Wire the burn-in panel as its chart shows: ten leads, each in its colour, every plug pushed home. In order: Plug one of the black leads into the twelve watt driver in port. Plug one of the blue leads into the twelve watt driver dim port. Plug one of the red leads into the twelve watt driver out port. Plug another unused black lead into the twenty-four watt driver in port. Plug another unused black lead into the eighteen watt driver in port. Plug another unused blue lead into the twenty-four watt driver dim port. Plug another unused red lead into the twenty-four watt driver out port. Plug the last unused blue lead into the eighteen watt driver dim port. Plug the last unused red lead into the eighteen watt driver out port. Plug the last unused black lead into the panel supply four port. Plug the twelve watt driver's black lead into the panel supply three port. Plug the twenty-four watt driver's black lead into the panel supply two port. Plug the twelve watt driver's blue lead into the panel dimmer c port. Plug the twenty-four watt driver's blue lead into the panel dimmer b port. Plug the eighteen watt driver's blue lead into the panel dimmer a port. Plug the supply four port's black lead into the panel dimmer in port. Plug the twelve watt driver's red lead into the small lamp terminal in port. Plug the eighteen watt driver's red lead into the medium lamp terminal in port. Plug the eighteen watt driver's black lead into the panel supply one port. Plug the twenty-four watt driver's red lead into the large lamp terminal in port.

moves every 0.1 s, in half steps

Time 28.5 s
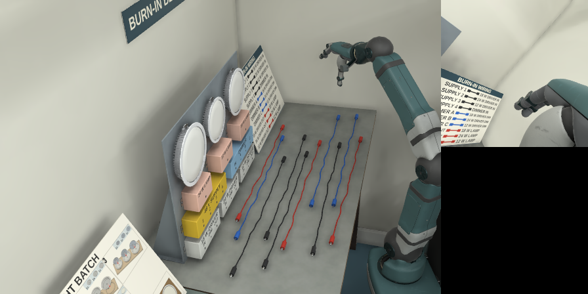C533 R578671620479588543469452582096t515488623i521606624m504606625e627700516

hold
Rm500498500
Ri498500500m500481499
Ri496500500m500456485
Ri495500500m501444462
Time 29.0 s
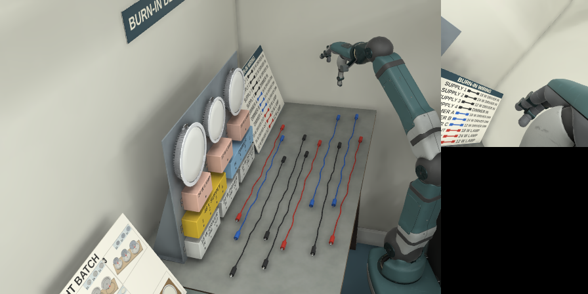C533 R578671620479588543469452582086t515488623i519605624m504574618e627700516

Rm502457456
Ri498500500m502481467
Rm501495486
Rm501499493
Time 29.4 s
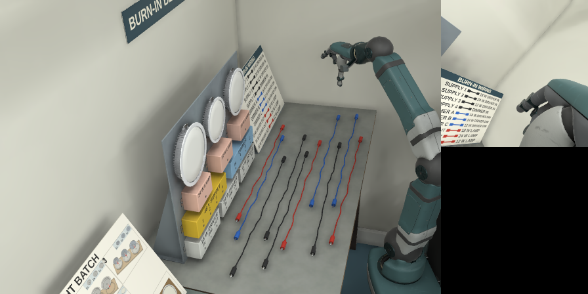C533 R578671620479588543469452582071t515488623i516605624m506544579e627700516

Rt500501500i499499500m500500495
R490504498499498502500t500511501i499489501
R474512495497494501500t500514501
R456520492495490502500t500514499i500485496
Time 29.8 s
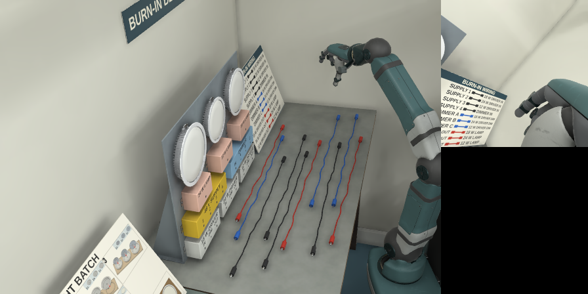C533 R574673620477588541467453582055t515499624i515595625m506544574e627700516

R440528490492486503500t500512493i500487489
R423536482490484505500t500513486i501486483
R413540471489480507500t500511485i501489487
R422538468489482507500t501511488i501490493
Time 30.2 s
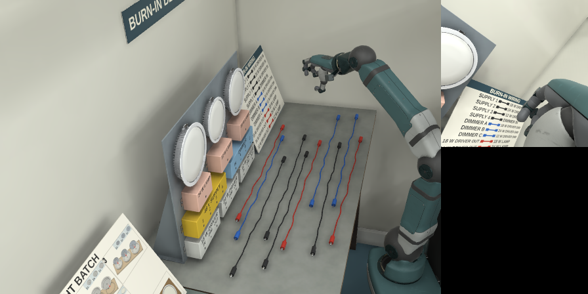C533 R558680615469590532458457580030t516515610i516577609m506544574e629700518

R453522478t501512494i501490498
Rt501508497i501494499
Rt501504499i501495499
Ri500498500
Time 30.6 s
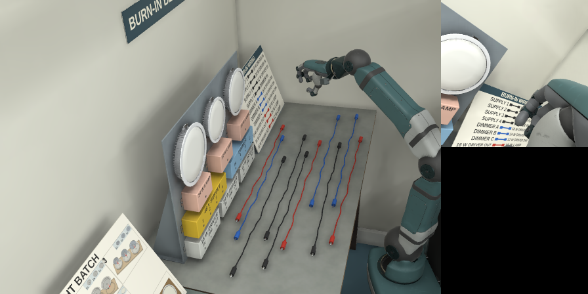C533 R555682613467590529457458580017t517524606i517569607m506544574e630700519

hold
Rt500502500
Rt500501499i501497499
Rt500506498i501493497m500500498
Rt500502500i500497499m500499500
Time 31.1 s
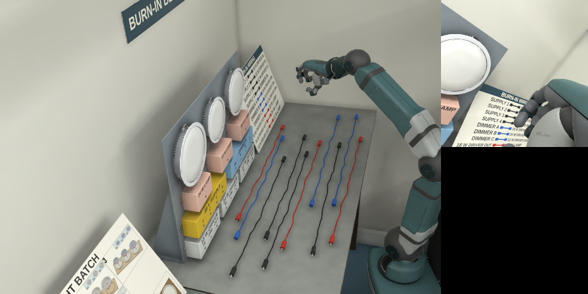C533 R554682613467590529457458580013t517526605i518565607m506544574e630700519

Rt500500501i499502501m500500501
Ri499504502
hold
hold
hold
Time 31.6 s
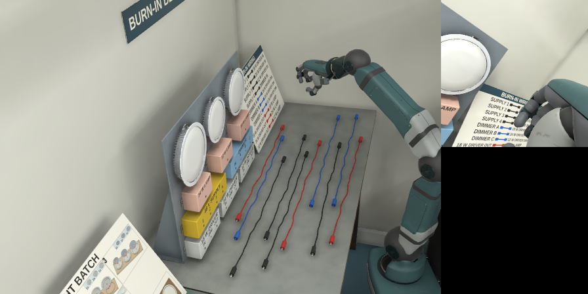C533 R555682613467590529457458580014t517526606i517567608m506544574e630700519

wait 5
R500496500
R500490500e500490500
R500484500e501480498
R500476500e501474498
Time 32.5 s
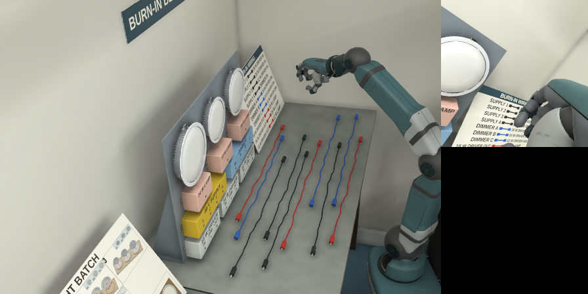C533 R555680613467590529457458580014t517526606i517567608m506544574e630698519

R500470500e500470500
R500464500e500464500
R500460500e500460500
R500454500e499458504
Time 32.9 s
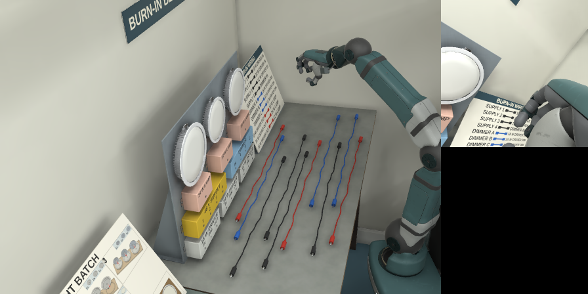C533 R555672613467590529457458580014t517526606i517567608m506544574e630691519

R500448500e495458507
R500452500e497460503
R500460500e500460500
R500460500e500460500
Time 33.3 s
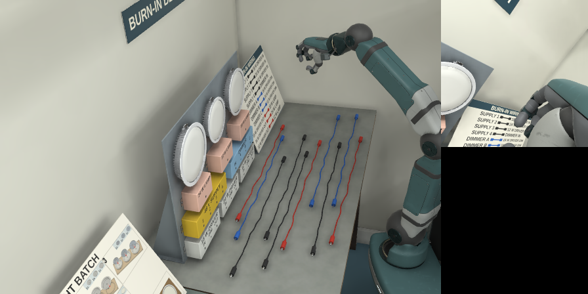C533 R555662613467590529457458580014t517526606i517567608m506544574e629682520

R500460500e501460498
R500460500e501458498
R500460500e501458498
R500458500e500458500
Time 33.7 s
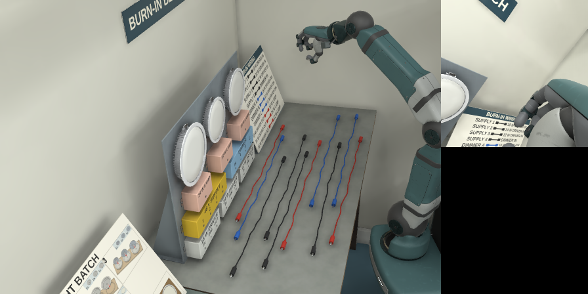C533 R555654613467590529457458580014t517526606i517567608m506544574e629673520

R500460500e500458500
R500458500e500458500
R500458500e500458500
R500458500e499458502
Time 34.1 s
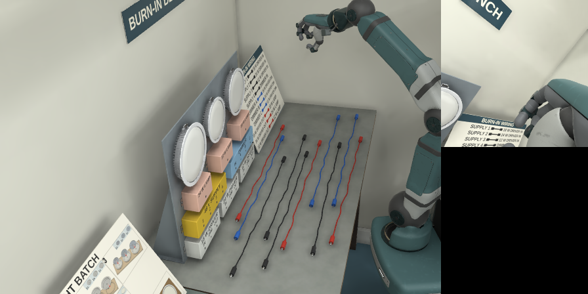C533 R555645613467590529457458580014t517526606i517567608m506544574e629664520

R500458500e500458500
R500460500e500458500
R500460500e500458500
R498460499e500458500
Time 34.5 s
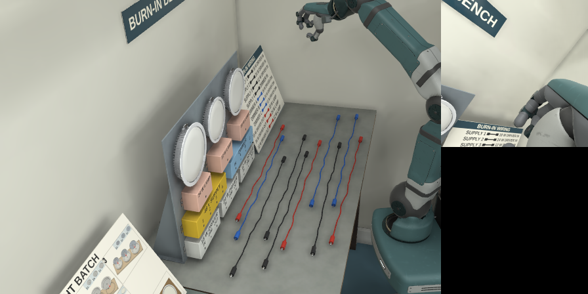C533 R555636613467590529457458580014t517526606i517567608m506544574e629655520

R498456499e499458502
R500456500e499458502
R500458500e500458500
R500462500e501458498
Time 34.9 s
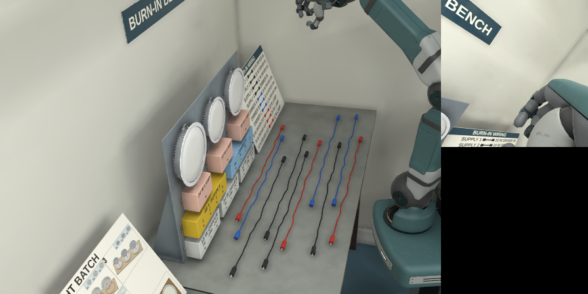C533 R554627613467590529457458580014t517526606i517567608m506544574e629646520

R500458500e500458500
R500458500e500458500
R500460500e500458500
R500458500e500458500
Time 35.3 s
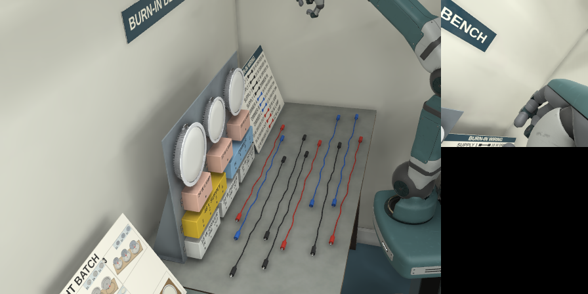C533 R555618613467590529457458580014t517526606i517567608m506544574e629637520

R500458500e500458500
R500458500e500458500
R500458500e500458500
R500458500e500458500
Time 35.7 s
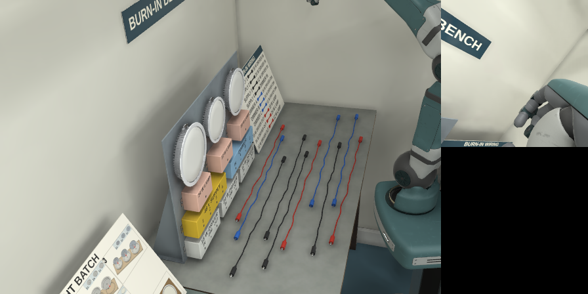C533 R555609613467590529457458580014t517526606i517567608m506544574e629628520

R500460500e500458500
R500458500e500458500
R500460500e500458500
R500460500e500458500
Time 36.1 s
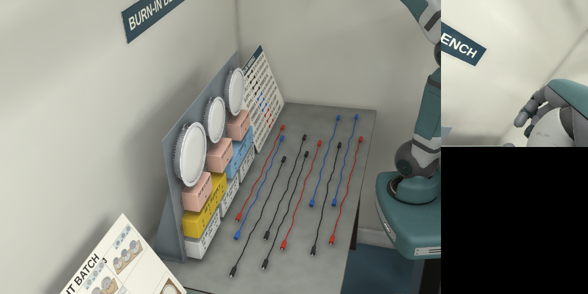C533 R555600613467590529457458580014t517526606i517567608m506544574e629619520

R500458500e500458500
R500458500e500458500
R500458500e500458500
R500460500e500458500
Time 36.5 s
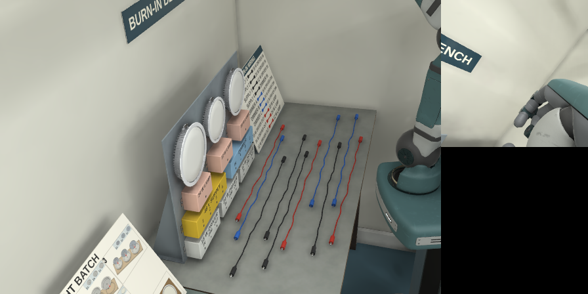C533 R555591613467590529457458580014t517526606i517567608m506544574e629610520

R500462500e501458498
R500468500e504458495
R500474500e504466495
R500480500e501476498
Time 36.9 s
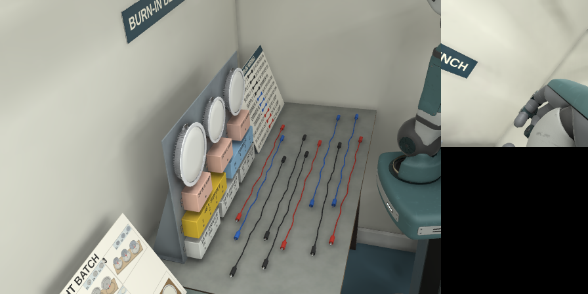C533 R555584613467590529457458580014t517526606i517567608m506544574e630602519

R498488499e499488502
Re499494502
R500498500
hold
hold
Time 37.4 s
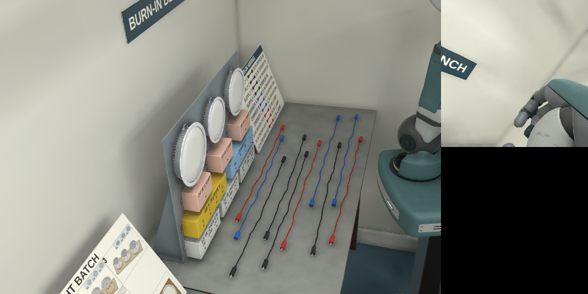C533 R555582613467590529457458580014t517526606i517567608m506544574e630600519

hold
R490514498498498499500
R478530496498494499500
R464544499498492499500
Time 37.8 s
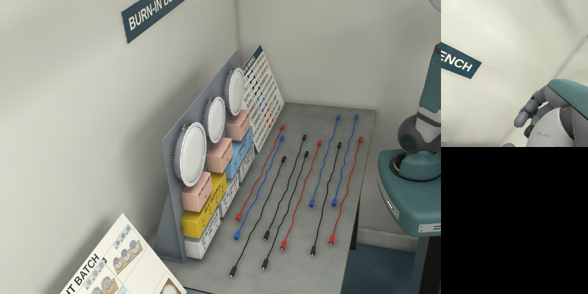C533 R552587613467590527455459579014t517526606i517567608m506544574e630600519

R452554501496492500500
R443570498496490500500
R440582488496488500500
R442586478494488500500
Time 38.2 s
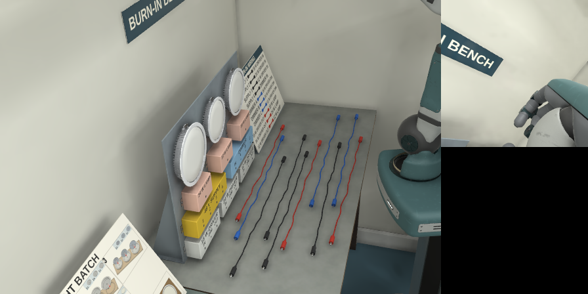C533 R540602611465591522449462577014t517526606i517567608m506544574e631600520

R444588472494488498500
R445590471494486498500
R446590467494486498500
R450590462494488500500
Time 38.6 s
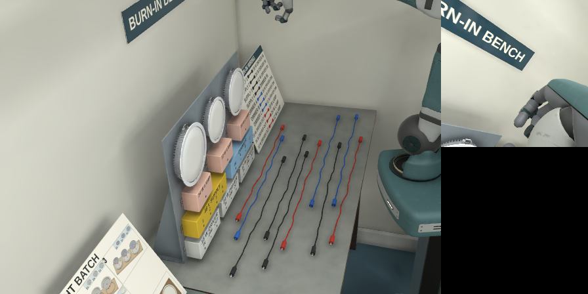C533 R529622605465593515441466573014t517526606i517567608m506544574e632600521

R454590457494488500500
R460590453494488498500
R463590450494486498500
R466590449496488499500
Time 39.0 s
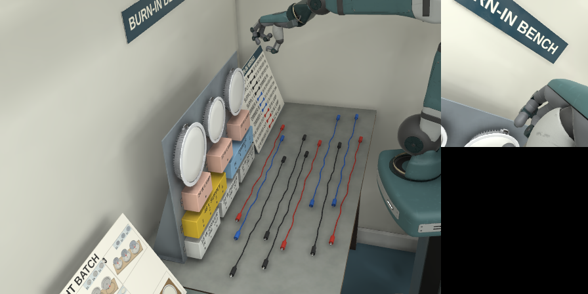C533 R520642595465593508434469568014t517526606i517567608m506544574e633600523

R469592446494488498500
R470592444494488498500
R472590444494488498500
R474590443494488498500
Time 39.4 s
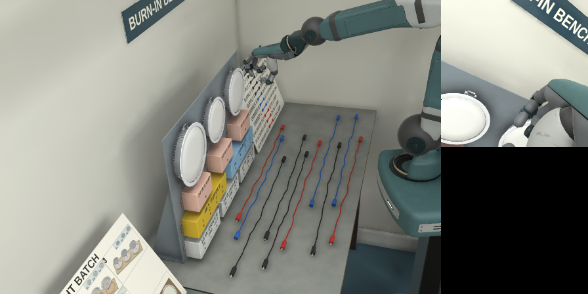C533 R514661584466594501428473563014t517526606i517567608m506544574e631600526

R477590442494486498500
R478590440496486499500
R480590441494486498500
R483590438495488496500
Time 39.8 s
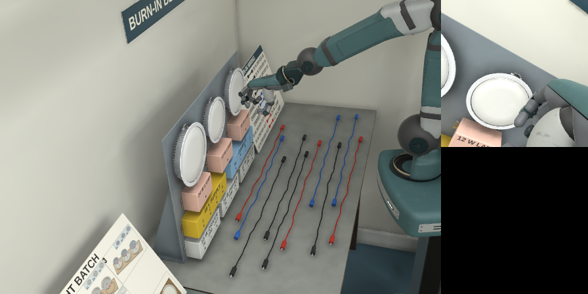C533 R510681572468595495421476557014t517526606i517567608m506544574e625599530

R485590437495486496500
R490588436495486496500
R492588435494488498500
R495588434494488498500
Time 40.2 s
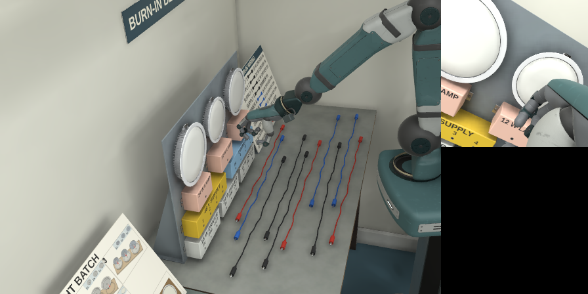C533 R508700558471595489416480550014t517526606i517567608m506544574e615599533

R499588434495486496500
R503588435495486496500
R506588434495486496500
R510586433495486496500
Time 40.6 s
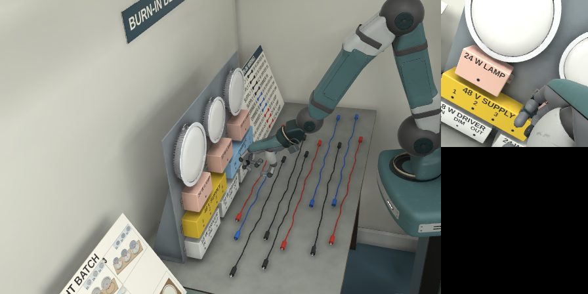C533 R509719545476596484411484542014t517526606i517567608m506544574e600601536

R512584434495486496500
R514578439495488496500
R514568445497490497500
R513554456497490497500
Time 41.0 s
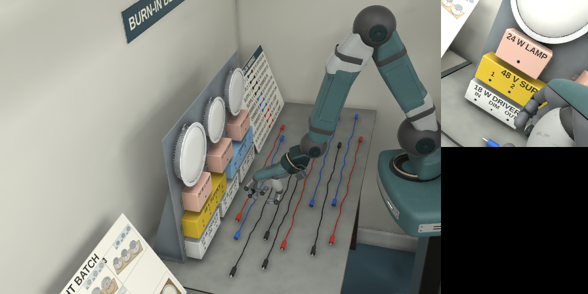C533 R512735533480596480407488534014t517526606i517567608m506544574e585607535

R510538467
R505520481499496497500
hold
R501500498
hold
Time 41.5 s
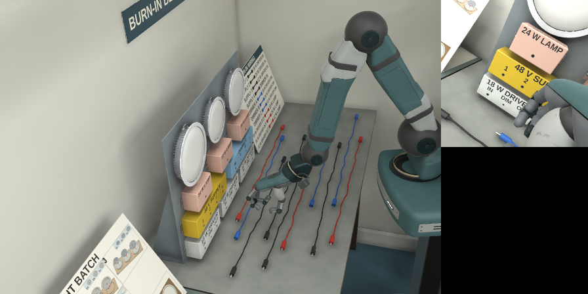C533 R513739529482596479406489532014t517526606i517567608m506544574e579609533

R500500500
hold
Re487498500
R500502500
Re474494501
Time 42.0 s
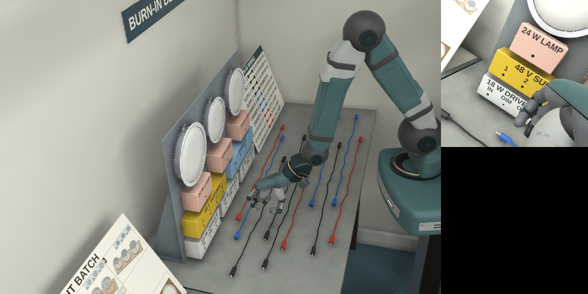C533 R513739529482596479406489532014t517526606i517567608m506544574e578609533

Re470492501
Re465492502
Re463494501
Re461492500
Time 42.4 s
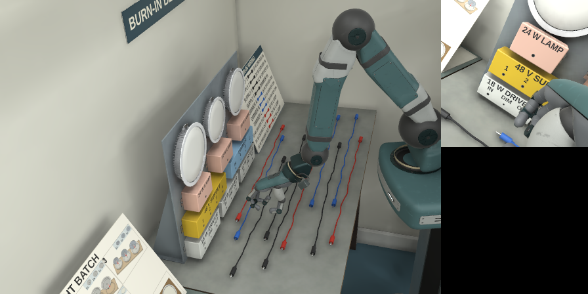C533 R513739529482596479406489532014t517526606i517567608m506544574e571607534

Re459494502
Re459494502
Re459496502
Re459496502
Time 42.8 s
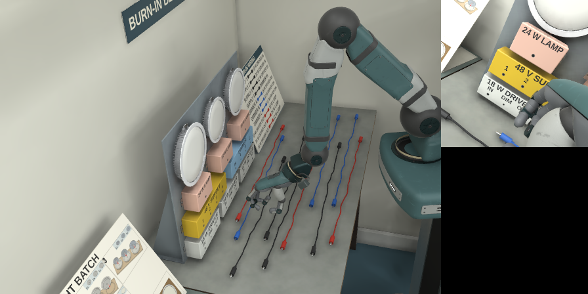C533 R513739529482596479406489532014t517526606i517567608m506544574e562605534

Re459498502
Re461498502
Re463498501
Re467500502
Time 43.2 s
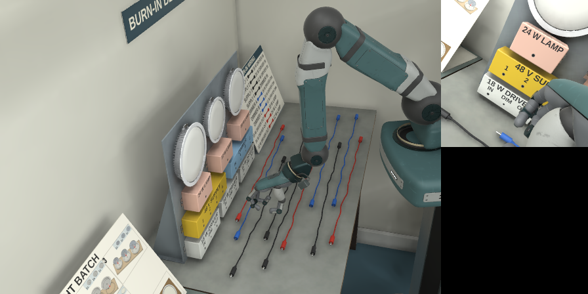C533 R513739529482596479406489532014t517526606i517567608m506544574e554605534

Re470500501
R500498500e474500501
Re478500500
Re482500502
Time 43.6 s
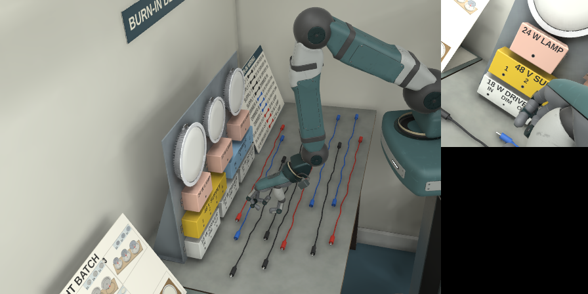C533 R513739529482596479406489532014t517526606i517567608m506544574e548604534

Re485500501
Re489500500
hold
R500498500e496500500
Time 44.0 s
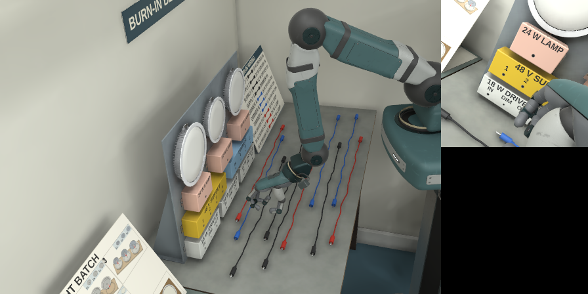C533 R513739529482596479406489532014t517526606i517567608m506544574e546605535

hold
hold
hold
hold
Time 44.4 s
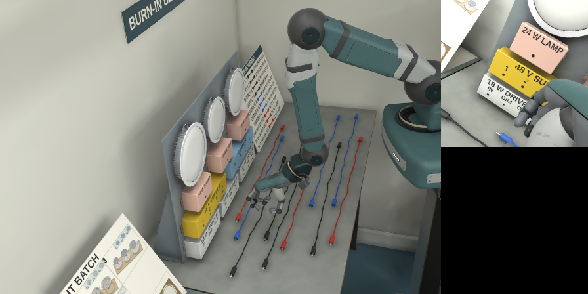C533 R513739529482596479406489532014t517526606i517567608m506544574e545605535

R490508492495504502500
R479520483488508504500
R468532473483510504500
R460542465479512505500
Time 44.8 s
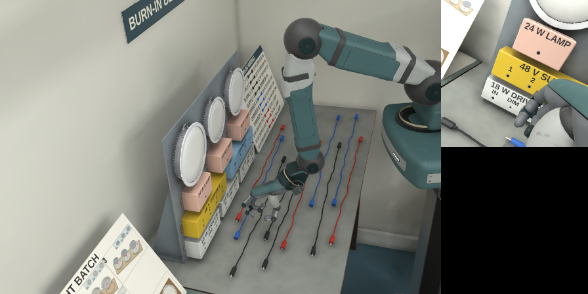C533 R508744525478593471408490538014t517526606i517567608m506544574e543610533

R452554458474516505500
R446562456470518506500
R446564456470516506500
R453560461474514505500
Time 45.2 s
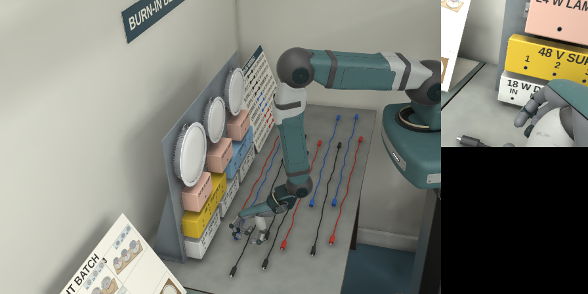C533 R496757515470584455414496550014t517526606i517567608m506544574e537625527

R464548469479512505500
R474534477484510503500
R485518488491504501500
hold
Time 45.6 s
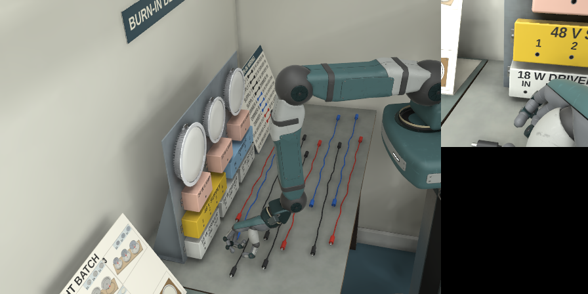C533 R491763510466579449417500555014t517526606i517567608m506544574e536635524

hold
R501500503
R498502499
R492514488500498500500
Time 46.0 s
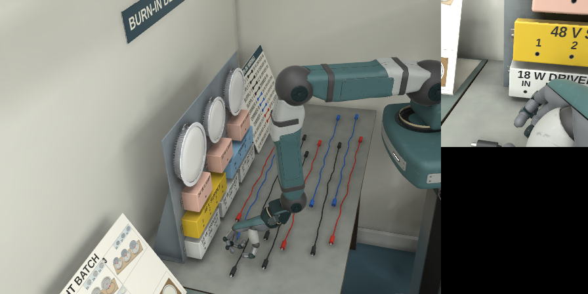C533 R491764510466579449416500555014t517526606i517567608m506544574e536636524

R485528477500496500500
R482536474500494500500
R483538477
R491534484
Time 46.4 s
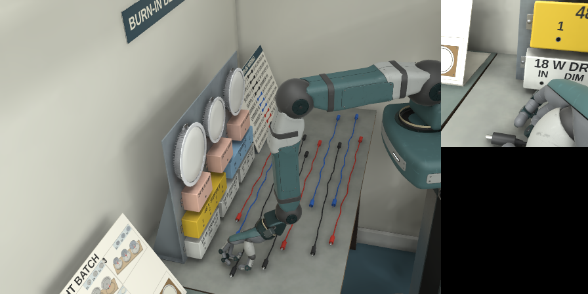C533 R488772505468579448415500552014t517526606i517567608m506544574e536643521

R496526494500498500500
R498514499
hold
hold
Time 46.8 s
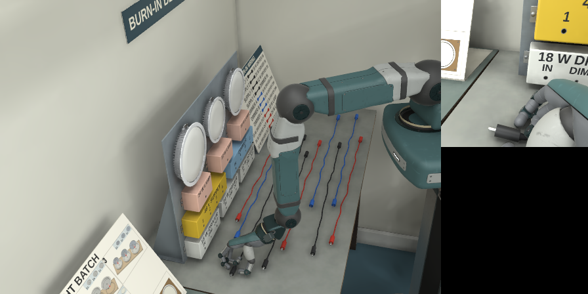C533 R487774504468579448414500552014t517526606i517567607m506544574e536646520

R502498501
R500496500t500505500i501495500
R500500500
R500504500
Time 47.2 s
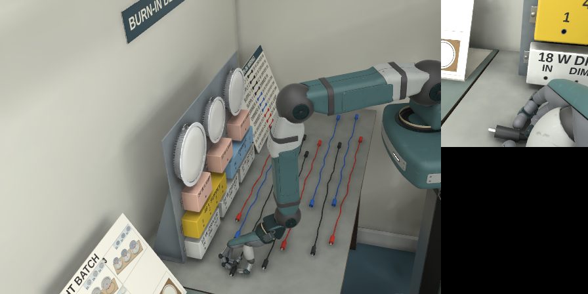C533 R487774504468579448414500552008t518530606i518563608m506544574e536646520

Ri500495500
R499500502t500502500i500495500
R497500501
Rt500503500i501495500
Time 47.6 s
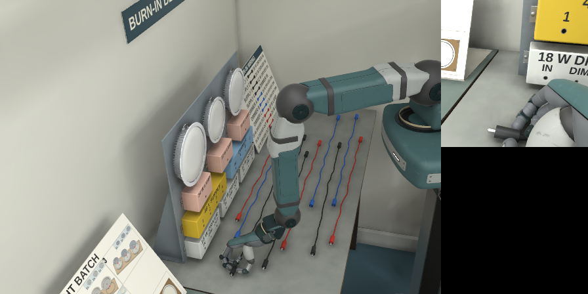C533 R487774504468579448414500552004t518532606i518559608m506544574e536646520

Rt500499500i500499500
R500498500t500504498i501495497m500500499
R500486500t501510496i502491495m500500497
R501472503500502500500t501509496
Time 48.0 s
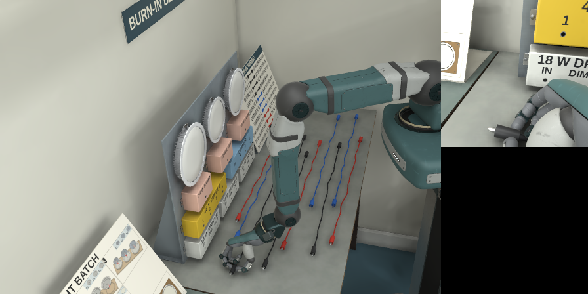C533 R487772504468579448414500552002t518533606i519557607m506544572e536645520

R507462515497506497500t501505498i501495498m500500497
R511456532495510496500m500500497
R520464555492518493500m500500497
R530474573489526489500m500500497
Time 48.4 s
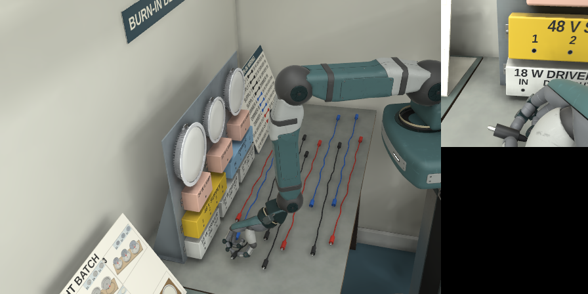C533 R490764513466578448421506560002t518533607i519557607m506544569e536636524

R533480583488530487500
R534484586488530487500t500506497i501494497m500500497
R531486587487532489500t500507496i501493496m500500497
R531488587489532489500t500506497i500494497m500500497
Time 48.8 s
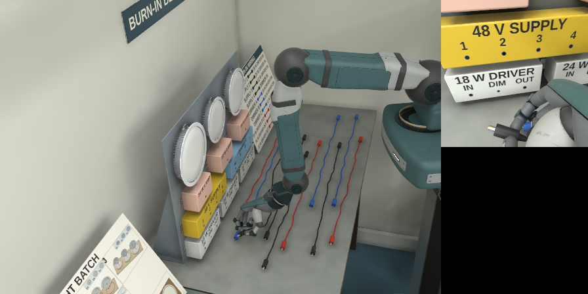C533 R497760531461576449438519576002t518533606i519557607m506544565e537629536

R532490585489532489500t500507496i500493496m500501497
R530492584488532491500t500506497i501494497
R531496582488532491500t500505497
R531500582488534491500i501495498
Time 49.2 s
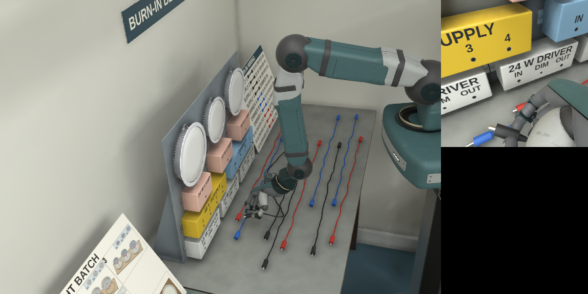C533 R504759548454575452459530586002t518533606i519557607m506545563e539625548

R529500582488534491500
R529500582488534491500
R529500582488532491500i501494497
R529500582488532493500i501495497
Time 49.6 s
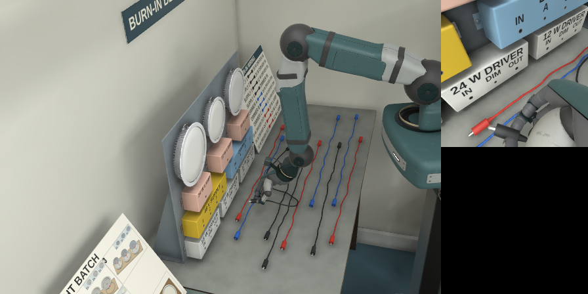C533 R510759565447574458483540590002t518534606i519557608m506545563e543623560

R526498583489534494500
R524498584489534494500
R522500583488534493500
R521500585488534493500
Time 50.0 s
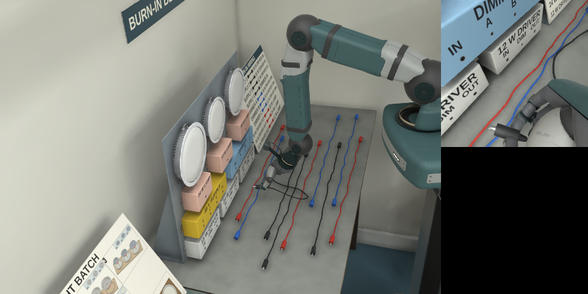C533 R514759583440572465508548587002t518534606i519557607m506545563e549621571

R521500587489532494500i501494497
R518500588489532496500t500504498i501494498
R514504589489532496500
R506510586489530496500
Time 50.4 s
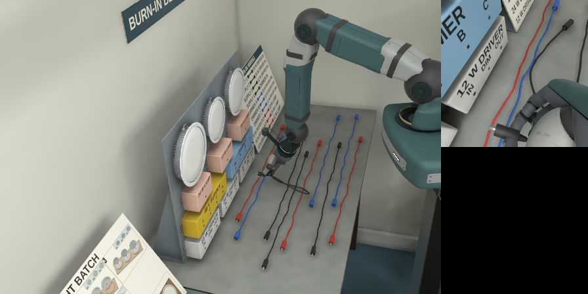C533 R517759601435572474529555578002t518533607i519557608m506545563e555620581

R490524567493518497500
R474534546496508499500
R472534528t500506497i501493496
R477526515500500500500t500507496i501492495
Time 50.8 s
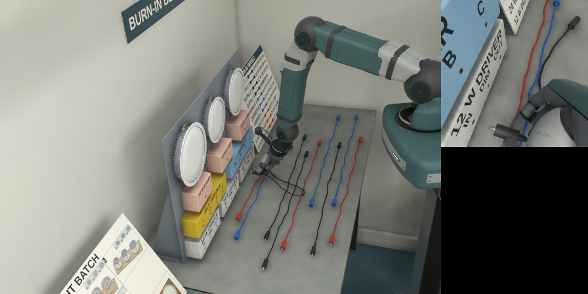C533 R512766610435572476535557575002t518533607i519557608m506545563e556627585

R489514507500498500500t500506497i501493496
Rt500504497i501495497
Ri501495498
hold
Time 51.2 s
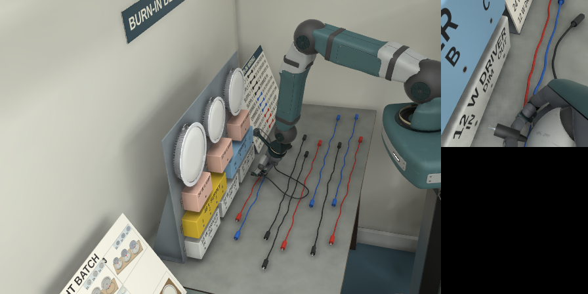C533 R511767610435572475534557575002t518534606i519557608m506545563e555629585

R500500500
R493502502497500497500
R488504504496500494500
R486504503494500493500
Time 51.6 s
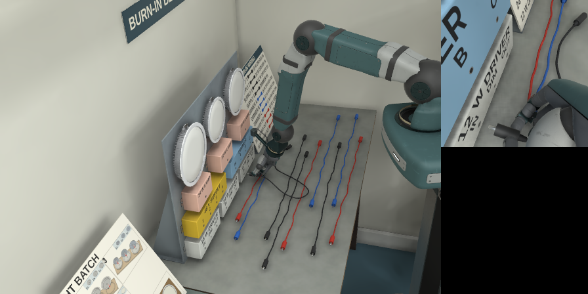C533 R510768611437573474536557574002t518534606i519557608m506545563e555630585

R488502504496500494500
R490502505497500497500
R490500505499500497500
R490500503
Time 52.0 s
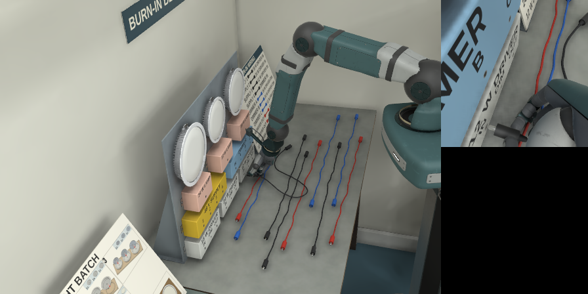C533 R507768612439574472537558572002t518534606i519557608m506545563e555631584

R490500503500498500500
R493500502505494504500
R493498502511488506500
R495498502509490505500t499505497i501493496
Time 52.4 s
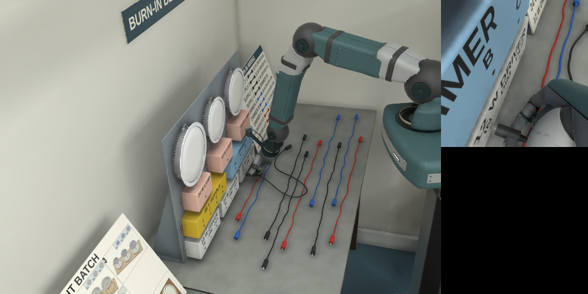C533 R506768612439574472532556577002t518534606i519557608m506545563e555631584

Rt500506497i502492495
Rt500507497i502491495
Rt500509496i502490495
Rt501513493i502486492
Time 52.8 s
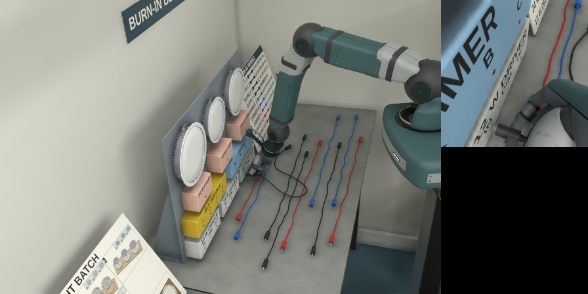C533 R506768612438574472531555577002t517534606i519557607m506545563e555631584

R496500500t502521487i504479485m500500501
R496502500t504526482i506475480
R494500500
R491500501t504527481i506474479m500500499
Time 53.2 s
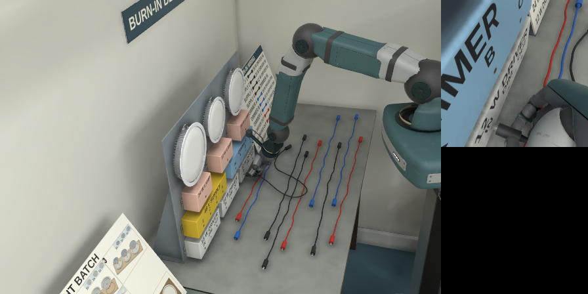C533 R506768612438574472531556577001t517535606i518557607m506545564e554632584

R489498502
R484498503t504526482
R481496504502498501500
R481494506
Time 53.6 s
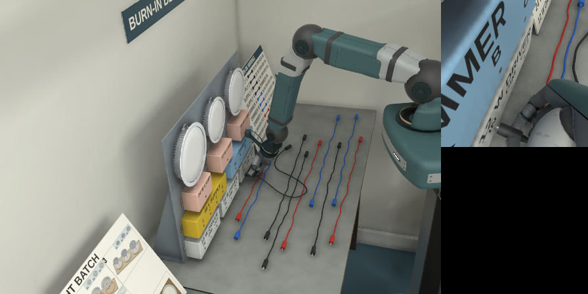C533 R505768612439574472531556577000t516536605i518557608m506545563e554632584

R476492506
R474492507
R478494507
hold
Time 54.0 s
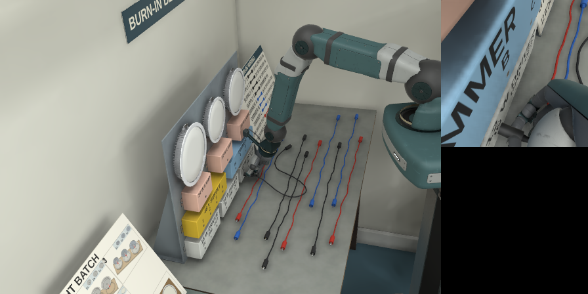C533 R504768612438574472531556577000t515536605i518558608m506545563e554632584

hold
R494498504t503514492i503485491
R502500501t500500501i500499500
R503500499t500498500i500502500
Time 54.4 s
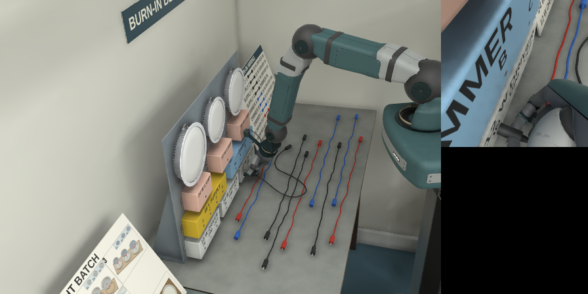C533 R504768612438573472531555577001t516535606i518559608m506545563e554632584

R501500498t499496500i499504500
R499500497t500494499i499506499m500499503
R501498498t501497500i500502499m500499505
R511490500500502500500t501495501i499506500m500500506
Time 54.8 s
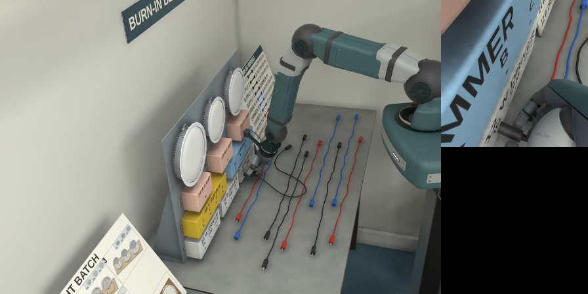C533 R504768612438574472531555578008t516530605i518563607m506544566e554632584

R525482501500504500500m500500506
R536474501500504500500m500500506
R544468497500504500500i500501500m500500505
R550464480502502501500t501499500
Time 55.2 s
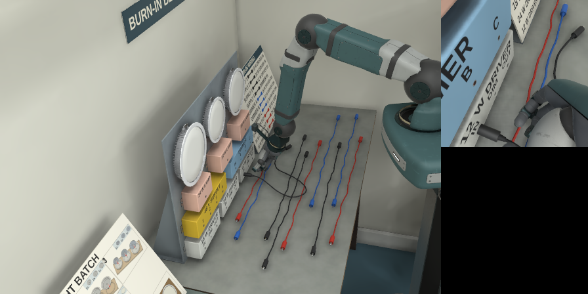C533 R512762612437573474533555577014t517527606i517568608m506544573e557625585

R551462461506496502500
R536470439511484506500m500500501
R516484425516474508500
R500494421516470508500
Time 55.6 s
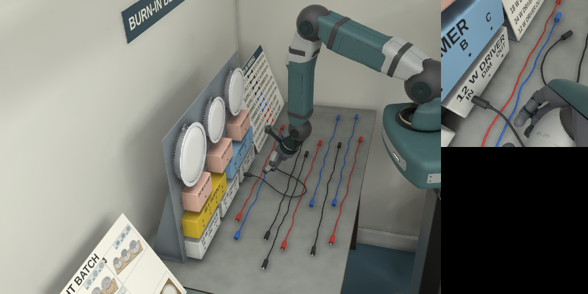C533 R519757598438573472520549585014t517526606i517568608m506544574e557618582

R491498422516468508500
R486500424516468508500
R483500427516468508500
R477500429517470511500
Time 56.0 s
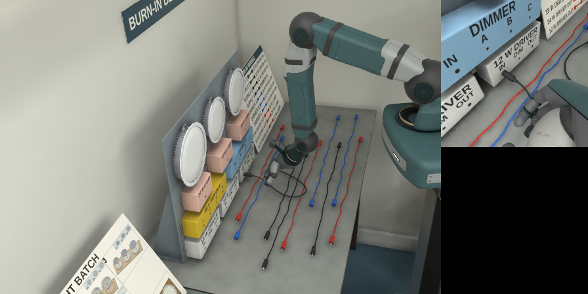C533 R516756583441573467496538592014t517526606i517568608m506544574e551620575

R476500429517470511500
R475502431515470510500
R472504432515470510500
R470508433517468511500
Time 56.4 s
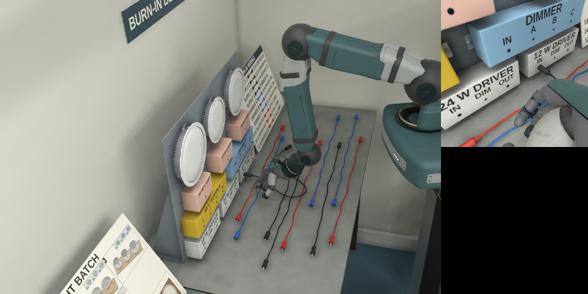C533 R511757569443573463473525593014t517526606i517568608m506544574e545625566

R467512434517468511500
R465516435517470513500
R462518436517472513500
R465520440515474512500
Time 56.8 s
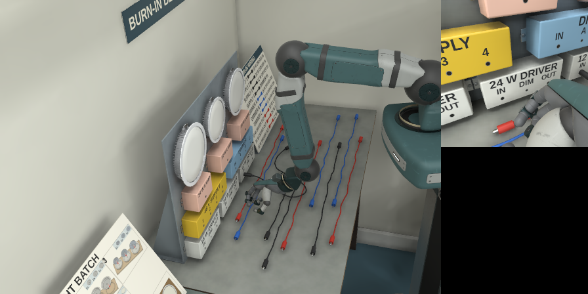C533 R503760555445574461451510587014t517526606i517568608m506544574e540632556

R467520447513476511500
R471516457512482509500
R480512469508486507500
R490506481
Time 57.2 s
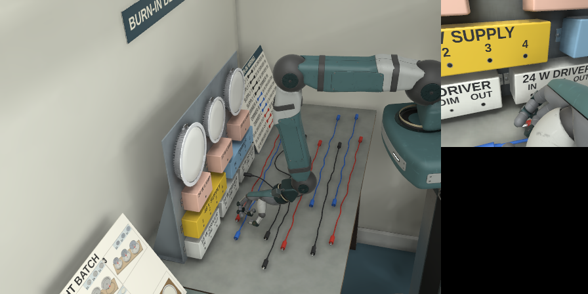C533 R498764547446574460440500580014t517526606i517568608m506544574e537639549

hold
R500500500500500500500
R500500500
R499502497t500499500i500501500
R487514489500498500500
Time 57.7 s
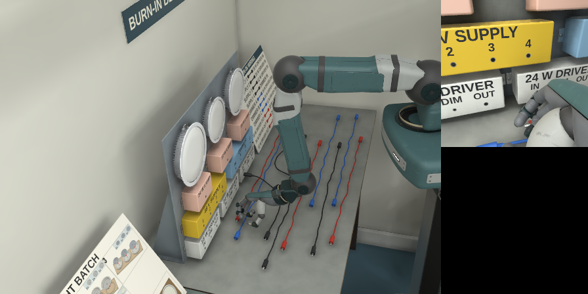C533 R498764547446574459440500580015t517526606i517568608m506544574e537640548

R475526482500494500500
R470534478500494500500
R474536479500494500500t500505500i500495500
R484532485
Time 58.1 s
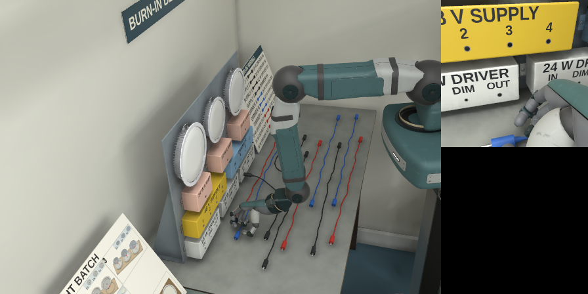C533 R492771542448574457437500577015t517526606i517568608m506544574e536646545

R493526495i500495500
R492512503i501495500
R488500508t500501500i501495500
R486500510500502500500t500502500i501495500
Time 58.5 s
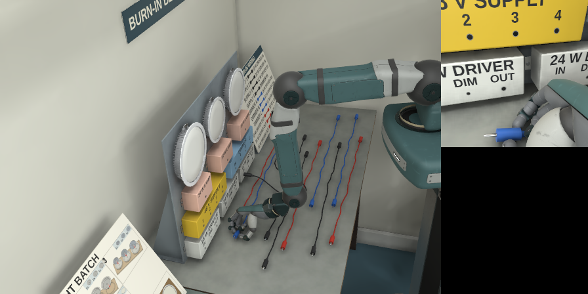C533 R490774542448574457436500577007t517530606i518561608m506543574e536649545

R486500510t500500499i500498499
R488498508t501506497i501493496m500500498
R491498507t501511495i502489494m500500497
Rt501508497i502492496m500500497
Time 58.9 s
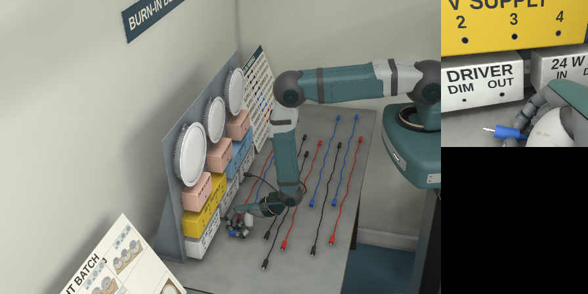C533 R487773544447574458437500578002t518533605i519557606m506543572e536649546

R497498501500500500500t500504499i500496499m500500497
R500486500i500496499m500500497
R504472501498502499500t500505498m500500497
R513460511497504497500m500500497
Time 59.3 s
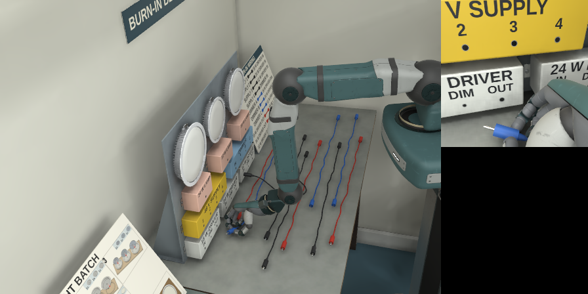C533 R488771544447574458438500578002t518533606i518557607m506543568e536646546

R526454523495510496500
R545458538490516492500m500500497
R561466553485524488500i501494497m500500497
R565470561484528485500t500506497i501493497
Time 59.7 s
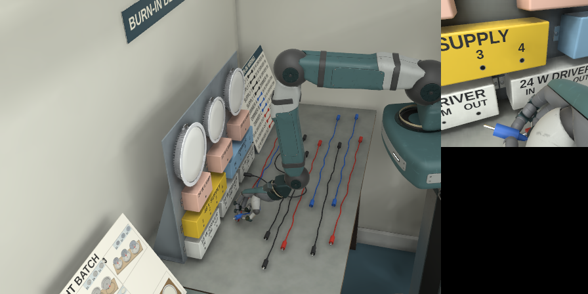C533 R496762552447574459447509585002t518534606i518557607m506544565e538634552

R563474565484530485500t501507496i502492496m500501498
R556480566483530487500t501508495i502491495
R549486570485530488500t501509495i502490495
R541490571485530488500t501510494i502489494
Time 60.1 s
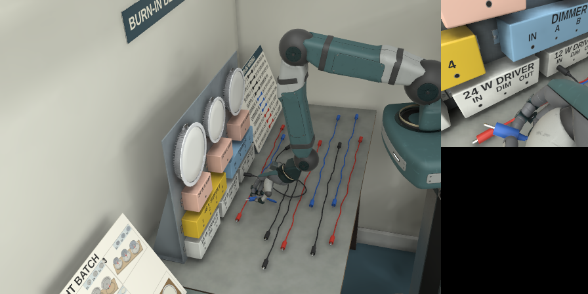C533 R509757566445574462469524592002t518534606i519557607m506544563e543626562

R539494572485532488500t500509495i501490495
R534496575485532488500t500508496i500492496
R529500575485532488500t500504498i498495498m500501499
R527502576485532490500t500505497i501494497
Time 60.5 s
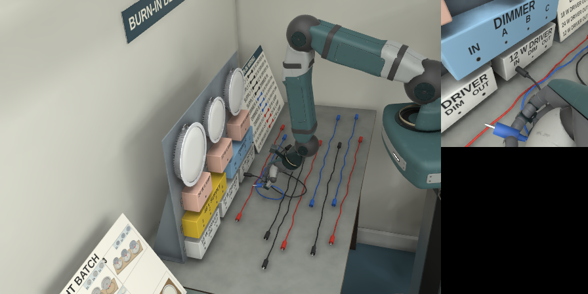C533 R516756581442574466493537593002t518534606i518557608m506545563e550620573

R526500578485530490500t500504498i501495498
R525500580485530490500t500505497i501494496
R525504580485532490500t500504498i501494497
R523506581485532490500
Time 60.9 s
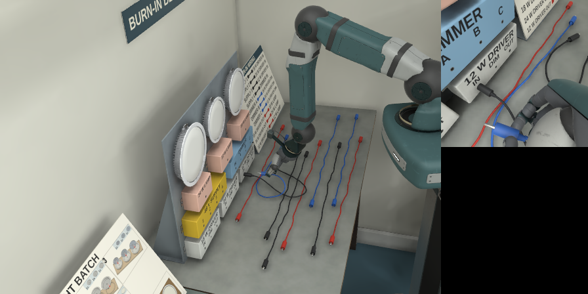C533 R521757598440575471517547586002t518534606i518557608m506545562e556618581

R519506584485530490500
R514510587484530492500t500506497i501493496
R507516584486528492500t500504498i501494497
R490528565489518494500
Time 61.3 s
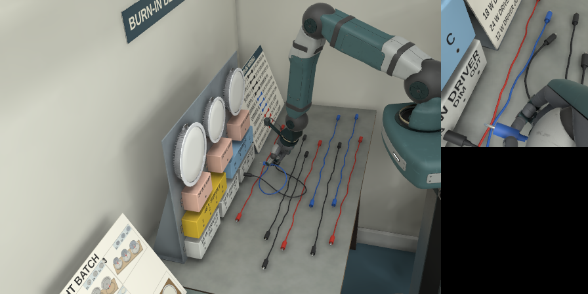C533 R523759615439575476538555574002t518534606i518557608m506545562e562620589

R475538544t500506497i501493497
R471536525t500507496i502492496
R477526515500498500500t500508496i502491495
R488514508t500507496i502492495
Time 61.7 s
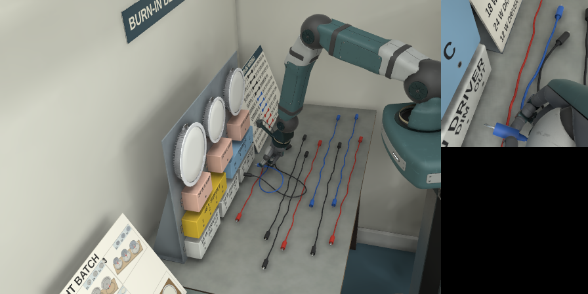C533 R518767622440576475541556572002t518534606i519557608m506545562e561628591

Rt499503498i500495497
Rt500503498
hold
R498500499
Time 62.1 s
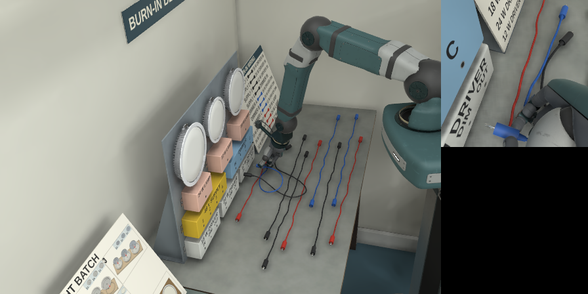C533 R517767622440576475541556572002t518534606i518557607m506545562e561629591

R491504501500498500500
R481506504501494498500
R479506505
R483502504
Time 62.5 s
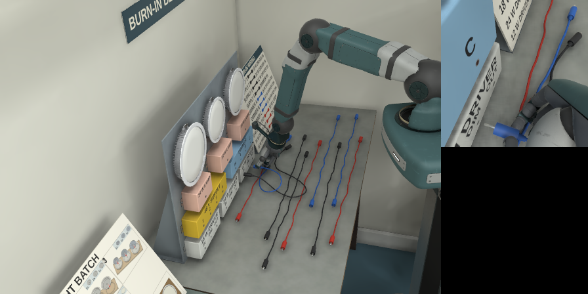C533 R514768623441576474539556573002t518534606i518557607m506545562e560631590

R488500504
R490500505500498500500
R492500503507492505500
R495500502514488508500
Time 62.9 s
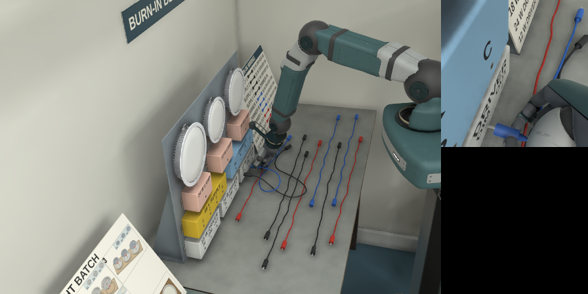C533 R512768623441576474537555575002t518534606i518558607m506545562e559632590

R496498500511490506500
Rt499504498i501494497
R498500499502500501500t500504498
Rt500505497i501493496m500500501
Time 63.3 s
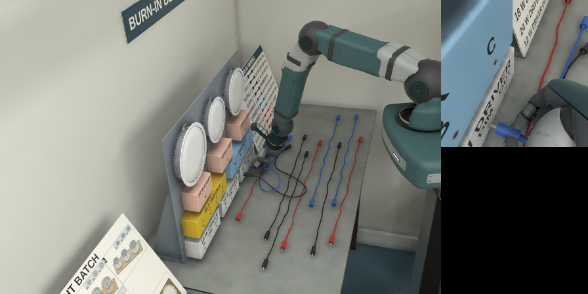C533 R512768624440576475532552579002t518534606i518558607m506545562e559632590

Rt501506497i502492496
Rt501510495i502489494
R499502502t502518489i504482488m500499501
Rt503526482i506476481
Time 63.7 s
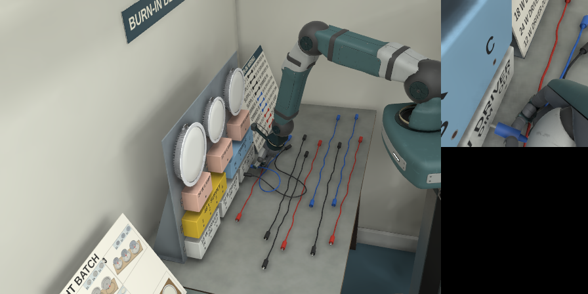C533 R512768624440576475532552579001t518534606i519557607m506545563e559633590

R497500501500500500500
R494500500t503524485i505477483m500501499
R490498503t503520489i505480487m500501498
R488498504t502519489i504480487
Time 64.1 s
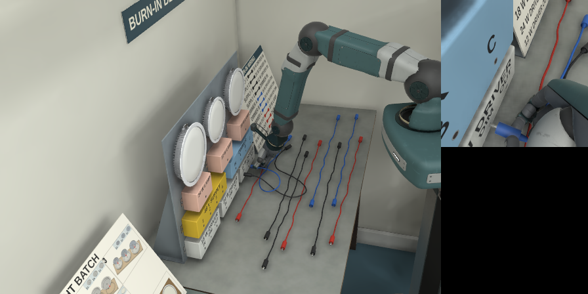C533 R511768624440576475532552579001t517535606i519557607m506545563e559633590

R483496504t503521487i505478485
R481496506500498500500t504524484i506476482
R483496504t504526482i506474479m500500501
R481494506
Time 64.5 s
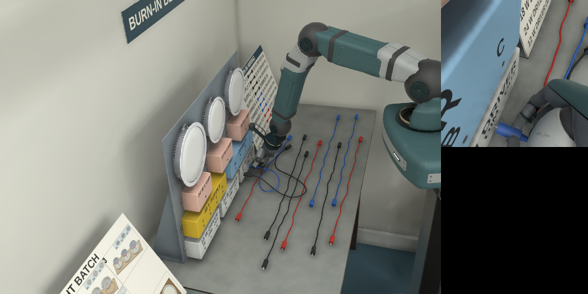C533 R510768624440576474532553579001t517536605i518557607m506545562e559633590

R478494507t505525483
R478496509502498501500
R480496507
hold
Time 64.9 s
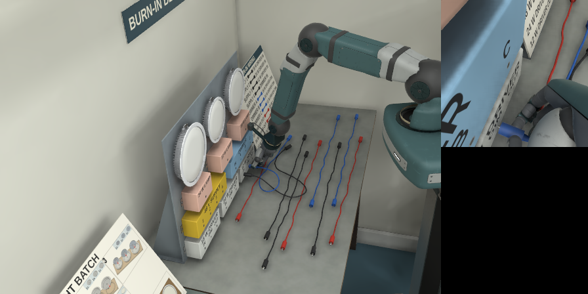C533 R509768624440576474532553579000t515537604i518558608m506546563e559634590

hold
R480496507502496501500
R483496506
R480494507
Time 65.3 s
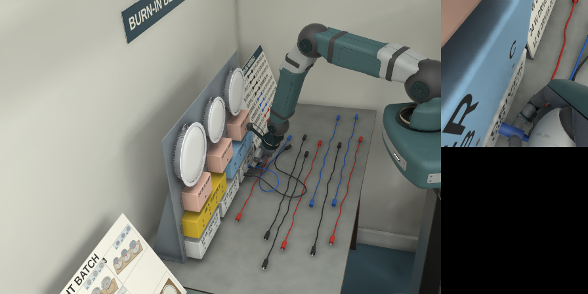C533 R508768624440576474532553579000t515537604i518558608m506546563e558634589

R478494507
R478494507
hold
hold
R492496505502498501500t503513493i503484491
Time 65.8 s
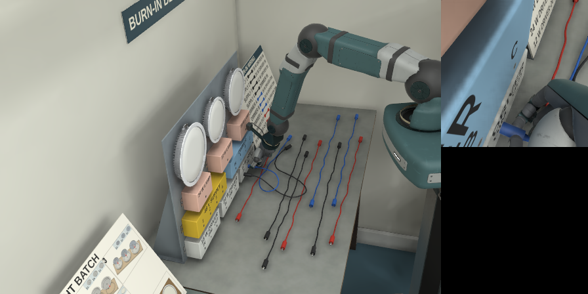C533 R508768624440575474532553579000t515537604i518558608m506546563e558634589

R503500503t501500500i500499500
R504500501t500498500i500501500
Rt500496500i499503499
R500500500t500494500i499505499m500499503
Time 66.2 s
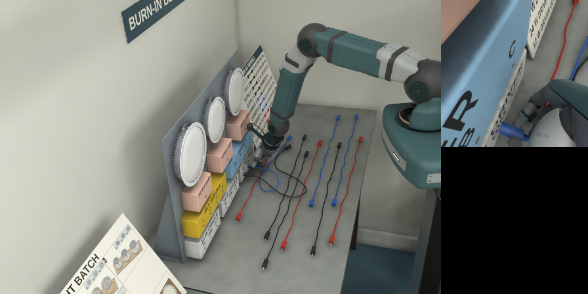C533 R508768624440576474531552580004t515534604i518561608m506545563e558634589

R503498499500500500500t501496501i500502499m500499505
R513490500500502500500t501494502i499506500m500500506
R523482502500504500500t502496501m500500506
R534474500500504500500t501496501m500500505
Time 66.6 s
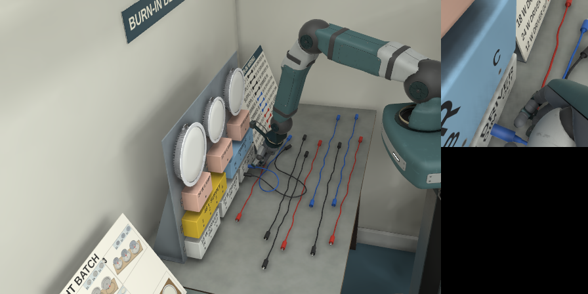C533 R512766625439576475533552579013t516527606i517567608m506545570e560631590

R543468495500504500500i500501500m500499505
R548462480502502501500t501499501
R547462460506496502500
R530472439513484505500
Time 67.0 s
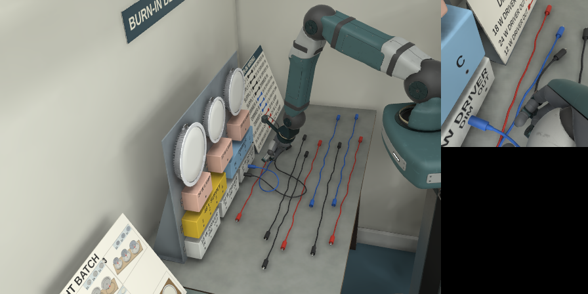C533 R521758619438575477531550581015t517526607i517568608m506544574e563621590

R509486424519476507500
R496496419518472509500
R489500421518470509500
R484502423518470509500
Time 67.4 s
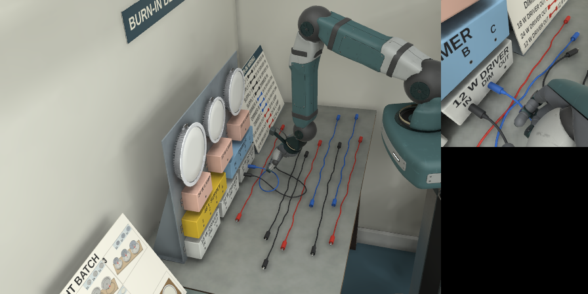C533 R521757603439575475510538592015t517526607i517568608m506544574e558620585

R481504426518470509500
R476506429518470509500
R470510431517470511500
R463512433519470512500
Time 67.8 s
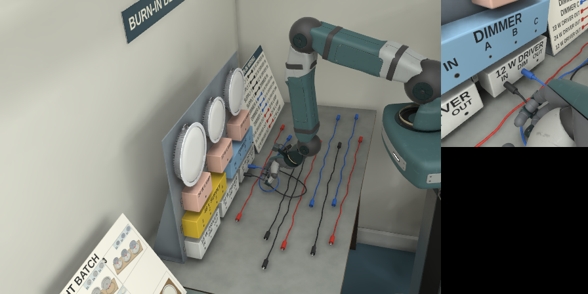C533 R516758588440575472487525596015t517526607i517568608m506544574e551625578

R460514436519470512500
R457516439517472511500
R454516440517472511500
R457516443517474511500
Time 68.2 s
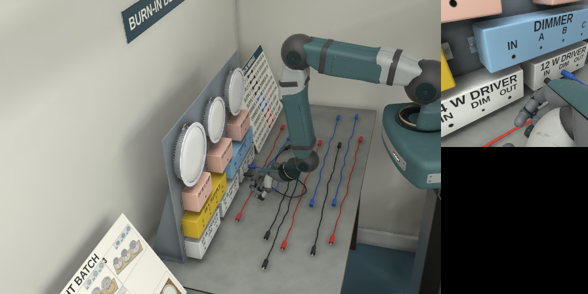C533 R506762575440574470465510593015t517526607i517568608m506544574e544633569

R461514449515478510500
R471512459512482509500
R477508470508488507500
R487504482505494504500
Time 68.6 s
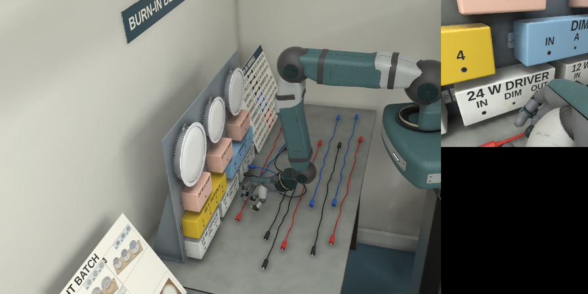C533 R500764568440574469454500589015t517526607i517568608m506544574e541639562

hold
R501500498500500500500
hold
R498502499t499497500i499503500
R486512492500498500500
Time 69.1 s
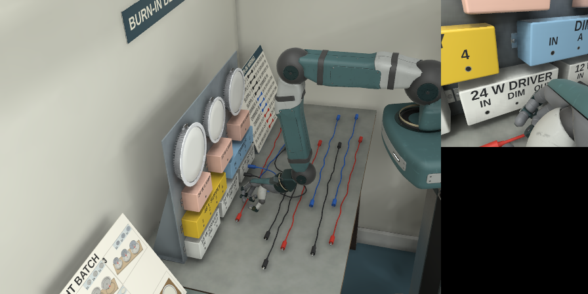C533 R500764567440573469454500589017t517525607i517569608m506544574e541640562

R471526485500494500500i500503500
R467534481500494500500i500501500
R470536482500494500500t501505500i501495500
R480532490
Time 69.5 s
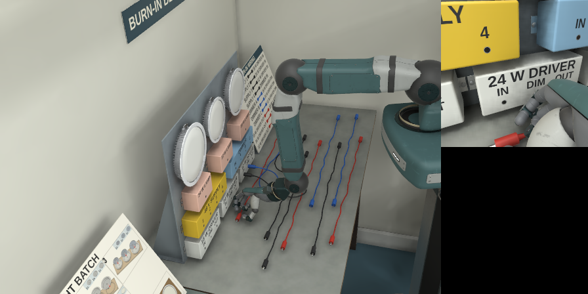C533 R493772563441573466450500586016t517525607i517569608m506544574e539646558

R491526496i501495500
R496512500i500495500
R497502503i500495500
R494500504t499501500i500495500
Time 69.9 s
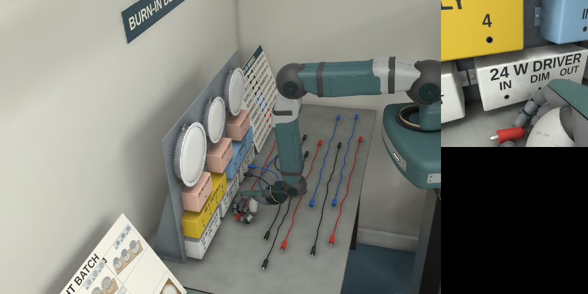C533 R492774564441573466450500586010t518528607i518563608m506543573e539649558

R494500504t500503500i500500499
Rt500502499i501497499
R497500503t500507497i501492497m500500498
Rt501510495i502489495m500500497
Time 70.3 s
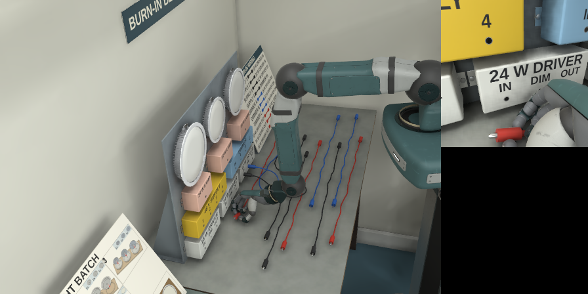C533 R491774564441574466450500587005t517531606i518560607m507543572e539649558

R498498499t501506497i501493497m500500497
R500486500t501504499i501496499m500500497
R504472501498502499500m500500497
R514460509497504497500i500496499m500500497
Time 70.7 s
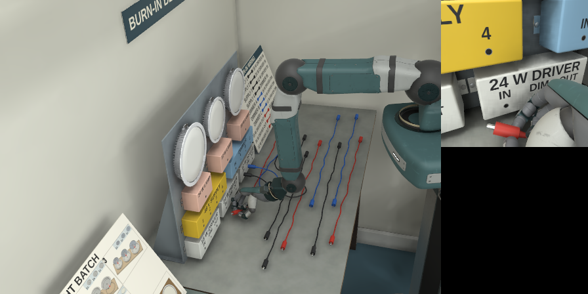C533 R492770565441574466451501587002t518534605i519558607m507543568e539646558

R529454519493508495500t500504499i500495499m500500497
R551456534490516492500
R568464547486524491500t500504498i501494498m500500497
R573470555483528489500t500506498i501493497
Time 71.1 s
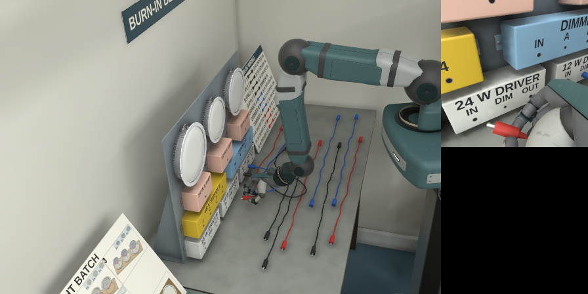C533 R504761572441574468463511592001t518534606i518557608m507543565e542634564

R572474559483530487500t500507497i501492496m500501498
R563480565483530487500t501508496i502491495
R554486567483530487500t501510495i502491495m500501499
R543490572483530489500t501511494i502490494m500501499
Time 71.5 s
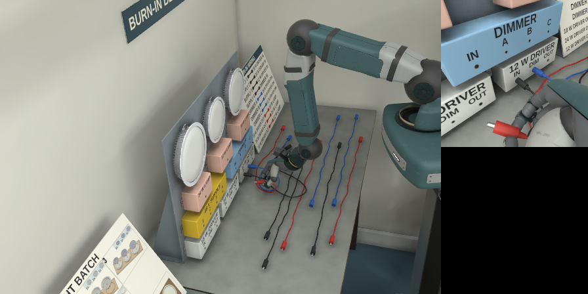C533 R516757586441575471486525596001t518534606i519557607m507544563e549625574

R538494574483532489500t500510495i501491495
R533498577483532489500t500508496i501492496
R530500580483530489500t501509496i502491495
R528502583483530489500t501510495i502490494
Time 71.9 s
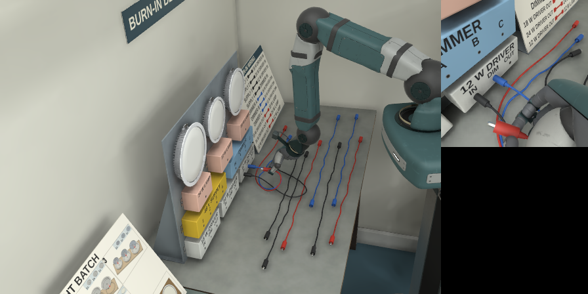C533 R523757602440576475510538592001t518534606i519557607m507545563e557620583

R525502586482532491500t501511495i502489494
R522504588482530491500
R519506591482530491500
R512510592482528491500
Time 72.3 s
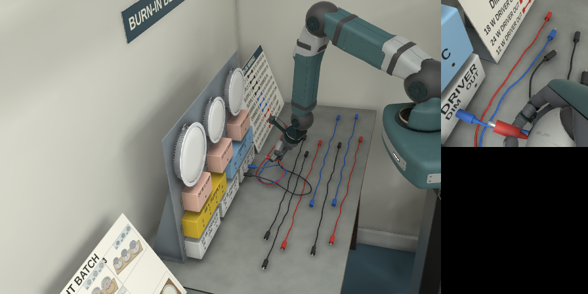C533 R527758620439577478533549581001t518534606i519557607m507545563e565619591

R505518589484526492500
R488530570488516493500
R472538545
R470534527498500499500
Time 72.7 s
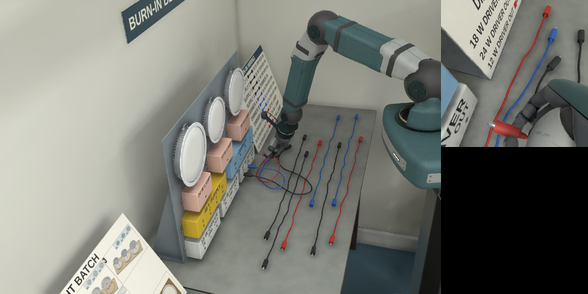C533 R523765633440577478542553573001t518534606i519557607m507545563e567627596

R477526515
R489514507t501509495i502491495
Rt500508496i501492496
Rt500504498i501495498
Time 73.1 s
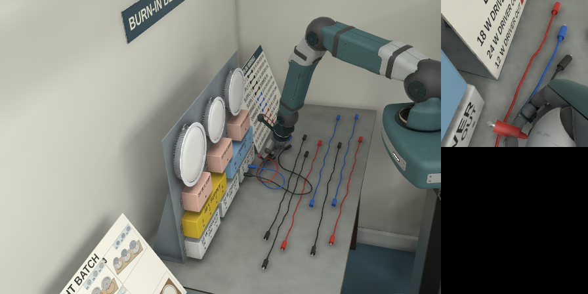C533 R521767635440577478542554573001t518534606i518557607m507545563e565632596

hold
R503498499
R515494495
R530490490502500501500
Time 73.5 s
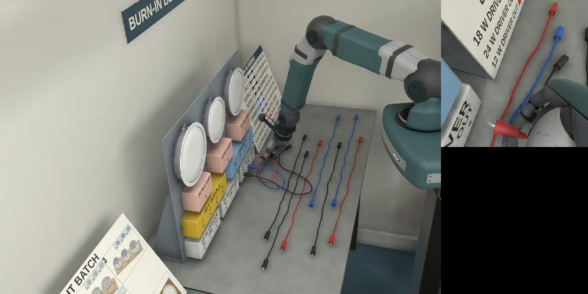C533 R523767634440577478542553574002t518534606i519557608m507545563e566631596

R545486489507498503500
R550488491514494503500
R543498499519488505500
R531506508526482505500
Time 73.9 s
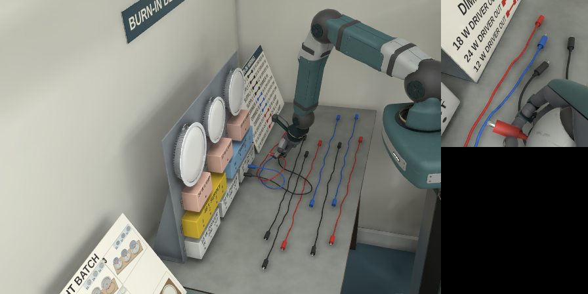C533 R532765633439578483535545582002t518534606i519557608m507545563e570627598

R526508510528480504500
R526508510531480503500
R528508511532482501500
R525508512532482501500
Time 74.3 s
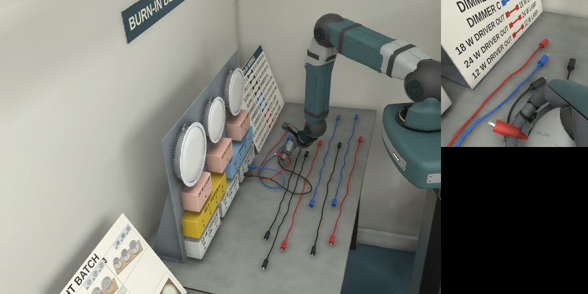C533 R538767636440580492522525594002t519534606i519557608m507545563e572631601

R525510512530484499500
R524510509530486499500
R521514508527488497500
R516518508522490498500
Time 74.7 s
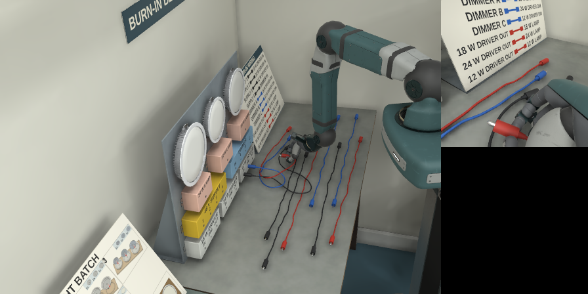C533 R542770638442581503512505599002t519534606i519557608m507545563e575638604

R511524506513494499500
R506528502506498500500t500503498i501496498
R502518501t500501499i500499499
Rt500499500i500501500
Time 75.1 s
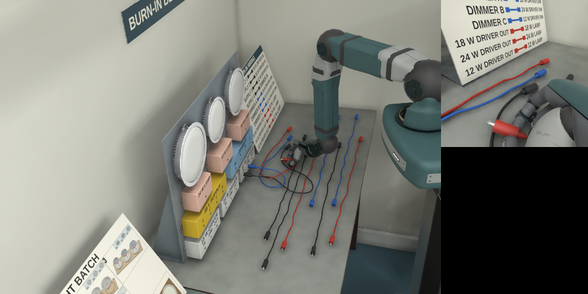C533 R543774639442581506511500599002t519534606i519558608m507545563e575645604

Rt500496500i500503500
Rt499494500i499505500
Rt499492500i499509499m500499505
Ri499507500m500499506
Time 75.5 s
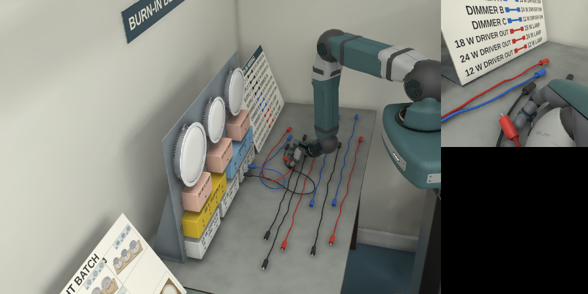C533 R544774639442581506511500599012t518527606i518565608m507544565e575645604

Rt499498501m500500506
Rm500500506
Rm500500505
Rm500499504
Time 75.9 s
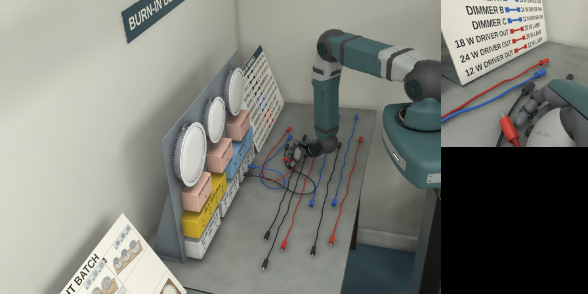C533 R544774639442581506511500599014t518526607i518567608m507544573e575645604

hold
Rm500500501
Rt499500499
hold
R500498500
R500488500
R503474499
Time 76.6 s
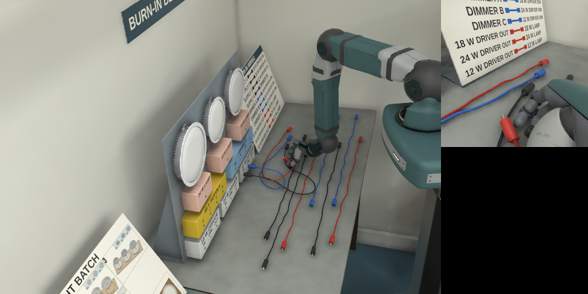C533 R544773639442581506511500599014t517526606i518567608m507544574e575644604

R514464497500502500500
R527462497500504500500
R531470497500506500500
R530480499500506500500
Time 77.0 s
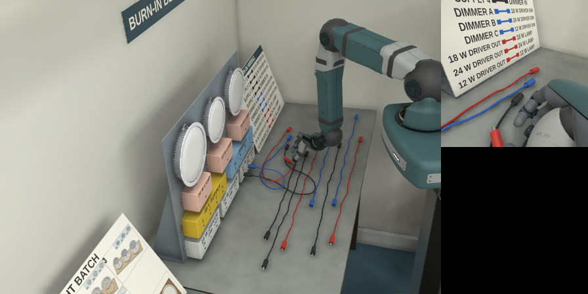C533 R548765638442581508513500599014t517526606i518567608m507544574e578636605

R518490498
hold
hold
hold
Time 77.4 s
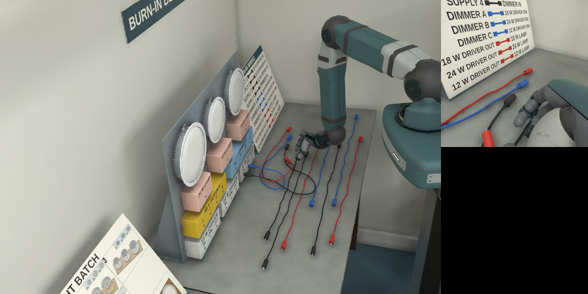C533 R551764638442581509515500599014t517526606i518567608m507544574e579635606

R493506502502502505500t500495501i499505500
R484512503502504511500
R480514503503506516500
R480516501503506516500t500501500i500499500
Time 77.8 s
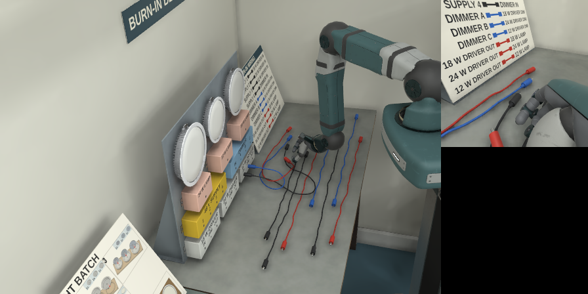C533 R547766639436576512518500598021t517522607i517572608m507544574e578639605

R480514501504506517500t500504499i500496499
R480514501503504516500t500503500i500497500
R482518502501504513500t500503499i500497499
R486520503502504511500t500499500i500499500
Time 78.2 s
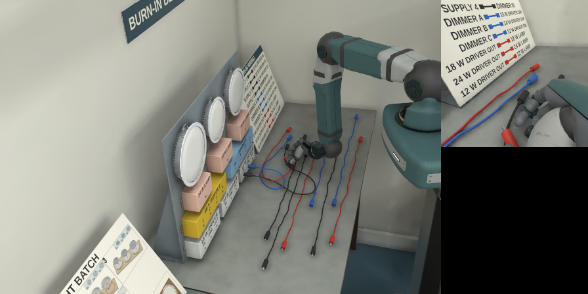C533 R543770639429568515521500598015t517525606i517568607m507544574e576647604

R493522502502502507500t501500500i500501500
R500520500t500498500i500503500
R504516501
R504514501i500501500
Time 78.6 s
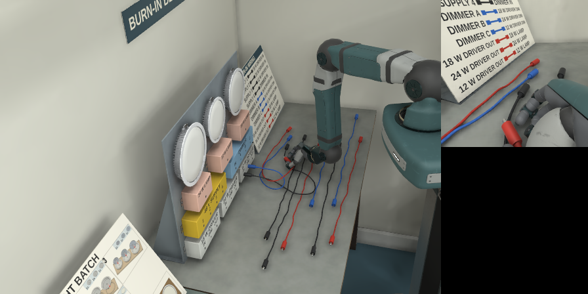C533 R542773640427567517522500598018t519524606i517571607m507544574e575652604

R502510501500500500500
Rm500500501
Rt498504501i500495500
hold
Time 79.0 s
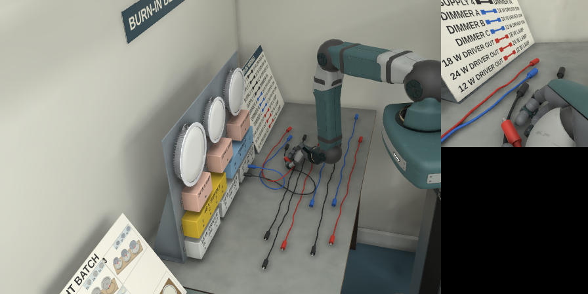C533 R543773640427567516522500597016t519524606i517568608m507544574e576653604

Ri500495500
Rt498499500i501495500
Rt497500500i500499500m500500499
Rt498505499i501496498m500500498
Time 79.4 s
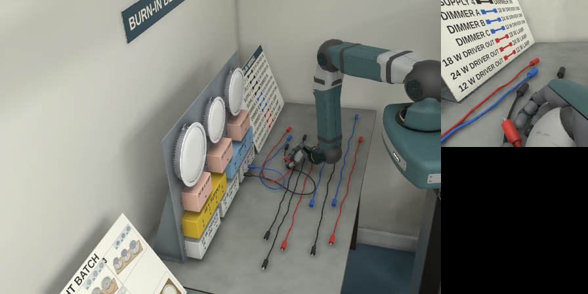C533 R543773639427567516522500598014t519525605i518564608m507544574e575653604

Rt498510498i501493496m500500497
Rt499513496i502490495m500500497
Rt499513496i502491496m500500497
Rt499512497i501493498m500500497
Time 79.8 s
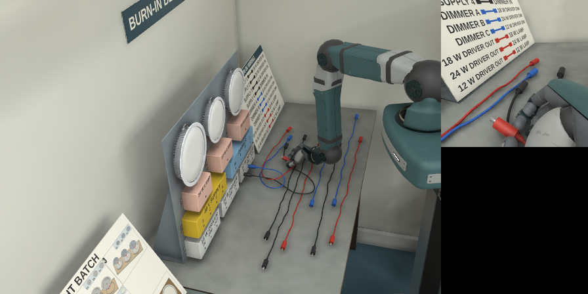C533 R543774640428567517522500598003t520532604i519557604m506544571e576653604

Ri501494498m500500497
R498504499t499509497i501493498m500500497
R498502499498498495500t499507498i501493498m500500497
R498502499496494488500t498505499i500495499m500500497
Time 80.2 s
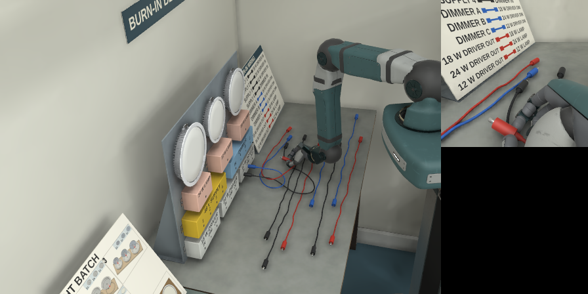C533 R543774639429569515521500598002t520534605i519558607m506544567e576652604

R498502499496490481500t498504499m500500497
R498502499498488478500t498503500i501496499m500500497
R499502497496486477500t498506498i501493497
R499502497496486477500t498510496i502489495
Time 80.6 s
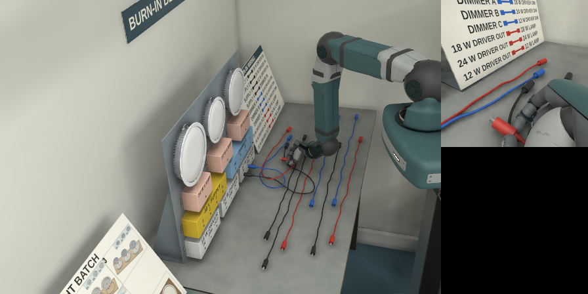C533 R543774639439579508513500599001t521534606i518558608m506544564e575647604

R500502496498488482500t498512495i502488494
R501502496m500501499
R501504496500498496500i503488493
hold
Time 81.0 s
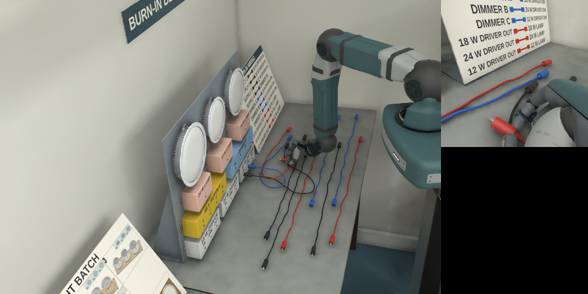C533 R543774639444583505508500600001t521535606i523558608m506545563e575644604

R501498498
R501488496
R501480496
R500470500t502509495i493492496
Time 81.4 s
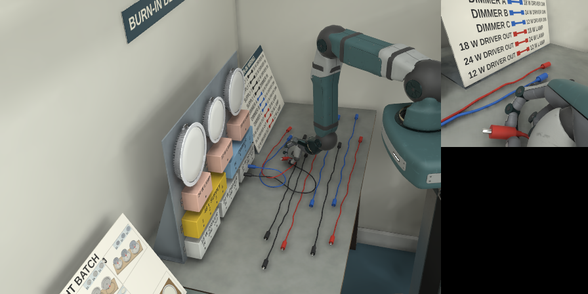C533 R543771639444583504508500600000t515536606i527555607m506545563e575642604

R500474500t503506497i493495498m500500499
R498488499500500500500t503504498i494495498
hold
Ri500493496
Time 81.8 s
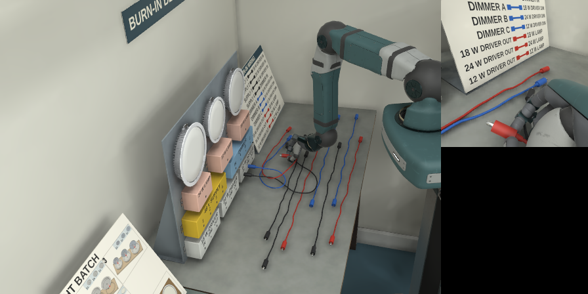C533 R543768639444583504508500600002t517534607i518558609m506545562e575638604

R500498500t501506497
R498492499498500499500
R496482499496502500500
R493476495491504501500
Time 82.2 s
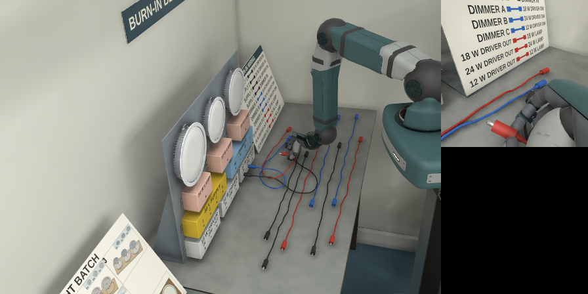C533 R543766639444583503509503600002t517534606i518557609m506545562e575636604

R489476494483506500500
R484476492477508500500
R478474490471512498500
R476474489467514496500
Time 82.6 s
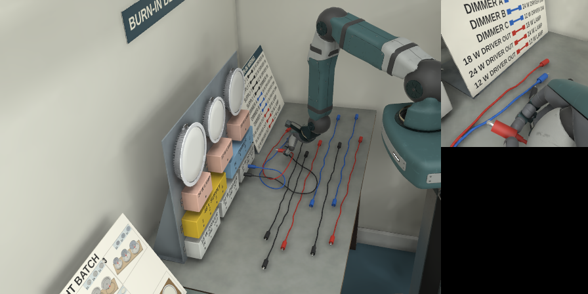C533 R539760636444582492516520597002t517534606i518557609m506545562e574627601

R475478488467516496500t501508497i502492496
R475484488468516494500t501506497i502493496
R475492488469516492500t501508497
R473502488469518492500t501509496i501491495
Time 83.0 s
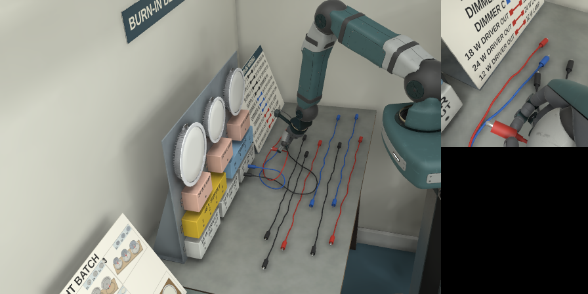C533 R533758633445581479529542586002t517534606i520557608m506545562e572620598

R470510489469518491500t501506497i500494497
R463522495476514491500t501507497i500493497
R456534505485506494500t501508496i501492496
R457540512493500497500t502510496i502491495
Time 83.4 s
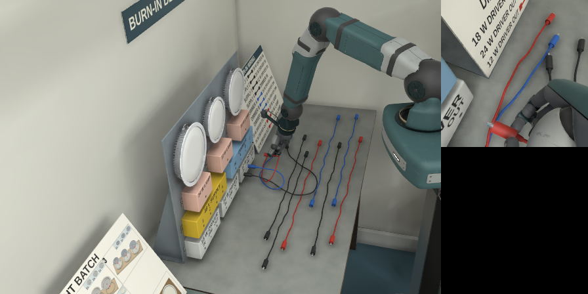C533 R525763633448580471538552576002t516534606i518557609m506545562e568625596

R466534511t502511495i502489494
R480522507500498500500t502509496i502491495
Rt502508496i502492495
Rt501506497i501494496
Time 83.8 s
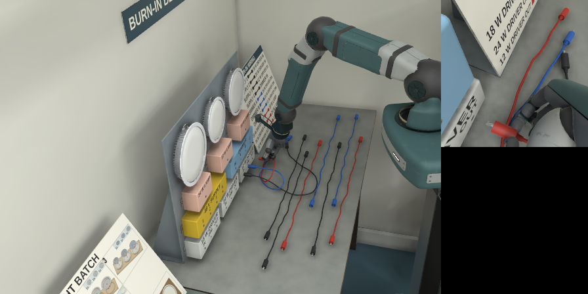C533 R521767634448580470538553576002t517534606i519557608m506545562e566632596

hold
R500500500i501494497
R496502500502500501500
R490504503503498503500
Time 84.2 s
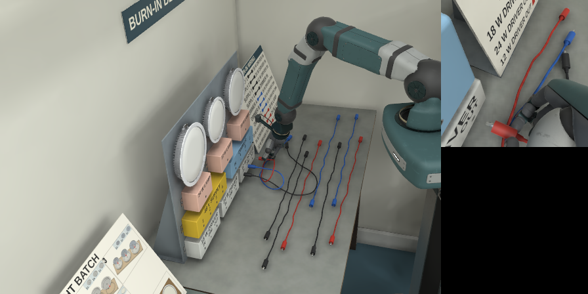C533 R521768634448580471537552577002t517534606i519557608m506545562e566632596

R485504505505498504500
R485504505505498504500
R488504504505498504500
R490502503
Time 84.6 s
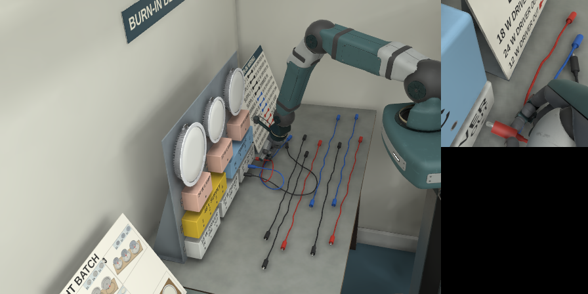C533 R518768635446580473534551579002t517534606i519558608m506545562e565634596

R490500503
R490500503
R493500502503500503500
R495498502508500507500
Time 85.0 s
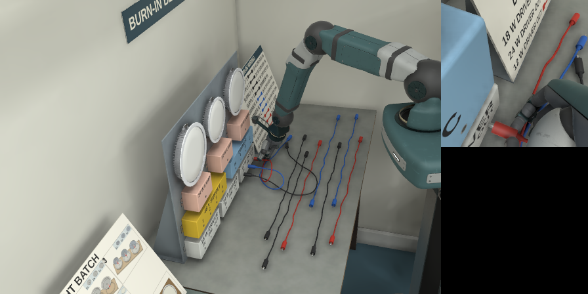C533 R516768636445579474534550580002t517534606i519558608m506545562e564635595

R496498500508500507500
Rt501507497i501492496
Rt501509496i501491495
Rt502510496i502490495
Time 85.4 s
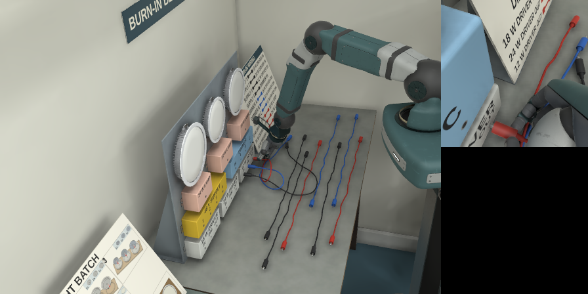C533 R516768636443578476532549581002t517534606i518557608m506545562e564634595

Rt502511495i502489494
Rt503518490i504483489m500500502
Rt504526482i505475481
R497500501t504525483i506476482m500500501
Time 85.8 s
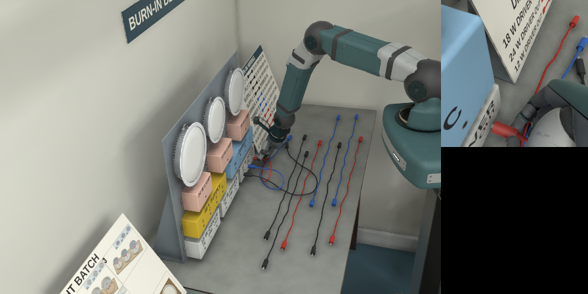C533 R516768636443578476532549581001t517535606i518557608m506545564e564634595

R496500500t505527480i507474479
R493500502i506474479m500500499
R488498504
R485496505502498501500
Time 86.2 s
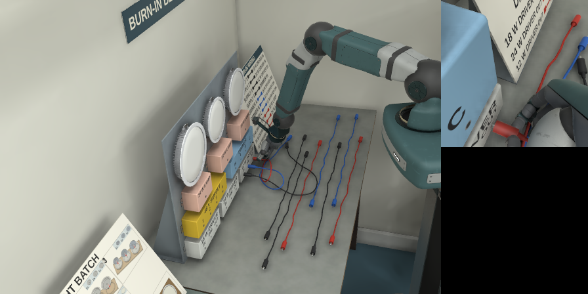C533 R515768636443578476532549581000t516536605i518557608m506545563e564635595

R482496508
R478496507
R478494507500498500500
R478494509
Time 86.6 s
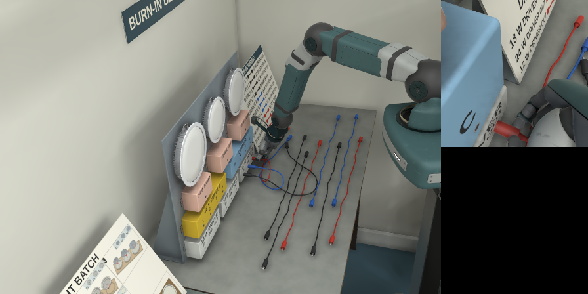C533 R514768636443578475532549581000t516537605i518558608m506545563e564636595

hold
hold
hold
R493496506t504515491i504483490
R503498503502500501500t500501499i500497499
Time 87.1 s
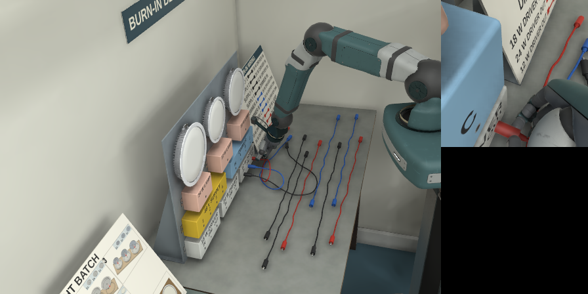C533 R514768636443578476532549581000t515536605i518558608m506545563e564636595

R502500501t500498500i500501500
Rt500497500i500503500
R499500497t500493501i499506499m500499502
R501498498t501497500i500502499m500499505
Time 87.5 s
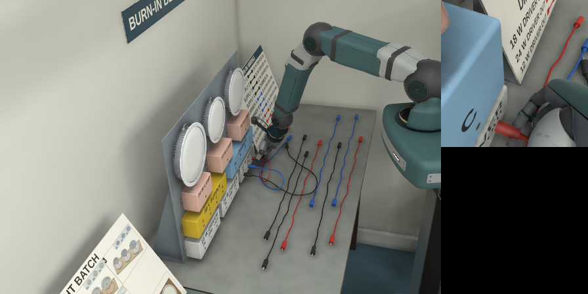C533 R514768636443578476532549581007t515531606i518563608m506545564e564635595

R511490500t501494501i499507499m500499507
R523482500500502500500i499504500m500499507
R536472501500506500500t501496501m500500506
R543466495500506500500i500501500m500500504
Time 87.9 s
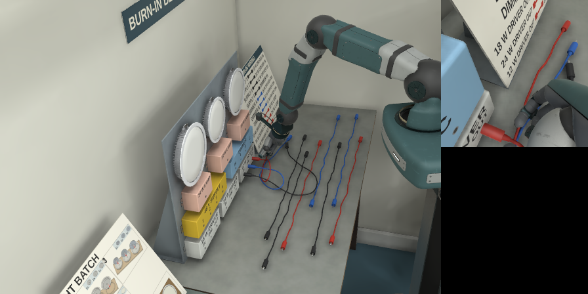C533 R520764636442578478534548581014t516527607i517567608m506544572e566630596

R549462478502502501500
R549462456506498502500t501500500
R531472428509490504500m500500501
R510486405513480505500
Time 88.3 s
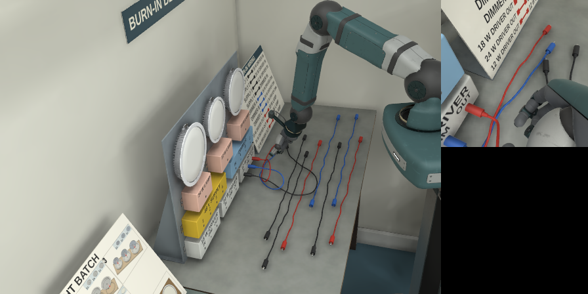C533 R528757625441578479529545585014t517526607i517568608m506544574e568620594

R495496395517474506500
R489500393516472508500
R489500393516470508500
R489500393516470508500
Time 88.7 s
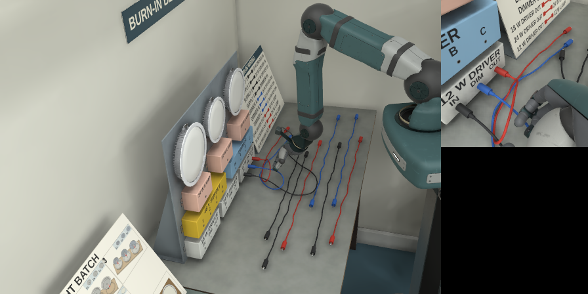C533 R527756603442578476508534594014t517526607i517568608m506544574e561619587

R487500393515470510500
R486502394515468510500
R488504397515468510500
R489504398515468512500
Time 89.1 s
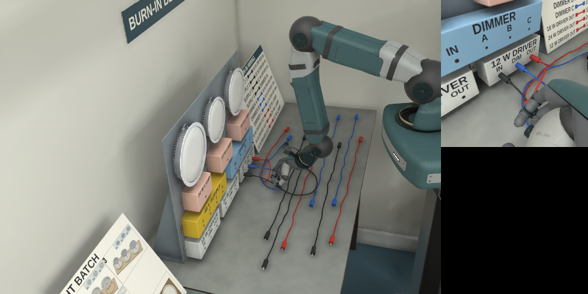C533 R524757581442577472483523596014t517526607i517568608m506544574e551624577

R489508400515468512500
R489512404513468511500
R489518404513468511500
R490520407512468513500
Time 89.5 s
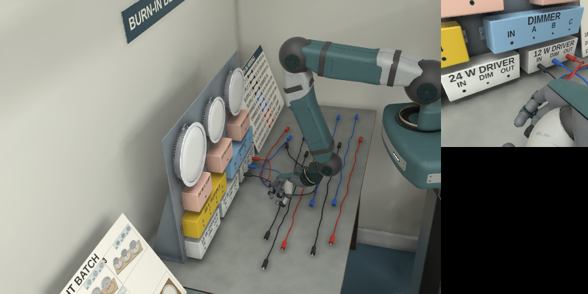C533 R522760561443575466460510591014t517526607i517568608m506544574e543633565

R492520414510470512500
R492520424509474510500
R493516440505480508500
R495512456504484506500
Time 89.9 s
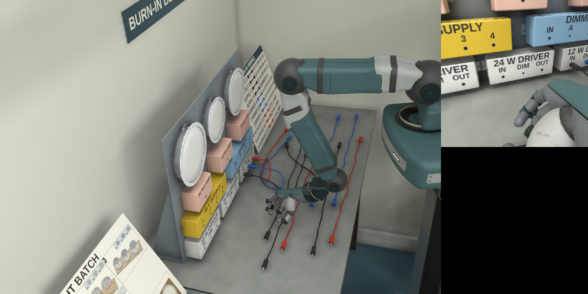C533 R521763546445574461444501583014t517526607i517568608m506544574e538643553

R499506474
hold
R499500497
hold
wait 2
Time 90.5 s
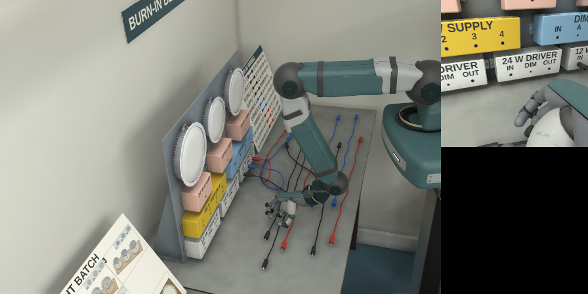C533 R521764544445574460442501581014t517526607i517568608m506544574e537645550

R488512491502496501500t500499500
R475526482503492499500
R470536478503490499500
R474538479501492498500t500505500i500495500
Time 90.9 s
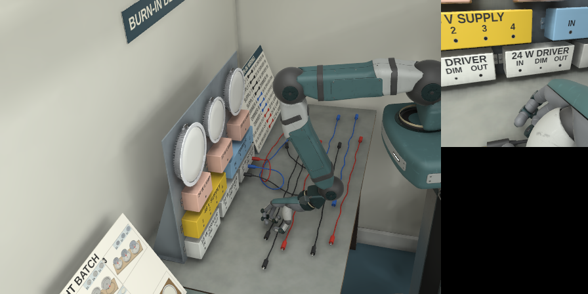C533 R516769541447574459438500578015t517526607i517568608m506544574e536648547

R483534487501494498500
R491524495i500495500
R495512502i500495500
R491500507500502500500t500502500i501495500
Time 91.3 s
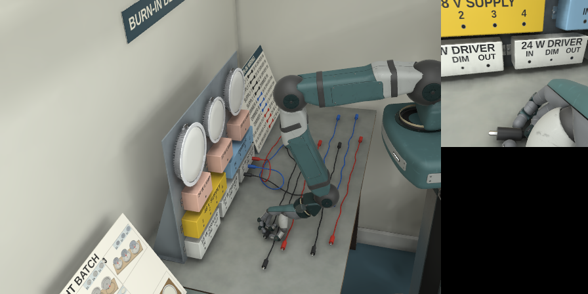C533 R514774539449575458436500577008t518530607i518562608m506544574e536652545

R486500510i501495500
R486500510500502500500t500504500i501495500
R490500509t500502499i500497499
R491500507t500508496i501493496m500500498
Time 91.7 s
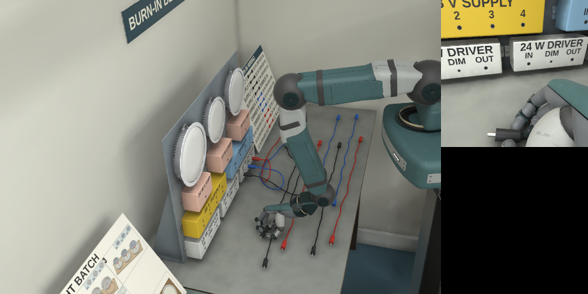C533 R512774541449575458437500578005t518530607i519558609m506543574e536651546

Rt501512494i502489494m500500497
R497498501t500509496i501493496m500500497
R502486501t500506498i501495498m500500497
R501472503498502499500m500500497
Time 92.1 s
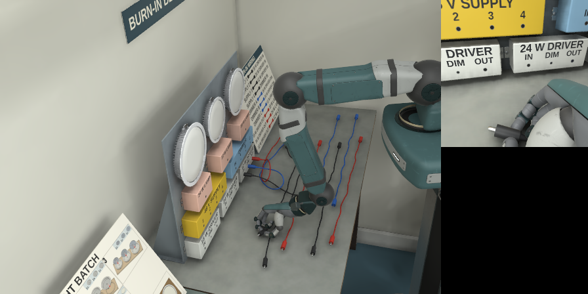C533 R511772542448575459437500578002t518533606i519556607m506543570e536650547

R499462504494506498500m500500497
R497460507489510496500m500500497
R495468513482516491500t501506497i501494497m500500497
R492480516479520488500t501507496i501493496m500500497
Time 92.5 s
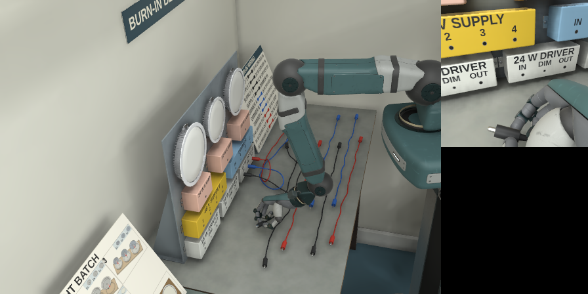C533 R511765543448573456443509582002t518533607i519557608m506544567e537640548

R491486518477522487500t500508496i501491496m500500497
R493488519477524487500t501510495i502490495m500501498
R493486519476526489500t501511494i502489494m500501498
R493486519477526487500t501512493i502488493m500501499
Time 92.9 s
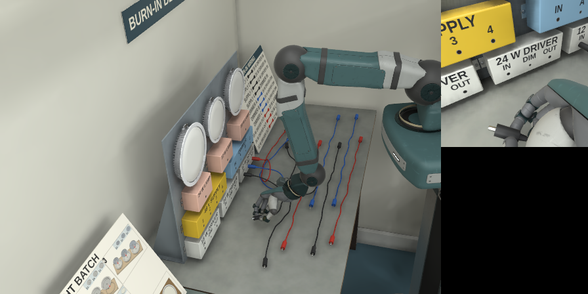C533 R509762547446570453460528587002t518533607i519556608m506544564e538632550

R492488521477526487500
R492490521479526488500
R492490521479526488500t502511494
R490492520480528486500
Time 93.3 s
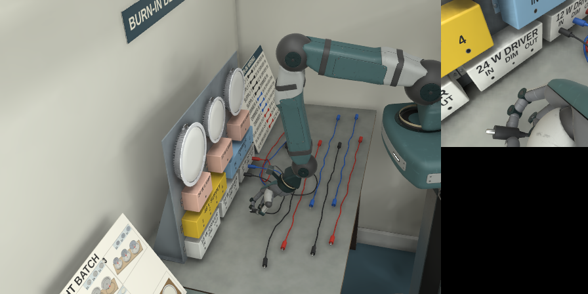C533 R507759551443567452480545587000t516535606i525555608m506545563e540625552

R490494520480528486500
R493496519482528487500
R492498521483528487500t504507497i495492495
R492500521483528487500t504504498i495495497
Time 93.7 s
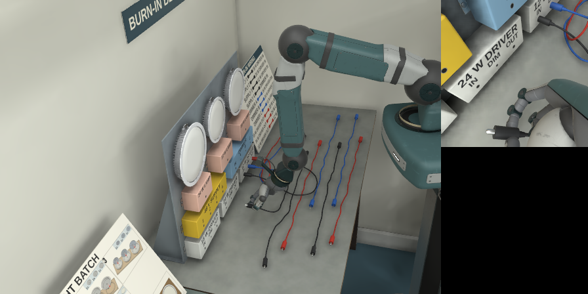C533 R505758555440566455503559581001t516535606i524556608m506545563e541621553

R493500519483530487500
R490498520484530485500
R488502521484530485500i500494497
R483508521488528487500
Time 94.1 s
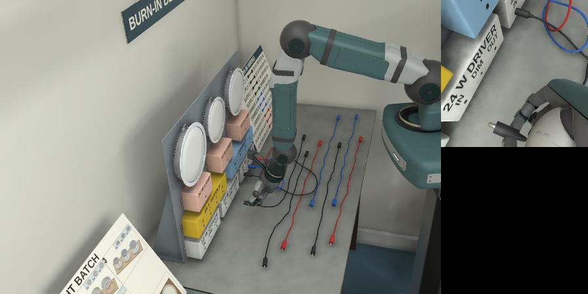C533 R503759559437566460526567570002t520534606i519557608m506545563e543618554

R473524522491520490500
R462536522496512494500
R464536516499506497500
R474528512i502493496
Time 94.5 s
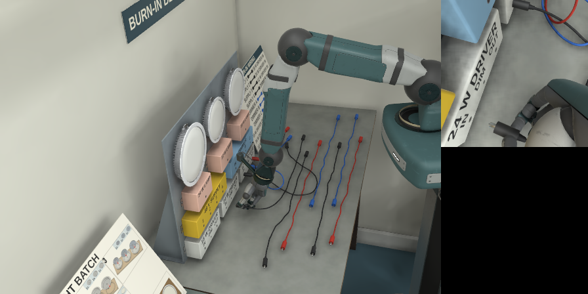C533 R496765563436568464537569563002t520534606i518557608m506545563e541625556

R487514506t499504498i501494497
R497504503
R499500502
hold
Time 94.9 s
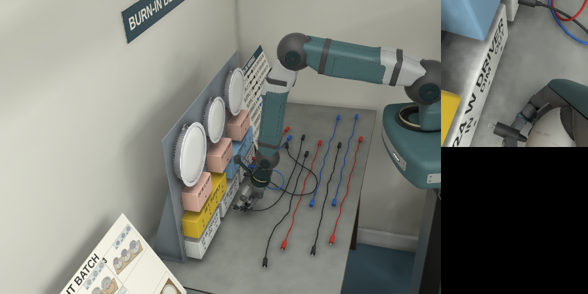C533 R494767564436568464537569563002t519533606i518557608m506545563e541627556

hold
hold
R496502500501496503500
R490504503504494506500
R489504502504492506500
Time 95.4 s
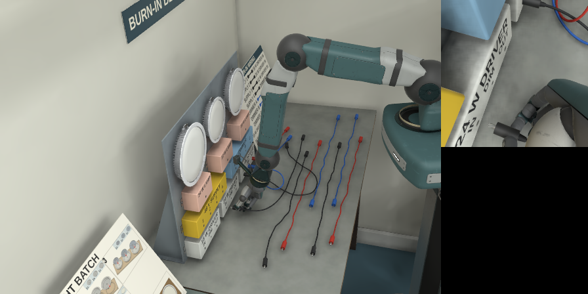C533 R493767564435567463534568565002t519533606i518557608m506545563e540628556

R489504502505492504500
R490504503
R490502505501498503500
R490500505
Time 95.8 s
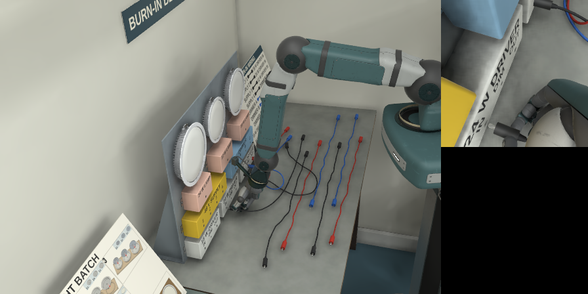C533 R491768565435566462530568567002t519533606i518557608m506545563e540630556

R490500505
R492500503501500503500
R495498502t500505498i502493496
R495498502501500503500t500506497i502492495
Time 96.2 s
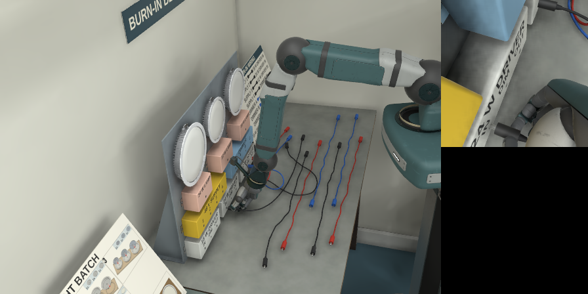C533 R489768566435566462529568568002t519534606i519557608m506545563e540630557

Rt500507497i502491495
R496498500t500509496i501490494
Rt501510495i502489494
Rt502514493i503486491
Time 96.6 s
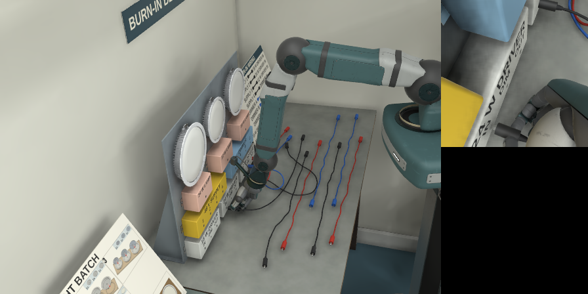C533 R489768566434565462528568568002t518534606i520557607m506545563e540630557

Rt503522486i504479484m500500501
R496498500t504526483i502474478
R496500499t504525484i505475479m500501500
R494500500t504521488i505478484m500501498
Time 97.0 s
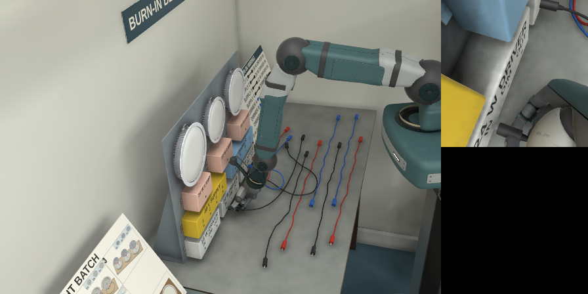C533 R489768566434565462528568568001t517535605i519556607m506545564e540630556

R490498503t503518491i504481487
R486496503t503516492i504482488m500500498
R481496504t504519490i505480486
R479496505t504521487i505478483m500500501
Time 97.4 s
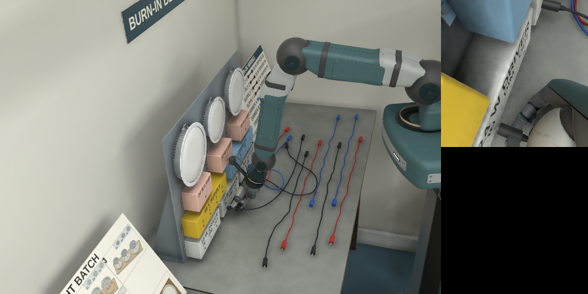C533 R488768566434565462529568568001t517535605i519557607m506546561e540631556

R477496504502498501500t505524485i506476481
R474496505t506526483i507474478
R474494505t505526482i506474480
hold
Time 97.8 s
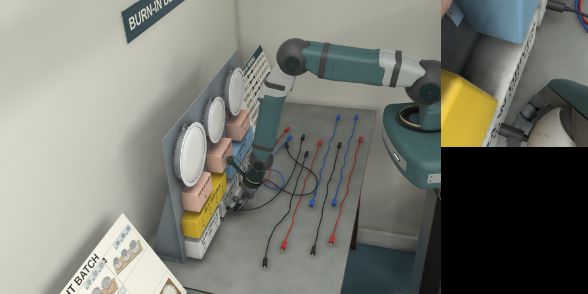C533 R487768566435566462529567568001t516536605i518557607m506546563e540631556

hold
R491496501t505520488i505479486
R498498499t502507496i502491496
R499498497t500499500i500501500
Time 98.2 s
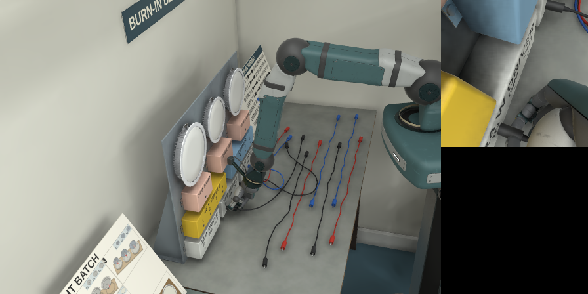C533 R487768566434565462528568568001t516535605i519558608m506546563e540631557

Rt500496501i500502500
Rt499494501i499504499
R499496497t500498500i499501499m500499503
R511490500t500493501i499507499m500499505
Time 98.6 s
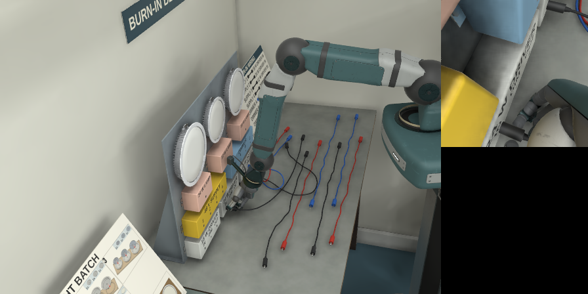C533 R487767566434565462528568568007t516531606i518562608m506545564e540630556

R526484504500502500500t501496500i499507499m500498507
R539476504500504500500i499507499m500499507
R547472501t501499500i500502500m500500505
R552466487502498501500m500500504
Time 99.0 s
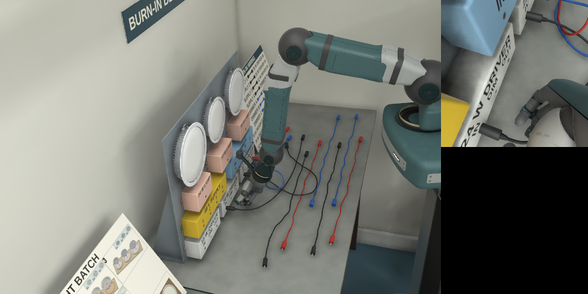C533 R495762566434565463529567568014t517527606i517569607m506544572e542624557

R555462474505490504500
R545472461509480505500i500499500
R530486456512472507500m500500501
R517494455515468510500
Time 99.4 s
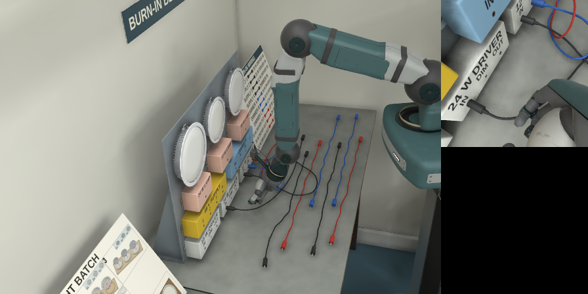C533 R504757558437565458514563576014t517526606i517568607m506544574e543618555

R513496456515466510500
R510498457515468510500
R510500457515468510500
R510500457515468510500
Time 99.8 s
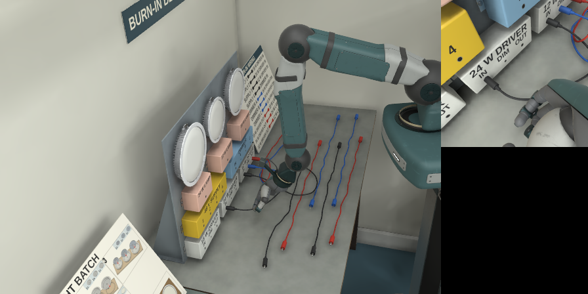C533 R506757549443566451490553584014t517526606i517568607m506544574e541619550

R511500455515470510500
R511502455515470510500
R510504457517470511500
R510506457517470511500
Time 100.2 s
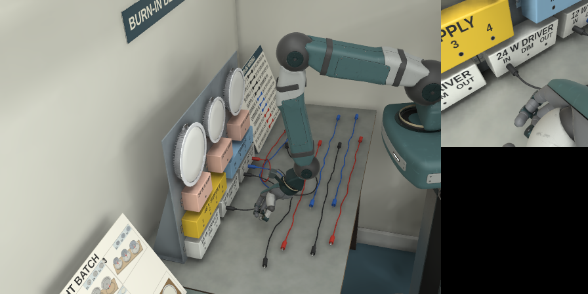C533 R509757540450569447467541585014t517526606i517568607m506544574e539623545

R510508457517470511500
R510510457517470511500
R510510457518470513500
R512512457518470513500
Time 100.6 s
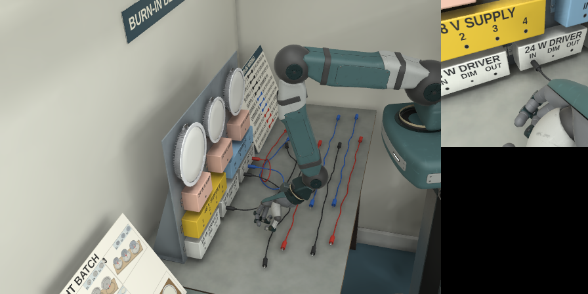C533 R511759531456572447446526580014t517526606i517568607m506544574e537628539

R510512457517470511500
R510514457517472511500
R509512459518472513500
R510512461517474513500
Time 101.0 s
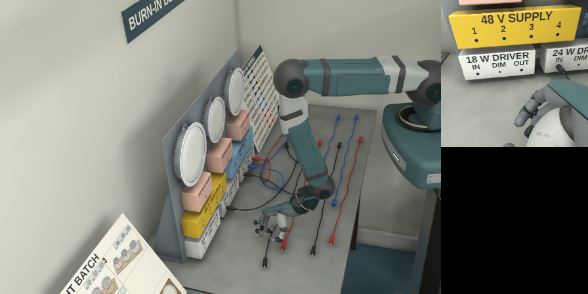C533 R513762523461576448428510569014t517526606i517568607m506544574e536635533

R509510465515478512500
R506508472512482509500
R504506478509486505500
R502502488
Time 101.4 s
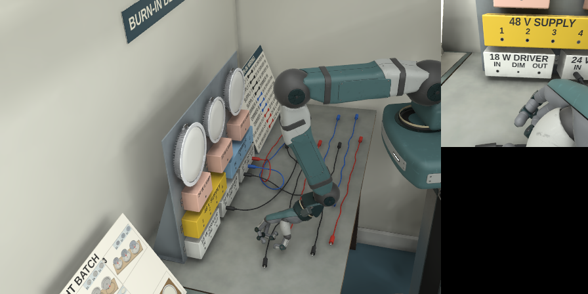C533 R515764517463578450420500560014t517526606i517568607m506544574e535640528

hold
hold
hold
R492514488500496500500
R481528476500494500500
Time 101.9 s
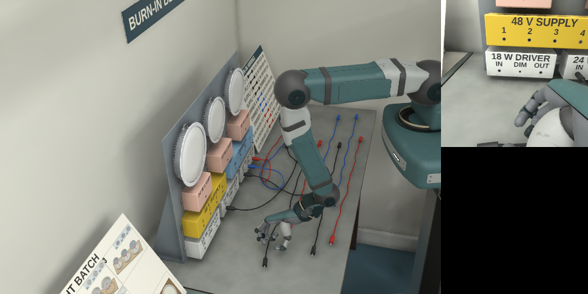C533 R514765516463578449419500559014t517526606i517568607m506544574e535641527

R479536471500492500500
R481536476t501505500i501495500
R489532485500496500500
R496526494
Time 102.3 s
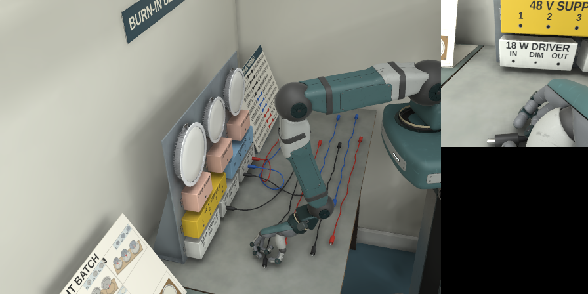C533 R511773511465578448417500556009t517529607i518564607m506544574e535647523

R493512502i500495500
R487500506500502500500t500501500
R485498507t499501500i500496500
R487498506500502500500t500501500i500500501
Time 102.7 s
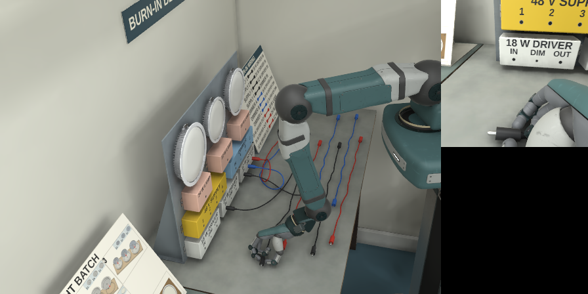C533 R508774512465578448417500556005t518531607i518560608m507544574e535648524

Rt500503498i501496498m500500499
R497498501t501508496i502492496m500500497
R500486500t501510495i502489494
R500472500m500500497
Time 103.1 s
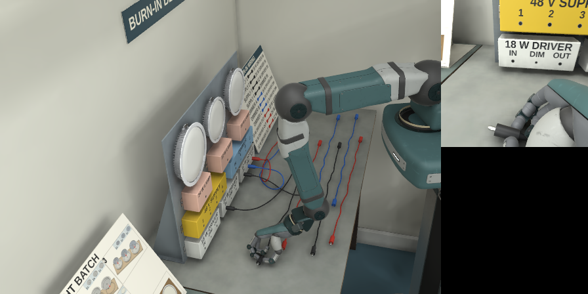C533 R507773512465578448418500557002t518533605i519557606m507544571e535647524

R496462500494504498500t501510496i501491496m500500497
R493462502489510494500m500500497
R489470502483516489500t501510495i502491496m500500497
R487482501479520488500i502490495m500500497
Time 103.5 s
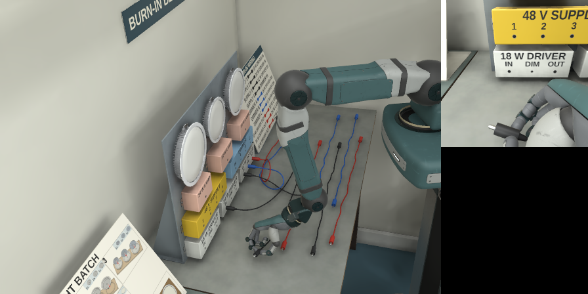C533 R506765512464575445422508562001t518534606i519557607m507544568e536638524

R484488503478522485500m500500497
R484490503478524485500t501510494m500500497
R483488504478524485500t501511494m500500497
R483490504478526485500
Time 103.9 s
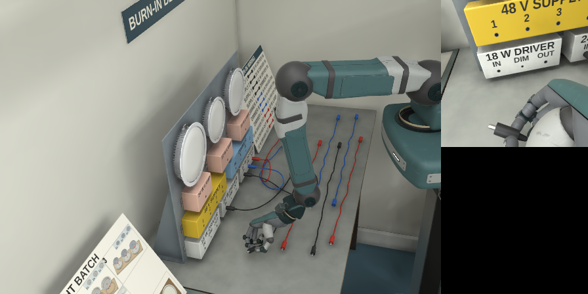C533 R503762513462569439435527571001t518534606i519557607m507544564e536632525

R481488504478526485500
R484490503480526486500m500501499
R484490503480526486500
R484490503480526484500
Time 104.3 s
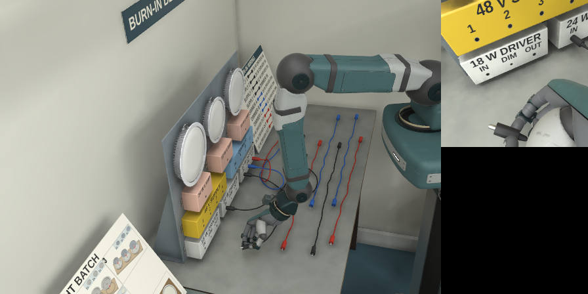C533 R499760513457563436454545576001t518534606i519557607m507544563e537628525

R481490504480526484500
R481494504482528485500
R483496504482528487500
R484498503483528487500
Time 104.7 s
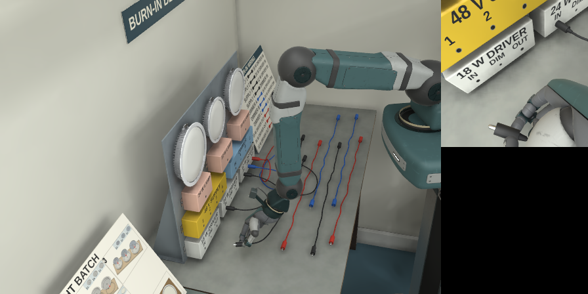C533 R495758513450559437475560576001t518534606i519557607m507545563e538624525

R484498503484528485500
R482498502485528484500
R481498504484530485500
R481500504486530486500
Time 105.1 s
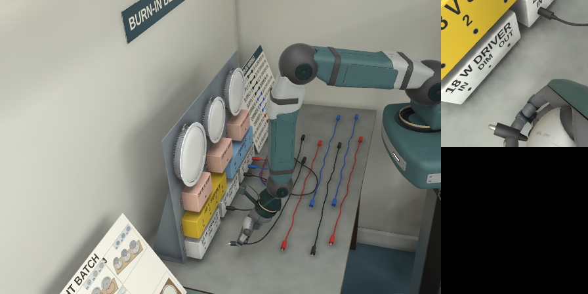C533 R491758514443558441498571571001t518534606i519557607m507545563e539622524

R481500504486530486500
R482500502487530484500
R480502503489530485500
R474508505490530488500
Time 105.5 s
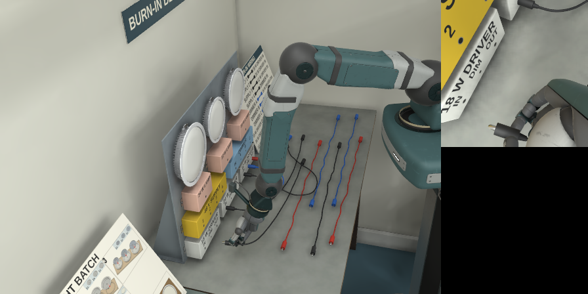C533 R486758515437559449521576561001t518534606i519557607m507545563e539621524

R466524511493522491500
R458536516496514494500
R462536516499508497500
R474526512
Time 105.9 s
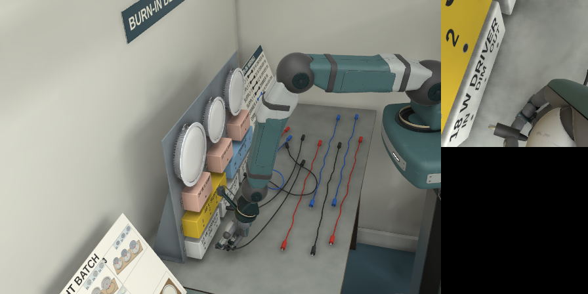C533 R479765517434560455532577555001t518534606i519557607m507545563e537629525

R487514506
hold
hold
hold
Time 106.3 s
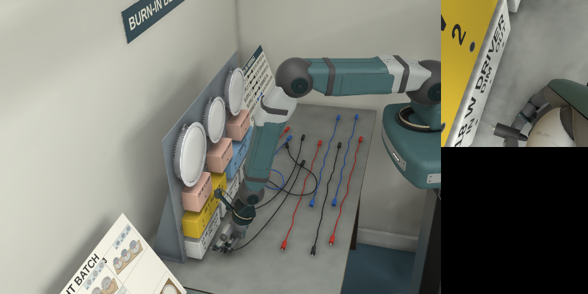C533 R477767518434560455532577555001t518534606i519557607m507545563e536631525

R492502505502498501500
R482506508502496501500
R482506508502496501500
R487504506
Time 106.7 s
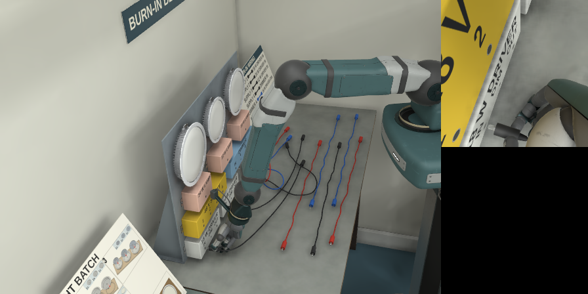C533 R474768519435560454530576557001t518534606i519557607m507545563e536633526

R490500505
R490500503502498501500
R493500502505490504500
R495500502507482509500
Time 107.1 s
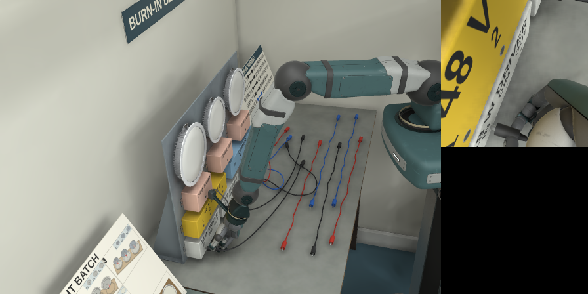C533 R472768520436560452526576560001t518534606i519557607m507545563e536634527

R496500500508480512500
R494498500508480512500
hold
hold
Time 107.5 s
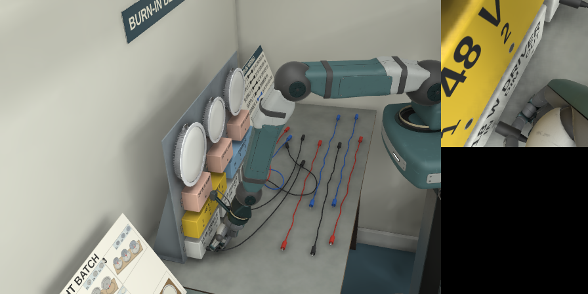C533 R472768520438558448515574566001t519535606i519558607m507545563e536635528

hold
hold
R497500497500498500500t501517491i504483489m500500501
Rt503525483i506476481
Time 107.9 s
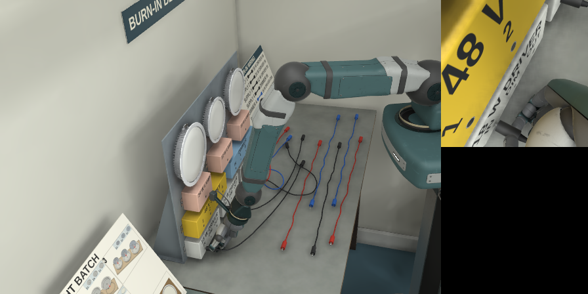C533 R472768520438559448515574566001t519535605i518558607m507545563e536635528

R495500496
R493500497t502526483i506474480
R489498500m500500499
R485496501
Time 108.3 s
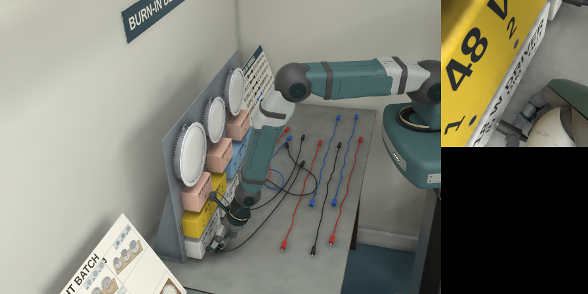C533 R471768519438559448515574566000t518537605i518558607m507545563e536635527

R480494501t503524483
R477492500
R476492502
R474492501
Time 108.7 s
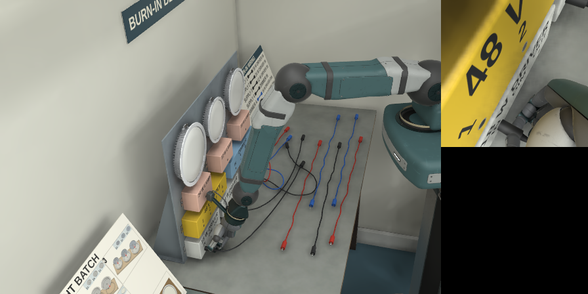C533 R470768520438559448516574566000t518537605i518558607m507545562e536636528

R474492501t504525482
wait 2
R478494500
R480494501t504519488i505478486
R489496500t501507497i501491497
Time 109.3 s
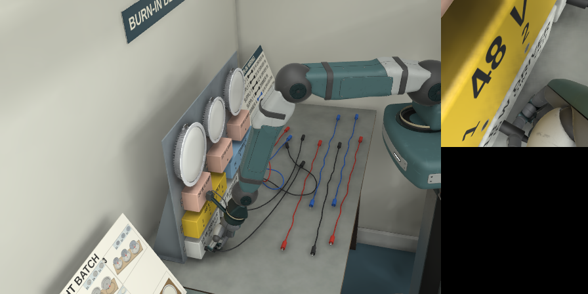C533 R470768520438559448516574566000t516537604i518558608m507545562e536636528

R497498497t500499500i500501500
R497498497t500497500i500503500
R497500497t500496500i499504499
R500500496t501494501i500504499m500499505
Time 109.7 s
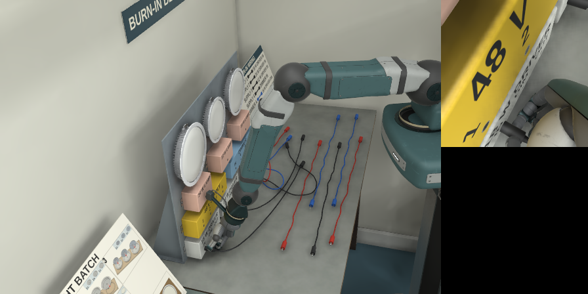C533 R469768520438558448515574566004t516534605i518562608m507545562e535636528

R503498497t501493501i499506499m500498507
R514490503500500500500i499506499m500499509
R525484507i499506500
R540478507t500499501i500502500m500501504
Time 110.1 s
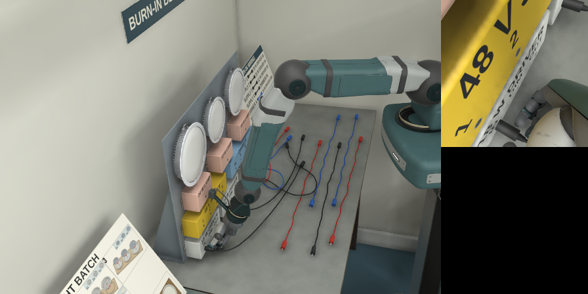C533 R472766520438559448514574566013t517527606i517569607m507543571e536633528

R551470506i500499501m500501503
R566464508504494501500
R575462511507486503500
R576474526513478505500
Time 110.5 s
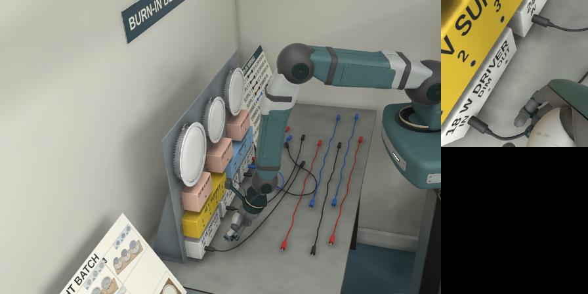C533 R486758522440559447510572568014t517527607i517568608m507544574e538622529

R574486541519472505500
R571494550522470504500
R568494553522470504500
R569496554524472505500
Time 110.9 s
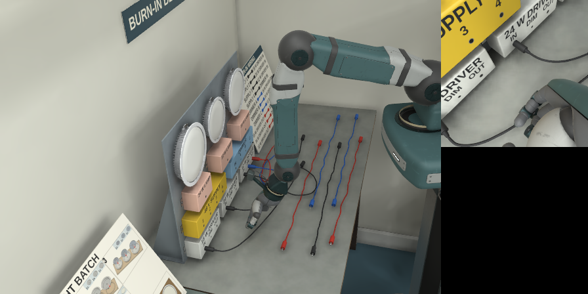C533 R501756532449566444492561579014t517527607i517568608m507544574e540618537

R569496554524472505500
R571498557526472504500
R570500558527474502500
R572500559528474500500
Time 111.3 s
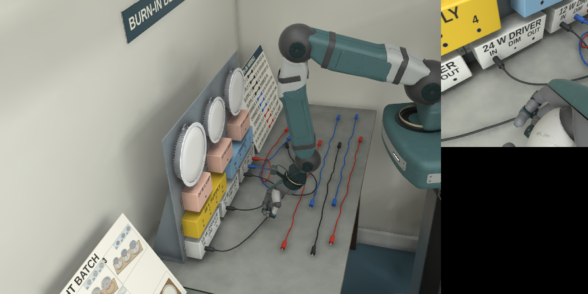C533 R517756544459575448474545586014t517527607i517568608m507544574e541618548

R574500558529476498500
R576500559529478498500
R575502561531478497500
R577506561532478495500
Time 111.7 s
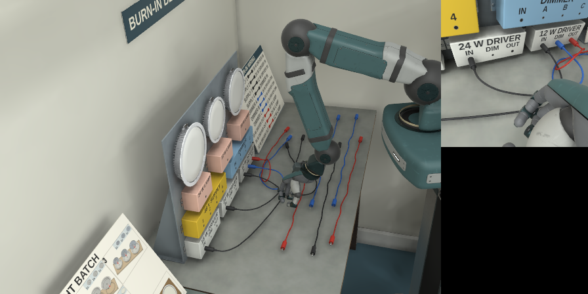C533 R534757557468586459459526587014t517527607i517568608m507544574e545620562

R577510561531480492500
R577518561531482490500
R575522561532484489500
R571522557528486487500
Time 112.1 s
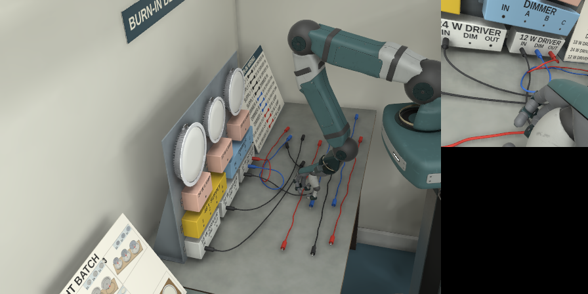C533 R550760570479595477448509585014t517527607i517568608m507544574e551627579

R564520550526488486500
R554516539521492489500
R540512530516494491500
R521508517
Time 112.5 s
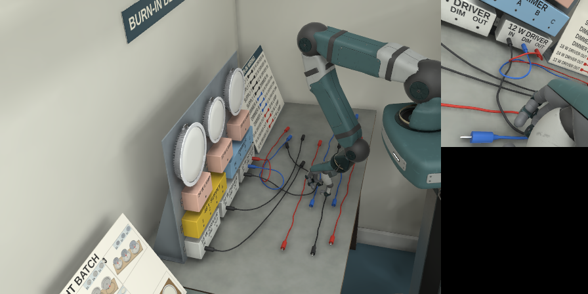C533 R562764579488599491443500582014t517527607i517568608m507544574e559633590

hold
R501500503
hold
hold
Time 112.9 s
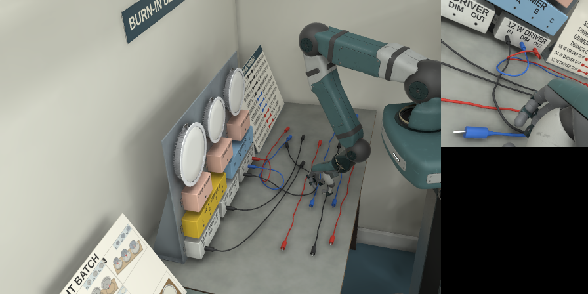C533 R563764580488599492442500582014t517527607i517568608m507544574e560634591

hold
R486512491500494500500t500499500i500501500
R475526480500488500500
R472536477500486500500
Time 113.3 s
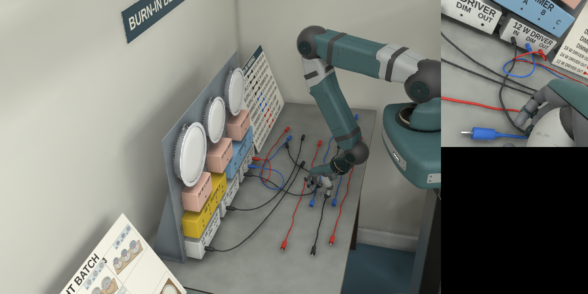C533 R560767578489599491439500579015t517526607i517568608m507544574e557636588

R474538479500488500500t501505500i501495500
R483534487
R491526495i501495500
Ri500497500
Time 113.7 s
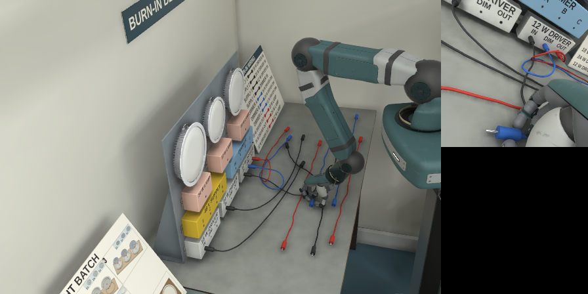C533 R557774575489599491435500576008t518530607i518564608m507544574e554643585

R498502499499502502500
R497502503495512507500t500501500
R495502509491522514500t500501498i501495498m500500499
R491502512487528517500t501506497i502491496m500500497
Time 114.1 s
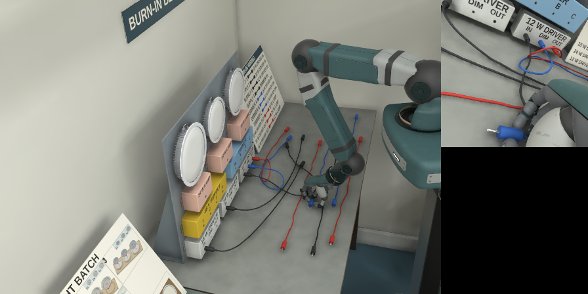C533 R556774576483598488441500581006t518531606i518561608m507544574e554644585

R491502514487528518500t501509496i502489495
R491500512488526519500t501506498i501494497m500500497
R494500511490526520500i500495499m500500497
R493500512492524521500t500502499i500498500m500500497
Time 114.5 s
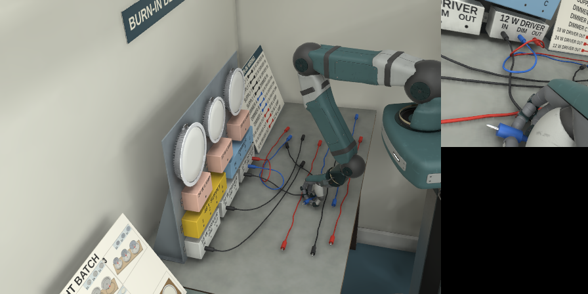C533 R553774578467593485459500591002t518533606i519557606m507544570e555647587

R491500512493522519500t500501500i500499500m500500497
R491502512493520519500t499501500i500498500m500500497
R491502512494520521500m500500499
R491502512494518521500
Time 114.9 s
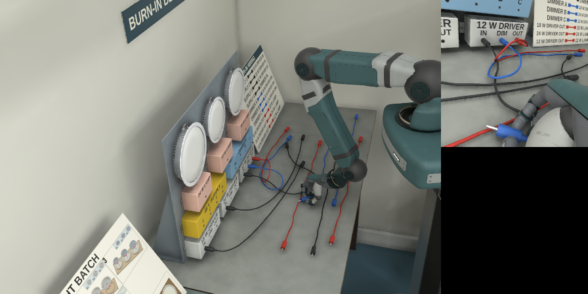C533 R551774581452586487473500596003t518533606i518558608m507544567e556652588

R491502512495516519500t499502499i500497499m500500502
R491502512496516522500t500505498i501494498m500500501
R491502512497514520500t500508496i501492496m500500499
R493502508498508512500t501511494i502489494m500500497
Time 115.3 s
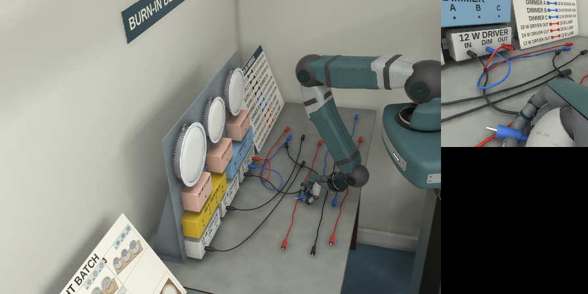C533 R549774583438578490485500599002t518533607i518557608m507544568e557657588

Rt501513494i502488494
Rm500500497
R500498500m500501498
R500490500t501513493m500501498
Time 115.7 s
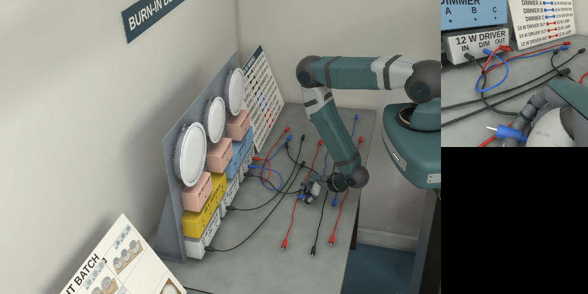C533 R548774583436577491486500599002t518533607i519556607m507544564e557657588

R498482499t501512494i502490495
R498474499t500508496i501493497m500500499
R501472498t500507497i501494497
R500480500
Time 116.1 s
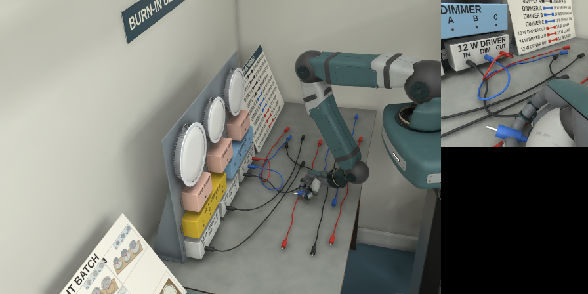C533 R548769583436577491486500599002t518533607i518557608m507545563e557653588

hold
hold
hold
R496490499497502501500
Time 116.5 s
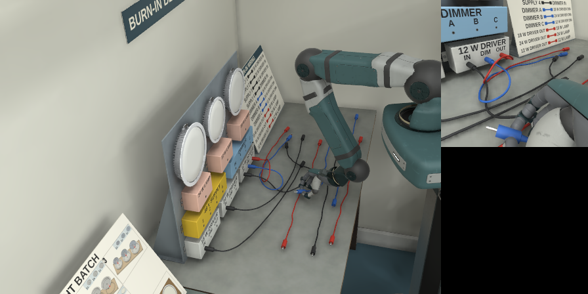C533 R548768583436577491486500599002t518533607i518557608m507545563e557652588

R492480499493502502500
R482478496487504500500
R474482495481504499500
R465484491475506499500
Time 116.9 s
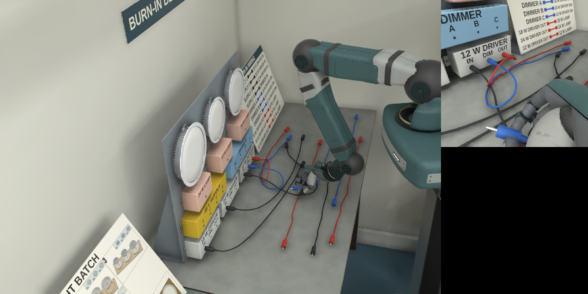C533 R544763582436575484489511599002t518533607i518557608m507545563e555644586

R459482489471510498500
R455480489470512495500
R453480489468512494500
R451480488469514492500t501508496i502492496
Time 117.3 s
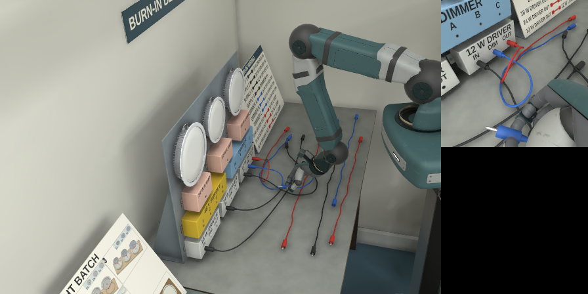C533 R534759579436572473499534594002t518533607i518557608m507545563e551630580

R451484488469516491500i502493496
R451488488472518489500t501509496i502492496
R451492488472518489500t501510495i501491495
R450498490473520488500t501511494i501490494
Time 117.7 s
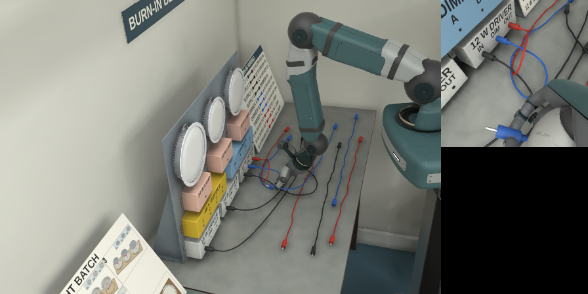C533 R523757577437570466514553584002t518534607i519557608m507545563e550620572

R450502490475520486500t501510495i500491495
R451504488476520484500t501511495i501490495
R451504488479522483500t501510495i501491495
R448510491480522484500t501511495i502490495
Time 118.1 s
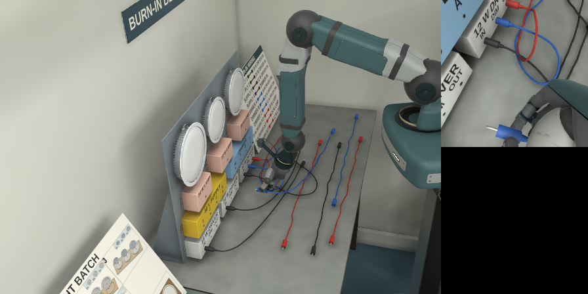C533 R513758574439571464533564570002t517534607i518557608m507545563e548616567

R445516494484520485500t501512494i502489494
R448528502489514489500t501511495i502490495
R454536508496506494500t501512494i502489494
R463534512t502511495i502490495
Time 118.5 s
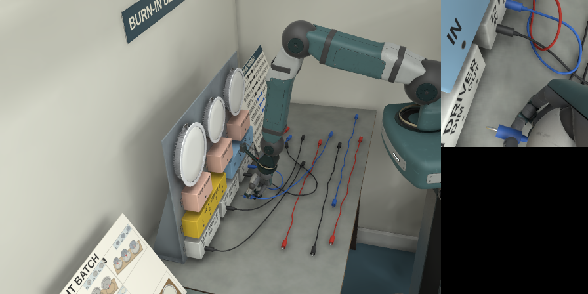C533 R502764575441572464543566562002t517534607i518557608m507545563e545622564

R475526510500500500500t501507497i501493497
R487514506i501494497
hold
hold
hold
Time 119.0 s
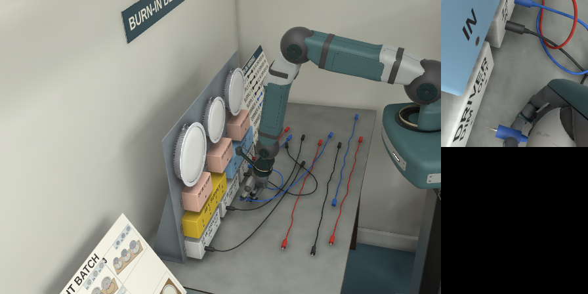C533 R500767576441572465543566562002t518533607i518557608m507545563e544626564

R495502502500500504500
R487506506503502508500
R485506505503502508500
R485504505502500505500
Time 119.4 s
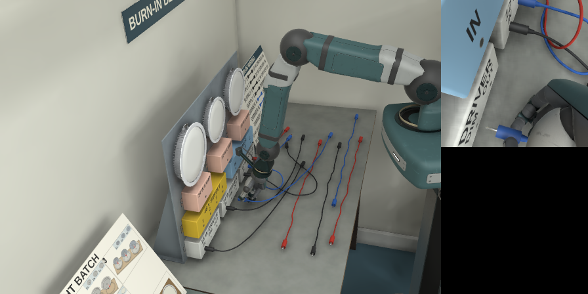C533 R497768577438570466540566563002t518533607i518557608m507545563e543628564

R488502504501500503500
R490502505501500503500
R490500503
R492500503
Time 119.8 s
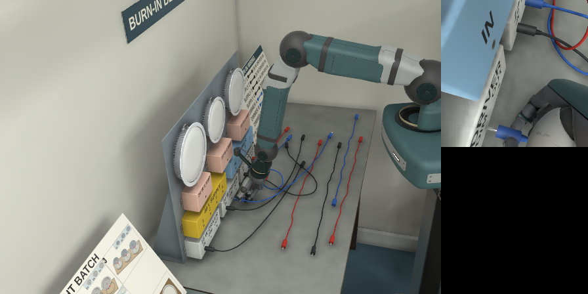C533 R495768578436569466539567564002t518533607i518557608m507545563e543629564

R495500502503496503500
R497498503507492509500
R497496503509490510500
R497496501509490510500
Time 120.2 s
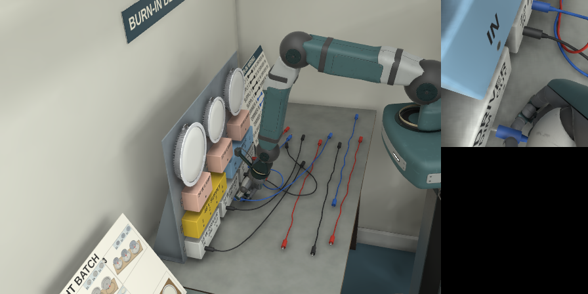C533 R494768578435568466533566568002t518533607i518557608m507545563e543630565

hold
R500500500
hold
R500500500500498500500
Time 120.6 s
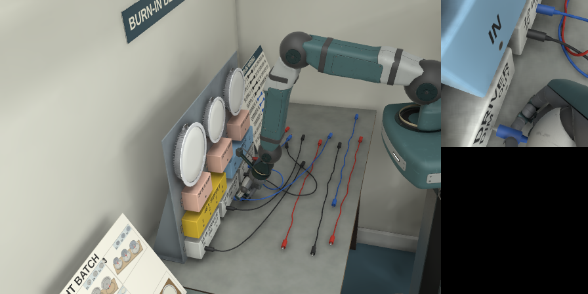C533 R494768578434567466529565570002t518533607i518557608m507545563e543630565

hold
hold
R498502499
Rt501510495i502490495m500500501
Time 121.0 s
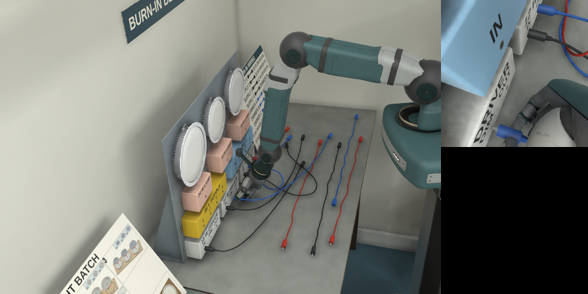C533 R494768578434567465529565571002t518534607i518557608m507545563e543630565

R496502499t502515492i503486492
R494500500
R491498501
R489498502m500500499
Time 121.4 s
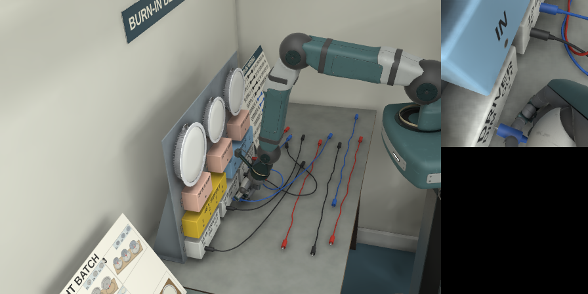C533 R493768578434567465529565571001t518534606i518557608m507545564e543630564

R489498502t502517491i504484490
R486496503t502520488i504481487
R484494503t503522486i505479485
R482494502502498501500t503524484i506477483
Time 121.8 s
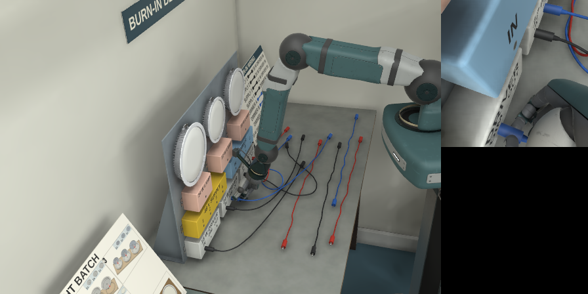C533 R491768578435567465529565570001t518535606i518557608m507545563e543631564

R480494503t503526482i506474480
R476494506t504526481i507473479
Rt504526481
hold
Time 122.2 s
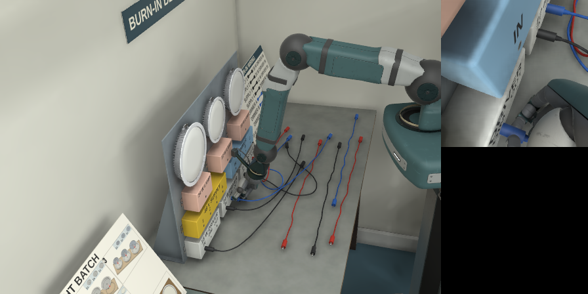C533 R491768578435567465529565570000t516537605i518558608m507545563e543631564

hold
R492498503t503514492i504484491
R501500503t501500500i500499500
R502500501t500498500i500501500
R500498500500500500500t500496500i500503500
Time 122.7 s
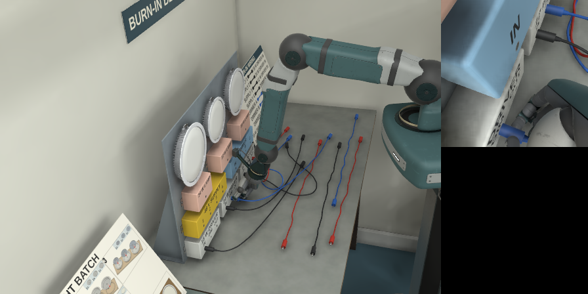C533 R491768579434567465528565571002t517535606i518560609m507545563e543631564

R499498497t500494500i500506499m500499503
R501498498t501497500i500502499m500499505
R513492500t500494501i499507499m500499507
R525486503500502500500i499505500m499500506
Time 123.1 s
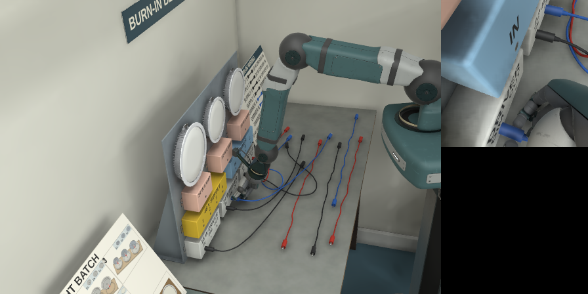C533 R492767578434567465528565571009t517530606i518564608m507544567e543630564

R535478503500504500500i499504500m499500506
R545472500
R554464488502500501500i500499500m500500503
R560462478505494504500t501500500
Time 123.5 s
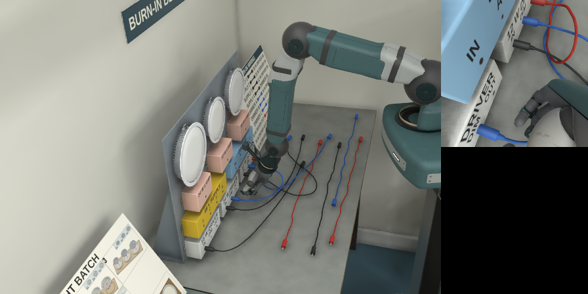C533 R501761578433567467529564571014t517526607i517568608m506543573e545622566

R554470465511484506500
R542484456514474508500
R535494451516470508500
R528498453517470511500
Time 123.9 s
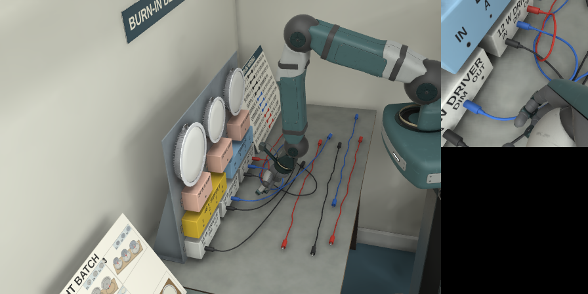C533 R511757570436567462514558580014t517526606i517567608m506543574e546618563

R526498454517470511500
R526498454518472509500
R525500456518472509500
R525502456518472509500
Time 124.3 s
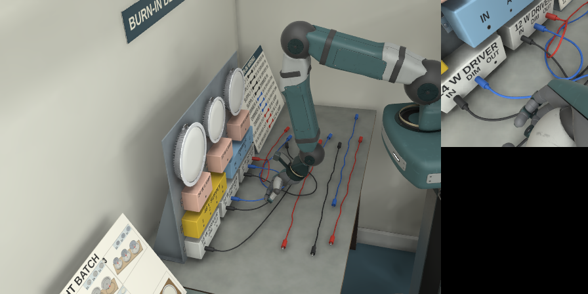C533 R517756560440568458492547588014t517526606i517567608m506543574e543622560

R525506456520472510500
R523508455519472512500
R524510453519472512500
R525512456520472510500
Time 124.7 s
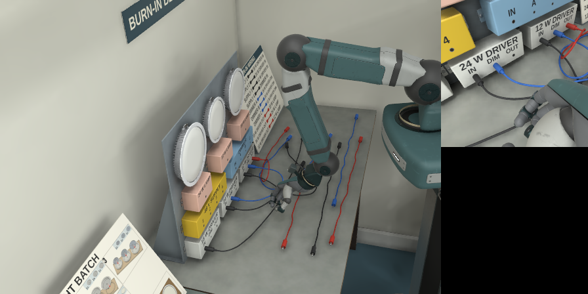C533 R522758551444570456470532590014t517526606i517567608m506543574e540629555

R524514458520472510500
R523514457519474512500
R523514455519472512500
R524514458520474510500
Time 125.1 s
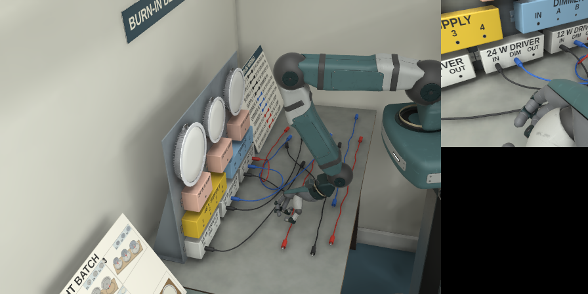C533 R528761542448573455450516585014t517526606i517567608m506543574e537640550

R522512464518476509500
R519510467515480510500
R514508473512484509500
R510506480509488505500
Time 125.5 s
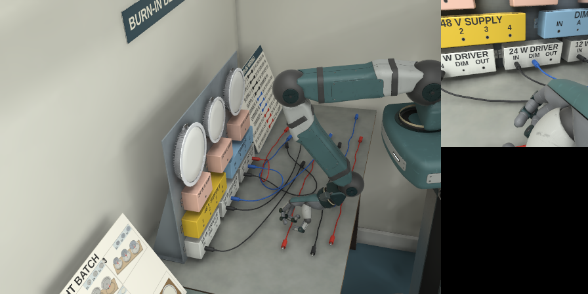C533 R532763535450575456436502577014t517526606i517567608m506543574e536648544

R504504489
R501502496502498501500
R501500498
R500500500500500500500
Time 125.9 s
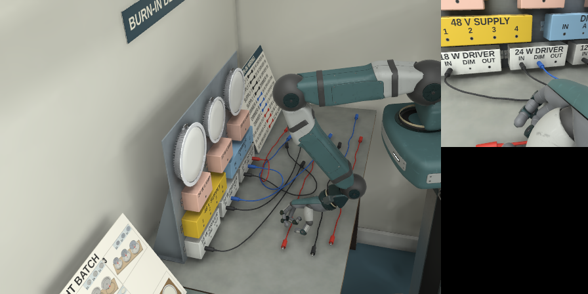C533 R533764534450575456434500575014t517526606i517567608m506543574e536650543

R497502497i500501500
R487512489500496500500
R478526479500492500500
R475534476500492500500
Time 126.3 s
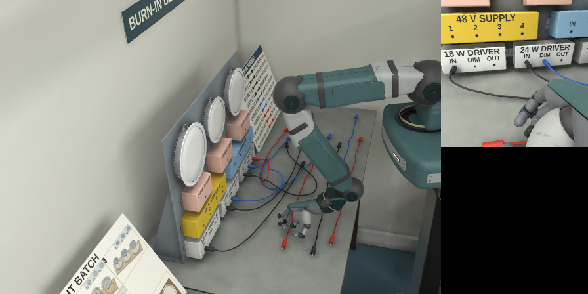C533 R530767532452575455432500573014t517526606i517568608m506544574e536651540

R476536478500492500500t500505500i500495500
R483532487
R493526495i501495500
R496512500i501495500
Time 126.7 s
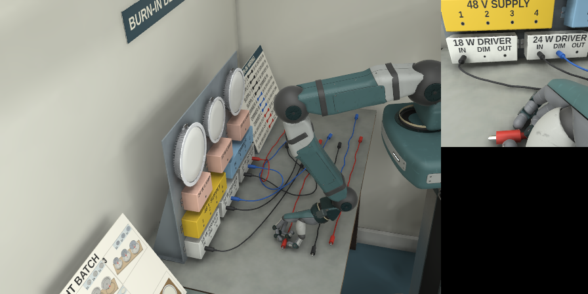C533 R527774528453575453429500571008t518531606i518564608m506543574e536656537

R492500505t500501500i501495500
R489500507500502500500t500501500i500495500
R489500507t500502500
R492500505500502500500t500502499i500497498
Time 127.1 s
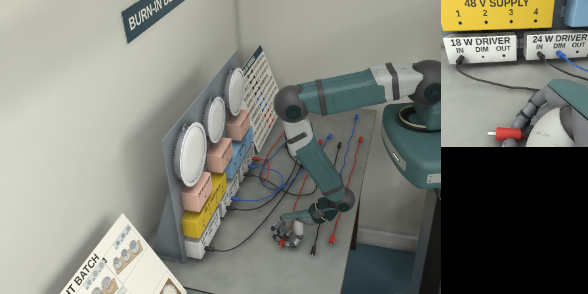C533 R525774530453575454430500571005t518531607i518559608m506543574e536656538

R493500506t501507497i502492496m500500498
Rt501511494i502488493m500500497
R497496501t501510495i502490495m500500497
R500484500t500506497i501494497m500500497
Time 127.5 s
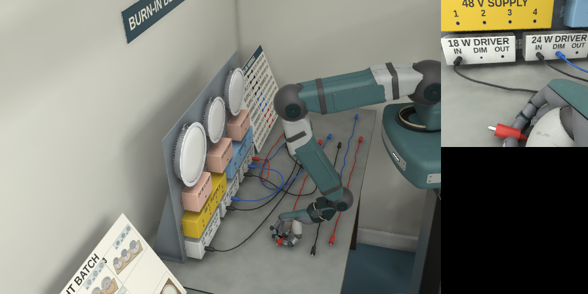C533 R524773530452575454430500572001t518533606i519557607m506543571e536655539

R499472502498502499500t500505498i501495499m500500497
R498462512495508496500m500500497
R495458524492514493500m500500497
R493466536486520491500m500500497
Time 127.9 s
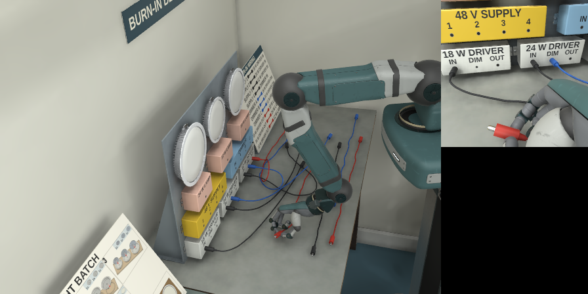C533 R523766533452575454434504575002t518534606i519558608m506543567e535646541

R490476543483526489500
R490482550482528487500m500500497
R489482551482530487500
R489482551481530488500
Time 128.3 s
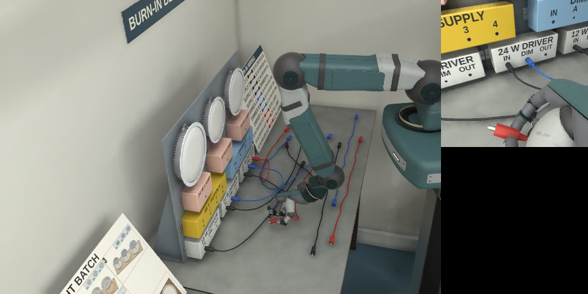C533 R521761543449573454452520585002t518534606i519557608m506543564e537636549

R489484551481530488500m500501499
R490486554482530487500
R490488554482530487500
R490490556483530489500
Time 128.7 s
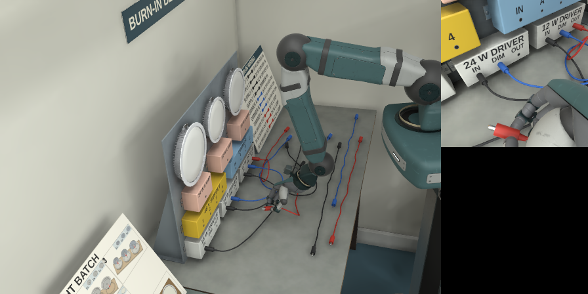C533 R519758554445571455474536590002t518534606i519557608m506544563e541626556

R490492556483530489500
R488494555483532489500
R488496555483532489500
R490500554483532489500
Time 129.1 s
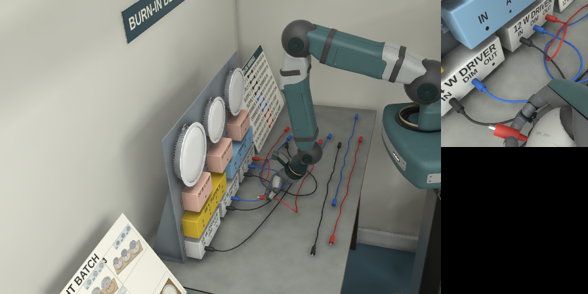C533 R516757565440569459498549587002t518534606i519557608m506544563e545620563

R490502556483532489500
R489504558483532487500
R490506556483530487500i501494496m500501500
R487508557485530490500t501506497i501493496
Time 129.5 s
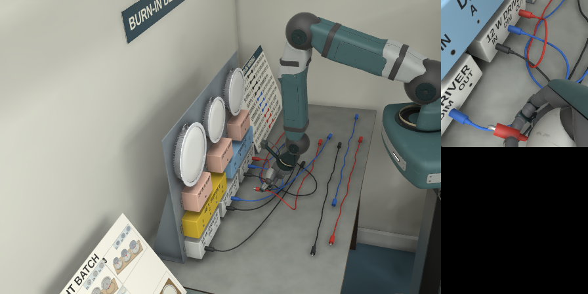C533 R513758577437569465522559577002t518534606i519557608m506544563e548618568

R481512557486530491500t501507496i502491495
R469526548490522492500t501509496i502491495
R462538537493512495500t501510495i502490494
R465536525t501511494i501489493
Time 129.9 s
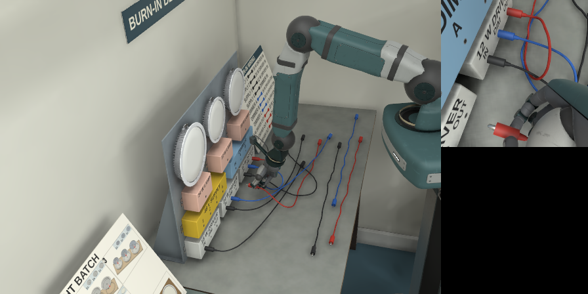C533 R507763587436570469537564567002t518534606i520557608m506545563e548623572

R474528514
R487514506t501509495i501491495
R497504503t500505497i501494497m500500499
Rt500504498i501495498
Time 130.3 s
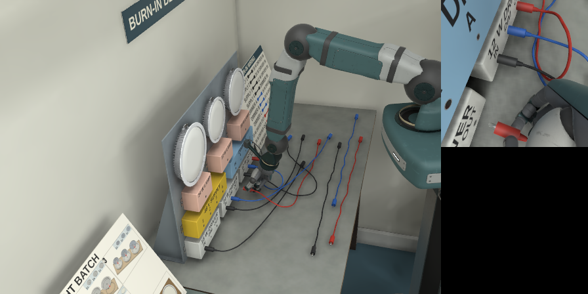C533 R503767588436570469538564567002t519534606i519557607m506545563e547627572

hold
R500500500500498500500
R496502500501496498500
R489504502501492498500
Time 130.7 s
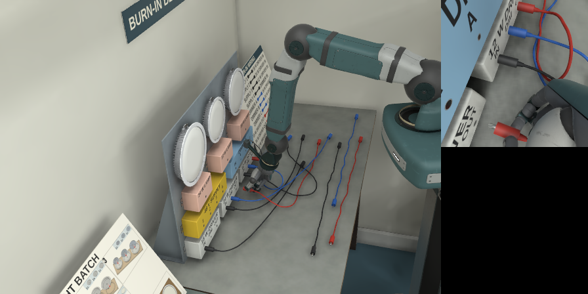C533 R503767589436571469537564568002t518534606i519558608m506545562e547628572

R486504503501492498500
R488504504501492498500
R488502504501494498500
R490502505
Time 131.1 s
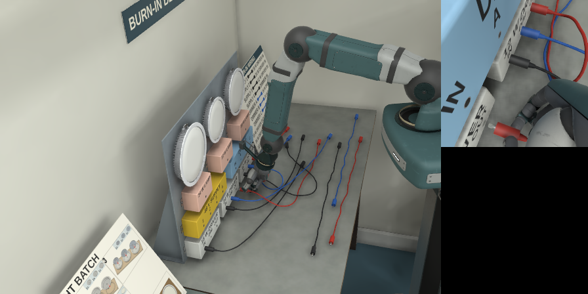C533 R500768589439572466534562570002t518534606i519558608m506545562e547629572

R490500503
R490500503
R492500503504496506500
R495498502507494509500
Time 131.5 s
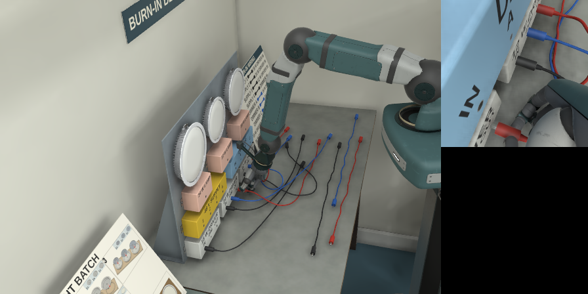C533 R498768590439572466533562571002t518534606i519558608m506545562e547630572

R497498501505496508500
hold
hold
Ri501493497m500500501
Rt500507497i502491495
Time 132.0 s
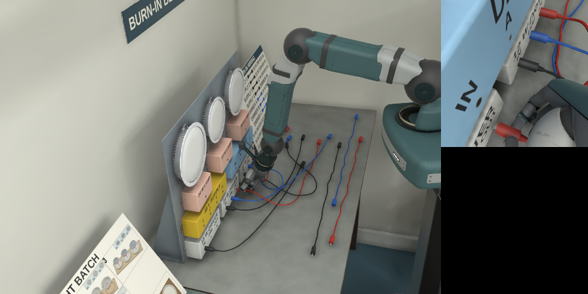C533 R498768590437570467529561574002t518534606i518558608m506545562e547630572

Rt501513493i503486491m500500502
R497502501t502520487i505480485
Rt503525483i505476481
R495500502t503526482i506476480m500500499
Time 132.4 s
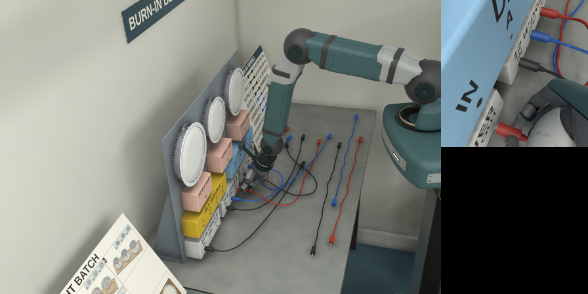C533 R498768590437570467529561574001t518535605i519557607m506545564e547630572

R492498503t504525483i506476481
R488498504t504525483
R483496504
R481494506
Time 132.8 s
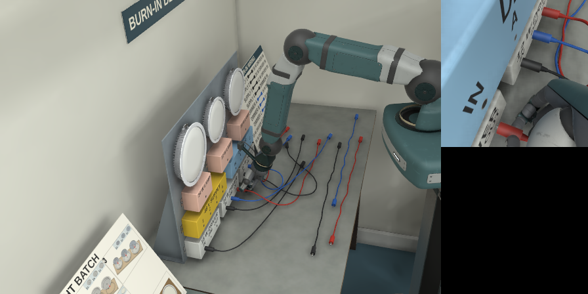C533 R497768590437570467530561573000t517536605i519557607m506545563e547631572

R478494507502498501500
R478494507
R479494505
R481494506
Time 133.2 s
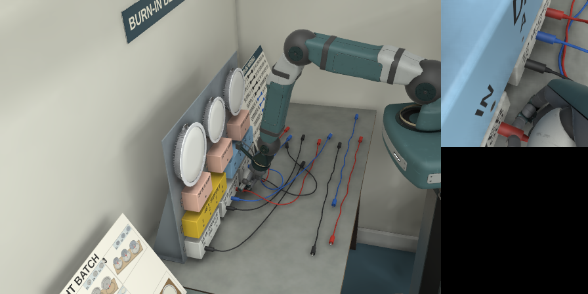C533 R496768591437570466530561573000t516536605i518558607m506545563e546631572

hold
hold
R492496503t503516491i504483490
R501498503t501503499i501496499
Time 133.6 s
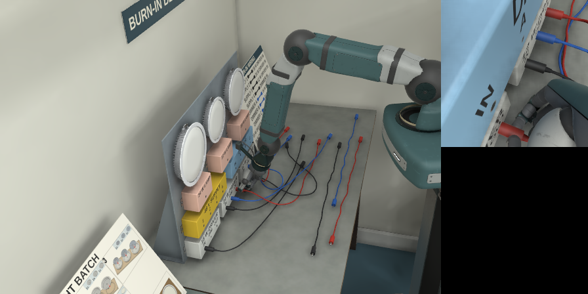C533 R496768591437570467529561573000t516536605i518558607m506545563e546631572

R502498501t500498500i500501500
Rt500496500i500503500
R498498499t499494500i499505499m500499502
R501498498t500498500i499502499m500499504
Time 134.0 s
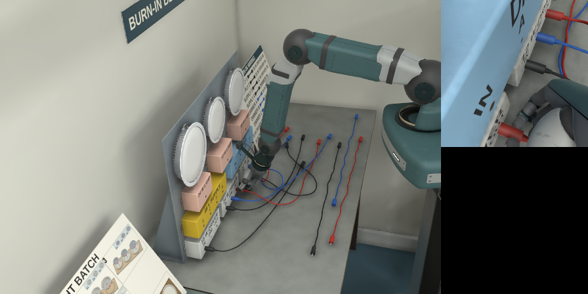C533 R496768591437570467529561574006t516532605i518561608m506545563e546631572

R511492500500502500500t500495500i499507499m500499506
R525484501t501496501i499505500m500500506
R538474501500504500500m500500506
R547468501500504500500m500500505
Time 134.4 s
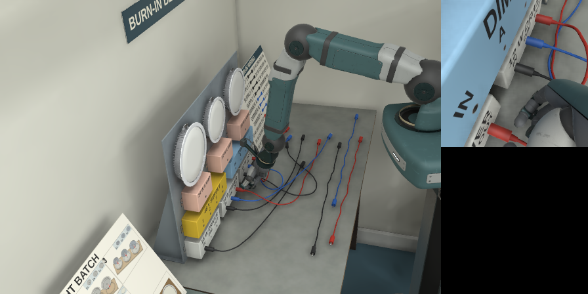C533 R500765591436570468530561573013t517527606i517567607m506544570e548626573

R560464493503500499500
R570462486505494498500m500500502
R572472484510484497500
R569484488514474497500
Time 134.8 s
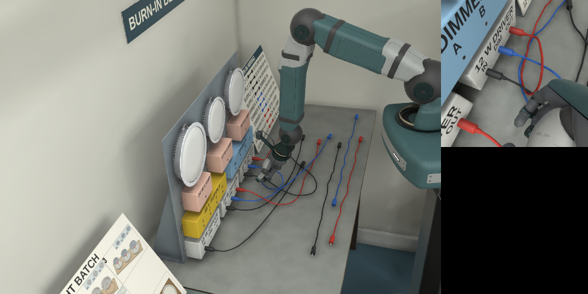C533 R515757589439572468527558577014t517526606i517568608m506544574e552617575

R562494489517468496500
R557498490519468496500
R557498490519470496500
R559498490519470494500
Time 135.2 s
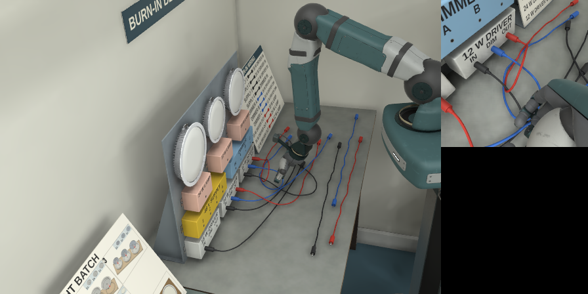C533 R528757586449578465509546588014t517526606i517568608m506544574e555615578

R559498490520470493500
R559500490520470493500
R559500490520470493500
R559500490520470493500
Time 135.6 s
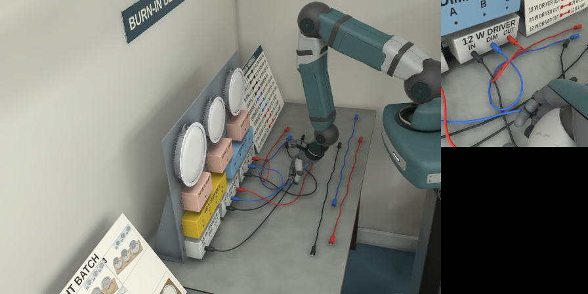C533 R541757584461586467491532594014t517526606i517568608m506544574e558616583

R559500490521472491500
R559500490519472490500
R559502490521472489500
R559504490521472489500
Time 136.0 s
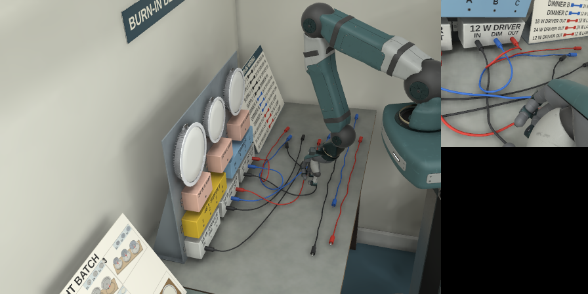C533 R555757583474593474472519594014t517526606i517568608m506544574e561619588

R559508490521474489500
R561512491522474487500
R562518489522474487500
R562522489522476487500
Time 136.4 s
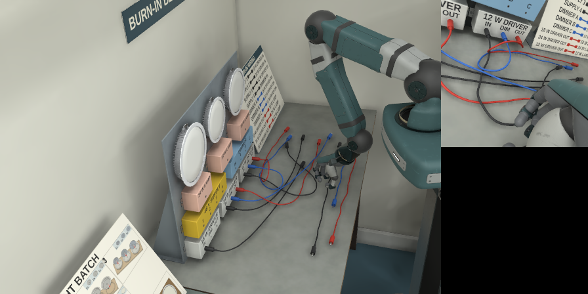C533 R568760581487598485455507589014t517526606i517568608m506544574e565628594

R557520490520478486500
R550518491518482486500
R541514494513486488500
R529512496510490491500
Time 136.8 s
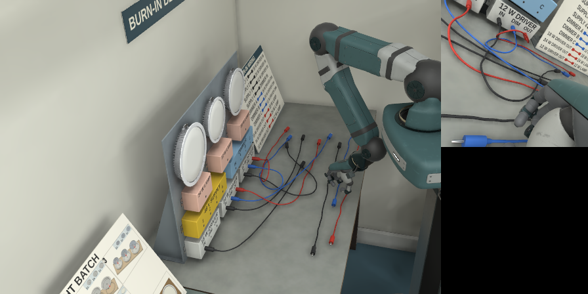C533 R579764579498600497444501583014t517526606i517568608m506544574e569638600

R516506497
R506502500503498499500
hold
hold
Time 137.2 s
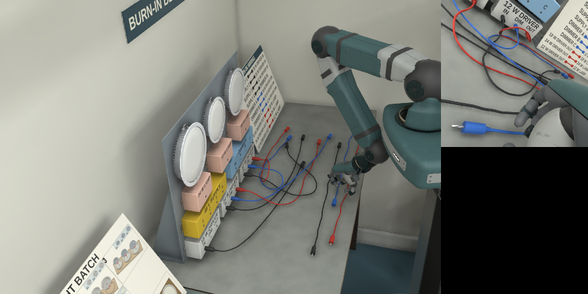C533 R582764579500600500441500581014t517526606i517568608m506544574e571641601

R488510491500494500500t500502500i500499500
R477522481500488500500t501503499i501497499
R471528476500484500500t500503500i500497500
R472528479500484500500t501504499i501496499m500500499
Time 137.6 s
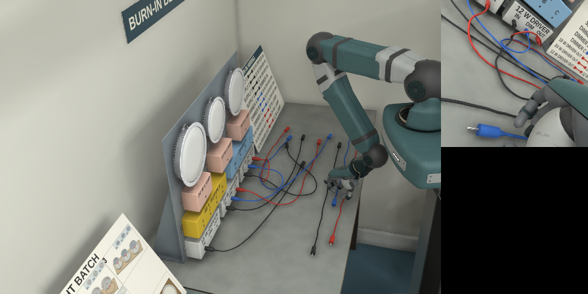C533 R578768576500600500435500576011t517529606i518566607m506544574e565644597

R482528487500490500500t500500501i500499501m500500501
R491526495t500499500i500499500
R494522498m500500501
R496516500500500500500i500501500
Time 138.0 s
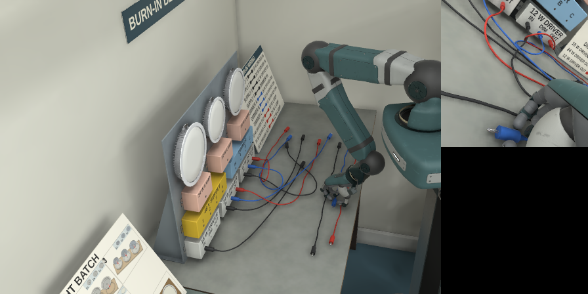C533 R575774574500600500432500573010t517529606i518564607m506544574e562649594

R498508499t500499500i500502500
hold
Rt501503501i500497501
Rt501503500i500498500m500500499
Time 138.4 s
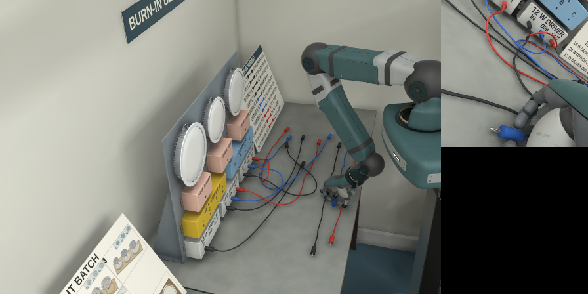C533 R575774574500600500432500573010t517529606i518565607m506544574e562650594

Rt501507498i501494498m500500497
Rt502512495i502490495
Rt502512495i502490495m500500497
Rt501510496i501492497m500500497
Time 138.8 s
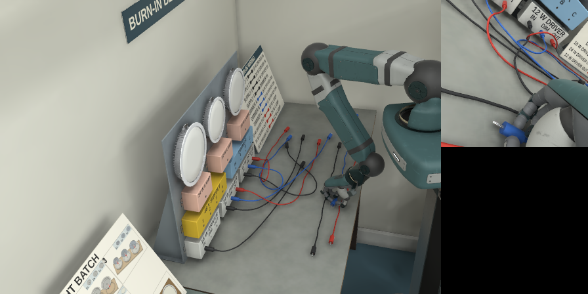C533 R575775574500600500432500573002t518534604i519559605m506544571e562650594

R499500502500500500500m500500497
Rt501507498m500500497
R499500502500502500500i501494498m500500497
R497500507495512507500t501504500i501495499m500500497
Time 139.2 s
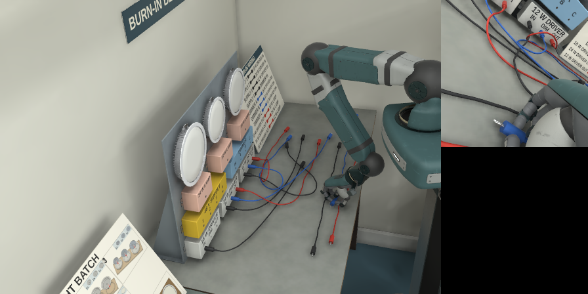C533 R575774574500600500432500573001t518536605i518559606m507544568e562650594

R494500511491524512500t500503500i501496499m500500497
R493500512488528515500t500502500i501497499m500500497
R493502512488530515500t500502500i500498500m500501498
R494502511489528517500t500501500m500501500
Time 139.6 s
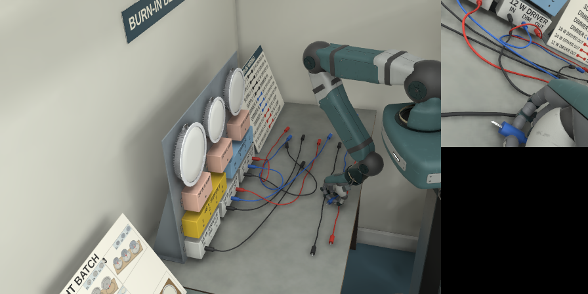C533 R573774576489599493447500585002t518535606i519559607m507544564e564650595

R494502511491528518500i500499500m500500503
R493502512491526518500m500499504
R491502512491524518500m500499504
R492502510493524519500t500501500m500500503
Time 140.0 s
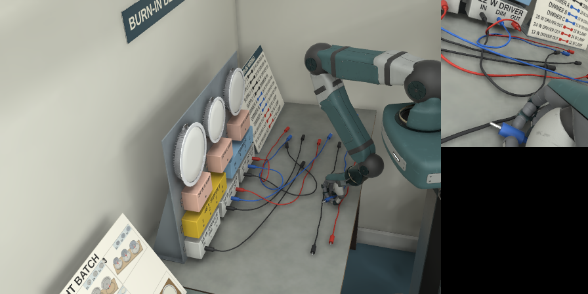C533 R571774578474596490465500594002t518534606i519559608m507543568e565652596

R494502511495524519500m500500503
R494502511495522519500
R493502512496520518500m500500502
R493502512497520518500
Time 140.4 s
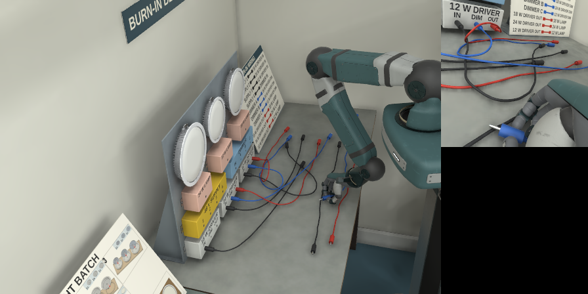C533 R569774581460591492481500598003t518534606i519559608m507543571e566655597

R493502512497518520500m500500501
R492502510497518518500m500500501
R492504510499516519500t500502499
R492502510499514519500t500505498i500496498
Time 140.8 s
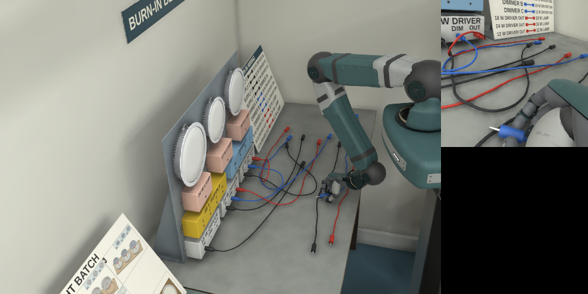C533 R567774583446584496493500600002t518534606i519559608m507543572e567660597

R494502511499514519500t500508497i501493497m500500497
Rt500510496i501491496
Rm500500497
Rt501511495i502491496m500500497
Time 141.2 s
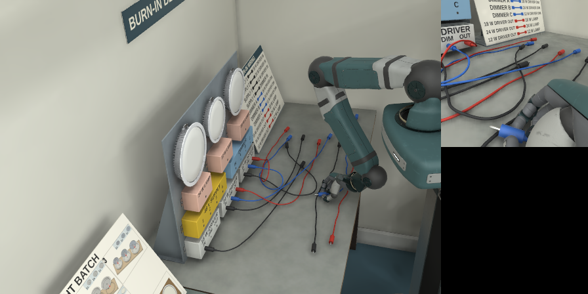C533 R566774585439579500500500600001t518535606i518558607m507543569e568663597

R498498499500500500500t501512494i502490495m500500497
R498490499m500500497
R500482500i502490494m500500497
R500474500
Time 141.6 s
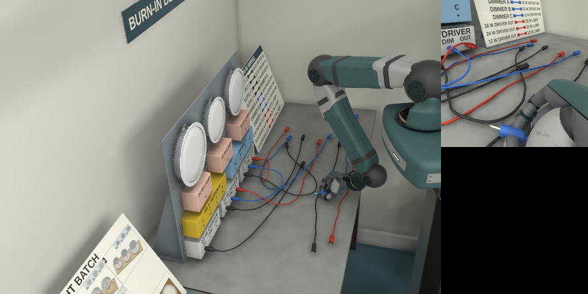C533 R566772585439579500500500600001t518535606i519558607m507544565e567661597

R500472500
R500480500m500501499
hold
hold
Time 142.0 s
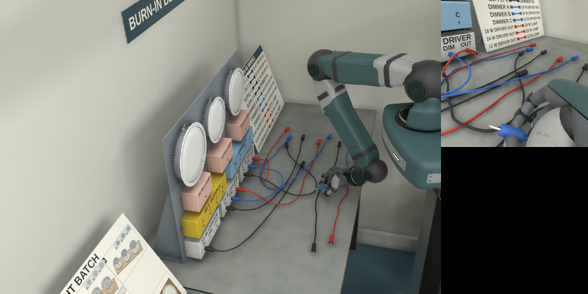C533 R566768585439579500500500600001t518535606i520558607m507544563e567657597

hold
R495490496497500501500
R486478491495498502500
R473476481488496504500
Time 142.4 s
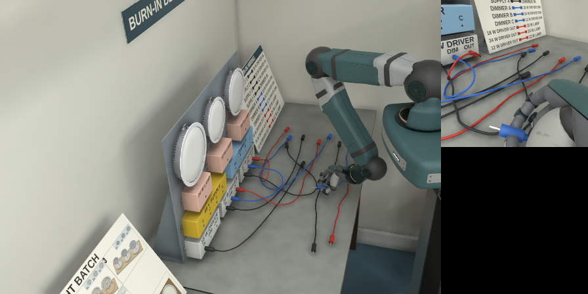C533 R564765583438579497499503600001t518535606i520558607m507544563e566655597

R460478470481496506500
R443476459474496507500
R431474450469496508500
R423476443466496504500
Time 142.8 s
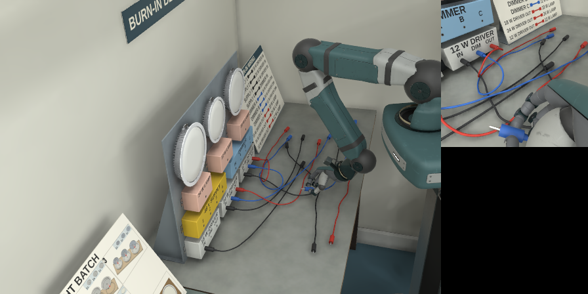C533 R551760574435573480495523597001t518535606i520558607m507544563e555643586

R420478440465498502500
R418482439466500500500
R417488437467502498500
R415494436468504494500
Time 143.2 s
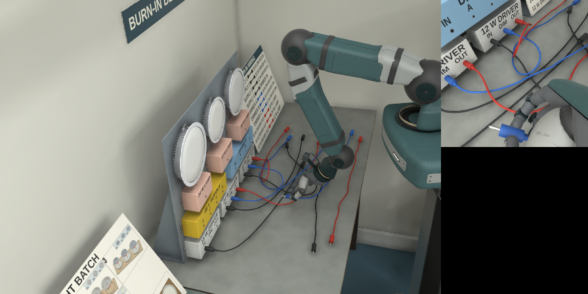C533 R533757560435566463496546589001t518535606i520558607m507544563e545629567

R417496437469508492500t502512494i500490495
R417498437470510489500
R417500437473512488500
R417502437473516486500
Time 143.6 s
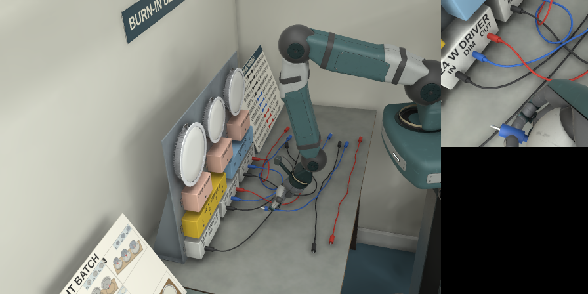C533 R515756547436562455508564576001t518535606i518558607m507544563e541620550

R417502437476518484500
R417504437479520483500
R418506439481522482500
R421512444485522484500
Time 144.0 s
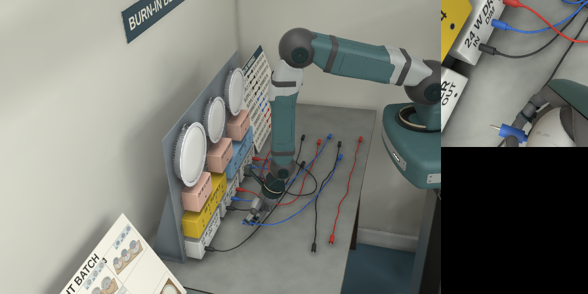C533 R497757534436562455527573563001t518535606i518558607m507544563e540617537

R421518453489520485500
R433530475493516491500
R446538497496510494500
R461534507
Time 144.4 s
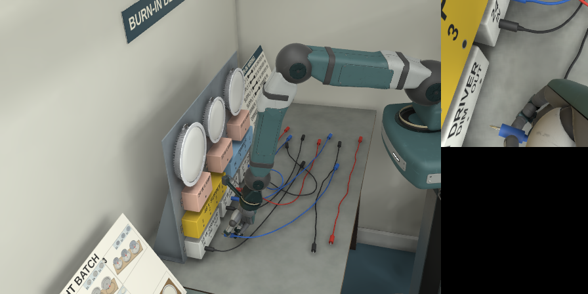C533 R484764530436564458538574556001t518535606i518558607m507544563e537625532

R475526510500502500500
R489514507
hold
R499500502
hold
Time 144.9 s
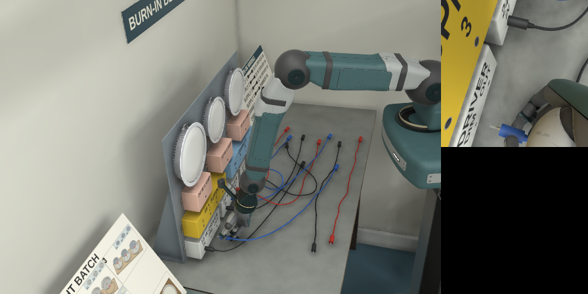C533 R481767531435564459538574555001t518535606i518558607m507544563e537629533

hold
R495502502500498504500
R490504503501496509500
R489504502503496510500
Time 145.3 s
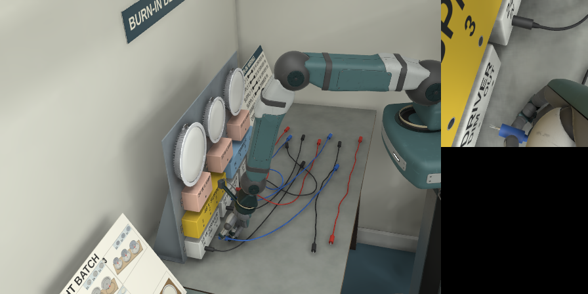C533 R480767531434562458534575557001t518535606i518558607m507544563e536630533

R486502503502496507500
R488502504502496505500
R488500504
R490500505
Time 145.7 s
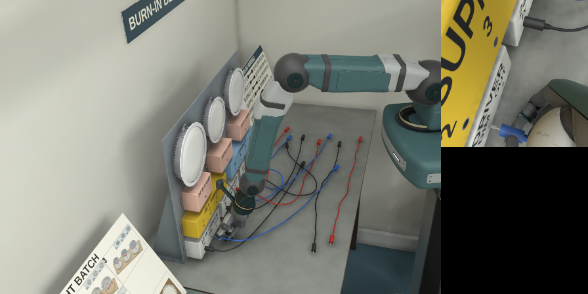C533 R477767532433560457531575558001t518535606i518558607m507544563e536632534

R492500503
R495500502502496505500
R495500502503492510500
R497500503505492510500
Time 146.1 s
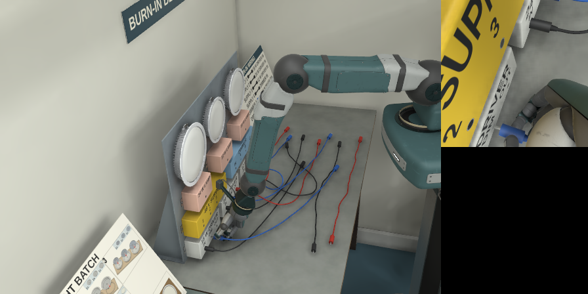C533 R476768532432558456525575561001t518536606i518558607m507544563e536633534

R497500501505492510500
hold
R496498499501498503500
hold
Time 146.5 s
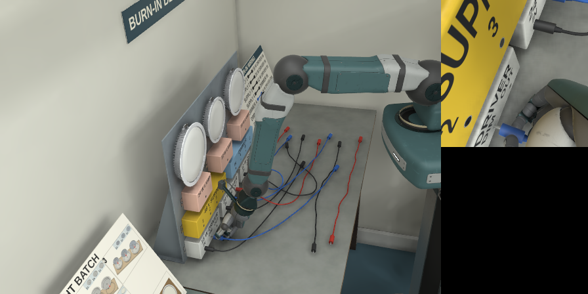C533 R476768532431557455521575562001t518536606i518558607m507544563e536633535

hold
Rt502514492i503487493
R496500499t503522484i504480486
R494500498t504526480i506476482
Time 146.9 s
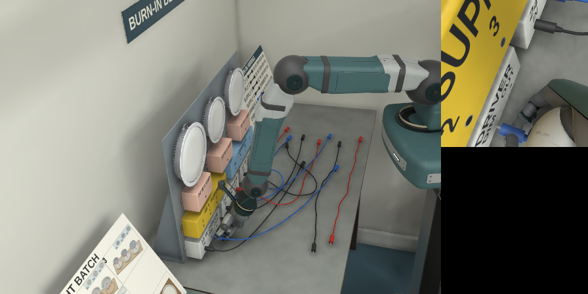C533 R476768532431556455521575562000t519536605i518559607m507544563e536633535

R492498499t504527480
R491498501i506475482
R488498504t503526481
R486496503i506475481
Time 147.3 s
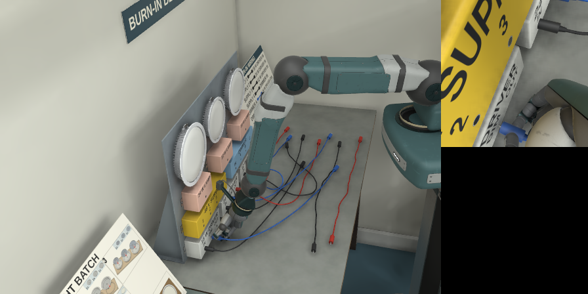C533 R475767532431557455521575563000t519537605i518559608m507544563e536634534

R481496504
R480494503
R480494503
R477494504
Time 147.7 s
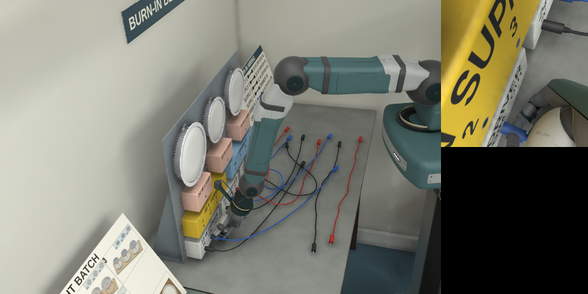C533 R473767532432557455521575562000t518538605i518559608m507544563e536634535

R474494505
R474494505
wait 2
R478494502
R480494503t504520487i505479486
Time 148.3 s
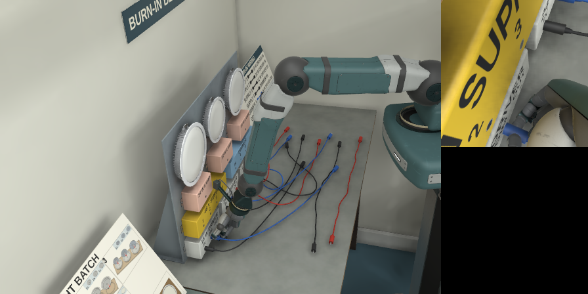C533 R473767533431557455522575562000t516538605i518559608m507544563e536634535

R489496500t501507496i501492496
R498498499t500499500i500501500
R501500498t501497501i500502500
Rt501495501i500504499
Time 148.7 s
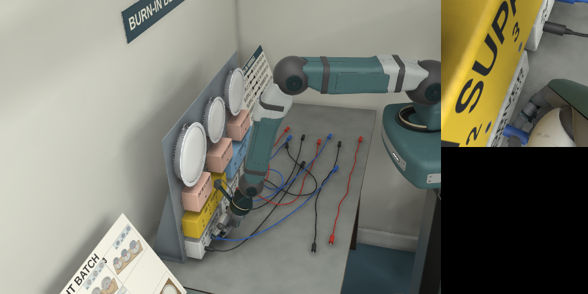C533 R473767533431556455521575562002t516536605i518561608m507544563e536634535

R499500497t502494502i500504499m500499505
R501498496t501493500i499505499m500499507
R513492499t500494501i499504500m500499507
R526486504t500496500m500500506
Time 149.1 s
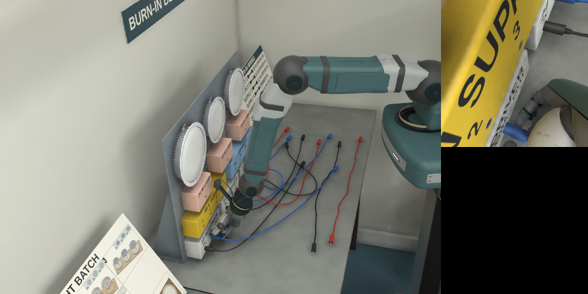C533 R474767532431557455521575563012t517528606i517567607m507543569e536633535

R537480505
R545476504m500500503
R558468500502498501500
R570464495503494503500
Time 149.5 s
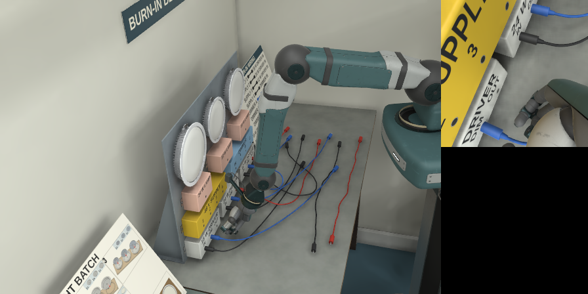C533 R483761533431557455520575563014t517526606i517568607m507543574e537625535

R579470494508484507500
R585482496514474509500
R584490498517472511500
R579494500517472511500
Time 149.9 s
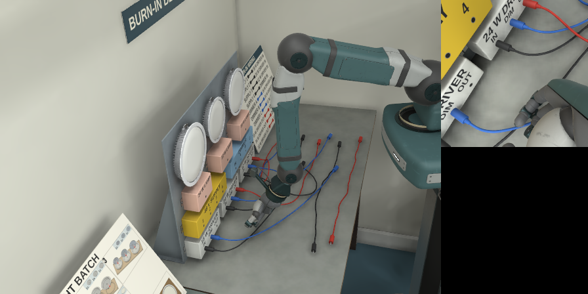C533 R501757532435557449505570572014t517526606i517568608m507543574e539620536

R578496502519472512500
R578498502519474512500
R578500502521474512500
R578500502521474512500
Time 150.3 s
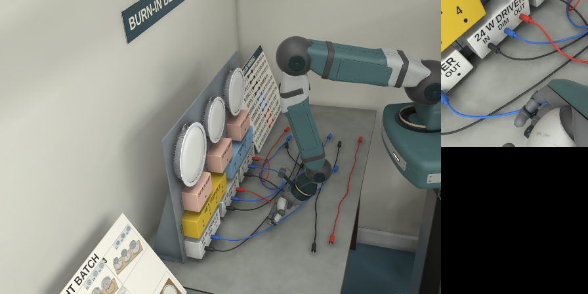C533 R518756533441560445484558580014t517526606i517568608m507543574e538624539

R578500502522476510500
R578500502524476511500
R578502502524476511500
R578504502524478511500
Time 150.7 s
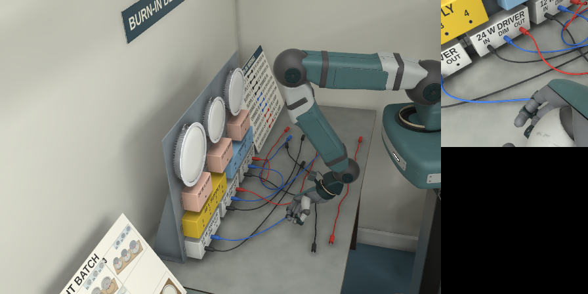C533 R535756533446565446465541584014t517526606i517568608m507543574e536634542

R580508503525480512500
R580512503526480510500
R580518503528480511500
R578522502528482511500
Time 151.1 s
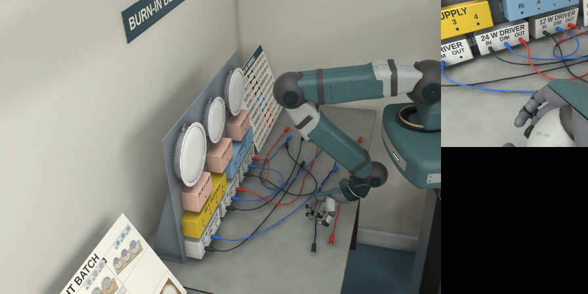C533 R553759534449571452450521584014t517526606i517568608m507543574e537653546

R572522502525486507500
R563520502523488507500
R551516502519490505500
R538512501514494503500
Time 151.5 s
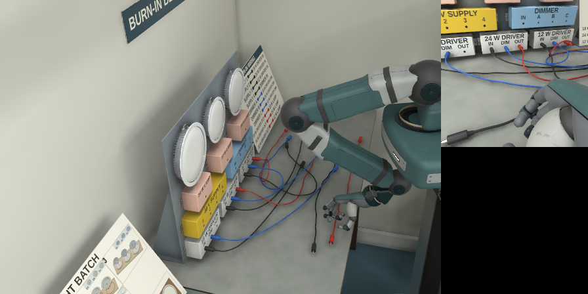C533 R567763535450577460442503581014t517526606i517568608m507543574e541672550

R522508500507496503500
hold
R500500500500500500500
hold
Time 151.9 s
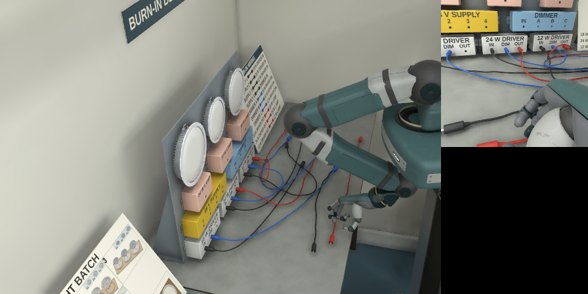C533 R569764535449578463440500580014t517526606i517568608m507543574e543676550

hold
hold
R488514491500494500500
R477526483500488500500
R472534479500486500500
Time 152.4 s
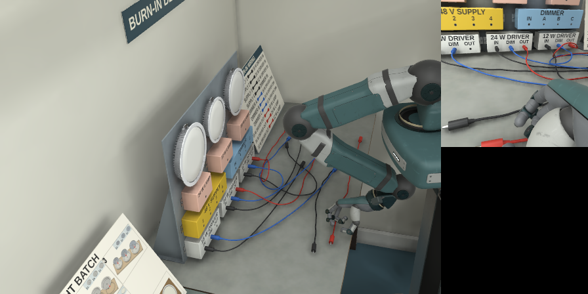C533 R567767533451578460437500578014t517526606i517568608m507543574e542676547

R474538479500488500500t501505500i501495500
R483534487500492500500
R493524495
R495510502t500502500i500495500
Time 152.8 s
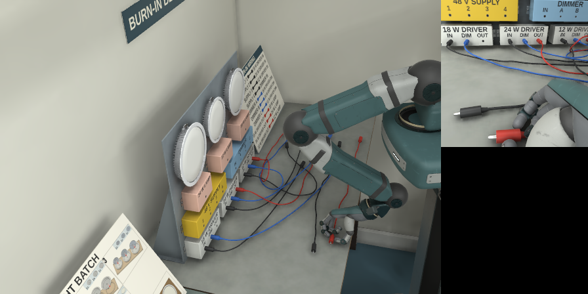C533 R563774530453577457432500573007t518530606i518563608m507543574e542678542

R492500505501502498500i500495500
R488500508t499502500
R488500508500504500500t500501499i501498499
R489500507t500507497i501493497m500500498
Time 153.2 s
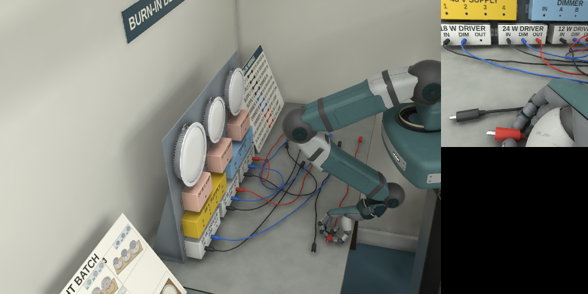C533 R562774531453578458433500575005t518531607i518559608m507543574e542676544

R492500505t501512494i502489494m500500497
Rt500508496i501492496m500500497
R499496502t501505498i501496498m500500497
R500486500i501496499m500500497
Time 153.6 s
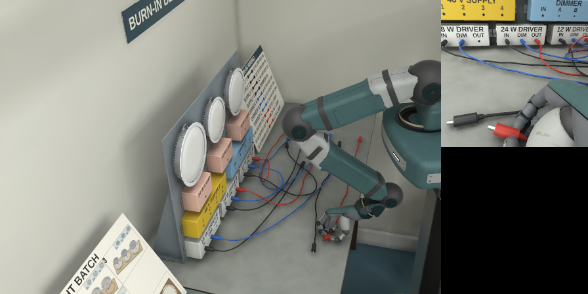C533 R560774532453578459434500575001t518533606i519557607m507543570e541675544

R498474499498500499500m500500497
R491460501494504498500t500504498m500500497
R480454503491508496500
R464460506483512494500t500505498i501494497m500500497
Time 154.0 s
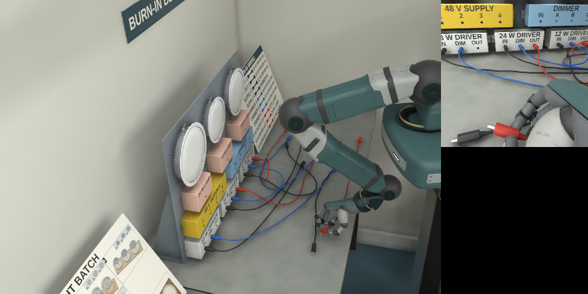C533 R558766532453577457436504577001t518534606i519558608m507543567e539667545

R451468505478518492500t500507497i501492496m500500497
R447474505476520489500t500508496i501491495
R444476507475520488500t501509495m500501498
R441478508475522488500t501508496
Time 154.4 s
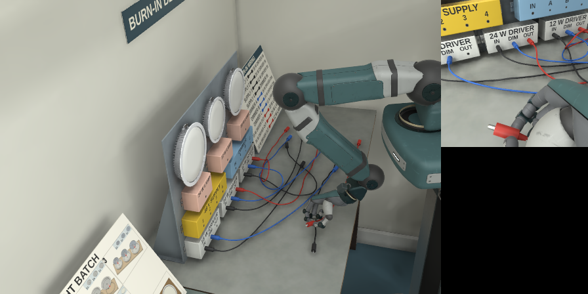C533 R547760533452572451448522583001t518534606i518557607m507543564e536648544

R441482508477522487500t501504498i501495498
R441486508477524487500m500501499
R441490508477524487500t500506497i501494497
R441494508479524488500t500505498i501494497
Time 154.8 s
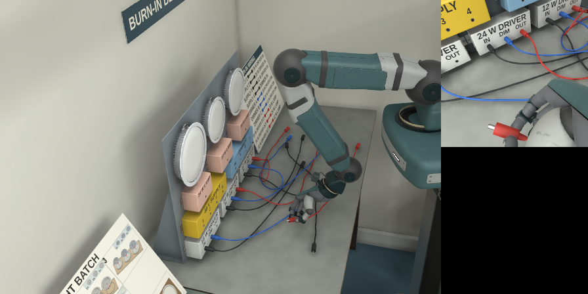C533 R534757535449568447466541585002t518534606i518558608m507545562e537631543

R441496508479524488500t500506497i501493496
R441498508480526486500t500507497i501492496
R441500508480526486500t501509495i502491495
R441502510482526487500t501510495i502490495
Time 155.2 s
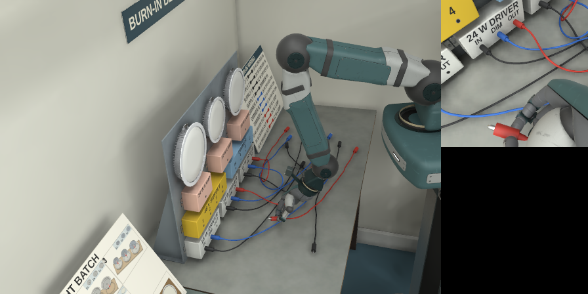C533 R521756536445564447487556581002t518534606i518557608m507545562e539622542

R441502510482526487500t501511494i502489494
R441502510482528485500t501510495i502490495
R443504509484528485500t501511494i502490494
R443504509486528486500
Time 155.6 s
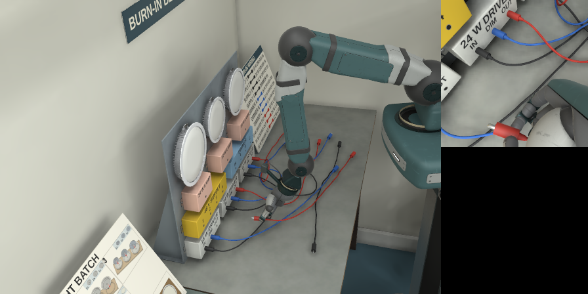C533 R509757538441563450509567574002t518534606i519557607m507545562e540617541

R439506509486528486500
R436512510488528487500t500507496i501493496
R438518511490526488500t501508496i502492496
R444528513493518491500t501509495i502491495
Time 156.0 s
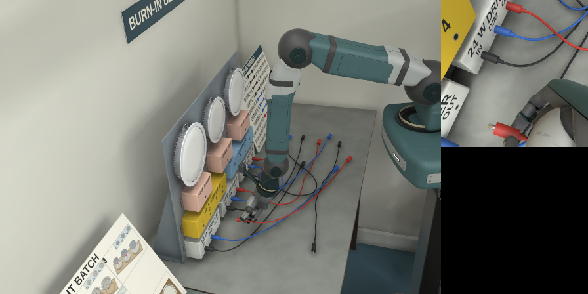C533 R495759540437565457530572563002t518534606i518557607m507545562e539619540

R451536516498510495500t500506497i501494497
R463534514t500505498
R474526512500502500500t500504498i501495498
R486514508i501495498
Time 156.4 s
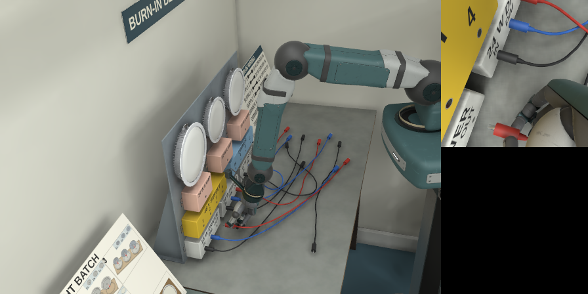C533 R487766542437566459535572560002t518534606i519558607m507545562e537627541

hold
hold
hold
R493502502499504502500
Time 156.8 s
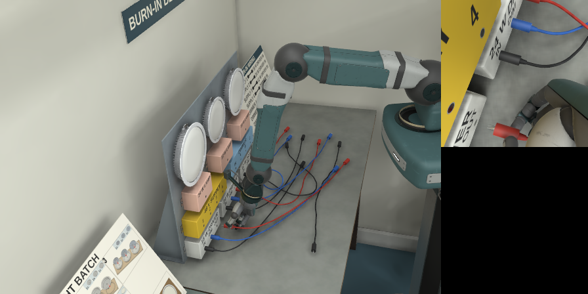C533 R486767543437566459535572560002t518534606i519558608m507545562e537628541

R484504503499506504500
R481504504499506504500
R486502503
R490502505499502502500
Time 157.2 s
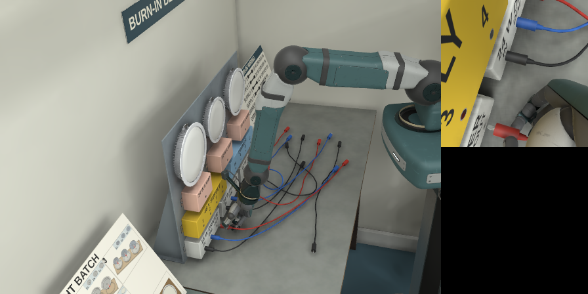C533 R483768543434564460536573558002t518534606i519558608m507545562e537630541

R490500505501500503500
R492500503503492508500
R492498503508486514500
R497500503505488508500
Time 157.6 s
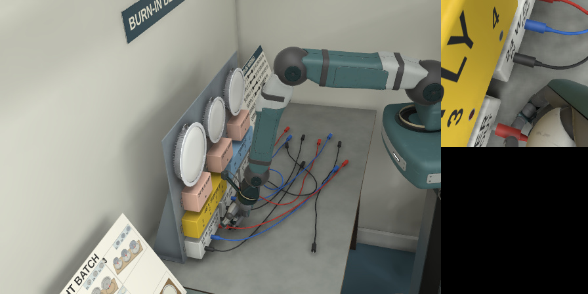C533 R481768544433561459529573562002t518534606i518558608m507545562e537631542

R497500501503496503500
Rt500505498i501494497
Rt501506497i502492496
R498500499500500500500t501510495i502489494m500500501
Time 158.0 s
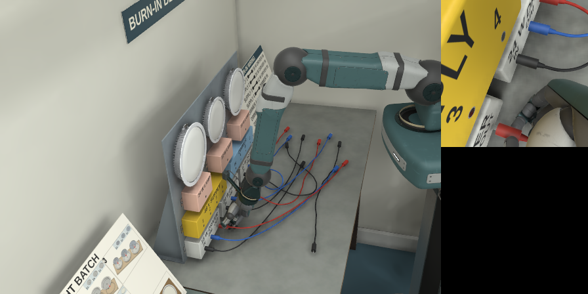C533 R481768544432561458526573563002t517534606i519558608m507545562e537631542

R497502497t503517490i504483488m500500502
Rt504526483i505476481
R494502498t504526483i506476481
R494500500t504526482i506475481m500500499
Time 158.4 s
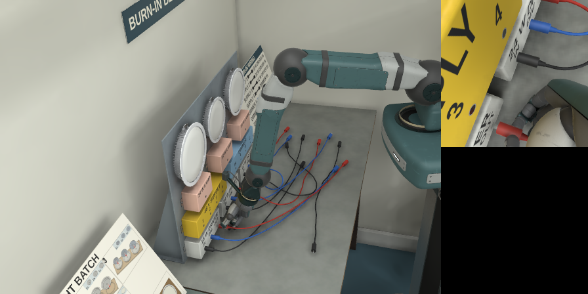C533 R481768544432561458526573563000t518536605i519557607m507545564e537632542

R489498502
R486496503
R482496502
R480496501
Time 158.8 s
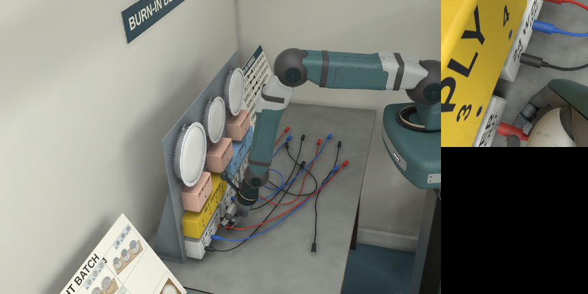C533 R480768544433561458527573563000t517536605i518558607m507545563e537632542

R475494503
R473494505
R473494503
hold
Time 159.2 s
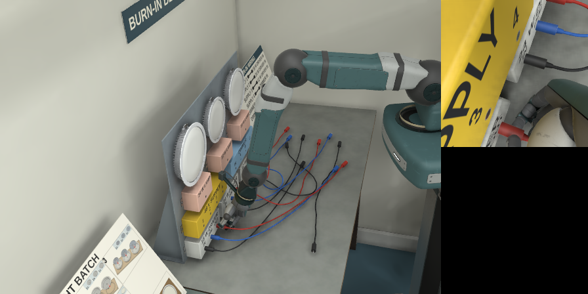C533 R479768544433561458527573563000t516537605i518558607m507545563e537632542

hold
R489496500t504516491i504482490
R498498499t501503499i501496499
R499498497t500498500i500501500
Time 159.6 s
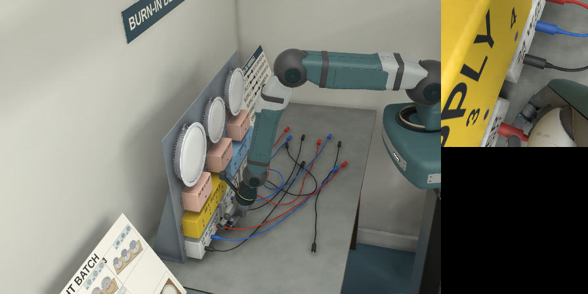C533 R479768545432561458527573563001t516536605i518558608m507545563e537632542

Rt500497500i500503500
Rt500494500i499506499m500500502
R499498497t501498500i500501499m500499504
R511492500t500494500i499507499m500499506
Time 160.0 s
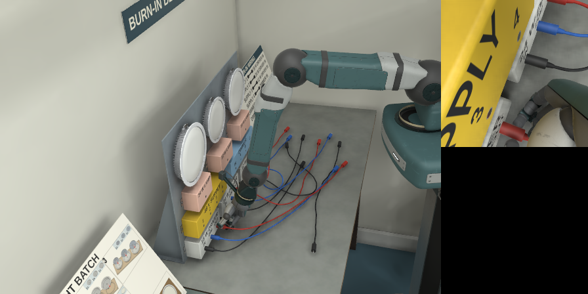C533 R478767544432561458526573563008t516531605i518563608m507545565e537632542

R526486504t501496501i500505500m500500506
R539478504500502500500i499504500m500500506
R546472502t501498501i500501500m499500505
R558466494502496501500
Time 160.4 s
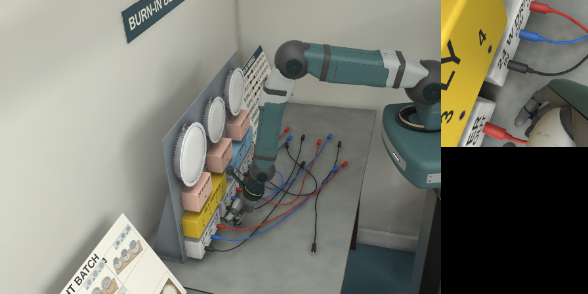C533 R486763545432561459527573563014t517527606i517568608m507544572e538626543

R567464487506490502500
R570472484509480505500m500500501
R567484482514474509500
R559492484515470510500
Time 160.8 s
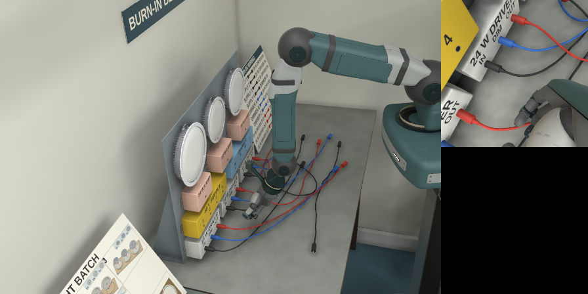C533 R500757542435561454515569571014t517526606i517568607m506544574e540619543

R555496484515470510500
R552498486518470509500
R552500486518470509500
R552500486518472509500
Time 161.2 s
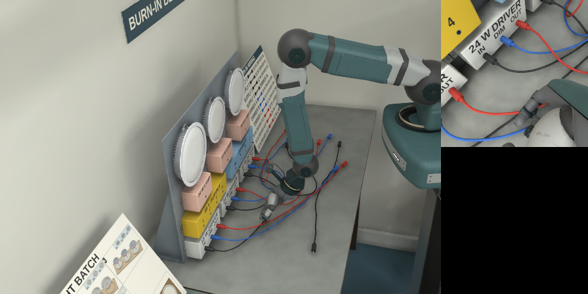C533 R512757539442563448493560580014t517526606i517568607m506544574e540620543

R552498486519472512500
R552500486519472512500
R551504485520472510500
R551506485521472508500
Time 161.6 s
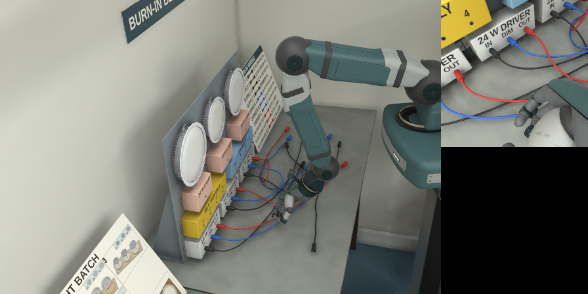C533 R524757536449567446472546584014t517526606i517568607m506544574e538625543

R551508485520472510500
R552512486522472510500
R552514486522474510500
R550514487522474508500
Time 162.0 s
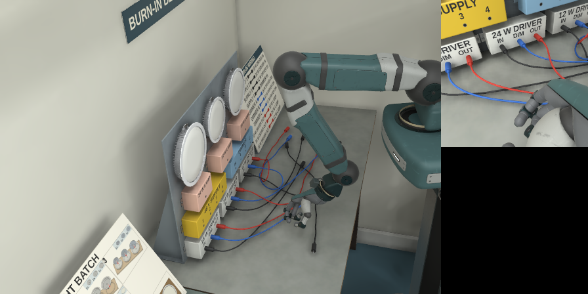C533 R535759533455572448452530583014t517526606i517568607m506544574e536636542

R550512487522474508500
R551512485522474508500
R548512486522476510500
R543512488520478510500
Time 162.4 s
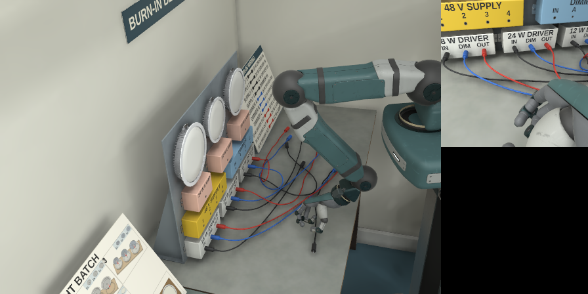C533 R546762530460578453435512575014t517526606i517568607m506544574e536648541

R538510489519480507500
R531508490515484506500
R524506492511488504500
R512504496
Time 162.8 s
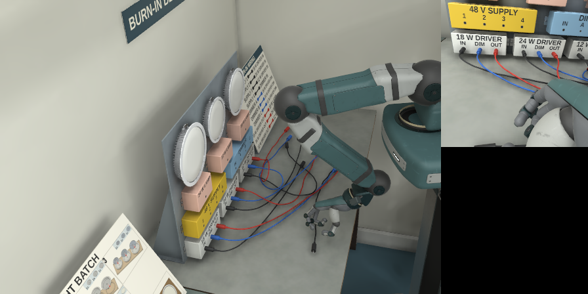C533 R553764529462582457426501568014t517526606i517568607m506544574e536658539

hold
R500500500500500500500
hold
R499502497
R490514488500494500500
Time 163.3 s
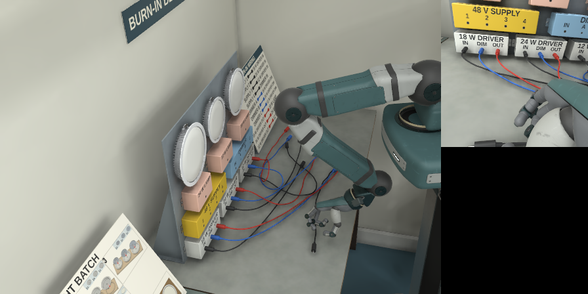C533 R553764528462582457426500567014t517526606i517568607m506544574e536658539

R481526478500490500500
R479534475500490500500
R481536478500490500500t500505500i500495500
R486532486
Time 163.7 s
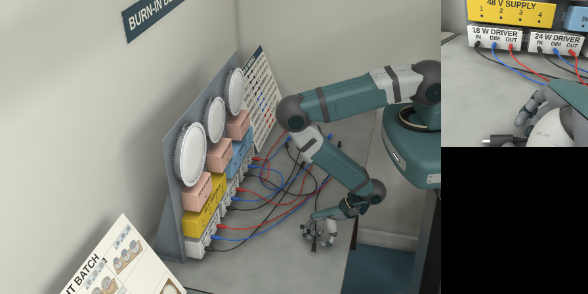C533 R549771524465582455421500561013t517527606i517567608m506544574e536661533

R494526493
R493512502i500495500
R490500505500502500500t500501500i501495500
R487500506t500501500
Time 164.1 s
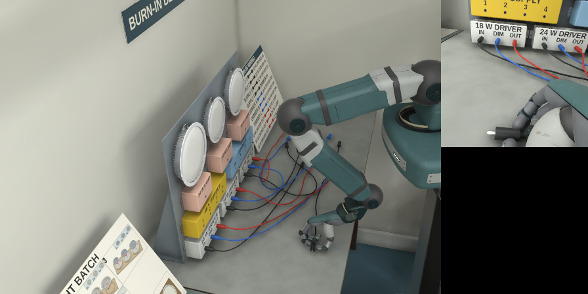C533 R548774523465582455421500561006t518531606i518561608m506544574e537662532

R489500507500502500500t500503500i501495500
Rt500502499i500497499
R497496501t500507497i501493497m500500498
R498486499t500509495i501491495m500500497
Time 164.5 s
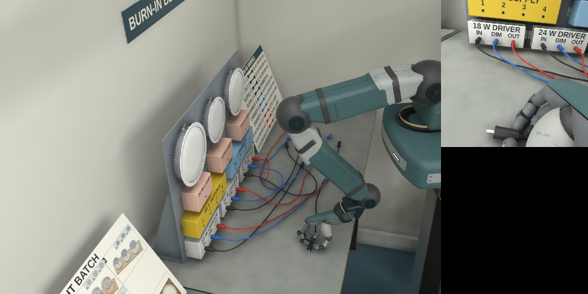C533 R546774524465582455421500562003t518532606i518558608m506544574e536661533

R499472502t500506498i501495498m500500497
R493462506495506496500i501495498m500500497
R485458511491512495500m500500497
R476464519486520492500m500500497
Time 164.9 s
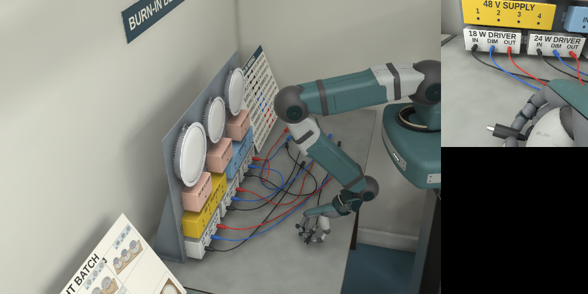C533 R545766525464581454424504565002t518533606i519557608m506544569e535653535

R469476525483524489500
R467482526482526487500m500500497
R464482527481528488500
R463480529481530488500m500500497
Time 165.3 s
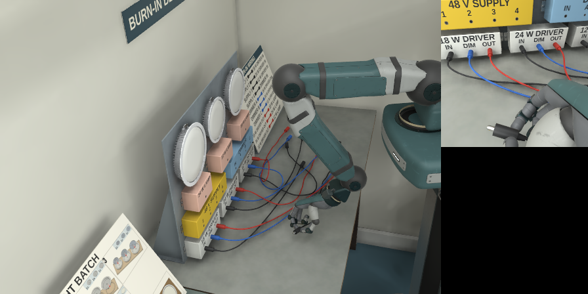C533 R538762530462578450439519577002t518533607i519557608m506544566e536640540

R463480531481530488500m500500497
R463480531482528487500t501505497m500501498
R463480531482528487500m500501498
R463480529481530488500
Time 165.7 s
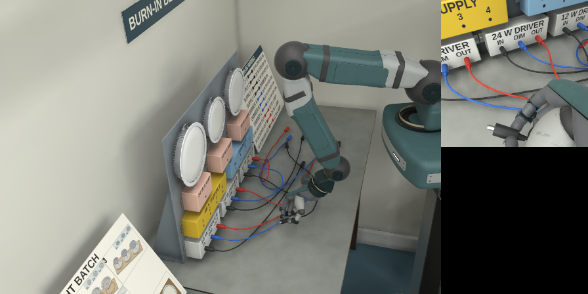C533 R529757536457574448459536584002t518534606i519558608m506545563e538626544

R465480532483530489500
R463480531483530489500
R463478531483530487500
R462478533483530487500
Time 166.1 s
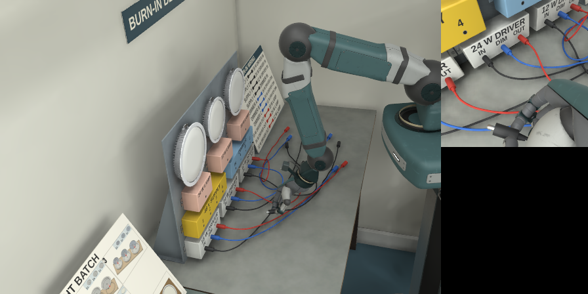C533 R521753542452571448482550585002t518534606i519558608m506545563e542616547

R460478532483530487500
R460480532485530488500t500504498
R460480532485530488500
R460480532485532488500t500505497i501494497
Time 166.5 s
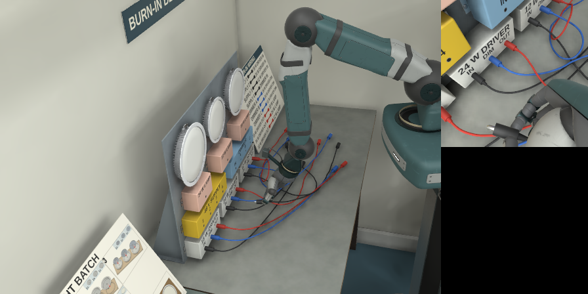C533 R512748549446569452505560580002t518534606i519558608m506545563e546608549

R460478532485532488500t500504498i501495498
R458480531487532489500t500506497i501494497
R456484532487530489500t500504497i501495497
R452498531491522490500t500504498
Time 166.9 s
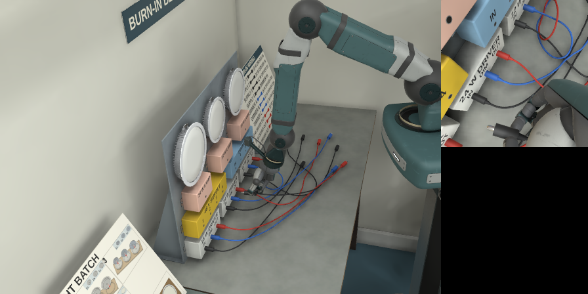C533 R503744556441569458529567569002t518534606i519558608m506545563e548604551

R449512528494514493500t500505497i501494496
R455520522t500507497i501492496
R466518515500502500500t501508496i502491496
R482512508t500504498i501495498
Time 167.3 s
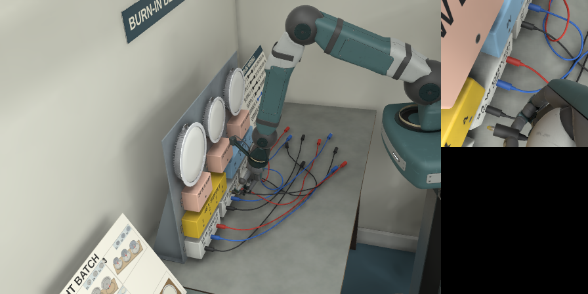C533 R494747561441570460535567565002t518534606i519557607m506545563e546609552

hold
hold
R502498501
R500498500500502500500
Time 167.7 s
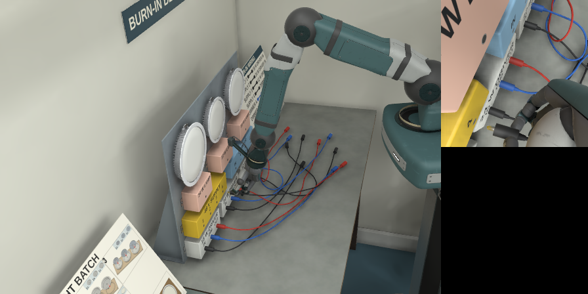C533 R493748561441570460535567565002t518534606i519558608m506545563e546610553

R496498500499506502500
R491500501497508501500
R489500502497508501500
R489500502497508501500
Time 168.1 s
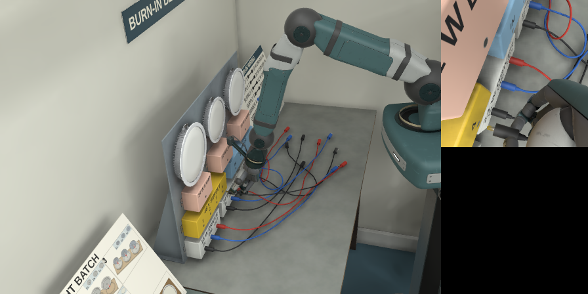C533 R491748561438569462538568563002t518534606i519558608m506545563e545610552

R490498503499506502500
R488498504499504502500
R488500504
R490500503500500500500
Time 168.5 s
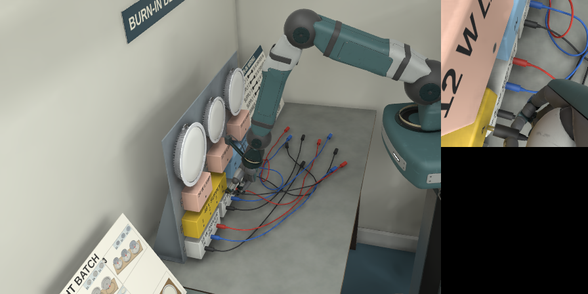C533 R489748562436568464539569561002t518534606i519558608m506545563e545611552

R495500502503494503500
R497500503505490508500t500505498i501494497
R497500503507488511500t500506497i501493496
R496500500507488509500t501507496i502492495
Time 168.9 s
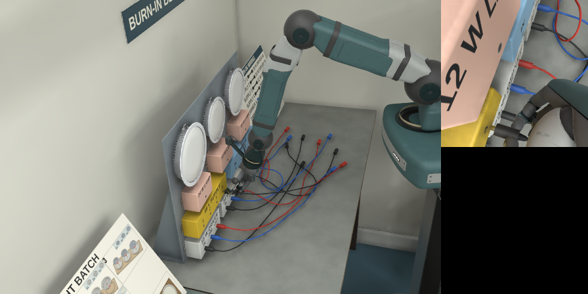C533 R488748562435566462532569565002t517534606i518558607m506545563e545611553

R496498500504492506500t501508496i502491495
Rt501510495i502490495
Rt501511495i502489495
hold
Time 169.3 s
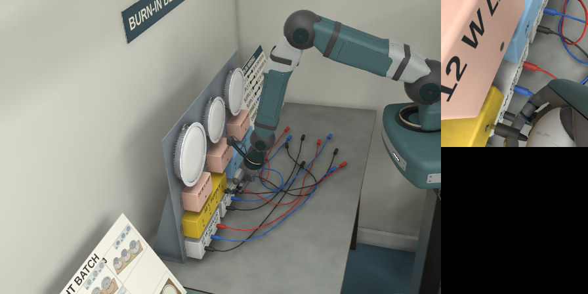C533 R488748562435565461528568568001t518534606i519558607m506545563e545611553

R498500499t501513493i502486492
R498502499t503521487i502478483m500500501
R496504499t504525483i504474478
R496504499t504524484i505475480
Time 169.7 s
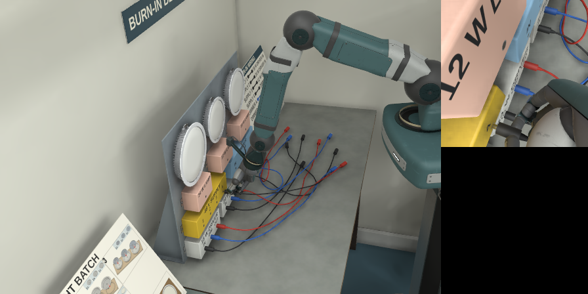C533 R488748562435565461528568568001t517535605i519557608m506545563e545612553

R494502500t504521487i505478484m500501498
R491500501t503518490i504481488
R487498501t503516491i504482489
R482496502t503519489i504480486
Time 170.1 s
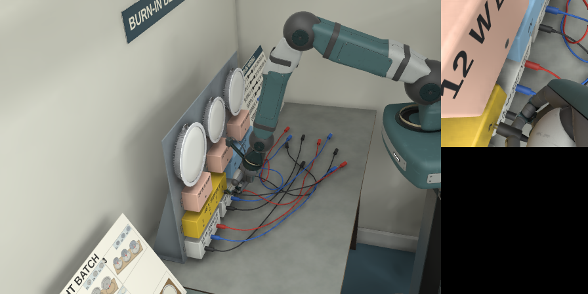C533 R487748562435565461528568567001t517536605i518557608m506546561e544612553

R480494503t504521487i505478484m500500501
R475494503t505524485i506476481
R475496503t505526483i506474479
R480494503501498503500
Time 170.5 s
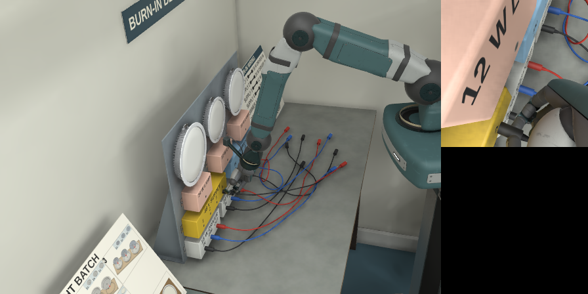C533 R486748563435566461529568567000t516536605i518558608m506546562e544613553

Rt506526482
Rt506525482
hold
R482496502t505520488i505479486
R491498501t502507496i502491496
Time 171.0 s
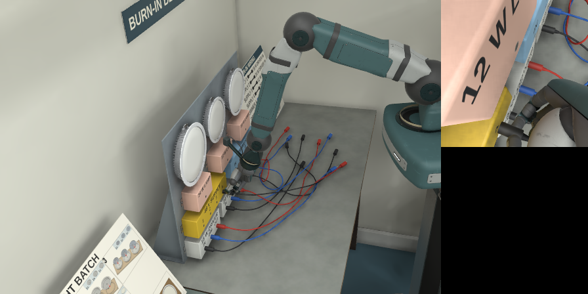C533 R485748563435565461528568567000t516537605i518558608m506546562e544613553

R498500499t500499500i500500501
R499500497t500496501i500502500
Rt499495501i499504499
Rt500493501i499505499m500499505
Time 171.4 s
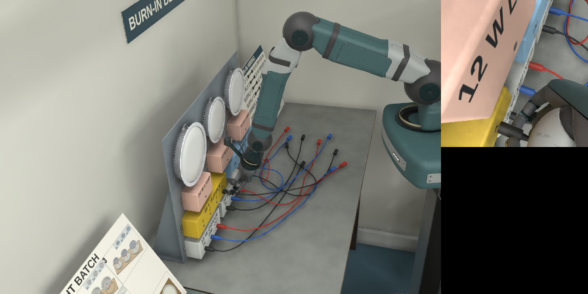C533 R485748563435565461528568568005t516533606i518561608m506546562e544613553

R501498498t501493500i499507499m500499506
R513492500i499506500m500500506
R526484504500502500500t501498500m500500506
R539476504500504500500i500501500m500499505
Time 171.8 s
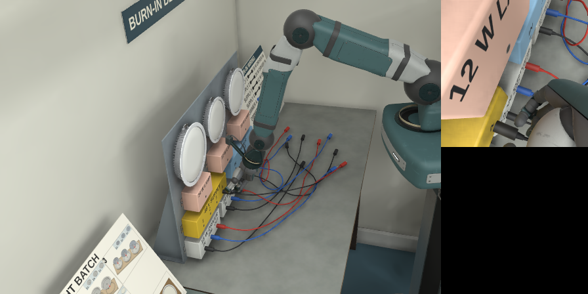C533 R488746563435565461528568568015t516526606i517568608m506545569e545610553

R548470503i500499500m500499504
R561466504503498499500i500499500m500499503
R572466508506492500500
R571482527515482501500
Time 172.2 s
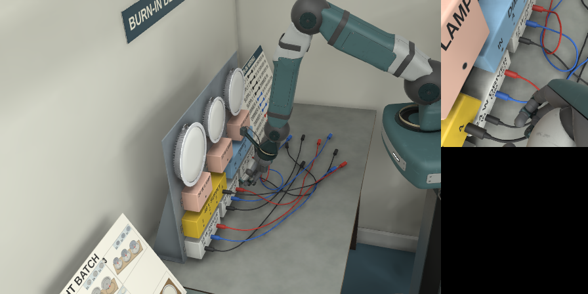C533 R501739564435566462527567570014t517526606i517568608m506543574e551601554

R566500546521474501500
R560510557523472500500
R557512558524472498500
R557512560525472497500
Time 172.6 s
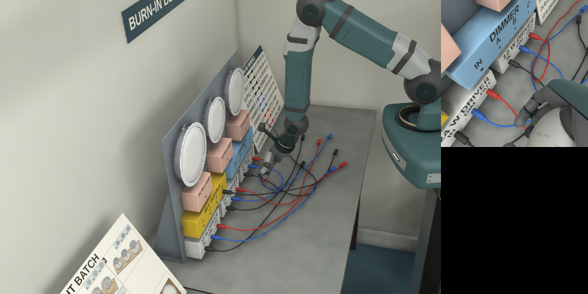C533 R514740574443572461511554583014t517526606i517568608m506543574e555601564

R557512560526474495500
R554512561526474495500
R549510563526474493500
R541508562526474493500
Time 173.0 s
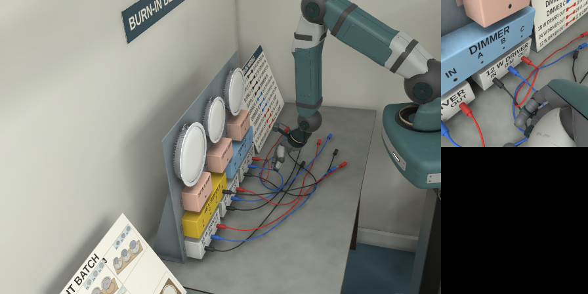C533 R526743587453581465496537593014t517526606i517568608m506543574e560603575

R534506564524476492500
R527504564525476490500
R525504565526474488500
R523504564524474488500
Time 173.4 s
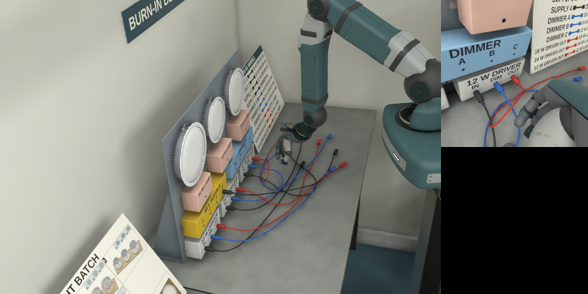C533 R532745601465590474480520596014t517526606i517568608m506543574e565605583

R523502562524476488500
R522502560524476488500
R522502560525474486500
R522502560525476486500
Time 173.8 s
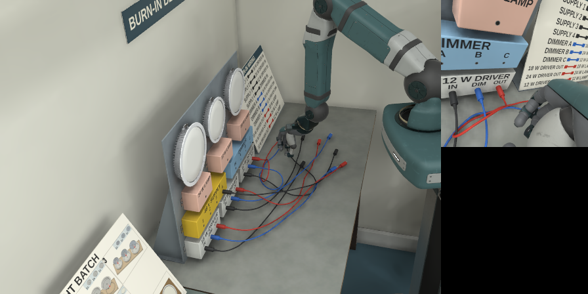C533 R537745614479597485463506593014t517526606i517568608m506543574e570606588

R521504557523476485500
R519504556523476483500
R519504558523476483500
R514508559522476482500
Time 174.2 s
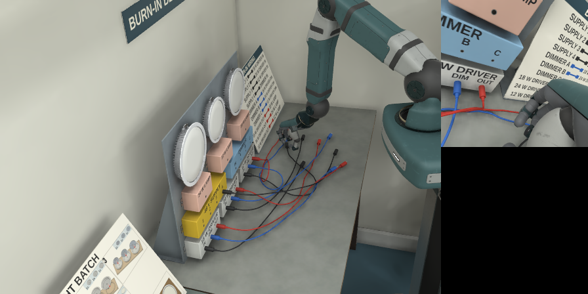C533 R542746627492600499447496585014t517526606i517568608m506543574e574608593

R510512557522476482500
R507518556522476482500
R502520556522476482500
R500522558522476482500
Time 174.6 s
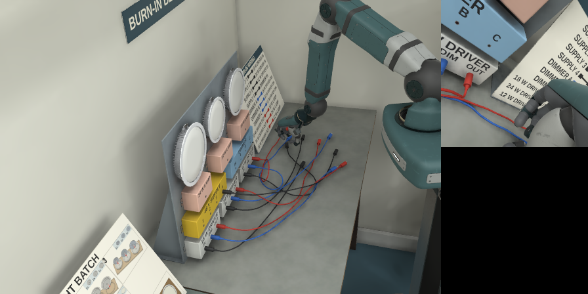C533 R544750639504599514432492573014t517526606i517568608m506543574e575614597

R499522559522476482500
R498522557520476480500
R498522557520476480500
R498522557520476480500
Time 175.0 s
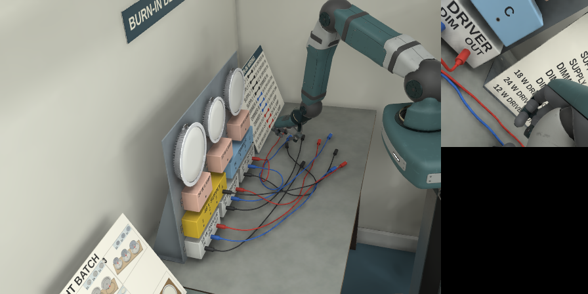C533 R544755653514594530419493558014t517526606i517568608m506543574e576621601

R498522555520476480500
R498520551520478482500
R496516544516482485500
R498512533513486488500
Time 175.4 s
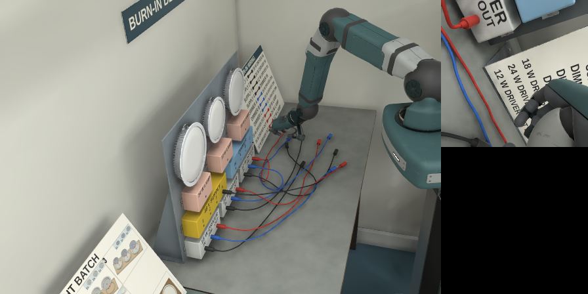C533 R543759664520587545410498544014t517526606i517568608m506543574e577629603

R499510525510490491500
R501506515506494496500
R500502504503498499500
hold
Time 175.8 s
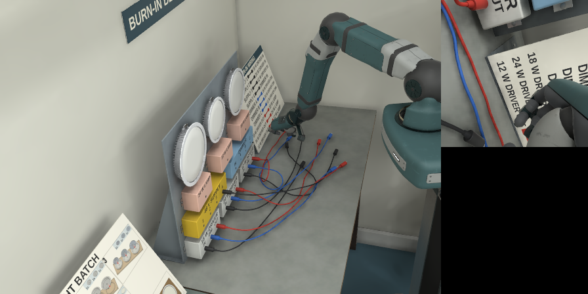C533 R544760668522584551408500539014t517526606i517568608m506543574e577632604

hold
R503512497505496498500
R508526495510494497500t501502500i500499500
R511532493512492496500t501506499i501494498m500500499
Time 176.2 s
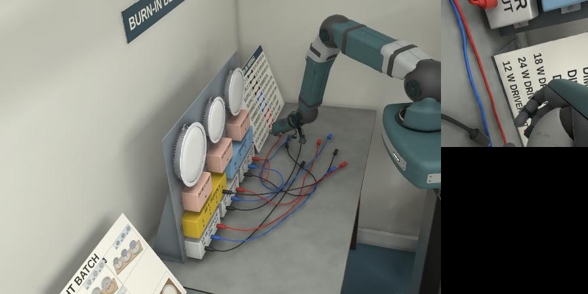C533 R544762667521581554407500537013t517527606i517567608m506543574e577635605

R511532493512492496500t501503500i501497500m500501500
R508534495512492496500t501508498i502492497m500500499
R507534494510494497500t500499501i500500501m500500501
R503530497t500504498i500494498m500500499
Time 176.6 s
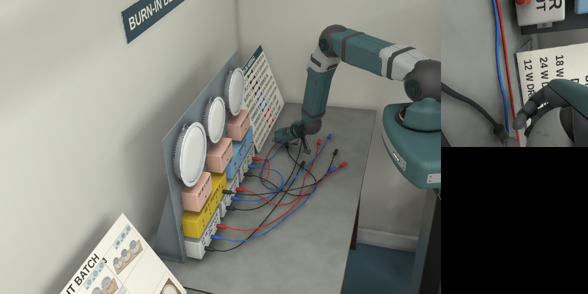C533 R546769666521576562405500532004t518533605i519561606m506544574e577643605

R503522499t501506497i501493497m500500498
R500516500t500504498i500495498m500500498
R501514498t500498501i500502501m500500501
R501512498t500495502i499506502
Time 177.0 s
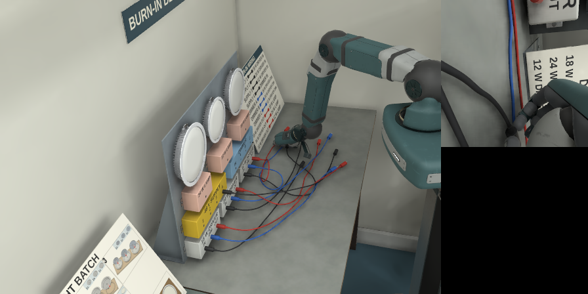C533 R546773666520576562405499532003t517533604i518560605m506544572e577646605

Rt500494502i499506502m500500502
Rt501504500i500499501
Rt502516494i502488496m500500498
Rt504527486i504480488m500500497
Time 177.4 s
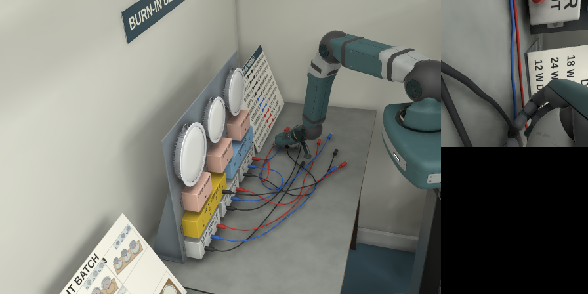C533 R546773666520576562405499532002t517534605i518560606m506543574e577647605

Rt504526483i505477484m500500497
Rt504526482m500500497
Rt504526482m500500497
R502504501t504526481i505476482m500500497
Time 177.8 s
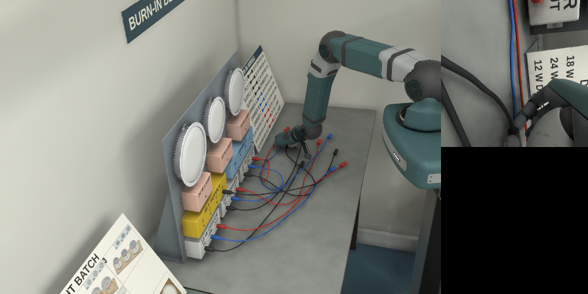C533 R546773666520576562405499532001t518535606i519560607m506544570e577646605

Rt504526481m500500497
Rt504526480i506475481m500500497
hold
R500502500t504527480i506474481m500500497
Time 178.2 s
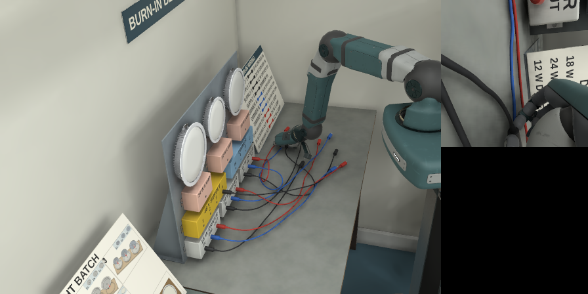C533 R546773666520576562405499532001t518536606i518560607m506544566e577646605

R499492497
R500478489501498498500
R505464474501496498500m500501498
R516456459499496497500t503524483i505477484m500501498
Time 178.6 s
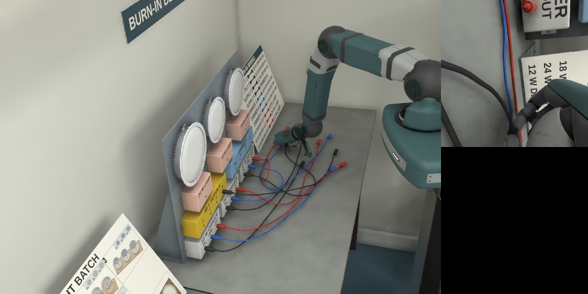C533 R546769663520575563405500530001t518536607i518560608m506544564e576641605

R535466441498496495500t502520487i504480487m500501497
R552478425499496491500t502518488i504481488m500501498
R561486418497496490500t502521486i504479486m500501500
R564488415497496490500t503524483i505477483
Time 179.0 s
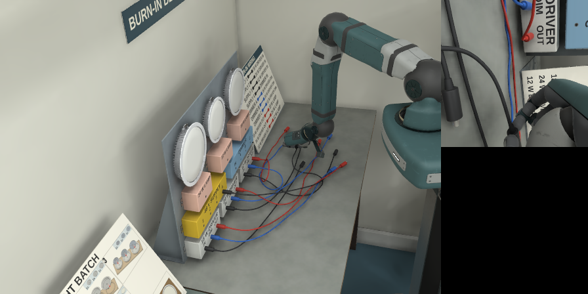C533 R556763648522575562404505527001t518536607i518560609m506545561e577631604

R559488411498494489500t504526481i506475481m500500501
R550486408498490489500t504528478i506473478
R529486402497482486500
R508484398497476484500i507473479
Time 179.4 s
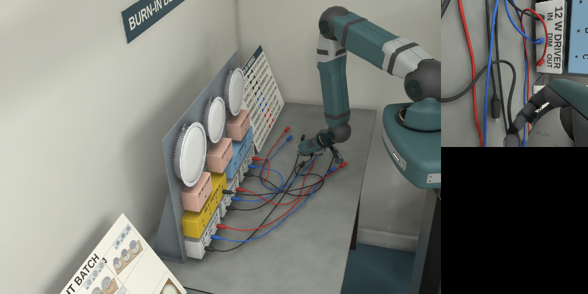C533 R565760628523574563403514519001t518536607i518560608m506545562e575626602

R485486403499470487500
R468486409499466487500
R460488419499466487500
R457490422499464487500
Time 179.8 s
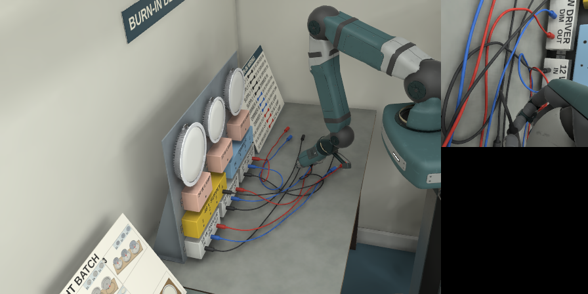C533 R560757609515573567403524496001t519536607i518560609m506545562e565623593

R455490421499464487500t503527479i506474480
R457488422500464489500t502524483i505477483m500500499
R458488424500464489500t502520486i505480486m500501498
R457488426500464489500t501516490i503483490
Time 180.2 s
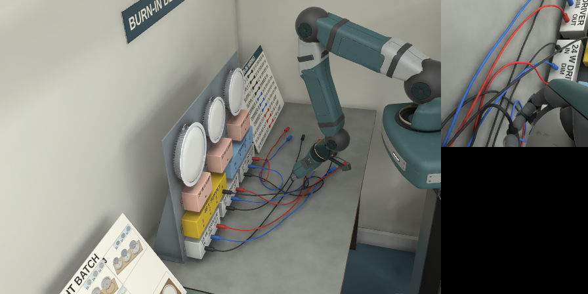C533 R550754593503572570410533471001t518536607i518560609m506546561e555619580

R457490426500464489500t501514491i503485491m500501500
R458490424502464490500m500499501
R460490425502464490500m500499502
R460490425502464490500
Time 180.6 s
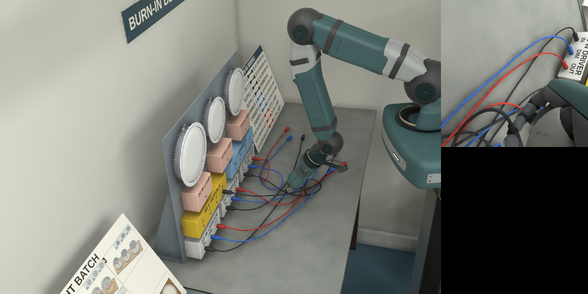C533 R541752577490571570424540449001t518536606i518559608m506545561e548614566

R458488424502464490500
R458488424504464491500t501515491i503485491
R458488424504464491500t502518489i504483488
R459490422504464491500t502521487i504480486
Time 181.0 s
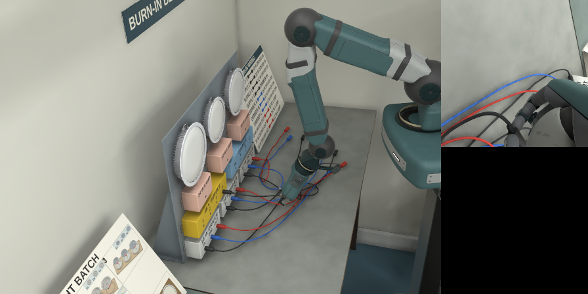C533 R532749562477570567444547432001t518536606i519559608m506545562e545609550

R458488420504464491500t503523485i504478484
R454488418504464491500t504525483i506476482
R447486420505466491500t505527480i506474479
R435484428505468491500
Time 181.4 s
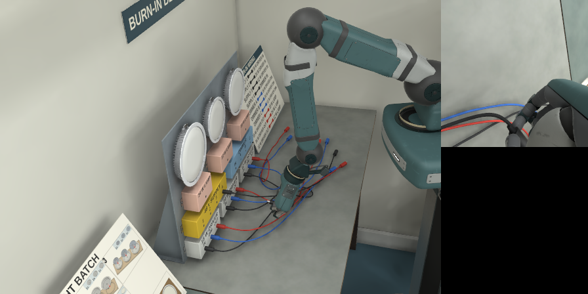C533 R521747545465570562467553422000t517537605i518559608m506545562e545605536

R417484458505478491500t505526481
R405484490
R404486522501504498500
R409492543500510500500
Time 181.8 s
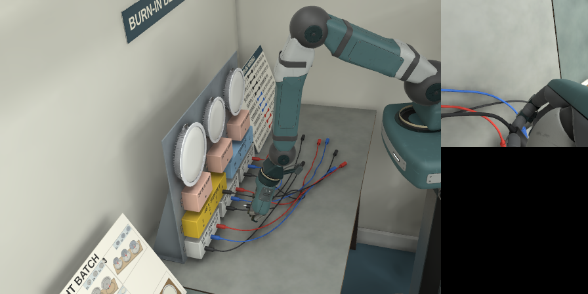C533 R502743542462570561476556421000t517538605i518559608m506545562e546603533

R422504543500510500500
R436516534500506500500
R451520522500504500500
R467520513
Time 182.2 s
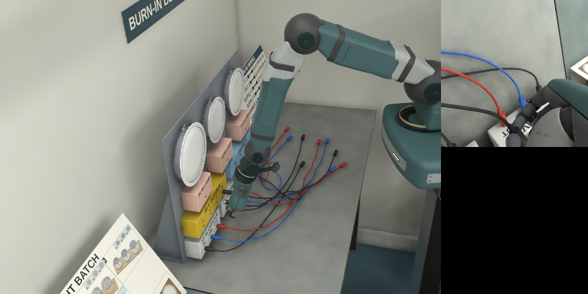C533 R488746550466570563472556422000t517538605i518559608m506545562e543609537

R483512506t505524483i506475480
Rt504522486i505477483
Rt503519489i504480486m500500499
R503500499t503515492i504483489m500501498
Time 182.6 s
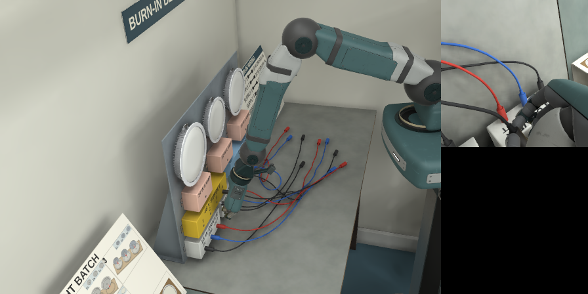C533 R486747551466570563472556422000t517538605i519559608m506545562e542611538

Rt502512494i502486491m500500499
hold
R500500500498502499500
R499500502497506497500
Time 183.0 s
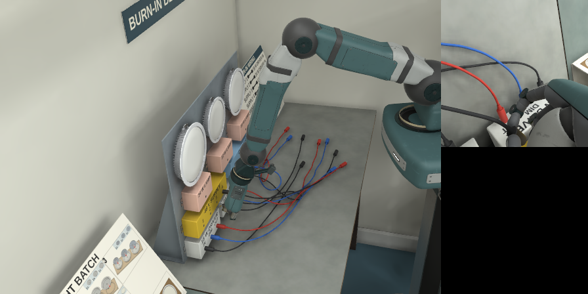C533 R486747551467570563471556422000t516537606i525558608m506545561e542611538

R499498502497508492500t504512493m500500501
R499498502495510490500
R497498501495510490500
R499500504495512490500t506512494i496486491m500500501
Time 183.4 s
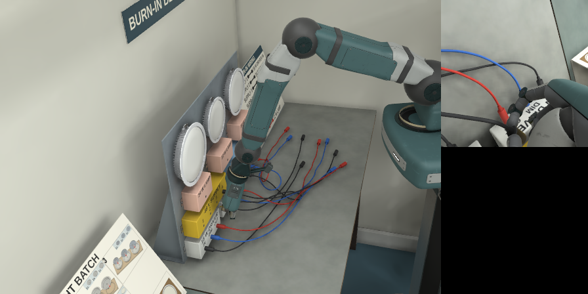C533 R486747551475574562470555422000t516538605i525558608m506545562e542611538

R499500504495512490500
R499500502495510490500
R497500501497508490500
R497500501497508492500i503487492
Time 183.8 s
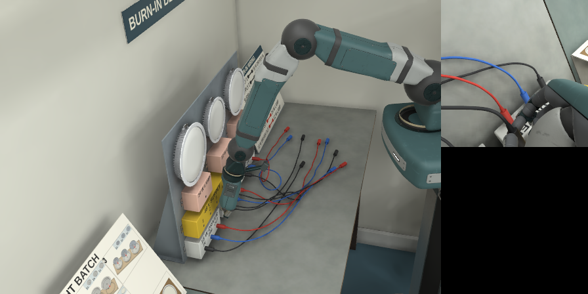C533 R486748551486578561468555423001t520536606i518559608m506545563e542612539

R497498501498508495500
R499498502498506495500i501486491
R497500501498504495500i496486490
R495500502
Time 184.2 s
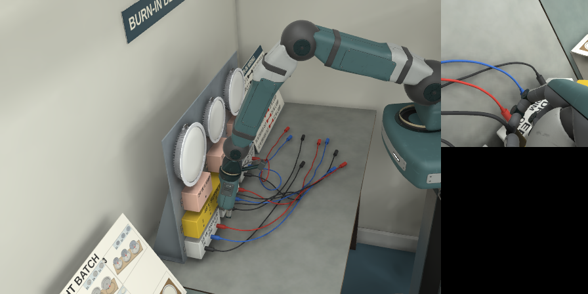C533 R486747552492579561467555424000t518537606i521559608m506545563e541613539

R492500503499502497500
R490500503i503487492
R492500503501498498500
R493500502502490494500
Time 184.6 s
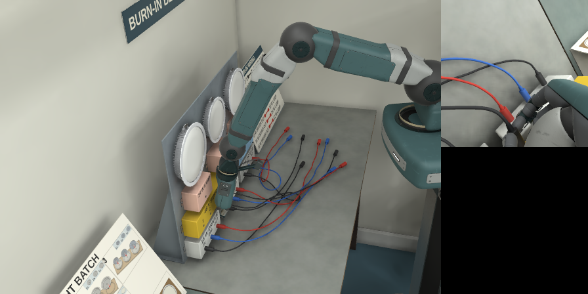C533 R484748552493579561467556424001t520536606i518559608m506545563e541614539

R496498500502488494500
R496498500501492496500t501516491i503484490
Rt501519489i504482488
Rt501522487i504480486
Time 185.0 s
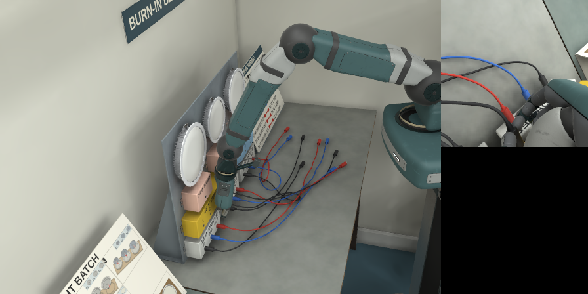C533 R484747553492579561474557422001t521536606i519558608m506545563e541615539

Rt501524484i504478483
R503498499t502527480i506475479
R512498496
R517500494t501524483i506477482
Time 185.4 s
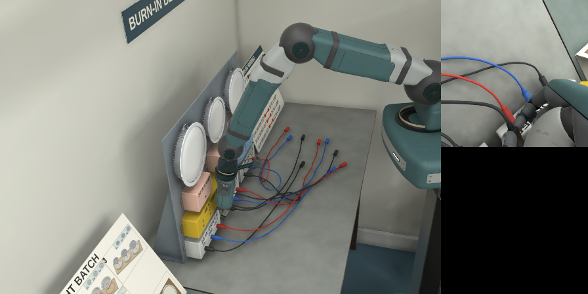C533 R485747552492579561474557422000t522537606i518559608m506545563e541614539

Rt500520487i505480486m500500498
Rt499516491i504483489
R500500500t499512494i503486492
hold
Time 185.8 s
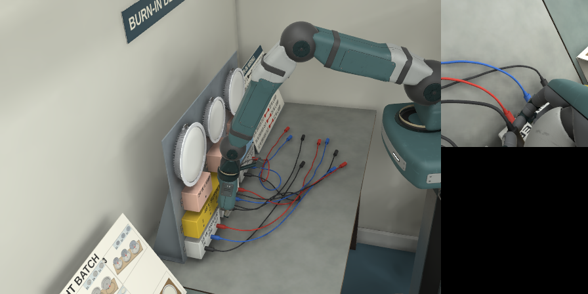C533 R486747552492579561474557422000t521537606i518559608m506545561e541614539

R503500499501500503500
R502500501502498507500t499513493i503487492m500500501
R500500500500500511500
R500498500501500515500
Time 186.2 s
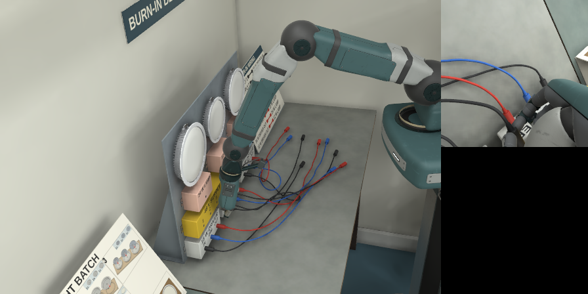C533 R486747552488578561471556423001t520537607i518559608m506545561e542613539

R501498498502500518500
R501498498501500520500
R500500500501500520500
R502500501502498518500
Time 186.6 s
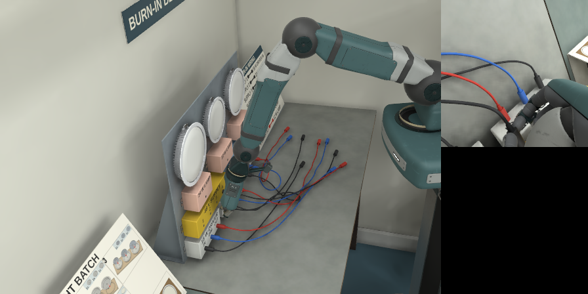C533 R486747551478575562464553423001t520537607i518559608m506545562e542611539

R502500501501498515500
R500500500500500511500
R500500500500500506500
R500500500500500504500
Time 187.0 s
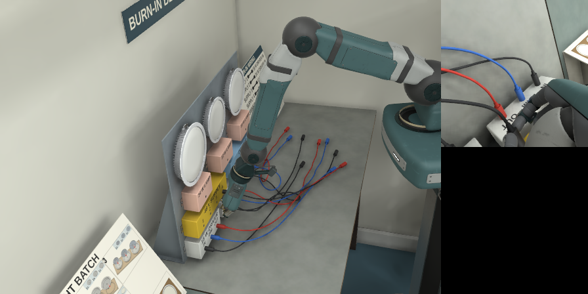C533 R486747551471572563460550424001t520537607i518559608m506545562e542611539

hold
hold
R500500500500500496500
R500498500498502493500
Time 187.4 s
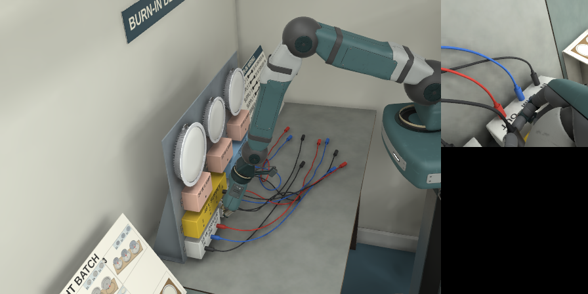C533 R486747551471572563460550423001t520537607i518559608m506545562e542611538

R498498499498502493500
R498498499498502493500
R496500500
R490500503499502497500
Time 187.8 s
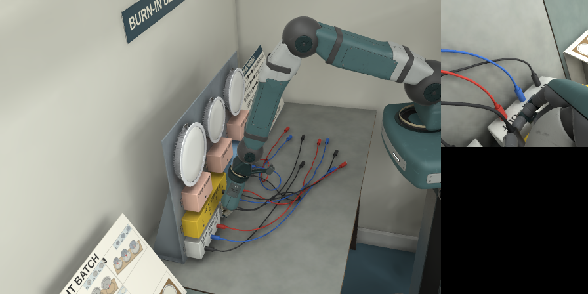C533 R485747551475574562461551423001t520537607i518559608m506545562e542611538

R490500503
R492500503
R495500502502494494500
R497500501504488491500
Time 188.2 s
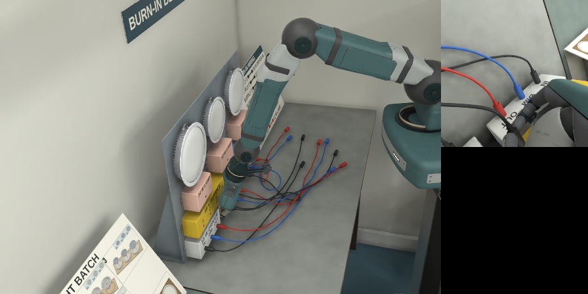C533 R484747552477575562463552423001t520537607i518559608m506545562e542612539

R498500499504486489500
R496500500504486489500t499513492i503486491m500500501
R496498500503490493500
Rt499516490i503483489
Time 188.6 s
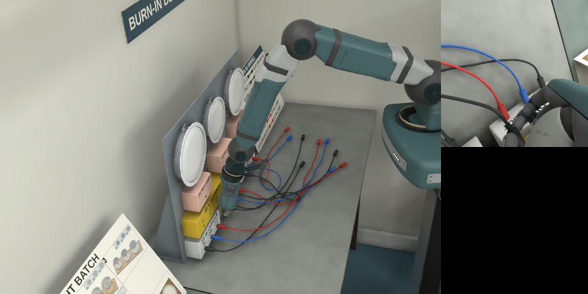C533 R484747552476574562474557422001t520536606i518559608m506545562e542612539

Rt500519489i504481487
R497500501t501521487i504479485
Rt502524483i504476481
R505500498t504526481i506474479
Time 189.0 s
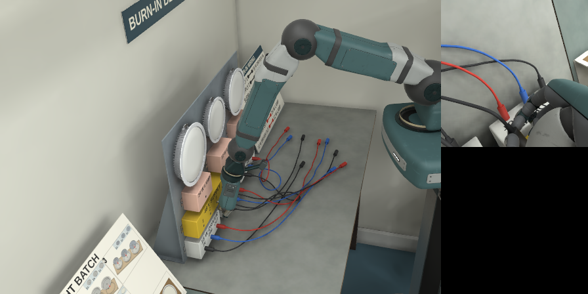C533 R484747552476574562475557422000t518537606i519559608m506545562e542612539

R515498495t504526481
R515498495t503523484i505476481
R508500497t503520488i505479485m500500498
Rt502516491i504482488
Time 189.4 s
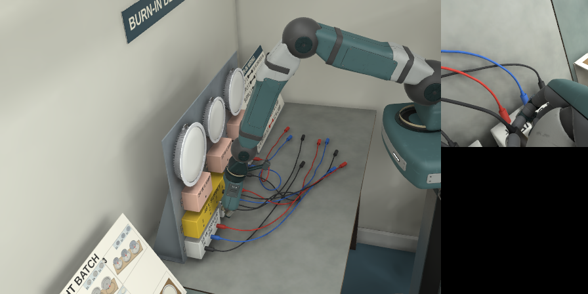C533 R486747551476574562474557422000t517538605i518559608m506545562e542611538

Rt502512494i503485491
R502500501i503486491
R514496497t502512494m500500501
R529494492500498500500
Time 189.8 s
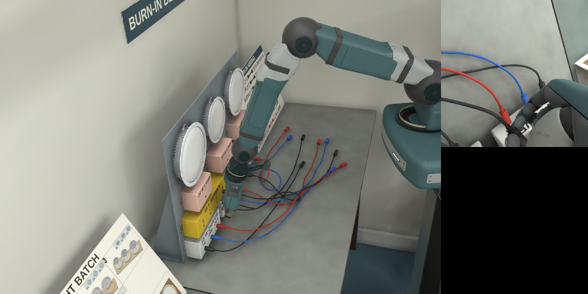C533 R487747551476575562475557422000t517537606i518559608m506545561e543611538

R548492499499502502500
R561490514499508504500
R569494539497518507500t502514493i503485490m500500501
R570498563496528511500t503517491i504482488
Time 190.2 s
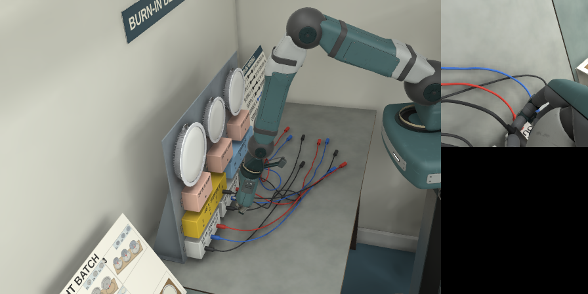C533 R499745554478574563468555423000t517537606i519559608m506545562e545605540

R570500576498532512500t502514493i503484490
R569502577498534512500t502516491i503482488
R567502577498534512500t503517490i504482487
R565500576498534512500t502513493i503485490m500500499
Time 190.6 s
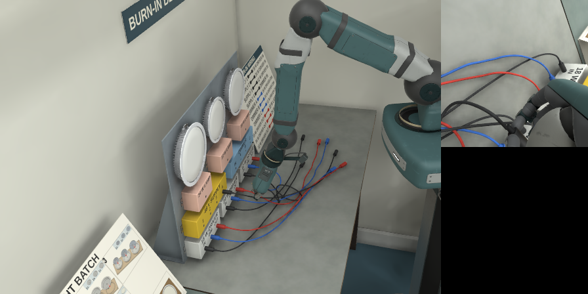C533 R514745569487574566445550433000t517537606i518559608m506545562e549603551

R556500577498534512500t502512494i503486491
R549500580500536513500
R542500582500534513500m500500501
R537500584500534513500t502514493i503485490
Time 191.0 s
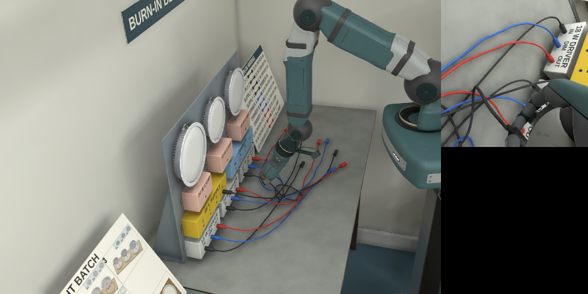C533 R525745585497574567425543449001t517537606i518559608m506545562e553604564

R535502588500534513500t502513494i503486491
R533500587501534513500
R533500587501534513500i502485490
R533500589501534513500t503515493i503484489
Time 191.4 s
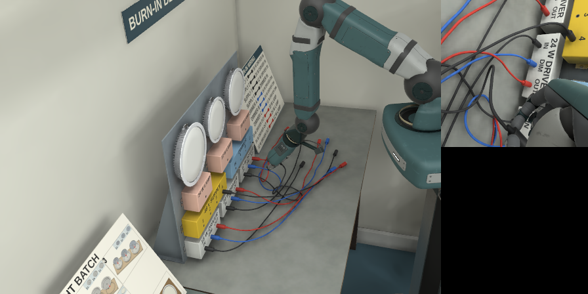C533 R532745603506575566411534470000t517537606i519559608m506545563e559606576

R534500592501534513500t502513493i502485490
R536500593503534514500t502513494i503486491
R535506594504532517500t502514493i503485490
R532518596504532517500t503517491i504482488
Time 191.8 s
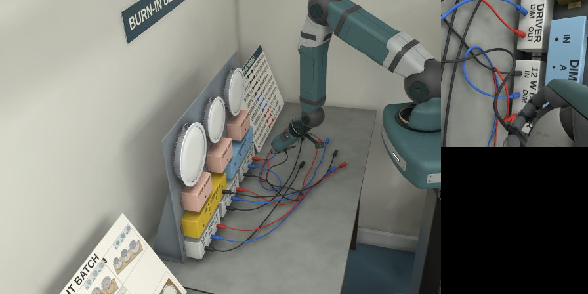C533 R540746622514575564403524493001t517537606i518559608m506545563e566609587

R529532594503530514500t504520488i505480485
R525544593503526514500t504522486i505478483
R522552589505524515500t504524484i506476481
R522554589505524515500t505526481i507474478
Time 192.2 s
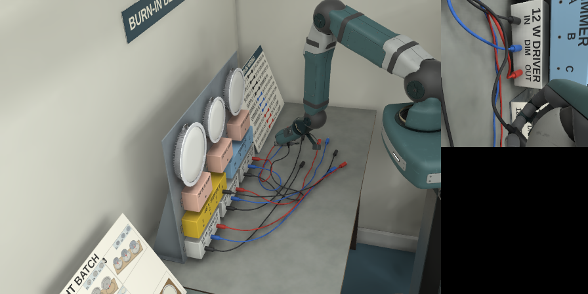C533 R545755642519575563402513514000t518537606i518559608m506545563e572621598

R521552587505522515500t504526482
R519550584503522514500
R516550572504518512500
R511548556505512508500
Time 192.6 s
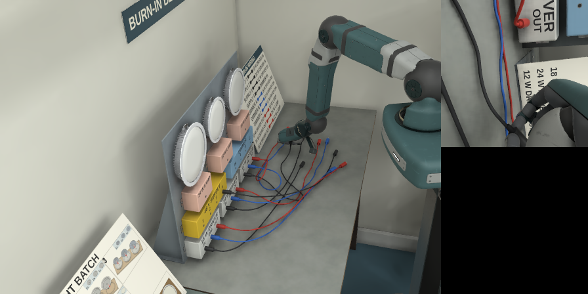C533 R550766660522576561405503530000t518537606i518559608m506545563e577636605

R507542533502506505500
R501532513501504503500t504523485i506477482
R499520502t501510495i502489494
R500508500t500499500i500500501
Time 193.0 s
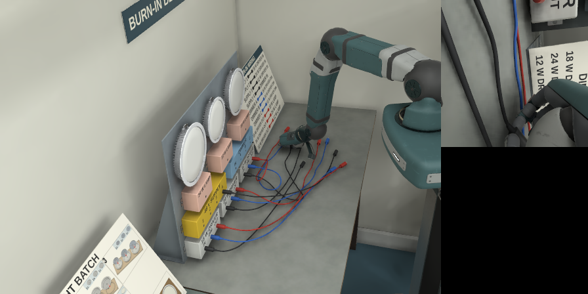C533 R551773664522576561406500534000t518537606i518559608m506545563e578645606

Rt500497501i500502500
Rt500496500i499504500
Rt500491501i499509499m500499504
Rt500490501i499510499m500498507
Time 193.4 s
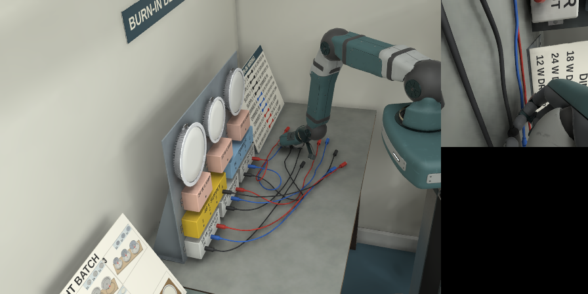C533 R551773665522576561406500534007t517532606i518562608m506545563e578645606

Rt500490502i499509500m500498507
Rt500493500i499503500m500499507
Rt500495500i500499501m500500505
Rt501497499i501497500
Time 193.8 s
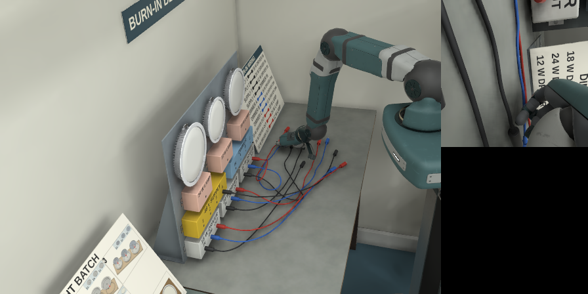C533 R551773664522576561406500534019t517522606i517570608m506543572e578645606

Ri500498500
Rt500506499i501494498
Rt501516496i502487494m500500497
Rt502524492i504481490
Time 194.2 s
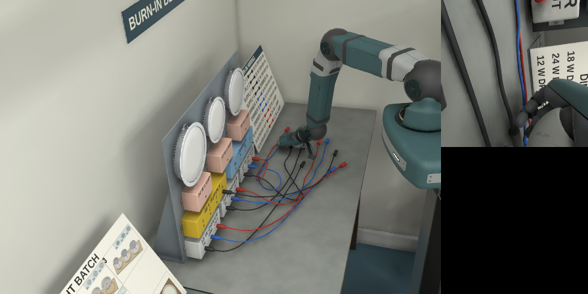C533 R551773664522576561406500534012t517526605i518563606m506543573e578645606

R500498500t502518493i503486493m500500497
R498486499500500500500t500494502i498510505m500500502
R497470501t499491502i496511505m500500504
R492454505492504503500t499490503i496513504
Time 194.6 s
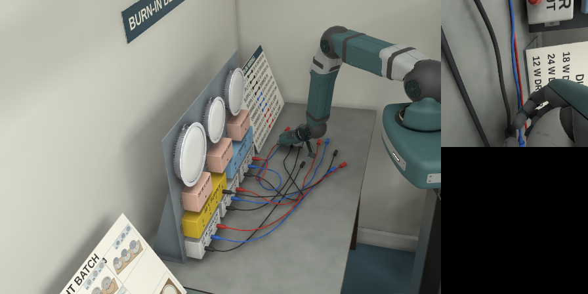C533 R551770664522576561406500533009t518530605i518565607m506543573e578642606

R486446510485510505500t500495502i499504501
R483452511483510506500t500500501i500499499
R486466510485508505500t500502500
R491482507492506503500
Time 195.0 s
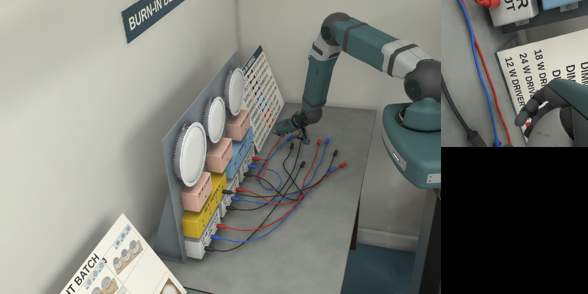C533 R548761666522583552408500540015t517525607i517569608m506543575e578632605

Ri500499500
hold
hold
R506514496503496497500
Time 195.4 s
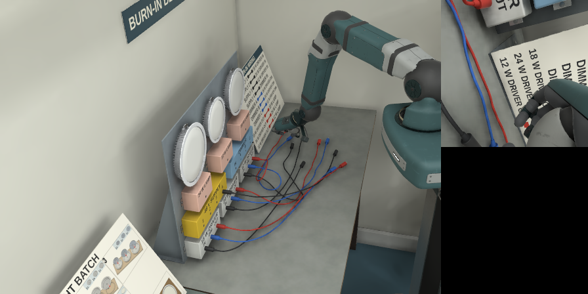C533 R547760666522583551409500540014t517527607i517568608m506543575e578631605

R511528493508494497500
R514538492512492496500
R514540492515492495500
R514542492512492496500
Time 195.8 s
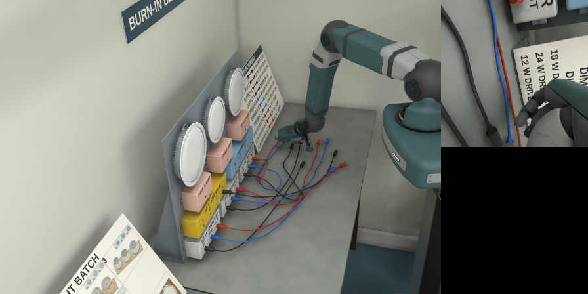C533 R550768665522578559406500535014t517527607i517568608m506543575e578639606

R511538493508496497500t501504500i501495500
R506530496505498498500
R501520498i501495500
R500510500t500502500i500495500
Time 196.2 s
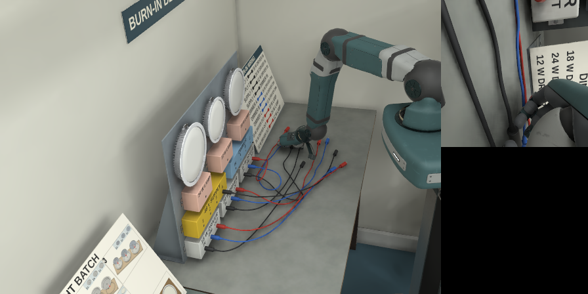C533 R551773665522575562406500534008t517530606i518563608m506543575e578645606

R501506498i500495500
Rt501502500
Rt501503500i501495500
R503504499t501504500i501495500
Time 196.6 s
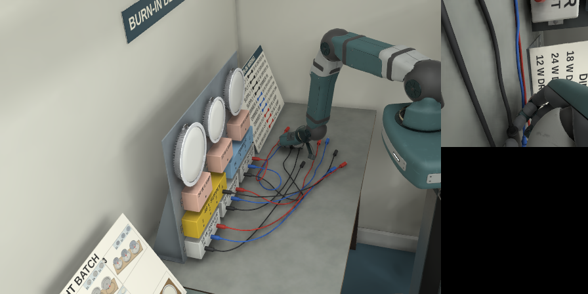C533 R551773665522575562406499534004t517532607i518559608m506543575e578645606

hold
R501496496t500501499i500498499m500500499
R500486494t501507496i501493496m500500497
R497474492500498500500t501512493i502489493
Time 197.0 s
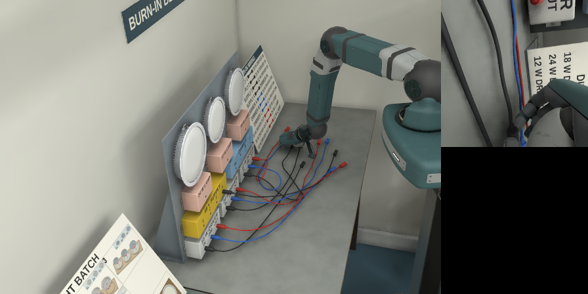C533 R551771664522576562406500533002t518533606i518558608m506543573e578644606

R495470490t501507496i501493496m500500497
R498480493t501505498i501494497m500500497
Rm500500497
Rm500500497
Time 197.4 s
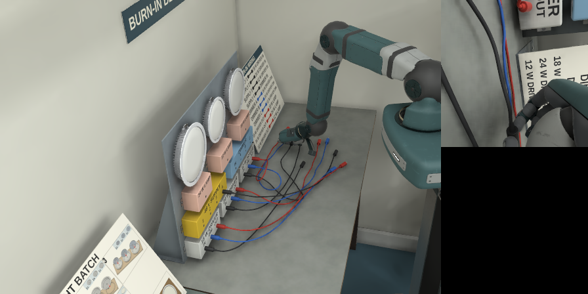C533 R550767663521576562406500533002t518533606i518558608m507544569e578639606

Rm500500497
R499498497t500506496i501493496m500500497
R499492487500498500500t500511494i502489493m500500497
R501486475501496498500t501512494i503488493m500500497
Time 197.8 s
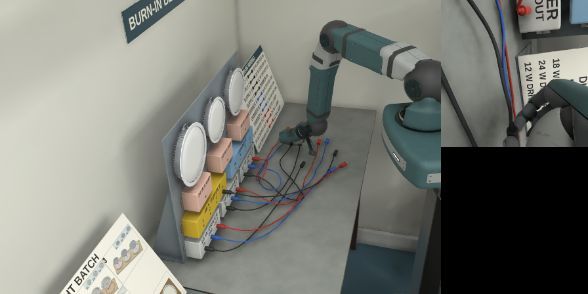C533 R550766661521576562405500532002t518534606i518558608m507544566e578638605

R511484459500494496500t501514493i503486492
R523484445500494494500m500501498
R539486429501494492500
R549488420500492489500t502515492i502484490m500501499
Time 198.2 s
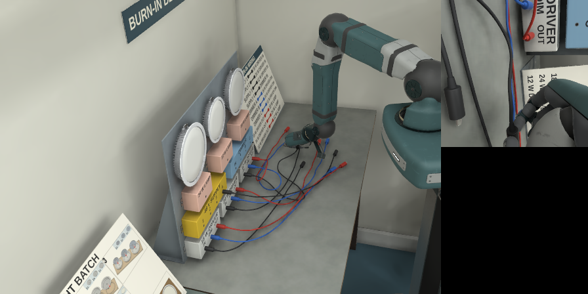C533 R556763648522574563404505527002t518534607i518558608m507545563e577633604

R552486413500490487500t502518489i504482488
R550486408500488487500t502521487i504480486
R537486403499484485500t503523484i505478483
R520486401499478485500t503526482i506476481
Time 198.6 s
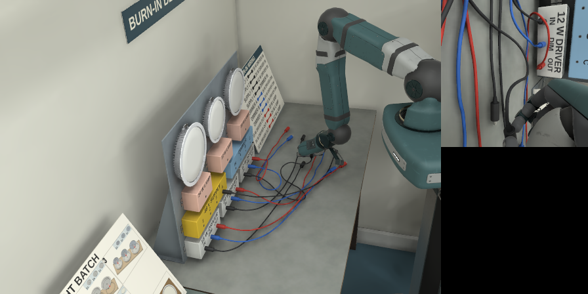C533 R565760627522572566402515517002t518534607i519558608m507545563e575628602

R500486404501472485500t504528479i506474478
R483486410501468485500
R469488418501466485500i506475479
R462490424501464485500
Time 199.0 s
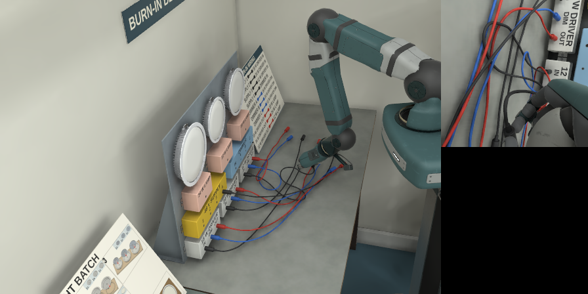C533 R560757609513569571403525494002t518534607i519557608m507545563e566625595

R459490427502464488500t503525481i506477482m500501499
R459488429502464488500t502522484i504480485m500501498
R460490429502464488500t501518488i503483489m500501497
R460490431502464488500t501514491i503487492m500500499
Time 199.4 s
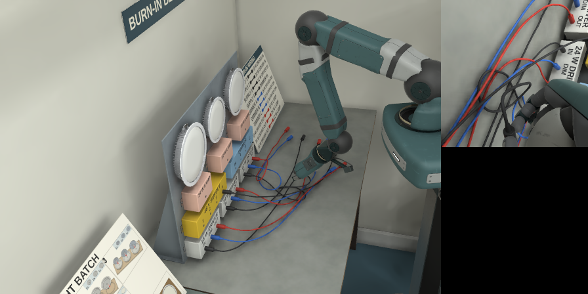C533 R551755594500567574411534469002t518534607i519557608m507546561e556622583

R460490431504466491500
R462490432504466491500m500499501
R462490430504464491500m500500501
R462490430504464491500
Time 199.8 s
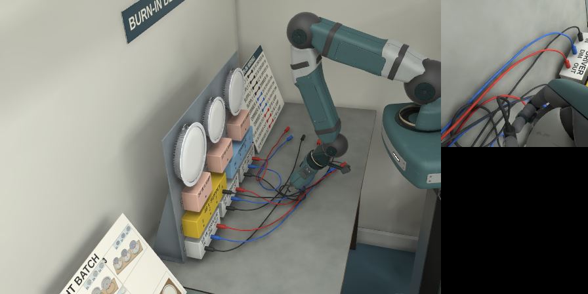C533 R543752580485565574425542449002t518534607i518557608m507545562e549619570

R462490430504464491500
R462488432505464491500
R462490432505464491500
R462490430505464491500t501516490i503485490m500500501
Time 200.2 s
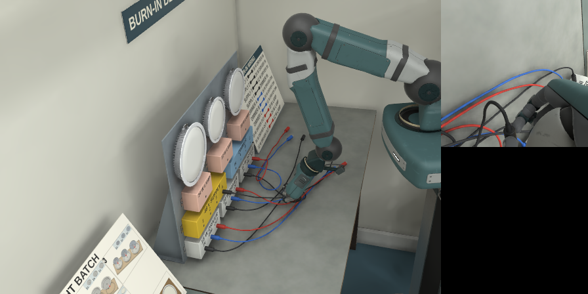C533 R534750566470564571444549433002t518534607i518557608m507546562e544614556

R461490428505464491500t501514492i503487492
R461490428507464492500t501517489i503484489
R461488428507464492500t502520487i504482487
R459488427507464492500t502522485i505480485
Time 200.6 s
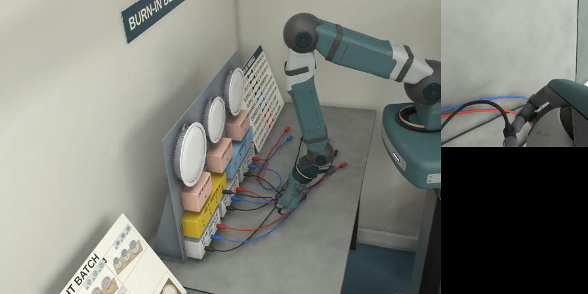C533 R525747551456562565467556424002t518534607i519557608m507546563e543610542

R448486427507464492500t503525482i505477482
R437486434507468492500t503527480i506475480
R421484460507478494500t503528479i506475479
R407484491504490495500
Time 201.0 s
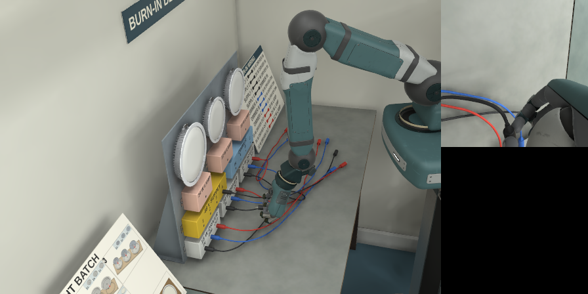C533 R510744540447561558485561422002t518534607i519557609m507546563e545605531

R404486522501502496500
R412492541501508498500
R422504541500510500500
R436516534499508502500
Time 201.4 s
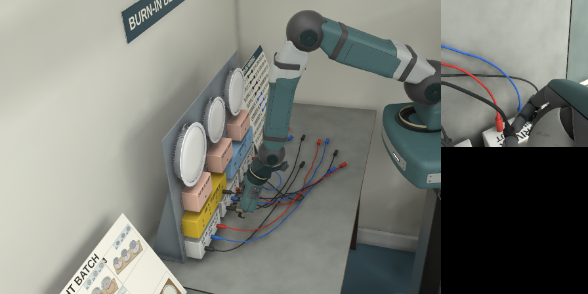C533 R492744548451562561482562423002t518534607i519557609m507546563e545606536

R452520520
R467518513500502500500t503526481i505476481
R485512507
R495504502t502522484i504479484m500500498
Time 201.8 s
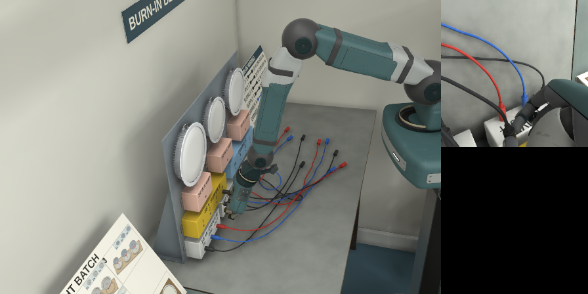C533 R486747551452562562481562424002t518534607i519557609m507546563e542612537

Rt502519487i504482487
Rt501515490i503486490
Rt501514491i503487491
R498498499497504501500
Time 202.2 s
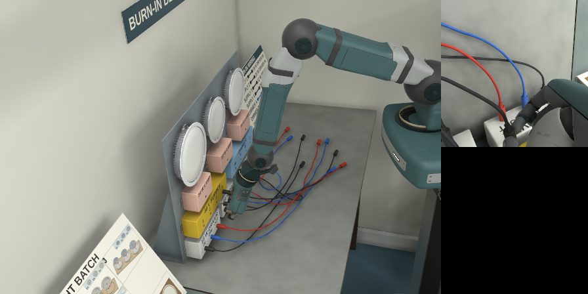C533 R486747551452562562480562424002t518534607i518557608m507546561e542612537

R496498500495508502500m500500501
R494496500494510504500
R494496500494510504500
R494496500494510504500
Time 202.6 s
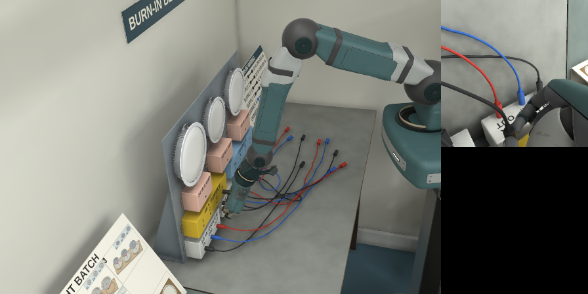C533 R484746551454563563473558423002t518534607i518557608m507546562e542611537

R496498500495508502500
R493498502497504501500
R490498503499502502500
R490500503
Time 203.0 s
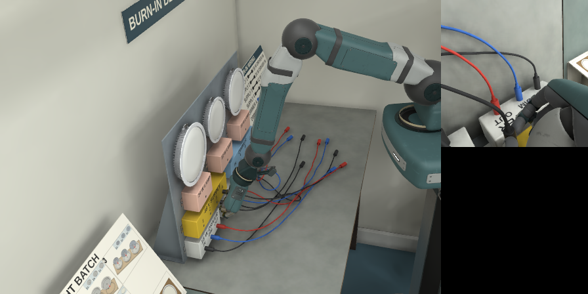C533 R483746551455563563470556423003t518534607i518557608m507546562e542612538

R492500503499502497500
R493500502497506490500
R495498502494508483500
R495498502494510476500
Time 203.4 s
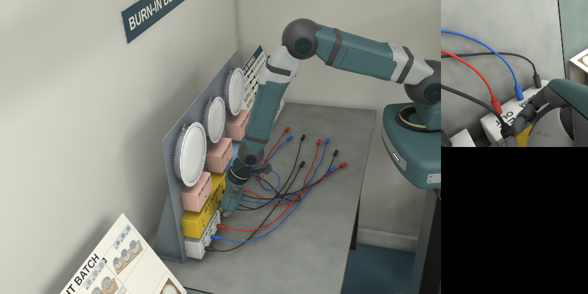C533 R482746551464569563472556422002t518534607i518557608m507546562e542612538

R495500502494510476500t501517489i503485490m500499501
R495500502495508485500t502520487i504483488
Rt502522485i504481486
Rt503524483i505478484
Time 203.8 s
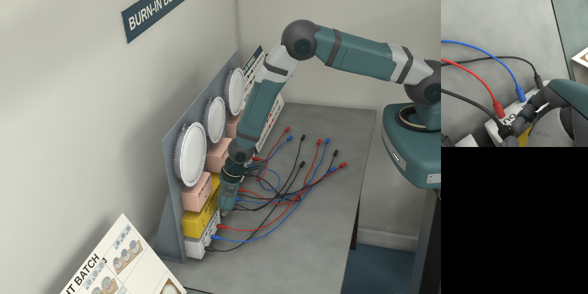C533 R482747551473573563473557422001t518535607i519557608m507545563e542612538

Rt503526480i505476481
Rt504527479i506475480
hold
hold
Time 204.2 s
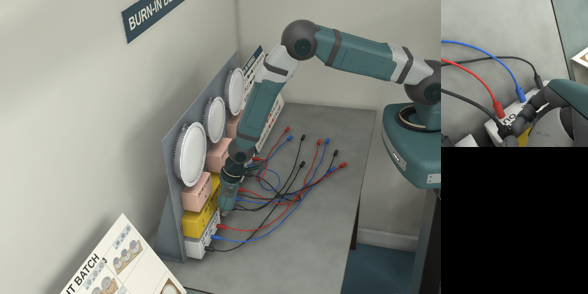C533 R482747551473573563473557422000t518537606i519554607m507545563e542612538

R495500502
R495500502t504524483i505479484
R492500503
R492498503t503524482i505478483
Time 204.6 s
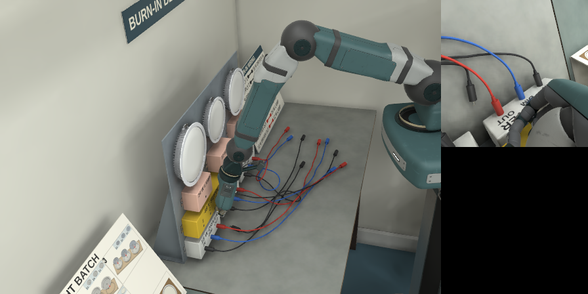C533 R480746552473573563473557422000t518541605i519551606m507545563e542613538

R497500503500500500500t504525480i506477481
Rt504526479i506476480
R500500500
R508498497t503521484i505481485m500501498
R517498494500498500500t502514490i503488491m500501497
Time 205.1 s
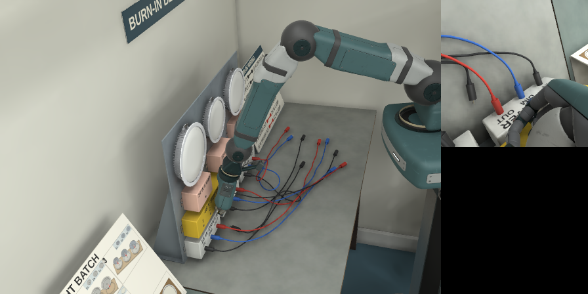C533 R481746552473573563473557422000t518541606i519550607m507545562e542613538

R520500493t501511492i502491493
R517500494t501509493i502493494m500501498
R512500496t501509493m500501498
R505500498t500504496i501497497m500501498
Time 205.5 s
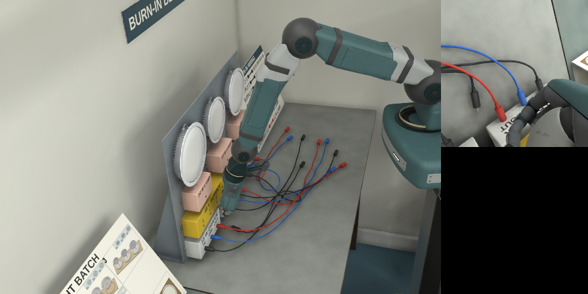C533 R484746551473573562474557422000t518541605i519551606m507546559e542611538

Rt499499499i500502500m500501499
Rt499498500i500502501m500499503
Rt500499500m500499505
R500502500499502502500t500497500i500503501m500499505
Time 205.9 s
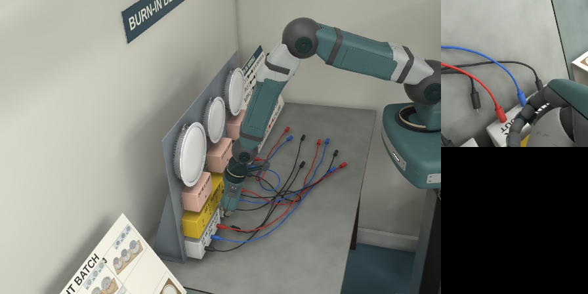C533 R484746551473573562474557422000t517539605i519553607m507545561e542611538

R500504500498506506500t500491501i499510501m500499506
R503506499495512507500t499486501i498516501m500498508
R503508499495514509500t500487502i498514500m500499507
R503510497494514511500t500492500m500500506
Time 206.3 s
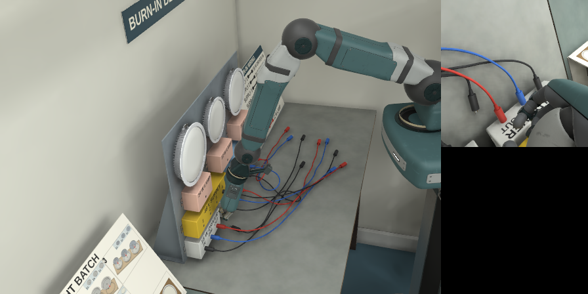C533 R485748550474574562466553423013t517527606i518567608m507543570e542612538

R503510497494514511500t500498500i499502500m500500505
R501510496493516512500
R501510498491518512500i500499500
R503510497491518514500
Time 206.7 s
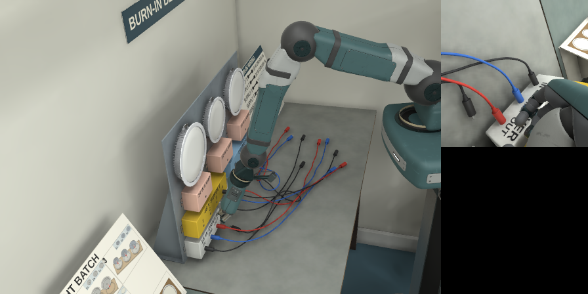C533 R485750550475575561452545425016t517525606i517569608m507543574e541613538

R503512497491518514500
R503514497490518515500t500501500i500499500
R503514497488520515500
R503514497485520516500
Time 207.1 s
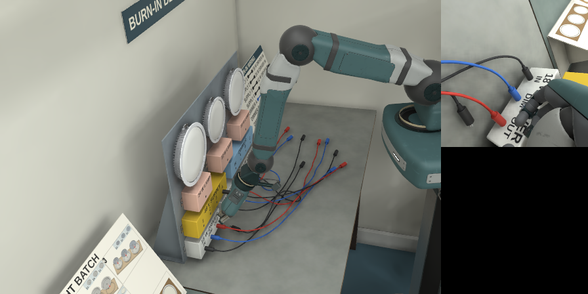C533 R486753549475577559437534430015t517526606i517568608m507543574e540616538

R506514496485522518500
R506516496484522520500
R503516497482522519500
R503516497483520517500
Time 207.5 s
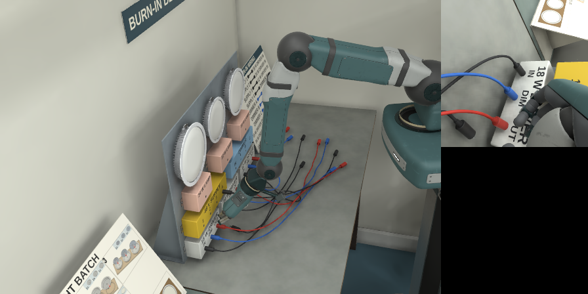C533 R487756548474580554423516438015t517526606i517568608m507543574e539621539

R503514497483518517500
R503514497486516514500
R503510497489512511500
R503506499493506506500
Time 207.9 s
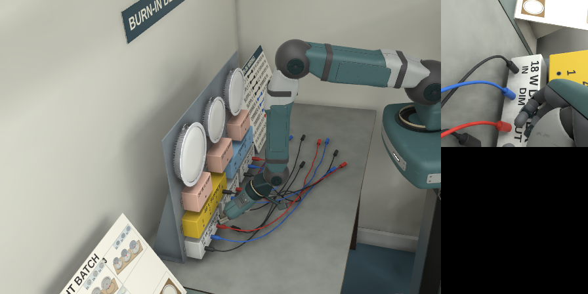C533 R487759547472583548415502447015t517526606i517568608m507543574e538625539

hold
R500500500499500502500
hold
hold
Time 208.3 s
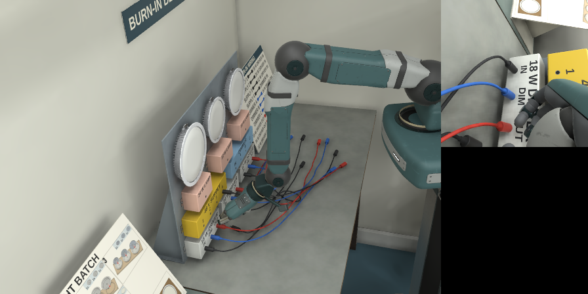C533 R487759547471583548415500448015t517526606i517568608m507543574e537626539

R503512503506496502500
R509524505511494506500
R514534508514492509500
R514540509515490510500
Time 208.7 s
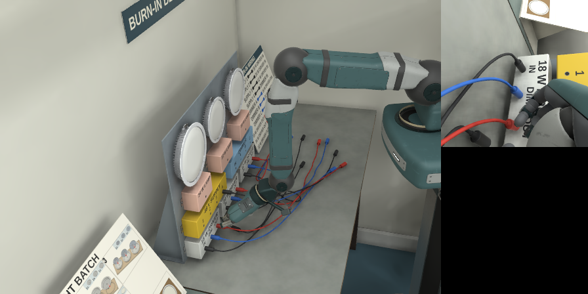C533 R489764548466579551417500444015t517526606i517568608m507543574e536632540

R512542507514490509500
R511538506512494509500t501504500i501495500
R509536504507496505500t500504500
R507536503t500504500i500500501
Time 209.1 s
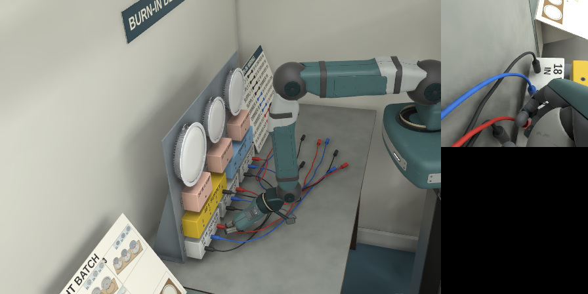C533 R490769549457571555420498440012t518528606i517568607m507543574e535641540

R507532505
R509526505t500502500i500501501
Ri500501501
Rt500498500i500499501
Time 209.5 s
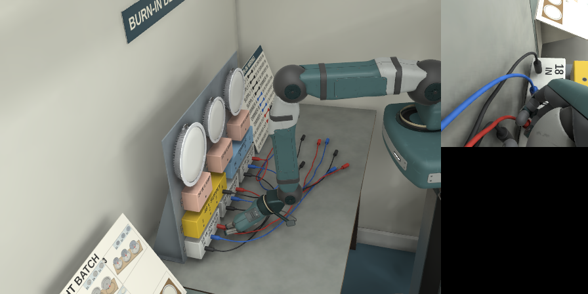C533 R490770549456571555420496440010t517531606i517569606m507543574e535643540

Rt501502498i501494500m500500498
R509520505t500502500i500497502m499500500
R511512504i500497502
R515504501i500502502m500500501
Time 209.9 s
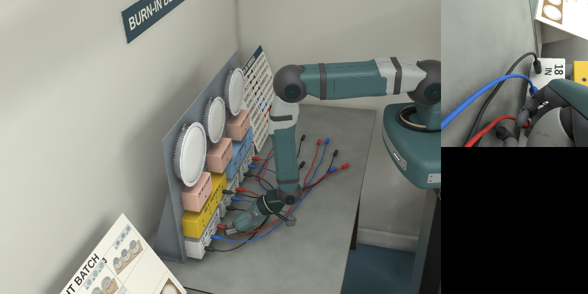C533 R490769549456572555420496440009t518532606i517569607m506543574e535642540

R513494499505496493500
R512486496
R510490497
Rt500501498i501494498m500500499
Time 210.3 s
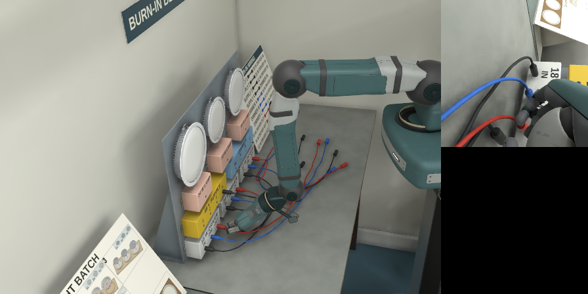C533 R492767548457572555421499439009t517533606i517571608m506543574e536638539

R502498501501500498500t500501500i500495500m499500500
Ri500495500m499500500
Rt500495501i500500501m500500501
R497498507t500493500i500501500
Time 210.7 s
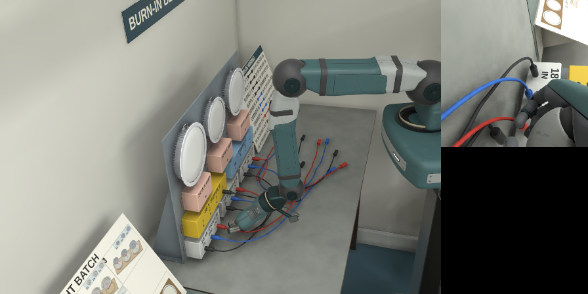C533 R492767548458572555421500439007t517533606i517566608m506543574e536638539

R497498514500502500500
R498506512t500496500
R500516506500502500500
R501520503
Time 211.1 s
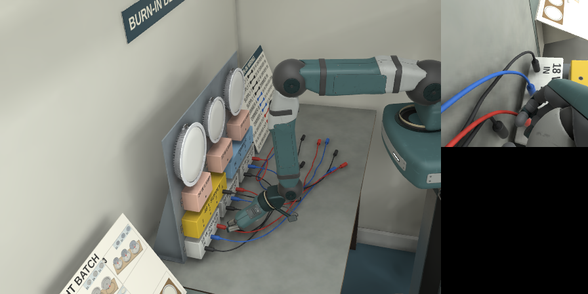C533 R492768550458572556420500440014t517527606i517568608m506543575e536639541

R499520502
R501522503
R501524503t500505500i500496500
R505520508499502497500
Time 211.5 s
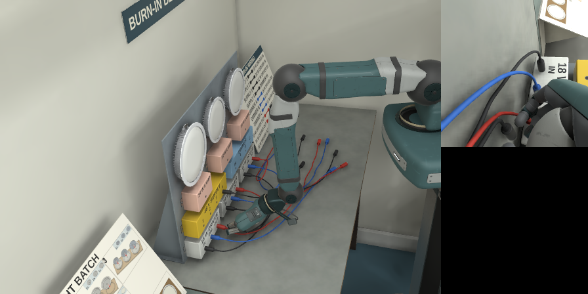C533 R491771550458572555420499441013t517527606i517568607m506543575e535642541

R511516515500504496500t500504500
R516514521500504494500t500499500i500499500m500500499
R517512528500506494500t500502498i501493497m500500498
R518512530500506496500t501507496i503486494m500500497
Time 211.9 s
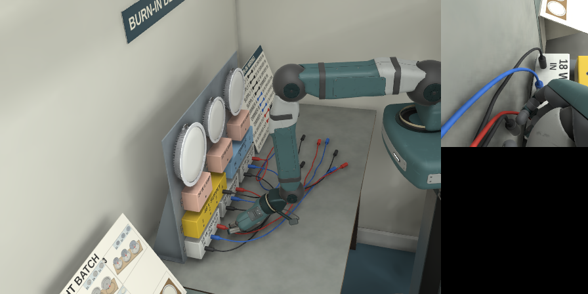C533 R493771552460573556418498443013t517530606i516573608m506543574e536642542

R518512532500508496500t501510495i503481493m500500497
R521512536500508496500t501509496m500500497
R523512536500508496500t500505499i503481494m500500497
R513510528500506496500i502488496m500500497
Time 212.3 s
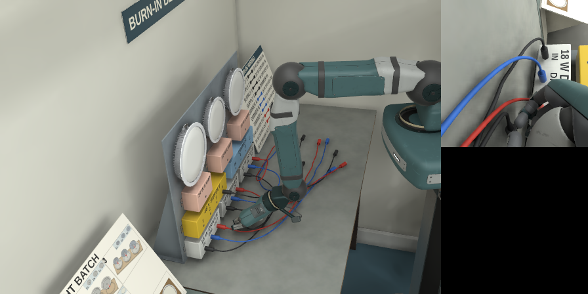C533 R496772557463574557416499446000t518538602i518563605m506543570e536642545

Rt500501501i501493498m500500497
Rt501500501i501495500m500500497
Rt501497502i500498501
Rt501496503i500500502m500501499
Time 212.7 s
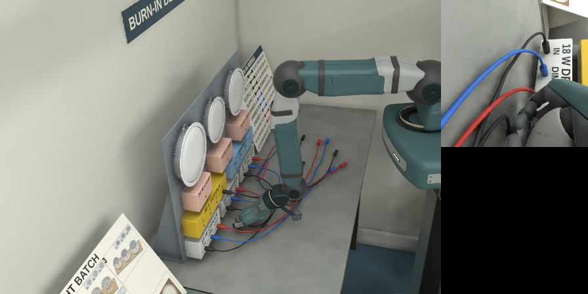C533 R497772558465574557415500447001t518536604i518561605m506543566e536642546

R497500503t500496502i499502501m500500501
R496492500t499494503i499504501m500500505
Rt499493502i499506501m500499507
Rm500500506
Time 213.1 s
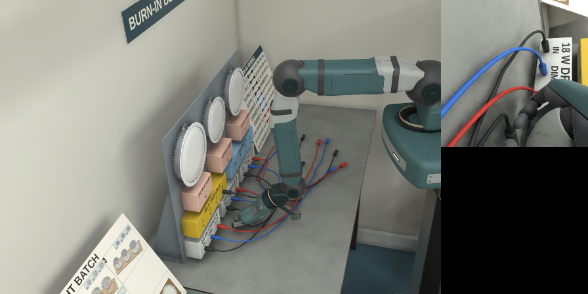C533 R496772558465574557415500447009t517529607i518565607m506543571e536641547

R500504500t500497500m500500504
R500508500t500504499i500496500
R500508500t500506499
R500506500
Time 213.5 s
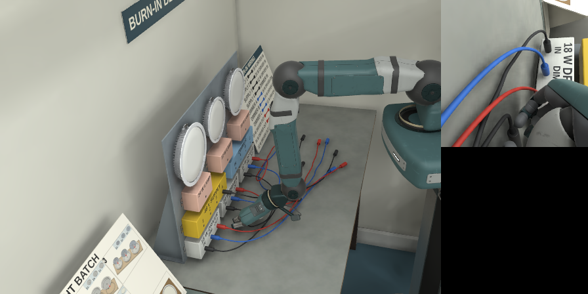C533 R496773558465574557415500447009t517530606i518564607m506543574e536643546

Ri501495500
hold
R500500500500500500500i501495500
Rt500501500i500495500
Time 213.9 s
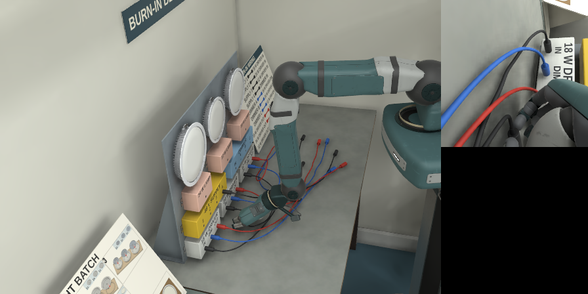C533 R496773558465574557415500447004t517533606i518560608m506543574e536643546

Rt501502500i499500500
R502500501t501503498i501497498m500500499
R503492499t501508495i501492495m500500497
R501482498t501510495i502489494
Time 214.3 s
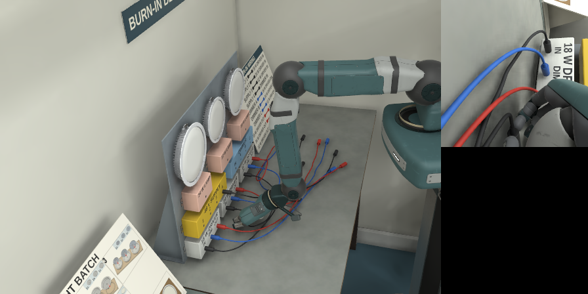C533 R497772558465574557415500447002t518534605i518559607m506543573e536642546

R501472496t500505497i501493496m500500497
R501466496t500503499i501495498m500500497
R503478497m500500497
R501492498500500500500m500500497
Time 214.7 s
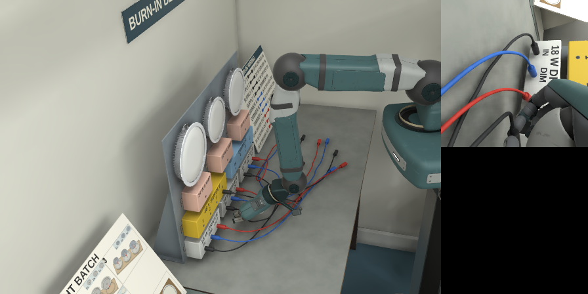C533 R497767557465574557415500447002t518534606i518559608m506543569e537636546

Rt500505498i501493497m500500497
hold
R500498500m500500497
R505488498
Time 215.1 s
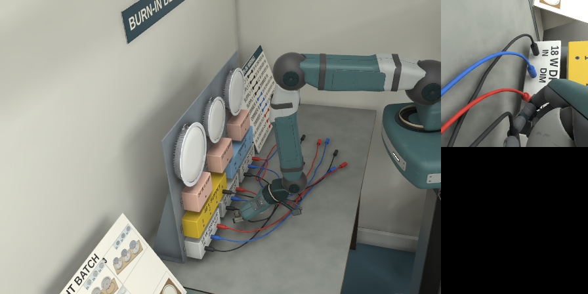C533 R497766557465574557415500447002t518534606i518559608m506543566e537636546

R508476495500498500500
R514460490m500501498
R522446487500498500500
R528430483503496499500
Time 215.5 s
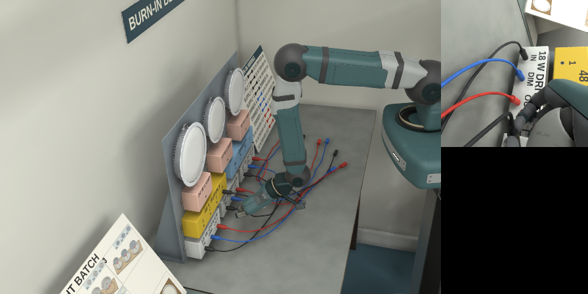C533 R500758555464574556416500446002t518534606i518559608m506544564e538628545

R529422479505492498500t500506498i501492496m500501499
R514448480512486492500t500508497i502491495
R496486483518480487500t500509496i502489494
R486508486521476484500i502490494
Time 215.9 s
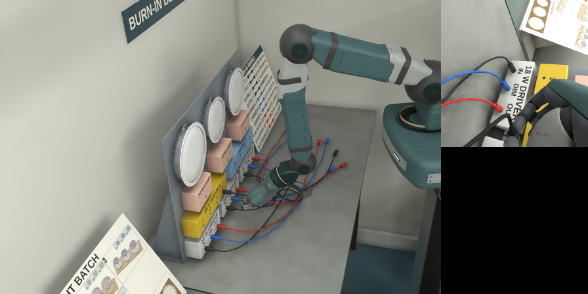C533 R503748551462572558422509438003t517534606i518558608m506545563e541616541

R483514487522476482500t500506498i501493496
R483512487522476482500
R485506488521474484500
R486500491521474484500
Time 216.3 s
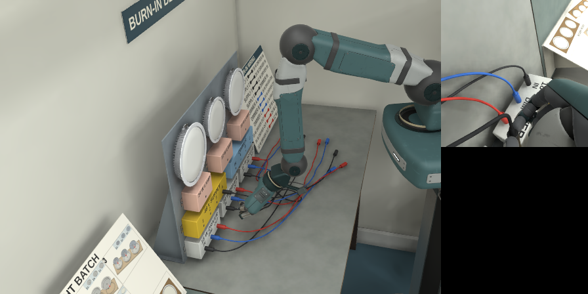C533 R499750549459567562437528427003t517534606i518558608m506545563e541615538

R486492492519474484500
R489484494519474484500
R491478495519474484500
R491474496518474486500
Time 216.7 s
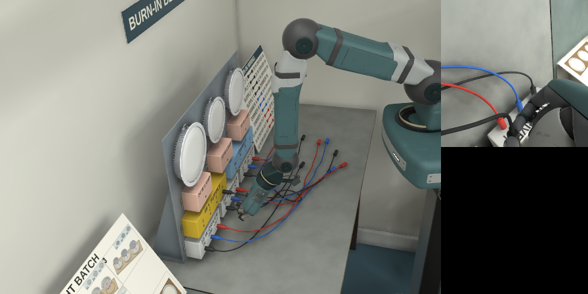C533 R497747547455563563457546423003t517534606i518558608m506545563e543610536

R489476500516476485500
R476490506513482488500
R459506512510488491500
R458518514i502492495
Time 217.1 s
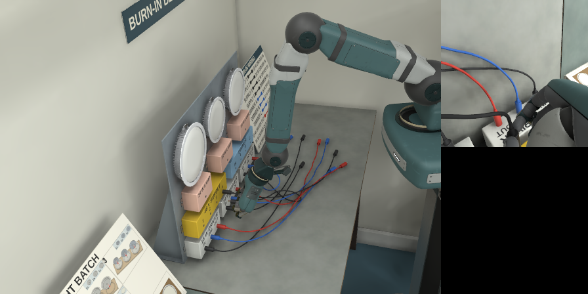C533 R491744548451561562472557423003t517534606i518558608m506545563e544608536

R467518513
R483512506
Ri501493496
hold
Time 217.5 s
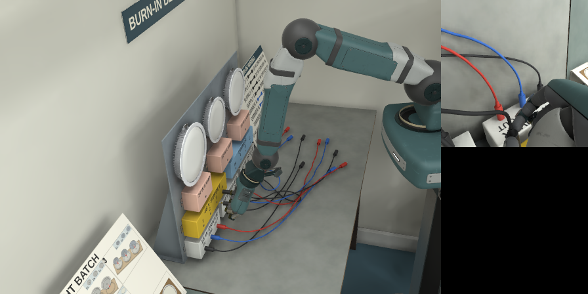C533 R487747550451561563473558423003t517534606i519558608m506545563e542612537

hold
R495500502498504499500
R492498503496506499500
R490498505497506497500
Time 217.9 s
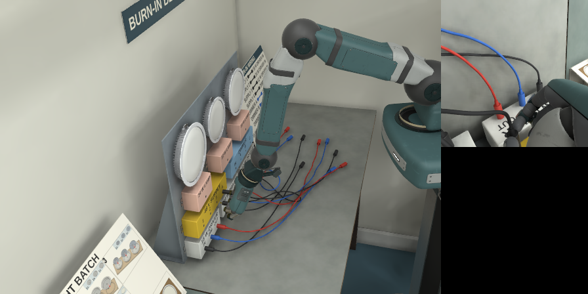C533 R486747550453562563471557423003t517534606i518558608m506545563e542612537

R488498504497506497500
R488500504
R490500505
R492500503497504490500
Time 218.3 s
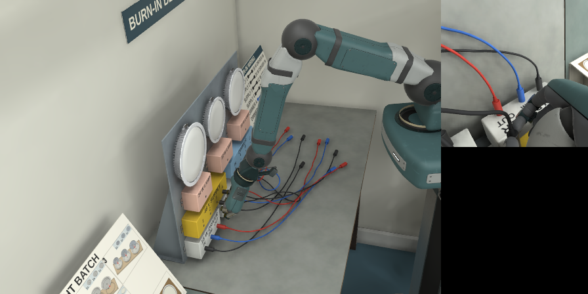C533 R484747551456563563470556423003t517534606i518558608m506545563e542612538

R495498502494508481500
R495498502492512476500t501507496i502492495
R494500504493512478500t501509496i502490495
R495500502495508485500t501510495i502489494
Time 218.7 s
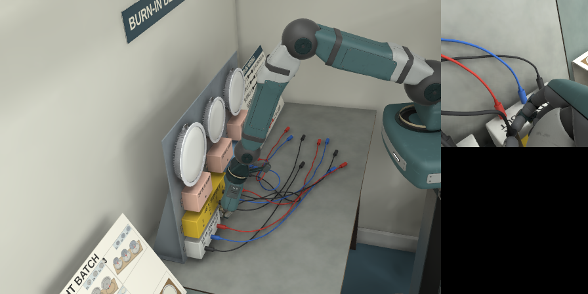C533 R484747552470572563473557422003t518534606i519558608m506545563e542612538

Rt501511494i502488493
Rt501513493i502487492
Rt501512494i501488493
Rt501516491i499486490
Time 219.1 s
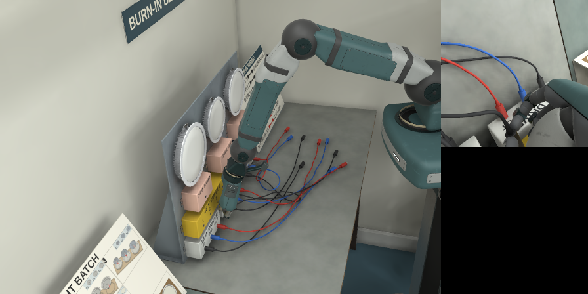C533 R484747552473573563474557422002t517534606i521557608m506545563e542612538

Rt503524484i503478483m500500501
R498500499t504527481i503476480
R496500500t504529480i504475479
R493498502t505529479m500500499
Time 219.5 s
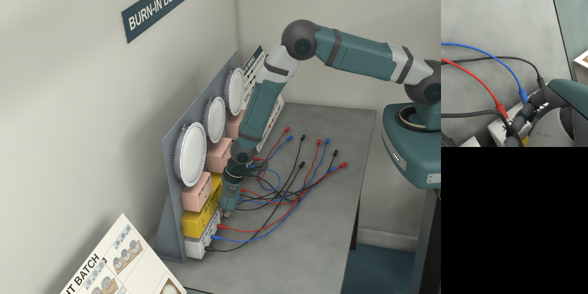C533 R484747552473573563474557422002t517534607i519557608m506545564e542613538

R488496504i506474478
R485496505
R480494507
R479494509
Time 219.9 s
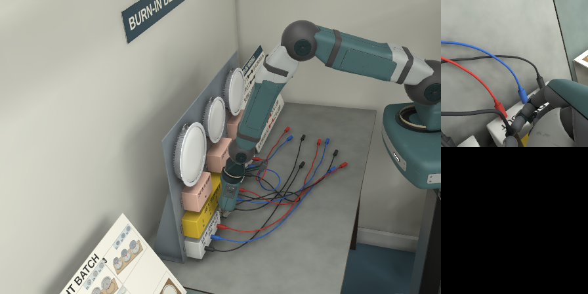C533 R482747552474573563474557422002t519535607i519558608m506545562e542613538

R479494509
R479494509499502502500
R483494506t500526481i506472475
hold
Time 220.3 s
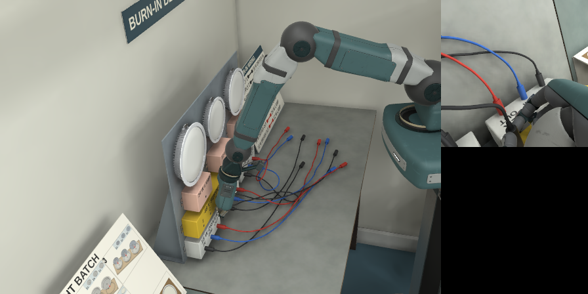C533 R481747553474574563474557422001t521536606i519559609m506545562e541614539

R485494505
hold
R488494504t499520487i504477483
R493496502t499507496i501491495
R500498500t500499500i500501500
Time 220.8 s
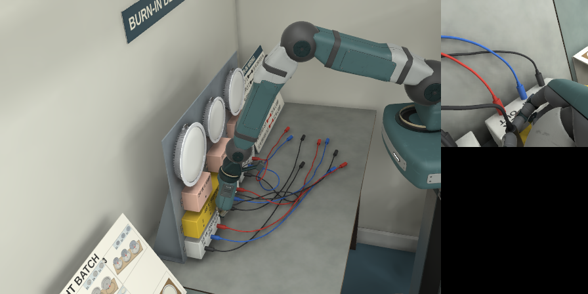C533 R481747553474573563474557422001t521536606i519558609m506545562e541614539

R502498501t500497500i500503500
Rt501495501i500505500
R501498503500500500500t498493501i499506499m500499505
Rt497493500i498506498m500498507
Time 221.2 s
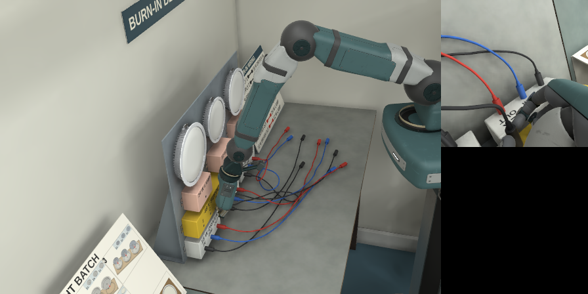C533 R481747553473573563473557422008t521531607i519564609m506545563e542613539

R509490493500498500500t497495500m500499508
R517482483500496500500m500500506
R526474476500496500500t499499500m500500505
R538470474500496500500
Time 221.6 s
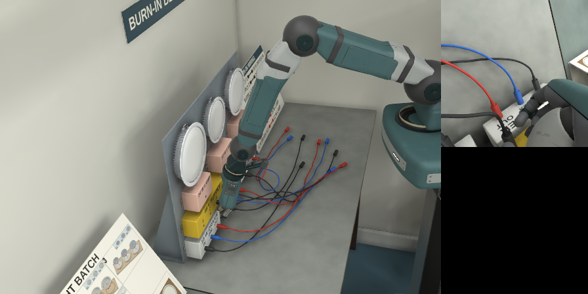C533 R484743550472573562475557422014t518526607i517568608m506544572e543609537

R553464484499500502500
R566466501499506502500
R573480534496516505500
R570498563495528507500
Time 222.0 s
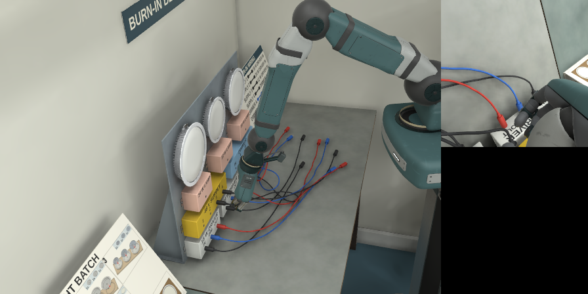C533 R497737550473573563470555422014t518526606i517568608m506543574e549599538

R567510579495534509500
R563512582495534509500
R563512582496536509500
R561512581496536509500
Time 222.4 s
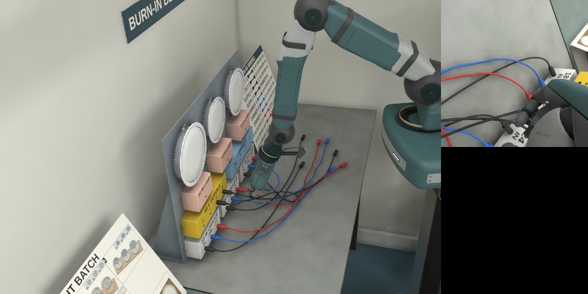C533 R512739566485574565447550431014t518526606i517568608m506543574e551598549

R555510581497534507500
R551510581497534507500
R548508582496536509500
R543508585498536510500
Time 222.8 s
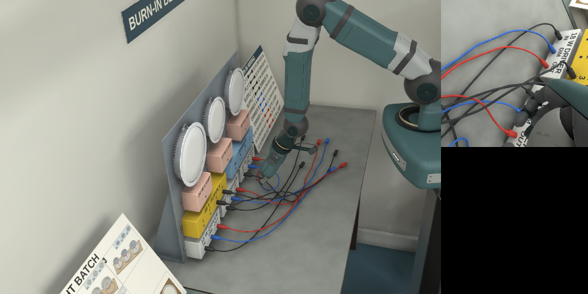C533 R523741583497575566428544446014t518526606i517568608m506543574e554600561

R538506585498536510500
R536506586498536510500
R535506588498534510500
R534506590498534510500
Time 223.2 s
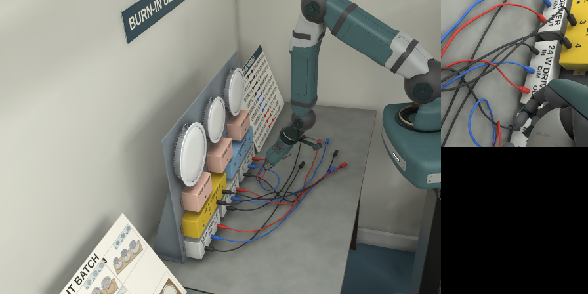C533 R531743600508577564413537467014t518526606i517568608m506543574e559602573

R534504592500534511500
R533504594500534511500
R535504594500534513500
R537506595500536513500
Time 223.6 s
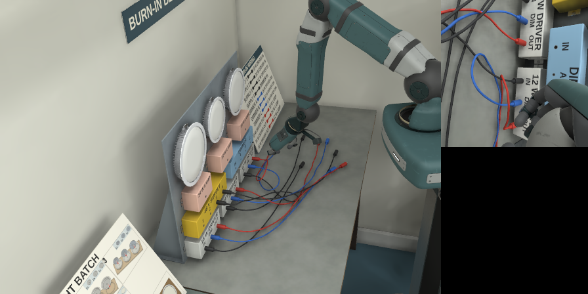C533 R539744620518578560405529490014t518526606i517568608m506543574e566605584

R538510598501534513500
R537512600501532513500
R535516601501532513500
R535522601501532513500
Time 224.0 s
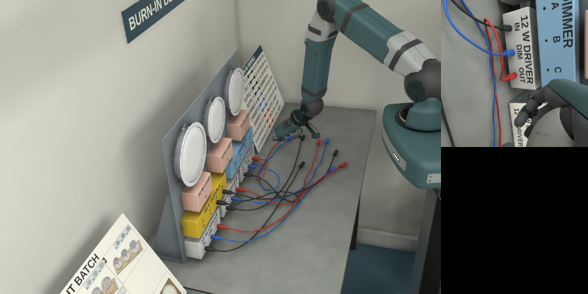C533 R546747641525580554403520515014t518526606i517568608m506543574e574611595

R533526598503528514500
R533530598503528514500
R532530596503526514500
R531530593504524512500
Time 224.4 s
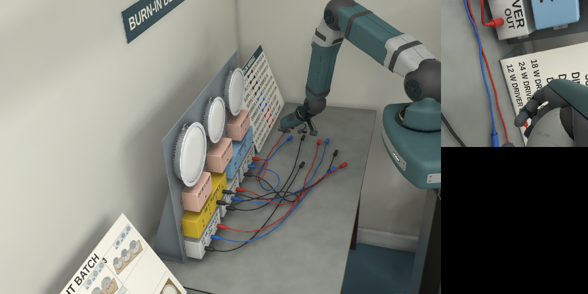C533 R554753661528582550407510535014t518526606i517568608m506543574e581621603

R530528586504522512500
R525526576502520511500
R518520560503514510500
R513514545504510506500
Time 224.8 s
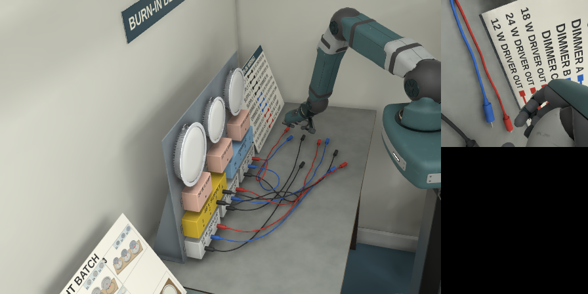C533 R559759678528583547413502549014t518526606i517568608m506543574e586632609

R508506524503506503500
R503502508
R501500498500500500500
hold
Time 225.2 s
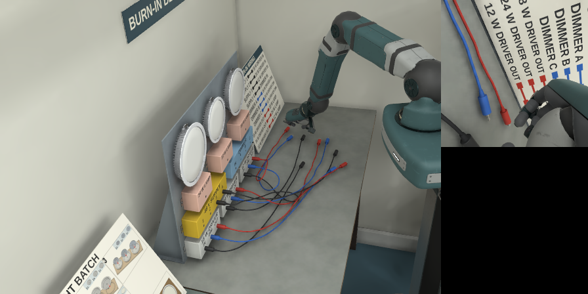C533 R560760681528583547414500551014t518526606i517568608m506543574e587634609

R501502498
R503512497505496498500
R508526495508494495500
R512538492511492493500
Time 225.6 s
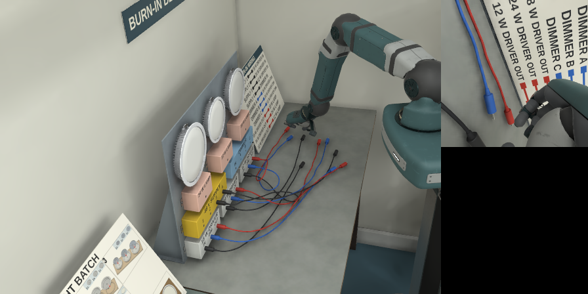C533 R561762680528582551413500549014t518526606i517568608m506543574e587636610

R512542490513492494500
R512540492512494496500
R508536495508494497500t500505500i501495500
R503530497505496498500
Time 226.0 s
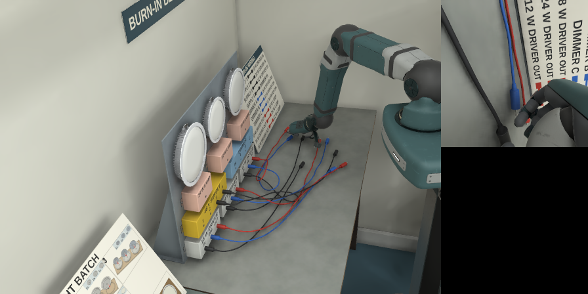C533 R564771679529576558410500545013t518527606i517567608m506543574e587645610

R501522498i501495500
R500510500500500500500i500495500
R501504498i500496500
Rt500502500i500495500
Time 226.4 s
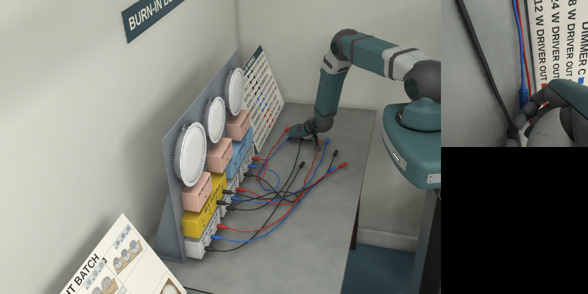C533 R563773679529575559410500544006t517531606i518561608m506543574e587648610

Rt501503500i501495500
R501502498t501504500
R501500498t501499500i500500501
R500490494t502510495i502491495m500500499
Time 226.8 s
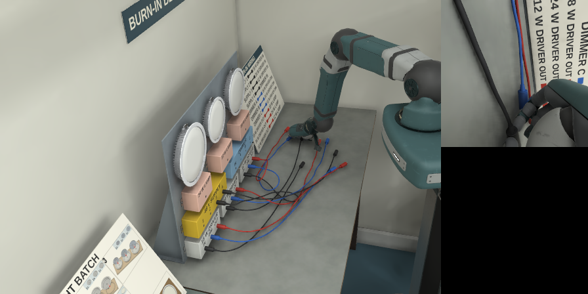C533 R563773679529576559410500544003t518533607i518559608m506543574e587647610

R497478486500498500500t503520488i504481487m500500497
R497462473501496498500t502522486i504480485
R502458454498494495500t501518489i503481487m500500497
R511468431497492492500t501515492i503485491m500500497
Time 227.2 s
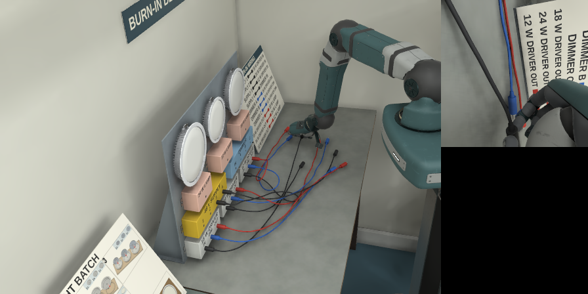C533 R563766673528575559409501542001t519534606i519559608m507543571e586639610

R521480412495490490500t501517490i503482489m500500497
R522486402494488487500t501520487i504480486m500500497
R522490397494486487500t502522485i505478484m500500497
R516492395496484488500t503525482i506476480m500500497
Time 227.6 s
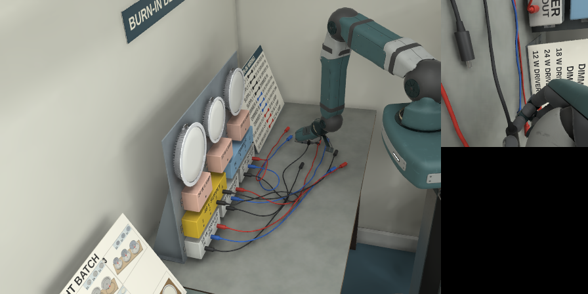C533 R567762652529575559406510533001t519534607i518558608m507543567e583629607

R505492395496482488500t503527480i506474478m500500497
R495492393496478488500
R486494394497476490500m500501498
R478496395497474492500t502527479
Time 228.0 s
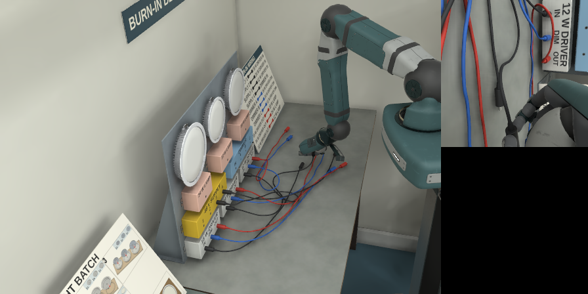C533 R566761630526574562403519518001t520535607i519558608m507544564e576626602

R471496397497472492500
R469496396498470493500
R469496396498468493500
R469496396498468493500
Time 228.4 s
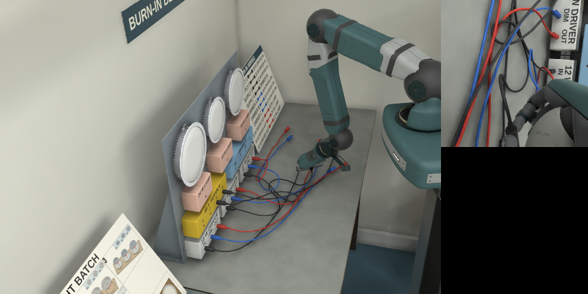C533 R560760608516574566403524496001t520535607i519559608m507544563e564626593

R466496397500466494500
R466498397500464494500
R467498400500464494500
R468496404500464494500
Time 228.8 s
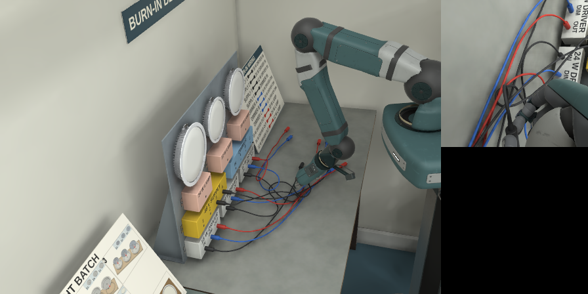C533 R552759586501573568409529471001t520535607i519559608m507544563e552626579

R464496407500462494500
R464496409500462494500t501525481i506475479m500501499
R464496409500464496500t500522484i505477482
R461496410501464496500t500520486i505479484
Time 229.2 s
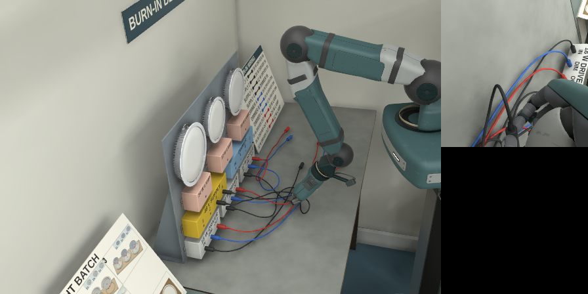C533 R544758567486573567421533448002t519535607i518558608m507545563e543625561

R459496410501462496500t499517488i504482487m500500499
R457496409501462496500t499518488i504481486
R456496406502464494500t500521486i505479484
R455494404502464494500t501523483i505477481m500500501
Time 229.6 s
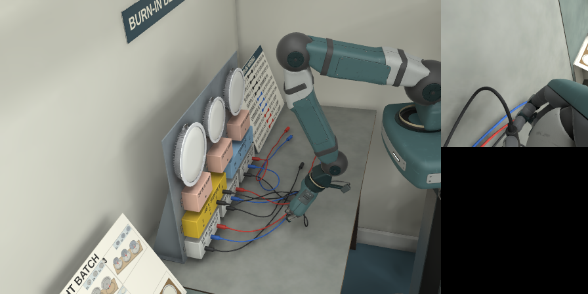C533 R535757549470573562440536429002t518535607i519559609m507545562e539621541

R455494399502464494500t502525481i506475478
R453496397501464496500t503526480i506474477
R453496399503466497500
R448492406504468495500
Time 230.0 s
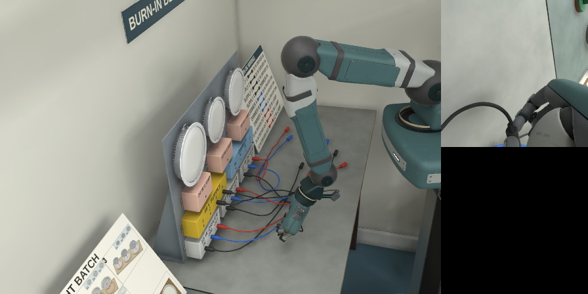C533 R524756528457572554462540417002t517535606i519559609m507545563e540617522

R440486415505472493500t503525482i506475479
R427476451507482492500i506474478
R413466493507492492500
R415462532508502490500
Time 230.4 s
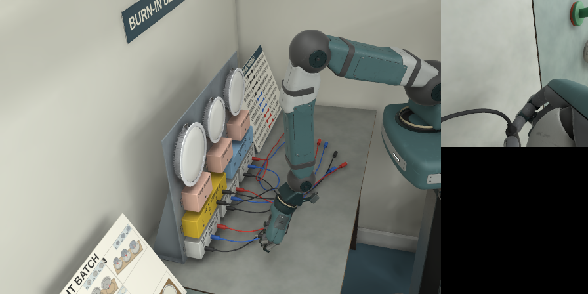C533 R508751518454572552476546415002t517535607i518559609m507545563e544610517

R423462556505508491500t503526481i506474477
R426466566505508491500
R426472566505508491500
R432490556504506495500t503524483i506475479
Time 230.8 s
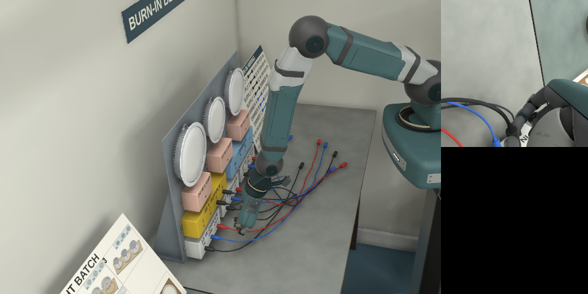C533 R492744530462572557475552418002t517535607i519559609m507545563e545606526

R439508543503506499500t503526481i506473477
R453518527501504498500
R466518515500504500500
R483510506t504525482i506474477
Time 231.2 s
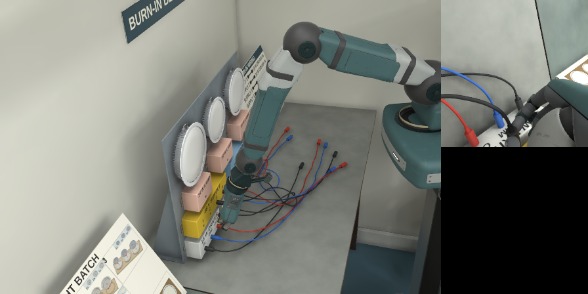C533 R482747537465572559473553420002t516535606i519559609m507545563e542612530

Rt503521486i505477481m500500499
Rt503517489i504480484m500501497
R500500500t502513492i503483487
Rt502511494i503485489m500500499
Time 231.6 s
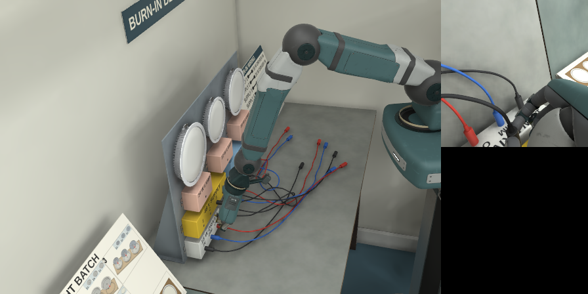C533 R481747537465572559473553420002t516535606i519559609m507546560e542612530

R499500502500500504500m500499501
R497498503500500511500
R497498503500500513500
R497498503500500513500
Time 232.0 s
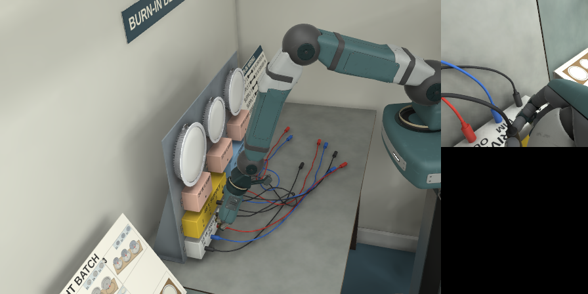C533 R480747538461570560470551420002t516534606i518558608m507545561e542612531

R494498504501500509500
R490498505500500506500
R490500505
R490500503501500498500
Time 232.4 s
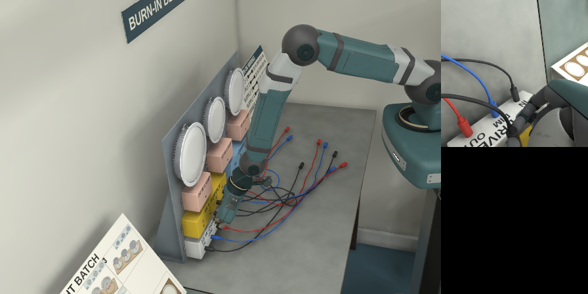C533 R479747539457568560467550420002t516534606i518558608m507545561e541613531

R493500502500502489500
R495500502499504480500
R495498502498506476500m500500501
R495498502498506478500t503515492i504483488
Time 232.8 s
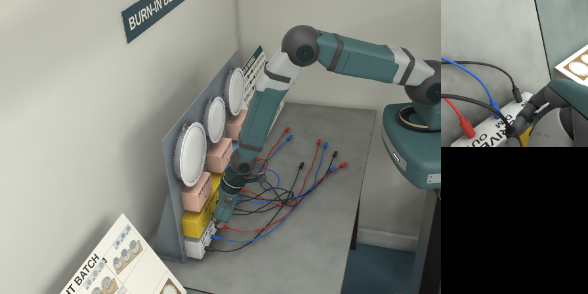C533 R478747539467573560471553420002t516534606i518558608m507545561e541613531

R497500503499504487500t503518490i504481486
Rt504521488i505479484
R499500502501500498500t504524485i506477481
Rt504526483i505475479
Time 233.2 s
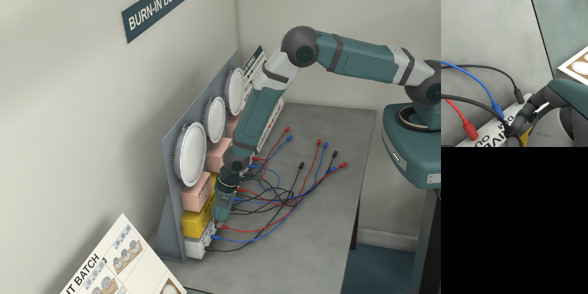C533 R478747539472575560474554420002t517534606i519558608m507545562e541614531

Rt504527481i506474477
hold
R498502499t505527481
R496502499500500500500
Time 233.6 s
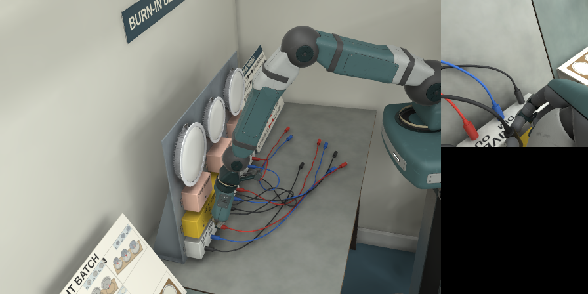C533 R478747539473575560474554420002t517534607i519558608m507545562e541614531

R494502498
R493502502
R490500505
R485498505
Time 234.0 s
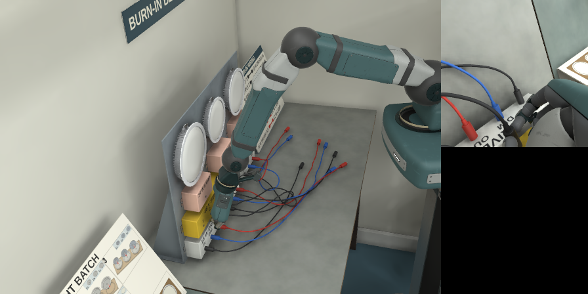C533 R477747539473575560474554420002t518534607i519558608m507545562e541615531

R483498506
R480496507i506475479
R478496509499502502500
R475496510t502528479i505476482
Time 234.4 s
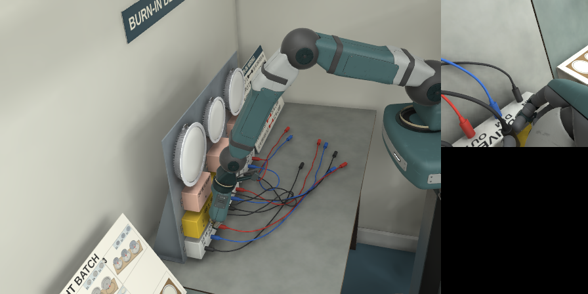C533 R476747539473575560474554420002t521533608i519557605m507545562e540615531

R479498509
Rt502525481i503484492
Rt502523483i503484493
Rt501521486i503486493m500500501
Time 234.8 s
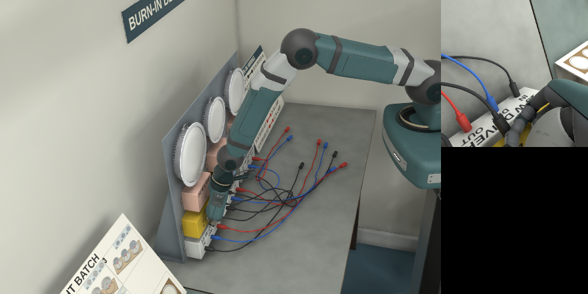C533 R474746540472575560473554420000t520540604i520550603m506545562e540616532

R499504504t501519488m500500502
R513504500t501519488i503484490
R526504495t501519487
R523504496501498498500t502520486i504482488m500500501
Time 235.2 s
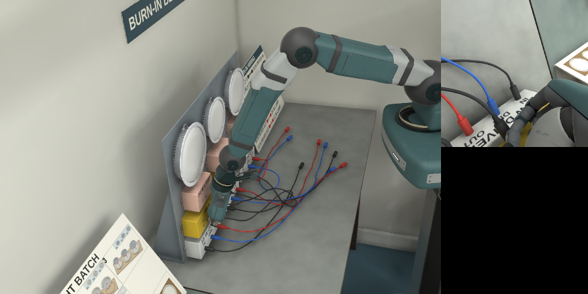C533 R476746539472575560473554420000t520542605i520550605m506545564e541614531

R511502500t502521485i504481487
R502502501500500500500t502522484i504481486
Rt502521484
Rt502518487i504485489m500501497
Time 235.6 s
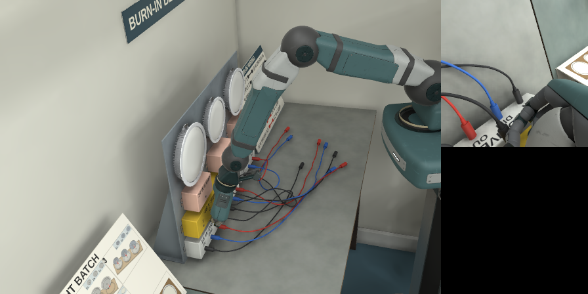C533 R477746539472575560474554420000t519542605i520550605m506545564e541614531

R500500500t501513490i503489492
Rt500509493i502493495
Rt500504496i502497498m500501497
Rt499500498i500501500
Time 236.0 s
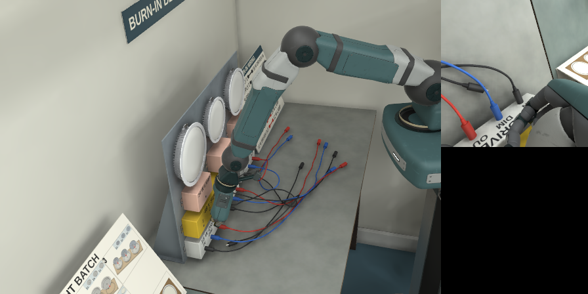C533 R477746539472575560474554420000t519540605i520550605m506546561e541614531

Rt499497500i500504502m500500499
Rm500499504
Rm500498506
Rt501508495i501493496m500498506
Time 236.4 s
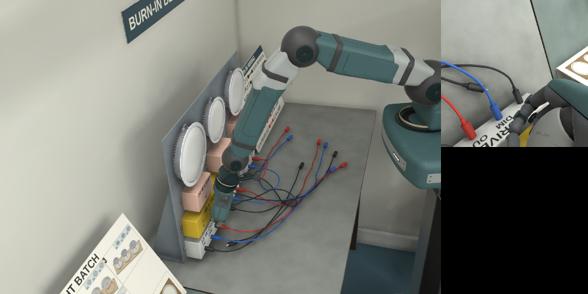C533 R477746539472575560474554420000t518538605i520554607m506545563e541614531

R505500498t502511494i502490494m500499504
R518498492500498500500t501503498i500498498m500499504
R534496485t499490502i498512502m500500506
R552494477497502501500t499483503i498519502m500500506
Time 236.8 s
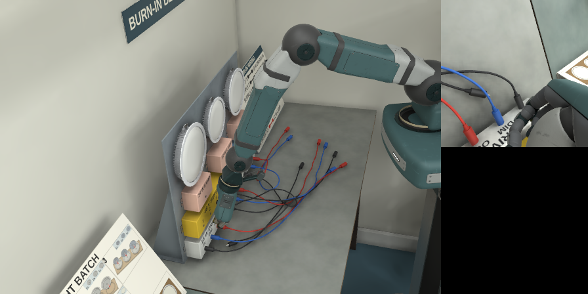C533 R481746537472575559475554420000t518539603i520553606m507543569e542612530

R555496474494510504500i498517502m500500506
R543498482489520507500i498509501
R527500491487528506500t500498500
R517502494485532507500
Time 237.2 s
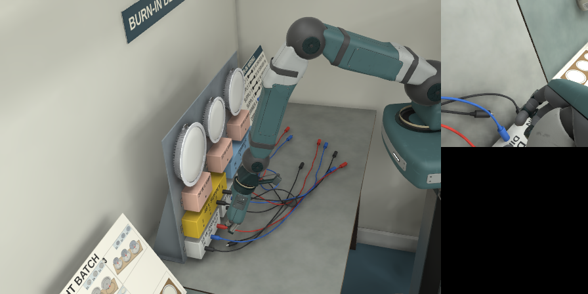C533 R490746533476578558462547420017t517524606i517569608m506543574e544608528

R515502493485532507500i500499500
R517502494485532507500t500501500
R517502494484532509500
R517502496482532508500
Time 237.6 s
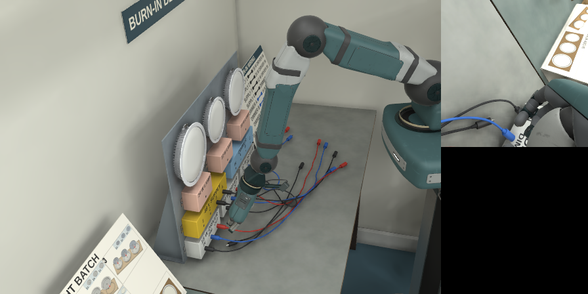C533 R494746531485584552441535427016t517525606i517569608m506543574e544607528

R519502496482530508500t500501500i500499500
R519502494482530508500
R517502494482530508500
R517502496480530507500
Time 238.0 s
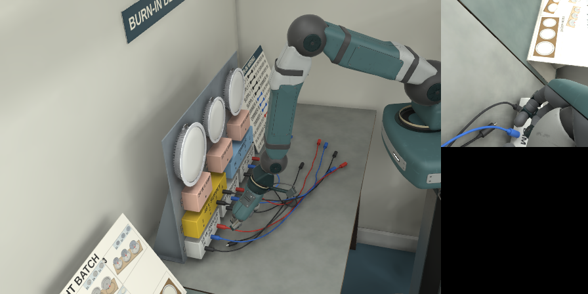C533 R498747530490590543424521439014t517526606i517568608m507543574e544606528

R517502496481530506500
R519502494481528506500
R519502494480528507500
R519504496479530509500
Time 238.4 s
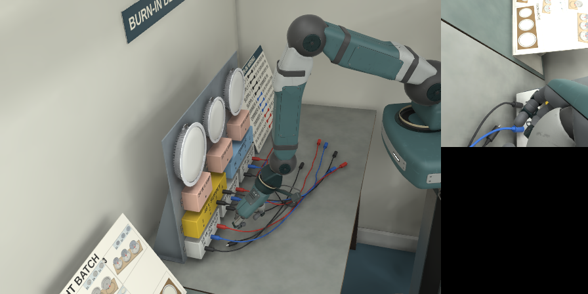C533 R502747528494595531411509455014t517526606i517568608m507543574e544607529

R519504496478528507500
R514504497478528507500
R513504499478528509500
R508504501479528509500
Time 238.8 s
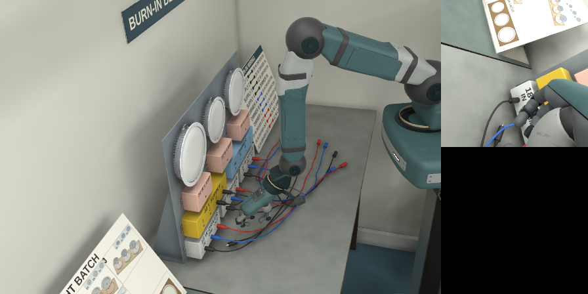C533 R505748527493598517403498474014t517526606i517568608m507543574e543609529

R505508504478528507500
R502510505478528507500
R499510508478528507500
R496512511478528509500
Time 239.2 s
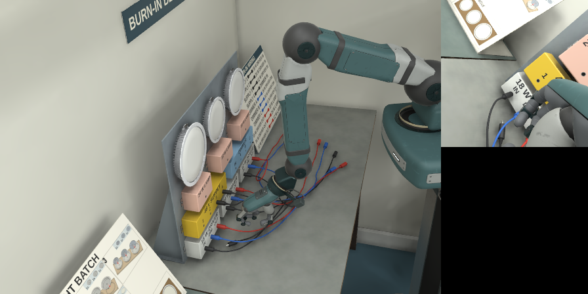C533 R506750527490599502401490496014t517526606i517568608m507543574e542612531

R493512512479528509500
R491512514478526509500
R491512514478526509500
R493512512478526509500
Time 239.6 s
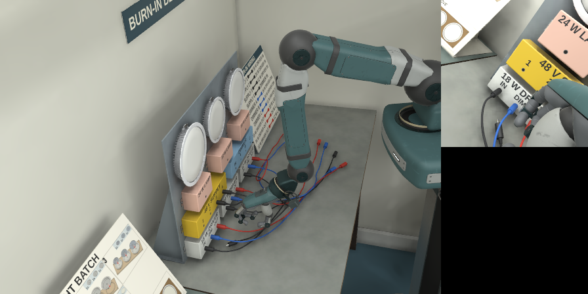C533 R504753529483598489403485518014t517526606i517568608m507543574e540618534

R492512514478526509500
R492514514476526508500
R491514512475526510500
R493514512475524510500
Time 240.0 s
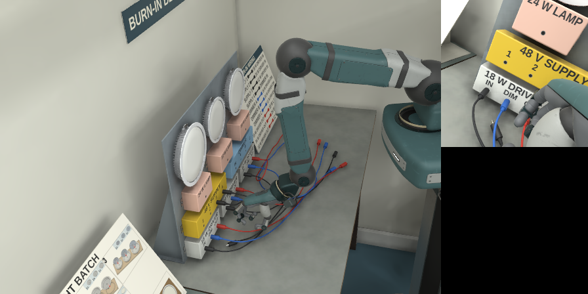C533 R502755531473593475410484540014t517526606i517568608m507543574e538624536

R492512514477524510500
R492512514475524510500
R492514514475524510500
R491514514474524512500
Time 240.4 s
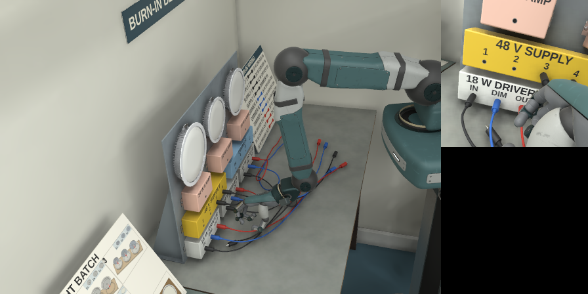C533 R499758534461585465419487558014t517526606i517568608m507543574e537631539

R491514514474522512500
R491514514472522511500
R493514512473522509500
R493512512477518510500
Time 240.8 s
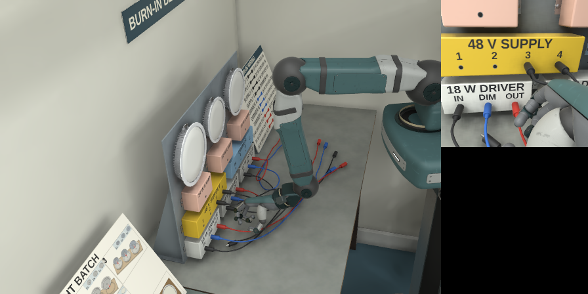C533 R497760536448574457431494572014t517526606i517568608m507543574e536638541

R494510511479516509500
R495508509483512506500
R497506507488508504500
R499502504494504504500
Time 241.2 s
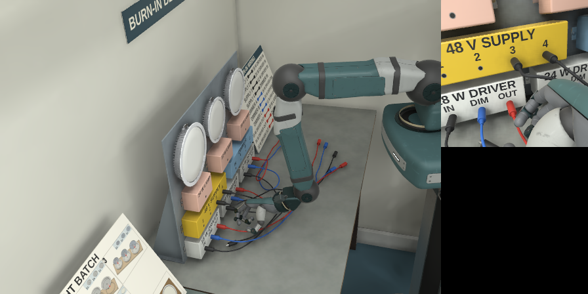C533 R496762537440565453439500579014t517526606i517568608m507543574e536643542

hold
R500500500500500500500
hold
R496504499t501504500i501495500
R488514491500498500500
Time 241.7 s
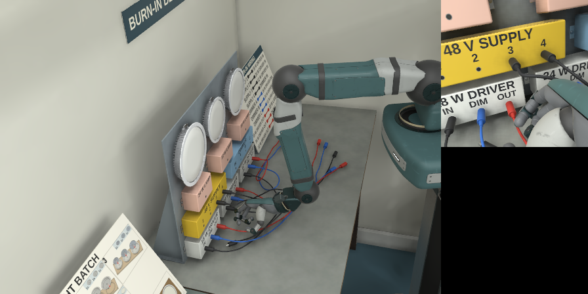C533 R495762537439564453439500579013t517527606i517567608m507543574e536643542

R482522487500496500500t500504500i500495500
R479528483500496500500i500497500
R482530485500496500500t500502500
R488530491
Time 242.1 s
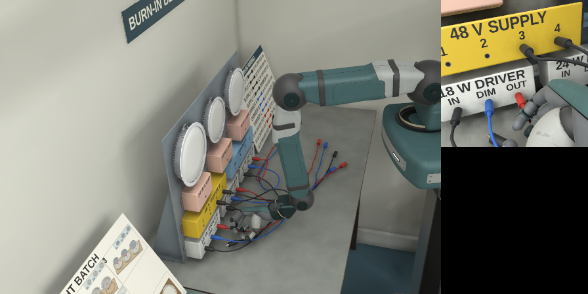C533 R491768534440564451437500577006t517531606i518562608m507543574e535649539

R495528496i500497499m500500499
R498526499t500499500i500499500m499500500
R500522500501500498500t500501499i501497499m500500499
Rt500504500i501495500m500500501
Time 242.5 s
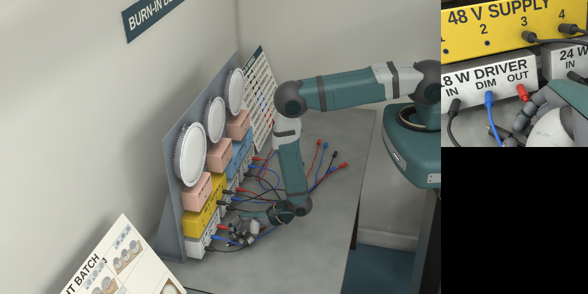C533 R490772534440564451436499577005t518532606i519561608m506543574e536653539

Ri500495500
Rt499503501
R504506495t499503500i500495500
R513504500i500495500
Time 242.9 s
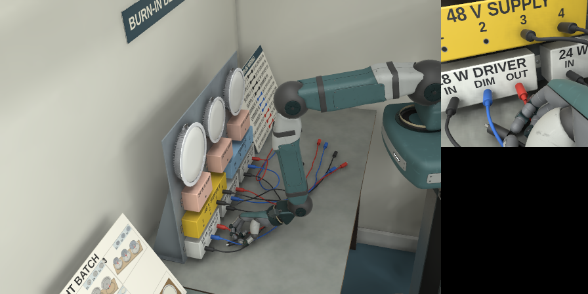C533 R490773534441564452436499577000t518535607i519557608m506543575e536654540

R522504504498502499500t500499499i500499499m500500499
R529502509498504499500t500502499i500497498m500500498
R533502510t500504498i501495497m500500497
R530500511498504499500t500506498m500500497
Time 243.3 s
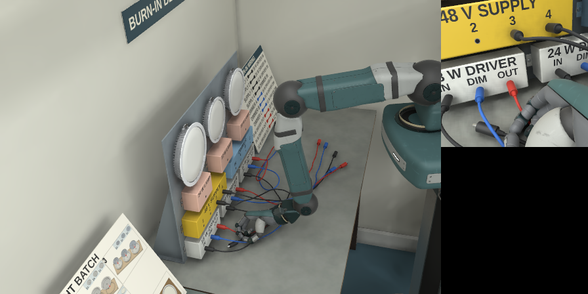C533 R495773536440564453438499578000t519538605i519552606m506544573e536654541

R526500510498504499500t499503501i500497501m500500501
R517500506
Rt498503501i500497500
Rt499504500i501496499
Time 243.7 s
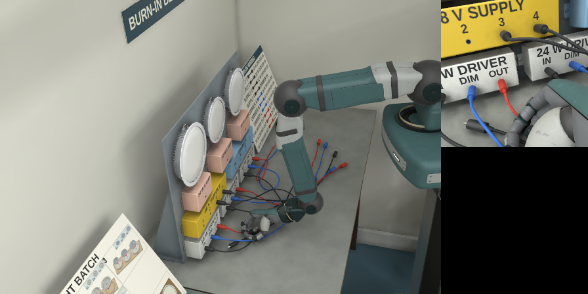C533 R499773537439564453439500579000t519540607i519551608m506543574e536654542

Rt499505500
Rt499493499i499510499
R500498500t499489500i499511499
R498496499t499488499
R491496495501498498500t499491499i499506500
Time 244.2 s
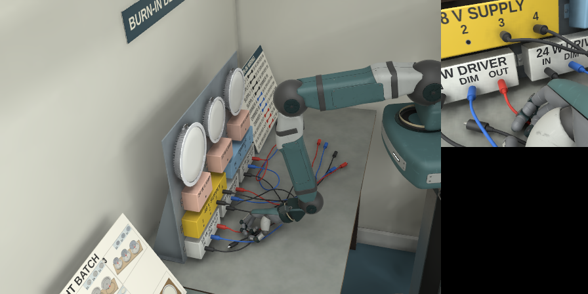C533 R499772537439564453439500579005t518532607i519561608m506544574e536654542

R486498492503496497500t499495499i499502500
R484502492503496497500t499499500i499500500
R486506492503496497500t500503501i500496501
R491508495
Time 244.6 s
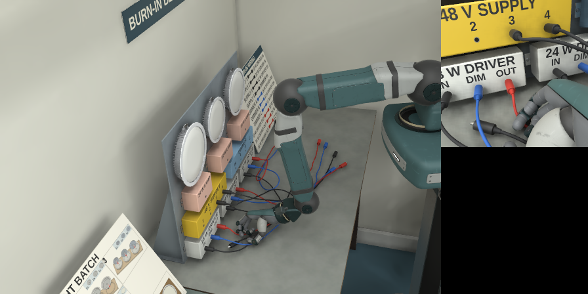C533 R496773536442567453437500578009t517529606i518561608m506544574e536652541

R496508499t501504500i501495500
Rt501505500i501494500
R498504499t500505500i501494499
Rt499500500i500497500
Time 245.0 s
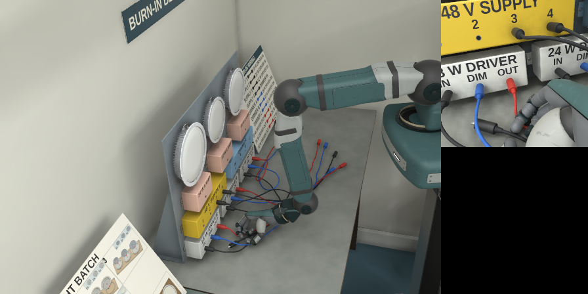C533 R496773536442567453437500577003t518532607i519557609m506543574e536653541

Rt500502499i501496498
Rt500501499i500499499
R501500498t500505500
R502490501t500505500
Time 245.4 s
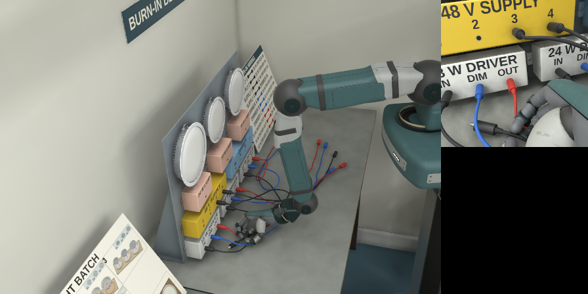C533 R495773536442567453437500577002t518533606i519557609m506543574e536653541

R504480501
R507468503t500504500
R509462504
R509460504500502500500
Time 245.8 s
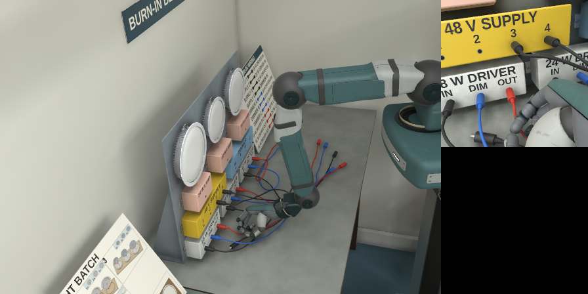C533 R497767536442567453437500578000t518538607i519556608m506544574e536647541

R509462504t500504500
R507466503
R506472502t500501499i500498499
R504484501t500505496i501493496m500500498
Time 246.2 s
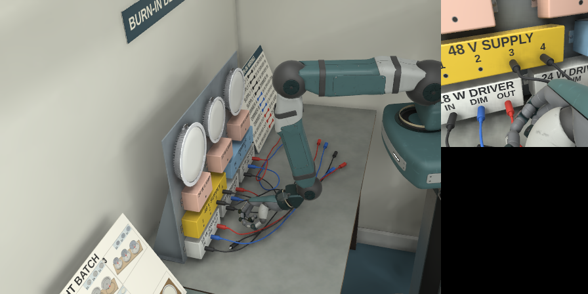C533 R498760537442567454438500578000t518542607i519556608m506544574e536639542

Rt501509494i502489494m500500497
Rt501510494i502489494m500500497
Rt501505497i501495498m500500497
R498500499t500503498i500497499
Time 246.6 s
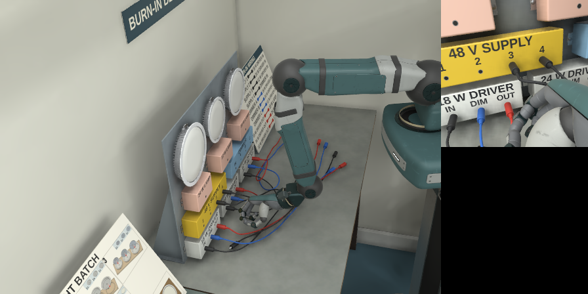C533 R499759537442567454438500578000t518542605i520552606m506544571e536639542

R496502499503496497500t500497499i500503500m500499500
R493504497509494493500t499490500i498510501m500500502
R491504495512490492500t499486501i498514501
R491506495512488490500i498511501m500501504
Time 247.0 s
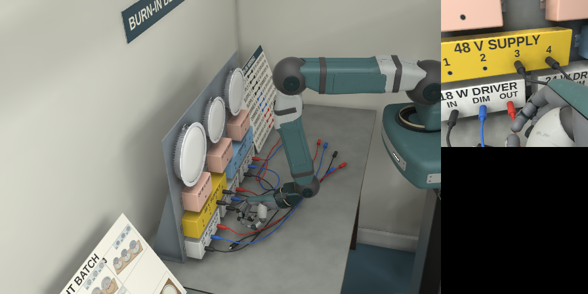C533 R498760537447572455434498575003t517534605i518561607m506543571e536637541

R491506495513488488500m500500502
R491506495512488490500m500500502
R491506495512488490500
R493506497512488490500
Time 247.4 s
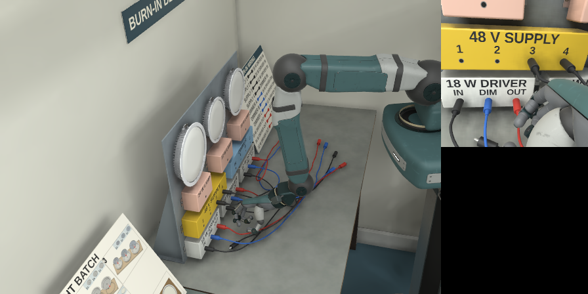C533 R496762536457580458428497569012t517528606i517567608m506543574e536634540

R493504497512488492500t500501500i500499500
R493504495512488492500
R491504495512488492500
R491504495510488491500
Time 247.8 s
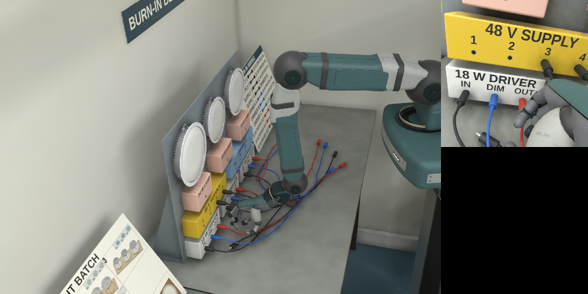C533 R495763535465586462422496562011t517528606i517566608m506543574e536632540

R493506497510490491500
R493506497509490493500
R493504495509490493500
R493504495509488493500
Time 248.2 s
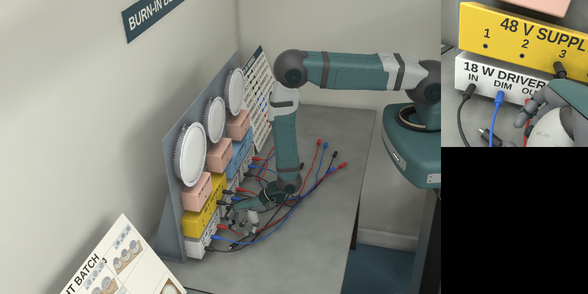C533 R494764534473590466417497556011t517529606i517566608m506543574e536631539

R493504497509488493500
R493504497509490493500
R493504495507490492500
R493504495507490492500
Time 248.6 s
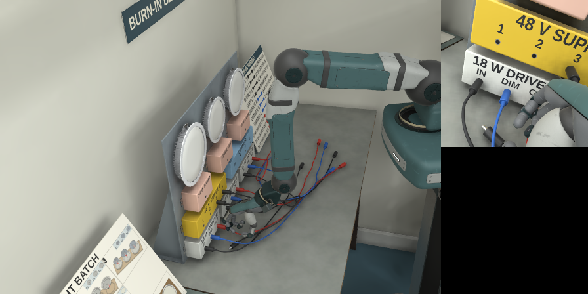C533 R492765534481593470413498549011t517529606i517566608m506543574e537630538

R493502495507490494500
R494504498507490494500
R494510498507490494500
R495516496506492496500
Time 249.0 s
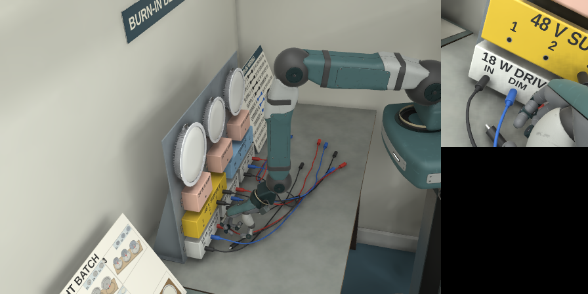C533 R491767533487596474409500542011t517529606i517566608m506543574e537630537

R497522497
R499524497
R499524497
R499520497500498500500t501504500i501495500
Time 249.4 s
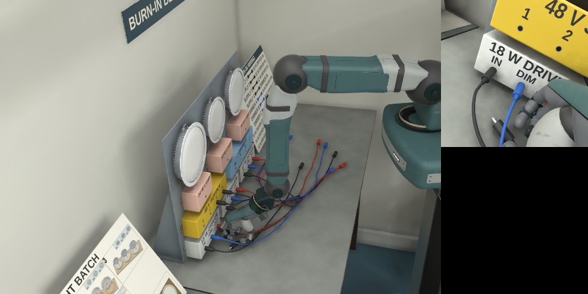C533 R491772532489596474408500540011t517529606i517566608m506543574e536635537

R500518496
R500512496i500495500
Rt500502500i500495500
R498504499i499500500
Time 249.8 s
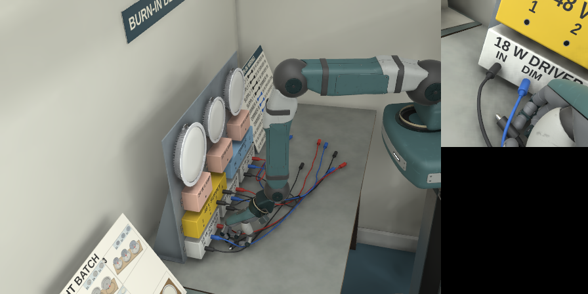C533 R491774532489596474408500540005t517532606i518561608m506543574e536637536

Rt501502501i500501500
R499502502t501501499i501496498
Rt501505497i501491496m500500497
R504502501t501510495i502487494
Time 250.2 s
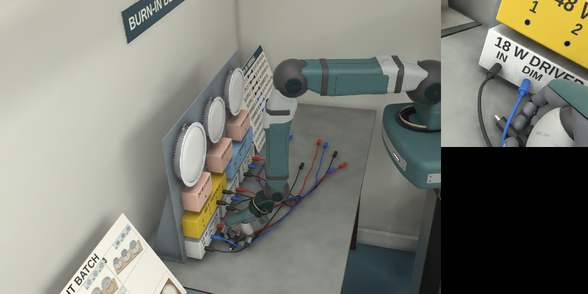C533 R490774532489596474408500540003t517533605i518559607m506543574e536637536

R515500501t501511495i502488494m500500497
R526496505m500500497
R534496511500502500500t501510496m500500497
R536494518500504500500t502510496i503488494m500500497
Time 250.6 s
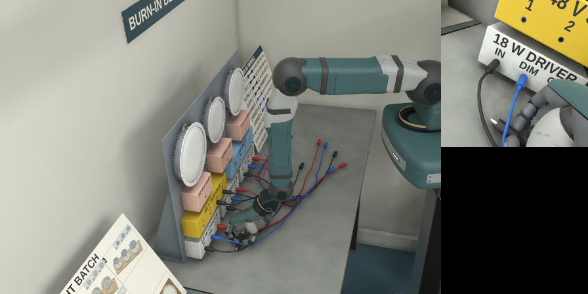C533 R495773533489596475408500540001t517535605i518558608m507544569e536636537

R529492526500506500500t501508496i502490495m500500497
R522490527500508500500t501505498i501493497m500500497
R518482526500506500500m500500497
R516474519500504500500m500500497
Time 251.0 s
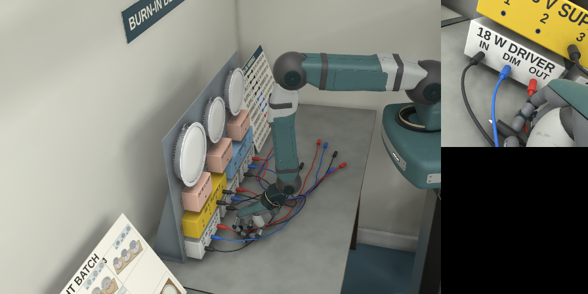C533 R500771538488596475410500545001t517534606i519557608m507544566e536633541

R513468511
R511470506500502500500m500501498
R505482504
R502494501
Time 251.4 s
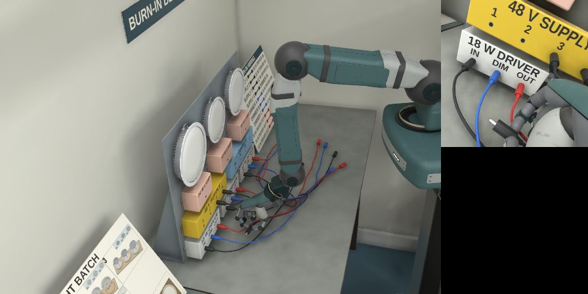C533 R502765540487596475411500546001t517534606i519557608m507544563e538627542

hold
hold
R512500490500498500500
R525500479501494498500
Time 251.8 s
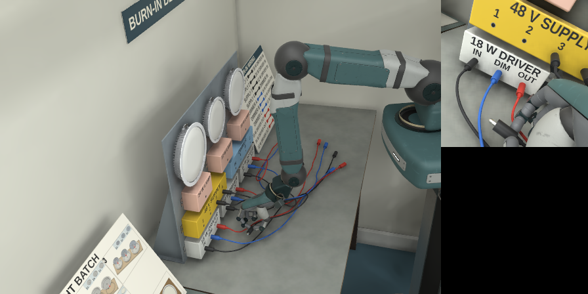C533 R504765538488596475411500545001t517534606i519557608m507545563e538627542

R540498468503490499500
R550498459502488501500
R559506452500486500500
R562516449501486498500
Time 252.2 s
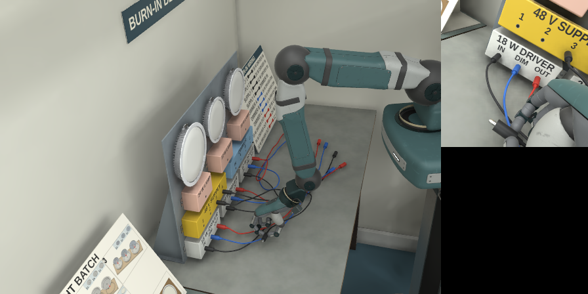C533 R515766529490597476407500537001t517534606i519557608m507545563e537628536

R554524452500486500500
R542532462500490500500t501504498i501495498
R526532478500494500500t500501499i500498499
R511528489t500499500i500501500
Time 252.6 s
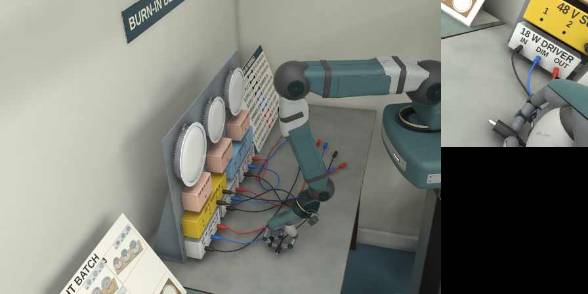C533 R523772523492597475405500531002t517534606i519558608m507545563e536635530

R502518494500498500500t500496500i500503500
R498510495498500499500i500503500
R497504497490510503500
R496502500483522506500
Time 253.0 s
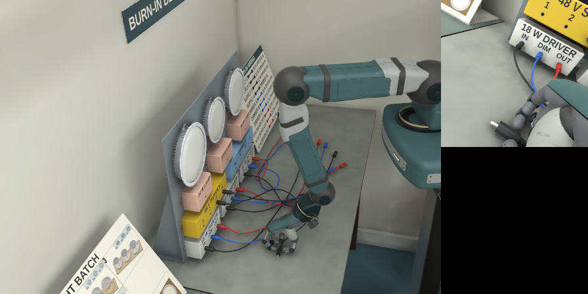C533 R523774522489595472406500535007t517530606i519561609m507545563e535639530

R496500505479526509500t500501500i499502499m500500502
R496502505479526511500
R497502503479524511500
R497500503479522511500
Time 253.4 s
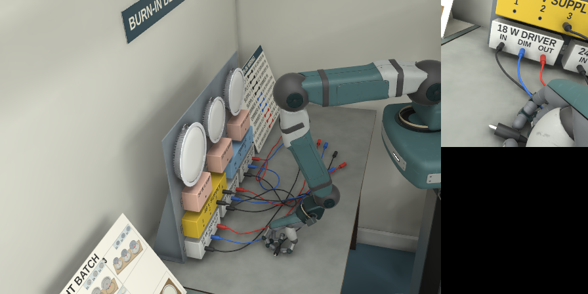C533 R521774522476588460414500552007t517531606i518562608m507545565e535644531

R496500505481520512500
R496502505480518514500
R497502503482518514500
R497502503482516514500
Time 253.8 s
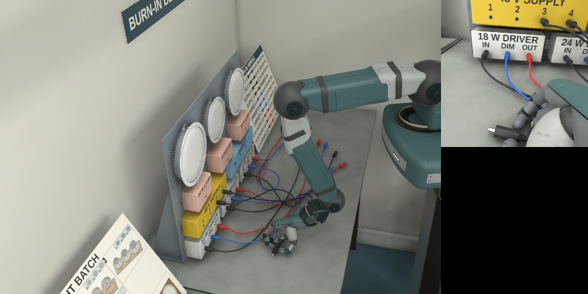C533 R520774523462579452422500563007t517531606i518562608m507545565e535650532

R494500504482516514500
R496500505484514515500
R497502503490508509500
R500502500497502503500
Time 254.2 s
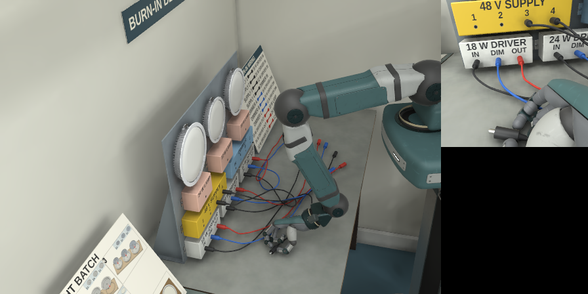C533 R519774523452571449427500569007t517531606i518562608m507545565e536656532

hold
R500500500
Rt500505500i500496500m500499510
R501500498i500495500
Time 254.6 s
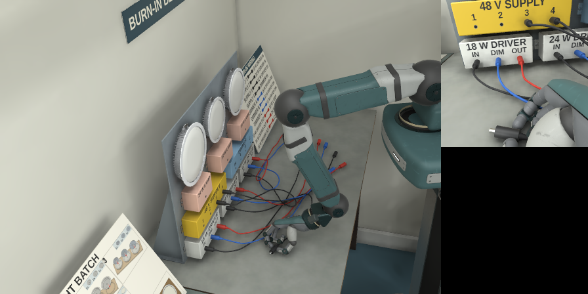C533 R519774523452571449427500569004t517533606i518561608m507543569e536656532

R501502496
R501502496t500500499i500498499
R501500498t501504497i501494496m500500499
Rt501509495i502489494m500500497
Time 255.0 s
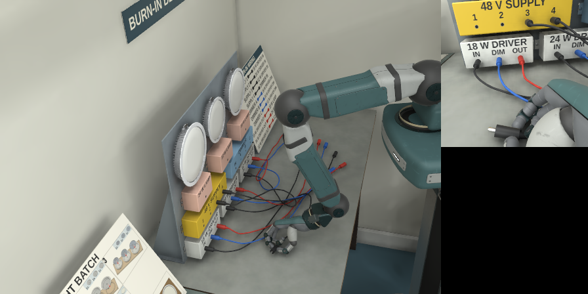C533 R519774523452571448427500569001t517534606i518559607m507543573e536656532

R500498500t502511495i503488494
R500486500t501508496i501492496m500500497
R500472500t501505498i500496499m500500497
R496462500494504498500m500500497
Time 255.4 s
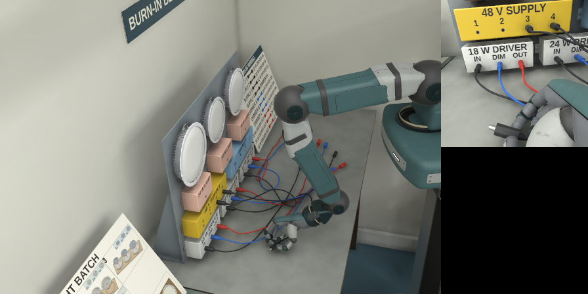C533 R519770523452571448427501569001t518534606i518558607m507543569e535653532

R491456501489508496500m500500497
R482460502482512496500i501495498m500500497
R478470502477518493500
R475478503472520489500m500500497
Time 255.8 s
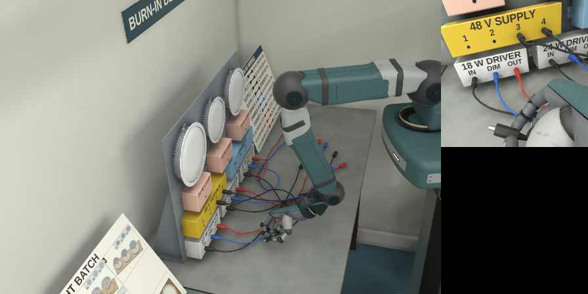C533 R515762523449565444436515575001t518534606i518558608m507543565e535643532

R475478503472522489500
R475478503474522490500
R475478503474524490500m500501499
R474478505475524488500
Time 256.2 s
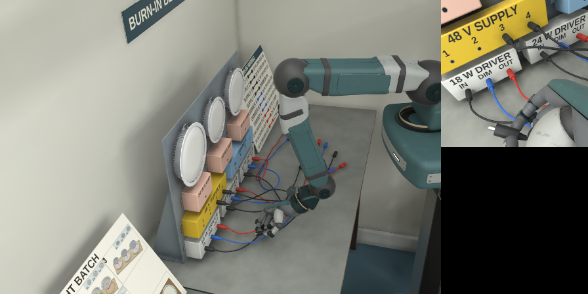C533 R509757523444557440451535580001t518534606i518558608m507544563e536634532

R474478505475524488500
R474478505474524490500
R476480506476526491500
R478480509476526489500
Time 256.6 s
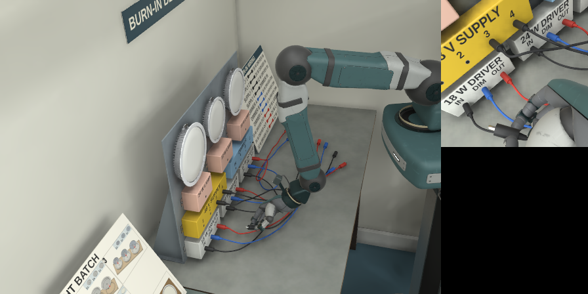C533 R504752525437550441469553579002t518534606i518558608m507544563e537626532

R478480509476526489500
R478480509478526490500
R479482511478526490500
R481482512478528490500
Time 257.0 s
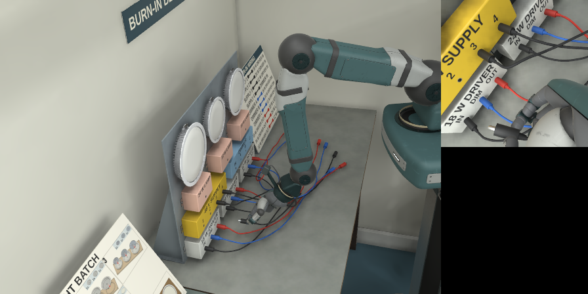C533 R499748527429546446489568572002t518534606i518558608m507544563e539619532

R479482511478528490500
R479482511478528490500
R479484511480528490500
R478484513480528490500
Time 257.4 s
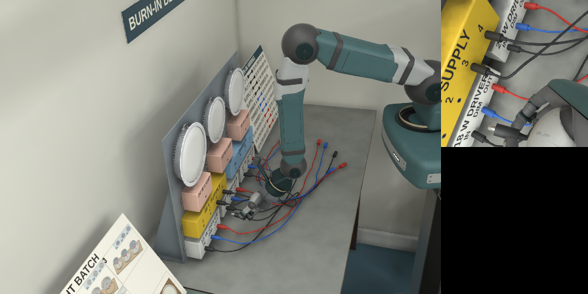C533 R494744529422543455508579561002t518534606i518558608m507544563e541613533

R476486512482528491500
R464498516486524492500
R454514519491518495500
R457522518495510496500
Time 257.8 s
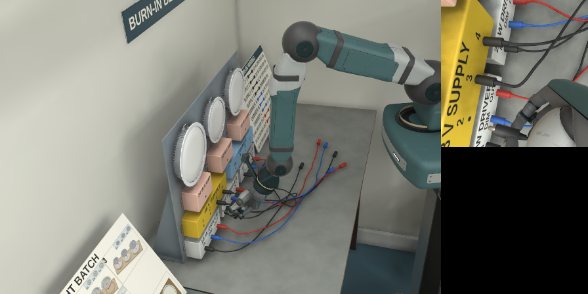C533 R486745533417543464521584551002t518534606i518558608m507544563e542612534

R467520513
R482510508500502500500
hold
R499500502
hold
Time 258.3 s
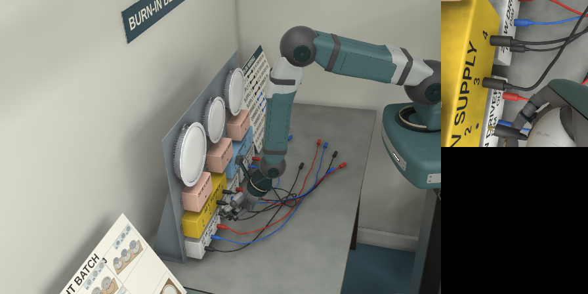C533 R482747534417543465522584550002t518534606i518558608m507544563e540615535

hold
R498500499501498496500
R496500500501498492500
R493500502502496488500
R492500503503496486500
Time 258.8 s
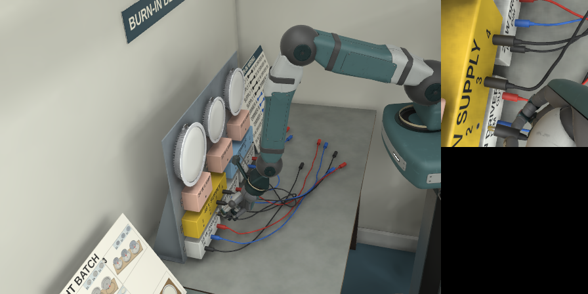C533 R482747535420548464525582551002t518534606i518558608m507544563e541614535

R492498503503496486500
R493498502502496488500
R493500502502496490500
R493500502501496492500t500507497i501493497m500501500
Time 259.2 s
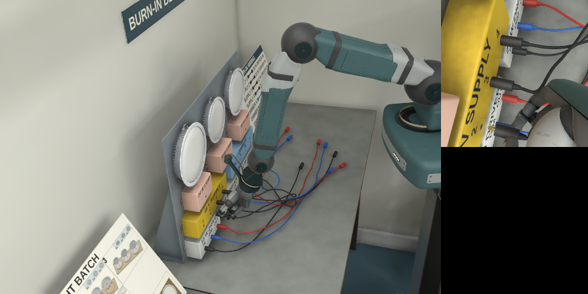C533 R481748535426555462531579553002t518534606i518558608m507544563e541613535

R489500500502498494500t501508496i502492496
R487500501501498496500t501509495i502491495
R487500501t501511495i502490495
R487500501t501512494i501489494
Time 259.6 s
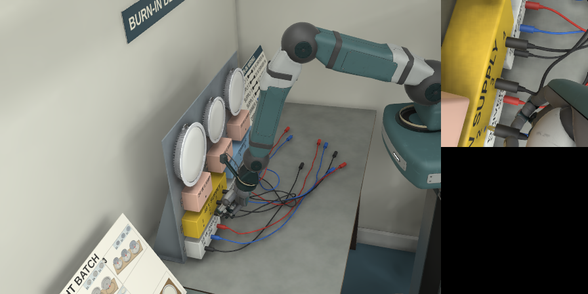C533 R480747536428558462533577554002t518535606i519558607m507545563e541613536

R487502500503494508500
R488502498508486514500
R489500496507488511500
hold
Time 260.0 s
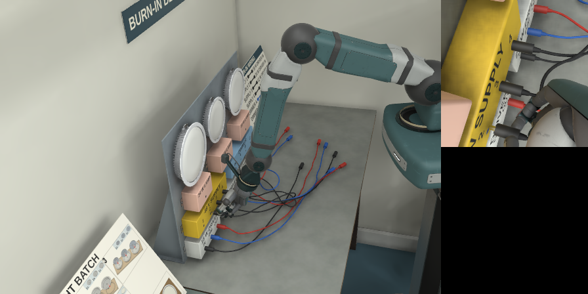C533 R479747537427555460526577558001t517535606i518558607m507545563e541614537

hold
hold
R499500487501496503500
R508500484
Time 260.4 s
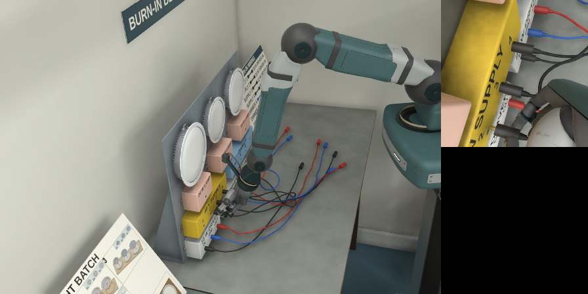C533 R480747537426554460526577558001t517535606i518558607m507545563e541614537

R506502485
hold
hold
hold
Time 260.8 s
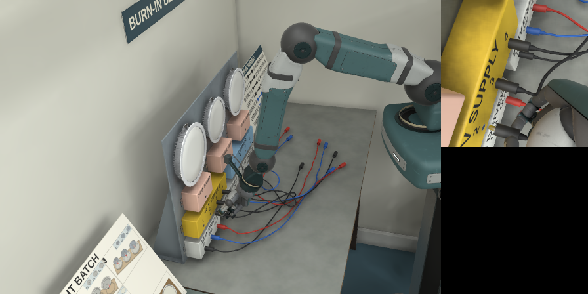C533 R481747536426554459525577558001t517535606i518558607m507545563e541614536

R497500492499500497500
R495500492498502495500
R493500491498502495500
R492500493498502495500
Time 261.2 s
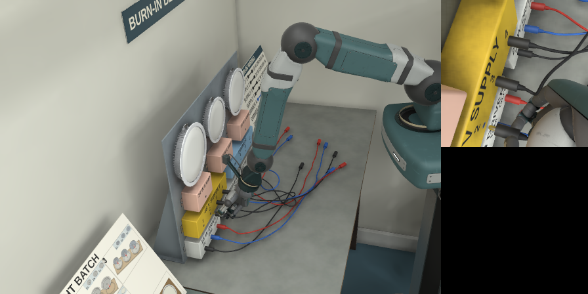C533 R480747535427556460528577557001t517535606i518558607m507545563e541613536

R491500495498502495500
R490500498
R487500500500500500500
R487500500
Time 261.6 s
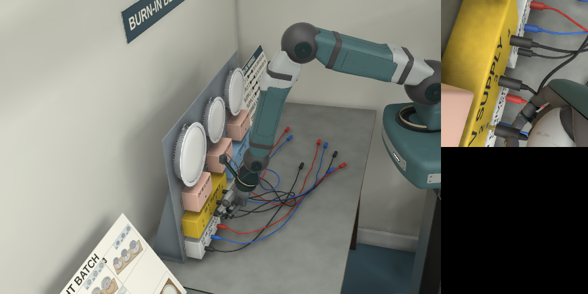C533 R479747535428557460531577556001t517535606i518558607m507545563e541613536

R487502500503494508500
R490502498507490511500
R491500496505490508500
R489500494
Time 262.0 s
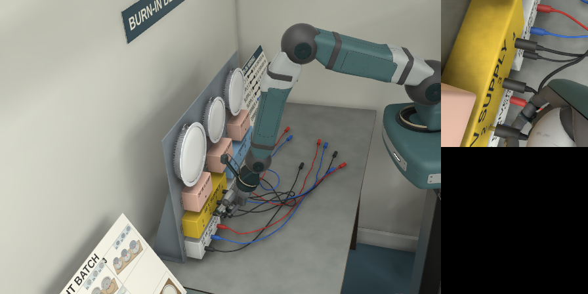C533 R479747536427555459525577559001t517535606i518558607m507545563e541614536

hold
R488500491499498502500
hold
hold
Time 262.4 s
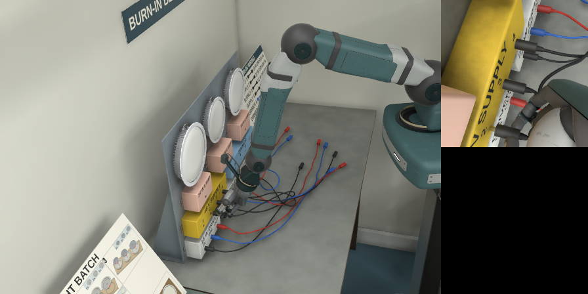C533 R479747536427555459525577559001t517535606i518558607m507545563e541614537

R488500487t502515491i503486492
Rt504523484i505479485m500500501
R485500488t505527480i506476481
R483500489i506475481
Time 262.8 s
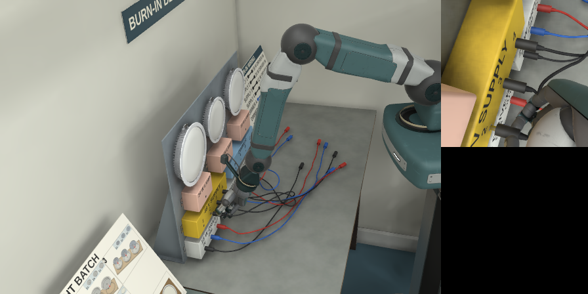C533 R478747536427555459525577559001t517536606i518558607m507545564e541614536

R480498490t504527480m500500499
R476496491
R473494492
R469494492
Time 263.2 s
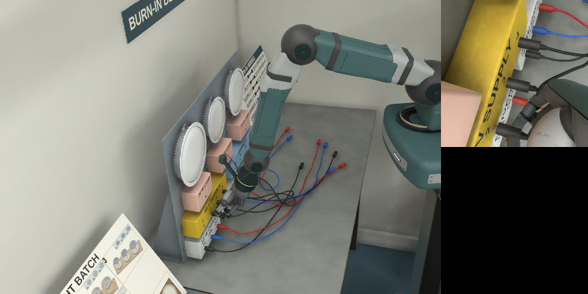C533 R477747536427555459526577558000t517537605i518558608m507545563e541615536

R468494494
R465492495
hold
hold
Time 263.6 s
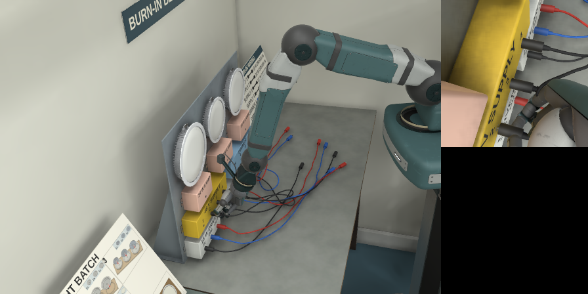C533 R476747536427555459526577558000t515537605i518559608m507545563e541615537

Rt507526481i507473479
R471494493
R469494492
R467494490
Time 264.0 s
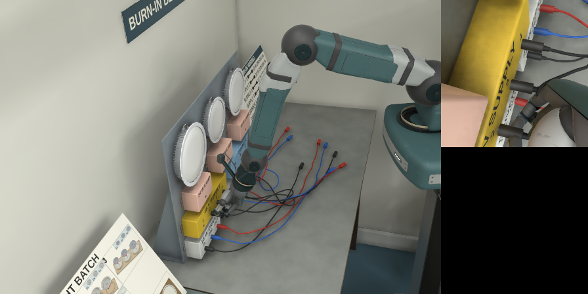C533 R476747537427555460527577558000t515537605i518559608m507545563e541615537

R466492489
R461492490
R459492489
hold
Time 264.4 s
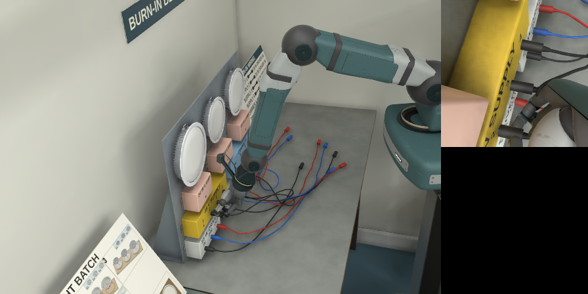C533 R476747537427556461528577557000t514537605i518559608m507545563e541615537

hold
R478496485t508524483i506475481m500500501
R492500482t506513493i503486490m500499505
R494502481t505499499i501500497m499499509
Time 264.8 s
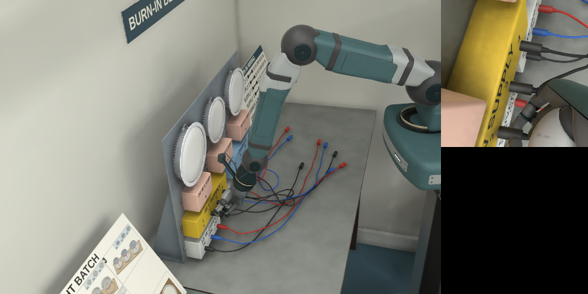C533 R476747537426555461527577557000t514536606i518558608m507545564e541615537

Rt504493501i499506499m499500508
Rt504493502i499508500m500500506
R493500480t503494502i499508501m500499503
R497500486503490499500t501498500i499507501m500500502
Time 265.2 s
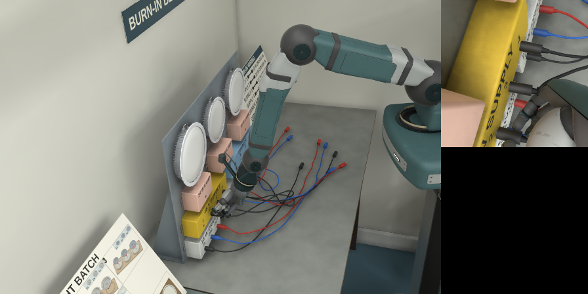C533 R477747537426555460526577558009t518529608i518562607m506544573e541615537

R505500493504490495500t499501499i499506501m500500502
hold
R500500489t499501499
R497500484
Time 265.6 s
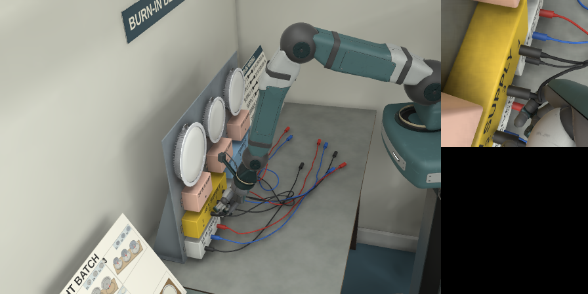C533 R478747538429557459526576559011t517530607i517568608m506544575e541614538

Ri500499500
R499500491
Ri500498499
Ri500497499
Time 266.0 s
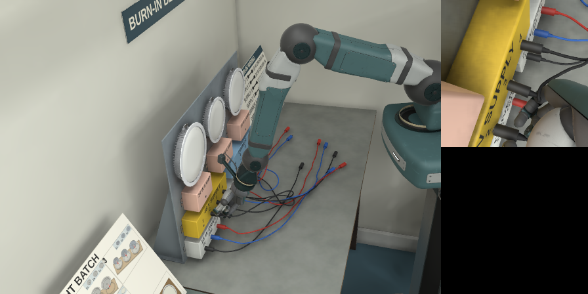C533 R477747536429557458525576560011t517529606i517567608m506544575e541614537

Rt500504500i500495500
R498502495501498498500
R498502493501496498500i500501500
R498502493i500501499
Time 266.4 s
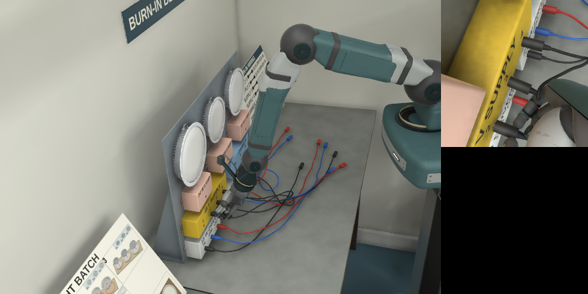C533 R478748535430557457525576561006t517533606i517565608m506544575e541614536

hold
Rt500501500
Rt500499499i500497499m500500499
Rt500497500i500499500
Rt500502500i500496500
Ri500501501
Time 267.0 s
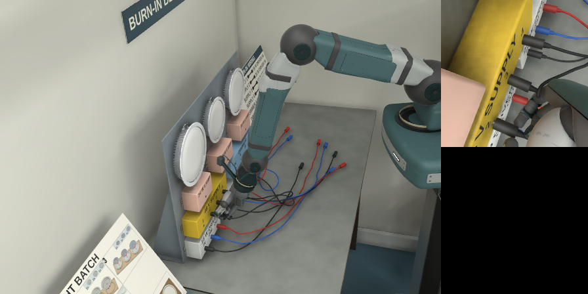C533 R478748535431557457525576561007t517532606i518565607m506544574e541615536

Rm500500501
Ri500501500
Rt500498499i500497499
R496500500t501507495i502488495m500500498
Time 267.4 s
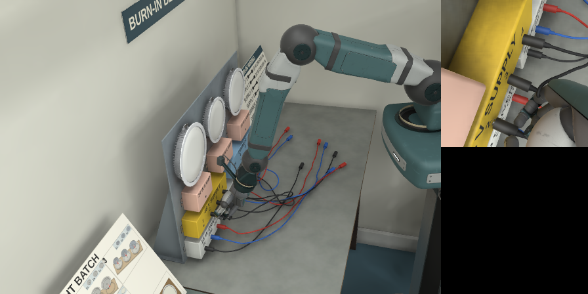C533 R478748535431557457525576561004t517535606i517565608m506544574e541615536

R494498500t503517489i504480489m500500497
R491496501t504525483i506475483m500500497
R487496501i505478485m500500497
R482494502i505478486m500500497
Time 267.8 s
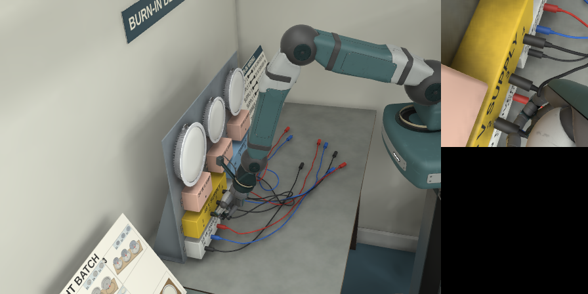C533 R477748534431558457525575561000t518538604i518560605m506544571e541615536

R477492504t504523485m500500497
R473492505t504523484m500500497
R470492506i505476485m500500497
R468492505
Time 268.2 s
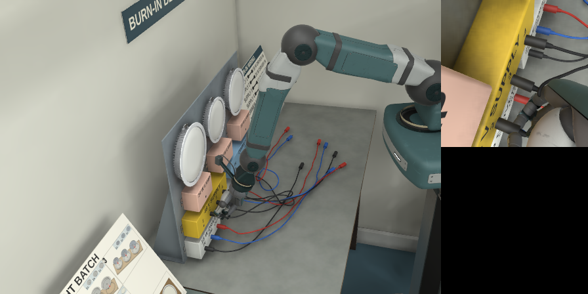C533 R476747535431558457526576560000t516540604i518561606m507544567e541615536

R469492503501498503500i505475484m500500497
hold
R469494503
Rt506523483i506475483m500501498
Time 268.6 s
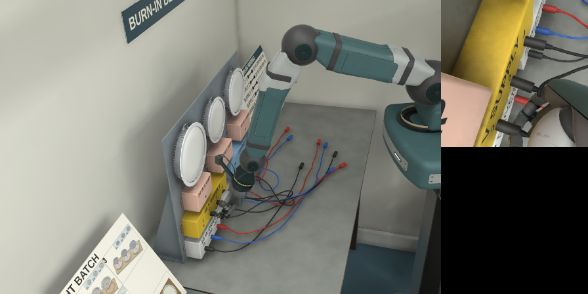C533 R476747535430558458527576560000t515539604i518561607m507544565e541615536

R474494501t506523484i505476484
R488498498t505515491i504482490m500500501
R500502496t503501500i501494497m500500506
R500502496t503491502i500503501m500499510
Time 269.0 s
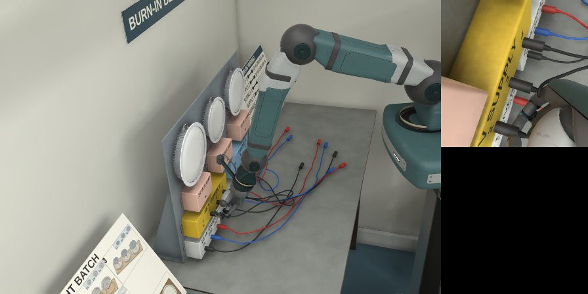C533 R477748536429557458526576560001t516537605i518560607m507544567e541615536

R497500492t502490503i499505501m500499508
R495498490t502491502i499505501m500499504
R497496492t500493501i499507501m500500502
R510492497t499497499i499506500m500500502
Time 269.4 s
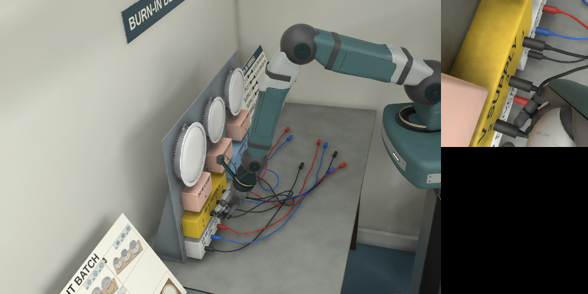C533 R477747535430557457525576560014t518527607i517568608m507543573e541614536

R523484500t499499499
R539476504500500500500
R551472506i500499500
R564468507504496501500i500498500
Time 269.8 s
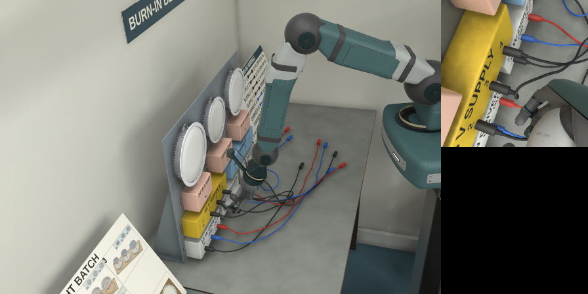C533 R486742536430557457525575561015t517526607i517570608m507543575e544608537

R571468516508488501500i500497500
R573482545516482502500
R567500570522476504500i500499500
R564510584525474503500
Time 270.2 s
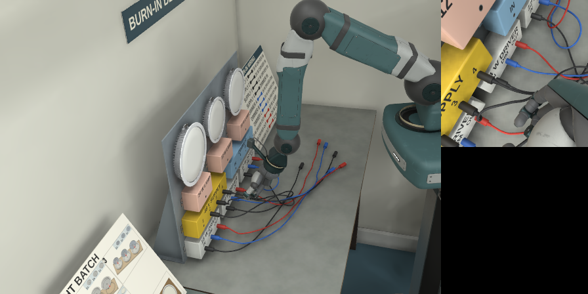C533 R502739547435561455513567573014t517526607i517568608m507543575e548602543

R562512585527476502500
R561512587528476500500
R562512590529476498500
R560512591529478496500
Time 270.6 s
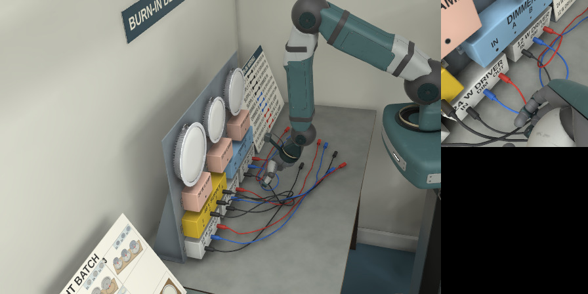C533 R515742565443571458499551586014t517526607i517568608m507543575e551604558

R555510591529478496500
R548506593530478494500
R541504595531480492500
R535502594530480490500
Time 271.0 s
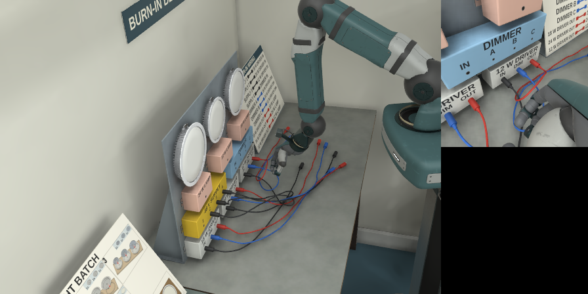C533 R525744584453582467487531594014t517526607i517568608m507543575e557605572

R532502591528478487500
R532502591528478487500
R533502589528478487500
R531500587527478485500
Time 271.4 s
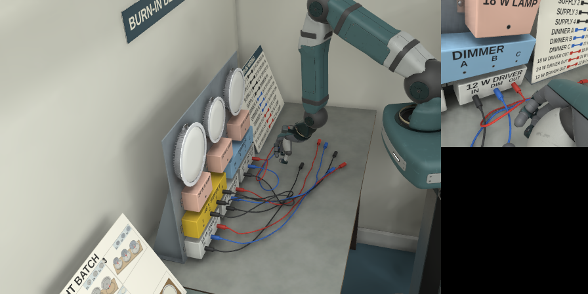C533 R532745604467592478473513596014t517526607i517568608m507543575e564606583

R530502584525478484500
R528502583525478484500
R529502582525478484500
R528502579524478481500
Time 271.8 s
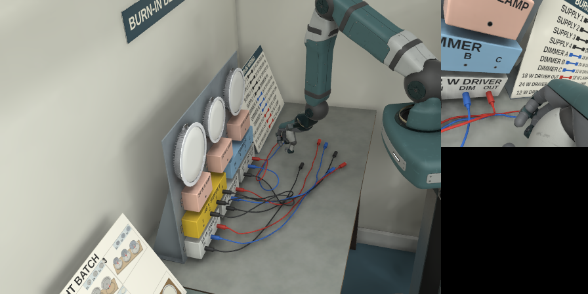C533 R538745621481598492459500591014t517526607i517568608m507543575e571607590

R524504578522478481500
R520508578522478481500
R513514578522478481500
R509518578522476481500
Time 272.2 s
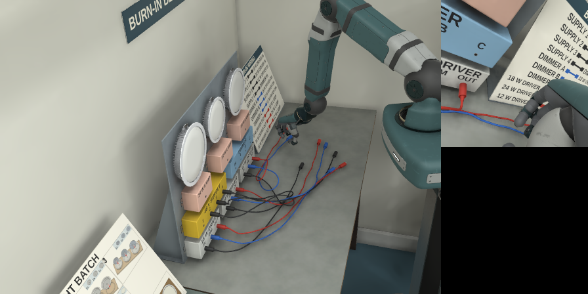C533 R542748638496600506444493582014t517526607i517568608m507543575e576611596

R505520577520476480500
R506522575520476480500
R504524574520476480500
R504522574520476480500
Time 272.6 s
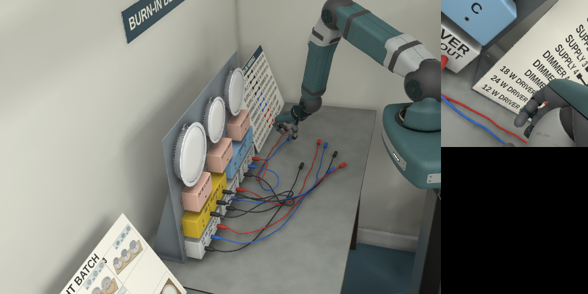C533 R544753655509597521429492570014t517526607i517568608m507543575e578619601

R501522575520476480500
R502522574519476479500
R504522570519478479500
R504520563518480481500
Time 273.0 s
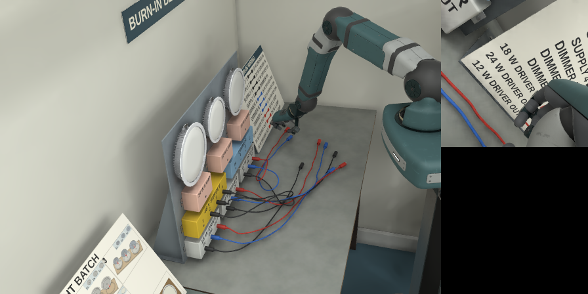C533 R545757671519591536417496556014t517526607i517568608m507543575e579629605

R502516556515482482500
R500512545512484485500
R501510532511488489500
R500506517
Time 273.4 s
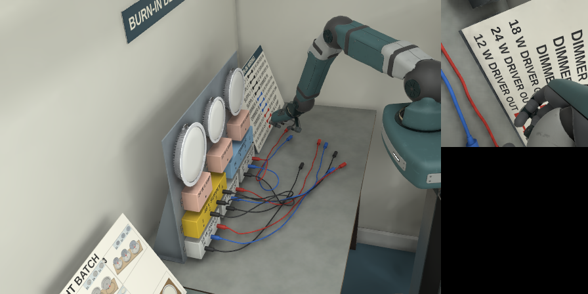C533 R545760680524586545411500547014t517526607i517568608m507543575e581636607

hold
hold
R503502499
R510518497505498498500
R517538496508496497500
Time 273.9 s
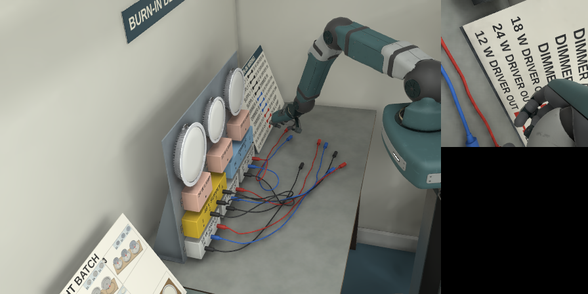C533 R546761681524585547411500546014t517526607i517568608m507543575e581638607

R520552493508494495500
R517552494510494495500t501504500i501495500
R511542498
R504530500t501504500i501495500
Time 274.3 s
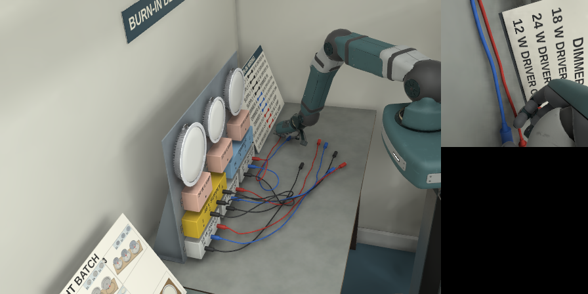C533 R550772680525581553410500543010t517529607i518564608m507543575e582647608

R500514500i500495500
R501504498t500502500i500495500
Rt500502500i500495500
Rt500503500i501495500
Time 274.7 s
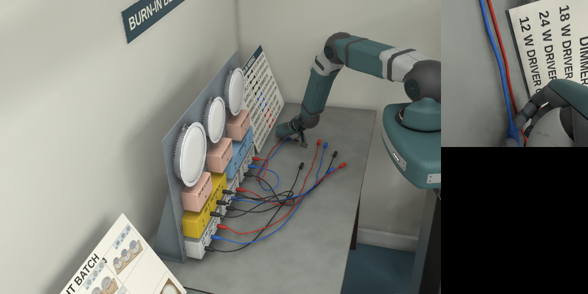C533 R550773680525581553410499543005t517532607i518560608m507543575e582649608

Rt500503500i500497500
R501500498t501504498i501495498m500500498
R498490493501498498500t501510495i502490495m500500497
R496476488t502514492i503486491m500500497
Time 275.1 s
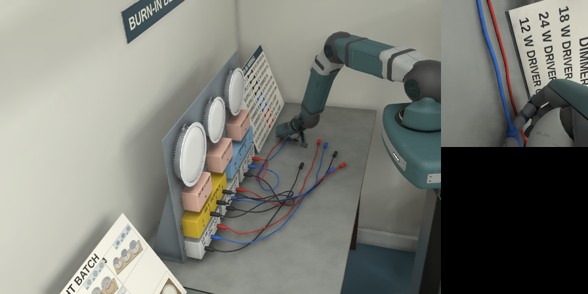C533 R549772679525581553409500542002t517533607i519558608m507543573e581648608

R493460480501494496500t501511494i502490494m500500497
R491454473501488492500t501506497i501493497m500500497
R490464469502482484500m500500497
R490476469501478479500m500500497
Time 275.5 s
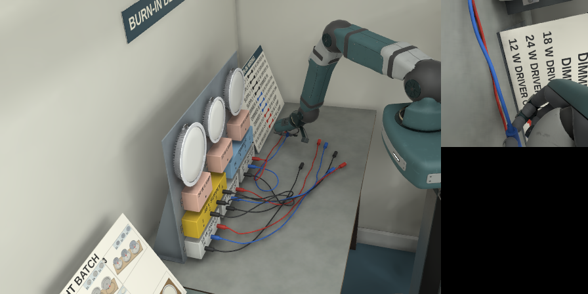C533 R548764674525579556406505535002t518533607i519557608m507544569e579638606

R491482467502474477500m500500497
R492484465505474476500m500500497
R492484465505472476500m500500497
R492484465505472476500
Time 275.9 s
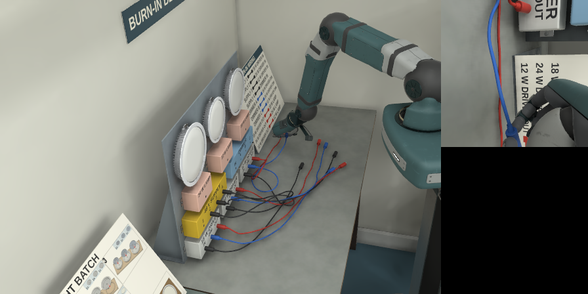C533 R546760667527572564404521516002t518533607i519557608m507544566e577631604

R492484465502472477500m500501498
R492484465502472477500
R492484465504472478500
R493484467504472478500
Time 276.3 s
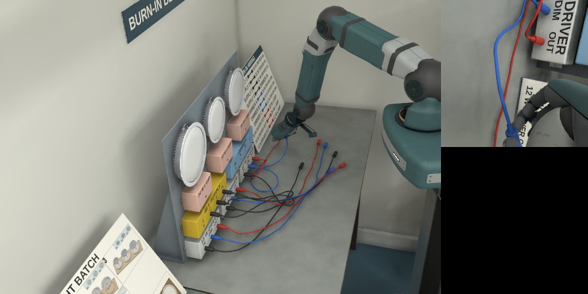C533 R544756660524566571407537497003t518533607i519557608m507545564e574626601

R491486467504470478500
R489486466505470481500
R489484466505470481500
R486484469503470480500
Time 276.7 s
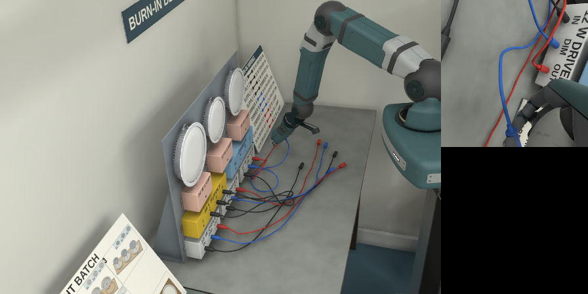C533 R541753653517560578417551478003t518533607i519557608m507545564e572621597

R485486471503470480500
R483486470504470482500
R483484470504470482500
R483484470503470482500
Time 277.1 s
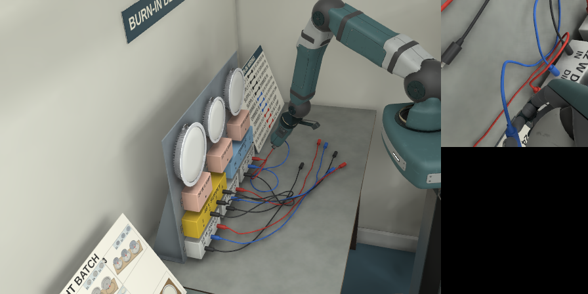C533 R538750647507556583431563463003t518533607i519557608m507545564e569616594

R482486470503468482500
R481486471504468482500
R481484471504468482500
R483484470504468484500
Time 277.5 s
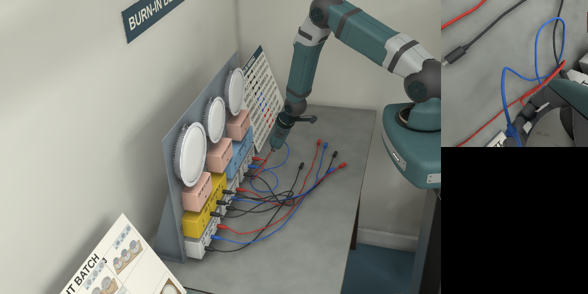C533 R533746640494554584451572451003t518533607i519557608m507545564e567612590

R481484471504468484500
R481486471504468484500
R480486473504468484500
R478490474503470486500
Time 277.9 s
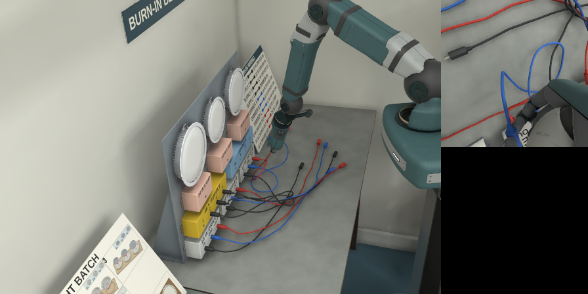C533 R529743634480553583473578444003t518533607i519557608m507545564e565609586

R467504485502474490500
R456516498503480493500
R459522506501488496500
R469518510t500507496m500501499
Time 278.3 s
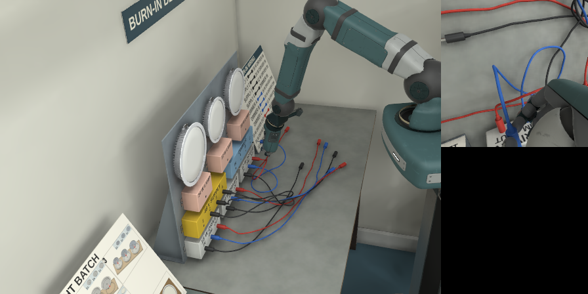C533 R520745633471553580486580442003t518533607i519557608m507545564e562612584

R483510504
R494504500
hold
hold
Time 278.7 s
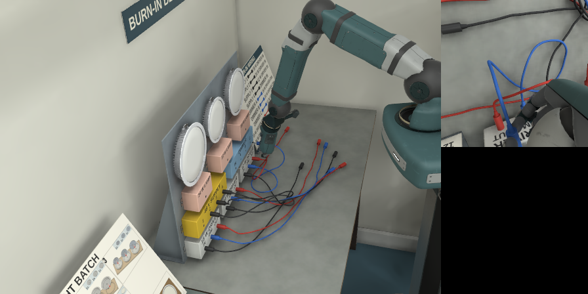C533 R518747634470553580486580442003t517533607i519557608m507546563e561614585

R493500502498502499500
R487500506
R485500505498502499500
R488500504
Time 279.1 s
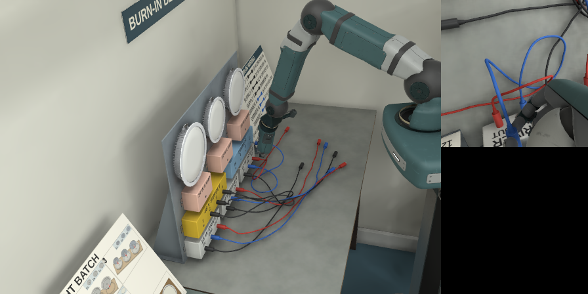C533 R516747635471554579486579441003t517533607i519557608m507546563e560615585

R490500503
R492500503499502502500
R494498504496506500500
R495498502492510499500
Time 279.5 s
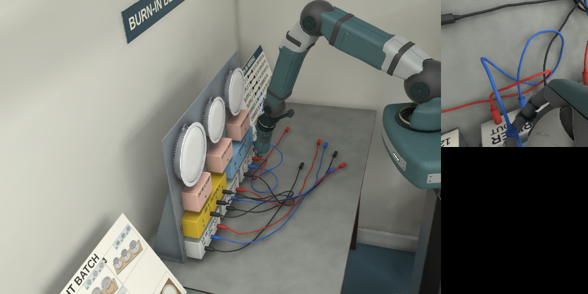C533 R515747635473555579484578440003t517533607i519557608m507546563e560616584

R495498502492514499500i501492496
R497500501492514499500t501508496i502491495
R497500501t501510495i502490494
Rt501511494i502488493
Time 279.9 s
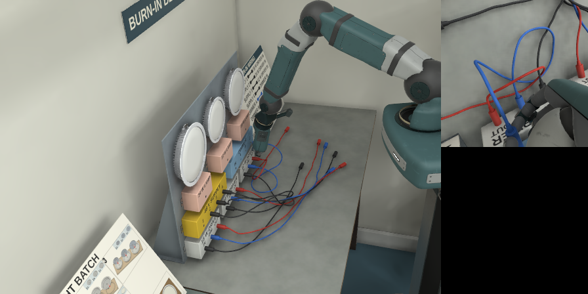C533 R514747635480559578480575437003t518534606i519557608m507546563e560616584

R499500502500502500500t501507496i501492495
Rt501508496i502491495
R497498501t501509495i502490494
R497498501500500500500t501513493i502486491m500499500
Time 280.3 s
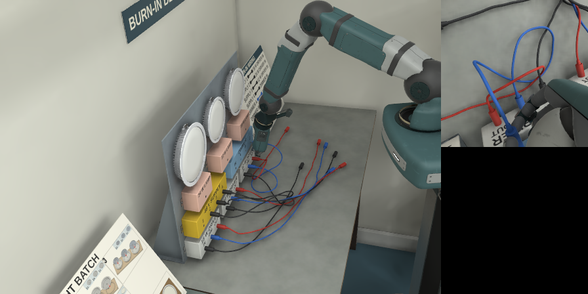C533 R514747635480560578479575437003t518534606i519557608m507546563e560616584

Rt502521487i504480485m500499501
Rt504527481i506475479
R497502501i504475479
R495500502t504528480i505474478m500500499
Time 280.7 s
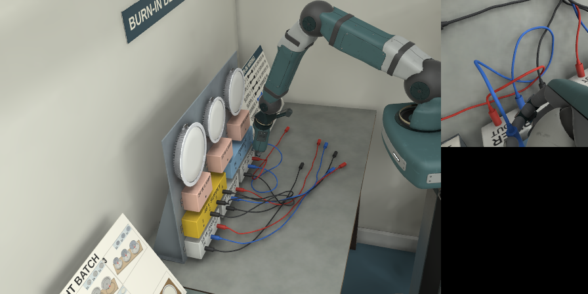C533 R514747635481560578479575437002t517534606i519557608m507545564e560616584

R490498505i506474478
R487496506
R485496505
R485496505
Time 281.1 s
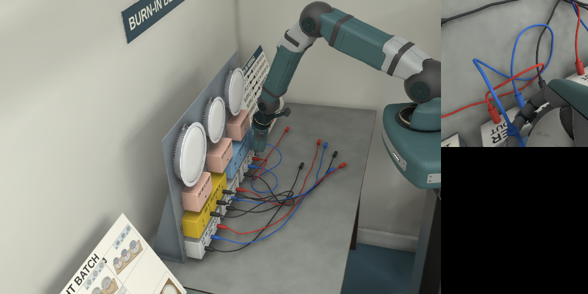C533 R513747636481560577479575437001t517535606i519557608m507545563e559617584

R483494506
R479494509
R478494509502498501500
R478494509
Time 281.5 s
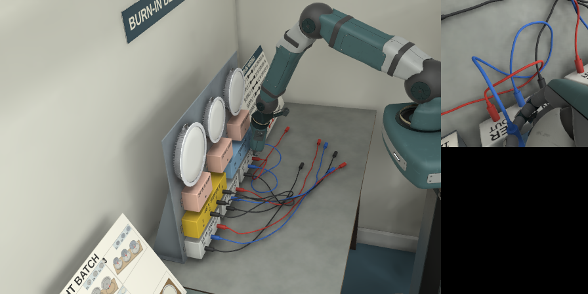C533 R512747637481560577480575437001t519535606i519558608m507545563e559618584

R480492507
hold
hold
R492494503t501515492i503484491
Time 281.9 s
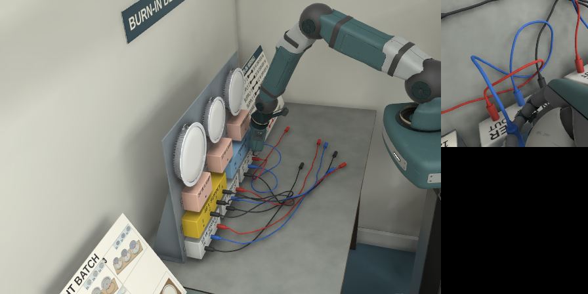C533 R512747637480560577480575437001t519535606i519558608m507545563e559618584

R500496500t499500500i500499500
R501496498t500498500i500502500
R500496500t500496500i500504500
Rt500494500i500507499m500499503
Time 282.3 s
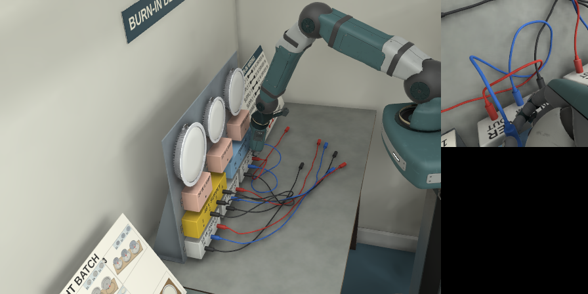C533 R511747636480560578480575437005t519532606i518561609m507545563e559617584

R504498501500502500500t500498500i500503499m500499505
R509492493t499495500i499506499m500500506
R515486482500500500500m500500506
R523480472m500500506
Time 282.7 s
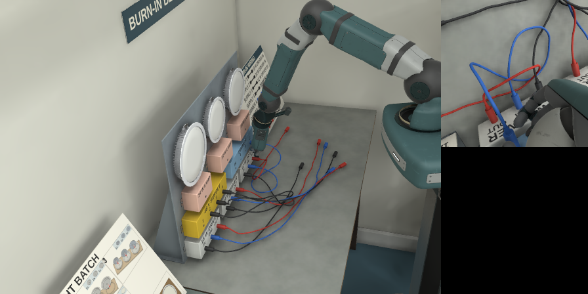C533 R514745634480560578479575437013t518527606i518567608m507544570e560615584

R531474469t499499500
R546468468500504500500m499500503
R562464472499510502500
R575470481498520506500m500500501
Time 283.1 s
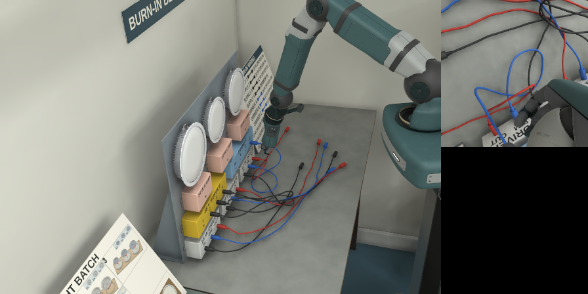C533 R525738628483560578475574438014t517526606i517568608m506544574e564605581

R581482490497528507500
R579490496496532509500
R575494499496534511500
R573496500496534511500
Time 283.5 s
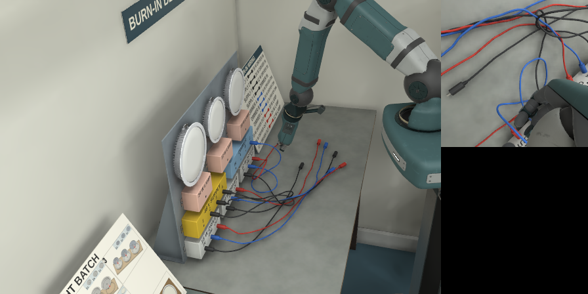C533 R542736626497561579455570445014t517526606i517568608m506544574e570598582

R570496501496534511500
R568496502496534509500
R568496502496534509500
R568496502498534510500
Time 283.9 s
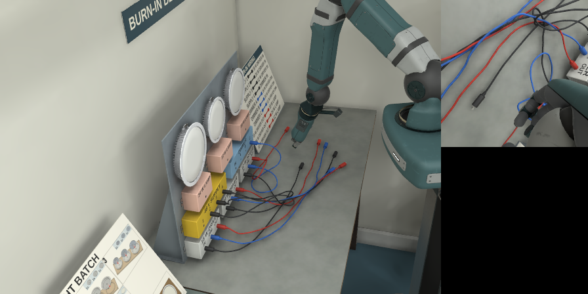C533 R557735626512563577437565457014t517526606i517568608m506544574e576595585

R566496499498532510500
R566496499498534510500
R566496501498534512500
R563496502500534511500
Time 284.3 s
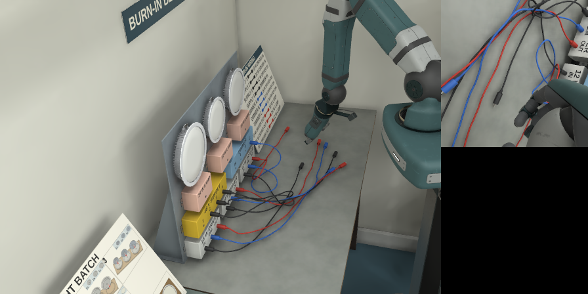C533 R571734625525566571423558473014t517526606i517568608m506544574e583594589

R561496502500532511500
R558496500498530510500
R551498500499528508500
R542498501500522506500
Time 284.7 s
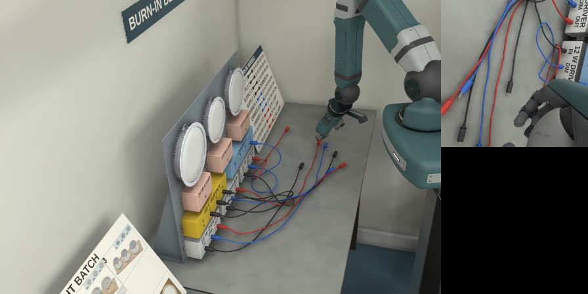C533 R582734625535568564415552490014t517526606i517568608m506544574e589593591

R532498501500516504500
R519500501499510502500
hold
R502500501500500500500
hold
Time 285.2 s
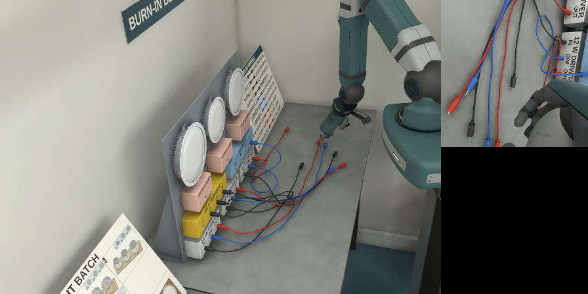C533 R586734625537569562414551495014t517526606i517568608m506544574e592593593

hold
R499504508501506503500
R498510516502512507500
R498514523501514509500
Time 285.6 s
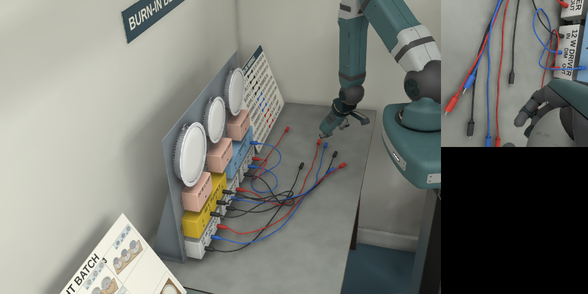C533 R586735627538570560412548501014t517526606i517568608m506544574e592594594

R496516528501516509500
R496518533502518511500
R495520537503522514500
R493524540503524516500
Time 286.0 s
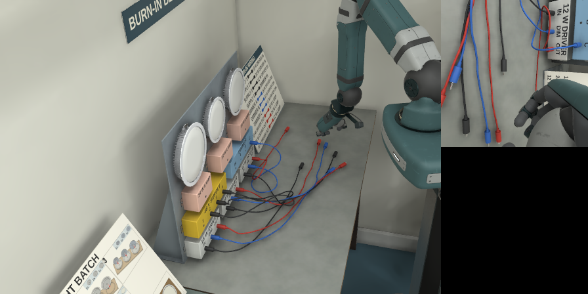C533 R585739634540573555409539514014t517526606i517568608m506544574e592599598

R494528545502526518500
R492532548503528520500
R494534551503528520500
R494536551503528520500
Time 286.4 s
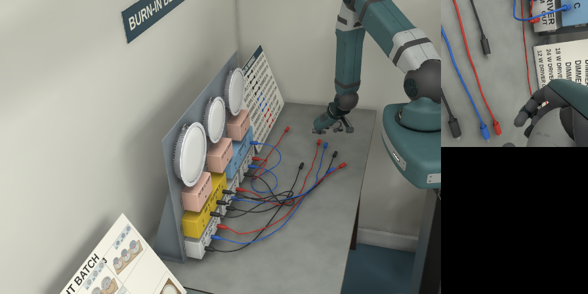C533 R584747645540578548409526534014t517526606i517568608m506544574e593607603

R492536550504528523500
R492538550504528523500
R493540553504526523500
R492538548503524520500
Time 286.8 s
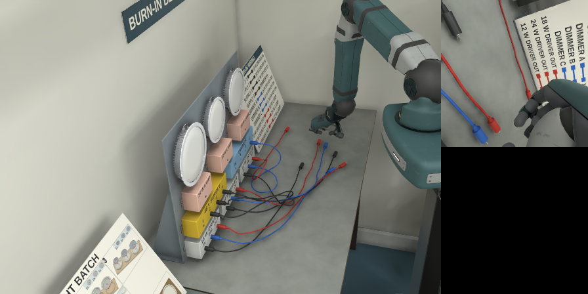C533 R582755656536583542415510552014t517526606i517568608m506544574e594618608

R493534540503520520500
R494526532503516516500
R495518524502512511500
R498510512502506507500
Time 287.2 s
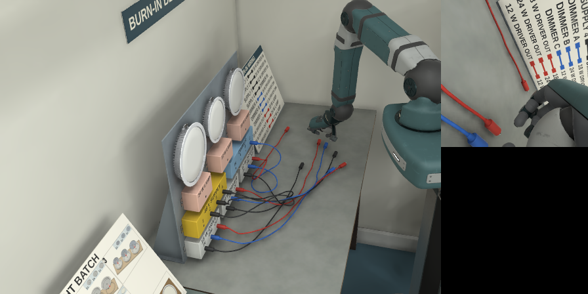C533 R581760662531586540421500561014t517526606i517568608m506544574e595626611

hold
hold
hold
R506518496505496498500
R512538492509492493500
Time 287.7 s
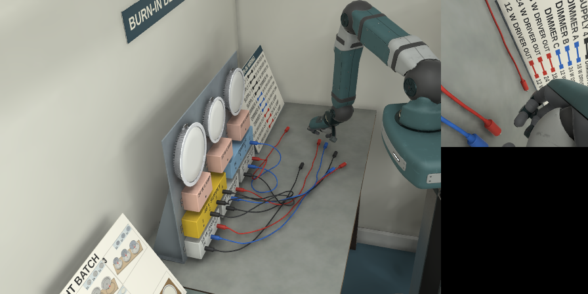C533 R582762662531585541421500561014t517526606i517568608m506544574e595628611

R512548490509492493500
R510548491508494495500t500505500i500495500
R507540494506496496500
R503528499i500495500
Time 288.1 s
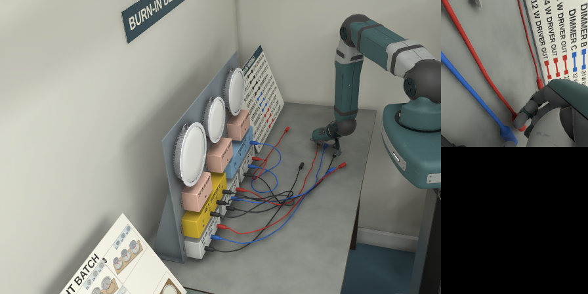C533 R584772660533581548418500557009t517529606i518564608m507544574e595639613

R501514498i501495500
R500504500i500495500
Rt500501500
Rt500503500i500495500
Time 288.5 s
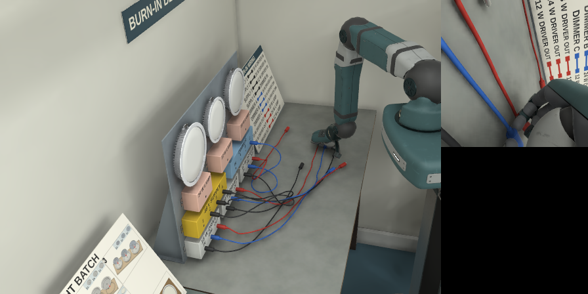C533 R583773660533581548418499557005t517532606i518559608m507544574e594640613

Rt500501500i500500501
R502500501t501505498i501495498m500500499
R501490496501498498500t501511495i502490494m500500497
R497476492t502514493i503486492
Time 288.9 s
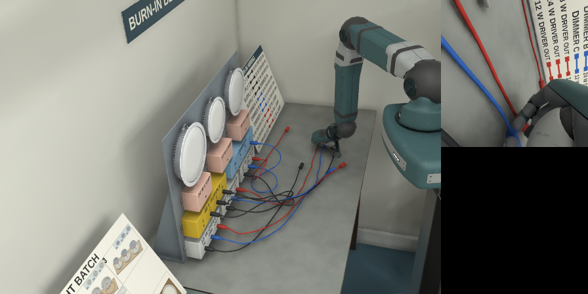C533 R583772660533581549417500556002t518533606i518558608m507544573e594639613

R487462484500492496500t502514493i503486492m500500497
R477456476499486491500m500500497
R468464471499480487500m500500497
R463476473500474483500m500500497
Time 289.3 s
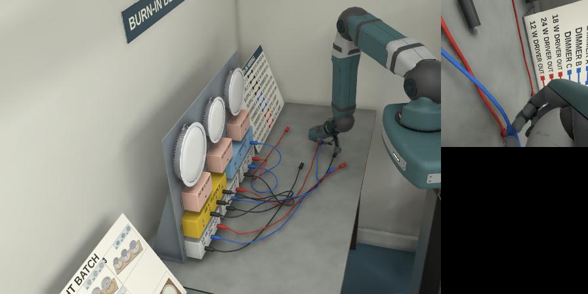C533 R579764655533579552412505548002t518534606i518558608m507544569e591631610

R461482473500470478500i503486491m500500497
R460484470500470478500
R459484472501470479500m500500497
R459484472501468479500
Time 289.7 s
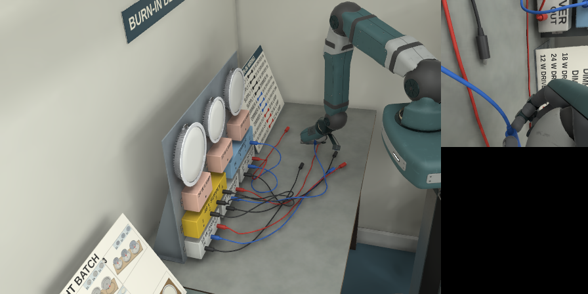C533 R570760650532574559406519528002t518534606i519558608m507544566e584625607

R459482472501468479500
R460482470501470481500m500501498
R462482471501470481500
R462480471503468482500
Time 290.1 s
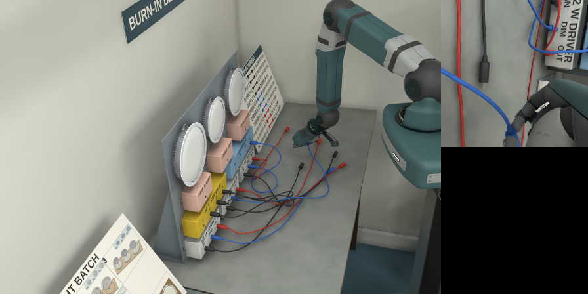C533 R562756644528568567406533506002t518534606i519558608m507545563e579620602

R462480471503468482500
R463480469503468482500
R464478469503468482500
R463478469503468482500
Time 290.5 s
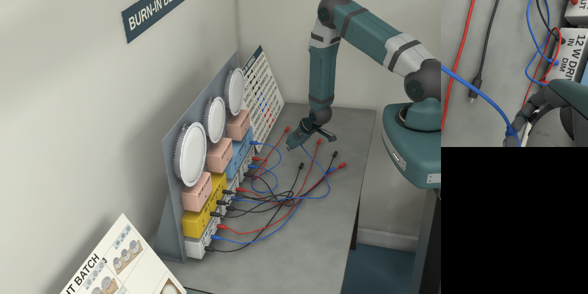C533 R554751638520563575413546485002t518534606i519558608m507545563e574615596

R462478471504468482500
R464480471504466482500
R464482471504468482500
R462484471504468484500
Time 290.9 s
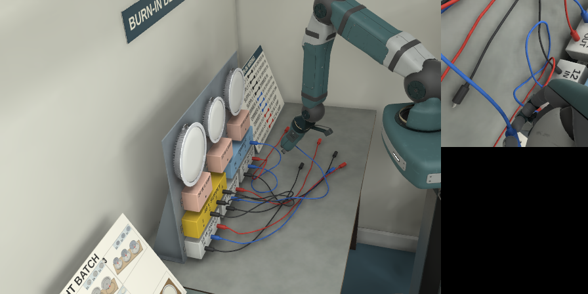C533 R546747632509559580426557466002t518534606i519558608m507545563e570610591

R459484472504468484500
R459486472504466484500
R459488472504466484500
R459490472504466484500
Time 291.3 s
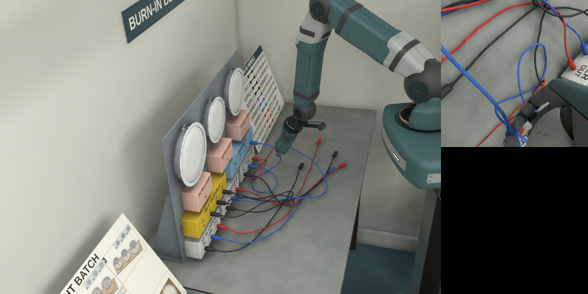C533 R537744626495556583443567452002t518534606i519558608m507545563e566607585

R457492473504466484500
R455492472505466487500
R455494472505466487500
R455498477505468487500
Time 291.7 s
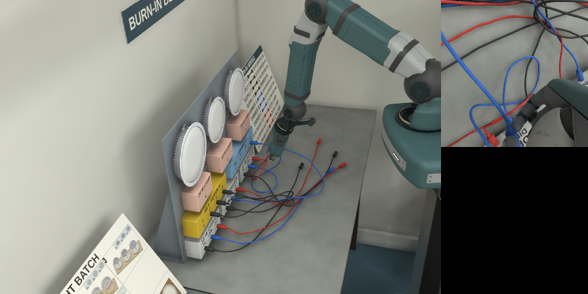C533 R527742621481555582465574442002t518534606i519558608m507545563e562606580

R447508488504474491500
R443520498502480494500
R451524505500488496500
R466520506
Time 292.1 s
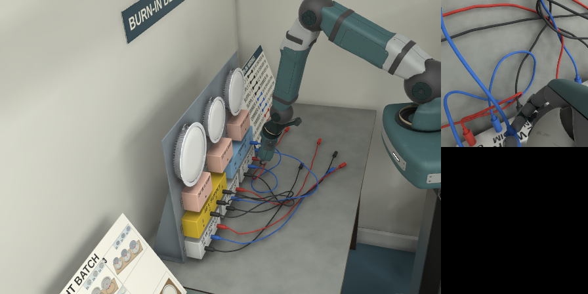C533 R516745620472554579478576439002t518534606i519558608m507545563e558610578

R481510504
hold
hold
hold
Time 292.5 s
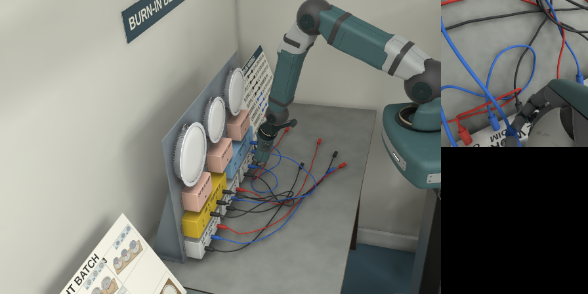C533 R513747620471555579478576439002t518534606i519558608m507545563e557612578

R497498501503498503500
R495498502505496504500
R492500503505496504500
R490500505
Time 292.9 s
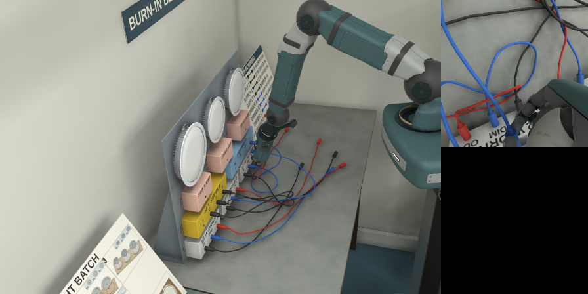C533 R512747621469552579478577441002t518534606i519558608m507545563e556613578

R490500505
R490498503
R493498502495504496500
R495498502488510493500
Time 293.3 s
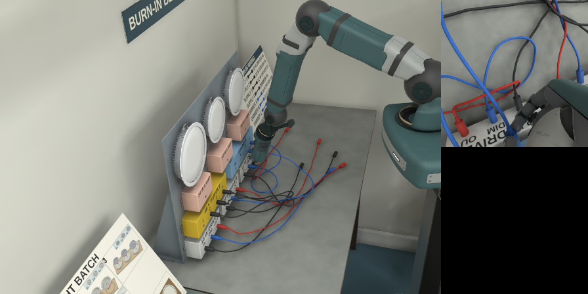C533 R510746622470553579478577440002t518534606i519558608m507545563e556613578

R494498504486512491500
R496498505486512491500
R497500503
hold
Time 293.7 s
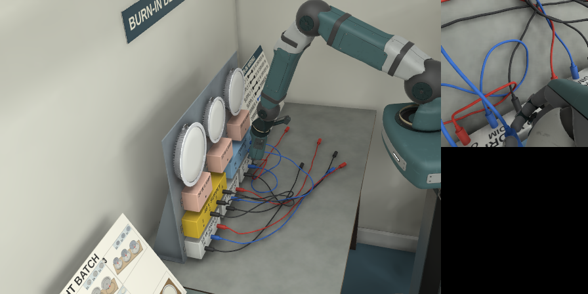C533 R510747622479561576478573435002t518534606i519558608m507545563e556613578

hold
hold
Rt502517490i503483489
Rt503525483i505476482
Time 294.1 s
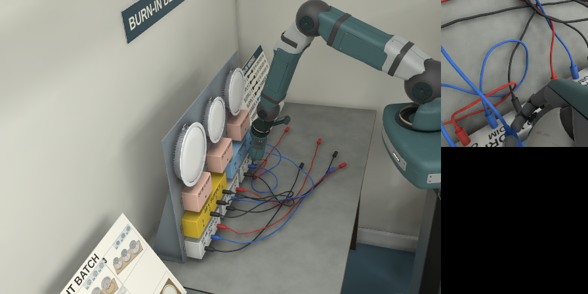C533 R510747622479561576477573435002t519534606i519558608m507545563e556613578

R495500502t504527480i506474479
R494500504t503528479
R491498507
R486498510t503529478
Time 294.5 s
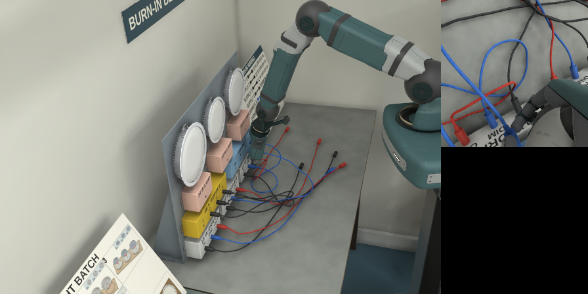C533 R509747622479561576478573435002t519534607i519558608m507545563e556614578

R483496511
R486496510
R482496513
R480496514
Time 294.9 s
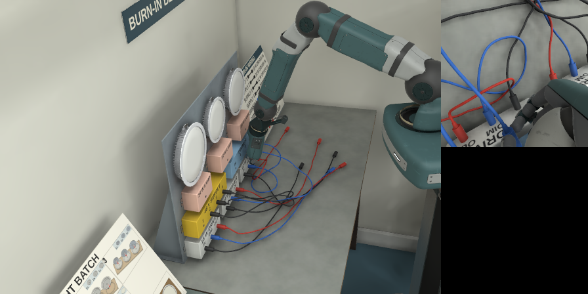C533 R508746622479562576478573435002t521534608i519558608m507545563e556614578

R478496513
R482498514
R487498512
hold
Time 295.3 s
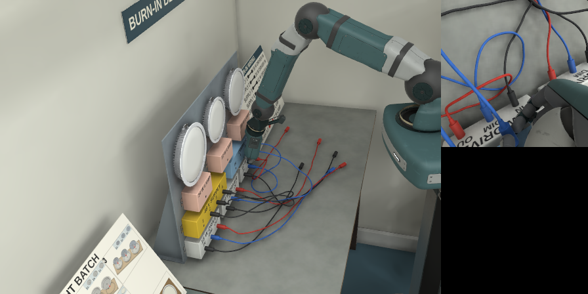C533 R506746623479562576478572435002t521534608i518558607m507545563e555615578

hold
R497498507t500516490i503485492
R502500505t500500501i500499500
R502500505t500498500i500502500
Rt500495500i499504500
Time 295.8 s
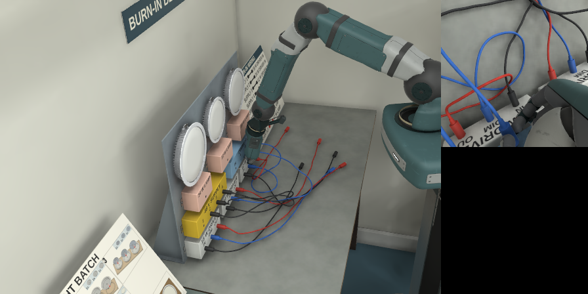C533 R507746623479561576478573435002t521534608i518559608m507545563e555614578

Rt499492500i499506499m500499503
R502502501498500499500t498495499i499505500m500499506
R506502496497504497500t497499499i499504500
R510502495495506496500i500501500m500500506
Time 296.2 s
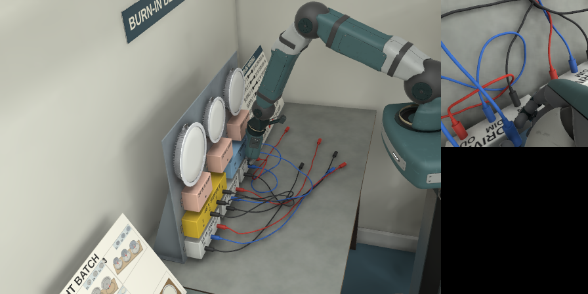C533 R507747623480562576477572435011t519528607i518565607m507544568e555615578

R510502495495504496500i500499500m500500506
R508502497495504496500
R504502500
hold
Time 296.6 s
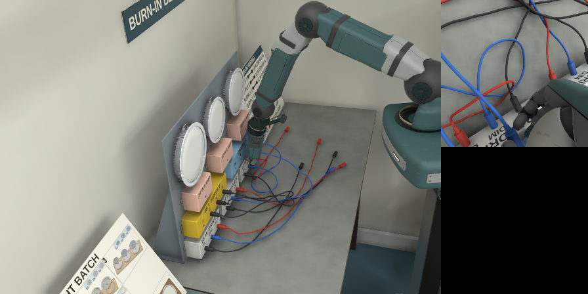C533 R509747622484565574477571433010t518529607i518564607m507543573e556615578

hold
hold
Rt500505499i501495500
R503498499
hold
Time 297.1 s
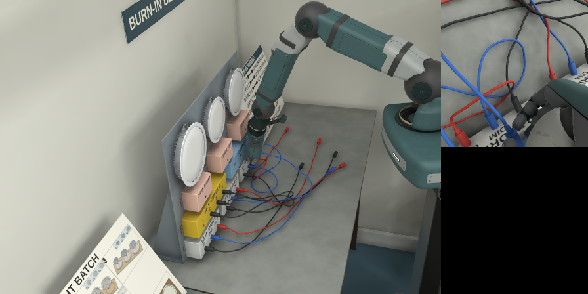C533 R509747622484565574477571433005t518532606i518561608m507543574e556614578

R502500501i500495500
Rt500502500i499500500
Rt500499499i500498499
Rt500505497i501494496m500500498
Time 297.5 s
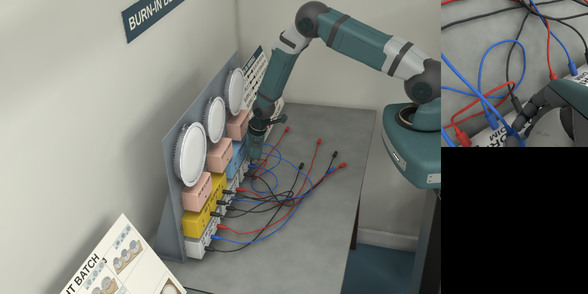C533 R509747622484565574477571433002t518534606i518559608m507544574e556614578

Rt501510494i502489493m500500497
Rt501512494i502488493m500500497
Rt502513494i503486493m500500497
Rt501514493i503485492m500500497
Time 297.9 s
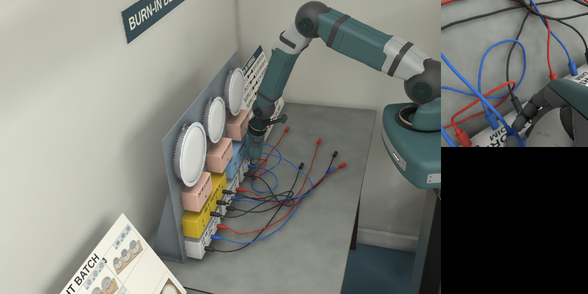C533 R510747622484565574477571433002t518534606i518559607m507544570e556614578

Rt501512494i503487493m500500497
R497500501t501514492i503486491m500500497
R497500501t501513493i502487492m500500497
R495500502t501514492i502486491m500500497
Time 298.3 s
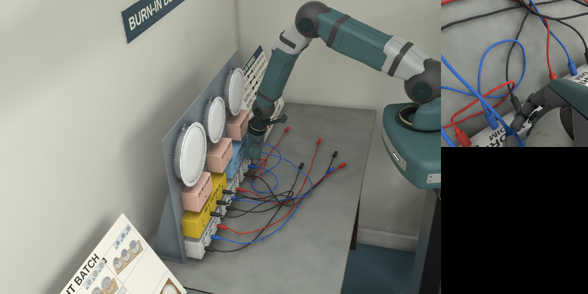C533 R509747622484565574477571433002t519534606i520558608m507544567e556614578

R492500503t501517490i502483489m500500497
R487498506500500500500t501520488i503481487
R484498509t502523486i505479485m500501498
R481496510t502525483i505477482
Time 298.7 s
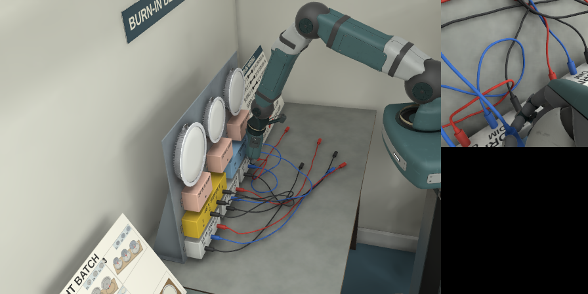C533 R509747623484566574478570433001t520534606i519558608m507544564e555615578

R481496510t502527481i505475480
R481494510t501525482i506475479
R479494509i506474479
R477494510
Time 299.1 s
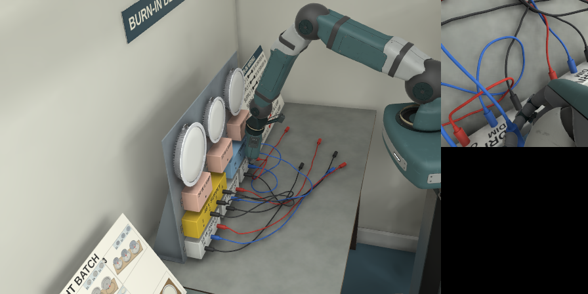C533 R508748623485566574478570432000t521536605i519558608m507545563e555616578

R476492512
R482494508
hold
hold
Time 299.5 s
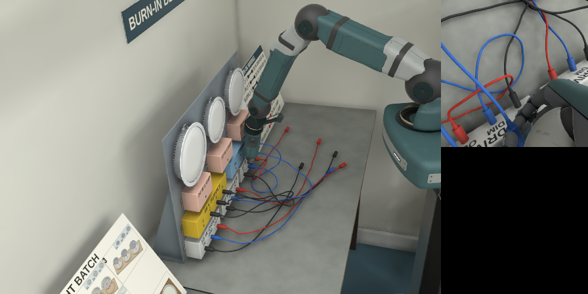C533 R507747624484566574478570432000t521537605i519559608m507545563e555616578

R492496503t500513493i503485491
R500496500t499500500i500499500
R500496500t500498500i500502500
Rt500496501i500504500
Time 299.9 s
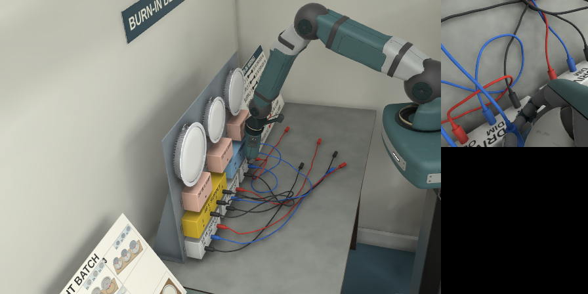C533 R507747623484565574478571433002t521535605i518560609m507545563e555615578

R499498502t500494501i500506499m500499503
R502496501t499498500i500501499m500499505
R509490493t497494501i499505499m500500506
R516484480500498500500t497496500m500500506
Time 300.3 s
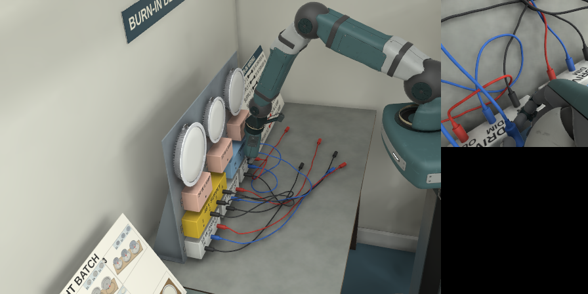C533 R507746623484565574477571433008t520531606i518564608m507544567e555614578

R524476471m499500506
R534470468t499498500
R547468471499506502500m500500503
R560470476499514504500
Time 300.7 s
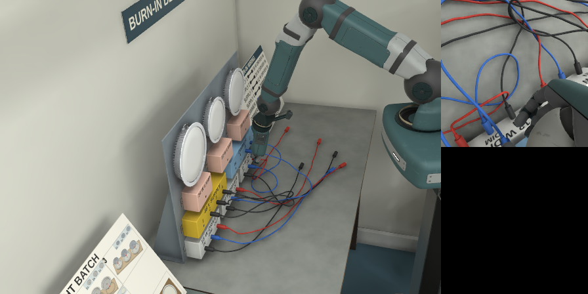C533 R515740617484565574476570433014t518527606i517568608m506544573e558605575

R563482487499524508500t499500500m500500501
R556496500498530512500
R547508507497534514500
R544512508497534514500
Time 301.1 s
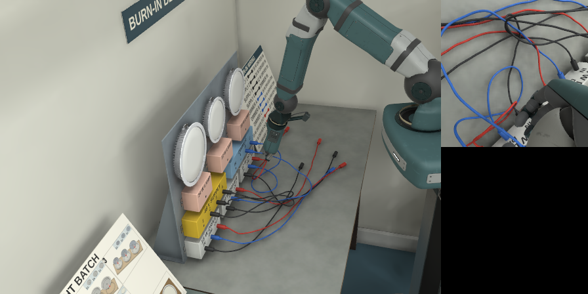C533 R527738616494565575457567439014t517527606i517568608m506544574e563601576

R544512508497534514500
R544510508499532515500
R541512509499532515500
R541512509496532516500
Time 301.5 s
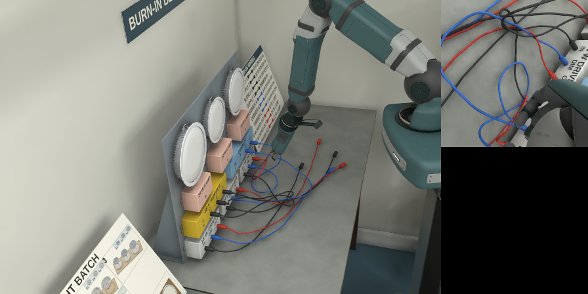C533 R536741617505567574437560451014t517527606i517568608m506544574e565601580

R542512507496534516500
R542512507496532516500
R544512508498532516500
R541512509498532516500
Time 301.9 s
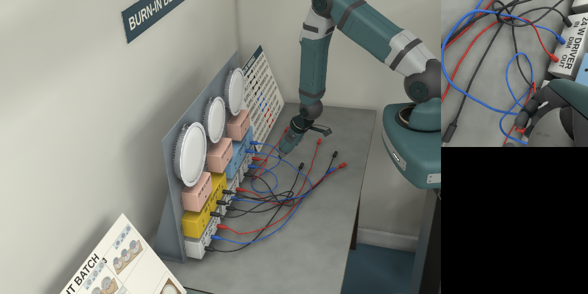C533 R546744618515570570420550467014t517527606i517568608m506544574e568603584

R542514507498532516500
R542518507496532516500
R542518507498532516500
R540518509497532518500
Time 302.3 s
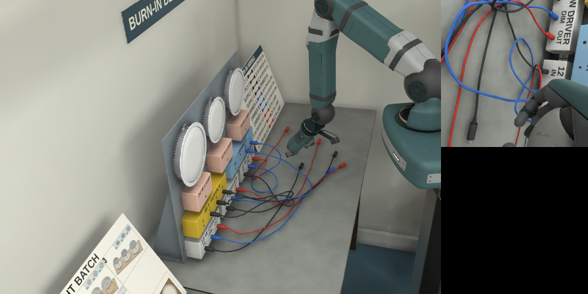C533 R555747620522573564409539487014t517527606i517568608m506544574e571607590

R540520507497532518500
R542520507497532518500
R542520507498530516500
R542520507498530516500
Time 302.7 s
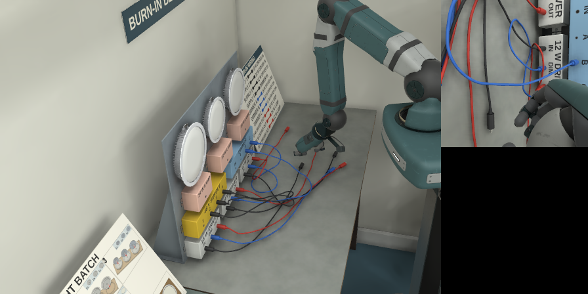C533 R563752621526578557404526509014t517527606i517568608m506544574e574613596

R541520509499532519500
R540520507499532519500
R540520507499530519500
R540518507499530519500
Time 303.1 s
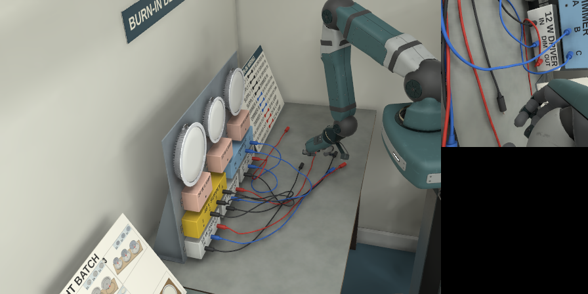C533 R572756622527582550406513531014t517527606i517568608m506544574e579620602

R538518506500528517500
R532516506501524515500
R526512505501518513500
R520510503501514509500
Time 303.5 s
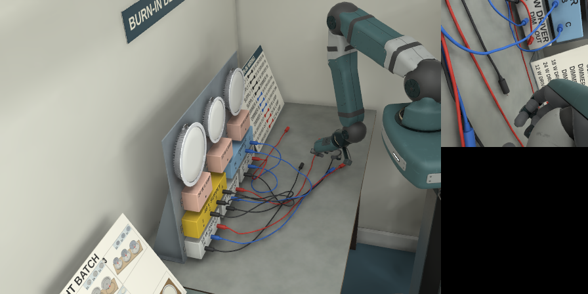C533 R579760623526585545412502547014t517527606i517568608m506544574e583626606

R512506502500508504500
hold
hold
R500498500
R502500501t501505500i501495500
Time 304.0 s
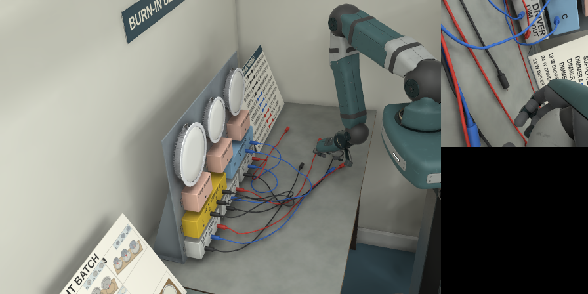C533 R580760623526586544414500550014t517527606i517568608m506544574e584627607

R508510507501502498500
R515522516503504499500
R520526520504504500500t500502500i500495500
R521528519503504497500i500495500
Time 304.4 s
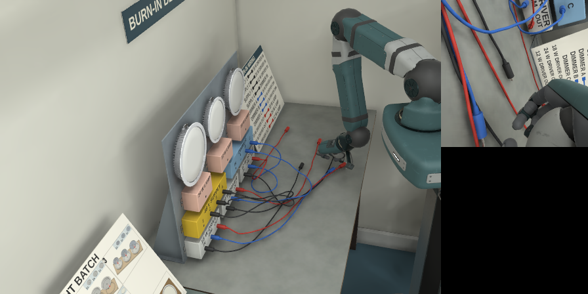C533 R584765626528585545415500553006t518532606i518562608m506544574e587632609

R518526515503504499500t500501500i500495500
R513526511t500502500i501495500
R509524505501502498500t500503500i501495500
R507522505t500504500i501495500
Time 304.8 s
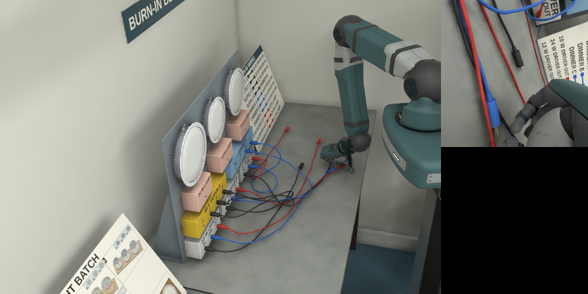C533 R586770628529584546416500554001t518534606i519556608m506544574e589637611

R504520501i500495500
R502518501t500495501i498507500
R503514499t501485502i498515500
R504512495t502483502
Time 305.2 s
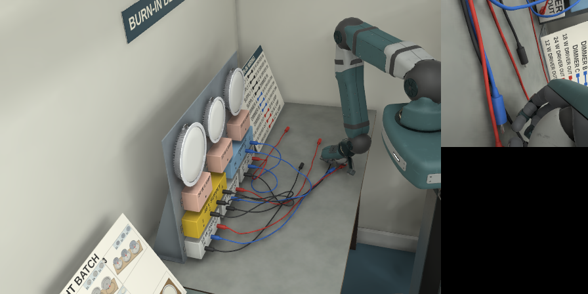C533 R587772629530584545416501554006t513532604i518564608m506544574e590639611

R504512491t504482503
R504512489501502503500t506486504
R502512488t508490503
R501514485t509492502
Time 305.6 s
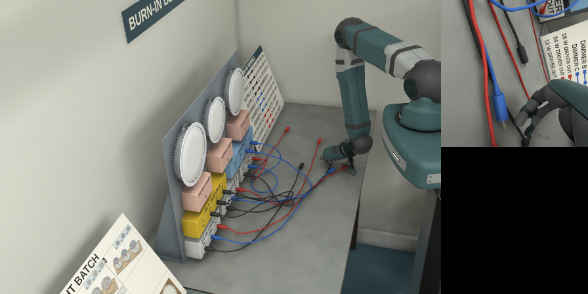C533 R588772628530584545416500555017t512523605i517569608m506544574e590639611

R494514481499498502500t510492502
R489514472499496502500t510493502
R483512470501494503500t512495502
R481512471501492503500t513498501
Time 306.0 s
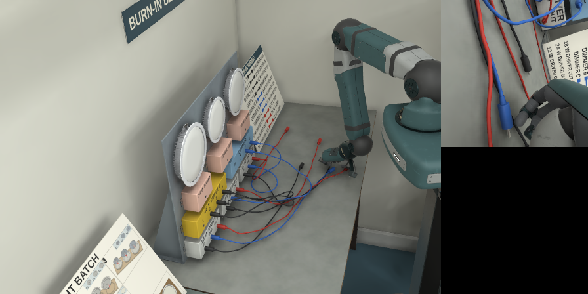C533 R586772624529584546414501552021t513520606i517569608m506544574e588640611

R479512475501492503500t514499501
R477512481503492503500t510501502
R477504481501492503500t506503501i500501500
R480504480501494503500t504504500
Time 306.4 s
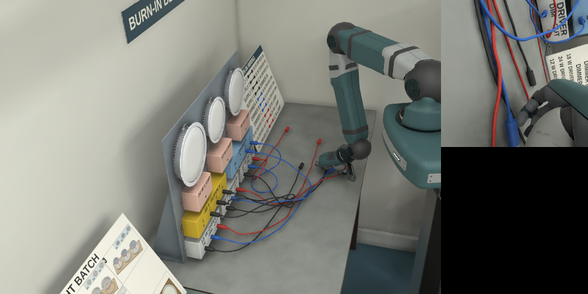C533 R582773620526584548412501547021t521520608i517569608m506544574e584642609

R487506489t503504500
R495504496t502505500
R498504499500500500500t502505499i500501500
Rt502505499
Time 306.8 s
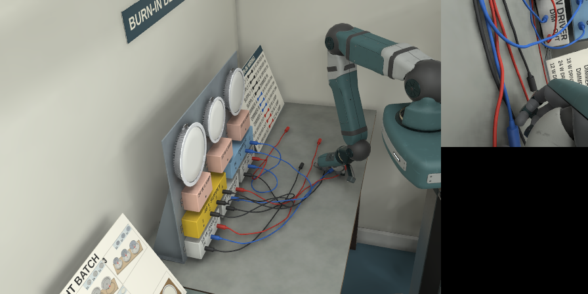C533 R581773619525584548411500546018t520523607i517569607m506544574e582642608

R498504499t501505499
Rt499505499i500497500
Rt498505500i500496501
R498502499t498504500i501495500
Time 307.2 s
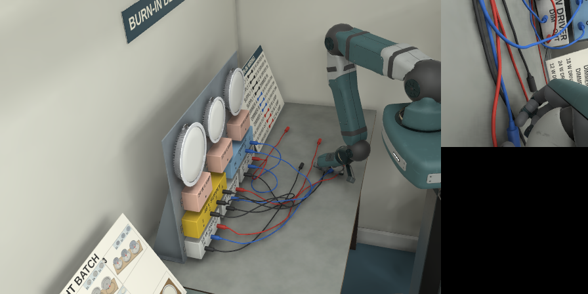C533 R580773619525584548411500546013t518527606i517567608m506544574e582642608

Rt499503500i501495500
R501504498i501495500
R501504498t500502500i500499500
Rt499499500i500498499
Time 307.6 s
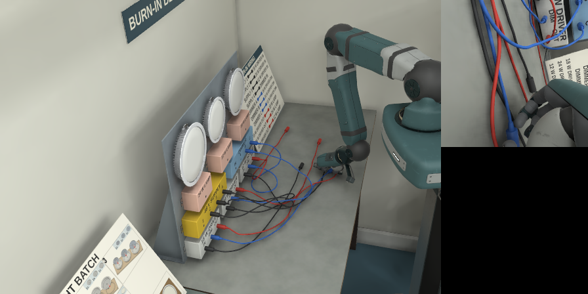C533 R580773619525584548411499546010t517530606i517566608m506544574e582642608

Rt500503498i501494497m500500498
Rt500503500i501495500m500500501
R500496496i500499500m500500501
R500486494501498498500t501503501i500501500m500500501
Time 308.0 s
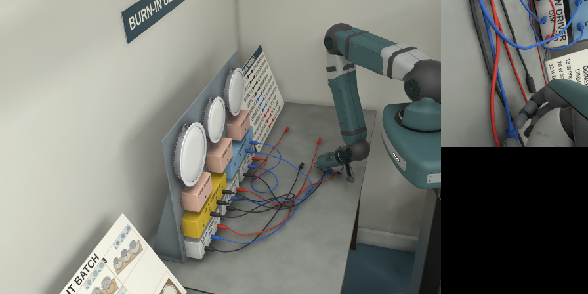C533 R580772619525584548411500546006t517532606i518564608m506543574e582642608

R498476493
R497468492500498500500t500502500i500501500
R498476495t500502500
Rt500501498i501495498m500500499
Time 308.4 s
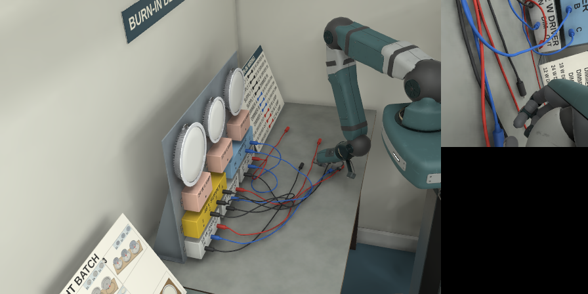C533 R580767617524584549411500545005t518535606i518566608m506543574e581637607

Rt500498500i500498500m500500501
Rt500501500i500495500m500500501
Rt500498501i500502501m500500501
R500506504t500495500i500502500
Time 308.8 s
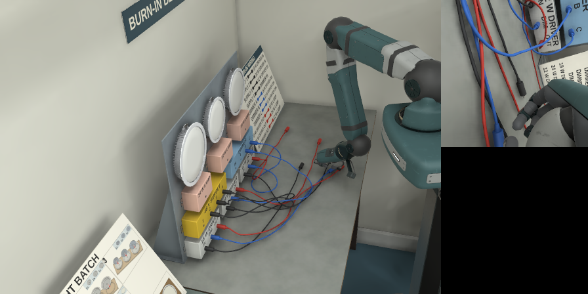C533 R580767618524584549411500545004t518534606i518563608m506543575e581637607

R502512511500502500500
R502516511t500496500
R500518504
R500516500
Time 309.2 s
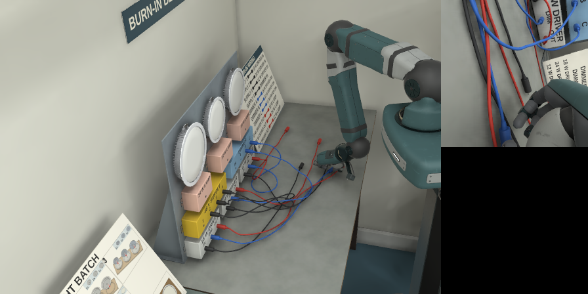C533 R580771619525584548411500546010t518529606i518565607m506543575e582640608

R500514500
R503508499
R506504496500502500500
R508502495
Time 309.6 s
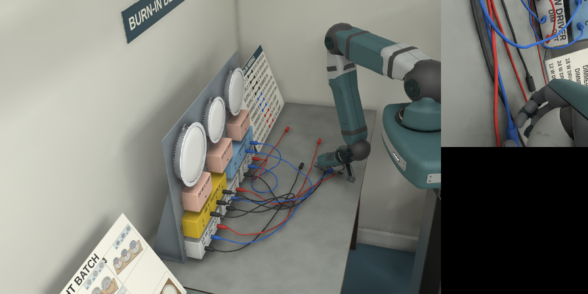C533 R581772619525584548411500547010t518529606i518565607m506543575e582642608

R508502495
R506506496
R503508497
Rt500499501
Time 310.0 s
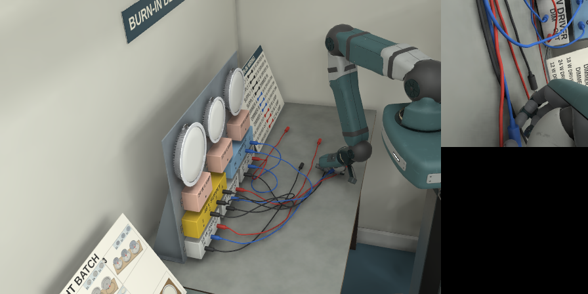C533 R582773618525584548412500547009t517530605i518565607m506543575e583643608

Rt500502501i500497500
R500504500t501503501i500495500
Rt501503501
Rt501503501i501495500
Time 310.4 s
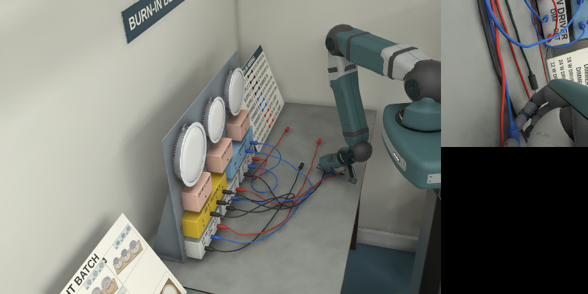C533 R582773618526584548412500547005t517532606i518562608m506543575e583643608

Rt501500501i500499500
Rt501505498i501494497m500500498
Rt502511495i502489494m500500497
Rt503514494i503487493m500500497
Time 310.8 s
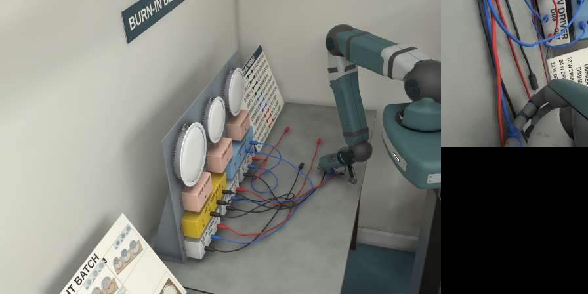C533 R582773618526584548412500547002t516533605i519558606m506543572e583643608

Ri502488494m500500497
Rt503514494m500500497
R499502502i501488494m500500497
Rt503515493m500500497
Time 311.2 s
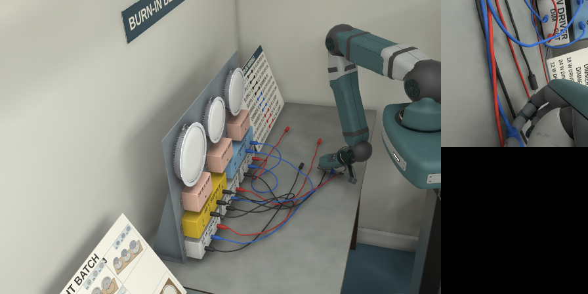C533 R582773618526584548412500547002t517534606i520558607m506543569e583643608

Rm500500497
Ri501487492m500500497
R498504499500500500500
R498496499t503515492m500500497
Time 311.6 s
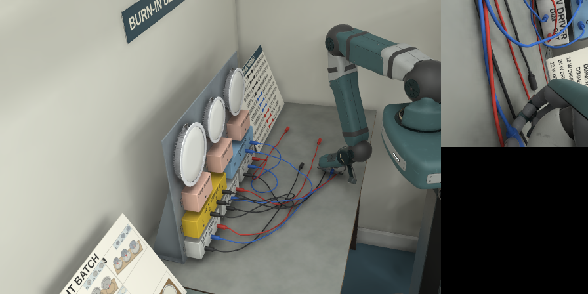C533 R582773618525584548412500547002t516534607i518558608m506543566e583643608

R499484497
R498474495500498500500
R496470494i503486492m500501499
R498478495
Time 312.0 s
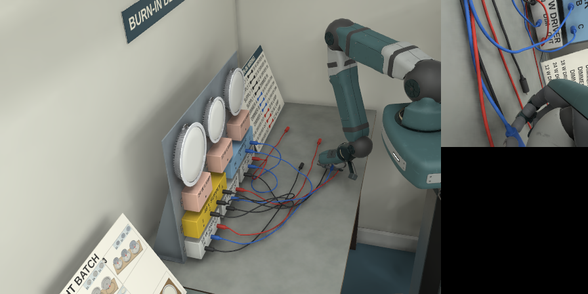C533 R581768617525584548411500546002t517534607i518558608m506544563e582638608

hold
hold
hold
R492492493501496498500t502518489i503484489
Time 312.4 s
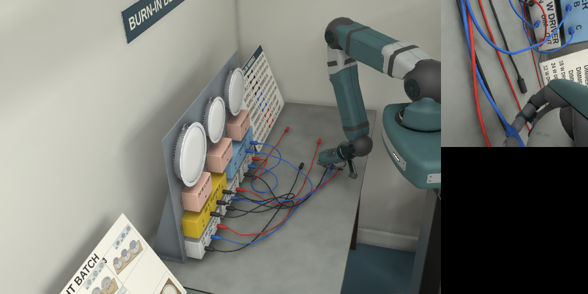C533 R581767617525584548411500546002t517534607i519558608m506544563e582637608

R485486488501492498500t504526481i505477482
R476484495500486494500t505529479i506475480
R467488507499482487500
R461490519498478482500i506474479m500501500
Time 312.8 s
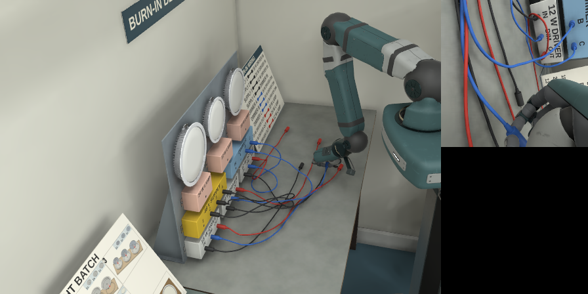C533 R575764617525582551407506535000t518536606i518558608m506544563e578633605

R455490528499474480500
R449492532498472478500t504526481
R447490531498472478500
R448486525498470478500
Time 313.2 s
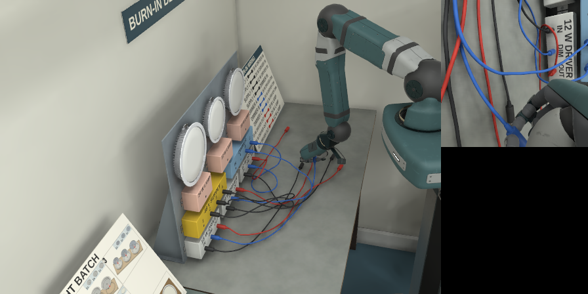C533 R565762624527579555404522516000t518536606i518558608m506545563e575625601

R451484518500470478500
R452480509499470480500
R452476501499470480500
R453472493499468480500
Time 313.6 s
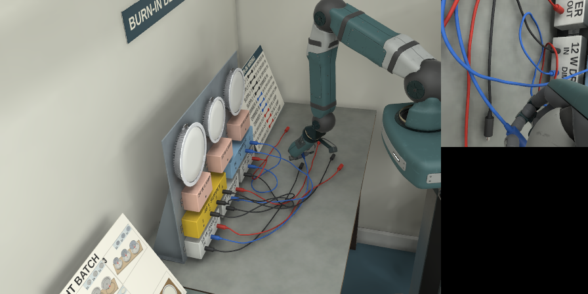C533 R555757626526575561407537494000t518536606i518558608m506545563e571618596

R456470486498468482500
R458468480500468483500
R460466476499468485500t504527480
R459466474499468485500
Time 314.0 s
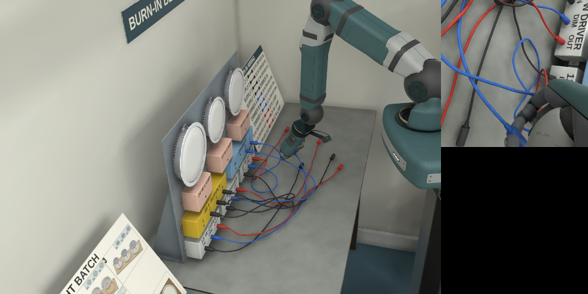C533 R546750622520572566417548472000t518536606i518558608m506545563e568610589

R459470474499468485500
R459474474499468485500
R461476474499466485500
R459480472499466485500
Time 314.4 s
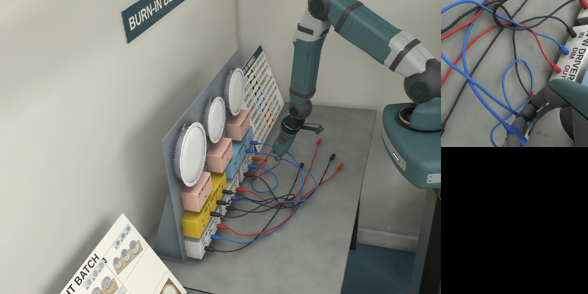C533 R537744617511570570432557453000t518536606i518558608m506545563e565604582

R459486472499466485500
R459490472499466485500
R459492474499466485500
R459494472499468485500
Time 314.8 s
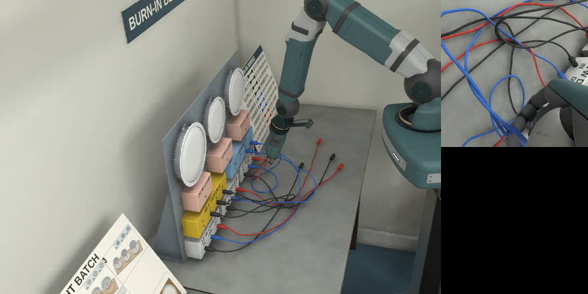C533 R528742611501570572453564439000t518536606i518558608m506545563e561602576

R457498471499468487500
R457500473499466487500
R455502477499468487500
R449512487499474491500
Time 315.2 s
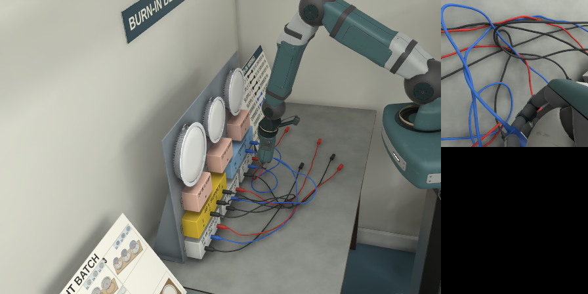C533 R518742606491571570476567430000t518536606i518558608m506545563e557604572

R445522498500482494500
R453524506499490497500
R466520506
R483510504
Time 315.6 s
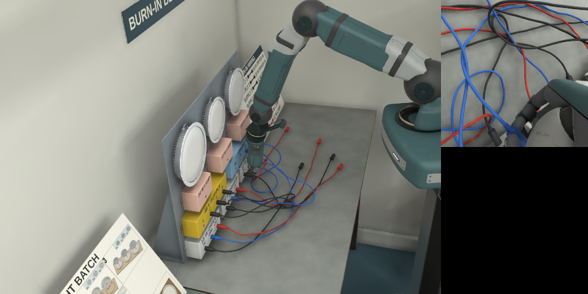C533 R509747607488571569481567428000t518536606i518558608m506545563e553611571

hold
R500500500
hold
hold
R499502502498504499500
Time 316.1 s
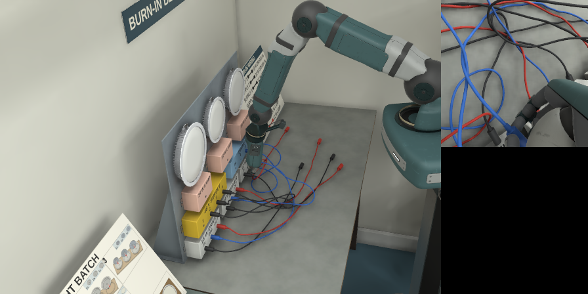C533 R509747607488571569481567428000t518536606i518558608m506545563e553611571

R499502504497508497500
R496504505495512496500
R496504505493514495500
R496504505493514495500
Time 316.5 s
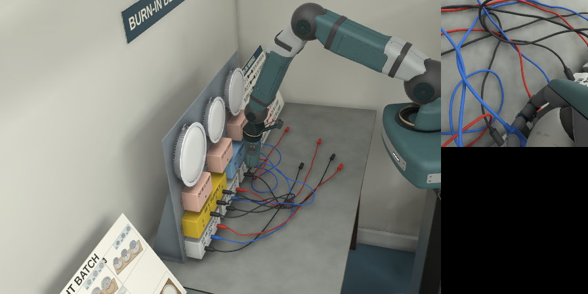C533 R509748608497574567476565427000t518536606i518558608m506545563e552613572

R496502505495512496500
R499502504495510496500
R499502504497508497500
hold
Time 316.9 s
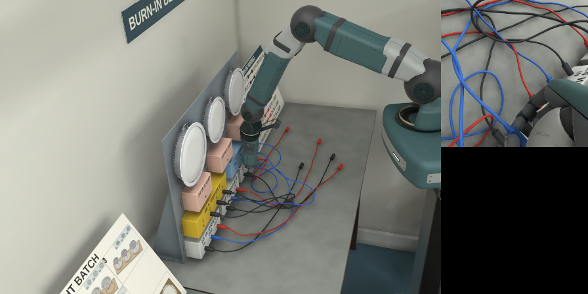C533 R509749609503576565473563427000t518536606i518558608m506545563e552615573

R498500499500502500500
hold
hold
R495500502
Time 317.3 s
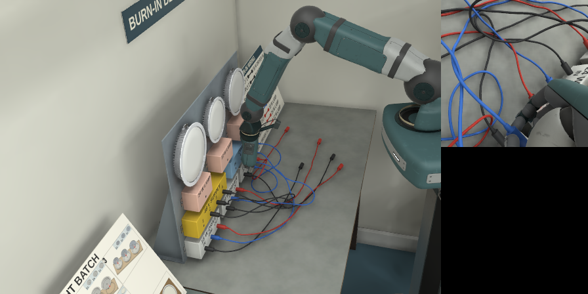C533 R508749609503576565473563427000t518536606i518558608m506545563e552615573

R492498505500498500500
R492498503
R492500503
R492500503
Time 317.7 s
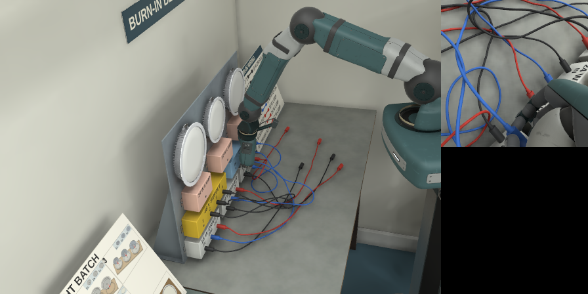C533 R506749610503576565473563427000t518536606i518558608m506545563e551616573

R493500502
R496498500503498503500
R496494499505494508500
R496494499507492511500
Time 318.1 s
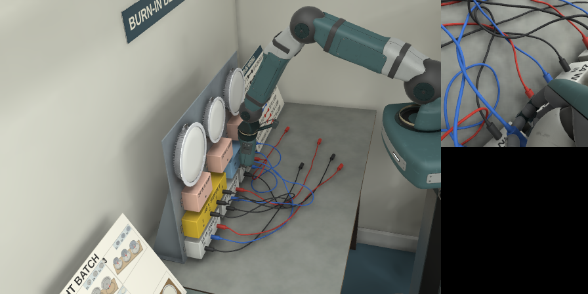C533 R506748610499574567473564428000t517537606i518558608m506545563e551616572

R496494499507494511500
hold
R498494499503498503500
hold
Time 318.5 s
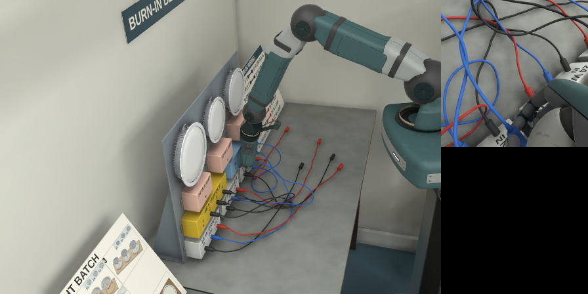C533 R505748610494572569472565429000t517537606i518558609m506545563e552614572

hold
hold
R495496496
R494496498
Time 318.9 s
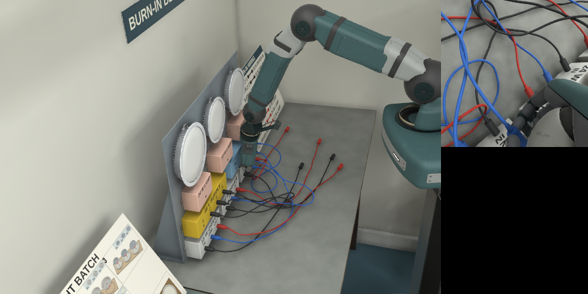C533 R505748610494572569472565429000t517537606i518558609m506545563e552614572

R492496499
R489496500
R489494502
R485494505
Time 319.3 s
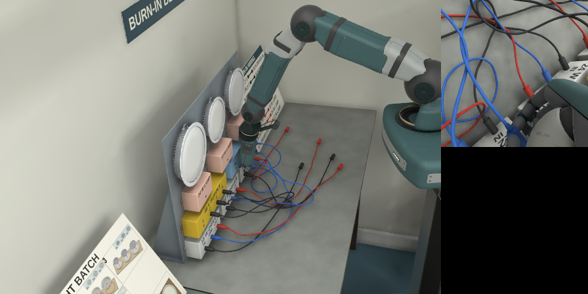C533 R504748610494572569472565429000t517537606i518558609m506545563e552615572

R483494504
R483494506
R480494507
R480494507
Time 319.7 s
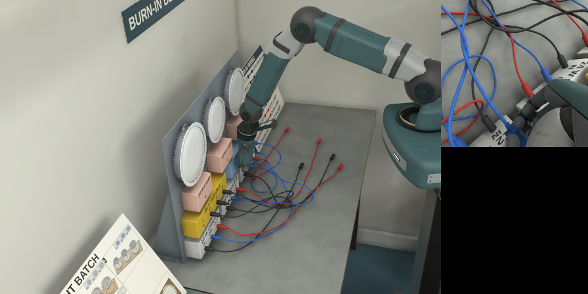C533 R503748611494573569473565429000t518537606i519558609m506545563e551616572

R478494509
R478494509
hold
hold
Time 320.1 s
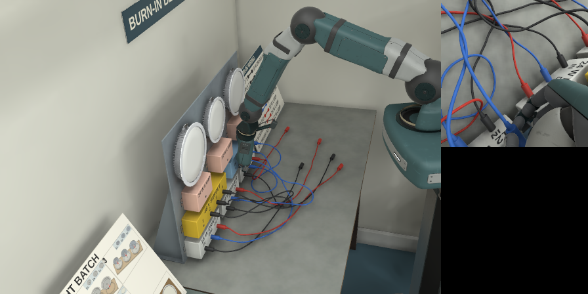C533 R503748611494573569473565429000t519537605i519558609m506545563e551616572

R490496503t502521486i505478484
R500498500t500508496i501491496
R503498499t500499500i500501500
Rt500497500i500503500
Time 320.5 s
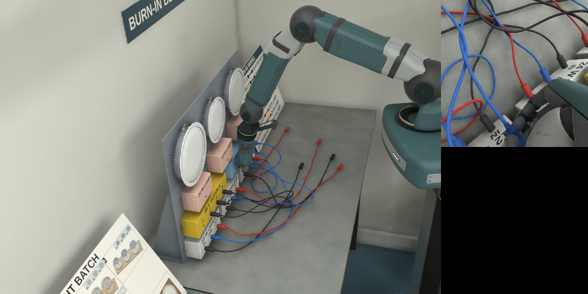C533 R503747610494572569472565429002t518535606i518560609m506545563e551615572

R499498502t501495501i500505500
R501496503t500498500i500501499m500499503
R507490492t499492500i499507499m500499504
R514480480500498500500t499494500m500499507
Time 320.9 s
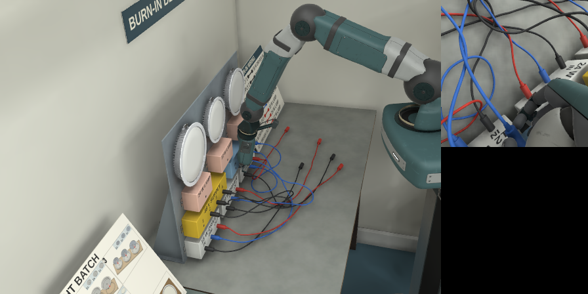C533 R504746609494572569472565429010t518529606i518565608m506544566e552614571

R527472469m500499507
R535466468
R553466477499508502500i500500499m500500504
R567472491500518506500t499500500
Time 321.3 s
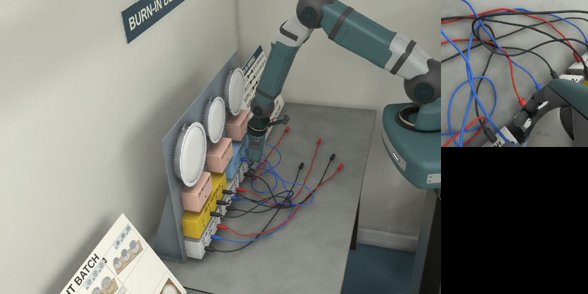C533 R513739604495572569469565430014t518526606i517568608m506543573e555604569

R569488509500526511500i500499500
R564502522500532513500m500500501
R558510528500534513500
R554512531501536515500
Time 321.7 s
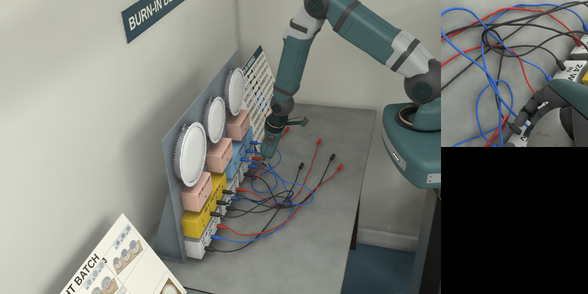C533 R526739608504572570448561440014t517526606i517568608m506544574e561600572

R553512531501536515500
R553512531501534515500
R550510532501534515500
R550508532501534515500
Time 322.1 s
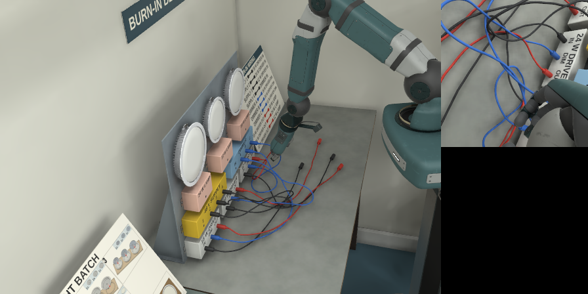C533 R538742614514572568427554457014t517526606i517568608m506544574e565601579

R548506531501534515500
R548506531501534515500
R547506533501534515500
R547506533503534516500
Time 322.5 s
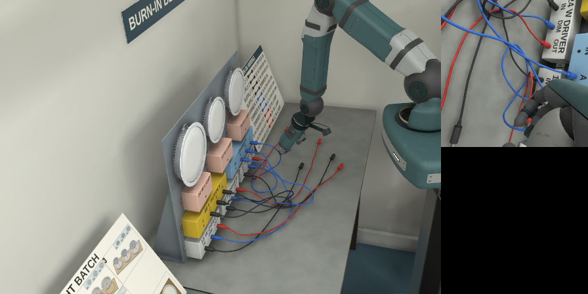C533 R548743621522574563413544478014t517526606i517568608m506544574e569602585

R547506533503534516500
R547506533503534516500
R547508533502532518500
R548512531502532518500
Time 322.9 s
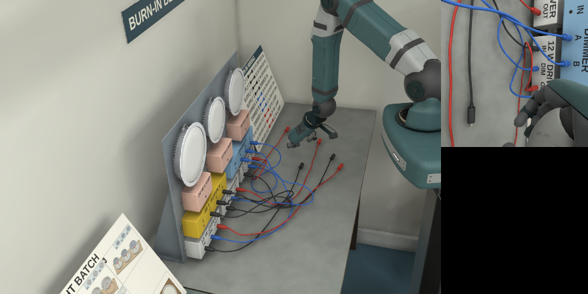C533 R558745627528577558406533501014t517526606i517568608m506544574e575605591

R548516531502534518500
R548520531502532518500
R550524532504532519500
R550526532504532519500
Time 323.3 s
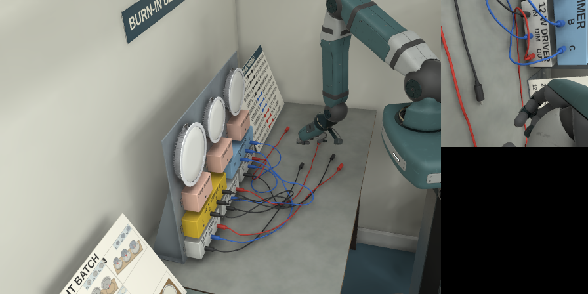C533 R568750633530580552405519526014t517526606i517568608m506544574e581611599

R551530530504532519500
R551532530504532519500
R547530528504530517500
R542528524504526517500
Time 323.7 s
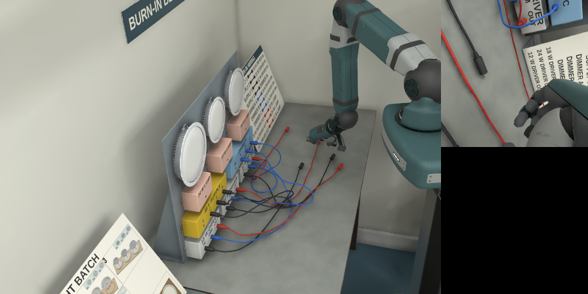C533 R578756639531583547412506547014t517527606i517568608m506544574e587619606

R533522519504520512500
R525516514503514510500
R514508509502508505500
R506504502
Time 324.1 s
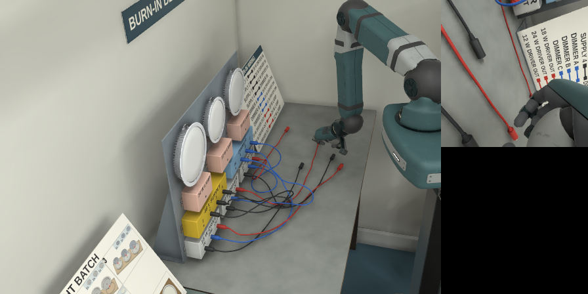C533 R583759642530584546416500555014t517527606i517568608m506544574e591625609

hold
hold
R505512498505498498500
R511526493508494495500
R512538490511492493500
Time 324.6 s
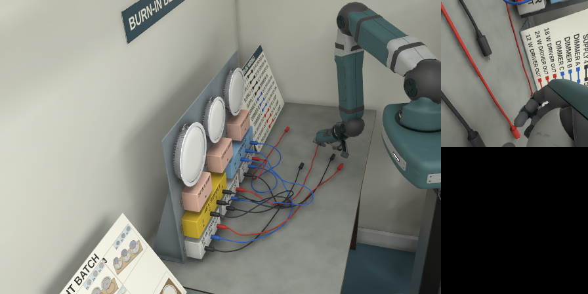C533 R584762641531582549415500553014t517527606i517568608m506544574e591629610

R512542490514492492500
R512542492511494493500
R508538495508496497500t501505500i501495500
R503528497
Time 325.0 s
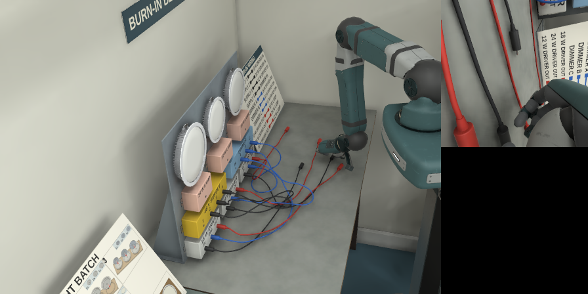C533 R586770640532576556413500549013t517527606i517567608m506544574e591641612

R501520498t500504500i500495500
Rt500502500i500495500
Ri501495500
Rt500502500i501495500
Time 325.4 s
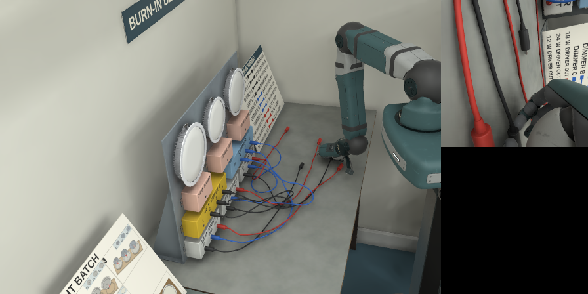C533 R586773640532576557413499549005t518532606i518561608m506544574e591643612

Rt500503500i501495500
R501500498501498498500t500503500i500495500
R501498498t501504498i501495497m500500499
R498490495t502515491i503486490m500500497
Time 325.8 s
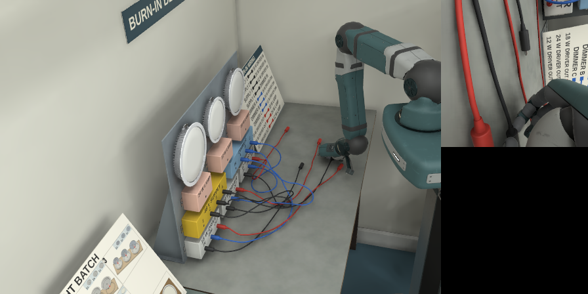C533 R586773639532575558413500548002t518533607i518558609m506544574e591643612

R493476491500498500500t503523484i505479482
R486462480499492497500t502520488i504482487m500500497
R478458474498488493500t501518490i504483490m500500497
R471468470499480487500t500514492i502486492m500500497
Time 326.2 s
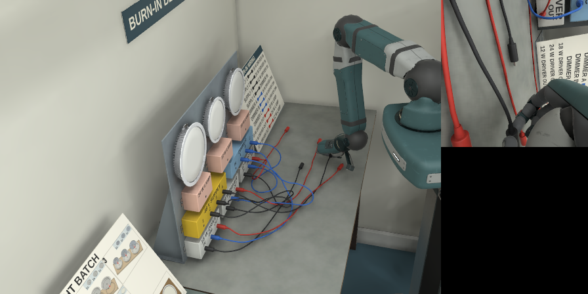C533 R583766636530575559410502544002t519534607i518558608m506544570e588636610

R463480467500474483500i503486492m500500497
R460488465501470481500m500500497
R458488465501470481500
R458488465501470481500m500500497
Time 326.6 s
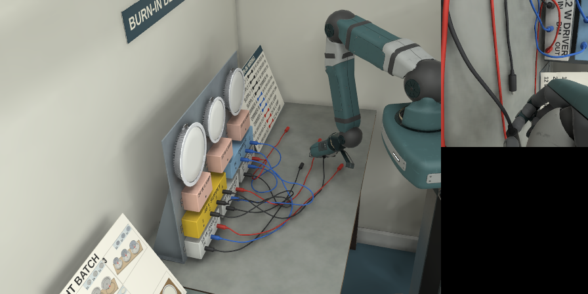C533 R575762629527571565404515524002t517534606i518558609m506544567e580631606

R458488463501470481500
R457486462500468483500
R455482460500468483500m500501498
R456480458502468484500
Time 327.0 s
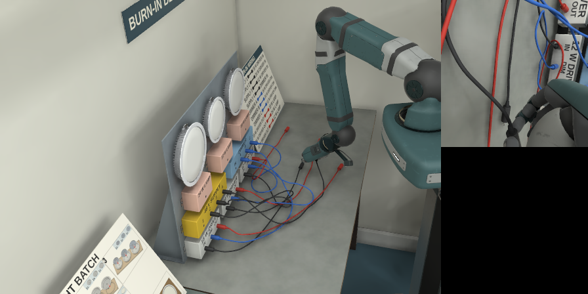C533 R566759621521567571404528502002t517534606i518558609m506544564e572626600

R459478457502468484500
R458476454502468484500
R456474453503468486500
R458472452503468486500
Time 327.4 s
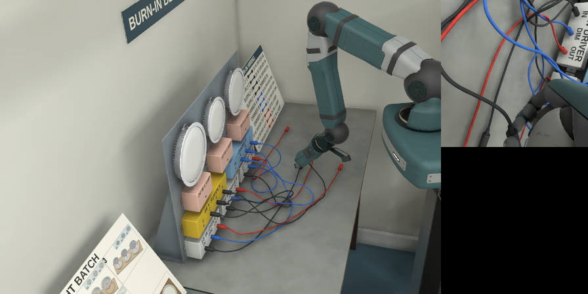C533 R556754612511564576410539480002t517534606i518558609m506545563e565619591

R458470452503466486500
R456472453503466486500
R456474453503466486500t502515492i503485490
R454476457505466487500t502514493i503486491
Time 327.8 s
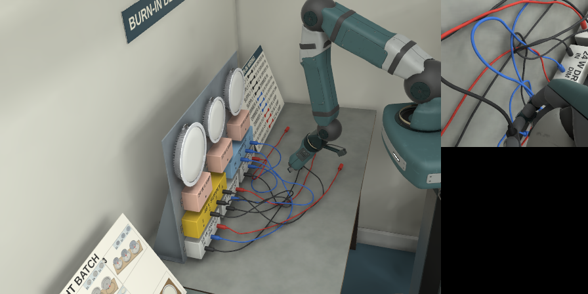C533 R547747602498561579423549460002t517534606i518558609m506545563e560611581

R452476463505466487500
R448480468505468487500
R445484471505468487500t503516490i503483488
R443488476506468485500t503519488i504481486
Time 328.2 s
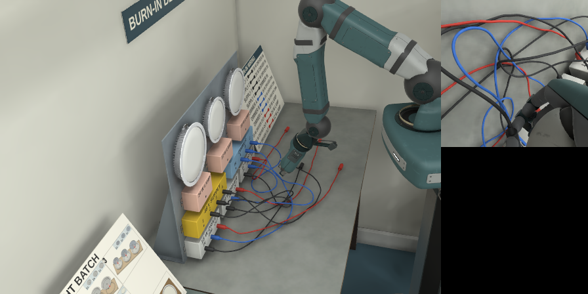C533 R536743595484559579440558445002t517534607i519558609m506545563e557605572

R439490481506468485500t503522486i504479484
R435494486508468486500t503524483i505477481
R433496492508468486500t504527481i506475479
R429500495508468486500t504528480i506474478
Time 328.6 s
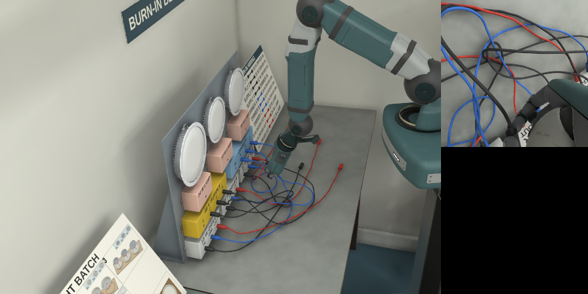C533 R522741593472557577461567437002t518534607i519558609m506545563e554603566

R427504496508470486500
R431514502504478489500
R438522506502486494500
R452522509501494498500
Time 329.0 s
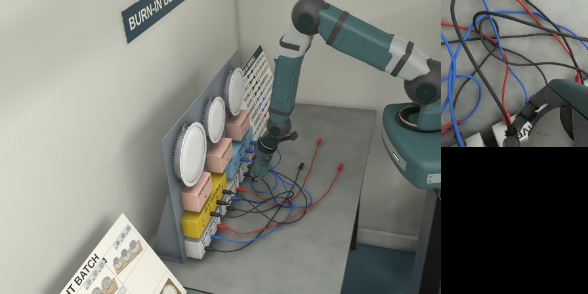C533 R507744593464557574478572434002t518534607i519558609m506545563e551607563

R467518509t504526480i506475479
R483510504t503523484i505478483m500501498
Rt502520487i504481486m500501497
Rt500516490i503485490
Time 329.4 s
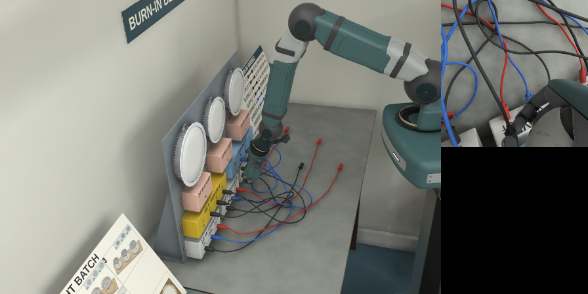C533 R502747595463557574478572434003t519534607i518557609m506546561e549611564

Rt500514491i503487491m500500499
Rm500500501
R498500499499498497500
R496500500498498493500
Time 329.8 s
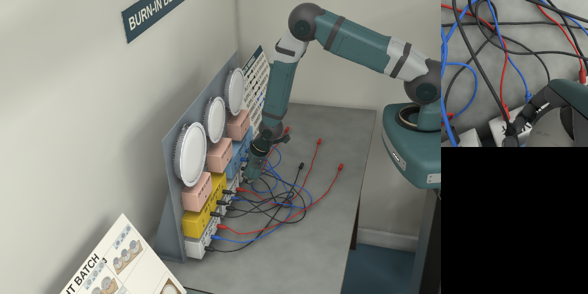C533 R502747595463557573479572434003t519533607i518557608m506546561e549611564

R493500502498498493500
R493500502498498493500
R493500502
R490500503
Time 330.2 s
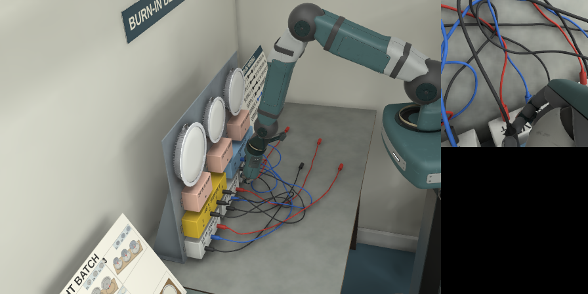C533 R501747595465560572484572432003t519533607i518557608m506546561e549611563

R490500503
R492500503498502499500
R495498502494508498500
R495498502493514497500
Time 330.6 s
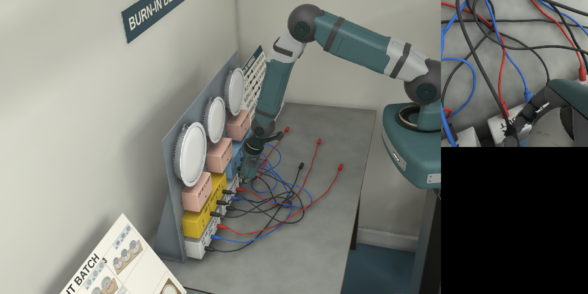C533 R499747595467561572482571432003t519533607i518557608m506546561e549611563

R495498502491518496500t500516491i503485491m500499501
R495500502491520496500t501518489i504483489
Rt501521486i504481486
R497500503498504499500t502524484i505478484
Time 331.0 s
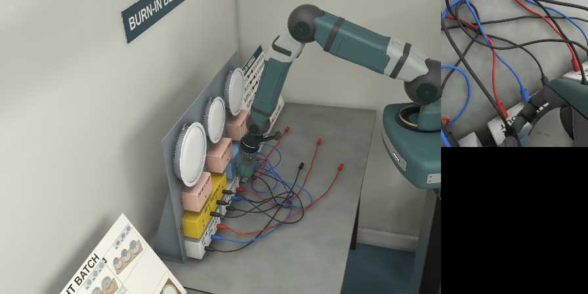C533 R499747595477566571476567430002t518533607i518558608m506545562e549611563

Rt503526481i506476481
Rt503528479i506474479
hold
hold
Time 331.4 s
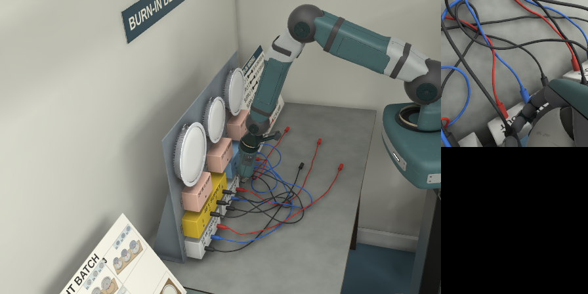C533 R499747595477566571476567430002t518534607i519558608m506545562e549611564

R497502503
hold
R494502504
R489500507
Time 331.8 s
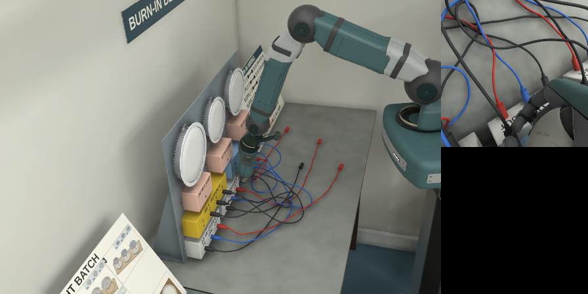C533 R499747596477566571476567430002t519534607i519558608m506545562e549612564

R486498508
R484496509
R484496509
R482496508
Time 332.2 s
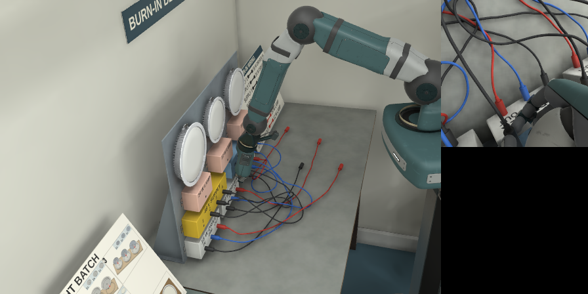C533 R497747596478567571476567430002t520534607i519558608m506545562e548613564

R482496508
R481496510
hold
hold
R492498505t500515491i502485491
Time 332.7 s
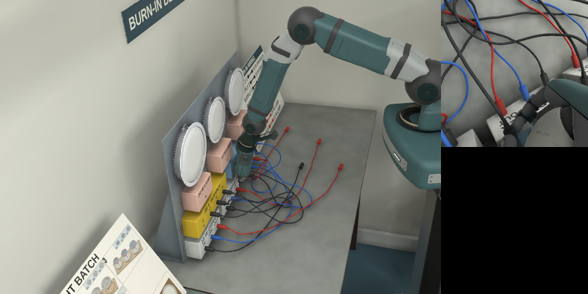C533 R497747596478567571477567429002t520534607i519558608m506545562e548613564

R499498502t499500500i500499500
R502500501t500498500i499502500
R502500501t500495501i498504500
R501498503500502500500t500493500i499508499m500499503
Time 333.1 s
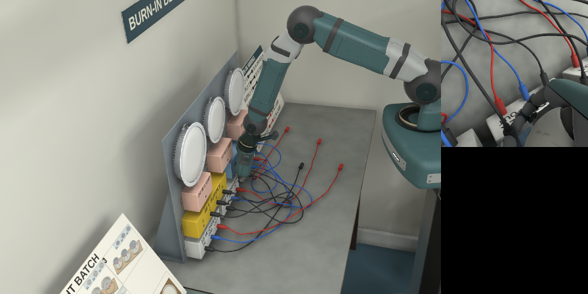C533 R497747596477566571476567430005t520532607i519559609m506545562e548612564

R502498501t499498500i500503500m500499505
R507492492500500500500t498496499i499507499m500499507
R516484480500498500500t497498500i499504500m500500506
R528474472500496500500t498497499m500500506
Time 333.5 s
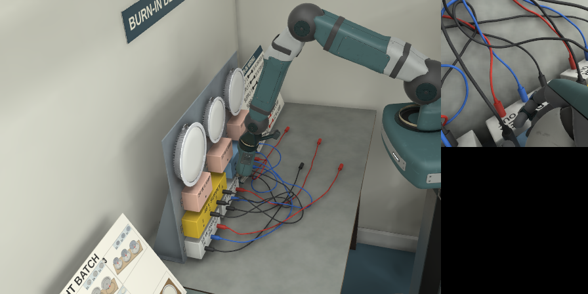C533 R499745595477567571476567430013t519527607i518567608m506543569e549610563

R537468469t499499500
R554466482499504502500m500500503
R568470500499514504500
R570484524497524507500m500500501
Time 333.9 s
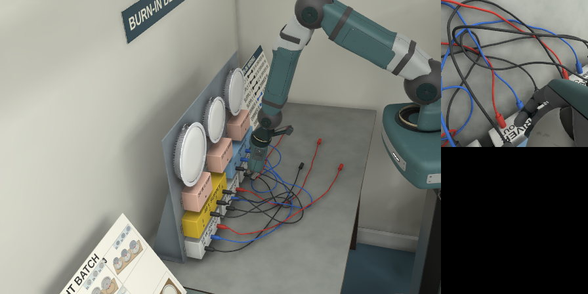C533 R510738591478566572472566430014t518526607i517568608m506543573e554600561

R562498545496532509500
R556508555496536509500
R555510557496536509500
R553510558498536510500
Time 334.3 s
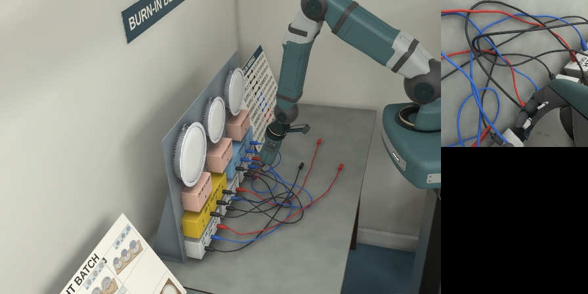C533 R523739601492567574451562438014t518526607i517568608m506543574e559599569

R553510558498536512500
R548512559498536512500
R545512562498536512500
R541510562498534512500
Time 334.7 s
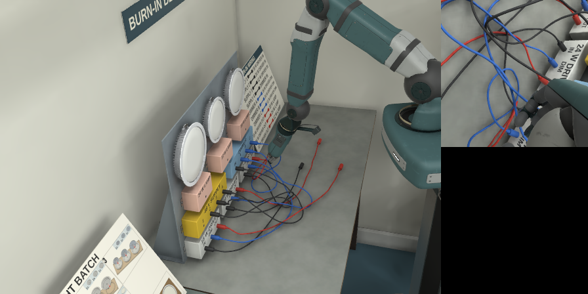C533 R533742613506568573431555453014t518526607i517568608m506543574e563602578

R538510564500534513500
R537512567500534513500
R533512570500534513500
R530512573499534515500
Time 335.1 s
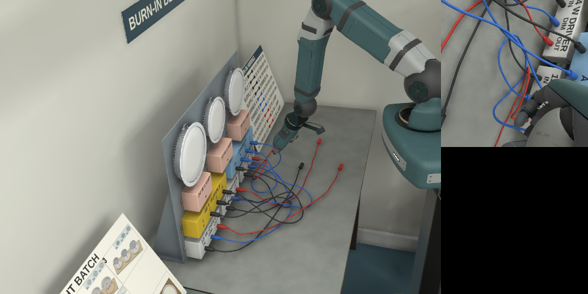C533 R541744627517570569417548472014t518526607i517568608m506543574e568606587

R529512575499534515500
R529512575499534515500
R529512575500534517500
R528512579500534517500
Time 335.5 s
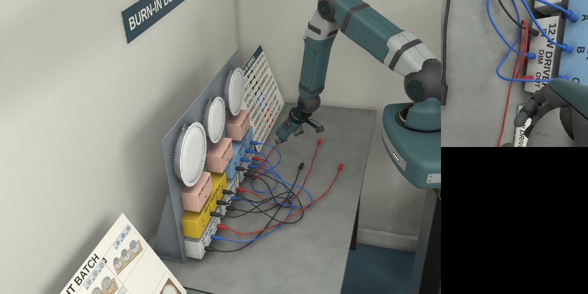C533 R548747643526573563407538495014t518526607i517568608m506543574e574611595

R523512581500532517500
R519516586502532518500
R512518592501532520500
R501520599501530520500
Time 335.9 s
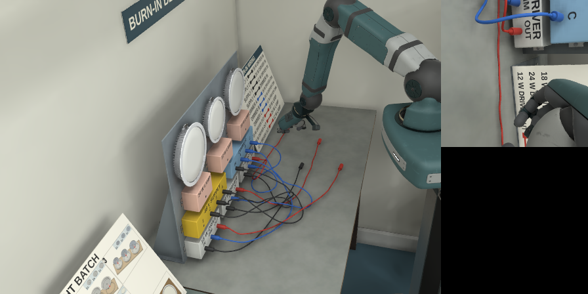C533 R552751661531577556405525519014t518526607i517568608m506543574e580618602

R492522602503528520500
R485524601503526520500
R481522602503524520500
R480520593504520519500
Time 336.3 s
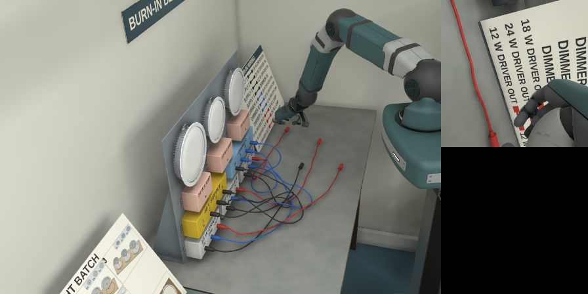C533 R550756683530581550408511538014t518526607i517568608m506543574e583633607

R480518582503518516500
R484514565501514513500
R489510547502510511500
R491506524
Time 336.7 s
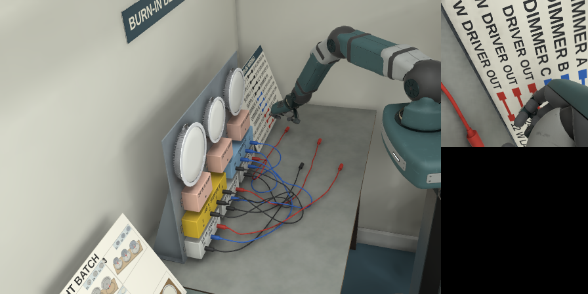C533 R547759698527584548412501548014t518526607i517568608m506543574e584646609

hold
R498500499502500501500
hold
hold
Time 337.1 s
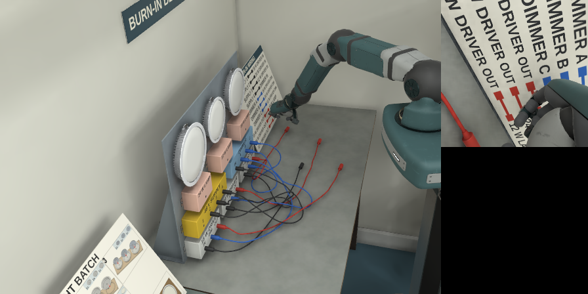C533 R547759699526583548412500548014t518526607i517568608m506543574e584647609

R503512497503496497500
R507526494508494495500
R512538492513492494500
R514542490513492494500
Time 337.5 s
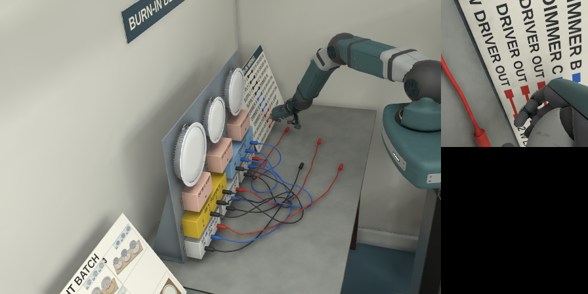C533 R548764698527580554411500545014t518526607i517568608m506543574e585651609

R512542492510494495500
R506538496508494497500t500505500i501495500
R503530497505496498500
R503522499i500495500
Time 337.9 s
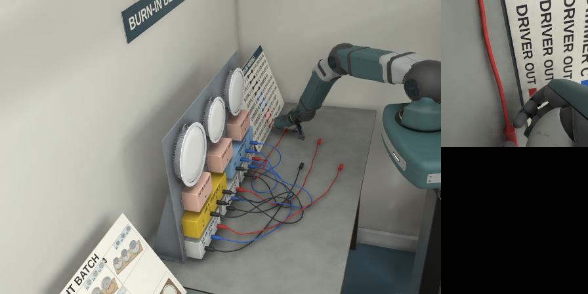C533 R550772697527576559409500541009t518529607i518564608m506543574e585659608

Rt500502500i500495500
R501502498500500500500i500495500
Rt500502500i500495500
Rt500503500i500495500
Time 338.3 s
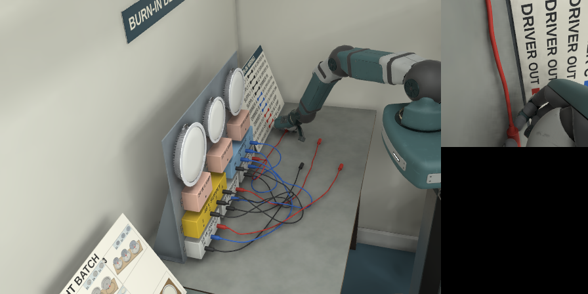C533 R550773697527575560409500541005t517531607i518559608m506543574e585660608

Rt501504500i501495500
R501500498t501504497i501495497
R500490494t502515491i503486490m500500498
R498476489500498500500t503524483i505478482m500500497
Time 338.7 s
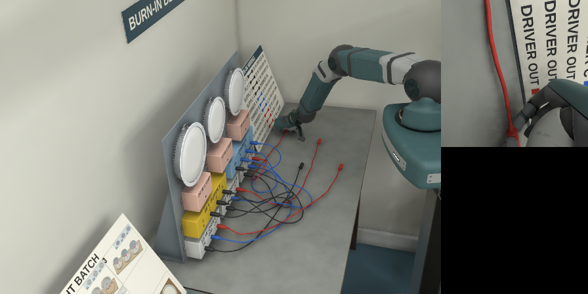C533 R550772696527576560409500541002t518533606i519557608m506543574e585659608

R499460474499496497500t502522486i504480485m500500497
R509456459498494493500t502520489i503481488m500500497
R527464440499490487500t502516492i503485491m500500497
R542476424496488481500t502518489i503482488m500500497
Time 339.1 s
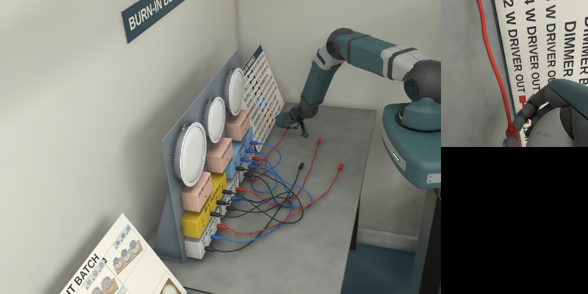C533 R552764688528574561407505537002t518534607i518558608m507544570e584644609

R550482412496486477500t502521487i504480486m500500497
R551484410496484477500t502523484i505478483m500500497
R546484406496482477500t503526482i505476481m500500497
R537482403495480479500t504528479i506474478m500500497
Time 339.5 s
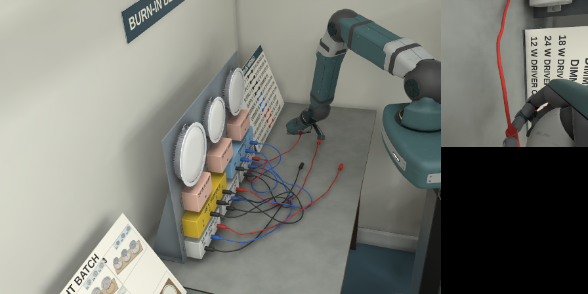C533 R561760668532571563405520525002t518534607i519558608m507544566e584630607

R522478402494478481500
R508476398496478483500m500501498
R494474397497476486500
R484474400496474488500
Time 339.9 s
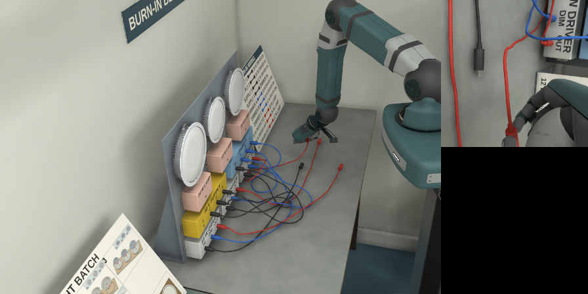C533 R563755646530569566406533508002t519534607i518557608m507544563e580619602

R477474402498472489500
R475474401498470489500
R475474401498470489500
R474474398500468489500
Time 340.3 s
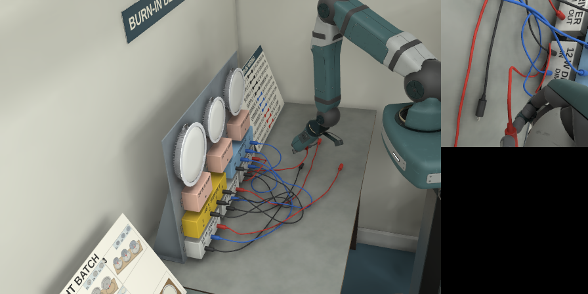C533 R558749626521568571409541488002t521533608i518557608m507545563e573611594

R474474398500466489500
R474472400500466489500
R470472405499466491500t500528477i506475479
R466474414499466491500
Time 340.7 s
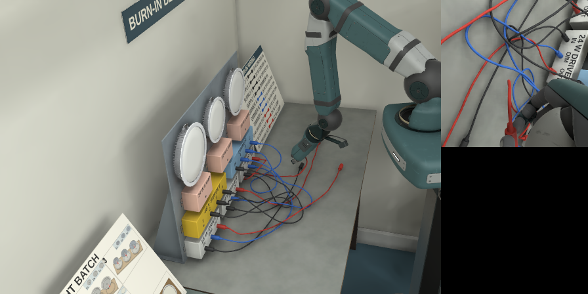C533 R552743605507566574419547466002t521533608i518557608m507545563e565604582

R460474425500464489500
R453472433502464490500
R445470443502464490500t500527478i506476480
R436468450502464488500t499525481i505478483m500501499
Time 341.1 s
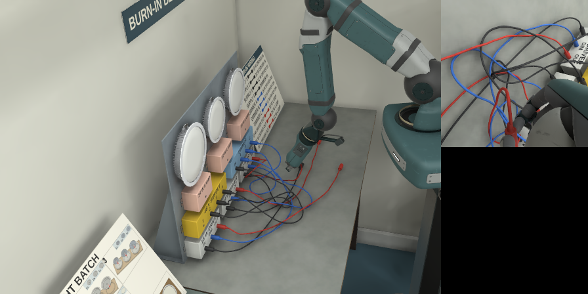C533 R542737591492565575434554447002t521534608i519557608m507545563e561597569

R424466457502464488500t498521484i504481486
R418466463502466488500t498522483i504480485
R413462465503466486500t499525481i505478483
R408462465503466486500t500527478i505475479
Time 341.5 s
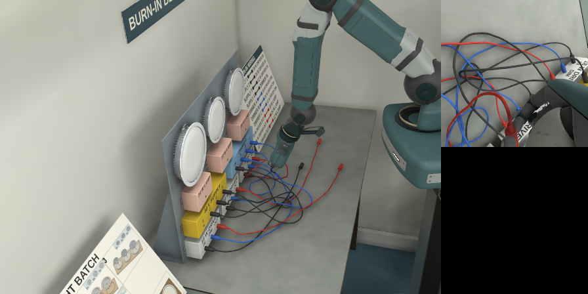C533 R524729583479565573455560434002t519534608i519557609m507546562e561590557

R406464467504468489500t502528477i506474477
R411470471504470489500
R416486483503478493500t503527478
R429506497501488496500
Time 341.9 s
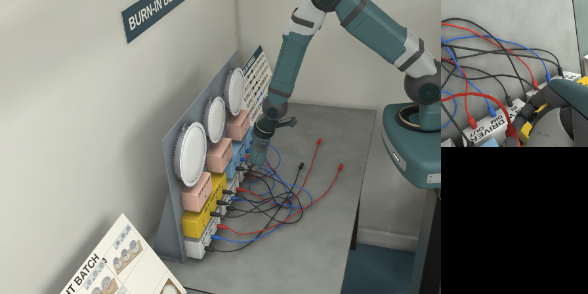C533 R505724578469565570475565428002t517534608i519558609m507546562e559589551

R447518505
R465518508
R483510504
Rt502525481i505476480
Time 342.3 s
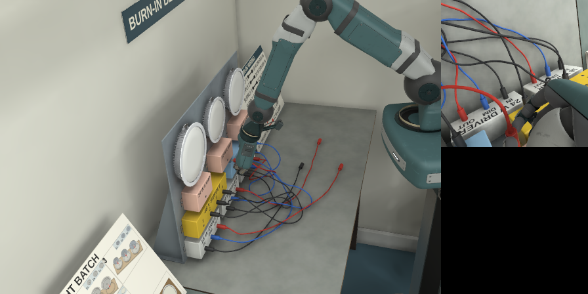C533 R497727579469565569477565428002t517534608i519558609m507546562e555594552

Rt502521484i505479483m500500498
Rt501517488i504482487
Rt501513491i503486490
R497500501501498503500m500500501
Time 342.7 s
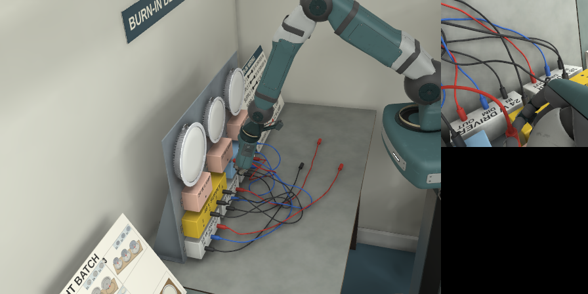C533 R497727579469565569477565428002t517534607i518558609m507546560e555594552

R496500500504496506500
R496502500505496508500
R496502500505496508500
R497500503503496508500
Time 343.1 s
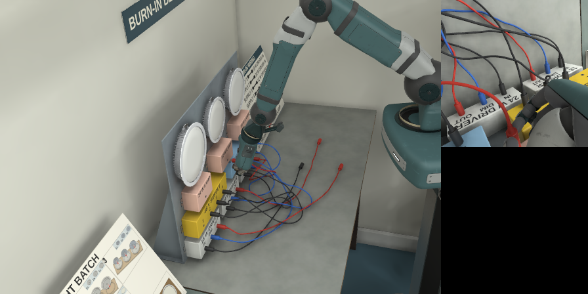C533 R495727579463561570476566429003t517534607i518558609m507546562e555594552

R497500503504496506500
R495500502
R492500503501498503500
R490500503
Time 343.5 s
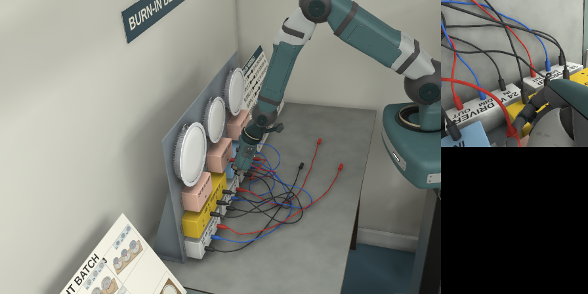C533 R494727580460558571475567430003t517534607i518558609m507546562e554595552

R492502503498502499500
R493500502494506493500
R493498502490510488500t501515491i503484489m500499501
R493498502487514482500t502518490i504482487
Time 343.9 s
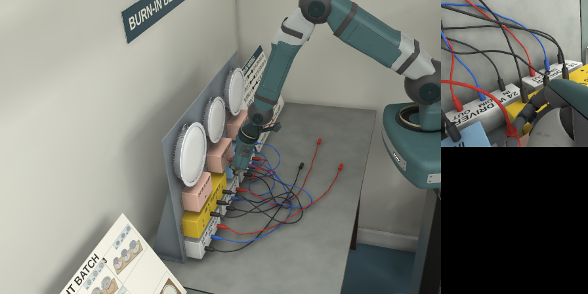C533 R493727580465563570475566429003t517534607i518558609m507545562e554595552

R492500503489514483500t502520487i505479484
R495500502493510489500t503523485i504478482
Rt503525483i505476480
Rt504528480i506474477
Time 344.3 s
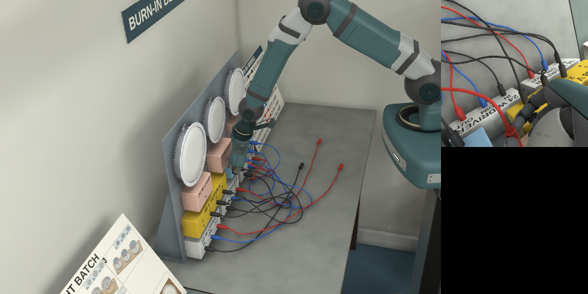C533 R493727580476569568475564427002t517534607i519558609m507545562e554596552

R497500501500500500500
hold
hold
R495502502
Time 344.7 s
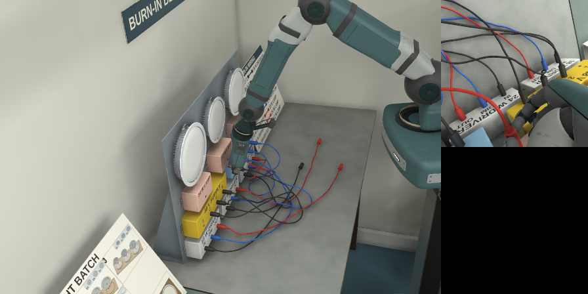C533 R493727580476569568475564427002t517534607i519558609m507545562e554596552

hold
R492500503
R488500504
R483498506
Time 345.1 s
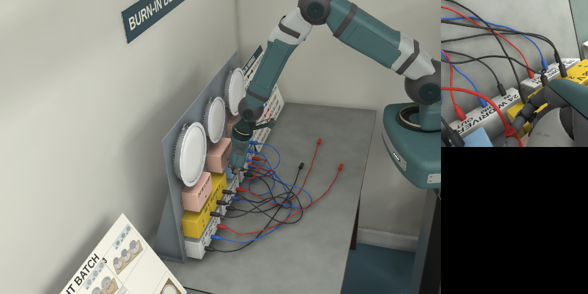C533 R493727580476569568475564427002t517534607i519558609m507545562e554596552

R480498507
R478498509
R475496510
R477498510t504528479i506474479
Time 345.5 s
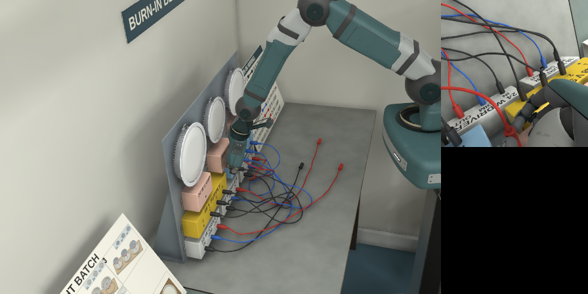C533 R491727581476569568476564427002t519534607i519558608m507545562e553597552

R482496508
hold
hold
R493498506t501516491i503485491
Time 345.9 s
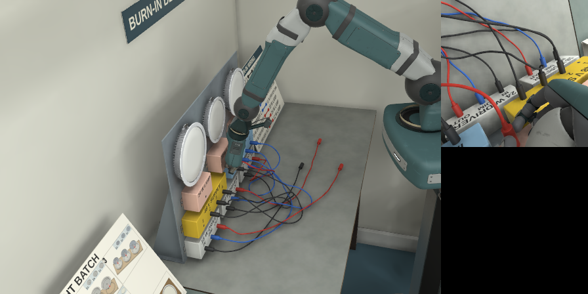C533 R490727581476569568476564427002t520534607i519557608m507545562e553597552

R501500503t499500500i500499500
R503500503t500498500i500502500
Rt500495500i500504500
R500500504500502500500t500493500i500507500m500499503
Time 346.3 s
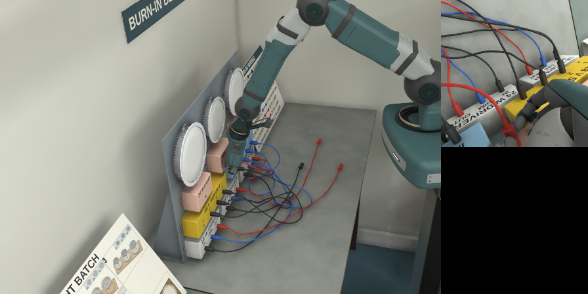C533 R491727581475569568475564427005t519532607i518560608m507545562e553597553

R502498501t500498500i500503500m500499505
R509490493500500500500t499496499i499507499m500500506
R518482481500498500500i499504499m500500506
R528474472500496500500t498498499m500500506
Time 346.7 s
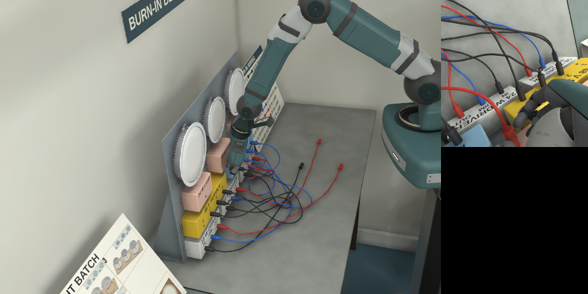C533 R493725580475569568475564427013t518527607i518567607m507544569e555594552

R537470469500496500500m500500505
R556470476499502502500
R573476487499510504500
R585494507497522507500
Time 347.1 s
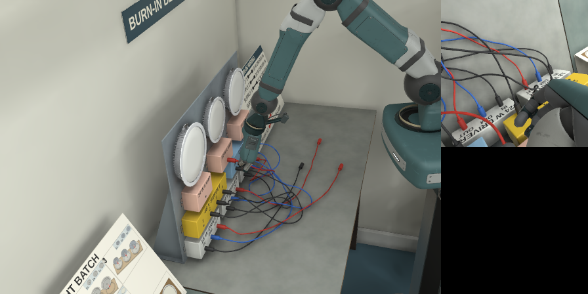C533 R504719575475569568473563427014t517527606i517567607m507544574e562586549

R586514522496530511500
R582526531495534513500m500500501
R577528533495536513500
R573528534494536511500
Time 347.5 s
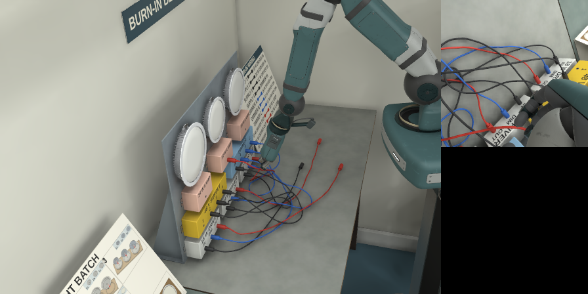C533 R522723580485570570450556434014t517527606i517567607m507544574e565584554

R568528534496534511500
R564528535495534513500
R562528534495534513500
R559528535495534513500
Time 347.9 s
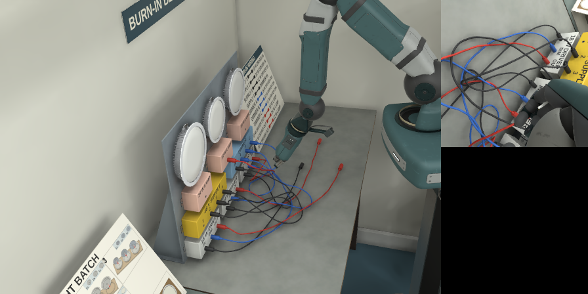C533 R536729586497572570430548447014t517527606i517567607m507544574e565588562

R557526536495534513500
R554526538497534514500
R552526537497534514500
R552526537497534514500
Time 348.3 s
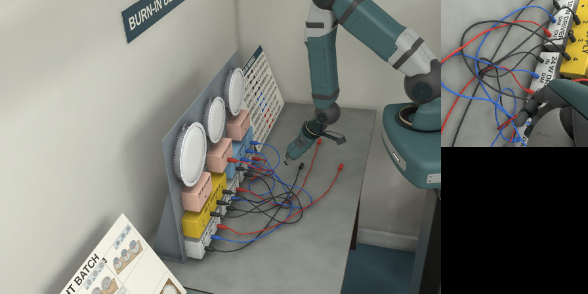C533 R548735594507574567414539466014t517527606i517567607m507544574e565595572

R552526537497534514500
R550526536497534514500
R551526534497534514500
R553528535499534515500
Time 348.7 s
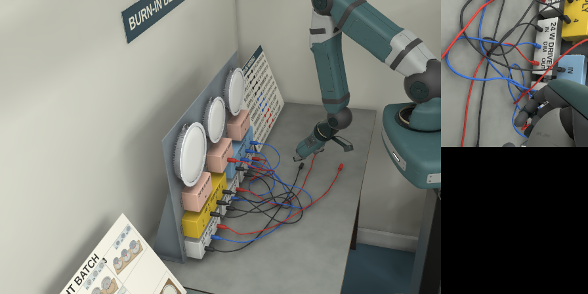C533 R559741601516576562405529489014t517527606i517567607m507544574e568603583

R554528533499534515500
R554528533499534515500
R554530531499534515500
R554532531501534515500
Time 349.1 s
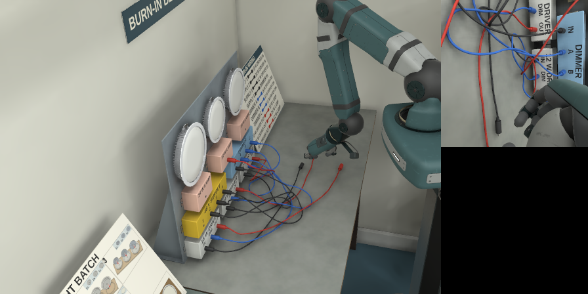C533 R571747607523579556403519514014t517527606i517567607m507544574e573612595

R554532531501534515500
R555532529501534515500
R555530529501532513500
R552528526501530513500
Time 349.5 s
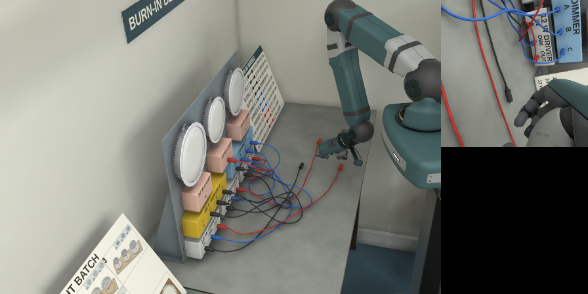C533 R582754613528582550408508538014t517527606i517567607m507544574e582623605

R547526524502528511500
R537520520503522510500
R527516514502516507500
R514508508
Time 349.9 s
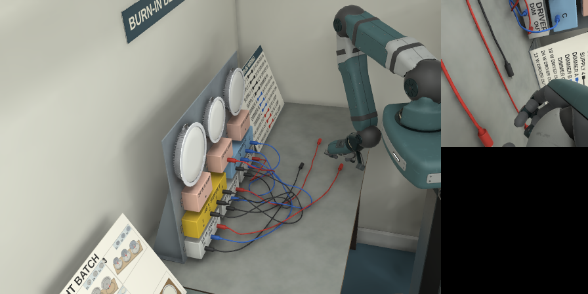C533 R590759617529584546415500553014t517527606i517567607m507544574e589630610

R506502502
R502500501502500501500
hold
R500500500500500500500
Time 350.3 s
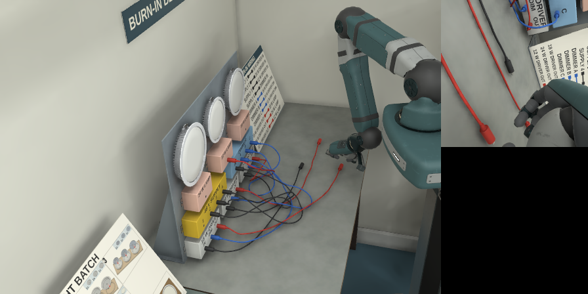C533 R591759617530583547416500554014t517527606i517567607m507544574e590631610

hold
R500502500
R500512506503498497500
R498526512508494497500
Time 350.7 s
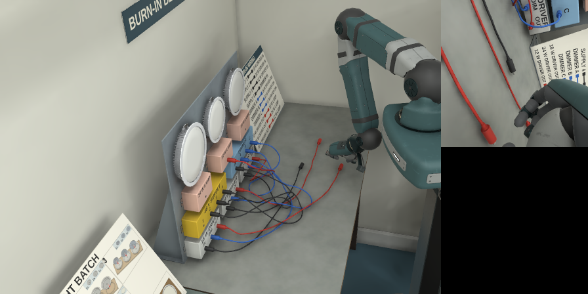C533 R591761618530582548415500553014t517527606i517567607m507544574e590632610

R498536516511492493500
R498542516514490492500
R497542514511492493500
R496538509508494497500t500505500i500496500
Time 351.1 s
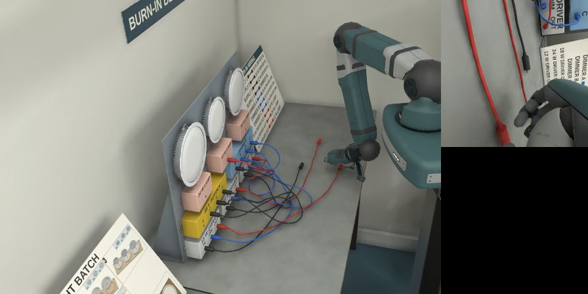C533 R591770622531577556412500548014t517527606i517567607m507544574e590643611

R498528506
R499520502t501504500i501496500
R500510500500500500500t501502500i501495500
hold
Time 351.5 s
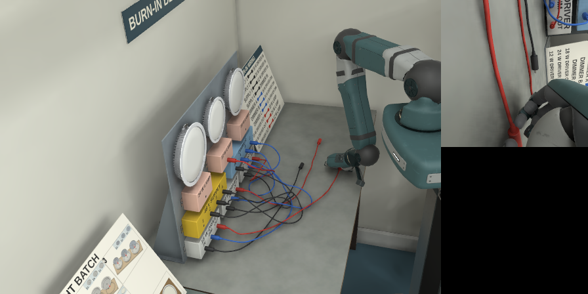C533 R590773622531576558412500547006t517531606i518562607m507544574e590648611

R501500498t500502500i500496500
Rt500502500i500496500
Rt500503500i500496500
R500498500t500499500i500500501
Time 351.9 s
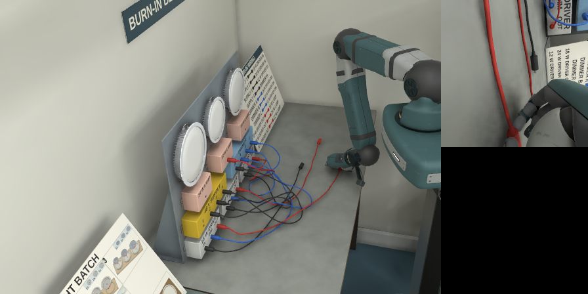C533 R590773622531576558412500547003t517533607i518559608m507544574e590648611

R498488495500498500500t502509495i502491495m500500498
R493474491501496498500t503519488i504482487m500500497
R486462486501492496500t502518490i503484489m500500497
R480456486501486492500t501515493i503485492m500500497
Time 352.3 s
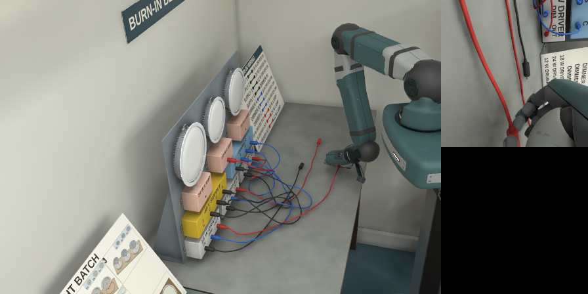C533 R588767620529575559410501543002t518534606i519559608m507544572e588643611

R471462491500480487500t501513493i502487492m500500497
R462474499503474482500m500500497
R459482502503472480500m500500497
R459484502503472480500
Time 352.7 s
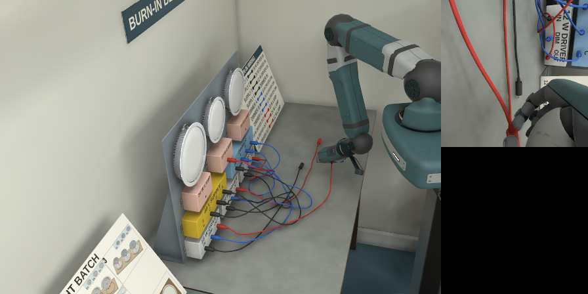C533 R580761620527570566404513525002t518534606i520559608m507544568e581635607

R457484501503470480500m500500497
R454482502504470478500
R457478501503470480500t501512493m500500497
R455474500503470480500
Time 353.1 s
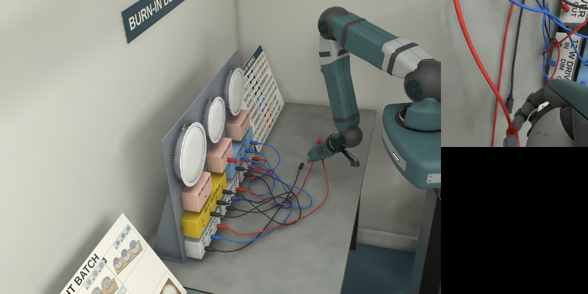C533 R571757621522564573404528504002t518534606i520559608m507544565e576627602

R453470499505470481500
R454468498505470481500t501514492i502485490m500501498
R455464496505470481500t501512493i502486491
R453460495504470482500t501514492i502485490
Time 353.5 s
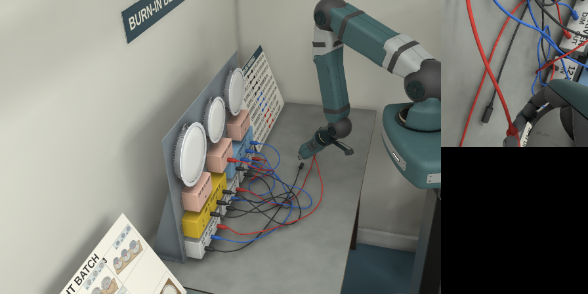C533 R561749621514559580411542485002t518534606i518558608m507545563e571617596

R451454494504470482500t501513493i503487491
R451452494507468481500t501514492i503485490
R453452495507468481500
R453452495506470483500t501517490i503483488
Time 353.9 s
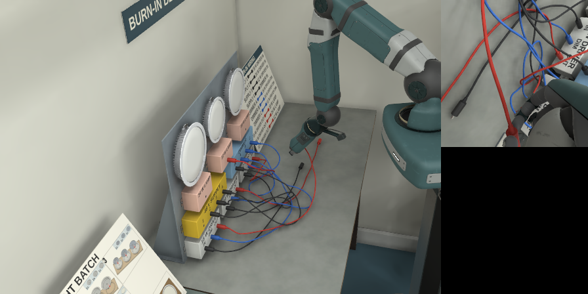C533 R550739620502553584423555467002t518534606i520558608m507545562e569605587

R453454495506470483500
R453458495506468483500t501514492i502485490
R451462499507468481500t501517490i502483488
R454466502507470481500t501514492i503485490
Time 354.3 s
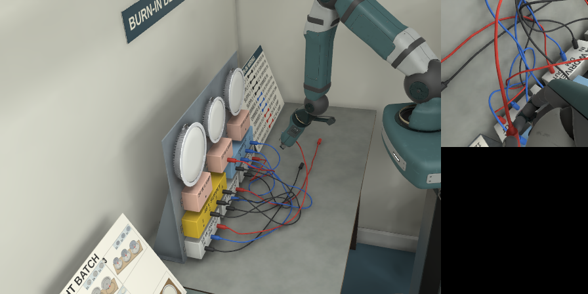C533 R540730619489550586441566454002t518534606i519558608m507545562e570596580

R456470503506470483500t501517490i504483488
R456474503508470484500t502520488i504481486
R457478505508468484500t502522486i505479484
R459482506509468482500t502520488i505481486
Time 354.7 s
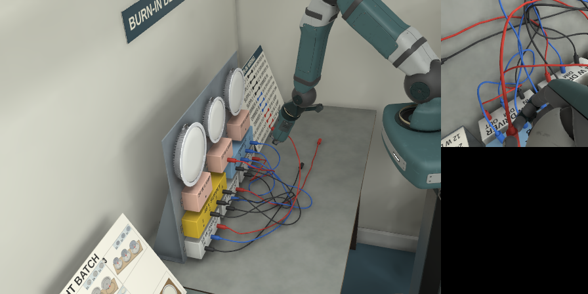C533 R530724620476547585461576448002t519534606i518558608m507545562e570592575

R459484508506470483500t502522486i505479484
R454488508506472485500t501519489i504481487m500500499
R448502513504476489500t500515492i503485490m500501499
R447516516503482493500t500513493i503487491
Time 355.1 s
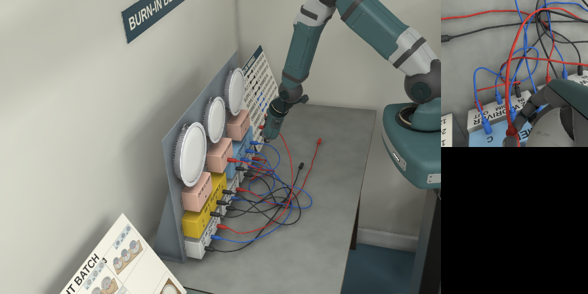C533 R519723623465546581480581445003t519534607i519558608m507546562e568592574

R456520515501490496500
R466518511m500500501
R483510504
R494502500
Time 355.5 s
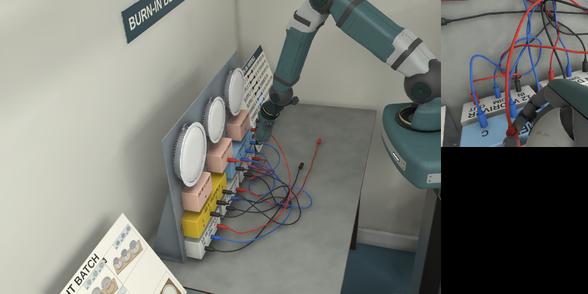C533 R513726625463546581482582445003t518534607i518558608m507546562e564597575

hold
hold
R497502503502498501500
R492502505504496501500
R489500507
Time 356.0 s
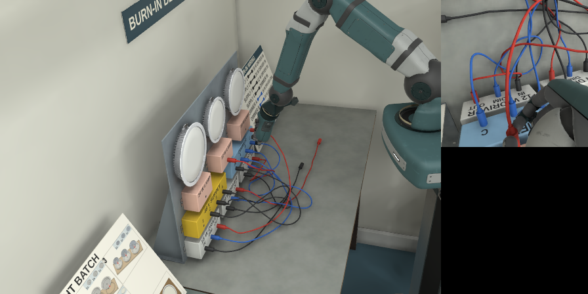C533 R513727625461545581482582446003t518534607i518558608m507546562e564598575

R490500505
R492500503
R493500502
R495498502494506498500
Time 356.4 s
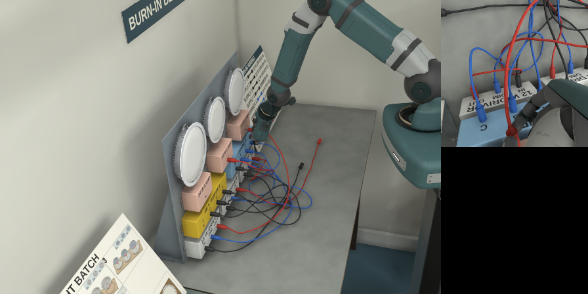C533 R511727626461545581483582446003t518534607i518558608m507546562e563599575

R495498502487512495500
R495498502485516494500t500516491i503484489m500499500
R497498503485516494500t501518489i504482487
R497500503485518494500t501521487i504479485
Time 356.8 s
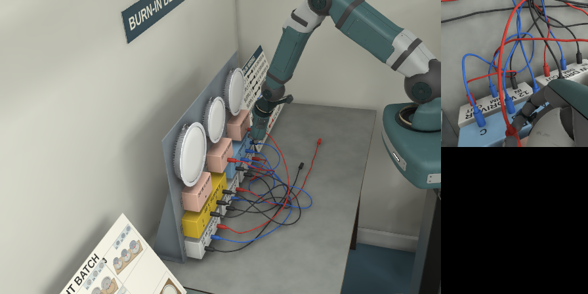C533 R511727626471554579480577440002t518534606i519558608m507545563e564598575

R497500503487516495500t502523484i504477482
R497500503493510497500t502526482i505476480
Rt503527481i506475479
hold
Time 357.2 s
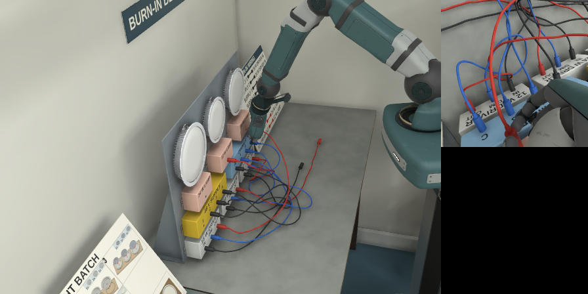C533 R511727626478559578477574437002t518534607i519558608m507545562e563599575

hold
hold
R497502503
R494502504
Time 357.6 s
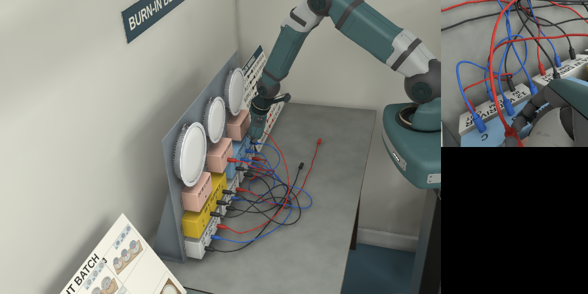C533 R511727626478559578477574437002t518534607i518558608m507545562e563599575

R492500505
R489500507
R486498508
R483498511500500500500
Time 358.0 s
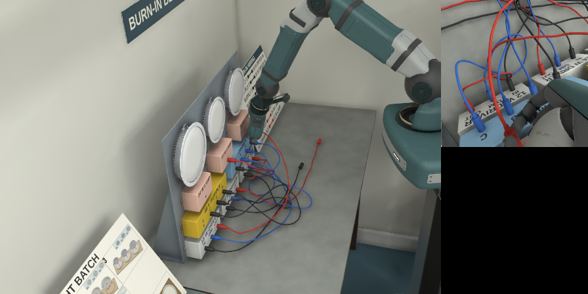C533 R510727626478560577477574437002t519534607i519558607m507545562e563600575

R481496512t502528479
R480496514i506476481
R480496514
hold
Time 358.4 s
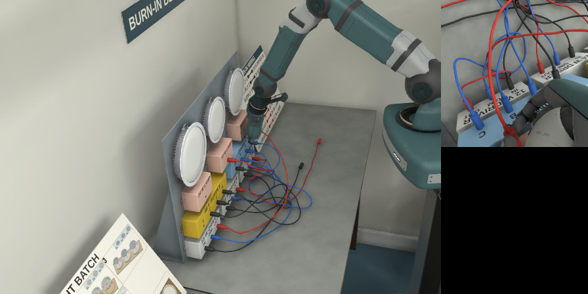C533 R509727627478560577477574436002t520534607i519558606m507545562e562601575

Rt502528478i505476483
hold
hold
R497500507t501524484i504480487
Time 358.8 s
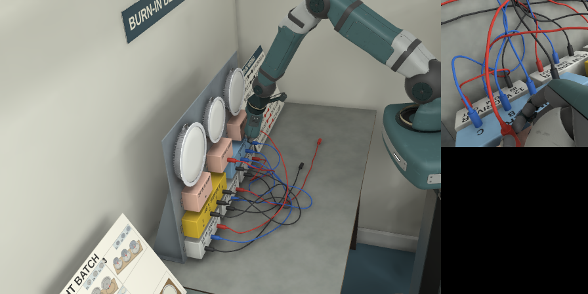C533 R508727627478560577477574436002t521534607i519557606m507545562e562600575

R505502504t499510495i501491496
R507502503t500499500i500501500
Rt500497500i500503500
R504500506t501494501i500505500
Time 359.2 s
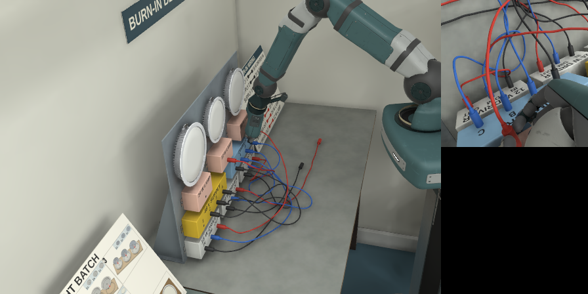C533 R508727627478559577477574437004t520533607i519559607m507545562e563600575

R504500501t500498500i500501500m500499502
R508492490t499494499i499506500m500499504
R515484478t498496499i499506500m500499506
R527476469t497496499i499505501m500500506
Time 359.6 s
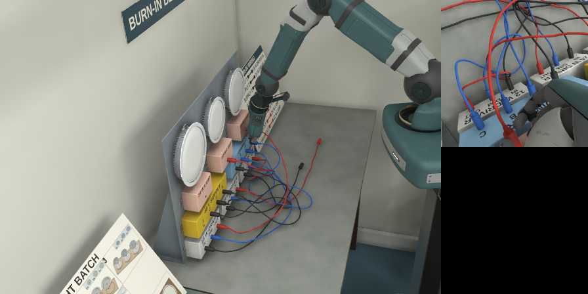C533 R510725626478559577477574437012t520527607i518565607m507544566e564598574

R539472465m500500506
R554470471499506502500i500501501m500500505
R565470480498516506500m500500504
R568484496496526509500
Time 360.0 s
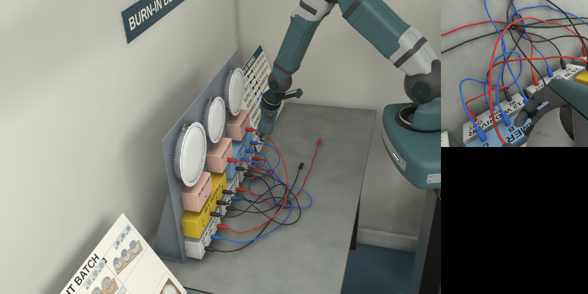C533 R521719619481559578472573438014t517526606i518567608m507543573e570588570

R564498507498532512500
R557508513497534514500
R553512513497536514500
R553512513494536515500
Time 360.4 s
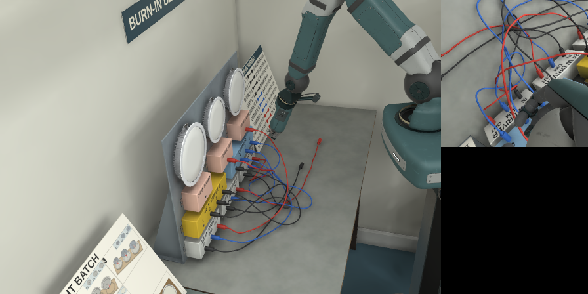C533 R534720621494560580450567445014t517526606i518567608m507544574e574586573

R552512515496536516500
R552512515496534516500
R550512515497534514500
R551512513496534516500
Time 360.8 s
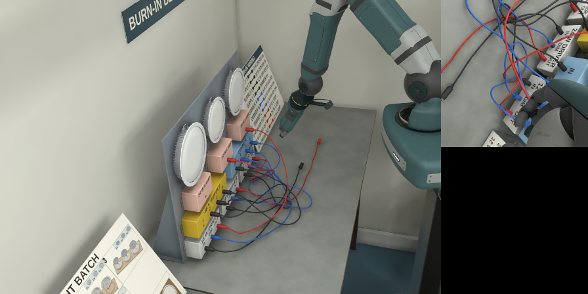C533 R545722624508563578430559459015t517526606i518567608m507544574e578587577

R550512515496534516500
R546514513496534516500
R540516513497532518500
R532520512497532518500
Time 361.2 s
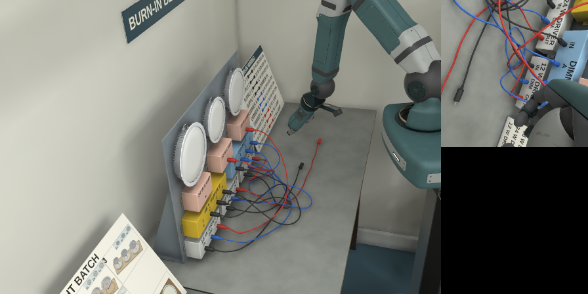C533 R555726626519566573416549478015t517526606i518567608m507544574e580589582

R522524510497532520500
R512528509496530522500
R503532508496530522500
R497534507497528525500
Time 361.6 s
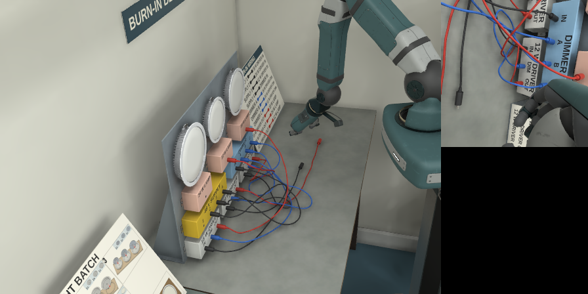C533 R558732628524572565406534497015t517526606i518567608m507544574e580595587

R495536507497528525500
R494536504495528526500
R494536504495528526500
R492540505496526526500
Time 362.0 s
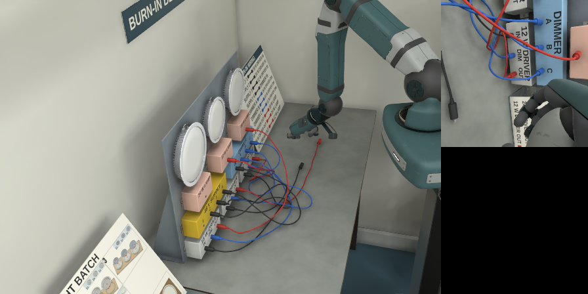C533 R557740629523578558403516517015t517526606i518567608m507544574e577604592

R487548506496524526500
R479562505496518522500t500501500
R473570503496510516500
R473562503
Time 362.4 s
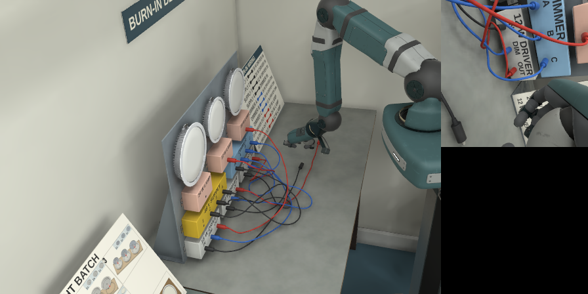C533 R553753630517583552405501530014t517526607i518567608m507544574e573618597

R478548500499498502500
R488526498
R494508498
hold
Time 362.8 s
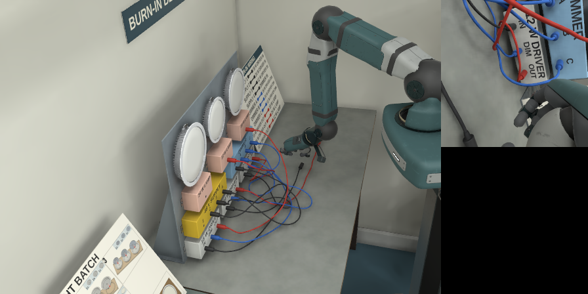C533 R550759630516584552404500529014t518527607i518567608m507544574e570625598

hold
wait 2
R505512498504498500500
R510528495509494499500
R514538497514492497500
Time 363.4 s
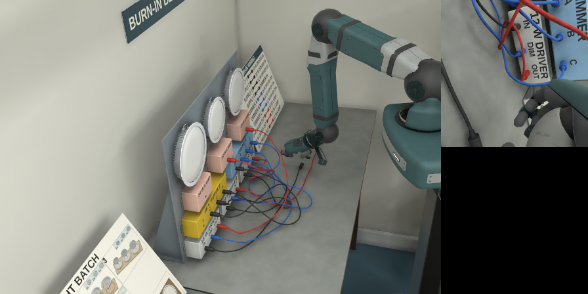C533 R551762630515582555404500527014t518527607i518567608m507544574e570628599

R517542496516492497500
R515542495511494498500
R510538497508496497500t500505500i500495500
R504528500505498498500
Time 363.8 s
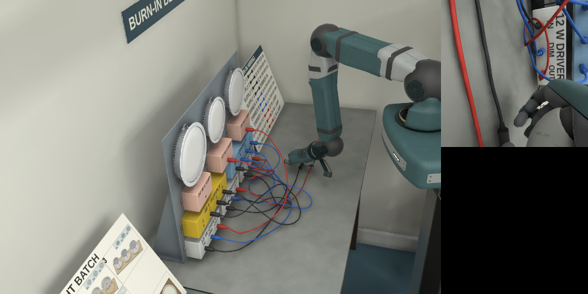C533 R554771629514576563403500522013t518527607i518567608m507544574e570640600

R503520499i500495500
Ri501495500
R501502498500500500500t500501500i501495500
Rt500501500i500495500
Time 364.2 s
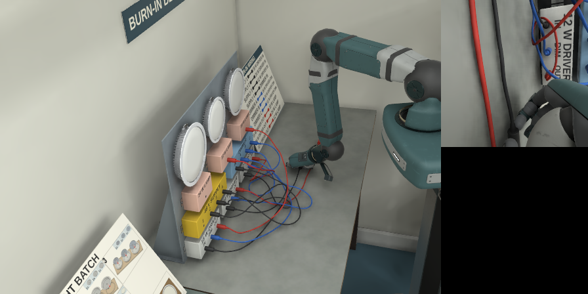C533 R554773629514576564402500522005t517532607i518561608m507544574e570643600

Rt500503500i500495500
Ri500499500
R501498498t501505497i501495497m500500499
R500492496t501510494i502490494m500500497
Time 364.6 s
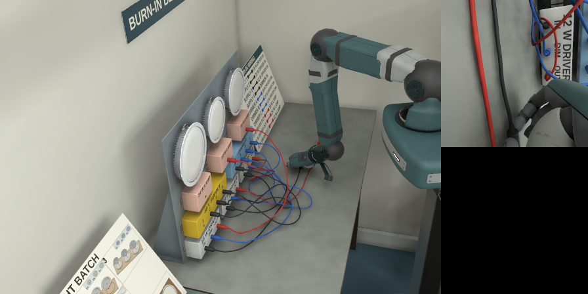C533 R554773629514576564402500522003t517533607i518559608m507544574e570642600

R498482495500498500500t502512493i503488493
R498472493t501508496i501492496m500500497
R499470491500498500500t501506497i500494497m500500497
R498480493m500500497
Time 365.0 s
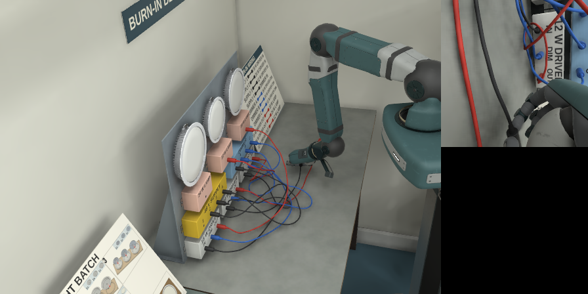C533 R554768627514576564402500521002t517533606i519558608m507544570e569638600

Ri501493497m500500497
Rm500500497
hold
R503500499t500507496i501492496m500500497
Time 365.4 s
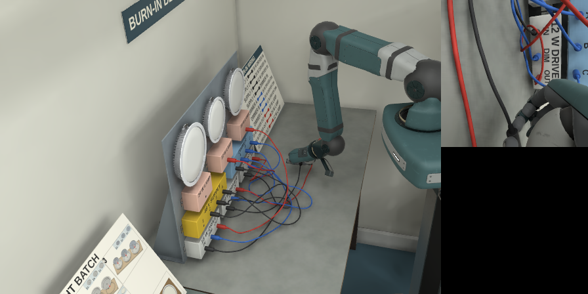C533 R554767627513576564402500521002t518533607i519558608m507544566e569637599

R512500492t501512493i502488493
R524500481500502500500t501513492i503487492m500501498
R537500471500504500500t501514492i503486492m500501498
R546500464500504500500
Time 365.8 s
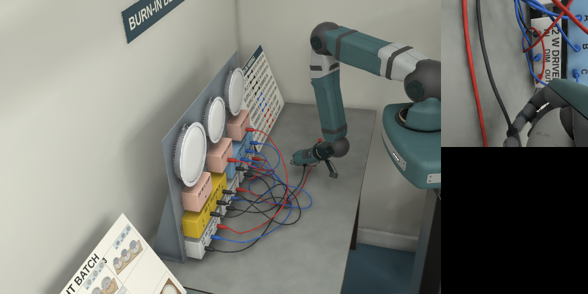C533 R558767623514576564402500522003t517533607i518558608m507545564e570637600

R553500456500504500500
R554500452500504500500
R556498448500504500500
R556498442500504500500
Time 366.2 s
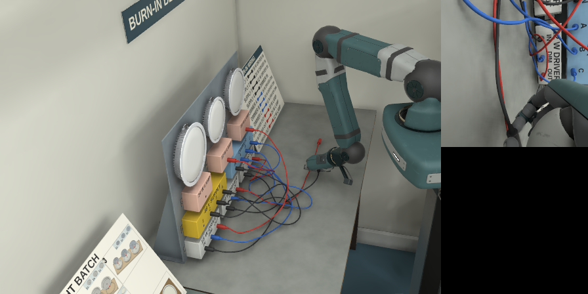C533 R570767613516576563403500525003t517533607i518558608m507545563e572642602

R556500438
R553500434t502517490i504483489
R548498428t501514492i503486491
R543498424500496500500
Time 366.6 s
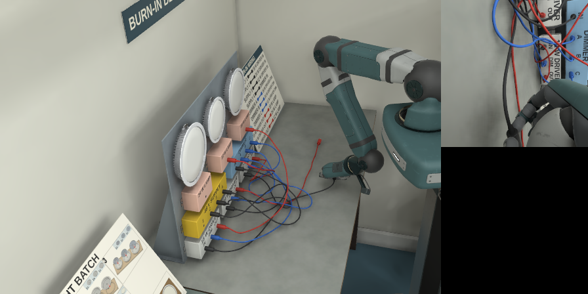C533 R581766598517576563403500526003t517533607i518558608m507545563e572650602

R532498416501488498500
R516496412500480496500
R500496415500474496500
R489496421501468498500t501515491i503484490
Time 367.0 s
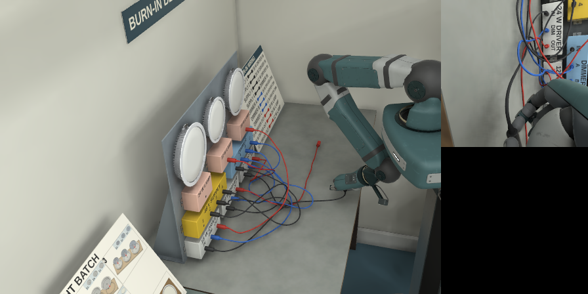C533 R584765580510576564401502513002t517534607i519558608m507545563e565662595

R482496429501466498500t501514492i503486491
R478494434500464496500
R476494440500464496500t501514492
R475496441500464496500
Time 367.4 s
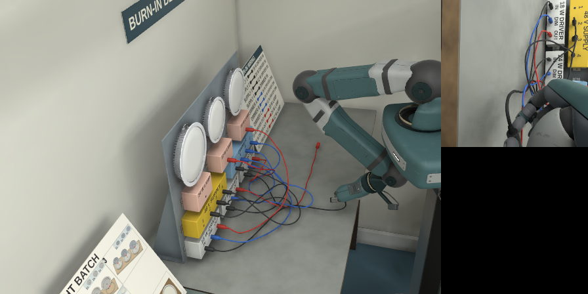C533 R580764566495576565401504487002t517533607i518558608m507545563e552666579

R474496443501464496500
R474496443501462496500
R473496443501462496500
R470496444501462498500
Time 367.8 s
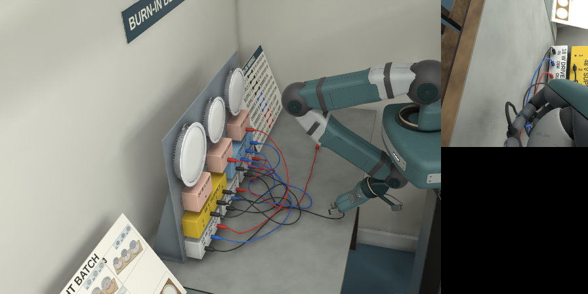C533 R573763554479575562408507460002t516534607i518558608m507545563e542666560

R466496442501462496500
R464496442501462496500
R461496438501462496500
R458494437501462496500
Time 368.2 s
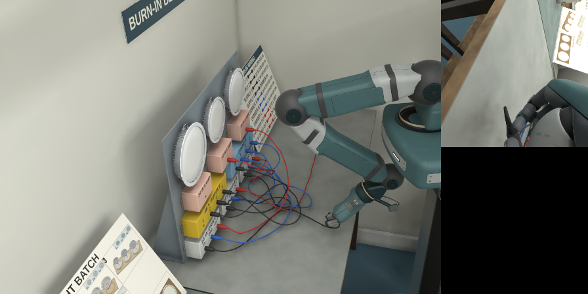C533 R565763542464575555423510437002t516534607i518558608m507545563e536659539

R455494434504462495500
R450494428504462495500
R442492422504464495500
R434490420507466494500
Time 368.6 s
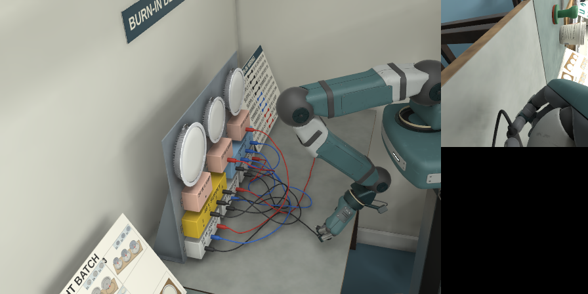C533 R553761527453575547444515419002t516534607i518558608m507545563e536646518

R425488427509470493500t501515491i504484490
R415486436512476492500t501518489i504481487
R406482448512480490500t503521487i505479485
R400480458513484488500t504523485i505477482
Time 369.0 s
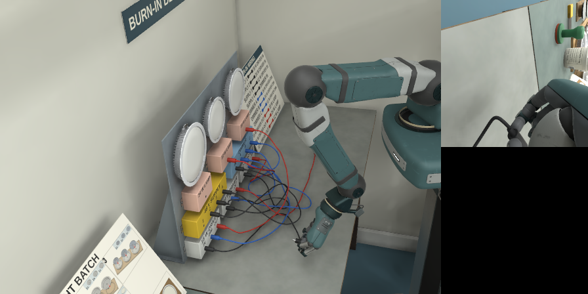C533 R535758513449574543462525411001t513535605i519557608m507545563e540627508

R398478470515488489500t506523485i505476480
R398476481515490489500t509525484i506475478
R398472493516492487500
R397470506514494486500t510524485
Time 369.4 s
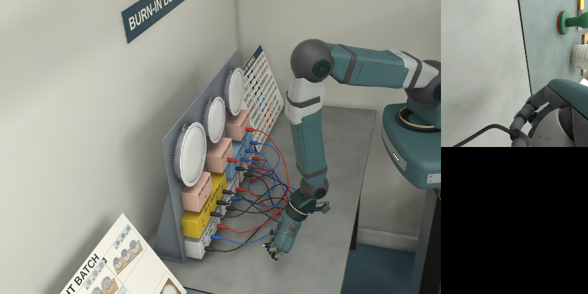C533 R513753509451574547472538412000t510537604i519556608m507545563e544613511

R402468521513496488500
R410468534511498487500
R414470540511500489500
R419474540508500490500
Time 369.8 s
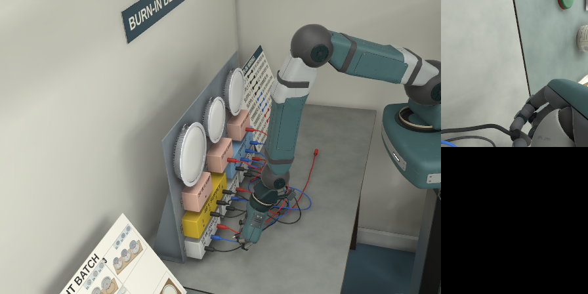C533 R493747516457573553478548415000t508538604i519555608m507545563e545608518

R424488538505502491500
R432502532504504495500t512523485
R448510523
R464512516500502500500
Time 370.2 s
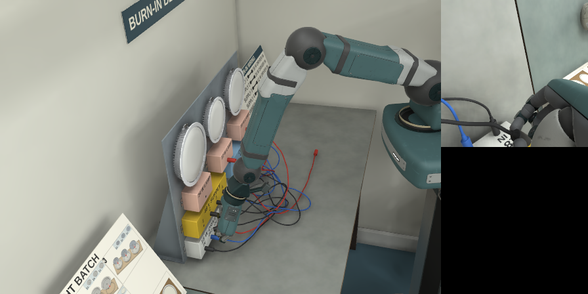C533 R479746523461573556478551417000t509538604i519555608m507545563e542612522

R482508508500502500500
Rt513520488i505478481m500501499
Rt512517491i504481485m500501498
Rt512513494i503484488
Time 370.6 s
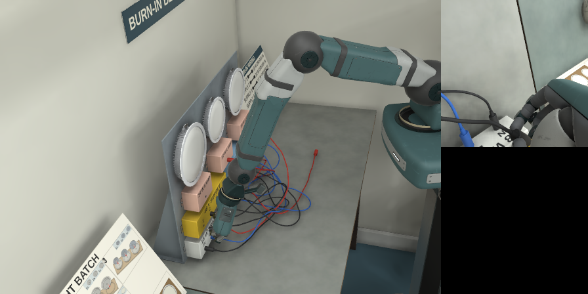C533 R476747524462573556478551417000t510537604i519556608m507546562e541614523

Rt510509497i502487491
R500500500498504499500t509510496
R500502500496510499500
R500502500492516499500i502486490m500500501
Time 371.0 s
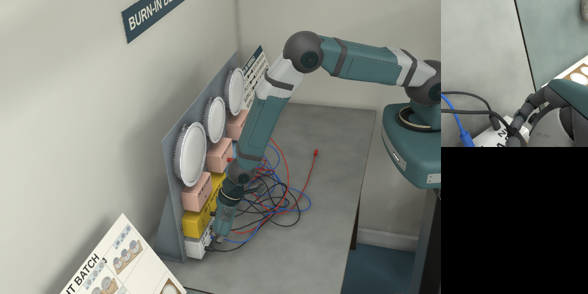C533 R477747524464574556475550417001t516535606i520557609m507546561e541614523

R499502502490520498500
R499500502491524496500
R499500502489526496500
R497502501486530497500
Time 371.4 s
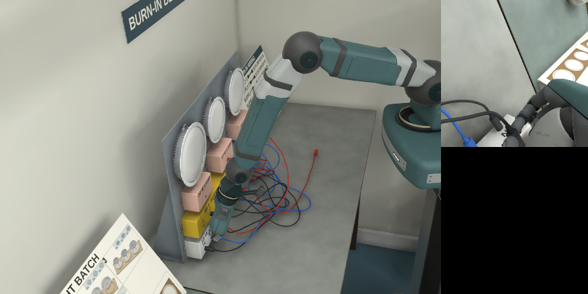C533 R477748524475579556462545419002t518534606i518556608m507546562e541615524

R499502502486532497500
R499502504488528498500
R499500502488526498500
R499502502491522496500
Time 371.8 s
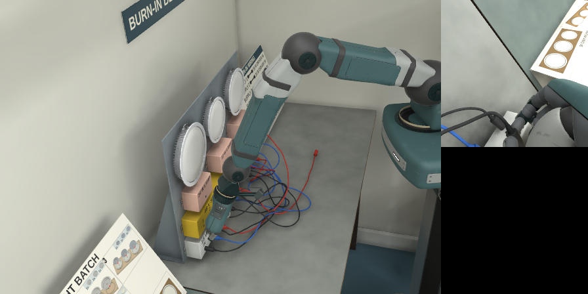C533 R477748524488585552446538425002t518534606i518556608m507546562e541615525

R500502500493518497500
R500502500494514498500t501513493m500499501
R500500500496510499500
R500500500498506499500
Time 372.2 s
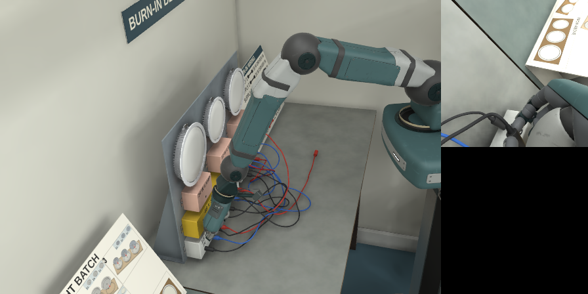C533 R478749524495587549439536430002t518534606i518556608m507545562e540616525

hold
hold
R500498500503494499500
R500498500504490495500
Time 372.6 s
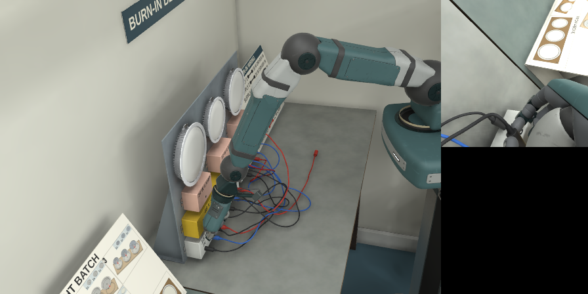C533 R478749524496587549439536429001t517534606i518556608m507545563e540616525

R498498499507486492500
R498500499508480490500
R498500499509476488500
R497498501509474486500t500513494i503486490
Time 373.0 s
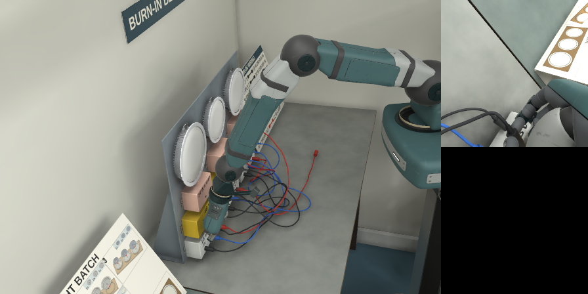C533 R477748524495584553452545424001t517534606i518557608m507545563e540617524

R496498500509472486500
R498498499509474486500
R498498499507478488500
R497498501505482491500
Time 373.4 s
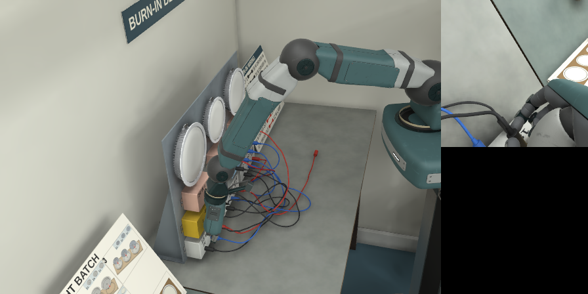C533 R476748525492582557472553420001t515534606i519557608m507545563e539619524

R497500501505486493500
R500500500502488494500
R500498500501494496500
R500498500
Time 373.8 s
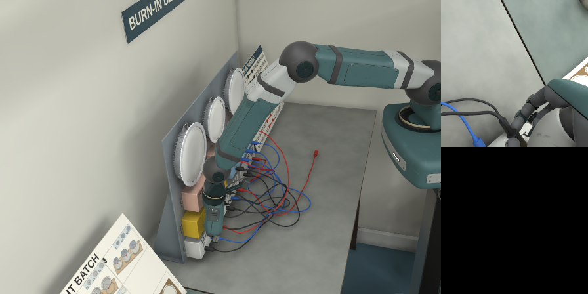C533 R476748525491581558481556419001t515534606i519557608m507545563e539620524

hold
hold
R500500500499502504500
R500500500499504508500
R499500502498508510500
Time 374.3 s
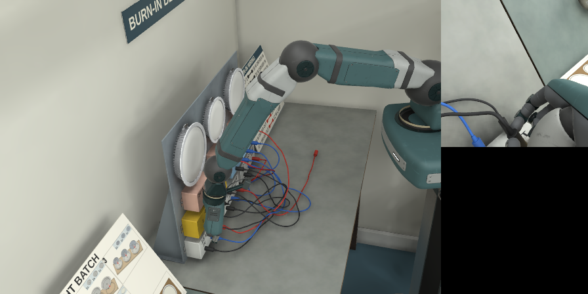C533 R476748525489581558478555419001t515534606i519557608m507545563e539620524

R499500502496508511500
R500500500498508512500
R500500500496508511500
R500500500496506509500
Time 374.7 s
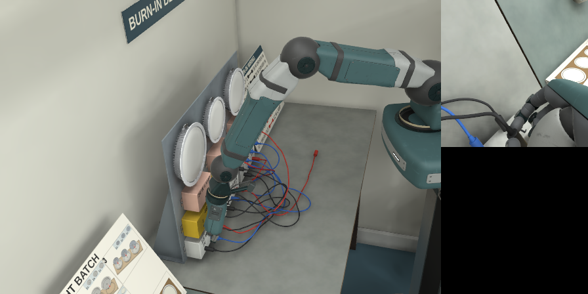C533 R476748525486581557469551420001t515534606i519557608m507545563e540618524

R500500500497506507500
R500500500497504507500
R499500502498504506500
R497500503499504504500
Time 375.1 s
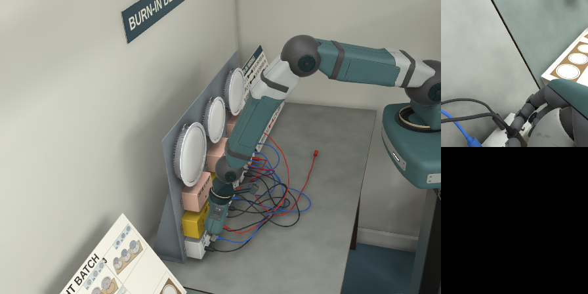C533 R476748525484581556463548420001t515534606i519557608m507545563e540617524

R493500502
R490500503499500502500
R490500503
R495500502503494497500
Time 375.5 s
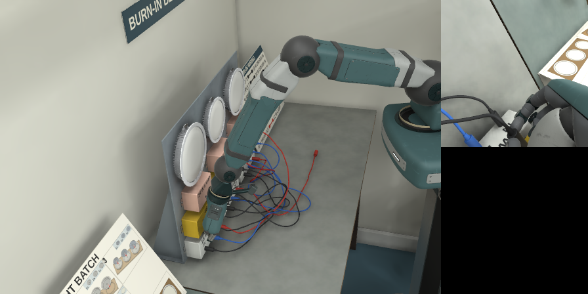C533 R474748525483581556462547420001t515534606i519556608m507545563e540618525

R496498500505490493500t504513493i503485488
R496498500505488491500t504516492i503482486
R496500500505488493500t504519490i504480484
Rt504522487i505478481
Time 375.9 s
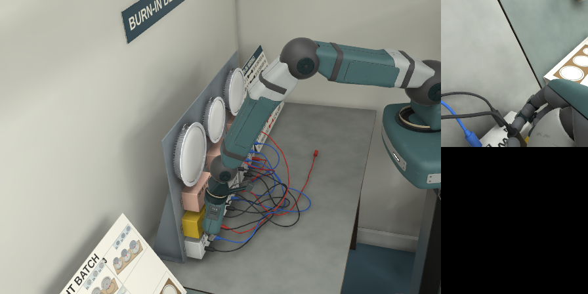C533 R474748526483580557471552419001t516534606i519556608m507545563e540619524

R498498499501498498500t504524485i505476479
Rt505527482i506475476
R496500499t505527483
hold
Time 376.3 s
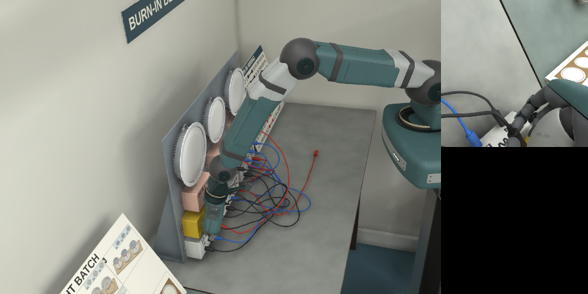C533 R474748526483580557472552419001t516535606i519556608m507545563e539619524

hold
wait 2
R496500500
R493500502
R489498502
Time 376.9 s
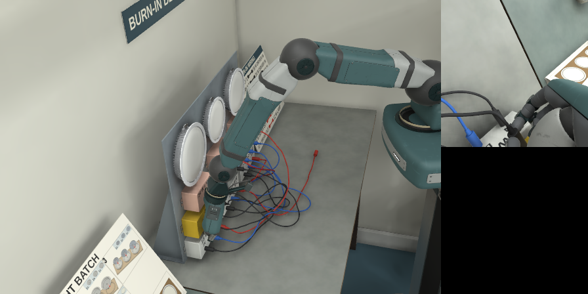C533 R474748526483580557472552419001t516535606i519556608m507545563e539619525

R486498503
R481496504
R479496505500502500500
R478496507
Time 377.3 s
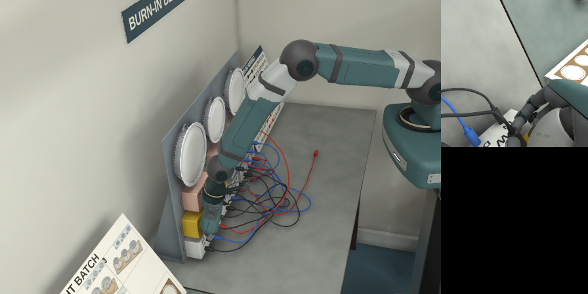C533 R472748526484580558472552419001t516535606i519556608m507545563e539620525

R478494507
Rt505526481i505475479
R478494507
hold
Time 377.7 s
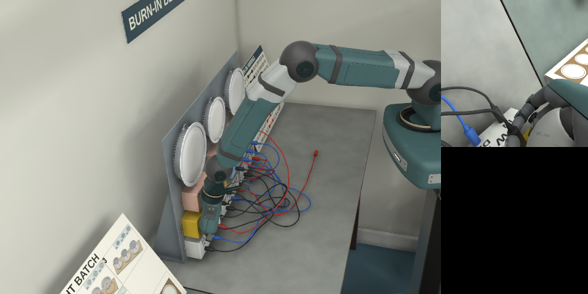C533 R472748527484580558473553420000t518536605i519557608m507545563e539621525

R481494506499502502500
R483494504t503521487i504478484
R489496500t500508496i501490495
R497498497499500502500t500499500i500499500
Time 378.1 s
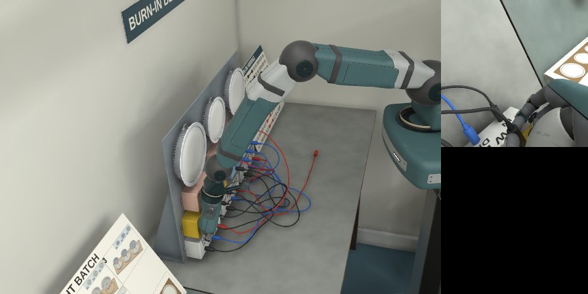C533 R472748527484580558472552420000t519536605i519558608m507545563e539621525

R500498496t499496500i500502500
R500498500t499494500i500503499
Rt499492502i499506499m500499505
R502498501t499494502i499507499m500498507
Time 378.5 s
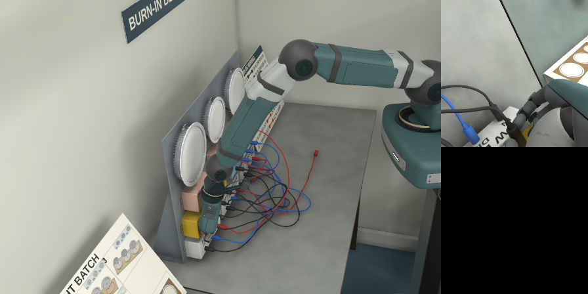C533 R471748527484580558472552419010t518529606i518563608m507544565e539620525

R507490492i498507499m500498507
R515480482500496500500i499503499m499500506
R526470476500494500500i500501500m499501505
R538464474500494500500
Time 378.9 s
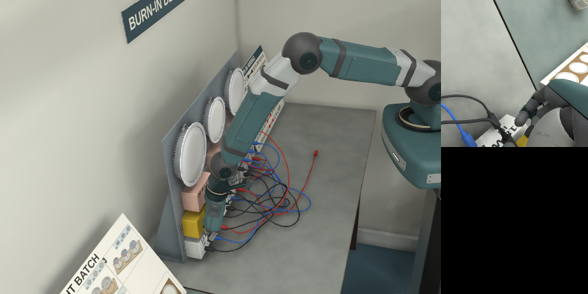C533 R476743523482580557474552419014t517527606i517568607m506543573e541615523

R554464486
R573468504499502502500
R582480531498512506500
R585496558495520507500
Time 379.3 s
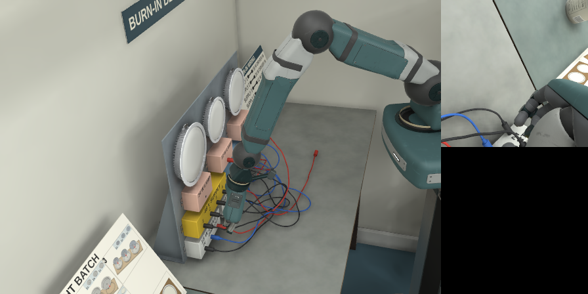C533 R491737526482580557469550419014t517527606i518568608m506544574e547603524

R582508572495524507500
R581512575496526509500
R578512576496526509500
R577512578497528507500
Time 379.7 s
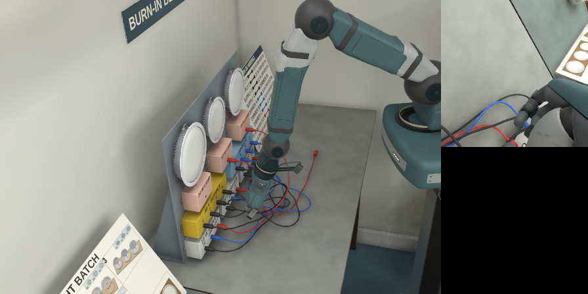C533 R509740541487581557450545426014t517527606i518568608m506544574e549598532

R576512582496530509500
R572510587496534509500
R564508591496536509500
R555508591498536510500
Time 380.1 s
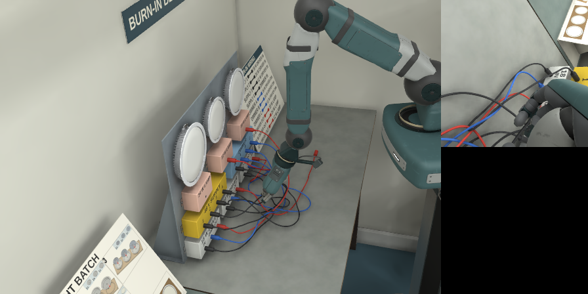C533 R523742559496582557430539440014t517527606i518568608m506544574e550598545

R546508594498536510500
R539506596498536510500
R537504595500536511500
R536504597500536511500
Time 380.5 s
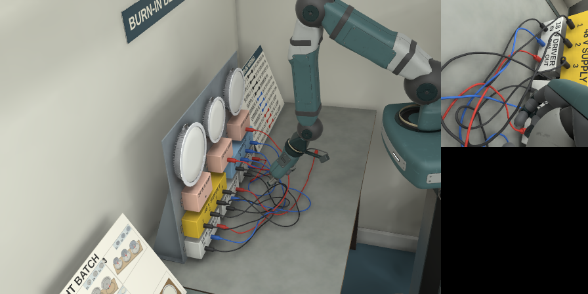C533 R532743578505582556414532461014t517527606i518568608m506544574e553600560

R536504597501536509500
R535504599501536509500
R537506600502536511500
R539506600502536511500
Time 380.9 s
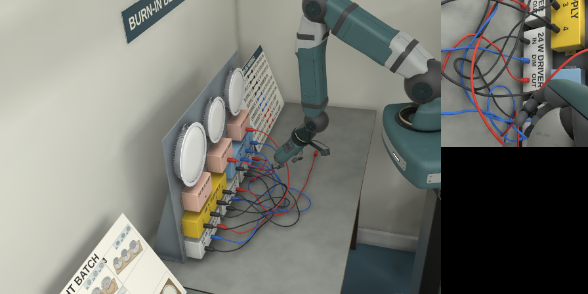C533 R540744598514583554404525486014t517527606i518568608m506544574e560603574

R541508601502536511500
R545512601504536512500
R550518600504534512500
R553520597505534510500
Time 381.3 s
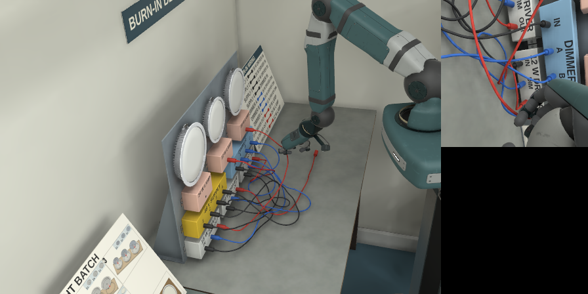C533 R550747619520583551402517512014t517527606i518568608m506544574e568608588

R555524593505532510500i499499500
R557530592505532510500
R557530592507532511500
R558530590507530511500
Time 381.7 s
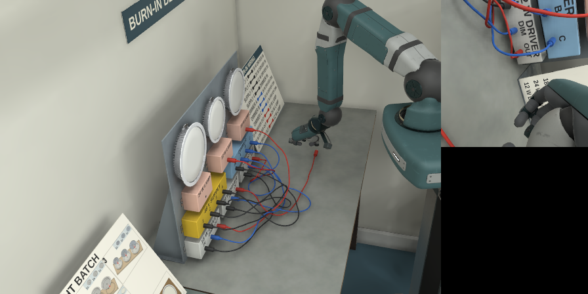C533 R562754638525584548407508536014t517527606i517568608m506544574e578616600

R554528583507526509500
R547524573505522508500
R539520562503518508500
R530516545504514506500
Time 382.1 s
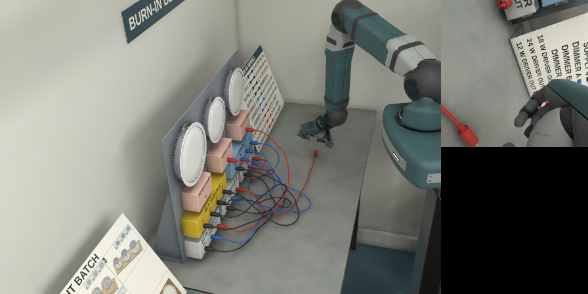C533 R571759653528584547413501550014t517527606i517568608m506544574e586624607

R516508525
R505502508
R502500501500500500500
hold
R501500498
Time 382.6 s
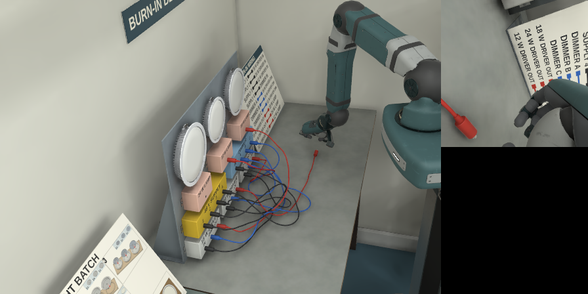C533 R573760655528584547414500552014t517527606i517568608m506544574e588626608

R499510491503496499500
R498524482508492497500
R499534474511488493500
R498540471513486494500
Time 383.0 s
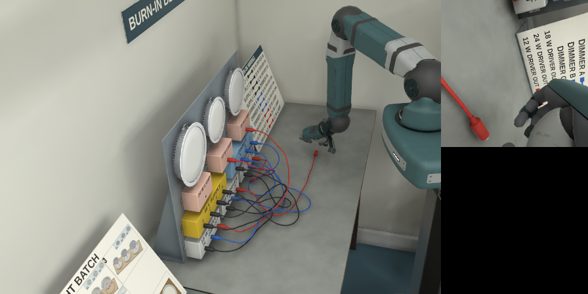C533 R572764652528581552412500547014t517527606i517568608m506544574e587631609

R497542473513488494500
R499540480510492495500t501505500i501495500
R498532489505496498500
R498522495t500504500i500495500
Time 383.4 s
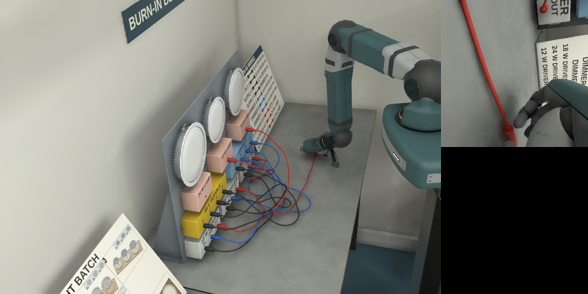C533 R572772648527576559409500541009t518530607i518564608m506544574e585641609

R499512497t500502500i500495500
R498502499500500500500i500495500
Rt500502500
Rt500503500i500495500
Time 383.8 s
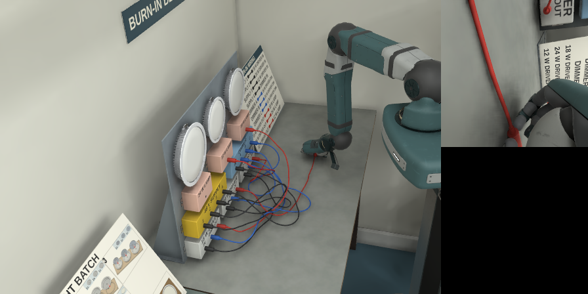C533 R572773648527576560409499541005t517532606i518560608m506544574e584642609

R503502499t500503500i500495500
R503500499t500499500i500499500
R500492494t501508495i502491494m500500499
R498478489500498500500t503519488i504482487m500500497
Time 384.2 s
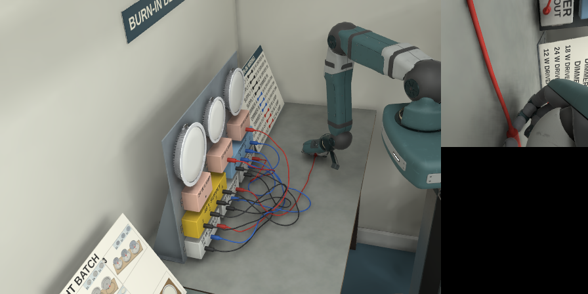C533 R572772647527576559409500541003t517533606i518558608m506544574e584641609

R498462476499496497500t503523486i505479485
R501454462498492495500t502518489i504483488m500500497
R512460440496488488500t502515492i503484491m500500497
R522472419496486483500t501514492i503485491m500500497
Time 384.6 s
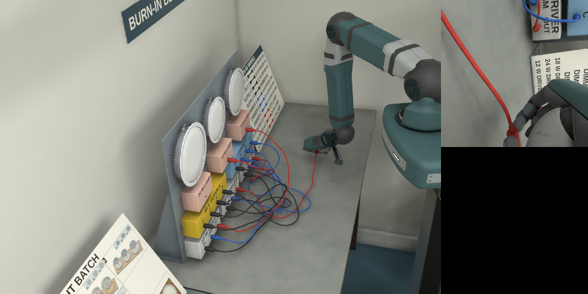C533 R572764639527576560407505536002t518534606i518559608m506544570e583632607

R521480405494482483500t502517490i504483489m500500497
R510482399493478485500t502520487i505480486m500500497
R498486397496476488500t502523485i505478484m500500497
R488488397497472490500t503525482i506476481m500500497
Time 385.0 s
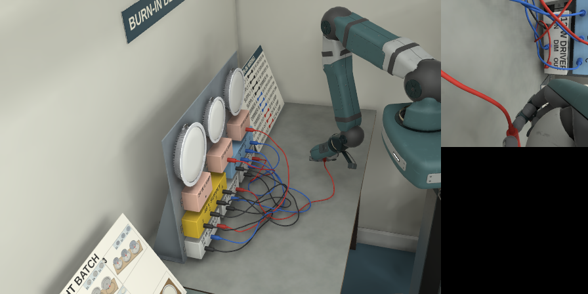C533 R575760618526575561403516521002t518534607i518558608m506544566e577628603

R481490397497470490500t503527480i506474479m500500497
R477490397497468490500m500501498
R476492399498466493500
R475492403498464493500i506474478
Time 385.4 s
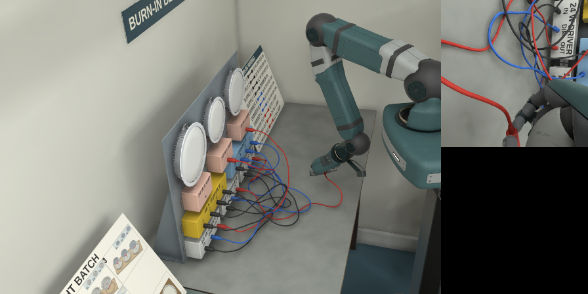C533 R570758596515574565403523497002t519535607i519558609m506545563e564629594

R476492405498464493500
R474492411498464493500
R473490419500464494500
R469488424500464496500
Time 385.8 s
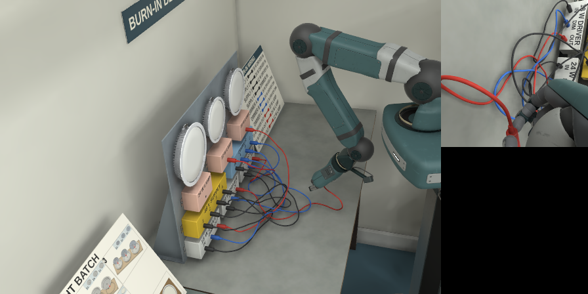C533 R564756578501574567408527471002t519535607i519558609m506545563e551630579

R464486425500464496500t502524482i505476481m500501499
R460484429500464496500t501521485i504479484
R456480430502462494500t501517489i504482488m500501498
R451478430502462494500t500513492i503486491
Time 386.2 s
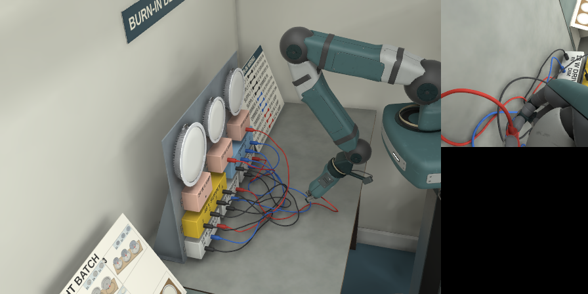C533 R555752563486574566420531448002t519535607i519558609m506546562e542624560

R443474429502464494500t500512492
R438472427502464494500t500514491i503485490m500499501
R434470426502464494500
R433468423502466494500t501517490i504483488
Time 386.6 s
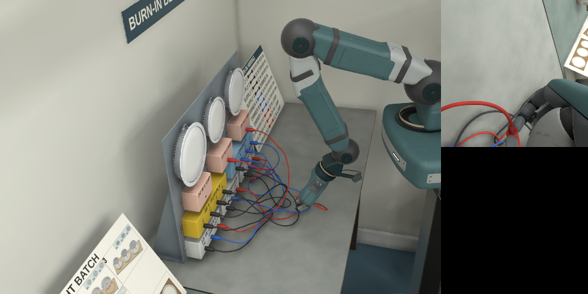C533 R541746548472574562439536429002t518534606i519558609m506545562e542611540

R432468421502468494500t502520488i503480485
R432468421502470494500t504522487i504478483
R428466430504474495500t504523485i505477481
R423464439504476495500
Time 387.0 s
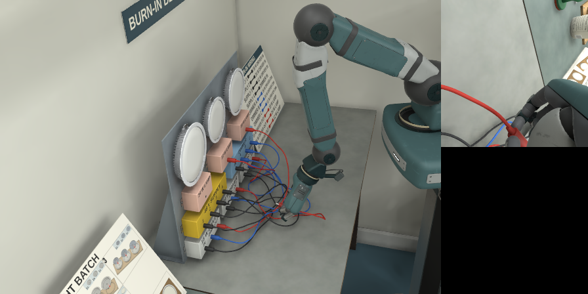C533 R526739532462573556457540419001t516535605i519557608m506545562e549599527

R414460455505482493500t504521487i505479483
R408456472505488491500i505479484
R405456490505492491500t505523485i506477481
R406458505505494491500t505525483i506475479
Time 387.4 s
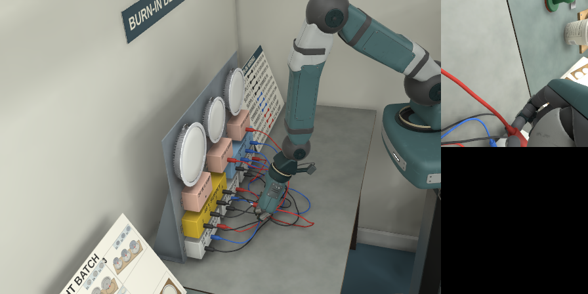C533 R507730526460573555468545417001t516536605i518558608m506545562e555591524

R406460516505496491500
R409466521505496491500
R419484523504500495500
R432506521503502497500
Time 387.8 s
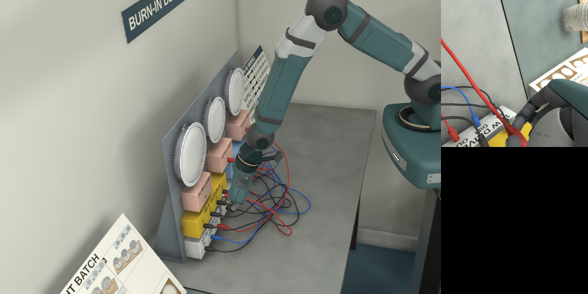C533 R488724530463573557473551418000t516536605i519558608m506545562e554592527

R449516517
R463518512500502500500
R482512508t505524484i506476479
R495504502t504521487i505478482
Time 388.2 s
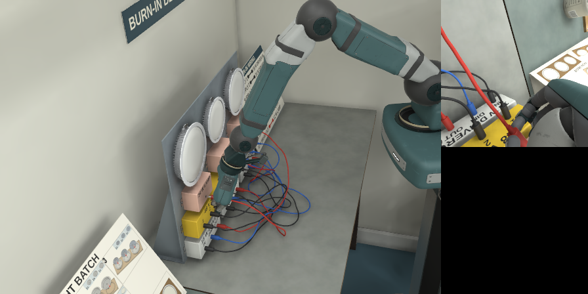C533 R479727533465573558472551419000t517536605i519558608m506545562e550597528

Rt504518490i504480485m500501499
Rt503514492i503484488m500501498
Rt503510495i503487491m500501499
R499500502499504497500
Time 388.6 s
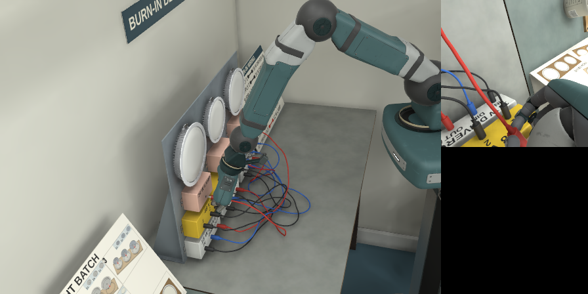C533 R479727533465573558472551419001t517535605i519557608m506546561e550597528

R499500502498506493500
R499500502497510490500m500499501
R499502504496512488500
R499502504496512488500
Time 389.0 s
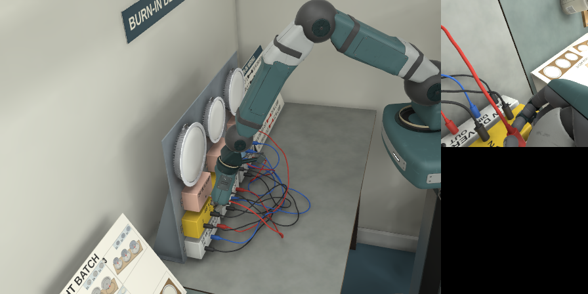C533 R479727533473577559470551419001t518535606i518557608m506545562e549598529

R499500504496512488500
R497500501496510488500
R499500502497510490500
R499502502498508493500
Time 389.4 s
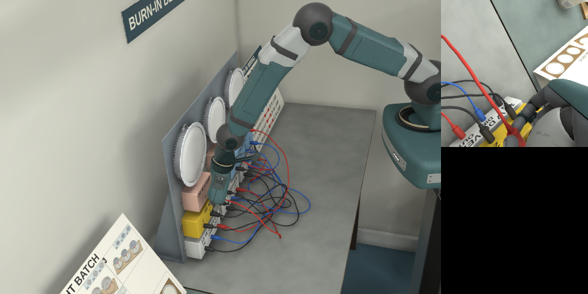C533 R480728534485580558468552421001t518534606i518557608m506545562e548600529

R499500502498508493500
R499500502498506493500
R497500501498506495500
R495500502500504496500
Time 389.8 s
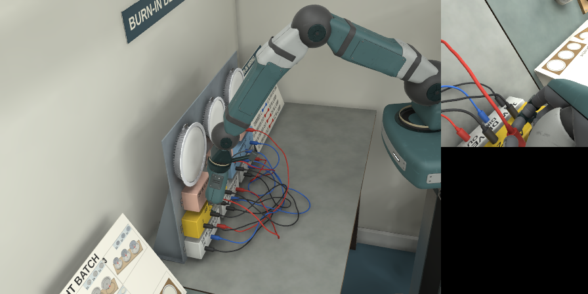C533 R479728534491581558466552422001t518534606i518557608m506545562e547601529

R494500504500502496500
R492500503
R492502503
R490500503501496496500
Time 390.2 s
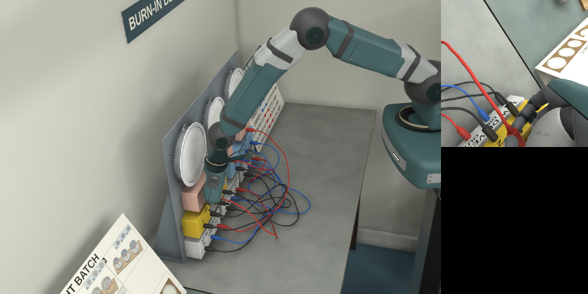C533 R478728535494581558467553422001t518534606i518557608m506545562e546603530

R493498502503490493500
R496498500502490494500t500515493i503485489m500500501
Rt500518491i504483487
Rt500520489i504480485
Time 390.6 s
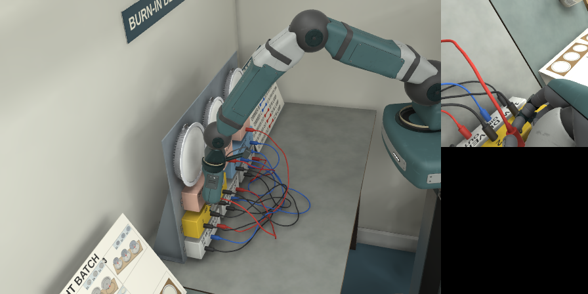C533 R478728535493581559473555421001t520535606i519557607m506545562e546604530

Rt501523486i505478483
Rt502526483i506476479
R505500498
R515500495500498500500
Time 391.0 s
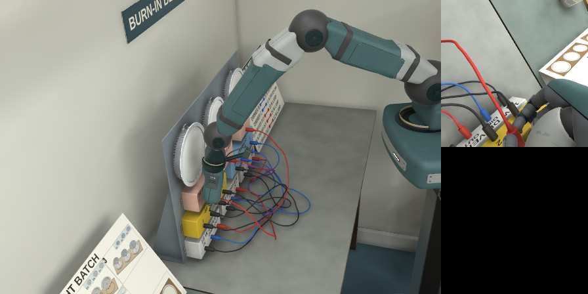C533 R478728535493581559473555421001t520535606i518557607m506545563e546604530

R515500495t501524484i506476480
R508498497t500521487i505479483m500500499
Rt500517491i504482487m500501498
Rt499513493i503485489
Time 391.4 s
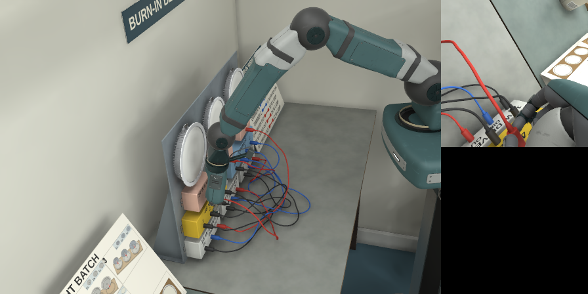C533 R480728534493581559474555421001t519535606i519557607m506545562e546603529

Rt499511495i503487491
R498500499501498503500
R497500501502496507500m500499501
R497500501500494511500
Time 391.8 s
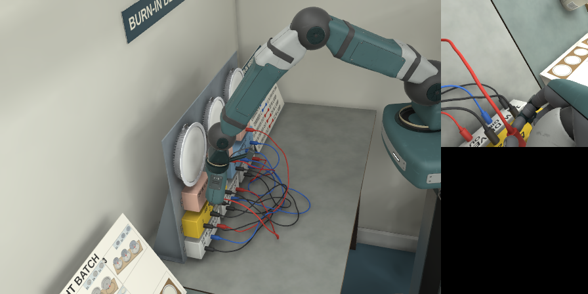C533 R479728534490580559474555421002t518535606i518557608m506546561e547602529

R497502501500494511500
R496502500502494507500
R493500502500496504500
R490500503
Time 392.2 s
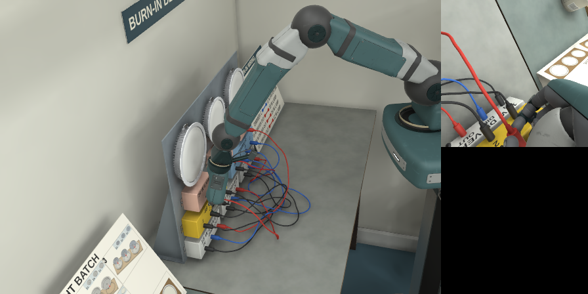C533 R478728534483579559473554420001t518535606i518557608m506545562e547601529

R490500505
R492500503
R492498503499500502500t501514493i504484489m500500501
Rt501517491i504482487
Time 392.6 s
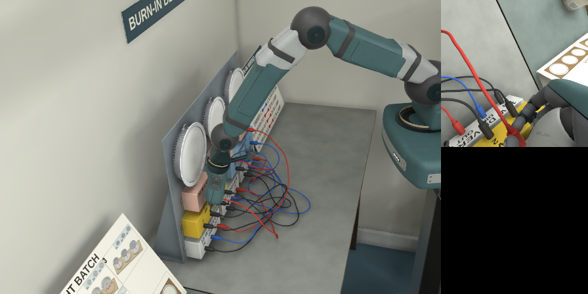C533 R477728535483579559473554420001t518535606i518557608m506545562e547602529

Rt502520488i505480484
Rt502522486i505478482
Rt503525484i506476480
Rt503526483i506475478
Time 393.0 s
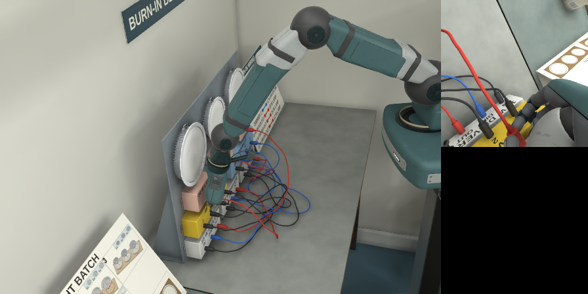C533 R477728535483579559473554420001t518535606i519557608m506545563e547602530

R494496500
hold
R491496501
R489496502
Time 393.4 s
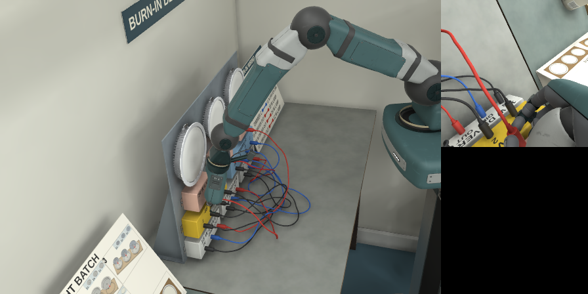C533 R477728535483579559473554420001t518535606i519558608m506545563e547602530

R486496503
R481494506
R478494507499502502500
R478492507
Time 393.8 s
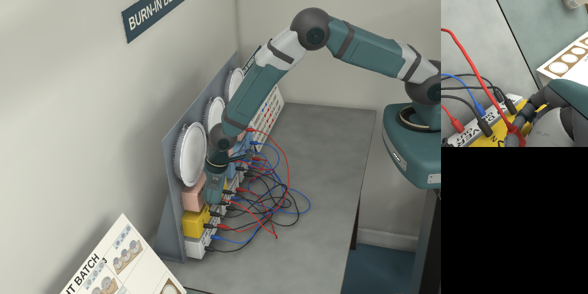C533 R476728535483579559473554420000t519536605i519558608m506545563e546603530

R476492508499502502500t503525482i506475480
R471492508
hold
hold
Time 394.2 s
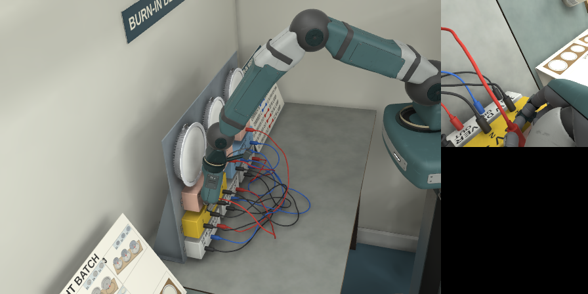C533 R475728536484579559473554420000t520537604i519558608m506545563e546604530

R489496500t501522486i505477482
R499496497t500511494i502488493
Rt500499500i500499500
R498496499t500497500i500502500
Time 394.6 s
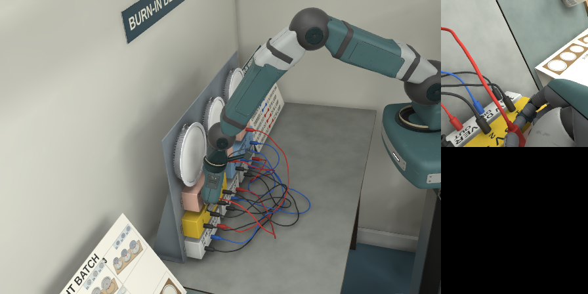C533 R475728536483579559473554420001t520536604i518559608m506545563e546603530

Rt501495500i500504500
R499496502500500500500t500499500i500501499m500500501
R507490494500498500500t500496500i500504499m500499502
R515482484t498495501i499507499m500499505
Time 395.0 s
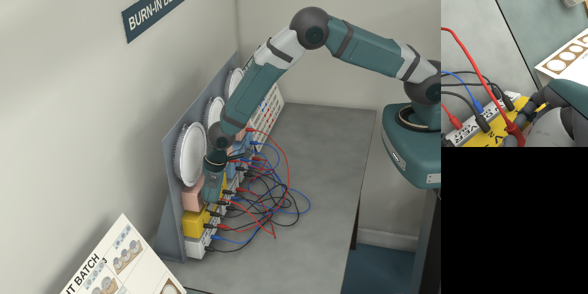C533 R475727536483579559473554420006t520533605i518563608m506545564e547602530

R524472477500496500500t498494501i499507499m500498507
R531468473500494500500t498496502i499503500m500499507
R545462472500494500500m500500506
R558456471500492500500t498492501i499505500
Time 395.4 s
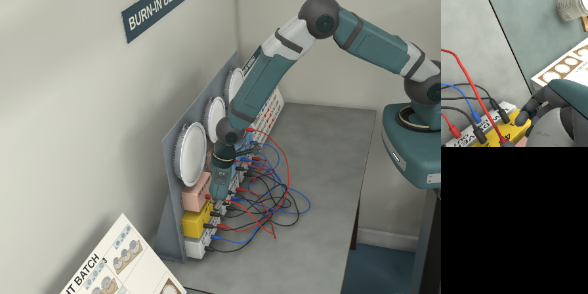C533 R482720530480579558476554419014t518527606i517568608m506543572e552594527

R574456468501492498500t497485507i498516509m500500503
R583458467501492498500t496485508i498515508
R587462469501492498500t498490507i499510507m500500501
R587464469500490500500t498495504
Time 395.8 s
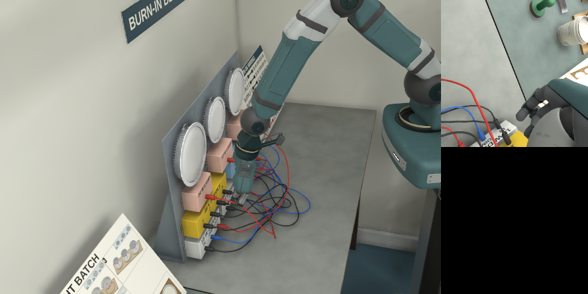C533 R498711523476579557481554418036t515512614i515584616m506543574e564581524

R585464468500490500500
R582466469501490498500t500499501
R572472474501490498500t501500500
R560476478501490498500
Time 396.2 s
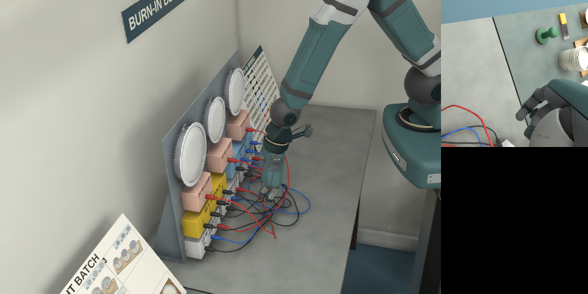C533 R515704517472579555488554417039t514510616i515584617m506543574e577572522

R545482483501492498500
R532488489
R515494493500498500500
hold
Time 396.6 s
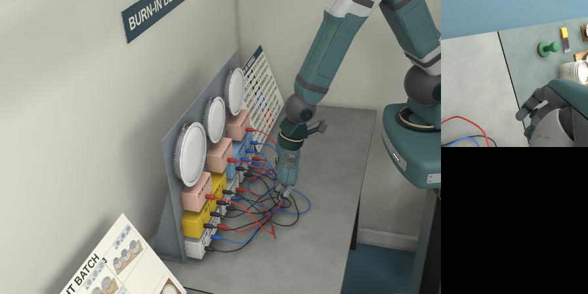C533 R523701514470579554491554416039t515510616i515584617m506543574e584569522

hold
R500500500
hold
hold
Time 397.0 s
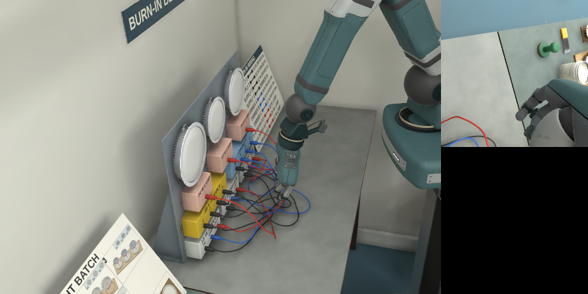C533 R523701514470579554492554416039t515510616i515584617m506543574e584569522

hold
hold
hold
hold
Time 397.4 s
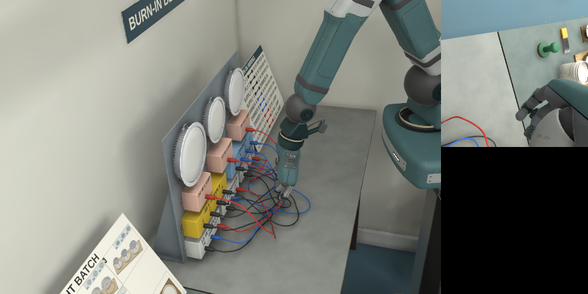C533 R523701514470579554492554416039t515510616i515584617m506543574e584569522

done
